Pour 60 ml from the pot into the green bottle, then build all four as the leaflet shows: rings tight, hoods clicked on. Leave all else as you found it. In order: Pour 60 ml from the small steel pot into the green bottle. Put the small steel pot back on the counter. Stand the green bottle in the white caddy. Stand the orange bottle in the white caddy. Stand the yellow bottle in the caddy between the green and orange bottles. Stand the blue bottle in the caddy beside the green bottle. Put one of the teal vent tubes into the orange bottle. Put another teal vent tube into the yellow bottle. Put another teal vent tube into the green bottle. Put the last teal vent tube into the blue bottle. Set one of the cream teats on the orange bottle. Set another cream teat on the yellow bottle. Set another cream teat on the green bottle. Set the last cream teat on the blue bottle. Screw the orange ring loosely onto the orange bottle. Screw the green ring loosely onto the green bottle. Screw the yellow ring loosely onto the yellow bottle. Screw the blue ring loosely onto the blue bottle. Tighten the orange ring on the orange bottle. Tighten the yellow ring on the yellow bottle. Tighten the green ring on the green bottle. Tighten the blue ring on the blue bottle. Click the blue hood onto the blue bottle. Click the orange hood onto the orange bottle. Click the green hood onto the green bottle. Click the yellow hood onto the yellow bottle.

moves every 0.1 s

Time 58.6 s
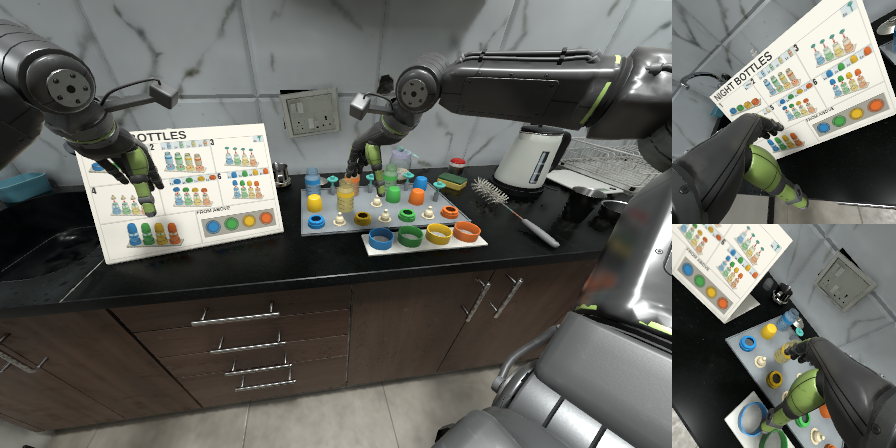C535 R517553368500600500451500587096t515488623i521606624m504606625r487607622l472604602e591509302 L415549342500600500549500413096t515512623i521394624m504394625r487393622l472396602e398538259 E471535

R500499499 L500499499
L504497496
L511494493
R499498498 L521492488500502500500
L532492483500505500500
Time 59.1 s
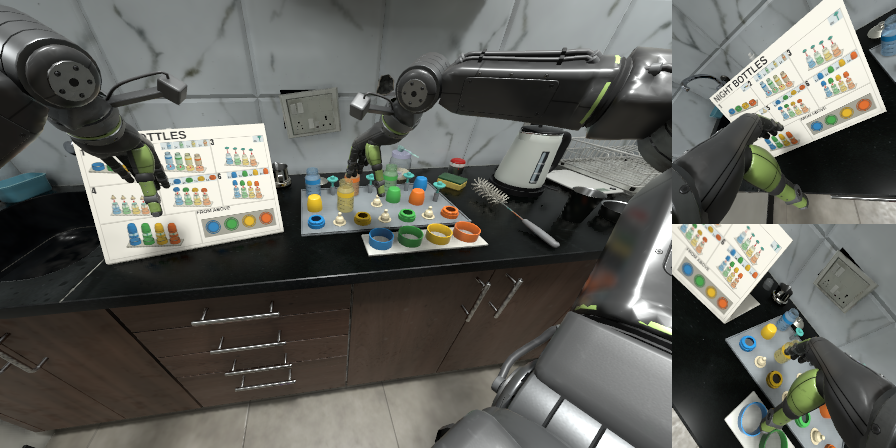C535 R517553368500600500451500587096t515488623i521606624m504606625r487607622l472604602e591509302 L422547338500600500548500412096t515512623i521394624m504394625r487393622l472396602e399537259 E471535

L541494479500509500500
L547496477500512500500e502494499
L550499475500514500500e502489498
L551500474500515499500e504490500
L547501476500513499500e506488500
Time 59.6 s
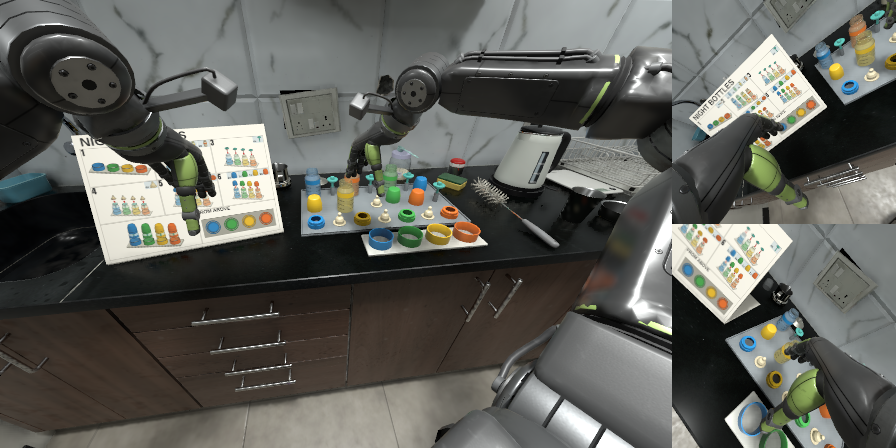C535 R517553368500600500451500587096t515488623i521606624m504606625r487607622l472604602e590509302 L446547327500600500527500404096t515512623i521394624m504394625r487393622l472396602e400534259 E471535

L542503479500510499500e508489502
L534504483499507499500
L523505488e507496504
L511504493500501500500e503495500
L504502496
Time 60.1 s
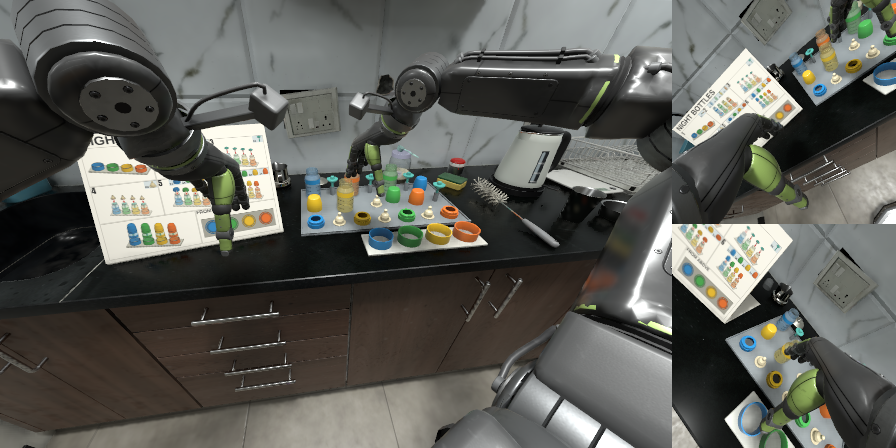C535 R517553368500600500451500587096t515488623i521606624m504606625r487607622l472604602e590509302 L462549319500600500517500401096t515512623i521394624m504394625r487393622l472396602e403529260 E471535

hold
hold
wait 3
L499497498
hold
hold
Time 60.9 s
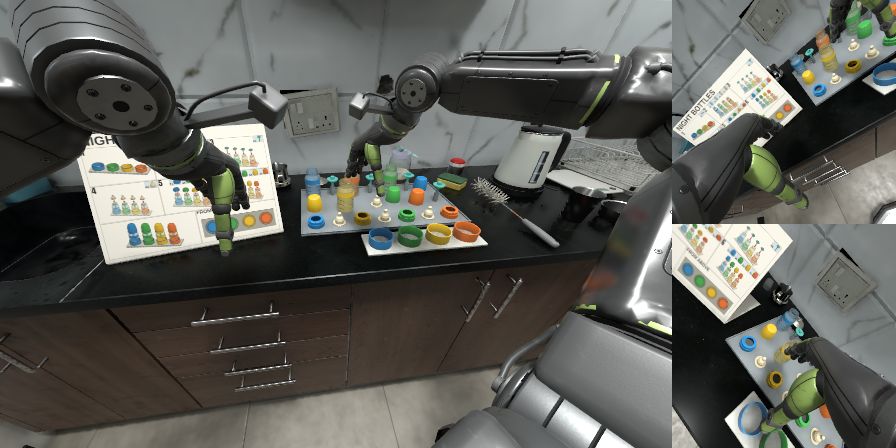C535 R517553368500600500451500587096t515488623i521606624m504606625r487607622l472604602e590509302 L462549319500600500517500401096t515512623i521394624m504394625r487393622l472396602e403529260 E471535

hold
R500497499 L500498499
R500493499e501495500 L500494499e500494500
R500487498e501488500 L500487498e500488500
R499482498e501483500 L499482498e500483500
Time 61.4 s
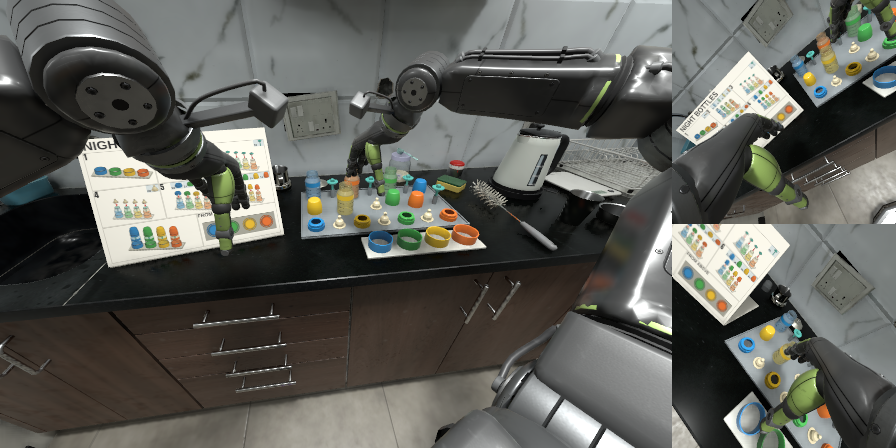C535 R517552368500600500450500587096t515488623i521606624m504606625r487607622l472604602e590509302 L462549319500600500517500401096t515512623i521394624m504394625r487393622l472396602e403529260 E471535

R499478499e500480500 L499478498e500480500
R500474499e499478500 L500474499e501477500
R500473499e500478499 L500473499e502476500
R500476498e500480500 L500477498e501479500
R500478498e500480500 L500479498e500480500
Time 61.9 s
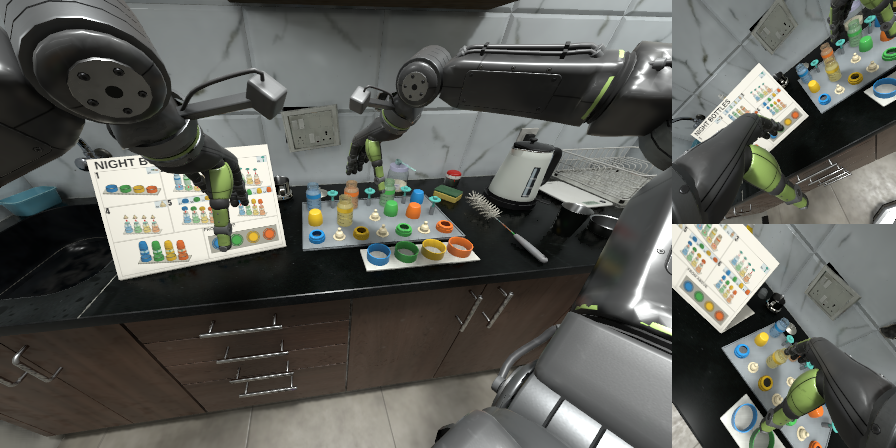C535 R517551368500600500450500587096t515488623i521606624m504606625r487607622l472604602e590510301 L462547319500600500517500401096t515512623i521394624m504394625r487393622l472396602e403529260 E471535

R499481499e500481500 L500481499e500481500
R499482499e500482501 L499482499e500482500
R500480499e501481500 L499480498e500481500
R500478498e501480500 L500478498e500480500
R500477498e500479500 L500478498e500479500
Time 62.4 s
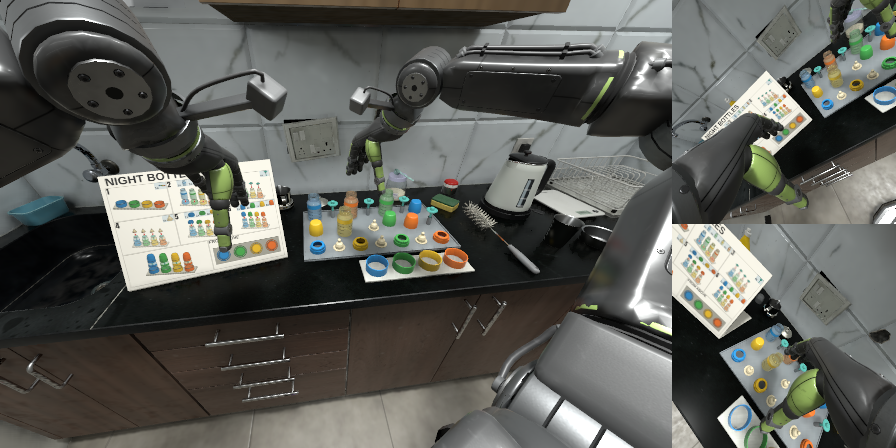C535 R517551368500600500450500587096t515488623i521606624m504606625r487607622l472604602e590510301 L462547319500600500517500401096t515512623i521394624m504394625r487393622l472396602e403529260 E471535

R500477498e500480500 L500478498e500480500
R499480499e500481501 L499480499e500481500
R499479499e500481501 L499480499e500481501
R500479498e500480500 L499480499e500481501
R500479498e501480500 L500480498e500480500
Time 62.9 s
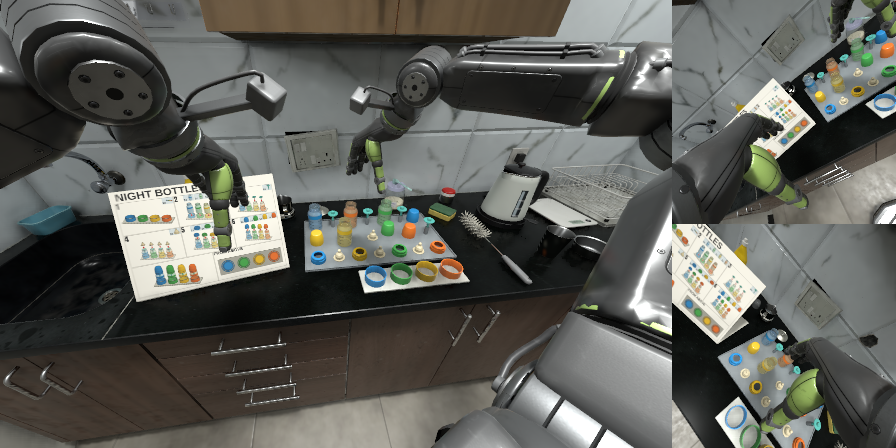C535 R517551368500600500451500587096t515488623i521606624m504606625r487607622l472604602e590510301 L462547319500600500517500401096t515512623i521394624m504394625r487393622l472396602e403529260 E471535

R499479498e500480501 L500479498e500479500
R499478498e500479501 L500477498e500479500
R500481498e500480501 L500481498e500481501
R500486499e501483501 L500487498e499485501
R500492499e500490501 L499492499e499491500
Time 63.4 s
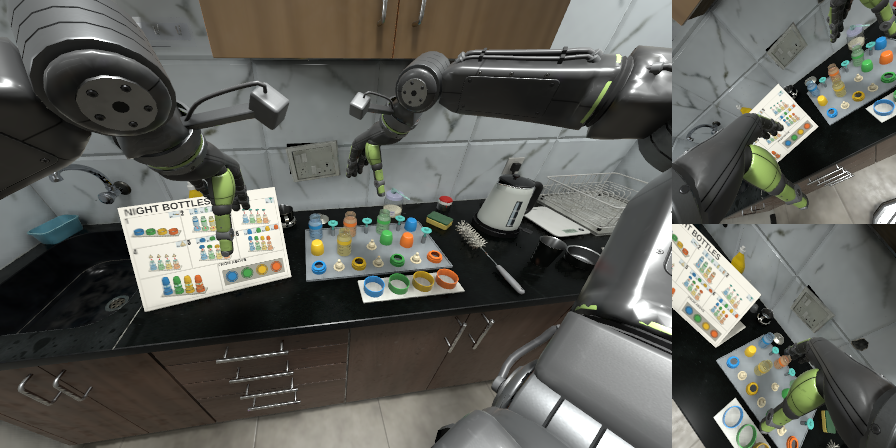C535 R517552368500600500451500587096t515488623i521606624m504606625r487607622l472604602e590509301 L462549319500600500517500401096t515512623i521394624m504394625r487393622l472396602e403529260 E471535

Re500498501
hold
hold
hold
hold
B501498498
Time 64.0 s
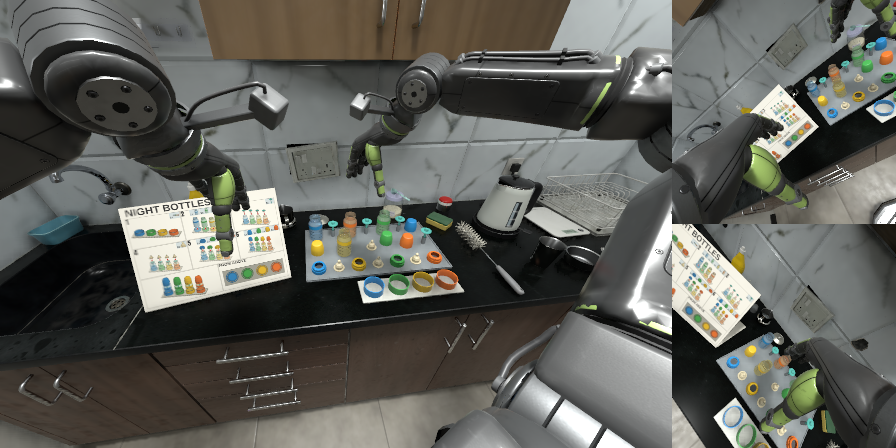C535 R517553368500600500451500587096t515488623i521606624m504606625r487607622l472604602e591509301 L462549319500600500517500401096t515512623i521394624m504394625r487393622l472396602e403529260 E471535

R499498498 B504493490
B509485478
B514476466
B518469456
B521462447
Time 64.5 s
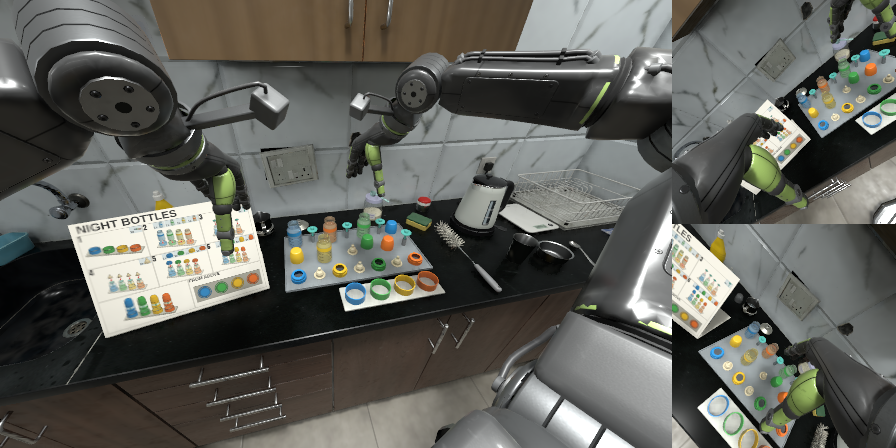C535 R517553368500600500451500587096t515488623i521606624m504606625r487607622l472604602e592509303 L463549320500600500517500401096t515512623i521394624m504394625r487393622l472396602e404529261 E471535

B524456439
B526451432
B527448427
B528445424
B529445424
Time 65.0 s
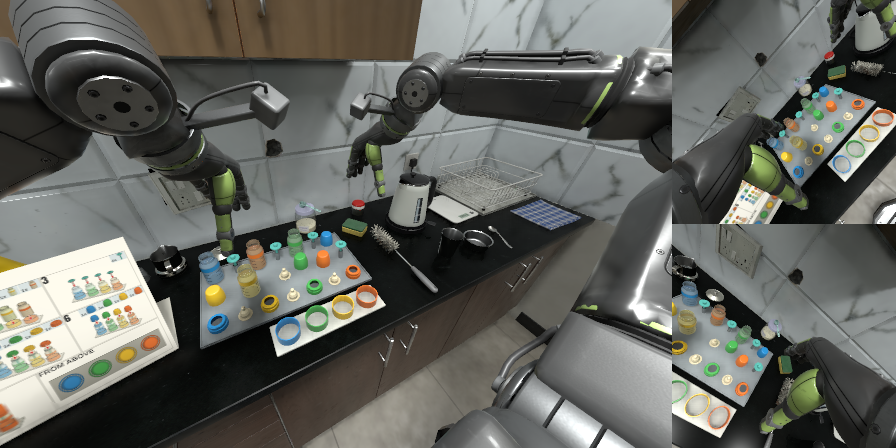C535 R517553367500600500451500587096t515488623i521606624m504606625r487607622l472604602e592509301 L463549319500600500517500401096t515512623i521394624m504394625r487393622l472396602e404529260 E471535

B528446426
B527449429
B525453434
B523458441
B520464450
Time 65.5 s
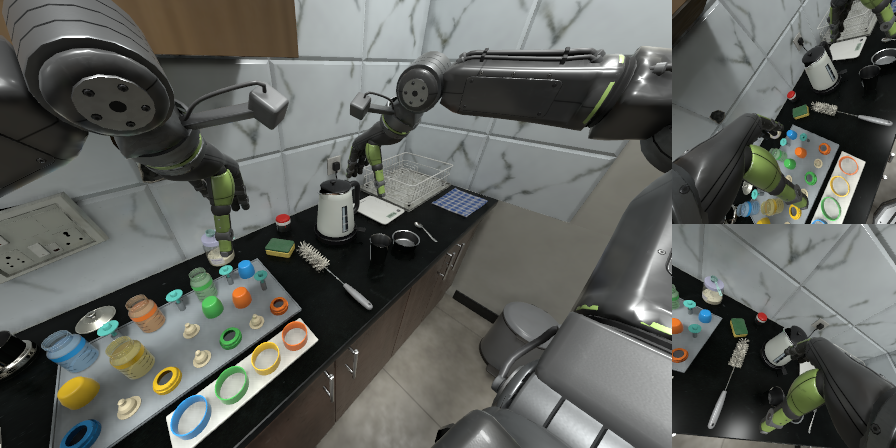C535 R517553367499600500451500587096t515488623i521606624m504606625r487607622l472604602e590509300 L462549318500600500517500401096t515512623i521394624m504394625r487393622l472396602e402529258 E471535

B516471459
B512479470
B507487482
hold
hold
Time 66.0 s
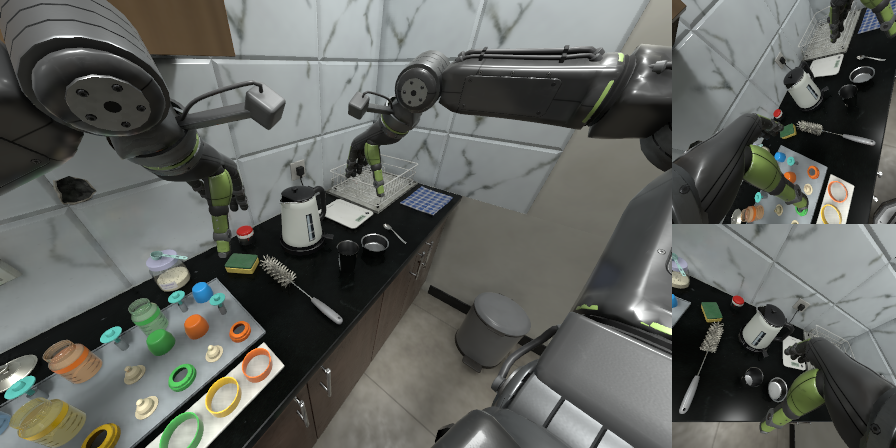C535 R516553367499600500450500587096t515488623i521606624m504606625r487607622l472604602e590508300 L462549318500600499517500401096t515512623i521394624m504394625r487393622l472396602e401529258 E471535

hold
hold
hold
hold
hold
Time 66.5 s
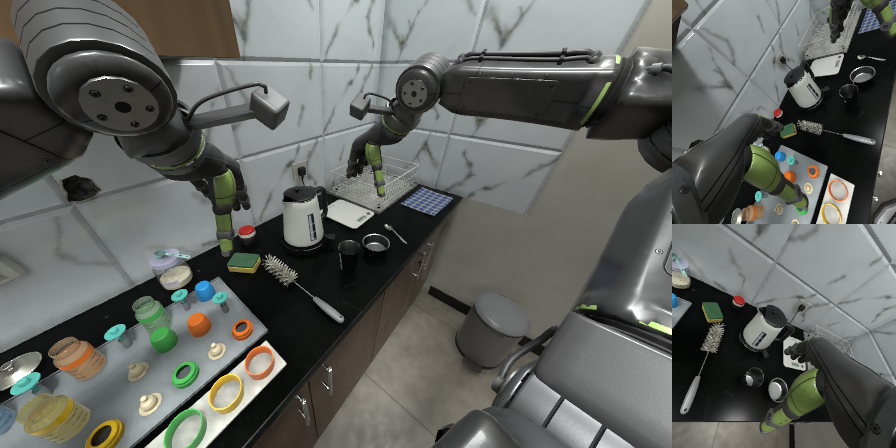C535 R517553368500600500450500587096t515488623i521606624m504606625r487607622l472604602e591509302 L462549319500600500517500401096t515512623i521394624m504394625r487393622l472396602e403529260 E471535

hold
hold
hold
E503501
E518504
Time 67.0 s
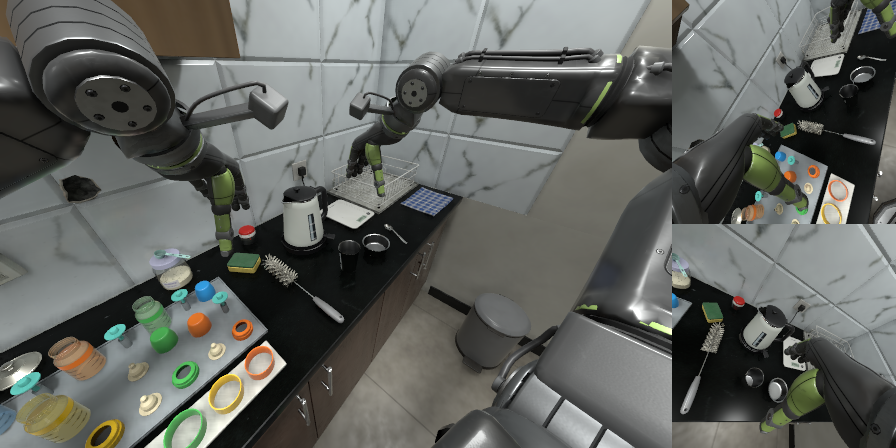C535 R517553367500600500451500587096t515488623i521606624m504606625r487607622l472604602e591509301 L462549319500600500517500401096t515512623i521394624m504394625r487393622l472396602e403529260 E471535

E546511
E579519
E609526
E631531
E642533
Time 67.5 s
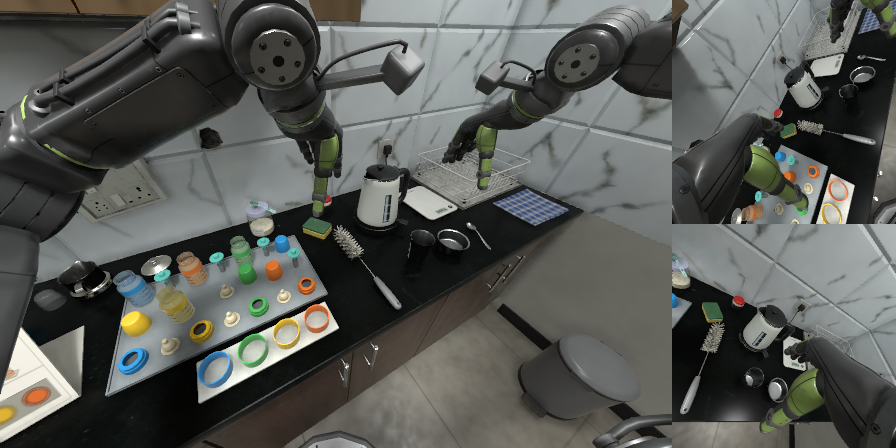C541 R575550349500600500492500600096t515488623i521606624m504606625r487607622l472604602e614507257 L505547328500600500474500404096t515512623i521394624m504394625r487393622l472396602e426527299 E495541

E641533
E626530
R499499499 E600524
E566516
hold
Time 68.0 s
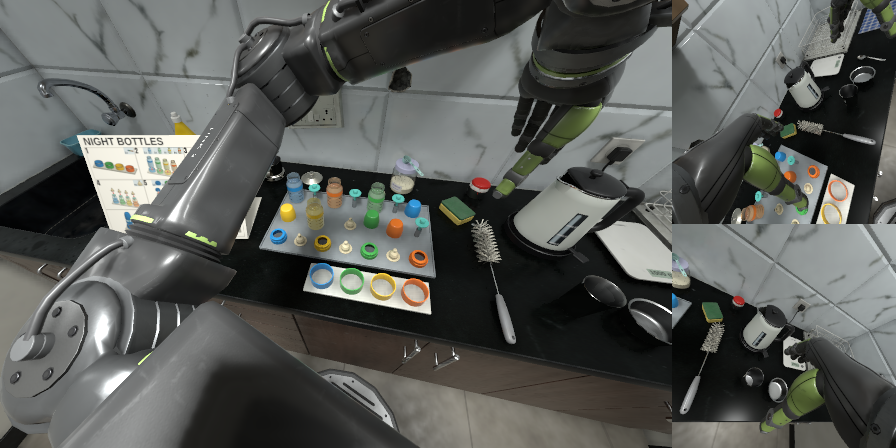C549 R633547282500600500553500585096t515488623i521606624m504606625r487607622l472604602e610503186 L564543307500600500421500438096t515512623i521394624m504394625r487393622l472396602e484523331 E532549

hold
hold
hold
hold
hold
R499498498 L498499501t500499500i500501500m500501500r500501500l500501500
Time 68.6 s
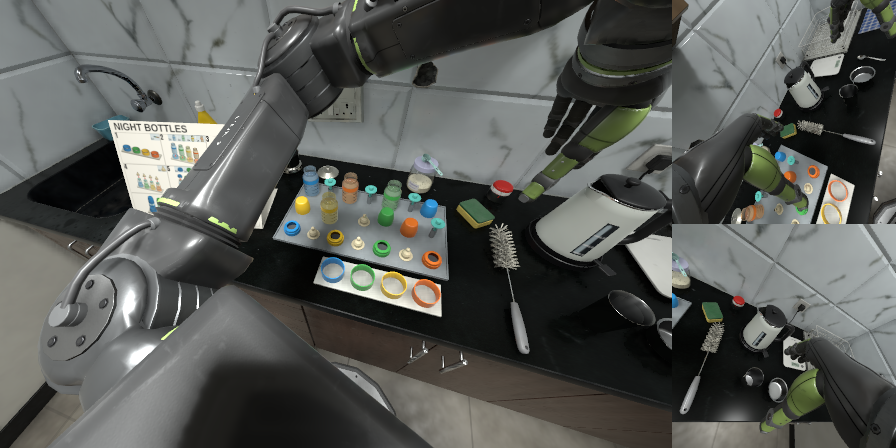C550 R635547275500600500557500582096t515488623i521606624m504606625r487607622l472604602e608503180 L568543304500600500418500442096t515512623i521394624m504394625r487393622l472396602e489523332 E535550

R504498492500502500500 L498498510t500497501i500502501r500502500l500502501
R510499485500505500500 L497497521t500489503i500506502m500505500r500502500
R517499475500508500500 L494500535500499500500t500499500i500501500m500502500l500502501
R522498465500511499500 L490504547499497499500l500501500
R524498458500513499500 L485509554498492499500
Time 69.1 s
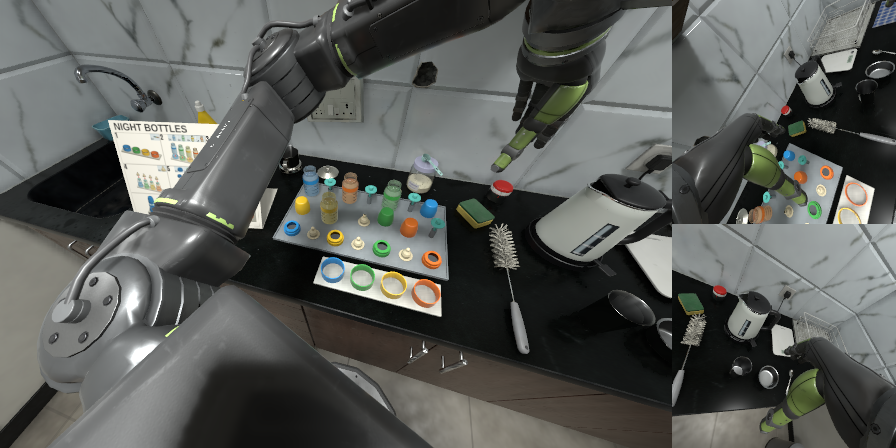C550 R645547262500600501568499573096t515488623i521606624m504606625r487607622l472604602e608507173 L566544322500600499420500439095t515509624i521401626m504397625r488395622l472399603e482527336 E535550

R524498455500513500500 L481511556498487498500m500499500l500500501
R521498457499512500500 L478514556498483497500
R517499461499511500500 L476516554497480496500e472513509
R511499471499508500500 L474518552497478495500l500499499e473511507
R506498480499505499500 L471519552497475495500
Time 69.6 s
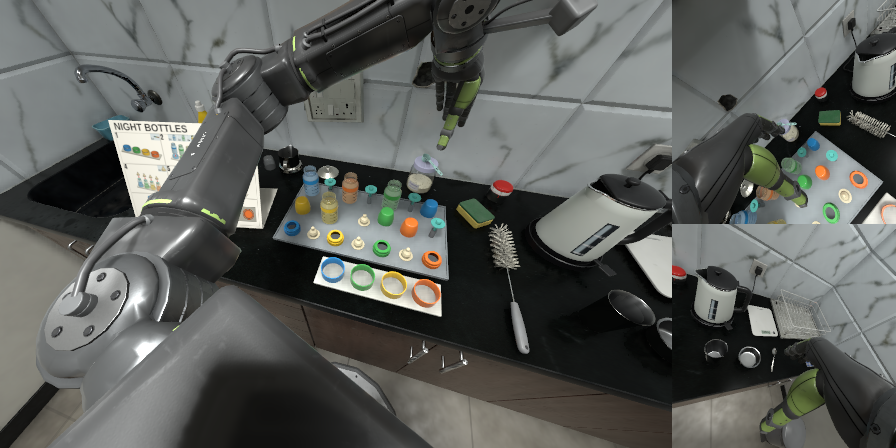C550 R654547244499600501580500559096t515488623i521606624m504606625r487607622l472604602e607518160 L555552349507600495444500417096t515510623i521401626m504396625r488395622l472399604e467535342 E535550

R502498490499503499500 L469520550498473494500
L467522549498472494500l501501501
L465522546498471493500
L463522544499469493500l500501501
L463522541501468493500t501501500l499499499e480512500
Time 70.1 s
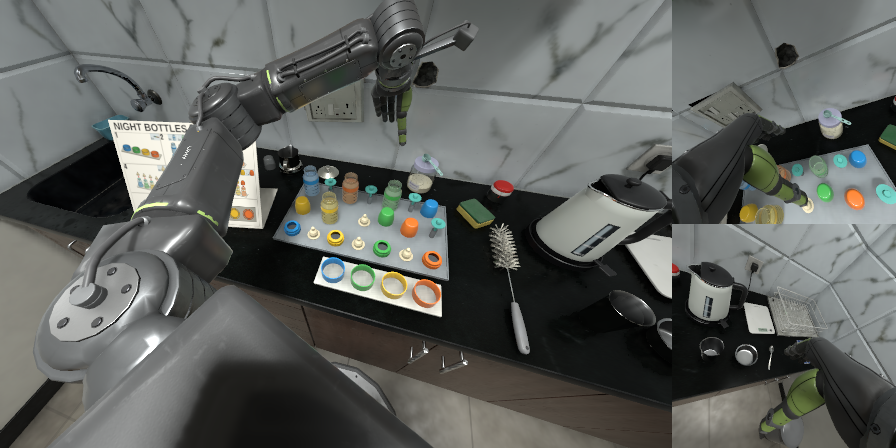C550 R656547241500600500582500557096t515488623i521606624m504606625r487607622l472604602e607519159 L536566378523597500501500400095t515509624i521401626m504396625r488395622l472399604e453544343 E535550

L462523540502468492500e480511499
L459523539502468492500t500501500e483513499
L458524537503468493500t499500500e487514499
L458524535504468494500e489511499
R499499499 L457525533504468494500
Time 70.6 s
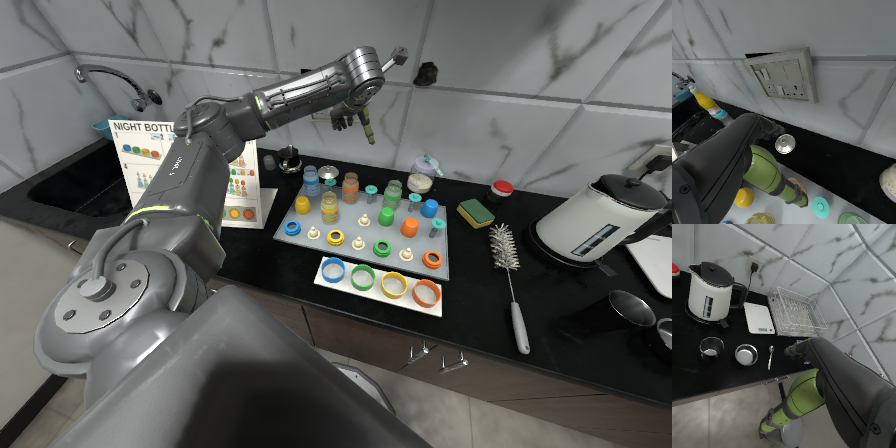C550 R656547241500600500582500557096t515488623i521606624m504606625r487607622l472604602e607519159 L514579400530593522559500419096t515510624i521401626m504396625r488395622l472400605e444551342 E535550

L456523531505469494500
L455524530506470495500
L453524529506471496500
L452525527506473497500e497509499
L452524524506475498500e496507498
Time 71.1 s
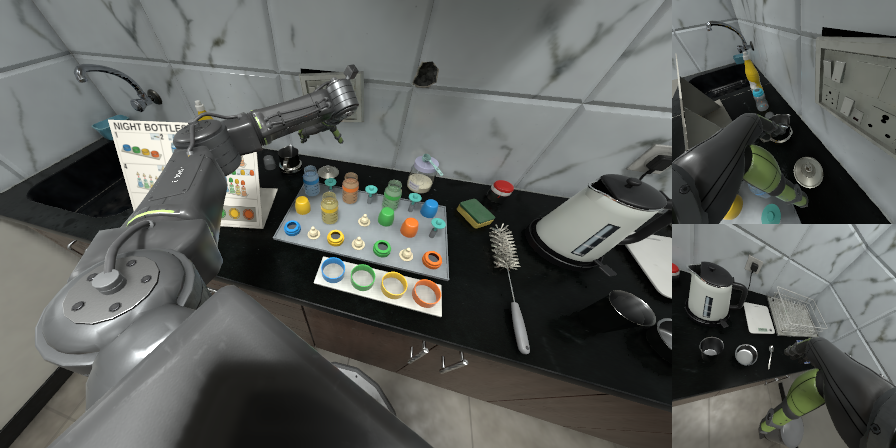C550 R656547241500600500582500557096t515488623i521606624m504606625r487607622l472604602e607519159 L488593417519587546593500462096t515510624i521401626m504396625r488395622l472400605e441557341 E535550

L451523522506477499500
L450524520505480499500
L449524518504482499500
L452523514504486500500
L458522509503491500500
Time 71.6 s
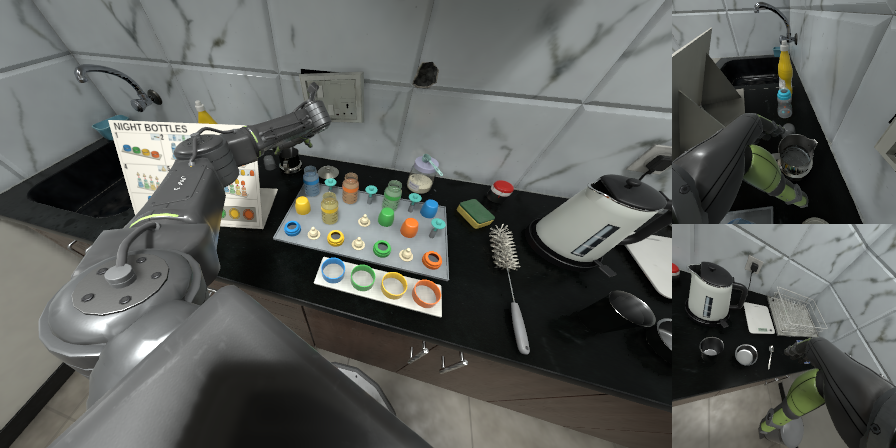C550 R656547241500600500582500557096t515488623i521606624m504606625r487607622l472604602e607519158 L464605427503583556600501493096t515510624i521401626m504396625r488395622l472400605e438563340 E535550

L469520505501495500500
L482515502
L492508500
hold
hold
hold
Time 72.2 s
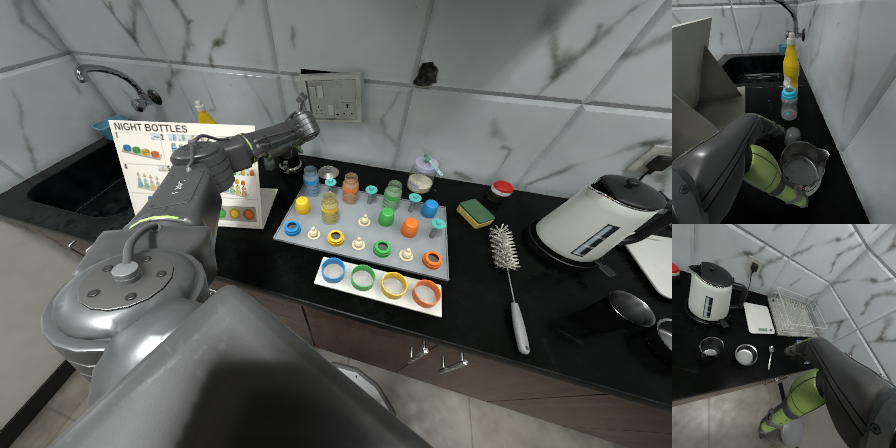C550 R656547241500600500582500557096t515488623i521606624m504606625r487607622l472604602e607519159 L454612429501582557600501498096t515510624i521401626m504396625r488395622l472400605e436566339 E535550

hold
hold
R499498499 L501499499e500496500
R499498498
R499498498
hold
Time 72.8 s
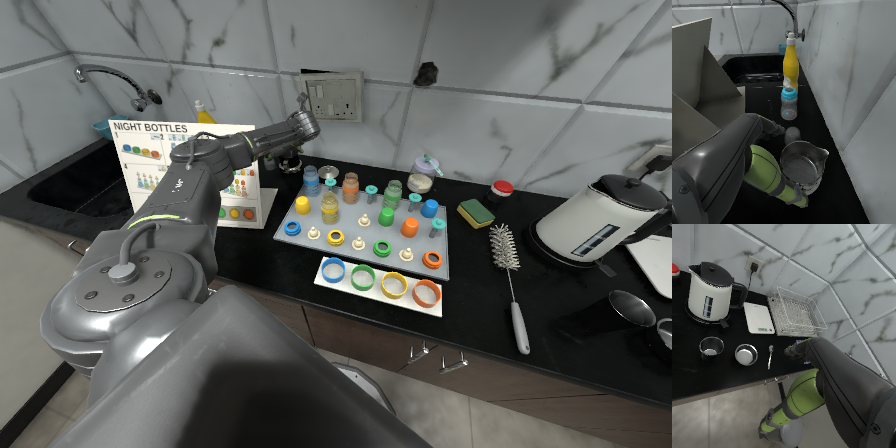C550 R656546241500600500582500557096t515488623i521606624m504606625r487607622l472604602e607519158 L455612429501582557600501498096t515510624i521401626m504396625r488395622l472400605e436565339 E535550

hold
R499499499 L500502501t500493501i500500499m500505500r500505500l500505503
L501506504i500500499
L501509506t500494500i500499499m500505500r500505500
L500510507t500496500i500497498m500505500r500505500l500502501
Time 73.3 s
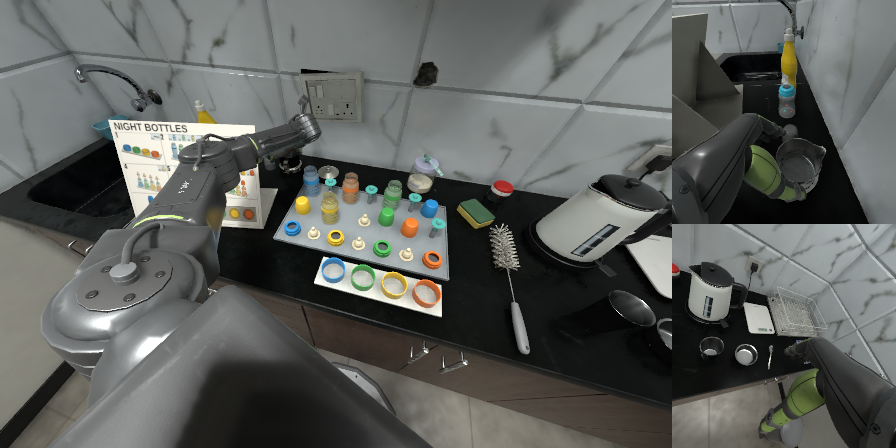C550 R656546241500600500582500557096t515488623i521606624m504606625r487607622l472604602e607519158 L455616431501582557600501498084t515502624i521405627m504402625r488401622l472405607e439566339 E535550

L500510507t500496500i500496498m500505500r500505500l500509502
L500510507t500495500i500492498m500505500r500505500l500510502
L500510507i500491498m500505500r500505500
L500509506t500496500m500505500r500505500l500505500
L499507505t500501500m500505500r500505500l500505500
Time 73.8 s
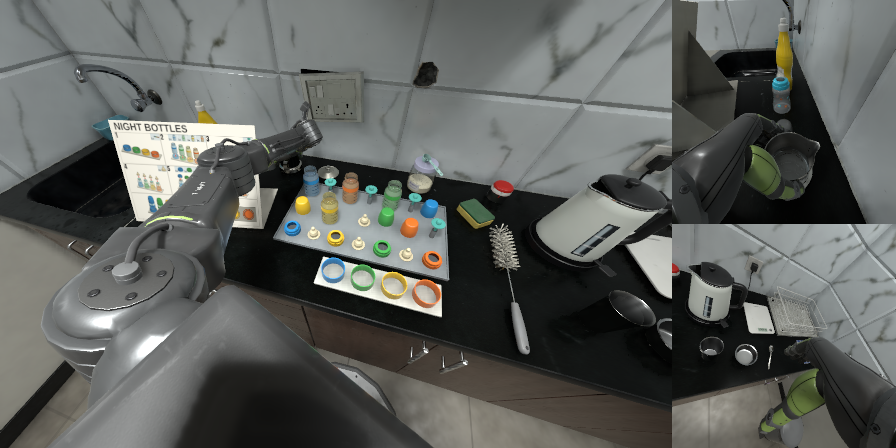C550 R656546241500600500582500557096t515488623i521606624m504606625r487607622l472604602e607519158 L456622435501582557600500498078t515497624i521399626m504409625r488410622l472418609e445569340 E535550

L499506503m500501500r500505500l500505500
L499503501t500487500i500504501m500503500r500497500l500488498
L500500500t501471498i500511502m500506499r500496500
Lt502463495i500516503m500510499
Lm500511499
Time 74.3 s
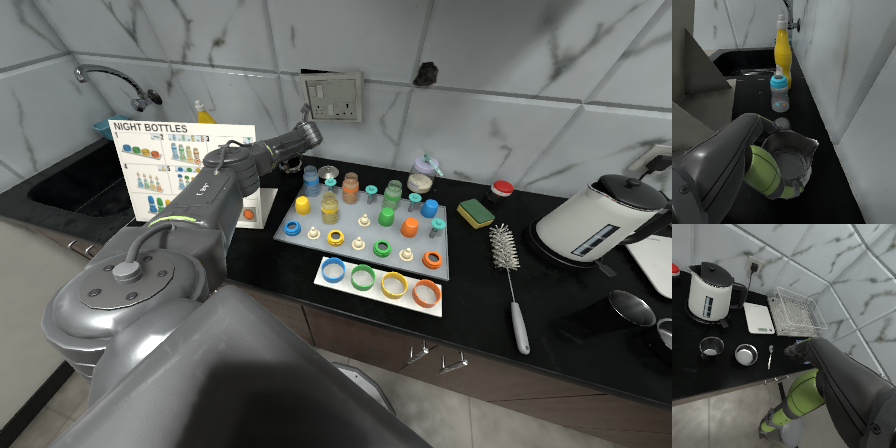C550 R656546241500600500582500557096t515488623i521606624m504606625r487607622l472604602e607519158 L456623436501582557600500497073t515495624i521403627m504410625r488408622l472407607e448570340 E535550

Lt502464495i500514502m500512499r500501500l500500501
hold
hold
L498500500
hold
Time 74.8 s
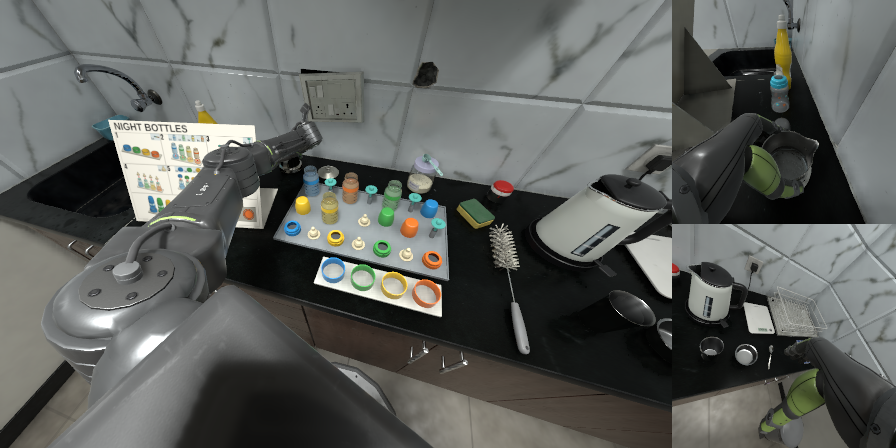C550 R656546241500600500582500557096t515488623i521606624m504606625r487607622l472604602e607519159 L455623436501582557600500497073t515496625i521403627m504411625r488409622l472407608e448570340 E535550

hold
hold
L500490499
L501481499
L505471497501501500500
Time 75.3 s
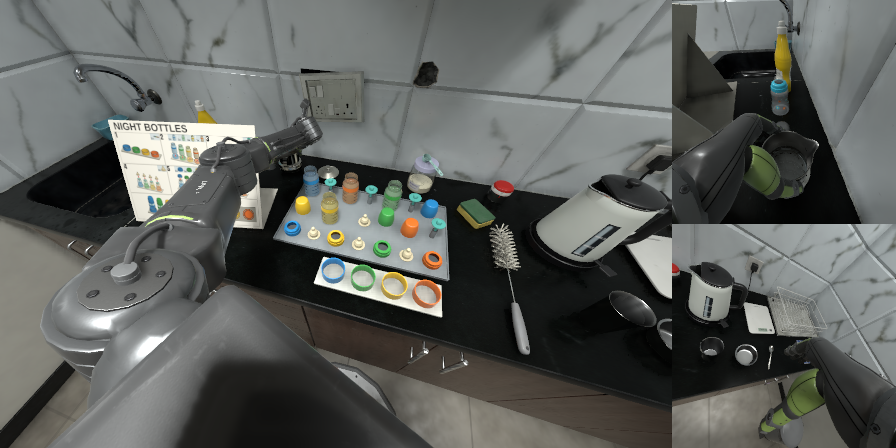C550 R656546241500600500582500557096t515488623i521606624m504606625r487607622l472604602e607519158 L456618436501582557600501497073t514496625i521403627m504411625r488409622l472407608e447568340 E535550

L511466493500503500500t504463494i499512502
L519465489499511500500
L527467487498519500500e476486497
L527473486497523501500e476486496
L526479487497524501500e480489496
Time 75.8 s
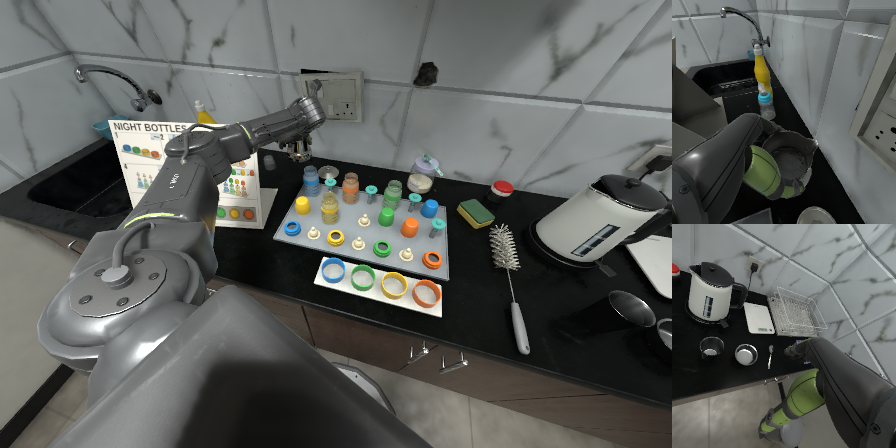C550 R655546241500600500582500557096t515488623i521606624m504606625r487607622l472604602e607519158 L469602430516584552595501468073t515496625i520403627m503411625r488409622l472407608e436561339 E535550

L524483488497525501500
L523484490497525501500
L521486490497524501500
L521487490497524502500
L521488490498524502500
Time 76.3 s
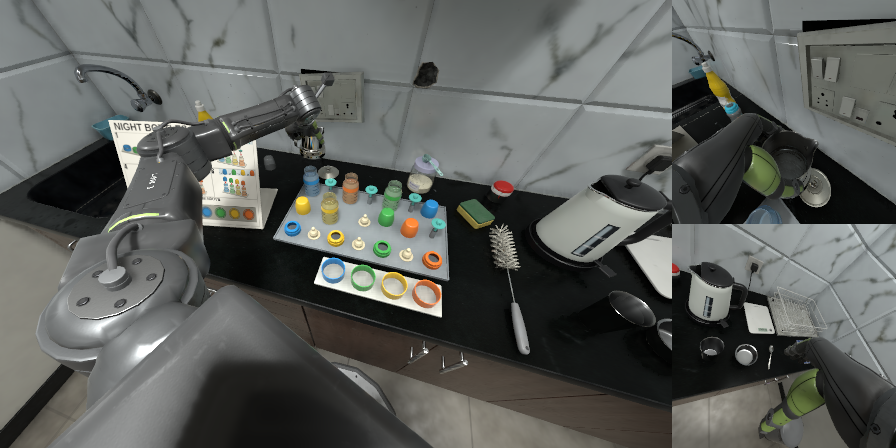C550 R656546241500600500582500557096t515488623i521606624m504606625r487607622l472604602e607519158 L482596424534588534570501429073t516495625i520403627m503411625r488409622l472407608e427558336 E535550

L521489491498524502500
L520490491498525502500
L520491491499525502500
L520491491499524503500e499495500
L520492491499524503500e501494501
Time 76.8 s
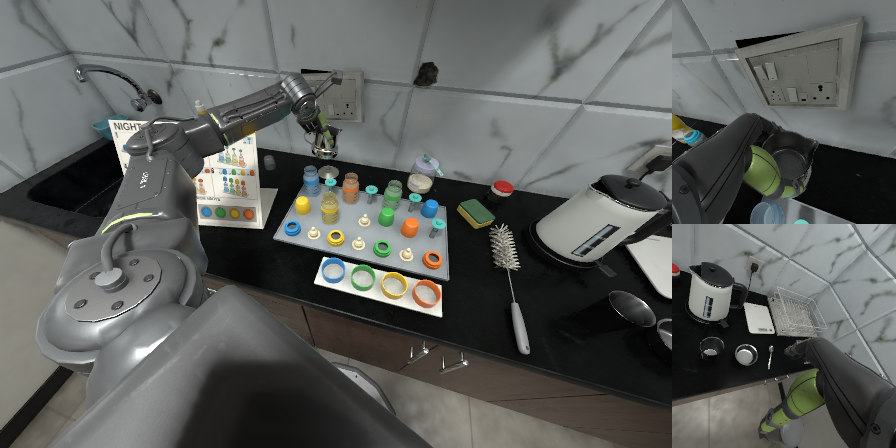C550 R656546241500600500582500557096t515488623i521606624m504606625r487607622l472604602e607519158 L494592419541590514530501405073t516495625i520403627m503411625r488409622l472407608e425556336 E535550

L520492492499524503500t501463495m501511499
L520493491499524503500
L521493491500525503500
L521494491500525503500
L522494491501524503500
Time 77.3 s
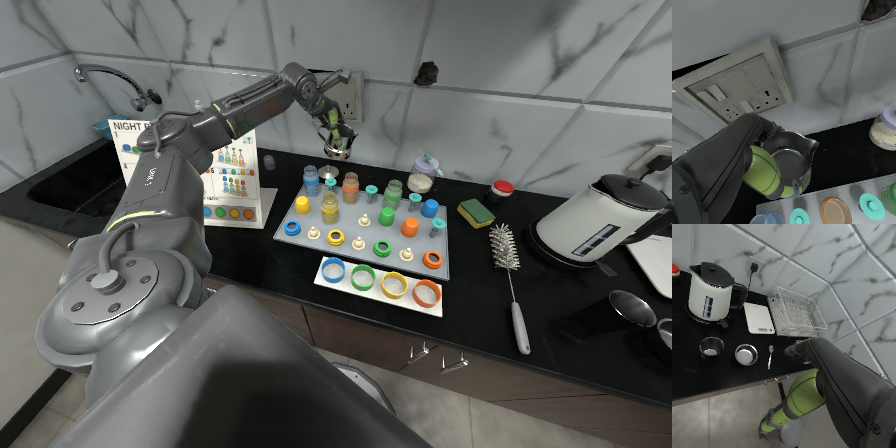C550 R656546241500600500582500557096t515488623i521606624m504606625r487607622l472604602e607519158 L506589414537593494484500401073t515495625i521403627m504411625r488409622l472407608e429555337 E535550

L522495490501524503500
L523496489501524503500
L524497489501524503500
L525498489502524502500
L525500489502524502500
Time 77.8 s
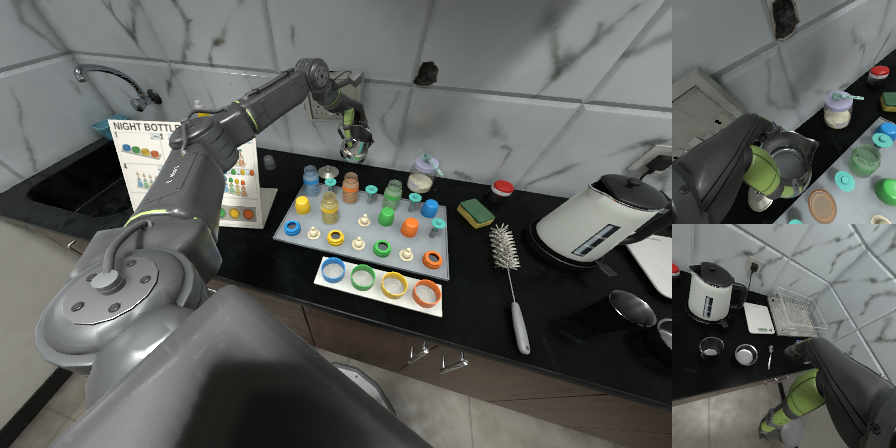C550 R655546241500600500582500557096t515488623i521606624m504606625r487607622l472604602e607519158 L519589408527595481441500419073t515495625i521403627m504411625r488409622l472407608e440556341 E535550

L526502488502525503500t503463495i499511502
L528504487503524502500
L531508486503524502500e537500502
L530513485503523502500e539499502
L527517487503519501500
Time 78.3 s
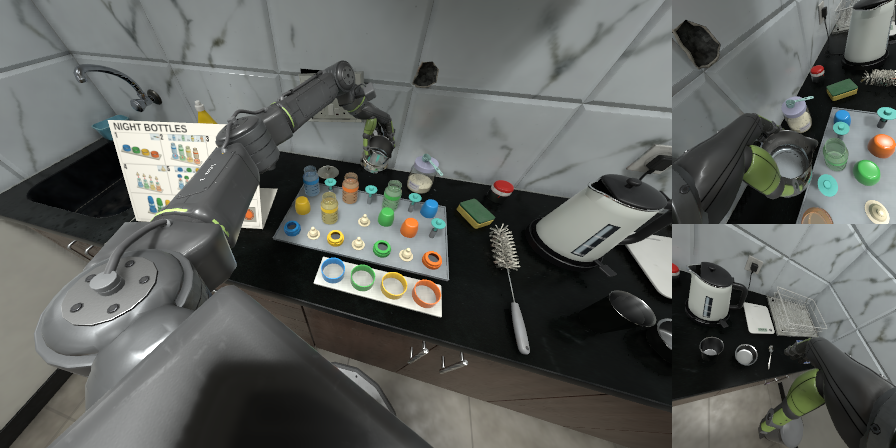C550 R655546241500600500582500557096t515488623i521606624m504606625r487607622l472604602e607519158 L535595401513596477412500453073t515494625i520403627m504410626r488409622l472407608e459557343 E535550

L520522490502514501500
L511520494501508501500
L504514497
L500507498
L498501499
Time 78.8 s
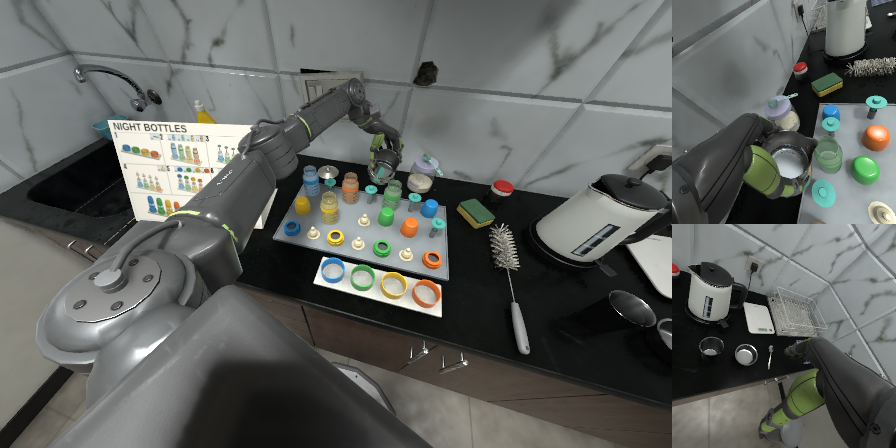C550 R655546240500600500582500557096t515488623i521606624m504606625r487607622l472604602e607519158 L540603398510597476407500462073t515494625i520403627m504410626r488409622l472407608e467560342 E535550

hold
hold
hold
hold
L501497496506501503500
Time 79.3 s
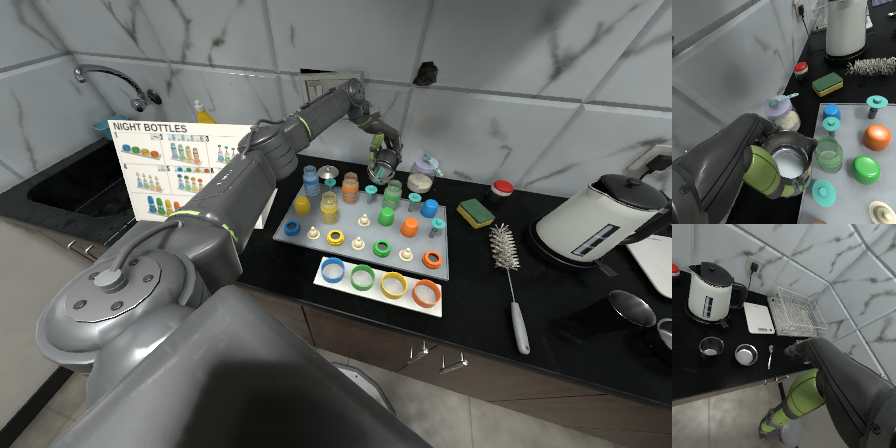C550 R655546240500600500582500557096t515488623i521606624m504606625r487607622l472604602e607519158 L540603398509597478408500462073t515494625i520403627m504410626r488409622l472407608e467560342 E535550

L502497492512502506500
L501498491514501506500
L500499492513500505500
L501499493512500504500
L501497495512500504500
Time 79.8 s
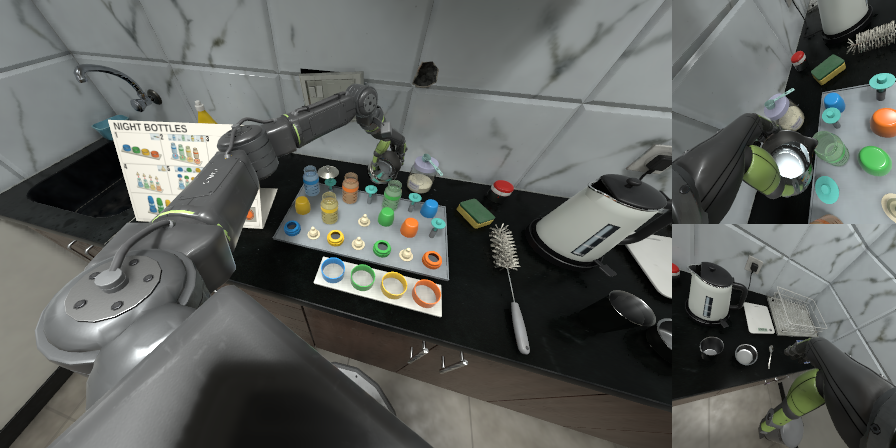C550 R655546241500600500582500557096t515488623i521606624m504606625r487607622l472604602e607519158 L541604396498600502407499463073t516494625i520403627m504410626r488409622l472407608e458560343 E535550

L501496495512501504500
L501495495511501504500
L500496497507500503500e497494500
hold
hold
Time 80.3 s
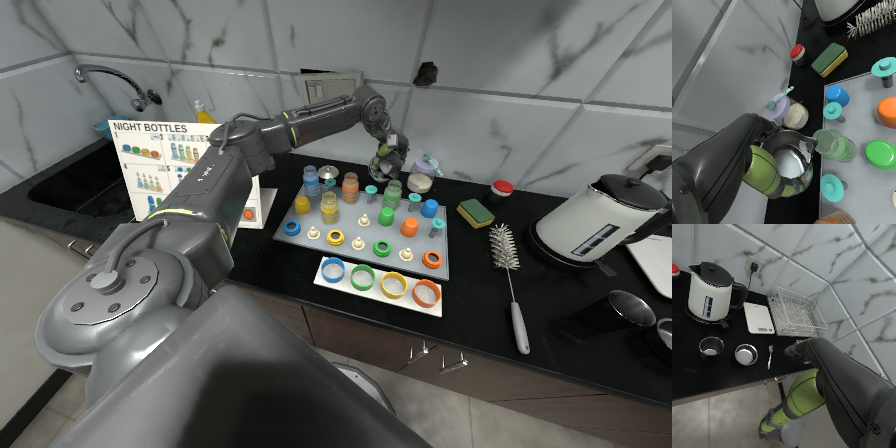C550 R655546241500600500582500557096t515488623i521606624m504606625r487607622l472604602e607519158 L541603395493599515407499463073t516494625i520403627m504410626r488409622l472407608e455558343 E535550

Lt501465495i500512502m500513499
hold
hold
hold
L498498500499500500500
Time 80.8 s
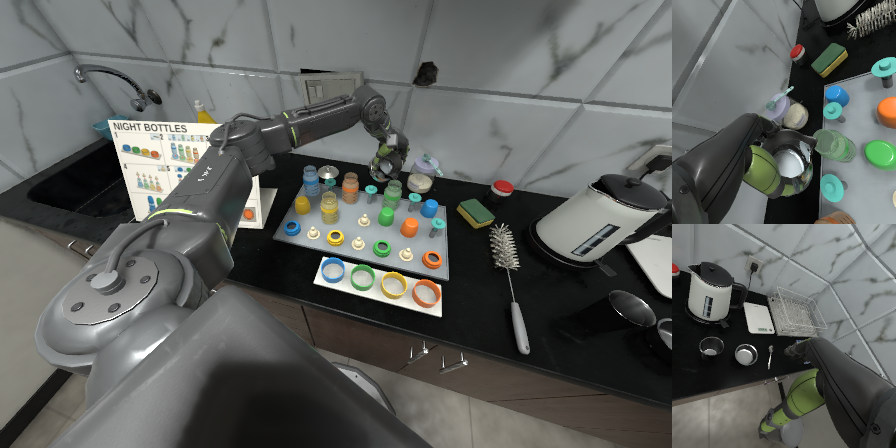C550 R655546241500600500582500557096t515488623i521606624m504606625r487607622l472604602e607519158 L541603395493599515407499463072t516494625i520403627m504409626r488409622l472407608e455558343 E535550

hold
Lt500466494i501511502m500514498
hold
hold
hold
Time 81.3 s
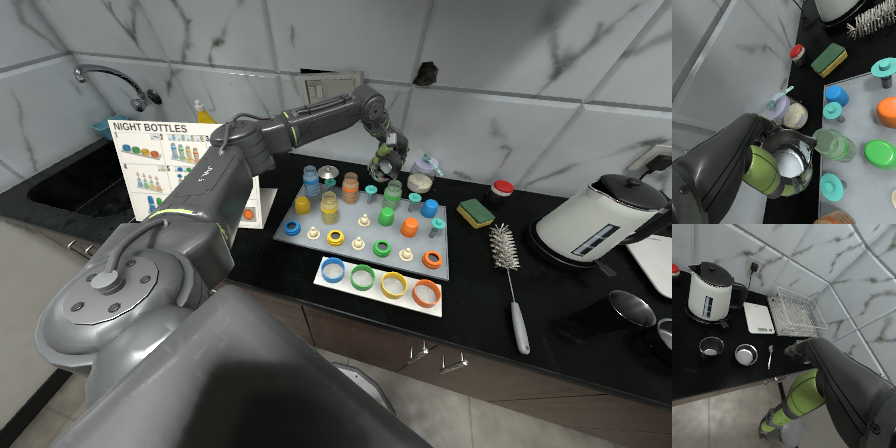C550 R655546241500600500582500557096t515488623i521606624m504606625r487607622l472604602e607519158 L541603395493599514407499463072t516493625i521403627m504409626r488409622l472407608e455558343 E535550

hold
L500497499502500500500
L500497498503499500500
hold
L498498499501500500500
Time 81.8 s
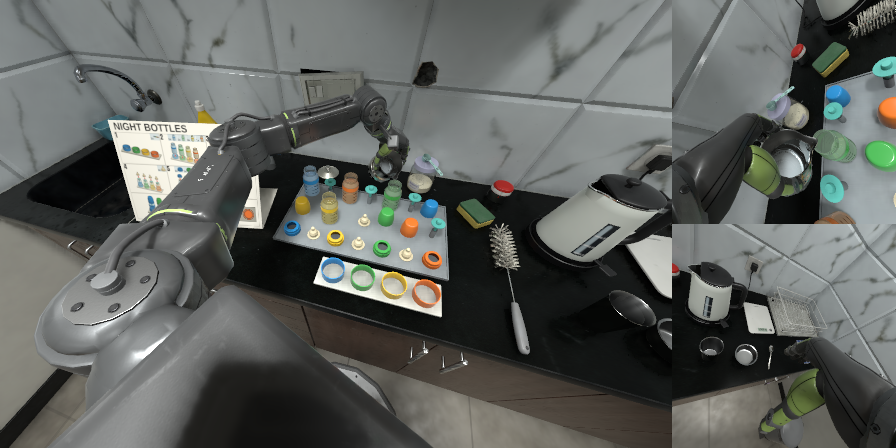C550 R655546241500600500582500557096t515488623i521606624m504606625r487607622l472604602e607519158 L541603395493598516407500463072t516493625i521403627m504409626r488409622l472407608e455558343 E535550

hold
hold
hold
hold
L499497499502500501500
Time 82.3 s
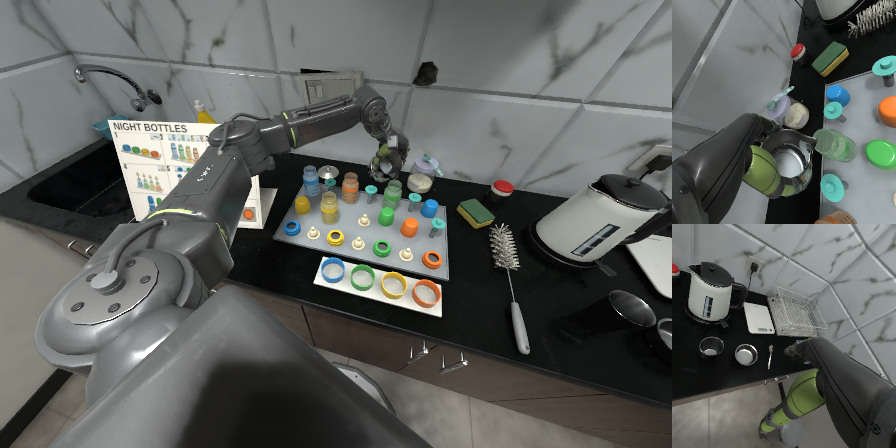C550 R655546241500600500582500557096t515488623i521606624m504606625r487607622l472604602e607519158 L541603395493598517407500463072t516493625i521403627m504409626r488409622l472407608e455558343 E535550

L500496498504500502500
hold
hold
hold
hold
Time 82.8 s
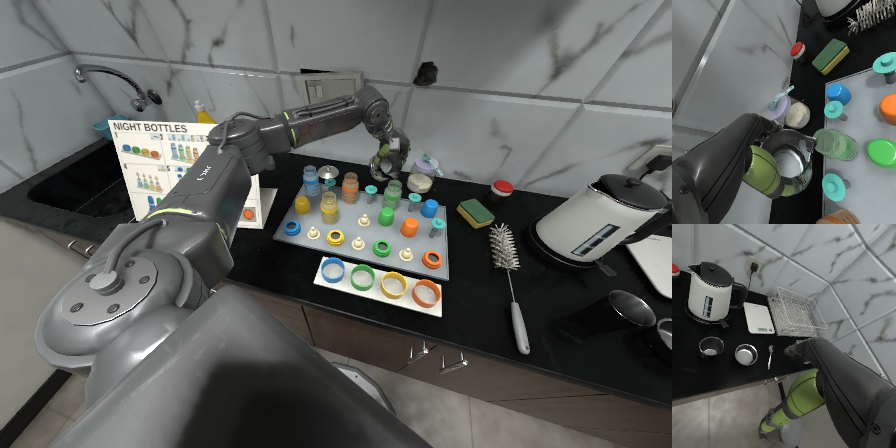C550 R655546241500600500582500557096t515488623i521606624m504606625r487607622l472604602e607519158 L541602395491598520407499463072t516493625i521403627m505409626r488409622l472407608e455558343 E535550

L499498499502500500500
L499498498503500501500
hold
hold
hold
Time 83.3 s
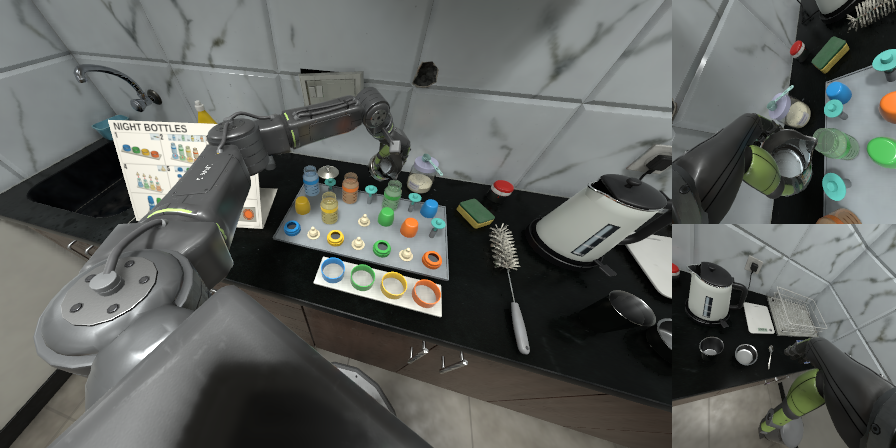C550 R655546241500600500582500557096t515488623i521606624m504606625r487607622l472604602e607519158 L541602394490597522407499463072t516493625i521403627m505409626r488409622l472407608e454557343 E535550

hold
L499497498502500501500
L499496498504500501500
Lt499467495
hold
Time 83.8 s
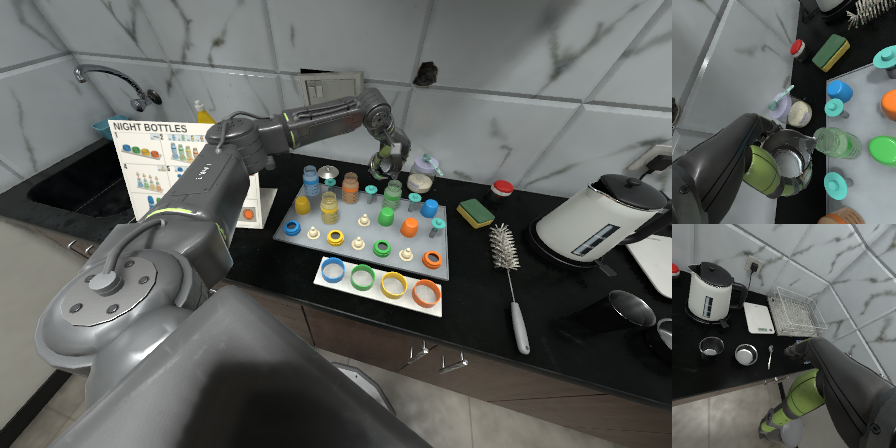C550 R655546241500600500582500557096t515488623i521606624m504606625r487607622l472604602e607519158 L541602394489596525407499463072t515493625i521403627m505409626r488409622l472407608e454557343 E535550

hold
hold
hold
L500498498502501501500
hold
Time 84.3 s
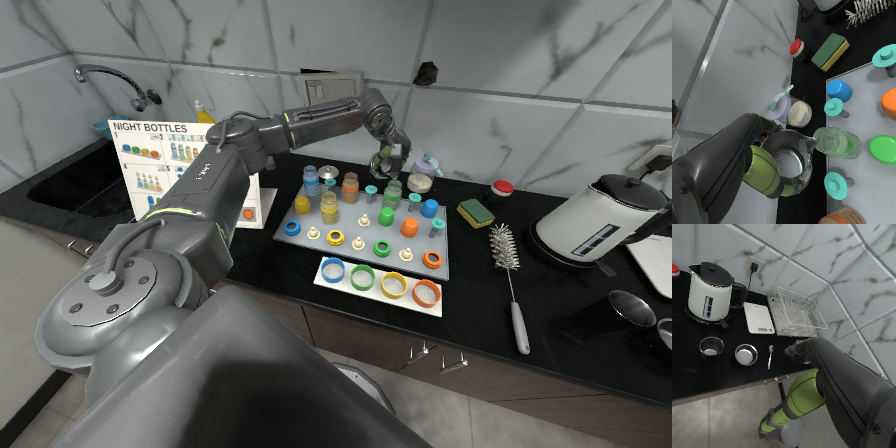C550 R655546241500600500582500557096t515488623i521606624m504606625r487607622l472604602e607519158 L541602394489596526407499463072t515493625i521403627m505408626r488409622l472407608e454557343 E535550

L499497498502500501500
hold
hold
hold
Lt501467495m500515499
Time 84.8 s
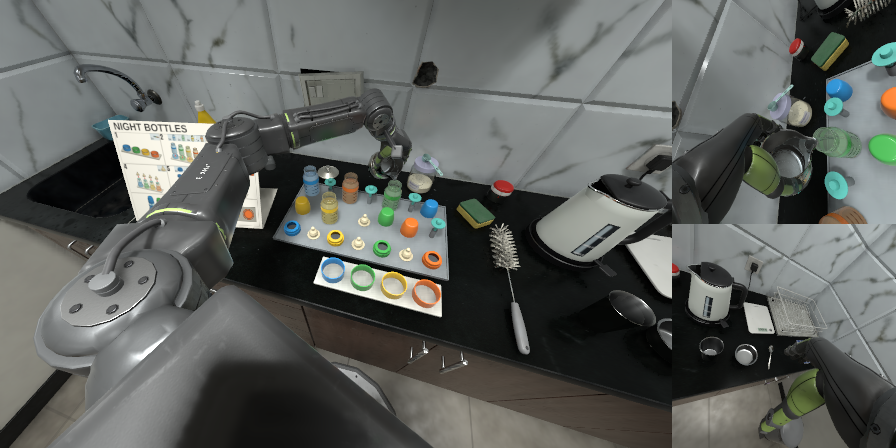C550 R655546241500600500582500557096t515488623i521606624m504606625r487607622l472604602e607519158 L541602394488595528407499463072t515493625i521403627m505408626r488409622l472407608e454557343 E535550

hold
hold
L499498498502500500500
L500497498503500501500
hold
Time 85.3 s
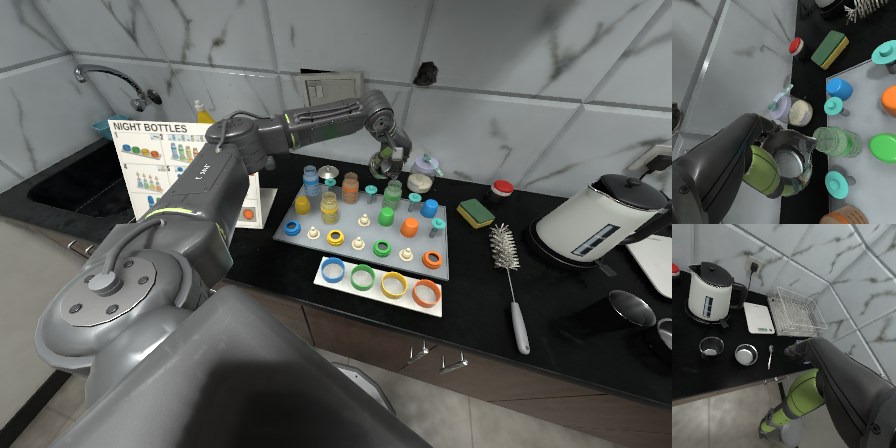C550 R655546241500600500582500557096t515488623i521606624m504606625r487607622l472604602e607519158 L541601394487595530407499463072t515493625i521403627m505408626r488409622l472407608e454557343 E535550

L499497499501500500500
hold
hold
Lt502467495i500511502m499516498
L499499500499500499500
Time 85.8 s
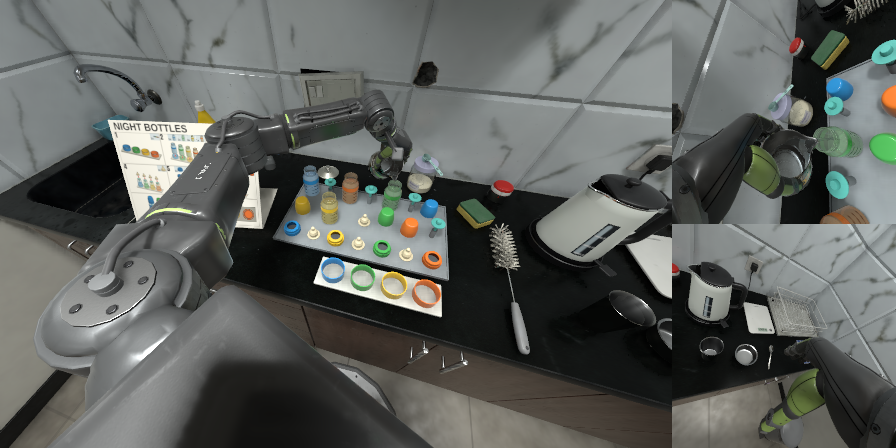C550 R655546241500600500582500557096t515488623i521606624m504606625r487607622l472604602e607519158 L541601394487595530407499463072t515493625i521403627m504409626r488409622l472407608e454557343 E535550

L498500502494500497500
L497502504488500496500
L497503505486500495500
L497502505487500494500
L496501504487500494500
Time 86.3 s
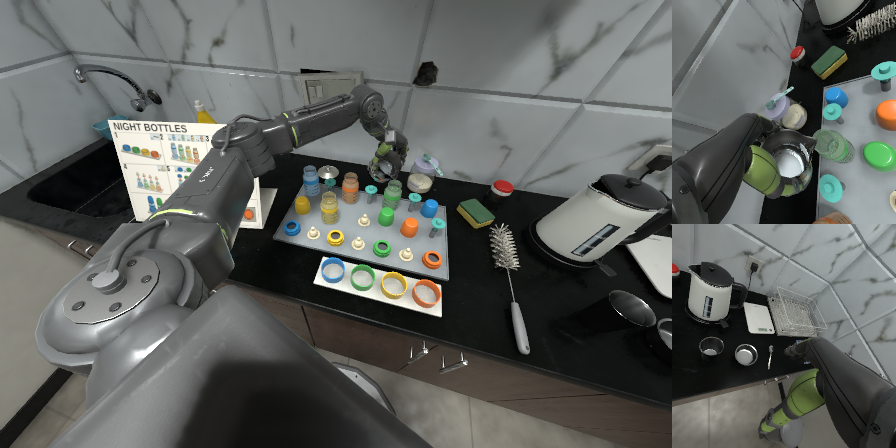C550 R655546241500600500582500557096t515488623i521606624m504606625r487607622l472604602e607519158 L541603395496600508407499463072t516493625i521403627m504409626r488409622l472407608e456559343 E535550

L497500504487500495500
L497498505487499495500
L497497506488499495500
L496496506488500495500
L496495505488500495500
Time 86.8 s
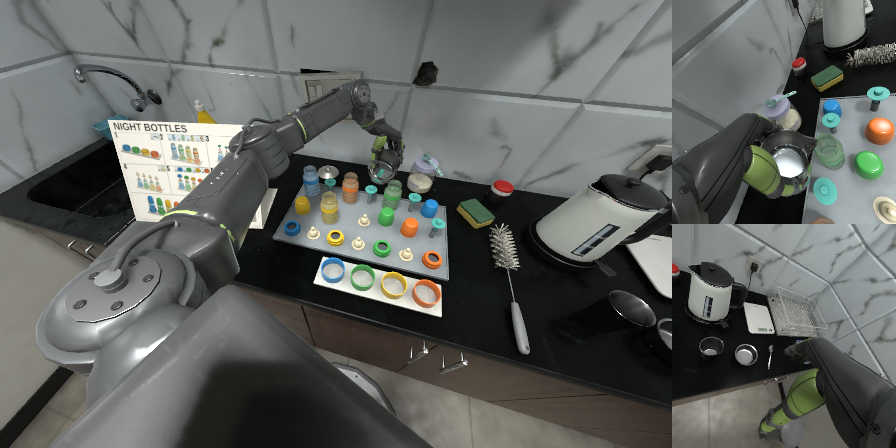C550 R655546241500600500582500557096t515488623i521606624m504606625r487607622l472604602e607519158 L540603398506598483407499463072t516493625i521403627m504409626r488409622l472407608e463560342 E535550

L497496503492500497500
hold
hold
hold
hold
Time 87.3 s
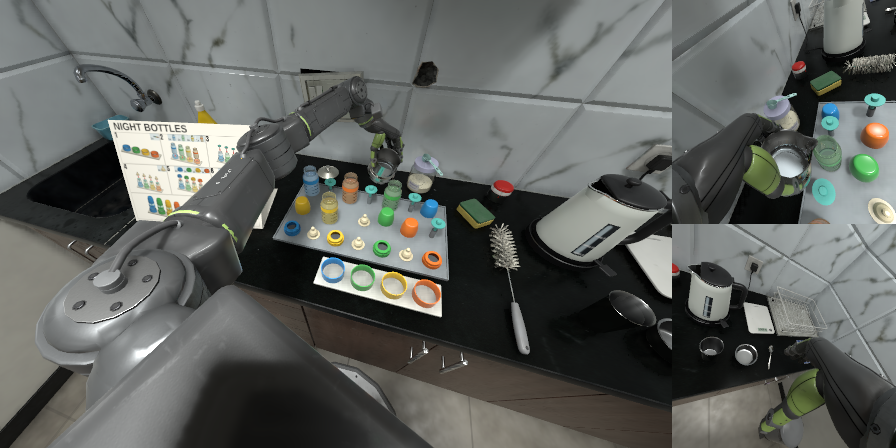C550 R655546240500600500582500557096t515488623i521606624m504606625r487607622l472604602e607519158 L540603398507597478407499463072t516493625i521403627m504409626r488409622l472407608e467560342 E535550

hold
hold
L500499497506500502500
L501500494512500504500
L501500492514500505500e480498502
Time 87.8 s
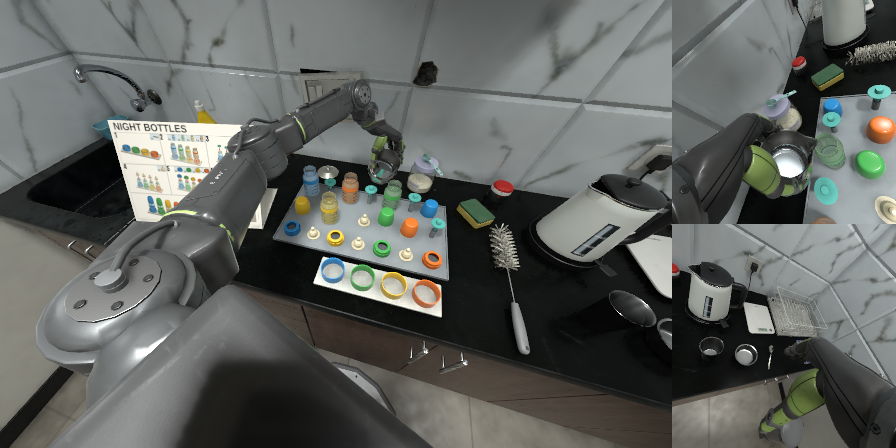C550 R655546240500600500582500557096t515488623i521606624m504606625r487607622l472604602e607519158 L540604397503599490407499463072t516493625i521403627m504409626r488409622l472407608e462560342 E535550

L501499492514500505500e483495501
L501497493513500504500e487495501
L501497494513500505500t500467495m501515499
L501495494513500505500
L501493494514501505500
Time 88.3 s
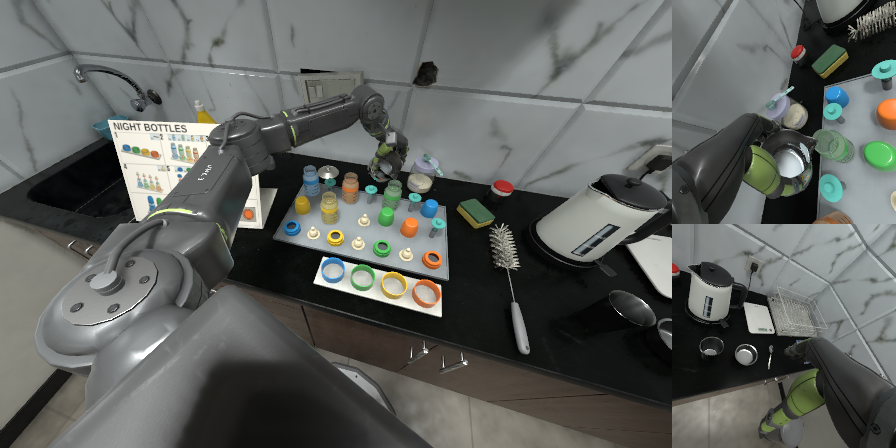C550 R655546241500600500582500557096t515488623i521606624m504606625r487607622l472604602e607519158 L541603395493599515407499463072t516493625i521403627m505409626r488409622l472407608e455558343 E535550

L501494494514501505500
L501494495512500505500
L501495497508500503500
L500497498
hold
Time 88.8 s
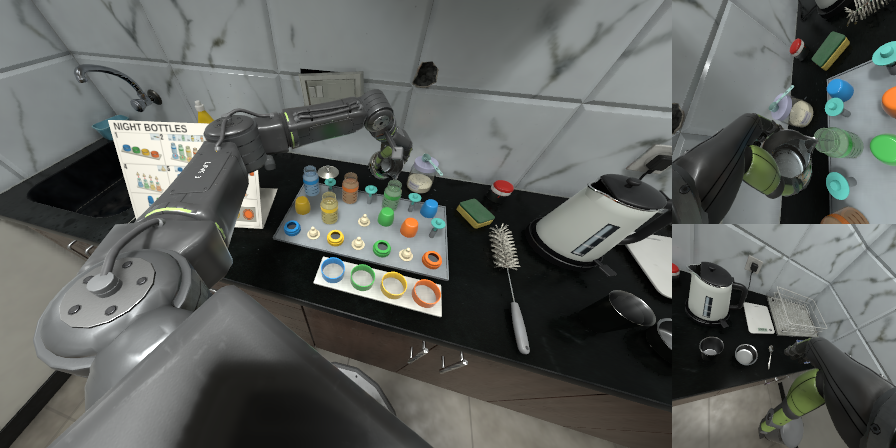C550 R655546241500600500582500557096t515488623i521606624m504606625r487607622l472604602e607519158 L541601394488595530407500463072t516493625i521403627m505408626r488409622l472407608e454556343 E535550

hold
hold
hold
hold
L499498499502499501500
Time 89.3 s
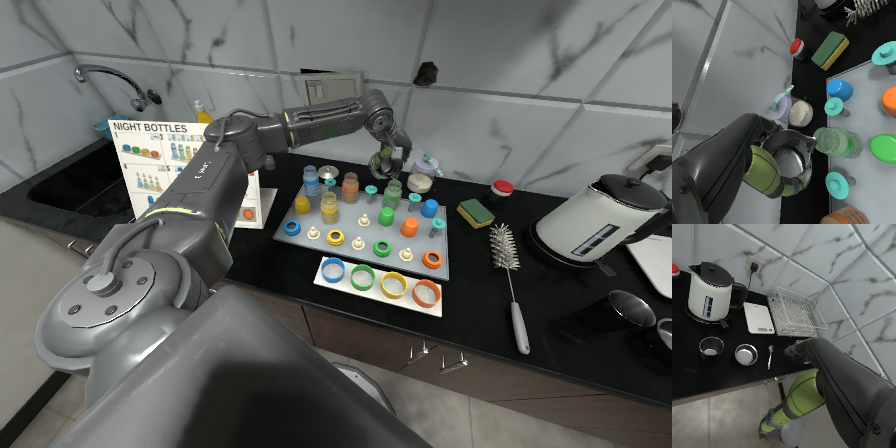C550 R655546241500600500582500557096t515488623i521606624m504606625r487607622l472604602e607519158 L541601394488595530407499463072t516493625i521402627m505408626r488409622l472407608e453556343 E535550

L499498499503499501500
L500497498
L499497499
hold
hold
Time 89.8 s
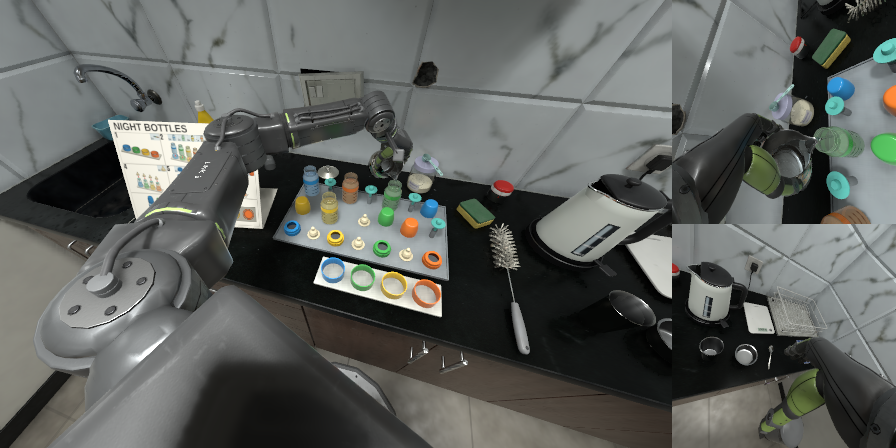C550 R655546241500600500582500557096t515488623i521606624m504606625r487607622l472604602e607519158 L541601394487594532407499463072t516493625i521403627m505409626r488409622l472407608e454556343 E535550

hold
L499498498502500501500
L499497498504501502500
hold
L499498499
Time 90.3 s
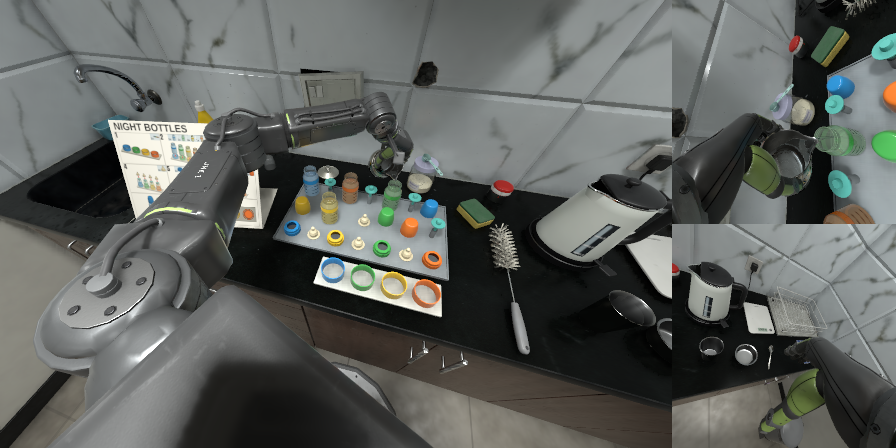C550 R655546241500600500582500557096t515488623i521606624m504606625r487607622l472604602e607519158 L541601393485593535407499463072t516493625i521402627m505408626r488409622l472408608e454556343 E535550

hold
hold
hold
hold
hold
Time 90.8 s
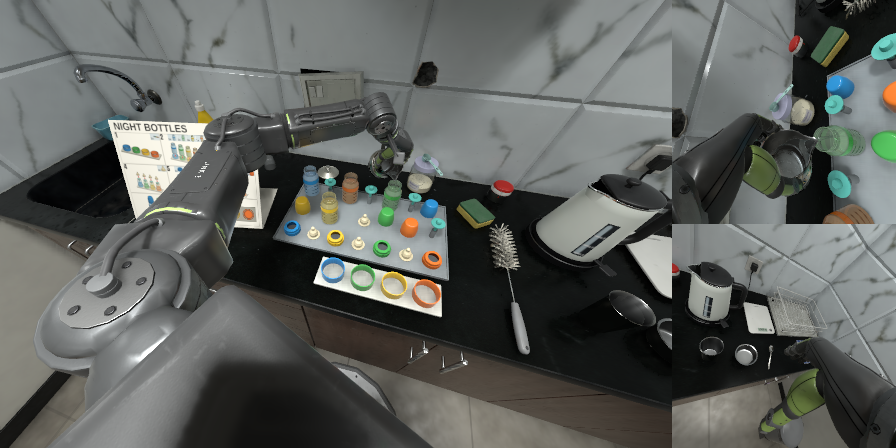C550 R655546241500600500582500557096t515488623i521606624m504606625r487607622l472604602e607519158 L541601393485593535407499463072t516493625i521402627m505408626r488409622l472407608e454556343 E535550

L499498499501499500500
hold
L499498499501500500500
hold
hold
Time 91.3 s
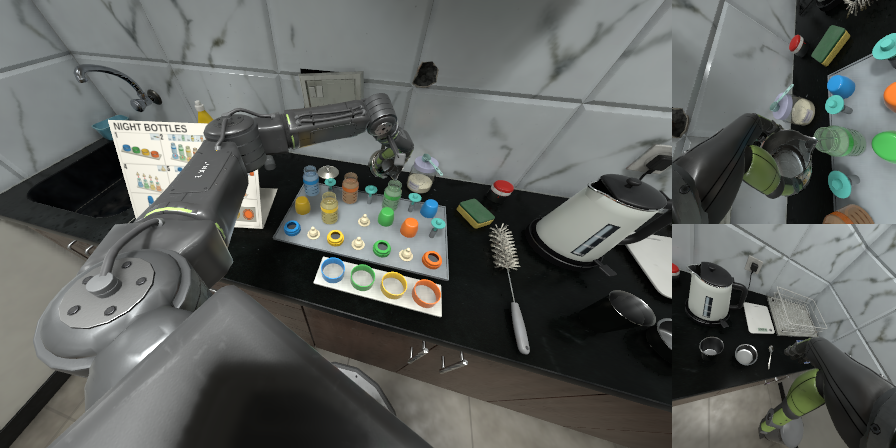C550 R655546241500600500582500557096t515488623i521606624m504606625r487607622l472604602e607519158 L542601393485592536407499463072t516493625i521403627m505408626r488409622l472408608e454556343 E535550

hold
hold
L499498499501500500500
Lt501467495i500510502
L499498499501500500500
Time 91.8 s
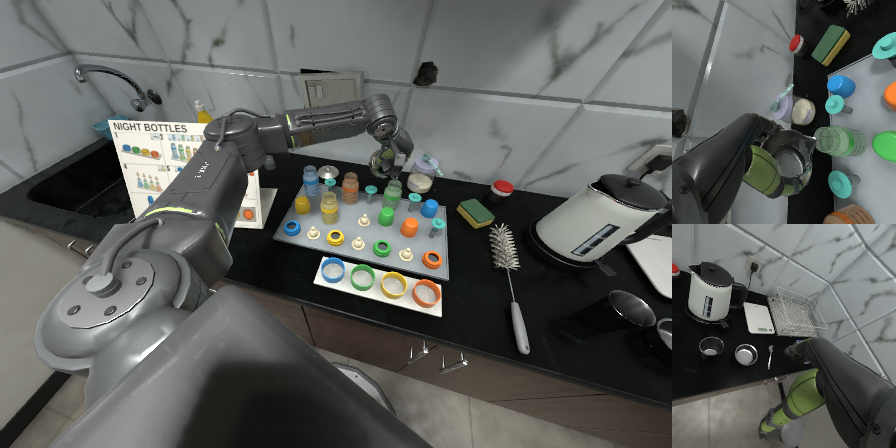C550 R655546241500600500582500557096t515488623i521606624m504606625r487607622l472604602e607519158 L542601393485592536407500463073t516493625i521401626m505408626r488409622l472407608e454556343 E535550

hold
hold
L498498499
hold
L498499501496500499500
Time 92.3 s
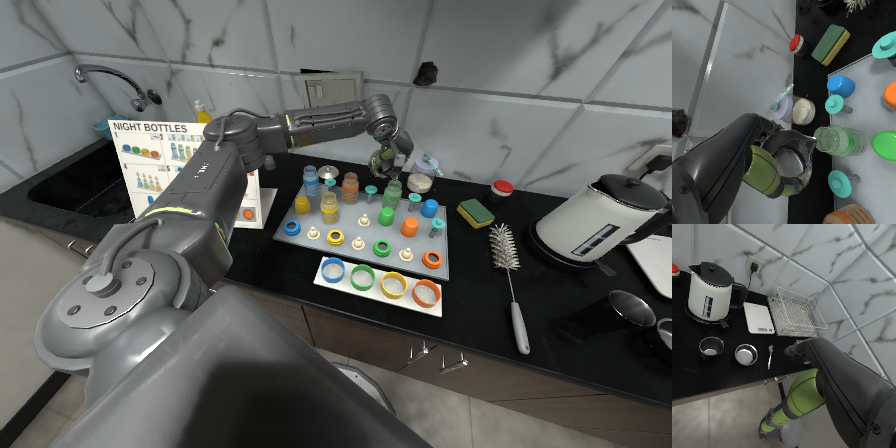C550 R655546241500600500582500557096t515488623i521606624m504606625r487607622l472604602e607519158 L541601393485592536407499463073t516493625i521401626m505408626r488409622l472407608e453556343 E535550

L497502504489500496500
L496503506485500494500
L496503506485500494500
L497501506485500494500
L496501505485500494500
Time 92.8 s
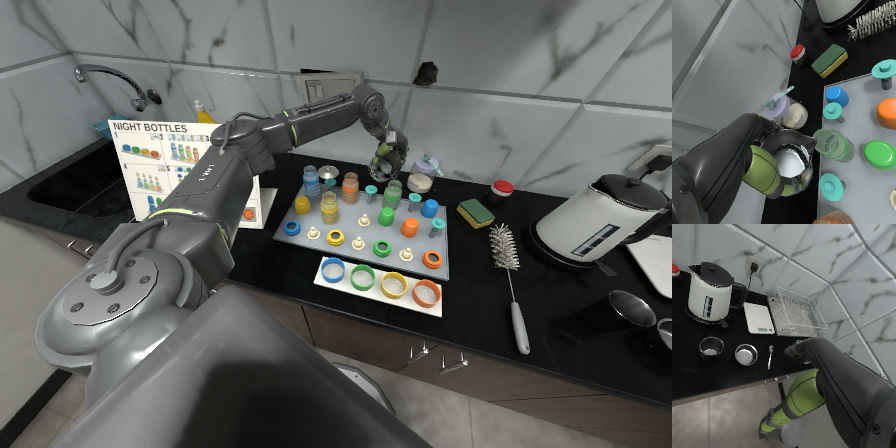C550 R655546241500600500582500557096t515488623i521606624m504606625r487607622l472604602e607519158 L540603395495599509407498463073t516493625i521401626m505408626r488409622l472407608e456558343 E535550

L496500505485500493500
L497499506485500493500
L496497507485500494500
L496496507485500494500
L497496504490500496500
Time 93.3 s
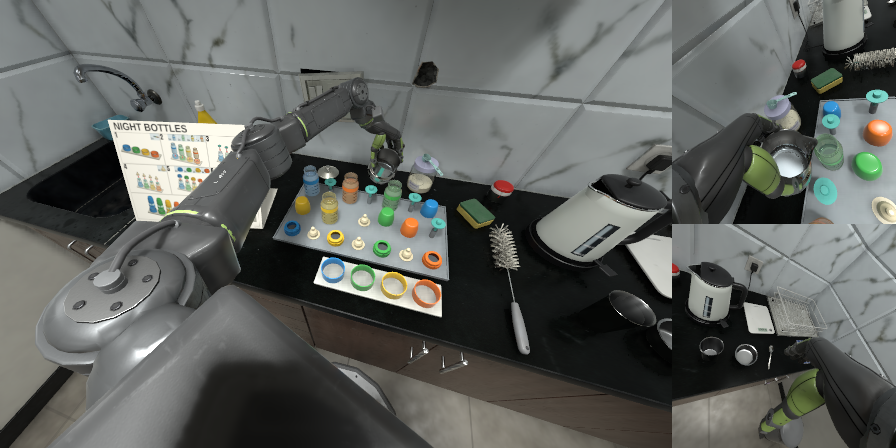C550 R655546241500600500582500557096t515488623i521606624m504606625r487607622l472604602e607519158 L540603398507598480407499463073t515493625i521401626m505408626r488409622l472407608e465560342 E535550

L498497500496500499500
hold
hold
hold
hold
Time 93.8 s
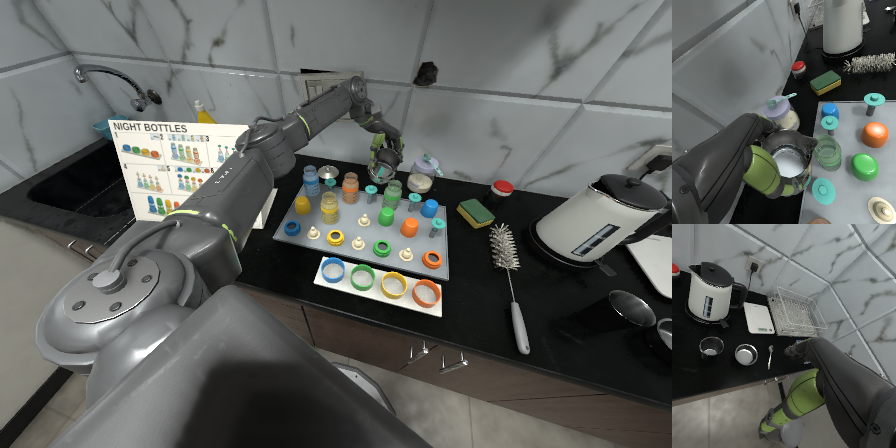C550 R655546240500600500582500557096t515488623i521606624m504606625r487607622l472604602e607519158 L539602398507597479407499464073t515493625i521401626m504408626r488409622l472407608e467559342 E535550

Lt502467495i499512502m499515498
hold
L499493500
L498485500
L494479501500499499500
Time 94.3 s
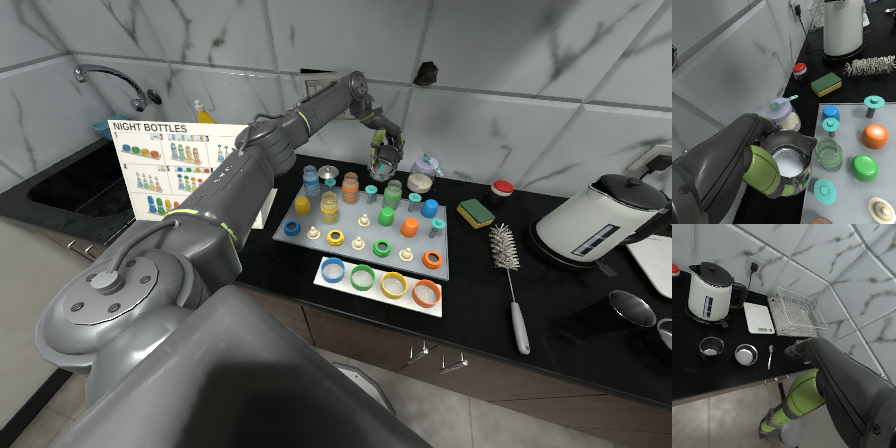C550 R655546240500600500582500557096t515488623i521606624m504606625r487607622l472604602e607519158 L539599398507597479407499463072t516493625i520403627m503409626r488409622l472407608e467558342 E535550

L488478504
L480481508499494500500e487488501
L472484511498487499500
L465488514498482499500
L464492514498478498500
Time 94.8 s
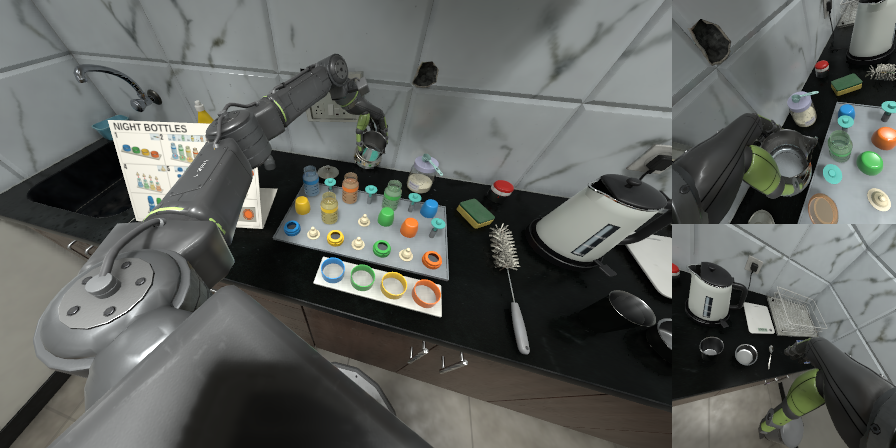C550 R655546240500600500582500557096t515488623i521606624m504606625r487607622l472604602e607519158 L526591404513597479417499444072t516493625i520403627m503409626r488409622l472407608e455554343 E535550

L466496514498476498500
L469498512498476498500
L472499511498476497500
L473499510498477497500t500467495m501515499
L474499509499476498500
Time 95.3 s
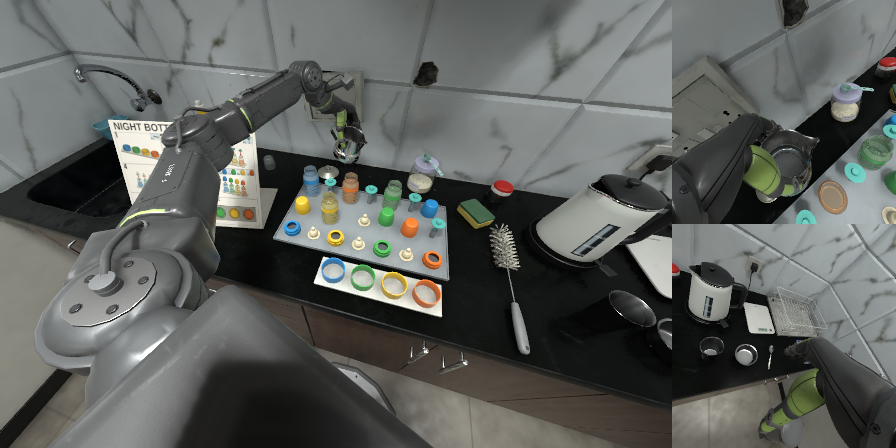C550 R655546241500600500582500557096t515488623i521606624m504606625r487607622l472604602e607519158 L511591411527595484451499413072t516493625i520403627m503408626r488409622l472407608e438555340 E535550

L475500509499476498500e478495493
L476501508499476497500
L477500508499476497500
L478501507499476497500
L478502507500476497500
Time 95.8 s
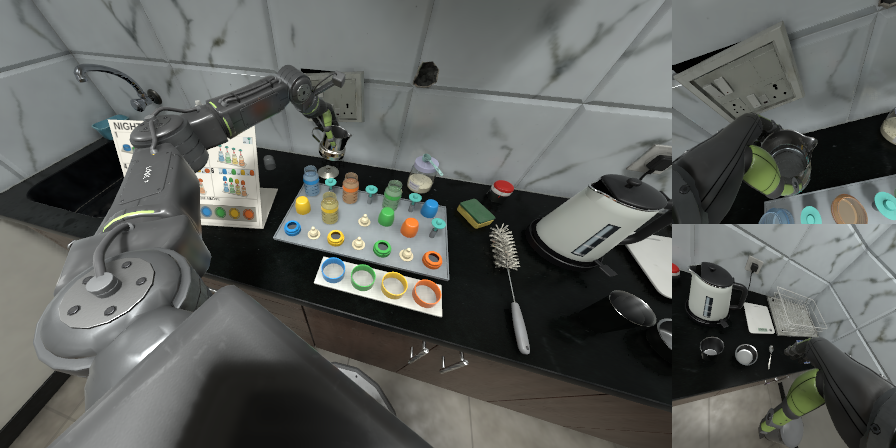C550 R656546241500600500582500557096t515488623i521606624m504606625r487607622l472604602e607519158 L498592417536593497495499400072t515493625i520403627m504408626r488409622l472407608e428553337 E535550

L478502507501476497500
L479502507501476496500
L479502507500476496500
L479503507500476497500
L480503507501476498500
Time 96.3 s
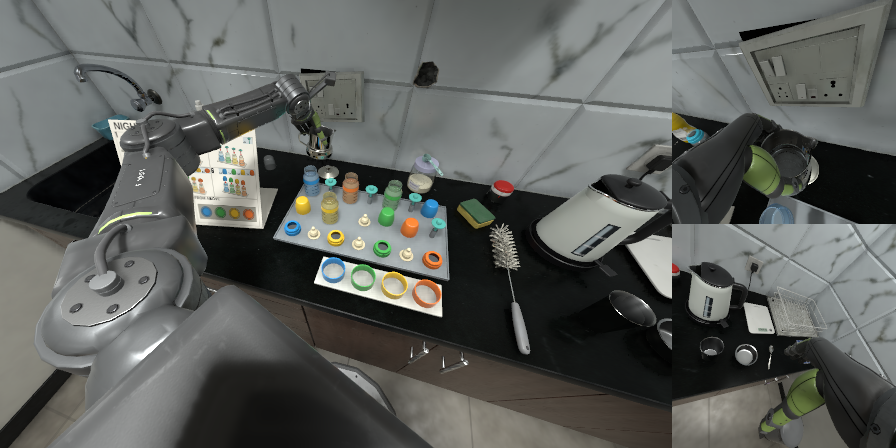C550 R656546241500600500582500557096t515488623i521606624m504606625r487607622l472604602e607519158 L487595422539591516540499408072t515493625i520403627m504408626r488409622l472407608e424554335 E535550

L480504507502476498500e502498501
L479504507502476497500
L479503507502476497500
L479505507502476498500
L479507507503476498500
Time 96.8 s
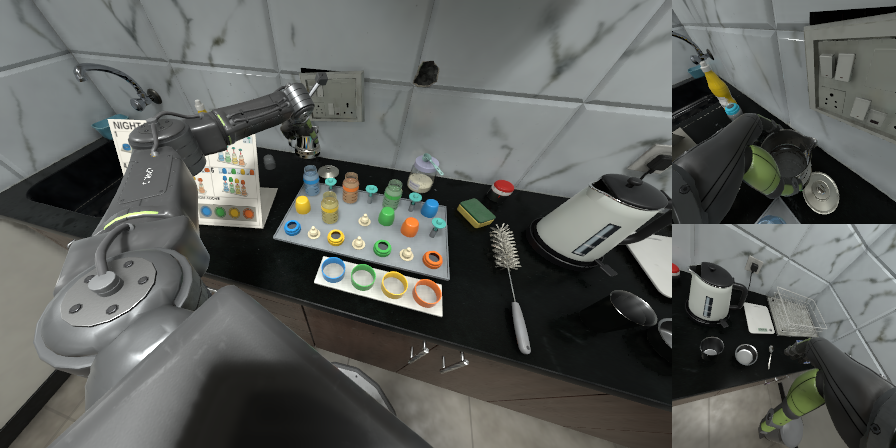C550 R656546241500600500582500557096t515488623i521606624m504606625r487607622l472604602e607519159 L475598427531588536576500435072t515493625i520403627m504408626r488409622l472407608e426555336 E535550

L477508508503476498500
L477509509502476499500
L476511509503476499500
L476515509503476499500
L476519509503478500500
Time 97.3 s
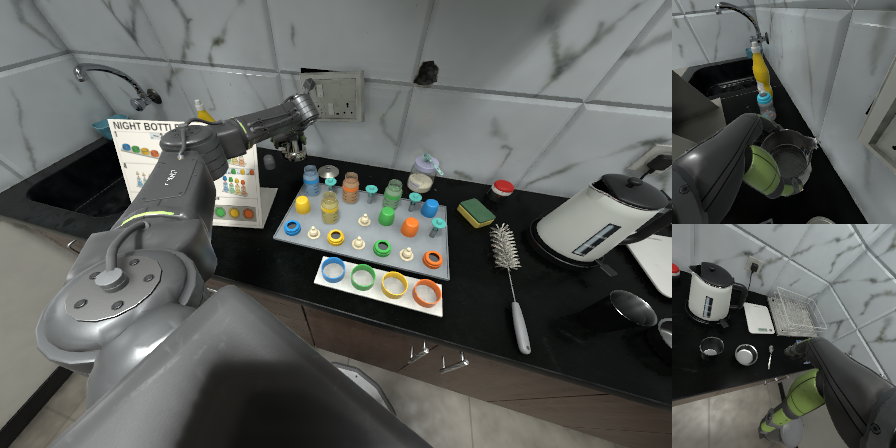C550 R656546241500600500582500557096t515488623i521606624m504606625r487607622l472604602e607519158 L462605434513585551597499476072t515493625i520403627m504408626r488409622l472408608e435559339 E535550

L480523508503481500500
L485525505502485500500
L491524503501491500500
L496519500501496500500
L499513499e508505500
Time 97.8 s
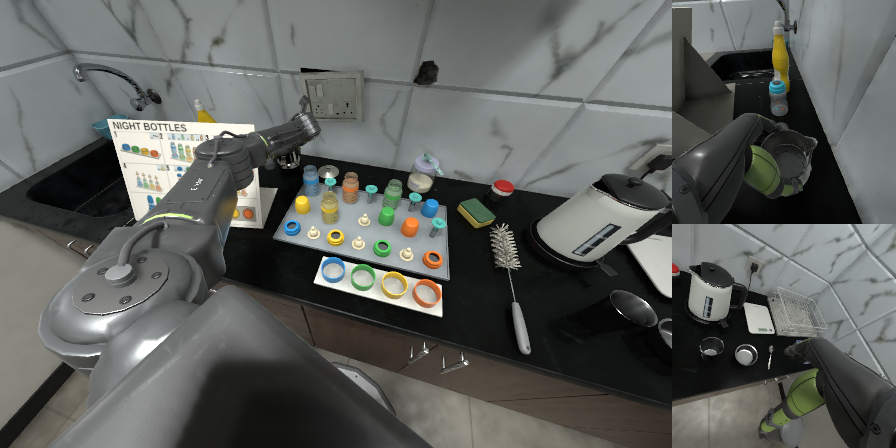C550 R655546241500600500582500557096t515488623i521606624m504606625r487607622l472604602e607519158 L455618436503584555600500495072t515493625i520403627m504408626r488409622l472408608e446565341 E535550

L500508499e506501500
L499506499
L499504498
L500501499
hold
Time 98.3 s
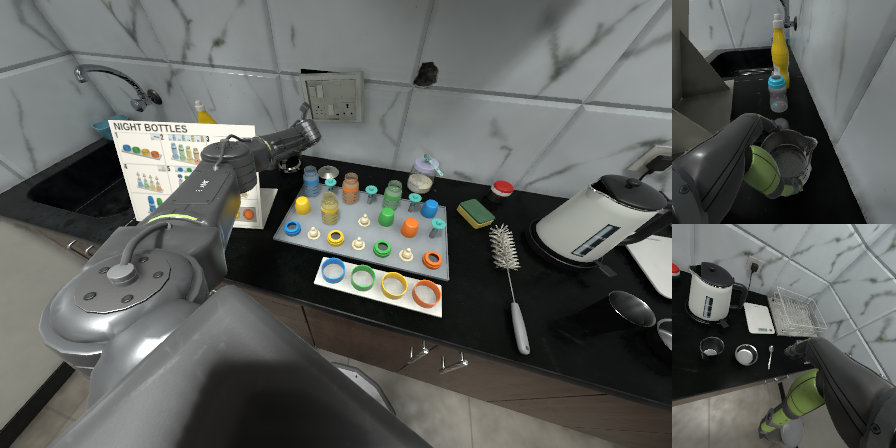C550 R655546241500600500582500557096t515488623i521606624m504606625r487607622l472604602e607519158 L455623436503584555600500495072t515493625i520403627m504408626r488409622l472408608e447567341 E535550

hold
hold
hold
hold
L500497498
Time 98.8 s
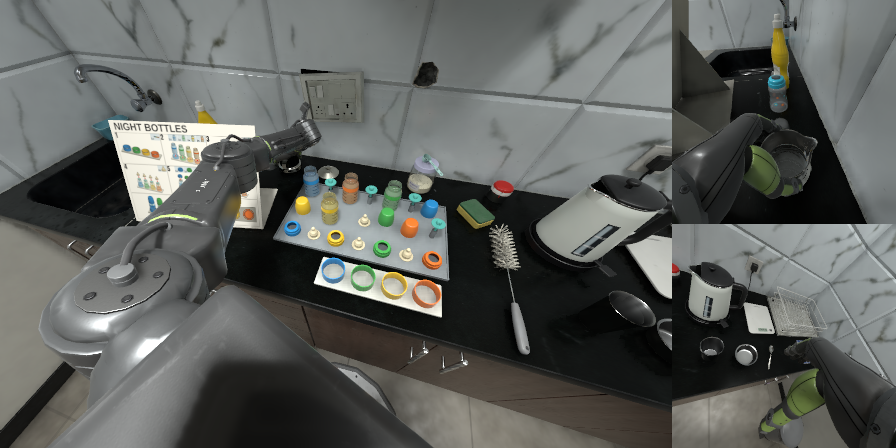C550 R656546241500600500582500557096t515488623i521606624m504606625r487607622l472604602e607519158 L455622436503584555600500495072t515493625i520403627m504408626r488409622l472408608e448567341 E535550

hold
hold
hold
L500499499t501483499i500504501m500508500
Lt501500500i500501500m500501500
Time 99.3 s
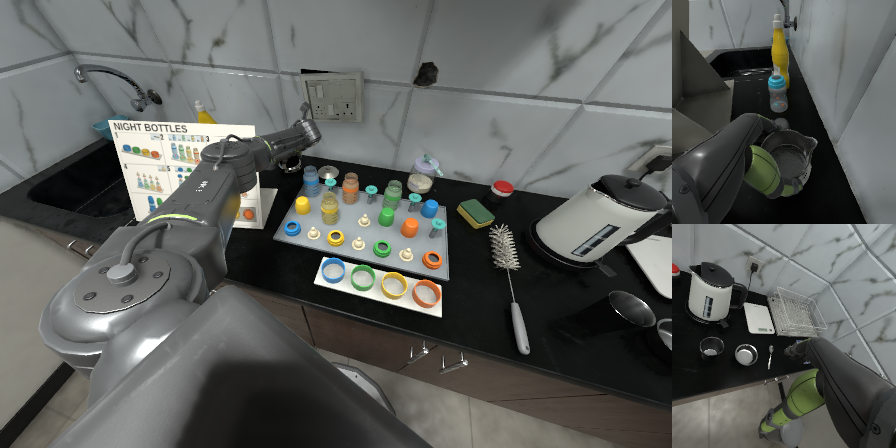C550 R656546241500600500582500557096t515488623i521606624m504606625r487607622l472604602e607519158 L456622436503584555600500495073t515493625i520402626m503408626r488409622l472408608e447567341 E535550

Lt500502500i500498500m500498500r500498500l500498499
Lt500503500i500497499m500496500r500495500l500496498
Lt500513499i500495499m500489500r500490500l500490495
Lt500517498i501495499m500489500r500491500l500490495
Lt500512498i501496499m501493499r500492500l500494497
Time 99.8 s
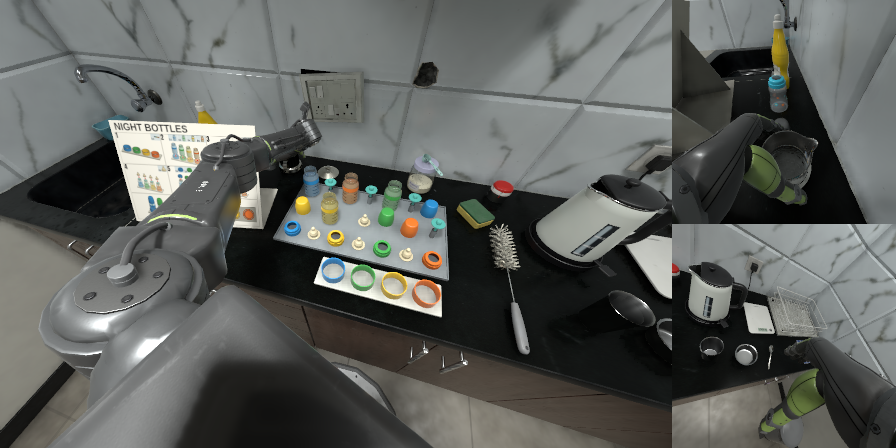C550 R656546241500600500582500557096t515488623i521606624m504606625r487607622l472604602e607519158 L456622436503583555600500495096t515510623i521396625m503396626r488399622l472397603e447567341 E535550

Lt500504499
Lt500499500i500498499
Li500501500
L499494499
L499486499i500498499
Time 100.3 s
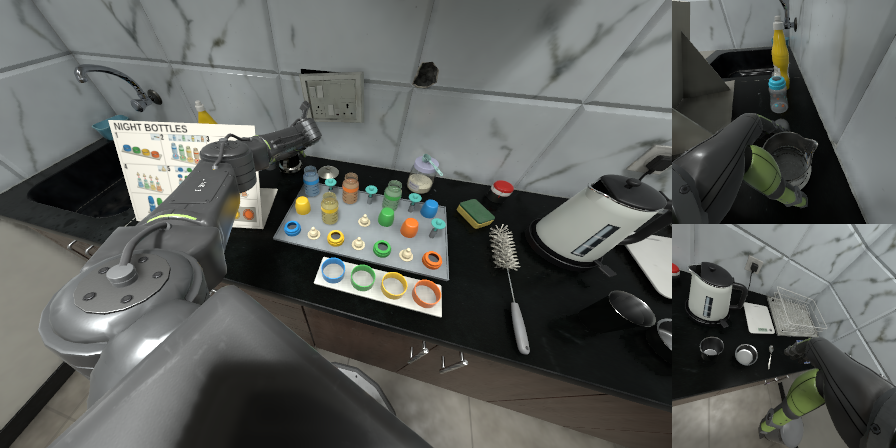C550 R656546241500600500582500557096t515488623i521606624m504606625r487607622l472604602e607519158 L456621436503584555600500495096t515510623i521400626m504395625r488396622l472396603e447567341 E535550

L500482499i500496499
L499483499
L499487499
L500493499
hold
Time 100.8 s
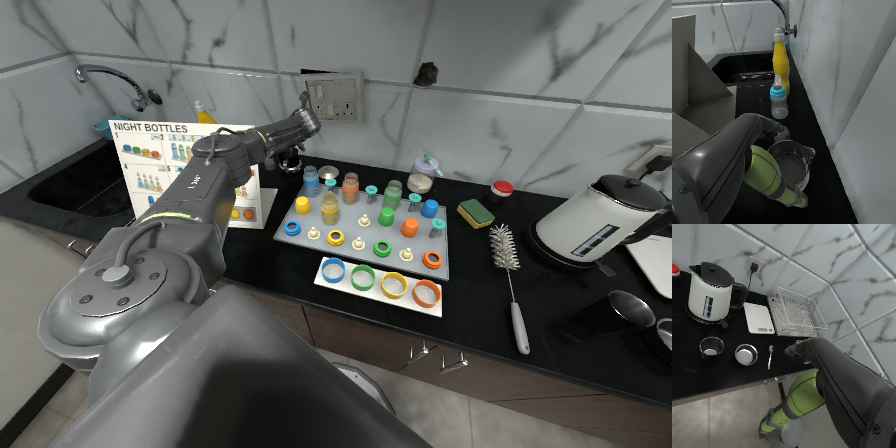C550 R656546241500600500582500557096t515488623i521606624m504606625r487607622l472604602e607519158 L456615436503584555600500495096t515510623i521396625m504395625r488396622l472396603e445564341 E535550

hold
hold
hold
hold
L499500499
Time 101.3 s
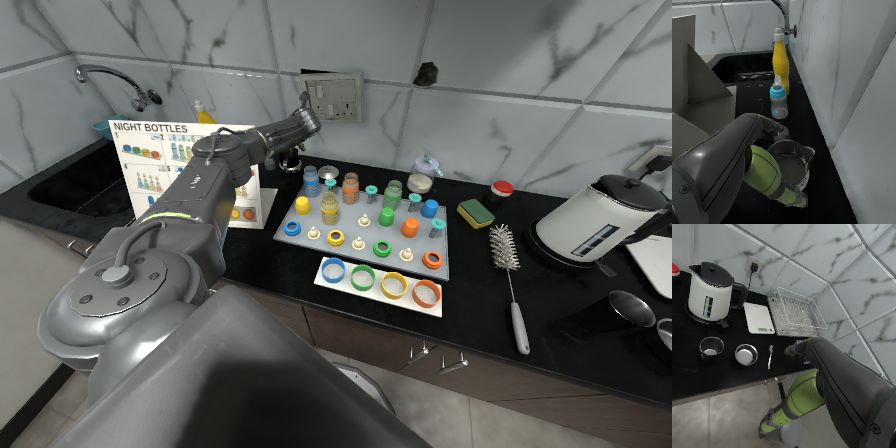C550 R656546241500600500582500557096t515488623i521606624m504606625r487607622l472604602e607519158 L456615436503584555600500495096t515510623i521396625m504395625r488396622l472396603e445564341 E535550

hold
hold
hold
hold
Lt500501500i501499500r500508501l500502501
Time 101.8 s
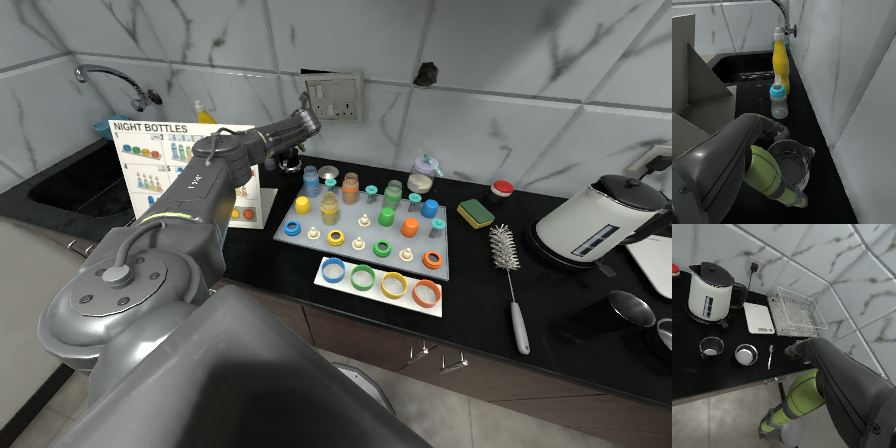C550 R656546241500600500582500557096t515488623i521606624m504606625r487607622l472604602e607519158 L456615436503584555600500495096t515510623i521396625m504395625r488396622l472396603e445564341 E535550

Li502499500m501499500r500537495l501519506
Lt501502500i502498500m502499500r501557473l505550499
Lm502498500r502550451l507560472
Li501499500m501499500r501525454l504538454
Lr500505476l501512462
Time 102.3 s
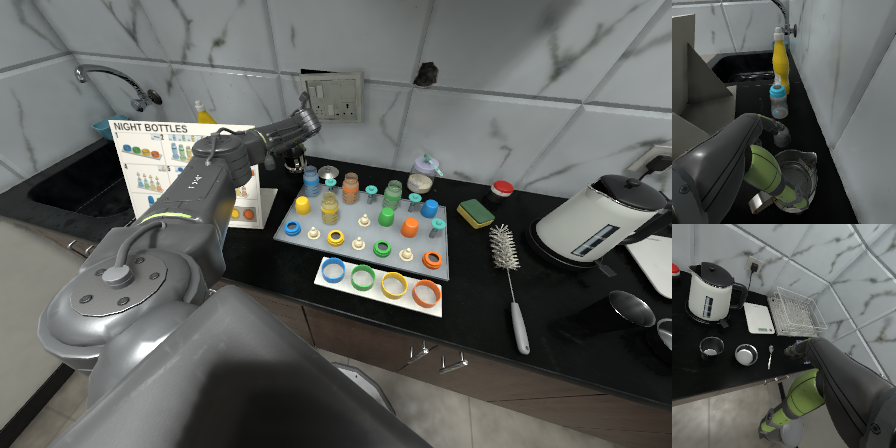C550 R656546241500600500582500557096t515488623i521606624m504606625r487607622l472604602e607519158 L456615436503584555600500495096t515512623i523395624m506394625r489460572l478462569e445564341 E535550

Lr501500491
Lr501499497
Lr501500498l501500498
Lr500500499
hold
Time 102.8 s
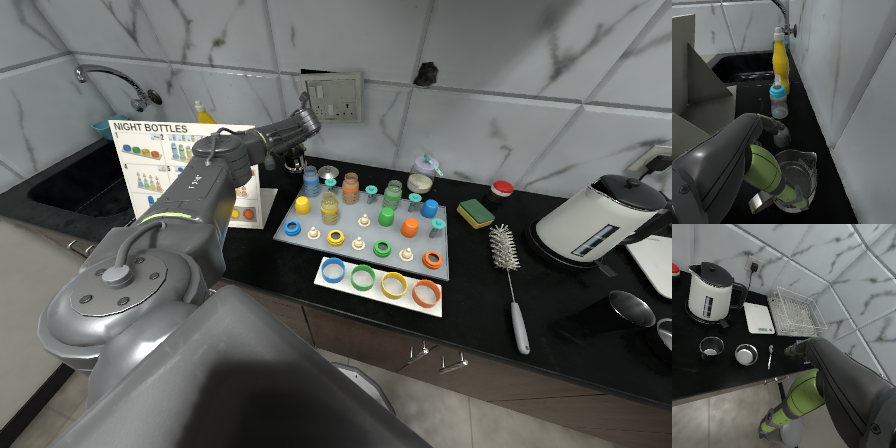C550 R656546241500600500582500557096t515488623i521606624m504606625r487607622l472604602e607519158 L456615436503584555600500495096t515513623i524394624m506394625r490460567l479461560e445564341 E535550

L502496497t500490501i500513501m500511500
L508489494t500488501i500515501m500512500
L518484488499502500500t500486501i500512500m500512500
L531483480497508500500i500511500m500512500
L542484474495516501500t500494500i500505500m500511500e488490499
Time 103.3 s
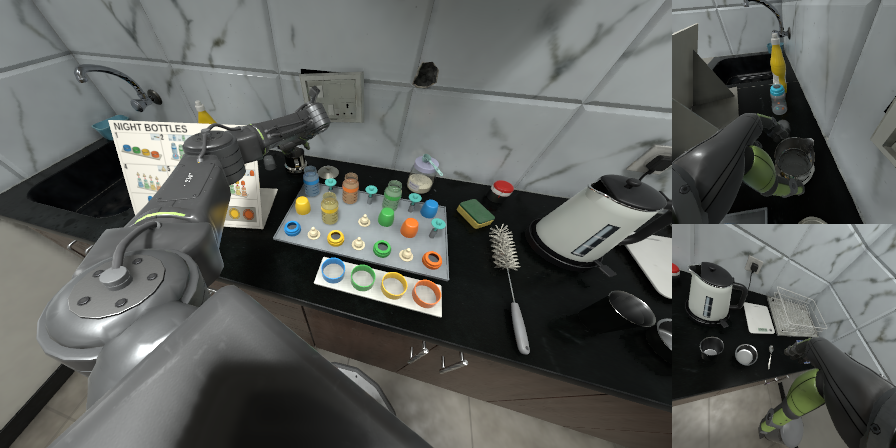C550 R656546241500600500582500557096t515488623i521606624m504606625r487607622l472604602e607519158 L467609430507585552599500486068t515496625i524414625m506412625r490460566l479461560e442562341 E535550

L547485472493525502500t500496500i500505500m500505500e487489499
L549487471491532503500t500497500i500501500e487492498
L548489471490536505500t500495500i500506500m500505499r500500499l500500499e489491498
L547491473490539506500t500498500i500501500m500502500l500499500
L545493474490540507500i500501500
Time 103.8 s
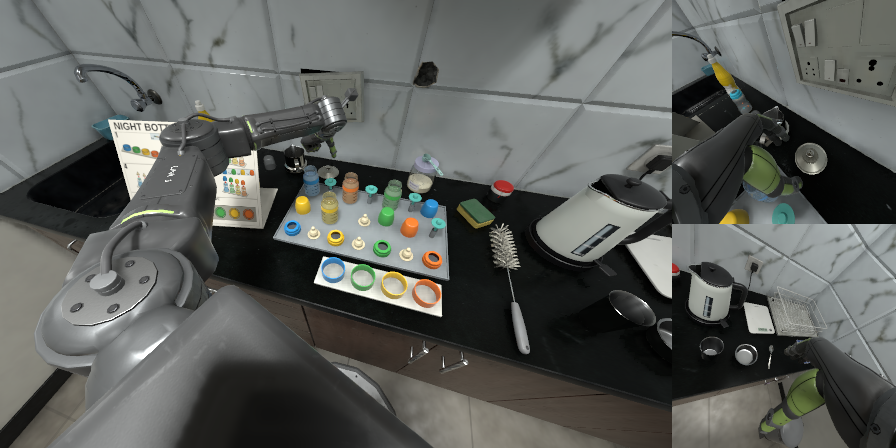C550 R656546241500600500582500557096t515488623i521606624m504606625r487607622l472604602e607519159 L494603414524594526571501430057t515491625i524418625m506418625r490460566l479461559e436556340 E535550

L545493475492539509500t500489499i500504499m500505499r500499499l500500499
L545494476494538510500t500498500i500499500m500499500r500500501l500501500
L546495475495539510500m500498500r500500501
L547496473497539510500m500497501e515492504
L549497471499538511500
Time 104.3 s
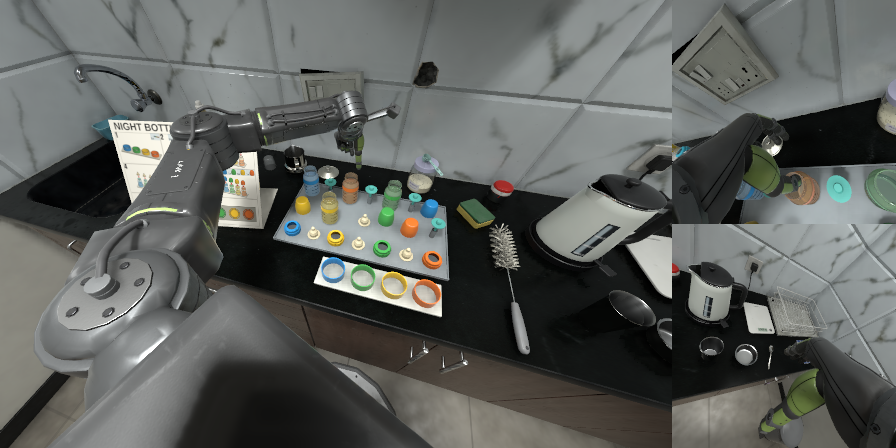C550 R656546241500600500582500557096t515488623i521606624m504606625r487607622l472604602e607519159 L519601399514599501505501400056t515488625i524417625m506417625r490460566l478462559e441554341 E535550

L551499470500536511500
L551503469501532509500
L547505472502525506500
L538508476502517504500e526502501
L525511484501508502500e519502500
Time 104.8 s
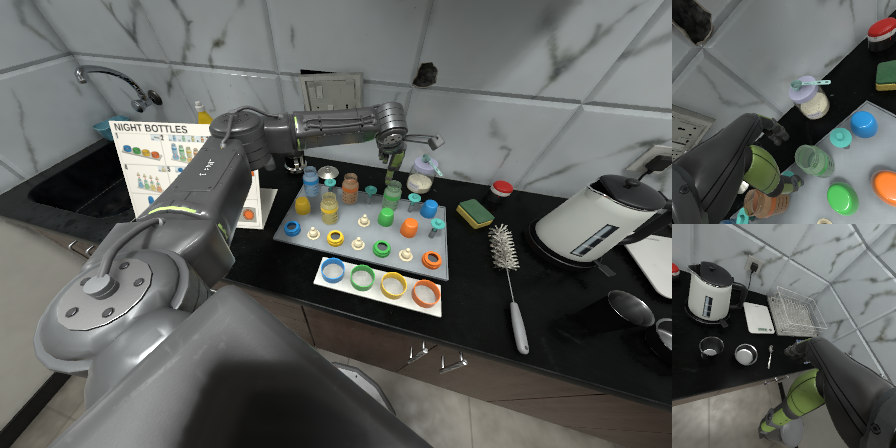C550 R655547241500600500582500557096t515488623i521606624m504606625r487607622l472604602e607520158 L544605384500600500458500409056t515489625i524417625m506417626r490460566l478462559e456555343 E535550

L512510491
L503505497
hold
hold
hold
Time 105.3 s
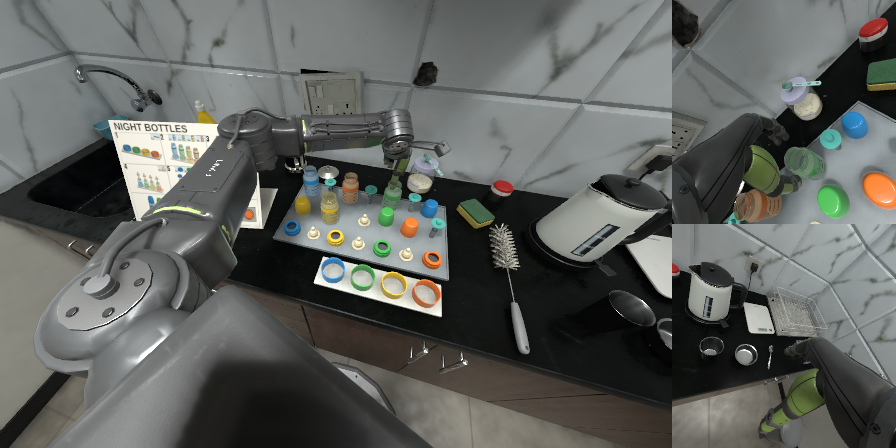C550 R655546241500600500582500557096t515488623i521606624m504606625r487607622l472604602e607519158 L546607383499600500458500409056t515489625i524417625m506417626r490460566l478462559e460555343 E535550

hold
hold
L498499500
hold
L498499500
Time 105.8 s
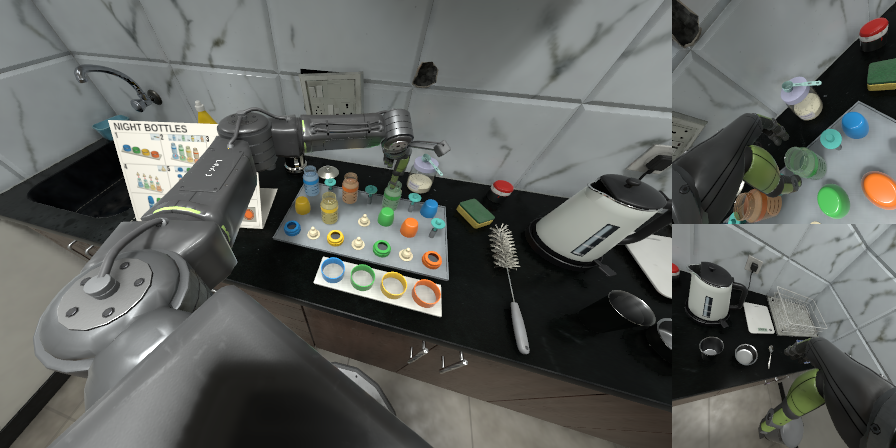C550 R655546241500600500582500557096t515488623i521606624m504606625r487607622l472604602e607519159 L546607383500600500458500409056t515489625i524417625m506417626r490460566l478462559e459555343 E535550

hold
hold
L499503501500501500500t500495500i500505500m500505500
L500508501
L500511501t500495500i500505500m500505500
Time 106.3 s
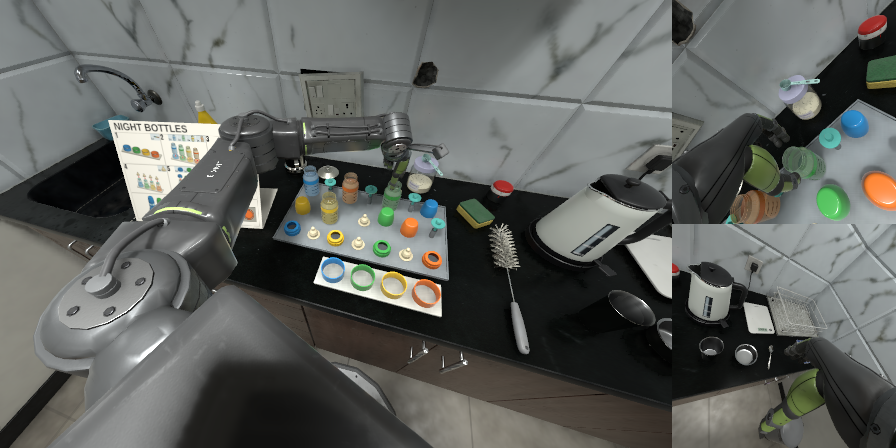C550 R655546241500600500582500557096t515488623i521606624m504606625r487607622l472604602e607519159 L546609383499600500457500410048t515485625i524422625m506421626r490460566l478462559e460556343 E535550

L499511500t500496500i500505500m500505500
L498510500t500496500i500505500m500505500
L498508499t500496500i500505500m500505500
Lt500495500i500505500m500506500
L499500500t500495500i500505500m500506500
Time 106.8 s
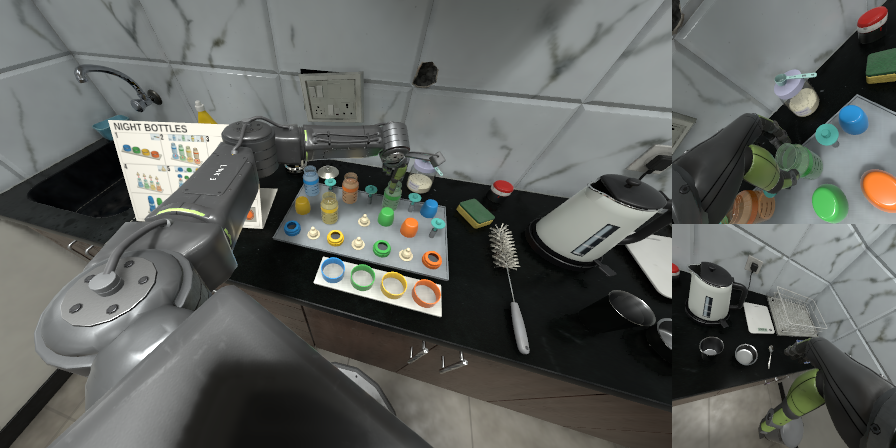C550 R655546241500600500582500557096t515488623i521606624m504606625r487607622l472604602e607519159 L546613383499600500457500410036t515480625i524429626m506429626r490460566l478462559e460558343 E535550

Lt500500499i500501500m500503500
Lt500491498i500503499m500503498r500500499l501499499
L499498500t501481496i499507498m500506497r500500497l501499498
L498490499t501479495i499509498m500508497l501500497
L498480498t501484497i499507499m500507498r500500497l501500497
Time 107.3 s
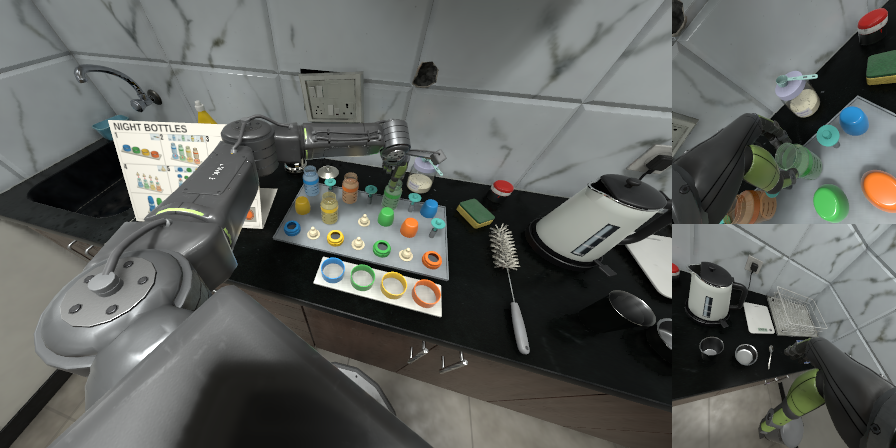C550 R655546241500600500582500557096t515488623i521606624m504606625r487607622l472604602e607519158 L546611383499600500457500410033t515478624i524429625m506430625r490460564l479461557e460558343 E535550

L497471495500503500500i499508498r500500497
L495466489499506500500r500500497l500500498e491483501
L491469478498512501500t502482496i499510498m500509497r500500497l500500498
L487476468498518502500t502480495m500510497r500500497l500500498
L483484458497525502500t502479495i498511498r500499497l500499498
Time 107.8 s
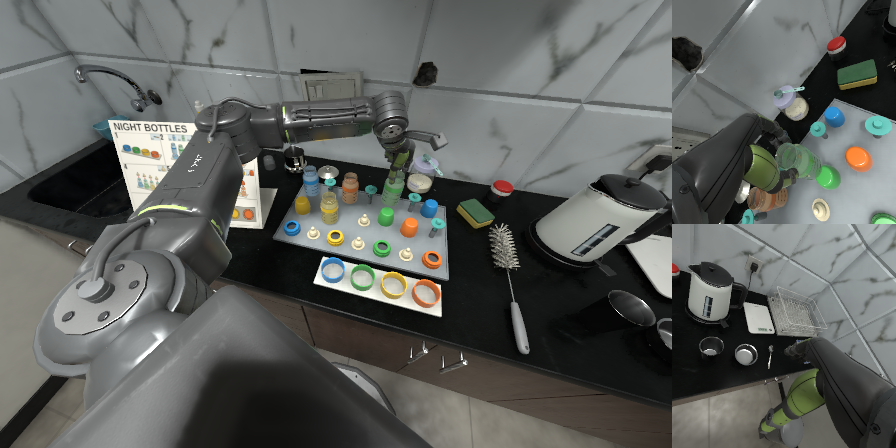C550 R655546241500600500582500557096t515488623i521606624m504606625r487607622l472604602e607519158 L542596371497600499438497422033t515478624i524430625m506430625r490460559l479461553e452551343 E535550

L481490451496531503500i498511497l500499498
L480496447496536505500
Re500499501 L481500447496537505500r499499499l500499499e479498496
L482503448497537505500e483499496
L481505447497537506500e488502497
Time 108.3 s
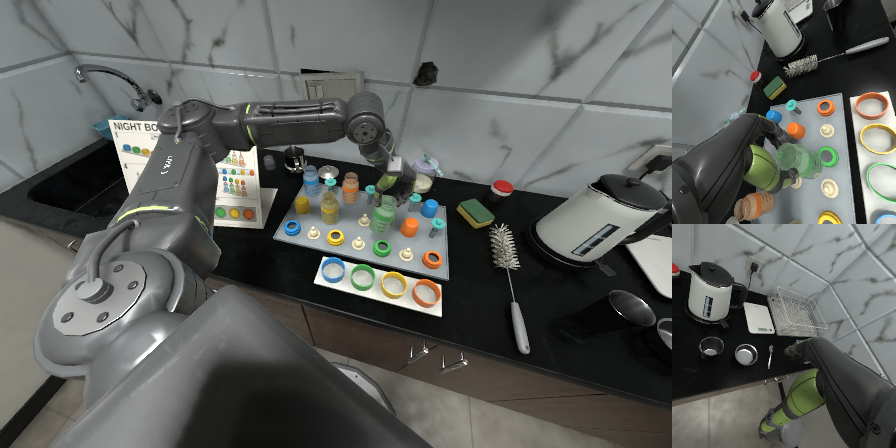C550 R656546241500600500582500557096t515488623i521606624m504606625r487607622l472604602e607519159 L533595346488599498405488471033t515478624i524430625m506431625r490459557l478459552e439550341 E535550

L481507445498535506500r500499499l500499499e492504499
L481509446499532505500e495503499
L482510451499526504500e497502500
L484509457499518503500
L488509469499510501500
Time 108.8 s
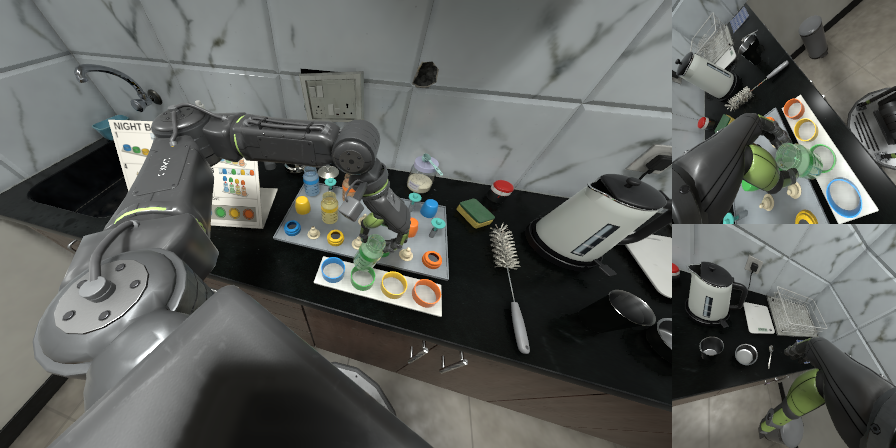C550 R656546241500600500582500557096t515488623i521606624m504606625r487607622l472604602e607519159 L523600319480598506405479522033t515478624i524430625m506431625r490458556l478458551e436551340 E535550

L492508481
L496505492t503478495r500499500
L498501498
hold
hold
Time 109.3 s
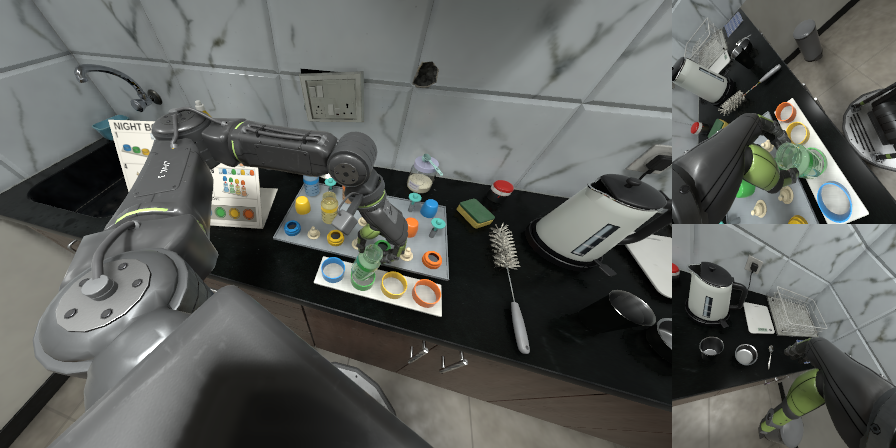C550 R656546241500600500582500557096t515488623i521606624m504606625r487607622l472604602e607519159 L521603314480598505406480526033t516478625i524429625m506431625r490457556l478458551e435552340 E535550

hold
hold
hold
hold
hold
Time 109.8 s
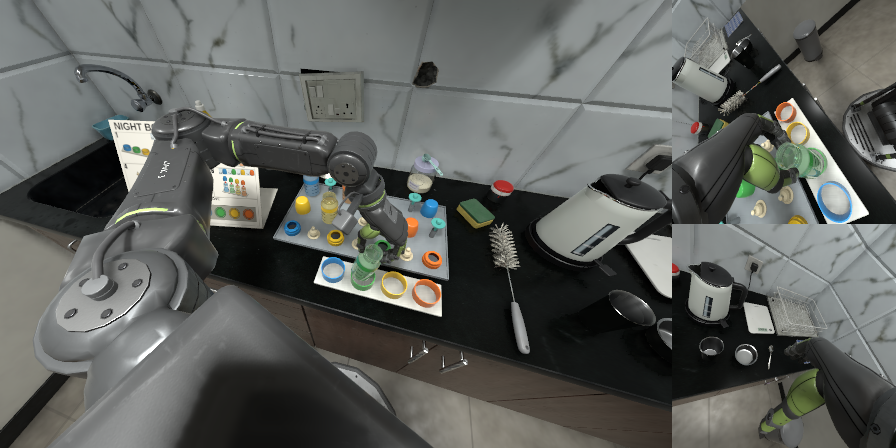C550 R656546241500600500582500557096t515488623i521606624m504606625r487607622l472604602e607519159 L521603314480598505406480526033t516478625i524429625m506431625r490457556l478458551e435552340 E535550

L499500499
L499505500500500501500
L498509500
L498508500
L500506500
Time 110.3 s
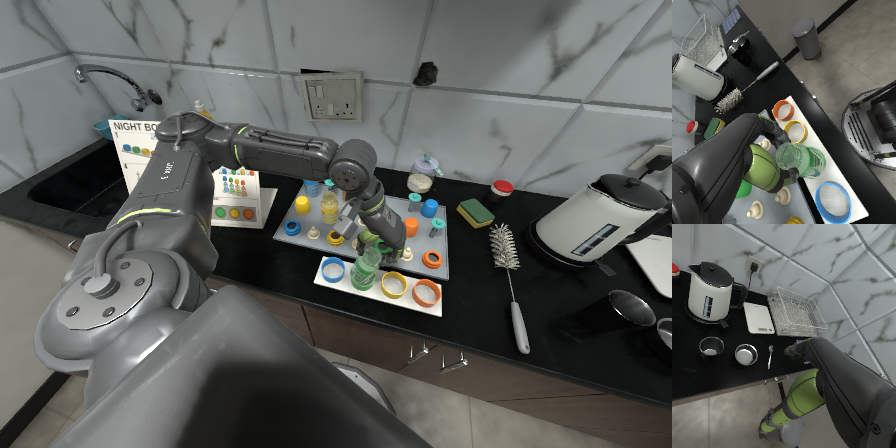C550 R656546241500600500582500557096t515488623i521606624m504606625r487607622l472604602e607519159 L521606314479598505406479526033t516478625i524429625m506431625r490457556l478458551e435554340 E535550

L502502499
L504500498500500499500
L501499499499500497500
L497499500499500494500
L492500501498500491500
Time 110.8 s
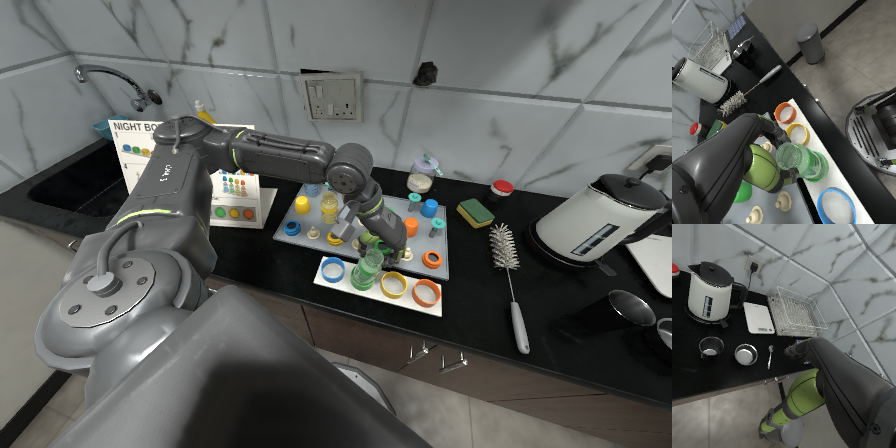C550 R656546241500600500582500557096t515488623i521606624m504606625r487607622l472604602e607519159 L522607314485599504405485526033t516478625i524429625m506431625r490457556l478458551e434555340 E535550

L489501502497500490500
L489502502497500490500
L490503502498500491500t501479494
L493507502499500495500
L496510500
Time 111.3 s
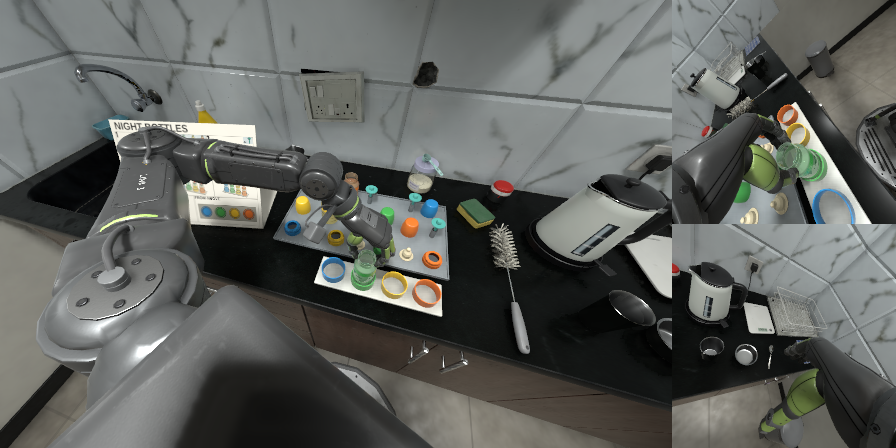C550 R656546241500600500582500557096t515488623i521606624m504606625r487607622l472604602e607519159 L518610315500600500403500526033t516478624i524429625m506431625r490457556l478458551e421558334 E535550

L498509500
L499507500
hold
hold
hold
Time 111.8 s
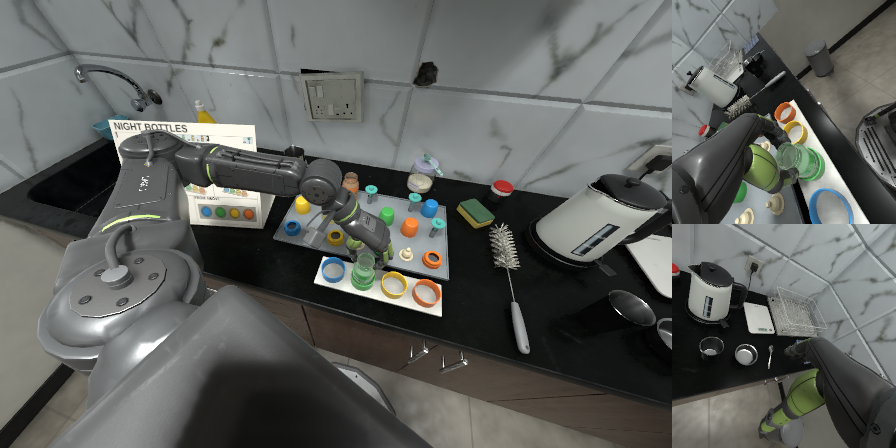C550 R656546241500600500582500557096t515488623i521606624m504606625r487607622l472604602e607519159 L518613315499600500403499526033t516478624i524429625m506431625r490457556l478458551e421559334 E535550

hold
L499499500t501482496i499510498m500508497
L499500500t500492499i500504499m500503499
Lt500501500i500499500m500499500
Lt500502500i500497500m500497500
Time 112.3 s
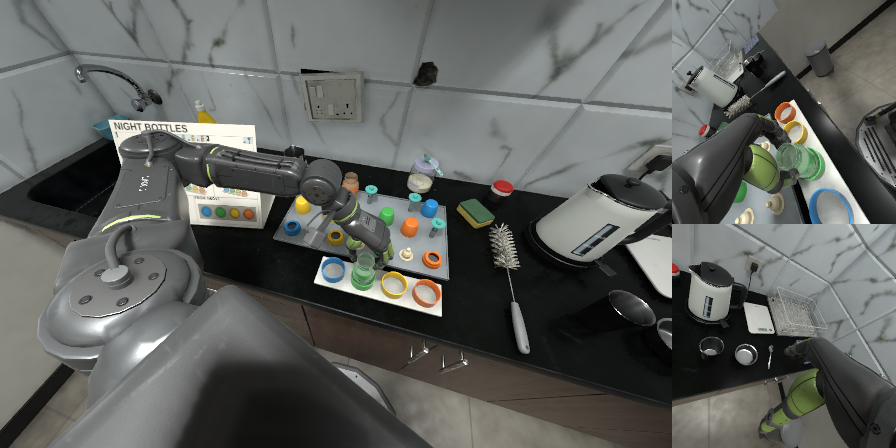C550 R656546241500600500582500557096t515488623i521606624m504606625r487607622l472604602e607519159 L518613315499600500403499526036t516480625i524428625m506429625r490457556l478458551e421559334 E535550

L499498499t500504500i500495500m500496500
L499496499t500511500i499488500m500487500r500502503l500501503
L499489500t500509500i499491500m500489500r500503504
L499482501t500505500m500494500r500502506l501502506
L498482503l501501503
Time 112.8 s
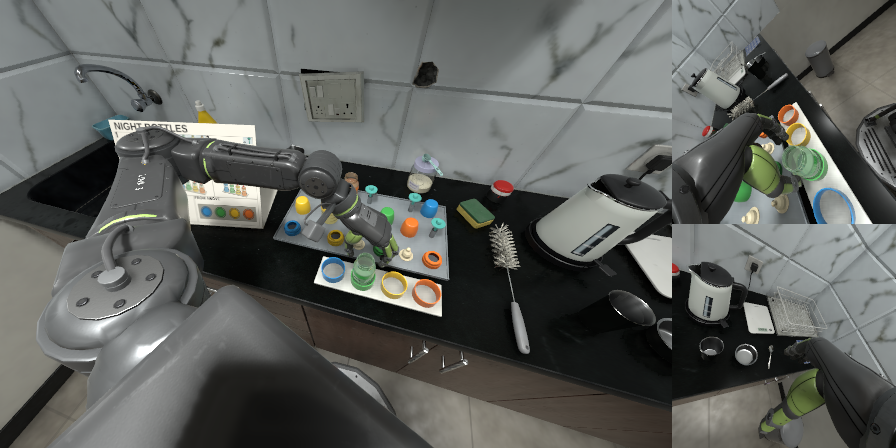C550 R656546241500600500582500557096t515488623i521606624m504606625r487607622l472604602e607519159 L518607316500600500403500526057t515490625i523417625m507417625r490460562l478460556e421558334 E535550

L498485508l500500503
L498489520r500500502l500500502
L497493534r500500502
L496496547r500500502
L495497555r500500502l500500501e501497501
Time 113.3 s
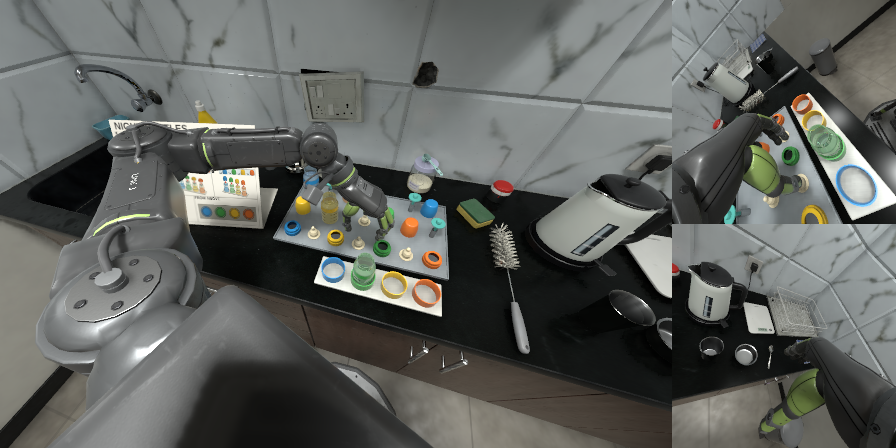C550 R656546241500600500582500557096t515488623i521606624m504606625r487607622l472604602e607519159 L517603333500600500403500526057t515490625i523417625m507417625r490460565l478460558e419556333 E535550

L495498558e507496504
L495499559
L495500558l501501501
L495500559
L495501559501500500500
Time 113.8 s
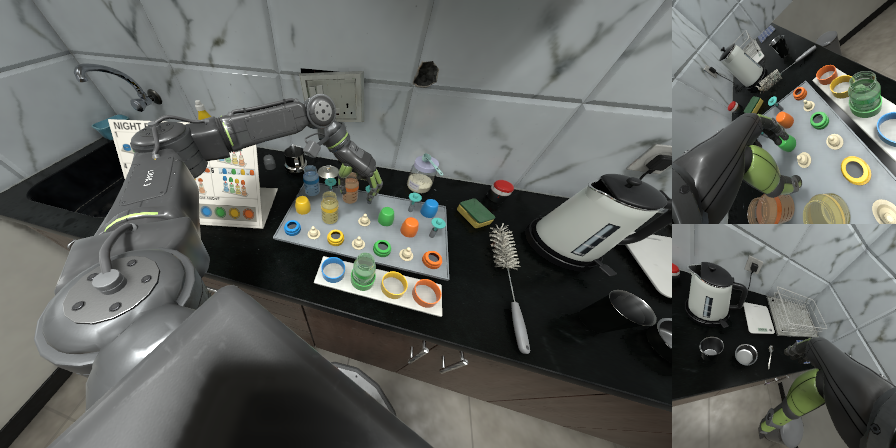C550 R656546241500600500582500557096t515488623i521606624m504606625r487607622l472604602e607519159 L515603366500600500404500526057t515490625i523417625m507417625r490460566l479461560e426556337 E535550

L495503558
L495504553
L495504547
L496504535
L498505522
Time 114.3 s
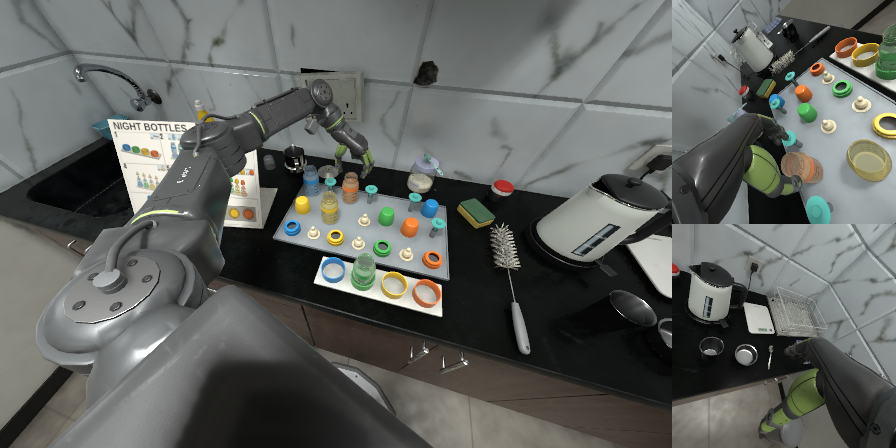C550 R656546241500600500582500557096t515488623i521606624m504606625r487607622l472604602e607519158 L513606390500600500404500526057t515490625i523417625m507417625r490460566l479461560e443558341 E535550

L498503510
hold
hold
hold
L500503500t500495500i500505500m500505500
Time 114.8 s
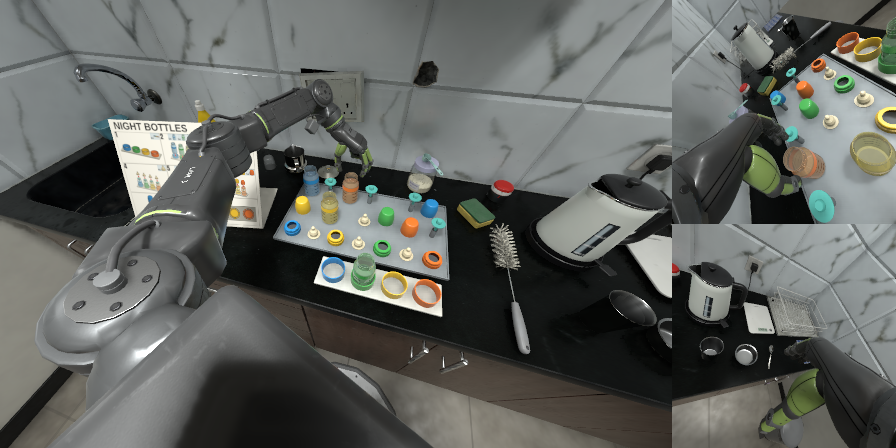C550 R655546241500600500582500557096t515488623i521606624m504606625r487607622l472604602e607519159 L513607392500600501403499526056t515489625i523417625m507418625r490460566l479461560e446558342 E535550

L501508500
L501511499i500505500m500505500
L500510499t499496500i500505500m500505500e501502499
L499509499t499496500i500505500m500505500e500501499
L499507499t500496500i500505500m500505500
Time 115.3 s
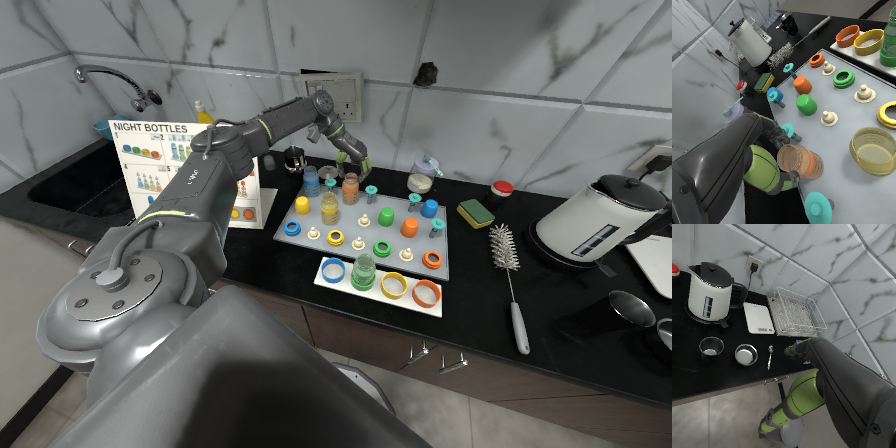C550 R655546241500600500582500557096t515488623i521606624m504606625r487607622l472604602e607519158 L513613392499600501403499526040t515482625i523426625m506427625r490460566l479461560e446560342 E535550

L498504499t500495500i500505500m500505500
Lt500495500i500505500m500505500
Lt500500499i500502500m500501500
Lt501491498i500503499m500504498r500500499l500500499
L499498499t501482496i499506498m500507497r500500497l500500497
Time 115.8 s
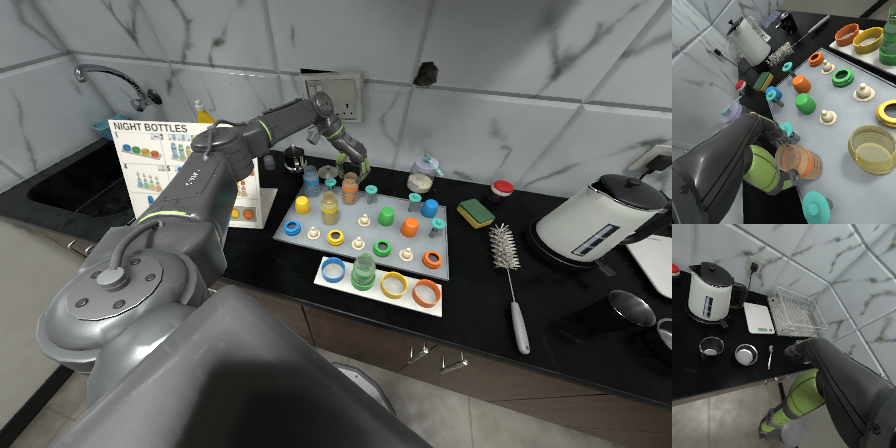C550 R656546241500600500582500557096t515488623i521606624m504606625r487607622l472604602e607519158 L513613392499600501403499526035t515480624i523430625m507430625r490460566l479461559e446561342 E535550

L500489499t502477494i499510497m499510496l501500497
L501477497t502478495r500500497
L504466490t501482496i499509498m500509497r500500497l501499497
L508459482t501486497i499507499m500507498r500500497
L515461470501500501500r500500497l500500498
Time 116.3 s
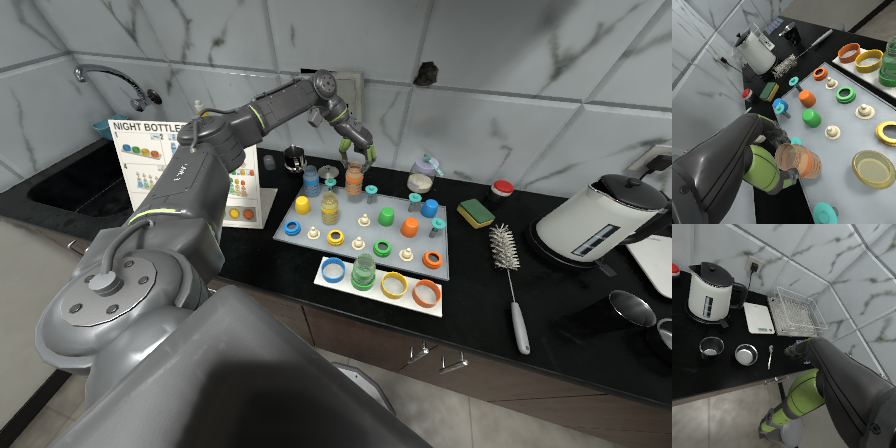C550 R655546241500600500582500557096t515488623i521606624m504606625r487607622l472604602e607519158 L516598386499600501403499526033t515479624i523429625m506430625r490460561l479460554e443556342 E535550

L521468459501500503500t501484497i499508499r500500497l500500498e490483499
L525477451500500504500t501482496i499510498m500509497l500500498
L528486447500500504500t501480495i499511497m500510497r500499498l500499498
L529495444501500504500t501479495
L528501444501500504500l500499499e510495502
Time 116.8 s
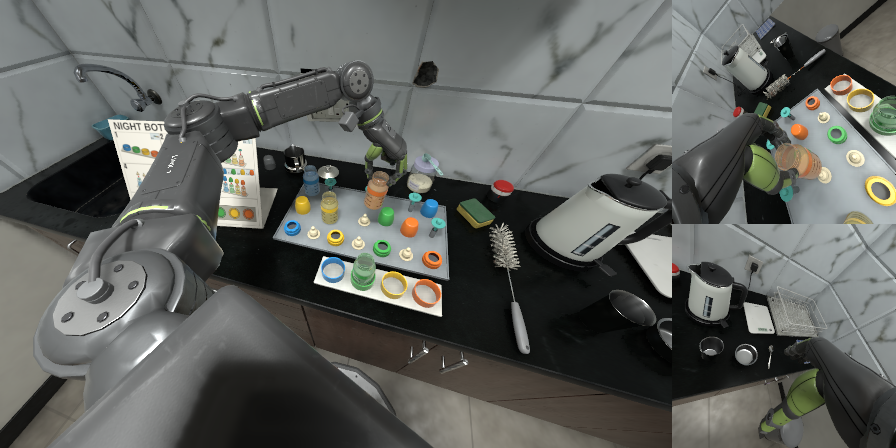C550 R656546241500600500582500557096t515488623i521606624m504606625r487607622l472604602e607519159 L531590359491600503404491526033t515478624i523430625m506430625r490459557l479459552e441550342 E535550

L528505445501500504500r499499499l500499499e517494503
L529508445501500504500e522493503
L528511445501500504500t501482496i499509498m500508497r500499499e528495503
L528511445501500504500t501485497i500507499m500507498r500498499
L528511446500500503500t501484497
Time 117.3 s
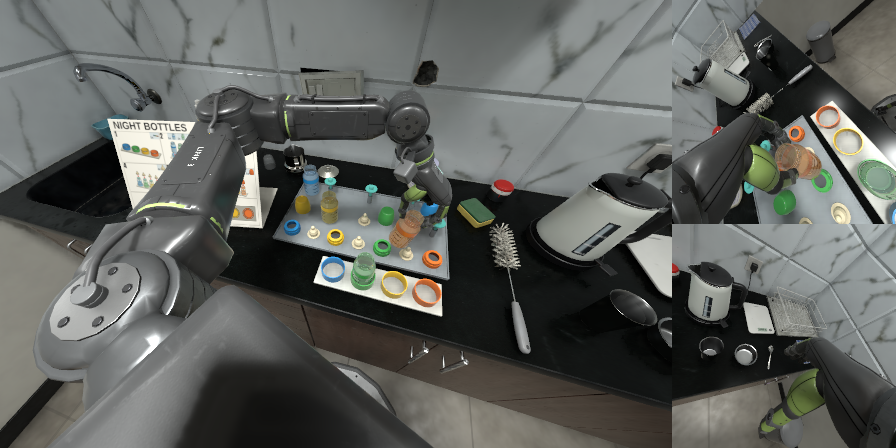C550 R656545241500600500582500557096t515488623i521606624m504606625r487607622l472604602e607518159 L547595329483598506405482526033t515479624i524430625m506430625r490458556l478459551e455546343 E535550

L528514446500500503500t500485497
L525513450500499503500
L522512455t501485497
L516509466500500500500
L509506478
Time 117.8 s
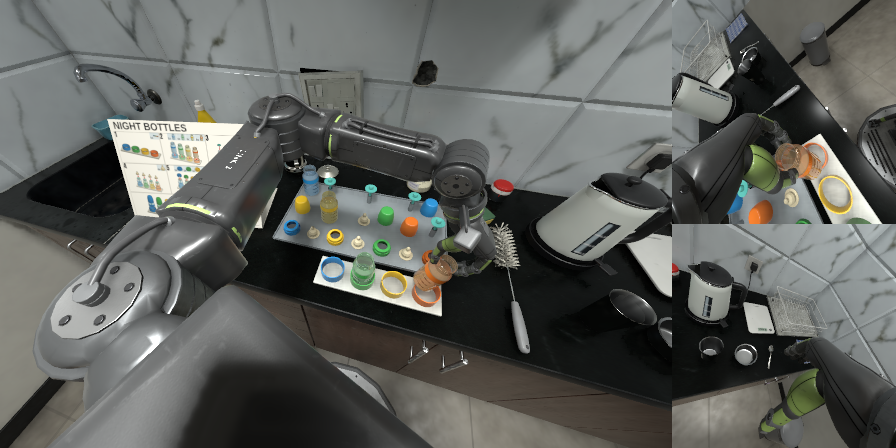C550 R655546241500600500582500557096t515488623i521606624m504606625r487607622l472604602e606518159 L558601306479598506406478525033t515479624i524430626m507430625r490457556l478459551e475547342 E535550

L504503490
L500500497
Le502495499
hold
hold
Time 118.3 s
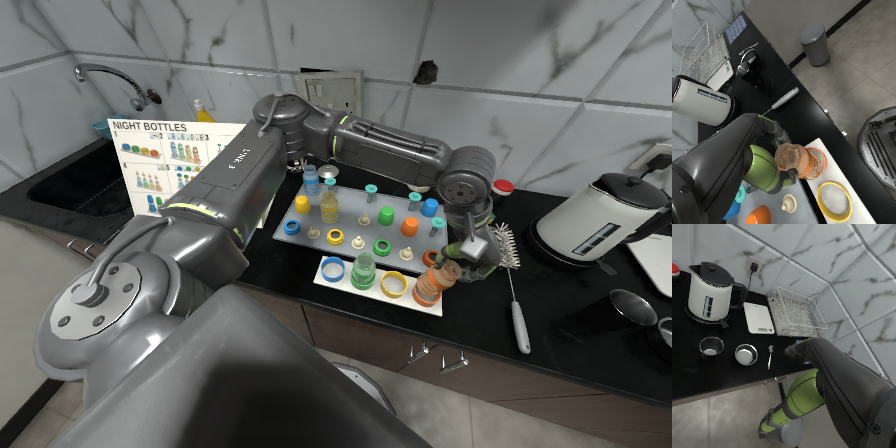C550 R655545241500600500582500557096t515488623i521606624m504606625r487607622l472604602e606518159 L560602304479598506406478525033t515479624i524430626m507430625r490457556l478459551e478546341 E535550

L498505500499500500500
L498510500498500500500
L499509501498499500500
L500506500
L502503499500500500500
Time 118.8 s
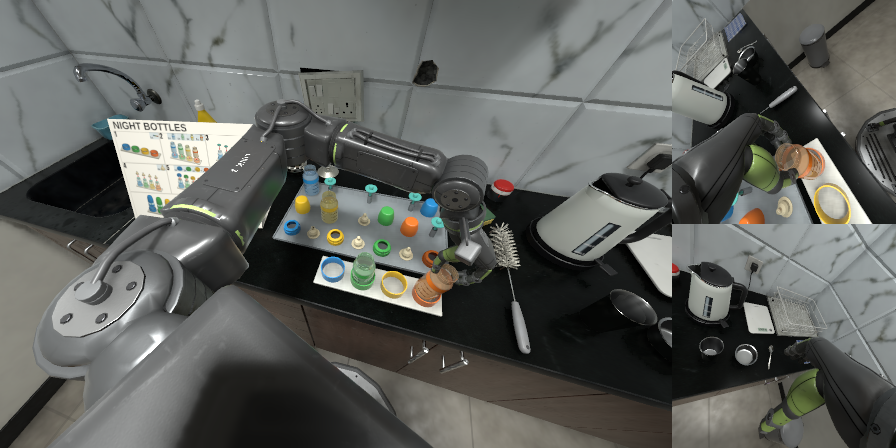C550 R655545241500600500582500557096t515488623i521606624m504606625r487607622l472604602e606518159 L560607303479598503406479525033t515479624i524430626m507430625r490457556l478459551e478549341 E535550

L503500498
L501499499499500497500
L497500500499500494500t502485497i498508498
L492500502498500491500
L489500503497500490500
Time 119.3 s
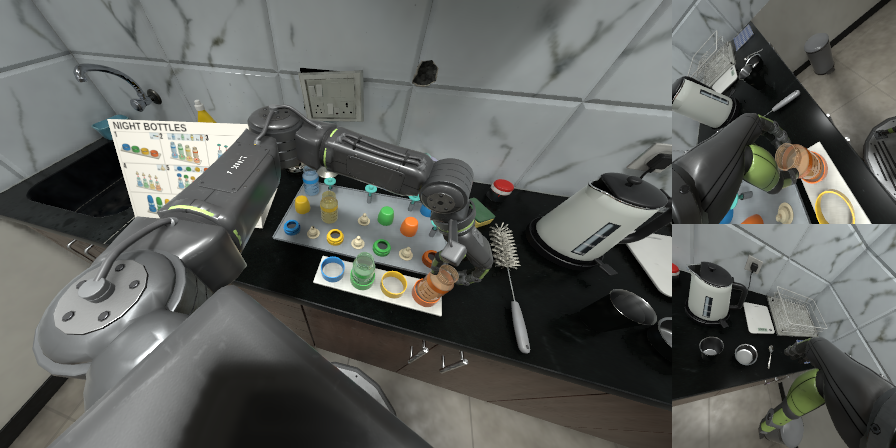C550 R655546241500600500582500557096t515488623i521606624m504606625r487607622l472604602e606518159 L560607304487599502404487526033t515479624i523430625m507430625r490457556l478459551e473551342 E535550

L489502503497500490500
L490503502498500491500
L493506501499500495500
L496510500
L498510500
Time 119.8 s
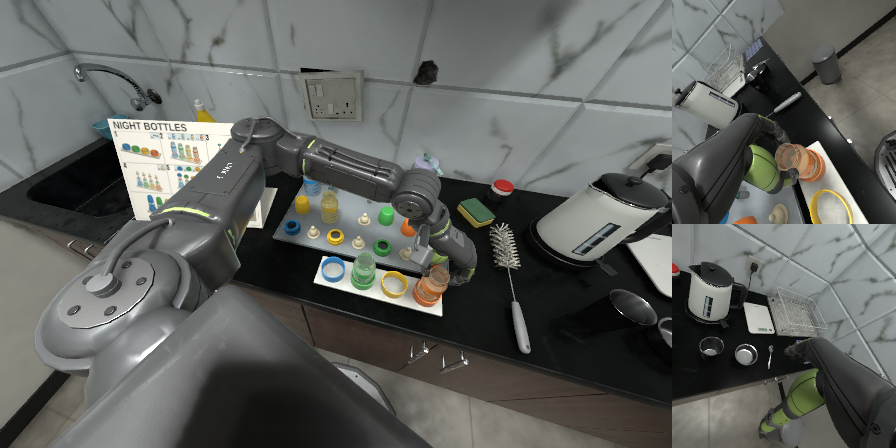C550 R655545241500600500582500557096t515488623i521606624m504606625r487607622l472604602e607518159 L557611304499600499403499526033t516479624i523430625m506430625r490457556l478459551e464557343 E535550

L498507500
hold
hold
Lt500485497
hold
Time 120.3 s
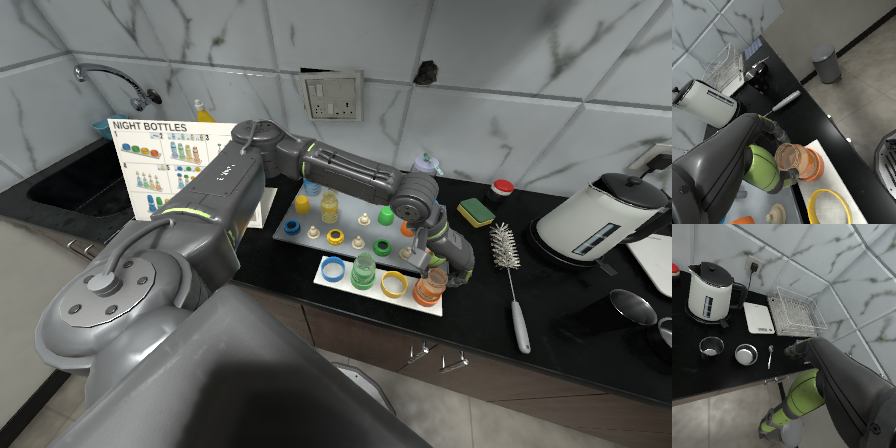C550 R655545241500600500582500557096t515488623i521606624m504606625r487607622l472604602e607518159 L556612304499600498403499526033t516479624i523430625m506430625r490457556l478459551e464558343 E535550

L499500500t500489498i500506499m500505499
Lt500496500i500502500m500502500
Lt500501500i500499500m500499500
Lt500503500i499497500m500497500
Lt500504500i500495500m500495500
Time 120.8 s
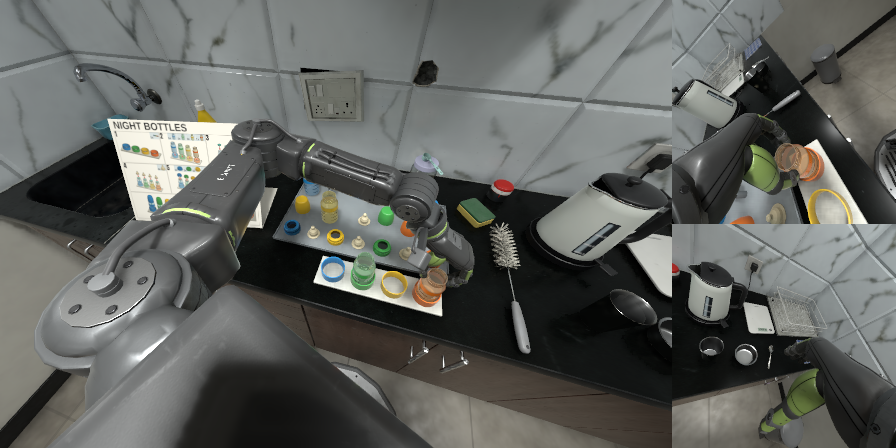C550 R655546241500600500582500557096t515488623i521606624m504606625r487607622l472604602e607518159 L556613304499600498403499526039t515482625i523427625m507428625r490457556l478459551e464558343 E535550

L499499500t500510500i500489500m500488500r500502504l500500503
L499496499t500507500m500490500r500501503l500501503
L499488499r500502507l501502506
L498481500r500501505l500501503
L496481503r500500504l500500503
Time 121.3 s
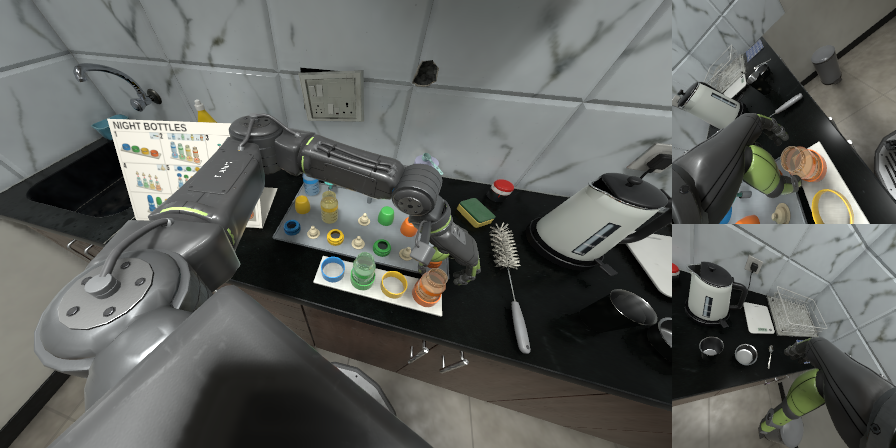C550 R655545241500600500582500557096t515488623i521606624m504606625r487607622l472604602e606518159 L556607305499600499403499526057t515489625i523417625m507417625r490460563l478460556e464556343 E535550

L493485506r500500502l500500502
L485490514r500500502e482493501
L476493524500499500500l500500501e468494501
L467495533500497499500l500500501e460496498
L462496539500495500500
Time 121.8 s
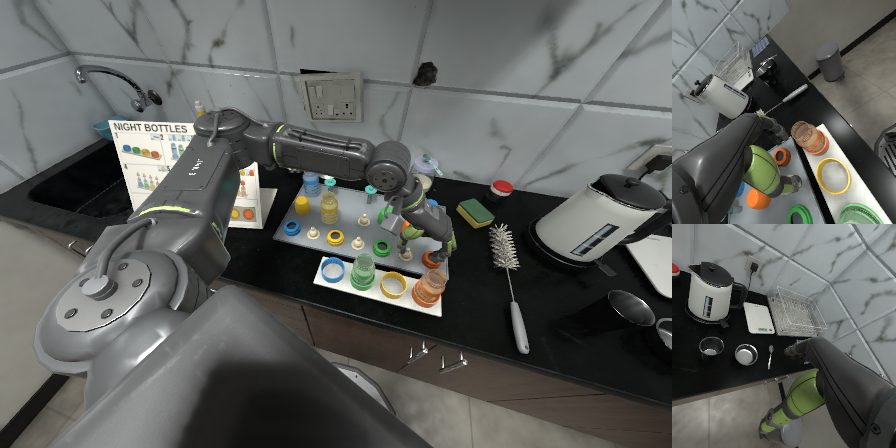C550 R655546241500600500582500557096t515488623i521606624m504606625r487607622l472604602e607519159 L544604317499600499403500523057t515489625i523417625m507417625r490459566l478460559e450553343 E535550

L460497541500493500500
L459498542500492500500l501501501
L459499542501492500500
L459500542501491500500
L459500542501490500500e464497484
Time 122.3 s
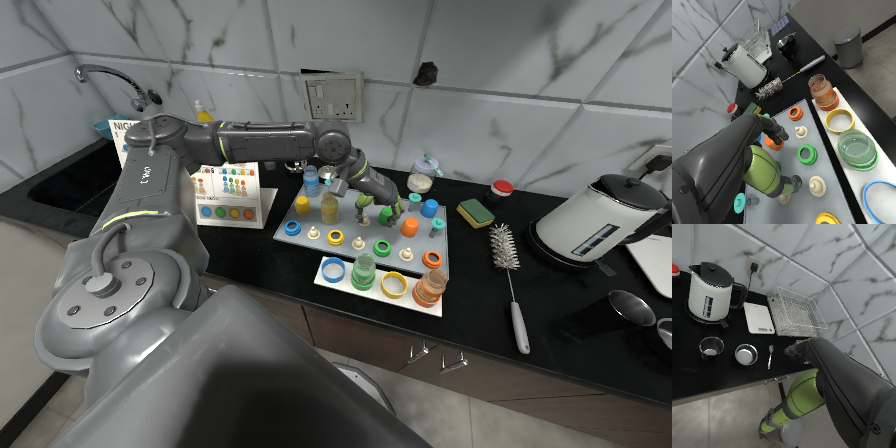C550 R656546241500600500582500557096t515488623i521606624m504606625r487607622l472604602e607519159 L523603341500600499400500507057t515489625i523417625m507417625r490459566l479461560e425554336 E535550

L459500542501491500500e469496484
L459501542501492500500e474498485
L460503541500493501500
L463503539500494501500
L468503533500495500500
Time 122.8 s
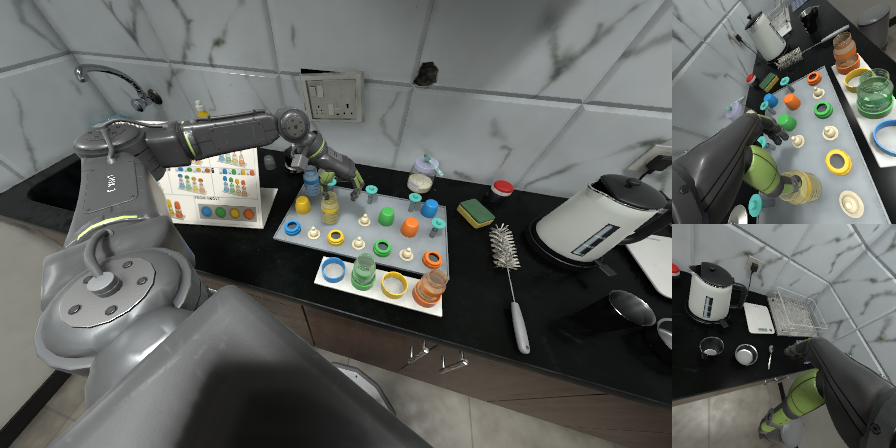C550 R656546241500600500582500557096t515488623i521606624m504606625r487607622l472604602e607519159 L502605363500600500400500493057t515489625i523417625m507417625r490459566l479461560e412553329 E535550

L476504524
L484504515
L492502507
hold
hold
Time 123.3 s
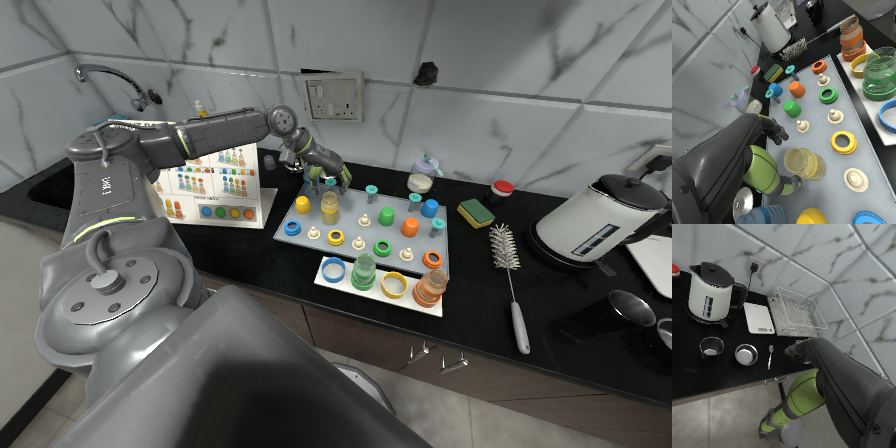C550 R656546241500600500582500557096t515488623i521606624m504606625r487607622l472604602e607519159 L496607369500600500400500492057t515489625i523417625m507417625r490459566l479461560e410554327 E535550

hold
hold
hold
L501499499
hold
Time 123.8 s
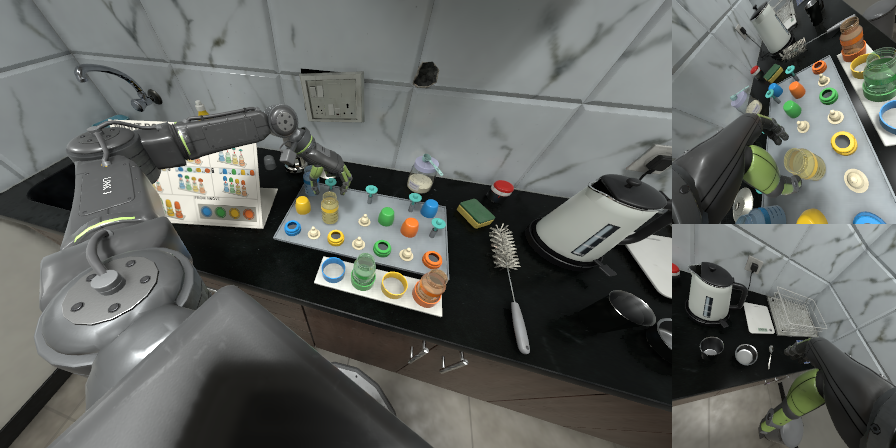C550 R656546241500600500582500557096t515488623i521606624m504606625r487607622l472604602e607519159 L496606369500600500400500492057t515489625i523417625m507417625r490459566l479461560e410554327 E535550

hold
hold
L499504499t500495500i501505500m500505500
L499509500
L499511500i500505500m500505500
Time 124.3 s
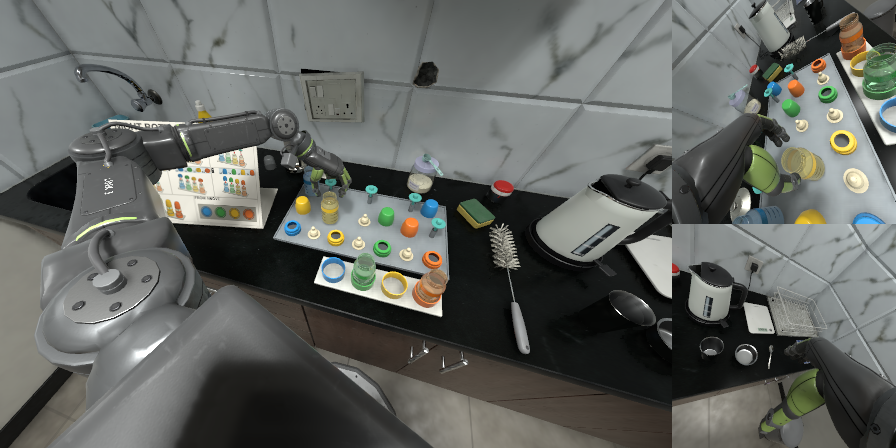C550 R656546241500600500582500557096t515488623i521606624m504606625r487607622l472604602e607519159 L496609369500600500400500491048t515485625i524422625m507421625r490459566l479461560e410554327 E535550

L499511500t500496500i500505500m500505500
L499511499501500500500t500496500i500505500m500505500
L500508499t500496500i500505500m500505500
L499504499t500496500i500506500m500505500
Lt500495500i500505500m500505500
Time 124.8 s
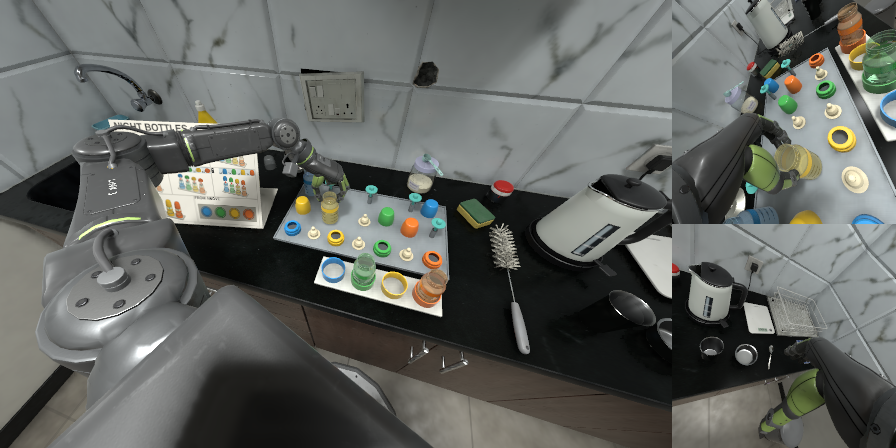C550 R656546241500600500582500557096t515488623i521606624m504606625r487607622l472604602e607519159 L496614369500600501400500492036t515481625i524430626m506429626r490459566l479461560e410555327 E535550

Lt499500500i500506500m500506500
Lt500495499i499502499m500502499
L500498499t501486497i499505498m500505497r500500498l500499498
L501490499t502476495i499508498m499508497r500500497l501500497
L505480498t502477495i499510498m499510497r500500497l501500497
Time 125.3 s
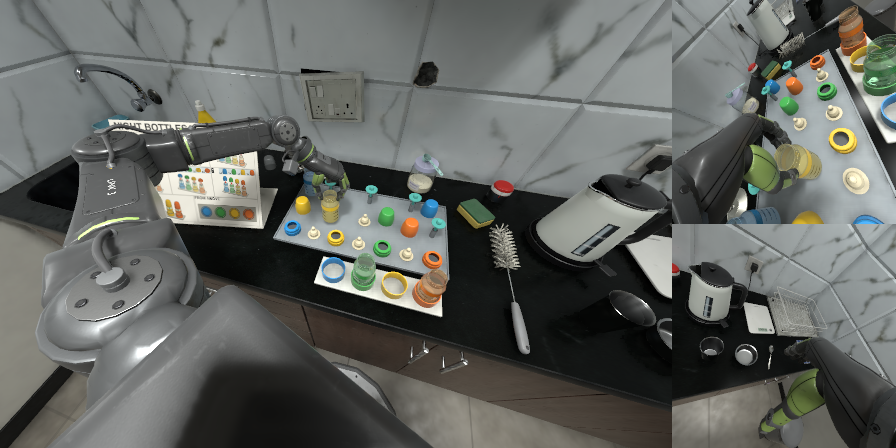C550 R656546241500600500582500557096t515488623i521606624m504606625r487607622l472604602e607519159 L497612369500600501400500491033t515479624i524431625m506430625r490459564l479461558e410555327 E535550

L516475494500500501500i499511498m500511497r500500497l501500497
L529473488500500502500i498512497r500500497e516492512
L541477478500500503500m500511496r500500497l500500498e524491516
L548483470500500504500r500500497l500500498e531492519
L548490462499500505500e537494519
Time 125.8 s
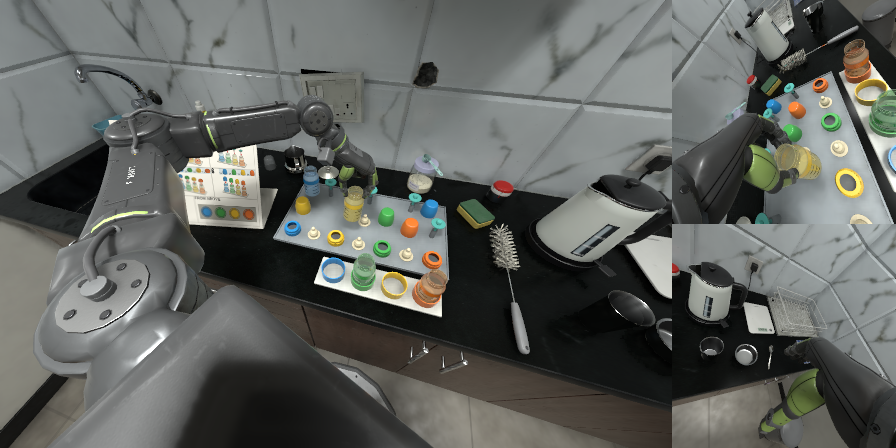C550 R656546241500600500582500557096t515488623i521606624m504606625r487607622l472604602e607519159 L517600358495600500401495492032t515479625i524431626m506430625r490460559l479461554e421551334 E535550

L545494457500500506500t501478494r500499498l500499498e538492517
L540497453500500506500
L536499449500500505500
L530503446499500505500t502478494r499499498l500499499
L524504444499500505500
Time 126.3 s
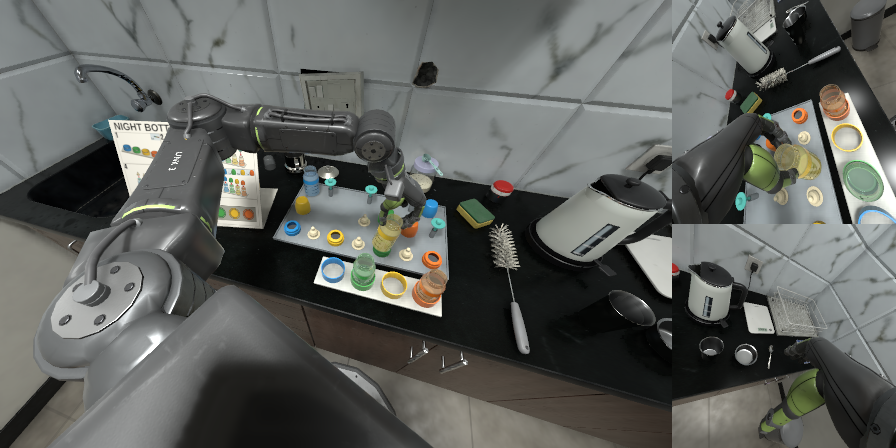C550 R656546241500600500582500557096t515488623i521606624m504606625r487607622l472604602e607519159 L536600330483599500402483492032t515479624i524431625m506430625r490458557l478459552e443548342 E535550

L517505446500499504500
L511505451500499503500e534494502
L505505462
L500505475
L498504488499501500500
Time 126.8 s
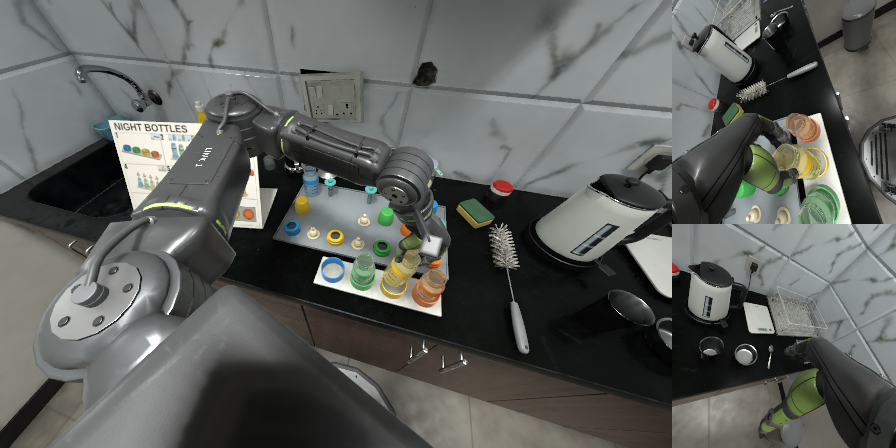C550 R655546241500600500582500557096t515488623i521606624m504606625r487607622l472604602e607519159 L541603310479598500403479491032t515479624i524431625m506430625r490458556l478459551e458547344 E535550

L498501497
hold
hold
L499504499499499500500
L498510499498499501500
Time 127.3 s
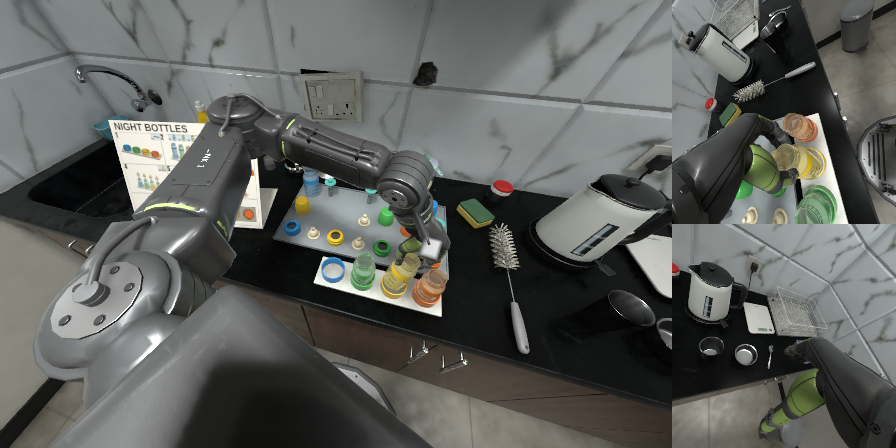C550 R655546241500600500582500557096t515488623i521606624m504606625r487607622l472604602e607519159 L541605310478598498403478491032t515479624i524431625m506430625r490458556l478459551e458548344 E535550

L499509500
L500506500499500500500
L502503500
L504500500500500499500
L502499500501500497500
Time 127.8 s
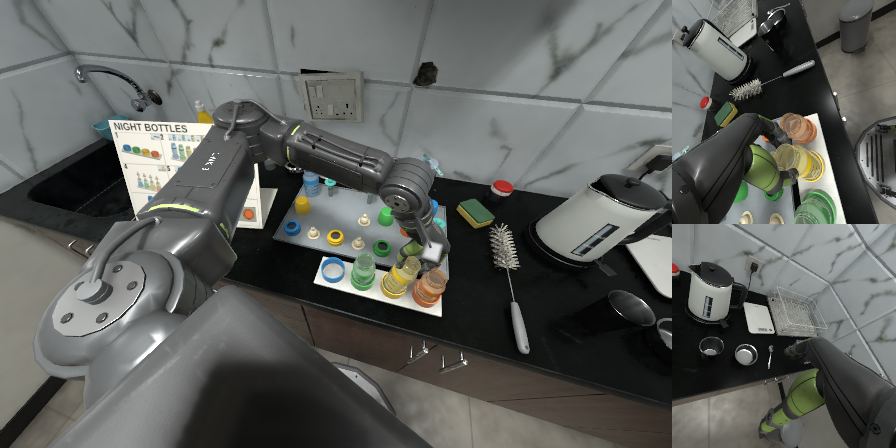C550 R655546241500600500582500557096t515488623i521606624m504606625r487607622l472604602e607519159 L542608310479598497403479492032t515479624i524431625m506430625r490458556l478459551e459550344 E535550

L497499500501500494500
L492500500501500491500
L489501499501500489500
L488502499501500489500
L490503499500500491500
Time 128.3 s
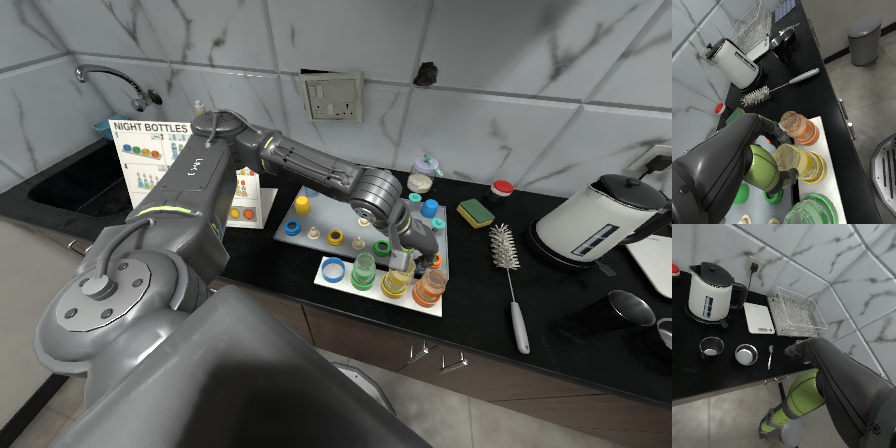C550 R655546241500600500582500557096t515488623i521606624m504606625r487607622l472604602e607519159 L539609309496600499400496491032t515479624i524431625m506430625r490458556l478459551e449554343 E535550

L493507499500500495500
L496510499500500498500
L498509499
L498507500
hold
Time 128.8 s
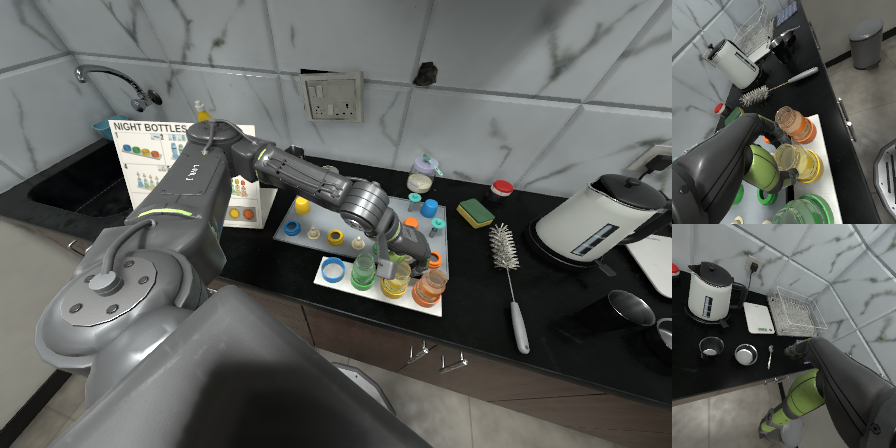C550 R656546241500600500582500557096t515488623i521606624m504606625r487607622l472604602e607519159 L538613309499600499400499491032t515479624i524431625m506430625r490458556l478459551e445558342 E535550

hold
hold
hold
hold
L498500500
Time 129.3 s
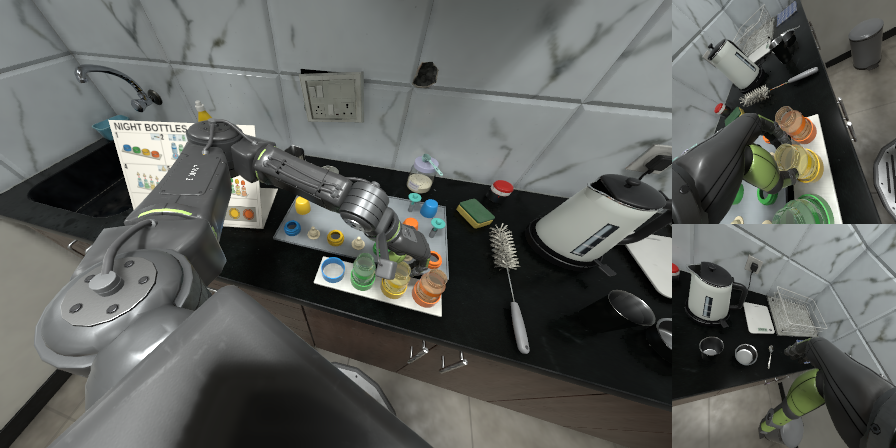C550 R656546241500600500582500557096t515488623i521606624m504606625r487607622l472604602e607519159 L538613309499600499400499491032t515479624i524431625m506430625r490458556l478459551e445558342 E535550

L498500501
hold
L498500500
hold
hold
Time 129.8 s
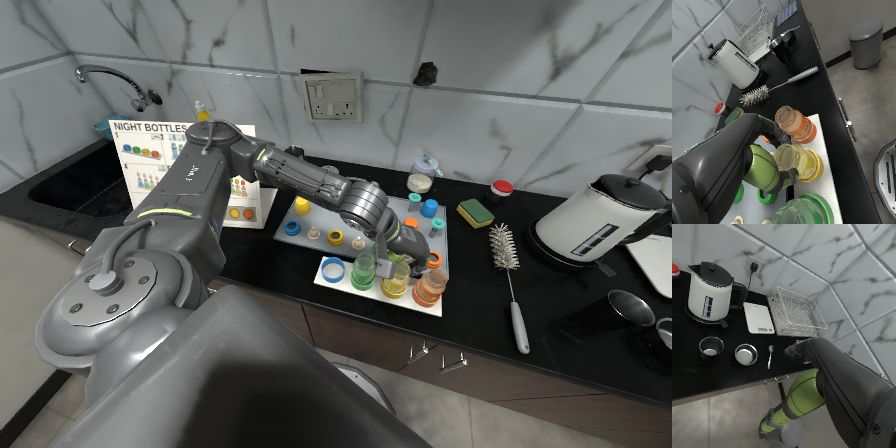C550 R656546241500600500582500557096t515488623i521606624m504606625r487607622l472604602e607519159 L537613309499600499400499491032t515479624i524431625m506431625r490458556l478459551e444558342 E535550

L498501500t501489498i499506499m500505499r500499500
Lt499500500i500501500m500501500r500500499
Lt500502500i500498500m500498500r500501500
L499500500t500503500i500496500m500496500r500501500
L499499500t500509500i500488500m500489500r500501502l500501502
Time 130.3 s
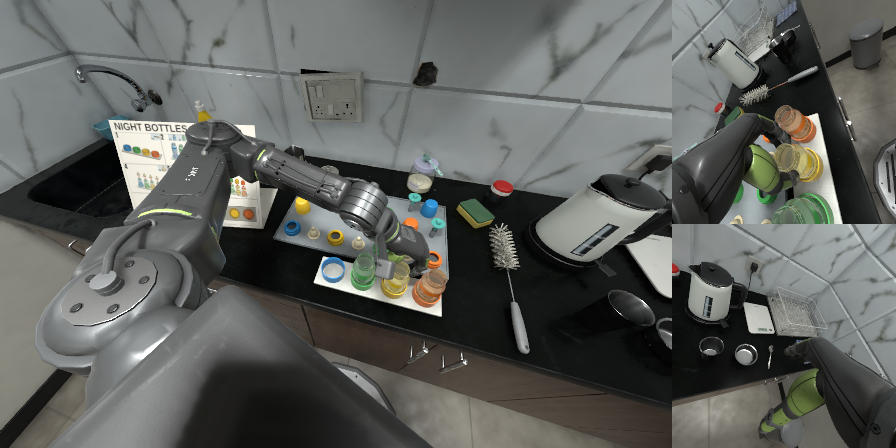C550 R656546241500600500582500557096t515488623i521606624m504606625r487607622l472604602e607519159 L537614309499600499400499491040t515482624i524428626m506427625r490459556l478459551e444558342 E535550

L499496500t500510500i500487500m500488500r500501504l501502503
L499488500t500506500i500492500m500492500r500501507l500501505
L498481500t500501500m500498500e498487501
L496481503r500500504l500500502e496485500
L493485508r500500502l501500502
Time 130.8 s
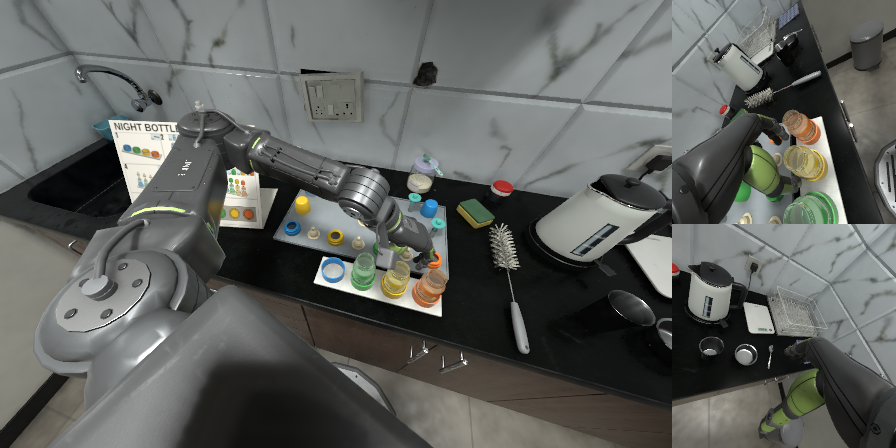C550 R656546241500600500582500557096t515488623i521606624m504606625r487607622l472604602e607519159 L537607311499600499400499491057t515489625i524417626m506417625r490460564l478461557e443553342 E535550

L486490520500499500500r500500502
L478493532500498500500l500500502
L471495543500495500500
L467496550500492500500
L466497552500489500500l501500501
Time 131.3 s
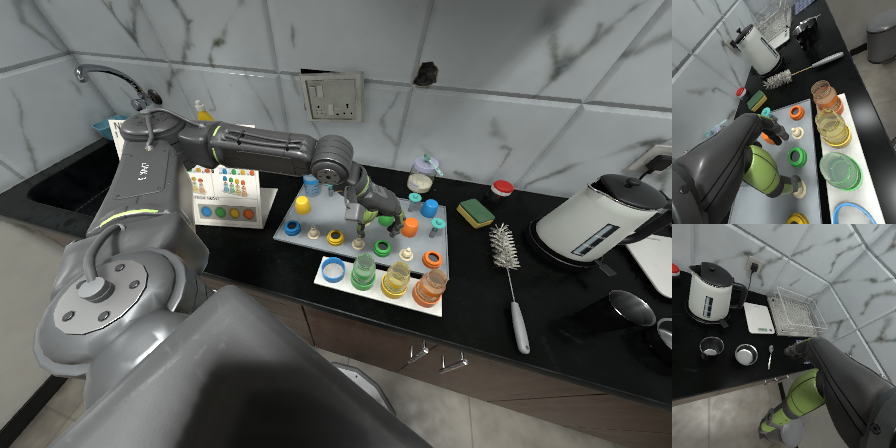C550 R656546241500600500582500557096t515488623i521606624m504606625r487607622l472604602e607519159 L523604332499600499402499482056t515489625i524417626m506418625r490460566l478461559e426551336 E535550

L467498551501487500500
L466498551501485500500
L466499551501484500500e477498487
L466500552501484500500e482497488
L467500552501484500500e487498491
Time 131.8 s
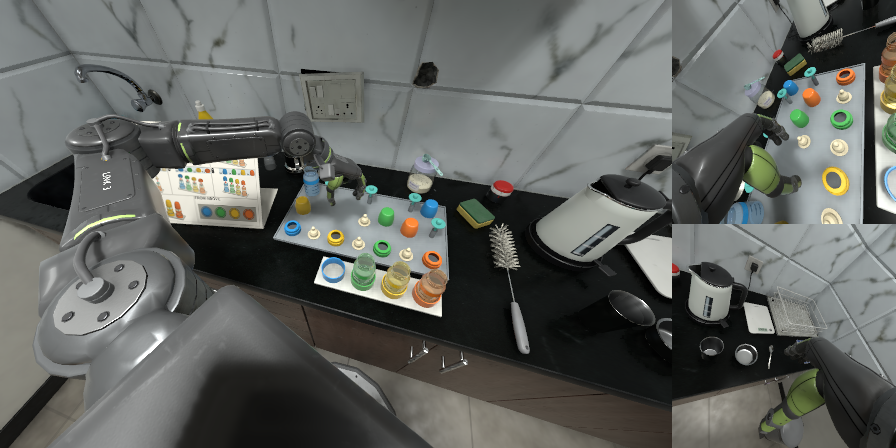C550 R656546241500600500582500557096t515488623i521606624m504606625r487607622l472604602e607519159 L505604361500600500411500454056t515489625i524417626m506418625r490460566l479461560e411551328 E535550

L467500551500485500500
L467501551500485500500
L466501551501486500500
L467501551501488500500
L469502547501490500500
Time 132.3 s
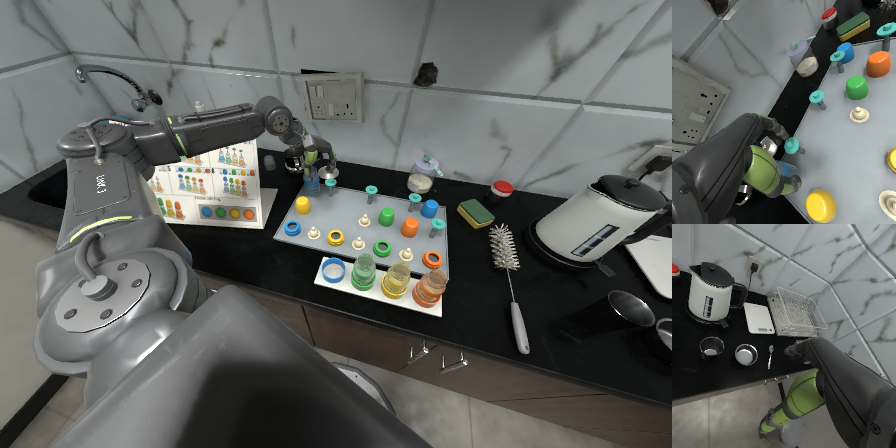C550 R656546241500600500582500557096t515488623i521606624m504606625r487607622l472604602e607519159 L487605389500600499426500433056t515489625i524417626m506418625r490460566l479461560e409552326 E535550

L473503542501493500500
L480504531501496500500
L487504520
L493502509
hold
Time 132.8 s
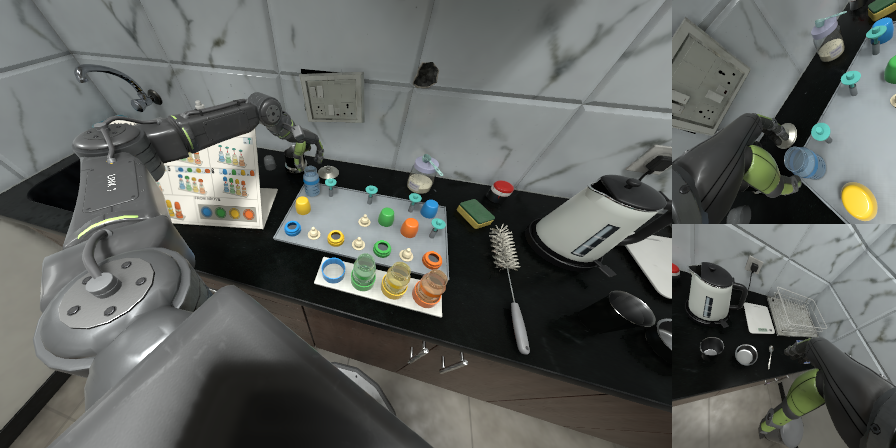C550 R656546241500600500582500557096t515488623i521606624m504606625r487607622l472604602e607519158 L479607402500600500429500429056t515489625i524417626m506418625r490460566l479461560e412553328 E535550

hold
hold
hold
hold
L500498499
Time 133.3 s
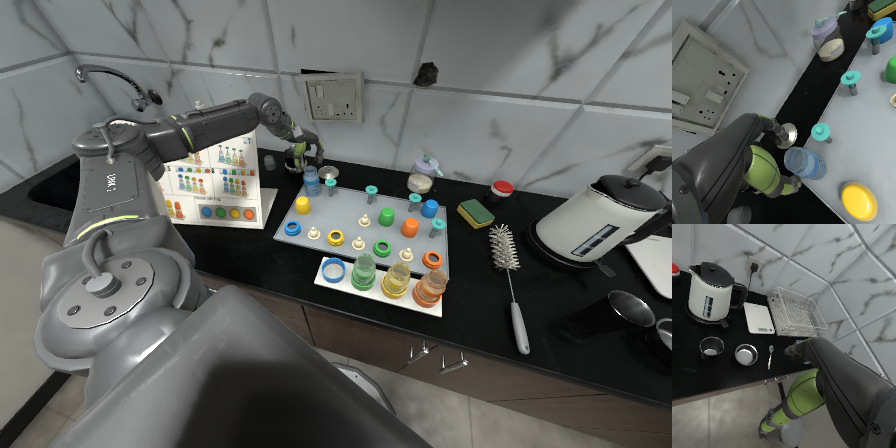C550 R656546241500600500582500557096t515488623i521606624m504606625r487607622l472604602e607519159 L479607402500600500429500429056t515489625i524417626m506418625r490460566l479461560e412553328 E535550

L501498499
hold
hold
hold
L499503499t500495500i500505500m500505500
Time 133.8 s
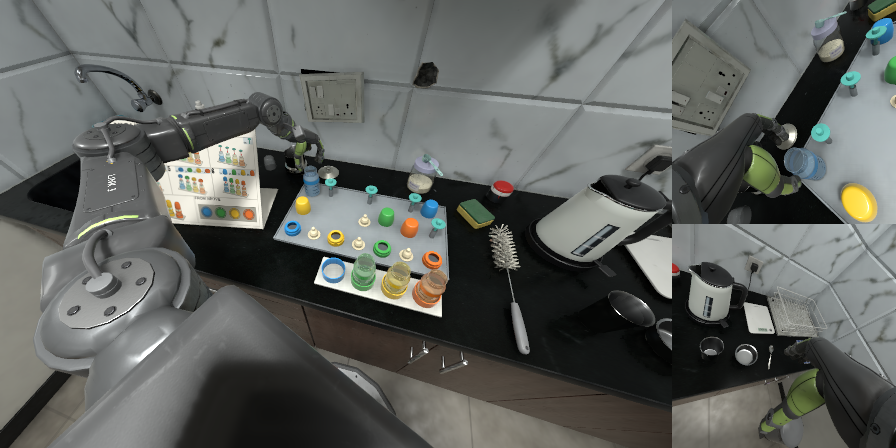C550 R656546241500600500582500557096t515488623i521606624m504606625r487607622l472604602e607519159 L480607402500600500429500429056t515489625i524417626m506418625r490460566l479461560e412553328 E535550

L499508499
L499511499t500495500i500505500m500505500
L500511499t500496500i500505500m500505500
L500509499t500496500i500506500m500505500
L499507499t500496500i500506500m500505500e501497502
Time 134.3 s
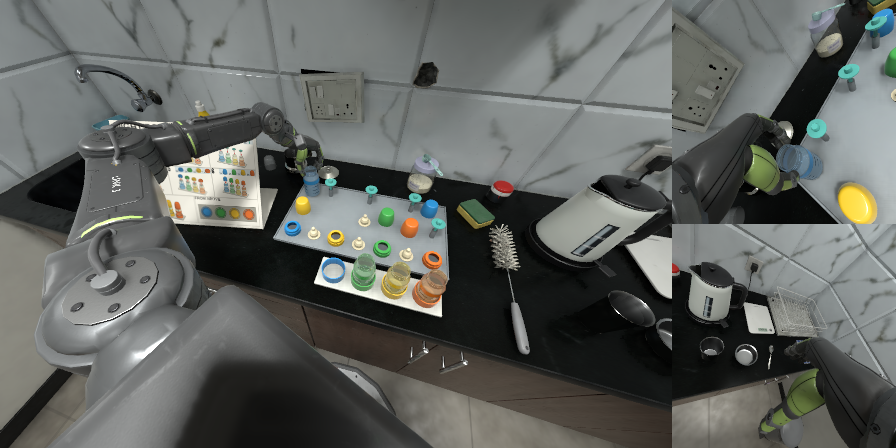C550 R656546241500600500582500557096t515488623i521606624m504606625r487607622l472604602e607519159 L479613402500600500429500429039t515482625i524427626m506427625r490460566l479461560e412554329 E535550

L499504499t500496500i500506500m500505500e501497501
Lt500495500i500506500m500505500
Lt500500499i500501500m500506500
Lt501492499i499504499m500503499l500500499
Lt502482496i499508497m500506497r500500497l500500497
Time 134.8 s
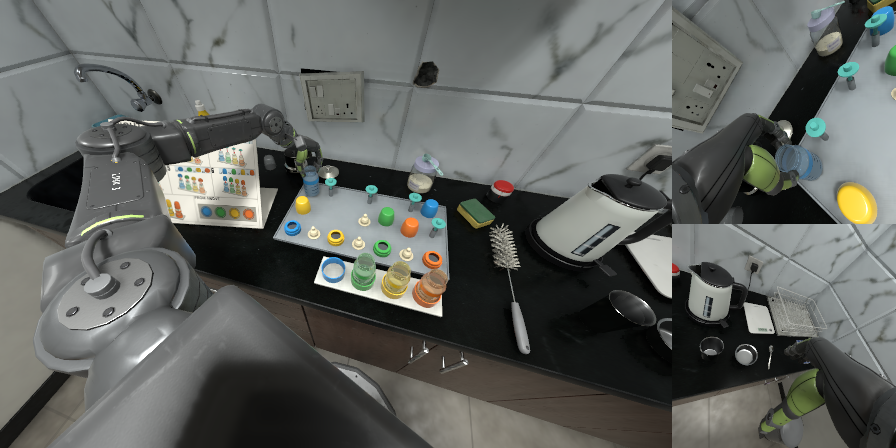C550 R656546241500600500582500557096t515488623i521606624m504606625r487607622l472604602e607519159 L479613402500600500429500429034t515481625i524431626m506431626r490460566l479461559e412553329 E535550

Lt502475494i499511497m500508496
L500493499t502477494r500500497l501500497
L500483497i498512497m500510496r500500497
L502473491500502500500l501499498
L505466480499507501500m499510497r500500497l500500498
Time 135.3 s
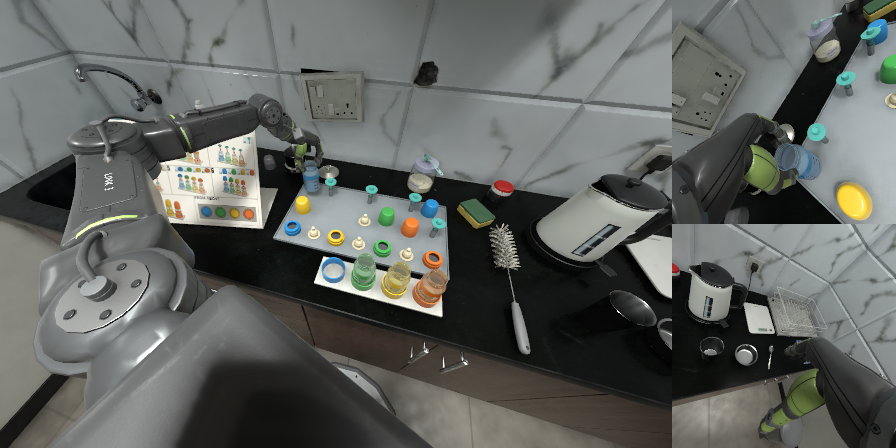C550 R656546241500600500582500557096t515488623i521606624m504606625r487607622l472604602e607519159 L480605399500600500428500431032t515479624i524431625m507431625r490460561l479460555e411552328 E535550

L508467466499515502500
L512473453498525502500r500499497l500500498
L514481445498533504500
L515489442498538504500
L515496443498540505500r500499499l500499499
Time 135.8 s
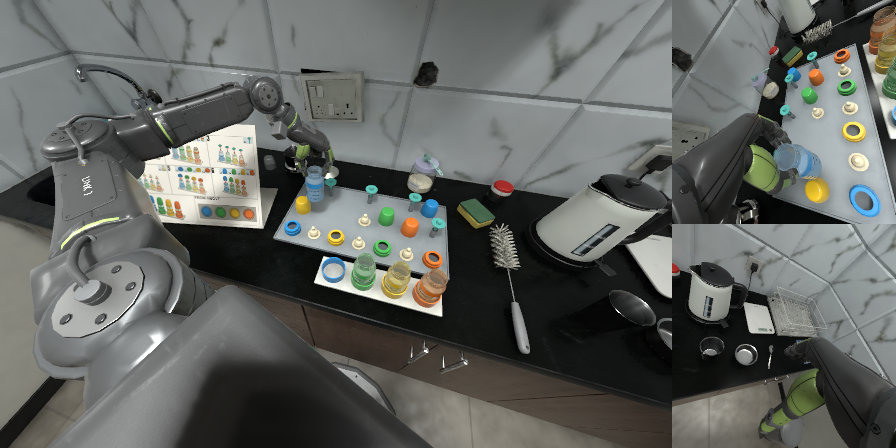C550 R656546241500600500582500557096t515488623i521606624m504606625r487607622l472604602e607519159 L486595375494600500404494472032t515478624i524431625m506431625r490460558l479460553e407550324 E535550

L514500445498541505500
L514503446499542505500e510497506
L514505445500542505500r499499499l500499499
L515507443501541504500
L515509439501540504500
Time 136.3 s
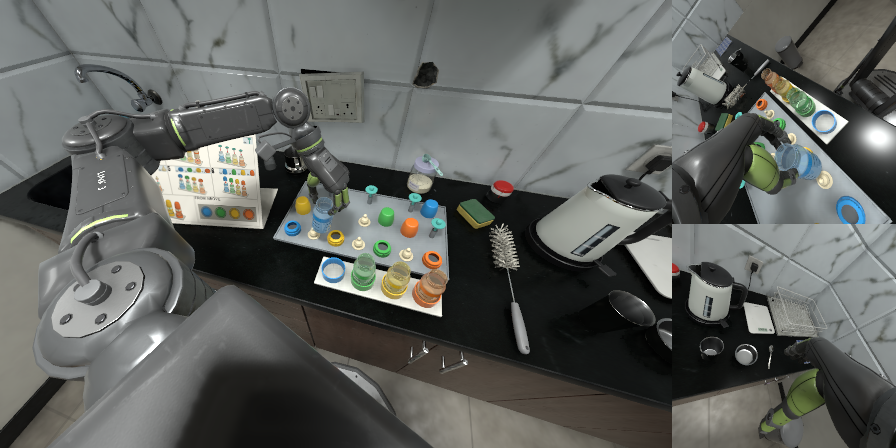C550 R656546241500600500582500557096t515488623i521606624m504606625r487607622l472604602e607519159 L495598342487599510417484554032t515478624i524431625m506431625r490458556l478458551e411550328 E535550

L515509440502535503500r500498499
L514509444502528502500
L510509454501519502500e518499509
L507508468500509501500
L504505481
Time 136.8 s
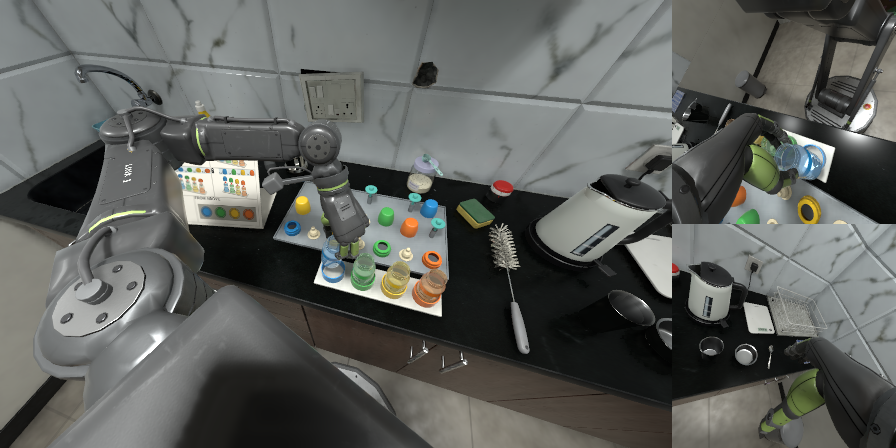C550 R656546241500600500582500557096t515488623i521606624m504606625r487607622l472604602e607519159 L501603318488598518444478580032t515478624i524431625m506431625r490457556l478458551e420550334 E535550

L501502492
hold
hold
hold
hold
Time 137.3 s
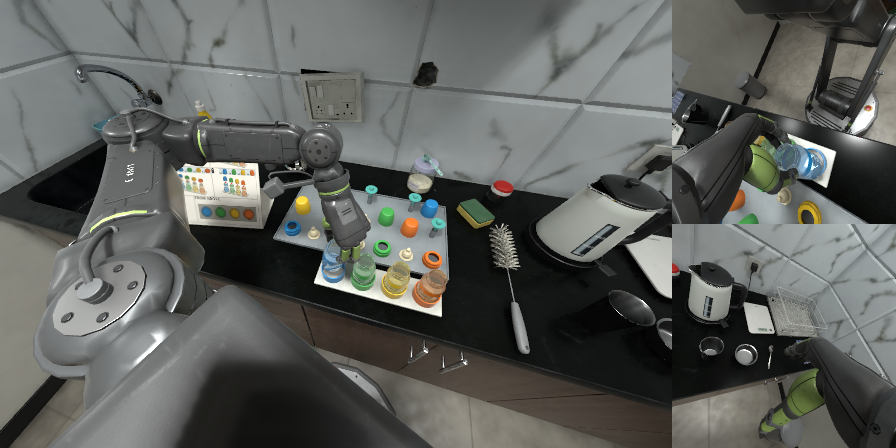C550 R656546241500600500582500557096t515488623i521606624m504606625r487607622l472604602e607519159 L501603317488598517443479580032t515478624i524431625m506431625r490457556l478458551e421550334 E535550

hold
L499500500
hold
hold
hold
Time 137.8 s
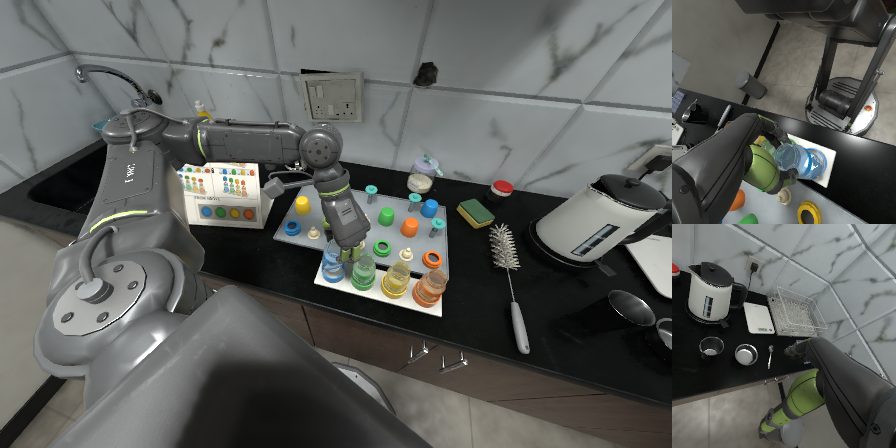C550 R656546241500600500582500557096t515488623i521606624m504606625r487607622l472604602e607519159 L501603317488598517443479580032t515478624i524431625m506431625r490457556l478458551e421550334 E535550

L498505500499500500500
L498510501
L499509500499500500500
L500506499t501478495
L501503497
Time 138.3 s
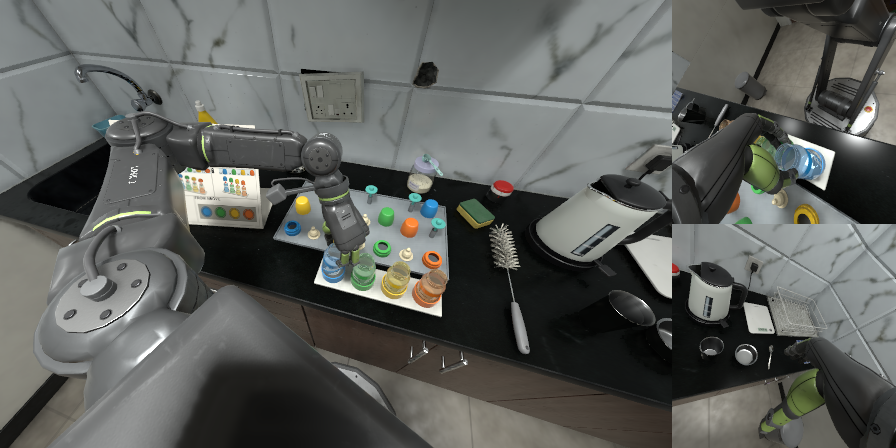C550 R656546241500600500582500557096t515488623i521606624m504606625r487607622l472604602e607519159 L501607317488598516443480580032t514478624i524431625m506431625r490457556l478458551e421552334 E535550

L502500495
L501499497498500498500
L498500501495500496500
L495501505493500495500
L493501507492500494500
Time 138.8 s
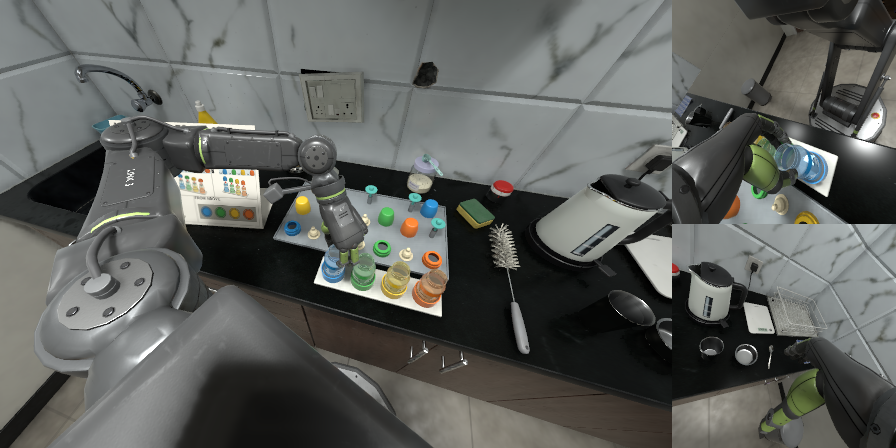C550 R656546241500600500582500557096t515488623i521606624m504606625r487607622l472604602e607519159 L501608317493599510443488581032t514478624i524431625m506431625r490457556l478458551e419553333 E535550

L493502508491500494500
L494503507492500495500
L496507505496500497500
L498510502
L498509500
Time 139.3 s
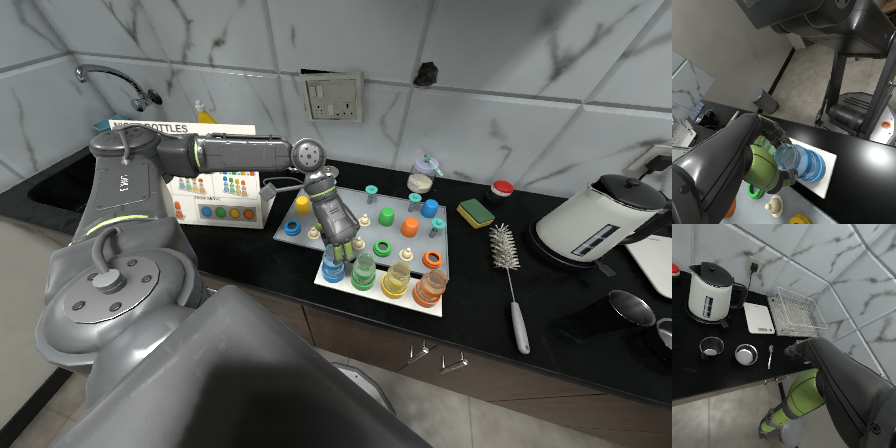C550 R656546241500600500582500557096t515488623i521606624m504606625r487607622l472604602e607519159 L499612320500600499442501582032t514478624i524431625m506431625r490457556l478458551e415555330 E535550

L499506500
L499503500
hold
hold
L499500500t502483496i499509498m500508497
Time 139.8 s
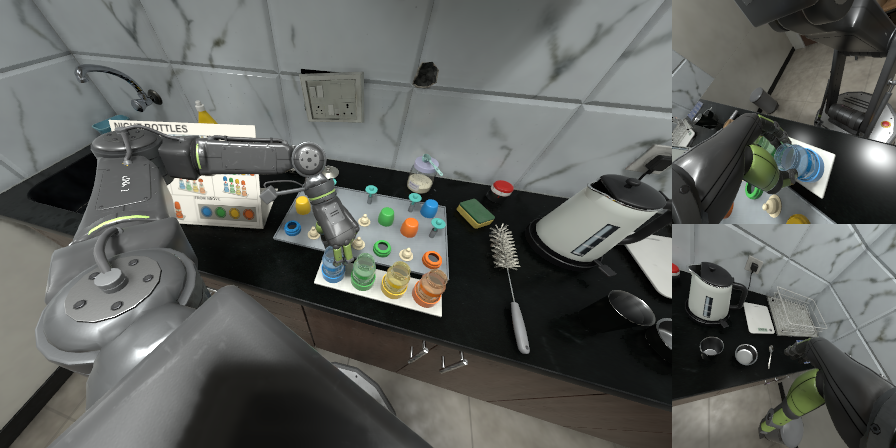C550 R656546241500600500582500557096t515488623i521606624m504606625r487607622l472604602e607519159 L499613320500600499442501582032t514478624i524431625m506431625r490457556l478458551e415556330 E535550

Lt501494499i500503499m500503499
Lt500501500i500499500m500499500
Lt500503500i500497500m500497500
L499499500t500505500i500495500m500495500
L499497500t501509500i500489500m500489500r500502504l501502502
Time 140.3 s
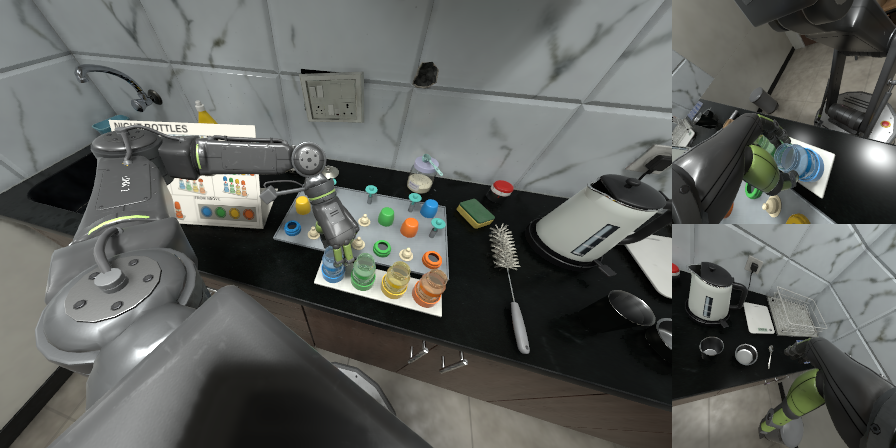C550 R656546241500600500582500557096t515488623i521606624m504606625r487607622l472604602e607519159 L499613320500600499442501582042t514483624i524426625m506426625r490457556l478458551e415556330 E535550

L500491500t501506500i500492500m500492500l500501503
L500485499r500502507l500502506
L499483499t501500500m501499500r500500504
L499484499t500499500r500500504l500500502
L499490500l501500502
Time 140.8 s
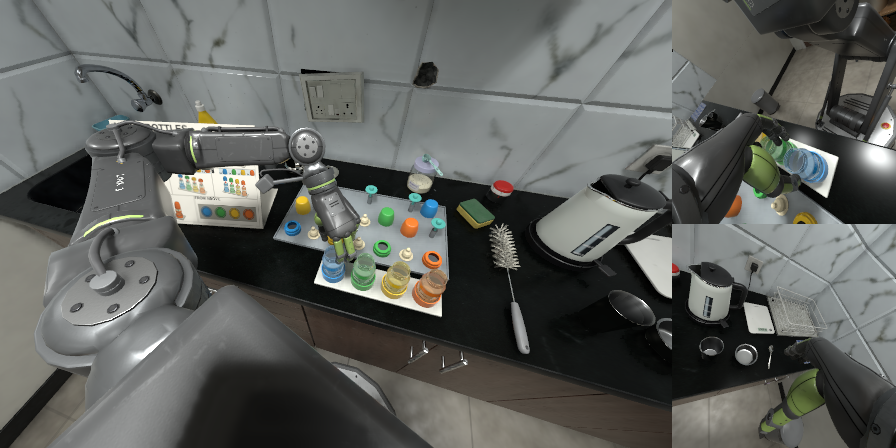C550 R656546241500600500582500557096t515488623i521606624m504606625r487607622l472604602e607519159 L499606320500600499442501582053t515487624i524419625m507419625r490459564l478460557e414554330 E535550

Lr500500502
hold
Lr500501501l500500501
Lr500501501
Lt500503501i499496501m499505498
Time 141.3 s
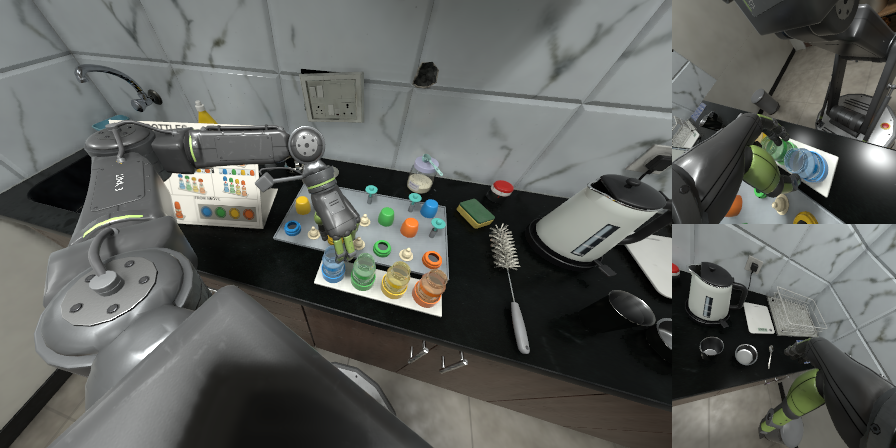C550 R656546241500600500582500557096t515488623i521606624m504606625r487607622l472604602e607519159 L499606320500600499442501582052t515487624i524419625m507419625r490460566l478461559e414554330 E535550

Lt500510501i496488501m498518489
Lt500518500i495482500m499531471
Lt500520498i494484498m501530459
Lt501515497i495488497m502515466
Lt500508498m501505481
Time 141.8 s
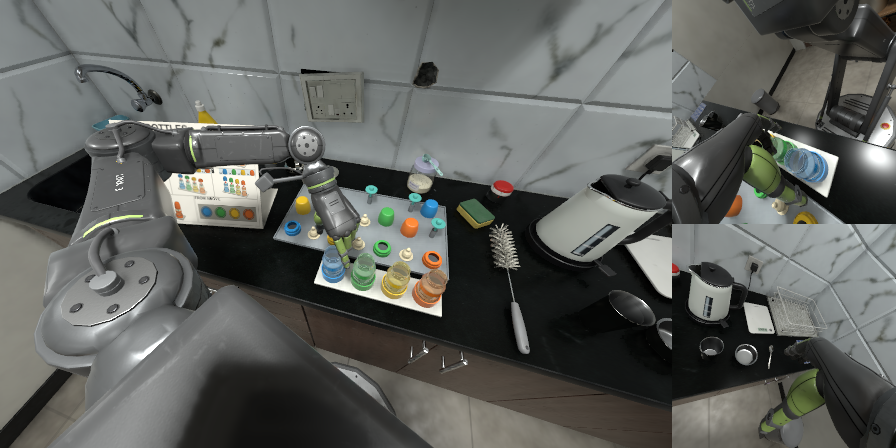C550 R656546241500600500582500557096t515488623i521606624m504606625r487607622l472604602e607519159 L499606320500600499442501582067t515509624i517398625m506456582r490460566l478461559e414554330 E535550

Lm500501492
Lt500501500
hold
hold
hold
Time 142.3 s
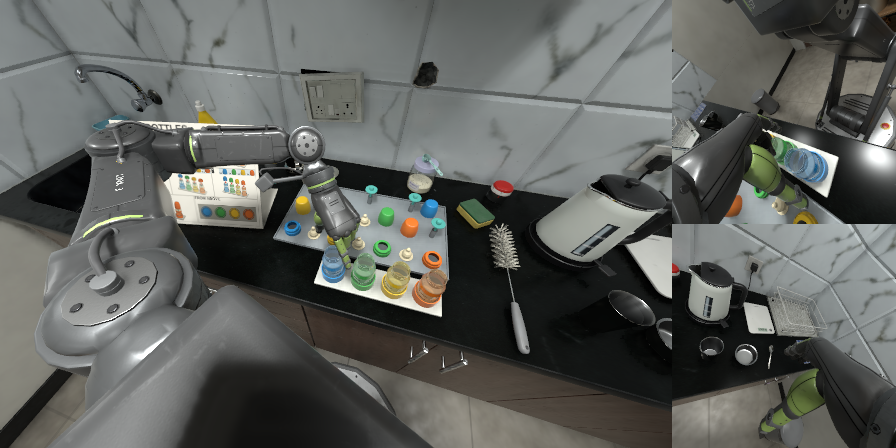C550 R656546241500600500582500557096t515488623i521606624m504606625r487607622l472604602e607519159 L499606320500600499442501582071t515513623i516395624m506457574r490460566l478461559e414554330 E535550

L508497503t500489502i499516501
L518495507t500488501i499518497e517498511
L530496512500499500500t500487501i500515494e527496516
L541499517500497500500t500491496i501513483
L548503521500495500500t500490491i501511487
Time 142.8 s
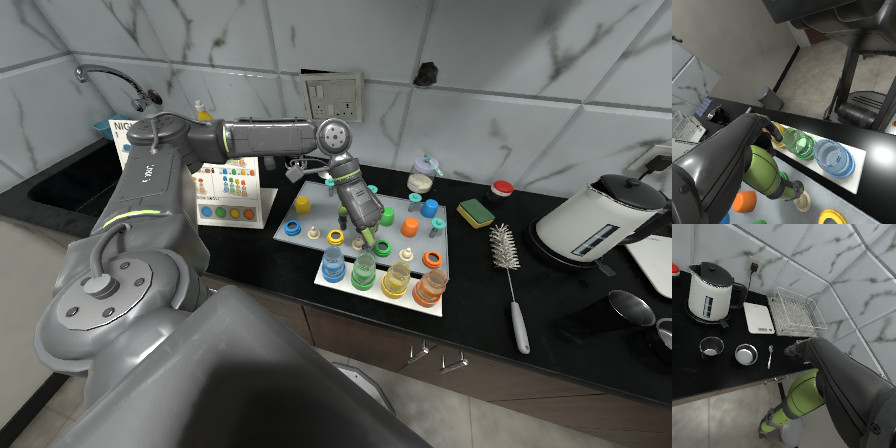C550 R656546241500600500582500557096t515488623i521606624m504606625r487607622l472604602e607519159 L512605325500600499441501580044t515497624i515418616m506457574r490460566l478461559e427553337 E535550

L552506522500493499500t500488483i501509491
L553508522501491499500t501489486i501502498
L553509522501490499500t501489492i501505500e546502509
L552510522501489499500t499501501i500502500
L552510522501489499500t500497499i501508498m500500498r500500498l501500499
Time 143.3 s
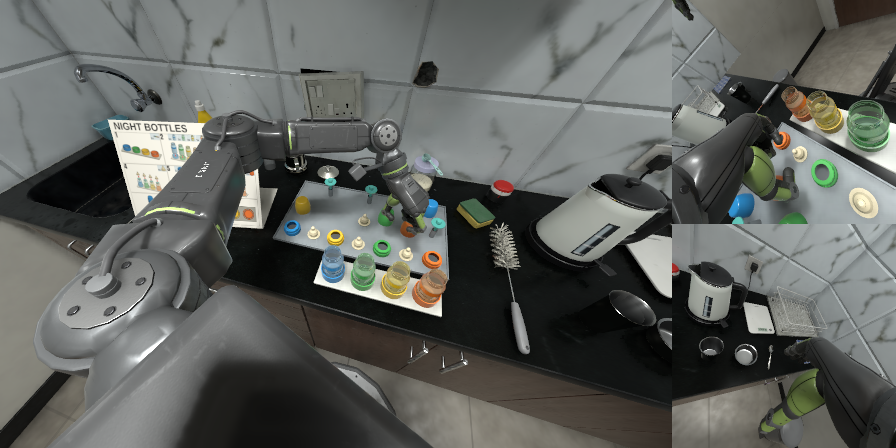C550 R656546241500600500582500557096t515488623i521606624m504606625r487607622l472604602e607519159 L544610339500600499427501568024t516482609i517429608m506457574r490460566l478461559e453556343 E535550

L552511522501490499500t500496498i500501500m500499500r500500501l501500500
L552511523501491499500t500499498m500500501r500500501l500500501
L548510521501493499500t500500499i500500501m500500501r500500501l500500501e553505491
L542509518501495499500t501496499i501505499m500500498r500500498l500500499
L530508514t500498500i500501500m500500499r500500499l501500500
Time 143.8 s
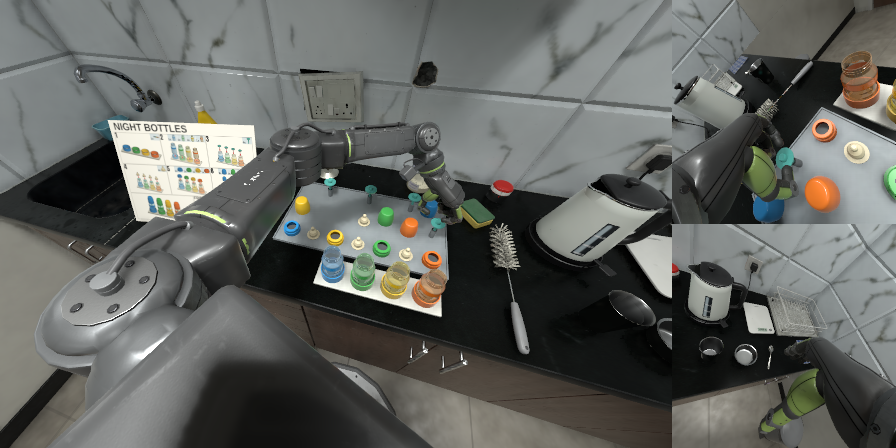C550 R655546241500600500582500557096t515488623i521606624m504606625r487607622l472604602e606519159 L570616350500600499418501558017t517477606i518433607m506456573r490460565l479461559e481560339 E535550

L519507509501499500500t501498500i500498500m500500501r500500501
L508503505m500500501r500500501l500500501
hold
L498499500
hold
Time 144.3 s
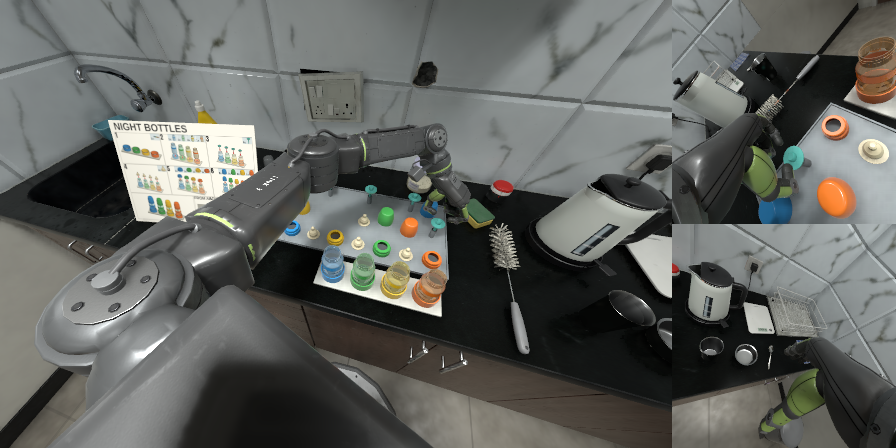C550 R655546241500600500582500557096t515488623i521606624m504606625r487607622l472604602e607519159 L574618352500600500418500558017t517476606i517430607m506456574r490460566l479461560e489561336 E535550

L499500500t500495500i500505500
L499503500
L499506499i500505500
L498509499t500498500i500505500
L498510499i500505500
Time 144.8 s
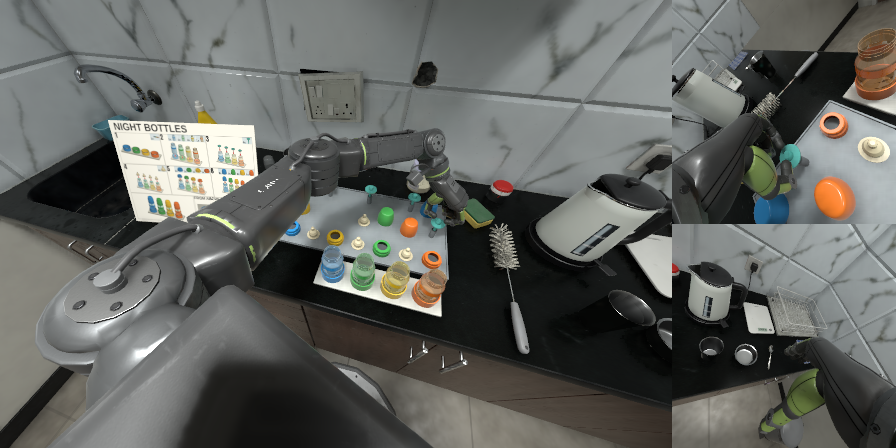C550 R655546241500600500582500557096t515488623i521606624m504606625r487607622l472604602e606519159 L574621352500600500418500558009t517471606i518437608m506456574r490460566l479461560e489563336 E535550

L498508499t500498500i500505500
L499506500t500497500i500505500
L499503500t500496500i500505500
Li500499500
Lt500499499i500501499l500500499
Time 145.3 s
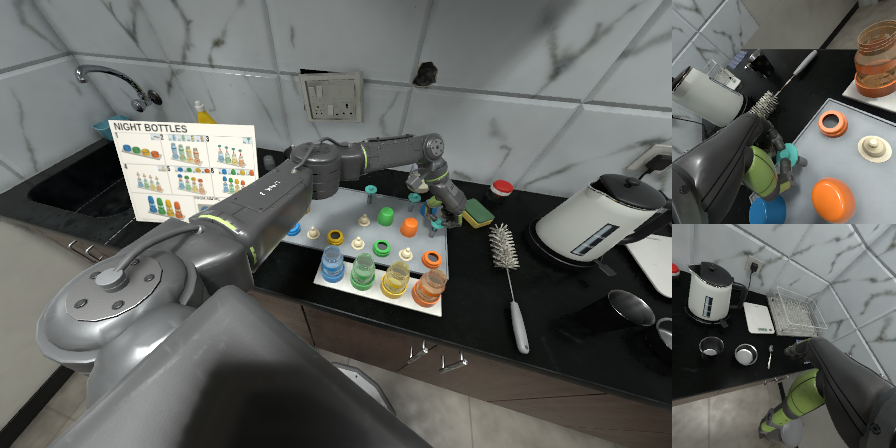C550 R655546241500600500582500557096t515488623i521606624m504606625r487607622l472604602e607519159 L574623352500600500418500558004t517468607i518441608m506456574r490460566l479461560e490564336 E535550

Lt501497498i501504498m500500497r500500497l500500498
L498500500t501496498i501506497l501500497
L498495500m500500497r500500497
L498488500t500495498i501507498m500500497r500500497l501499497
L498483500t500497499i501505499m500500497r500500497
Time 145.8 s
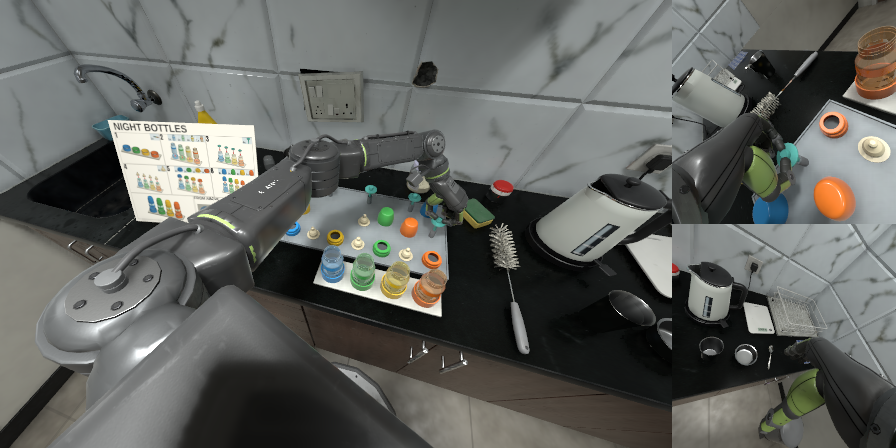C550 R655546241500600500582500557096t515488623i521606624m504606625r487607622l472604602e606519159 L574620352500600500418500558003t518467606i518442608m506456569r490460562l479460556e489563336 E535550

L498482499t500499499i501503499m500500497r500500497l500500498
L498482499m500500497r500499498l500500498
L498482499l500499499e498488502
L496484494r499498499
L493485486
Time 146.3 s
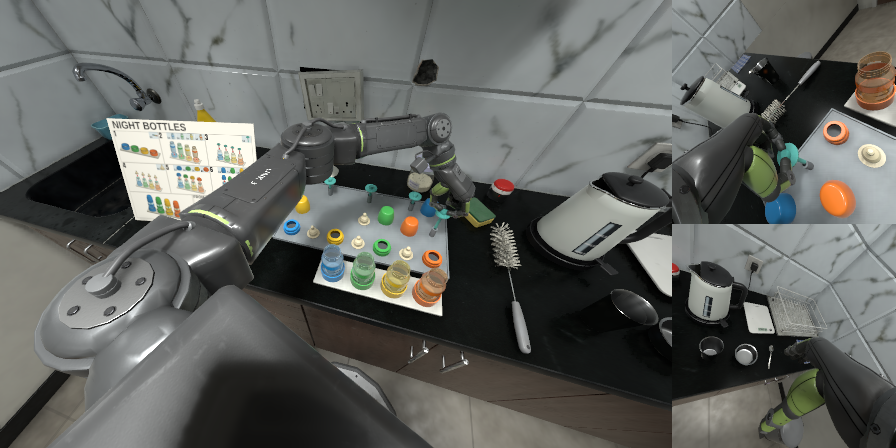C550 R655545241500600500582500557096t515488623i521606624m504606625r487607622l472604602e606518159 L573610350500600500418500558003t518467606i519442608m506456566r490458559l479459554e487557338 E535550

L490483474500500499500
L486481465
L482478457
L481476452t500498499i500504498e475481506
L480476449i500505498l500500499e478479504
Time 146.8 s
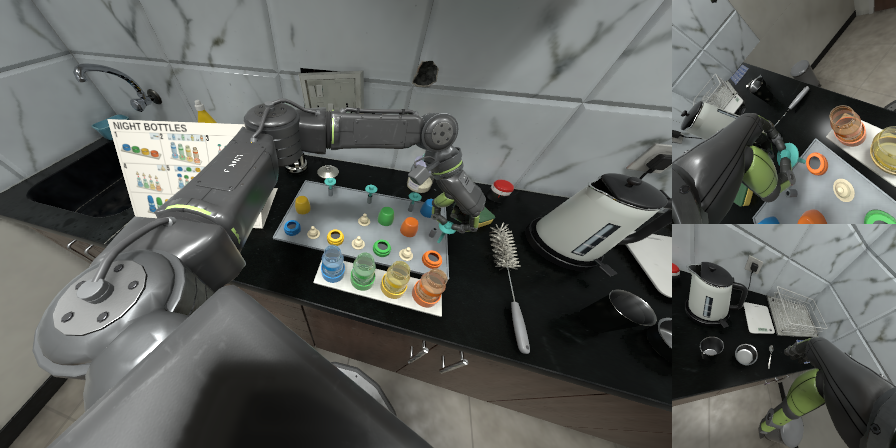C550 R655546241500600501582500557096t515488623i521606624m504606625r487607622l472604602e607519159 L565600328501600501418500557003t518467606i518442608m506456566r490458559l479459554e473551342 E535550

L481477449t500497498m500499499r500499499e484479502
L481483453t500496498i501506497m500499498r500499498l500500498
L483487458t500495497m500499498r500499498
L487495469m500500498l500499499
L491501480i501507496r500500499
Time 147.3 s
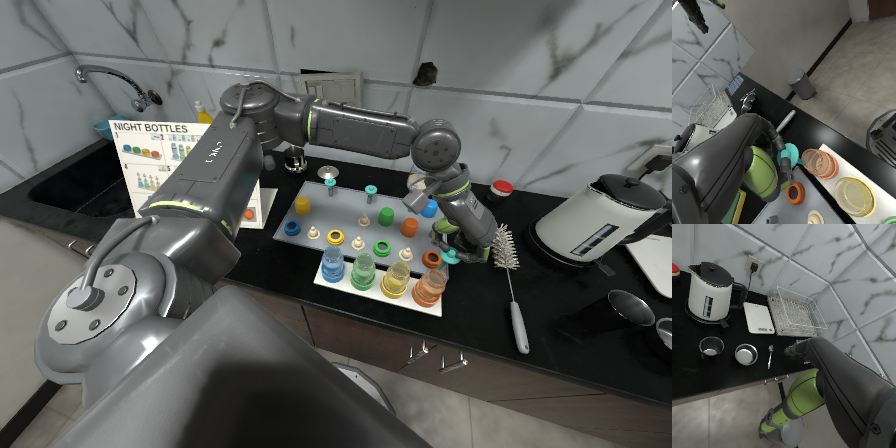C550 R655546241500600500582500557096t515488623i521606624m504606625r487607622l472604602e607519159 L557594307501600500418500557003t518467606i518442608m506455563r490457557l478458551e466543343 E535550

L495502490t500496498i501506497m500500499
Lt500498499i501504498
Lt500499499i501503498m500500502r500500501l501501501
Lr500501502
Lm500501503l501501502
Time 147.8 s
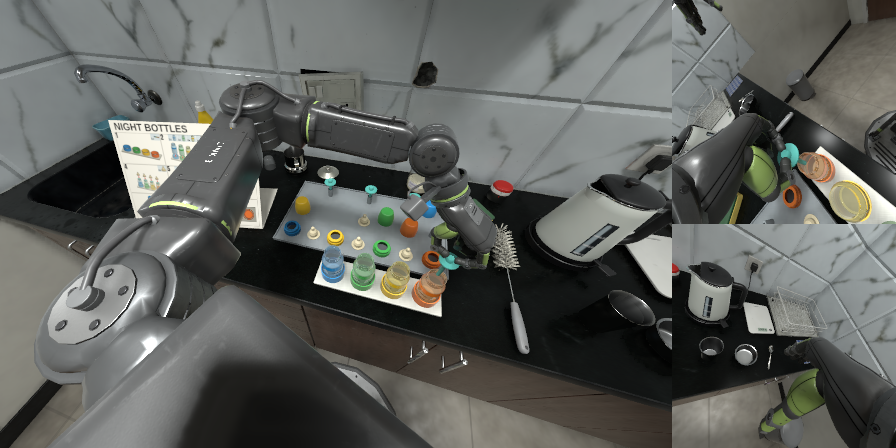C550 R655546241500600500582500557096t515488623i521606624m504606625r487607622l472604602e607519159 L557595305501600500418500558003t518467607i519442608m506455564r490458558l478459552e465543343 E535550

hold
L499502500
L500507500499500499500
L500512500
L499516501
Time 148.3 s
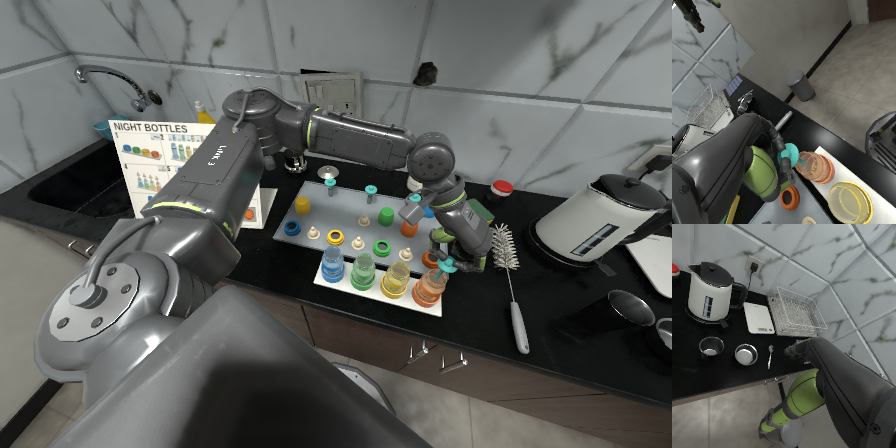C550 R655546241500600500582500557096t515488623i521606624m504606625r487607622l472604602e607519159 L557599305501600499418502557003t518467607i519442608m506456566r490458559l479459553e466545343 E535550

L499518500e502506500
L499518500
L499517500
L498518499
L498516499
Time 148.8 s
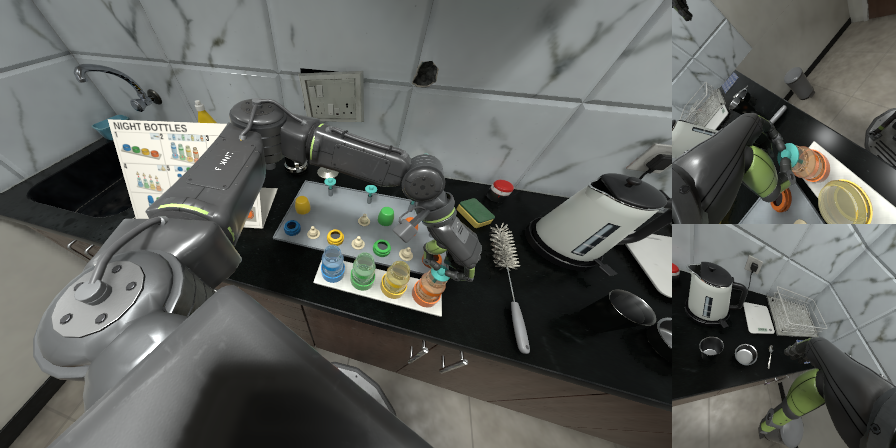C550 R655546241500600500582500557096t515488623i521606624m504606625r487607622l472604602e607519159 L557609305501600499418502558003t518467607i519442608m506456566r490458559l479459553e466549343 E535550

L498512500
L499506500
L499502499
hold
hold
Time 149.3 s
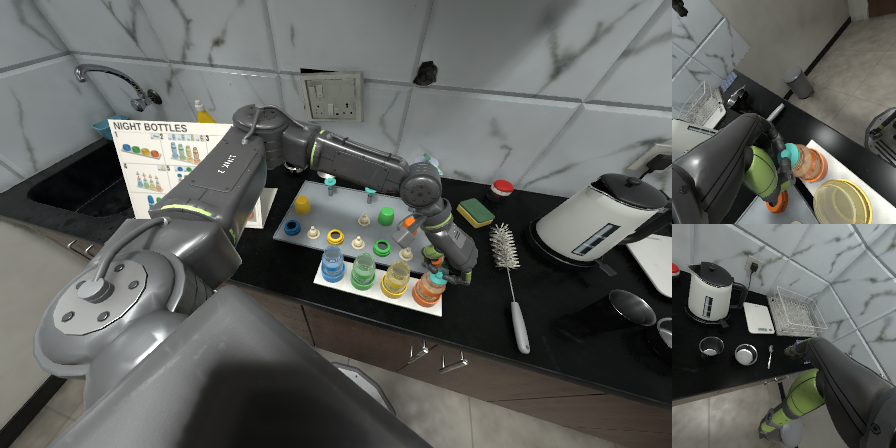C550 R655546241500600500582500557096t515488623i521606624m504606625r487607622l472604602e607519159 L557612305501600499418502558003t518467607i519442608m506456566r490458559l479459553e467551343 E535550

Li500502499
L499500500t500500501i500501500
Lt500503500i500498500
L498499500t500505500i500495500
Lt499510500i499488500m500500502r500500502l500500501
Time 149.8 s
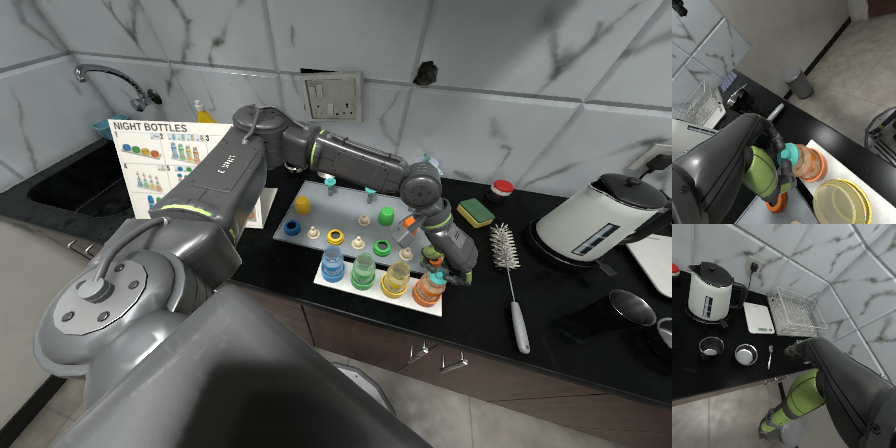C550 R655546241500600500582500557096t515488623i521606624m504606625r487607622l472604602e607519159 L557612305501600499418502558009t518471607i519438608m506456566r490458559l479459553e466552343 E535550

L499496500t499507500m500500505r500501504
L499488500i499494500m500500506r500501505l500500502
L499481500m500500505r500501504
L499481503r500501503l500500502
L499485508r500500502e498491500
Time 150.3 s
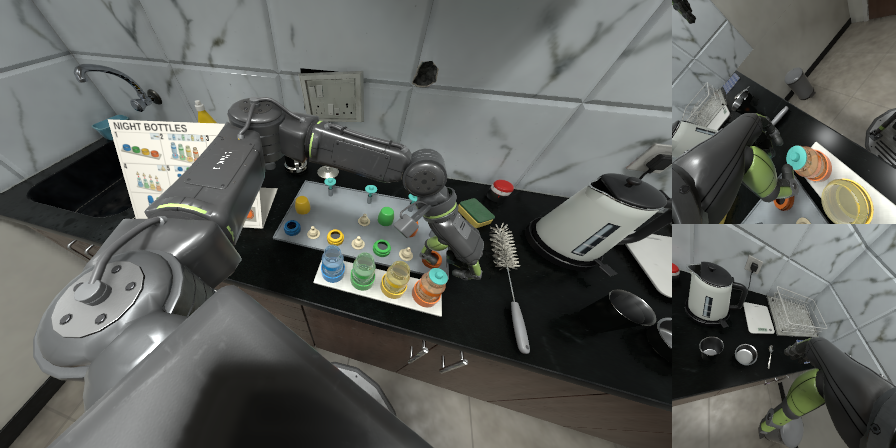C550 R655546241500600500582500557096t515488623i521606624m504606625r487607622l472604602e607519159 L557605306501600499418502558018t517477607i517430608m506456573r490460565l478459556e466549343 E535550

L500491519500499500500m500500501l500500502
L501497532500497500500r500500501
L502501544500493500500
L503504552500490500500l500501501
L504508556500488500500e499505501
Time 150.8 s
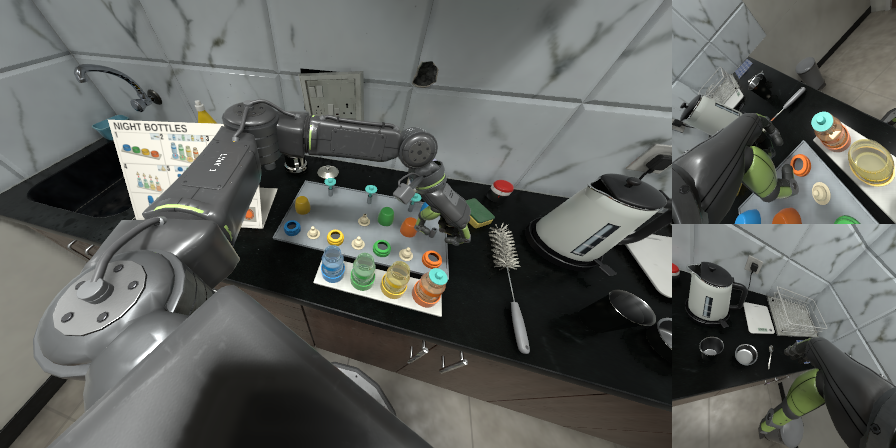C550 R655546241500600500582500557096t515488623i521606624m504606625r487607622l472604602e607519159 L559605328501600499412502547018t517477607i517430608m506456574r490460566l478460558e463551343 E535550

L504510556501486500500
L503510556501484500500l501500501
L503511556501483501500
L504512556501484501500l501500501
L504512555501486500500e516507497
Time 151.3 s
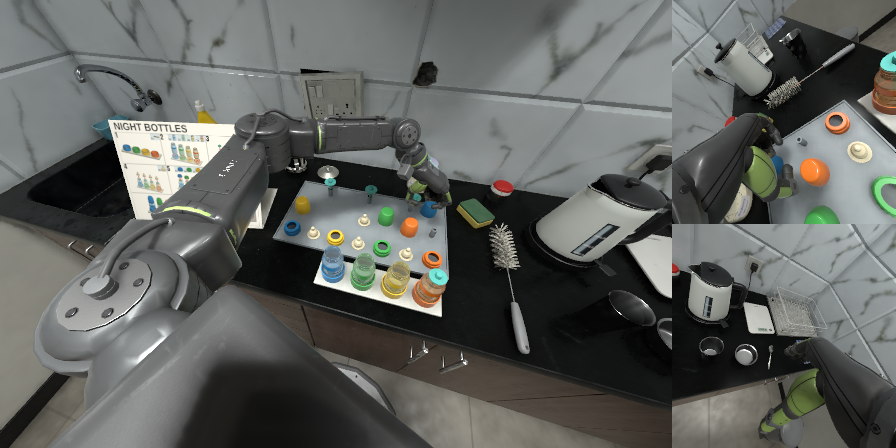C550 R655546241500600500582500557096t515488623i521606624m504606625r487607622l472604602e607519159 L562612359500600499402500520018t517477607i517430608m506456574r490460566l479460559e467555343 E535550

L503511551501488500500e520508496
L502510545501491500500e524510495
L502509533e524509494
L501507521501498500500e520506495
L500502510
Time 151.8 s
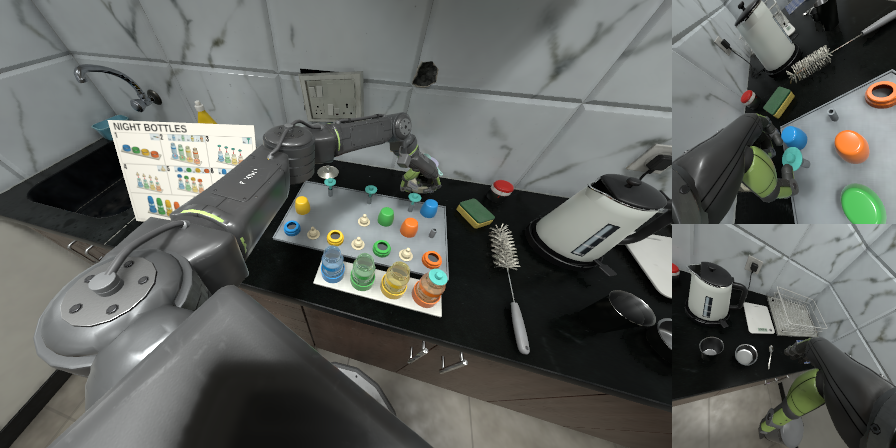C550 R655546241500600500582500557096t515488623i521606624m504606625r487607622l472604602e607519158 L563617378500600500400500508018t517477607i517430608m506456574r490460566l479460560e478559340 E535550

hold
hold
hold
hold
hold
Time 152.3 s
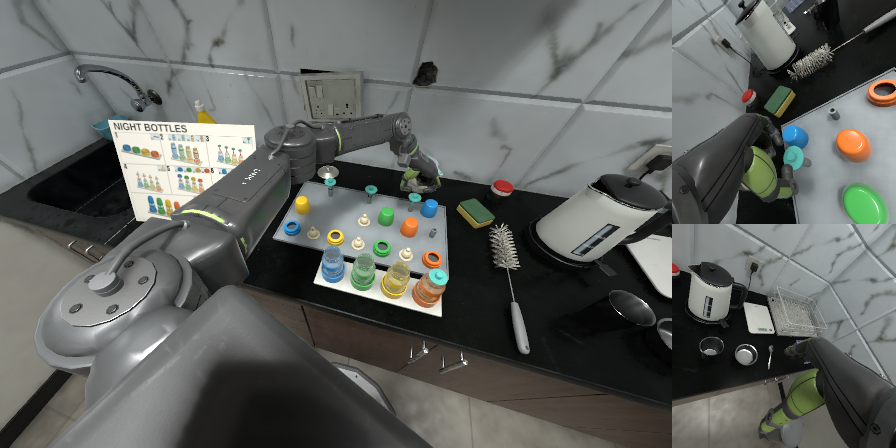C550 R655546241500600500582500557096t515488623i521606624m504606625r487607622l472604602e607519158 L563617379500600500400500508018t517477607i517430608m506456574r490460566l479460560e479559340 E535550

L499503500t501495500i500505500
L499507499500501499500
L499510499i500505500
L498510500t500498500i501505500
L499508500i501505500
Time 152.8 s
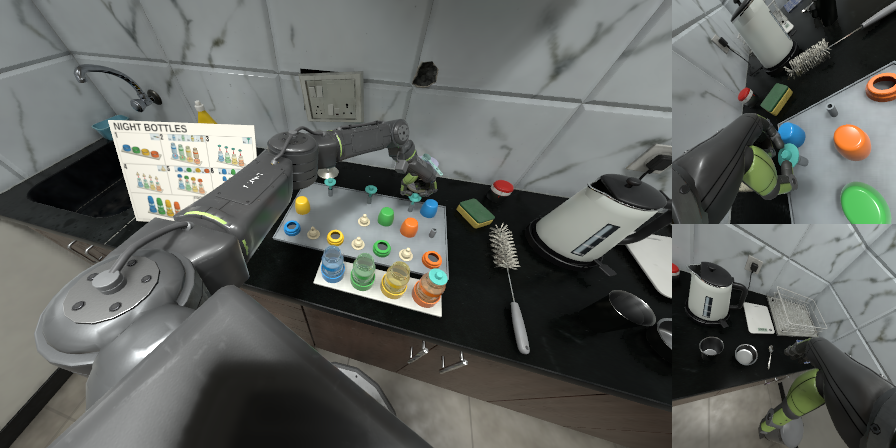C550 R655546241500600500582500557096t515488623i521606624m504606625r487607622l472604602e607519158 L563622379500600500400500509010t518472607i518436608m506456574r490460566l479460560e479562340 E535550

L499506499t500498500i501505500
L499503499t500497500i500505500
Lt500496500i500505500
Lt500496500i500502500
Lt500500499
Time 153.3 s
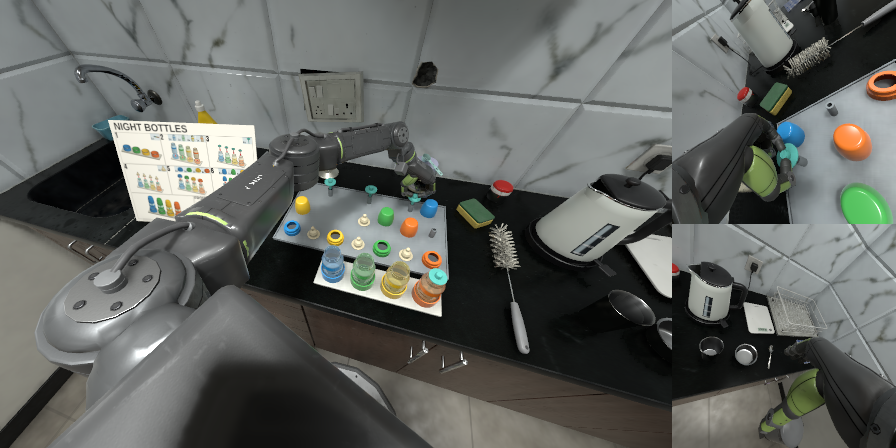C550 R655546241500600500582500557096t515488623i521606624m504606625r487607622l472604602e607519159 L563623379501600500400501509003t517468607i518442608m506456574r490460566l479460560e480563340 E535550

L498500499t501498498i501503498m500500498r500500498l500500499
L498495499t501496497i501505497m500500497r500500497l500500497
L498487500t501495497i501505497m500500497r500500497
L499482500t500495498i501507497m500500497r500500497l501500497
L498481499m500500497r500500497
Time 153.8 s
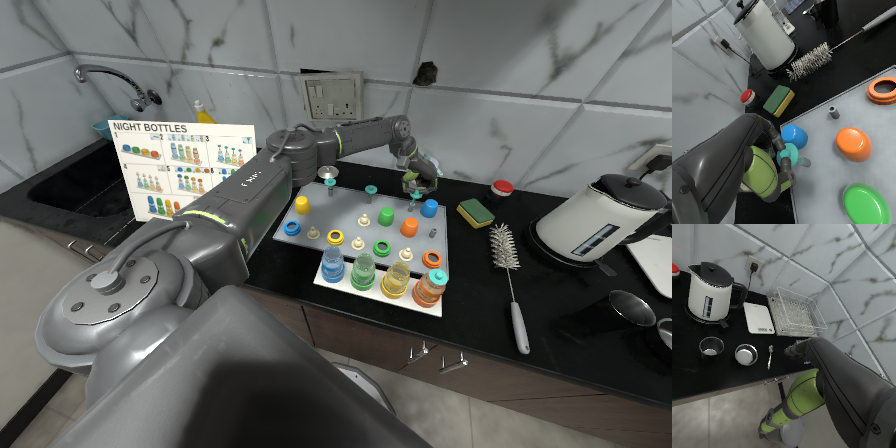C550 R655546241500600500582500557096t515488623i521606624m504606625r487607622l472604602e607519158 L563619379501600500400500509003t518467606i518442608m507456570r490460563l479460556e479561340 E535550

L498480499m500500497r500500497l501499498
L498479498m500500497r500500497l500500498
L495479490
L491479479m500500497r500499497l500500498e475483506
L485479465e465479507
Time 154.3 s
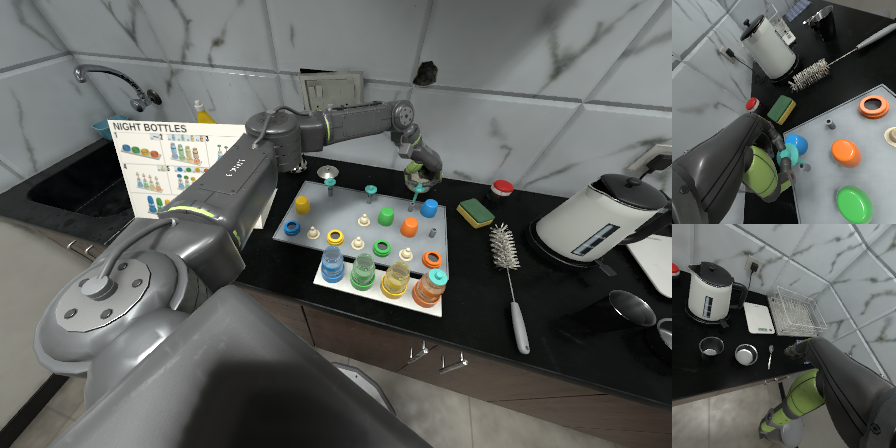C550 R655546241500600500582500557096t515488623i521606624m504606625r487607622l472604602e606519158 L561607372500600501400500509002t518467606i518442608m507456565r490460558l479460553e472554342 E535550

L481478453
L478480446m500499498r499499499l500499499
L478483444
L478484443e469480497
L478485443r500499499l500499499
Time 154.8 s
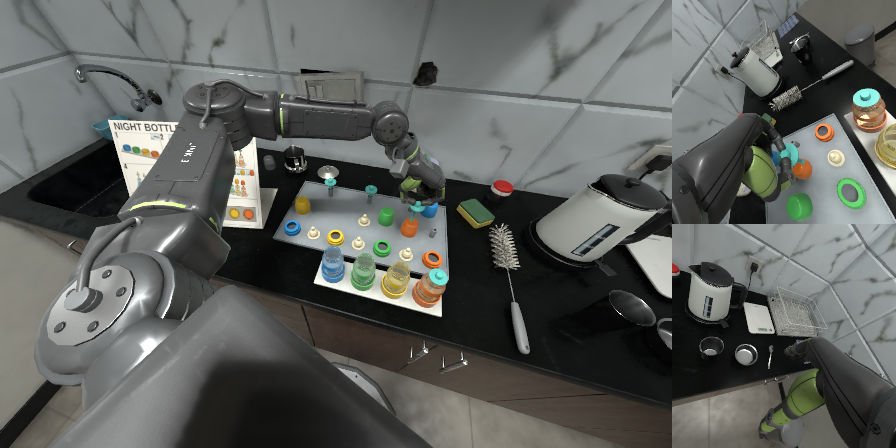C550 R655546241500600500582500557096t515488623i521606624m504606625r487607622l472604602e607519159 L550597343501600501400501509003t518467606i518442608m507455563r490459557l478459552e451543343 E535550

L477487443
L478489444
L479492446
L481496452e493490497
L486500464
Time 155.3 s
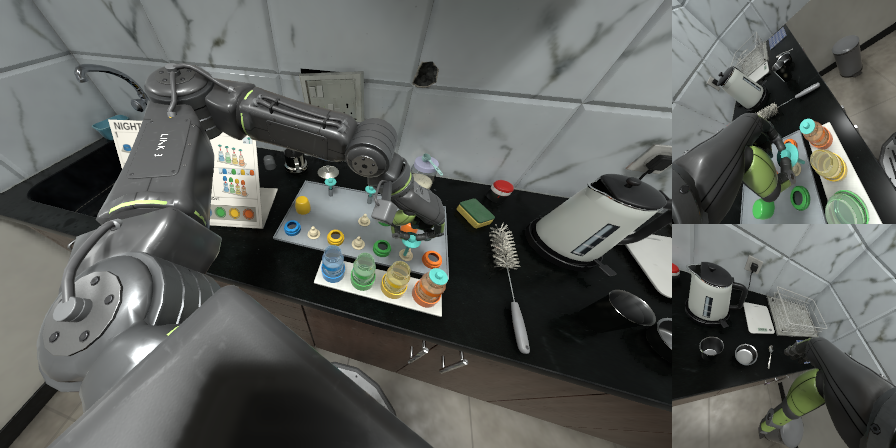C550 R656546241500600500582500557096t515488623i521606624m504606625r487607622l472604602e607519159 L539594314500600501400500509003t518467607i518442608m507455563r490458556l478458551e442537341 E535550

L490503477
L495502488
hold
hold
L498499500
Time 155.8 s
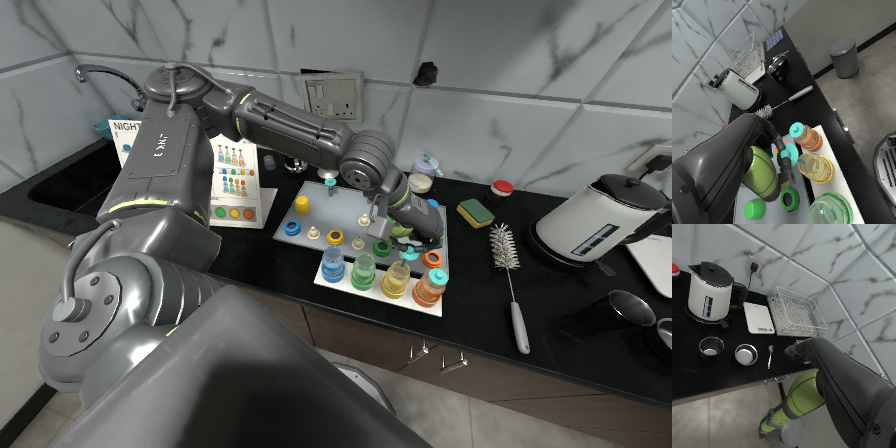C550 R656546241500600500582500557096t515488623i521606624m504606625r487607622l472604602e607519159 L537595310500600500400500509003t518467607i518442608m507455563r490458556l478458551e442536341 E535550

L498500500
L499505501499500499500
L499510501498500500500
L499514501
L499517500
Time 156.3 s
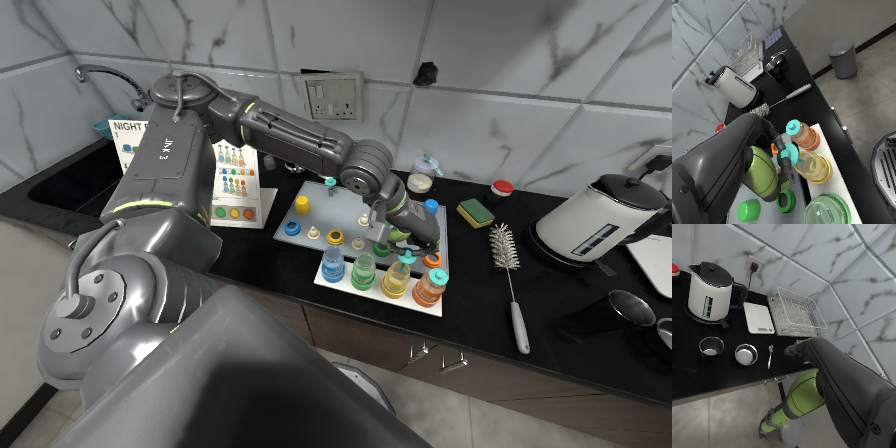C550 R656546241500600500582500557096t515488623i521606624m504606625r487607622l472604602e607519159 L538600310500600498400500509003t518467607i518442608m507455563r490458556l478458551e443539341 E535550

L499519500
L498519500
L498518500
L498517500500499499500
L499514499t499496498i502508496r500499500
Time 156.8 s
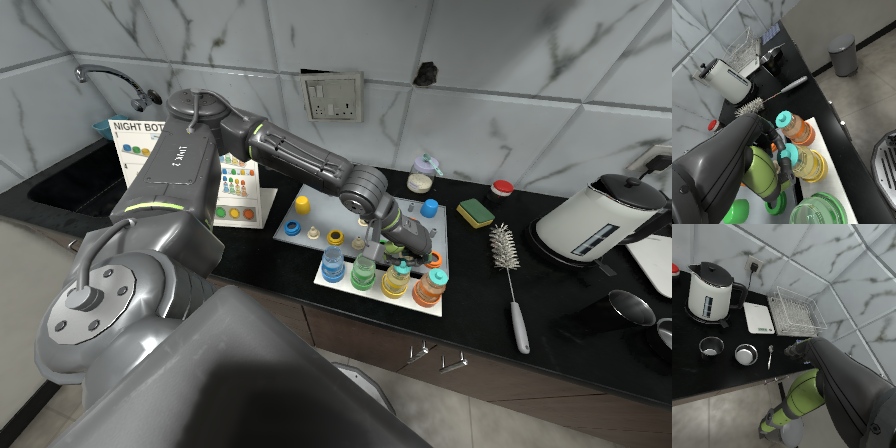C550 R656546241500600500582500557096t515488623i521606624m504606625r487607622l472604602e607519159 L537610310500600498400501508003t518467607i518442608m507455563r490458556l478458551e444545342 E535550

L499509499
L499504500
L498501500
hold
hold
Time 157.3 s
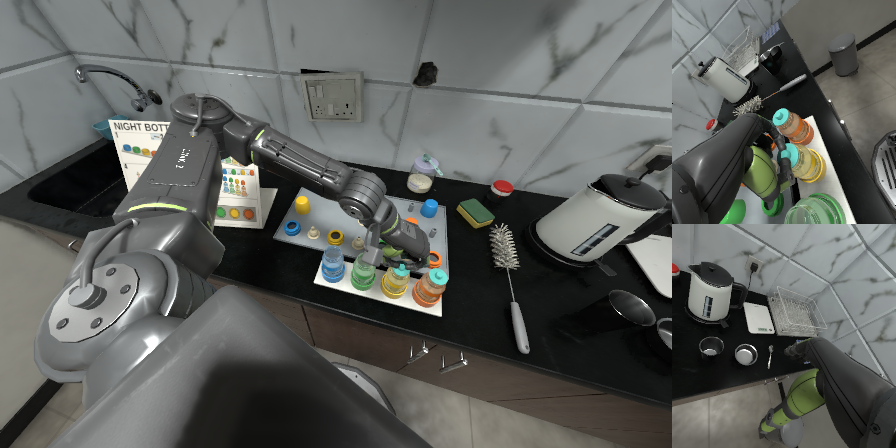C550 R656546241500600500582500557096t515488623i521606624m504606625r487607622l472604602e607519159 L538612310501600498400501508003t517467607i519442608m507455563r490457556l478458551e444547342 E535550

hold
hold
hold
L498499500
Le500495500
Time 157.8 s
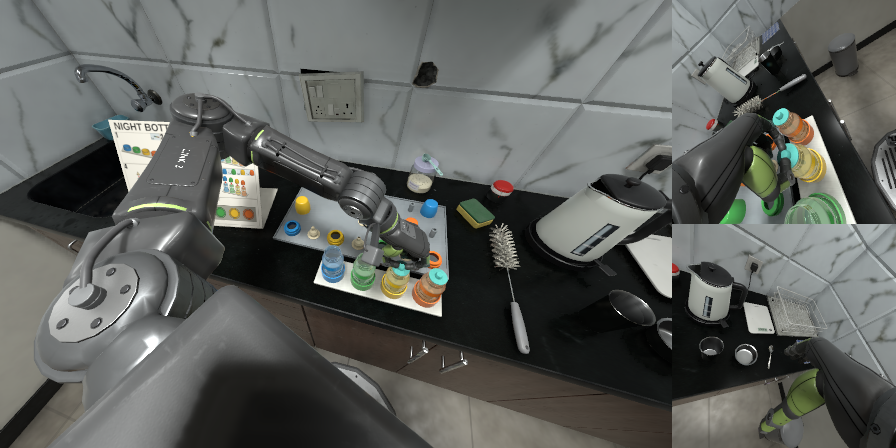C550 R656546241500600500582500557096t515488623i521606624m504606625r487607622l472604602e607519159 L537612310501600498400501508003t517467607i519442608m507455563r490457556l478458551e444547342 E535550

hold
hold
hold
L498500500t500498499i500504498
Lt501500500i500501500
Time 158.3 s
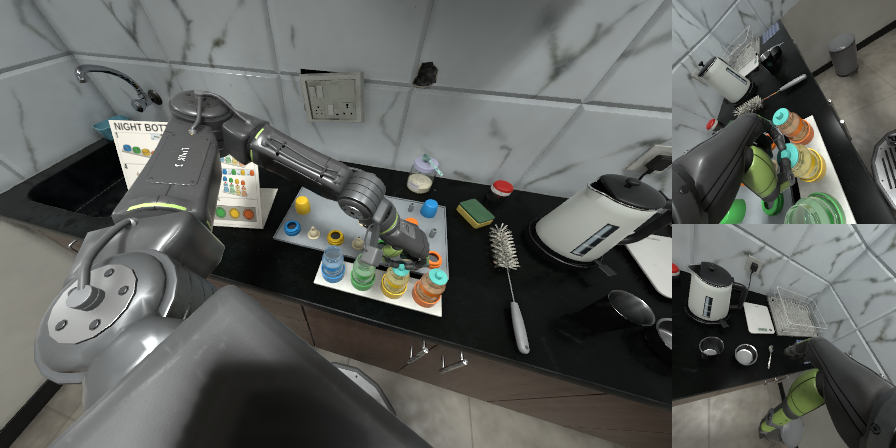C550 R656546241500600500582500557096t515488623i521606624m504606625r487607622l472604602e607519159 L537612311501600498400501508003t517467607i519442608m507455563r490457556l478458551e444546342 E535550

Lt500503500i500498500
Lt500505502i500496500
L499499500t499511499i499488499m500501503r500501502l500501501
L499496500t499508499i498486499m500500506r500500504l501503503
L499489499t499506499i498491499m500500506r500501503l500501504
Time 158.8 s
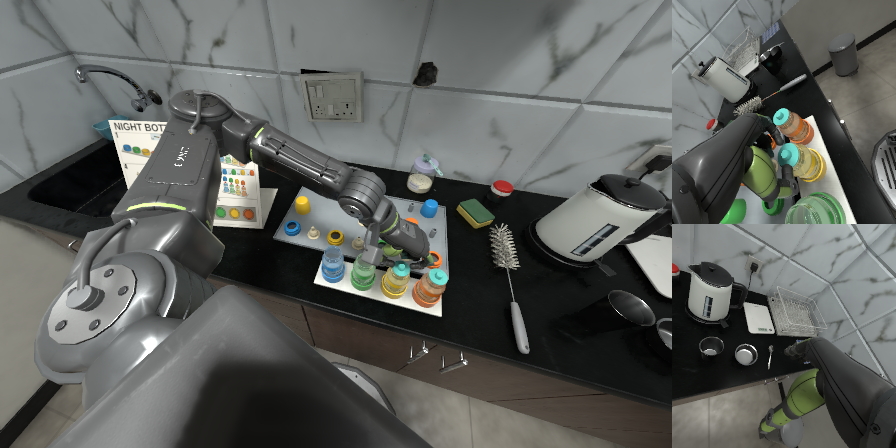C550 R656546241500600500582500557096t515488623i521606624m504606625r487607622l472604602e607519159 L537612310500600498400501508020t517477606i518429608m507456567r490458559l478460553e444546342 E535550

L499481500t500501500i499499500m500500506r500502506l500501503
L498481503t500499500m500501505l500499504
L497485509r500501505l501501504
L496491522500501500500m500500502r500500502
L495496536r500500502l501501502
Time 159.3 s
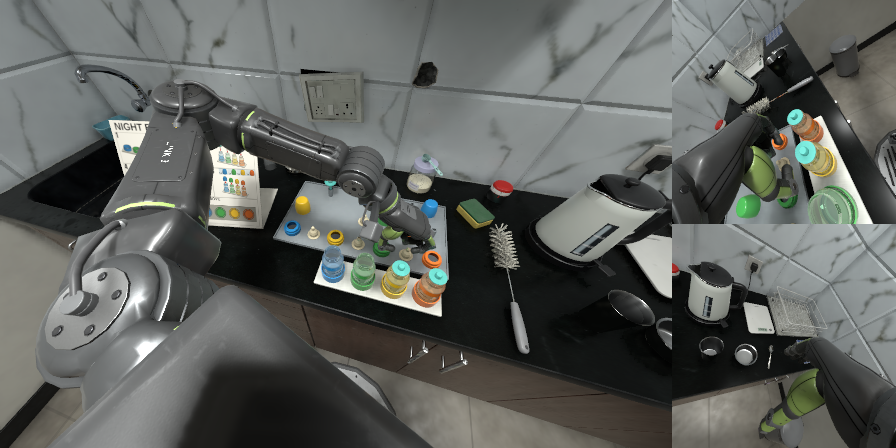C550 R656546241500600501582500557096t515488623i521606624m504606625r487607622l472604602e607519159 L537604318501600498400501509018t517477606i517429608m507457574r490460565l479461559e440542341 E535550

L494502548500502500500
L493506556500503500500l500500501
L493508559501504500500
L493509558501505500500
L493510559501506500500
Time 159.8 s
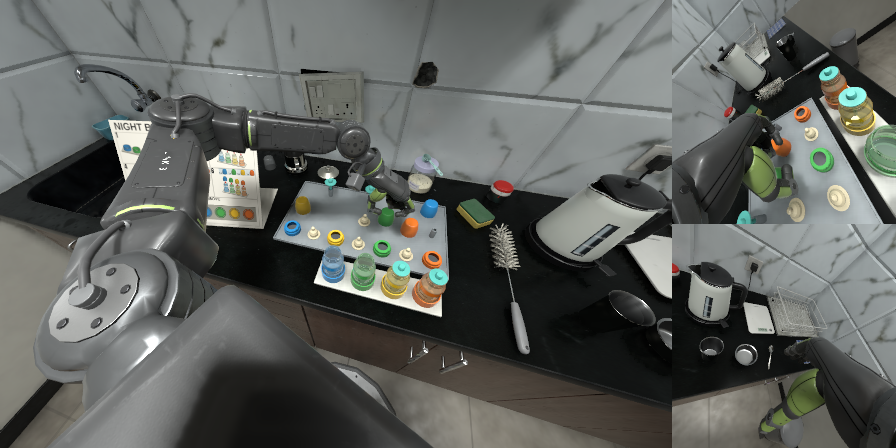C550 R656546241500600500582500557096t515488623i521606624m504606625r487607622l472604602e607519159 L534608349500600498401501516018t516477606i517429608m507456574r490460566l479461560e436547340 E535550

L493511558502506500500
L493512558502505500500e517510504
L493512558501505500500
L493511554501504500500
L494510547501503500500
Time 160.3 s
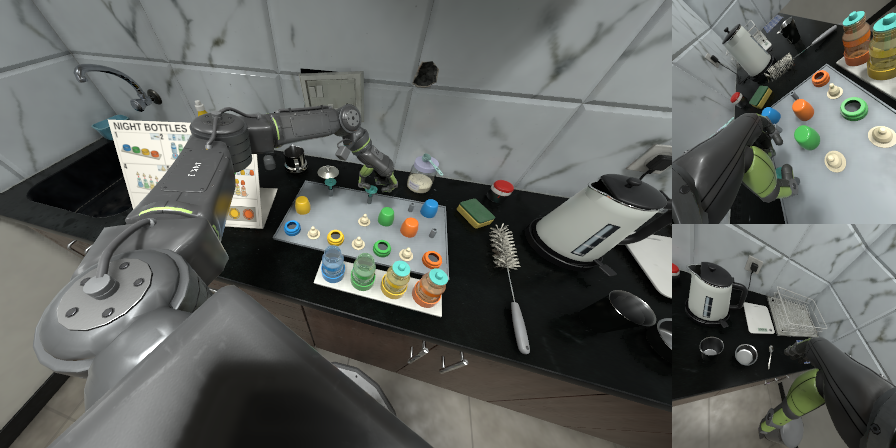C550 R656546241500600500582500557096t515488623i521606624m504606625r487607622l472604602e607519158 L530615379500600499403501525018t516477606i517430608m507456574r490460566l479461560e448555343 E535550

L495508536
L497506523
L497503511
hold
hold
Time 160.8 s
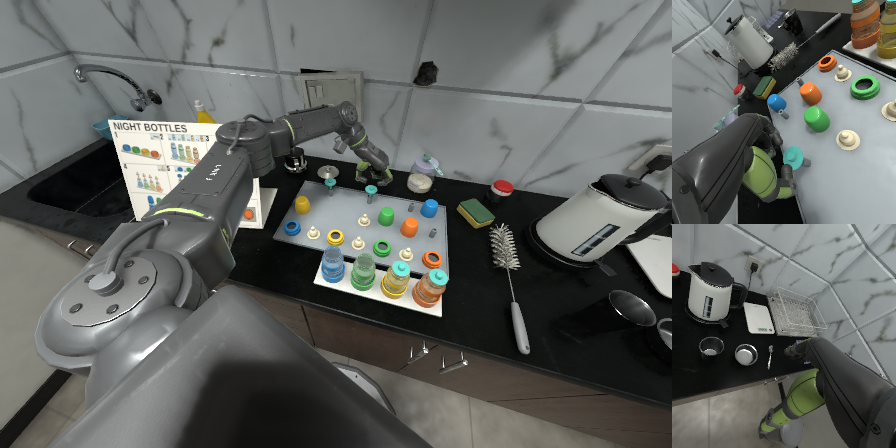C550 R655546241500600500582500557096t515488623i521606624m504606625r487607622l472604602e607519158 L529617388500600500403500526018t516477606i517430608m507456574r490460566l479461560e457558343 E535550

hold
L499503500t501495500i500505500
L500507500
L500510500i501505500
L499510499i500505500
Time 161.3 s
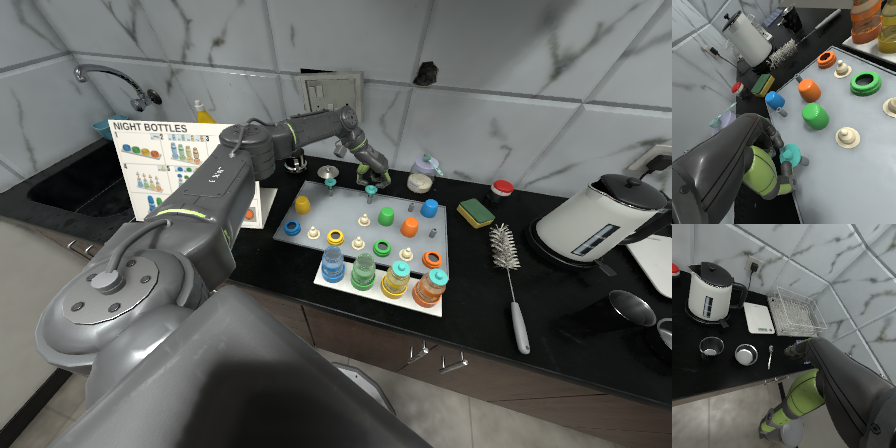C550 R655546241500600500582500557096t515488623i521606624m504606625r487607622l472604602e607519158 L530620388500600500403500525011t517472606i518434608m507456574r490460566l479461560e458560343 E535550

L499508499t500499500i500505500
L499506499501500499500t500498500i500505500
L499504500t500497500i501505500
Lt500496500i500505500
Lt500496500i500499500
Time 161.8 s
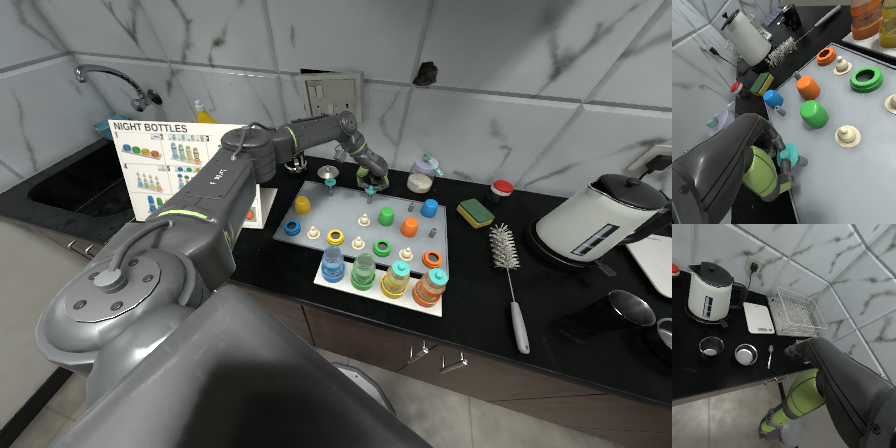C550 R655546241500600500582500557096t515488623i521606624m504606625r487607622l472604602e607519159 L530623389501600501403501525004t517469606i518442608m507456574r490460566l479461560e458562343 E535550

Lt500501500i500501500
L498500499t501499499i501503499m500500499r500500499l500500499
L498494499t501497498i501506498m500500497r500500497l501500497
L498487500t501495497i501506497
L498483500m500500497r500500497l501499497e500489502
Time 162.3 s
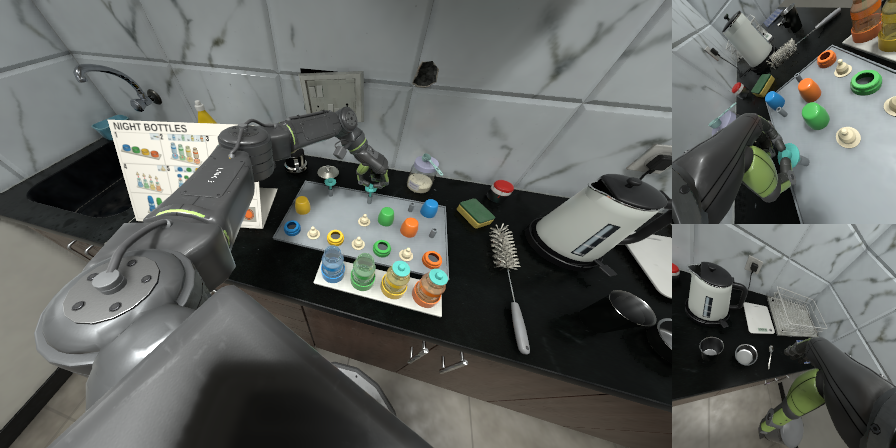C550 R655546241500600500582500557096t515488623i521606624m504606625r487607622l472604602e607519158 L530620388501600501403501526003t518467606i518442608m507456571r490460564l479461557e457560343 E535550

L499482499t500495498i501507497m500500497r500500497
L499480499500500500500m500500497r500500497l500500498
L498481497m500500497r500500497l500500498
L497483488
L495488477m500500497r500499497l500499498
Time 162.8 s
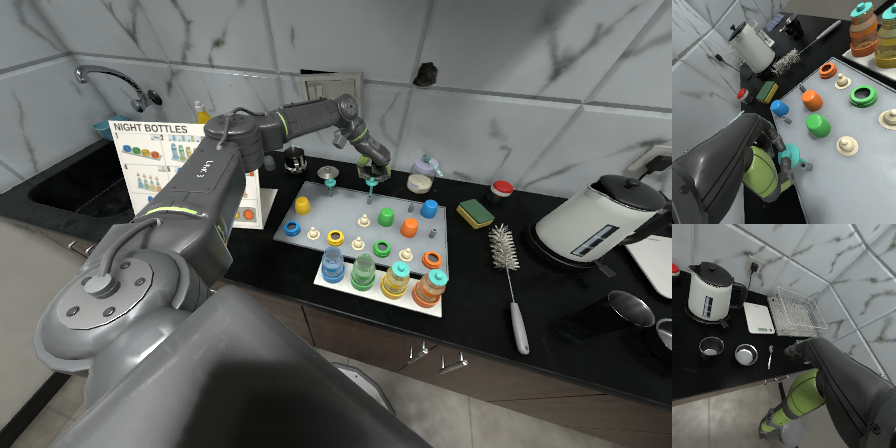C550 R655547241500600500582500557096t515488623i521606624m504606625r487607622l472604602e607519158 L529612385501600501403500526002t518467607i518442608m507456567r490460559l479460554e453555343 E535550

L493486463
Re500499502 L491484450m500500497l500499498e460486494
L490482444m500499498r500499498e461483491
L489481441
L490480441
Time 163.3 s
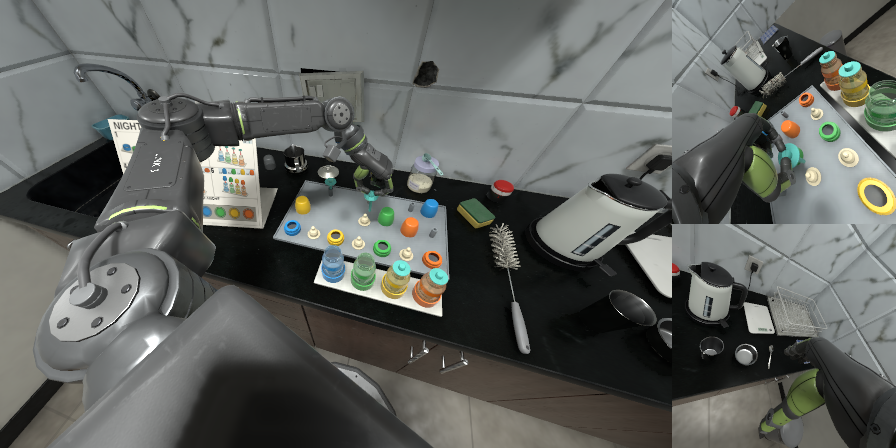C550 R656546241500600500582500557096t515488623i521606624m504606625r487607622l472604602e607519159 L525602357501600501403500525003t518467607i518442608m507455563r490458556l478459551e433548339 E535550

L490481440t499495497r499498499l500499499
L490483440
L490485441e481491491
L490488443e484491492
L491492449500500499500
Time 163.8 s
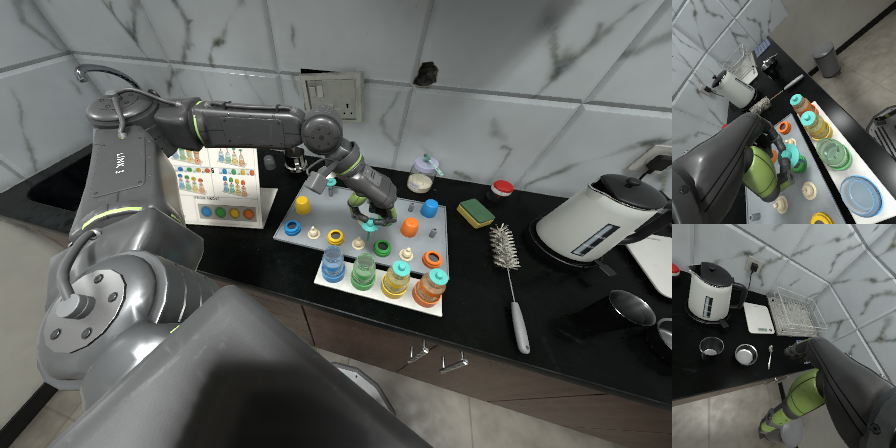C550 R656546241500600500582500557096t515488623i521606624m504606625r487607622l472604602e607518159 L519594325501600501403501525003t517467607i518442608m507455563r490457556l478458550e421543334 E535550

L492498461
L495501475
L498502488499501500500
L499501497
hold
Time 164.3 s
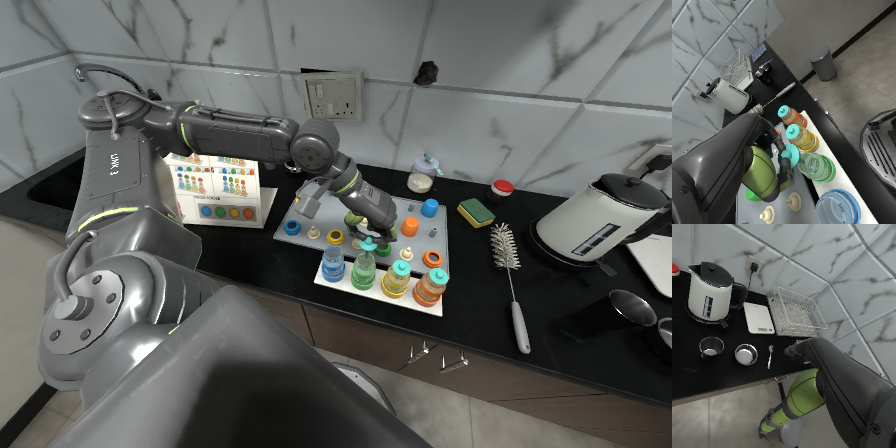C550 R656546241500600500582500557096t515488623i521606624m504606625r487607622l472604602e607519159 L518594316501600501403501526003t517467607i518442608m507455563r490457556l478458550e419543333 E535550

hold
L500504500499500501500
L500510501498500502500
L500515501
L500517501
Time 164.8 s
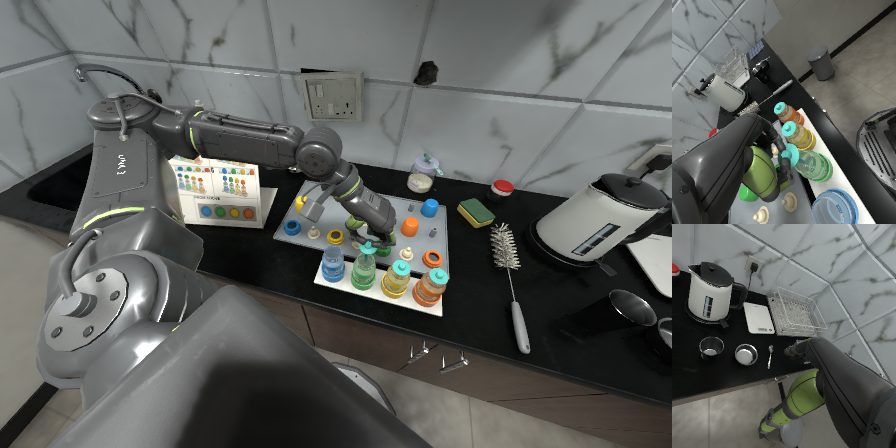C550 R656546241500600500582500557096t515488623i521606624m504606625r487607622l472604602e607519159 L518600316499600499403500526003t517467607i518442608m507455563r490457556l478458550e421544334 E535550

L500518500
L499518500
L499518500
L499517500
L499514499e502502501
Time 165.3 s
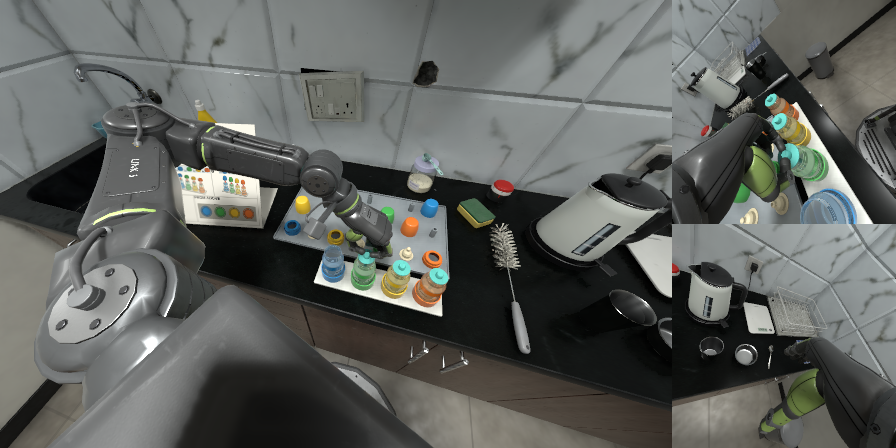C550 R656546241500600500582500557096t515488623i521606624m504606625r487607622l472604602e607519159 L519609316499600499403500526003t517467607i518442608m507455563r490457556l478458550e422548335 E535550

L499509499
L499504499
hold
hold
Lt501496498i501506497
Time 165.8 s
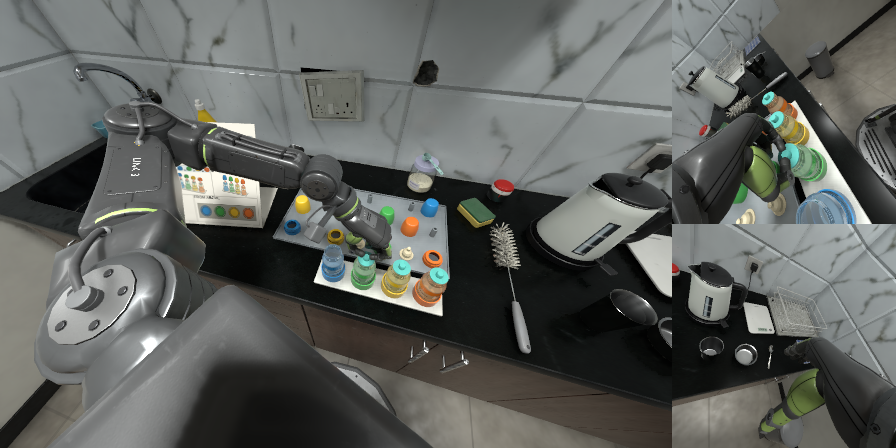C550 R656545241500600500582500557096t515488623i521606624m504606625r487607622l472604602e607518159 L519611316500600499403500526003t517467606i518442608m507455563r490457556l478458550e422548335 E535550

L499501500t500499499i500502499
Lt500501500i500499500
L498500500t500504500i500497500
Lt500506500i500495500
L499497500t499509500i498487500m500501505r500502504l500502504
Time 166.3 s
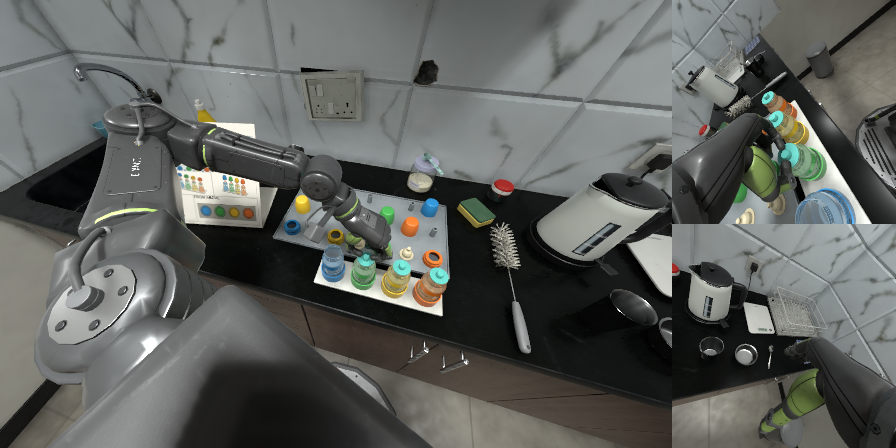C550 R656545241500600500582500557096t515488623i521606624m504606625r487607622l472604602e607518159 L518611316500600499403500526010t517472606i518438608m507455563r490457556l478458551e422548335 E535550

L499488500t500506500i499490500m500502507r500501504l501503504
L499480501m500501507r500502507l500501504
L498481504m499500506r500501504l500500502
L496486511r500500503l500500502
L492492526r500500502
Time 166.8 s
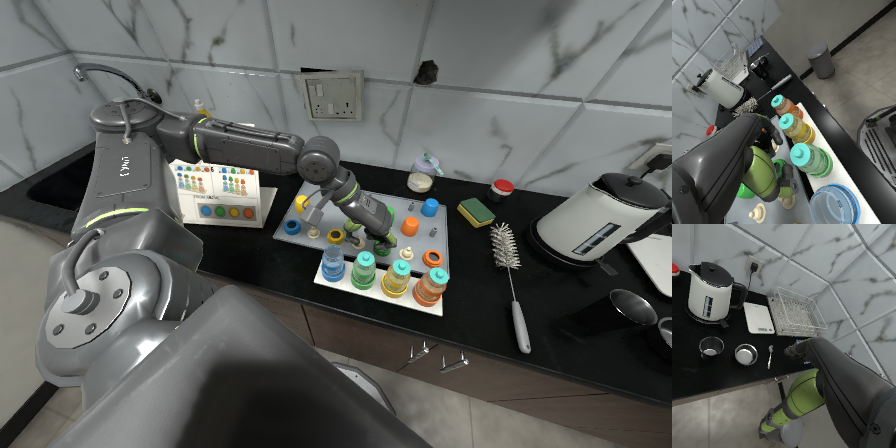C550 R656545241500600500582500557096t515488623i521606624m504606625r487607622l472604602e607518159 L517603320500600499403500526018t517476606i517429608m506457573r490459563l478460556e420546334 E535550

L488497540m500500501r500500502l501500502
L485502551r500500502
L483506557r500500502l500500502
L482508561
L483510560501500500500l500500501e506501503
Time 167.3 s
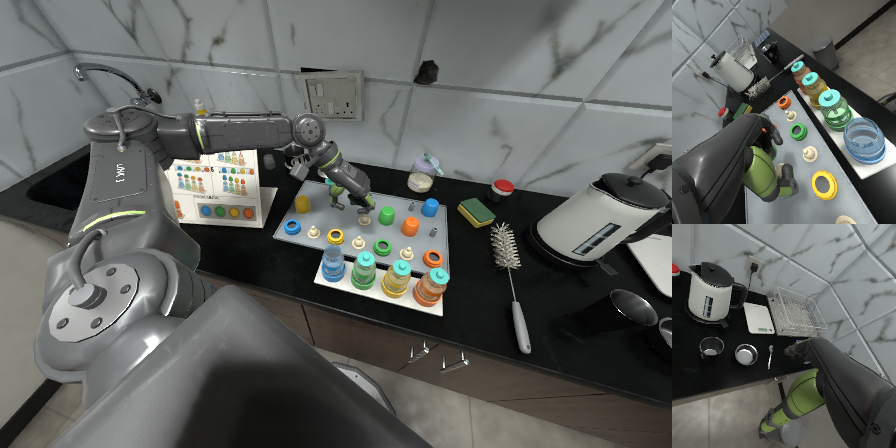C550 R656545241500600500582500557096t515488623i521606624m504606625r487607622l472604602e607518159 L509606350500600498403501526018t517476606i517429608m506457574r490459566l478460559e417549332 E535550

L483511559
L483510560
L483512560l501501501
L483512559
L484511555
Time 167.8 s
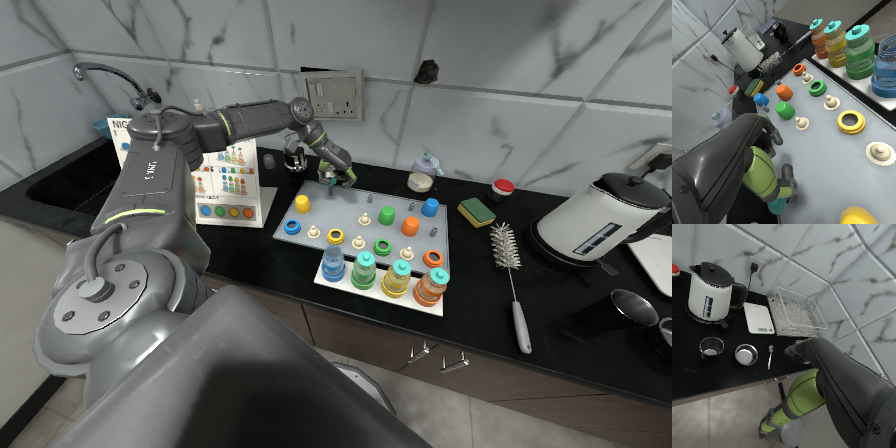C550 R656545241500600500582500557096t515488623i521606624m504606625r487607622l472604602e607518159 L500612383500600499403501526018t517476606i517429608m506457574r490459566l479461560e427552337 E535550

L485510550502499500500
L489509538
L492507524
L496503511
L498500503
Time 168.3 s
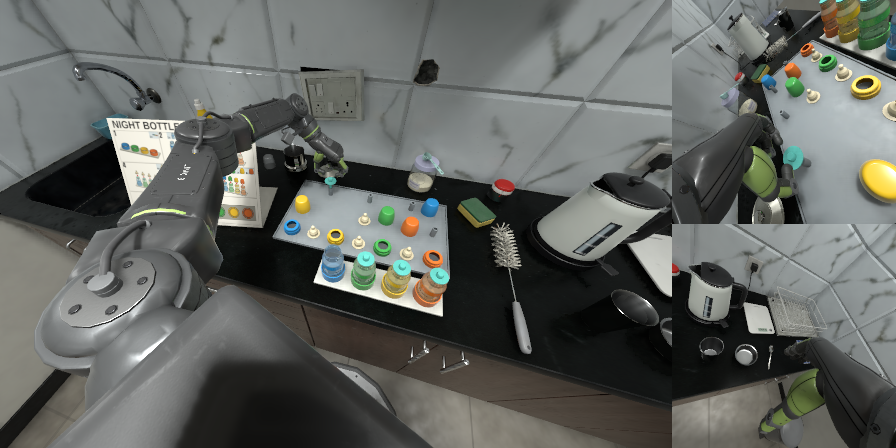C550 R655545241500600500582500557096t515488623i521606624m504606625r487607622l472604602e607518159 L496616398501600500403501525018t517476606i517429608m506457574r490459566l479461560e441556341 E535550

hold
hold
hold
hold
L500499499
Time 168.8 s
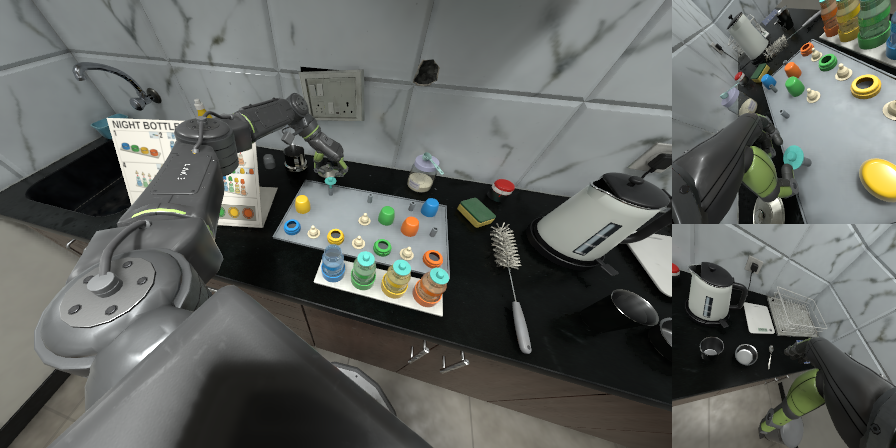C550 R656545241500600500582500557096t515488623i521606624m504606625r487607622l472604602e607518159 L496616398500600501403500525018t517476606i517429608m506457574r490459566l479461560e441556341 E535550

L501498499
hold
hold
hold
L499503499t500495500i500505499
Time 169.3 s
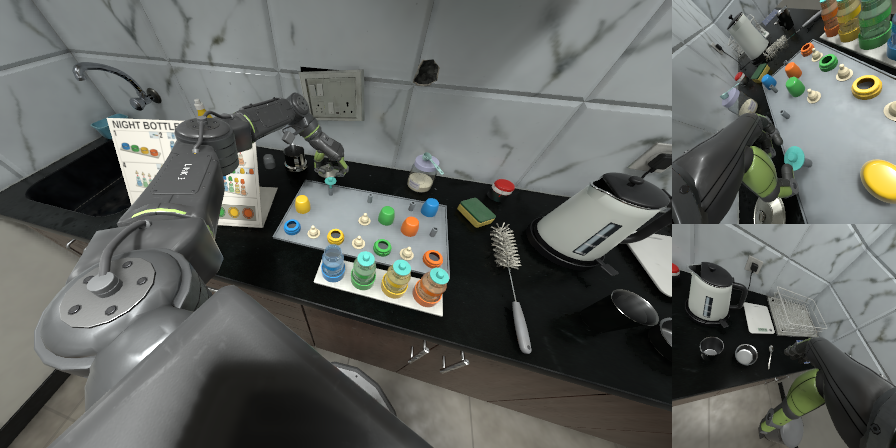C550 R656545241500600500582500557096t515488623i521606624m504606625r487607622l472604602e607518159 L496616398500600501403500525018t517476606i517429608m506457574r490459566l479461560e441556341 E535550

L499508499500501500500e504500500
L499510499i500505500
L500509499i500505500
L499509499t500499500i500505500
L499506499t501498500i501505500
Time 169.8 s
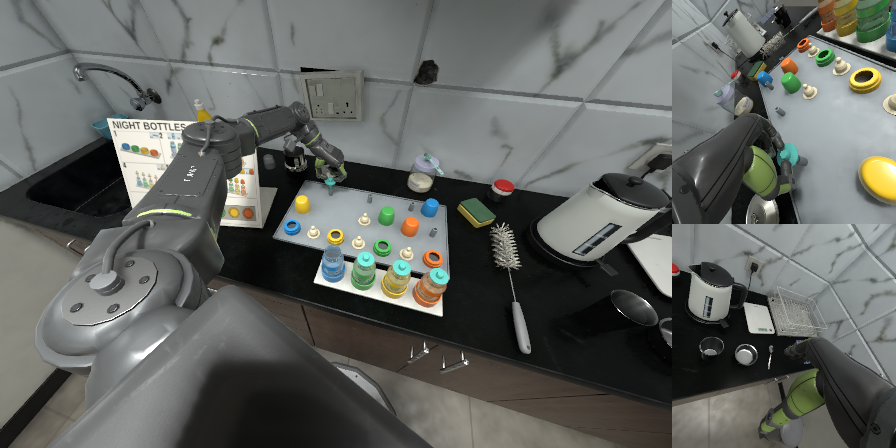C550 R656545241500600500582500557096t515488623i521606624m504606625r487607622l472604602e607518159 L496622398500600501403500526008t517471606i518438608m506457574r490459566l479461560e443558341 E535550

L499503499t501497500i501505500
Lt500497500i500505500
Lt500496500i500505500
Lt500500499i500501500
L498500500t500498498i500502498m500500499r500500498l500500499
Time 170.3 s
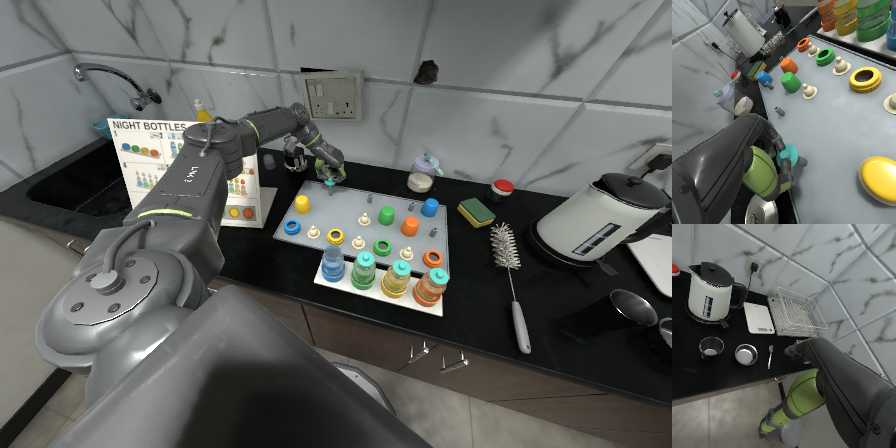C550 R656545241500600500582500557096t515488623i521606624m504606625r487607622l472604602e607518159 L497622398501600501403500526004t518468607i518442608m506457574r490459566l479461560e443559342 E535550

L498494500t501496497i501504497m500500497r500500497l501500497
L499487499i501504498m500500497r500500497
L499482499t500499499i500502499m500500497r500500497l501500497
L499481499t499501500m500500497r500500497
L500481498m500500497r500500497l500499498
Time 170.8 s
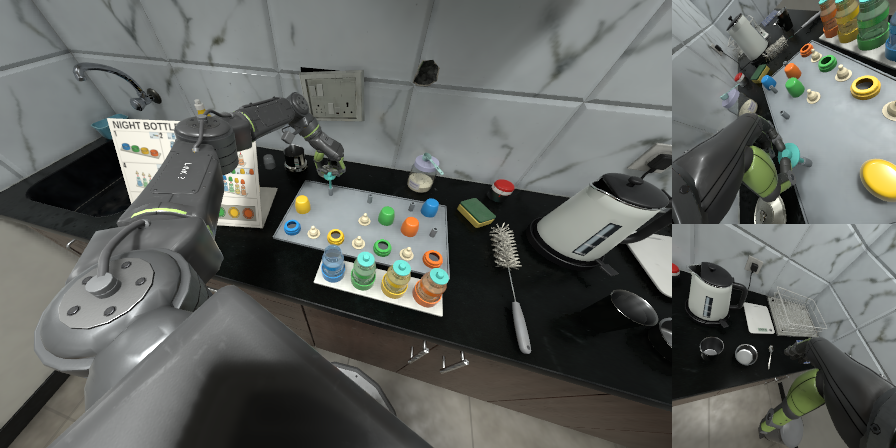C550 R656545241500600500582500557096t515488623i521606624m504606625r487607622l472604602e607518159 L496616398500600501403500526003t518467606i518442607m506457569r490460562l479461556e441556341 E535550

L500482496t499499500i500503500r500499498
L500484486t500498500m500499498l500499499
L500487473r500499499
Re500500500 L500485458500503500500t500497499i500503499e463489488
L501483447499506499500i501504498e463489485
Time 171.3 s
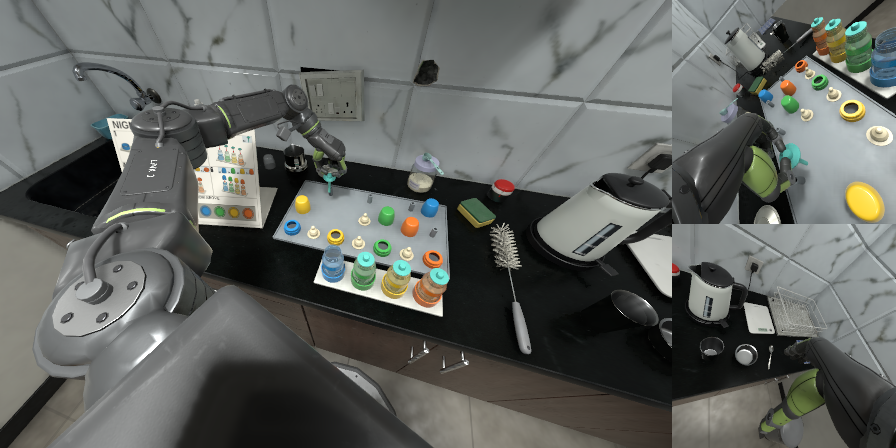C550 R655545241500600500582500557096t515488623i521606624m504606625r487607622l472604602e607518158 L497607383500600501404500529002t518467607i518443608m506456567r490458560l479460554e429551337 E535550

L502482440499508499500e466492484
L502481438499510500500t500496498i501505497r500500499l500499499e472493485
L502481438500511500500m500500499r500499498
L503482439499511500500t501495497i501506497m500500498l500499498
L502483438499511500500t501494497i501507497m500500497r500499498
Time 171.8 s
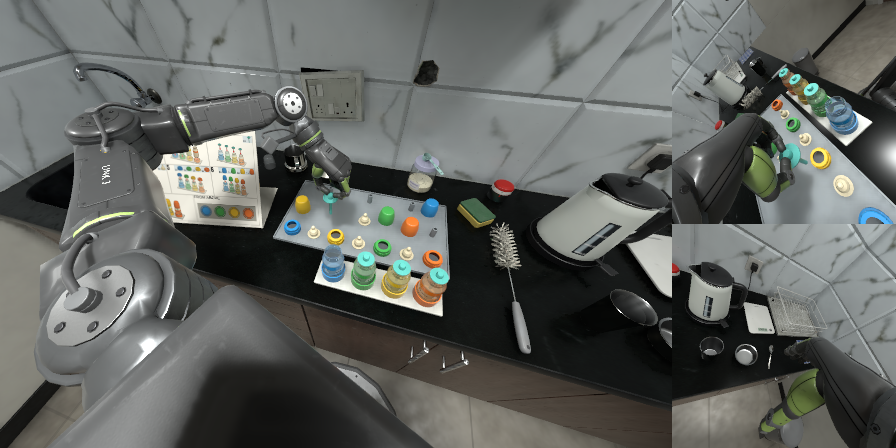C550 R656545241500600500582500557096t515488623i521606624m504606625r487607622l472604602e607518159 L499597350500600501411500546002t518467607i518443608m506456565r490458558l478459552e413548329 E535550

L502484438499511500500m500499498
L502488441499509500500i502507496r499499498l500500499
L501493446499507500500t501493497m500500499
L501498459m500500499
L501501474499502500500
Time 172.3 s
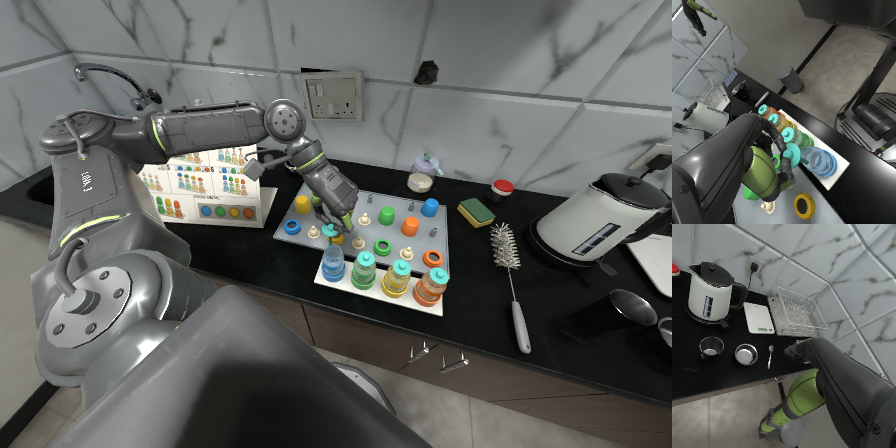C550 R656545241500600500582500557096t515488623i521606624m504606625r487607622l472604602e607518159 L499593323500600501418500557003t518467607i520443609m506455563r490457556l478459551e408548325 E535550

L500502487t500494497i500506496
Lt501496498i500505497
Lt501497498i500504498m500500502r500501501l501500501
Lm500501503r500501502l501501502
Lm500501503r500501502
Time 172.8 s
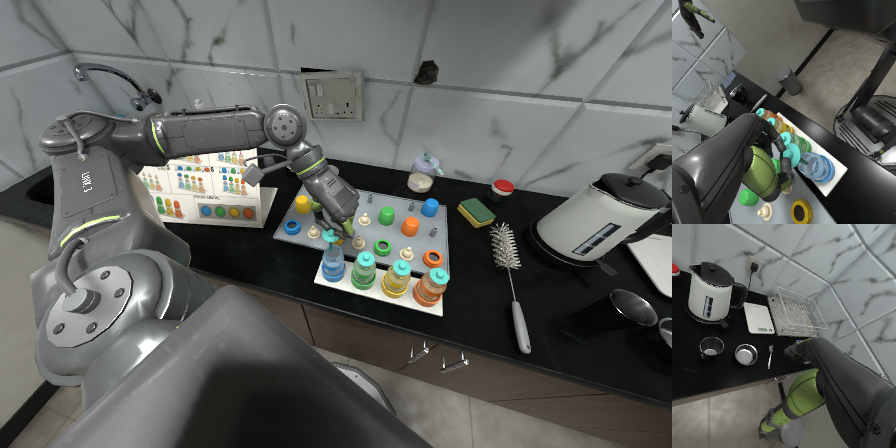C550 R656545241500600500582500557096t515488623i521606624m504606625r487607622l472604602e607518159 L499594321500600500418500558002t518467607i518443608m506456565r490458558l479459553e407548325 E535550

Lr500500502
L500502500500500499500
L501507501
L501511501500500499500
L501515501
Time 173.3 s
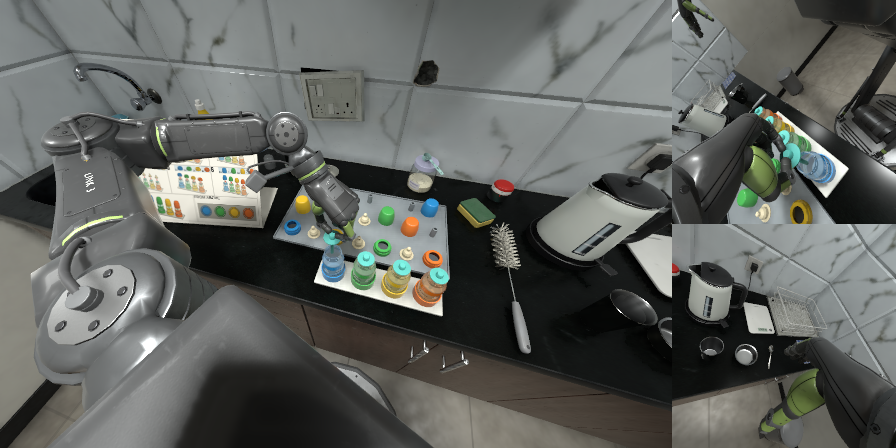C550 R656545241500600500582500557096t515488623i521606624m504606625r487607622l472604602e607518159 L500598321502600500418501558002t518467607i518443609m506456566r490458559l479460553e408549325 E535550

L500517500
L499517500
L499517500e500500500
L500517500
L500515500
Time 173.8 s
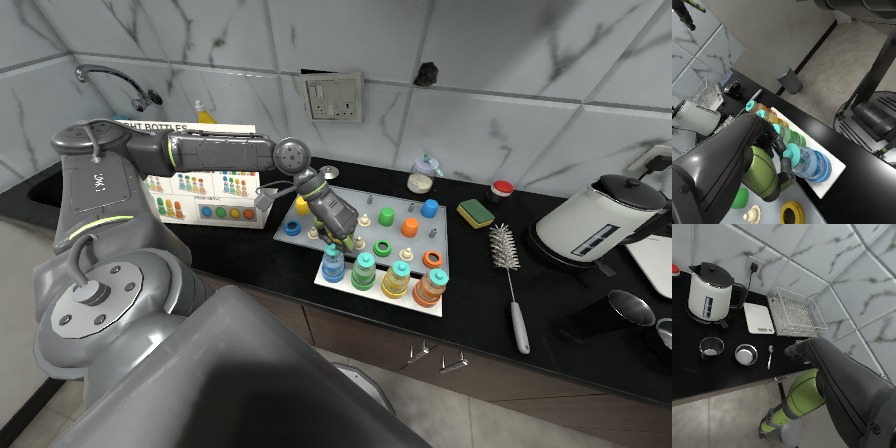C550 R656546241500600501582500557096t515488623i521606624m504606625r487607622l472604602e607519159 L500608321502600500418501558002t518467607i518443609m506456566r490458559l479460553e408551326 E535550

L499512500
L499506500
L499502499
L499500499
hold
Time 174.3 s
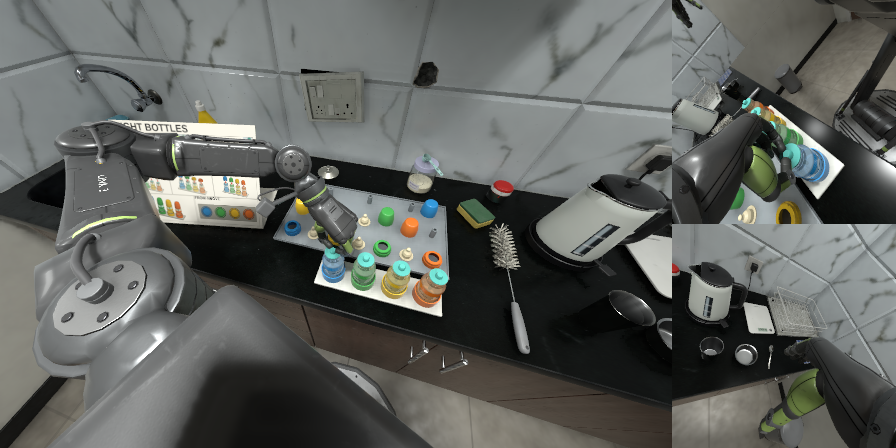C550 R656546241500600500582500557096t515488623i521606624m504606625r487607622l472604602e607519159 L500611321502600500418501558002t518467607i518443609m506456566r490458559l479460553e408552326 E535550

hold
Lt500499499i501502499
L500500500t501500500i500501500
Lt500502500i500498500
L499499500t500505502i499495500
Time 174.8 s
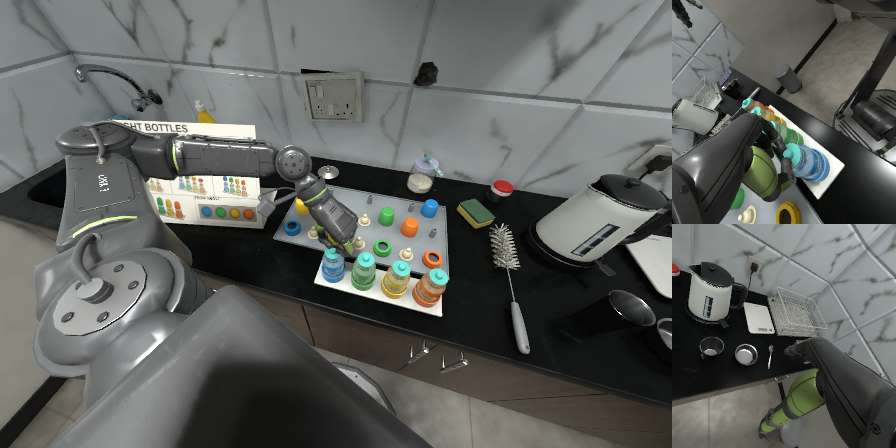C550 R656546241500600500582500557096t515488623i521606624m504606625r487607622l472604602e607519159 L500611321502600500418501558004t518468607i518442609m506456566r490458559l479460553e409552326 E535550

L499498500t499509501i499488500m500500502r500500502l500500502
L499496500t499506500i499491499m500501505r500502503l500500503
L499491499t499502499m500500506r500501504l500500503
L499485499t499499498m500500505r500502503
L500483500m500500503r500501503l500500502
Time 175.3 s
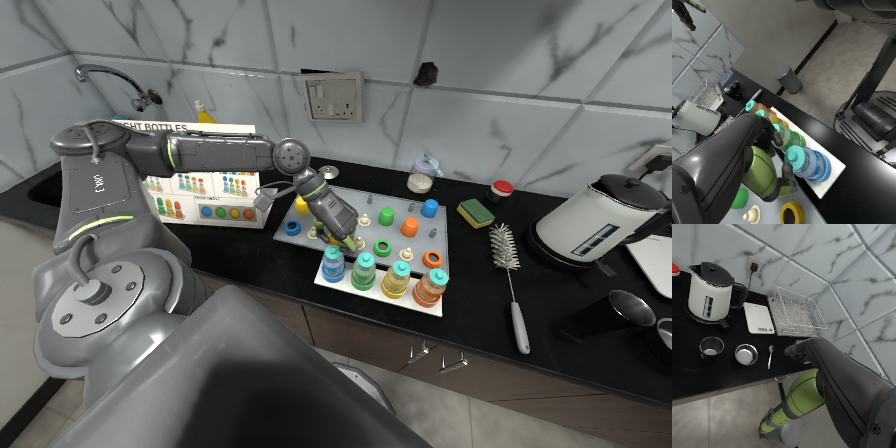C550 R656546241500600500582500557096t515488623i521606624m504606625r487607622l472604602e607519159 L500607321502600500418501558015t517474607i517432608m506457573r490460564l478460557e408551326 E535550

L500485500m500500502r500500502
L500491500r500500502
L499496500
Lr500500501l501501501
hold
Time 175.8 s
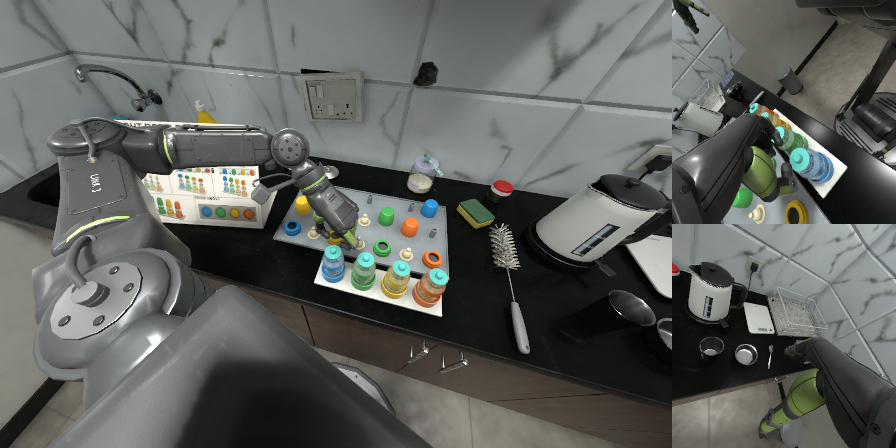C550 R656546241500600500582500557096t515488623i521606624m504606625r487607622l472604602e607519159 L500604321502600500418501558015t517474606i517432608m506457574r490460566l478460559e408550325 E535550

hold
hold
Lt500501501i500499502m500500501l500500501
Lt501506509i499492511m499499512
Lt501518517i501478517m499490532
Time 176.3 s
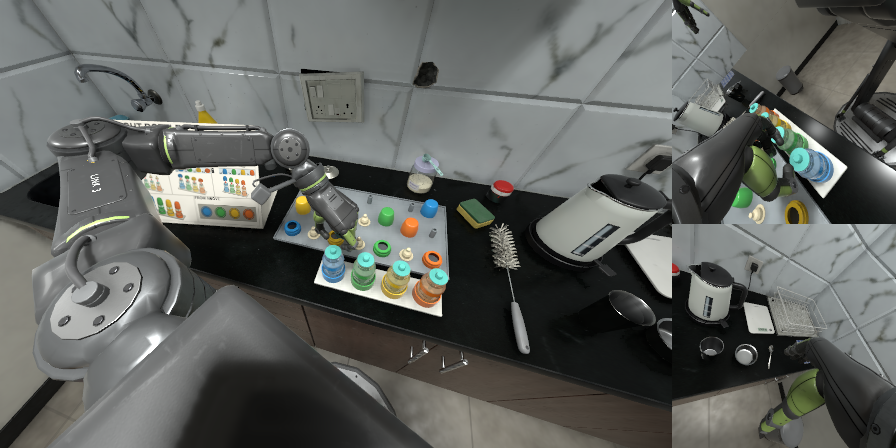C550 R656546241500600500582500557096t515488623i521606624m504606625r487607622l472604602e607519159 L500604321502600500418501558022t517478612i517425617m506457583r490460566l478461560e408550325 E535550

Lt501528516i504471513m499461546
Lt499528507i506475504m501441535
Lt498519500i503487499m501450515
Lt497510498i503495499
hold
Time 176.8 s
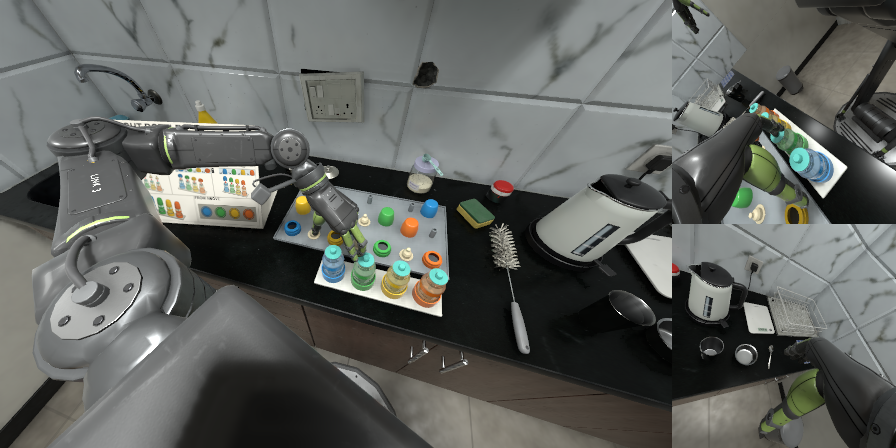C550 R656546241500600500582500557096t515488623i521606624m504606625r487607622l472604602e607519159 L500604321502600500418501558096t515512623i523395625m506395625r490460566l478461560e408550325 E535550

hold
hold
L506497506t500488501i500512501m500512500
L514495514500501500500
Re499500500 L526500522500505500500t500486501i500512500m500512500e531495521
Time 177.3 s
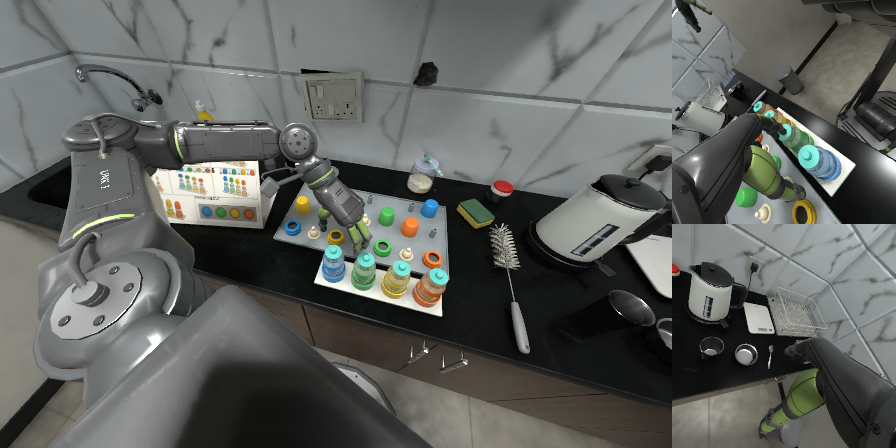C550 R656546241500600500582500557096t515488623i521606624m504606625r487607622l472604602e607519159 L503603324502600500419501558083t515503624i523405626m506404625r490460566l478461560e411550328 E535550

L539506527500510500500t500487500i500511500m500512500e546494528
L549512526500515500500t500487500i500511500m500512500
L554517521500519500500t500493500i500506500m500508500
L556521512501520500500t500496500m500502500r500500499l500500499
L556523505501520500500t500497500i500504500m500504500r500500499l501500500
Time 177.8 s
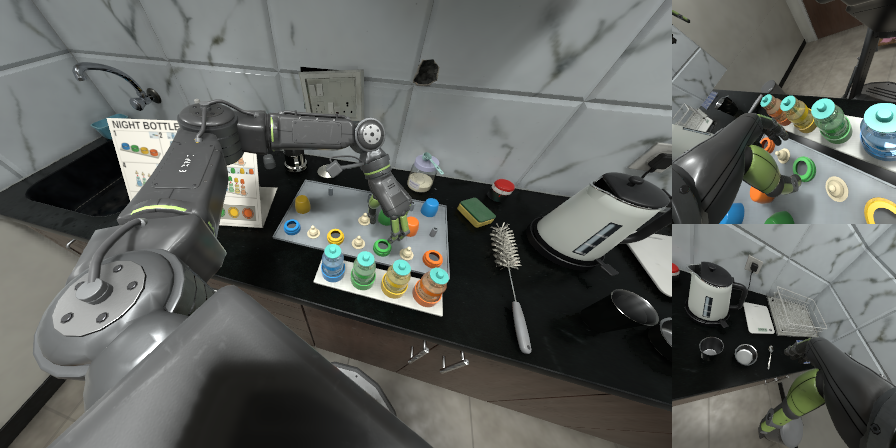C550 R656545241500600500582500557096t515488623i521606624m504606625r487607622l472604602e606518159 L533611336501600499442501582055t515488624i523417626m506418625r490460566l478461559e445551342 E535550

L551524497501517500500t500497500r500499500e568515503
L544523492501513500500t500497500i500502500r500499500e558514497
L529521493501508500500t500499500i500501500r500500501e539511495
L515518494501504500500t500497500i500503500m500502500r500500499
L505508498t500499500i500501500m501500500r500501500
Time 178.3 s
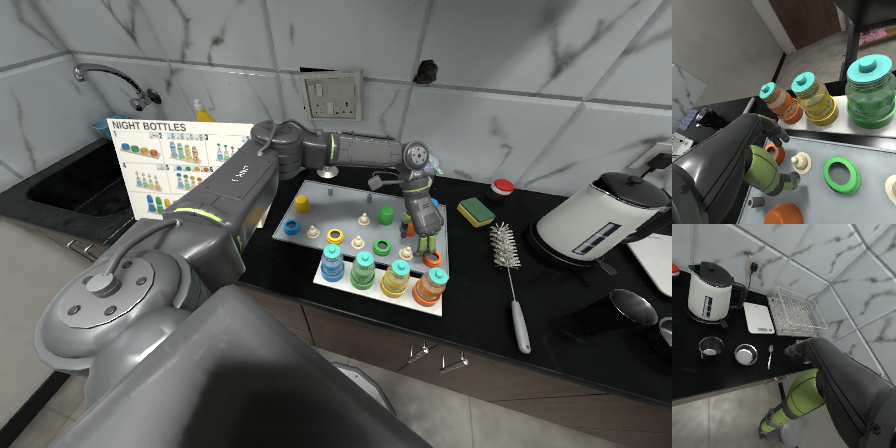C550 R655545241500600500582500557096t515488623i521606624m504606625r487607622l472604602e606518159 L551622333500600500458500591046t515484624i523422626m506422625r490460566l479461560e472558342 E535550

Lt500501500
L498499500t500501500m500499500
L499499499
L499500499t500495500i500505500m500505500
L499504499m500505500r500499500
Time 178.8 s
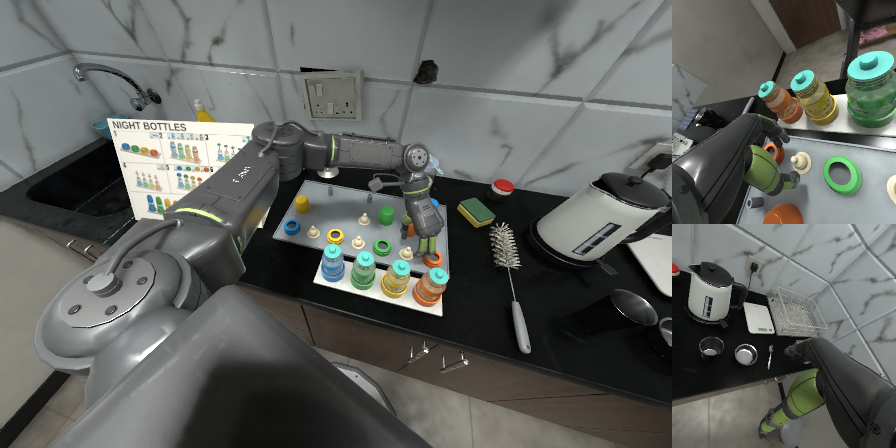C550 R655545241500600500582500557096t515488623i521606624m504606625r487607622l472604602e606518159 L551623333500600500458500591043t515482624i523425626m506424625r490460566l479461560e472558342 E535550

L499508500t500495500i500505500m500505500
L499510500500500499500t500496500i500506500m500505500
L499511500t500496500i500506500m500505500
L498511500t500496500i500506500m500505500
L499511500t500496500i500506500m500505500
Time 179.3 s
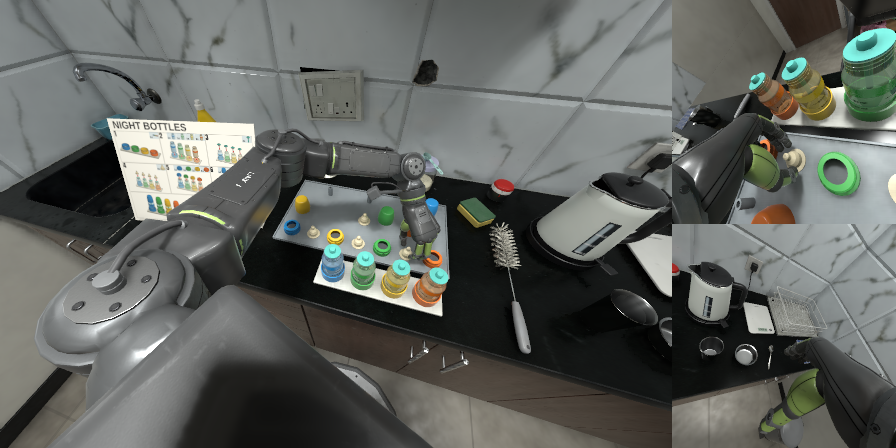C550 R655545241500600500582500557096t515488623i521606624m504606625r487607622l472604602e606518159 L551629334501600500457500590028t515476625i523434626m506432625r490460566l479461560e473562341 E535550

L499510500t500495500i500506500m500505500
L499508499t500495500i500506500m500505500
Lt500495500i500506500m500505500
L498501500t500500499i500501500m500505500
Lt500497499i500503499m500501500
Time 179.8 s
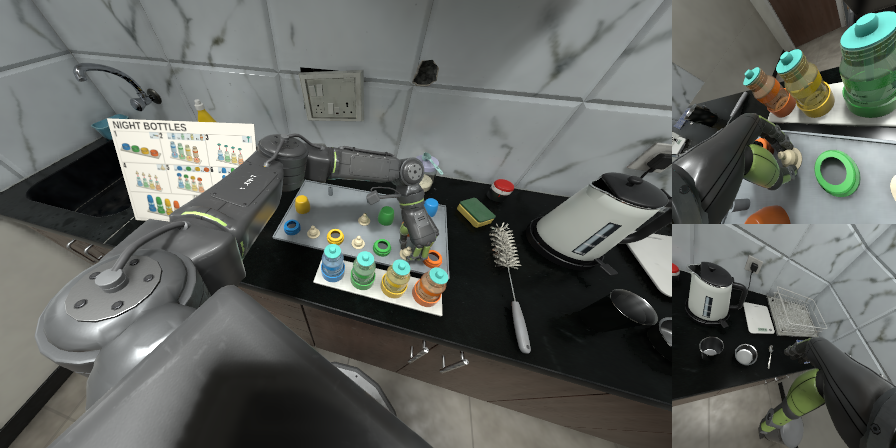C550 R655545241500600500582500557096t515488623i521606624m504606625r487607622l472604602e606518159 L551632334501600500458500591021t515474625i524438626m506438626r490460566l479461560e473564341 E535550

Lt500492498i499505498m500502498r500500499l500500499
L498499500t501487498i499507498m500503498r500500497l500500497
L498492500t501485497i499509498m500505498
L499482499r500500497l500500497e499488502
L500469496t502487497r500500497e498481503
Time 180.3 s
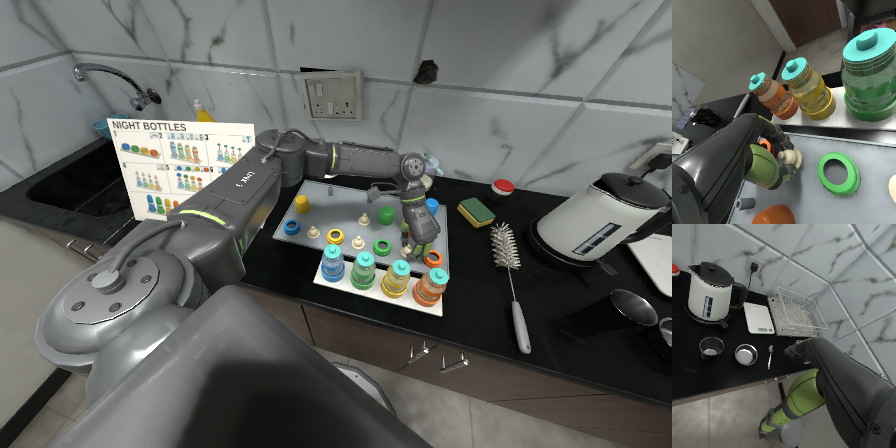C550 R655545241500600500582500557096t515488623i521606624m504606625r487607622l472604602e606518159 L551627333501600500458500591018t514472625i525439626m507438625r490460563l479460556e473562341 E535550

L501461490i498508497r500500497l501499498e498479503
R498499499 L502457481e496479502
L503455473r500500497l500499498e498476502
L505459465
L506467460t503487496r500499497l500500498
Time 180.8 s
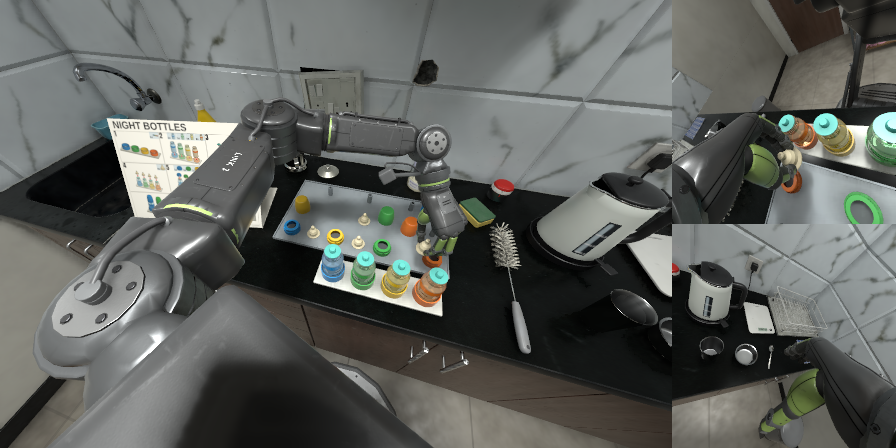C550 R655545241500600500582500557096t515488623i521606624m504606625r487607622l472604602e606518159 L553605319501600500458500591018t514472625i524439626m507438625r490460559l479459553e471549342 E535550

L507476460
L506487463l500499498
L504496473r499499499e508495498
L502501482e507497498
L500502492e504499499
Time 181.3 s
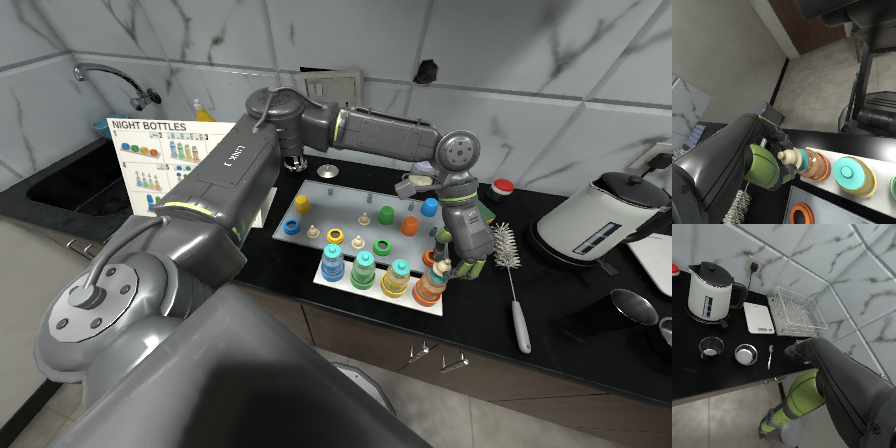C550 R655545241500600500582500557096t515488623i521606624m504606625r487607622l472604602e606518159 L556600304500600500458500591018t515472624i524439626m507439625r490458556l478458551e475544341 E535550

L498500497499500499500r500499499
hold
L498500500
hold
hold
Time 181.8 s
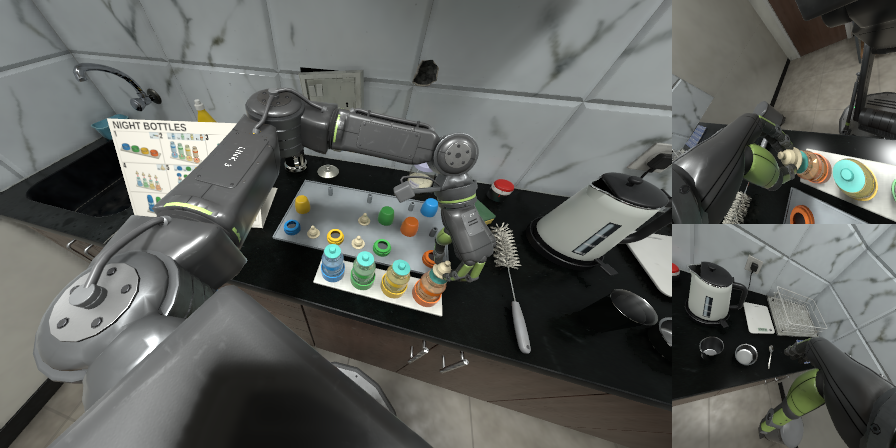C550 R655545241500600500582500557096t515488623i521606624m504606625r487607622l472604602e606518159 L556601304501600499457501591018t515472624i524439626m507439625r490457556l478458551e475545341 E535550

hold
L498499501
hold
hold
hold
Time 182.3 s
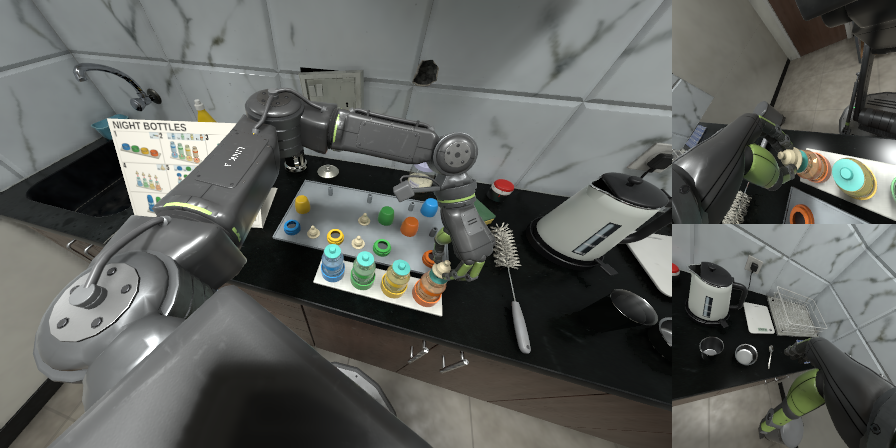C550 R655545241500600500582500557096t515488623i521606624m504606625r487607622l472604602e606518159 L556601304501600499457501590018t515472624i524439626m507439625r490457556l478458551e475545342 E535550

L499505499501500500500
L499510498502500500500
L498511498
L499509500501500499500
L499505500
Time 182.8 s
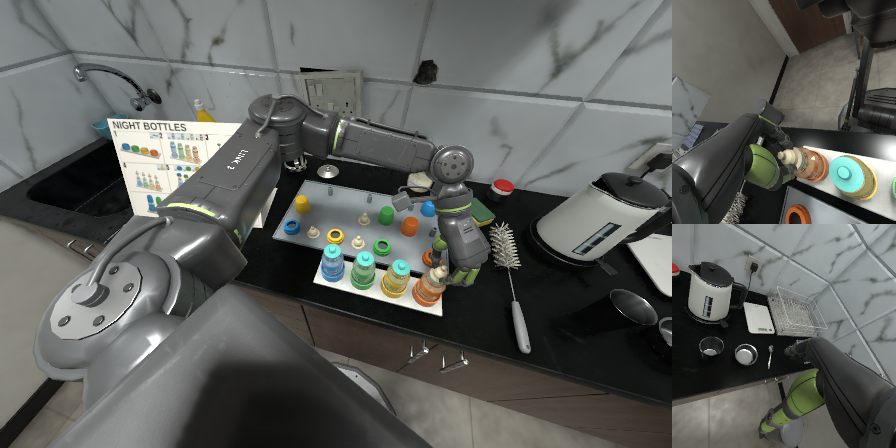C550 R655545241500600500582500557096t515488623i521606624m504606625r487607622l472604602e606518159 L556606304502600501457499591018t515472624i524439626m507439625r490457556l478458551e475547342 E535550

hold
hold
L498500500t502493499i499504499m500502499
Lt500499500i500501500m500501500
Lt500502500i500498500m500498500
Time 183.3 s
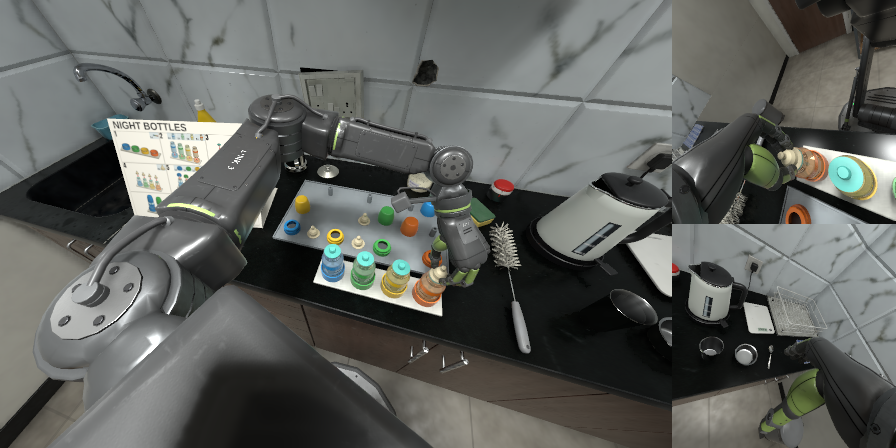C550 R655545241500600500582500557096t515488623i521606624m504606625r487607622l472604602e606518159 L556606304502600502457499591019t515473625i524439626m507438625r490457556l478458551e475547342 E535550

Lt500504500i500496500m500496500
L499499500t500510499i500488499m500488499r500501502l500501501
L499496500t500513500i499483499m500484500r500503503l500500503
L499487499t500507500i499488499m500488500r500502506l500501503
L498480500m500495500r500501504l501502506
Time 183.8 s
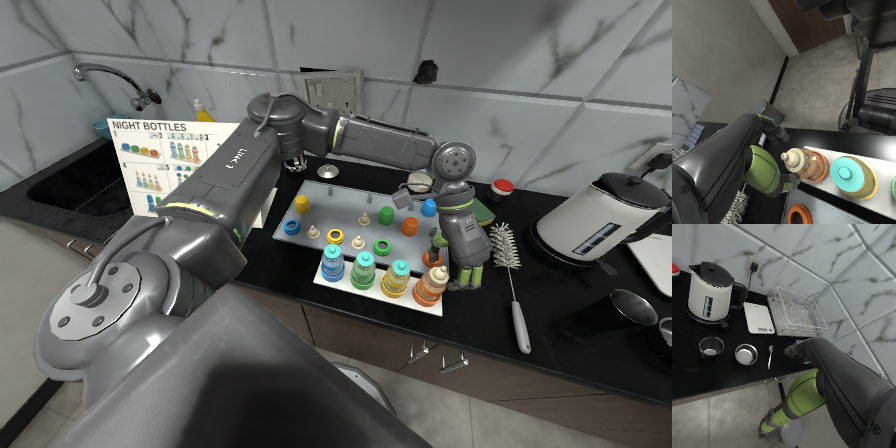C550 R655545241500600500582500557096t515488623i521606624m504606625r487607622l472604602e606518159 L556603304502600502458499591049t515486624i524422625m507422625r490460561l478459554e475546342 E535550

L496477502i500499500r500500503e496488500
L492478506r500500502e494486500
L483484515r500500502l500500502
L474492524r500500502
L466502533r500500502
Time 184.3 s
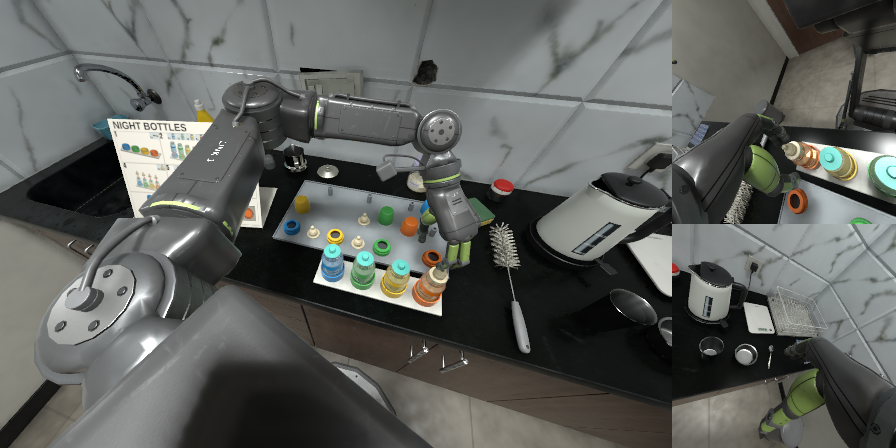C550 R655545241500600500582500557096t515488623i521606624m504606625r487607622l472604602e606518159 L548595312502600502457499591048t515485624i524421625m507421625r490460564l478461559e467542343 E535550

L460511539499500501500r500500502e464508503
L459518540e464509501
L460523538e469514500
L462528536500500501500e471515498
L464530535e477514498
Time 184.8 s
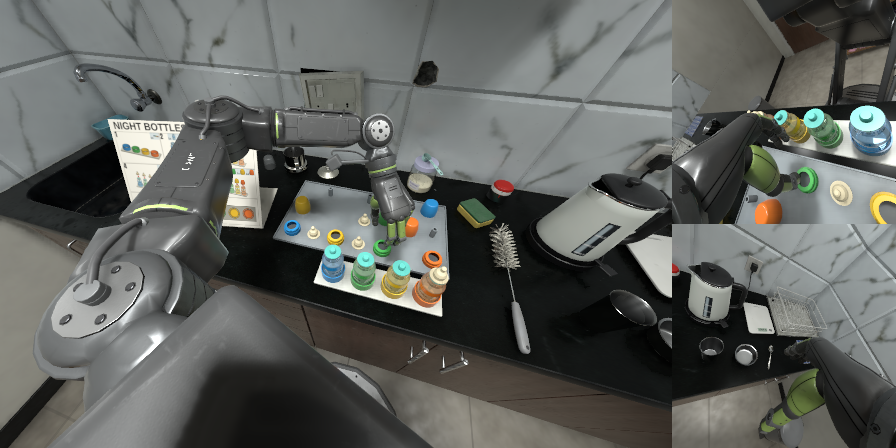C550 R656546241500600500582500557096t515488623i521606624m504606625r487607622l472604602e607518159 L527608334501600500457500590048t515485624i524421625m507421625r490460566l478461559e448549343 E535550

L468533530e482516497
L474532525500500501500e490515498
L483527515e496510499
L492520507500500500500
L497511502
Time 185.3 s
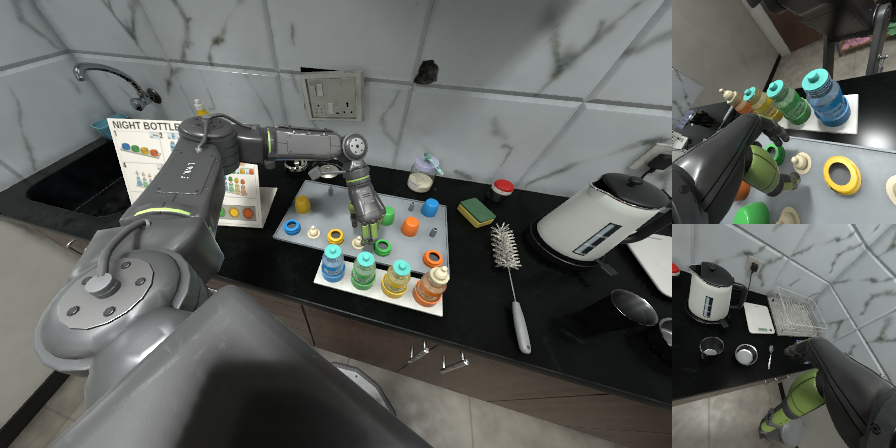C550 R656545241500600500582500557096t515488623i521606624m504606625r487607622l472604602e607518159 L517623343500600499457501590048t515485624i524421625m507421625r490460566l478461559e442556342 E535550

hold
hold
hold
hold
L499503500t500495500i500505500m500504500
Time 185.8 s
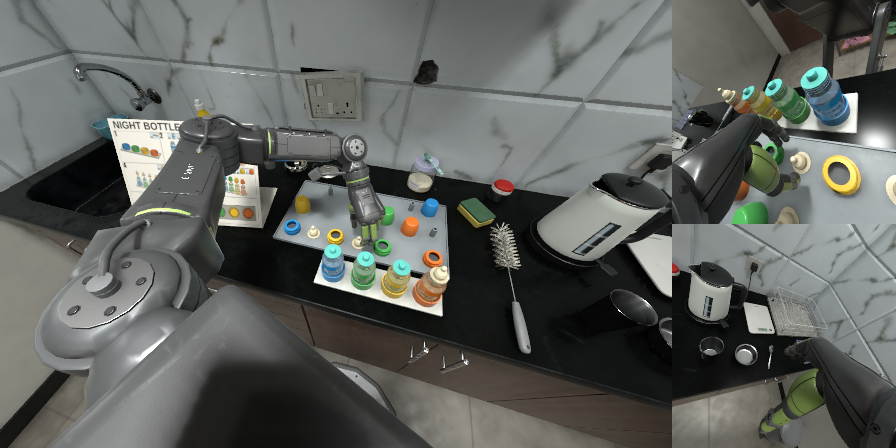C550 R656545241500600500582500557096t515488623i521606624m504606625r487607622l472604602e607518159 L517623343500600500457500590048t515485624i524421625m507422625r490460566l478461559e442556342 E535550

L499508500
L499511500t500495500i500504500m500504500
L499512500t500496500i500504500m500504500
L499511499t500496500i500504500m500504500
L499511499t500496500i500504500m500504500
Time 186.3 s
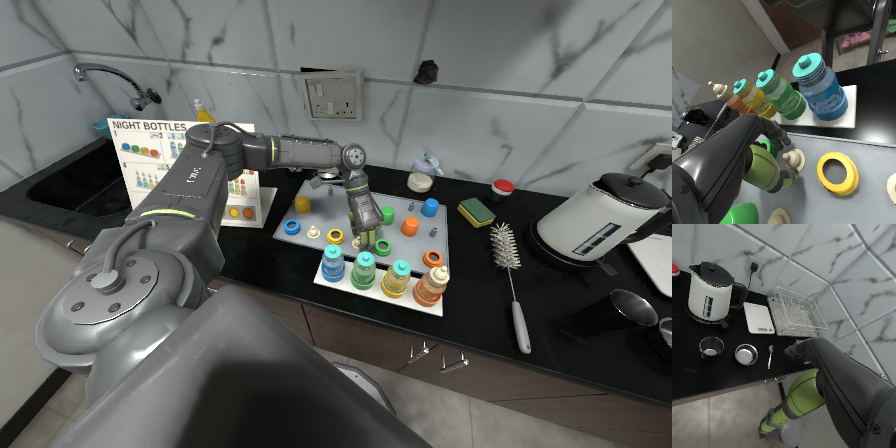C550 R656545241500600500582500557096t515488623i521606624m504606625r487607622l472604602e607518159 L517629343500600500457500590033t515478625i524429625m507429625r490460566l478461559e443559342 E535550

L499510500t500496500i500504500m500504500
L499508500t500496500i500504500m500504500
Lt500495500i500504500m500504500
Lt500495500i500504500m500504500
Lt500495500i500504500m500504500
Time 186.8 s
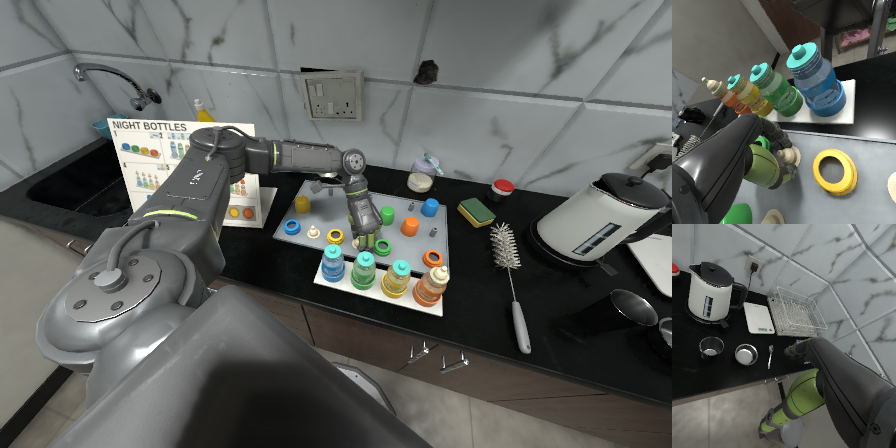C550 R655545241500600500582500557096t515488623i521606624m504606625r487607622l472604602e607518159 L517632343500600500457500591022t515472625i524435625m507435625r490460566l478461559e444561341 E535550

Lt500500499i500505500m500505500
L499498499t500496499i500501500m500501500
L500490499t501491498i499502499m499502499r500499498l501500499
L502480499t501486496i499503498m499503498r500500497l501500497e499488501
L510469494t501488497r500500497
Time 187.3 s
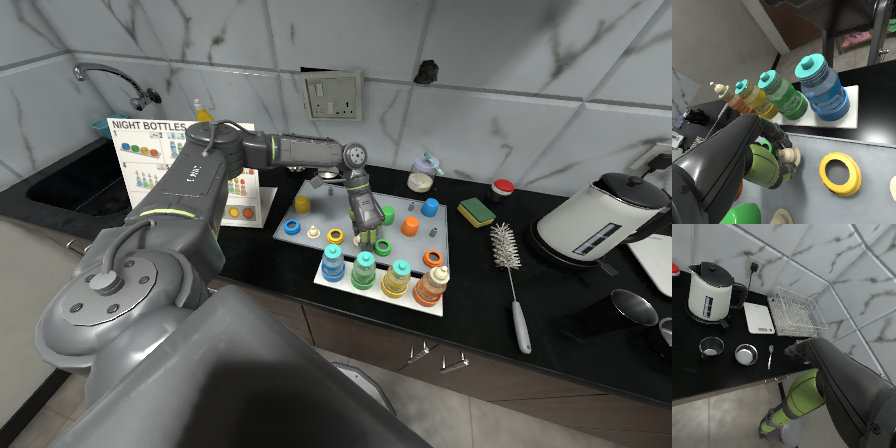C550 R656545241500600500582500557096t515488623i521606624m504606625r487607622l472604602e607518159 L518626343501600500457500590019t515470624i524435625m506435625r490460564l479461557e444558342 E535550

L519462487t501489497i499506498m500506498r500500497l501500497
L527460478r500500497
L530461470i499507499r500500497l500500498e518484503
L528464462e519482502
L524468456r500499497l500500498e517482501
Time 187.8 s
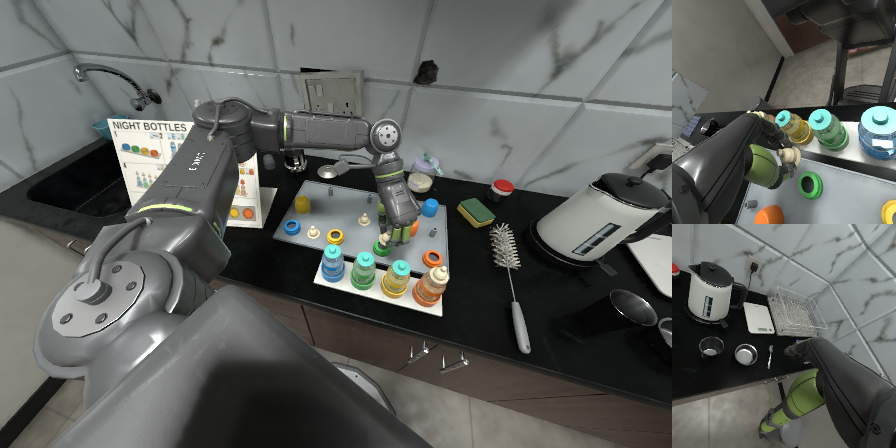C550 R655546241500600500582500557096t515488623i521606624m504606625r487607622l472604602e606518159 L533606327500600500457500591019t515470624i524436626m506436625r490460560l479461554e451550343 E535550

L517476455
L509484457t500489497l500499498
L503493468
L499500479r499499499
L498502489
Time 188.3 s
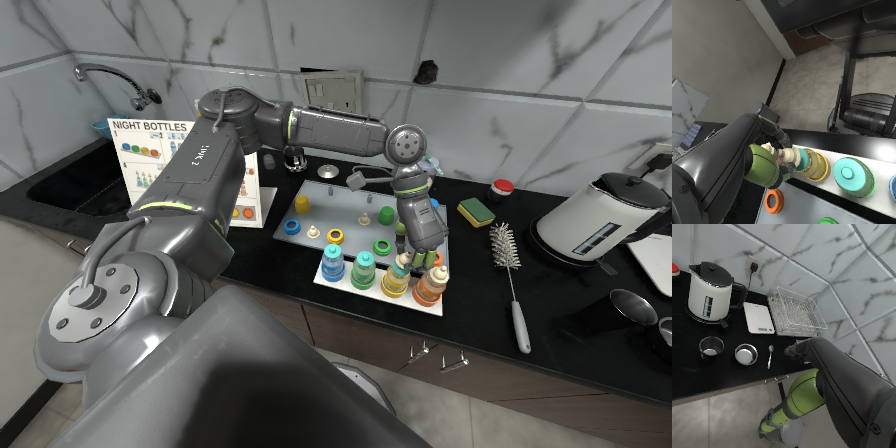C550 R655545241500600500582500557096t515488623i521606624m504606625r487607622l472604602e606518159 L537601309500600500458500591019t515470624i524436626m506436625r490459557l479460552e456545343 E535550

Lr500499499l500499499
hold
hold
L497504501496500499500r499499499
L496509502493500498500
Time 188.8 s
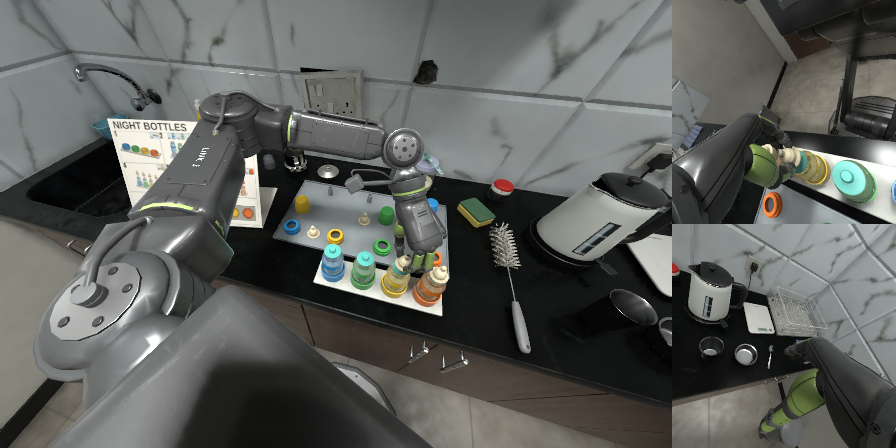C550 R655545241500600500582500557096t515488623i521606624m504606625r487607622l472604602e606518159 L537603309501600496457504590019t515470624i524436626m506436625r490458556l478459551e455547344 E535550

L497510502495500498500
L498509501
L499505500
hold
hold
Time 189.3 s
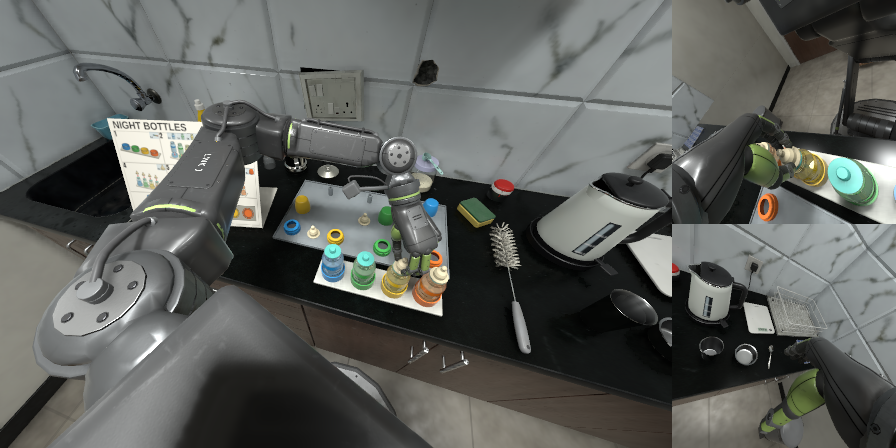C550 R655545241500600500582500557096t515488623i521606624m504606625r487607622l472604602e606518159 L537606309502600493457507590019t515470624i524436626m506436625r489458556l478458551e454551343 E535550

hold
L498500500t501492498i499505498m500505498
Lt500497499i500502499m500502499e500498500
Lt500501500i500499500m500499500
L499498500t500503500i500496500m500496500
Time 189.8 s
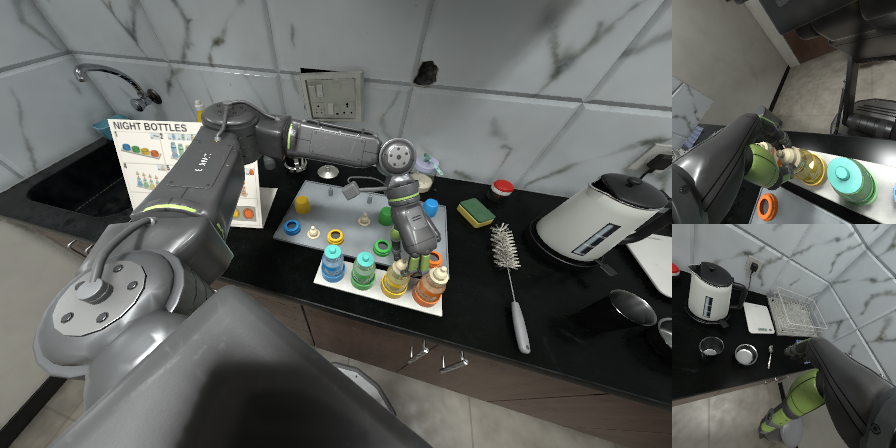C550 R655546241500600500582500557096t515488623i521606624m504606625r487607622l472604602e607518159 L537607310502600493458507590022t514472624i524435625m506434625r489458556l478458551e454550343 E535550

L499498500t500504500i500494500m500495500
L499496500t500513500i500486500m500487500r500500503l500500503
L499488499i500489500m500489500r500501504l500501503
L498480500i500494500m500493500r501502507l501502506
L497477503r500500504l501501503
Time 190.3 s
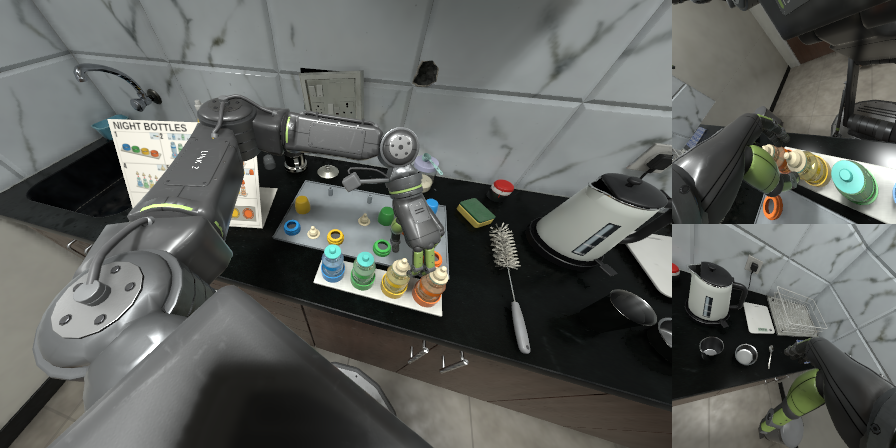C550 R655546241500600500582500557096t515488623i521606624m504606625r487607622l472604602e607518159 L537601310502600493458507590048t514484624i524421625m506421625r490459562l478460556e454549343 E535550

L496478508r500500503l500500503e499488499
L494484522r500500502l500500502
L490492536r500500502
L487502547501500501500r500500502
L486512554502501501500l501500501
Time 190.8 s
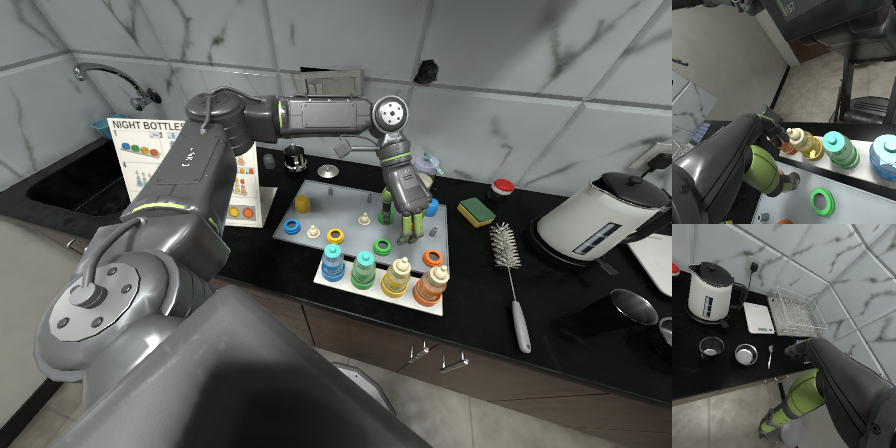C550 R655545241500600500582500557096t515488623i521606624m504606625r487607622l472604602e606518159 L533595325502600494457506590048t514485624i524421625m506421625r490459565l478460559e451546343 E535550

L486518555503500501500r500501501e500505500
L486523554503500501500r500501501l501501501
L486527552503500501500
L487531549503500500500
L489533543
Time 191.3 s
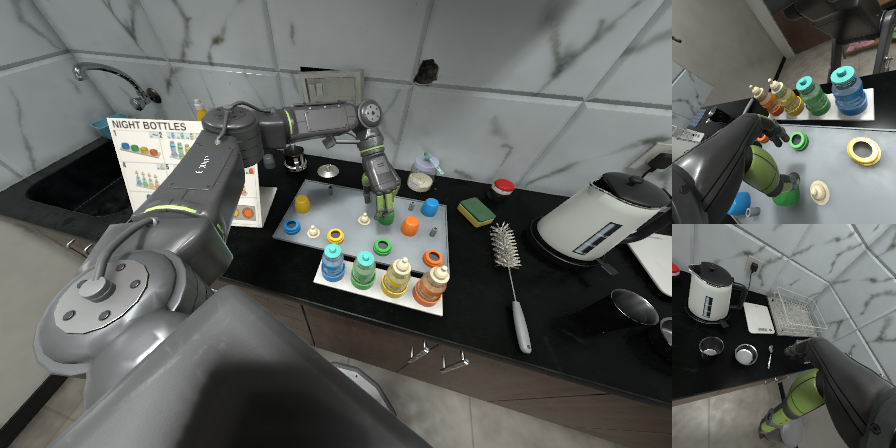C550 R655545241500600500582500557096t515488623i521606624m504606625r487607622l472604602e606518159 L526609354501600498457503590048t514485624i524421625m506421625r490460566l479461560e454552343 E535550

L491533535502501501500e520515499
L494528522e518510499
L497521510
L498512503
hold
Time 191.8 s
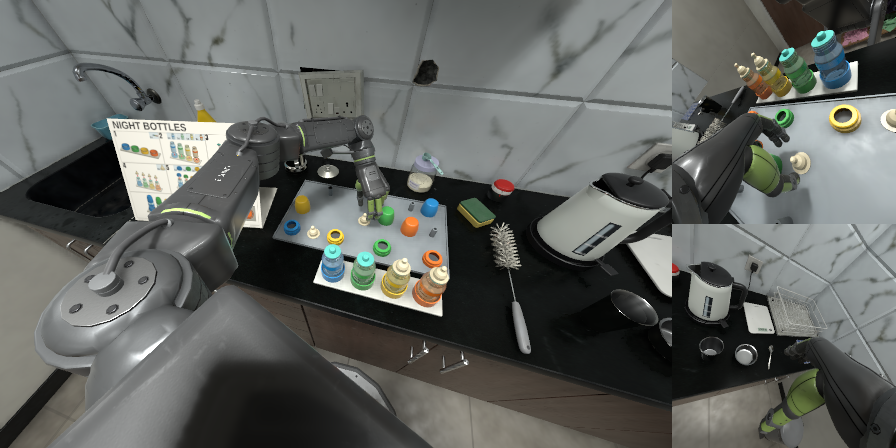C550 R655545241500600500582500557096t515488623i521606624m504606625r487607622l472604602e606518159 L523623365500600499458501591048t514485624i524421625m506421625r490460566l479461560e461559343 E535550

hold
hold
L500503500501499500500t501495500i500505500m500505500
L500508500
L499511499t500495500i500505500m500505500
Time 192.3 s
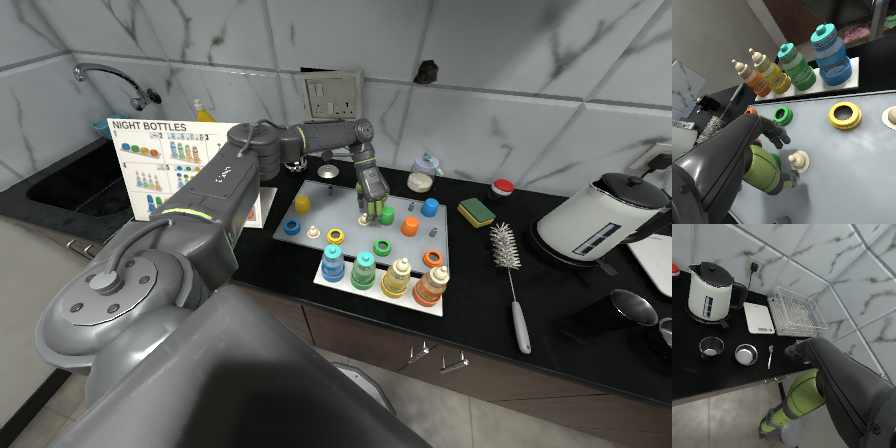C550 R655545241500600500582500557096t515488623i521606624m504606625r487607622l472604602e606518159 L523625365500600500457500590040t515481624i524426625m506426625r490460566l479461560e461560343 E535550

L499512499t500496500i500505500m500505500
L499512499t500497500i500505500m500505500
L499511499t500496500i500505500m500505500
L498510500t500496500i500505500m500505500
L498507500t500496500i500505500m500505500
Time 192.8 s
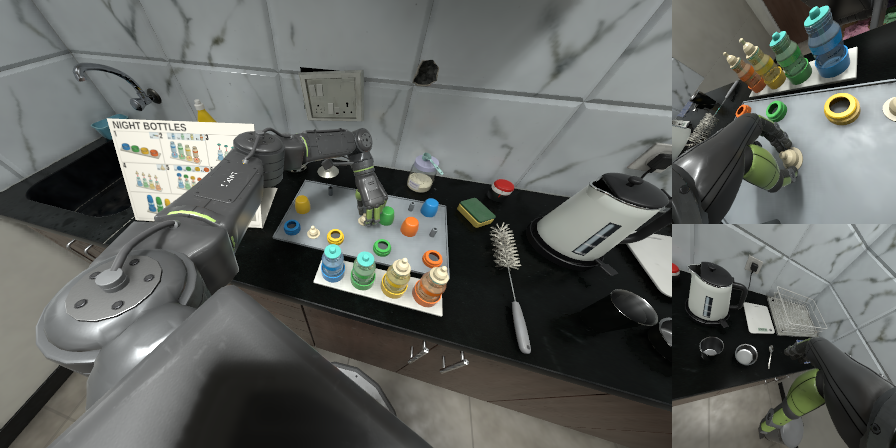C550 R655545241500600500582500557096t515488623i521606624m504606625r487607622l472604602e606518159 L523632365500600500457500590026t515475624i524434625m506434625r490460566l479461560e462563342 E535550

L499504499t500496500i500505500m500505500
Lt500496500i500505500m500505500
L499499500t500501500i500506500m500505500
Lt500498499i500502499m500501499
L499498500t500492499i499502499m500501499r500500499l500500499
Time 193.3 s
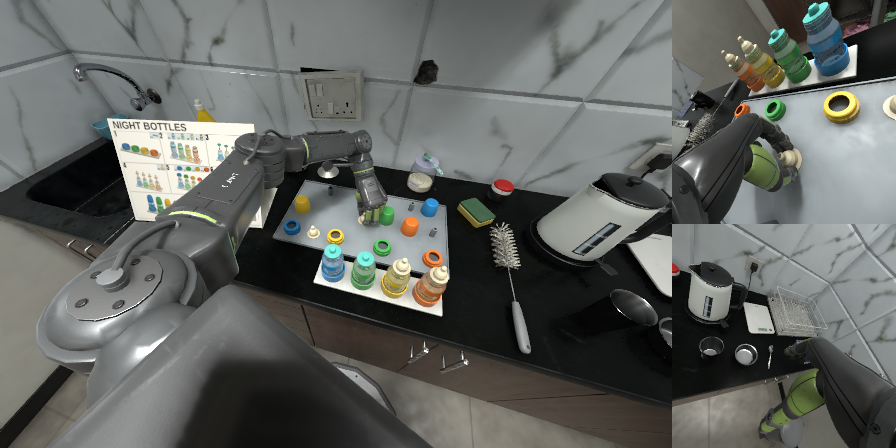C550 R655545241500600500582500557096t515488623i521606624m504606625r487607622l472604602e606518159 L523632365500600500457500590021t515475624i524439626m506438625r490460566l479461560e463564342 E535550

L499492498t501487497i499502498m500502498r500500497l500500497
L498484494t501487497i499505498m500505498l501500497
L497477485i499507498m500506498r500500497e482485502
L496473475r500500497l501499497e476481502
L494471464r500500497
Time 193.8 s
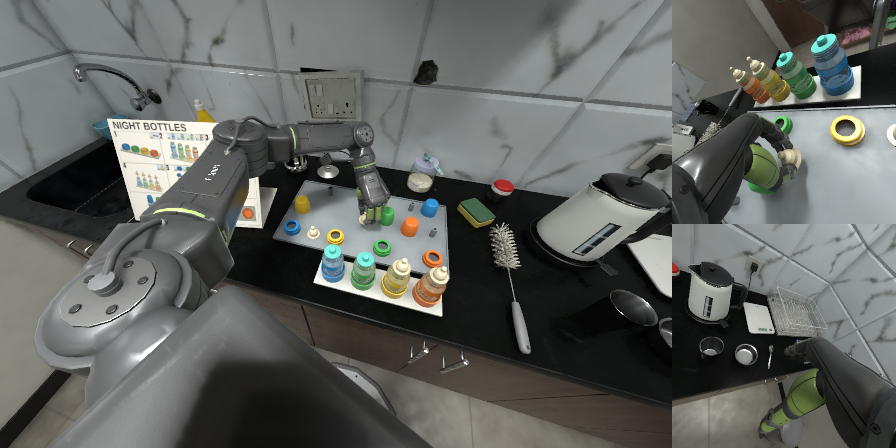C550 R655546241500600500582500557096t515488623i521606624m504606625r487607622l472604602e606518159 L523622357500600501457500590019t515472624i524438625m506438625r490460561l479461555e455558343 E535550

L494469457r500500497l500500498
L494468454r500500497l500500498
L494468454
Re500500501 L494470453e480485496
L494473452r500499498l500499499e483484496
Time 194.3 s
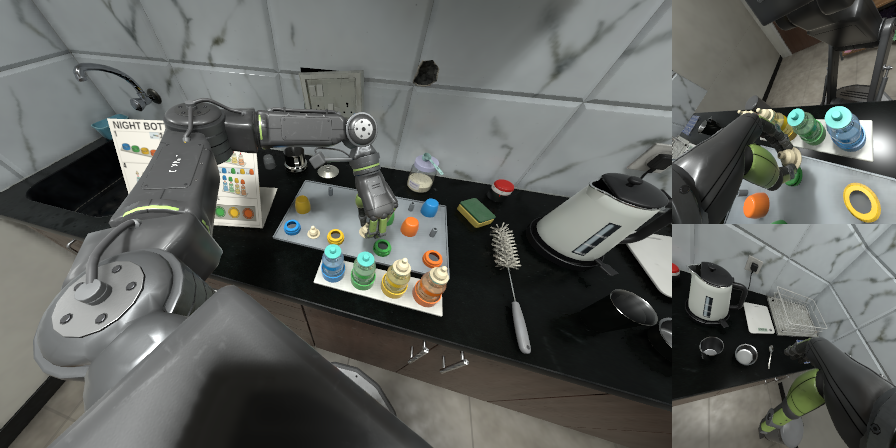C550 R656545241500600500582500557096t515488623i521606624m504606625r487607622l472604602e607518159 L520605331500600501457499590018t515472624i524438625m506438625r490460558l479460553e440550341 E535550

L494479455
L495485461
L496493470r499499499l500499499
L497500481
L498502491
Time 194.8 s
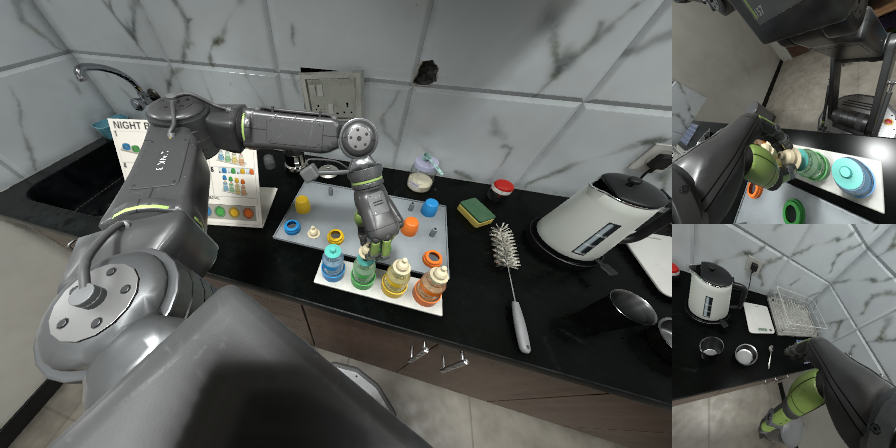C550 R656545241500600500582500557096t515488623i521606624m504606625r487607622l472604602e607518159 L518601315500600500457500590018t515472624i524438625m506438625r490459556l478459551e436547340 E535550

Lt502489497r500498499
hold
hold
L498505499501500501500
L498510499
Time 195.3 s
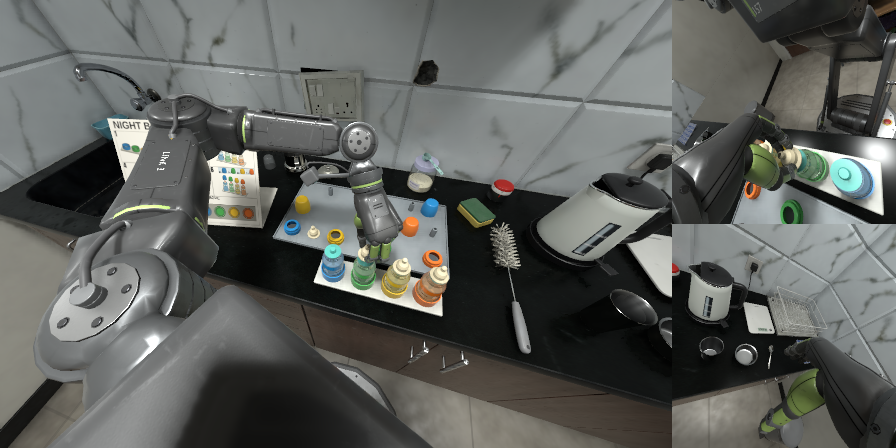C550 R656545241500600500582500557096t515488623i521606624m504606625r487607622l472604602e607518159 L518602315499600501457499590019t516472624i524438625m506438625r490457556l478459551e436547340 E535550

L499511499501501501500
L499509499
L499505499
hold
hold
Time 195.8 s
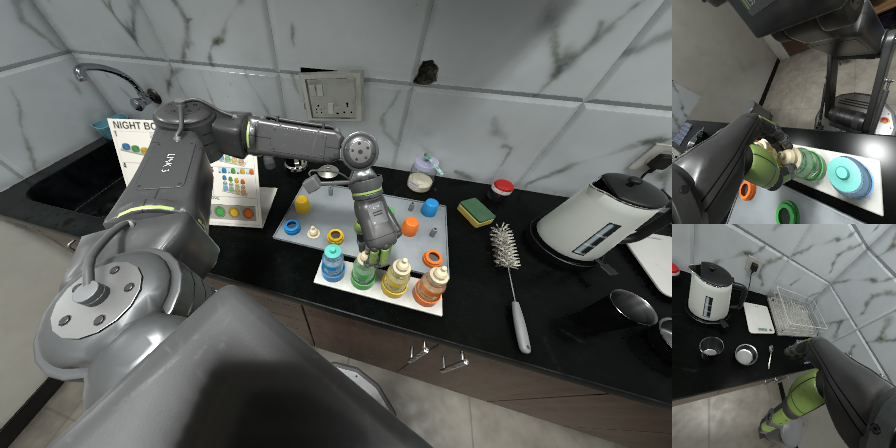C550 R656545241500600500582500557096t515488623i521606624m504606625r487607622l472604602e607518159 L518606315498600501458498591019t516472624i524438625m506438625r490457556l478459551e437549341 E535550

Lt500491498i499505499m500504498
L499500500t500497500i500502500m500501500
L499499500t500501500i500499500m500499500
Lt500503500i500496500m500497500
Lt500505500i500495500m500495500
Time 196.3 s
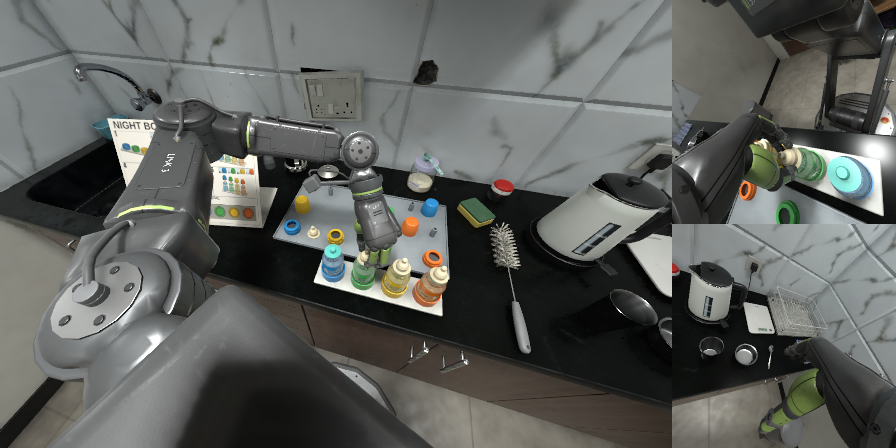C550 R656545241500600500582500557096t515488623i521606624m504606625r487607622l472604602e607518159 L518606315498600501458498591024t515475624i524435626m506436625r490457556l478459551e437549341 E535550

L499497500t500514500i500485500m500484500r500502504l500500503
L498488500t500510500m500486500r500501504l500501503
L498480500t500505500m500492500r500502507l501502506e497489499
L497477502m500498500
L493478505r500500503l500500503
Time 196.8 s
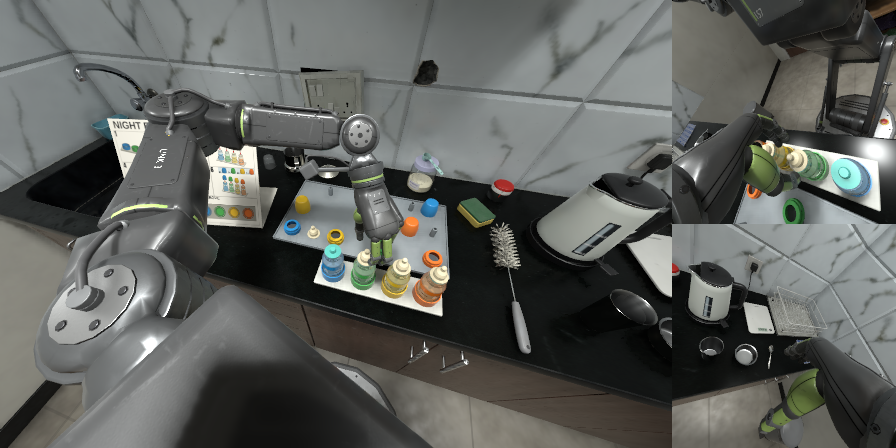C550 R656545241500600500582500557096t515488623i521606624m504606625r487607622l472604602e607518159 L517598316498600502458498591048t515485625i524421626m506422625r490460563l479461557e436545340 E535550

L485482515r500500502l500500502
L475488525r500500502
L467497535
L462507541499500499500r500500501e473504489
L461515542
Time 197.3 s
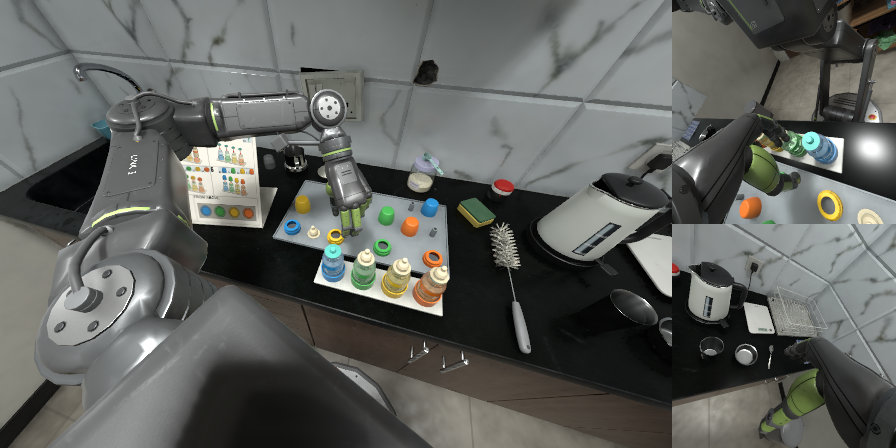C550 R656545241500600500582500557096t515488623i521606624m504606625r487607622l472604602e607518159 L502596333500600500458500591048t515485625i524421626m506422625r490460565l478461559e425546336 E535550

L463521540
L465529537500500500500l500500501
L469535534
L475538526
L482538519
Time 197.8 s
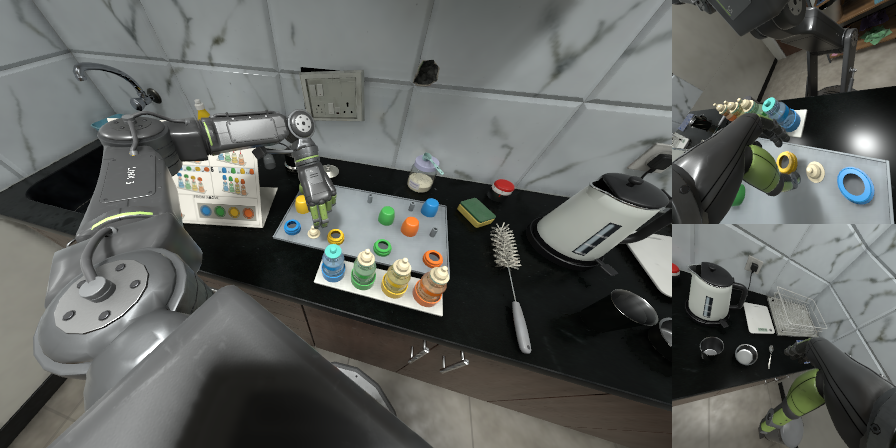C550 R656545241500600500582500557096t515488623i521606624m504606625r487607622l472604602e607518159 L486612350500600500458501591048t515485625i524421626m506422625r490460566l478461560e419552333 E535550

L490530510e502506501
L496521503e504504502
L499510500e502502501
L499503500
hold
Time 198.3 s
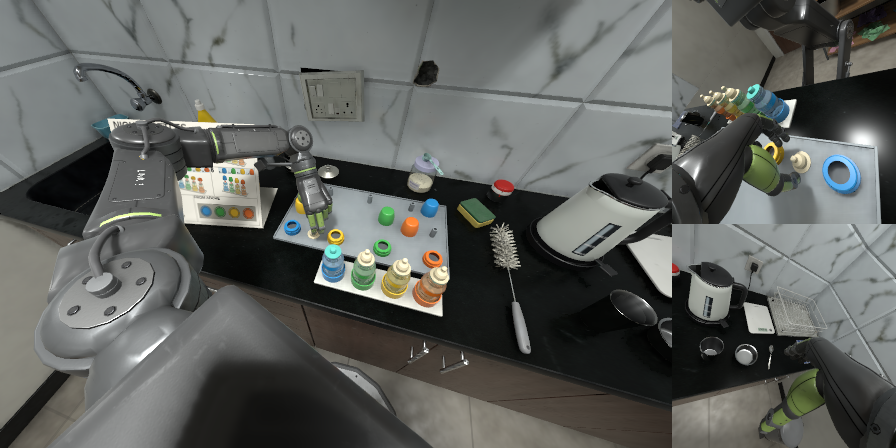C550 R656546241500600500582500557096t515488623i521606624m504606625r487607622l472604602e607518159 L484623353500600500458500591048t515485625i524421626m506422625r490460566l478461560e420555333 E535550

L499499499
hold
hold
L500498499
hold
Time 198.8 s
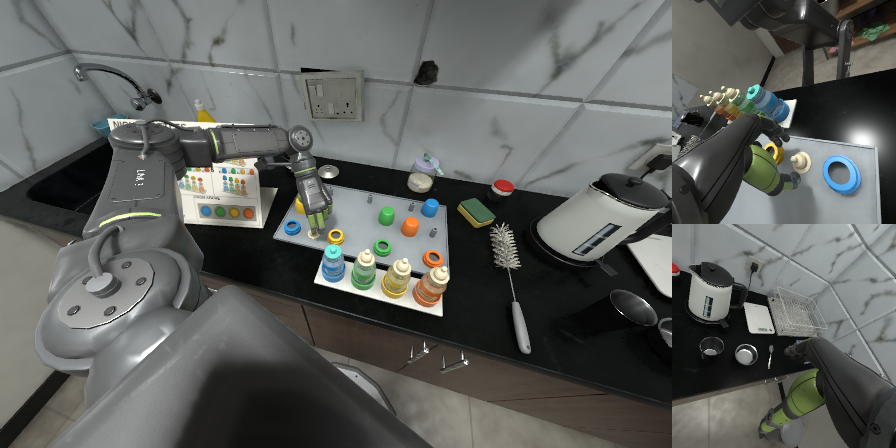C550 R656546241500600500582500557096t515488623i521606624m504606625r487607622l472604602e607518159 L484623353500600500458500591048t515485625i524421626m506422625r490460566l478461560e420555333 E535550

L500499499
hold
hold
L499504499t500495500i500506500m500505500
L499508499
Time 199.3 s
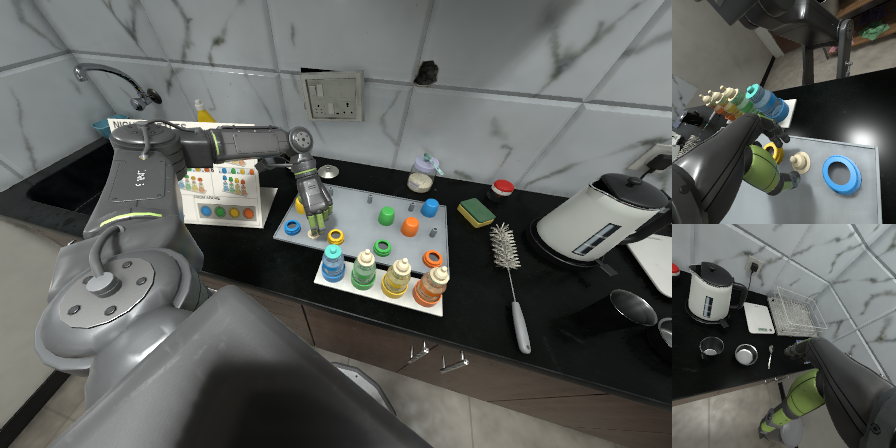C550 R656546241500600500582500557096t515488623i521606624m504606625r487607622l472604602e607518159 L484624352500600500458500591043t515482625i524425626m506424625r490460566l478461560e420555333 E535550

L499511500499500499500t500495500i500506500m500505500
L499511500t500495500i500506500m500505500
L500511499500500500500t500495500i500506500m500505500
L500511499t500495500i500506500m500505500
L499510499t500495500i500506500m500505500
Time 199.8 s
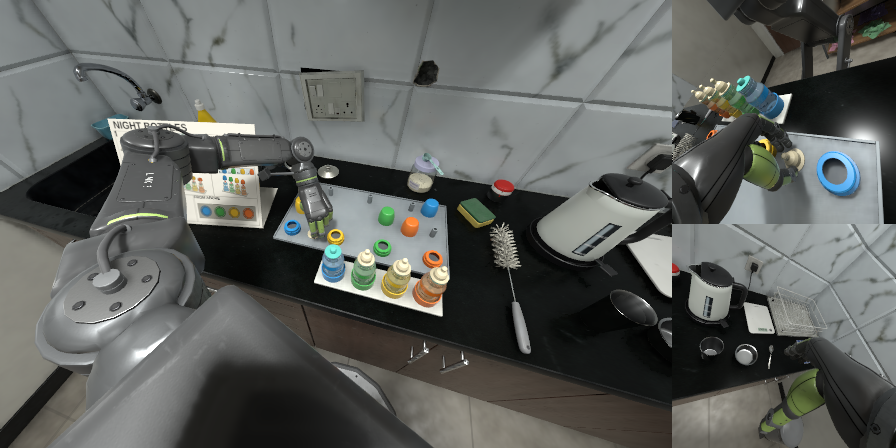C550 R656546241500600500582500557096t515488623i521606624m504606625r487607622l472604602e607518159 L484631352501600500458501591026t516475625i524434626m506432625r490460566l478461560e421557334 E535550

L499508499t500495500i500506500m500505500
L499504500t499495500i500506500m500505500
Lt499499500i500501500m500505500
Lt500497499i499503499m500501499
Lt501492498i499505499m500502499r500500499l501500499
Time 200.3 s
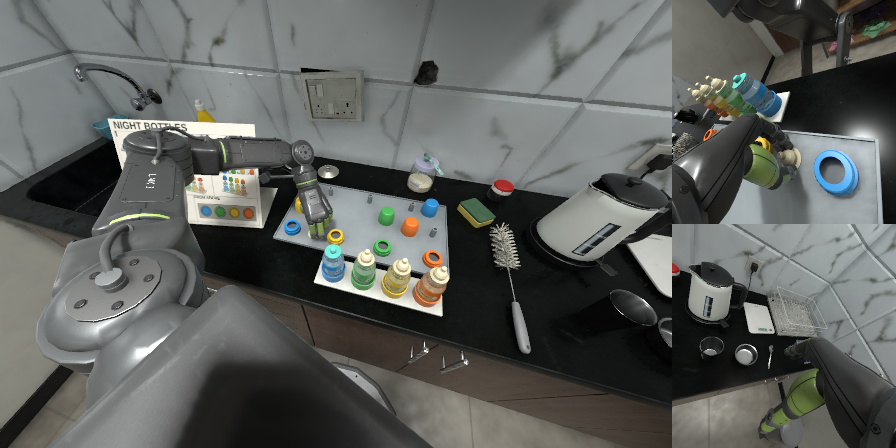C550 R656546241500600500582500557096t515488623i521606624m504606625r487607622l472604602e607518159 L484632353501600500458501591020t515473625i524438626m506436625r490460566l478461560e422558334 E535550

L499498499t501489497i499505498m500503498r500500497l501500497
L500491499
L500480498i499506498m500504498r500500497l501500497
L502468493r500500497
L505459487l500500498e492485497
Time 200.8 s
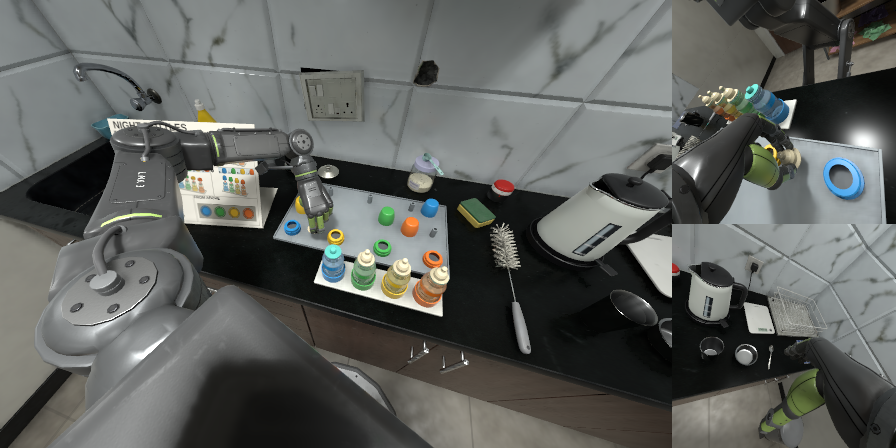C550 R656546241500600500582500557096t515488623i521606624m504606625r487607622l472604602e607518159 L484624351501600500458501591019t515472624i524438626m507437625r490460562l479461556e420556333 E535550

L510455478t502490498r500500497l500500498
L514456469m499504499l500500498
L517462461t502489497m499505499r500499497l500499498
L519469457t502488497i499507498l500499498
L519479458t502487497m500505498l500499498
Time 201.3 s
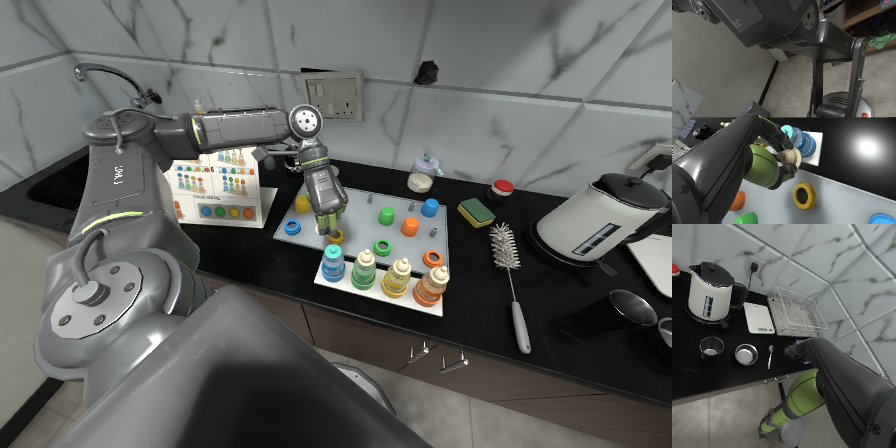C550 R656546241500600500582500557096t515488623i521606624m504606625r487607622l472604602e607518159 L493603334500600500458500591018t515471624i524438626m506437625r490459558l479460553e416550331 E535550

L518488461i498508498r499499499e504494502
L513497470l500499499
L508502481r500499499
L503502491
L500501498499500499500
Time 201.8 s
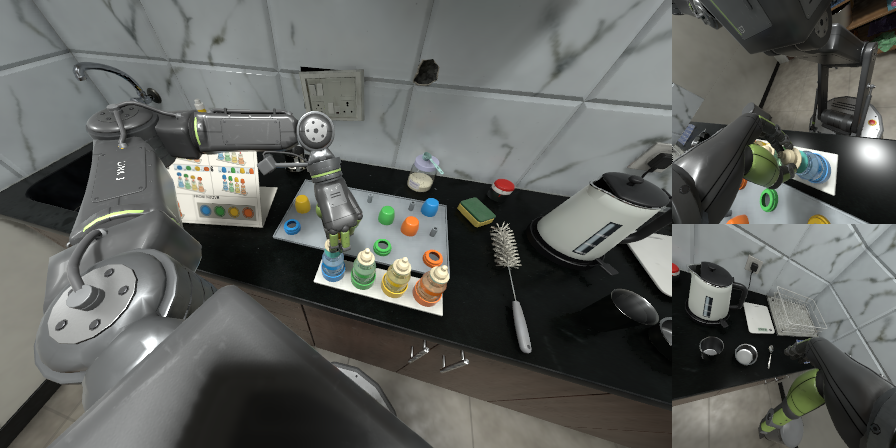C550 R656545241500600500582500557096t515488623i521606624m504606625r487607622l472604602e607518159 L499600320500600500458500591018t515471625i524438626m506438625r490458556l478458551e418548333 E535550

hold
hold
hold
hold
L499504500e502497501
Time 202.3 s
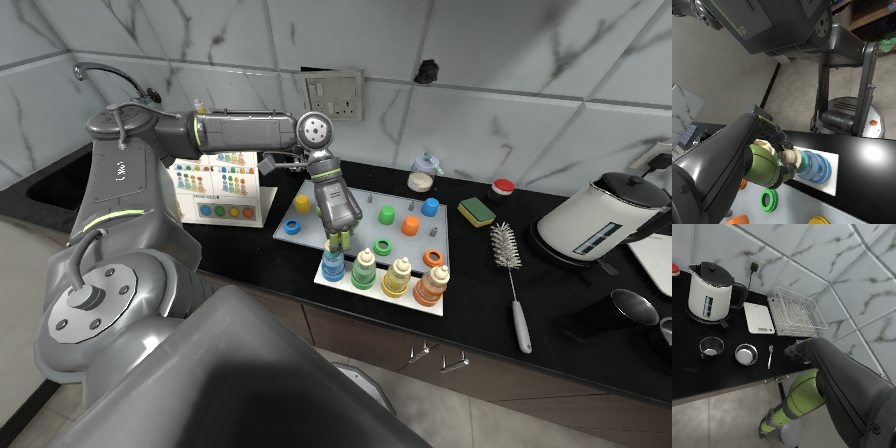C550 R656545241500600500582500557096t515488623i521606624m504606625r487607622l472604602e607518159 L499601320501600499458501591018t515471625i524438626m506438625r490458556l478458551e418548333 E535550

L498510500501500501500
L498512500
L499510499
L499504499
hold
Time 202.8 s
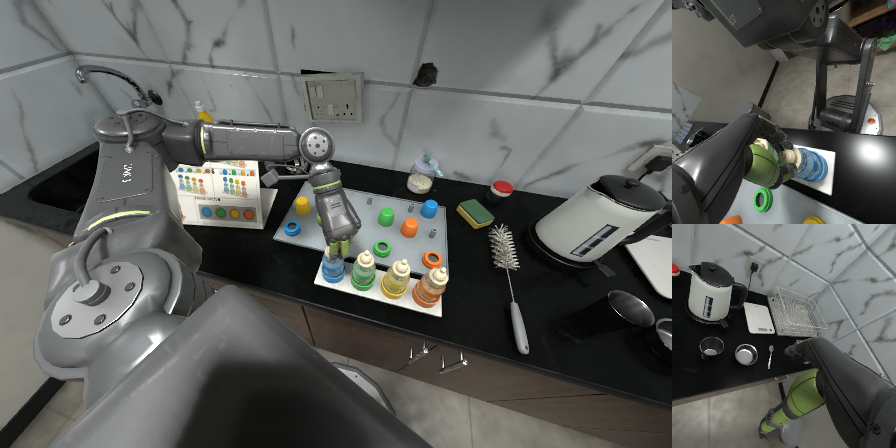C550 R656547241500600500582500557096t515488623i521606624m504606625r487607622l472604602e607519159 L499607320500600500458500591018t515471625i524438626m506438625r490458556l478458551e419550333 E535550

hold
hold
L500500500t500494499i499504499m500502500
Lt501500500i500501500m500501500
Lt500502500i500498500m500498500
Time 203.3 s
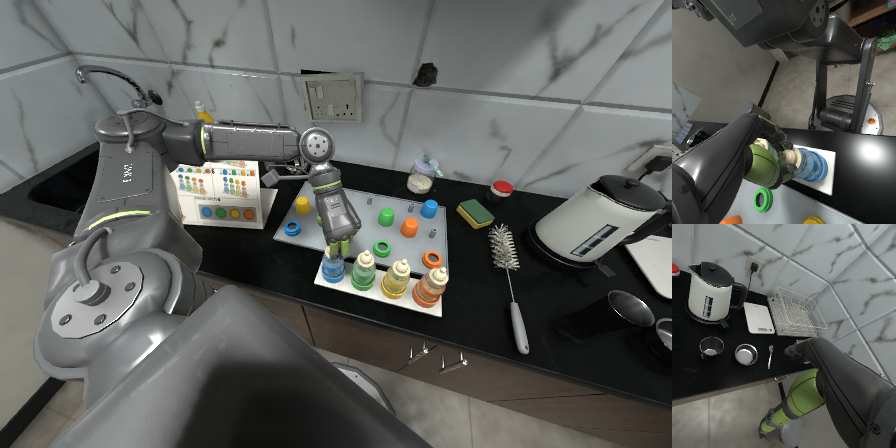C550 R656547241500600500582500557096t515488623i521606624m504606625r487607622l472604602e607519159 L499607320500600500458500591020t516473625i524438626m506437625r490458556l478458551e419550333 E535550

L499499500t500504500i500496500m500496500
Lt500509499i500488499m500489499r500501502l500501501
L499496500t500520499i500477499m500479500r500503503l500501504
L499488499t500519499i500478499m500479500r500501506l500501503
L499480499t500512500r500500504l501501505
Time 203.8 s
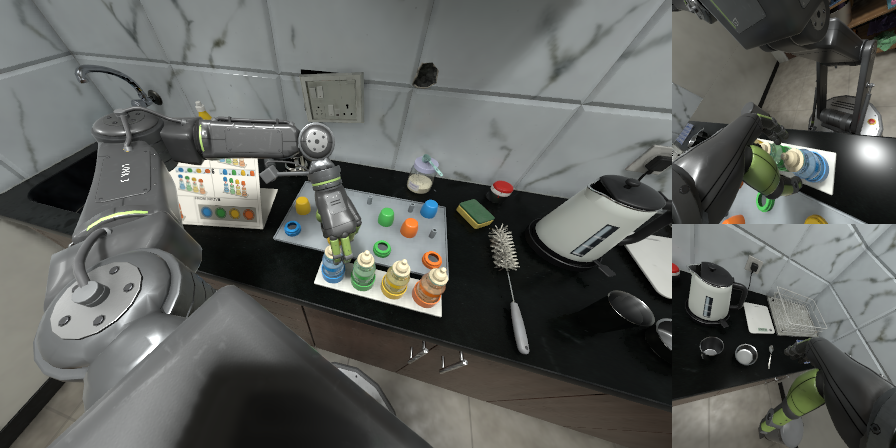C550 R656547241500600500582500557096t515488623i521606624m504606625r487607622l472604602e607519159 L499604320500600500458500591064t515493624i524413625m506414625r490460561l478460555e418550333 E535550

L503474500r500501503l500500503
L508472501500499500500i500499500r500500502l500500503
L518477502500493500500r500500502
L528486504500486500500r500500502e518492508
L539496505500476500500r500500502l501500501e518491508
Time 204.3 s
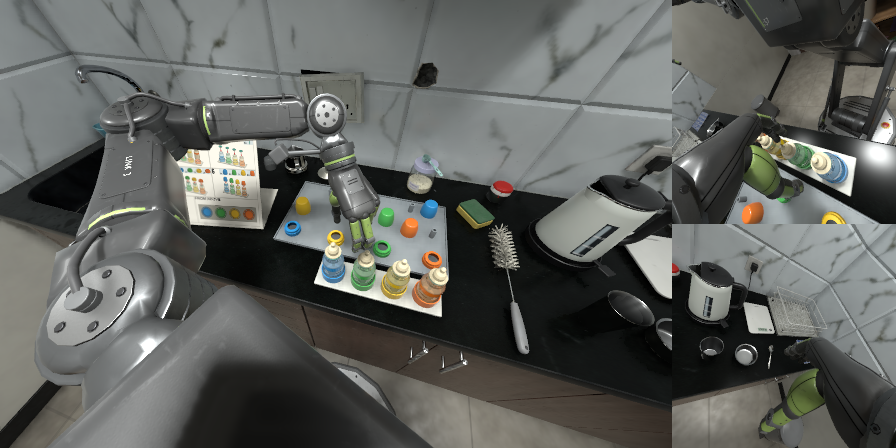C550 R656547241500600500582500557096t515488623i521606624m504606625r487607622l472604602e607519159 L509593322500600500444500583069t515495624i524411625m506411625r490460565l478460558e423546335 E535550

L544505505500468500500l501501501
L542512505500464500500
L538515505500462499500
L532516504501463499500e513492504
L528515503501465499500
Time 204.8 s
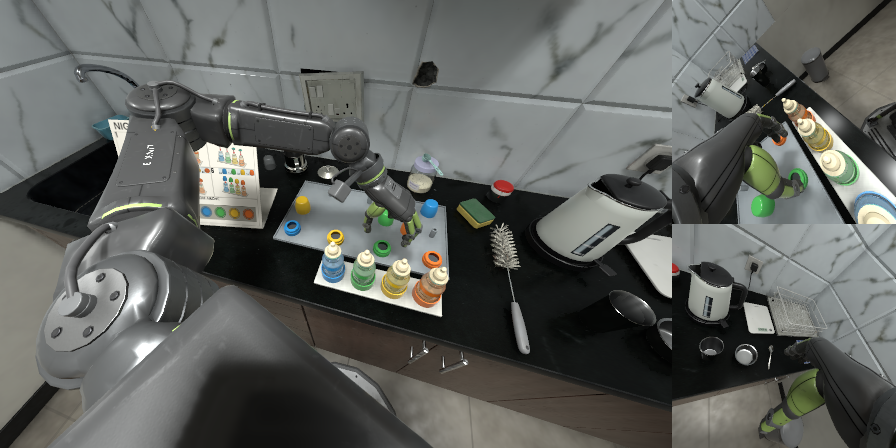C550 R656546241500600500582500557096t515488623i521606624m504606625r487607622l472604602e607519159 L530600324498600500404498529069t515495624i524411625m506411625r490460566l479461559e433542339 E535550

L526515502501467498500
L524516502501468499500e523504507
L524517503500468499500e527520508
L528518504501465499500e537527508
L531521505501462499500e548524506
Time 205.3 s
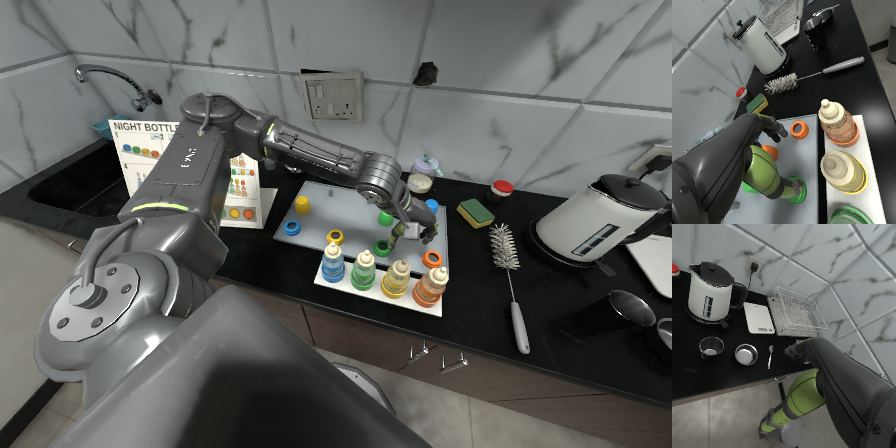C550 R656546241500600500582500557096t515488623i521606624m504606625r487607622l472604602e607519159 L546610326499600499406498466069t515495624i524411625m506411625r490460566l479461559e448547343 E535550

L535523505501460499500
L537524505501462499500
L538526504501467500500
L534526504501474500500
L523522503502485500500
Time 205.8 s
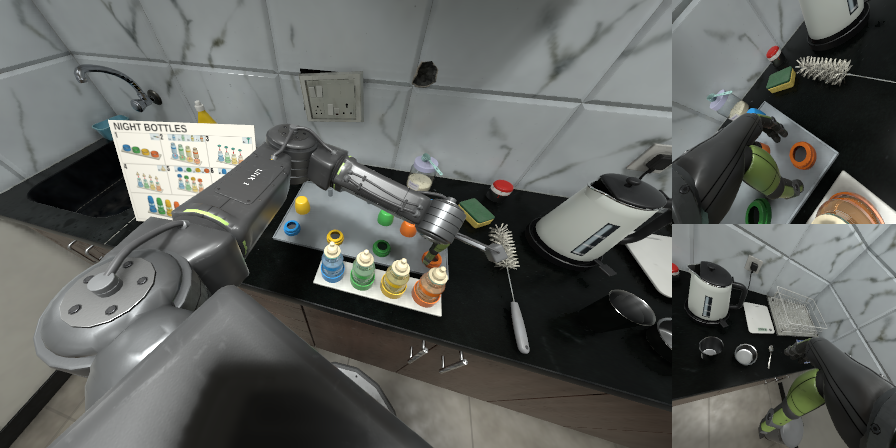C550 R655546241500600500582500557096t515488623i521606624m504606625r487607622l472604602e606519159 L565624329499600499441499419069t515495624i524411625m506411625r490460566l479461559e478559340 E535550

L511515502501494500500e519508493
L503507501
hold
hold
hold
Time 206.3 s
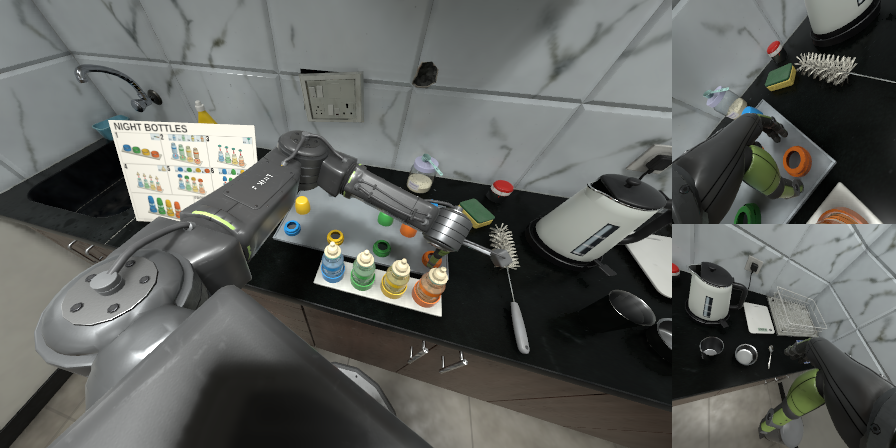C550 R655546241500600500582500557096t515488623i521606624m504606625r487607622l472604602e607519159 L567627329499600500443499418069t515495624i524411625m506411625r490460566l479461559e483561339 E535550

L499504500t500495500i500506500m500505500
L498508500
L498510500t500495500i500506500m500505500
L499511500t500496500i500506500m500505500
L499510499t500496500i500506500m500505500
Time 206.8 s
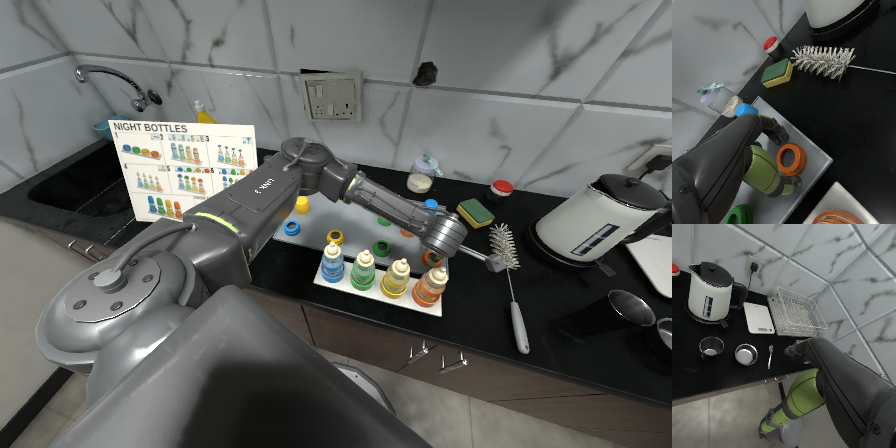C550 R655546241500600500582500557096t515488623i521606624m504606625r487607622l472604602e606519159 L567632329499600500443499418054t516489624i524420625m506419625r490460566l479461559e483564338 E535550

L498507500t500496500i500505500m500505500
L498504500t499496500i500505500m500505500
Lt499496500i500505500m500505500
Lt500501500i499500500m500505500
L499499500t501494500i499502500m500502500
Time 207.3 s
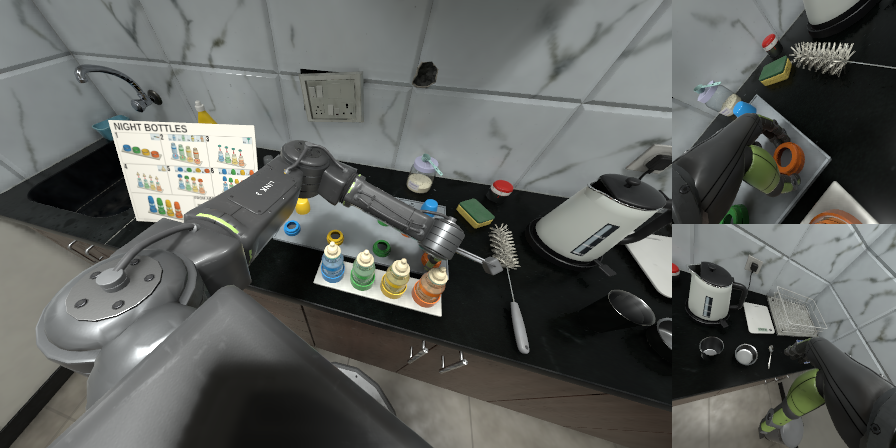C550 R655546241500600500582500557096t515488623i521606624m504606625r487607622l472604602e606519159 L567634329499600500443499418047t515487625i524425625m506425625r490460566l479461559e483566338 E535550

L499497500t502480497i499508499m500507498r500499498l500500498
L499489500t502467492i499515497m500512496r500500497
L498478499t502466490i499517496m500515494l501500497
L496463498t502465490i498519496m500518494r500500497e498477504
L493452496t503466490r500500497l501499498
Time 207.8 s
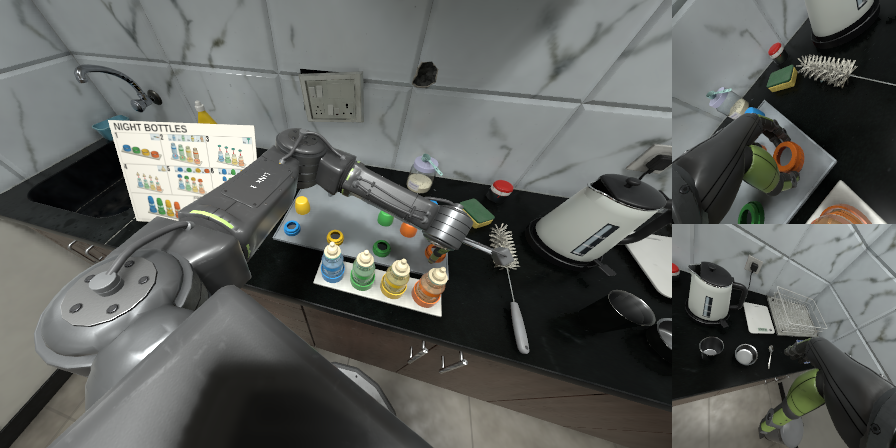C550 R655546241500600500582500557096t515488623i521606624m504606625r487607622l472604602e606519159 L566622329499600500443500418042t515483624i524425625m506425625r491460562l479461556e482560339 E535550

L488446491r500500497l500500498
L483446485r500500497l500500498
L480451477e495472501
L479460469r499499498l500499498e500475499
L483472462e508483497
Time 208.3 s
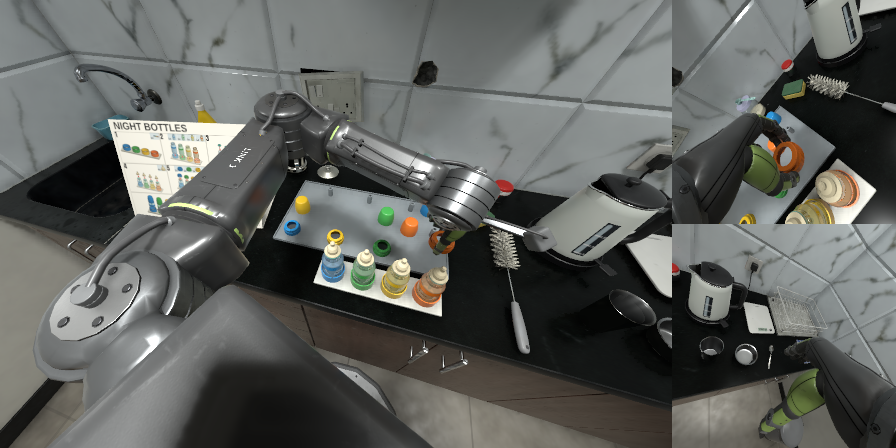C550 R655546241500600500582500557096t515488623i521606624m504606625r487607622l472604602e607519159 L557597317500600500443500418042t515483624i524426625m506425625r490460558l479460553e479546341 E535550

L489484460e516489495
L496496468t504465490r500499499l500499499
L500503479
L500503489
Lr500499499l500499499
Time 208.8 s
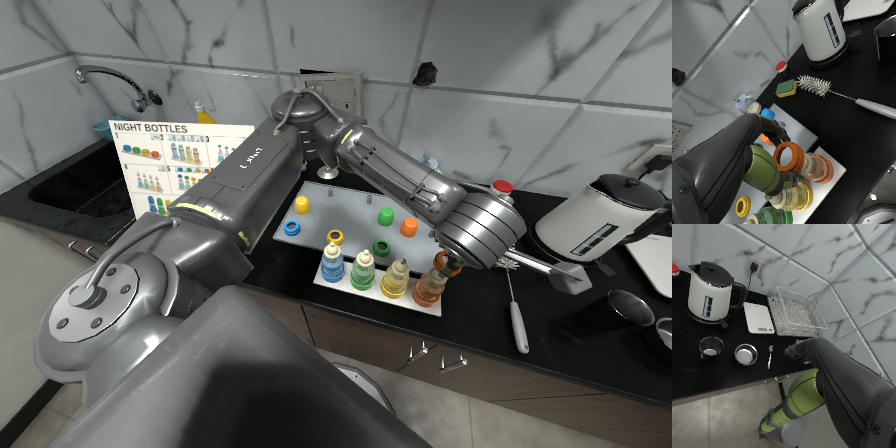C550 R655547241500600500582500557096t515488623i521606624m504606625r487607622l472604602e606519159 L556596305499600500443499418042t515483625i524426625m506425625r490459557l478459552e486544338 E535550

hold
hold
hold
hold
L499503500499501499500
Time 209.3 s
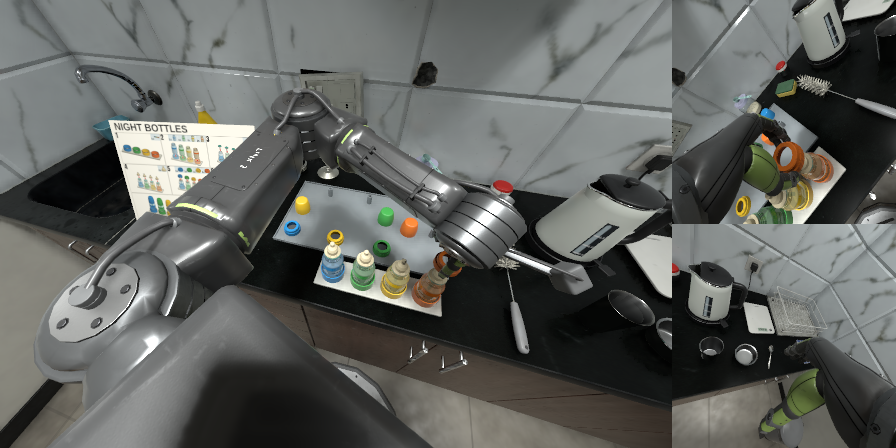C550 R655547241500600500582500557096t515488623i521606624m504606625r487607622l472604602e606519159 L556596304499600500443499418042t515483625i524426625m506425625r490458556l478458551e486544338 E535550

L499507500498501498500
L498513501
L498517500
L499519500
L499517499
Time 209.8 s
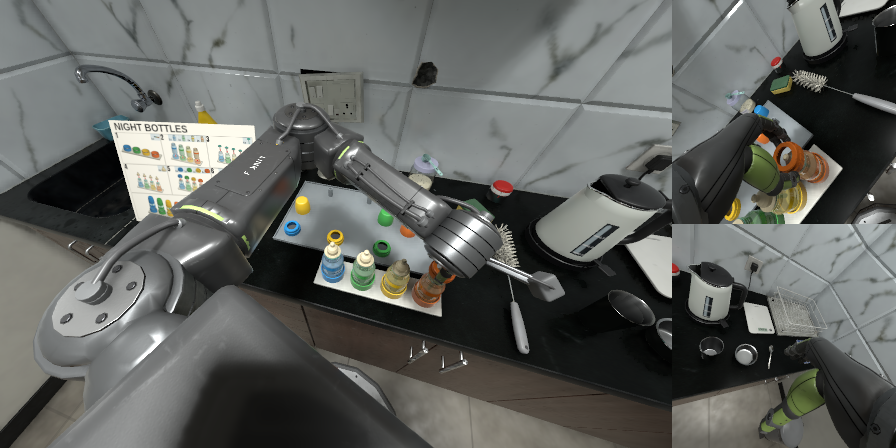C550 R655546241500600500582500557096t515488623i521606624m504606625r487607622l472604602e607519159 L556605305500600498442498418042t515483625i524426625m506425625r490458556l478458551e485549339 E535550

L498513499
L498508499
L498507500
L499507500
L499506500
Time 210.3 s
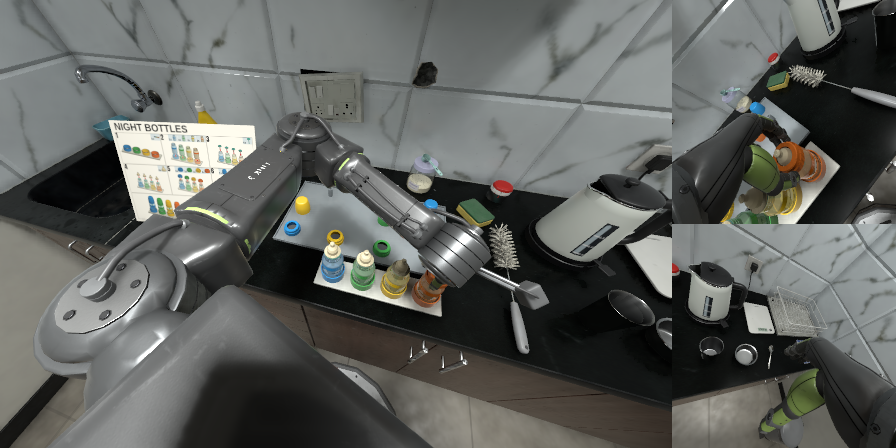C550 R655546241500600500582500557096t515488623i521606624m504606625r487607622l472604602e607519159 L556610305501600498442499418042t515483625i524426625m506425625r490458556l478458551e485553339 E535550

L499505500500502500500t505465490i497519495r499499500
L499503500500511500500e492496503
L498502499500522500500
L498502500500534500500
L498503500499542500500
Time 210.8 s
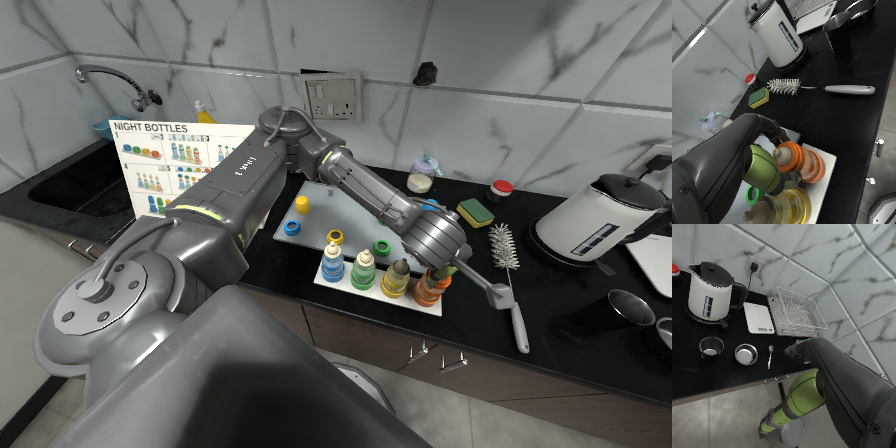C550 R655546241500600500582500557096t515488623i521606624m504606625r487607622l472604602e607519159 L556611305500600498420499440042t518484625i523426625m506426625r489457556l478458551e478551341 E535550

Re501501500 L498503499499545500500t500465489m500516495e467493507
L498503499500544500500
L498503498500541500500e484486502
L498502499499537500500
L497502500499535500500
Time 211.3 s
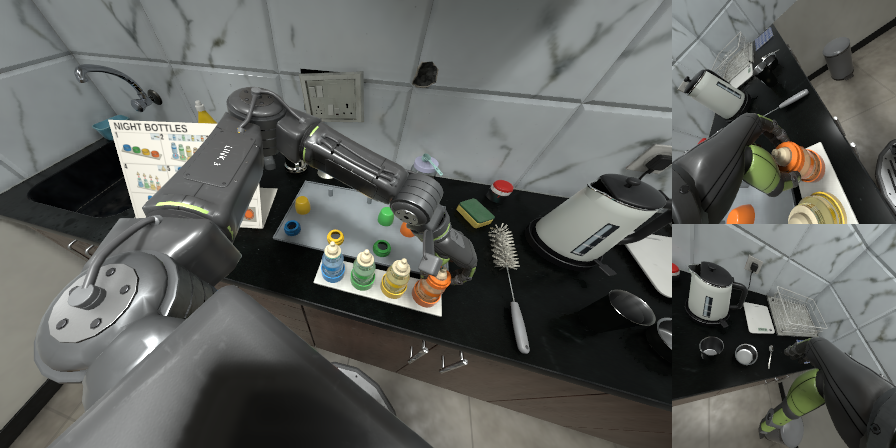C550 R655546241500600501582500557096t515488623i521606624m504606625r487607622l472604602e607519159 L557611304498600499401498514042t517484624i523426625m506426625r489457556l478458551e467545343 E535550

L497502500499534500500
L498502500500533500500e506521500
L498502500500537500500e511533499
L497502500499542500500t500465490i499518496m500516496
L497502499499545500500
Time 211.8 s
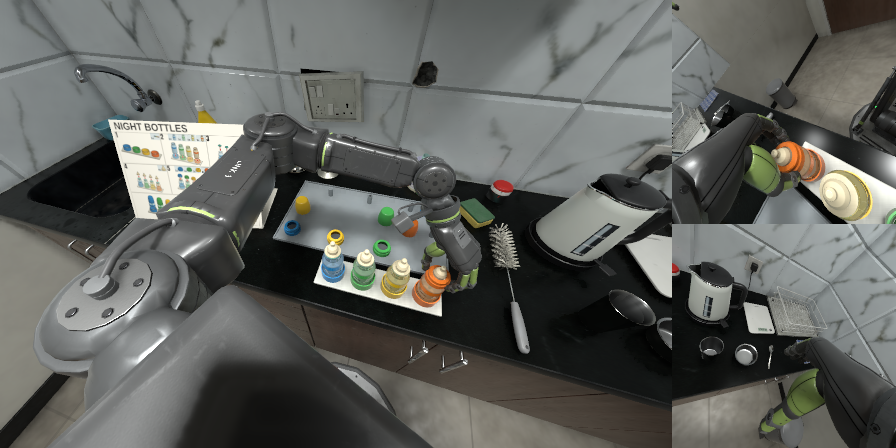C550 R655546241500600500582500557096t515488623i521606624m504606625r487607622l472604602e607519159 L557611304498600499439499579042t516484624i523426625m506426625r489457556l478458551e470555343 E535550

L498502499500546500500
L498502499500546501500
L498502499500545501500e541504486
L498502500500545500500
L497502500500546500500e539493483
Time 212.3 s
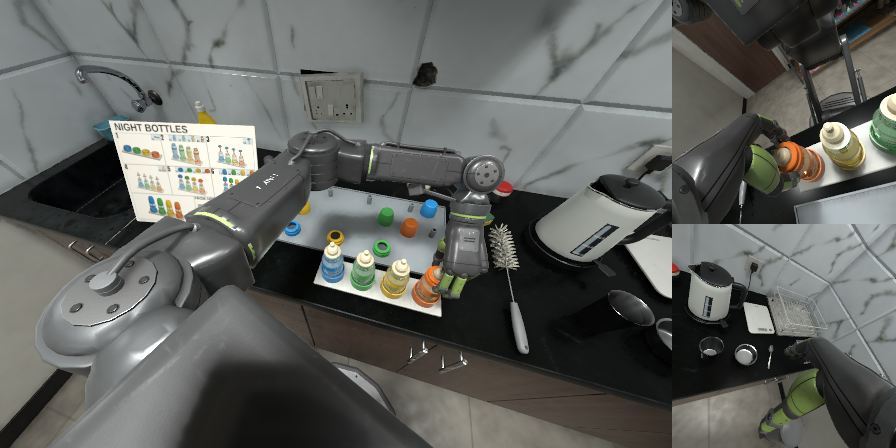C550 R655547241500600500582500557096t515488623i521606624m504606625r487607622l472604602e607519159 L556611304499600501511499599042t516483624i524426625m506425625r489457556l478458551e489560337 E535550

L497502499500546500500
L498502500501546500500e535493480
L498502500501545501500
L498502500501545501500
L498502500501546500500
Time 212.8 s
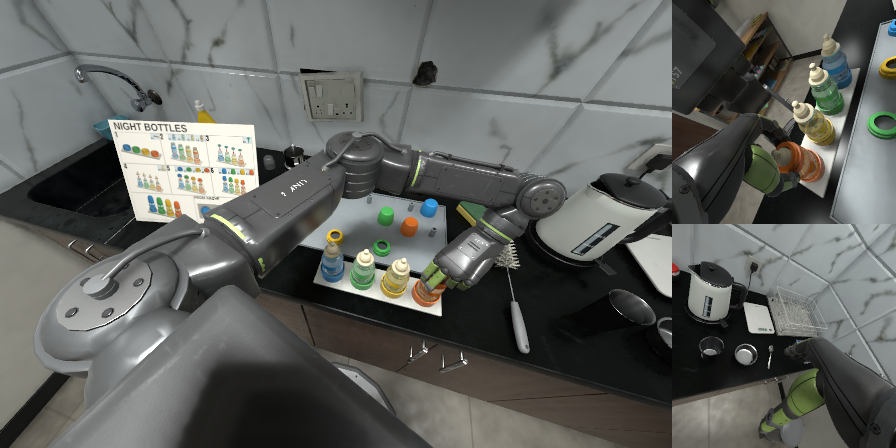C550 R655546241500600500582500557096t515488623i521606624m504606625r487607622l472604602e606519159 L556611304500600502587499550042t515484624i524426625m506425625r489457556l478458551e506555327 E535550

L498502500500545500500
L498502500500541500500e514489489
L498502500501535500500
L498502500501523500500
L499502500500510500500e504496497
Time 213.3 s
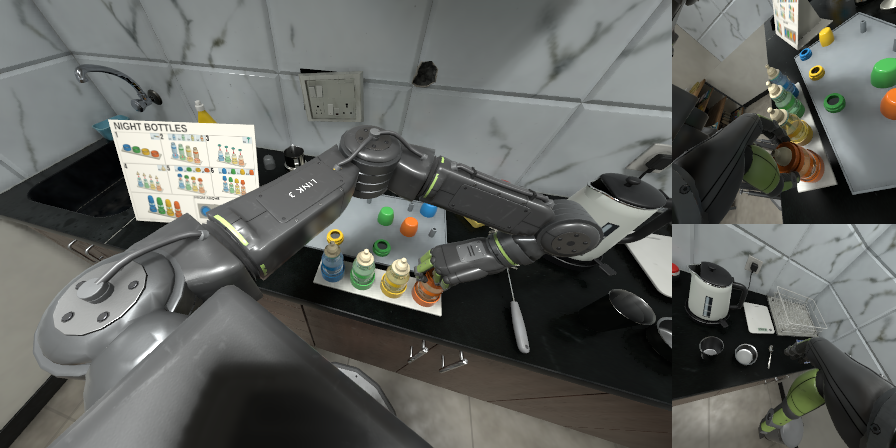C550 R655546241500600500582500557096t515488623i521606624m504606625r487607622l472604602e606519159 L556611305501600502600499492042t515484624i524426625m506425625r489457556l478458551e511551323 E535550

hold
hold
Lt501468492i498516496m499515495
L498503499t500485498i499507499m500507499
Lt500501500i500499500m501500500
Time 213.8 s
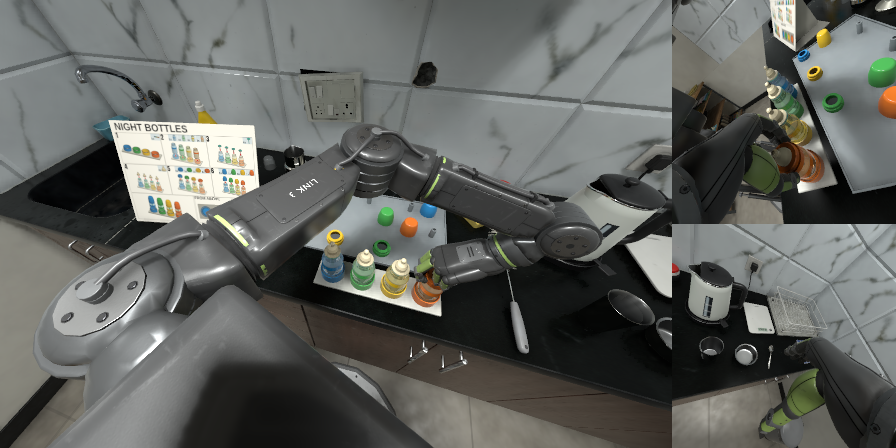C550 R655546241500600500582500557096t515488623i521606624m504606625r487607622l472604602e606519159 L556611305501600502600499491044t515485624i524426625m506425625r489457556l478458551e512551323 E535550

L499502500t500502500i500497500m501497500
L499501500t500503500i500495500m500495500
L499497499t500511499i500487500m500487500r500502502l500501501
L498488499t500511500i500488500m500488500r500501504l501502505e501491499
L498479500t500507500r501503505l501503504e502481498
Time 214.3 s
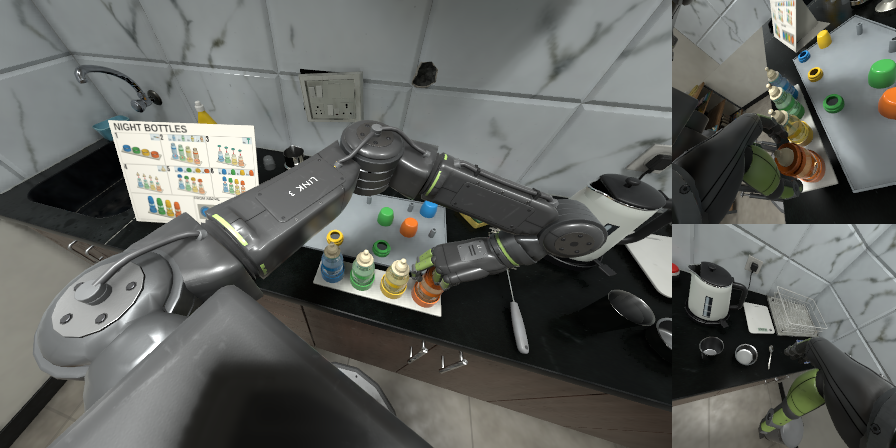C550 R655546241500600500582500557096t515488623i521606624m504606625r487607622l472604602e606519159 L555609304501600502600499491069t515496624i524412625m507412625r490459559l478460554e511549323 E535550

L501476503t500501500i500498500m500498500r500501506l501501505e502476496
L504479508500498500500t500499500l500500503e502479495
L508486520500488500500r500499503l500500503e505487494
L511493530500477500500r500500502e506496494
L507501534499467500500r500500502e505506498
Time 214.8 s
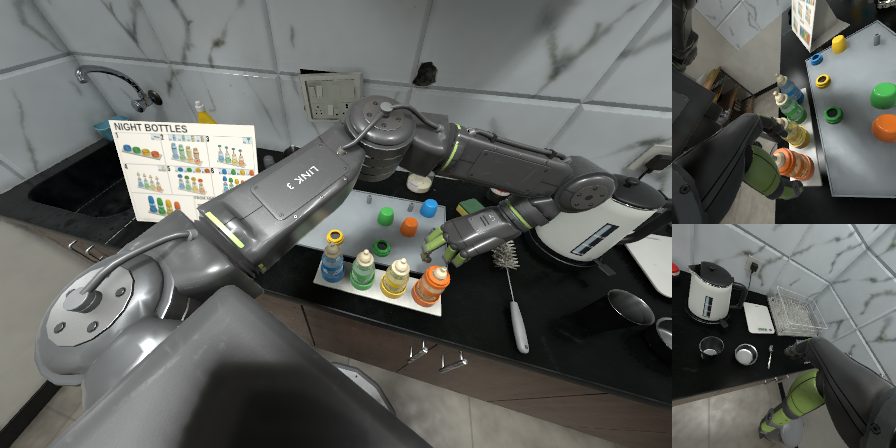C550 R655546241500600500582500557096t515488623i521606624m504606625r487607622l472604602e606519159 L560601315500600502599499516069t515496624i524411625m507411625r490460565l478461559e513541321 E535550

L502506533499462500500l501500501e498515503
L497509529500460500500e493521508
L492511525500459500500e487523514
L489512522500459500500e480518519
L487513520500459500500e473513521
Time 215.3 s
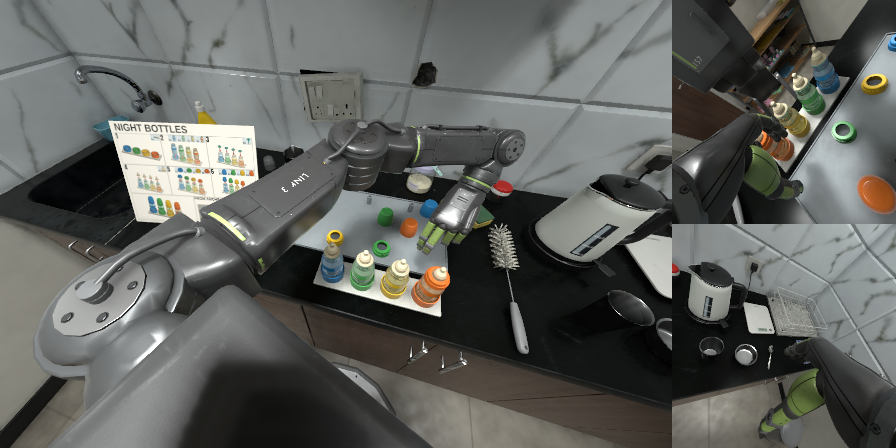C550 R655547241500600500582500557096t515488623i521606624m504606625r487607622l472604602e606519159 L557608329499600501559500581069t515496624i524411625m507411625r490460566l479461559e507550327 E535550

L486513517500459499500e466512525
L484513515500459499500
L482512514500459499500
L480513512500459499500
L477515510500459499500e442506518
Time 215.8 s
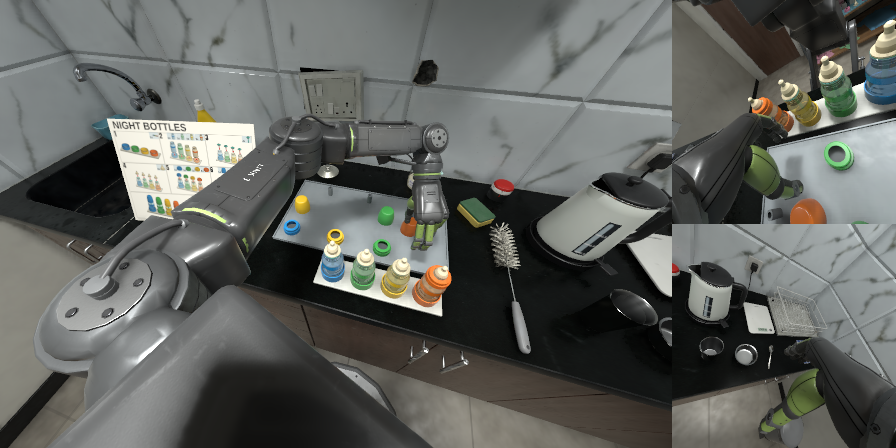C550 R655545241500600500582500557096t515488623i521606624m504606625r487607622l472604602e606518159 L549615337499600500483500599069t515496624i524411625m507411625r490460566l479461559e481555340 E535550

L474515508500460499500e440502513
L471517504500462499500
L470519501500466499500
L475517499500476499500
L483515498500487499500
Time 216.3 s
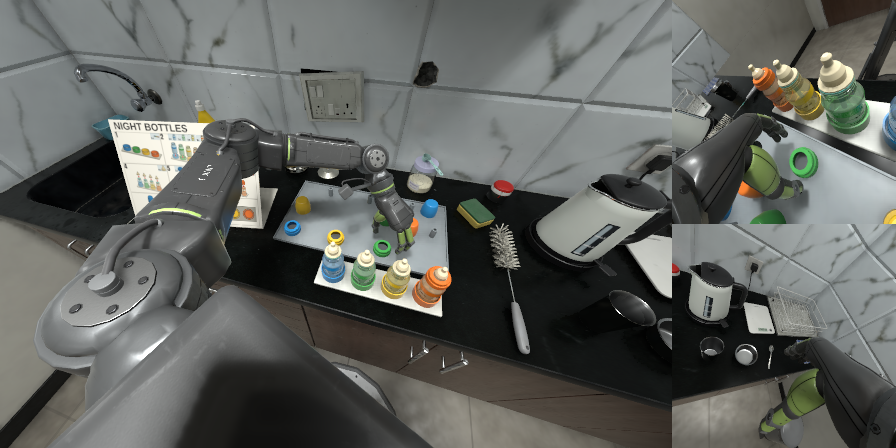C550 R655546241500600501582500557096t515488623i521606624m504606625r487607622l472604602e607519159 L536625339500600500431500572069t515496624i524411625m507411625r490460566l479461559e451558343 E535550

L491509498
hold
hold
hold
L499503499500500500500t500495500i500505500m500505500
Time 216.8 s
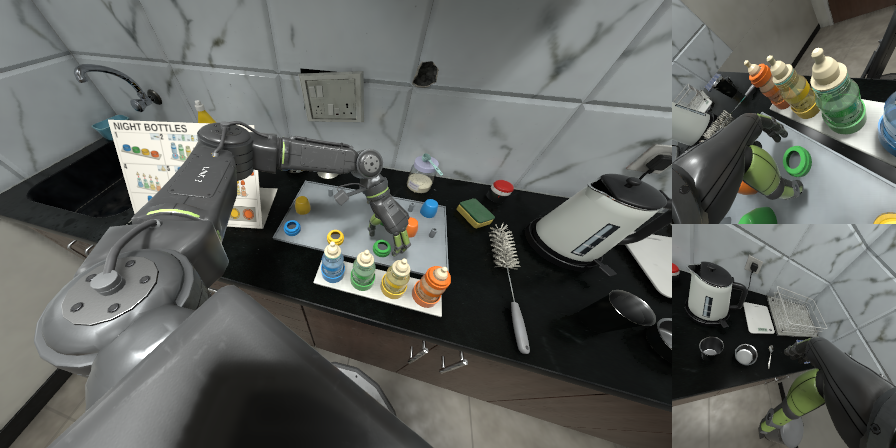C550 R655546241500600500582500557096t515488623i521606624m504606625r487607622l472604602e607519159 L534627338501600500429501571069t515496624i524411625m507411625r490460566l479461559e448559342 E535550

L499508500
L498511500t500495500i500505500m500505500
L499511500t500495500i500505500m500505500e503502500
L499510500t500495500i500505500m500505500
L499507500t500496500i500505500m500505500
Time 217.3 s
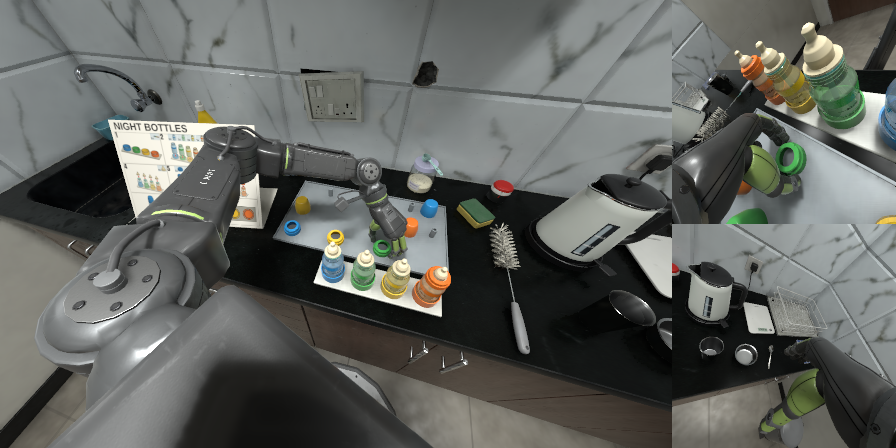C550 R655546241500600500582500557096t515488623i521606624m504606625r487607622l472604602e607519159 L534633338500600500429500571052t515487624i524420625m507420625r490460566l479461559e449561342 E535550

Lt500496500i500505500m500505500
L499500499500500500500t500496500i500505500m500505500
Lt500496500i500505500m500505500
L499499500t501500500i500501500m500501500
L498497500t501487498i499505499m499505498r500500499l500500499
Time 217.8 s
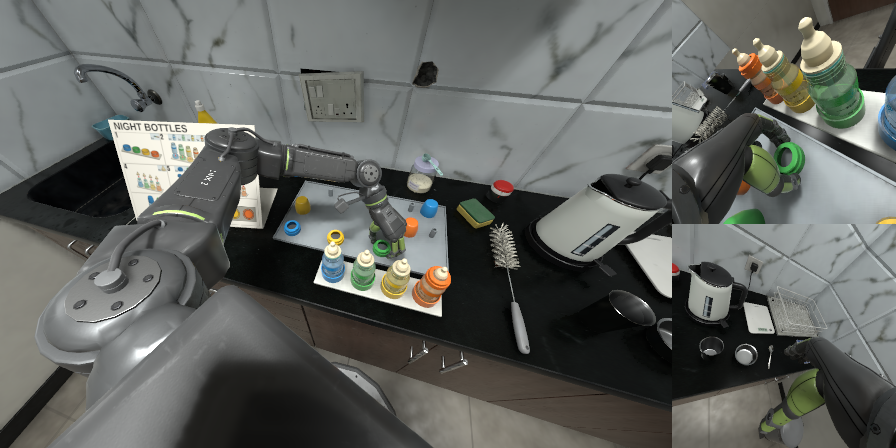C550 R655546241500600500582500557096t515488623i521606624m504606625r487607622l472604602e607519159 L534634338500600500429500571046t515486624i524424626m507425626r490460566l479461559e450562342 E535550

L498489500t502473494i499512497m499511496r500500497l500500497
L499479499t502465490i498517496m499516495
L498466497t502466491r500500497l501500497
L495454495t503466491i498518496m500517495r500500497e489479500
L491447489t503466490l501499498e486473500
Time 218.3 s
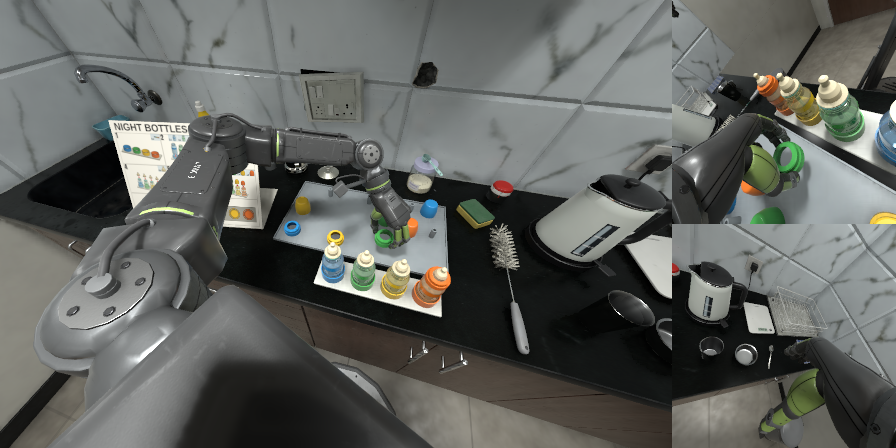C550 R655547241500600500582500557096t515488623i521606624m504606625r487607622l472604602e607520158 L533617337501600500429500571042t515483624i524425625m506426625r490460561l479461555e446556342 E535550

L487446483r500500497l500500498e481473497
L482452475
L478457469r500499497l500500498
L475472465
L475484466
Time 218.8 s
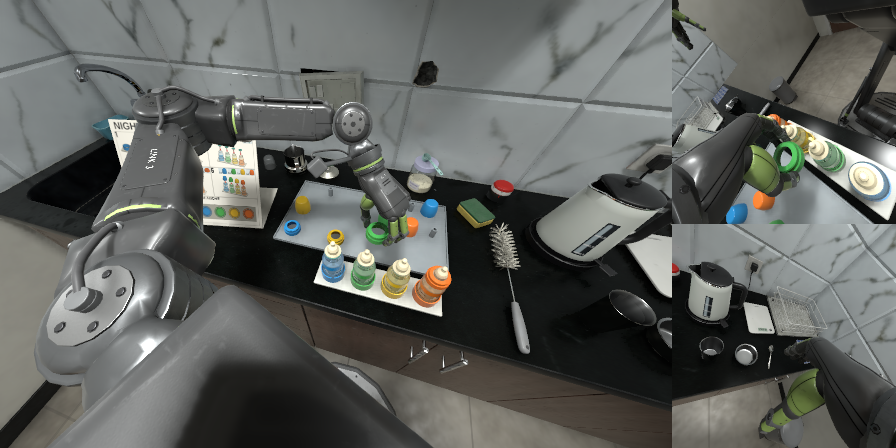C550 R656546241500600500582500557096t515488623i521606624m504606625r487607622l472604602e607519159 L522595321500600500429500571042t515483624i524425625m506426625r490459558l479460552e433544339 E535550

L481496474i498518496r500499498l500499499e483498494
L488503483e490498496
L494504491
Lr500499499l500499499
L499498500499500500500
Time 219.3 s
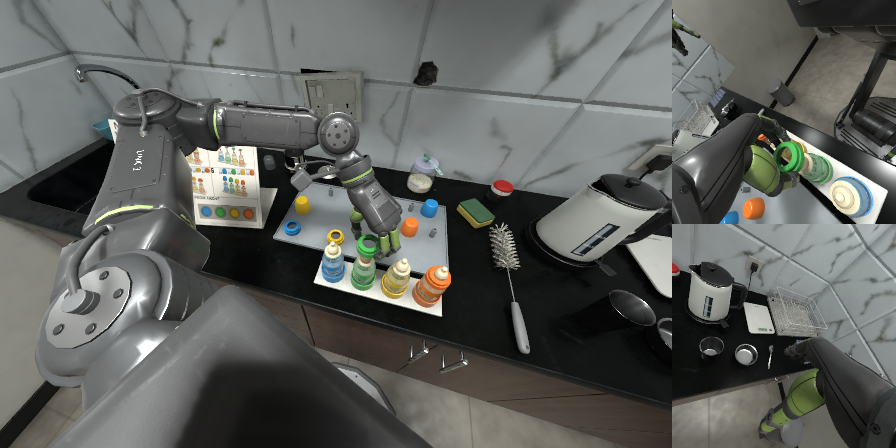C550 R656546241500600500582500557096t515488623i521606624m504606625r487607622l472604602e607519159 L518596315500600500429500571042t515483624i524425625m506426625r490458556l478459551e428544337 E535550

hold
hold
hold
hold
hold
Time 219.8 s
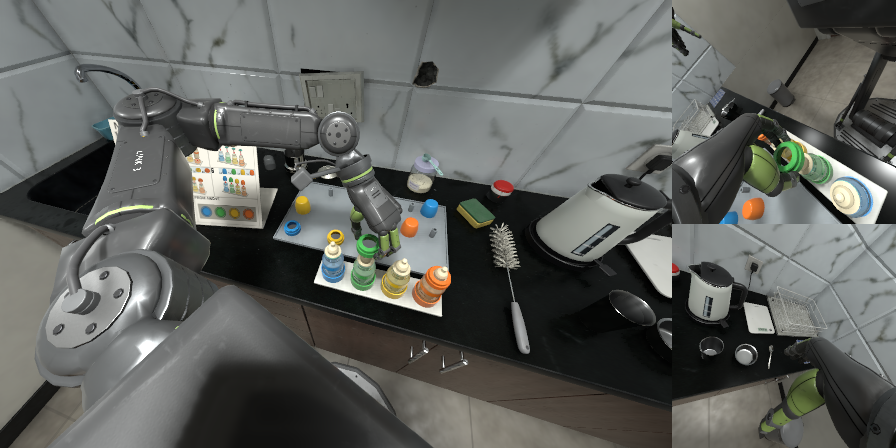C550 R656546241500600500582500557096t515488623i521606624m504606625r487607622l472604602e607519159 L518595315500600499429501571042t515483624i524425625m506426625r490458556l478458551e428544337 E535550

L498500500
hold
hold
hold
L499503499501500500500
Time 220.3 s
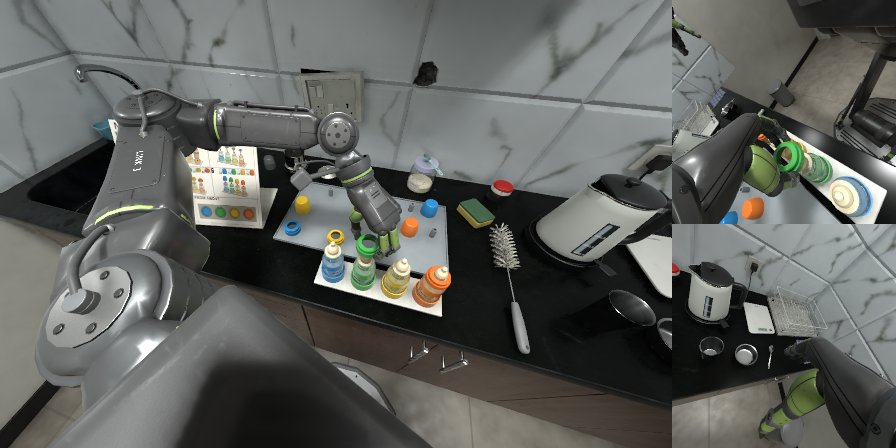C550 R656546241500600500582500557096t515488623i521606624m504606625r487607622l472604602e607519159 L518596315500600499429501571042t515483624i524425625m506426625r490458556l478458551e428544337 E535550

L499507499
L499512499
L499517500
L499518500
L498517500
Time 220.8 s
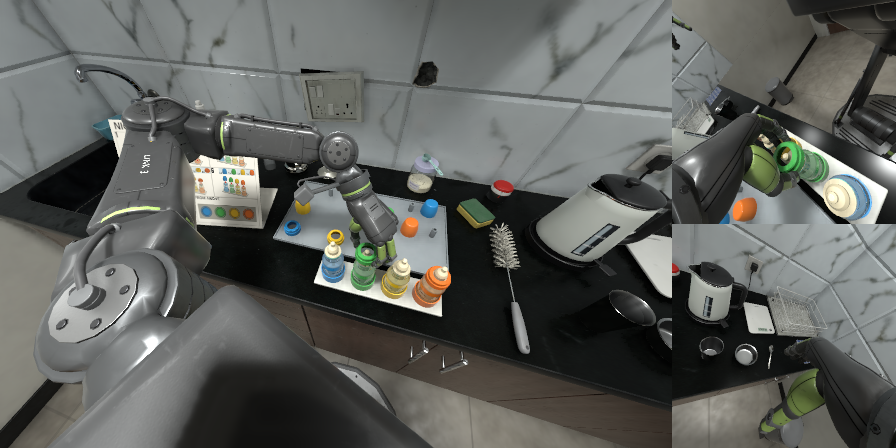C550 R656546241500600500582500557096t515488623i521606624m504606625r487607622l472604602e607519159 L518604315500600500429500571042t515483624i524425625m506426625r490458556l478458551e428547338 E535550

L499512500
L499509500
L499507500
L499507499
L499507499
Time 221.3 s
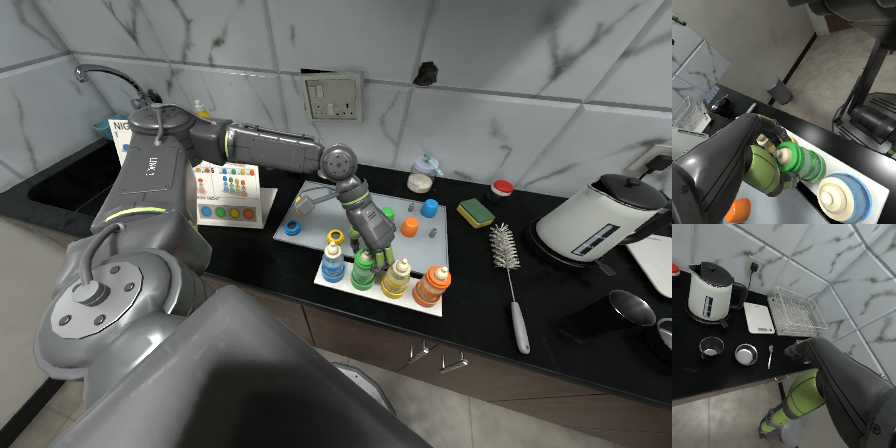C550 R656546241500600500582500557096t515488623i521606624m504606625r487607622l472604602e607519159 L518610315500600500429500571042t515483624i524425625m506426625r490458556l478458551e429550338 E535550

L499506500501502500500
L499503500501511500500
L498502500500522500500e518501507
L498502500500533501500
L499503500500540501500
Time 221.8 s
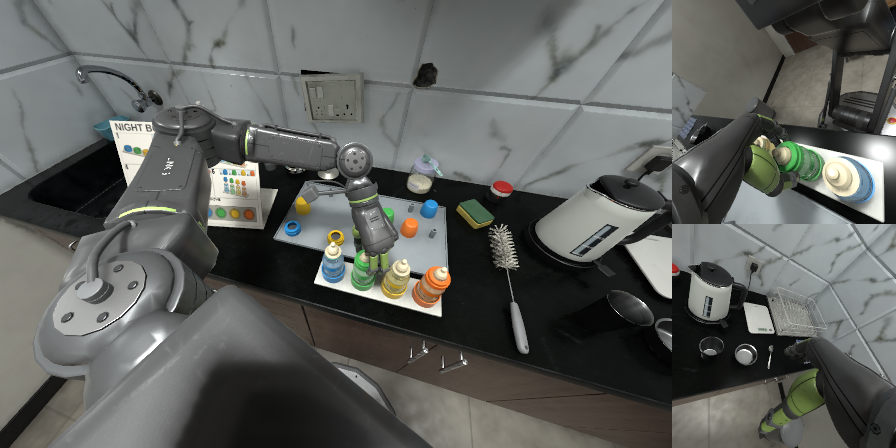C550 R656547241500600500582500557096t515488623i521606624m504606625r487607622l472604602e607519159 L518611315500600501461499592042t515483624i524425625m506426625r490458556l478458551e436551341 E535550

L499503500500543500500t501466490i497519496r499499500e539503509
L498502500500544500500
L498502500500544500500
L499502500500543501500e539498503
L499502500501544501500
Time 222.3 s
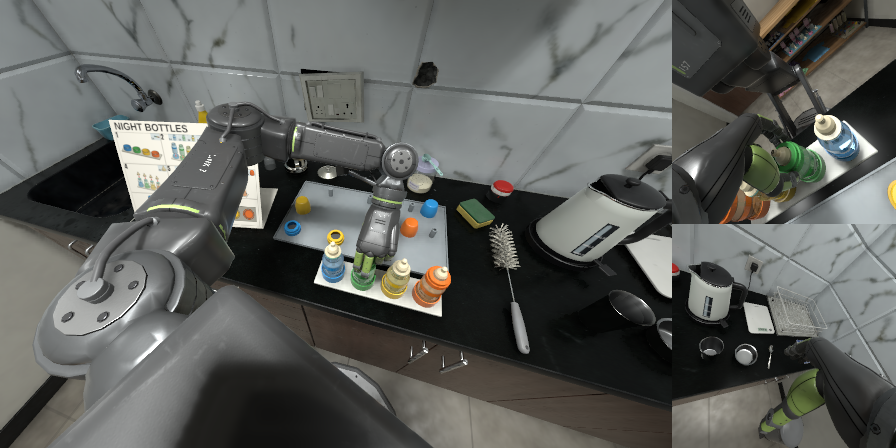C550 R656546241500600500582500557096t515488623i521606624m504606625r487607622l472604602e607519159 L518611315500600500540500592042t515483624i523425625m506426625r490457556l478458551e456551344 E535550

L499502500501544500500
L498502500500544500500e531500498
L499502500500543500500e531491496
L499502500500543500500e530475494
L499502500501544500500e527473493
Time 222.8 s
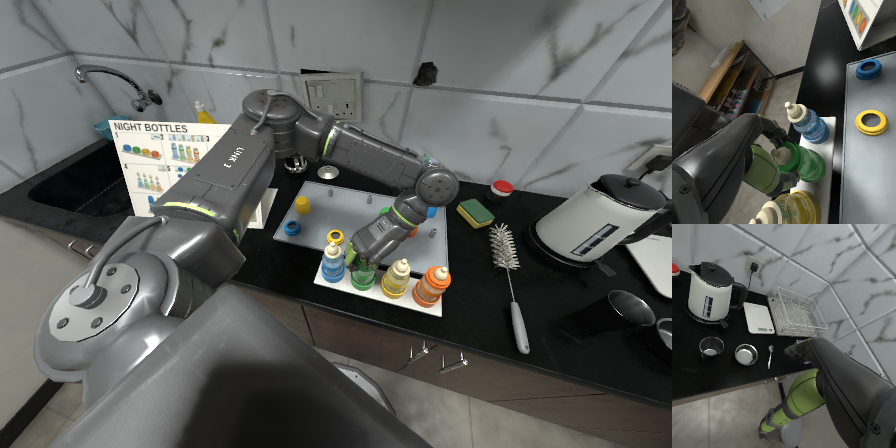C550 R655546241500600500582500557096t515488623i521606624m504606625r487607622l472604602e607519159 L517611315500600500594500533042t515483624i523425625m506426625r490457556l478458551e473545342 E535550

L499502499501544500500e524478492
L499502499500543500500e518481493
L499502500500538500500
L499502500500531500500e508489496
L499502499500518500500
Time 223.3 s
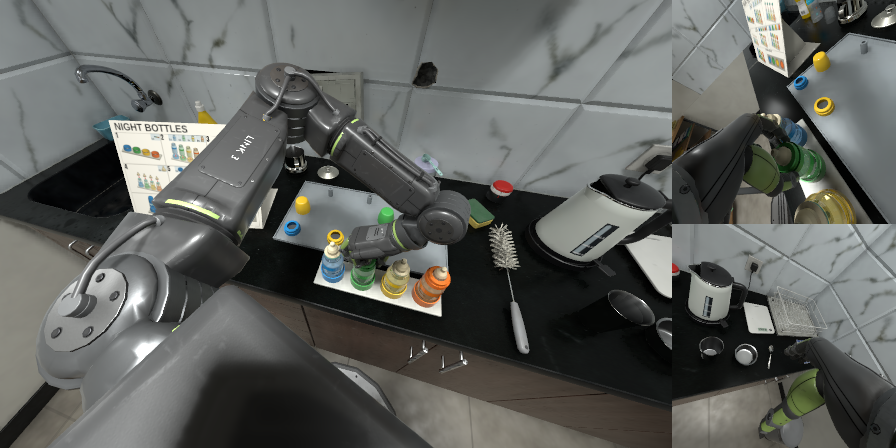C550 R655546241500600500582500557096t515488623i521606624m504606625r487607622l472604602e607519159 L517611315500600500594500466042t515483624i523425625m506426625r490457556l478458551e481536339 E535550

L498502499500507500500
hold
hold
L499503499t500474494i498514497m501513497
Lt500491499i499505499m500504499
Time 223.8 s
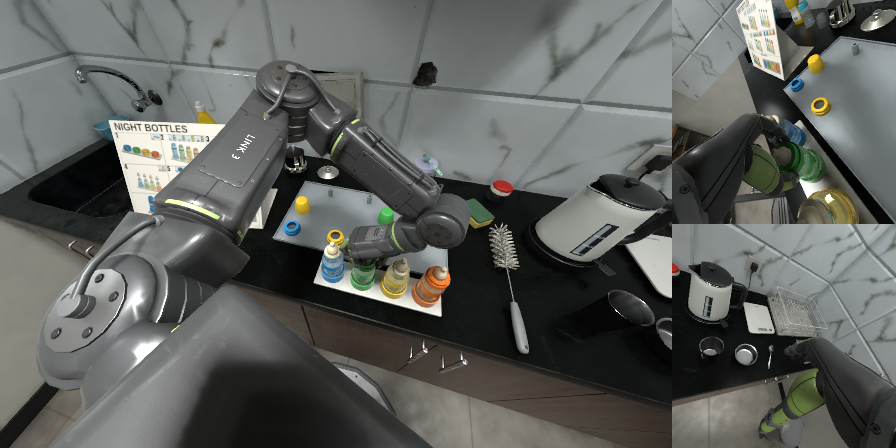C550 R655547241500600500582500557096t515488623i521606624m504606625r487607622l472604602e607519159 L517611315500600500593500464042t515483624i523425625m506426625r490457556l478458551e481536339 E535550

Lt500501500i500499500m500499500
L499502499t500503500i500497500m500497500
Lt500504500i500495500m500495500
L498498500t500513500i500485500m500485500r500502503l500502504
L498489500t500511500i500488500m500488500r500501503l500501503e498491499
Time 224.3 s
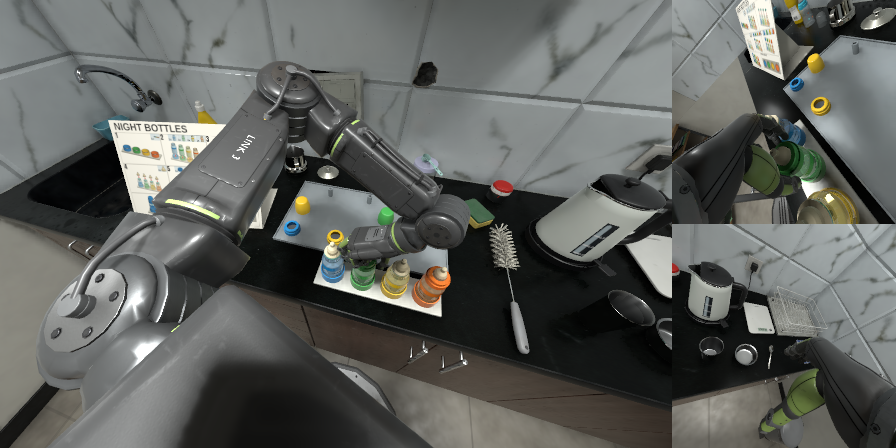C550 R655547241500600500582500557096t515488623i521606624m504606625r487607622l472604602e607519159 L517611315500600500593500464065t514493624i524413626m506414625r490458558l478460553e481536338 E535550

L499481500t500506500i500494500m500494500r500502506l501502505e497486498
L500480503t501500500r500501504l501500503e496487498
L499483507499498500500i500501500l500500503
L499486518500491500500t500499500r500500502l500500503
L498489527500483500500r500500502l500500502
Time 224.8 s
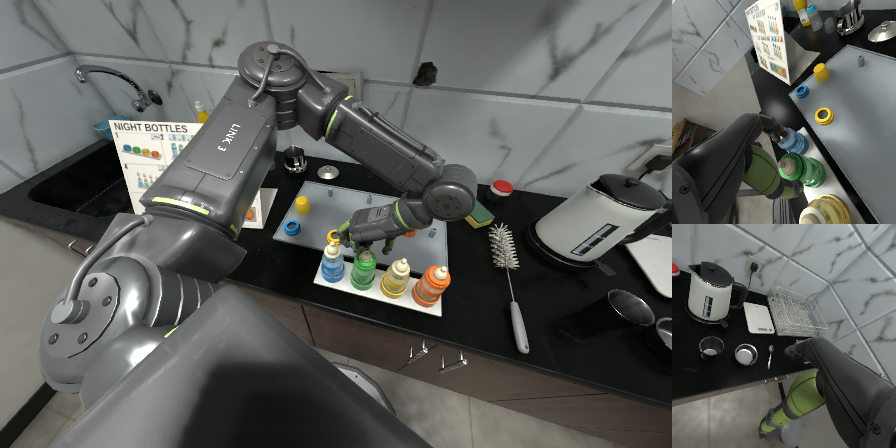C550 R655546241500600500582500557096t515488623i521606624m504606625r487607622l472604602e607519159 L517602321500600500596500473069t515496624i523411625m506411625r490459563l478460558e477530339 E535550

L495492530500473500500r500500502
L492494528500465500500r500500502l501500501e483502504
L490497525500461500500e483503504
L489499523501461500500e482504504
L488502520501461500500l500501500
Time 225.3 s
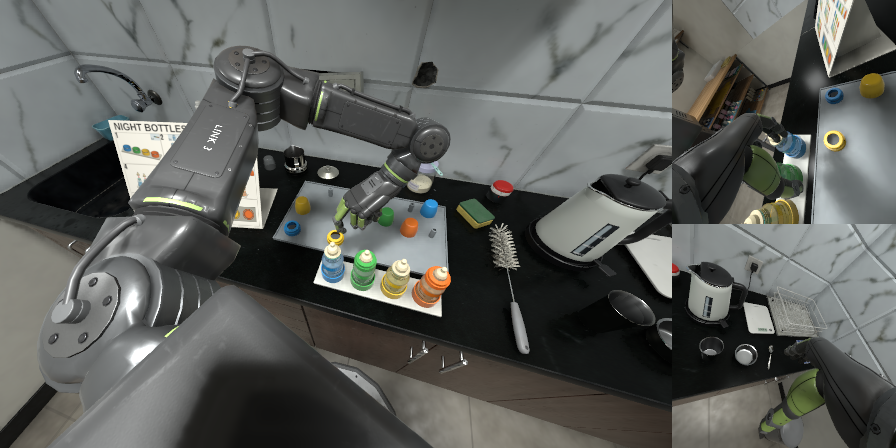C550 R655546241500600500582500557096t515488623i521606624m504606625r487607622l472604602e607519159 L513600335500600500592500540069t515495624i523411625m506411625r490459566l479460559e468532341 E535550

L487504518500462500500
L487506516500462500500e476508503
L487508514500462499500e475506502
L487511513500462499500e474510502
L487513511500461500500e472511501
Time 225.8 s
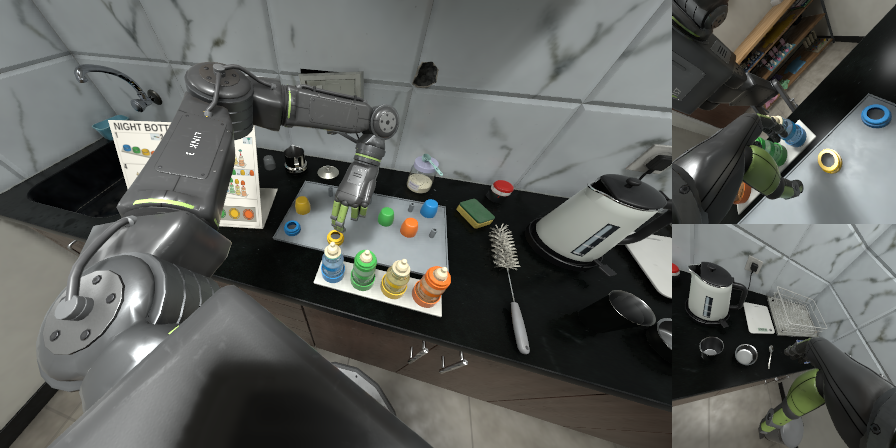C550 R655546241500600500582500557096t515488623i521606624m504606625r487607622l472604602e607519159 L507605343500600500540500591069t515495624i523411625m506411625r490459566l478461559e455537342 E535550

L487515509500461500500e469510499
L488517508500461500500e467510497
L489521506500462499500e466511495
L490523505500462499500e468510494
L491525503500464500500
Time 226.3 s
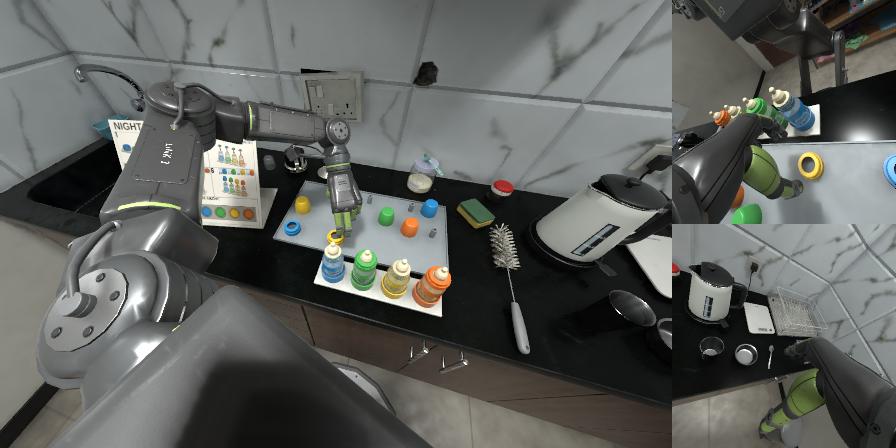C550 R655546241500600500582500557096t515488623i521606624m504606625r487607622l472604602e607519159 L502617347500600500467500595069t515495624i524411625m506411625r490459566l478461559e437542340 E535550

L494526502500469500500
L496524501500479499500e481519495
L497519501501489499500e490514497
L498511500e497505499
Le499503500
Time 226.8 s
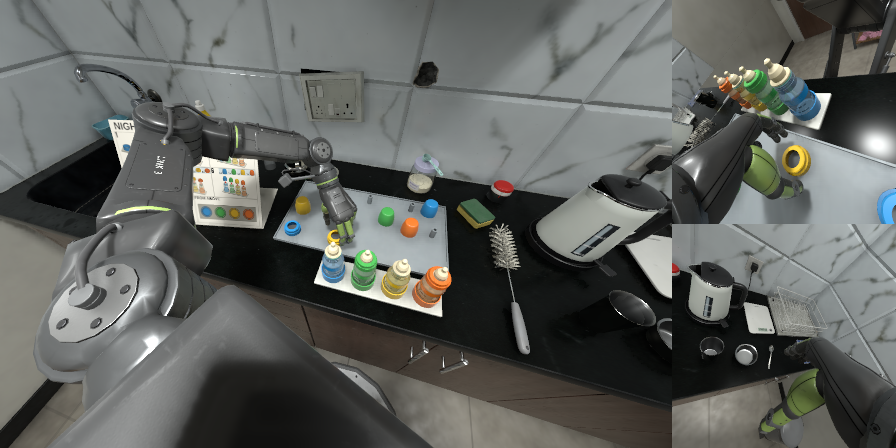C550 R656546241500600500582500557096t515488623i521606624m504606625r487607622l472604602e607519159 L500627348500600500443500582069t515495624i524411625m506411625r490459566l478461559e429549338 E535550

hold
L499499499500500500500
Lt500495500i500505500m500505500
L499504500
L500508499t500495500i500505500m500505500
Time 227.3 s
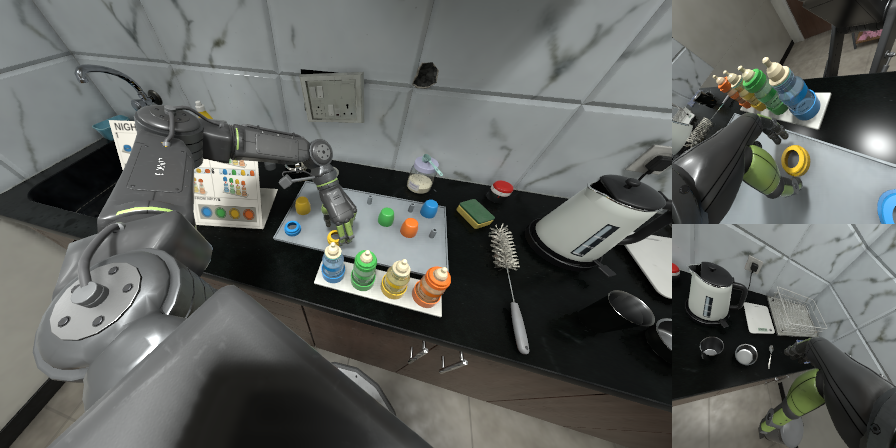C550 R656547241500600500582500557096t515488623i521606624m504606625r487607622l472604602e607519159 L500629348500600500443500582060t515491624i523415625m506416625r490459566l478461559e429550338 E535550

L500510499t500495500i500505500m500505500
L499510500i500505500m500505500
L499509500t500496500i500505500m501505500
L499507499t500496500i500505500m501505500
L499504499t500496500i500505500m500505500
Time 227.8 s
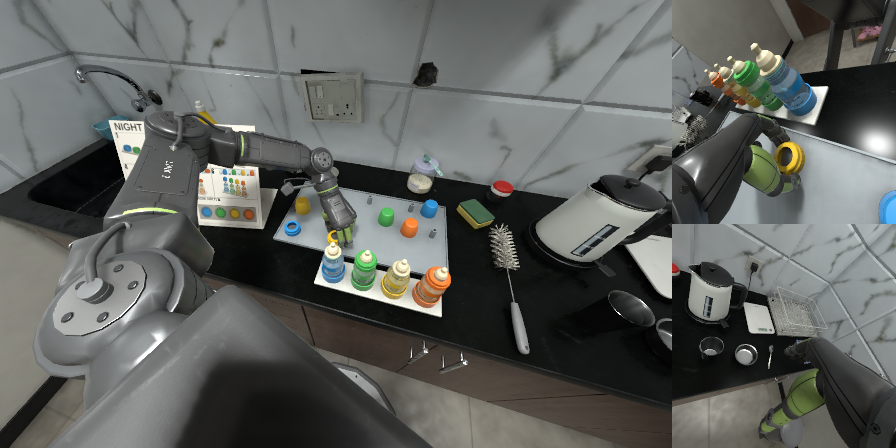C550 R656547241500600500582500557096t515488623i521606624m504606625r487607622l472604602e607519159 L500634348500600500443500582047t515486624i523423626m507423625r490459566l478461559e430553338 E535550

Lt500501500i500505500m500502500
Lt500495499i500502499m500503499
Lt501481497i499507499m500508498r500500498l501499498
L499498500t503468493i499513498m499514496r500500497
L500491500t503466491i499516497m499516495l501499497
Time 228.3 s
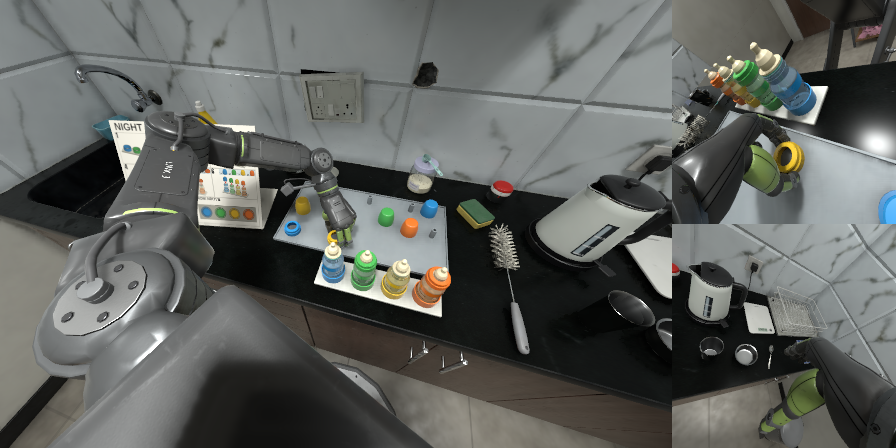C550 R656547241500600500582500557096t515488623i521606624m504606625r487607622l472604602e607519159 L500634348500600500443500582043t515483624i524425626m506424625r490459563l479460557e431553338 E535550

L503484499t503466490i498518495m499518494r500500497
L513477496t503466490i498519495m500519494r500500497l500500498e506489501
L523472493l500500498e512487504
L531468487i498518496m500518495r500499497l500500498e517485505
L536464481e520484505
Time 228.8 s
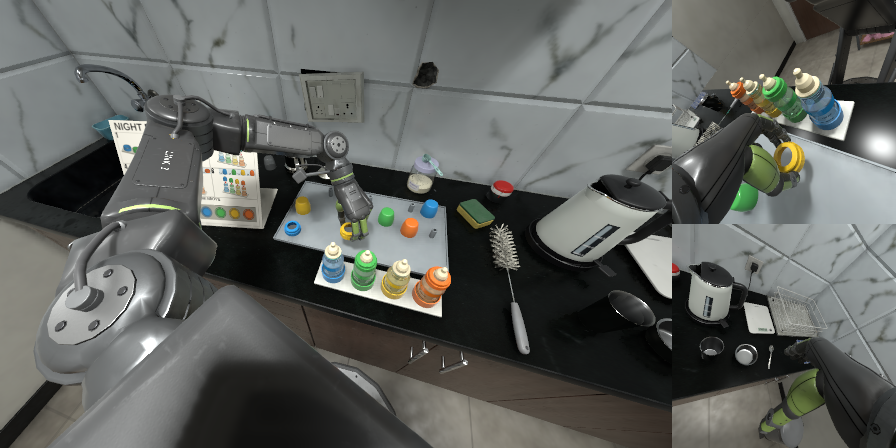C550 R656546241500600500582500557096t515488623i521606624m504606625r487607622l472604602e607519159 L512619344500600500443500582042t515483624i524426625m506425625r490459559l479460554e434547340 E535550

L537462476r500499497l500499498e520482504
L534462473e520482503
L531463469e518480501
L529464465m500518494r500499498l500499498e518480500
L526468461e518480499
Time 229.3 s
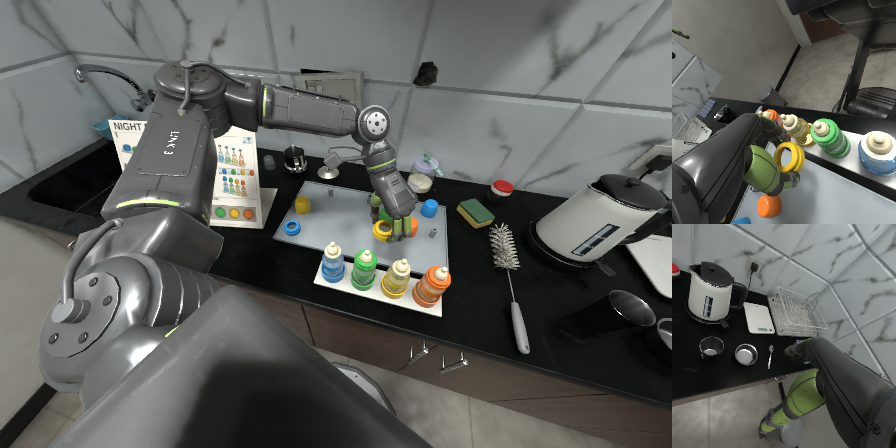C550 R655546241500600500582500557096t515488623i521606624m504606625r487607622l472604602e607519159 L530599327500600500443499582042t515483624i524426625m506425625r490458556l478459551e445536341 E535550

L522473459
L516483461
L510493466
L504502477
L500507487
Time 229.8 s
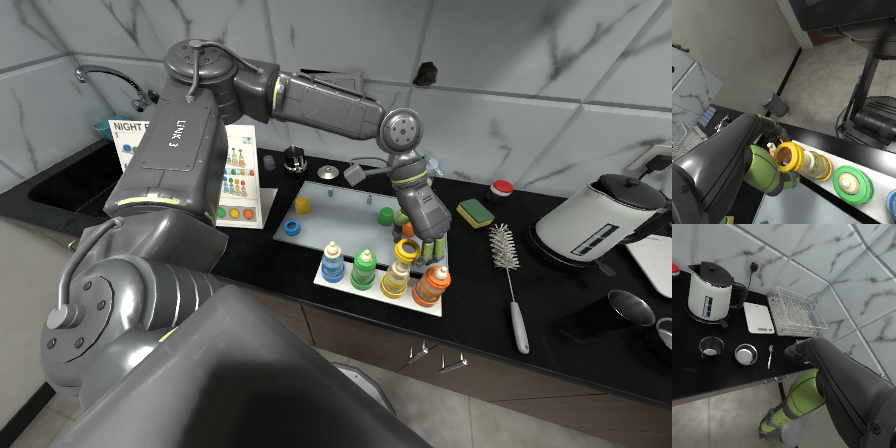C550 R655546241500600500582500557096t515488623i521606624m504606625r487607622l472604602e607519159 L537594310499600500443499582042t515483624i524426625m506425625r490458556l478458551e453530341 E535550

L498506495
hold
L499500499
Le502496499
hold
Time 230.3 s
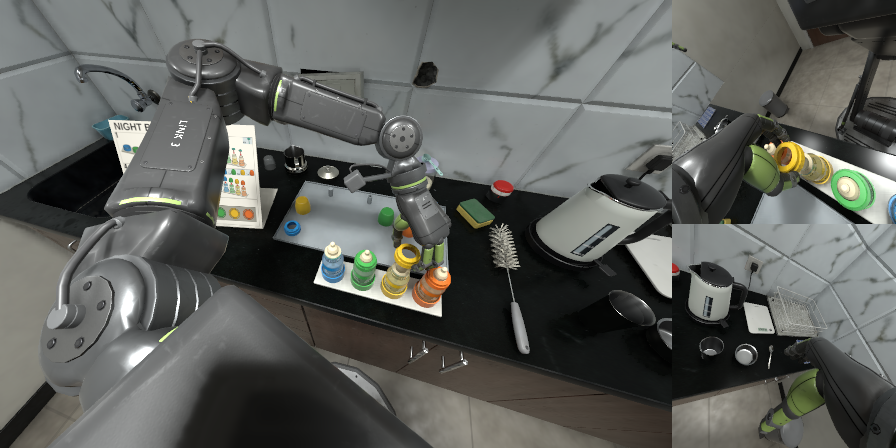C550 R655546241500600500582500557096t515488623i521606624m504606625r487607622l472604602e607519159 L537596309500600500443500582042t515483624i524426625m506425625r490458556l478458551e453530341 E535550

hold
L498502500500500499500
L498506501501500498500
L498512501
L498517500
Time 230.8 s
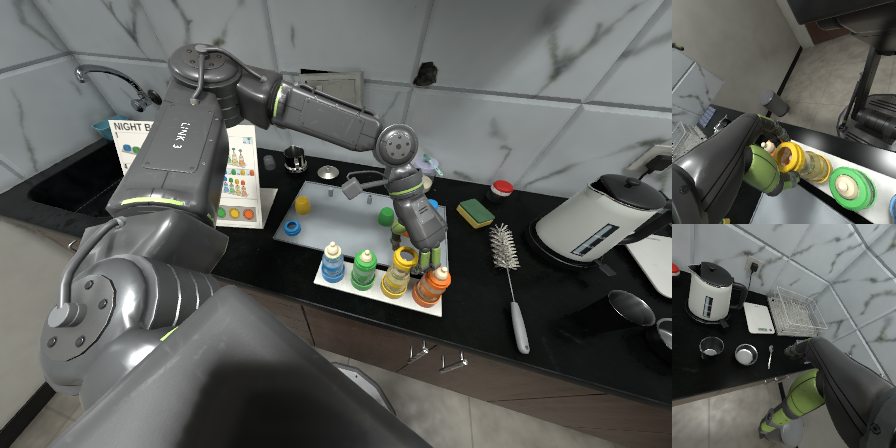C550 R655546241500600500582500557096t515488623i521606624m504606625r487607622l472604602e607519159 L537600309501600501443500582042t515483624i524426625m506425625r490458556l478458551e453531341 E535550

L498518499
L499516500
L499513500
L498509500
L498507500
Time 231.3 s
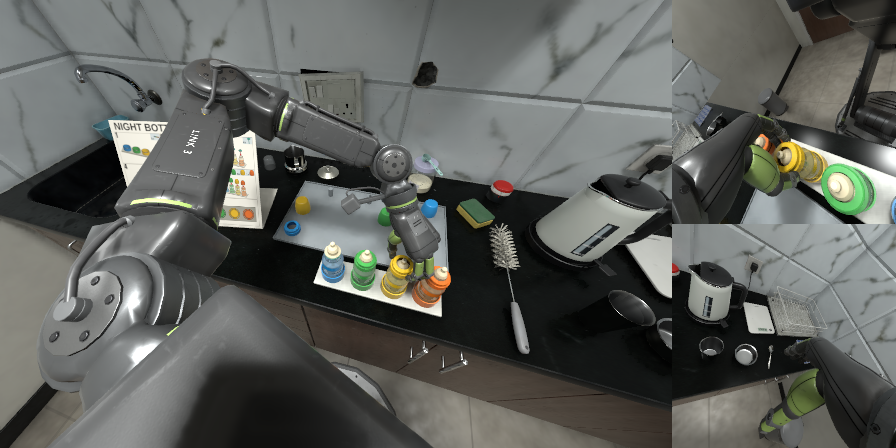C550 R655546241500600500582500557096t515488623i521606624m504606625r487607622l472604602e607519159 L537608309501600501443500582042t515483624i524426625m506425625r490458556l478458551e454536342 E535550

L499506500e503500500
L499506500
L499505500500502500500
L498504500500512500500
L498502499500523500500
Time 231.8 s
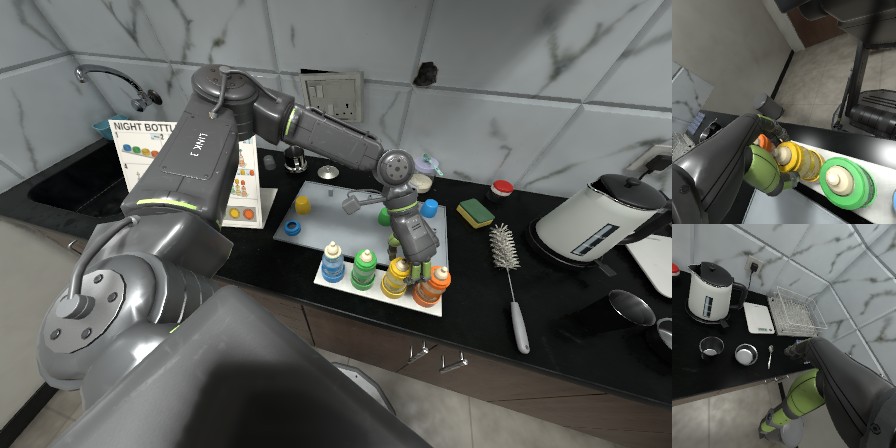C550 R655546241500600500582500557096t515488623i521606624m504606625r487607622l472604602e607519159 L537610309502600501453500588042t515483624i524426625m506425625r490458556l478458551e457538343 E535550

L498502500500534500500e527512501
L499502500500542500500
L499502500500545500500e538510497
L498502500500545500500
L498502500500546500500e541502491
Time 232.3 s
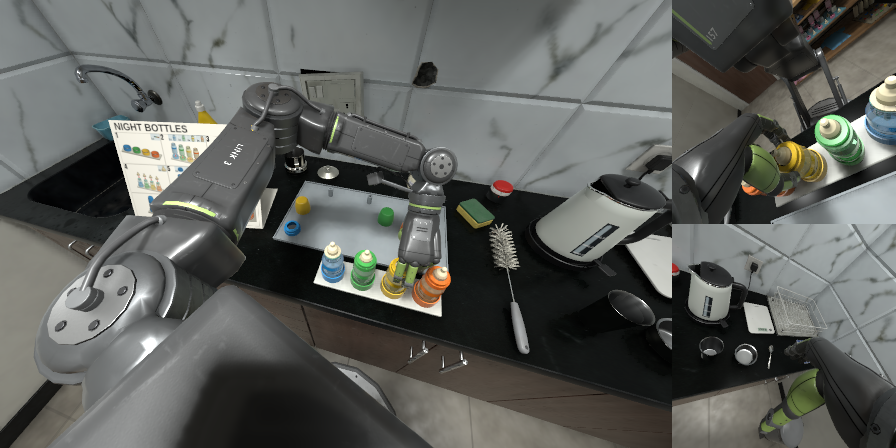C550 R655546241500600500582500557096t515488623i521606624m504606625r487607622l472604602e607519159 L537611309502600499530500596042t516483624i524426625m506425625r490458556l478458551e473543342 E535550

L498502499501546501500
L498502499501546501500
L498502500500546500500e532499488
L498502500500546500500
L499502500501546500500e525497488
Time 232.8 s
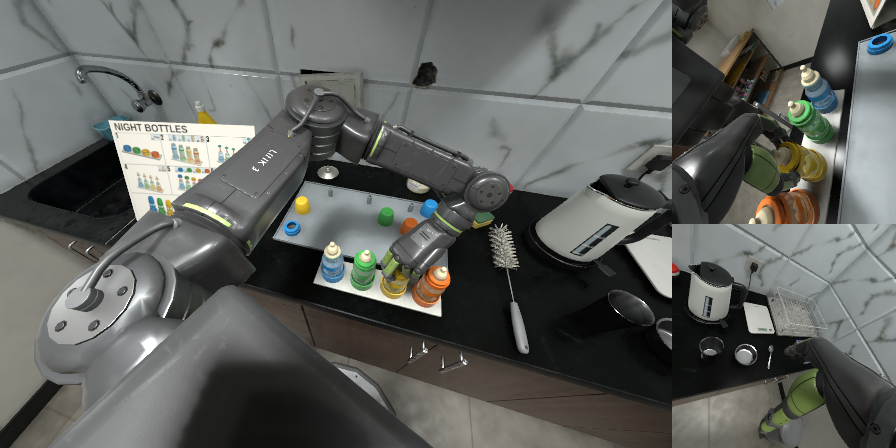C550 R655547241500600500582500557096t515488623i521606624m504606625r487607622l472604602e607519159 L537611309501600498592500539042t516483624i524426625m506425625r490458556l478458551e491542336 E535550

L499502500501546500500
L498502500500544501500t501465490i497519496r500499500e517495490
L499502500500540501500
L499502500500533500500
L499501499500519500500
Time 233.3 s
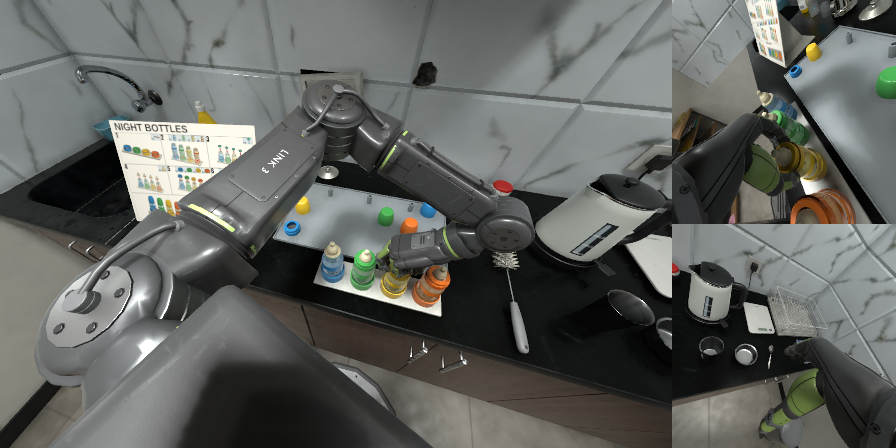C550 R655546241500600500582500557096t515488623i521606624m504606625r487607622l472604602e607519159 L536611310499600498595500470042t516483624i523426625m506425625r490457556l478458551e498540332 E535550

L499501499500507500500
hold
hold
L498502499t500473494i498514497m500513496
Lt500491499i499505499m500505499
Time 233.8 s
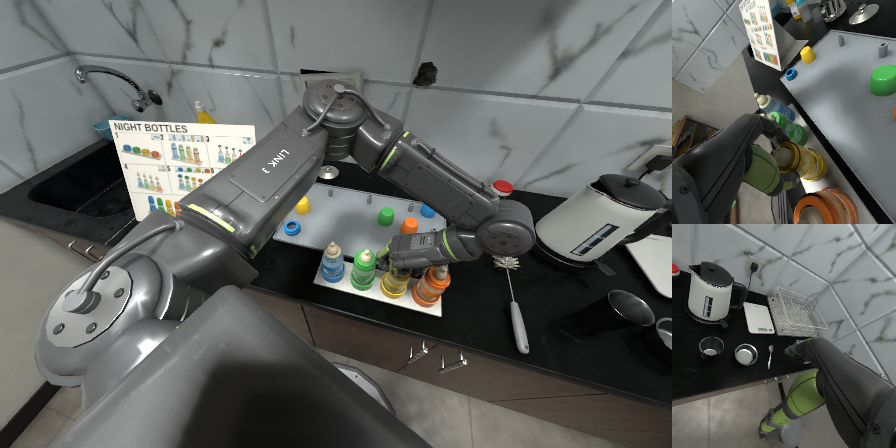C550 R655546241500600500582500557096t515488623i521606624m504606625r487607622l472604602e607519159 L537611310499600498595500467043t515484624i523426625m506425625r490457556l478458551e498539332 E535550

Lt500501500i500499500m500499500
Lt500503500i500497500m500497500
L499501500t500504500i500495500m500495500
L499498500t500513500i500485500m500485500r500502504l501502504
L498488499t500510500i500488500m500489500l500501503e500490498
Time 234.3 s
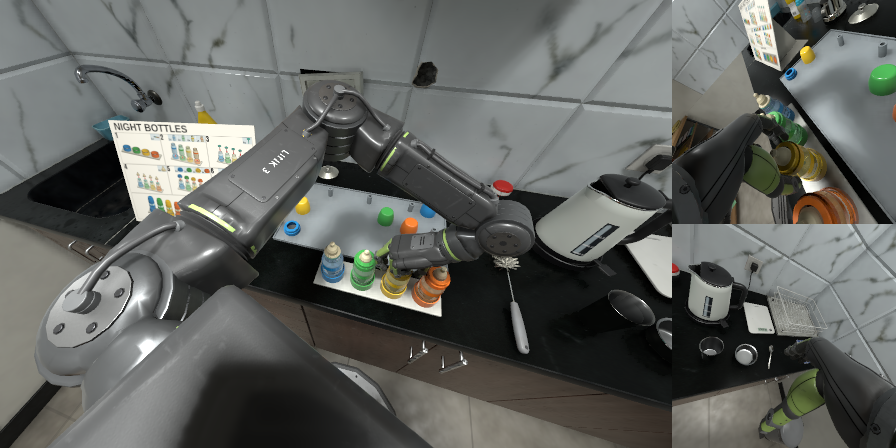C550 R655546241500600500582500557096t515488623i521606624m504606625r487607622l472604602e606519159 L536611309499600498595500467065t515494625i523414626m506414626r490458558l478460553e498540332 E535550

L498479500t500505500i500494500r500502506l501502505
L498478503l500501503
L496481509r500500504
L489486522500497500500t500499500r500500502l500500502
L482493534500493500500r500500502e476488509
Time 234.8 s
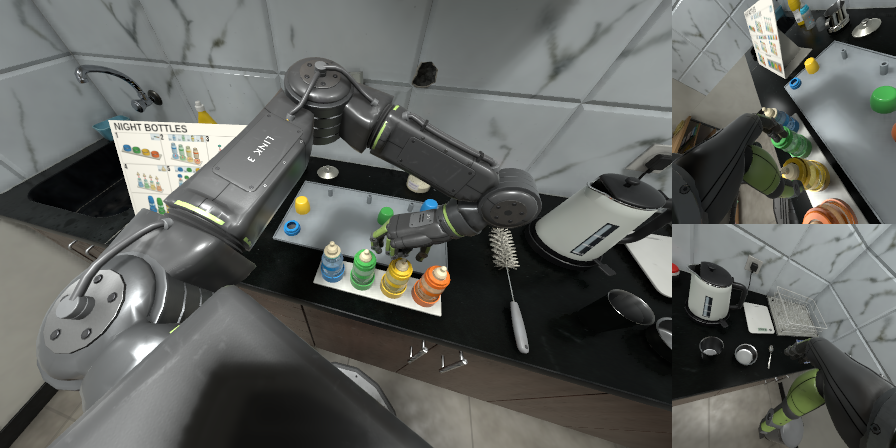C550 R655546241500600500582500557096t515488623i521606624m504606625r487607622l472604602e606519159 L533601316499600498596500470069t515496625i523411626m506411626r490459564l478461557e493533333 E535550

L473501543501485500500r500500502l501500502e469488511
L466507546501477500500e463498514
L461513545500471500500l500500502e460508515
L458517541500467500500l500500501e458514514
L455518537501464500500e457514511
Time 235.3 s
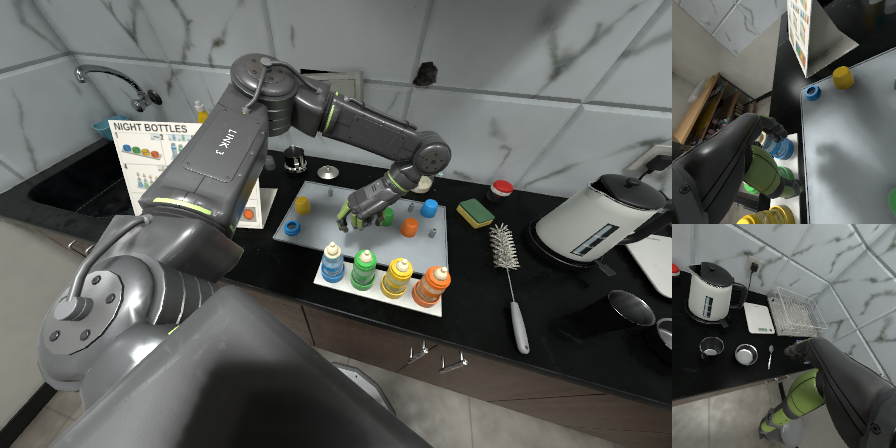C550 R655546241500600500582500557096t515488623i521606624m504606625r487607622l472604602e607519159 L514608340500600498598500521069t515495625i523411626m506411626r490459566l479461559e472534340 E535550

L453520534501463500500e456514508
L450521529501462500500e453520506
L448521525501463501500e451521502
L446521521500466501500e453517498
L445521517500470500500e454512494
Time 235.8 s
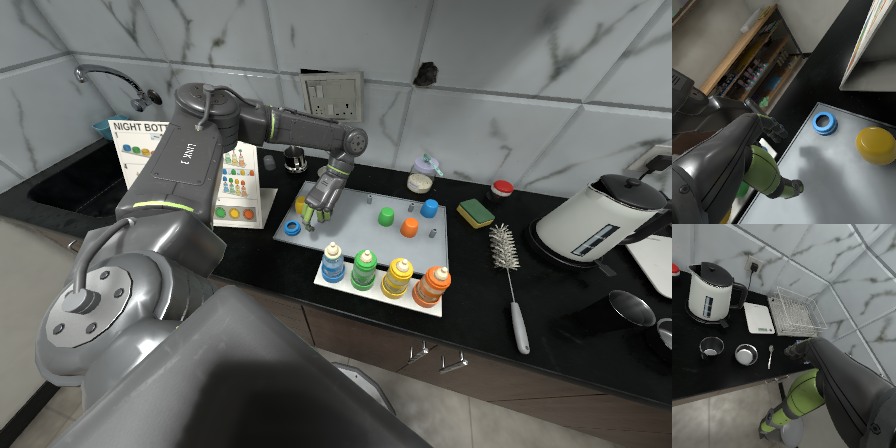C550 R655546241500600501582500557096t515488623i521606624m504606625r487607622l472604602e607519158 L486620355500600499562501579069t515495625i523411626m506411626r490459566l479461559e446544342 E535550

L448518511501476500500e457508491
L452515506500482500500
L464511502500490500500
L476508500
L489504499
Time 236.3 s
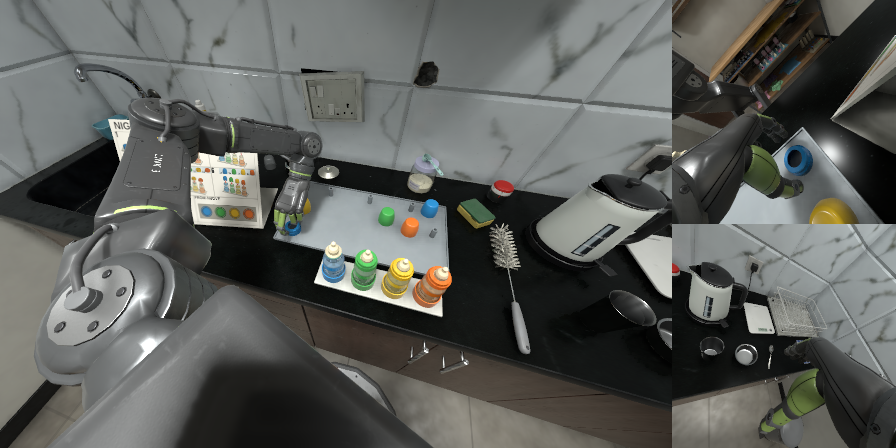C550 R656546241500600500582500557096t515488623i521606624m504606625r487607622l472604602e607519159 L467626357500600499542500591069t515495625i523411626m506411626r490459566l479461559e429547338 E535550

hold
hold
hold
hold
hold
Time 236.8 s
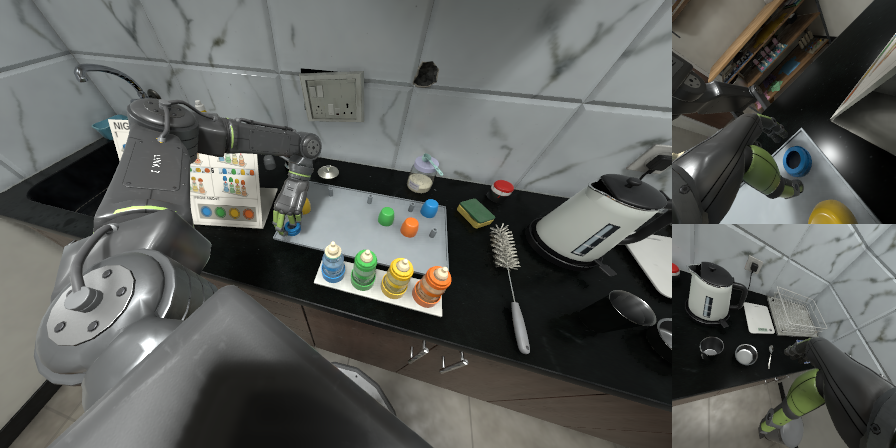C550 R656546241500600500582500557096t515488623i521606624m504606625r487607622l472604602e607519159 L467627357500600500542500591069t515495625i523411626m506411626r490459566l479461559e428548337 E535550

L499503499t500496500i500504500m500505500
L499508499
L499511499t500496500i501504500m500505500
L499511500t500496500i501504500m500505500
L499509500i500504500m500505500
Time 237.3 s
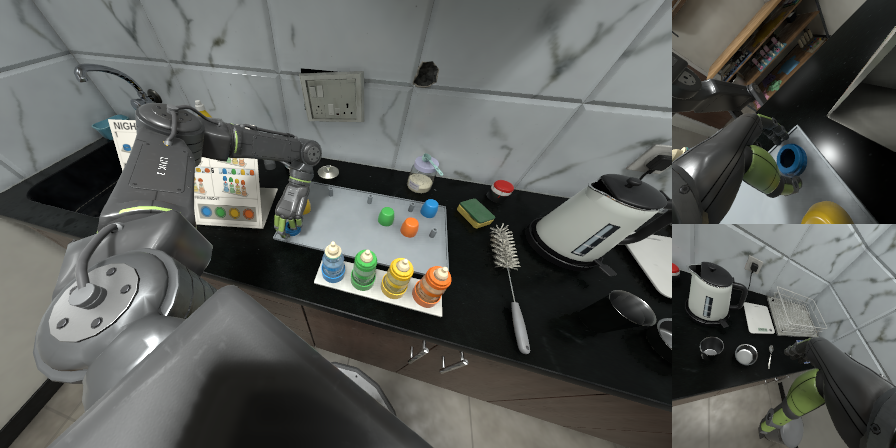C550 R656546241500600500582500557096t515488623i521606624m504606625r487607622l472604602e607519159 L466632357500600499542501591057t515490625i524417626m506418626r490459566l479461559e429549338 E535550

L500507499t500496500i500505500m500505500
L500503499t500496500i500505500m500505500
Lt500496500i500505500m500505500
Lt500496500i500505500m500505500
Lt500501500i500506500m500506500
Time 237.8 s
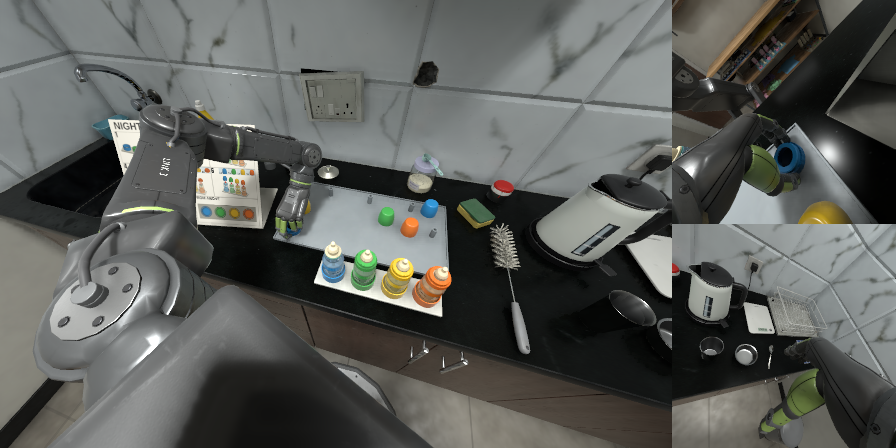C550 R656546241500600500582500557096t515488623i521606624m504606625r487607622l472604602e607519159 L467633357500600500542500591046t515486625i524424626m506425626r490459566l479461559e430550338 E535550

L499498499t500499500i500501500m500501500
L500491498t501485498i499505499m500505498r500500499l500500499
L503481496500499500500t502470494i499510498m500510496r500500497l501500497e496491498
L510472488500495500500t503464490i498516496m500516494e494487497
L518467478500490500500i498517495r500500497l501499497e492487496
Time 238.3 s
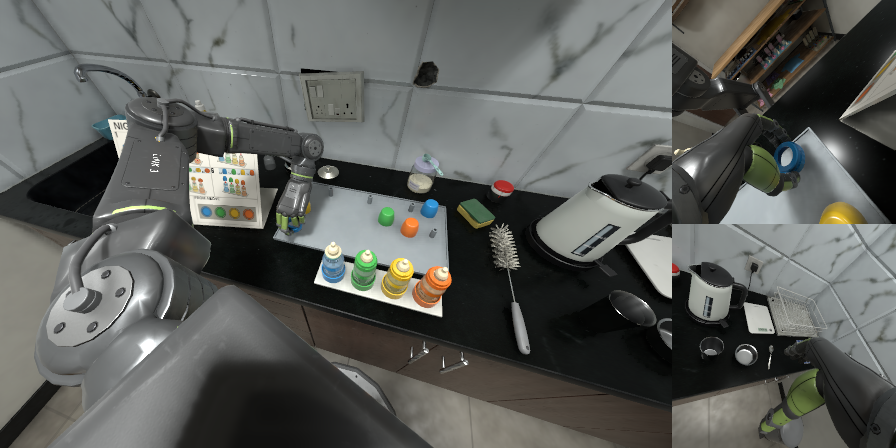C550 R656546241500600500582500557096t515488623i521606624m504606625r487607622l472604602e607519159 L470624353500600500537500593042t516483624i524425626m506426625r490459563l479461557e428547337 E535550

L524462471500482500500t502465490i498520495m500519494r500500497e488488494
L527458468500475500500l500500498e485488492
L528456466500470500500i498519496r500500497l500500498e484490491
L529456465499468499500e483492490
L530459464499468499500t503464489r500499497l500499498e484492490
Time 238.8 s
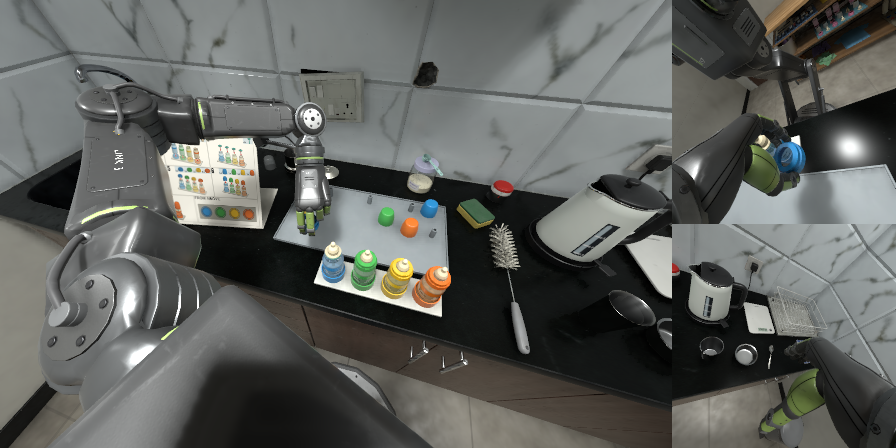C550 R656546241500600500582500557096t515488623i521606624m504606625r487607622l472604602e607519159 L485602336500600500487500599042t515484625i525426625m506427625r491459559l479460553e420541333 E535550

L531464464499471499500e489491492
L528475466499478499500e496492496
L524487471499485499500r499499498l500499499
L517500480499491499500
L510508489
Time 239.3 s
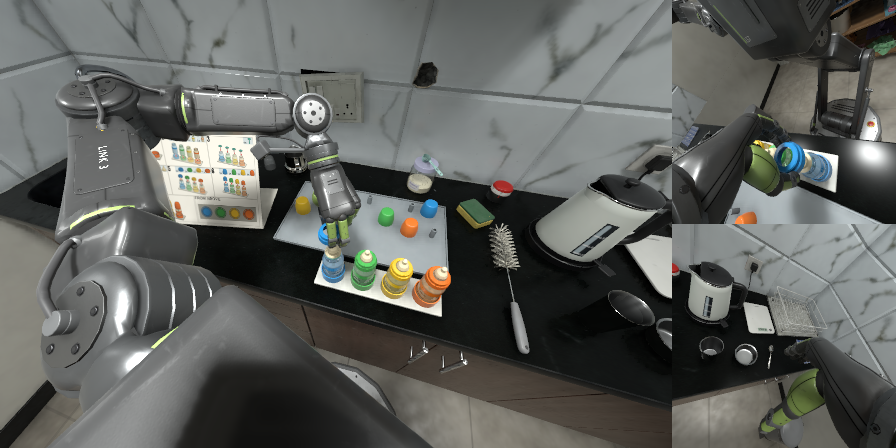C550 R656547241500600500582500557096t515488623i521606624m504606625r487607622l472604602e607519159 L498594321500600500458500591042t515484624i525426626m506427626r490458556l478458551e418538331 E535550

L504507496
hold
L499500499
hold
hold
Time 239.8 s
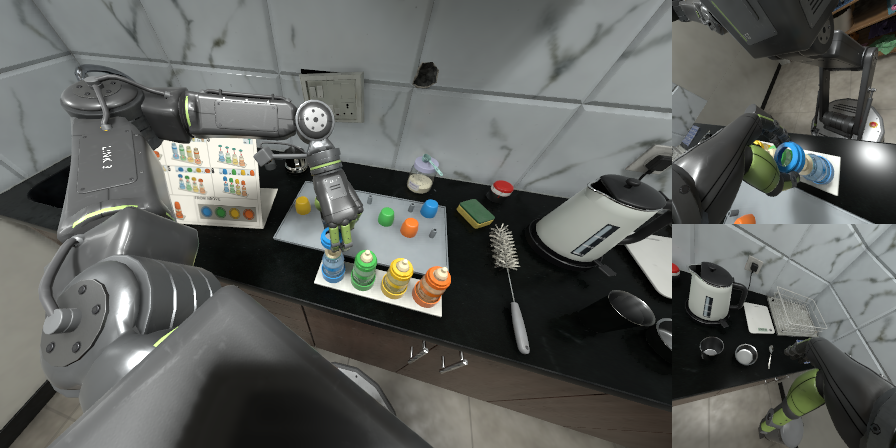C550 R656546241500600500582500557096t515488623i521606624m504606625r487607622l472604602e607519159 L499596320501600499458501591042t515484624i525426626m506427626r490458556l478458551e419538332 E535550

L500503500501500500500t504464489r500499500
L500507500
L500513500501500500500
L499517500
L499518500
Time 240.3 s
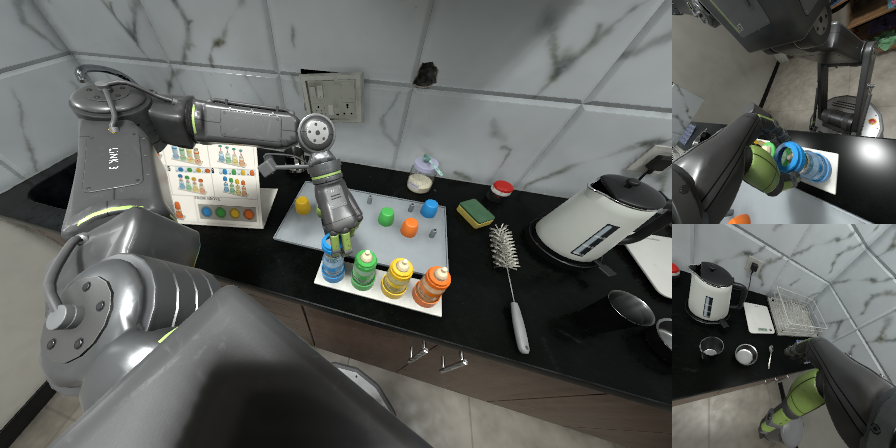C550 R656546241500600500582500557096t515488623i521606624m504606625r487607622l472604602e607519159 L499601320500600501458499591042t516484624i525426626m506427626r490457556l478458551e419540332 E535550

L499517500
L499513500
L499509499
L499507499e500498500
L499507499
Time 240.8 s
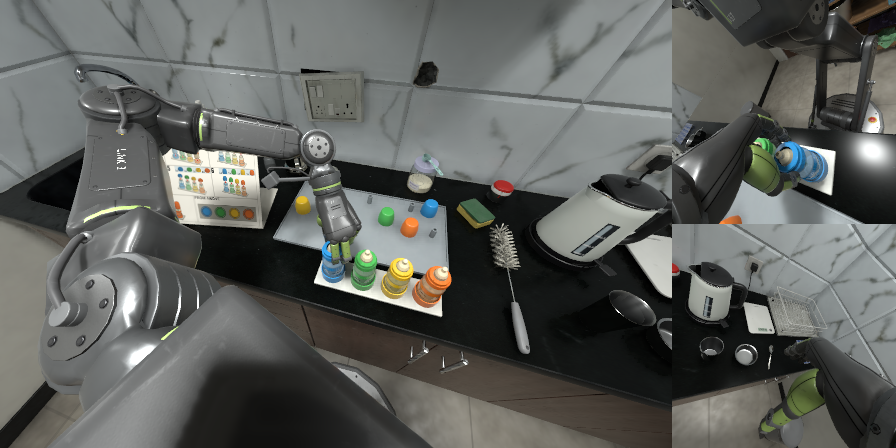C550 R656546241500600500582500557096t515488623i521606624m504606625r487607622l472604602e607519159 L499608320500600501458499591042t516484624i525426626m506427626r490457556l478458551e420541333 E535550

L499506500
L498505500500502500500
L499503500500512500500
L499502499500524500500
L499502499500536500500
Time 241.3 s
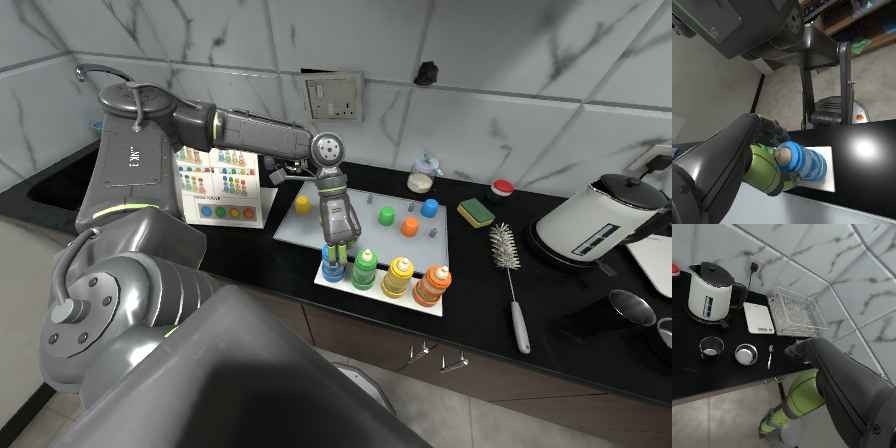C550 R656546241500600500582500557096t515488623i521606624m504606625r487607622l472604602e607519159 L499610320501600501482500598042t516484624i525426626m506427625r490457556l478458551e425541336 E535550

L498502500500545500500e541496515
L498502500500548500500
L499502499500548500500e541495510
L498502500500549500500
L498502500501549500500e537494504
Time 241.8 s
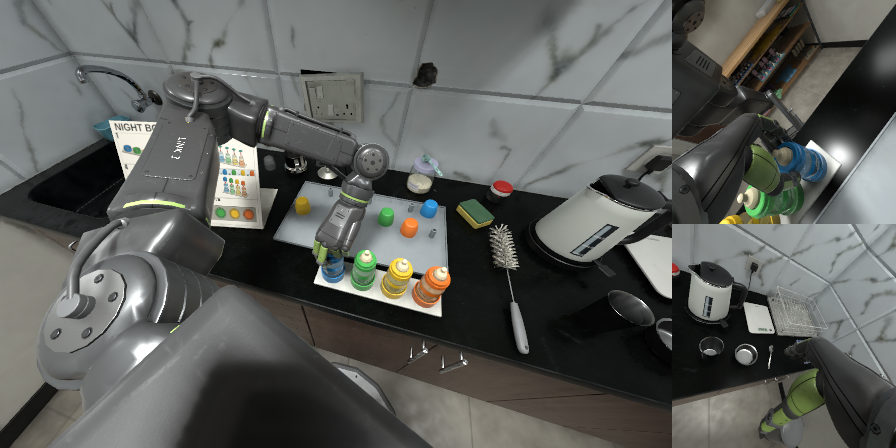C550 R656547241500600500582500557096t515488623i521606624m504606625r487607622l472604602e607519159 L498611320502600499566500575042t517484624i525426626m506427625r490457556l478458551e445540342 E535550

L498502500501548500500
L498502500500548500500
L499502500500549500500e524495500
L499502501501548500500
L499502501501542500500
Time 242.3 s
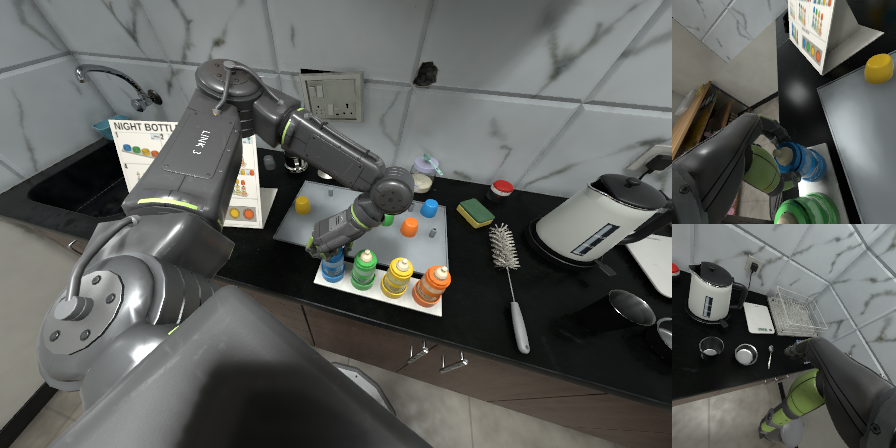C550 R655546241500600500582500557096t515488623i521606624m504606625r487607622l472604602e607519159 L498610320500600499600500496042t517484624i525426626m506427625r490457556l478458551e459536342 E535550

L499502500500535500500
L499502500500520500500e507498499
L499502500500507500500i496519495m500518494
hold
hold
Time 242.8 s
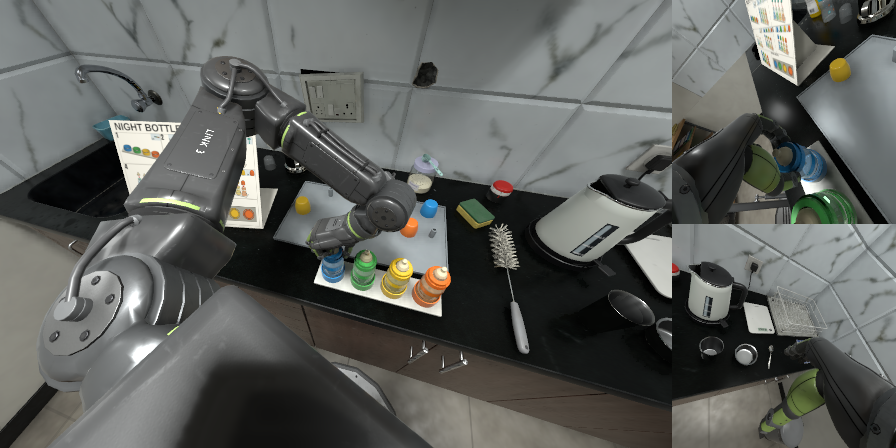C550 R655547241500600500582500557096t515488623i521606624m504606625r487607622l472604602e607519159 L498611321499600499596500471042t517484624i524426626m506427625r490457556l478458551e461535342 E535550

Lt501473494i498515497m500513496
Lt500490499i500505499m500505499
Lt500501500i500499500m500499500
Lt500503500i500497500m500497500
L499501500t500504500i500495500m500495500
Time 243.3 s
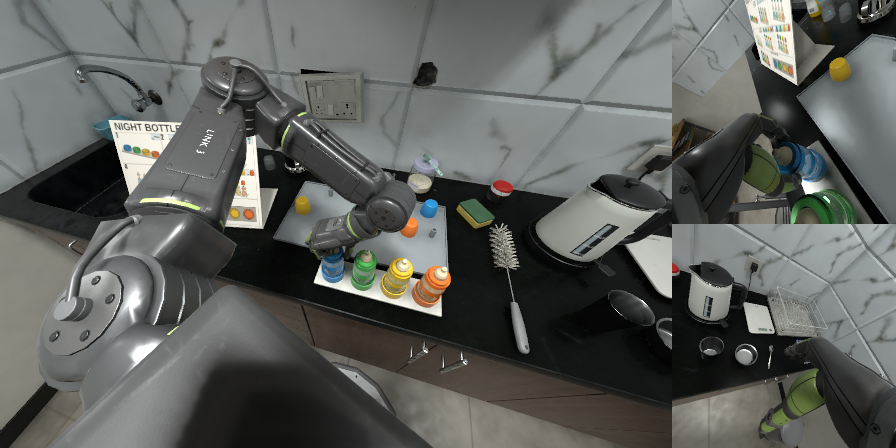C550 R655546241500600500582500557096t515488623i521606624m504606625r487607622l472604602e607519159 L498611320499600499596500471048t517487625i524423626m506424626r490457556l478458551e461535342 E535550

L499498500t499510500i500488500m500487500r500501502l500501501
L499489499t499507500i500491500m500490500r500502506l501502505
L499481499500498499500t499503500i500496500m500495500r500501504l500501504
L499478500500490499500t499499500l500501502
L498478500500481500500r500500502l500500502
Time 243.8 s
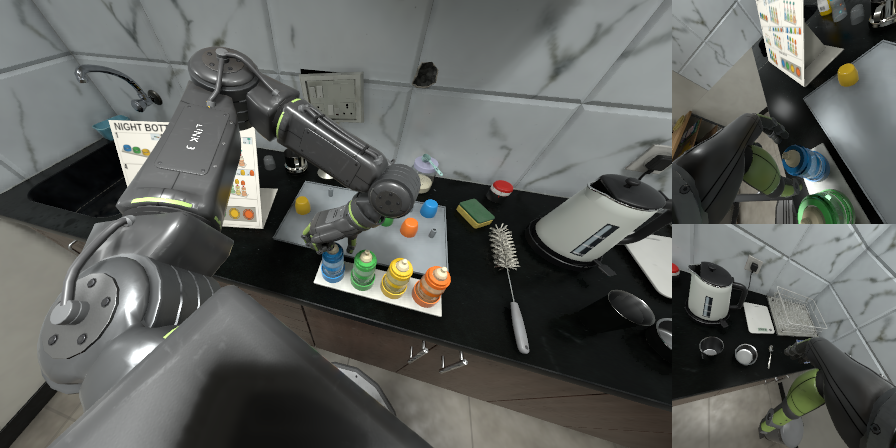C550 R655546241500600500582500557096t515488623i521606624m504606625r487607622l472604602e607519159 L498605320500600499597499477064t516493625i524414626m506414626r490459561l478460555e459532341 E535550

L499482500500473500500l500500503e492491498
L499488500500467500500r500500502e492493498
L499490500500464500500t500499500r500500502
L498491500499463500500r500500502l501500501
L498491500499463500500r500500502
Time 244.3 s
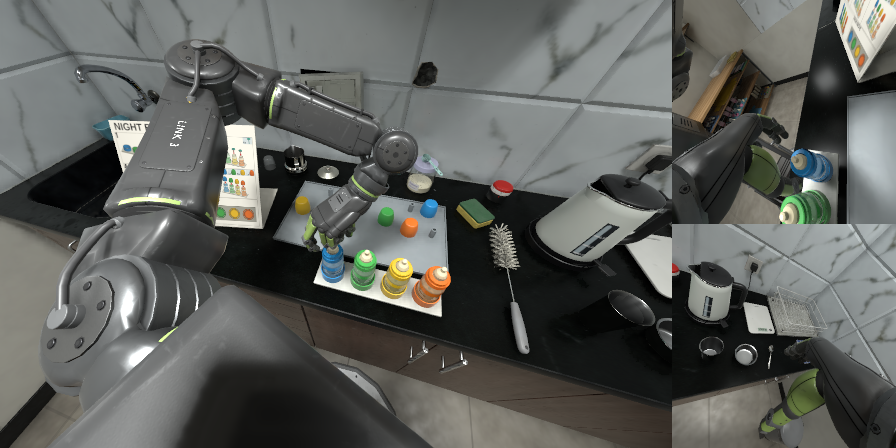C550 R655546241500600500582500557096t515488623i521606624m504606625r487607622l472604602e607519159 L498597320501600499589500545063t515492625i524414626m506414626r490459565l478460559e453530341 E535550

L498491500500464500500e481499498
L499490500500468500500r500501501l500501501e482497497
L499490499500472500500e482498497
L499492499500480500500e485498497
L499493500500487499500
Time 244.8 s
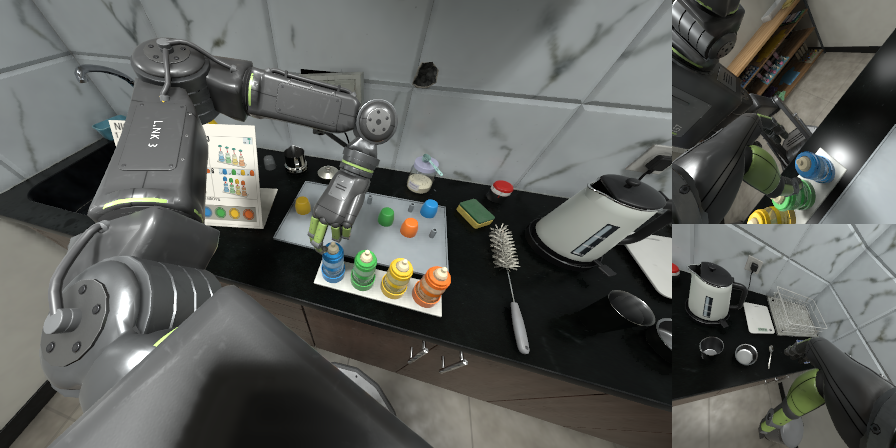C550 R656546241500600500582500557096t515488623i521606624m504606625r487607622l472604602e607519159 L498592320501600500556500583063t515492625i524414626m506414626r490460566l478461560e443529339 E535550

hold
L499498500500499500500
L499499500500500500500
hold
hold
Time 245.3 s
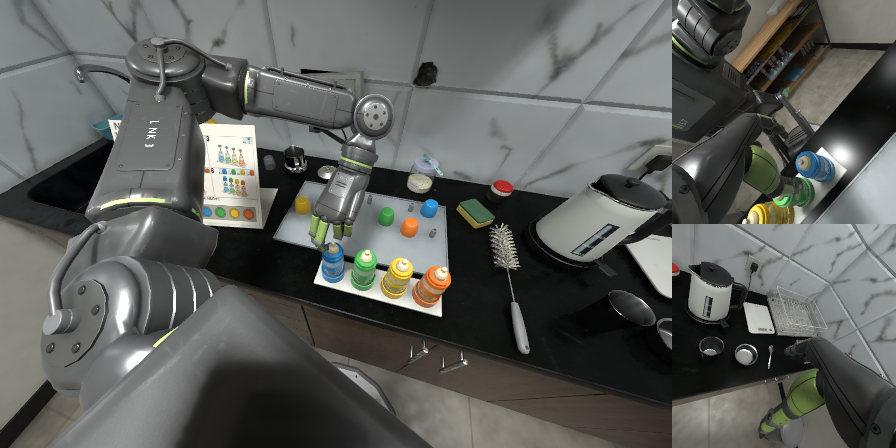C550 R656546241500600500582500557096t515488623i521606624m504606625r487607622l472604602e607519159 L499592320501600500553500585063t515492625i524414626m506414626r490460566l478461560e442529339 E535550

B497504495
B491511485
L496499499 B485519475
B480526466
B475533456
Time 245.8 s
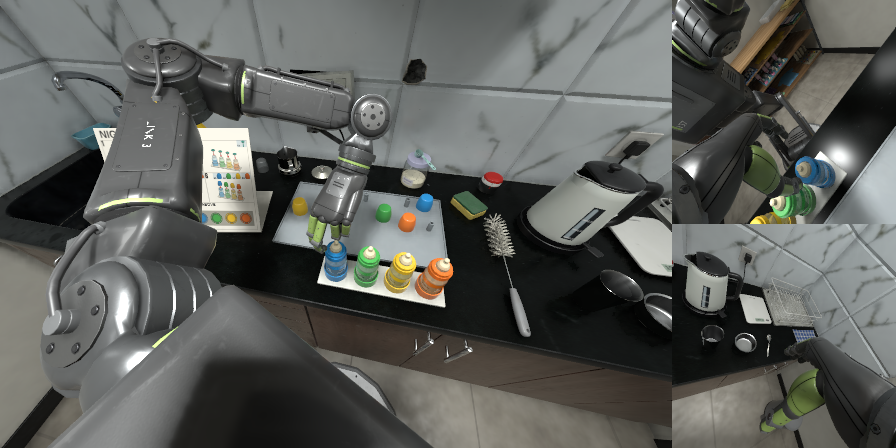C550 R654546241500600500582500557096t515488623i521606624m504606625r487607622l472604602e609519161 L497592320501600500553500585063t515492625i524414626m506414626r490460566l478461560e440529338 E535550

B470539448
B466545442
L499500500 B464549437
B463552432
B461553430
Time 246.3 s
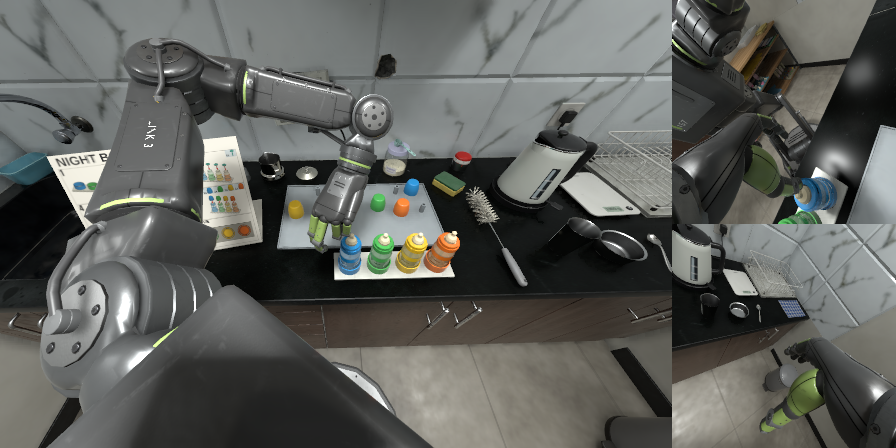C550 R655546241500600501582500557096t515488623i521606624m504606625r487607622l472604602e612519163 L498592321501600500553500585063t515492625i524414626m506414626r490460566l478461560e442529338 E535550

B460555429
B461554430
B462552432
B464549436
B467545441
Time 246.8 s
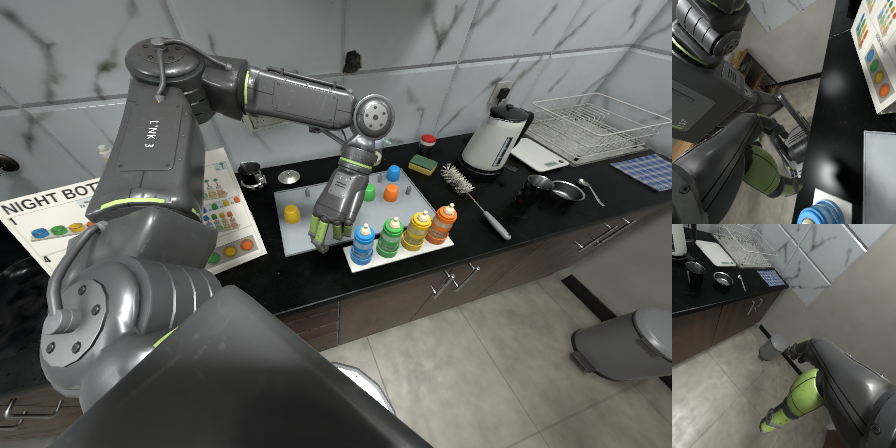C550 R656546241500600501582500557096t515488623i521606624m504606625r487607622l472604602e612519162 L499592320501600500553499585063t515492625i524414626m506414626r490460566l478461560e443529338 E535550

B470540447
B474534455
B479527464
B485520474
B490513484
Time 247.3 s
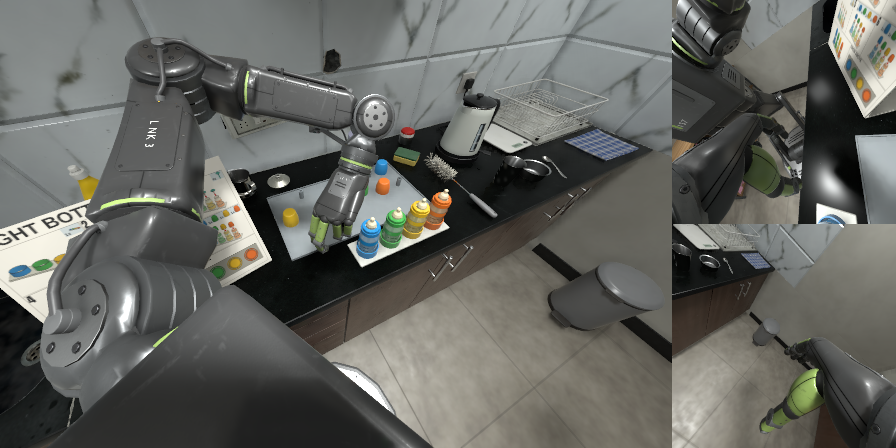C550 R656546241500600501582499557096t515488623i521606624m504606625r487607622l472604602e610519160 L499592320501600500553499585063t515492625i524414626m506414626r490460566l478461560e444529339 E535550

B496505493
hold
hold
hold
hold
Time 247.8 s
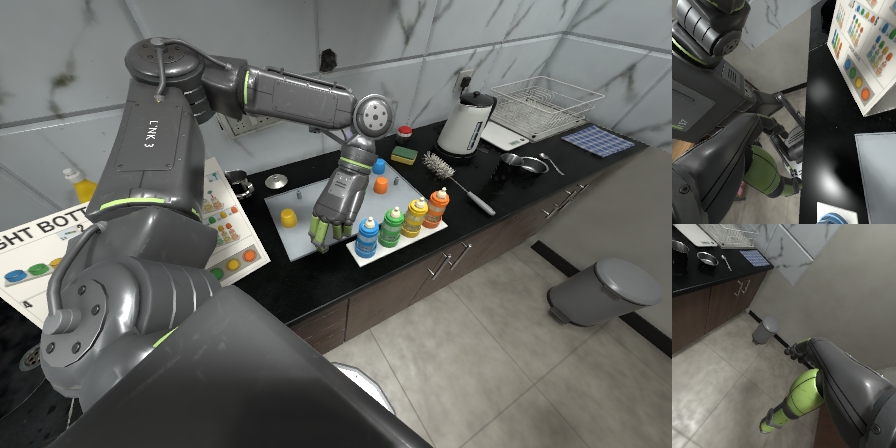C550 R655547241500600500582500557096t515488623i521606624m504606625r487607622l472604602e606519159 L498592320501600500553500585063t515492625i524414626m506414626r490460566l478461560e441529339 E535550

hold
hold
hold
hold
hold
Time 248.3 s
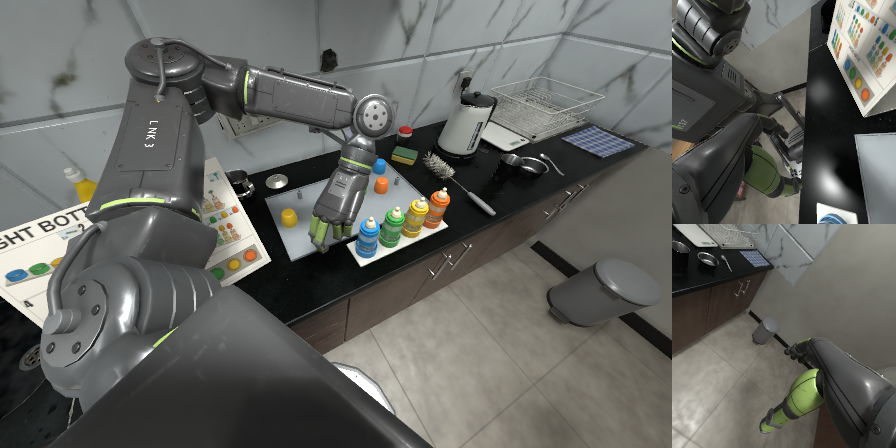C550 R656546241500600500582500557096t515488623i521606624m504606625r487607622l472604602e607519159 L498592320501600500553500585063t515492625i524414626m506414626r490460566l478461560e442529339 E535550

hold
R498499499
R499500497501500501500
R502501495502501501500
R504503494504501502500
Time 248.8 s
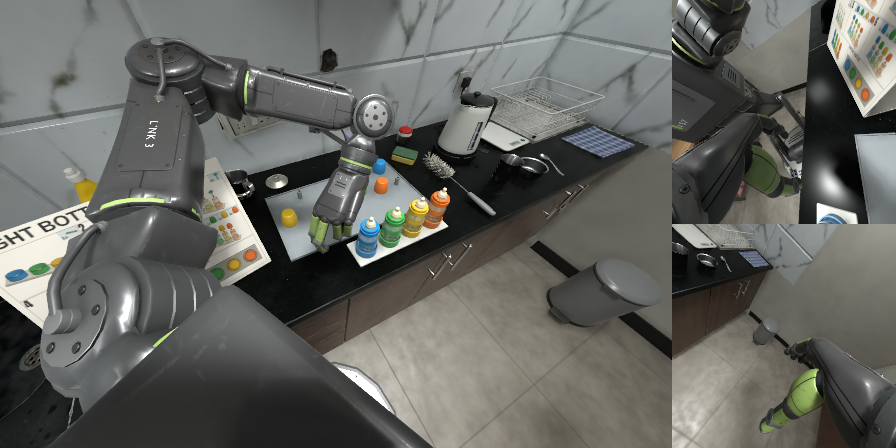C550 R657547240499600503582500557096t515488623i521606624m504606625r487607622l472604602e607521158 L498592320501600500553500585063t515492625i524414626m506414626r490460566l478461560e442529339 E535550

R504505493505500503500
R504507493505500504500
R504508495506500504500
R504510498507499505500
R503512502507498505500
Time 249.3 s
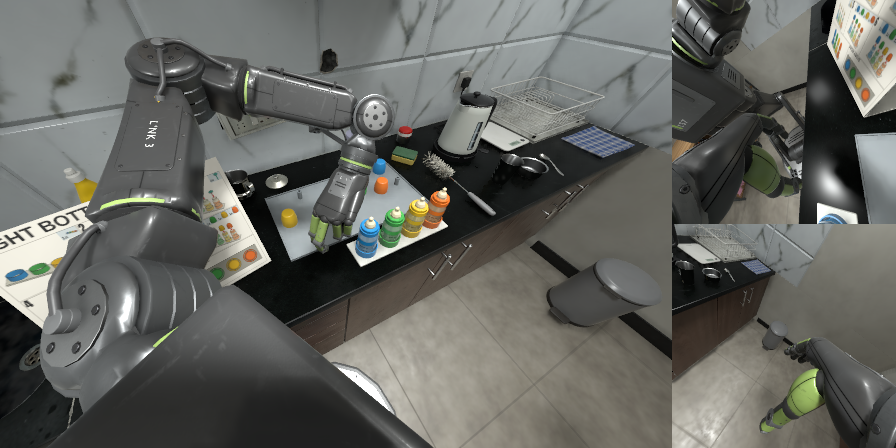C550 R659553238490598515582500558096t515488623i521606624m504606625r487607622l472604602e610534155 L498592320501600500553500585063t515492625i524414626m506414626r490460566l478461560e442529339 E535550

R502513508507497505500e509529504
R500513514508495506500e513532510
R496513521508493506500e513532515
R493510529507491504500e514530521 Le500501500
R490506536507489503500e516528527
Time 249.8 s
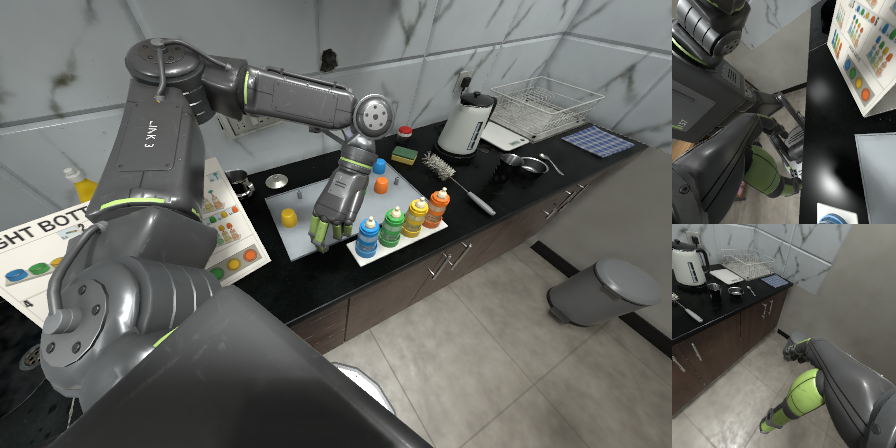C550 R658559248478594525575499566096t515488623i521606624m504606625r487607622l472604602e617551162 L498592320501600500553500585063t515492625i524414626m506414626r490460566l478461560e442529339 E535550

R486500543506487502500e517522535
R481499548505486501500e516517539
R474497554504485500500e515511544
R468497558501484499500e513506548
R462495561499484497500e511499553
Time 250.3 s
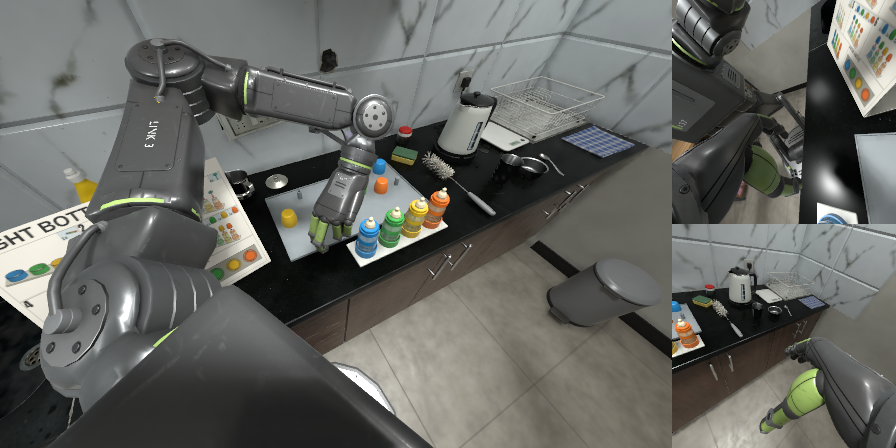C550 R644559279469592523551495586096t515488623i521606624m504606625r487607622l472604602e625559185 L498592320501600500553500585063t515492625i524414626m506414626r490460566l478461560e442529339 E535550

R456492561498483496500e508493556
R454489555497484493500e504486554
R453487549496485491500e500481550
R454485542496486490500e497478547
R457485536496488489500e494477541 Le501499500
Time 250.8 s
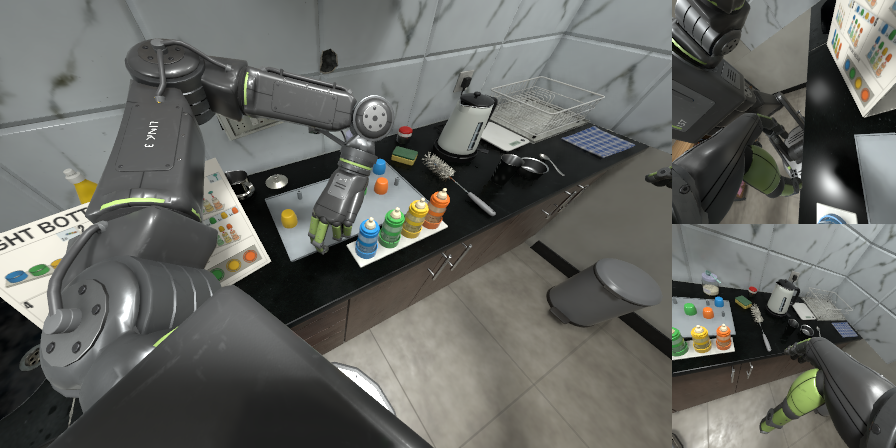C550 R620553306479598508523497597096t515488623i521606624m504606625r487607622l472604602e627551213 L498592320501600500553500585063t515492625i524414626m506414626r490460566l478461560e442530338 E535550

R462486529497490489500e492476534
R468488523497492489500e491478528
R473488517498493490500e491480523
R478491512498495492500e492485517
R484493508499497494500e493488515
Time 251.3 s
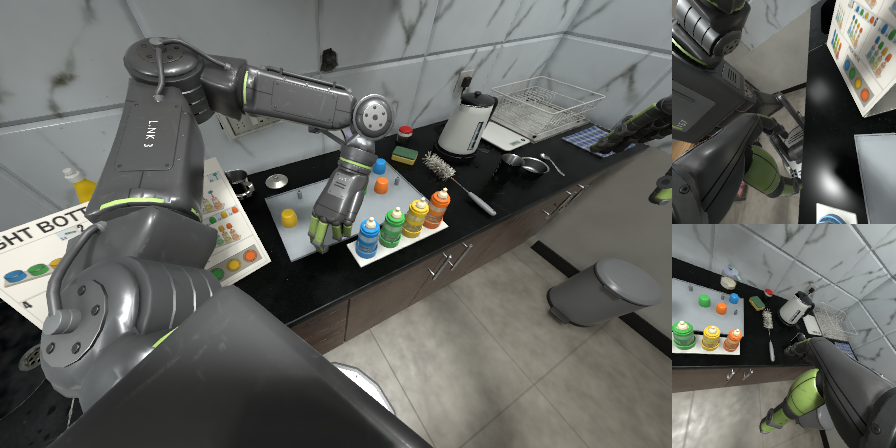C550 R607548316496600501510500599096t515488623i521606624m504606625r487607622l472604602e622539228 L498592320501600500553500585063t515492625i524414626m506414626r490460566l478461560e442529338 E535550

R491496504499498497500e496493507
R496497501500499499500e498497504
hold
hold
hold
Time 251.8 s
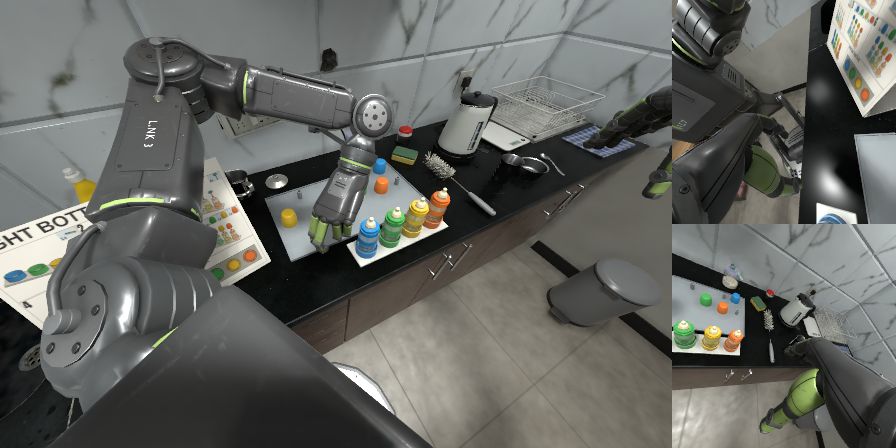C550 R604547318499600500508500600096t515488623i521606624m504606625r487607622l472604602e621537230 L498592320501600500553500585063t515492625i524414626m506414626r490460566l478461560e442529338 E535550

hold
Ri501500500r500489501l500498501
Ri502500500m501500500r500458494l502476507
Ri502500500m502500500r502437467l506446496
Rm502500500r503452448l507440467
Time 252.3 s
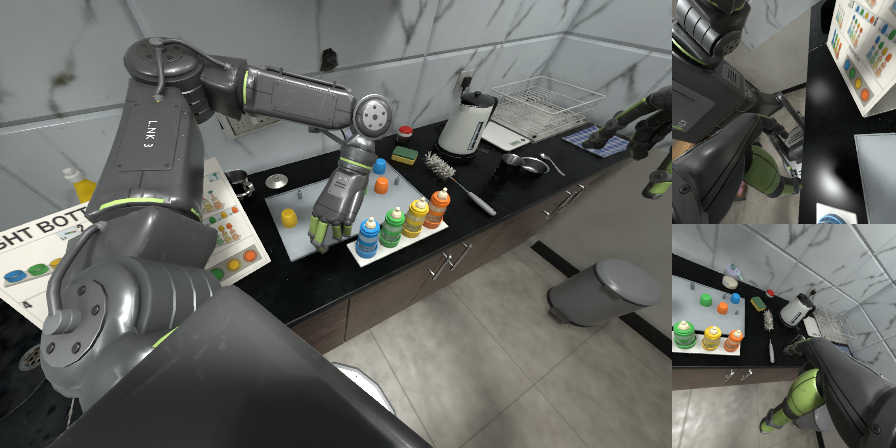C550 R604547318499600500508500600096t515488623i523605624m505606625r489548600l476560604e621537230 L498592320501600500553500585063t515492625i524414626m506414626r490460566l478461560e442529338 E535550

Rl504464455
Rl501491467
Rl500501488
Rt500501500i500499500m500499500r500500495l501501494 Lt500502500i500498500m500498500
R498501502t500512501i500485501m500488500 L505497502t500503500i500497500m500497500
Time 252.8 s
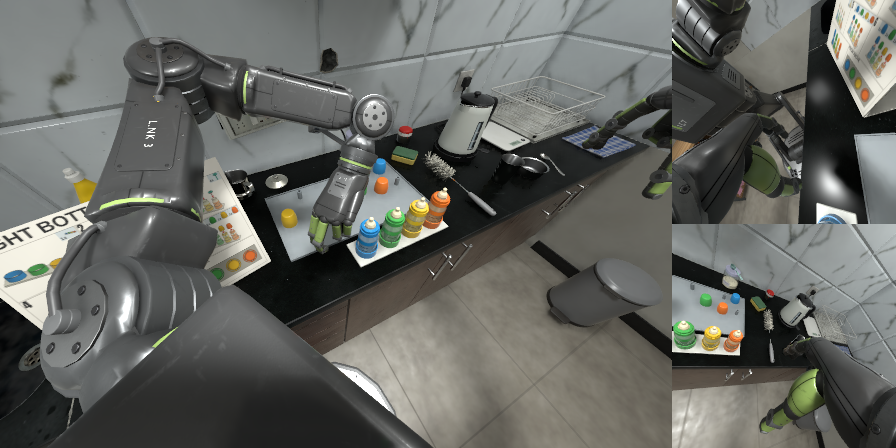C550 R604547318499600500508500600096t515489623i523604625m506605625r490540568l479539561e621537230 L499592320501600500553500585065t515493625i524413626m506413626r490460566l478461560e442529338 E535550

R496504506 L513494507
R493515511500502502500t500509501i501495500m500488500 L523494513500492500500
R491527516500505505500t500505500i501498500m500495500 L532496518500478500500
R489538520502511511500i500498500m500499500 L534498519500467500500e513501502
R488546522504517517500t500510501i499493501m500498500r500501498l500500499 L530499517500462500500e505498500
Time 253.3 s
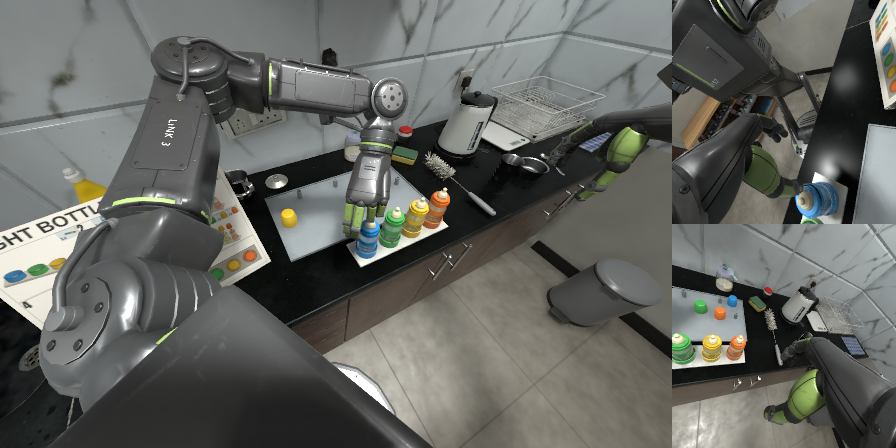C550 R600558325490599501517500599075t515502624i524591625m506592625r490540566l479539559e620543234 L512590328501600500526500597068t515495625i524411626m506411626r490460566l478461560e450529339 E535550

R488549521507522521500t500505500i500498500m500497500r500501500l500501500 L526500514501460500500
R488549519510525524500t500499500i500501500m500499500l500500501 L523500513501459500500e490509501
R489547516513526524500r500500501l500500501 L521499512500459499500
R489546515515527523500 L520500511500459499500
R489546516517527522500 L520500510501458500500e487496497
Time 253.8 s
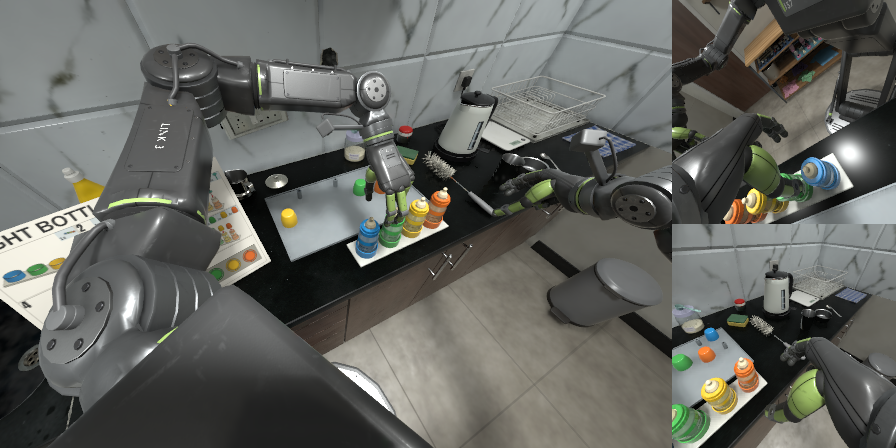C550 R592587339455581538564499577072t515504625i524590626m506591625r490540566l479539560e621566230 L526590336500600500445500583068t515495625i524411626m506411626r490460566l478461560e445531339 E535550

R488547516519527520500 L519501510501458500500e489492496
R486548517521525518500 L518501510500460499500e489497497
R485548518521524515500 L517501509500461499500
R485548518519521511500 L517500508500461499500
R487545517517518508500e447557505 L518500508501461499500
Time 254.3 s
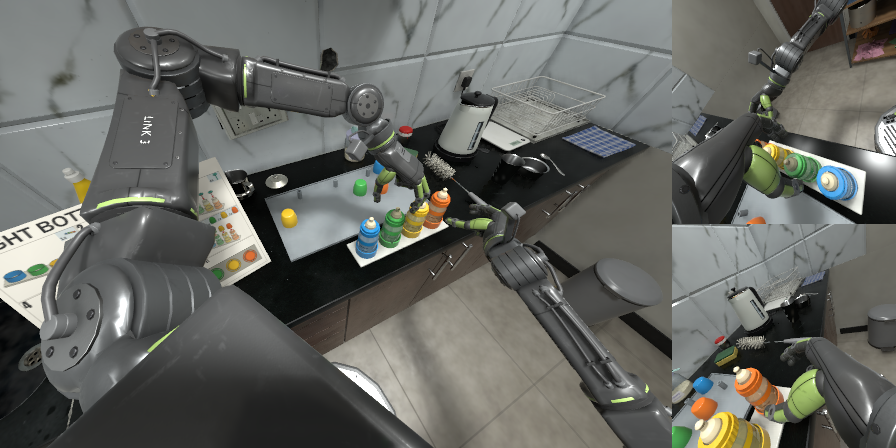C550 R585613351462547580590500543072t515503625i523590626m506591625r490540566l479539560e605599228 L536592342499600500403499522068t515495625i524411626m506411626r490460566l478461560e441526337 E535550

R490538514512513505500 L517500507501462499500
R493525509506507502500 L516500505500466500500e528456484
R497516505 L514501505500469500500e537453479
R499509502 L513500505501472500500e534465481
L511500504501475500500e527481488
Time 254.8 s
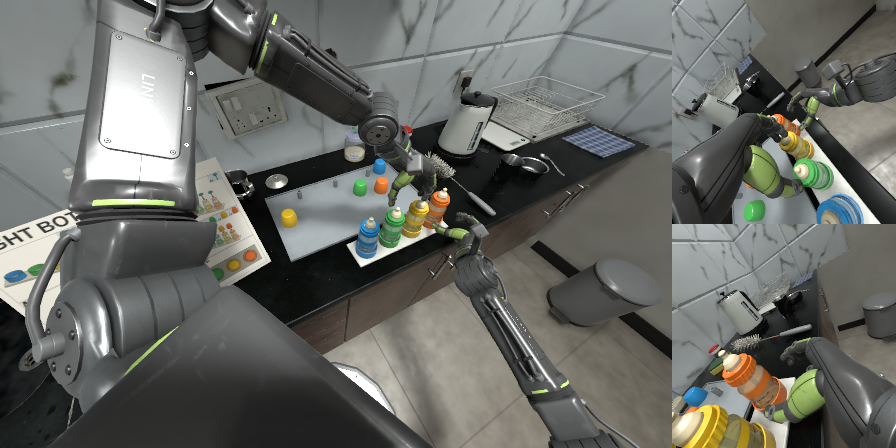C550 R582624355468538587594500535072t515503625i523590626m506591625r490540566l479539560e590611230 L544593347499600500407499463068t515495625i524411626m506411626r490460566l478461560e455505329 E535550

L510501504500476500500e523490493
L510500506500475500500e521498498
R500499500 L514501508500468500500e521511506
L518502509501462499500e525521511
L520502510501459499500e531527512
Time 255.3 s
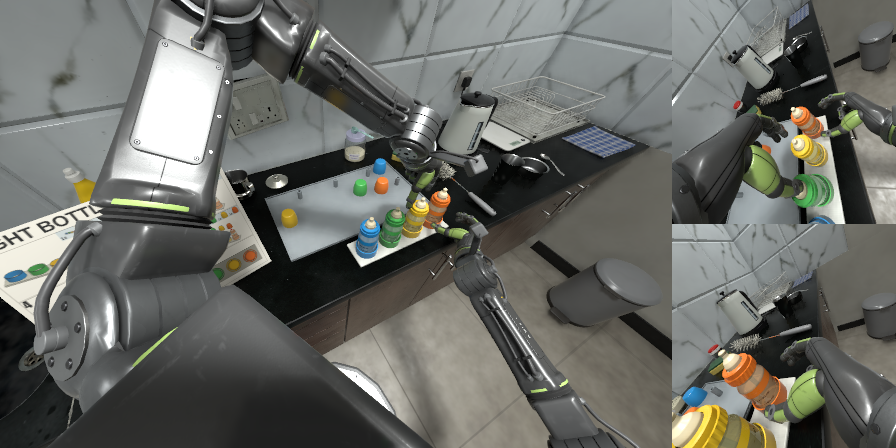C550 R583624355468539587594500535072t515503625i523590626m506591625r490540566l479539560e590612231 L551594351499600500437499422068t515495625i524411626m506411626r490460566l478461560e468508330 E535550

L520502511500458500500e536532511
L520504511500458500500e545528503
L521505512500459500500e551524494
L524504512500460500500e551532492
L523505512500462500500e550540490
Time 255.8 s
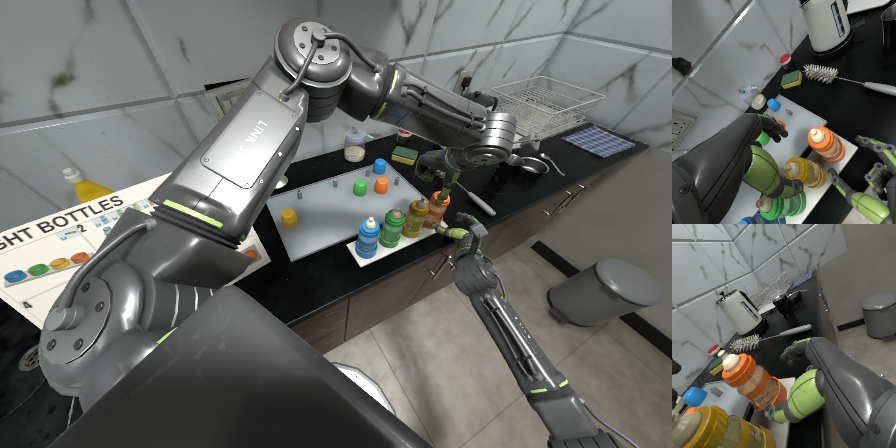C550 R582624355468539587594500535072t515503625i523590626m506591625r490540566l479539560e590612231 L564596359500600499518499402068t515495625i524411626m506411626r490460566l478461560e491524330 E535550

L519507512500469501500
L517506510501477501500
L517504510501480500500
L515507509501484499500e535536476
L513511508501490500500e532539472
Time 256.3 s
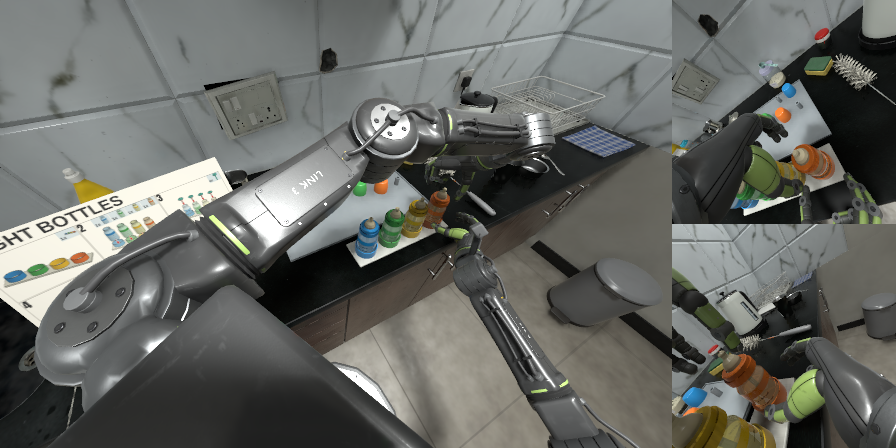C550 R582624355468539587594500535072t515503625i523590626m506591625r490540566l479539560e590612231 L574600364500600499554499416068t515495625i524411626m506411626r490460566l478461560e514541319 E535550

L507511506
L502504503501499500500
hold
hold
hold
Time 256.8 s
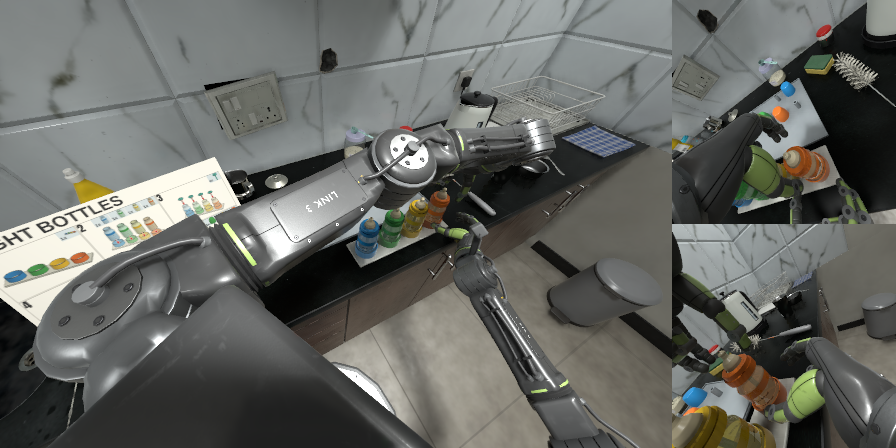C550 R582624355468539587594500535072t515503625i523590626m506591625r490540566l479539560e590612230 L576603366500600500557500418068t515495625i524411626m506411626r490460566l478461560e520548313 E535550

hold
hold
R499499500 L497498499
hold
hold
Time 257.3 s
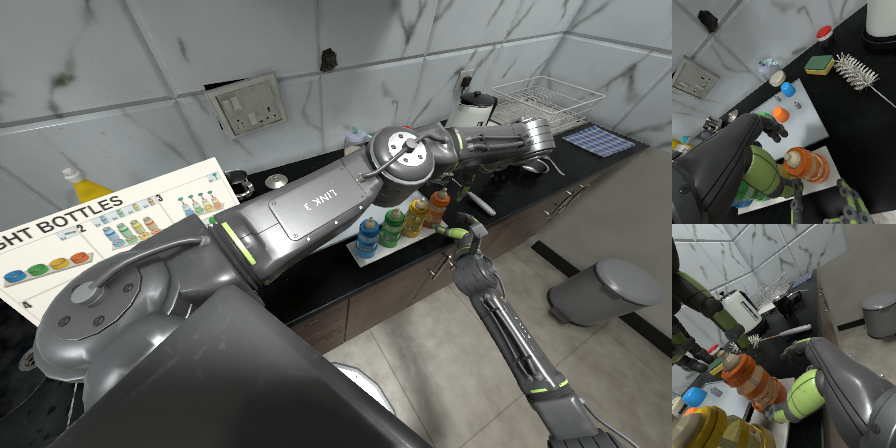C550 R582624355468539587594500535072t515503625i523590626m506591625r490540566l479539560e590612231 L576603366500600500557500418068t515495625i524411626m506411626r490460566l478461560e519548314 E535550

hold
R493496510501500500500t500504500i500496500m500495500 L498505498t500496500i500504500m500505500
R486495519 L498512498
R486496520t500504500m500495500e491498513 L497514499i500504500m500505500e500514500
R489498517500500500500t500504500i500496500m500495500e491495517 L497513499t500497500i500504500m500505500e500515500
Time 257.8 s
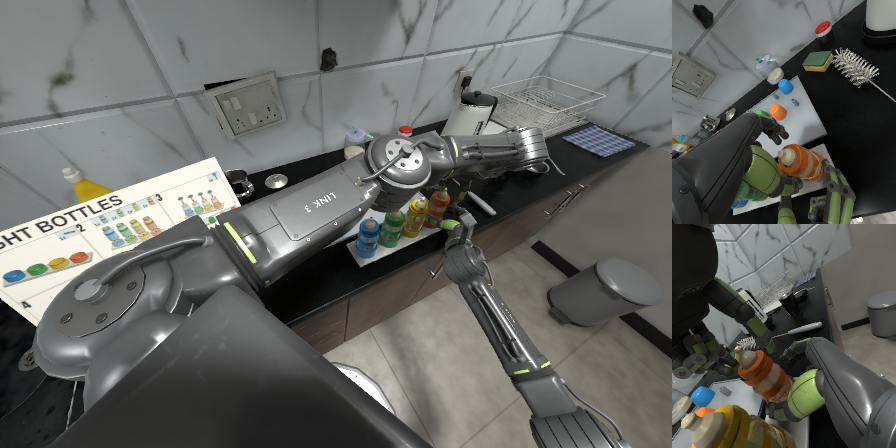C550 R578622362468538587594499535064t515507625i523587626m506586625r490540566l479539560e586611237 L576607365500600500557500418060t515491625i524415626m506416626r490460566l478461560e519550314 E535550

R493499511i500496500m500495500 L498510499t500497500i500504500m500505500
R495497507t500503500i500496500m500495500 L498506498t500497500i500505500m500506500
Rt500504500i500496500m500495500 L498503498t500497500i500505500m500506500
Ri500496500m500495500 Lt500496500i500505500m500506500
Rt500504500i500495500m500495500 Lt500496500i500505500m500506500
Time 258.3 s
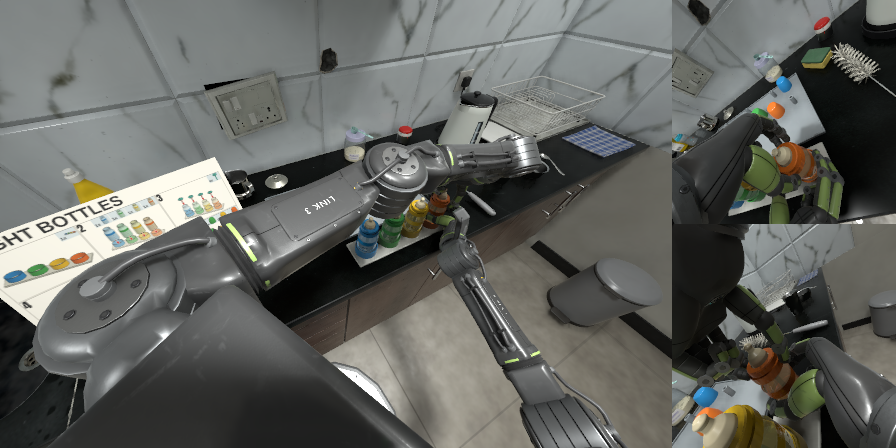C550 R576622365468538587594500535052t515512625i523579626m506578626r490540566l479539560e583610240 L576611366500600500557500418048t515487625i524423626m506425626r490460566l478461560e519554314 E535550

Rt500499500i500495500m501500500 Lt500501500i500506500m500501500
Ri500494500 Li500506499m500500499
Rt500501500i500499500m500498500 Lt500494499i499503499m500504498
Rt500514498i500494499m499492498r500500498l500500499 Lt501479497i499508498m500511497r500500498l501499498
Rt502527495i499488497m499486496r500500497l500500497 Lt502467492i498513497m500515495r500500497
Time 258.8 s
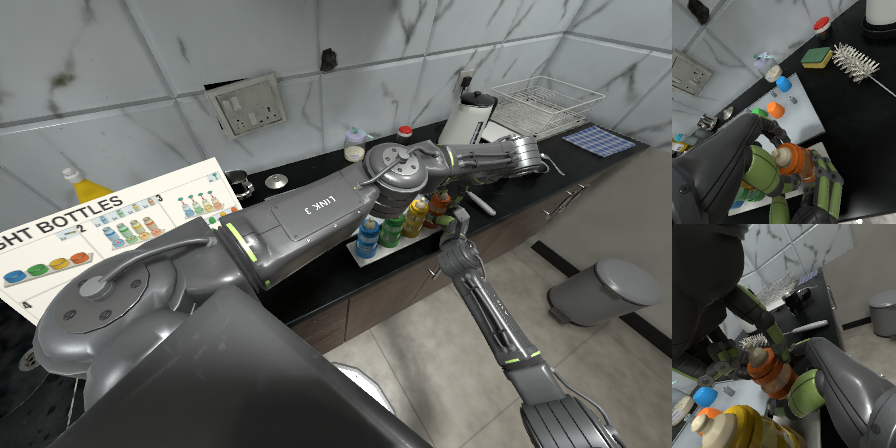C550 R576623365468538587594500535049t515512625i524576626m506577626r490540566l479539560e583610240 L576611365500600500557500418045t515487624i524427625m506427625r490460565l479461559e519554314 E535550

R498499499t502535491i498483496m499483494l501500497 L498499498t503464490i498516496m499517494r500500497l501500497
Rr500500497 Lt502464490i498517496m499518494r500500497l501500497
Rt503535491i498481496m500481495r500500497l501501497 L498498498t502465491r500500497
Rt503534491 Lr500500497l500500498
Rr500500497l500500498 Lr500500497l500500498
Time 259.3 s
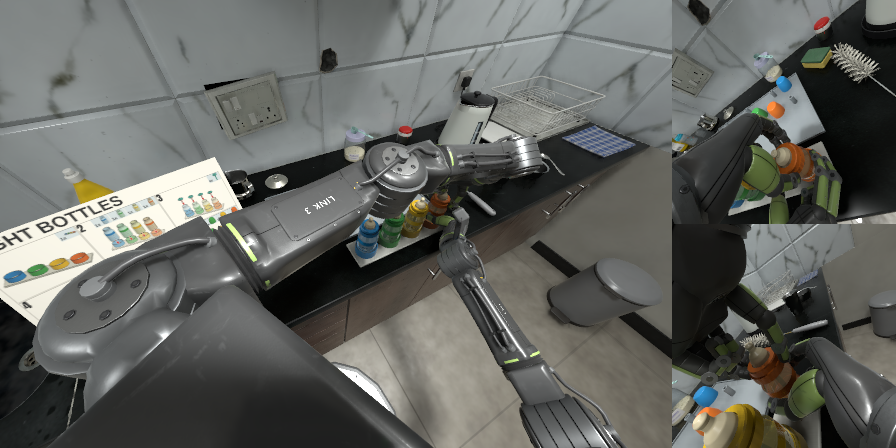C550 R576623365468538587594499535046t515515624i523575625m507576626r491540561l479540555e583610240 L576611365500600500557500418043t516485624i523427625m506427625r490460560l479460555e519554314 E535550

Rm499481494l500500498
Rr499500497l500500498 L498500499500505500500r500499498l500499498
L498501499499514500500e478503522
Rr500501498l500501498 L498502499499522499500
L498502500500532499500t501465490r500499499l500499498e462504533
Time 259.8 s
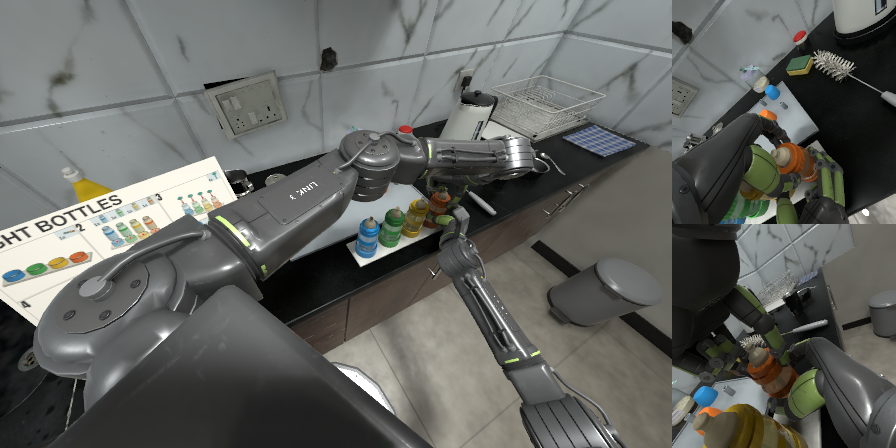C550 R576622365468538587594499535046t515515624i523575625m506576626r490541557l479541552e583610240 L576611365500600500535500406043t516485624i523427625m506427625r490459558l479459552e511553322 E535550

R499499499 L499502499500541500500
Rr499501499l500501499 L499502499500545500500
L499502499499545500500r499499499
L499501499499545500500e463499519
Rr500502500e502502501 L499502499500546500500
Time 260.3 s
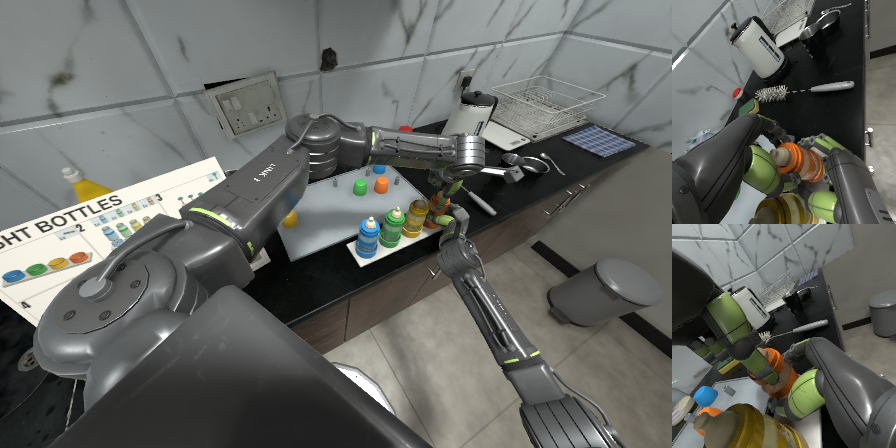C550 R576621366468538587594499535046t515515624i523575625m506576625r490542556l478542551e583609240 L576610365499600500454499411042t516485624i523427625m506427625r490458556l478459551e490552336 E535550

L498501498500545500500
L498501499500544499500
L499502500500541499500
L499501500500538500500
L499501500500537500500
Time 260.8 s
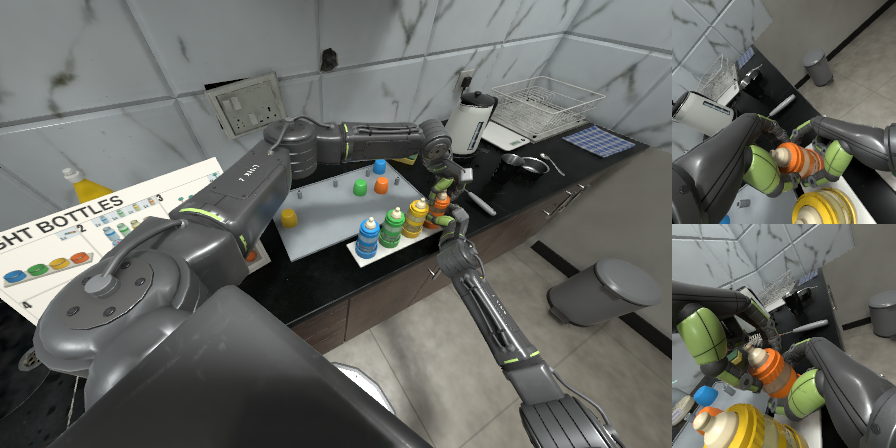C550 R576623365468538587594499535046t515514624i523575625m506576625r490543556l478542551e584610240 L576611365499600500405499469043t516485624i523427625m506427625r490458556l478459551e480556340 E535550

L498501500500536500500
L498502500500536500500
L499502500500535500500
L499501500500532500500t500465491m500519494r500499499
L499502499500520500500
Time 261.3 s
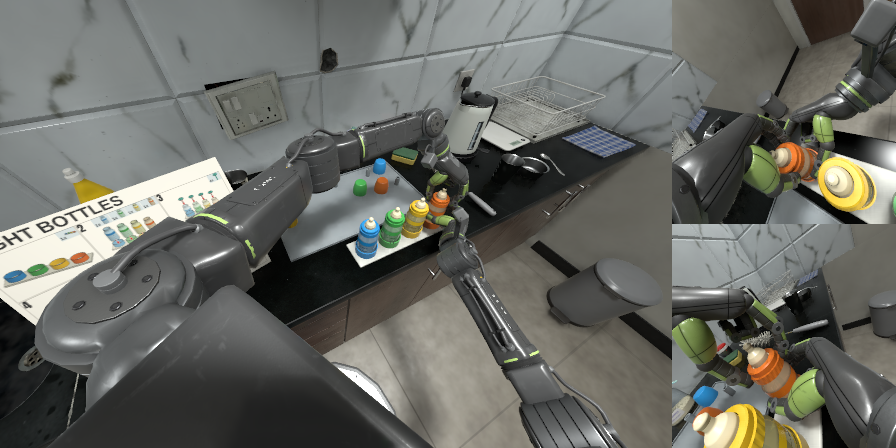C550 R576623366468538587594499535046t515515624i523575626m506576625r490543556l478542551e584610240 L576611365500600500404500527043t516485624i523427625m506427625r490458556l478459551e490561336 E535550

L498502499500508500500
hold
L498501500500500500500
Lt499472494i499514497m500515495
Lt499489498i500505499m500506498
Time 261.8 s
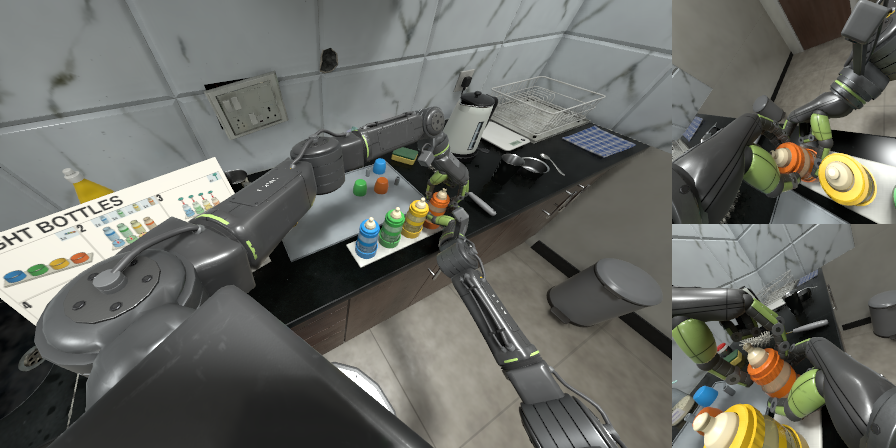C550 R576623366468538587594499535046t515515624i523575626m506576625r490543556l478542551e583610240 L576611365500600500406500533043t516485624i524427625m507427625r490457556l478459551e492561335 E535550

Lt500501500i500499500m500499500
L498500499t500503500i499497500m500497500
Lt500504500i499495500m500496500
L499499499t500508500i500489500m500489500r500501502l500501501
L499498499500499500500t499505500i500489500m499489500r500502506l500502505
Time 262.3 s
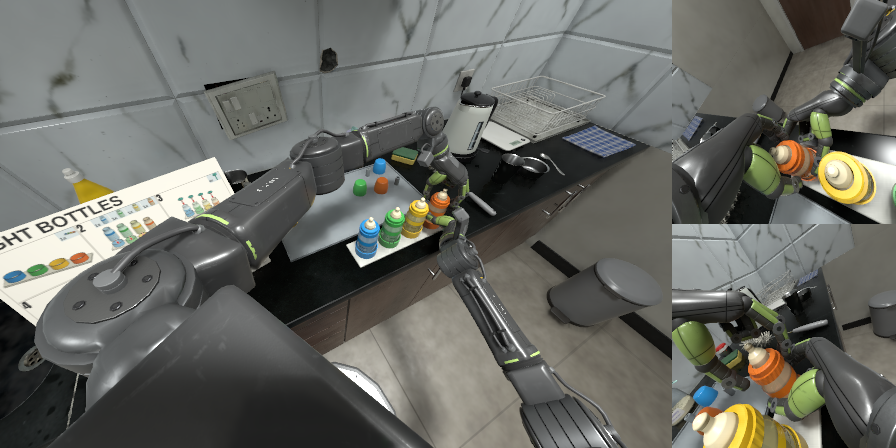C550 R576623365468538587594499535046t515515624i523575626m506576625r490543556l478542551e584610240 L576612365500600500406500533060t516492624i524417625m507417626r490458557l478459551e492561334 E535550

L500496499500490500500t499501500i500495500m500494500r500501505l500501504
L499497499500479500500r500501503l501501506
L498498499500471500500m500501500r500502504e475494511
L499498498500466500500t500499500i500501500l501501504
L500497498500464499500r500500502l500500502
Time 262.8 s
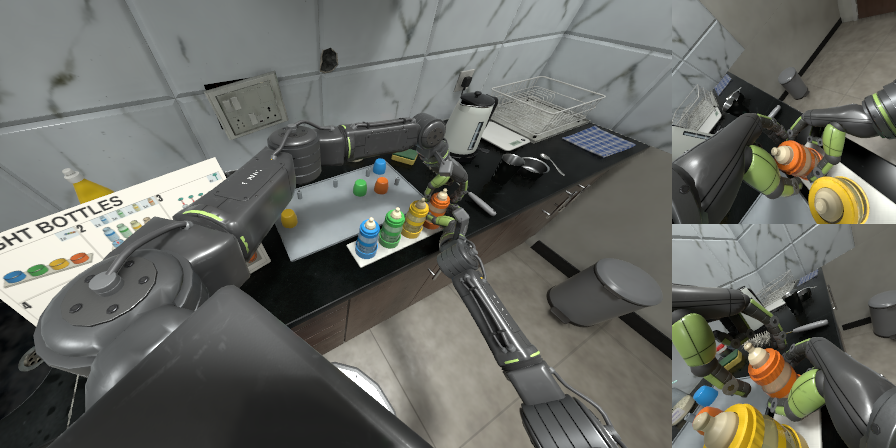C550 R576623365468538587594499535046t515515624i523575626m506576625r490543556l478542551e584610240 L576611365499600500400499492062t515492624i523415625m506414626r490461564l479461559e481559339 E535550

L500498498500464499500r500499502l500500501
L500498498500464500500e502499500
L500498499500460500500e509508497
L500499499500456500500
L500498499500455500500
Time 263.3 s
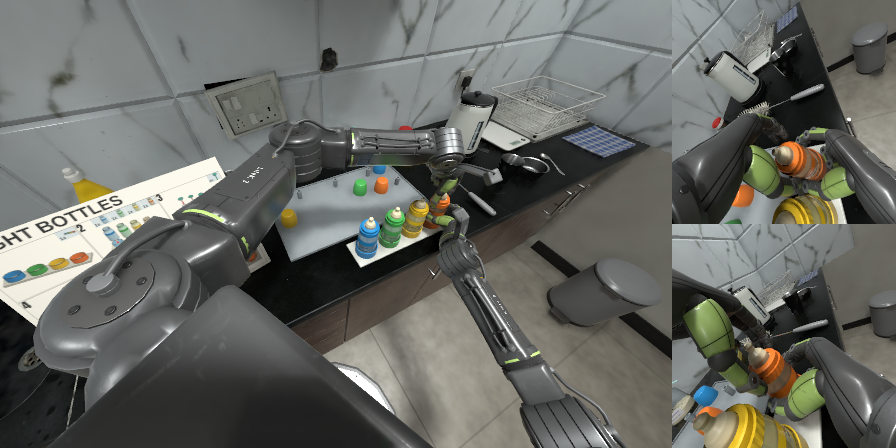C550 R576622365468538587594499535046t515515624i523575626m506576625r490543556l478542551e584610240 L576611365500600500438500422062t515492624i524415625m506414626r490460566l478461560e482557339 E535550

L500498498500454500500
L499499499500455500500e537497485
L499499499500455501500
L499498498499454501500
L499498497499455501500
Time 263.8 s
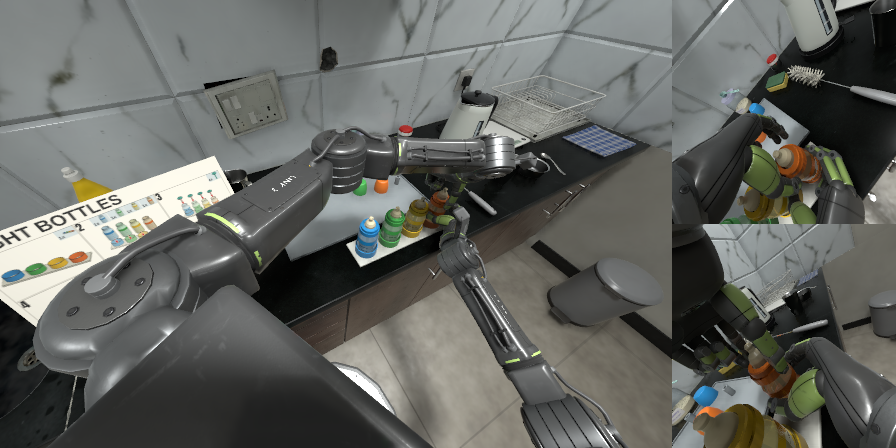C550 R576622365468538587594499535046t515515624i523575626m506576625r490543556l478542551e584610240 L576609365501600500519500402062t515492624i524415625m506414626r490460566l478461560e501556330 E535550

L499499497500462501500
L499499497500470501500
L498499497499478500500
hold
L498499498500498501500
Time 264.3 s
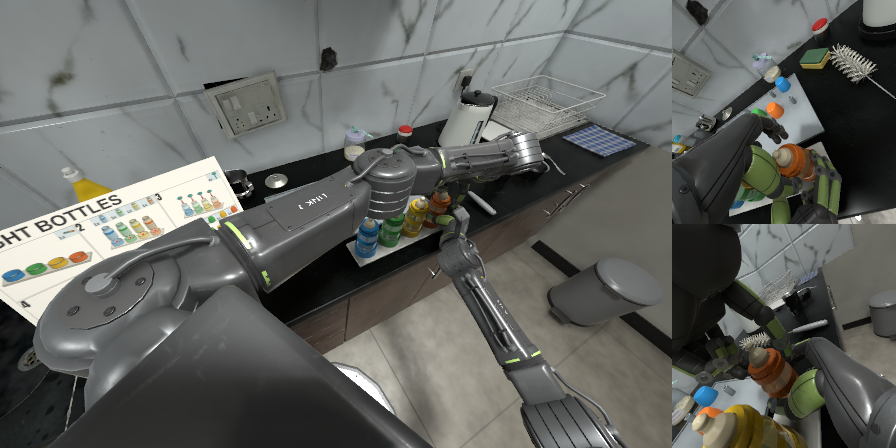C550 R576622365468538587594500535046t515515624i523575626m506576625r490543556l478542551e583610240 L576609365500600499556499417062t515492624i524415625m506414626r490460566l478461560e517556316 E535550

hold
L498499499500500500500
Lt500495500i500505500m500505500
L498500499
L498501499t500495500i500505500m500505500
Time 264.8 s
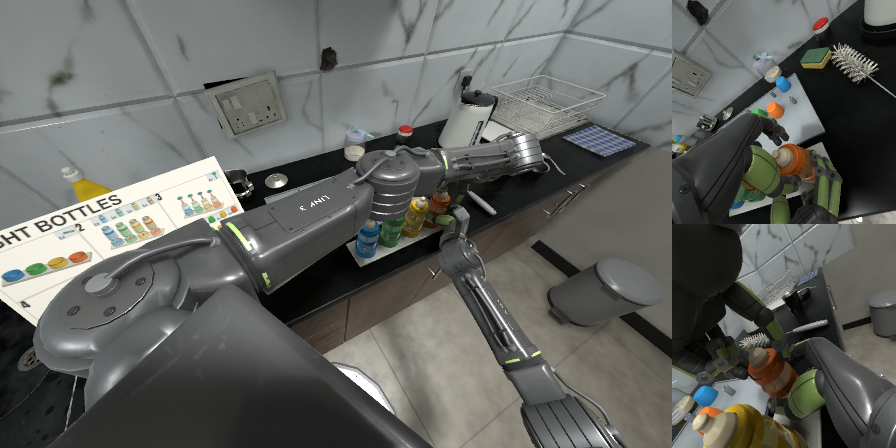C550 R576622365468538587594500535046t515515624i523575626m506576625r490543556l478542551e584610240 L576609365500600499556499417053t515488624i524419625m506419626r490460566l478461560e518556315 E535550

Lt500496500i500505500m500506500
L498500499t500501500i500505500m500506500
Li500505500m500506500
L498501499i500505500m500506500
Rt502535491 L498501498i500505500m500500499
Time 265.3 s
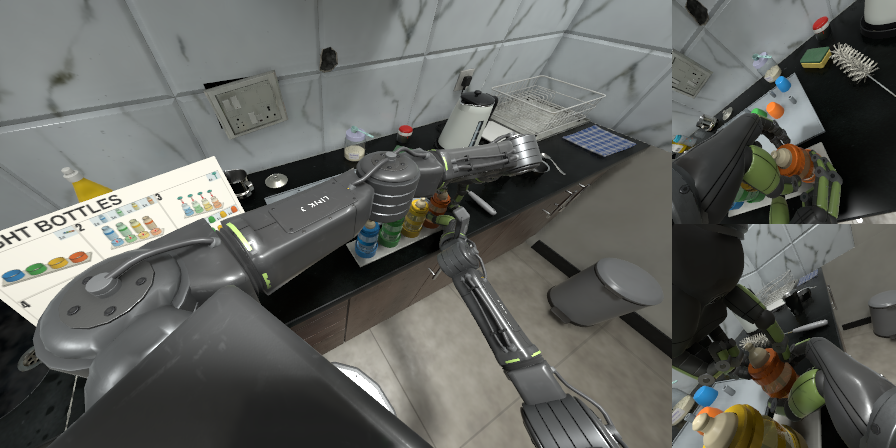C550 R576622365468538587594499535046t515515624i523575626m506576625r490543556l478542551e584610240 L576610365500600499556500417047t515489624i523426625m506426626r490460566l478461560e518557315 E535550

L498501498i500505500
Lt500493500i500502500m500504499
L499501499500505500500t501480498i499508498m500511498r500500498l501499498
L499502499500514500500t502468493i498514496m500516495r500500497
L498502499500524500500t502465491i498517495m500517494r500500497l501500497e469500530
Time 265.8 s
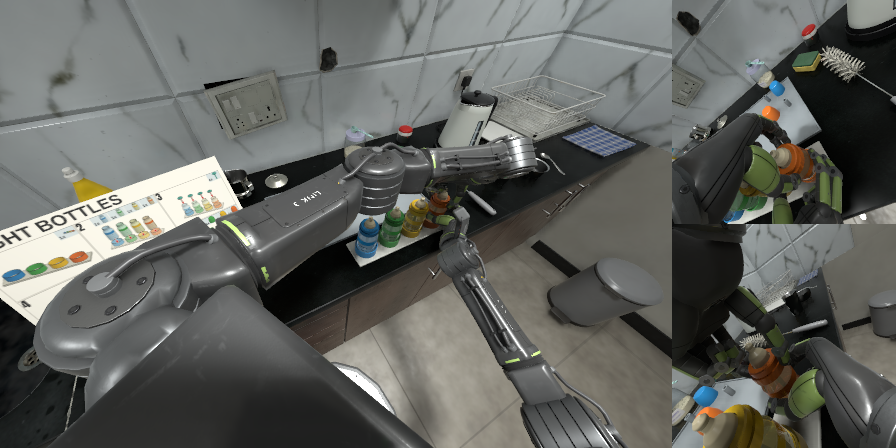C550 R576622366468538587594500535046t515515624i523575626m506576625r490543556l478542551e584610241 L576611366500600500544500410043t516486624i523429625m506427625r490460563l479460558e514558319 E535550

L498502499500533499500t502464490i498518495m499518494r500500497l500500498
L498502499500539499500t502465491r500500497l500500498
L498502499500541500500m500519494r500500497l500500498
L499501499500541500500r500500497l501499498e463499521
L499502499500542500500
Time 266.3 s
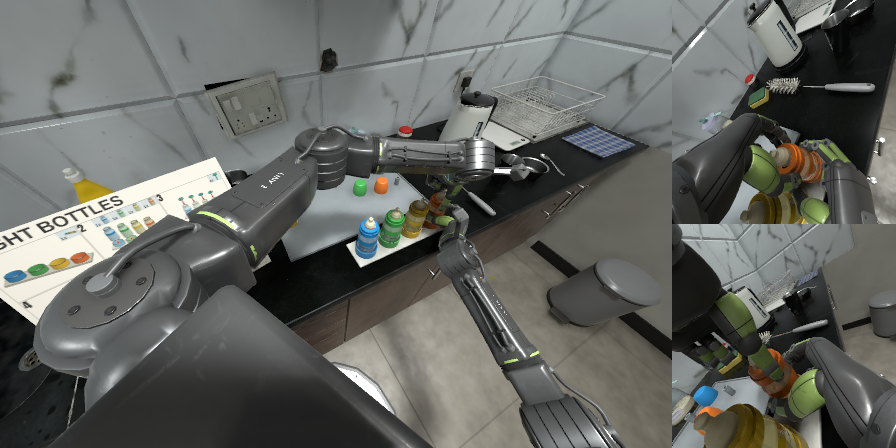C550 R576623365468538587594499535046t515514624i523575626m506576625r490543556l478542551e584610240 L576612365500600500472500404042t517486624i524429625m506428625r490460559l479460554e493557334 E535550

L499502499500540500500t500465490r500499497l500499498
L498501499500534500500
L498501499500528500500
L498501500500523500500r500499499l500499498
L498501500500518500500e492499503
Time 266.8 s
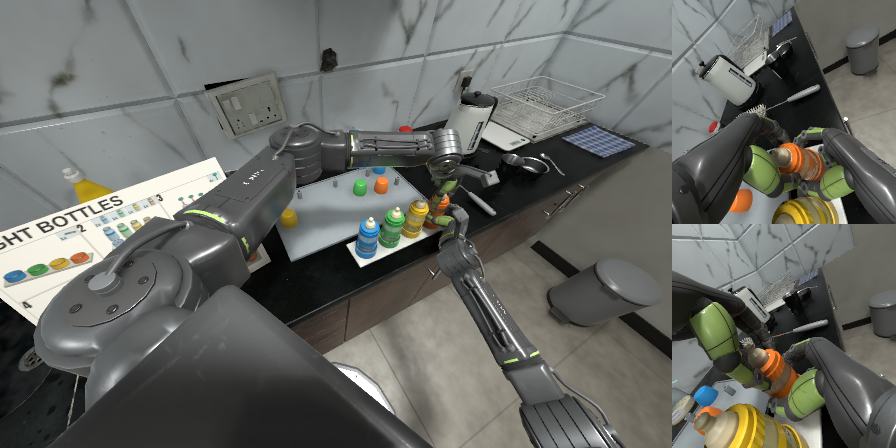C550 R576622365468538587594499535046t514514624i523574626m506576625r490543556l478542551e584610240 L576612365500600500426500433042t517486624i524429625m507428625r490459557l478458551e482559339 E535550

L498501500500516500500
L498501500500516500500t500465491r499498499
L498501500500517500500
L498501500500517500500
L498501500500516500500t497465490
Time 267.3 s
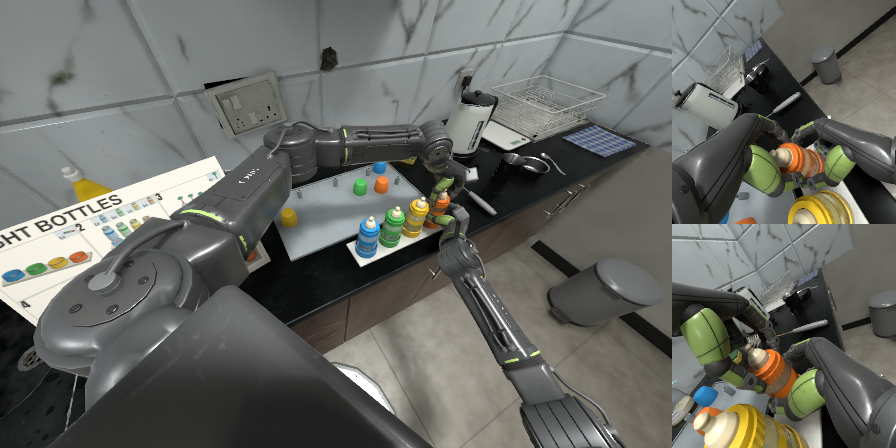C550 R576622365468538587594499534046t514514624i523574626m506576625r490543556l478542551e584610240 L576611365500600500411500455042t519486624i523428625m507428625r490457556l478458551e479559340 E535550

L498501499500516500500
R500499499500499501500 L498501499500517500500t494465490
L498501499500518500500
L498501499500517500500t491465491m500517494
L498501499501516500500
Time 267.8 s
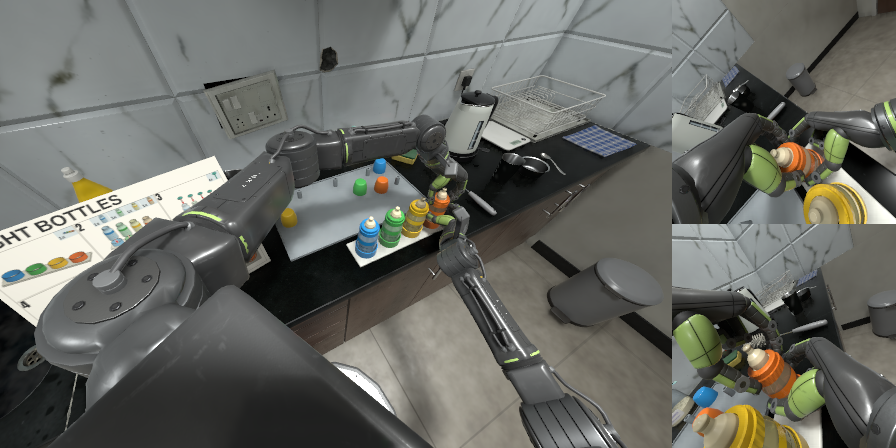C550 R576622365469538587594500534046t515514625i523574625m506575625r490543556l478542551e583610240 L576611365501600500401501485042t523485624i523428625m506429625r490457556l478458551e480561339 E535550

L498501499501512500500t488465490
Rt502536490i499483496m500484495 L498501499500509500500
L498501498500508501500t486465490i500519495
R500499499500500500500 L500499499500499500500
Lt485465490
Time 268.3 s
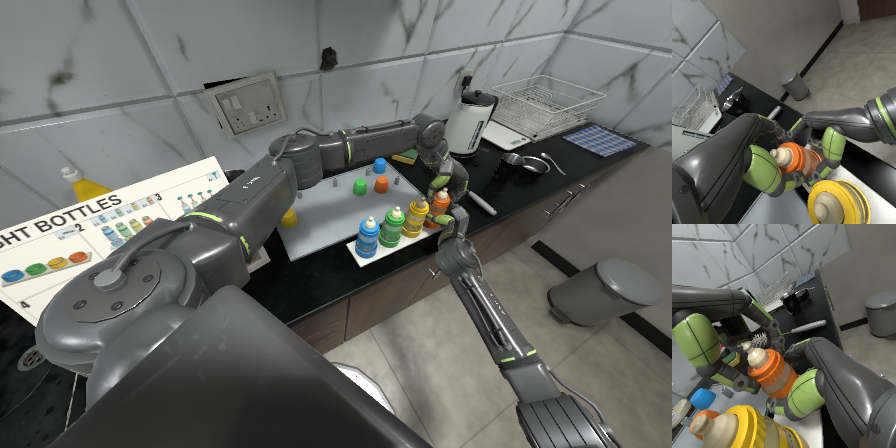C550 R576622366471538588595499532046t517513625i524573625m507574624r490543556l478542551e582610241 L577611365501600499400501490042t521486624i524428625m506429625r490457556l478458551e481562338 E535550

L498499499
Lt486465490
hold
Rt499530493i499487497m499488497 Lt491471493i499514497m500514495
Rt499512498i500495499m500495499 Lt495489498i500505499m500505498
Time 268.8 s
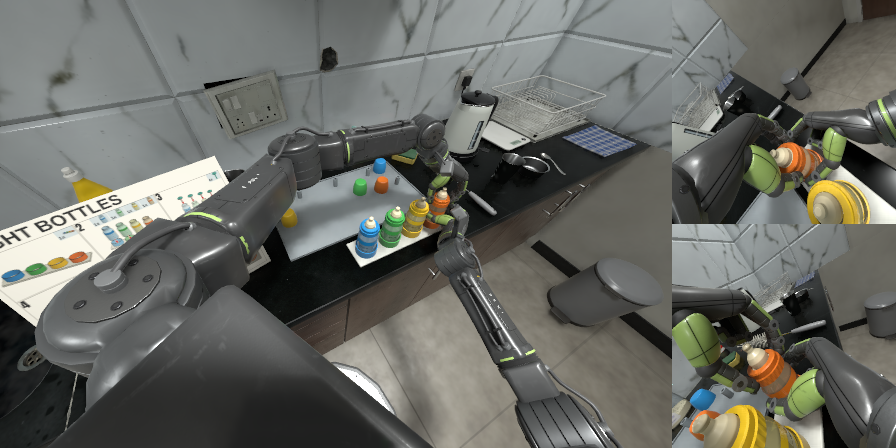C550 R576622366471538588595499532046t517513625i524574625m507574624r490543556l478542551e582610241 L577611365501600499400501490042t520486624i525428625m506428625r490457556l478458551e481562339 E535550

Rt500499500i500501500m500501500 L499500499t500501500i500499500m500499500
Rt500497500i500503500m500503500 Lt500503500i500497500m500497500
Rt500496500i500505500m500504500 L499499498t499505500i500496500m500496500
Rt499488499i500516500m500516501r500500503l500499501 L500498498t496513500i499484500m500483500r500501502l500501501
R500497498t499491499i500514500m500513501r500498506l501498505 L500496498t495509500r500502506l501502505
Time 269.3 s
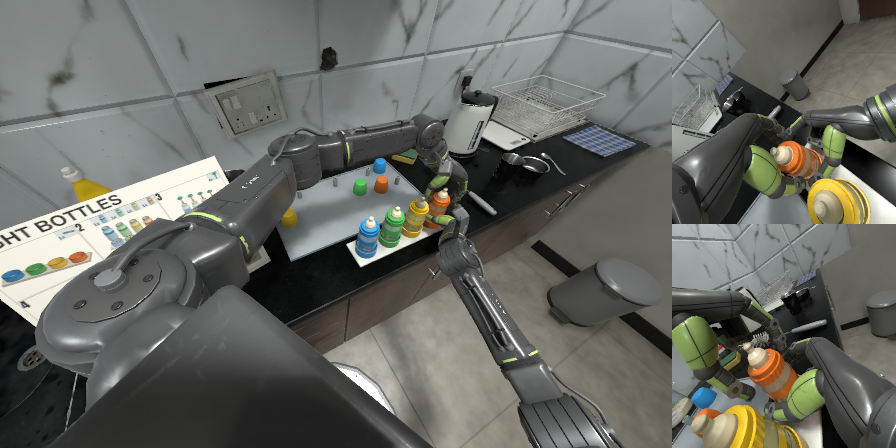C550 R576622365469538587594500533068t516503624i524586625m507587625r490543558l478541551e583610240 L576611365501600499400501492065t519496624i524415626m506416626r490458557l478459551e481562339 E535550

R503498491t499496500r500499503l500499504 L500487498t496503500i499491500m500490500r500501504l500502504
R507499481i500502500r500498505l501499506 L499477499t497498500m500498500r500503504l500500504
R508499472t499501500 L497471497500494500500i500501500r500502504l501501504
R505498467t500501500r500498503l501499504 L494471494500486500500l501501504
R496498469t500501500r500500502l500500502e509506475 L489477493501476500500
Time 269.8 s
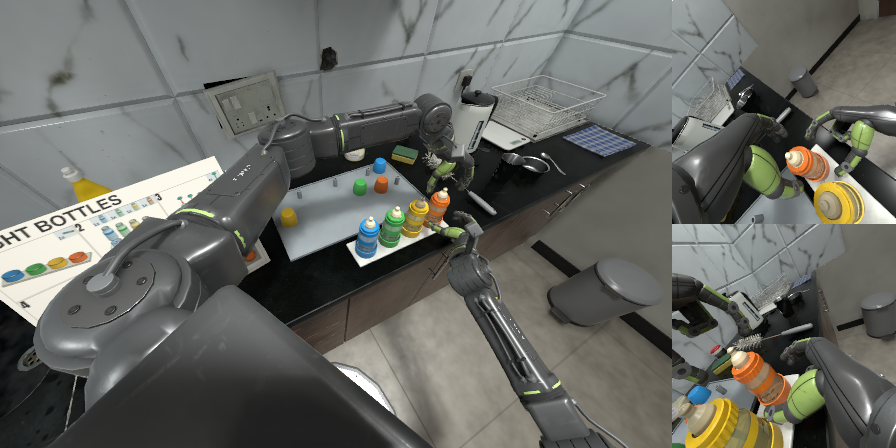C550 R579622353469538587594500533073t515502624i524591625m507591625r490540564l479539559e588613230 L574599364501600500403501477069t515496624i524411626m506411626r490461564l479461559e477557340 E535550

R485499473r500500502l500500501e502507481 L484483492500468501500r500500502
R474499481e492509488 L482489491500463501500r500499502
R467500487e485510496 L482493490500460500500
R470499496e485508503 L482497490500459500500
R478499503e487504508 L482501490499459501500
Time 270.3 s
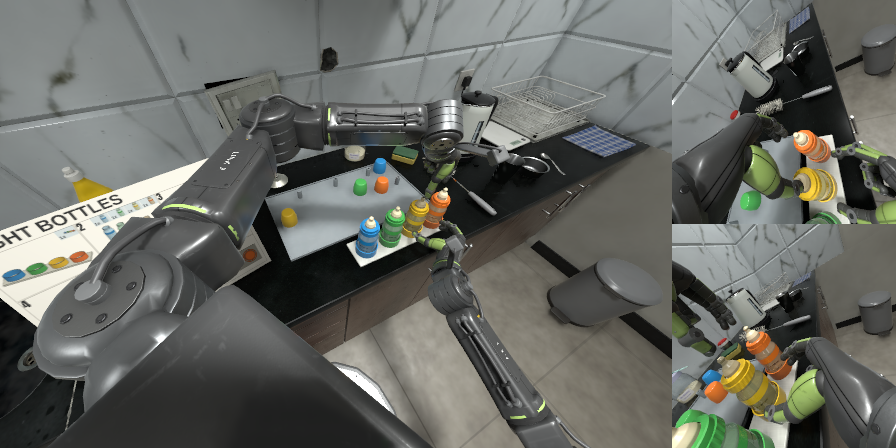C550 R565622346469538587594499534073t515503624i524591625m507591625r490540566l479539560e584618225 L565595360500600500442500418069t515496624i524411626m506411626r490460566l479461559e472549342 E535550

R489499504 L484506490499462501500
L485511491500466501500
L489515492500474501500e513505497
L493515495500483501500e512504497
L496510497500491501500
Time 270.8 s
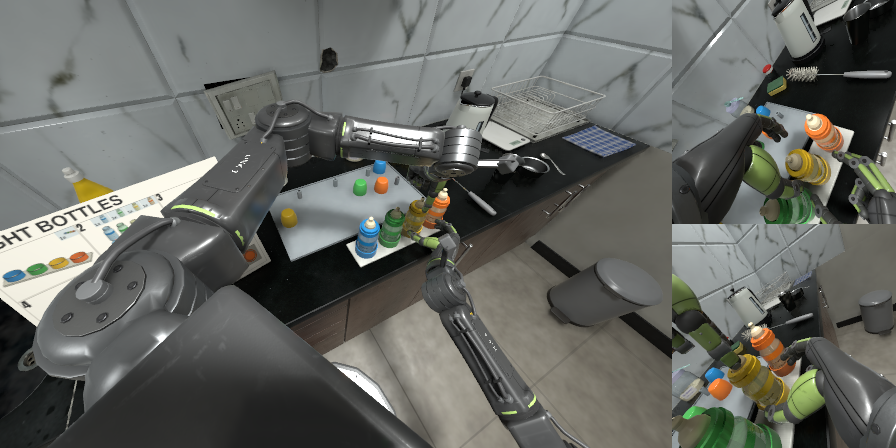C550 R563622347469538587594500534073t515503624i524591625m507591625r490540566l479539560e582618226 L558602357499600501488501401069t515496624i524411626m506411626r490460566l479461559e478549340 E535550

hold
hold
hold
hold
hold
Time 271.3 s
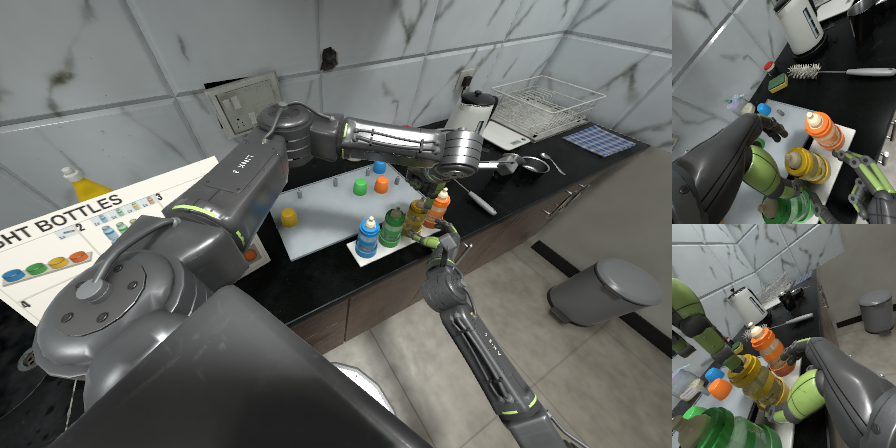C550 R564622347469538587594500534073t515503624i524591625m507591625r490540566l479539560e582618227 L558602356499600500489500401069t515496624i524411626m506411626r490460566l479461559e479550340 E535550

L501499499
R501499499 L502499499
hold
hold
hold
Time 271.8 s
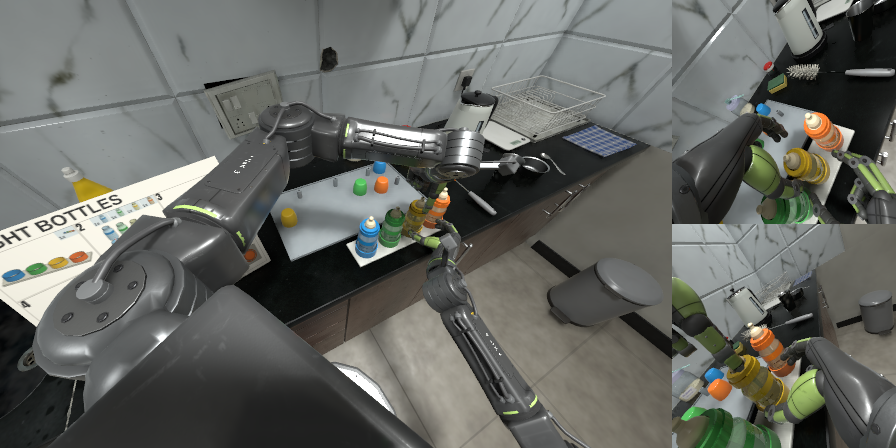C550 R564622347469538587594500534073t515503624i524591625m507591625r490540566l479539560e582618226 L559602356499600500489500401069t515496624i524411626m506411626r490460566l479461559e479550340 E535550

R494499508t500505500i500495500m500495500 L499505499t500495500i500503500m500505500
R490500516500499500500 L498511499499499500500
R489499518t500505500i500495500m500495500 L498514499t500495500i500504500m500505500
R491499515t500505500i500495500m500495500 L499513499t500496500i500504500m500505500
R493498510t500505500i500495500m500495500 L500510499t500496500i500504500m500505500
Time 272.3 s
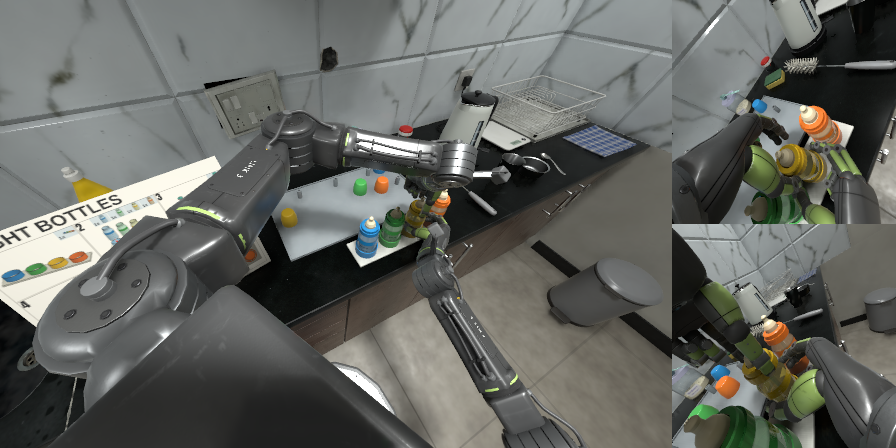C550 R559622355468538587594500535058t515510624i524583625m507583625r490540566l479539560e578617233 L558609356499600499490499401057t515489624i524417626m506418626r490460566l479461559e479553340 E535550

R496498506t500505500i500495500m500495500 L500507498t500496500i500504500m500505500
Rt500504500i500495500m500495500 L500503498t500496500i500504500m500506500
Rt499504500i500495500m500495500 Lt500496500i500505500m500506500
Rt499499500i500495500m500495500 Lt500496500i500505500m500506500
R500499499t500505500i500498500m500498500 Lt500501500i500506500m500501500
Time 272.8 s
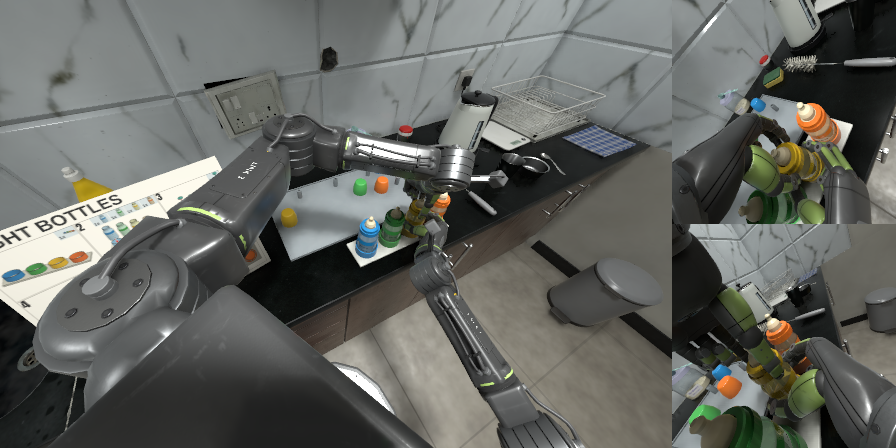C550 R559622356468538587594500534050t515512624i524577626m507577626r490540566l479539560e576617235 L558610356499600499490499401047t515486625i524424626m506425626r490460566l479461559e479555340 E535550

Rt501520497i499492499m499492498r500500498l500500498e503498502 Li500506500m500500499
Rt503533493i498487498m499487496r500500497 Li500503500
Rt503535491i498484497m499484495r500500497l501500497 Lt500486499i499506499m500508498r500500499l500500499
Rt503536490i498482496m500482494r500500497 L500499499500502500500t501472495i499512497m500514496r500500497l500500498
Rr500500497l501501497 L500500499501512500500t503463490i498517495m499518494l501500497
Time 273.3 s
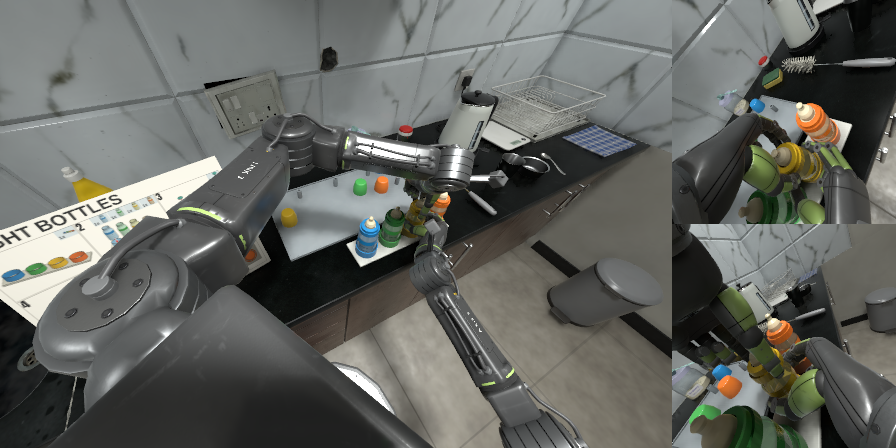C550 R559622356468538587594500534046t515515624i523576625m506577625r490540562l479539556e577616235 L559610356499600499486499401043t515485625i524427626m506426625r490460564l478461558e479554340 E535550

Rr500500497 L499502499501523500500r500500497l501499497
Rm499482495r500500497l500500498 L499502499500533500500t502464490i498517496m500518495r500500497e472497506
Rr500501497l500500498 L499501499499539500500r500500497l501499498
L500501499500543500500m500518494r500500497l500500498
L500502499500543499500
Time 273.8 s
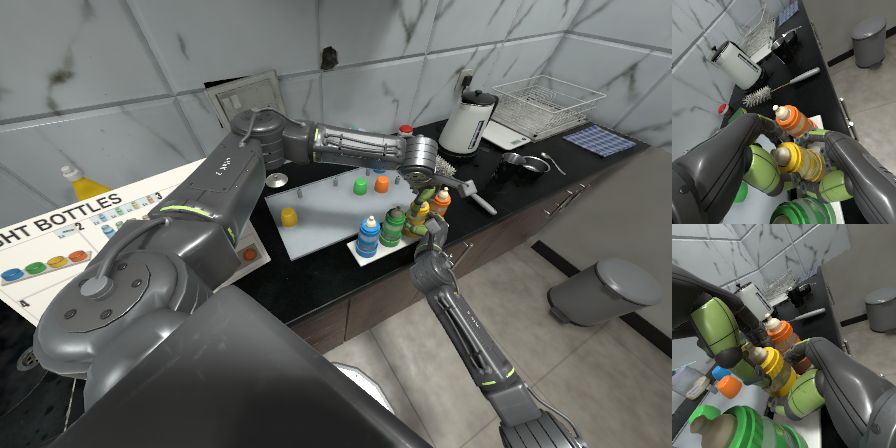C550 R559622356468538587594499534046t515515624i523576625m506577625r490541558l479540553e577616236 L559610356499600500427499432042t516484625i524427625m506427625r490460560l479460554e466553343 E535550

Rr500501498l500501498 L499502499500541499500r500499497l500500498e480502501
L499502499500539500500e490495501
L500502500500537500500
Rr499501499l500501499 L500501499500536500500r500499498l500499499
L499501500500536499500
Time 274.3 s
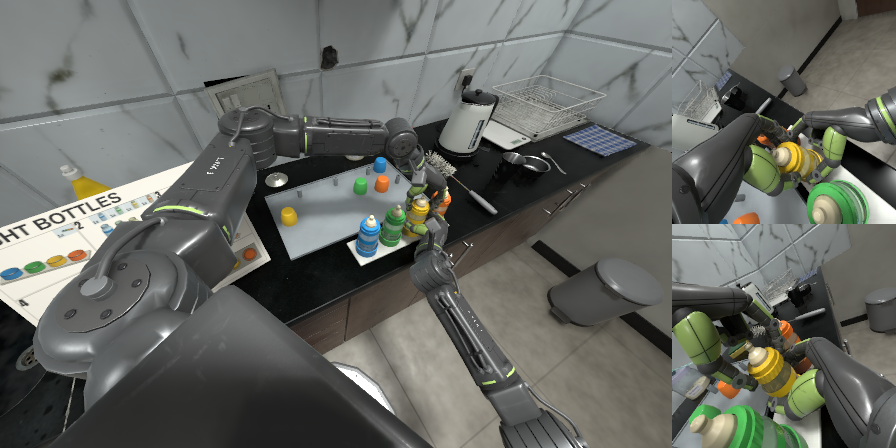C550 R559621357468538587594499534046t515515624i523576625m506577625r490542556l478542551e577616236 L559610356499600501400499496042t517484625i524427626m506427625r490459557l478459552e461553343 E535550

L500502500499539499500
L500502499500540500500t500465490r499498499l500499499
L500502499500541500500
L500502499500543500500e543505492
L500502499500543500500
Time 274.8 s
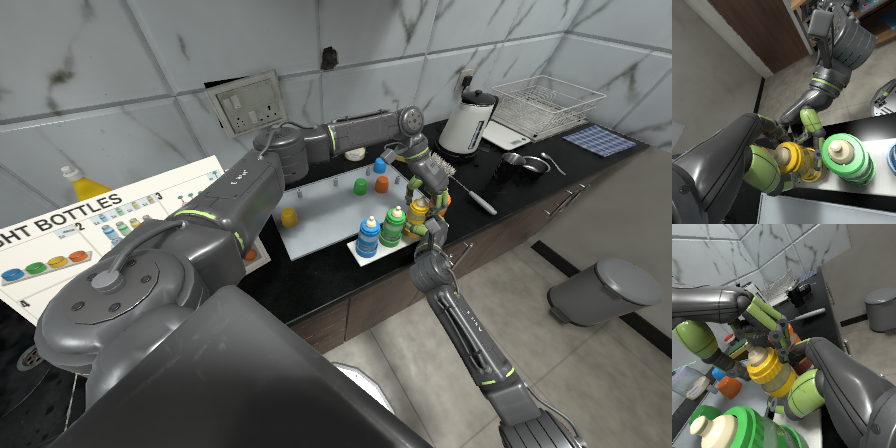C550 R559622357469538587594500534046t516515625i523576625m506577625r490542556l478542550e577617236 L559611356501600501426500567042t517484625i524427626m506427625r489457556l478458551e475561341 E535550

L500502499500541500500
L499502498500533501500
L499502498500525501500
L499502499500519501500
L499502499501511501500
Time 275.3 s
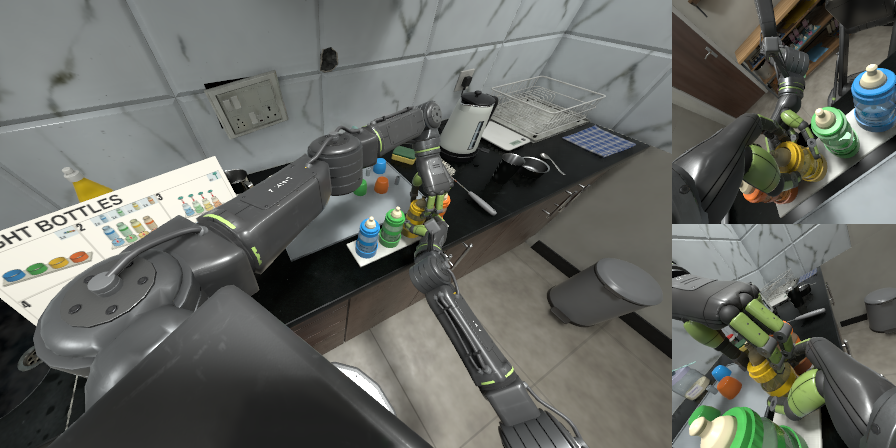C550 R559622357469538587594500534046t517516624i523576625m506577625r490542556l478542550e577616236 L559611356501600500468501595042t517484625i524426626m506426625r489457556l478458551e500558331 E535550

Rt500535490i499482496r500501500 Lt498465490i498519495
L498502498500501500500
hold
hold
L499501498t500473494i498514497m500515496
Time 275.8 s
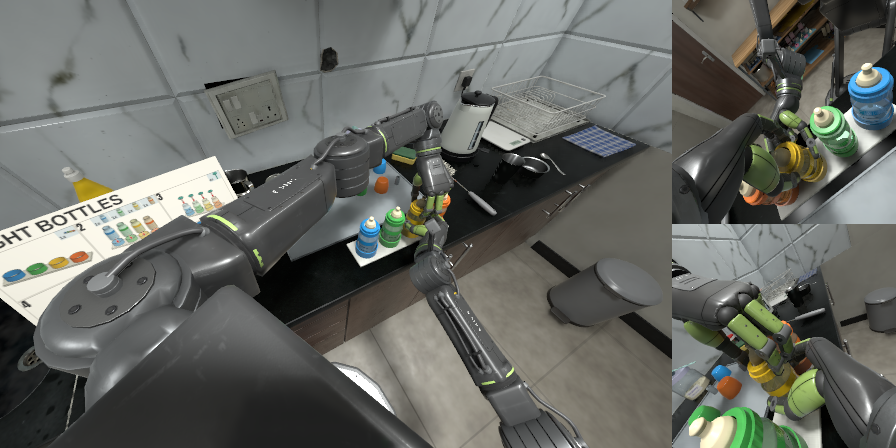C550 R559622357468538587594500534046t516516624i524576625m506577625r490543556l478542550e577616236 L559611356501600500470501595042t515484624i525427626m507426625r489457556l478458551e503557329 E535550

Lt500491499i499505499m500505499
L499500499t500501500i500499500m500499500
Lt500503500i500497500m499497500
L499499498t500505500i500496500m500496500
L499499498501499501500t499509499i499489499m500490499r500502504l501502504
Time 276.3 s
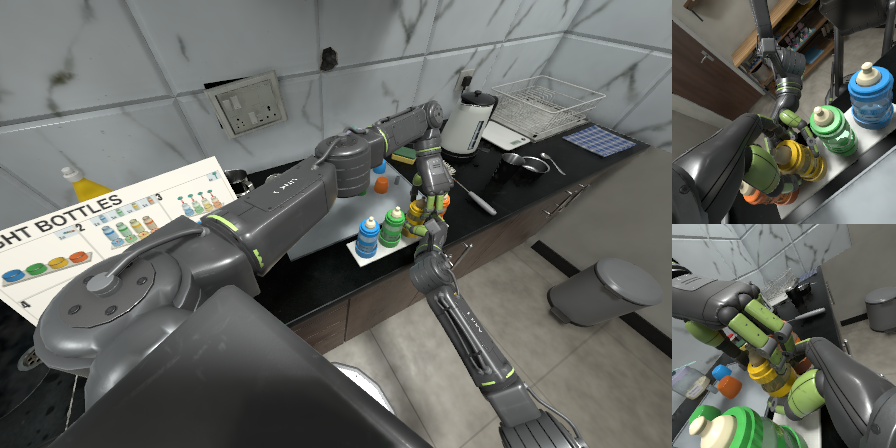C550 R559622356468538587594500534046t515516624i524576625m506577625r490543556l478542550e577616235 L559611356501600500470501595050t516487625i525422626m506422626r489457556l478458551e503557329 E535550

L499498498501492500500t499506499i498490499l500501503
L498497497500484500500t499502500i499494500m500496500r500502506l501502505
L497497498499479500500i500500501l500501503e460504519
L499498498500470500500i500502500r500500504l500500503
L500498499500462500500t500499500i500502500l500500502
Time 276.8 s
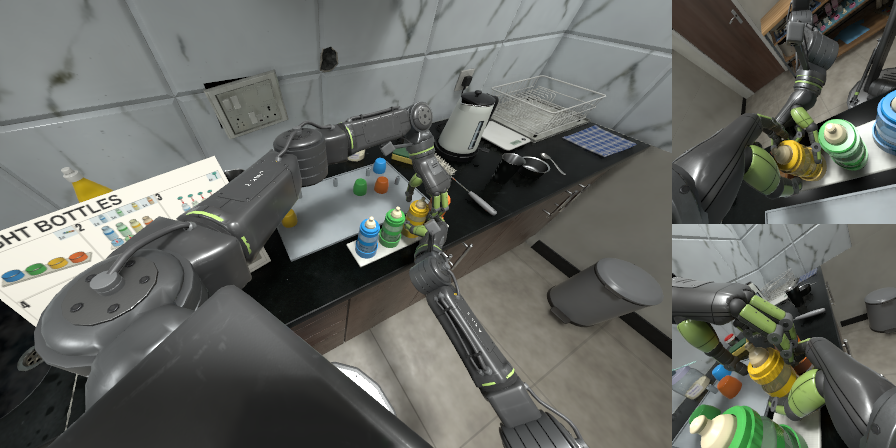C550 R559622356468538587594500534046t515516624i524576625m506577625r490543556l478542550e577616235 L559610356499600501434499575062t515492624i524415625m507415626r490459563l478460557e484559338 E535550

L500498499500457499500r500500502
L500498499500454499500r500500502l501500501e453495509
L500498498500456499500l501500501
L500497498500460499500r500501501
L500498498500463499500l500500501
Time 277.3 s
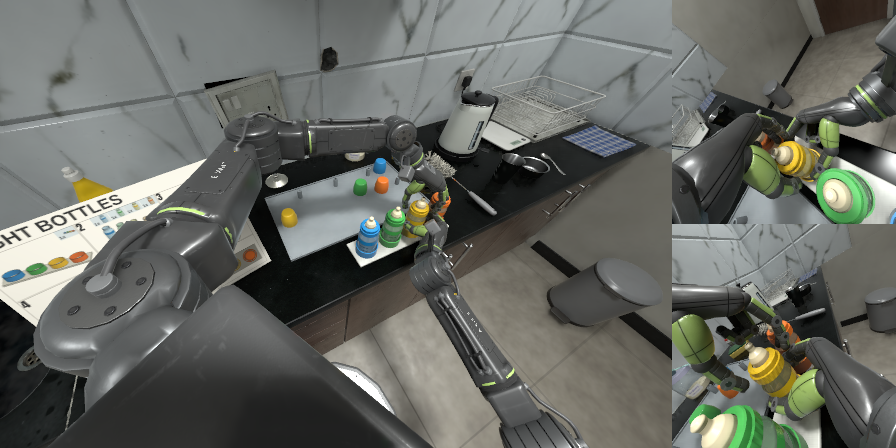C550 R559622356468538587594500535046t515516624i524576625m506577625r490543556l478542550e577616235 L559610356500600501400500504061t515492624i524415625m507415626r490460566l479460559e462556343 E535550

L500498499500463500500
L501498499500464500500
L501498499500463500500
L500499499500461500500
L500499499500460500500
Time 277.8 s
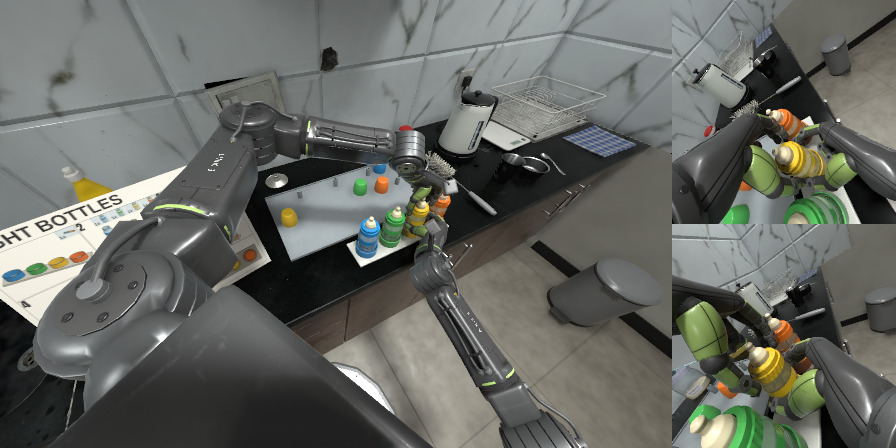C550 R559622356468538587594500534046t515516624i524576625m506577625r490543556l478542550e577616235 L558610356499600500421499438061t515492624i524415625m507415626r490460566l478460559e462551343 E535550

L501498499500456500500
L501498499500453500500
L500499499500452500500e539500494
L500499499500451501500
L500498499500452501500
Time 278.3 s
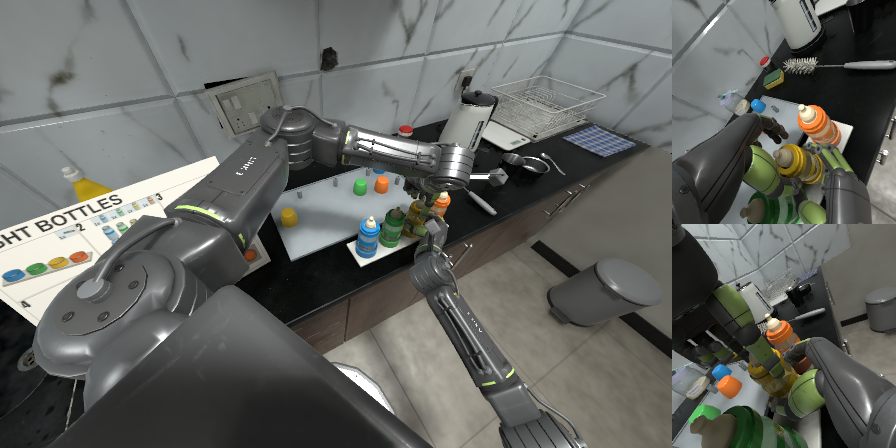C550 R559622356468538587594500534046t515516624i524576625m506577625r490543556l478542550e577616235 L559609357500600500490500401061t515492624i524415625m507415626r490460566l478460559e479551340 E535550

L499499498500452501500e542505485
L499499497500451501500
L499499497499453501500e541502480
Re500498500 L499499497499458501500e537495479
L500498498500467501500
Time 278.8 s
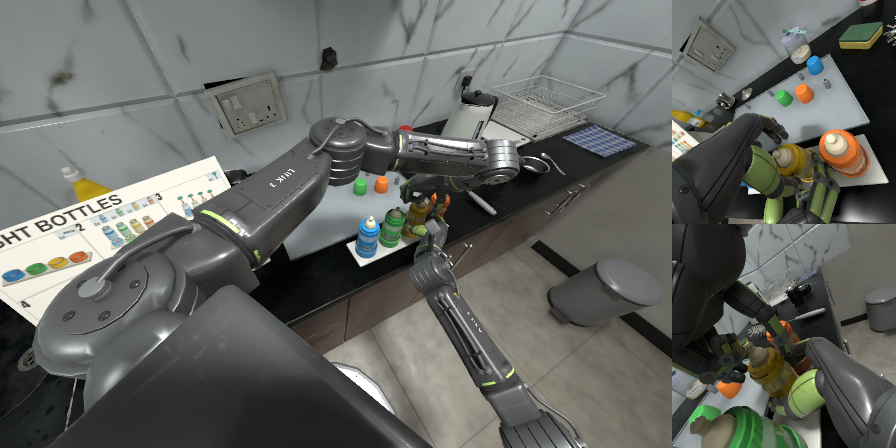C550 R559622356468538587594500534046t515516624i524576625m506577625r490543556l478542550e577616235 L558609356500600500574500433061t515492624i524415625m507415626r490460566l478460559e500552331 E535550

L500498498500482501500
hold
hold
hold
hold
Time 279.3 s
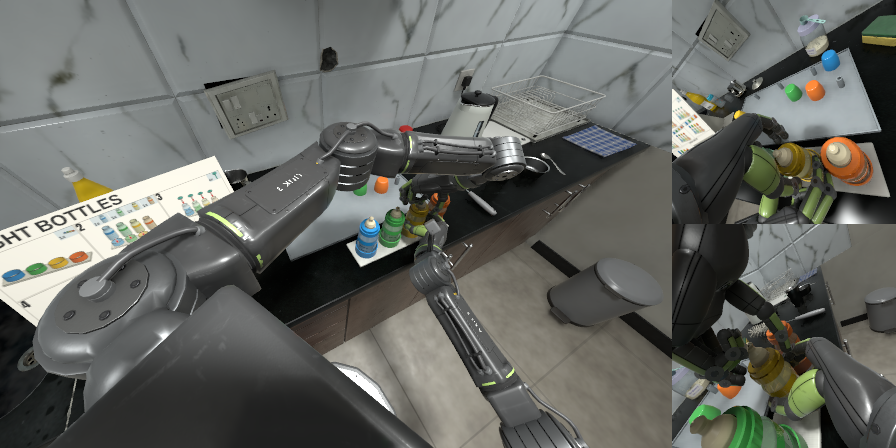C550 R559622356468538587594500534046t515516624i524576625m506577625r490543556l478542550e577616235 L558609356499600499580500440061t515492624i524415625m507415626r490460566l478460559e504553328 E535550

L499500499t500495500i500505500m500505500
L499501499
Lt500495500i500505500m500505500
L499500499t500496500i500505500m500505500
L499500499t500496500i500505500m500506500
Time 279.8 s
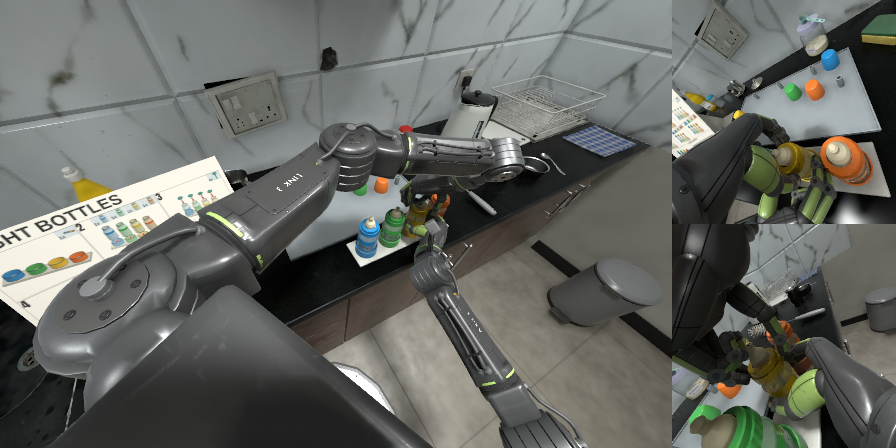C550 R559622356468538587594500534046t515516624i524576625m506577625r490543556l478542550e577616235 L558610356499600499580500440050t515486624i524421625m507421626r490460566l478460559e504553328 E535550

L499501500t500501500i500505500m500506500
Li500505500m500502500
L500501499i500505500m500500499
L500501498t501492500i500502500m500504499
L500501498500502499500t502479497i499507498m499510497r500499498l501500498
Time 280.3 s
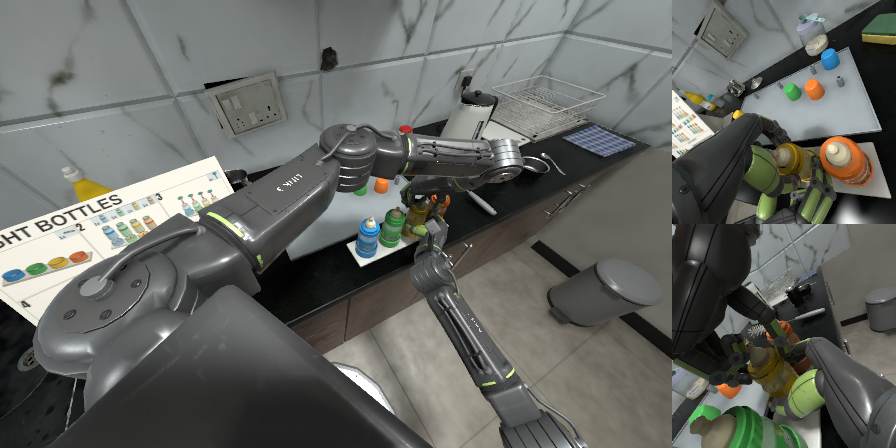C550 R559622356468538587594500534046t515516624i524576625m506577625r490543556l478542550e577616235 L558610356499600499580500440045t515486624i524426626m507425625r490460566l478460559e504553328 E535550

L500502499500511499500t502467492i498514496m499516495r500500497
L500502499500523500500t502466491i498517496m499517495l501500497e484493511
L499502499500534500500t502466491i498518496m500518495r500500497
L499502499500541500500r500500497l501500498
L499502500500544500500r500500497l500500498
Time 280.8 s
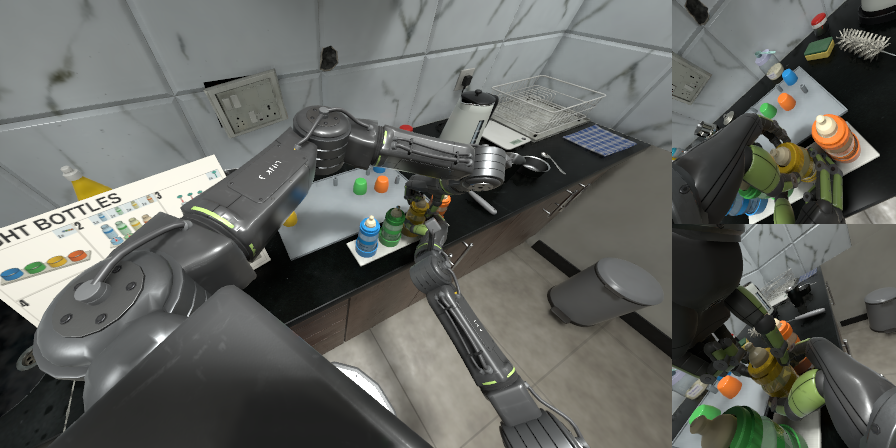C550 R559621356468538587594500534046t515516624i524576625m506577625r490543556l478542550e577616236 L558610357500600500536500407042t516485624i524427625m506427625r490460561l479460555e493549335 E535550

L500502500500545500500t501465490r500500497l500500498e464492515
L499502499500545500500
L499502499500545500500r500499497l500499498
L499502499500545500500e463498509
L499502499500545500500
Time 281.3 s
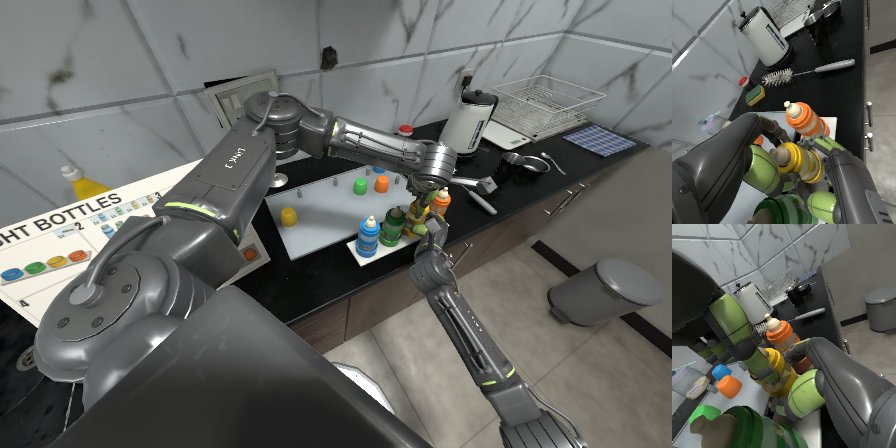C550 R559621356468538587594500534046t515516624i524576625m506577625r490543556l478542550e577616236 L559610356499600500454499411042t516485624i524427625m506427625r490459557l478459552e474546341 E535550

L499502499500545500500r500499499l500499499
L499502500500544500500
L498502500500541500500e481496501
Re499497499 L498502500500538499500t500465490r500498499l500500499
L499502500500535500500
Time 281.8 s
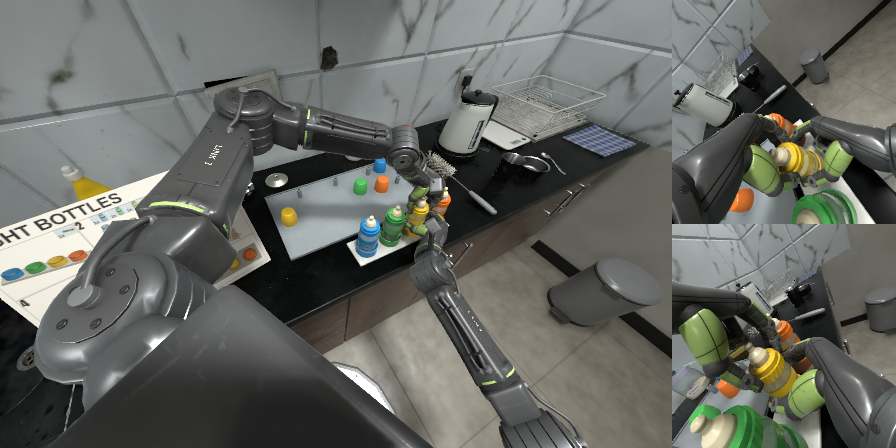C550 R559622357468538587594500534046t515516624i524576625m506577625r490543556l478542550e577617236 L559611356499600500405499469042t516484624i524427625m506427625r490458556l478458551e462546343 E535550

L499502501500533500500
L499502500500533500500e502525500
L499502500500533500500
L499502500500532500500
L499502500500527500500
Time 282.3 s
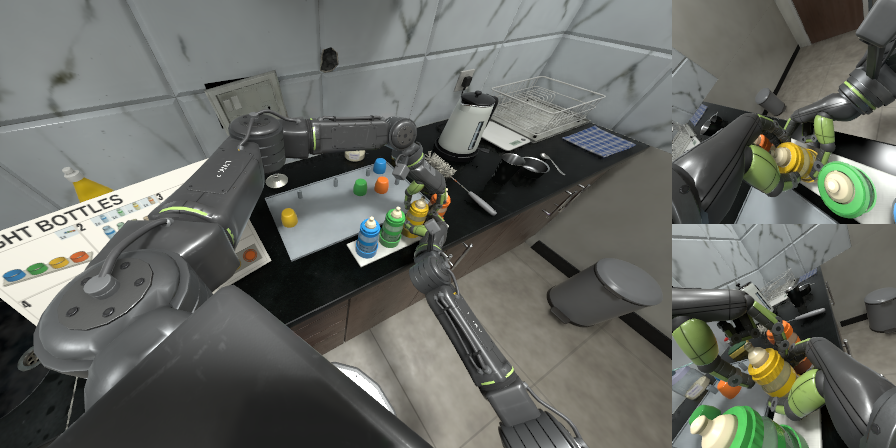C550 R559622357468538587594500534046t515516624i524576625m506577625r490543556l478542550e577616236 L559611356500600500404500528042t516484624i524427625m506427625r490457556l478459551e464555343 E535550

L499502500500521500500
L499502500500517500500
L499502500500516500500
L499502500500516500500
L500502500500517500500t498466490
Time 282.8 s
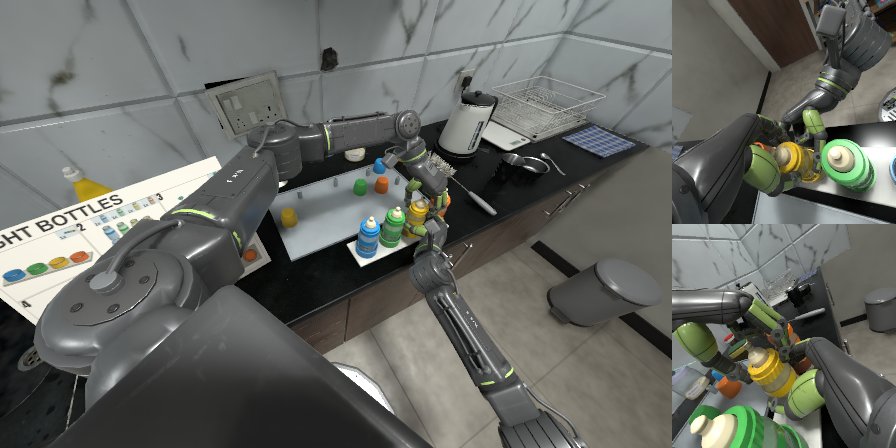C550 R559622356469538587594500534046t515516624i524576625m506577625r490543556l478542550e577616236 L559611356501600500417501556042t518484624i524427625m506427625r490457556l478459551e472559341 E535550

L500502500501517501500
L499502499501517501500t495466490
L499502499500517500500
Rt501536489i498482496m500483495 L499502499500517500500
L499501499501514500500t492466490
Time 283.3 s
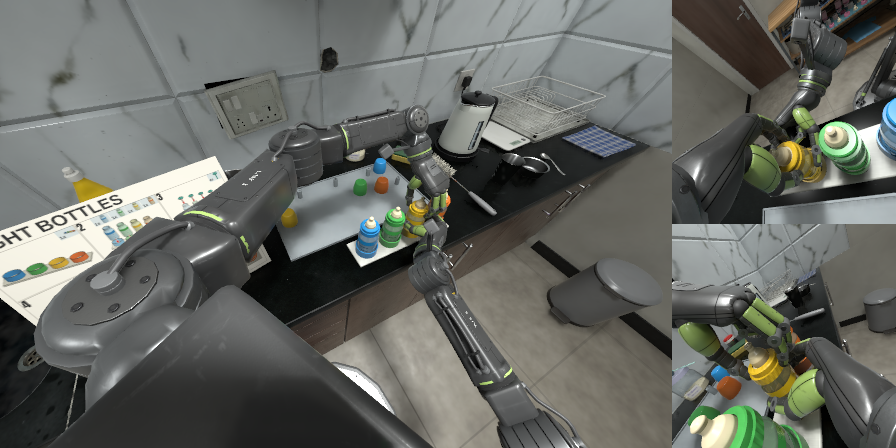C550 R559622356469538587594499533046t516515625i524576625m506576625r490543556l478542550e577617235 L559611356501600500437501578041t521484624i523426625m505428625r490457556l478459551e482560339 E535550

L499501499501510500500
L499502499500508501500t489466490i499519495
L498502499500507501500
L498502499501507500500t487466490
R500499499500500500500i498483497m500484497 L500499499500500500500
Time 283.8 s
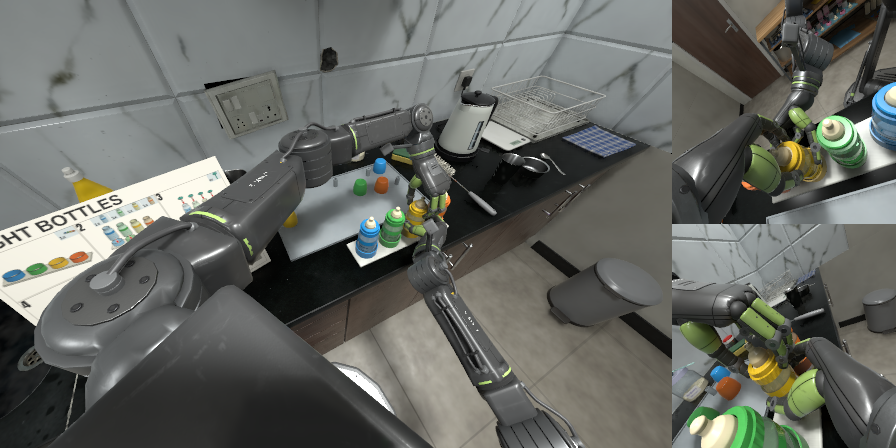C550 R559622357470538588595499532046t517515625i523575625m506576624r490543556l478542550e576617236 L559611356501600500444500583041t521484624i523426625m505428625r490457556l478459551e486559337 E535550

hold
Lt487466489m502516494
Rt498536489i499483496
hold
Rt498534491m500485497 Lt489467490i499517496m500516495
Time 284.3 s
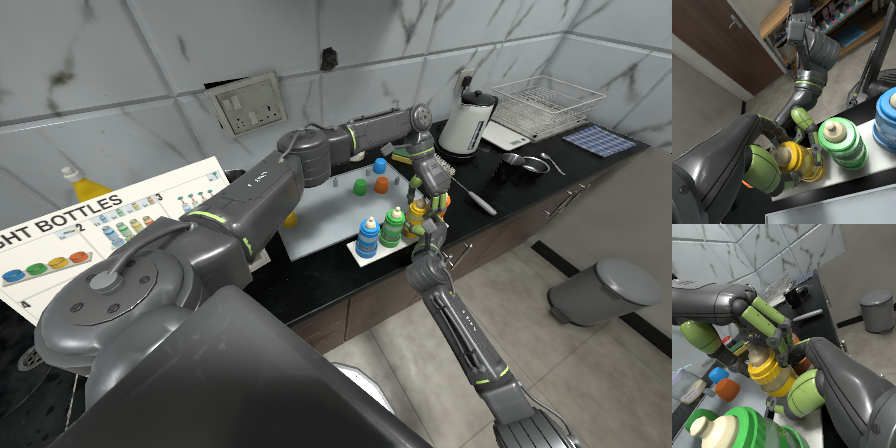C550 R559622357472538588595499531046t517515625i523575625m506576625r490543556l478542550e575617236 L559611356500600500442501581042t519484624i524426625m506427625r490457556l478459551e486560337 E535550

Rt498517497i499492499m500493499 Lt495485497i499508498m500508498
Rt501500500i500501500m500500501 L499500498t500501500i499500500m500499500
Rt500498500i500503500m500502500 Lt500502500i500498500m500498500
Rt500497500i500505500m500504500 Lt498504500i500496500m500496500
Rt499490499i500511500m500511500r500498502l500499502 L500498498t497509500i500489500m500488500r500502502l501501502
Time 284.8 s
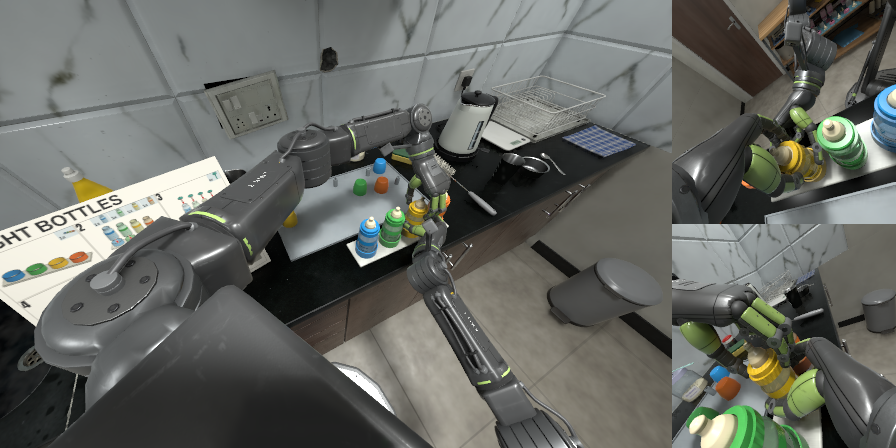C550 R559622356470538587595499532052t518511625i523579625m506579625r490543556l478542550e576617236 L559611356500600500443501582048t520487624i524423625m506424626r490457556l478459551e486560337 E535550

Rt498486499i500512500m500515500r500499504l500499503 L500497498t496511500i500486500m500485500r500501504l500501503
R503498493t498492499m500509500r500497504l501498506 L500490498t497507500i500491500m500490500r500503505l501503504
R507498484t498498500r500499506l501499503 L500481498t498502500i500497500r500501506l501501505
R508499475t499502500r500500504 L498475498500496500500t499499500
R506499468r500500504l500500502 L496474497500490500500r500499503l500500503
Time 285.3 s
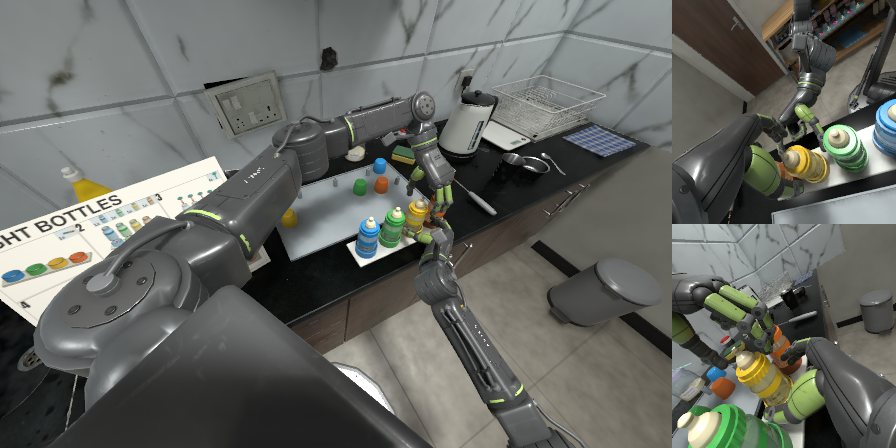C550 R561622350470538587594499533074t515502624i523590625m506591625r490541563l478540556e579618230 L559605356500600500441501581070t516496624i524411626m506411626r490460563l479461557e484557338 E535550

R498499467m500499500e509506474 L493477496500480500500r500500502
R487499471r500500502e501506480 L490482494500469500500r500500502l500500502e453491511
R475499479l500500502e490508488 L488487494500463500500e449489509
R466499486r500500501e482509496 L487491494500461500500
R468499494e481507504 L488493494500461500500
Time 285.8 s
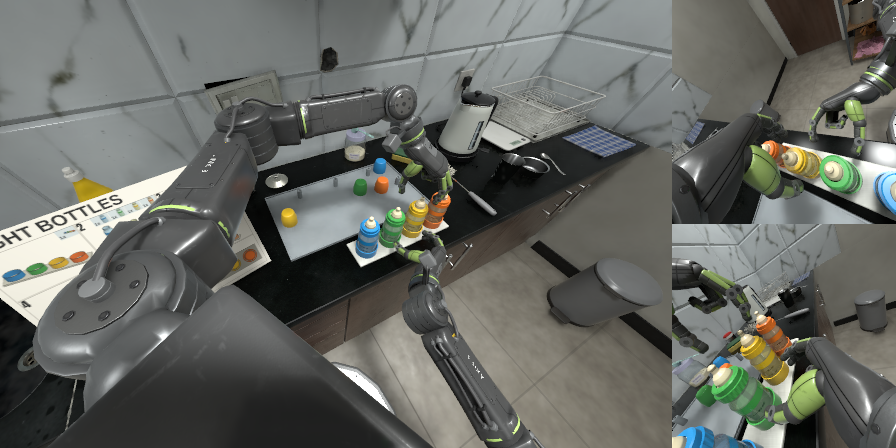C550 R550622337470538587594499533073t515503624i523590625m506590625r490540566l478540559e577622221 L553596353500600501404499529069t515496624i524411626m506411626r490459566l478461560e461551343 E535550

R477499502e484503508 L489495493500461500500
R488499504l501499501e490501508 L490496493499461500500
R496499502 L491497493499461499500
L490499492500461500500
L489500493500461500500
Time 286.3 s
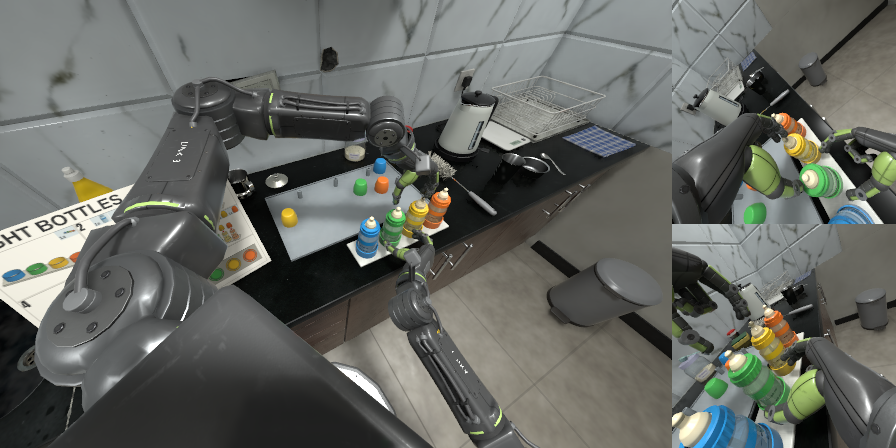C550 R546622338470538587594499533073t515503624i523590625m506590625r490540566l479539560e572623223 L547595350500600500409500458069t515496624i524411626m506411626r490459566l478461560e448542342 E535550

L489502494500460500500
L489504494500459500500
L490506493500462501500
L491509494500464501500
R500499498 L493511495500471501500
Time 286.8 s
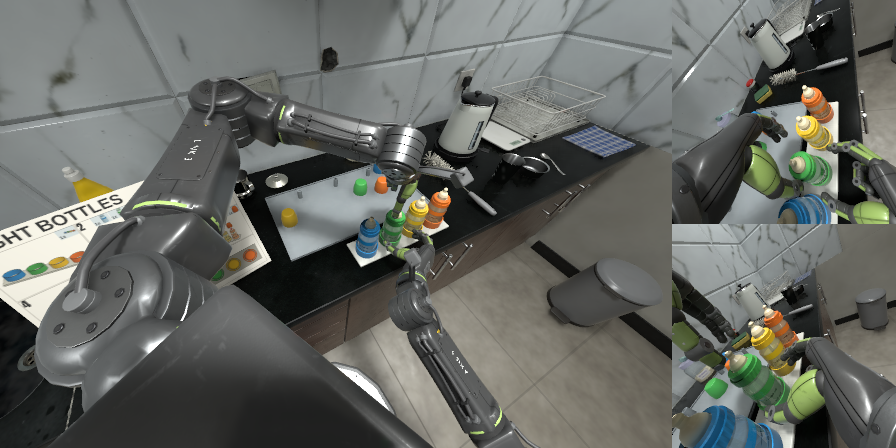C550 R546622338470538587594499533073t515503624i523590625m506590625r490540566l479539560e572623223 L541599348500600500459500409069t515496624i524411626m506411626r490459566l478461560e455542342 E535550

L495512496500481501500e515503501
L497509497500490501500e511502500
L499504498500496500500e504500500
L500501498500499500500
hold
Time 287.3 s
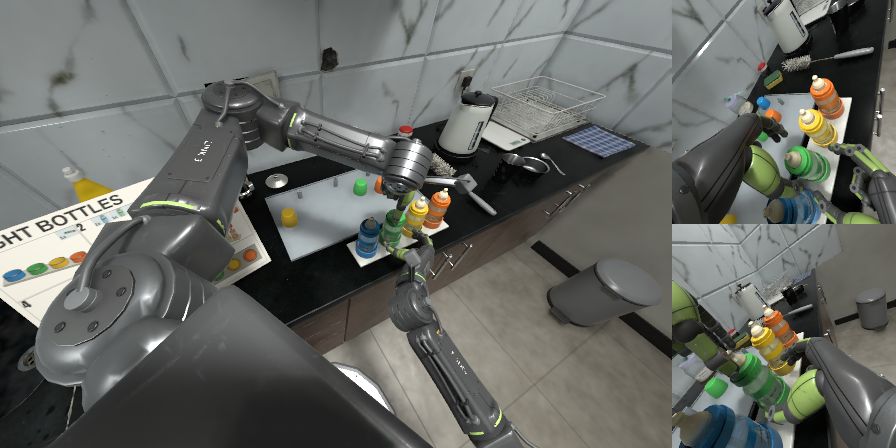C550 R545623338470538587594499533073t515503624i523590625m506590625r490540566l479539560e572623223 L540603347500600500472500404069t515496624i524411626m506411626r490459566l478461560e459542343 E535550

hold
R496499507t500506500i500494500m500495500 L501504499t500495500i500504500m500505500
R492499515500499500500 L501510499500499500500
R491498518t500506500i500495500m500495500 L501513499t500495500i500504500m500505500
R492498516t500505500i500495500m500495500 L500513499t500496500i500504500m501505500
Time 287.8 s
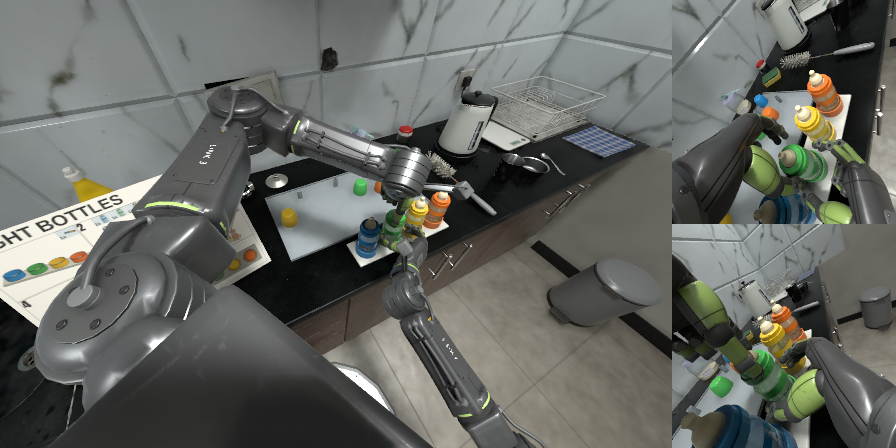C550 R542622345469538587594499534061t515509624i523584625m506585625r490540566l479539560e569623228 L540607347500600500473500404059t516490624i524415626m506416626r490459566l478461560e460545343 E535550

R494498510t500505500i500495500m500495500 L500510498t499496500i500504500m501505500
R496498505t500505500i500495500m500495500 L500507498t499496500i500504500m500506500
R499499502t500505500i500495500m500495500e502498504 Lt500496500i500505500m500506500
R500499500501500501500t500499500i500495500m500495500 L500500499t500496500i500505500m500506500
Ri500499500m500501500 Lt500496500i500505500m500501500
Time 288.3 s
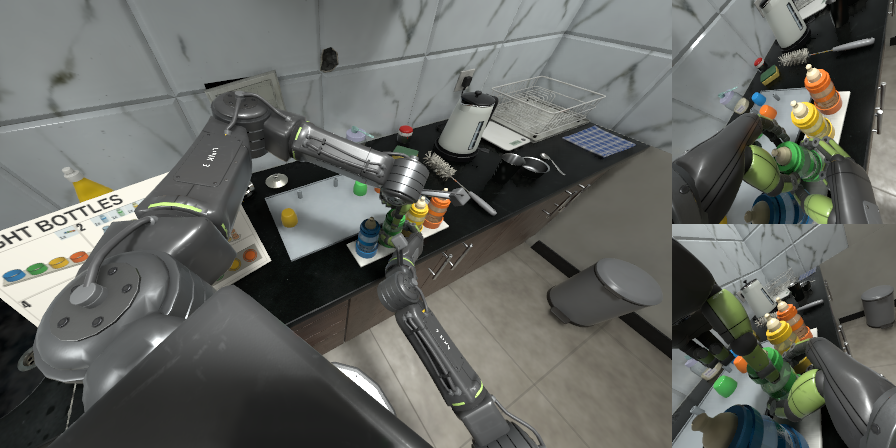C550 R541622347469538587594500534051t515512624i523577625m506578625r490540566l479539560e567622231 L540610347500600500473500404047t515486624i524423626m506424626r490459566l478461560e460547343 E535550

R500499499500500500500t501513499i500496500m500495499r500500499l500501499 Lt500501500i500506500
Rt502528495i499490498m500489497r500500497l501500497 Li500503500
Rt502535491i499483496m499483495l501500497 Lt501487499i499506499m500508498r500500499l500500499
Rr500500497l501500497 L500499498500502501500t502473495i499511498m499514496r500500497l501500497
Rt503534491i498482496m499482495r500500497l501500497 L501501498500512501500t503464490i498517496m499517494
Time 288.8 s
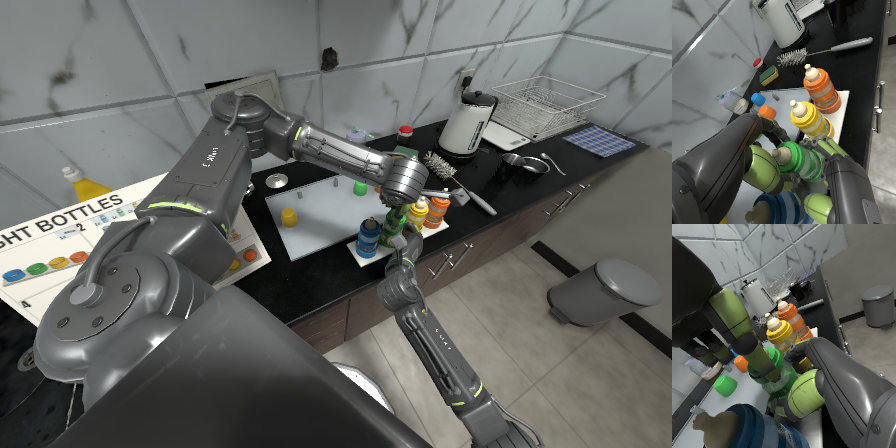C550 R541622347469538587594500534046t515515624i524576625m506577625r490540562l479539556e567622231 L540610347499600500469499405043t516484625i524425626m506425625r490459564l479461558e460547343 E535550

Rr500500497 L501502499500525500500t502466490r500500497l501499497
Rt502534491r500500497l500500498 L500502499500536500500t502465489i498519495m500518494r500500497e468498499
L499502499500544500500l500500498
Rr500501497l500501498 L500502498500545500500r500500497l500500498
L500502498500543500500e482490496
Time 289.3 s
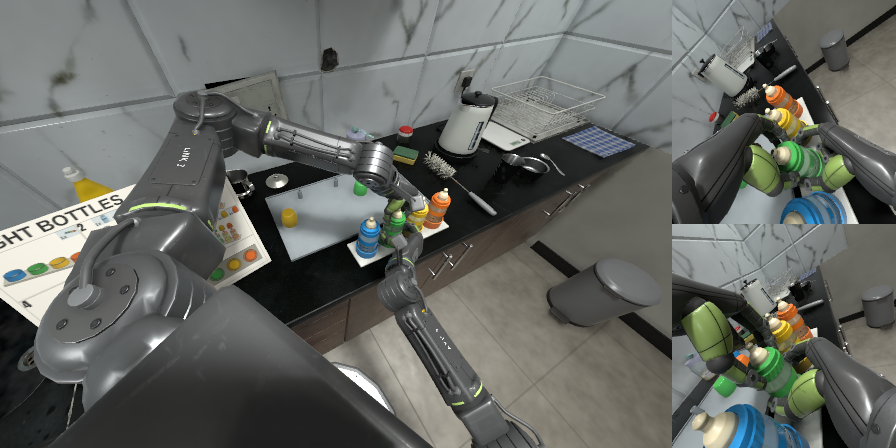C550 R541622348469538587594499534046t515515624i523576625m506577625r490540558l479540553e568622232 L541611347499600500414499450042t515483624i524426625m505426625r491459560l479460554e446546342 E535550

L500502498499538500500r500499497l500499498e493479497
Rr499501499l500501499 L500501498499533499500e498485498
L500501499500530499500
L500501499500530499500t502465490i498518496r499499498l500499498
Rm500483495r500501499l500501499 L499501499500532500500
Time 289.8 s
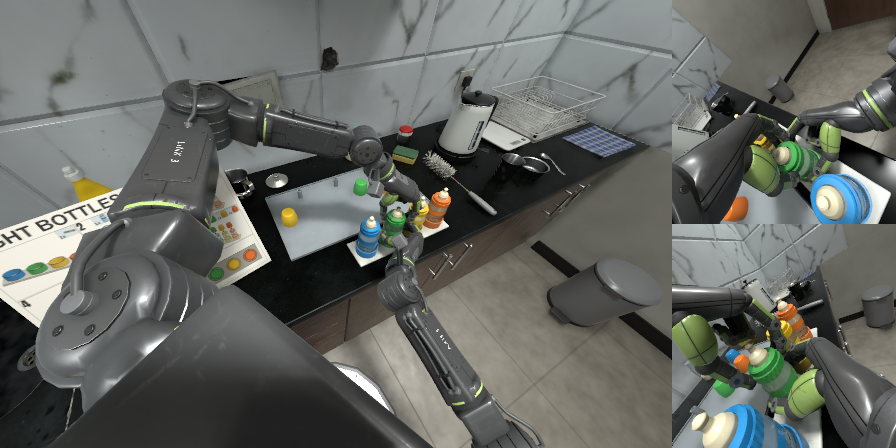C550 R541622348469538587594500534046t515515624i523576625m506577625r490541557l478541552e568622232 L541610347500600500400500509042t515483624i524425625m505426625r490458557l478459551e444542341 E535550

L500501499500533500500
L500501499500537500500
L500501499500542500500e526517503
L500502498500546500500
L500502498500548500500
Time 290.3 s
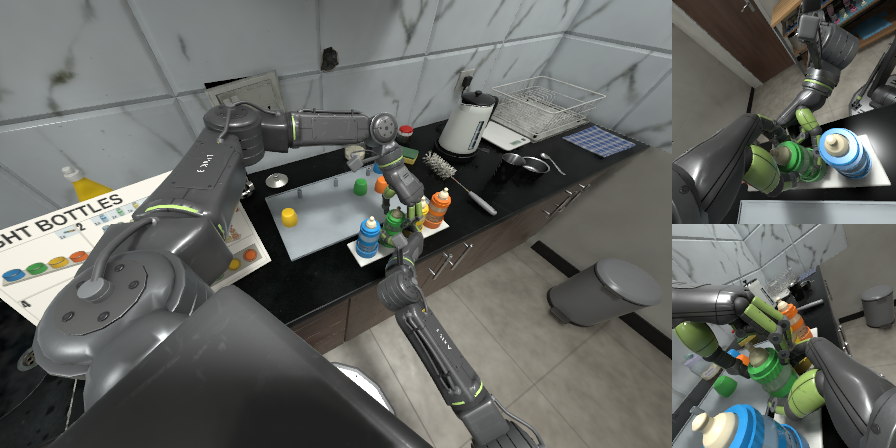C550 R541622348469538587594500534046t515515624i523576625m506577625r490542556l478542551e567622232 L541611347501600501434500576042t515483624i524425625m505426625r490458556l478458551e455551343 E535550

L499502498500548500500e548507499
L499501499500548501500
L500501499500548501500
L500502498500548501500e548501488
L499501498500544501500
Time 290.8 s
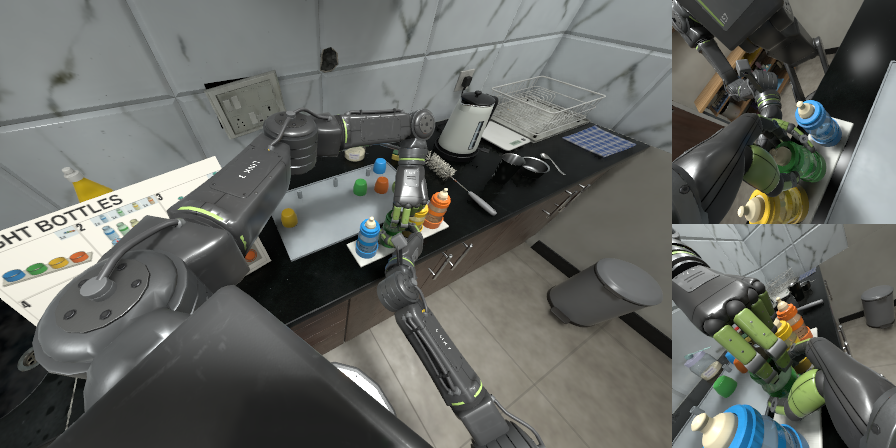C550 R541622348469538587594500534046t515515624i523576625m506577625r490542556l478542551e567622232 L541611347502600500510500600042t515483624i524425625m505426625r490458556l478458551e480553340 E535550

L499501499500538501500
L499501499500526501500
L500501498501511501500
hold
hold
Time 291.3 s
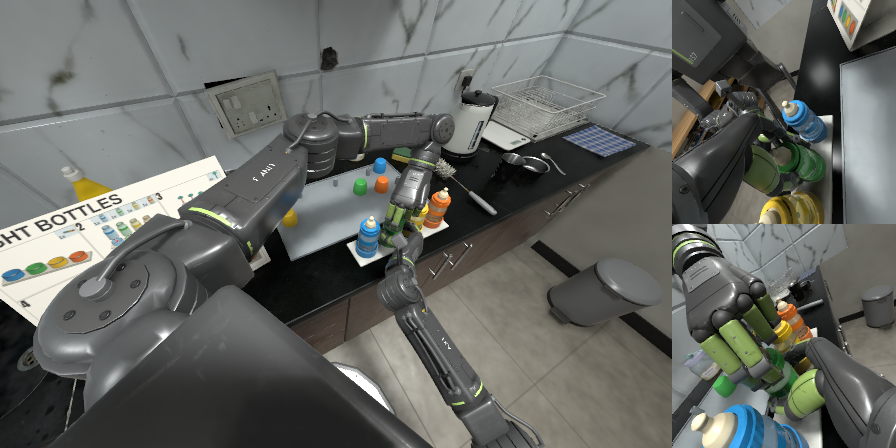C550 R541622348469538587594500534046t515515624i523576625m506577625r490542556l478542551e567622232 L540611347501600500547500588042t515483624i524426625m505426625r490458556l478458551e489553337 E535550

Lt501475494i499513497m501513497r500499500
L500500499t500493499i500504499m500504499r500499500
L499499499500501500500t500501500i500499500m500499500r500501500
Lt500503500i499497500m499497500r500501500
Lt500505500i499495500m500495500l500500501
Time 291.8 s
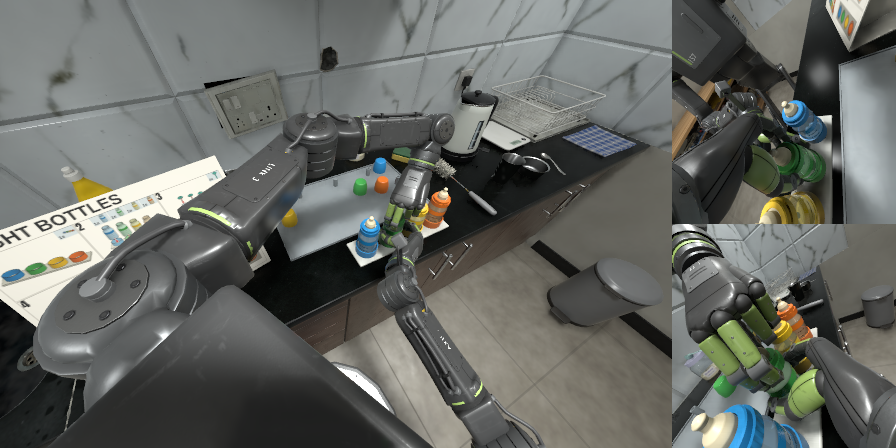C550 R541622347469538587594500534046t515515624i523576625m506577625r490542556l478542551e567622232 L540611347501600500548500588048t514486624i524423625m505423625r490458556l478458551e489553337 E535550

L500498499500498500500t501509500i500489500m500489500r500501502l500501501
L500497498500489500500t501506500i500493500m501493500r500501506l500502505e497498503
Rt501535490r500501499 L500497498500477500500t500502500r500501505l500501503
L500497498500466500500t500499500l501501505
L500498499500459500500r500499504l501501504e465500510
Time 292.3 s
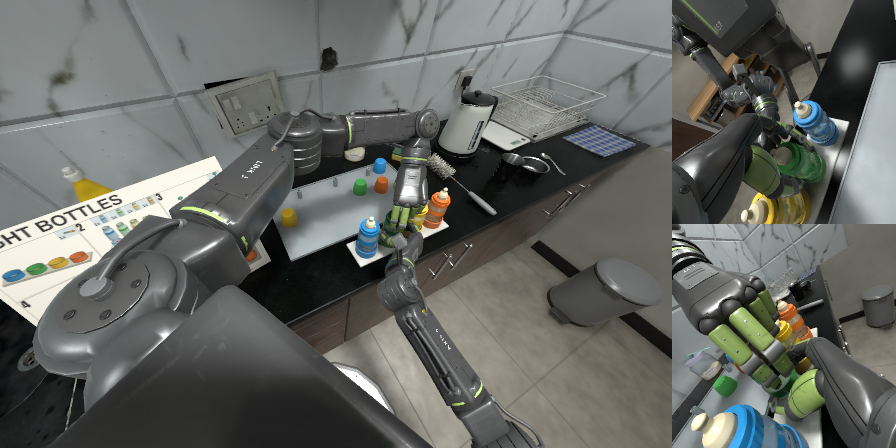C550 R541622347469538587594500534046t515515624i523576625m506577625r490543556l478542551e567622231 L540610347501600500509500600062t515492624i524415625m506415625r490460562l478461556e482553339 E535550

L500498499500456500500l501501504
L500498499500455500500r500500502
L500499498500454500500r500500501e455498506
L500498498500455499500r500501501
L500498499500455499500
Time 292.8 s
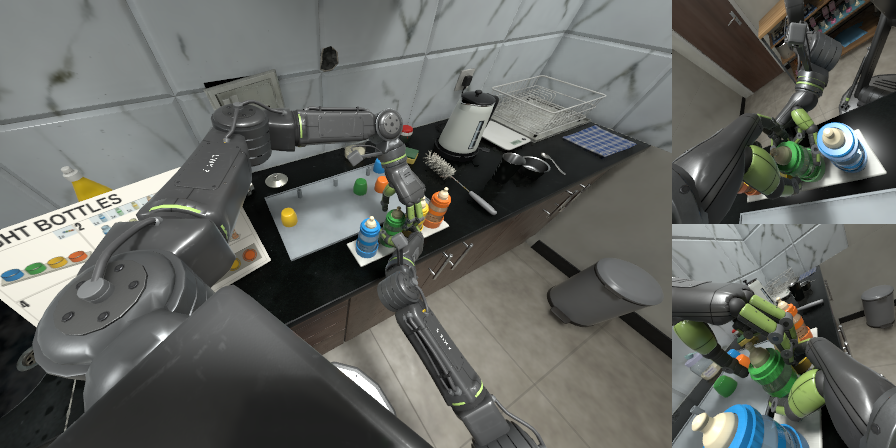C550 R541622347469538587594500534046t514516624i523576625m506577625r490543555l478542551e567622231 L540610347500600501431499572062t515492624i524415625m506415625r490460565l479461559e458551343 E535550

L501498499500455499500e465487498
L501498499500458499500
L501498499500461499500e479477496
L500499498500464500500
L500498498500468500500
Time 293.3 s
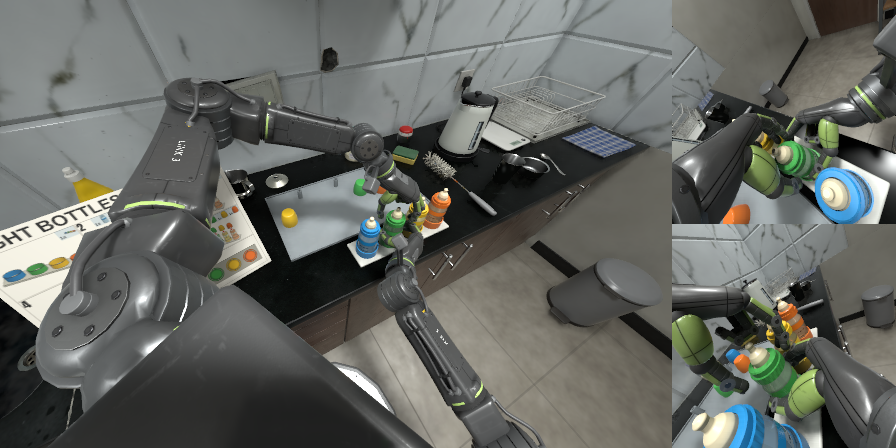C550 R541622347469538587594500534046t514516624i523576625m506577625r490543555l478542551e568622231 L541610347499600500400499506062t515492624i524415625m506415625r490460566l479461559e445542341 E535550

L500498498500470500500
L500498498500470500500e500493499
L500498498500469500500e499508501
L500499500500468500500e501517503
L500499500501463500500
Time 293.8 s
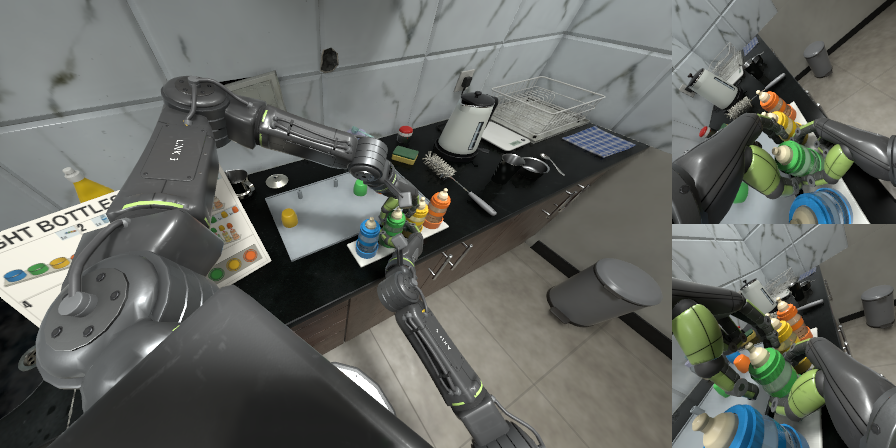C550 R541623347469538587594500534046t514516624i523576625m506577625r490543555l478542551e568622231 L540611347499600500414499449062t515492624i524415625m506415625r490460566l479461559e445541341 E535550

L501498500501458500500
L501498499500456500500e530500503
L501498499500455500500
L500498499501459501500e538498500
L500499498500465501500
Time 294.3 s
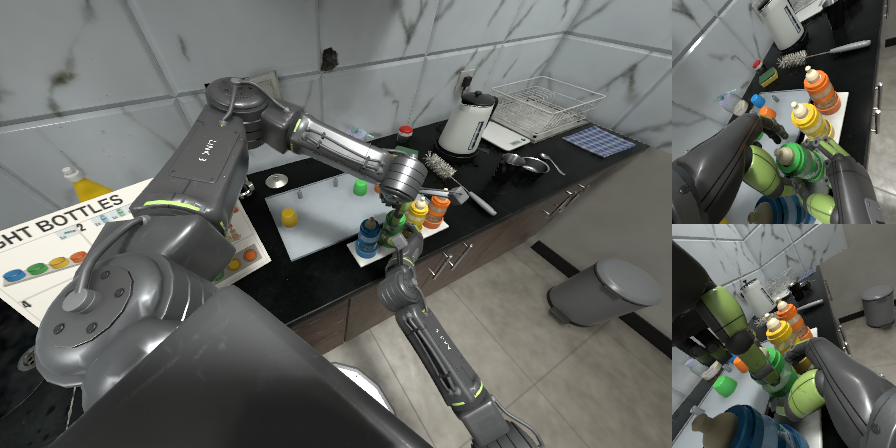C550 R541622347469538587594500534046t515516624i523576625m506577625r490543555l478542551e567622231 L540609347500600500476500403062t515492624i524415625m506415625r490460566l479461559e460542342 E535550

L500499498500477501500
L500499498500490501500
L500499499
hold
Lt500497500i500503500m500502500
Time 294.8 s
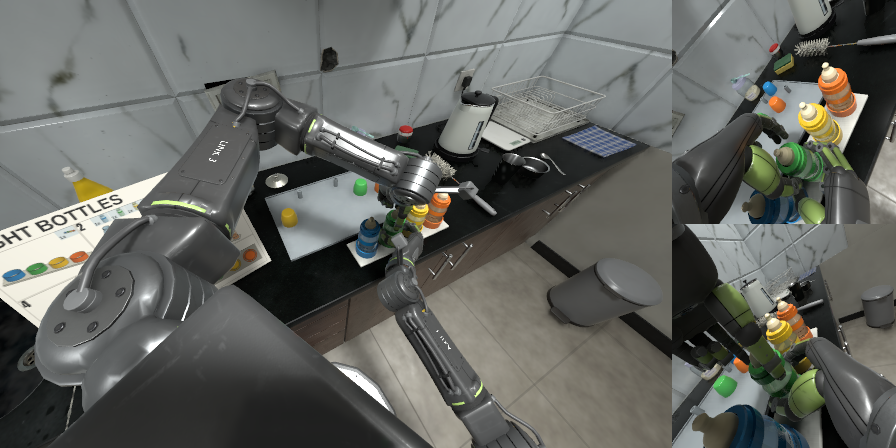C550 R541622347469538587594500534046t514516624i523576625m506577625r490543555l478542551e567622232 L540609347499600500491499400061t515492624i524415625m506415625r490460566l479461559e466542342 E535550

Lt500494500i500505500m500505500
L501500499i500505500m500505500
Lt500495500i500505500m500505500
L500501498t500496500i500505500m500505500
Lt500501500i500505500m500505500
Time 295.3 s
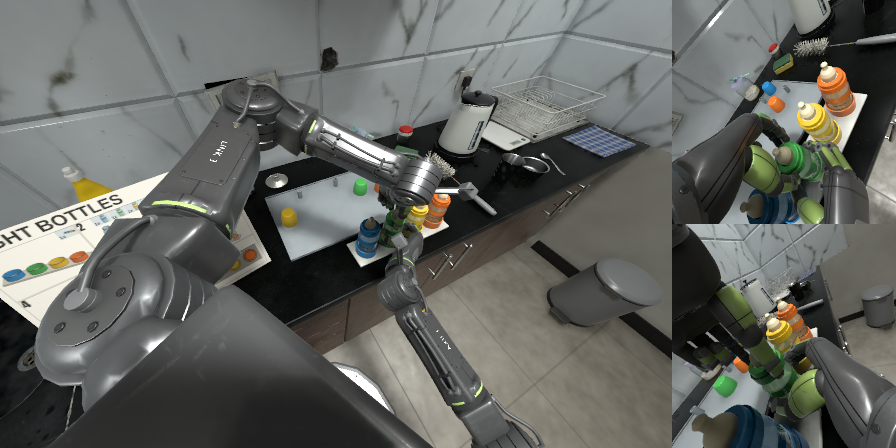C550 R541622348469538587594500534046t515516624i523576625m506577625r490543555l478542551e567622232 L540610347499600499491499400048t515486624i524422625m506422625r490460566l479461559e466542342 E535550

L500501499i500505500m500505500
Rt503534491i499482497 Li500499500m500505500
L500501499t500497500i500501500m500501500
L500501498t501483498i499507499m500506498r500500499l500499499
L500501498500501500500t502471494i499514497m500513495r500500497l500500497
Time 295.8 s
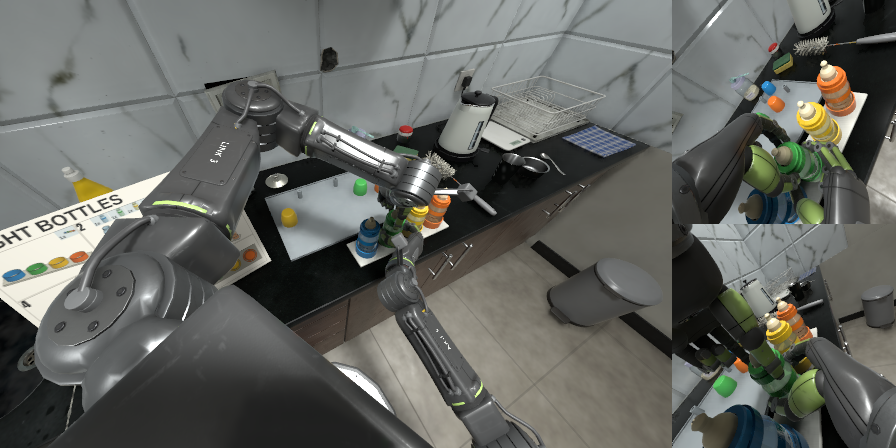C550 R541622347469538587594500534046t515515624i524576625m506577625r490543555l478542551e567622231 L540611347499600500491500400044t515485624i524425625m506426625r490460565l479461559e466543342 E535550

L500501498500509500500t503466491i498517496m499517494l501500497
L500502499500522500500t502467491r500500497l501499497e482498501
L500502499500534500500t502466491i498518496m500517495r500500497
L500502499500543500500l500500498
L500502499500547500500r500500497l500500498e463500498
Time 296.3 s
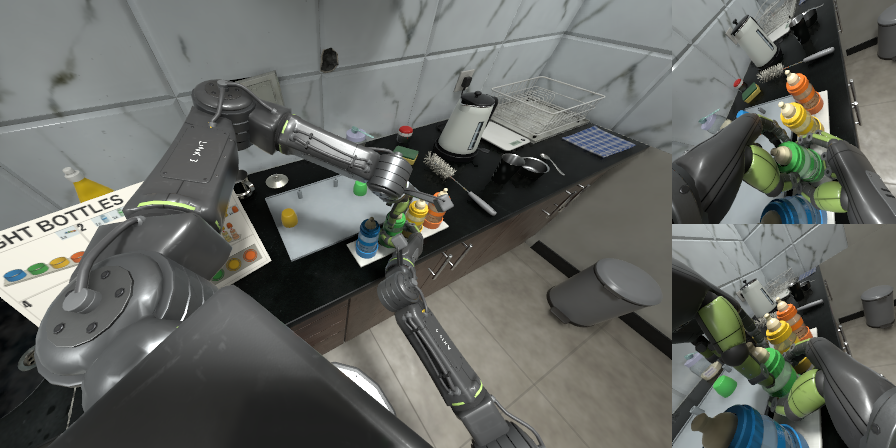C550 R541623348469538587594500534046t515516624i524576626m506577625r490543555l478542551e567622232 L541611347499600500439499421042t515484624i524426625m506427625r490460560l479460554e455542343 E535550

L499502498500548500500
L499502498500543500500r500499497l500499498e479493496
L499502498500536500500
L499502498499532500500
L500502499499530499500r499499499l500499499
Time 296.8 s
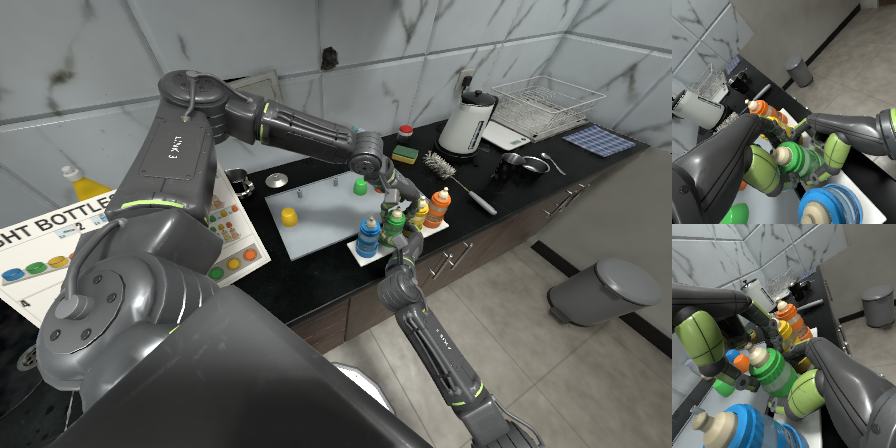C550 R541622348469538587594500534046t515515624i524576626m506577625r490543555l478542551e567622232 L541611347499600500402499481042t515484624i524426625m506427625r490459557l479459552e445539341 E535550

L500502499500530499500
L499502499500530500500e500524503
Re501498500 L499502499500530500500r500498499e502534503
L499502499500532500500
L499502498500532500500
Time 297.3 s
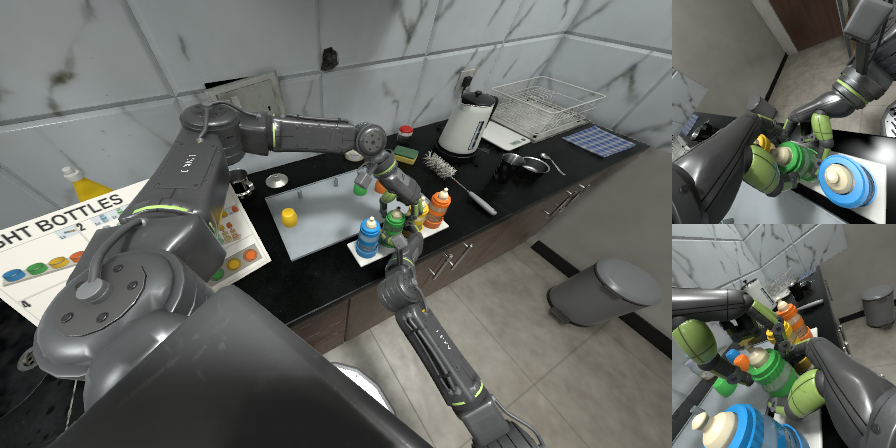C550 R541622347469538587594500534046t515515624i524576626m506577625r490543555l478542551e568622232 L541611347500600501405500532042t515484624i524426625m506427625r490457556l478458551e446551342 E535550

L499502499500526500500
L499502499500520500500
L499502498500517500500
L499502499500516501500
L499502499500517501500
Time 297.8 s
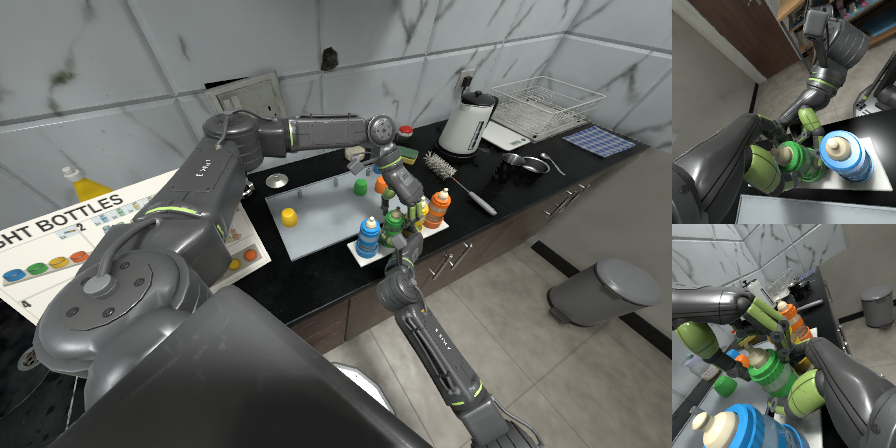C550 R541622348469538587594499533046t515515624i524575626m506577625r490543555l478542551e567622232 L541611347501600501426500567042t519484624i523426625m506427625r490457556l478458551e454555343 E535550

L499502498500517500500t498465490
L498502498500517500500
Rt502536490m499485496 L498502498500516501500
L499502498500513501500t494466490
L498502498500509501500
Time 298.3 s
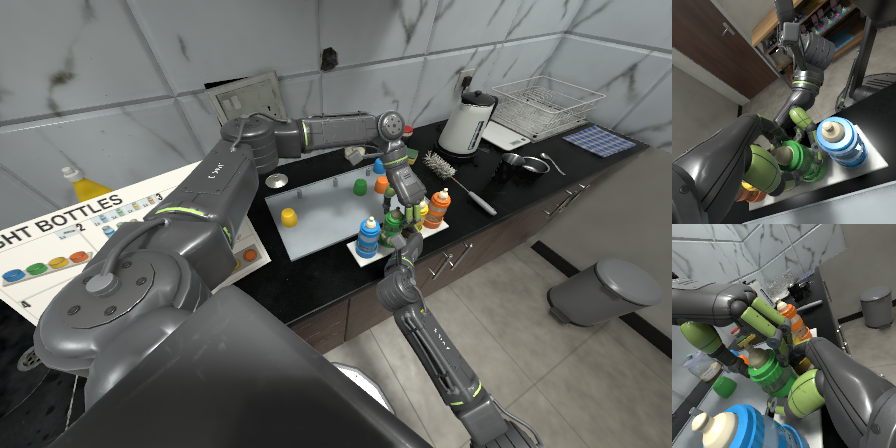C550 R541622347470538588594499533046t516514624i523575625m505576625r490543555l478542551e567622232 L541611347501600500445500583042t521484624i523425625m505428625r490457556l478458551e460556343 E535550

L498502498500508501500
L498502498500508501500t491466490m501515495
L498502498500507500500
L497502498500507500500
L497502498500507501500t491466490i500519496
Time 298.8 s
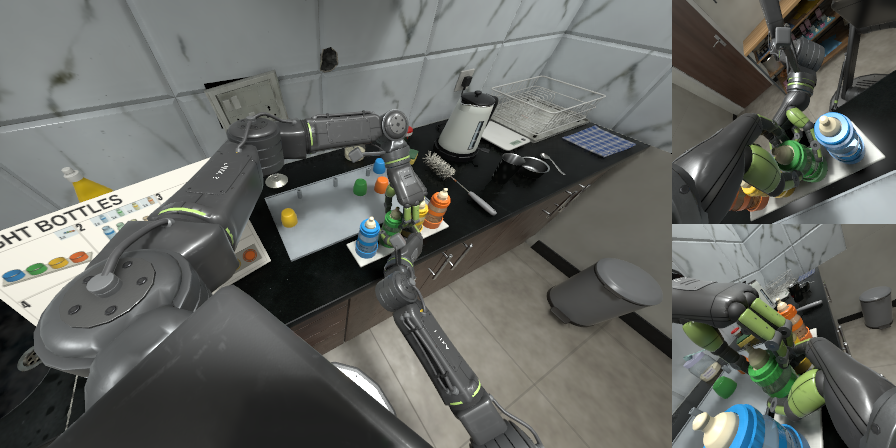C550 R541622347470538588595499533046t516514625i523575625m505576624r490543555l478542551e567622232 L541611347502600500453501588042t520484624i522425625m505428625r490457556l478458551e463557343 E535550

L498502498500508501500
L498502498500508501500
L497502498500508501500t491466490
Rt500537489i499484496m501486497 L497502498500508501500
L497502499501508501500e507496499
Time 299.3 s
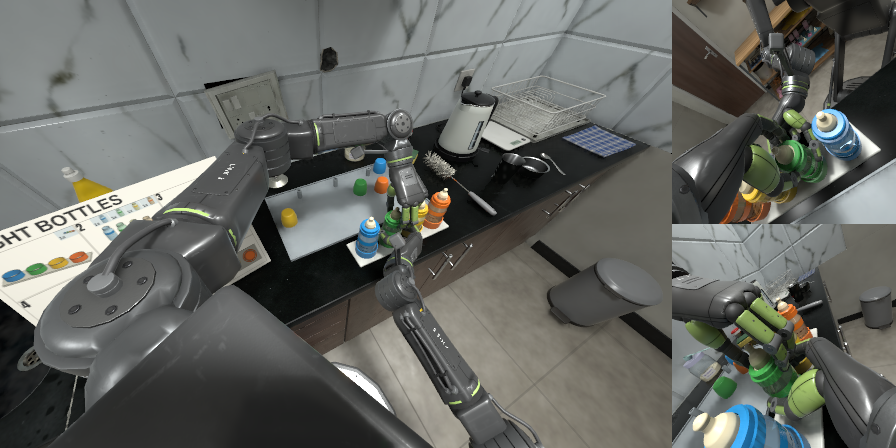C550 R540622348470538588595499533046t516514625i524574625m506576624r490543555l478542551e566622232 L541611347501600499463501593041t516483624i523425625m505428625r490457556l478458551e466557342 E535550

L497502499501507501500
L497502499501507501500
L498502499500508501500
L498502500500508501500t492467490i499520495m501514496
L498502499501508501500
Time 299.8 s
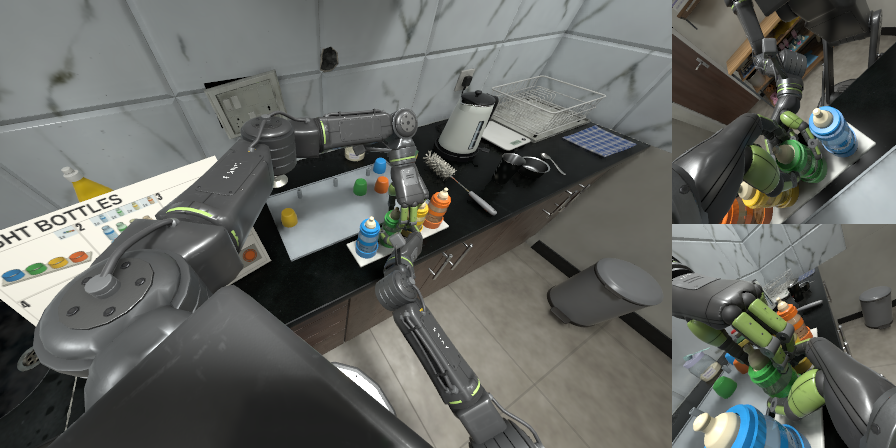C550 R541622348470538588595499532046t516514625i524573625m507576624r490543555l478542551e566622232 L541611346501600499472501596041t516483624i523425625m506428625r490457556l478458551e470556342 E535550

L498502499501509500500
L497502500501512500500
R500499499500500500500 L500499499500498500500
L501499498500493501500
hold
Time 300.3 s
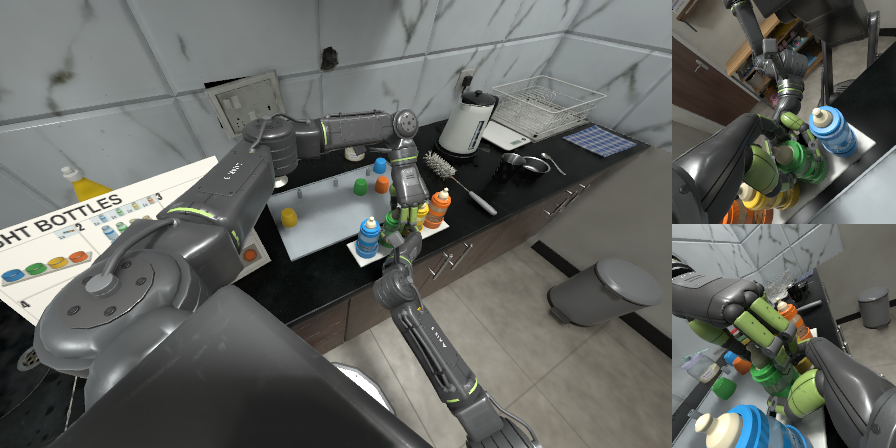C550 R540622348472538588595499531044t516516624i524574625m507576625r490543555l478542551e566622232 L541611346501600499473502596041t510482624i525425625m506427625r490457556l478458551e470557342 E535550

Lt500468491m500515495
hold
L499499500501504500500
L498500501502511500500t501468491
L497501501502516501500
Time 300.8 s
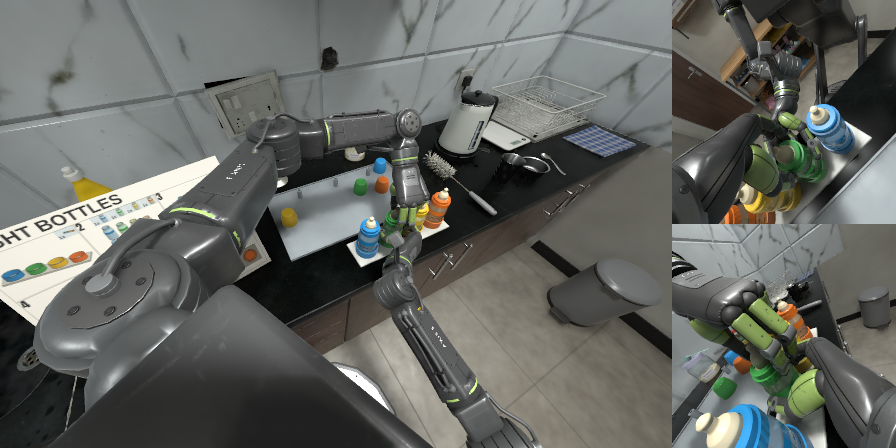C550 R540622348471538588595499531044t516516624i524574625m507576625r490543555l478542551e566622232 L541611346501600500482501598041t513483624i524425625m506428625r490457556l478458551e472556341 E535550

L498501501501518501500
L498501501501515501500
R500499499500500500500 L500499499500499500500
hold
hold
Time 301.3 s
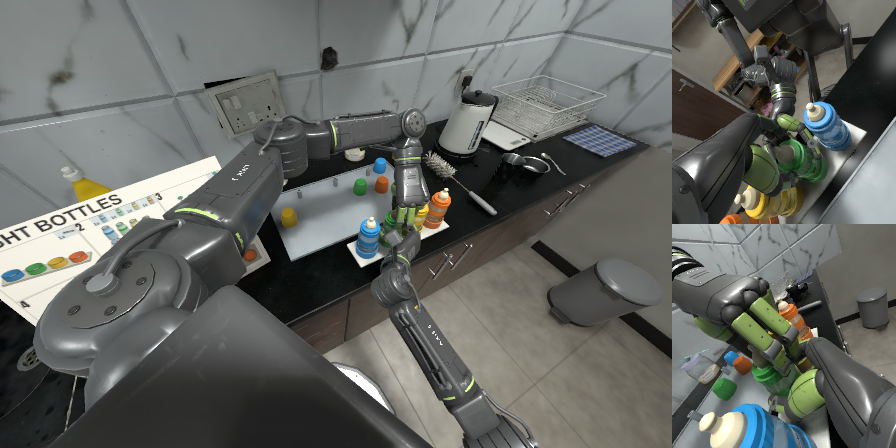C550 R540622349473538588595499530042t516518624i524573625m507576625r490543555l478542551e565622233 L541611346501600499489501599041t513482624i525425625m506428625r490457556l478458551e475557341 E535550

hold
L500499499
Lt499471492i498519496m500513496
Lt499487498i499508499m500506499
L499498500t500501500i500499500m500499500
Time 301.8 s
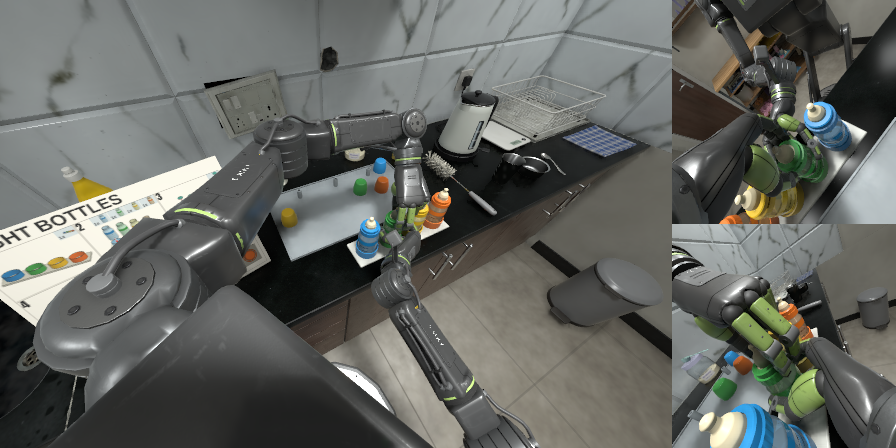C550 R540622349472538588595499530042t515518624i524572625m507576625r490543555l478542551e565622233 L541611346501600499489501599042t514483624i525424626m506427626r490457556l478458551e475557341 E535550

L499497500t500503500i500498500m500498500
Lt499504500i500496500m500496500
Lt500510500i500490500m500489500r500501502l500501502
Rt501532490i498487497m499484496 L500497499t501507500i499490499m500489499r500500504l500501503
L499498499501494500500i499495499r500501504
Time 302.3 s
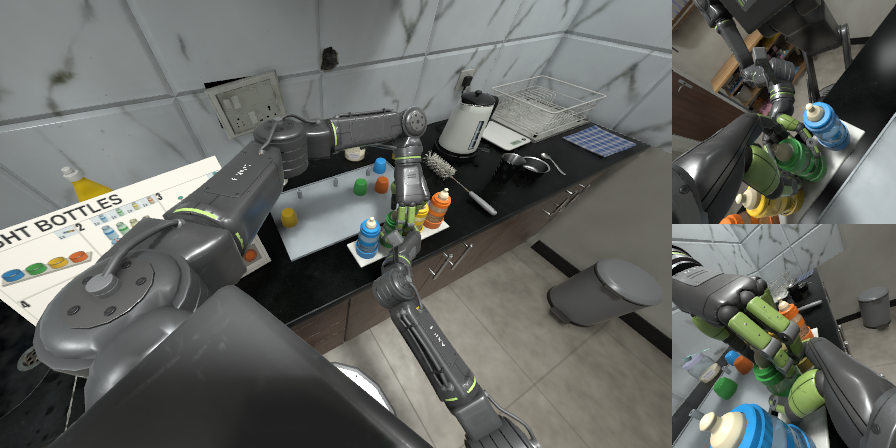C550 R540622348472538588595499531042t515518624i524573625m507576625r490543555l478542551e565622233 L541610347501600500489501599063t514492624i524412625m506414625r490457559l478459554e475557341 E535550

L498499499501484501500t501500500i499502500m500499500r500503504l501501505
L498499500501473501500r500503504e475499505
L499498500500465500500m500502500r500502504l501501504
L500497499500462500500m500501500r500500502l500500502
L500497498500461500500r500500502l500500501e464495501
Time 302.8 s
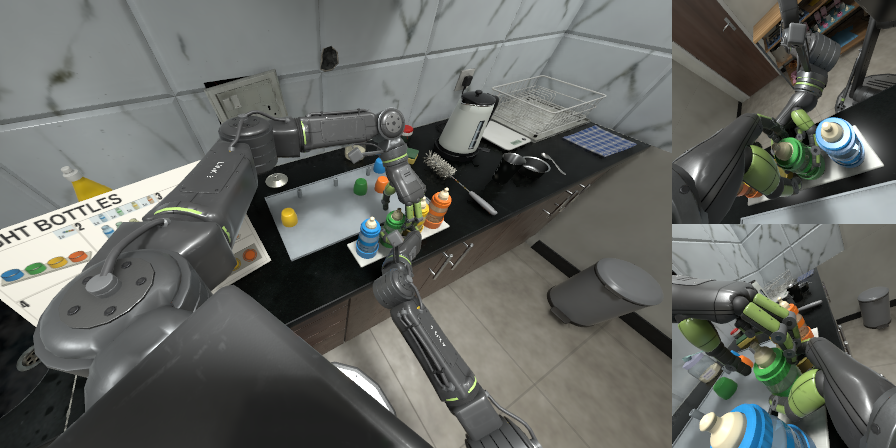C550 R540622348471538588595499531042t515518624i524573625m507576625r490543555l478542551e565622233 L541610347499600501436499577061t514492624i524415625m506415625r490460564l479461559e460556343 E535550

L501497498500464499500r500499501
L501497499500469499500r500499501
L501498499500480500500
L500498498r500500501
L501498498500499500500
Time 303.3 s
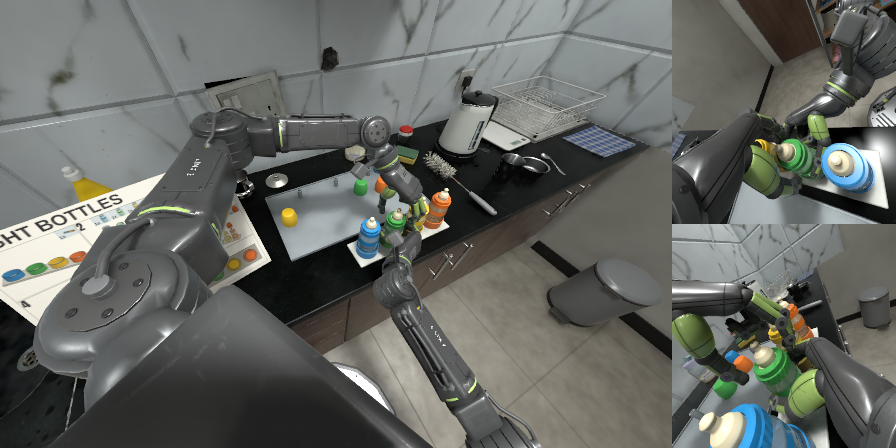C550 R540622348471538588595499531042t515518624i524573625m507576625r490543555l478542551e566622233 L541609347499600500412499547061t514492624i524415625m506415625r490460566l479461559e449554342 E535550

hold
L500499499
hold
Lt501494500i500505500m500505500
L500500498
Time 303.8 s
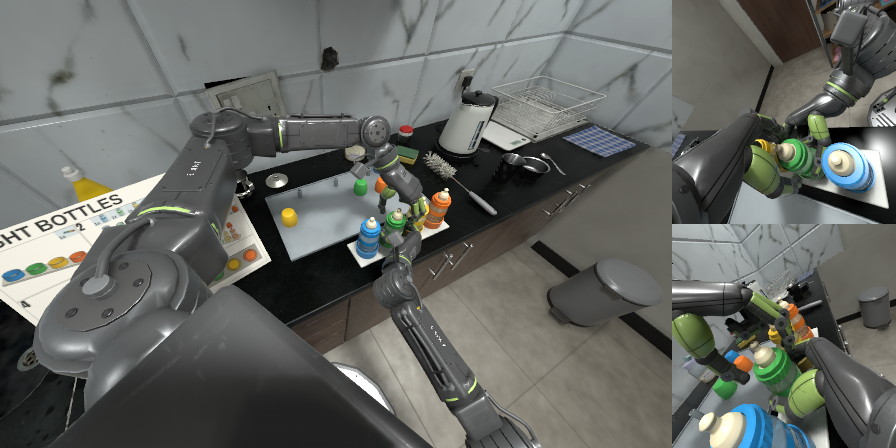C550 R540622348471538588595499531042t515518624i524573625m507576625r490543555l478542551e566622233 L541609347499600500412499547055t515489624i524418625m506418625r490460566l479461559e449554342 E535550

Lt500495500i500505500m500505500
L500501498t500496500i501500500m500505500
Rt502532490 Lt500496500i500499500m500505500
L500501499t500496500m500505500
Lt500496500m501500500
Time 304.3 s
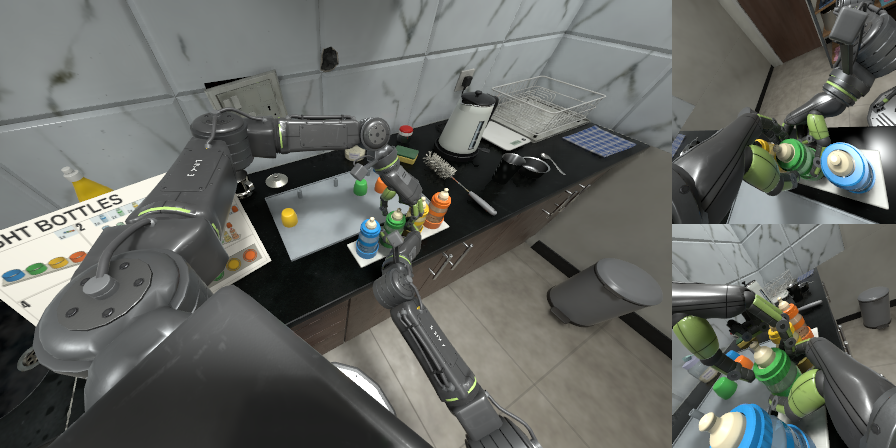C550 R540622348471538588595499531042t515518624i524573625m507576625r490543555l478542551e565622233 L541610347499600500412499547046t515482624i524418625m506423626r490460566l479461559e449554342 E535550

L500500498m500499500
L500501498t500494499i500504500m500505499r500500499
Lt501482496i499511499m499512497r500500497l500500498
L501501499500502500500t503470492i499517498m499518495
L500502498500508500500t503469490i499517497m500518494r500500497l501500497
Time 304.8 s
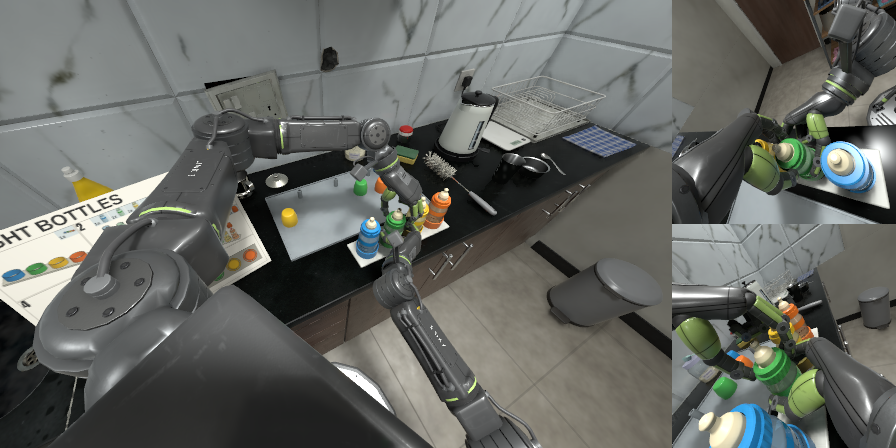C550 R540622349471538588595499531042t515518624i524573625m507576625r490543555l478542551e566622233 L541611347500600500413500549041t515480624i524421625m505425625r490460563l478460557e449555342 E535550

L500502498500514500500t503467490i499517497m500518495r500500497e511502501
L500502498500517500500i498517497r500500497l501499498
L499502498500517500500r500500497l500499498
L499502497500517500500t498467489r500500497l500500498
L498502496500516501500i500518497l500500498
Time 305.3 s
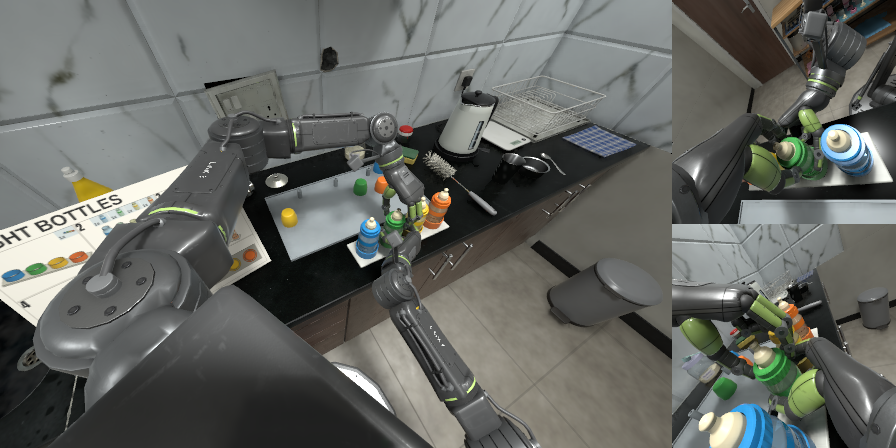C550 R540622348472538588595499531041t516518624i524572625m507576625r490543555l478542551e565622233 L541611347501600500428500570040t522479624i522420625m504427625r490460559l479460554e455556342 E535550

L498503496500512501500t494468489r500499498l500499498
L498503497500509501500t492468490l500499498
L497503498500508501500
L497503498500507501500t490468490r500499499l500499499
L497503498500507501500
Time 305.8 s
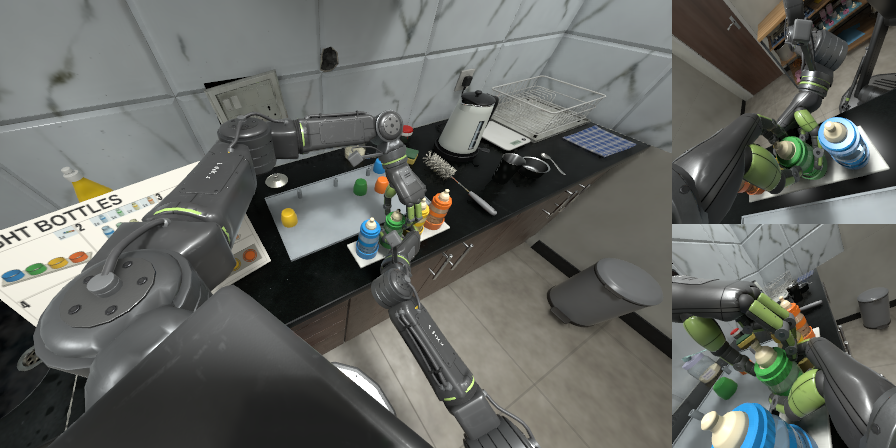C550 R540622349472538588595499531039t516520623i524571624m507575625r490543555l478542551e565622233 L541611347501600500440501580040t521478624i522420625m504427625r490459557l478458551e459557342 E535550

L497503498500507501500t489469489m502515495r499499499
hold
hold
L497503498501510501500t490469490r500499499
L497503498501517501500
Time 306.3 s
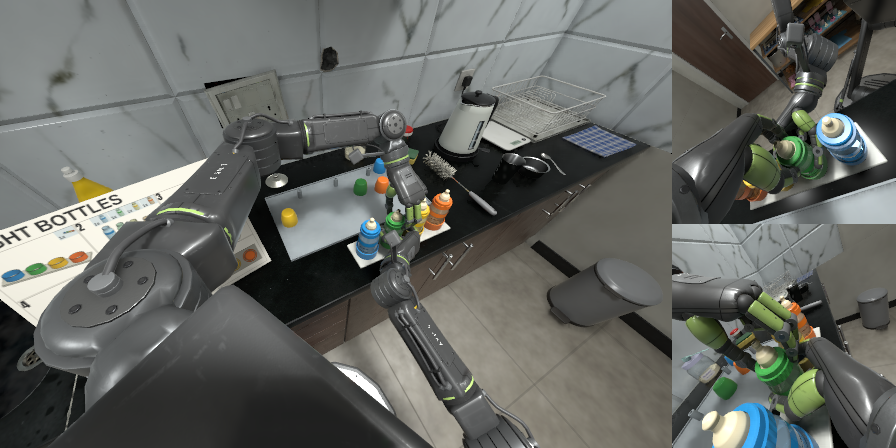C550 R540622349472538588595499530037t516520623i523570624m507574625r490543555l478542551e565622233 L542611347502600500449501586038t517477624i523419625m505427625r490458556l478458551e462557342 E535550

L497503499500519502500e519499498
L496503499500517502500t498474491i500521496m501515495
Rt501531491i499491498 L495502500501511502500t507483494i500520496
Lt510488496
L493502501t513482494i499520497m499513497
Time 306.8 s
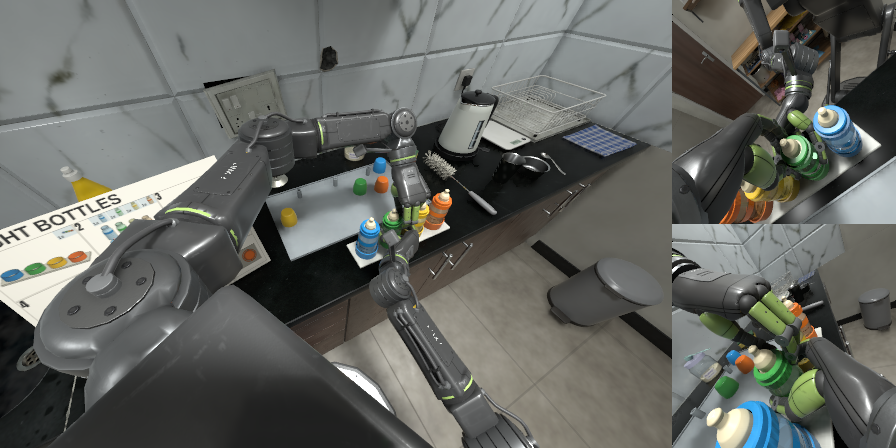C550 R539622349472538588595498531038t514518624i524569624m507574625r490543555l478542551e564621234 L542610346502600499466501594016t504461619i523424625m507436622r490457556l478458551e468557342 E535550

Lt513482494m499512497
Lt513481493i498520496m499512496
L500499499500500500500t512480492i498522495m500512495
Rt504533490i498493498m498487496
Lt512480492i498522495m500508497
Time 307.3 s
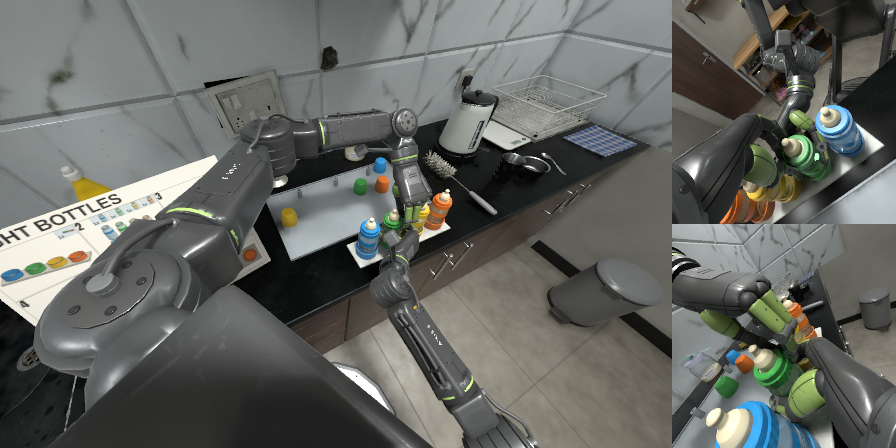C550 R539622349472538588595498531038t514519624i524569624m507574625r490543555l478542551e564622233 L543610346502600499466502594008t506459620i524426625m506446620r490457556l478458551e469557342 E535550

Lt511480492i498523495
L500499498500500500500
Lt511478491i497524494m500506498
Li497524494m500507498
hold
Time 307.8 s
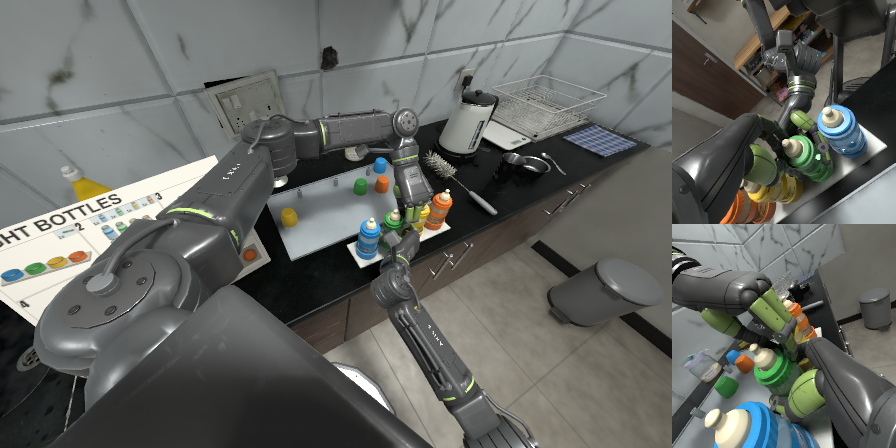C550 R539622349472538588595498531038t514519623i523569624m507574625r490543555l478542551e565622233 L544610346503600498465502594006t506459620i524427626m506447622r490457556l478458551e469557342 E535550

Lt512477490i497521494m499508496
L495501501501501501500t511483493i497520495m499502498r500500501
L490503502502501502500t508505501i498506498m500487502r500502503l501502503
L489504502502501503500t504527503i499492499m500472504r500502506l501501505
Lt503532503i500490499l501502507
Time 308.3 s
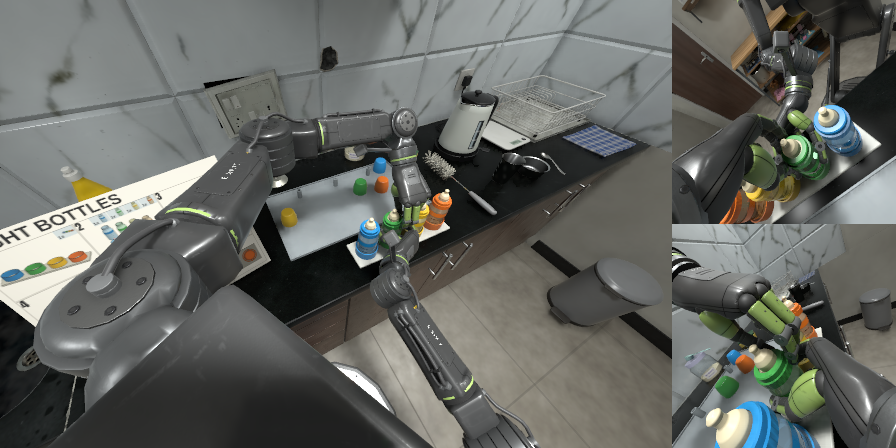C550 R539622349472538588595498531037t515519623i523569624m507574625r490543556l478542551e564622233 L542611346501600500466500594034t507473623i523420626m506428625r490459561l479459555e469557342 E535550

L493503501t506533502i500490499m500478501
Rt503531491i499490498m499486495 Lt508516500m501485499r500500502l500501503
Lt506503501i500498500m501490499r500500502
Rt500529491 Lt503497501m501498500r500500502l500500501
Li501501500m500504500r500500502
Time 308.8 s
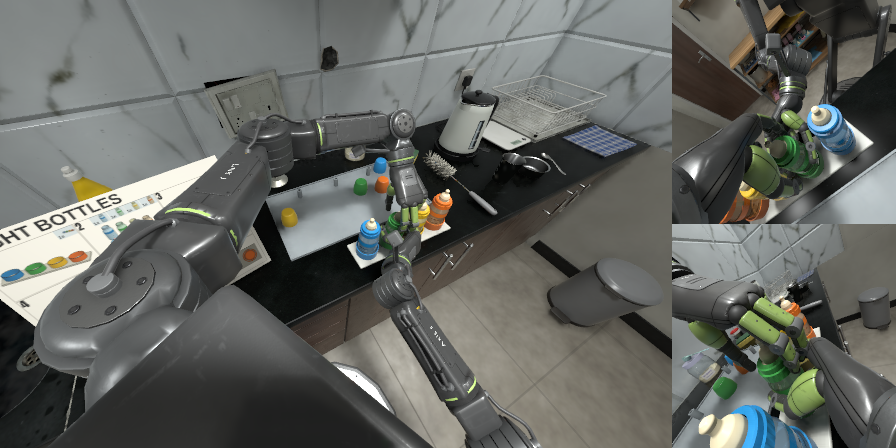C550 R540622348472538588595499531036t519522623i523571625m506574625r490543556l478542551e565622233 L541611347500600500467500594067t515493624i524412625m507410625r490460564l479461559e468557342 E535550

Li501502500m500506500r500500502
Rt498528491i499488497m500485495 Li500503500
Li500503501
Li500503501m500503501
L500494499i500504501m500504501
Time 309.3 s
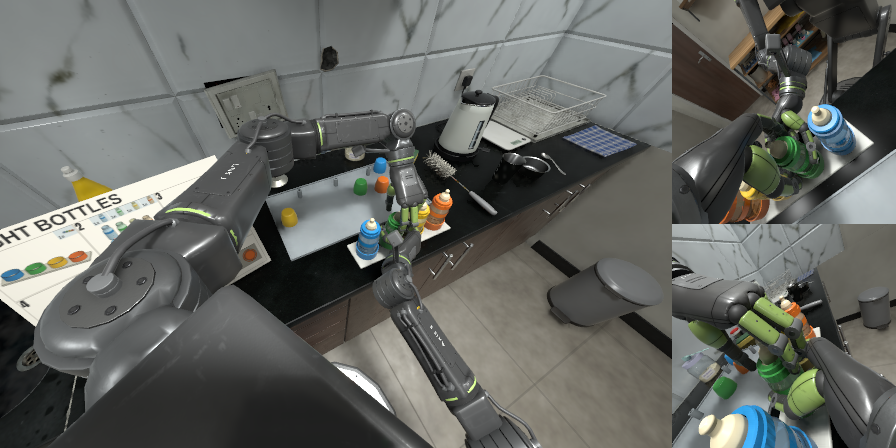C550 R540622348471538588595499531036t518522623i523571625m507574625r490543556l478542551e565622233 L541611347500600500467500594063t515492624i524413626m507413626r490460566l479461560e468557342 E535550

Rt497528491 L500486499m500504500
L500480499i499504500
L500477499
L500477499i499501499
L501478498i500499500m500499500
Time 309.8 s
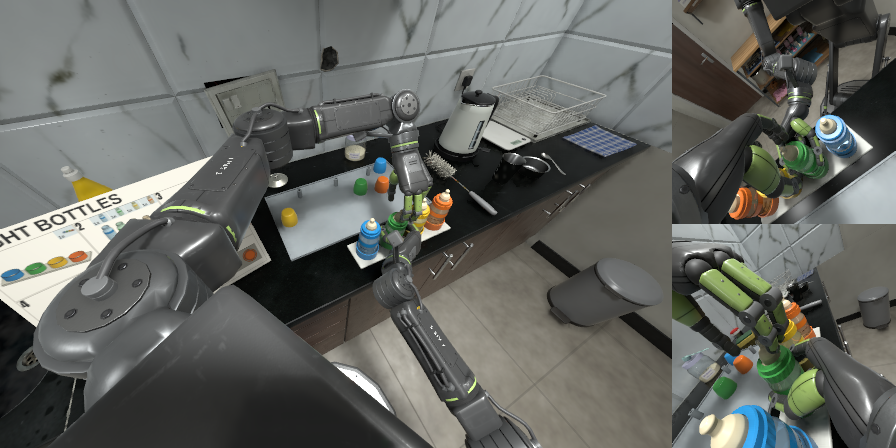C550 R540622348471538588595499531036t518522623i524571625m507574625r490543556l478542551e565622233 L541602347500600500467500594059t515492624i523417626m506417625r490460566l479461560e468553342 E535550

Rt496528492 L501479498i500498500e501489500
L501480498e501488499
L500486499m500499500
L500494498
hold
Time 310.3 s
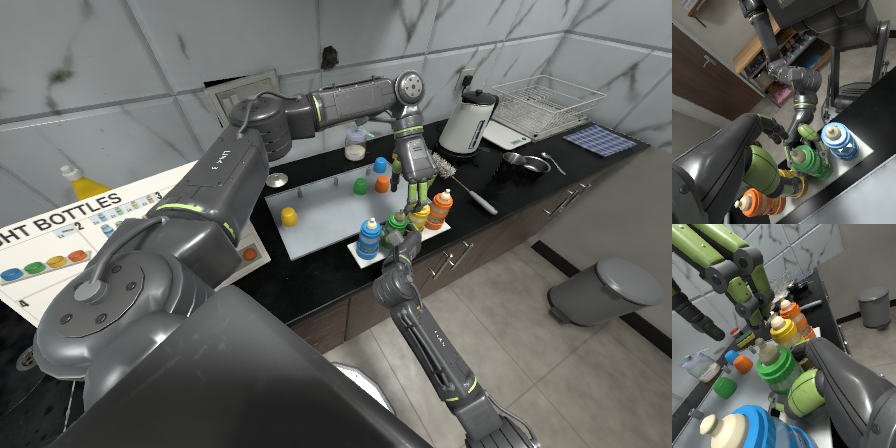C550 R540622348471538588595499531036t517521624i524571625m507574625r490543556l478542551e565622233 L541593347500600500467500594061t515491624i523416626m507415625r490460566l479461560e468548342 E535550

hold
Rt497520495i500493499m499489497 Lt500504500i500496500m500496500
Rt499506499i500498500m500497499
Rt500499500i500501500m500501500
Rt500497500i500503500m500503500
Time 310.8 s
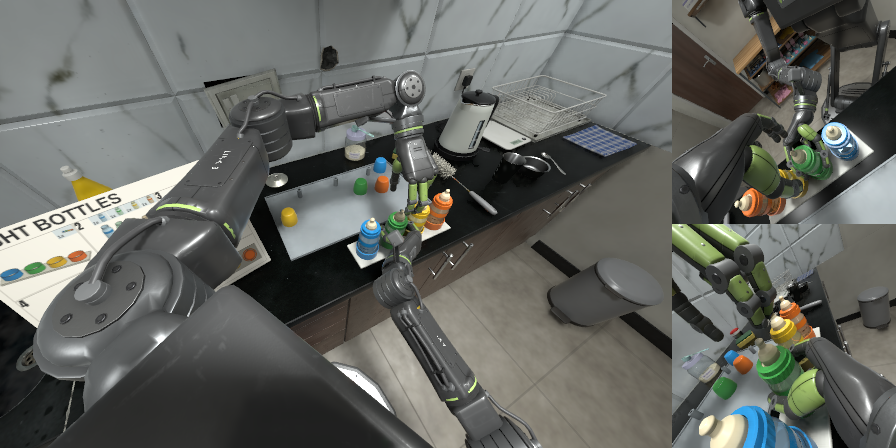C550 R540622348472538588595499531040t518519624i524572625m507576626r490543555l478542551e565622233 L541593347500600500467500594068t515495625i523412626m507412625r490460566l479461560e468548342 E535550

Rt499495500i500505500m500505500r500500501
Rt498487500i500514500m500513499r500500503l500499501
Rt498487500m500509500r500497505l501498505
R500498499t498493500m500506500r500499505l500498504
Rt499499500m499504500r500499502l501499506
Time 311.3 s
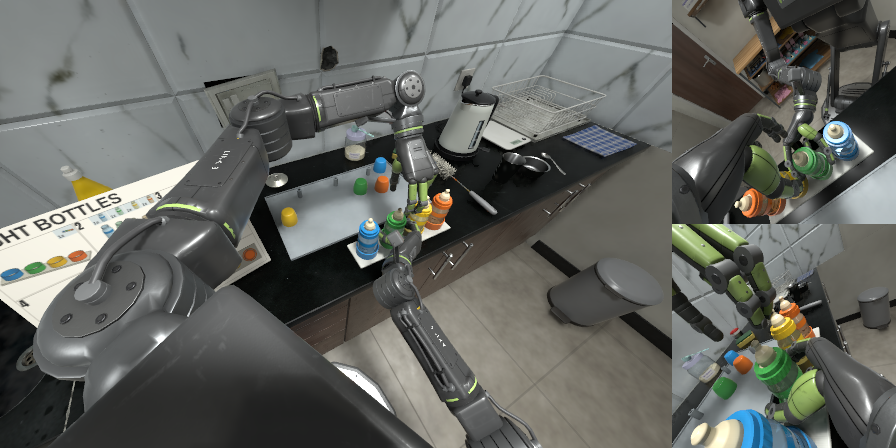C550 R540622348472538588595499531065t515506624i524586625m507584625r490541561l478540555e565622233 L541593347500600500467500594068t515495624i523412626m507411625r490460566l479461560e468548342 E535550

Rm499504500r500500502
Rm499505500r500500502l500500504
Rr500500502l500500502
R501499499m500505500r500500502
Rm500505500r500500502
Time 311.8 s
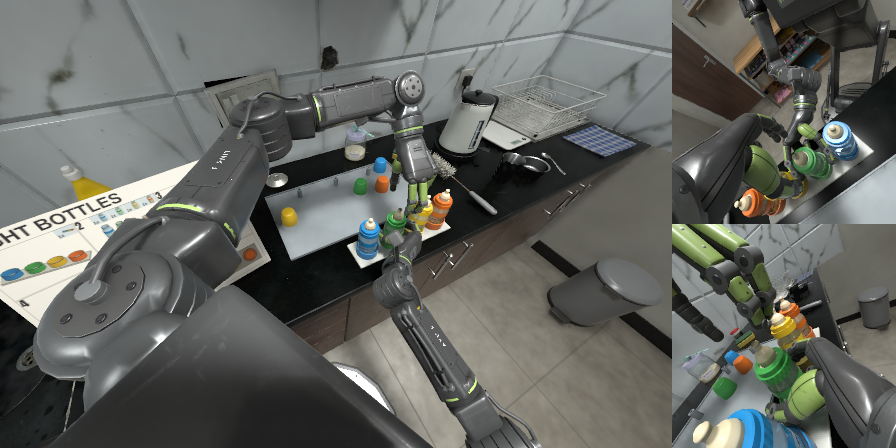C550 R540621348472538588595499531065t515507624i524586625m506586625r490541564l479539560e565622233 L541593347500600500467500594068t515495624i523412626m507411625r490460566l479461560e468548342 E535550

Rt500501500
Rr500500502
R502499498r500499502
R505499492
R508499485
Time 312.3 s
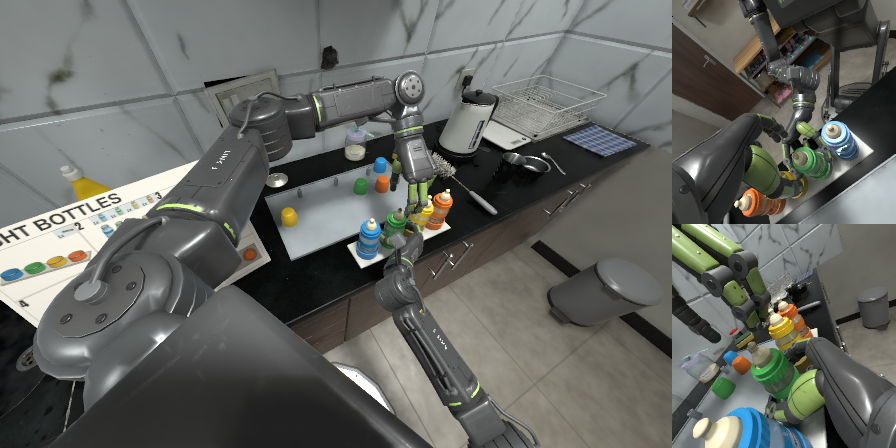C550 R542622346472538588595499531065t515507624i524586625m506588625r490540566l479539560e566622231 L541594347500600500467500594068t515495624i523412626m507411625r490460566l479461560e468548342 E535550

R510499481
R509499480m500498500
R508499481m500497500e510501485
R506499485m500497500e509500488
R503499492e505500494
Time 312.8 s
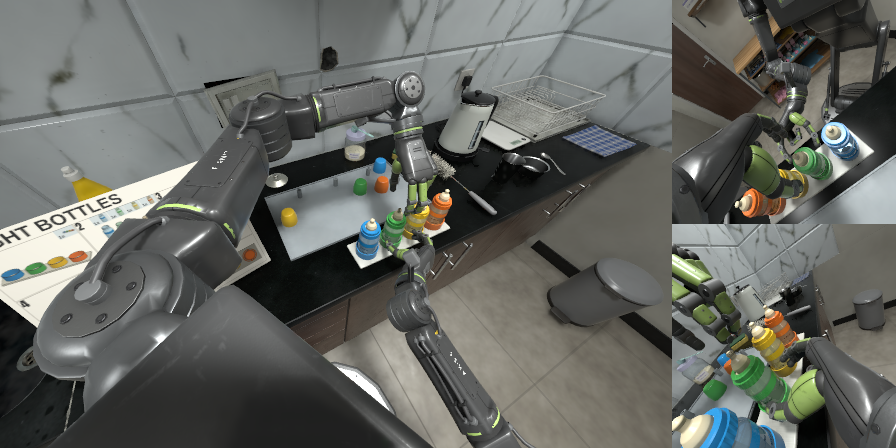C550 R546622337471538588595499531064t515508624i524586625m506587625r490540566l479539560e571624223 L541594347500600500467500594068t515495624i523412626m507411625r490460566l479461560e468549342 E535550

R501499497
hold
hold
R505499488t500496500i500504500m500504500 L496495496500497500500
R509499477 L492491494500491500500
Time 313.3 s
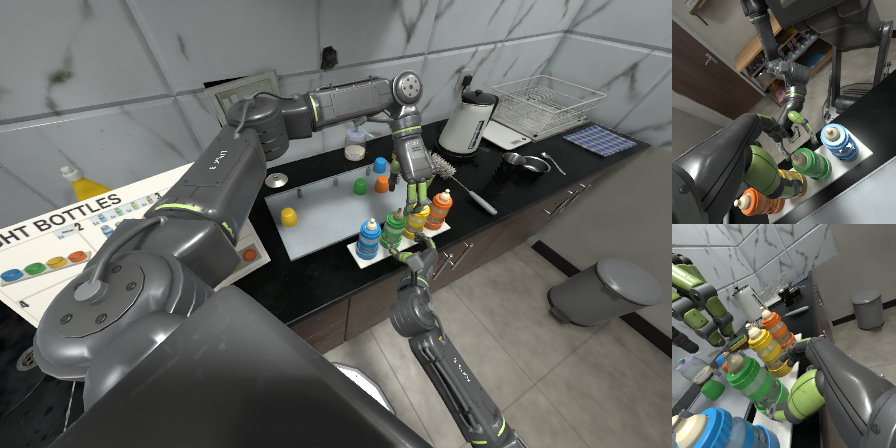C550 R547622334472538588595499531068t515506624i524589625m506589625r490540566l479539560e572624220 L539593346500600500463500593068t515495624i523412626m507411625r490460566l479461560e466548342 E535550

R507499472500499500500 L489492492500481500500
R500498472e509501478 L488496491500472500500
R486499478501499500500e499502486 L487498492500465500500
R473499486501499501500 L488499492500461500500
R463499496500499501500 L489501492500460500500
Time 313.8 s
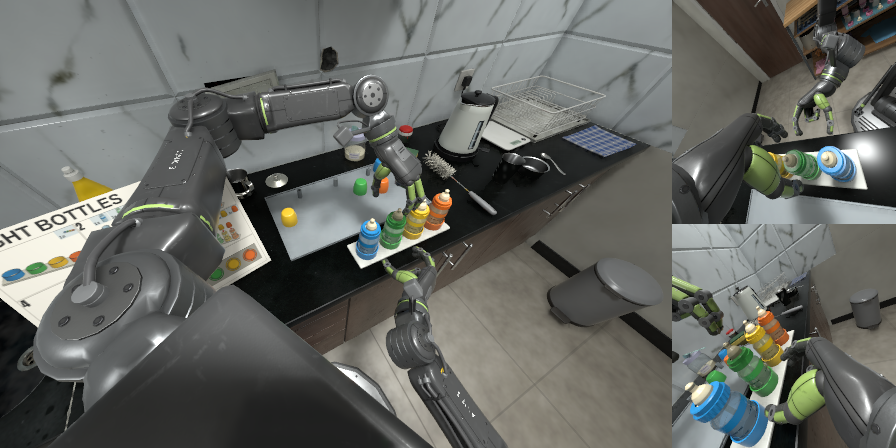C550 R540622323470537588594500533072t515504624i524590625m506590625r490540566l479539560e573626211 L533592343499600500417499555068t515495624i523412626m507411625r490460566l479461560e444547342 E535550

R461499503500499500500 L490502493500460500500e461490490
R468499508500499500500 L490502493500460500500
R480499509500499500500e487500514 L491502493500461499500
R490499505 L493503493500461499500
R498499501 L493504493500461500500
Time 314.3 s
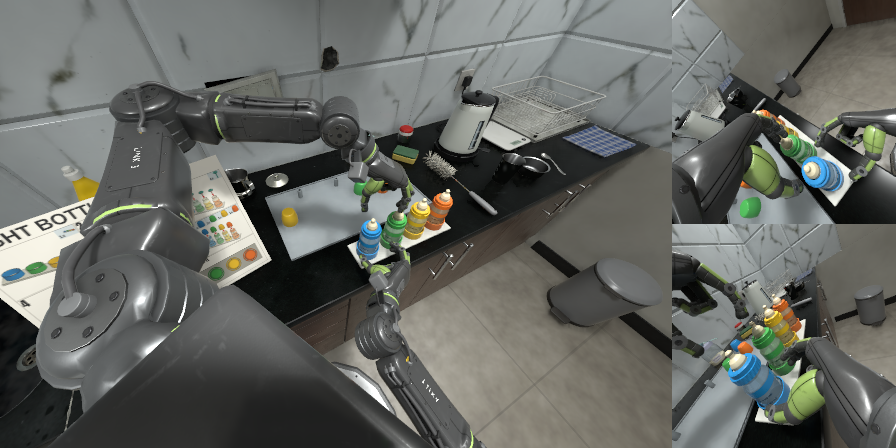C550 R528622327469538587594500534072t515504624i524590625m506590625r490540566l479539560e563627217 L528594340499600500401499484068t515495624i523412626m507411625r490460566l479461560e429542337 E535550

L492505493500461500500
L492506494500460500500
L493508495500462500500
L494510495500466500500
L496511496500475500500
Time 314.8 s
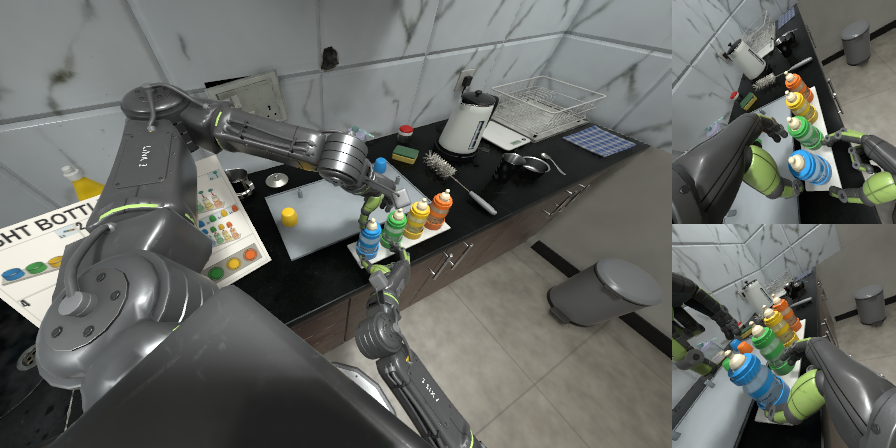C550 R528622327468538587594500534072t515504624i524590625m506590625r490540566l479539560e562627218 L524599337500600500433500425068t515495624i523412626m507411625r490460566l479461560e432542338 E535550

L498510497500484500500
L498507498500492501500
hold
hold
hold
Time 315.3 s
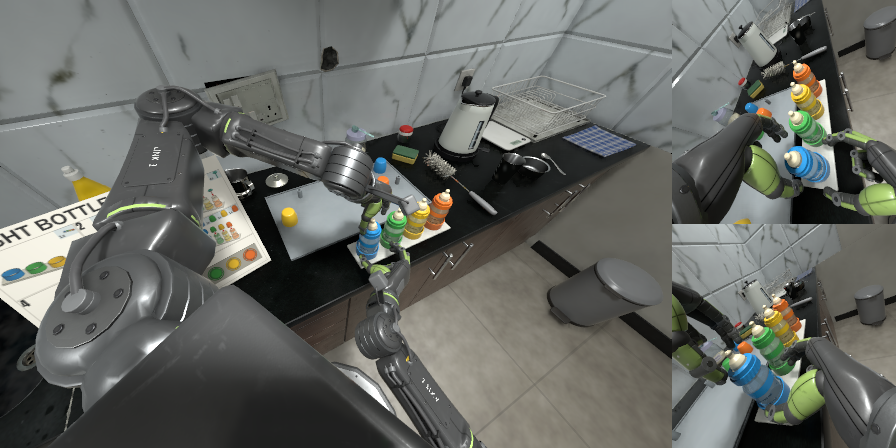C550 R528622327468538587594500534072t515504624i524590625m506590625r490540566l479539560e562627218 L523602337499600500442499419068t515495624i523412626m507411625r490460566l479461560e435543339 E535550

R496499508t500507500i500493500m500495500 L501505498t500495500i500504500m500505500
R492499516 L501511498e502503501
R491498518t500507500i500494500m500495500 L500514499500499500500t500495500m500505500e503503501
R492498515t500505500i500494500m500495500 L500512499t500496500i500504500m500505500
R494499510t500505500i500494500m500495500e498497513 L501510498t500496500i500504500m500505500
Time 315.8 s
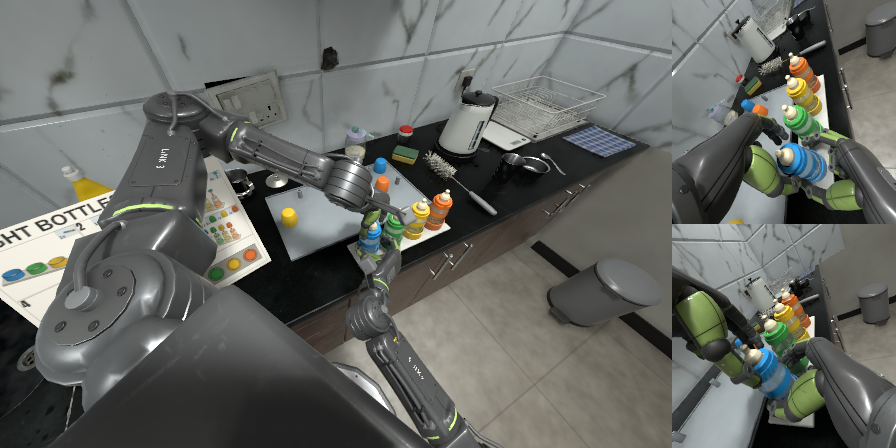C550 R524622335468538587594500534054t515513624i524580625m506583625r490540566l479539560e558626224 L523608337499600499442499418055t515489625i523417626m506419625r490460566l479461560e436545339 E535550

R497499505t500504500i500495500m500495500e504497511 L501506498t500496500i500504500m500505500
R499499502500499500500t500499500i500500501m500495500 L500502498t500496500i500504500m500505500
Ri500501500m500495500 L500500498t500496500i500505500m500505500
Rt500500501i499500500m501500500 Lt500496500i500505500m500499500
Rt501514499i499493499m500496499r500500498l500500499 Lt500501500i500506500
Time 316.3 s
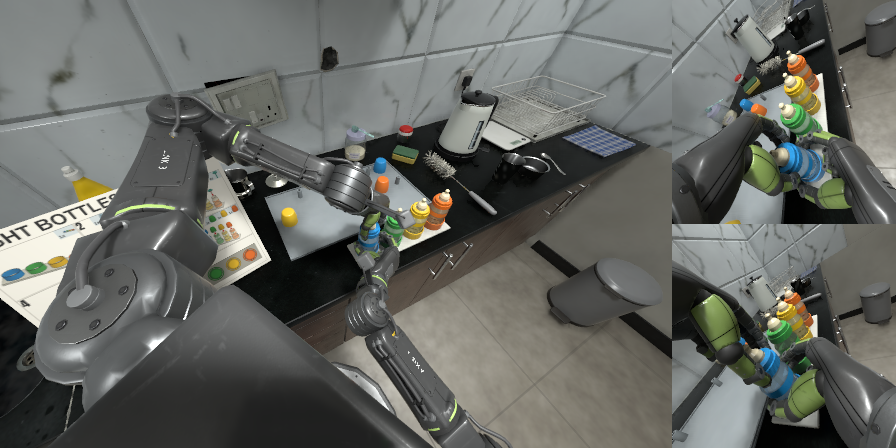C550 R523622336468538587594500535052t515512625i524579625m506579625r490540566l479539560e559625227 L523609337499600500442499418046t515485625i523424626m506422626r490460566l479461560e437546340 E535550

Rt502527495i499487498m500489497r500500497l500500497 L500499499i500506500
Rt503535491i499483497m499483495r500500497l501500497 Lt500493499i500504499m500505499
Rr500500497 L500499499500502500500t501479496i499509497m499511497r500500498l500500498
Rt503535490i498482496m499482495r500500497l501501498 L500501499500513500500t502467491i498515496m499516495r500500497
Rr500500497l500500498 L500502499500525500500t503466490i498517496m499516495r500500497l501500497
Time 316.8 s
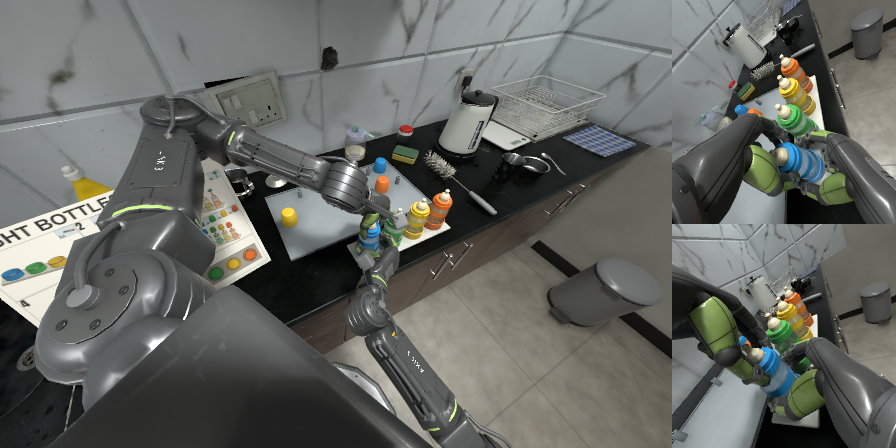C550 R523622336468538587594500535047t515516624i523577625m506577625r490540561l479540555e559625227 L523610337499600499432499427042t516483624i523426625m506424625r490460563l478461558e434547339 E535550

Rr500500497l500500498 L500502499500534500500t502466490i499518496m500517495r500500497
Rr500500497l500500498 L500501499500540500500r500500497l501499498e478494491
L500501499500540500500r500500497l500500498
Rr500501498l500501498 L500501499500536499500r500500497l500500498e493493496
L500501500500533499500
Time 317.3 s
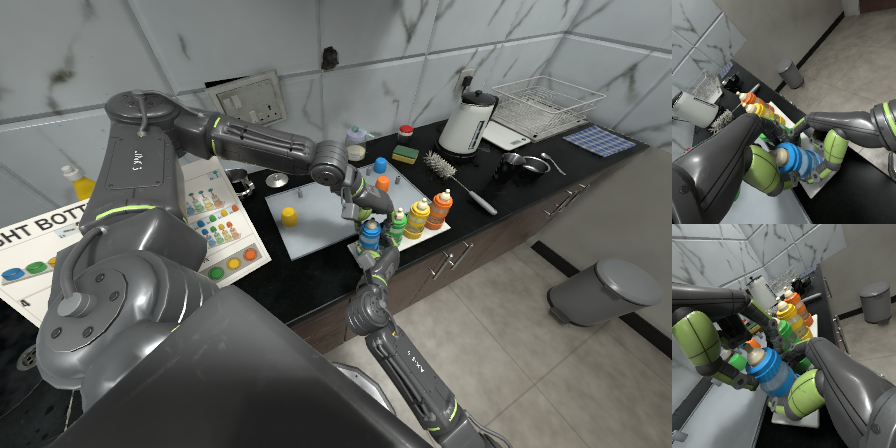C550 R524622336468538587594500535047t515516624i523577625m505578625r491540558l479541552e559625227 L523610336499600500401499488042t516483624i525427625m506425625r490460559l479460554e426544336 E535550

L501501500500532499500t501466490i497517496r500499497l500499498
Rr499501499l500501499 L501501500500532499500e505511503
L501501500500534499500e509519505
L501501500500539500500r500499499l500499498
Rt501534490i499481496r500502499 L501502499500543500500
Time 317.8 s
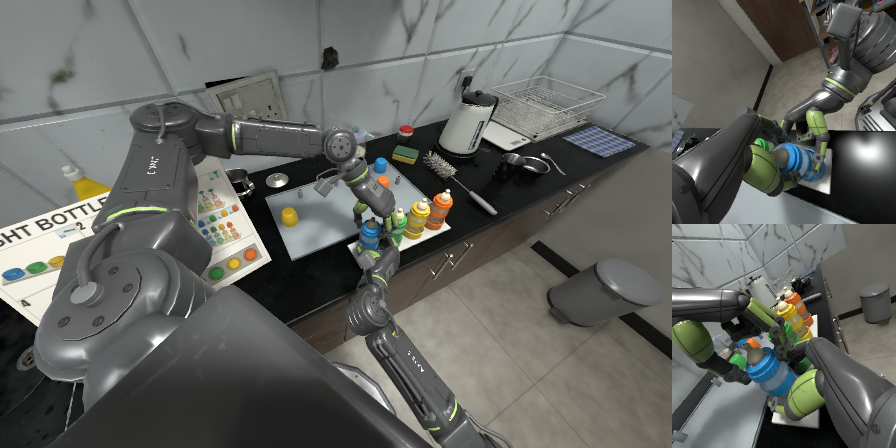C550 R524622337468538587594500535047t515516624i523578625m505578625r490542557l478542551e559625227 L523610337499600501414499552042t517483624i524427625m506425624r490458557l478459551e431549338 E535550

L502502499500545499500
L502501499499546499500t500465490m500515496r499498499
L502501499499547500500e542506509
L502502498500548500500
L502502498500547500500e542502504
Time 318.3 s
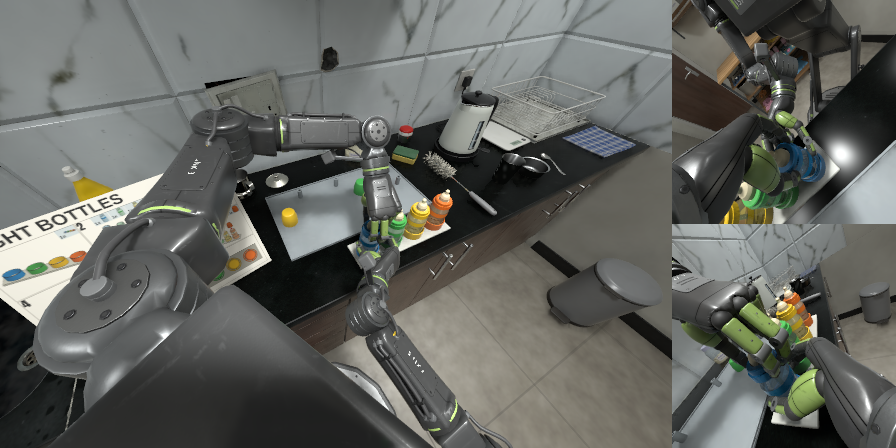C550 R524622336468538587594500535047t515516624i523578625m505578625r490543556l478542551e559625227 L523610337500600501476500597042t517483624i524426625m506425625r490457556l478458551e450553342 E535550

L501502497499547500500e542496502
L501502497500547500500t498466490m500516495
L502502498500547500500e538497499
L502502497499547501500e534493496
L501502497500547501500e530484495
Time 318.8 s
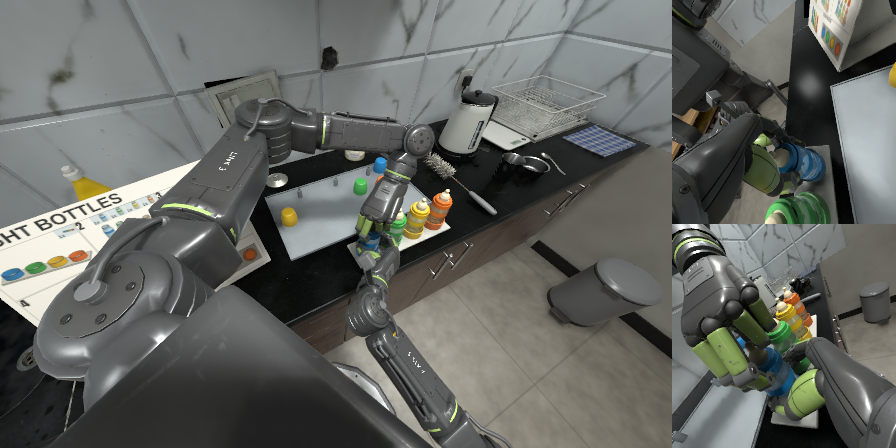C550 R524622336468538587594500535047t515516624i523578625m505578625r490543556l478542551e559625227 L523610337501600500566500575042t516483624i524427625m507425625r490457556l478458551e469549342 E535550

L501502497500547501500e526482494
L501502497500546501500e522482494
Rt500534490m501482495 L501502497499541501500e515485495
L501502498499532500500
L501502498500518500500
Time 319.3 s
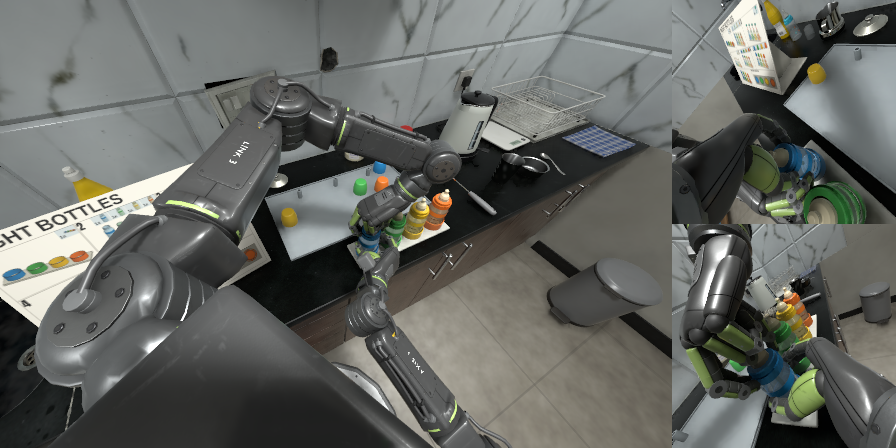C550 R523622336468538587594500535047t514516624i523577625m506578625r490543556l478542551e559625227 L522610337501600499599500514042t515483624i524426625m507424625r490457556l478458551e478541340 E535550

R499499501
L501502497500502501500
hold
Lt501476495i499512498m499512497
L501501497499500500500t500493499i500504499m500504499
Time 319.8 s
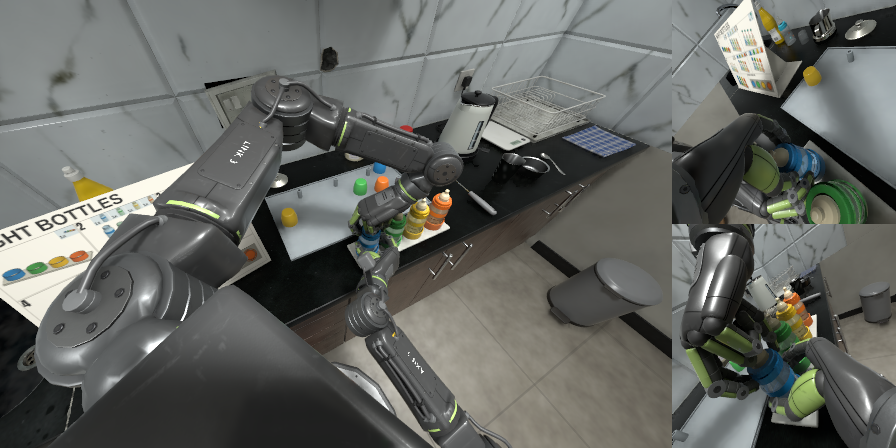C550 R523622336468538587594500535047t514516624i524577625m507578625r490543556l478542551e559625227 L523610337500600500599500511042t514483624i524426625m507424625r490457556l478458551e478541340 E535550

Lt500501500i500499500m500499500
L501501497t500503500i499497500m500497500
L501500497t499506500i499496500m500496500
Rt503534491i498482497 L501498497t500510500i499490500m500490500r500501502l500501501
L501497498500497500500t500507500i499491500m499491500r500502506l501502505
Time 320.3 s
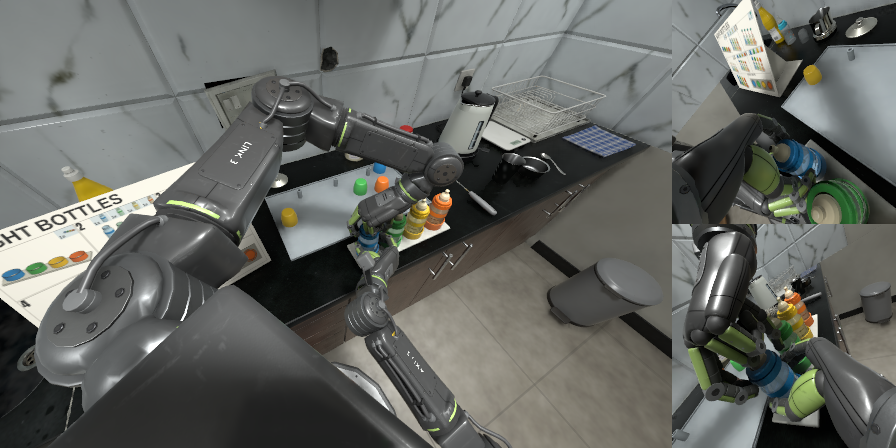C550 R523622336467538587594500535047t513515624i524577625m507578625r490543556l478542551e559625227 L523610336500600499599500511060t514491624i524416625m507415625r490457557l478459551e478541340 E535550

L500497498501487500500t501503500m499497500r500502504l500501504e499499500
L500498499501476500500t500499500i500500499m500502500r500501506l501501506
L500498499500465500500i500502500m500503500r500501505e493503502
L500498499500456500500t500499500l501501504
Rt504535490 L500498499500453500500r500500502
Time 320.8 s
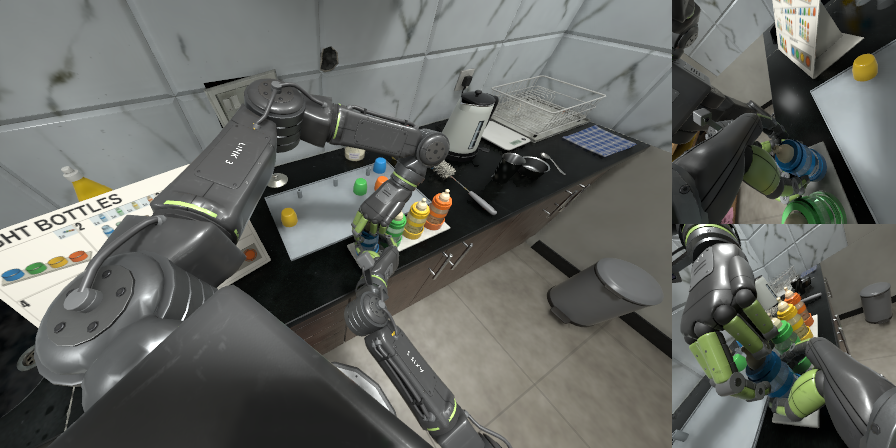C550 R523622336468538587594500535047t513515624i524577625m507577625r490543556l478542551e559625227 L523610336500600500575500566061t515491624i523415625m506415625r490460565l479461559e475542341 E535550

L500499499500454500500r500500501l500500501e477506505
L500498499500453500500
L501498498500453499500e466500503
L500499498500453499500
L500498499500453500500e459498499
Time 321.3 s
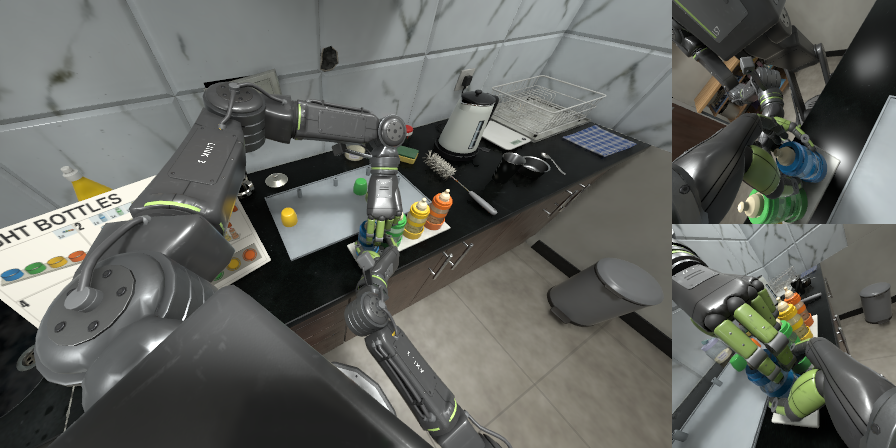C550 R523622336468538587594500535047t514515624i524577625m507577625r490543556l478542551e559625227 L523609336500600500495500600061t515491624i523415625m506415625r490460566l479461560e458543343 E535550

L500498499500453500500
L500498499500454500500e460496495
L500498499500453499500
L500498499501454499500e462491490
L500498498501456500500
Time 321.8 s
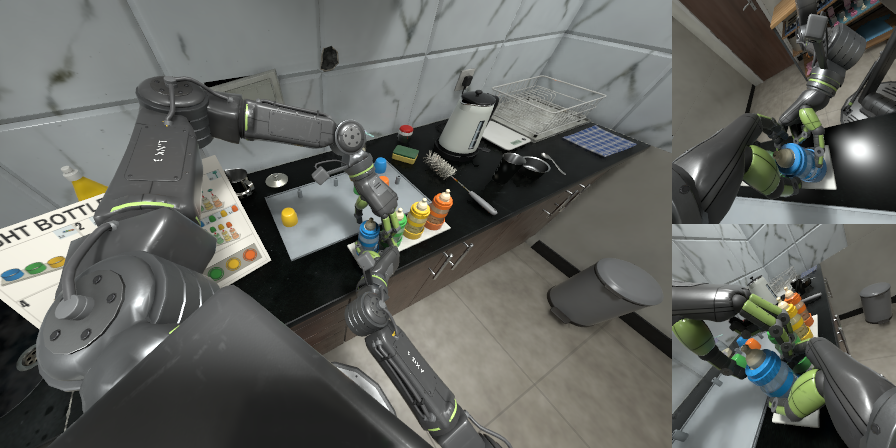C550 R523622336468538587594500535047t514515624i524577625m507578625r490543556l478542551e559625227 L523609337500600501419499559061t515491624i523415625m506415625r490460566l479461560e437540339 E535550

L501498498500458500500
L501498498500463499500e485482491
Rt505535490 L500498498500470499500
L500499498500474500500e495490496
L500499498500474501500e494500498
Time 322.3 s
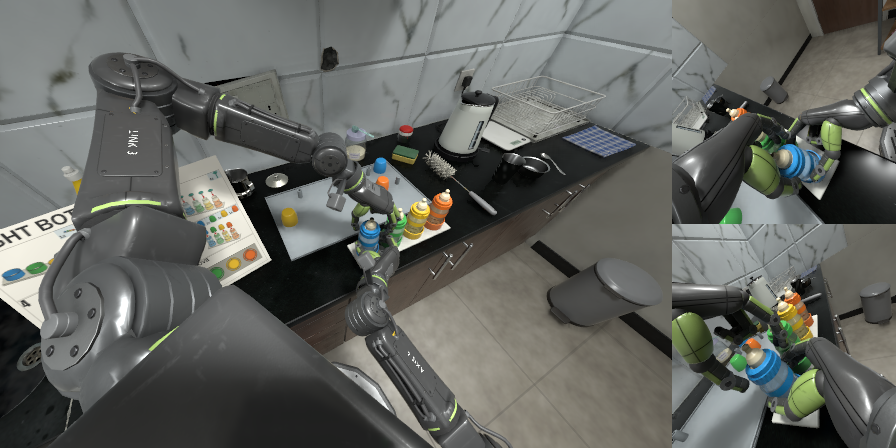C550 R523622336468538587594500535047t515515624i524577625m507577625r490543556l478542551e559625227 L523609337499600500400499501061t515491624i523415625m506415625r490460566l479461560e430533335 E535550

L500499499500472500500e493508499
L500499500500473500500e494516501
L500498500500483500500
L500498500501494500500
L501498499501499500500
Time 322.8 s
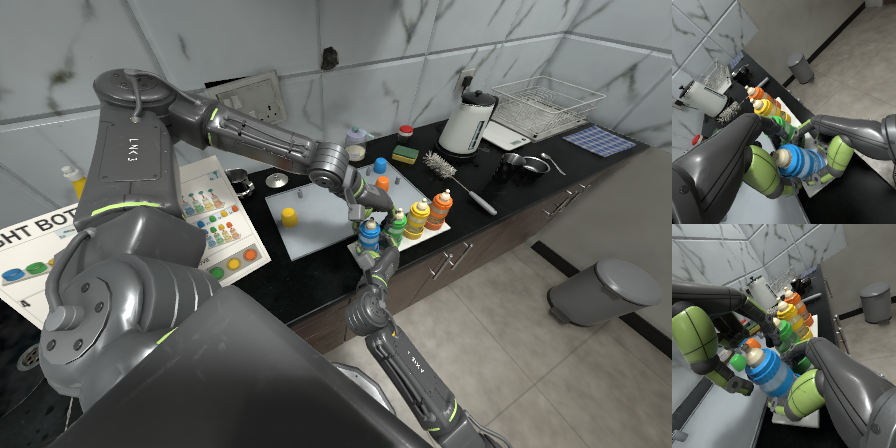C550 R523622336468538587594500535047t515515624i524577625m507577625r490543556l478542551e559625227 L523609337499600500404500470061t515491624i523415625m506415625r490460566l479461560e428537335 E535550

hold
hold
Rt503535490m499483496 L500500498t500494500i500505500m500505500
L500501498
L500501498i500505500m500505500
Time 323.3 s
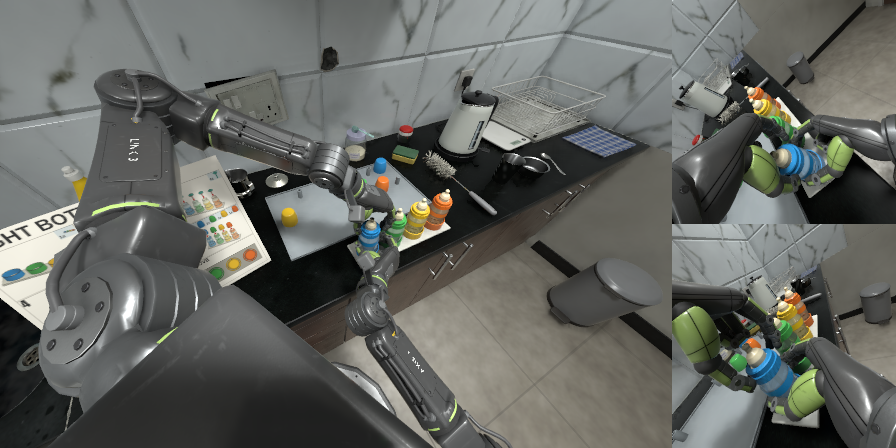C550 R523622336468538587594500535047t515515624i523577625m506577625r490543556l478542551e559625227 L523609337499600500404500470053t515487624i523419625m506419625r490460566l479461560e428537335 E535550

L500501499t500501500i500505500m500505500
Li500505500m500505500
L500500499i500505500m500505500
L500500498i500505500m500505500
L500501498i500505500m500501500
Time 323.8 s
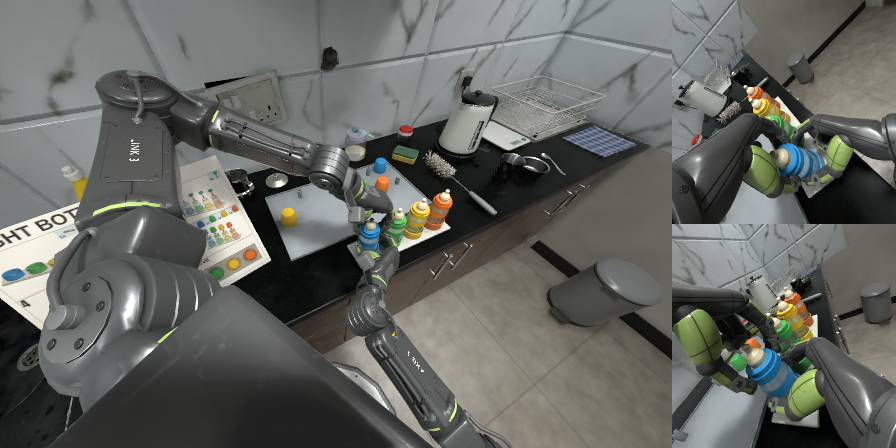C550 R523622336468538587594500535047t515515624i523577625m506577625r490543556l478542551e559625227 L523610337500600500404500470047t515489624i523427626m506426626r490460566l479461560e428537335 E535550

Li500502500m500499500
L500501499500502500500t501486499i500505499m500506498r500500499l500500499
L500502499500511500500t502473496i499512497m500513496r500500497l501500497e498506500
L499502499500521500500t503464491i498517495m499517494
L499502499500527500500r500500497l501499497e498505500
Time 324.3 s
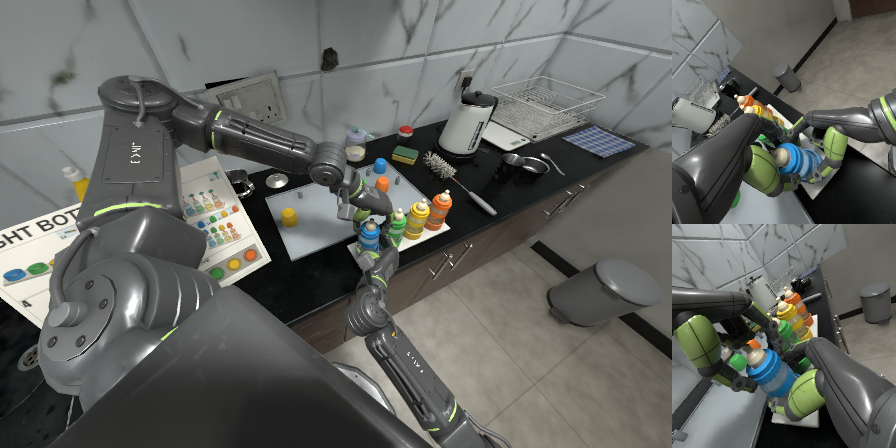C550 R523622336468538587594500535047t515515624i523577625m506577625r490543556l478542551e559625227 L523611337500600500400500492042t516485624i524428625m505427625r490460563l479461557e427539336 E535550

L500501499500530500500t502465491i498518496m500518495r500500497e501513502
L500501499500532500500l500500498e504522504
L500501499500535500500i498518495r500500497l500500498
L500502499500540500500
L500502499500543500500r500499497l500499498
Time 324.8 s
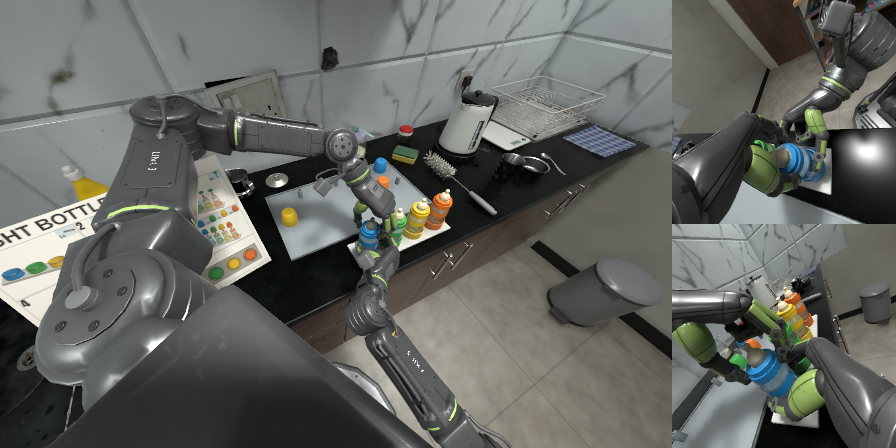C550 R524622337468538587594500535047t515516624i523577626m506577625r490543556l478542551e559625227 L523611337500600501416499555042t516486624i524429625m506427625r490460559l479460554e432546338 E535550

L500501499500544500500
L501502499499544500500
L501502499499543500500t500464490r500499498l500499498
L501501498500538500500e535504506
L501501498500532500500
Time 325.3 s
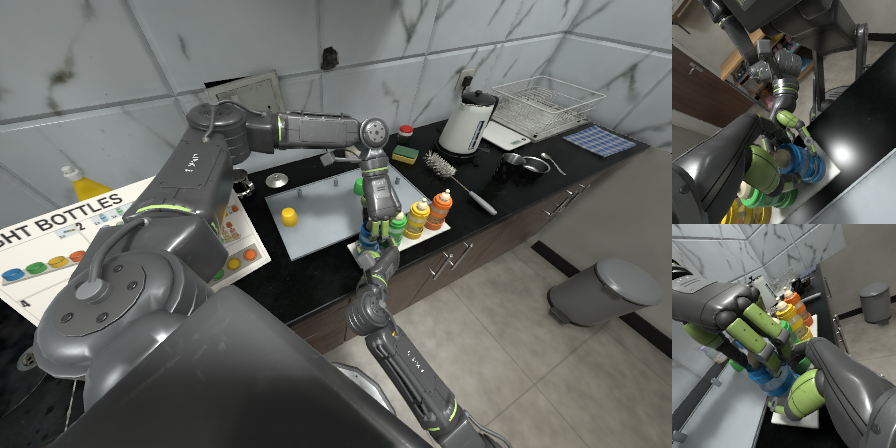C550 R524622336468538587594500535047t516516624i523577626m506578625r490543556l478542551e559625227 L523611336500600500478500597042t516486624i524429625m506428625r490458556l478459551e449551342 E535550

L501501498500526500500
Rt502534491i499481496 L501501498500520500500e519501502
L501501498500517500500
L501501499500517500500
Re500500500 L501501499500517500500e517495500
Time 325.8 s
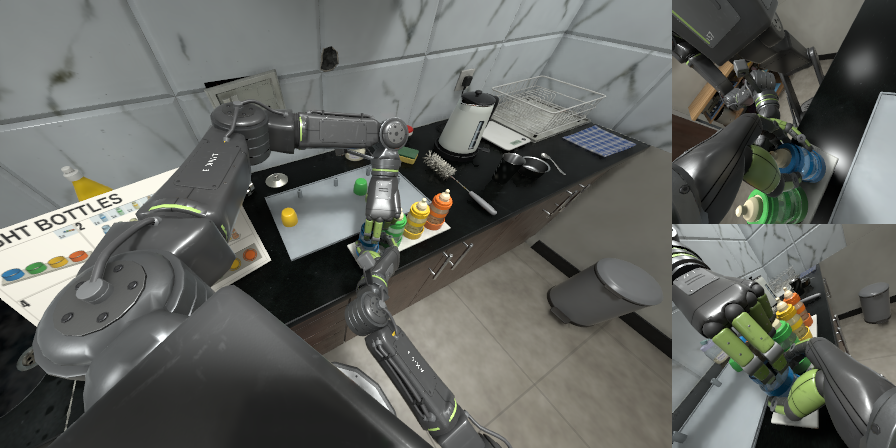C550 R524622336468538587594500534047t516516624i523577626m506578625r490543556l478542551e559625227 L523611336500600500514500599042t518485624i524428625m506428625r490458556l478459551e459551343 E535550

L501501498500516500500t497465490r500499500
L501501498500517500500
Rt501534490 L501501498500517500500
L501501498500517500500t494465490m500516494
L501501498500517500500t492465490e515499499
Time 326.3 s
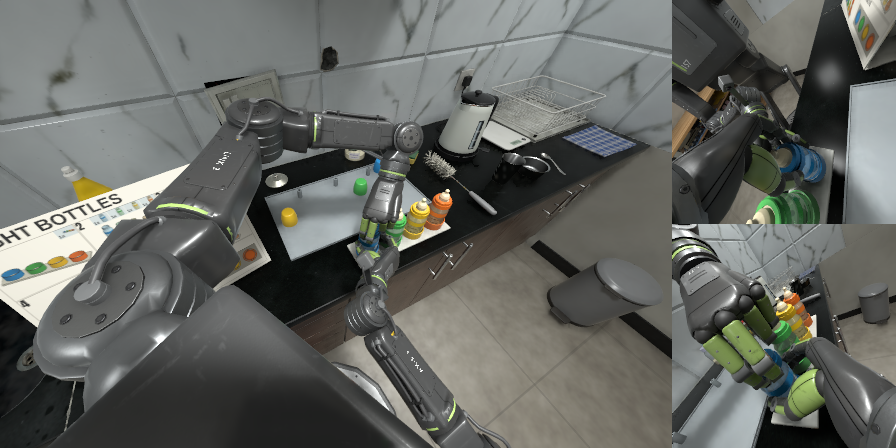C550 R524622336469538587594500534047t516515624i523577625m506577625r490543556l478542551e558625227 L523611336501600500542500591042t522485624i523428625m505428625r490457556l478459551e465549343 E535550

L501501498500513500500t490465490
L501501499500509500500
Rt499535490 L500501498500508500500t488465490
L500501498500508500500
L501501498500508500500t486465490
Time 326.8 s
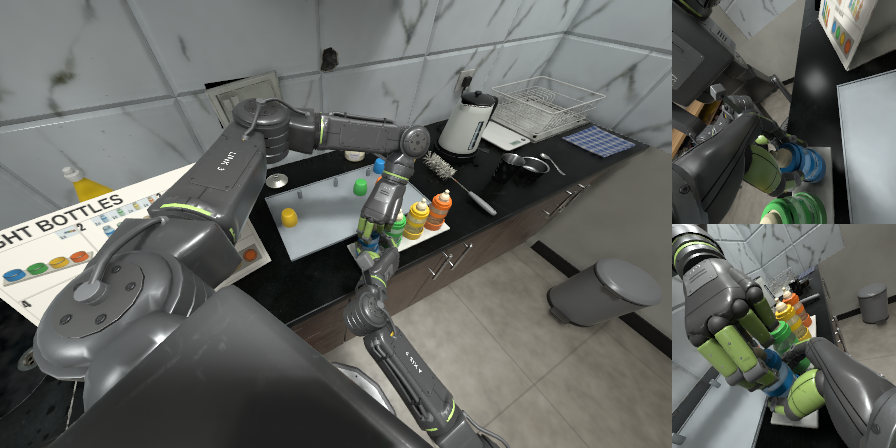C550 R524623336469538587594500533047t516515624i523577625m506577625r490543556l478542551e558625227 L523611336500600500553500585041t522485624i522428625m505428625r490457556l478459551e468549343 E535550

L501501498500507500500
L501501498500508500500t484465489i500518495
R500499499500500500500 L500499499500499500500
hold
Lt485465489
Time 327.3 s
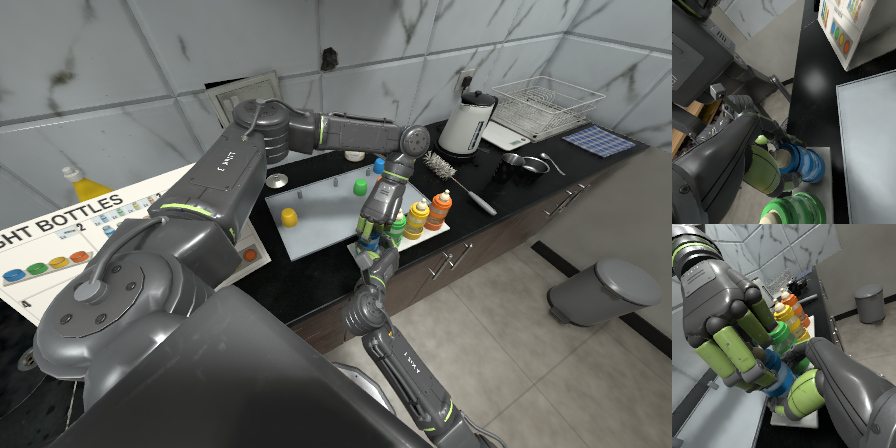C550 R524623336471538588595500532046t516515624i523576625m506576625r490543556l478542551e557625227 L522611337500600500553500585042t518485624i524428625m505428625r490457556l478459551e468549342 E535550

hold
Rt498535490m500485496
Rt498524495i500488498m500490498 Lt494477495i499511498m501511497
Rt499506500i500497500m500498500 L501500498t498495500i500503500m500503500
Rt500499500i500502500m500501500 Lt500502500i500499500m500499500
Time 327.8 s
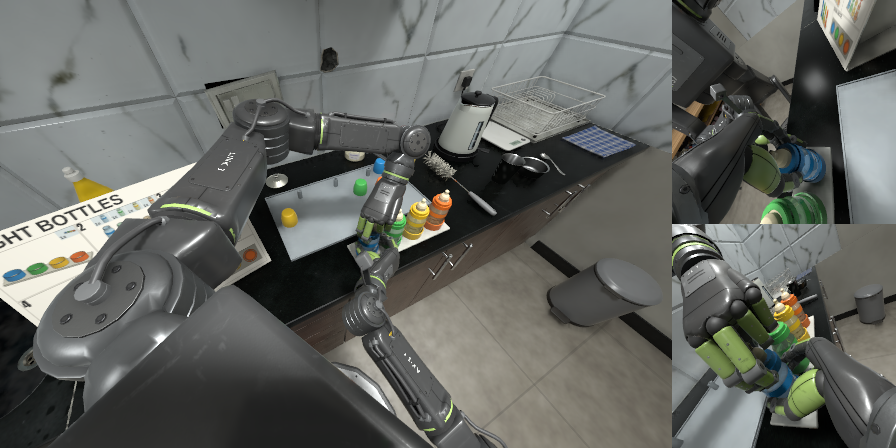C550 R524622336471538588595500532049t516513625i523577625m505577625r490543556l478542551e557625227 L523611336500600500554500584044t519487624i524427626m505427626r490457556l478459551e468549342 E535550

Rt500497500i500504500m500504500 Lt498503500i500497500m500497500
Rt500493499i500506500m500506500r500499501l500500501 L500499499t498505500i500493500m500492500r500500501l500500501
Rt500486499i500514500m501515500r500498504l501498503 L500498499t498509500i499487500m500487500r500500503l500501503
Rt499491500i500510500m501511500r500499503l501497504 L500495499t498505500i499490500m501491500r500501503l501503504
Rt499496500i500505500m501505500r500499506l501497504 L500487499t498501500r500502507l501502505
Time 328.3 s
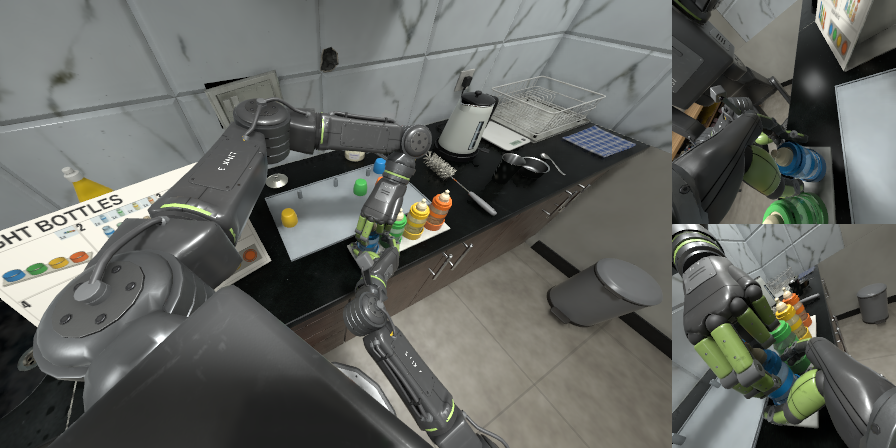C550 R523622336469538587594500533075t515501624i523591625m506591625r490541560l479539555e558625227 L523610336500600500555500584065t516495624i524414625m506414626r490458559l478461554e468549342 E535550

R502499495t500501500l500499505 L500479499500497500500t499498500
R507499487r500499505l500501503 L500476498500489500500r499500503l501501502
R511499478t500501500r500500502l500501503 L500478498501479500500r500500502l500500502e486490501
R513497472r500500502 L500483499500471500500r500500502e480492501
R514495472 L500488499500466500500e476496501
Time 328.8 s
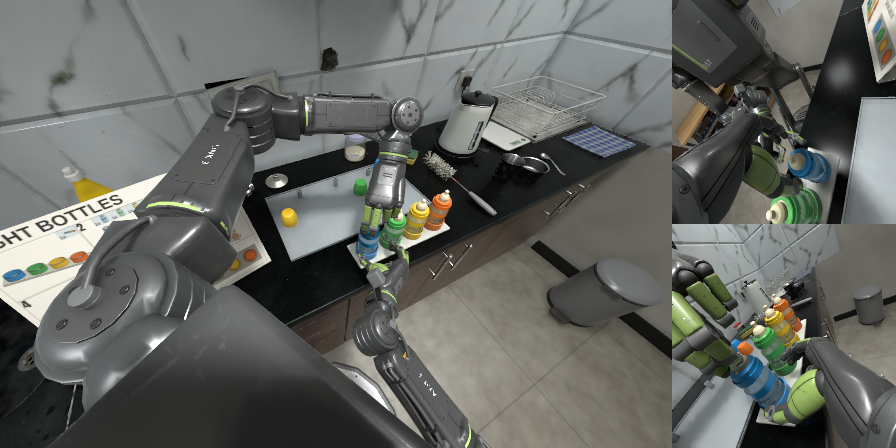C550 R528622326469538587594500533073t515503624i523591626m507590625r490540565l479539560e562627219 L523600336500600500522500598063t516493625i523414625m506414626r490459565l478461558e462545343 E535550

R517492478500502500500 L500490499500463500500l500500501e471498500
R522489486500504500500 L500490499500464500500e468496498
R531487493501506500500 L500490499500464500500e469496497
R541484497501509500500 L500490498500465500500e467495495
R549482499500512500500 L500490498500468500500e470494494
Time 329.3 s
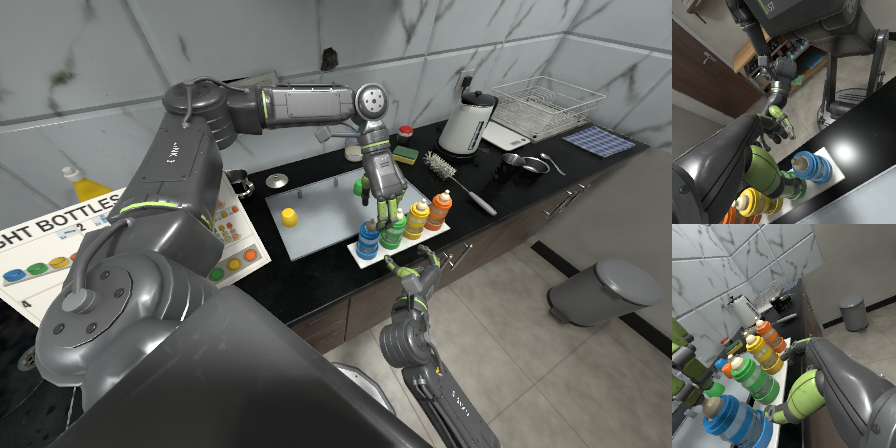C550 R546615322480538590598500522073t515503624i523591626m507590625r490540566l479539560e570626214 L523595336499600501455499589063t516493625i523414625m506414626r490459566l478461559e445542341 E535550

R554480498500514500500e514495504 L501490499500473499500
R555480495500514500500e515494502 L500491499500481499500
R556481492500514500500e515494500 L500493499500488500500
R555481489500514500500e515495499 L500496498500495500500
R555482486500515500500e516495499
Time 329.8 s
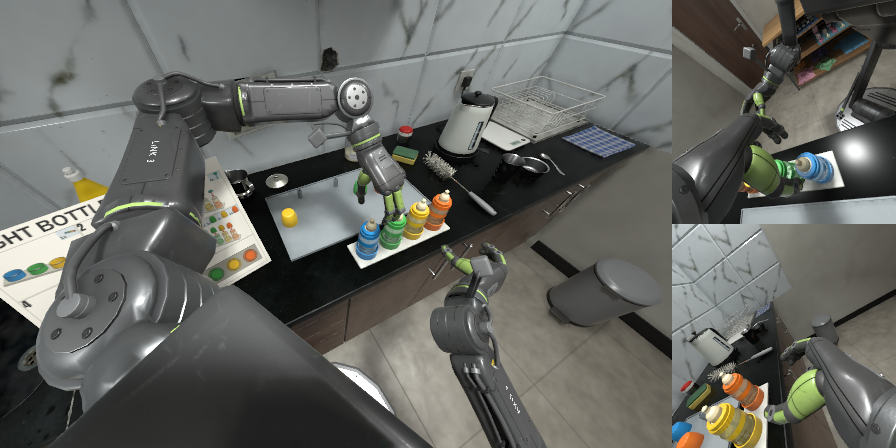C550 R577605318504538592600500496073t515503624i523591626m507590625r490540566l479539560e578623214 L523592336500600500433500574063t516493625i523414625m506414626r490459566l478461559e437540339 E535550

R554482483500515500500e516494498
R553482482500514500500e515493497 L500499499500500500500
R553482481500514499500e515493496
R553483479500515500500e516492497
R552483477501515500500e516492496
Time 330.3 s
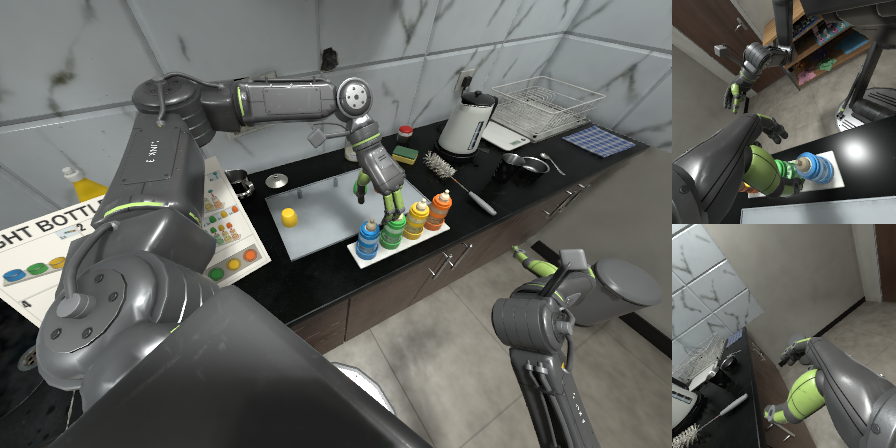C550 R608596308528538588595501469073t515503624i523591626m507590625r490540566l479539560e587619212 L522592337500600500433500574063t516493625i523414625m506414626r490459566l478461559e436540339 E535550

R551483475500515500500e516492495
R551484473500515500500e515491494
R550485472500514500500e515491492
R549485469500514499500e515491491
R546486466500514499500e515490489
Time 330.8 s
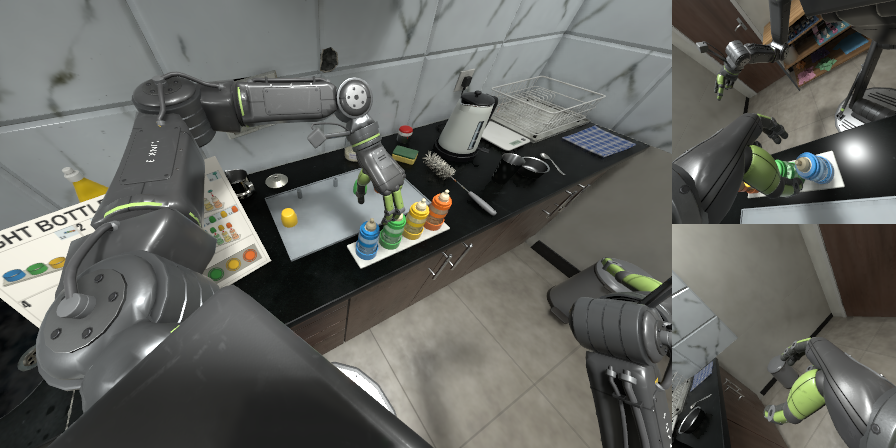C550 R636587292551538577584500445073t515503624i523591626m507590625r490540566l479539560e596614208 L522592337500600500433500575063t516493625i523414625m506414626r490459566l478461559e436540339 E535550

R545486464500515500500e514490489
R545487462500515500500e513490489
R542489461500514500500e511491487 L500499499
R540490459500514500500e510491485
R539492456500514500500e509491483
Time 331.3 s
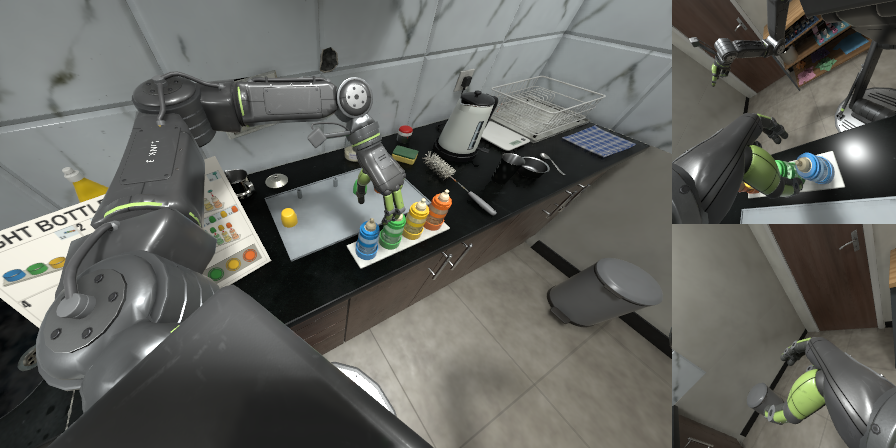C550 R661582270570538561566501425073t515503624i523591626m507590625r490540566l479539560e602609200 L522592337500600500433500575063t516493625i523414625m506414626r490459566l478461559e436540339 E535550

R536494455500514500500e507492481
R532497456500513500500e505493481
R526498461500511500500e503494483
R518499471500508500500
R510498482500505500500
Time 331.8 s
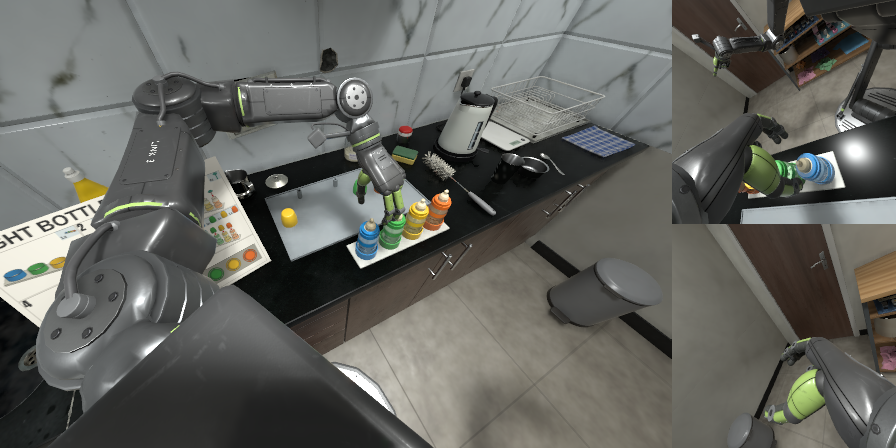C550 R676581250580538547550501413073t515503624i523591626m507590625r490540566l479539560e605606191 L522592337500600500433500575063t516493625i523414625m506414626r490459566l478461559e436540340 E535550

R503499491
R500499497
hold
hold
hold
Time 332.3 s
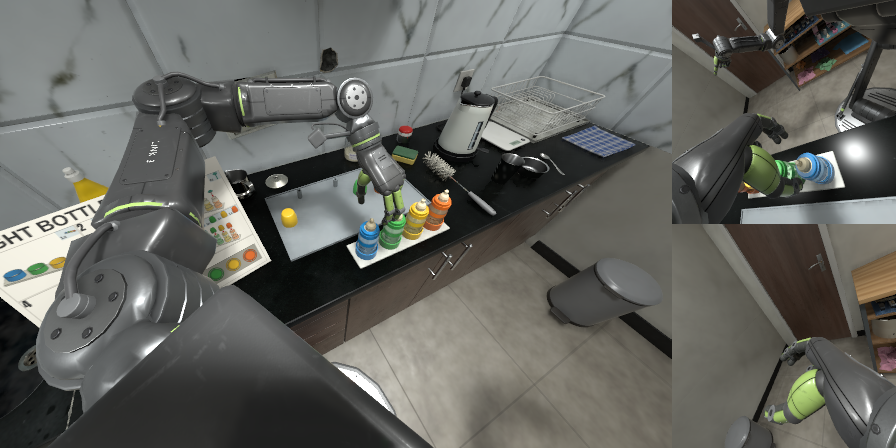C550 R677581249580538546549501413073t515503624i523591626m507590625r490540566l479539560e605605189 L522592337500600500433500575063t516493625i523414625m506414626r490459566l478461559e436540339 E535550

hold
R498499500
L498499500
hold
hold
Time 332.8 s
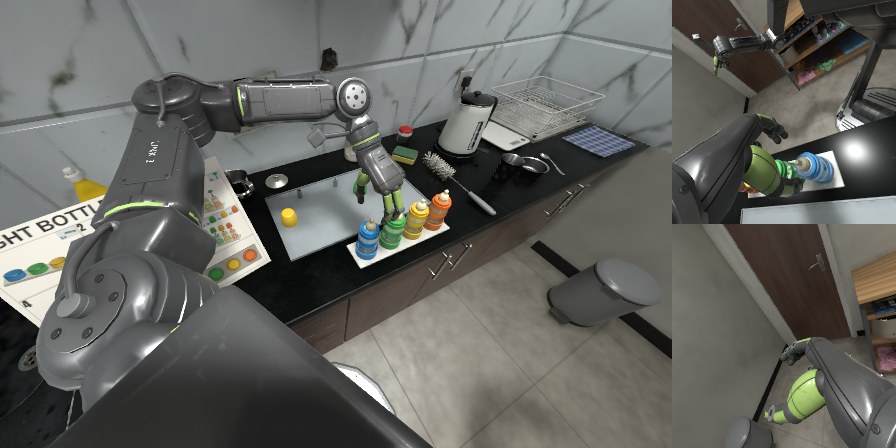C550 R677581249580538546549501413073t515503624i523591626m507590625r490540566l479539560e605606190 L522592337500600500433500575063t516493625i523414625m506414626r490459566l478461559e436540339 E535550

hold
B501499501
B505494505
L500499499 B512486513
B519476521
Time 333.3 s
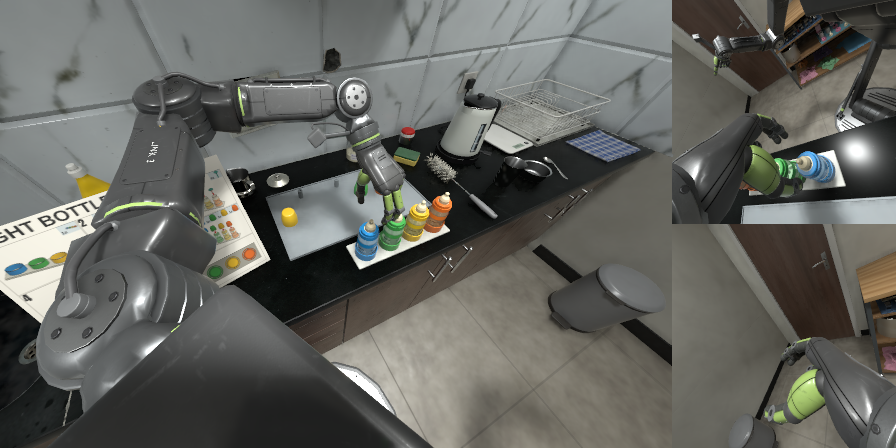C550 R677580249581538546549501413073t515503624i523591626m507590625r490540566l479539560e605606189 L523592337500600500433500574063t516493625i523414625m506414626r490459566l478461559e438540340 E535550

B526468528
B533462534
B537457538
R500499501 B540454542
B542452544
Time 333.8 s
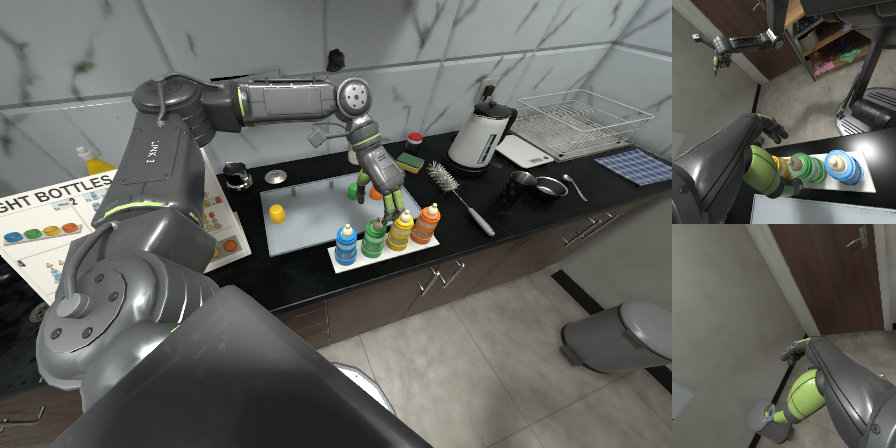C550 R677581249580538546549501413073t515503624i523591626m507590625r490540566l479539560e600606188 L522592337500600500433500575063t516493625i523414625m506414626r490459566l478461559e435540341 E535550

B542452544
B541453543
B539456540
B534461535
B529466530
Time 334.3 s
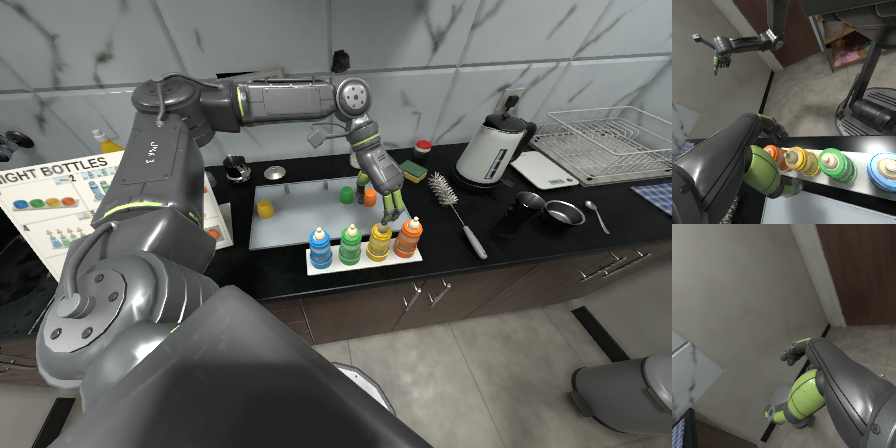C550 R676581249580539546549501413073t515503624i523591626m507590625r490540566l479539560e600606188 L522592337499600500433499574063t516493625i523414625m506414626r490459566l478461559e434540340 E535550

B522474524
B515483516
B507491508
hold
hold
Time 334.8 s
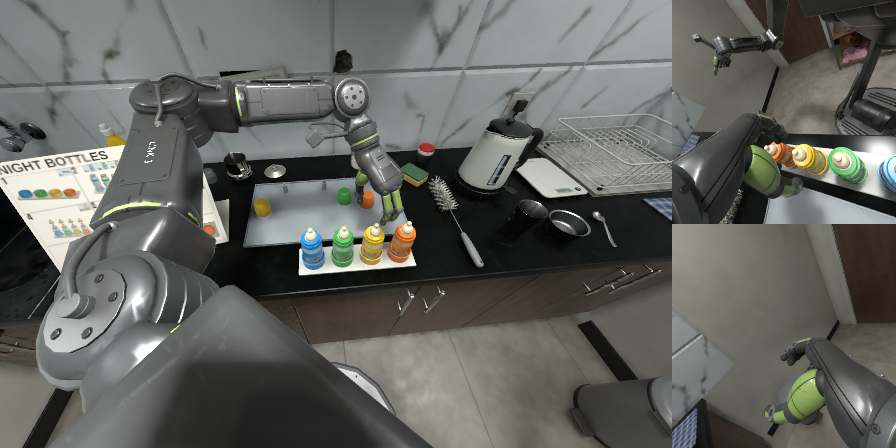C550 R676581249580538546549501413073t515503624i523591626m507590625r490540566l479539560e604606189 L521592336500600500433500574063t516493625i523414625m506414626r490459566l478461559e435540339 E535550

hold
hold
hold
hold
hold
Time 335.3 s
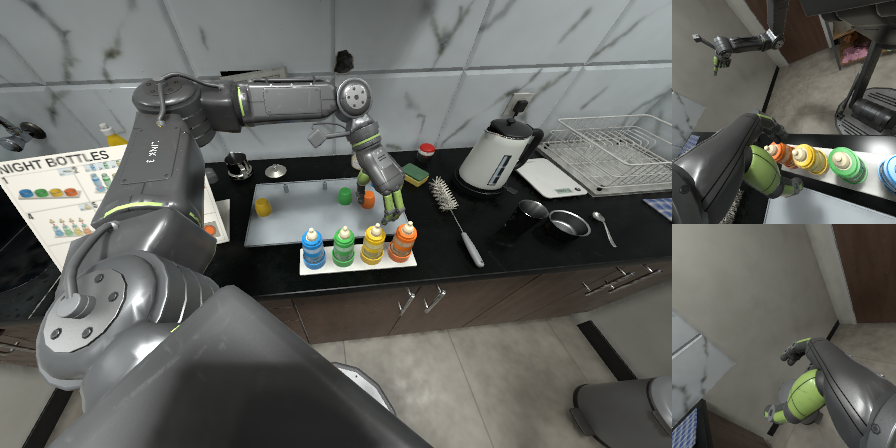C550 R677581249580538546549501413073t515503624i523591626m507590625r490540566l479539560e604606190 L522592337500600500433500575063t516493625i523414625m506414626r490459566l478461559e436540339 E535550

hold
hold
L499499501t499501500i500499500m500498500
L502498509
L504497519500499500500
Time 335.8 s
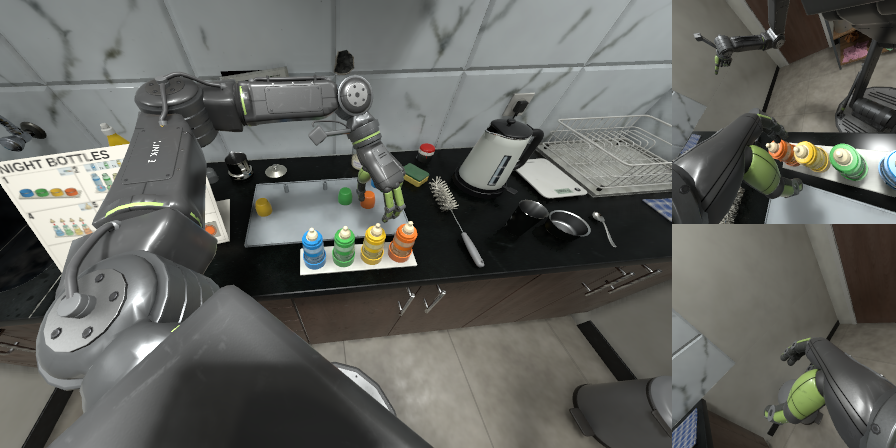C550 R677581249580538546549501413073t515503624i523591626m507590625r490540566l479539560e605606190 L523591340500600500433500574065t515493625i523413625m506413626r490459566l478461559e437540340 E535550

L507502534500491500500
L510509546500481500500
L511516552500471500500e508503502
L511520553501464500500e505502501
L511520550501460500500e505502501
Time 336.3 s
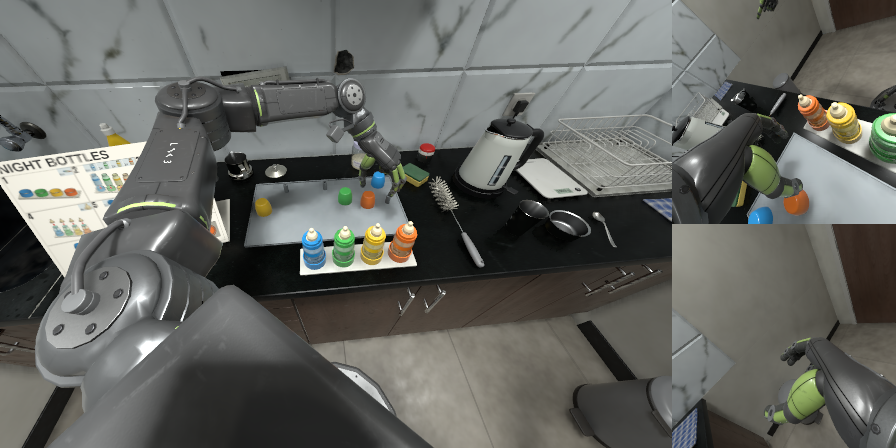C550 R677581249580538546549501413073t515503624i523591626m507590625r490540566l479539560e605606189 L528598363499600500409499542065t515494625i523413625m506413626r490459566l478461559e442542341 E535550

L510521547501459500500e506502501
L510521545501458499500e510500502
L510521544501458499500e516495502
L510522547501459500500
L512522550502460500500
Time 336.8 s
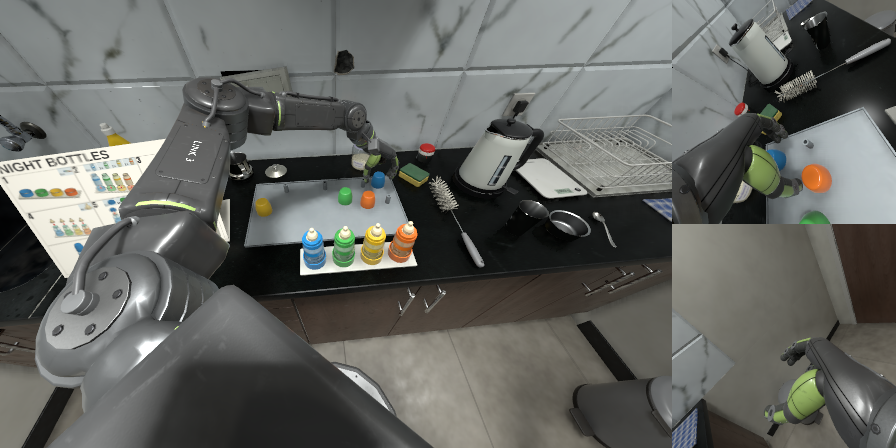C550 R677581249580538546549501413073t515503624i523591626m507590625r490540566l479539560e605606190 L535612392499600499409498458065t515494625i523413625m506413626r490459566l478461559e451542342 E535550

L512522549502465500500
L511519547502473499500
L508514537502484499500
L504509523501493500500
L501504511
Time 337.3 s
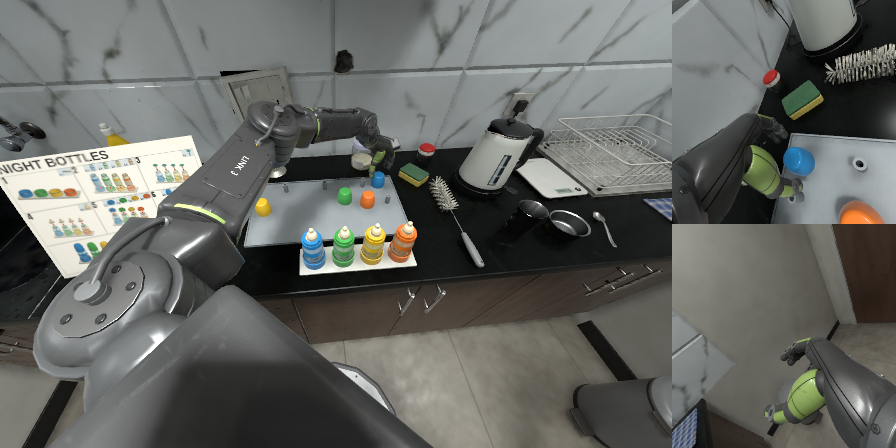C550 R676581249580538546549501413073t515503624i523591626m507590625r490540566l479539560e604606189 L539620411499600499429499430065t515494625i523413625m506413626r490459566l478461559e470551342 E535550

hold
hold
L499499499
L499500499t500495500i500505500m500505500
L499505499
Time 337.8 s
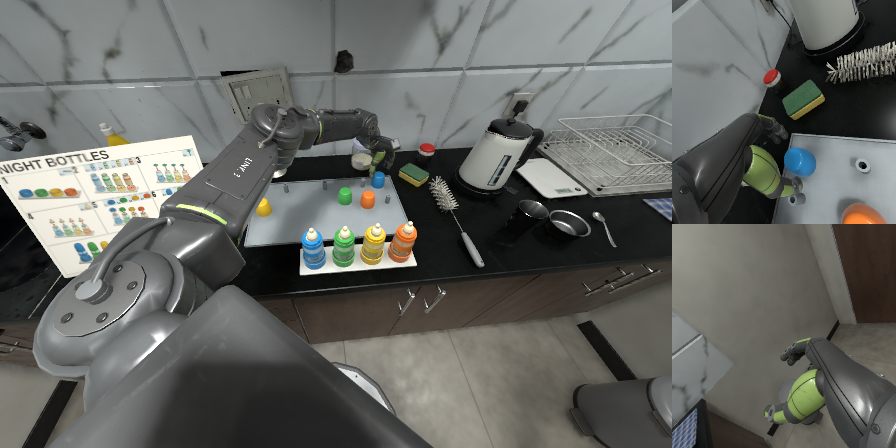C550 R676581249580538546549501413073t515503624i523591626m507590625r490540566l479539560e604606189 L539621412499600500429500430063t515493625i523414625m506414626r490459566l478461559e472552342 E535550

L499511499500499499500i500505500m500505500
L499514499t500496500i500505500m500505500
L499515499t500496500i500505500m500505500
L499513499t500496500i500505500m500506500
L499511499t500496500i500505500m500506500
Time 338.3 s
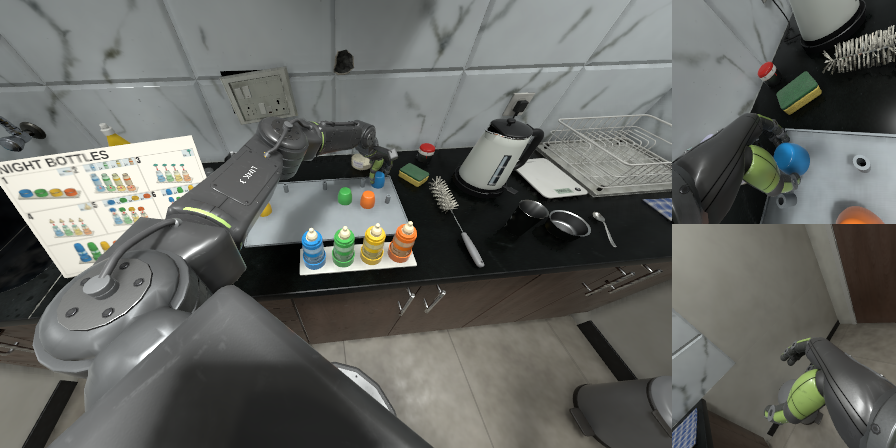C550 R676581249580538546549501413073t515503624i523591626m507590625r490540566l479539560e604606189 L539629412500600500429500429046t515485625i523424626m506424626r490459566l478461559e473557341 E535550

L499505499501500500500t500496500i500505500m500506500
Lt500501500i500501500m500501500
Lt501491498i500504499m500504498r500500499
Lt501481496i499508498m500508497r500500497l501499498
Lt502474495i499511498m500511497l501499497
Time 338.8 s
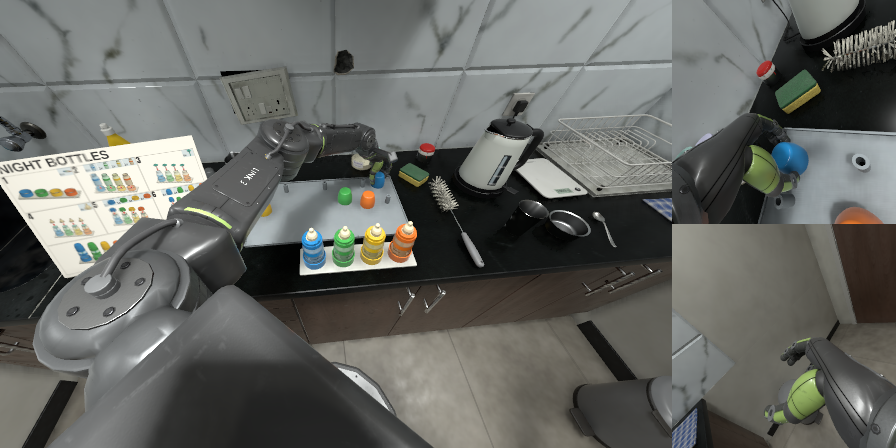C550 R676581249580538546549501413073t515503624i523591626m507590625r490540566l479539560e604606189 L539630412500600501429500429041t515483624i524426625m506426625r490459564l479461558e473558341 E535550

Lt502476495i499511498m500511497r500500497
L499494498t502476495i499513498m500513497r500500497l501500498e502494501
L498485497r500500497l500500498
L495473492500502500500r500500497l500500498
L489465483500505500500
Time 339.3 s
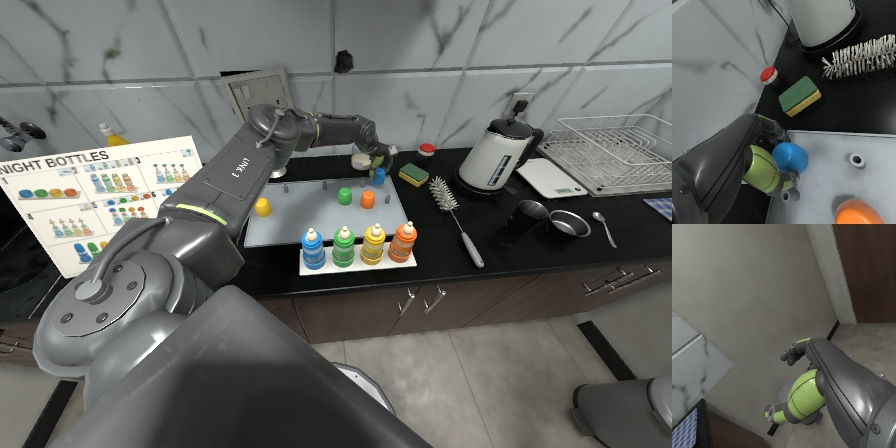C550 R676581249580538546549501413073t515503624i523591626m507590625r490540566l479539560e604606189 L538624410500600501428500430039t515482624i524428625m507428625r490459560l479460554e470552342 E535550

L481462472500511500500m499511496r500499497l500499498
L474464461499519500500e447472498
L470468455499526500500e444484495
L469472453499532500500t502476494r499499499l500499498e446497492
L469475453499535500500e452504490
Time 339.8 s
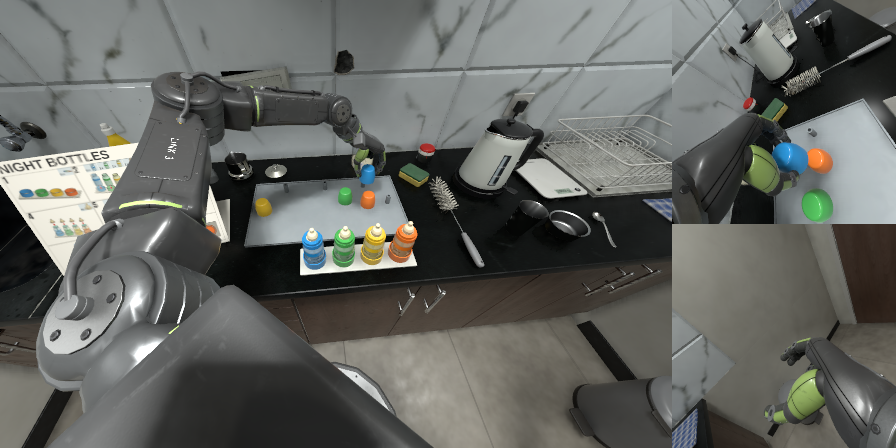C550 R677581249580538546549501413073t515503624i523591626m507590625r490540566l479539560e605606189 L525606390500600501407500463038t515482624i524428625m506428625r490458557l478459552e442539341 E535550

L469478452499538500500e461506490
L469480452499540500500e467505489
L469481451499540500500e473506490
L468482450499540500500e477503490
L467485450499538500500
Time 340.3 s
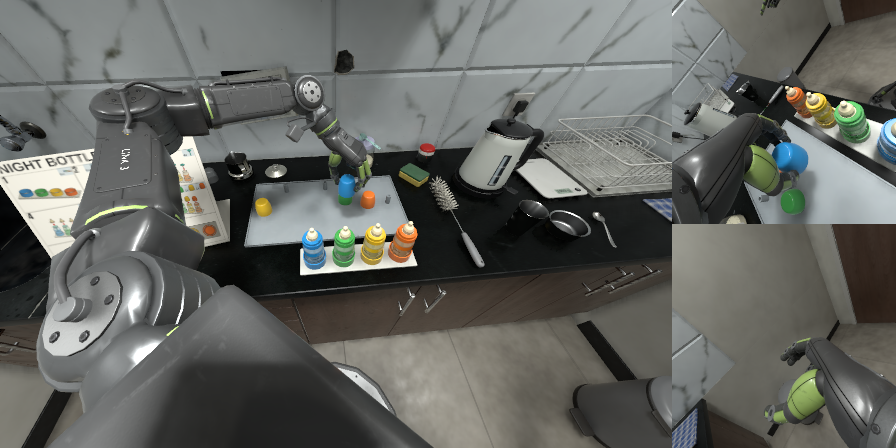C550 R677581249580538546549501413073t515503624i523591626m507590625r490540566l479539560e605606190 L508596364500600501406500534038t515481624i524427625m506428625r490458557l478459551e423542334 E535550

L467487449499536500500
L467489449498533500500
L468492451498528500500
L470495454499521501500e480501486
L475498462499514501500
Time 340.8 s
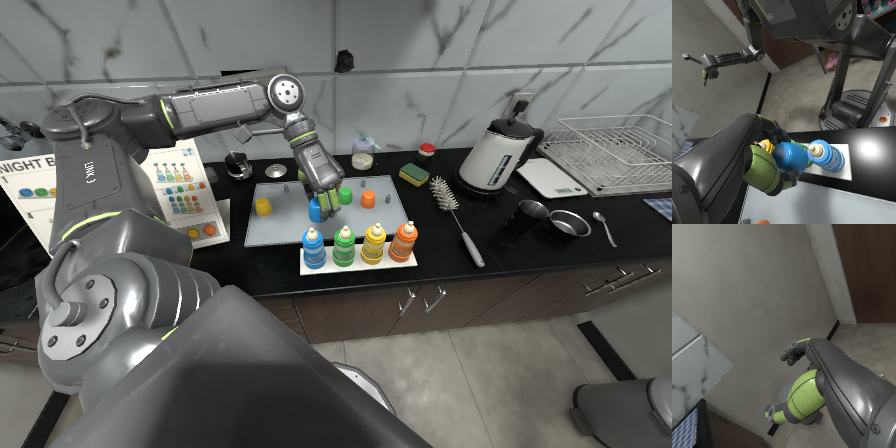C550 R677581249580538546549501413073t515503624i523591626m507590625r490540566l479539560e605605190 L490591335501600501440500580038t515481624i524427625m506428625r490458557l478459551e411544327 E535550

L483501474499507500500
L490502485
L496501493
hold
hold
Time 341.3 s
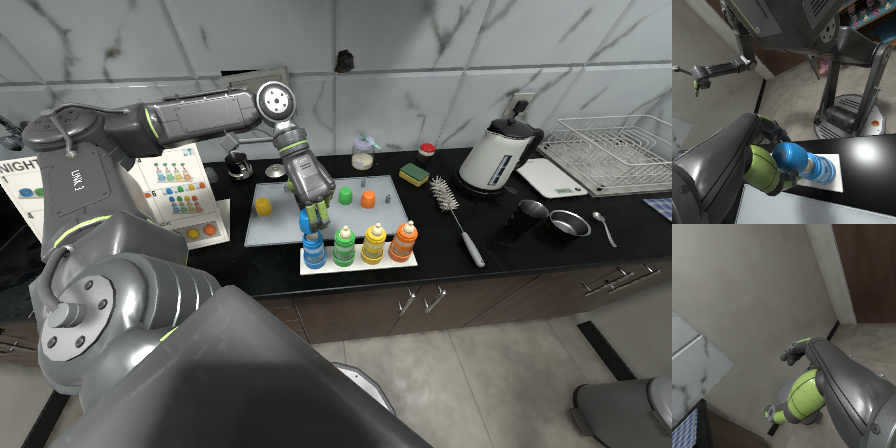C550 R677581249580538546549501413073t515503624i523591626m507590625r490540566l479539560e605605190 L486591330501600500443501582038t515481624i524427625m506428625r490458557l478459551e406545323 E535550

hold
L499502500500500501500
L499506501500501501500
L500511500500501501500
L500514500
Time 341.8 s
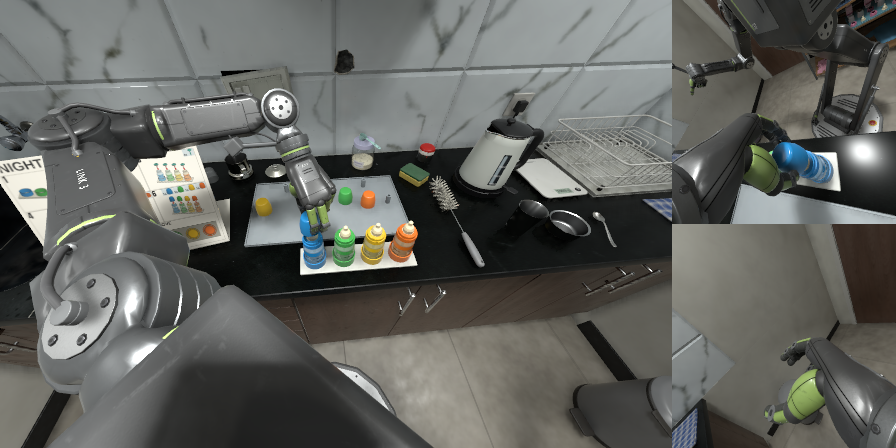C550 R677581249580538546549501413073t515503624i523591626m507590625r490540566l479539560e605605190 L486595330499600499444500583038t515481624i524427625m506428625r490458557l478459551e407546324 E535550

L499515499
L499513499
L499510499
L500507499
L500505499
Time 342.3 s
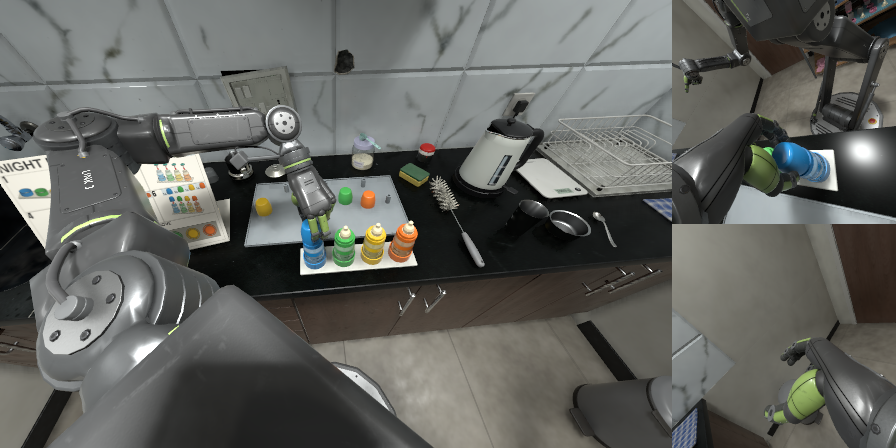C550 R677581249580538546549501413073t515503624i523591626m507590625r490540566l479539560e605605190 L486602330499600499444500583040t515483624i524427626m506427625r490458557l478459551e407547324 E535550

L500505499
L499505499
L499505499
L499507499
L499509500t503475495i498513497m501510498r500499499
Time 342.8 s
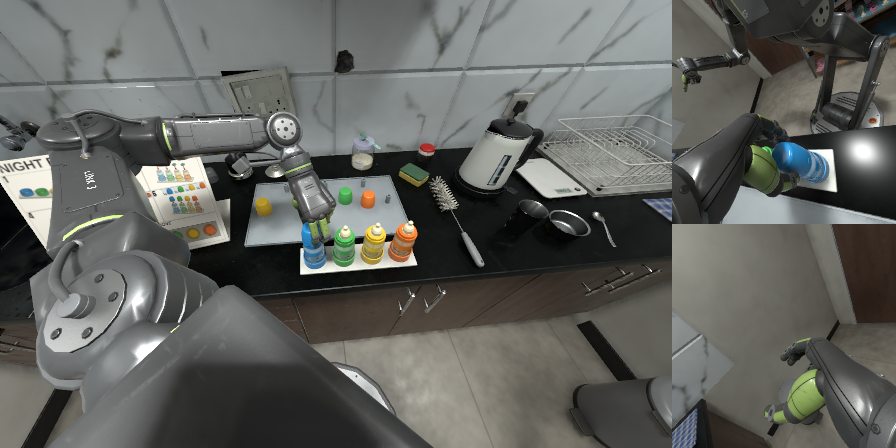C550 R677581249580538546549501413073t515503624i523591626m507590625r490540566l479539560e605606190 L486604330500600499443500582041t515483624i524427626m506427625r490458556l478459551e407548325 E535550

L499507500
L499508500
hold
L498508500t502474494i498512497m499512496
hold
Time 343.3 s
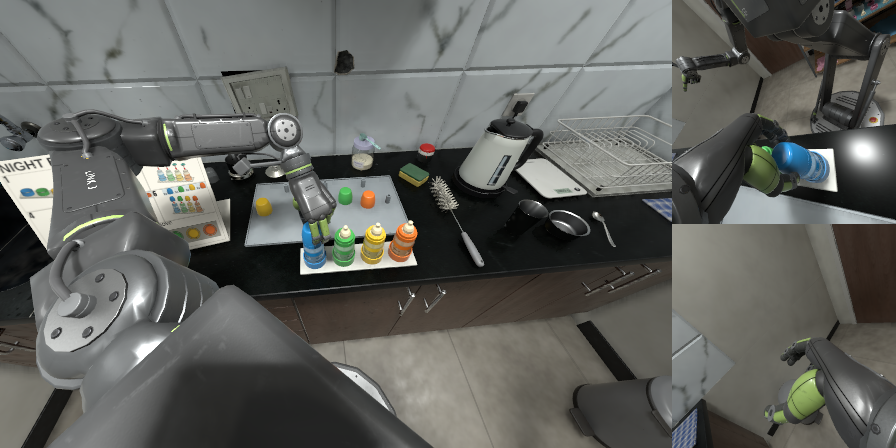C550 R677581249580538546549501413073t515503624i523591626m507590625r490540566l479539560e605606191 L487605330500600500443500582041t515484624i524427625m506428625r490457556l478459551e407548325 E535550

hold
Lt502480497i499509499m500508498
Lt501493500i500503500m500503500
Lt500501500i500499500m500499500
Lt500503500i500497500m500497500
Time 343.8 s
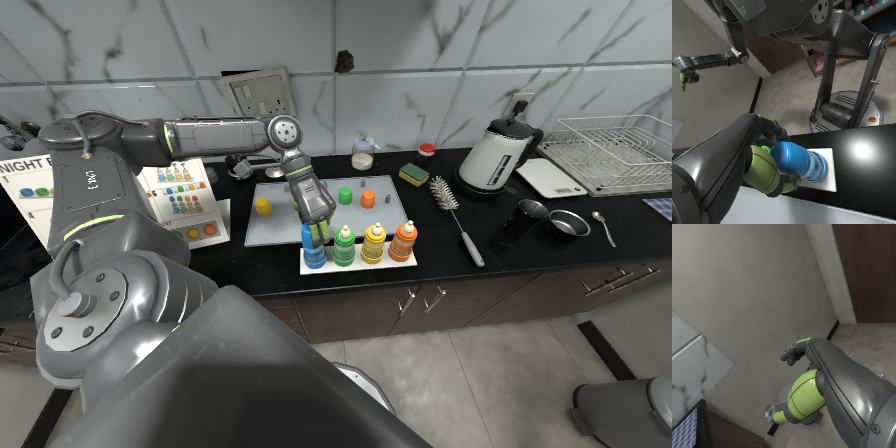C550 R677581249580538546549501413073t515503624i523591626m507590625r490540566l479539560e605606190 L486606330500600500443500583044t515486624i524426625m505427625r490457556l478459551e407548325 E535550

Lt500504500i500495500m500495500
L500497500t500510500i500486500m501486500r500502504l500501504
L500487499t500507500i499489500r500501503l500501503
L500478499t500503500m501493500r500502506l501502505
L502473501r500500504l500500503
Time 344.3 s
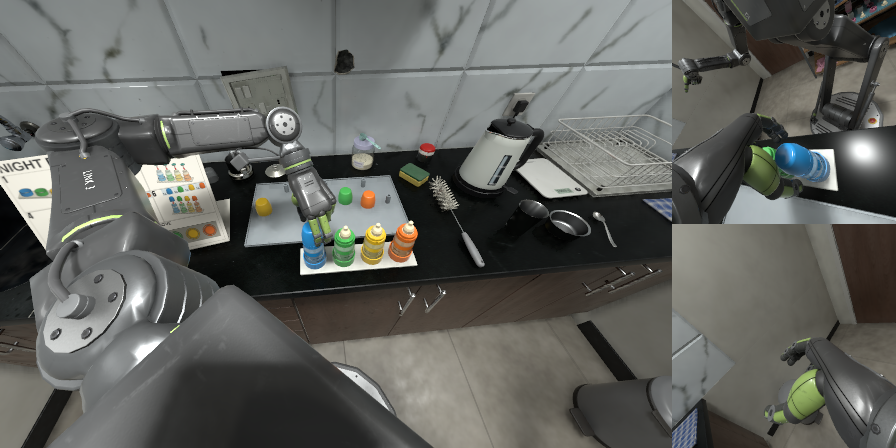C550 R677581249580538546549501413073t515503624i523591626m507590625r490540566l479539560e605605190 L486601330500600500444500583066t515494624i523413625m506413625r490459561l478461555e407547325 E535550

L505472506500499500500r500500504l500500503
L511477515500496500500r500500502
L517485524500491500500r500500502l501500502e516489511
L525497533500483500500r500500502
L530508540500476500500
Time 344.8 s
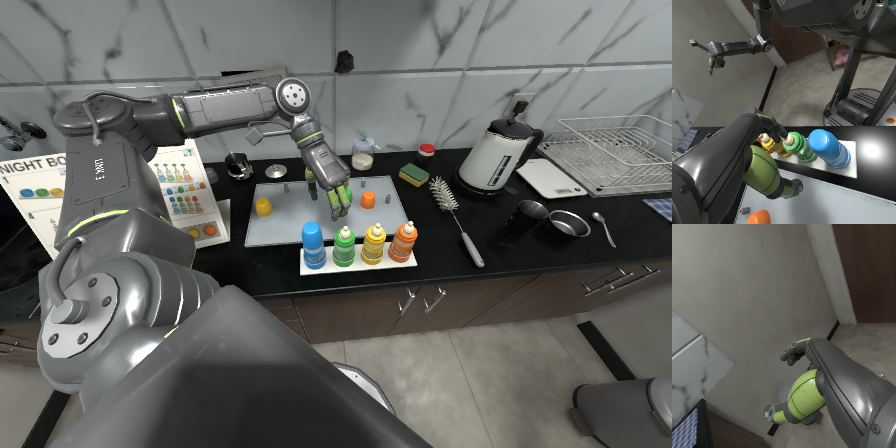C550 R677581249580538546549501413073t515503624i523591626m507590625r490540566l479539560e605606190 L496594343499600499429500570066t515494624i523413625m506413625r490459565l479460558e414543329 E535550

L531517542500470500500r500501501l500501501
L532523542501465500500
L531527541501463500500e517500509
L530529541502463499500
L530528541502465499500
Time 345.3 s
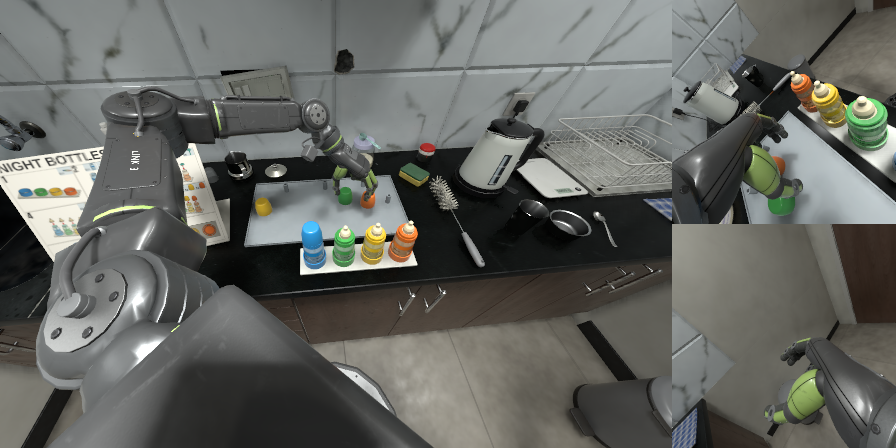C550 R677581249580538546549501413073t515503624i523591626m507590625r490540566l479539560e605605190 L512606364499600499402499518066t515494624i523413625m506413625r490460566l478461559e425544335 E535550

L530528540501468499500
L529526538501474499500e536502513
L525523533502481500500
L518516524502489500500
L512511515501495499500
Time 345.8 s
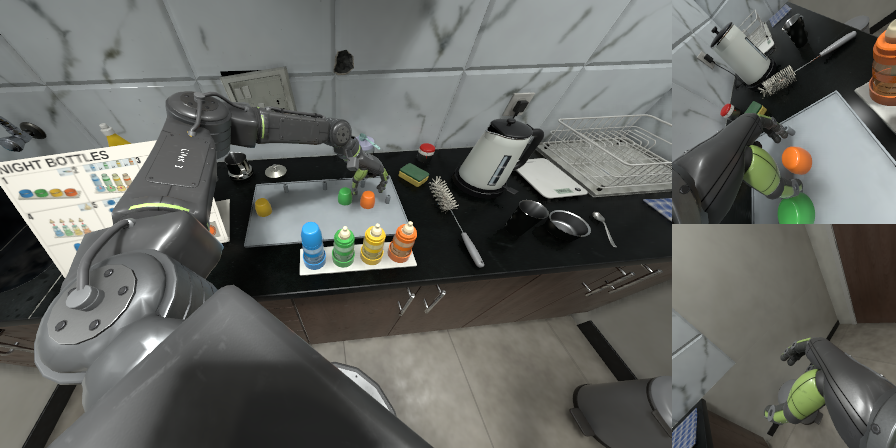C550 R677581249580538546549501413073t515503624i523591626m507590625r490540566l479539560e604606189 L527620384500600500403499475066t515494624i523413625m506413625r490460566l478461559e442546341 E535550

L505505507
hold
hold
hold
L500505500t500495500i500505500m500505500
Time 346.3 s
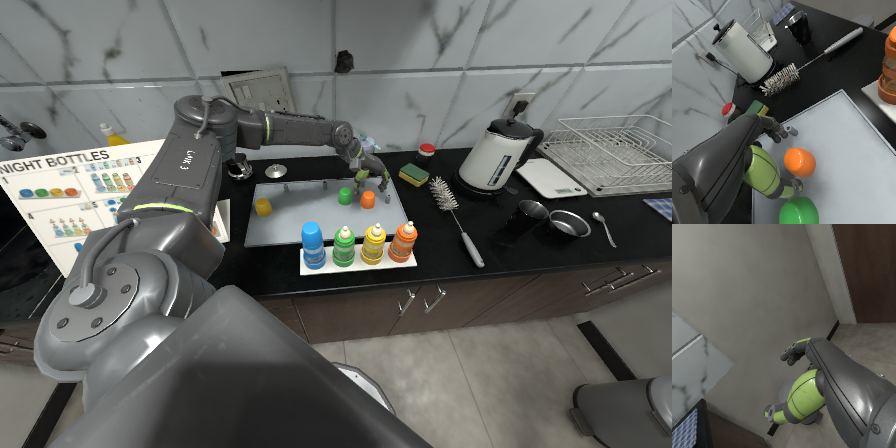C550 R677581249580538546549501413073t515503624i523591626m507590625r490540566l479539560e605606189 L528621386500600500403501475065t515494624i523413625m506413625r490460566l478461559e444548342 E535550

L500512500
L500515499500500501500t500495500i500505500m500505500
L499514499t500495500i500505500m500505500
L499512499i500505500m500505500
L499511499t500496500i500505500m500504500
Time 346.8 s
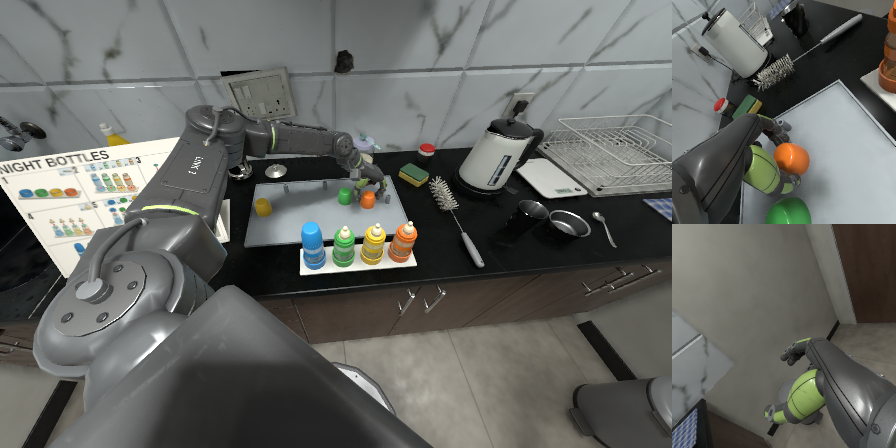C550 R677581249580538546549501413073t515503624i523591626m507590625r490540566l479539560e604606189 L528629386499600500403499475049t515486624i523422625m506422625r490460566l478461559e446552342 E535550

Lt500496500i500505500m500504500
L499501499t500496500i500505500m500504500
Lt500501500i501500500m500504500
Lt500499500i500501500m500500501
L500498499t501489498i500504499m500503499r500500499l501500499
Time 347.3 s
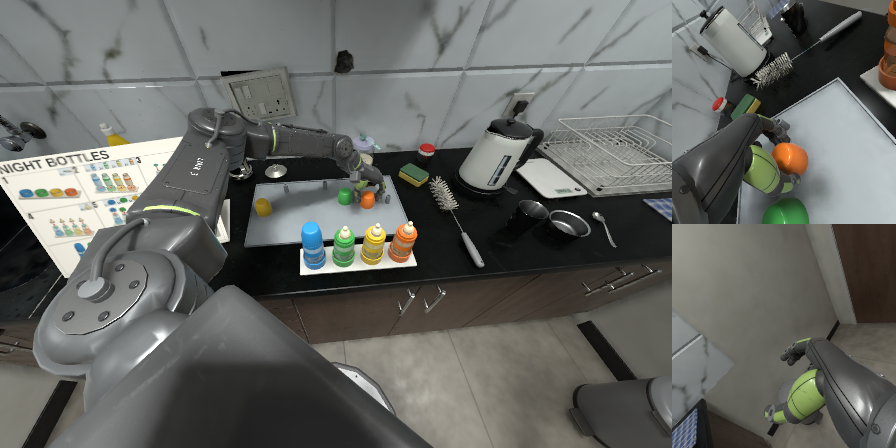C550 R677581249580538546549501413073t515503624i523591626m507590625r490540566l479539560e604606189 L528630386500600500403500475045t515485624i524425625m506425626r490460566l478461559e446553342 E535550

L500494497t502479496i499509498m500507497r500500497l501499497
L501489494t502475495i499512498m500511497e498490500
L504483485500501500500r500500497l501500497e497484499
L508478476500503499500t501477495i498514498m499512497r500500497l500500498e497480499
L511472468500506500500i498514497m499513496l500500498e496480498
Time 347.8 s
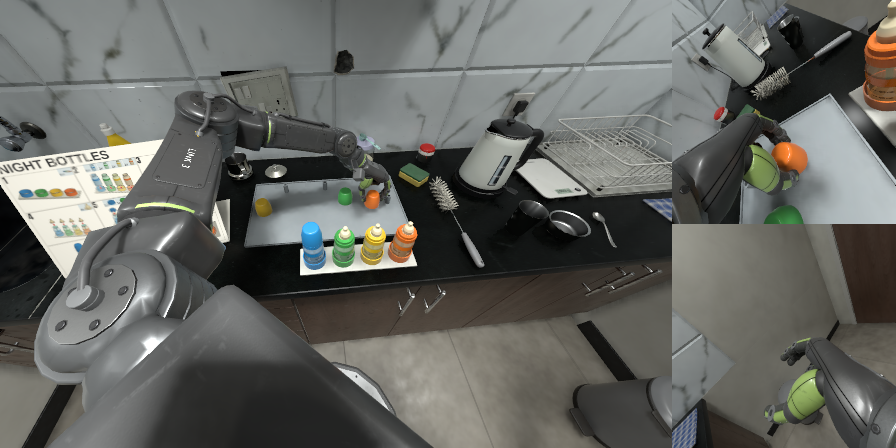C550 R677581249580538546549501413073t515503624i523591626m507590625r490540566l479539560e604605189 L530622378500600500403500478039t515481624i524427625m506426625r490460561l479460555e444546342 E535550

L513464462500510500500r500500497l500499498e494481497
L513461460500514500500e495483497
L513460461500516500500t502477494i499512497m500511497r500499497l500499498e500485498
L514460460499517500500e502485498
L514461459499518501500
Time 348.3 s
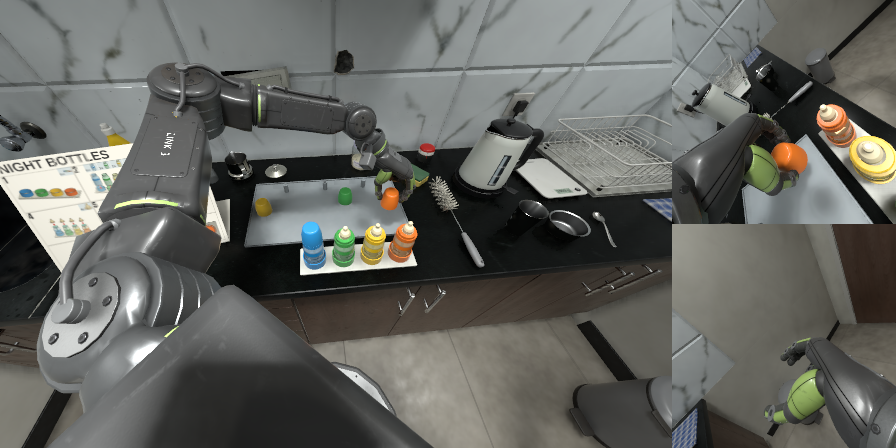C550 R677581249580538546549501413073t515503624i523591626m507590625r490540566l479539560e605606190 L538601356500600501400500506038t515481624i524428625m506427625r490459558l478459552e443537340 E535550

L514464459499516501500r500499499l500499499
L514468459499514500500
L512479462500510500500
L510491468500506500500r500499499e510491499
L506501479499503499500e509496500
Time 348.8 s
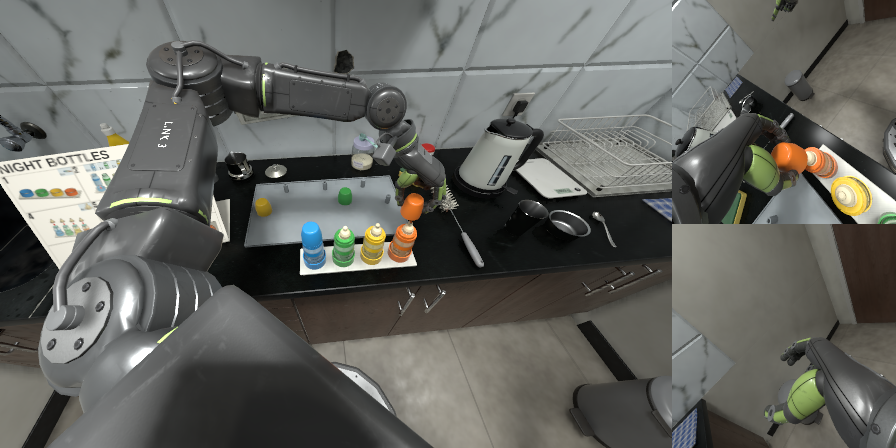C550 R677581249580538546549501413073t515503624i523591626m507590625r490540566l479539560e604606190 L545590338499600501403499525038t515481624i524428625m506427625r490458557l478458551e447530340 E535550

L503507488
L500506495500501500500
L499502498
hold
hold
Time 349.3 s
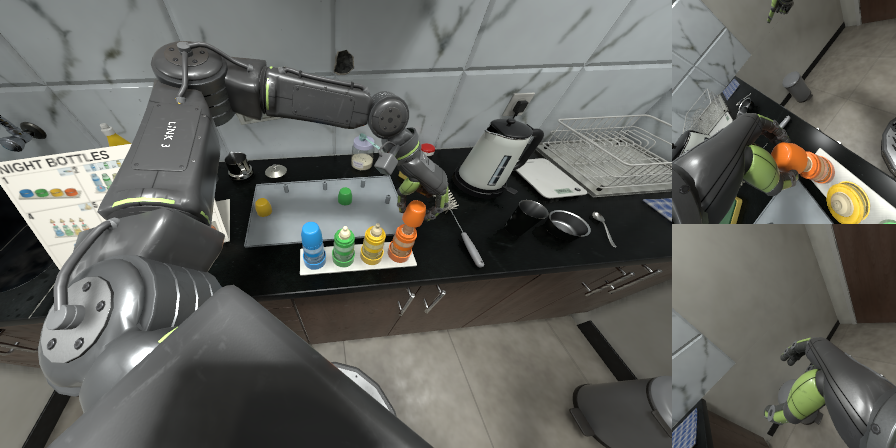C550 R677581249580538546549501413073t515503624i523591626m507590625r490540566l479539560e604606190 L546592335499600501404499526038t515481624i524427625m506427625r490458556l478458551e449530340 E535550

L499502500
L498506500499500500500
L498511500
L499514500
L499515499
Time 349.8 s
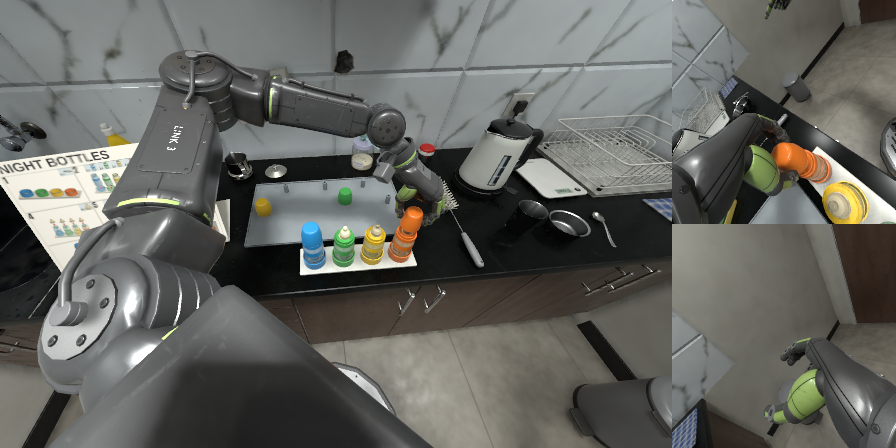C550 R677581249580538546549501413073t515503624i523591626m507590625r490540566l479539560e604606190 L546598335499600500404499526039t514481624i524427625m506427625r490458556l478458551e449533341 E535550

L499514499
L499511499
L499507500
L499505500
L499505499
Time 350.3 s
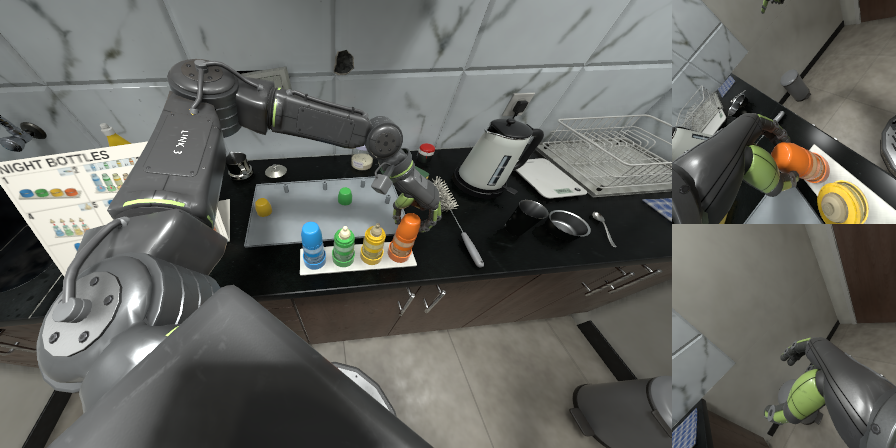C550 R677581249580538546549501413073t515503624i523591626m507590625r490540566l479539560e604606190 L546603335499600500404499526040t514482624i524427625m506427625r490458556l478458551e450536341 E535550

L499505499e502499500
L499505500t503475494
L499505500
L498506499
L498508500
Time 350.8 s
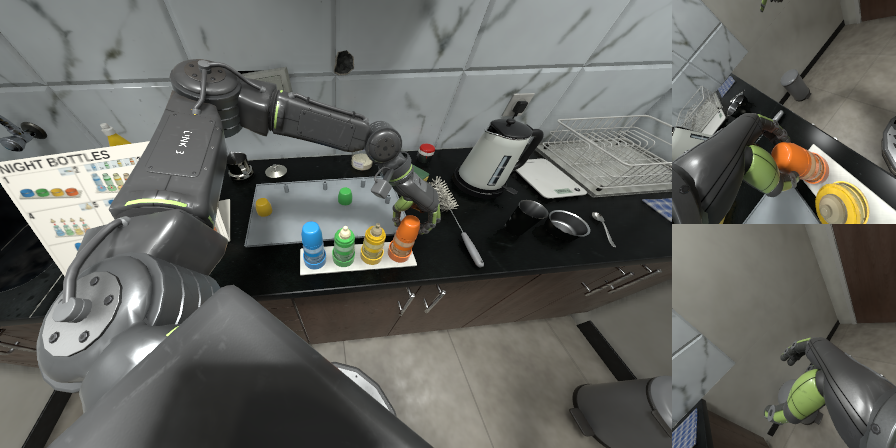C550 R677581249580538546549501413073t515503624i523591626m507590625r490540566l479539560e605606190 L546605335500600500404500526041t515483624i524427625m506427625r490458556l478458551e451536342 E535550

L498509500
L498509500
hold
hold
hold
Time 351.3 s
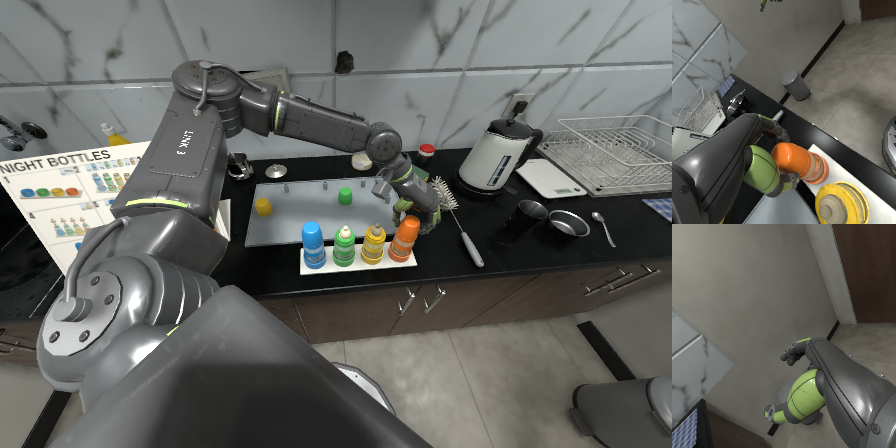C550 R677581249580538546549501413073t515503624i523591626m507590625r490540566l479539560e605606190 L546605335500600500404500526041t515484624i524427625m506427625r490458556l478458551e451536342 E535550

hold
hold
Lt501484498i499507499m500506499
L497509500t500497500i500501500m500501500
Lt500502500i500498500m500498500
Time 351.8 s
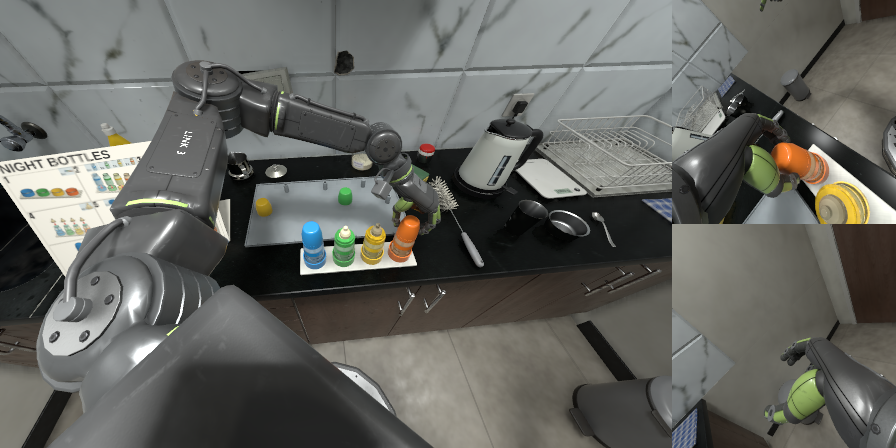C550 R677581249580538546549501413073t515503624i523591626m507590625r490540566l479539560e605606190 L546606335500600500404500526044t514486624i524426625m506426625r490458556l478458551e451536342 E535550

L497508500t500503500i500496500m500496500
L499501500t500506500i500492500m500492500r500501501l500501501
L498496500t500511500i500487500m500487500r500501504l500500503
L498488499t501507500i500490500m500490500l500501504
L499480499t501502500m500495500r500501507
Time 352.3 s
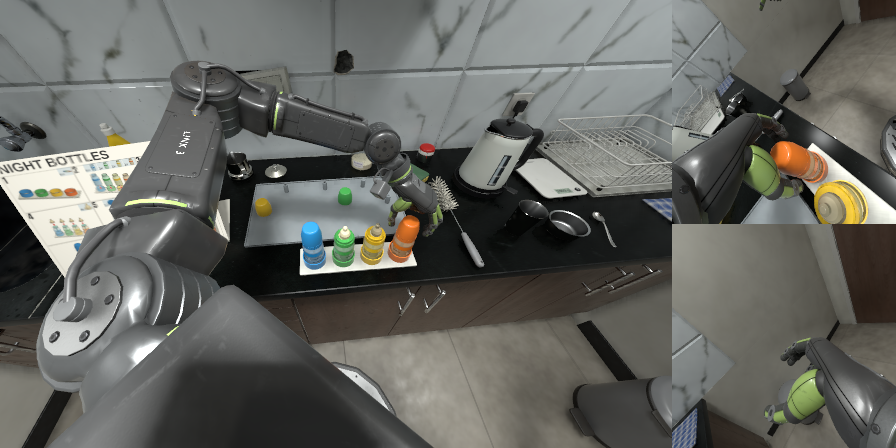C550 R677581249580538546549501413073t515503624i523591626m507590625r490540566l479539560e604606190 L546604335499600500404500526067t515495624i524413625m506413625r490459560l478459555e450536342 E535550

L499478502r500501505l501503504
L499480507t500499500r500501504l501502503
L499485519l501501503
L497491531r500500501e501504501
L491501543e501509502
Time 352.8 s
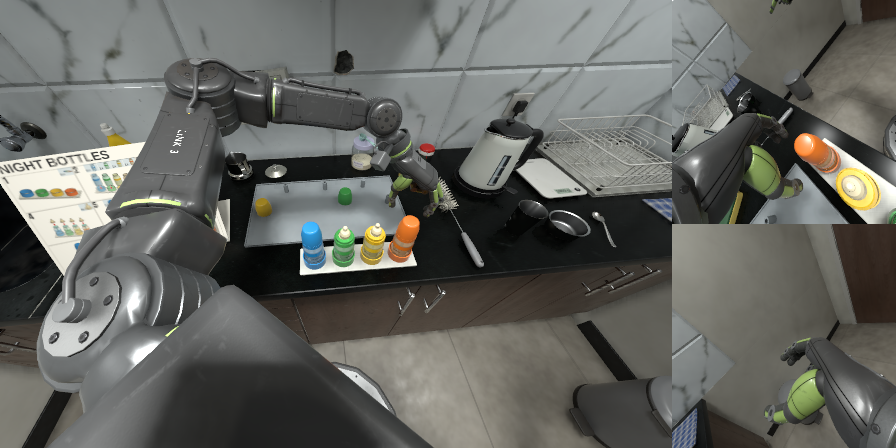C550 R677581249580538546549501413073t515503624i523591626m507590625r490540566l479539560e604606190 L545597346499600500404499527066t515494624i524412625m506412625r490460565l479461559e449535341 E535550

L486509550e498515502
L480516551e499519503
L475520548
L470522546
L467523542
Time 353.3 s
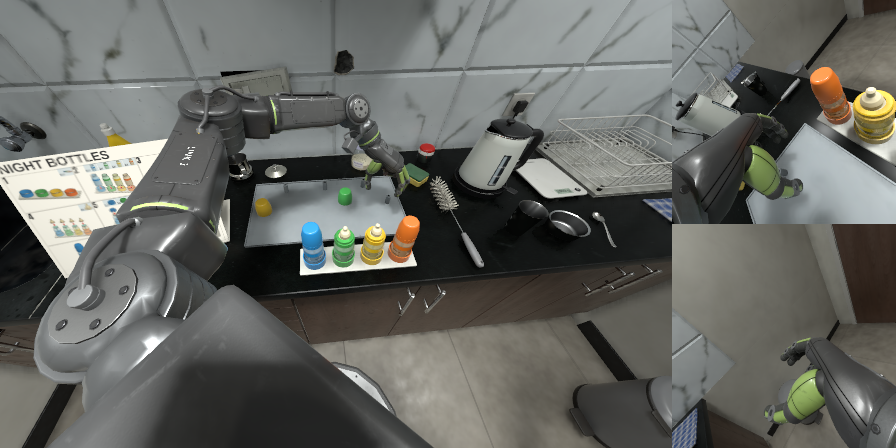C550 R677581249580538546549501413073t515503624i523591626m507590625r490540566l479539560e604606189 L532607372500600499404500527066t515494624i524412625m506412625r490460566l479461559e448546342 E535550

L464523538501499499500e494517500
L461523535e494514499
L460520528501500500500
L463517521
L471513514
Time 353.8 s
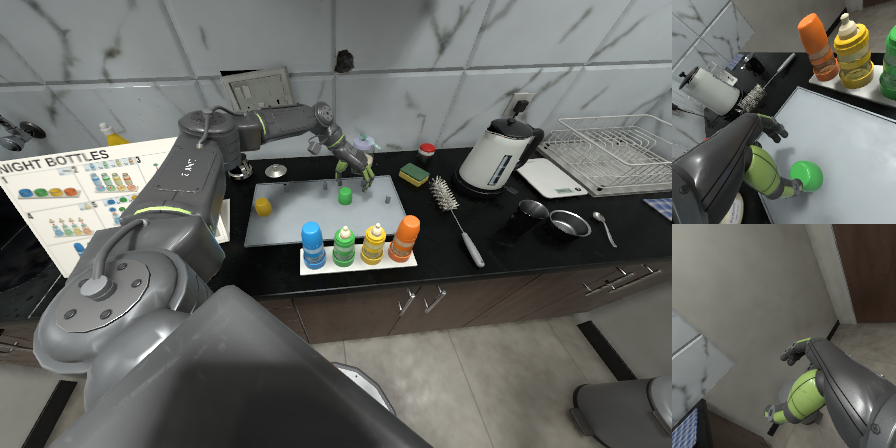C550 R677581249580538546549501413073t515503624i523591626m507590625r490540566l479539560e605605189 L512618389501600500403501526066t515494624i524412625m506412625r490460566l479461559e443554342 E535550

L481509507
L491503503
L497500500
hold
hold
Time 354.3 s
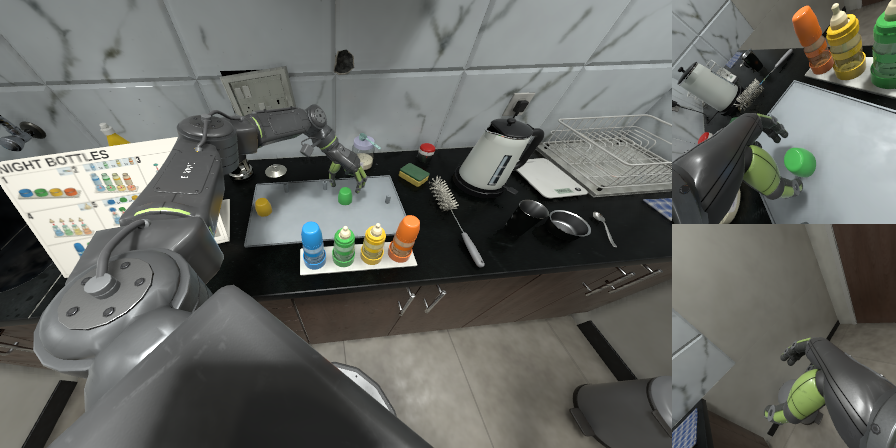C550 R677581249580538546549501413073t515503624i523591626m507590625r490540566l479539560e605605189 L509620390500600500403500526066t515494624i524412625m506412625r490460566l479461559e442555341 E535550

L500504499t500494500i499506500m500505500
L500511499
L500514499t500495500i500506500m500505500
L500514499t500495500i500505500m500505500
L499513499i500505500m500505500
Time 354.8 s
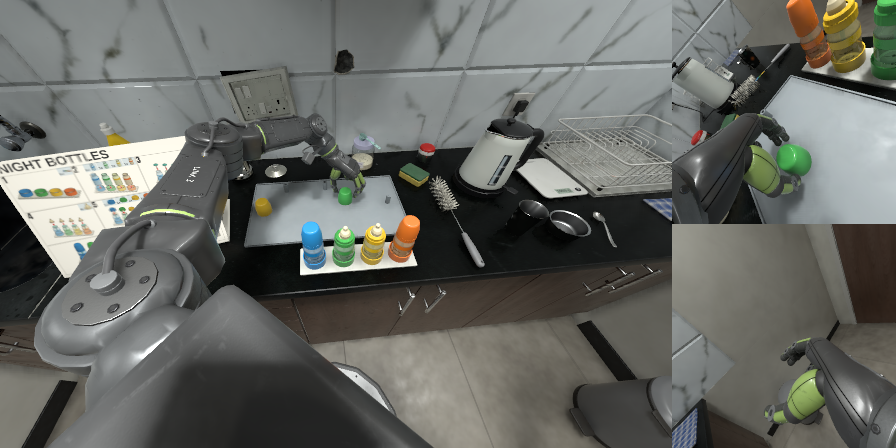C550 R677581249580538546549501413073t515503624i523591626m507590625r490540566l479539560e605605189 L509626390500600500403500526053t515488624i524420625m506419625r490460566l479461559e443559341 E535550

L499511499t500496500i500505500m500505500
L500505499t500496500i500505500m500505500
L500501499t500496500i500504500m500505500
Lt500501500i500499500m500505500e503496501
Lt500499500i500500501m501500500
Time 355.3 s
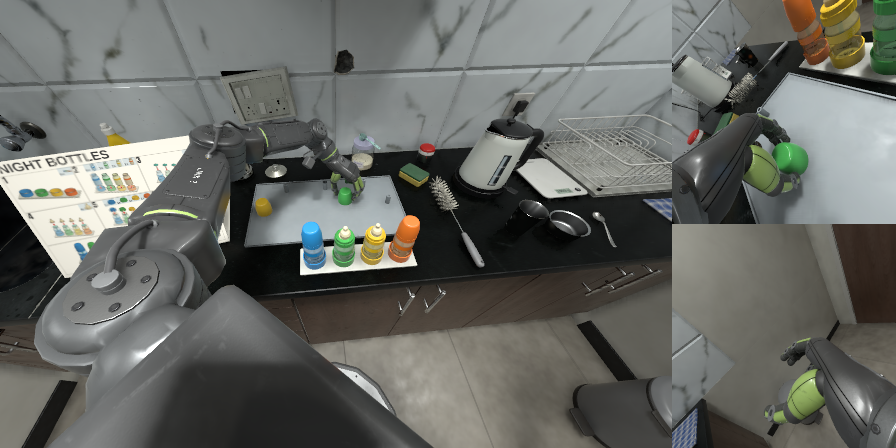C550 R677581249580538546549501413073t515503624i523591626m507590625r490540566l479539560e605606190 L509630390500600500403500526045t515485624i524424625m506426625r490460566l479461559e444560342 E535550

Lt501489499i500505500m500503499r500500499l500500499
L499498499t501479496i499510498m500507497r500500497l500500498
L499489497t502475494i499512497m499511496l501500497
L499478494m500511497r500500497
L499468483500501500500t502476494i499513497m500512497r500500497l501499497
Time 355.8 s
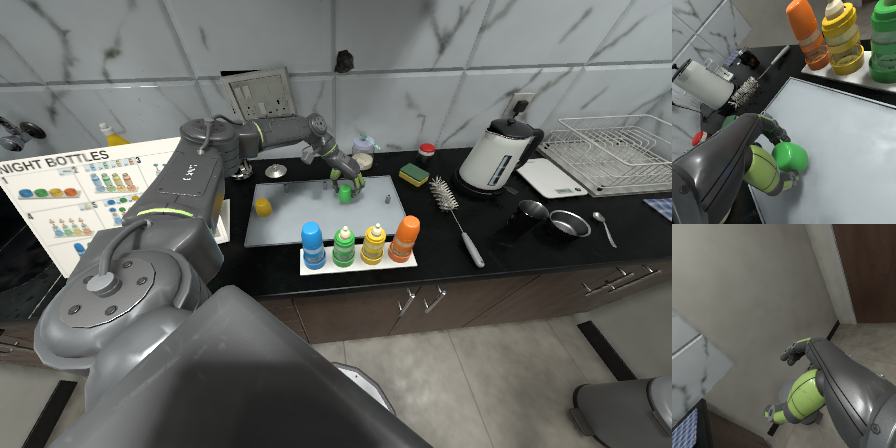C550 R677581249580538546549501413073t515503624i523591626m507590625r490540566l479539560e604606189 L509624388500600500403500526039t515481624i524426625m506427624r491460562l479461556e442557341 E535550

L499461470500502500500t501477495
L498460459500504500500r500500497l500500498
L497461451500505500500l500500498
L497463448500505500500r499499497e470484487
L498465447499506500500e476485488
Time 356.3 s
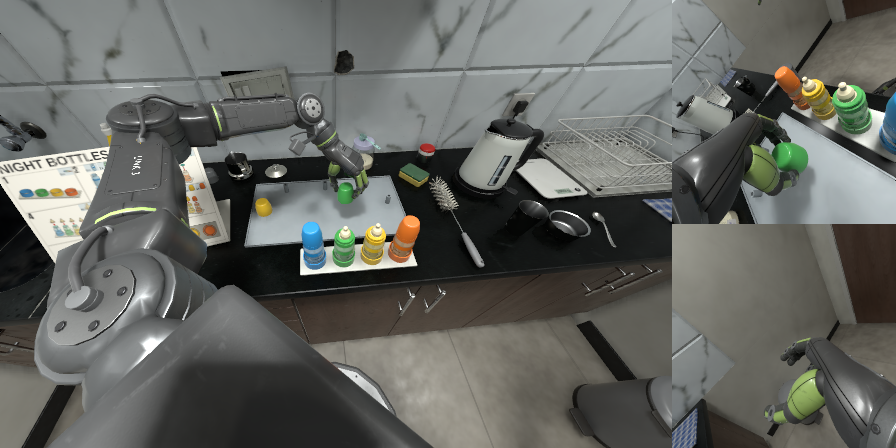C550 R677581249580538546549501413073t515503624i523591626m507590625r490540566l479539560e605606190 L508603364500600501406500534038t515481624i524427625m506427625r490459558l479460553e424547335 E535550

L498468446499506500500t502477495l500499499e479488488
L497472445499506500500
L497477446499505500500i498512498r500499499l500499499
L497483450499503500500
L498493462499502500500
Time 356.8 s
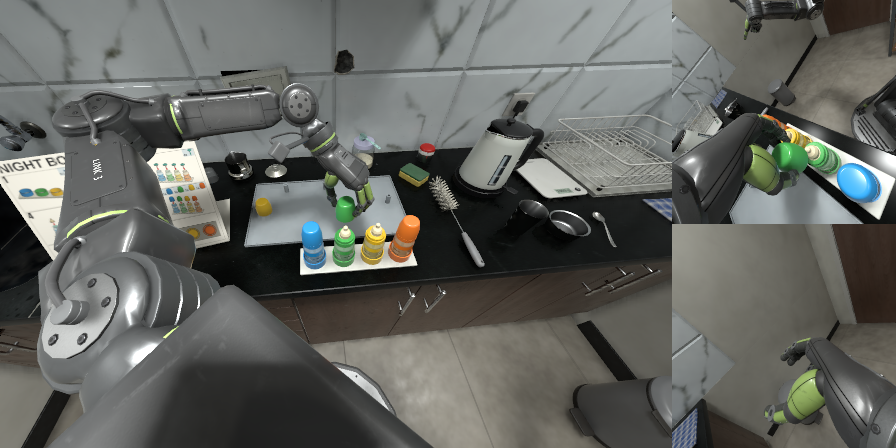C550 R677581249580538546549501413073t515503624i523591626m507590625r490540566l479539560e605606190 L506591336500600501409500542038t515481624i524427625m506427625r490458557l478459551e414543329 E535550

L499499475t502477494r500499499l500499499
L500501488
hold
L499499499
hold
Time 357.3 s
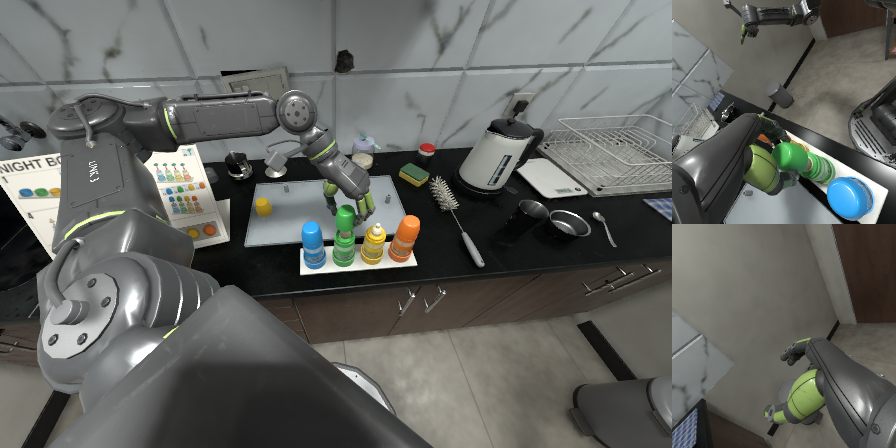C550 R677581249580538546549501413073t515503624i523591626m507590625r490540566l479539560e605605190 L506591331500600500409500542038t515480624i523427625m506427625r490458556l478458550e412544328 E535550

L499500499
L499503499
L499506499500501499500
L499511500
L499514500
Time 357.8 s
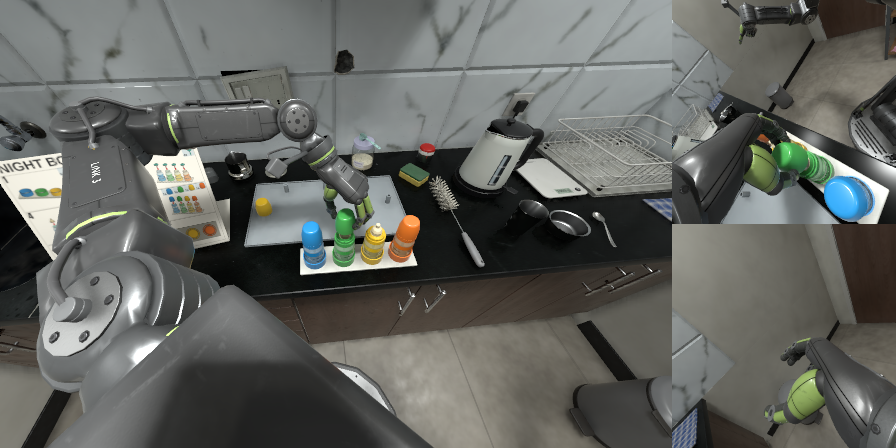C550 R677581249580538546549501413073t515503624i523591626m507590625r490540566l479539560e605605190 L506595331501600500410501543038t515480624i523427625m506427625r490458556l478458550e412545328 E535550

L499515499
L499514499
L499510499
L499507499
L500505499
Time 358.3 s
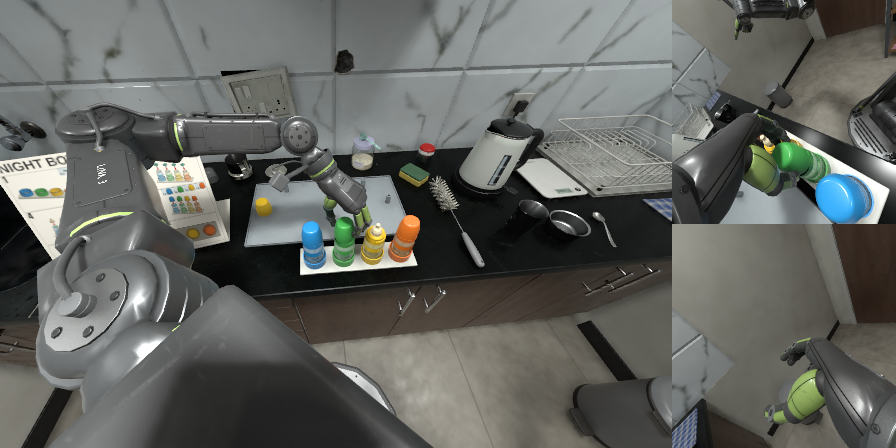C550 R677581249580538546549501413073t515503624i523591626m507590625r490540566l479539560e605605190 L506602331501600500410501543040t515482624i524426626m506427625r490458556l478458550e412546328 E535550

L500505499
L500505499e502498501
L499505499
L499505499
L499505499
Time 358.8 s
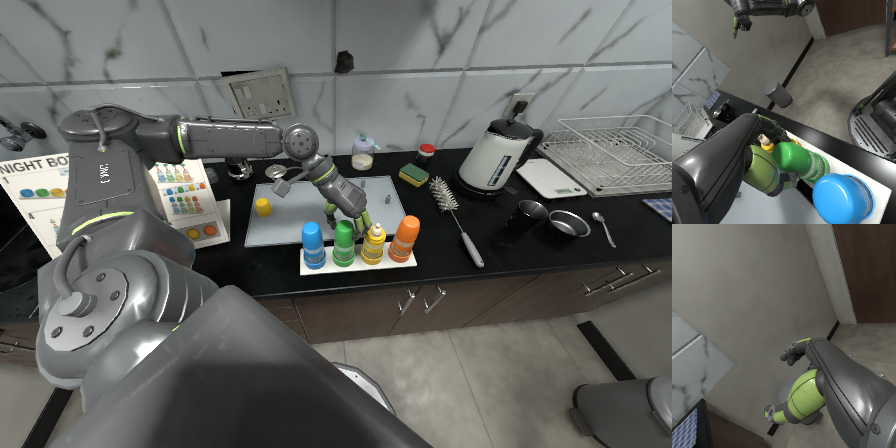C550 R677581249580538546549501413073t515503624i523591626m507590625r490540566l479539560e605606190 L506605332501600500410501543041t515483624i524426626m506427625r490458556l478458550e412547329 E535550

L499507499
L498508499
L498508499
hold
hold
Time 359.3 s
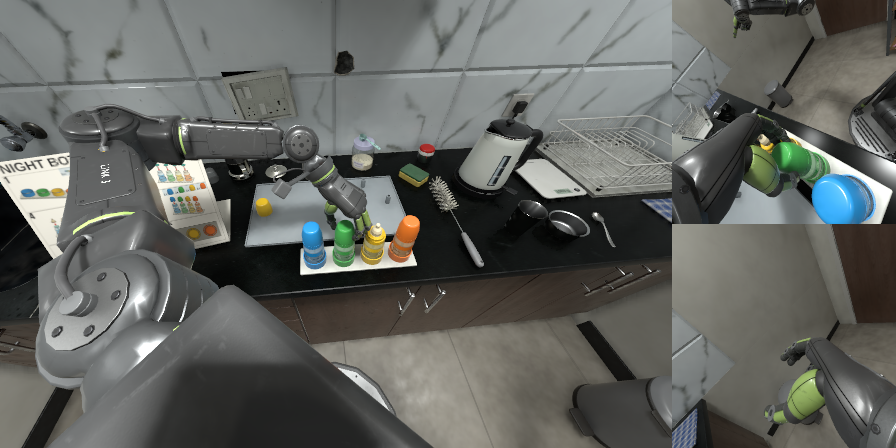C550 R677581249580538546549501413073t515503624i523591626m507590625r490540566l479539560e605606190 L506605332502600501410501543041t515483624i524426625m506427625r490458556l478458550e412547329 E535550

L498508500t501487498i499506499m500506499
Lt500499500i500500501m500501500
Lt500502500i500498500m500498500
Lt500503500i500496500m500496500
L499501499t500508500i500489499m500489500r500501502l500501501
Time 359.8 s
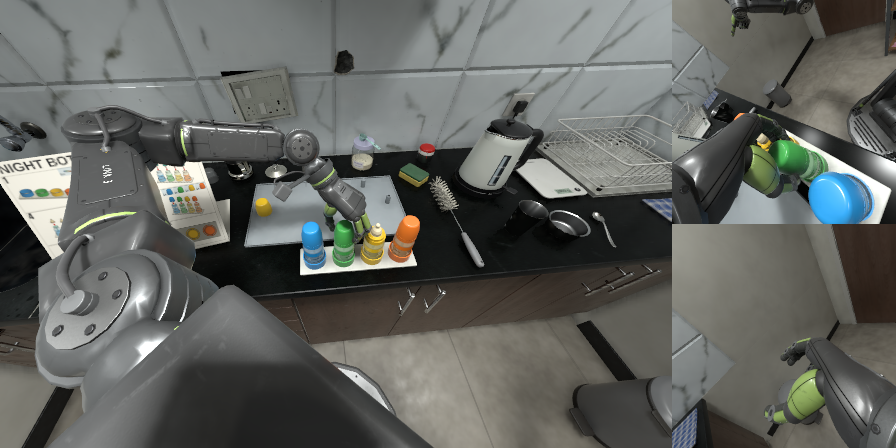C550 R677581249580538546549501413073t515503624i523591626m507590625r490540566l479539560e605606190 L506607331501600500410501543049t515487624i524422626m506423625r490458556l478458550e412547329 E535550

L499496499t500511500i500488499m500486500r500503503l501502505
L499486499t500506500i500492499m500491500r500501506l500501504
L499477499i500498500m500497500r500501504l501502504
L496473501r500500503l501501504
L490472506500498500500r500500502l501501504
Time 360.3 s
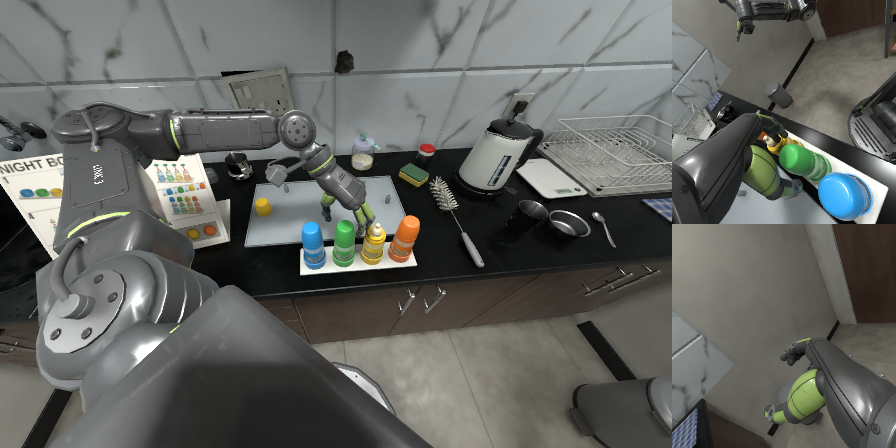C550 R677581249580538546549501413073t515503624i523591626m507590625r490540566l479539560e605606190 L505598332501600500410501543067t515494624i524413625m506412625r490460562l479461557e411546328 E535550

L480477514500489500500t500499500r500500502
L470484520500478500500r500500502
L465493522500469501500r500500502l500500501
L465500522500462501500r500500502
L469505521500460500500
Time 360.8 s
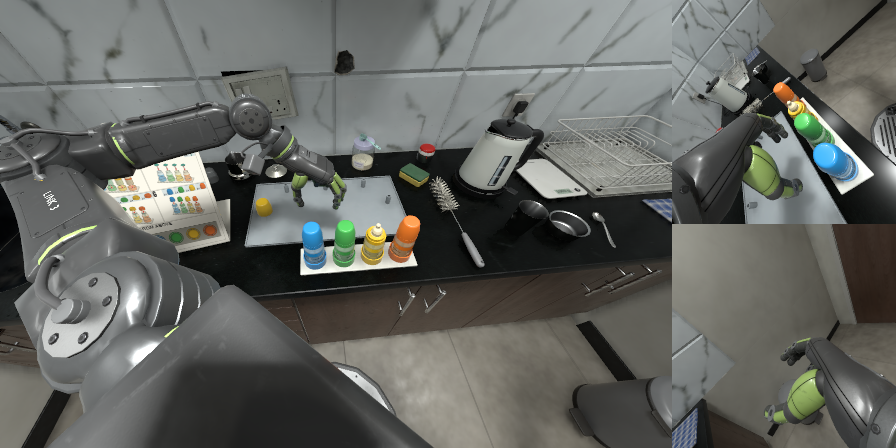C550 R677581249580538546549501413073t515503624i523591626m507590625r490540566l479539560e605606190 L489593344501600500400501491066t515494624i524413625m506412625r490460566l479461560e397550314 E535550

L472507519500460500500
L474509517500459500500e486512476
L476509516500459500500e489512481
L477509516500460501500
L477510516500460501500
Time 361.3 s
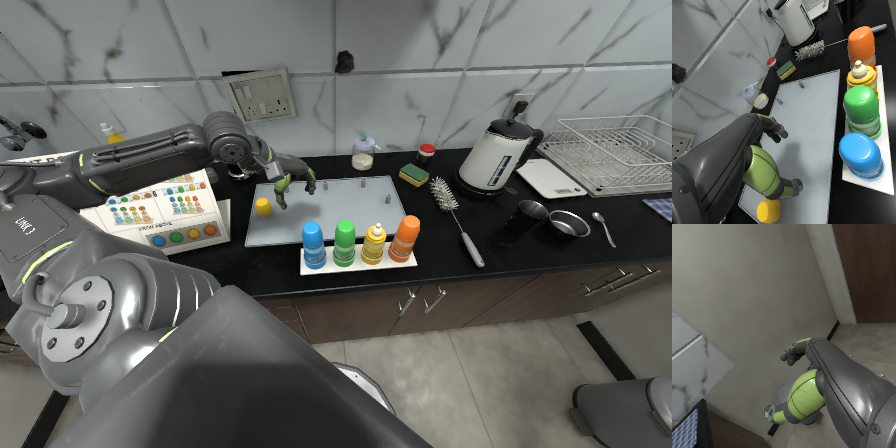C550 R677581249580538546549501413073t515503624i523591626m507590625r490540566l479539560e605606190 L475598354500600500435500424066t515494624i524413625m506412625r490460566l479461560e389555303 E535550

L477511515500459500500
L478511514500459500500
L478512515500459501500
L478513516500459501500
L478514516500460501500
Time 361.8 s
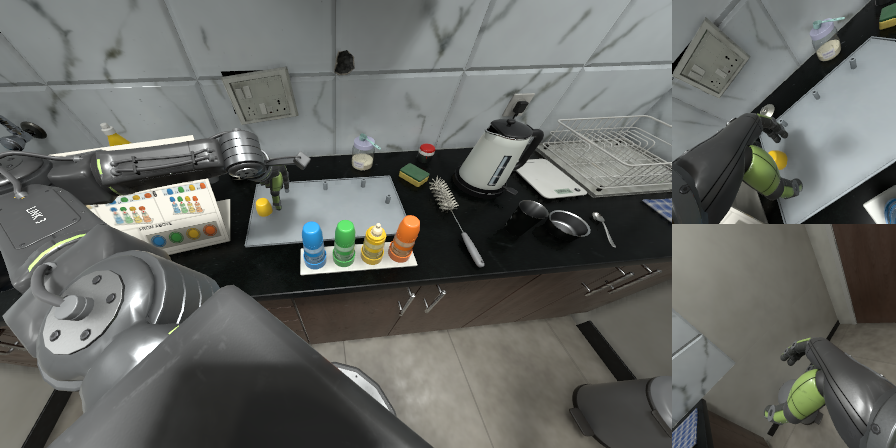C550 R677581249580538546549501413073t515503624i523591626m507590625r490540566l479539560e605606190 L463604361500600500500500400066t515494624i524413625m506412625r490460566l479461560e391553306 E535550

L476514516500460501500
L474516518499459501500
L472517519499460501500
L470519520500463501500
L469520520500468501500
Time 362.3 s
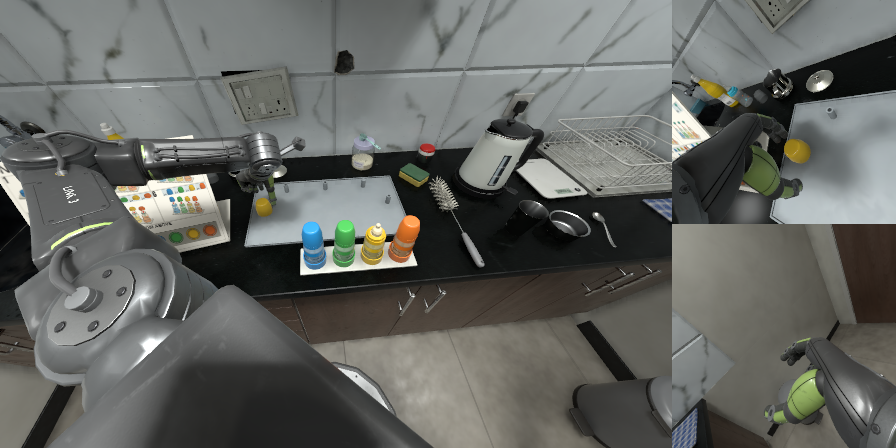C550 R677581249580538546549501413073t515503624i523591626m507590625r490540566l479539560e605606190 L446615373500600499573500431066t515494624i524413625m506412625r490460566l479461560e399551316 E535550

L476519516500479500500
L485515510500491500500
L493508503
hold
L500499499501500500500
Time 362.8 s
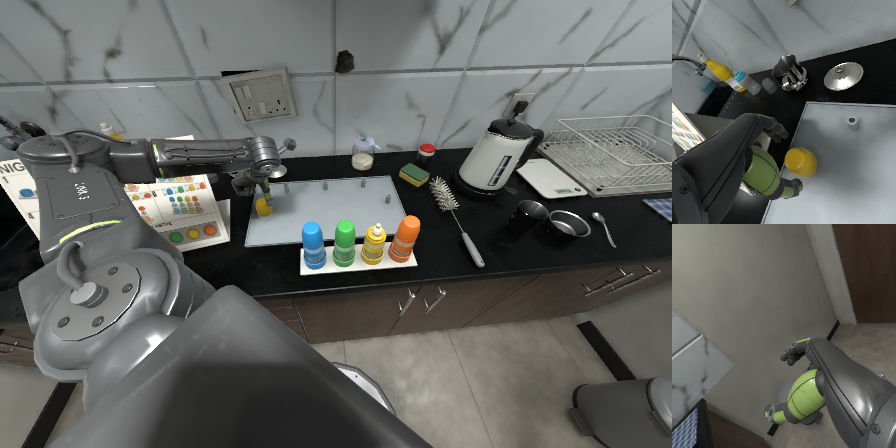C550 R677581249580538546549501413073t515503624i523591626m507590625r490540566l479539560e605606190 L441621377500600499581500442066t515494624i524413625m506412625r490460566l479461560e401552319 E535550

hold
hold
L500505499t500494500i500506500m500505500
L500511498
Re500500501 L500514499t500494500i500505500m500505500e505498505
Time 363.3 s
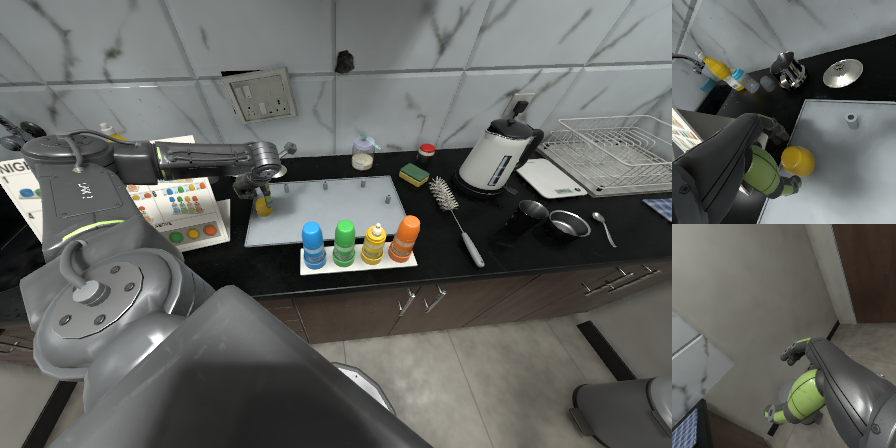C550 R677581249580538546549501413073t515503624i523591626m507590625r490540566l479539560e605606190 L441624377500600499582500442056t515489624i524418625m506417625r490460566l479461560e402552319 E535550

L500514499500500500500t500495500i500505500m500505500
L500512499t500496500i500505500m500505500
L500511499t500496500i500505500m500505500
L500505499t500496500i500505500m500505500
Lt500496500i500505500m500505500
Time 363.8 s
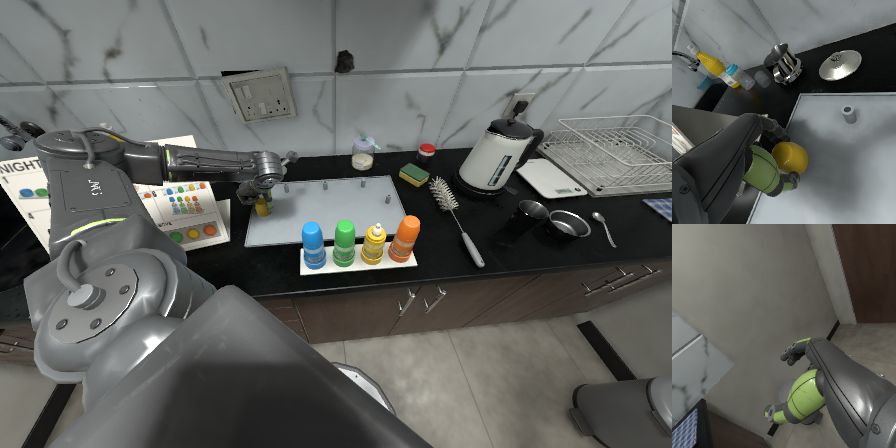C550 R677581249580538546549501413073t515503624i523591626m507590625r490540566l479539560e605606190 L441630377500600500582500442044t515484624i524424625m506424625r490460566l479461560e403552321 E535550

Lt500501500i500499500m500501500
Lt501491499i500503499m500503499r500500499l500500499
L500499499t502482497i499508499m500507498r500500497l500500497
L503494500t502475495i499512498m500510497l501500497
L509489501m500511497r500500497l501499497
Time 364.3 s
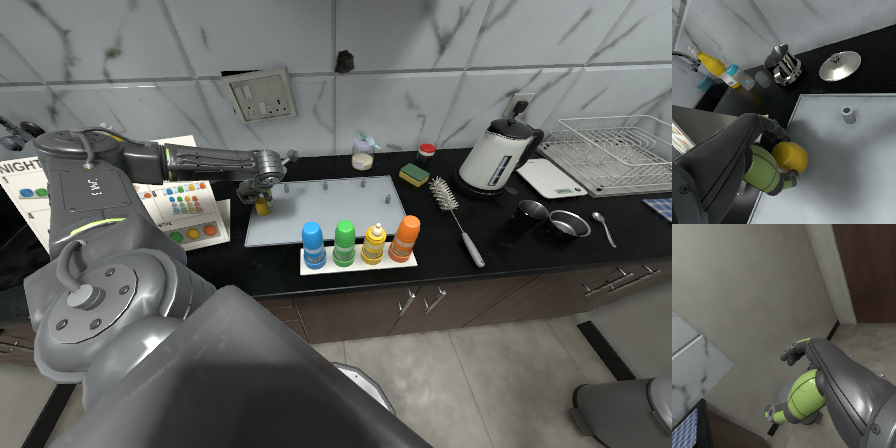C550 R677581249580538546549501413073t515503624i523591626m507590625r490540566l479539560e605606190 L442628377500600499582500442040t515480624i524425625m506425625r490460563l479461557e404552321 E535550

L522487502500501500500t502477495i499514498m500513497r500500497l501499497
L535485502500504500500i498514497r500500497
L547481500500510500500t502477494m499512497r500500497l500500498
L554478496500516500500t502476494r500499497l500500498
L555476491500521500500
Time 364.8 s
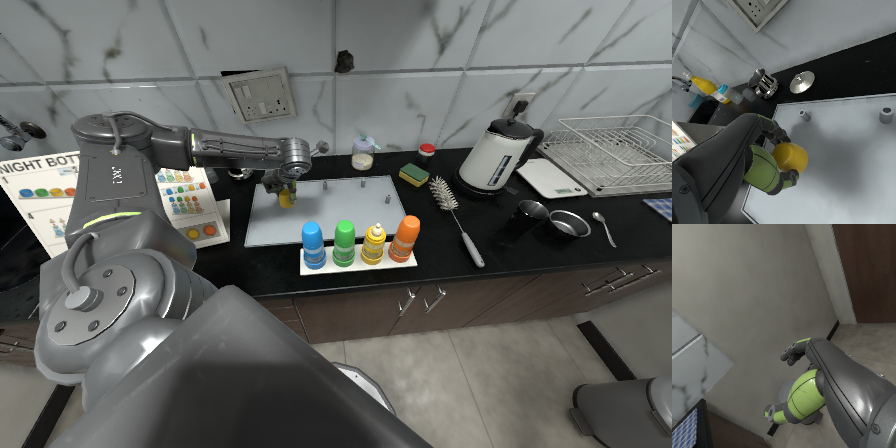C550 R677581249580538546549501413073t515503624i523591626m507590625r490540566l479539560e605606190 L465619377500600499569500428038t515480624i523427625m506427625r491460558l479460553e413549329 E535550

L555475486500526500500r500499498l500499498e518488511
L553473482500529500500e516486509
L552473479500531500500e516488508
L550474476500532499500r499499499l500499499e514489506
L548474473500532499500
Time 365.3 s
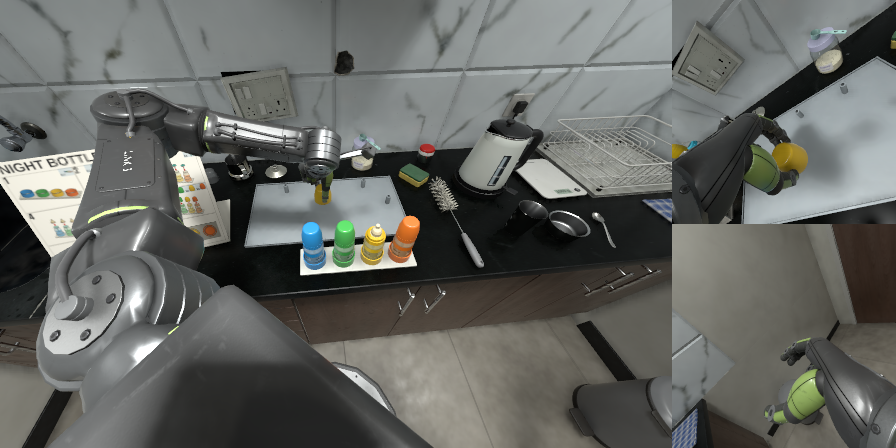C550 R677581249580538546549501413073t515503624i523591626m507590625r490540566l479539560e604606190 L494605366499600500519500402038t515480624i523427625m506427625r490459556l478459551e422543334 E535550

L547474469500532500500
L545475466500530499500r500498499
L542478462499527499500e518487506
L540480459499525500500e524484506
L535484458500520500500e527486506
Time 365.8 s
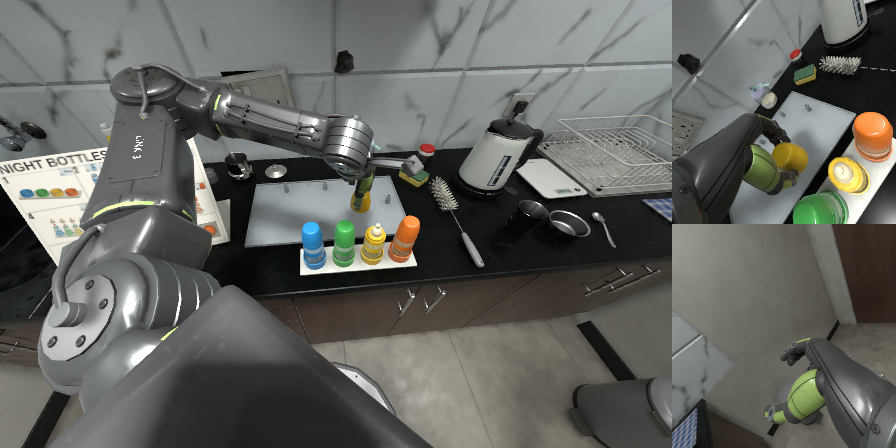C550 R677581249580538546549501413073t515503624i523591626m507590625r490540566l479539560e605605190 L518593346499600500467500406038t515480624i523427625m506427625r490457556l478458551e433536338 E535550

L528489460500514499500e527489505
L519495468499508499500
L510500478
L504501489
hold
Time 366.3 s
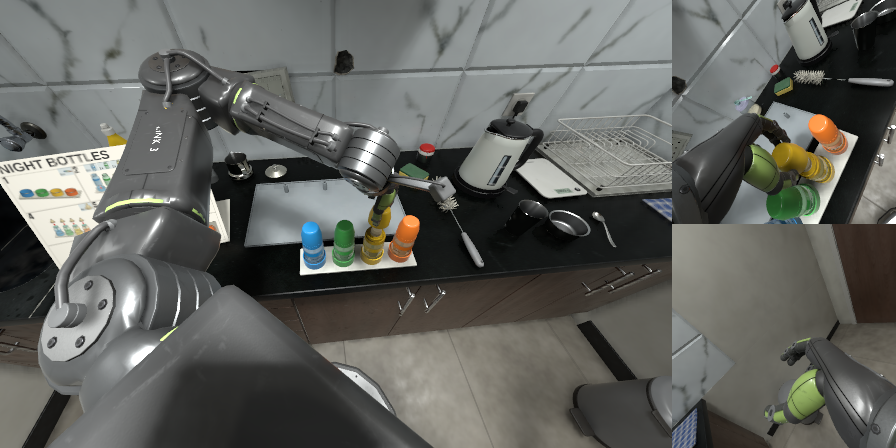C550 R677581249580538546549501413073t515503624i523591626m507590625r490540566l479539560e604606190 L525592333499600500457500410038t515480624i523427625m506427625r490457556l478458551e444532340 E535550

hold
hold
hold
L498502499500500499500
L498506499501501499500
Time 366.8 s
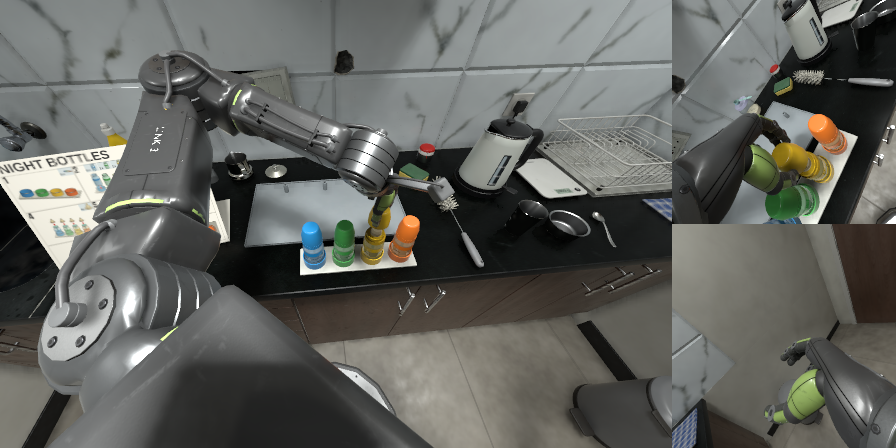C550 R677581249580538546549501413073t515503624i523591626m507590625r490540566l479539560e604606190 L525593333500600500457500410038t515480624i523427625m506427625r490457556l478458551e443533340 E535550

L498511500
L499514500
L499515500
L499514500
L499511499
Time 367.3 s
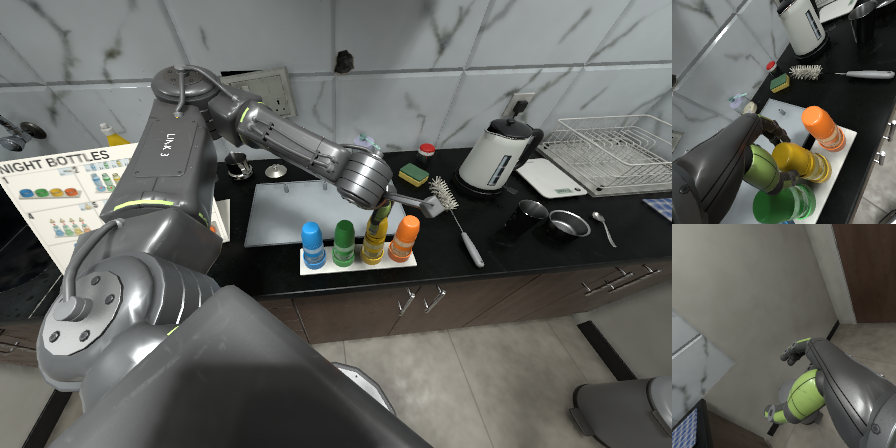C550 R677581249580538546549501413073t515503624i523591626m507590625r490540566l479539560e604606190 L525601333500600500456500410039t515481624i524427625m506426625r490457556l478458551e444537341 E535550

L499507499
L499505499t500482497i499509499m501508498
L499505500
L499505500t501482496
L499505500
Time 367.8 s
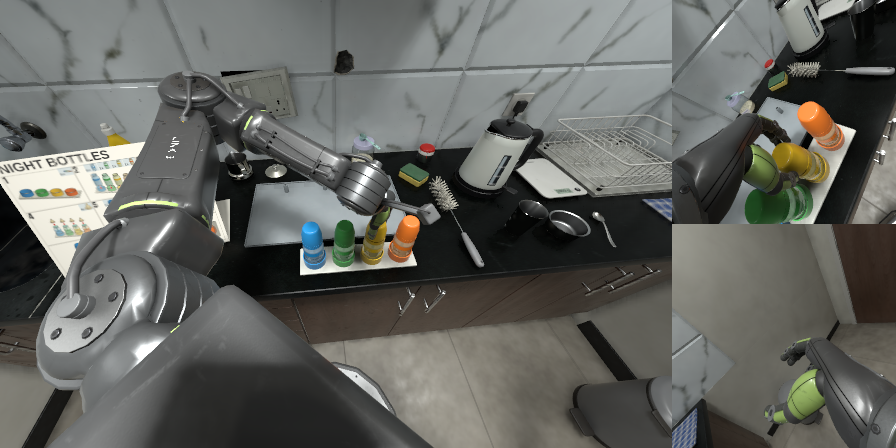C550 R677581249580538546549501413073t515503624i523591626m507590625r490540566l479539560e604606190 L525604333500600500456500410041t514482624i524426626m507426626r490457556l478458551e445539341 E535550

L499505499
L499506499t502480496i499509498e501501501
L498508499t503477495i499510498m499510497e500501501
L498509500t503475494i499512497m499511496e500503501
Lt504474494i498512497m500512496e500503501
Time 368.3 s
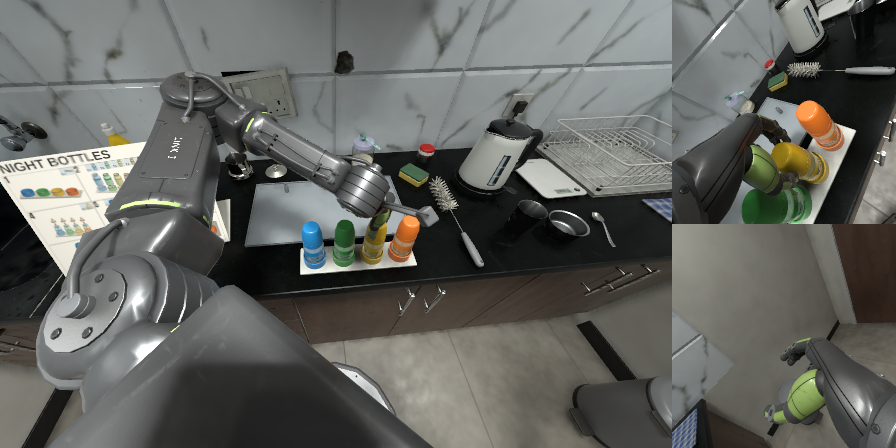C550 R677581249580538546549501413073t515503624i523591626m507590625r490540566l479539560e605606191 L526605334501600501456501410041t513483624i524427625m506426625r490457556l478458551e445540342 E535550

hold
Lm500511497
hold
Lt503480496i499509498m500508498
Lt501493499i500503499m500503499
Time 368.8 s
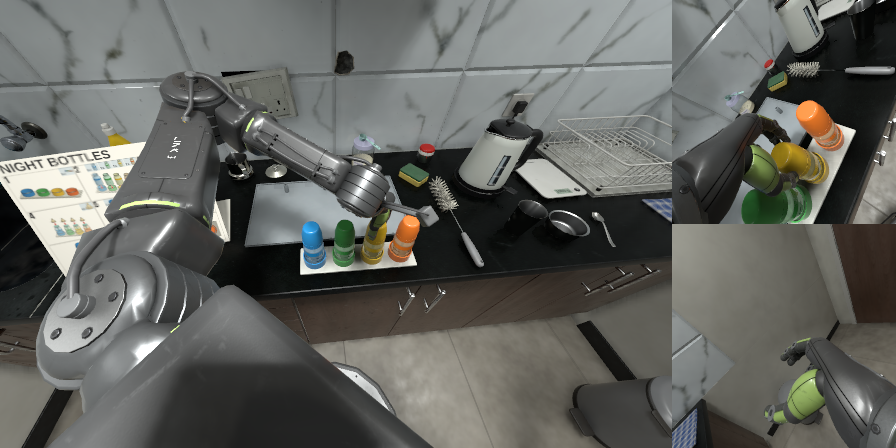C550 R677581249580538546549501413073t515503624i523591626m507590625r490540566l479539560e605606190 L526605334501600501456501410041t514483624i524426625m506426625r490457556l478458551e445539342 E535550

L498507499t500501500i500499500m500499500
L498506499t500503500i500497500m500497500
L498504499t500504500i500495500m500495500
L499499499t501513500i499485500m501486500r500502504l500501504
L499495499t501511500l500501503
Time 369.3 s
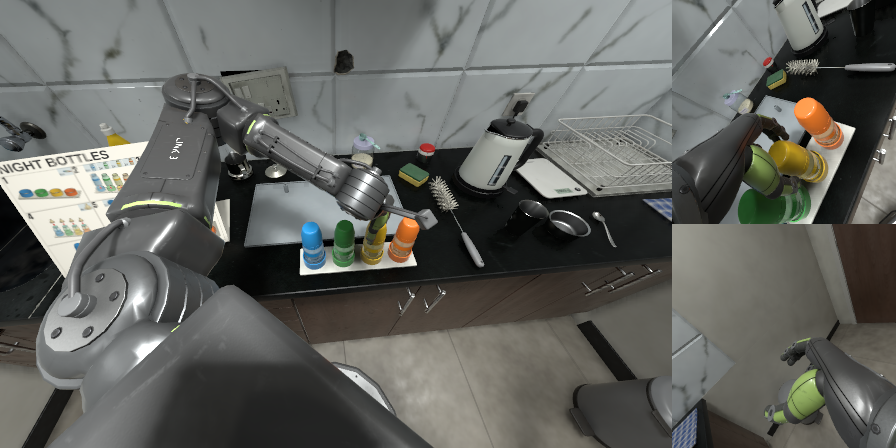C550 R677581249580538546549501413073t515503624i523591626m507590625r490540566l479539560e604606190 L525606333500600500457500410064t514493624i524414625m506414625r490458558l478459553e445540341 E535550

L497487500t501506500i500492500m500493500r500502507l501502505
L494477503i500499500r500501504l500500503
L485465510r500500504l500500503
L474458517r500500502l500500502
L466459522r500500502e451491482
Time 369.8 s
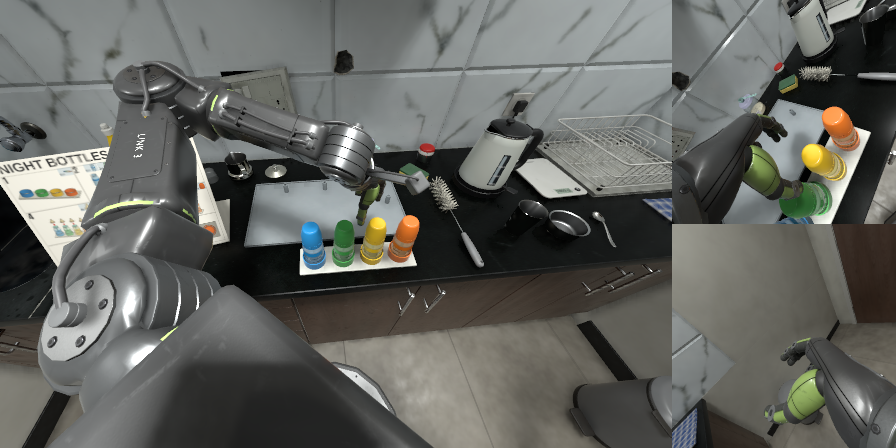C550 R677581249580538546549501413073t515503624i523591626m507590625r490540566l479539560e604606190 L517590339500600500457501410070t515496624i524410625m506411625r490459564l478460558e434535338 E535550

L463466524r500500502l500500501e453498480
L472473519l500500501e466503485
L483480512e480500490
L493489505e492500496
Ll501501501e498499499
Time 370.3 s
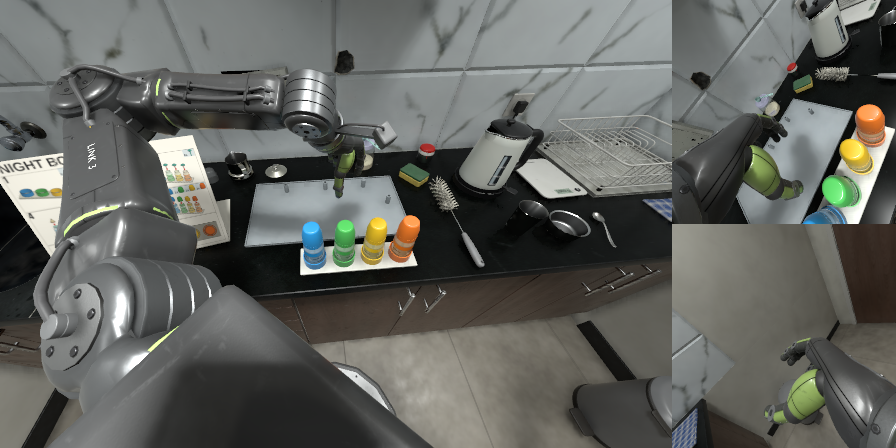C550 R677581249580538546549501413073t515503624i523591626m507590625r490540566l479539560e605606190 L507579346500600500456500410070t515496624i524410625m506411625r490459566l478460559e419535331 E535550

hold
L499499499
hold
hold
hold
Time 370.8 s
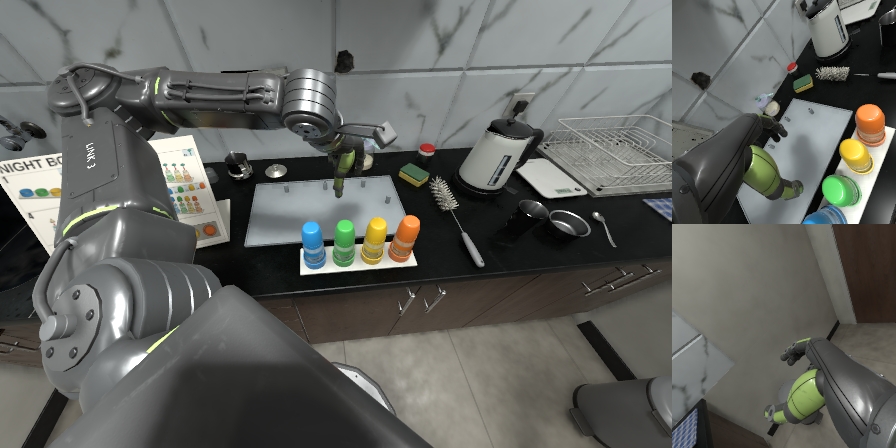C550 R677581249580538546549501413073t515503624i523591626m507590625r490540566l479539560e605606190 L507579346500600500456500410070t515496624i524410625m506411625r490459566l479461560e419534331 E535550

hold
hold
hold
hold
hold
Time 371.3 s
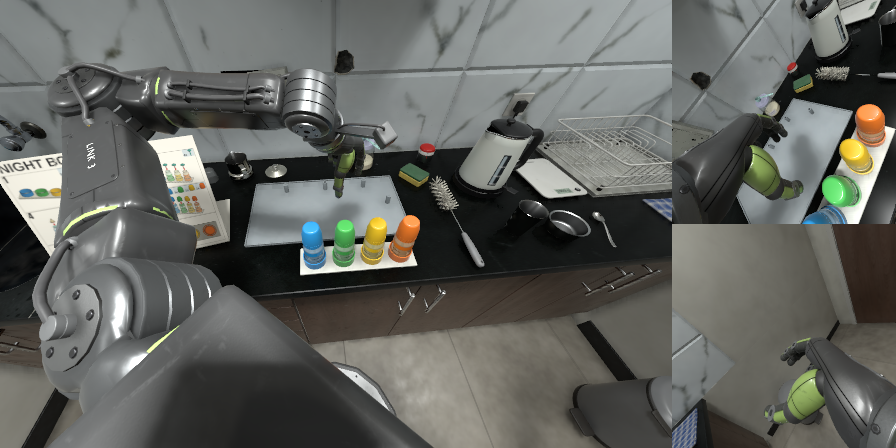C550 R677581249580538546549501413073t515503624i523591626m507590625r490540566l479539560e605606190 L507579346500600500457500410070t515496624i524410625m506411625r490459566l479461560e419534331 E535550

hold
hold
hold
hold
hold
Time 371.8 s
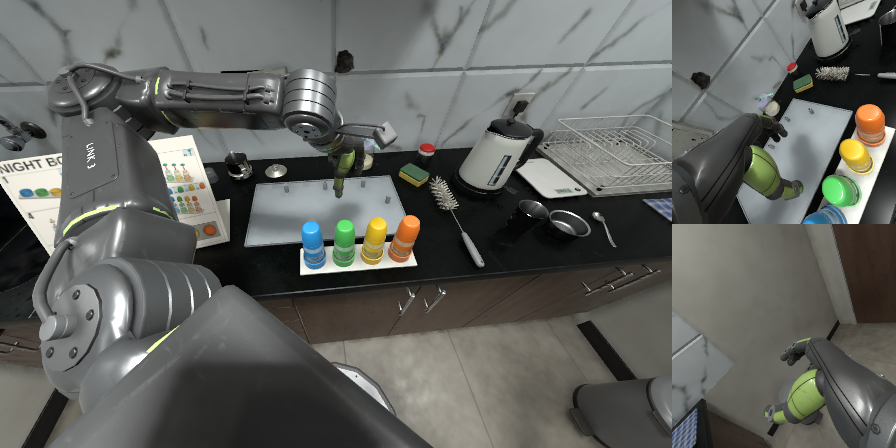C550 R677581249580538546549501413073t515503624i523591626m507590625r490540566l479539560e605606190 L507579346500600500457500410070t515496624i524410625m506411625r490459566l479461560e419534331 E535550

done
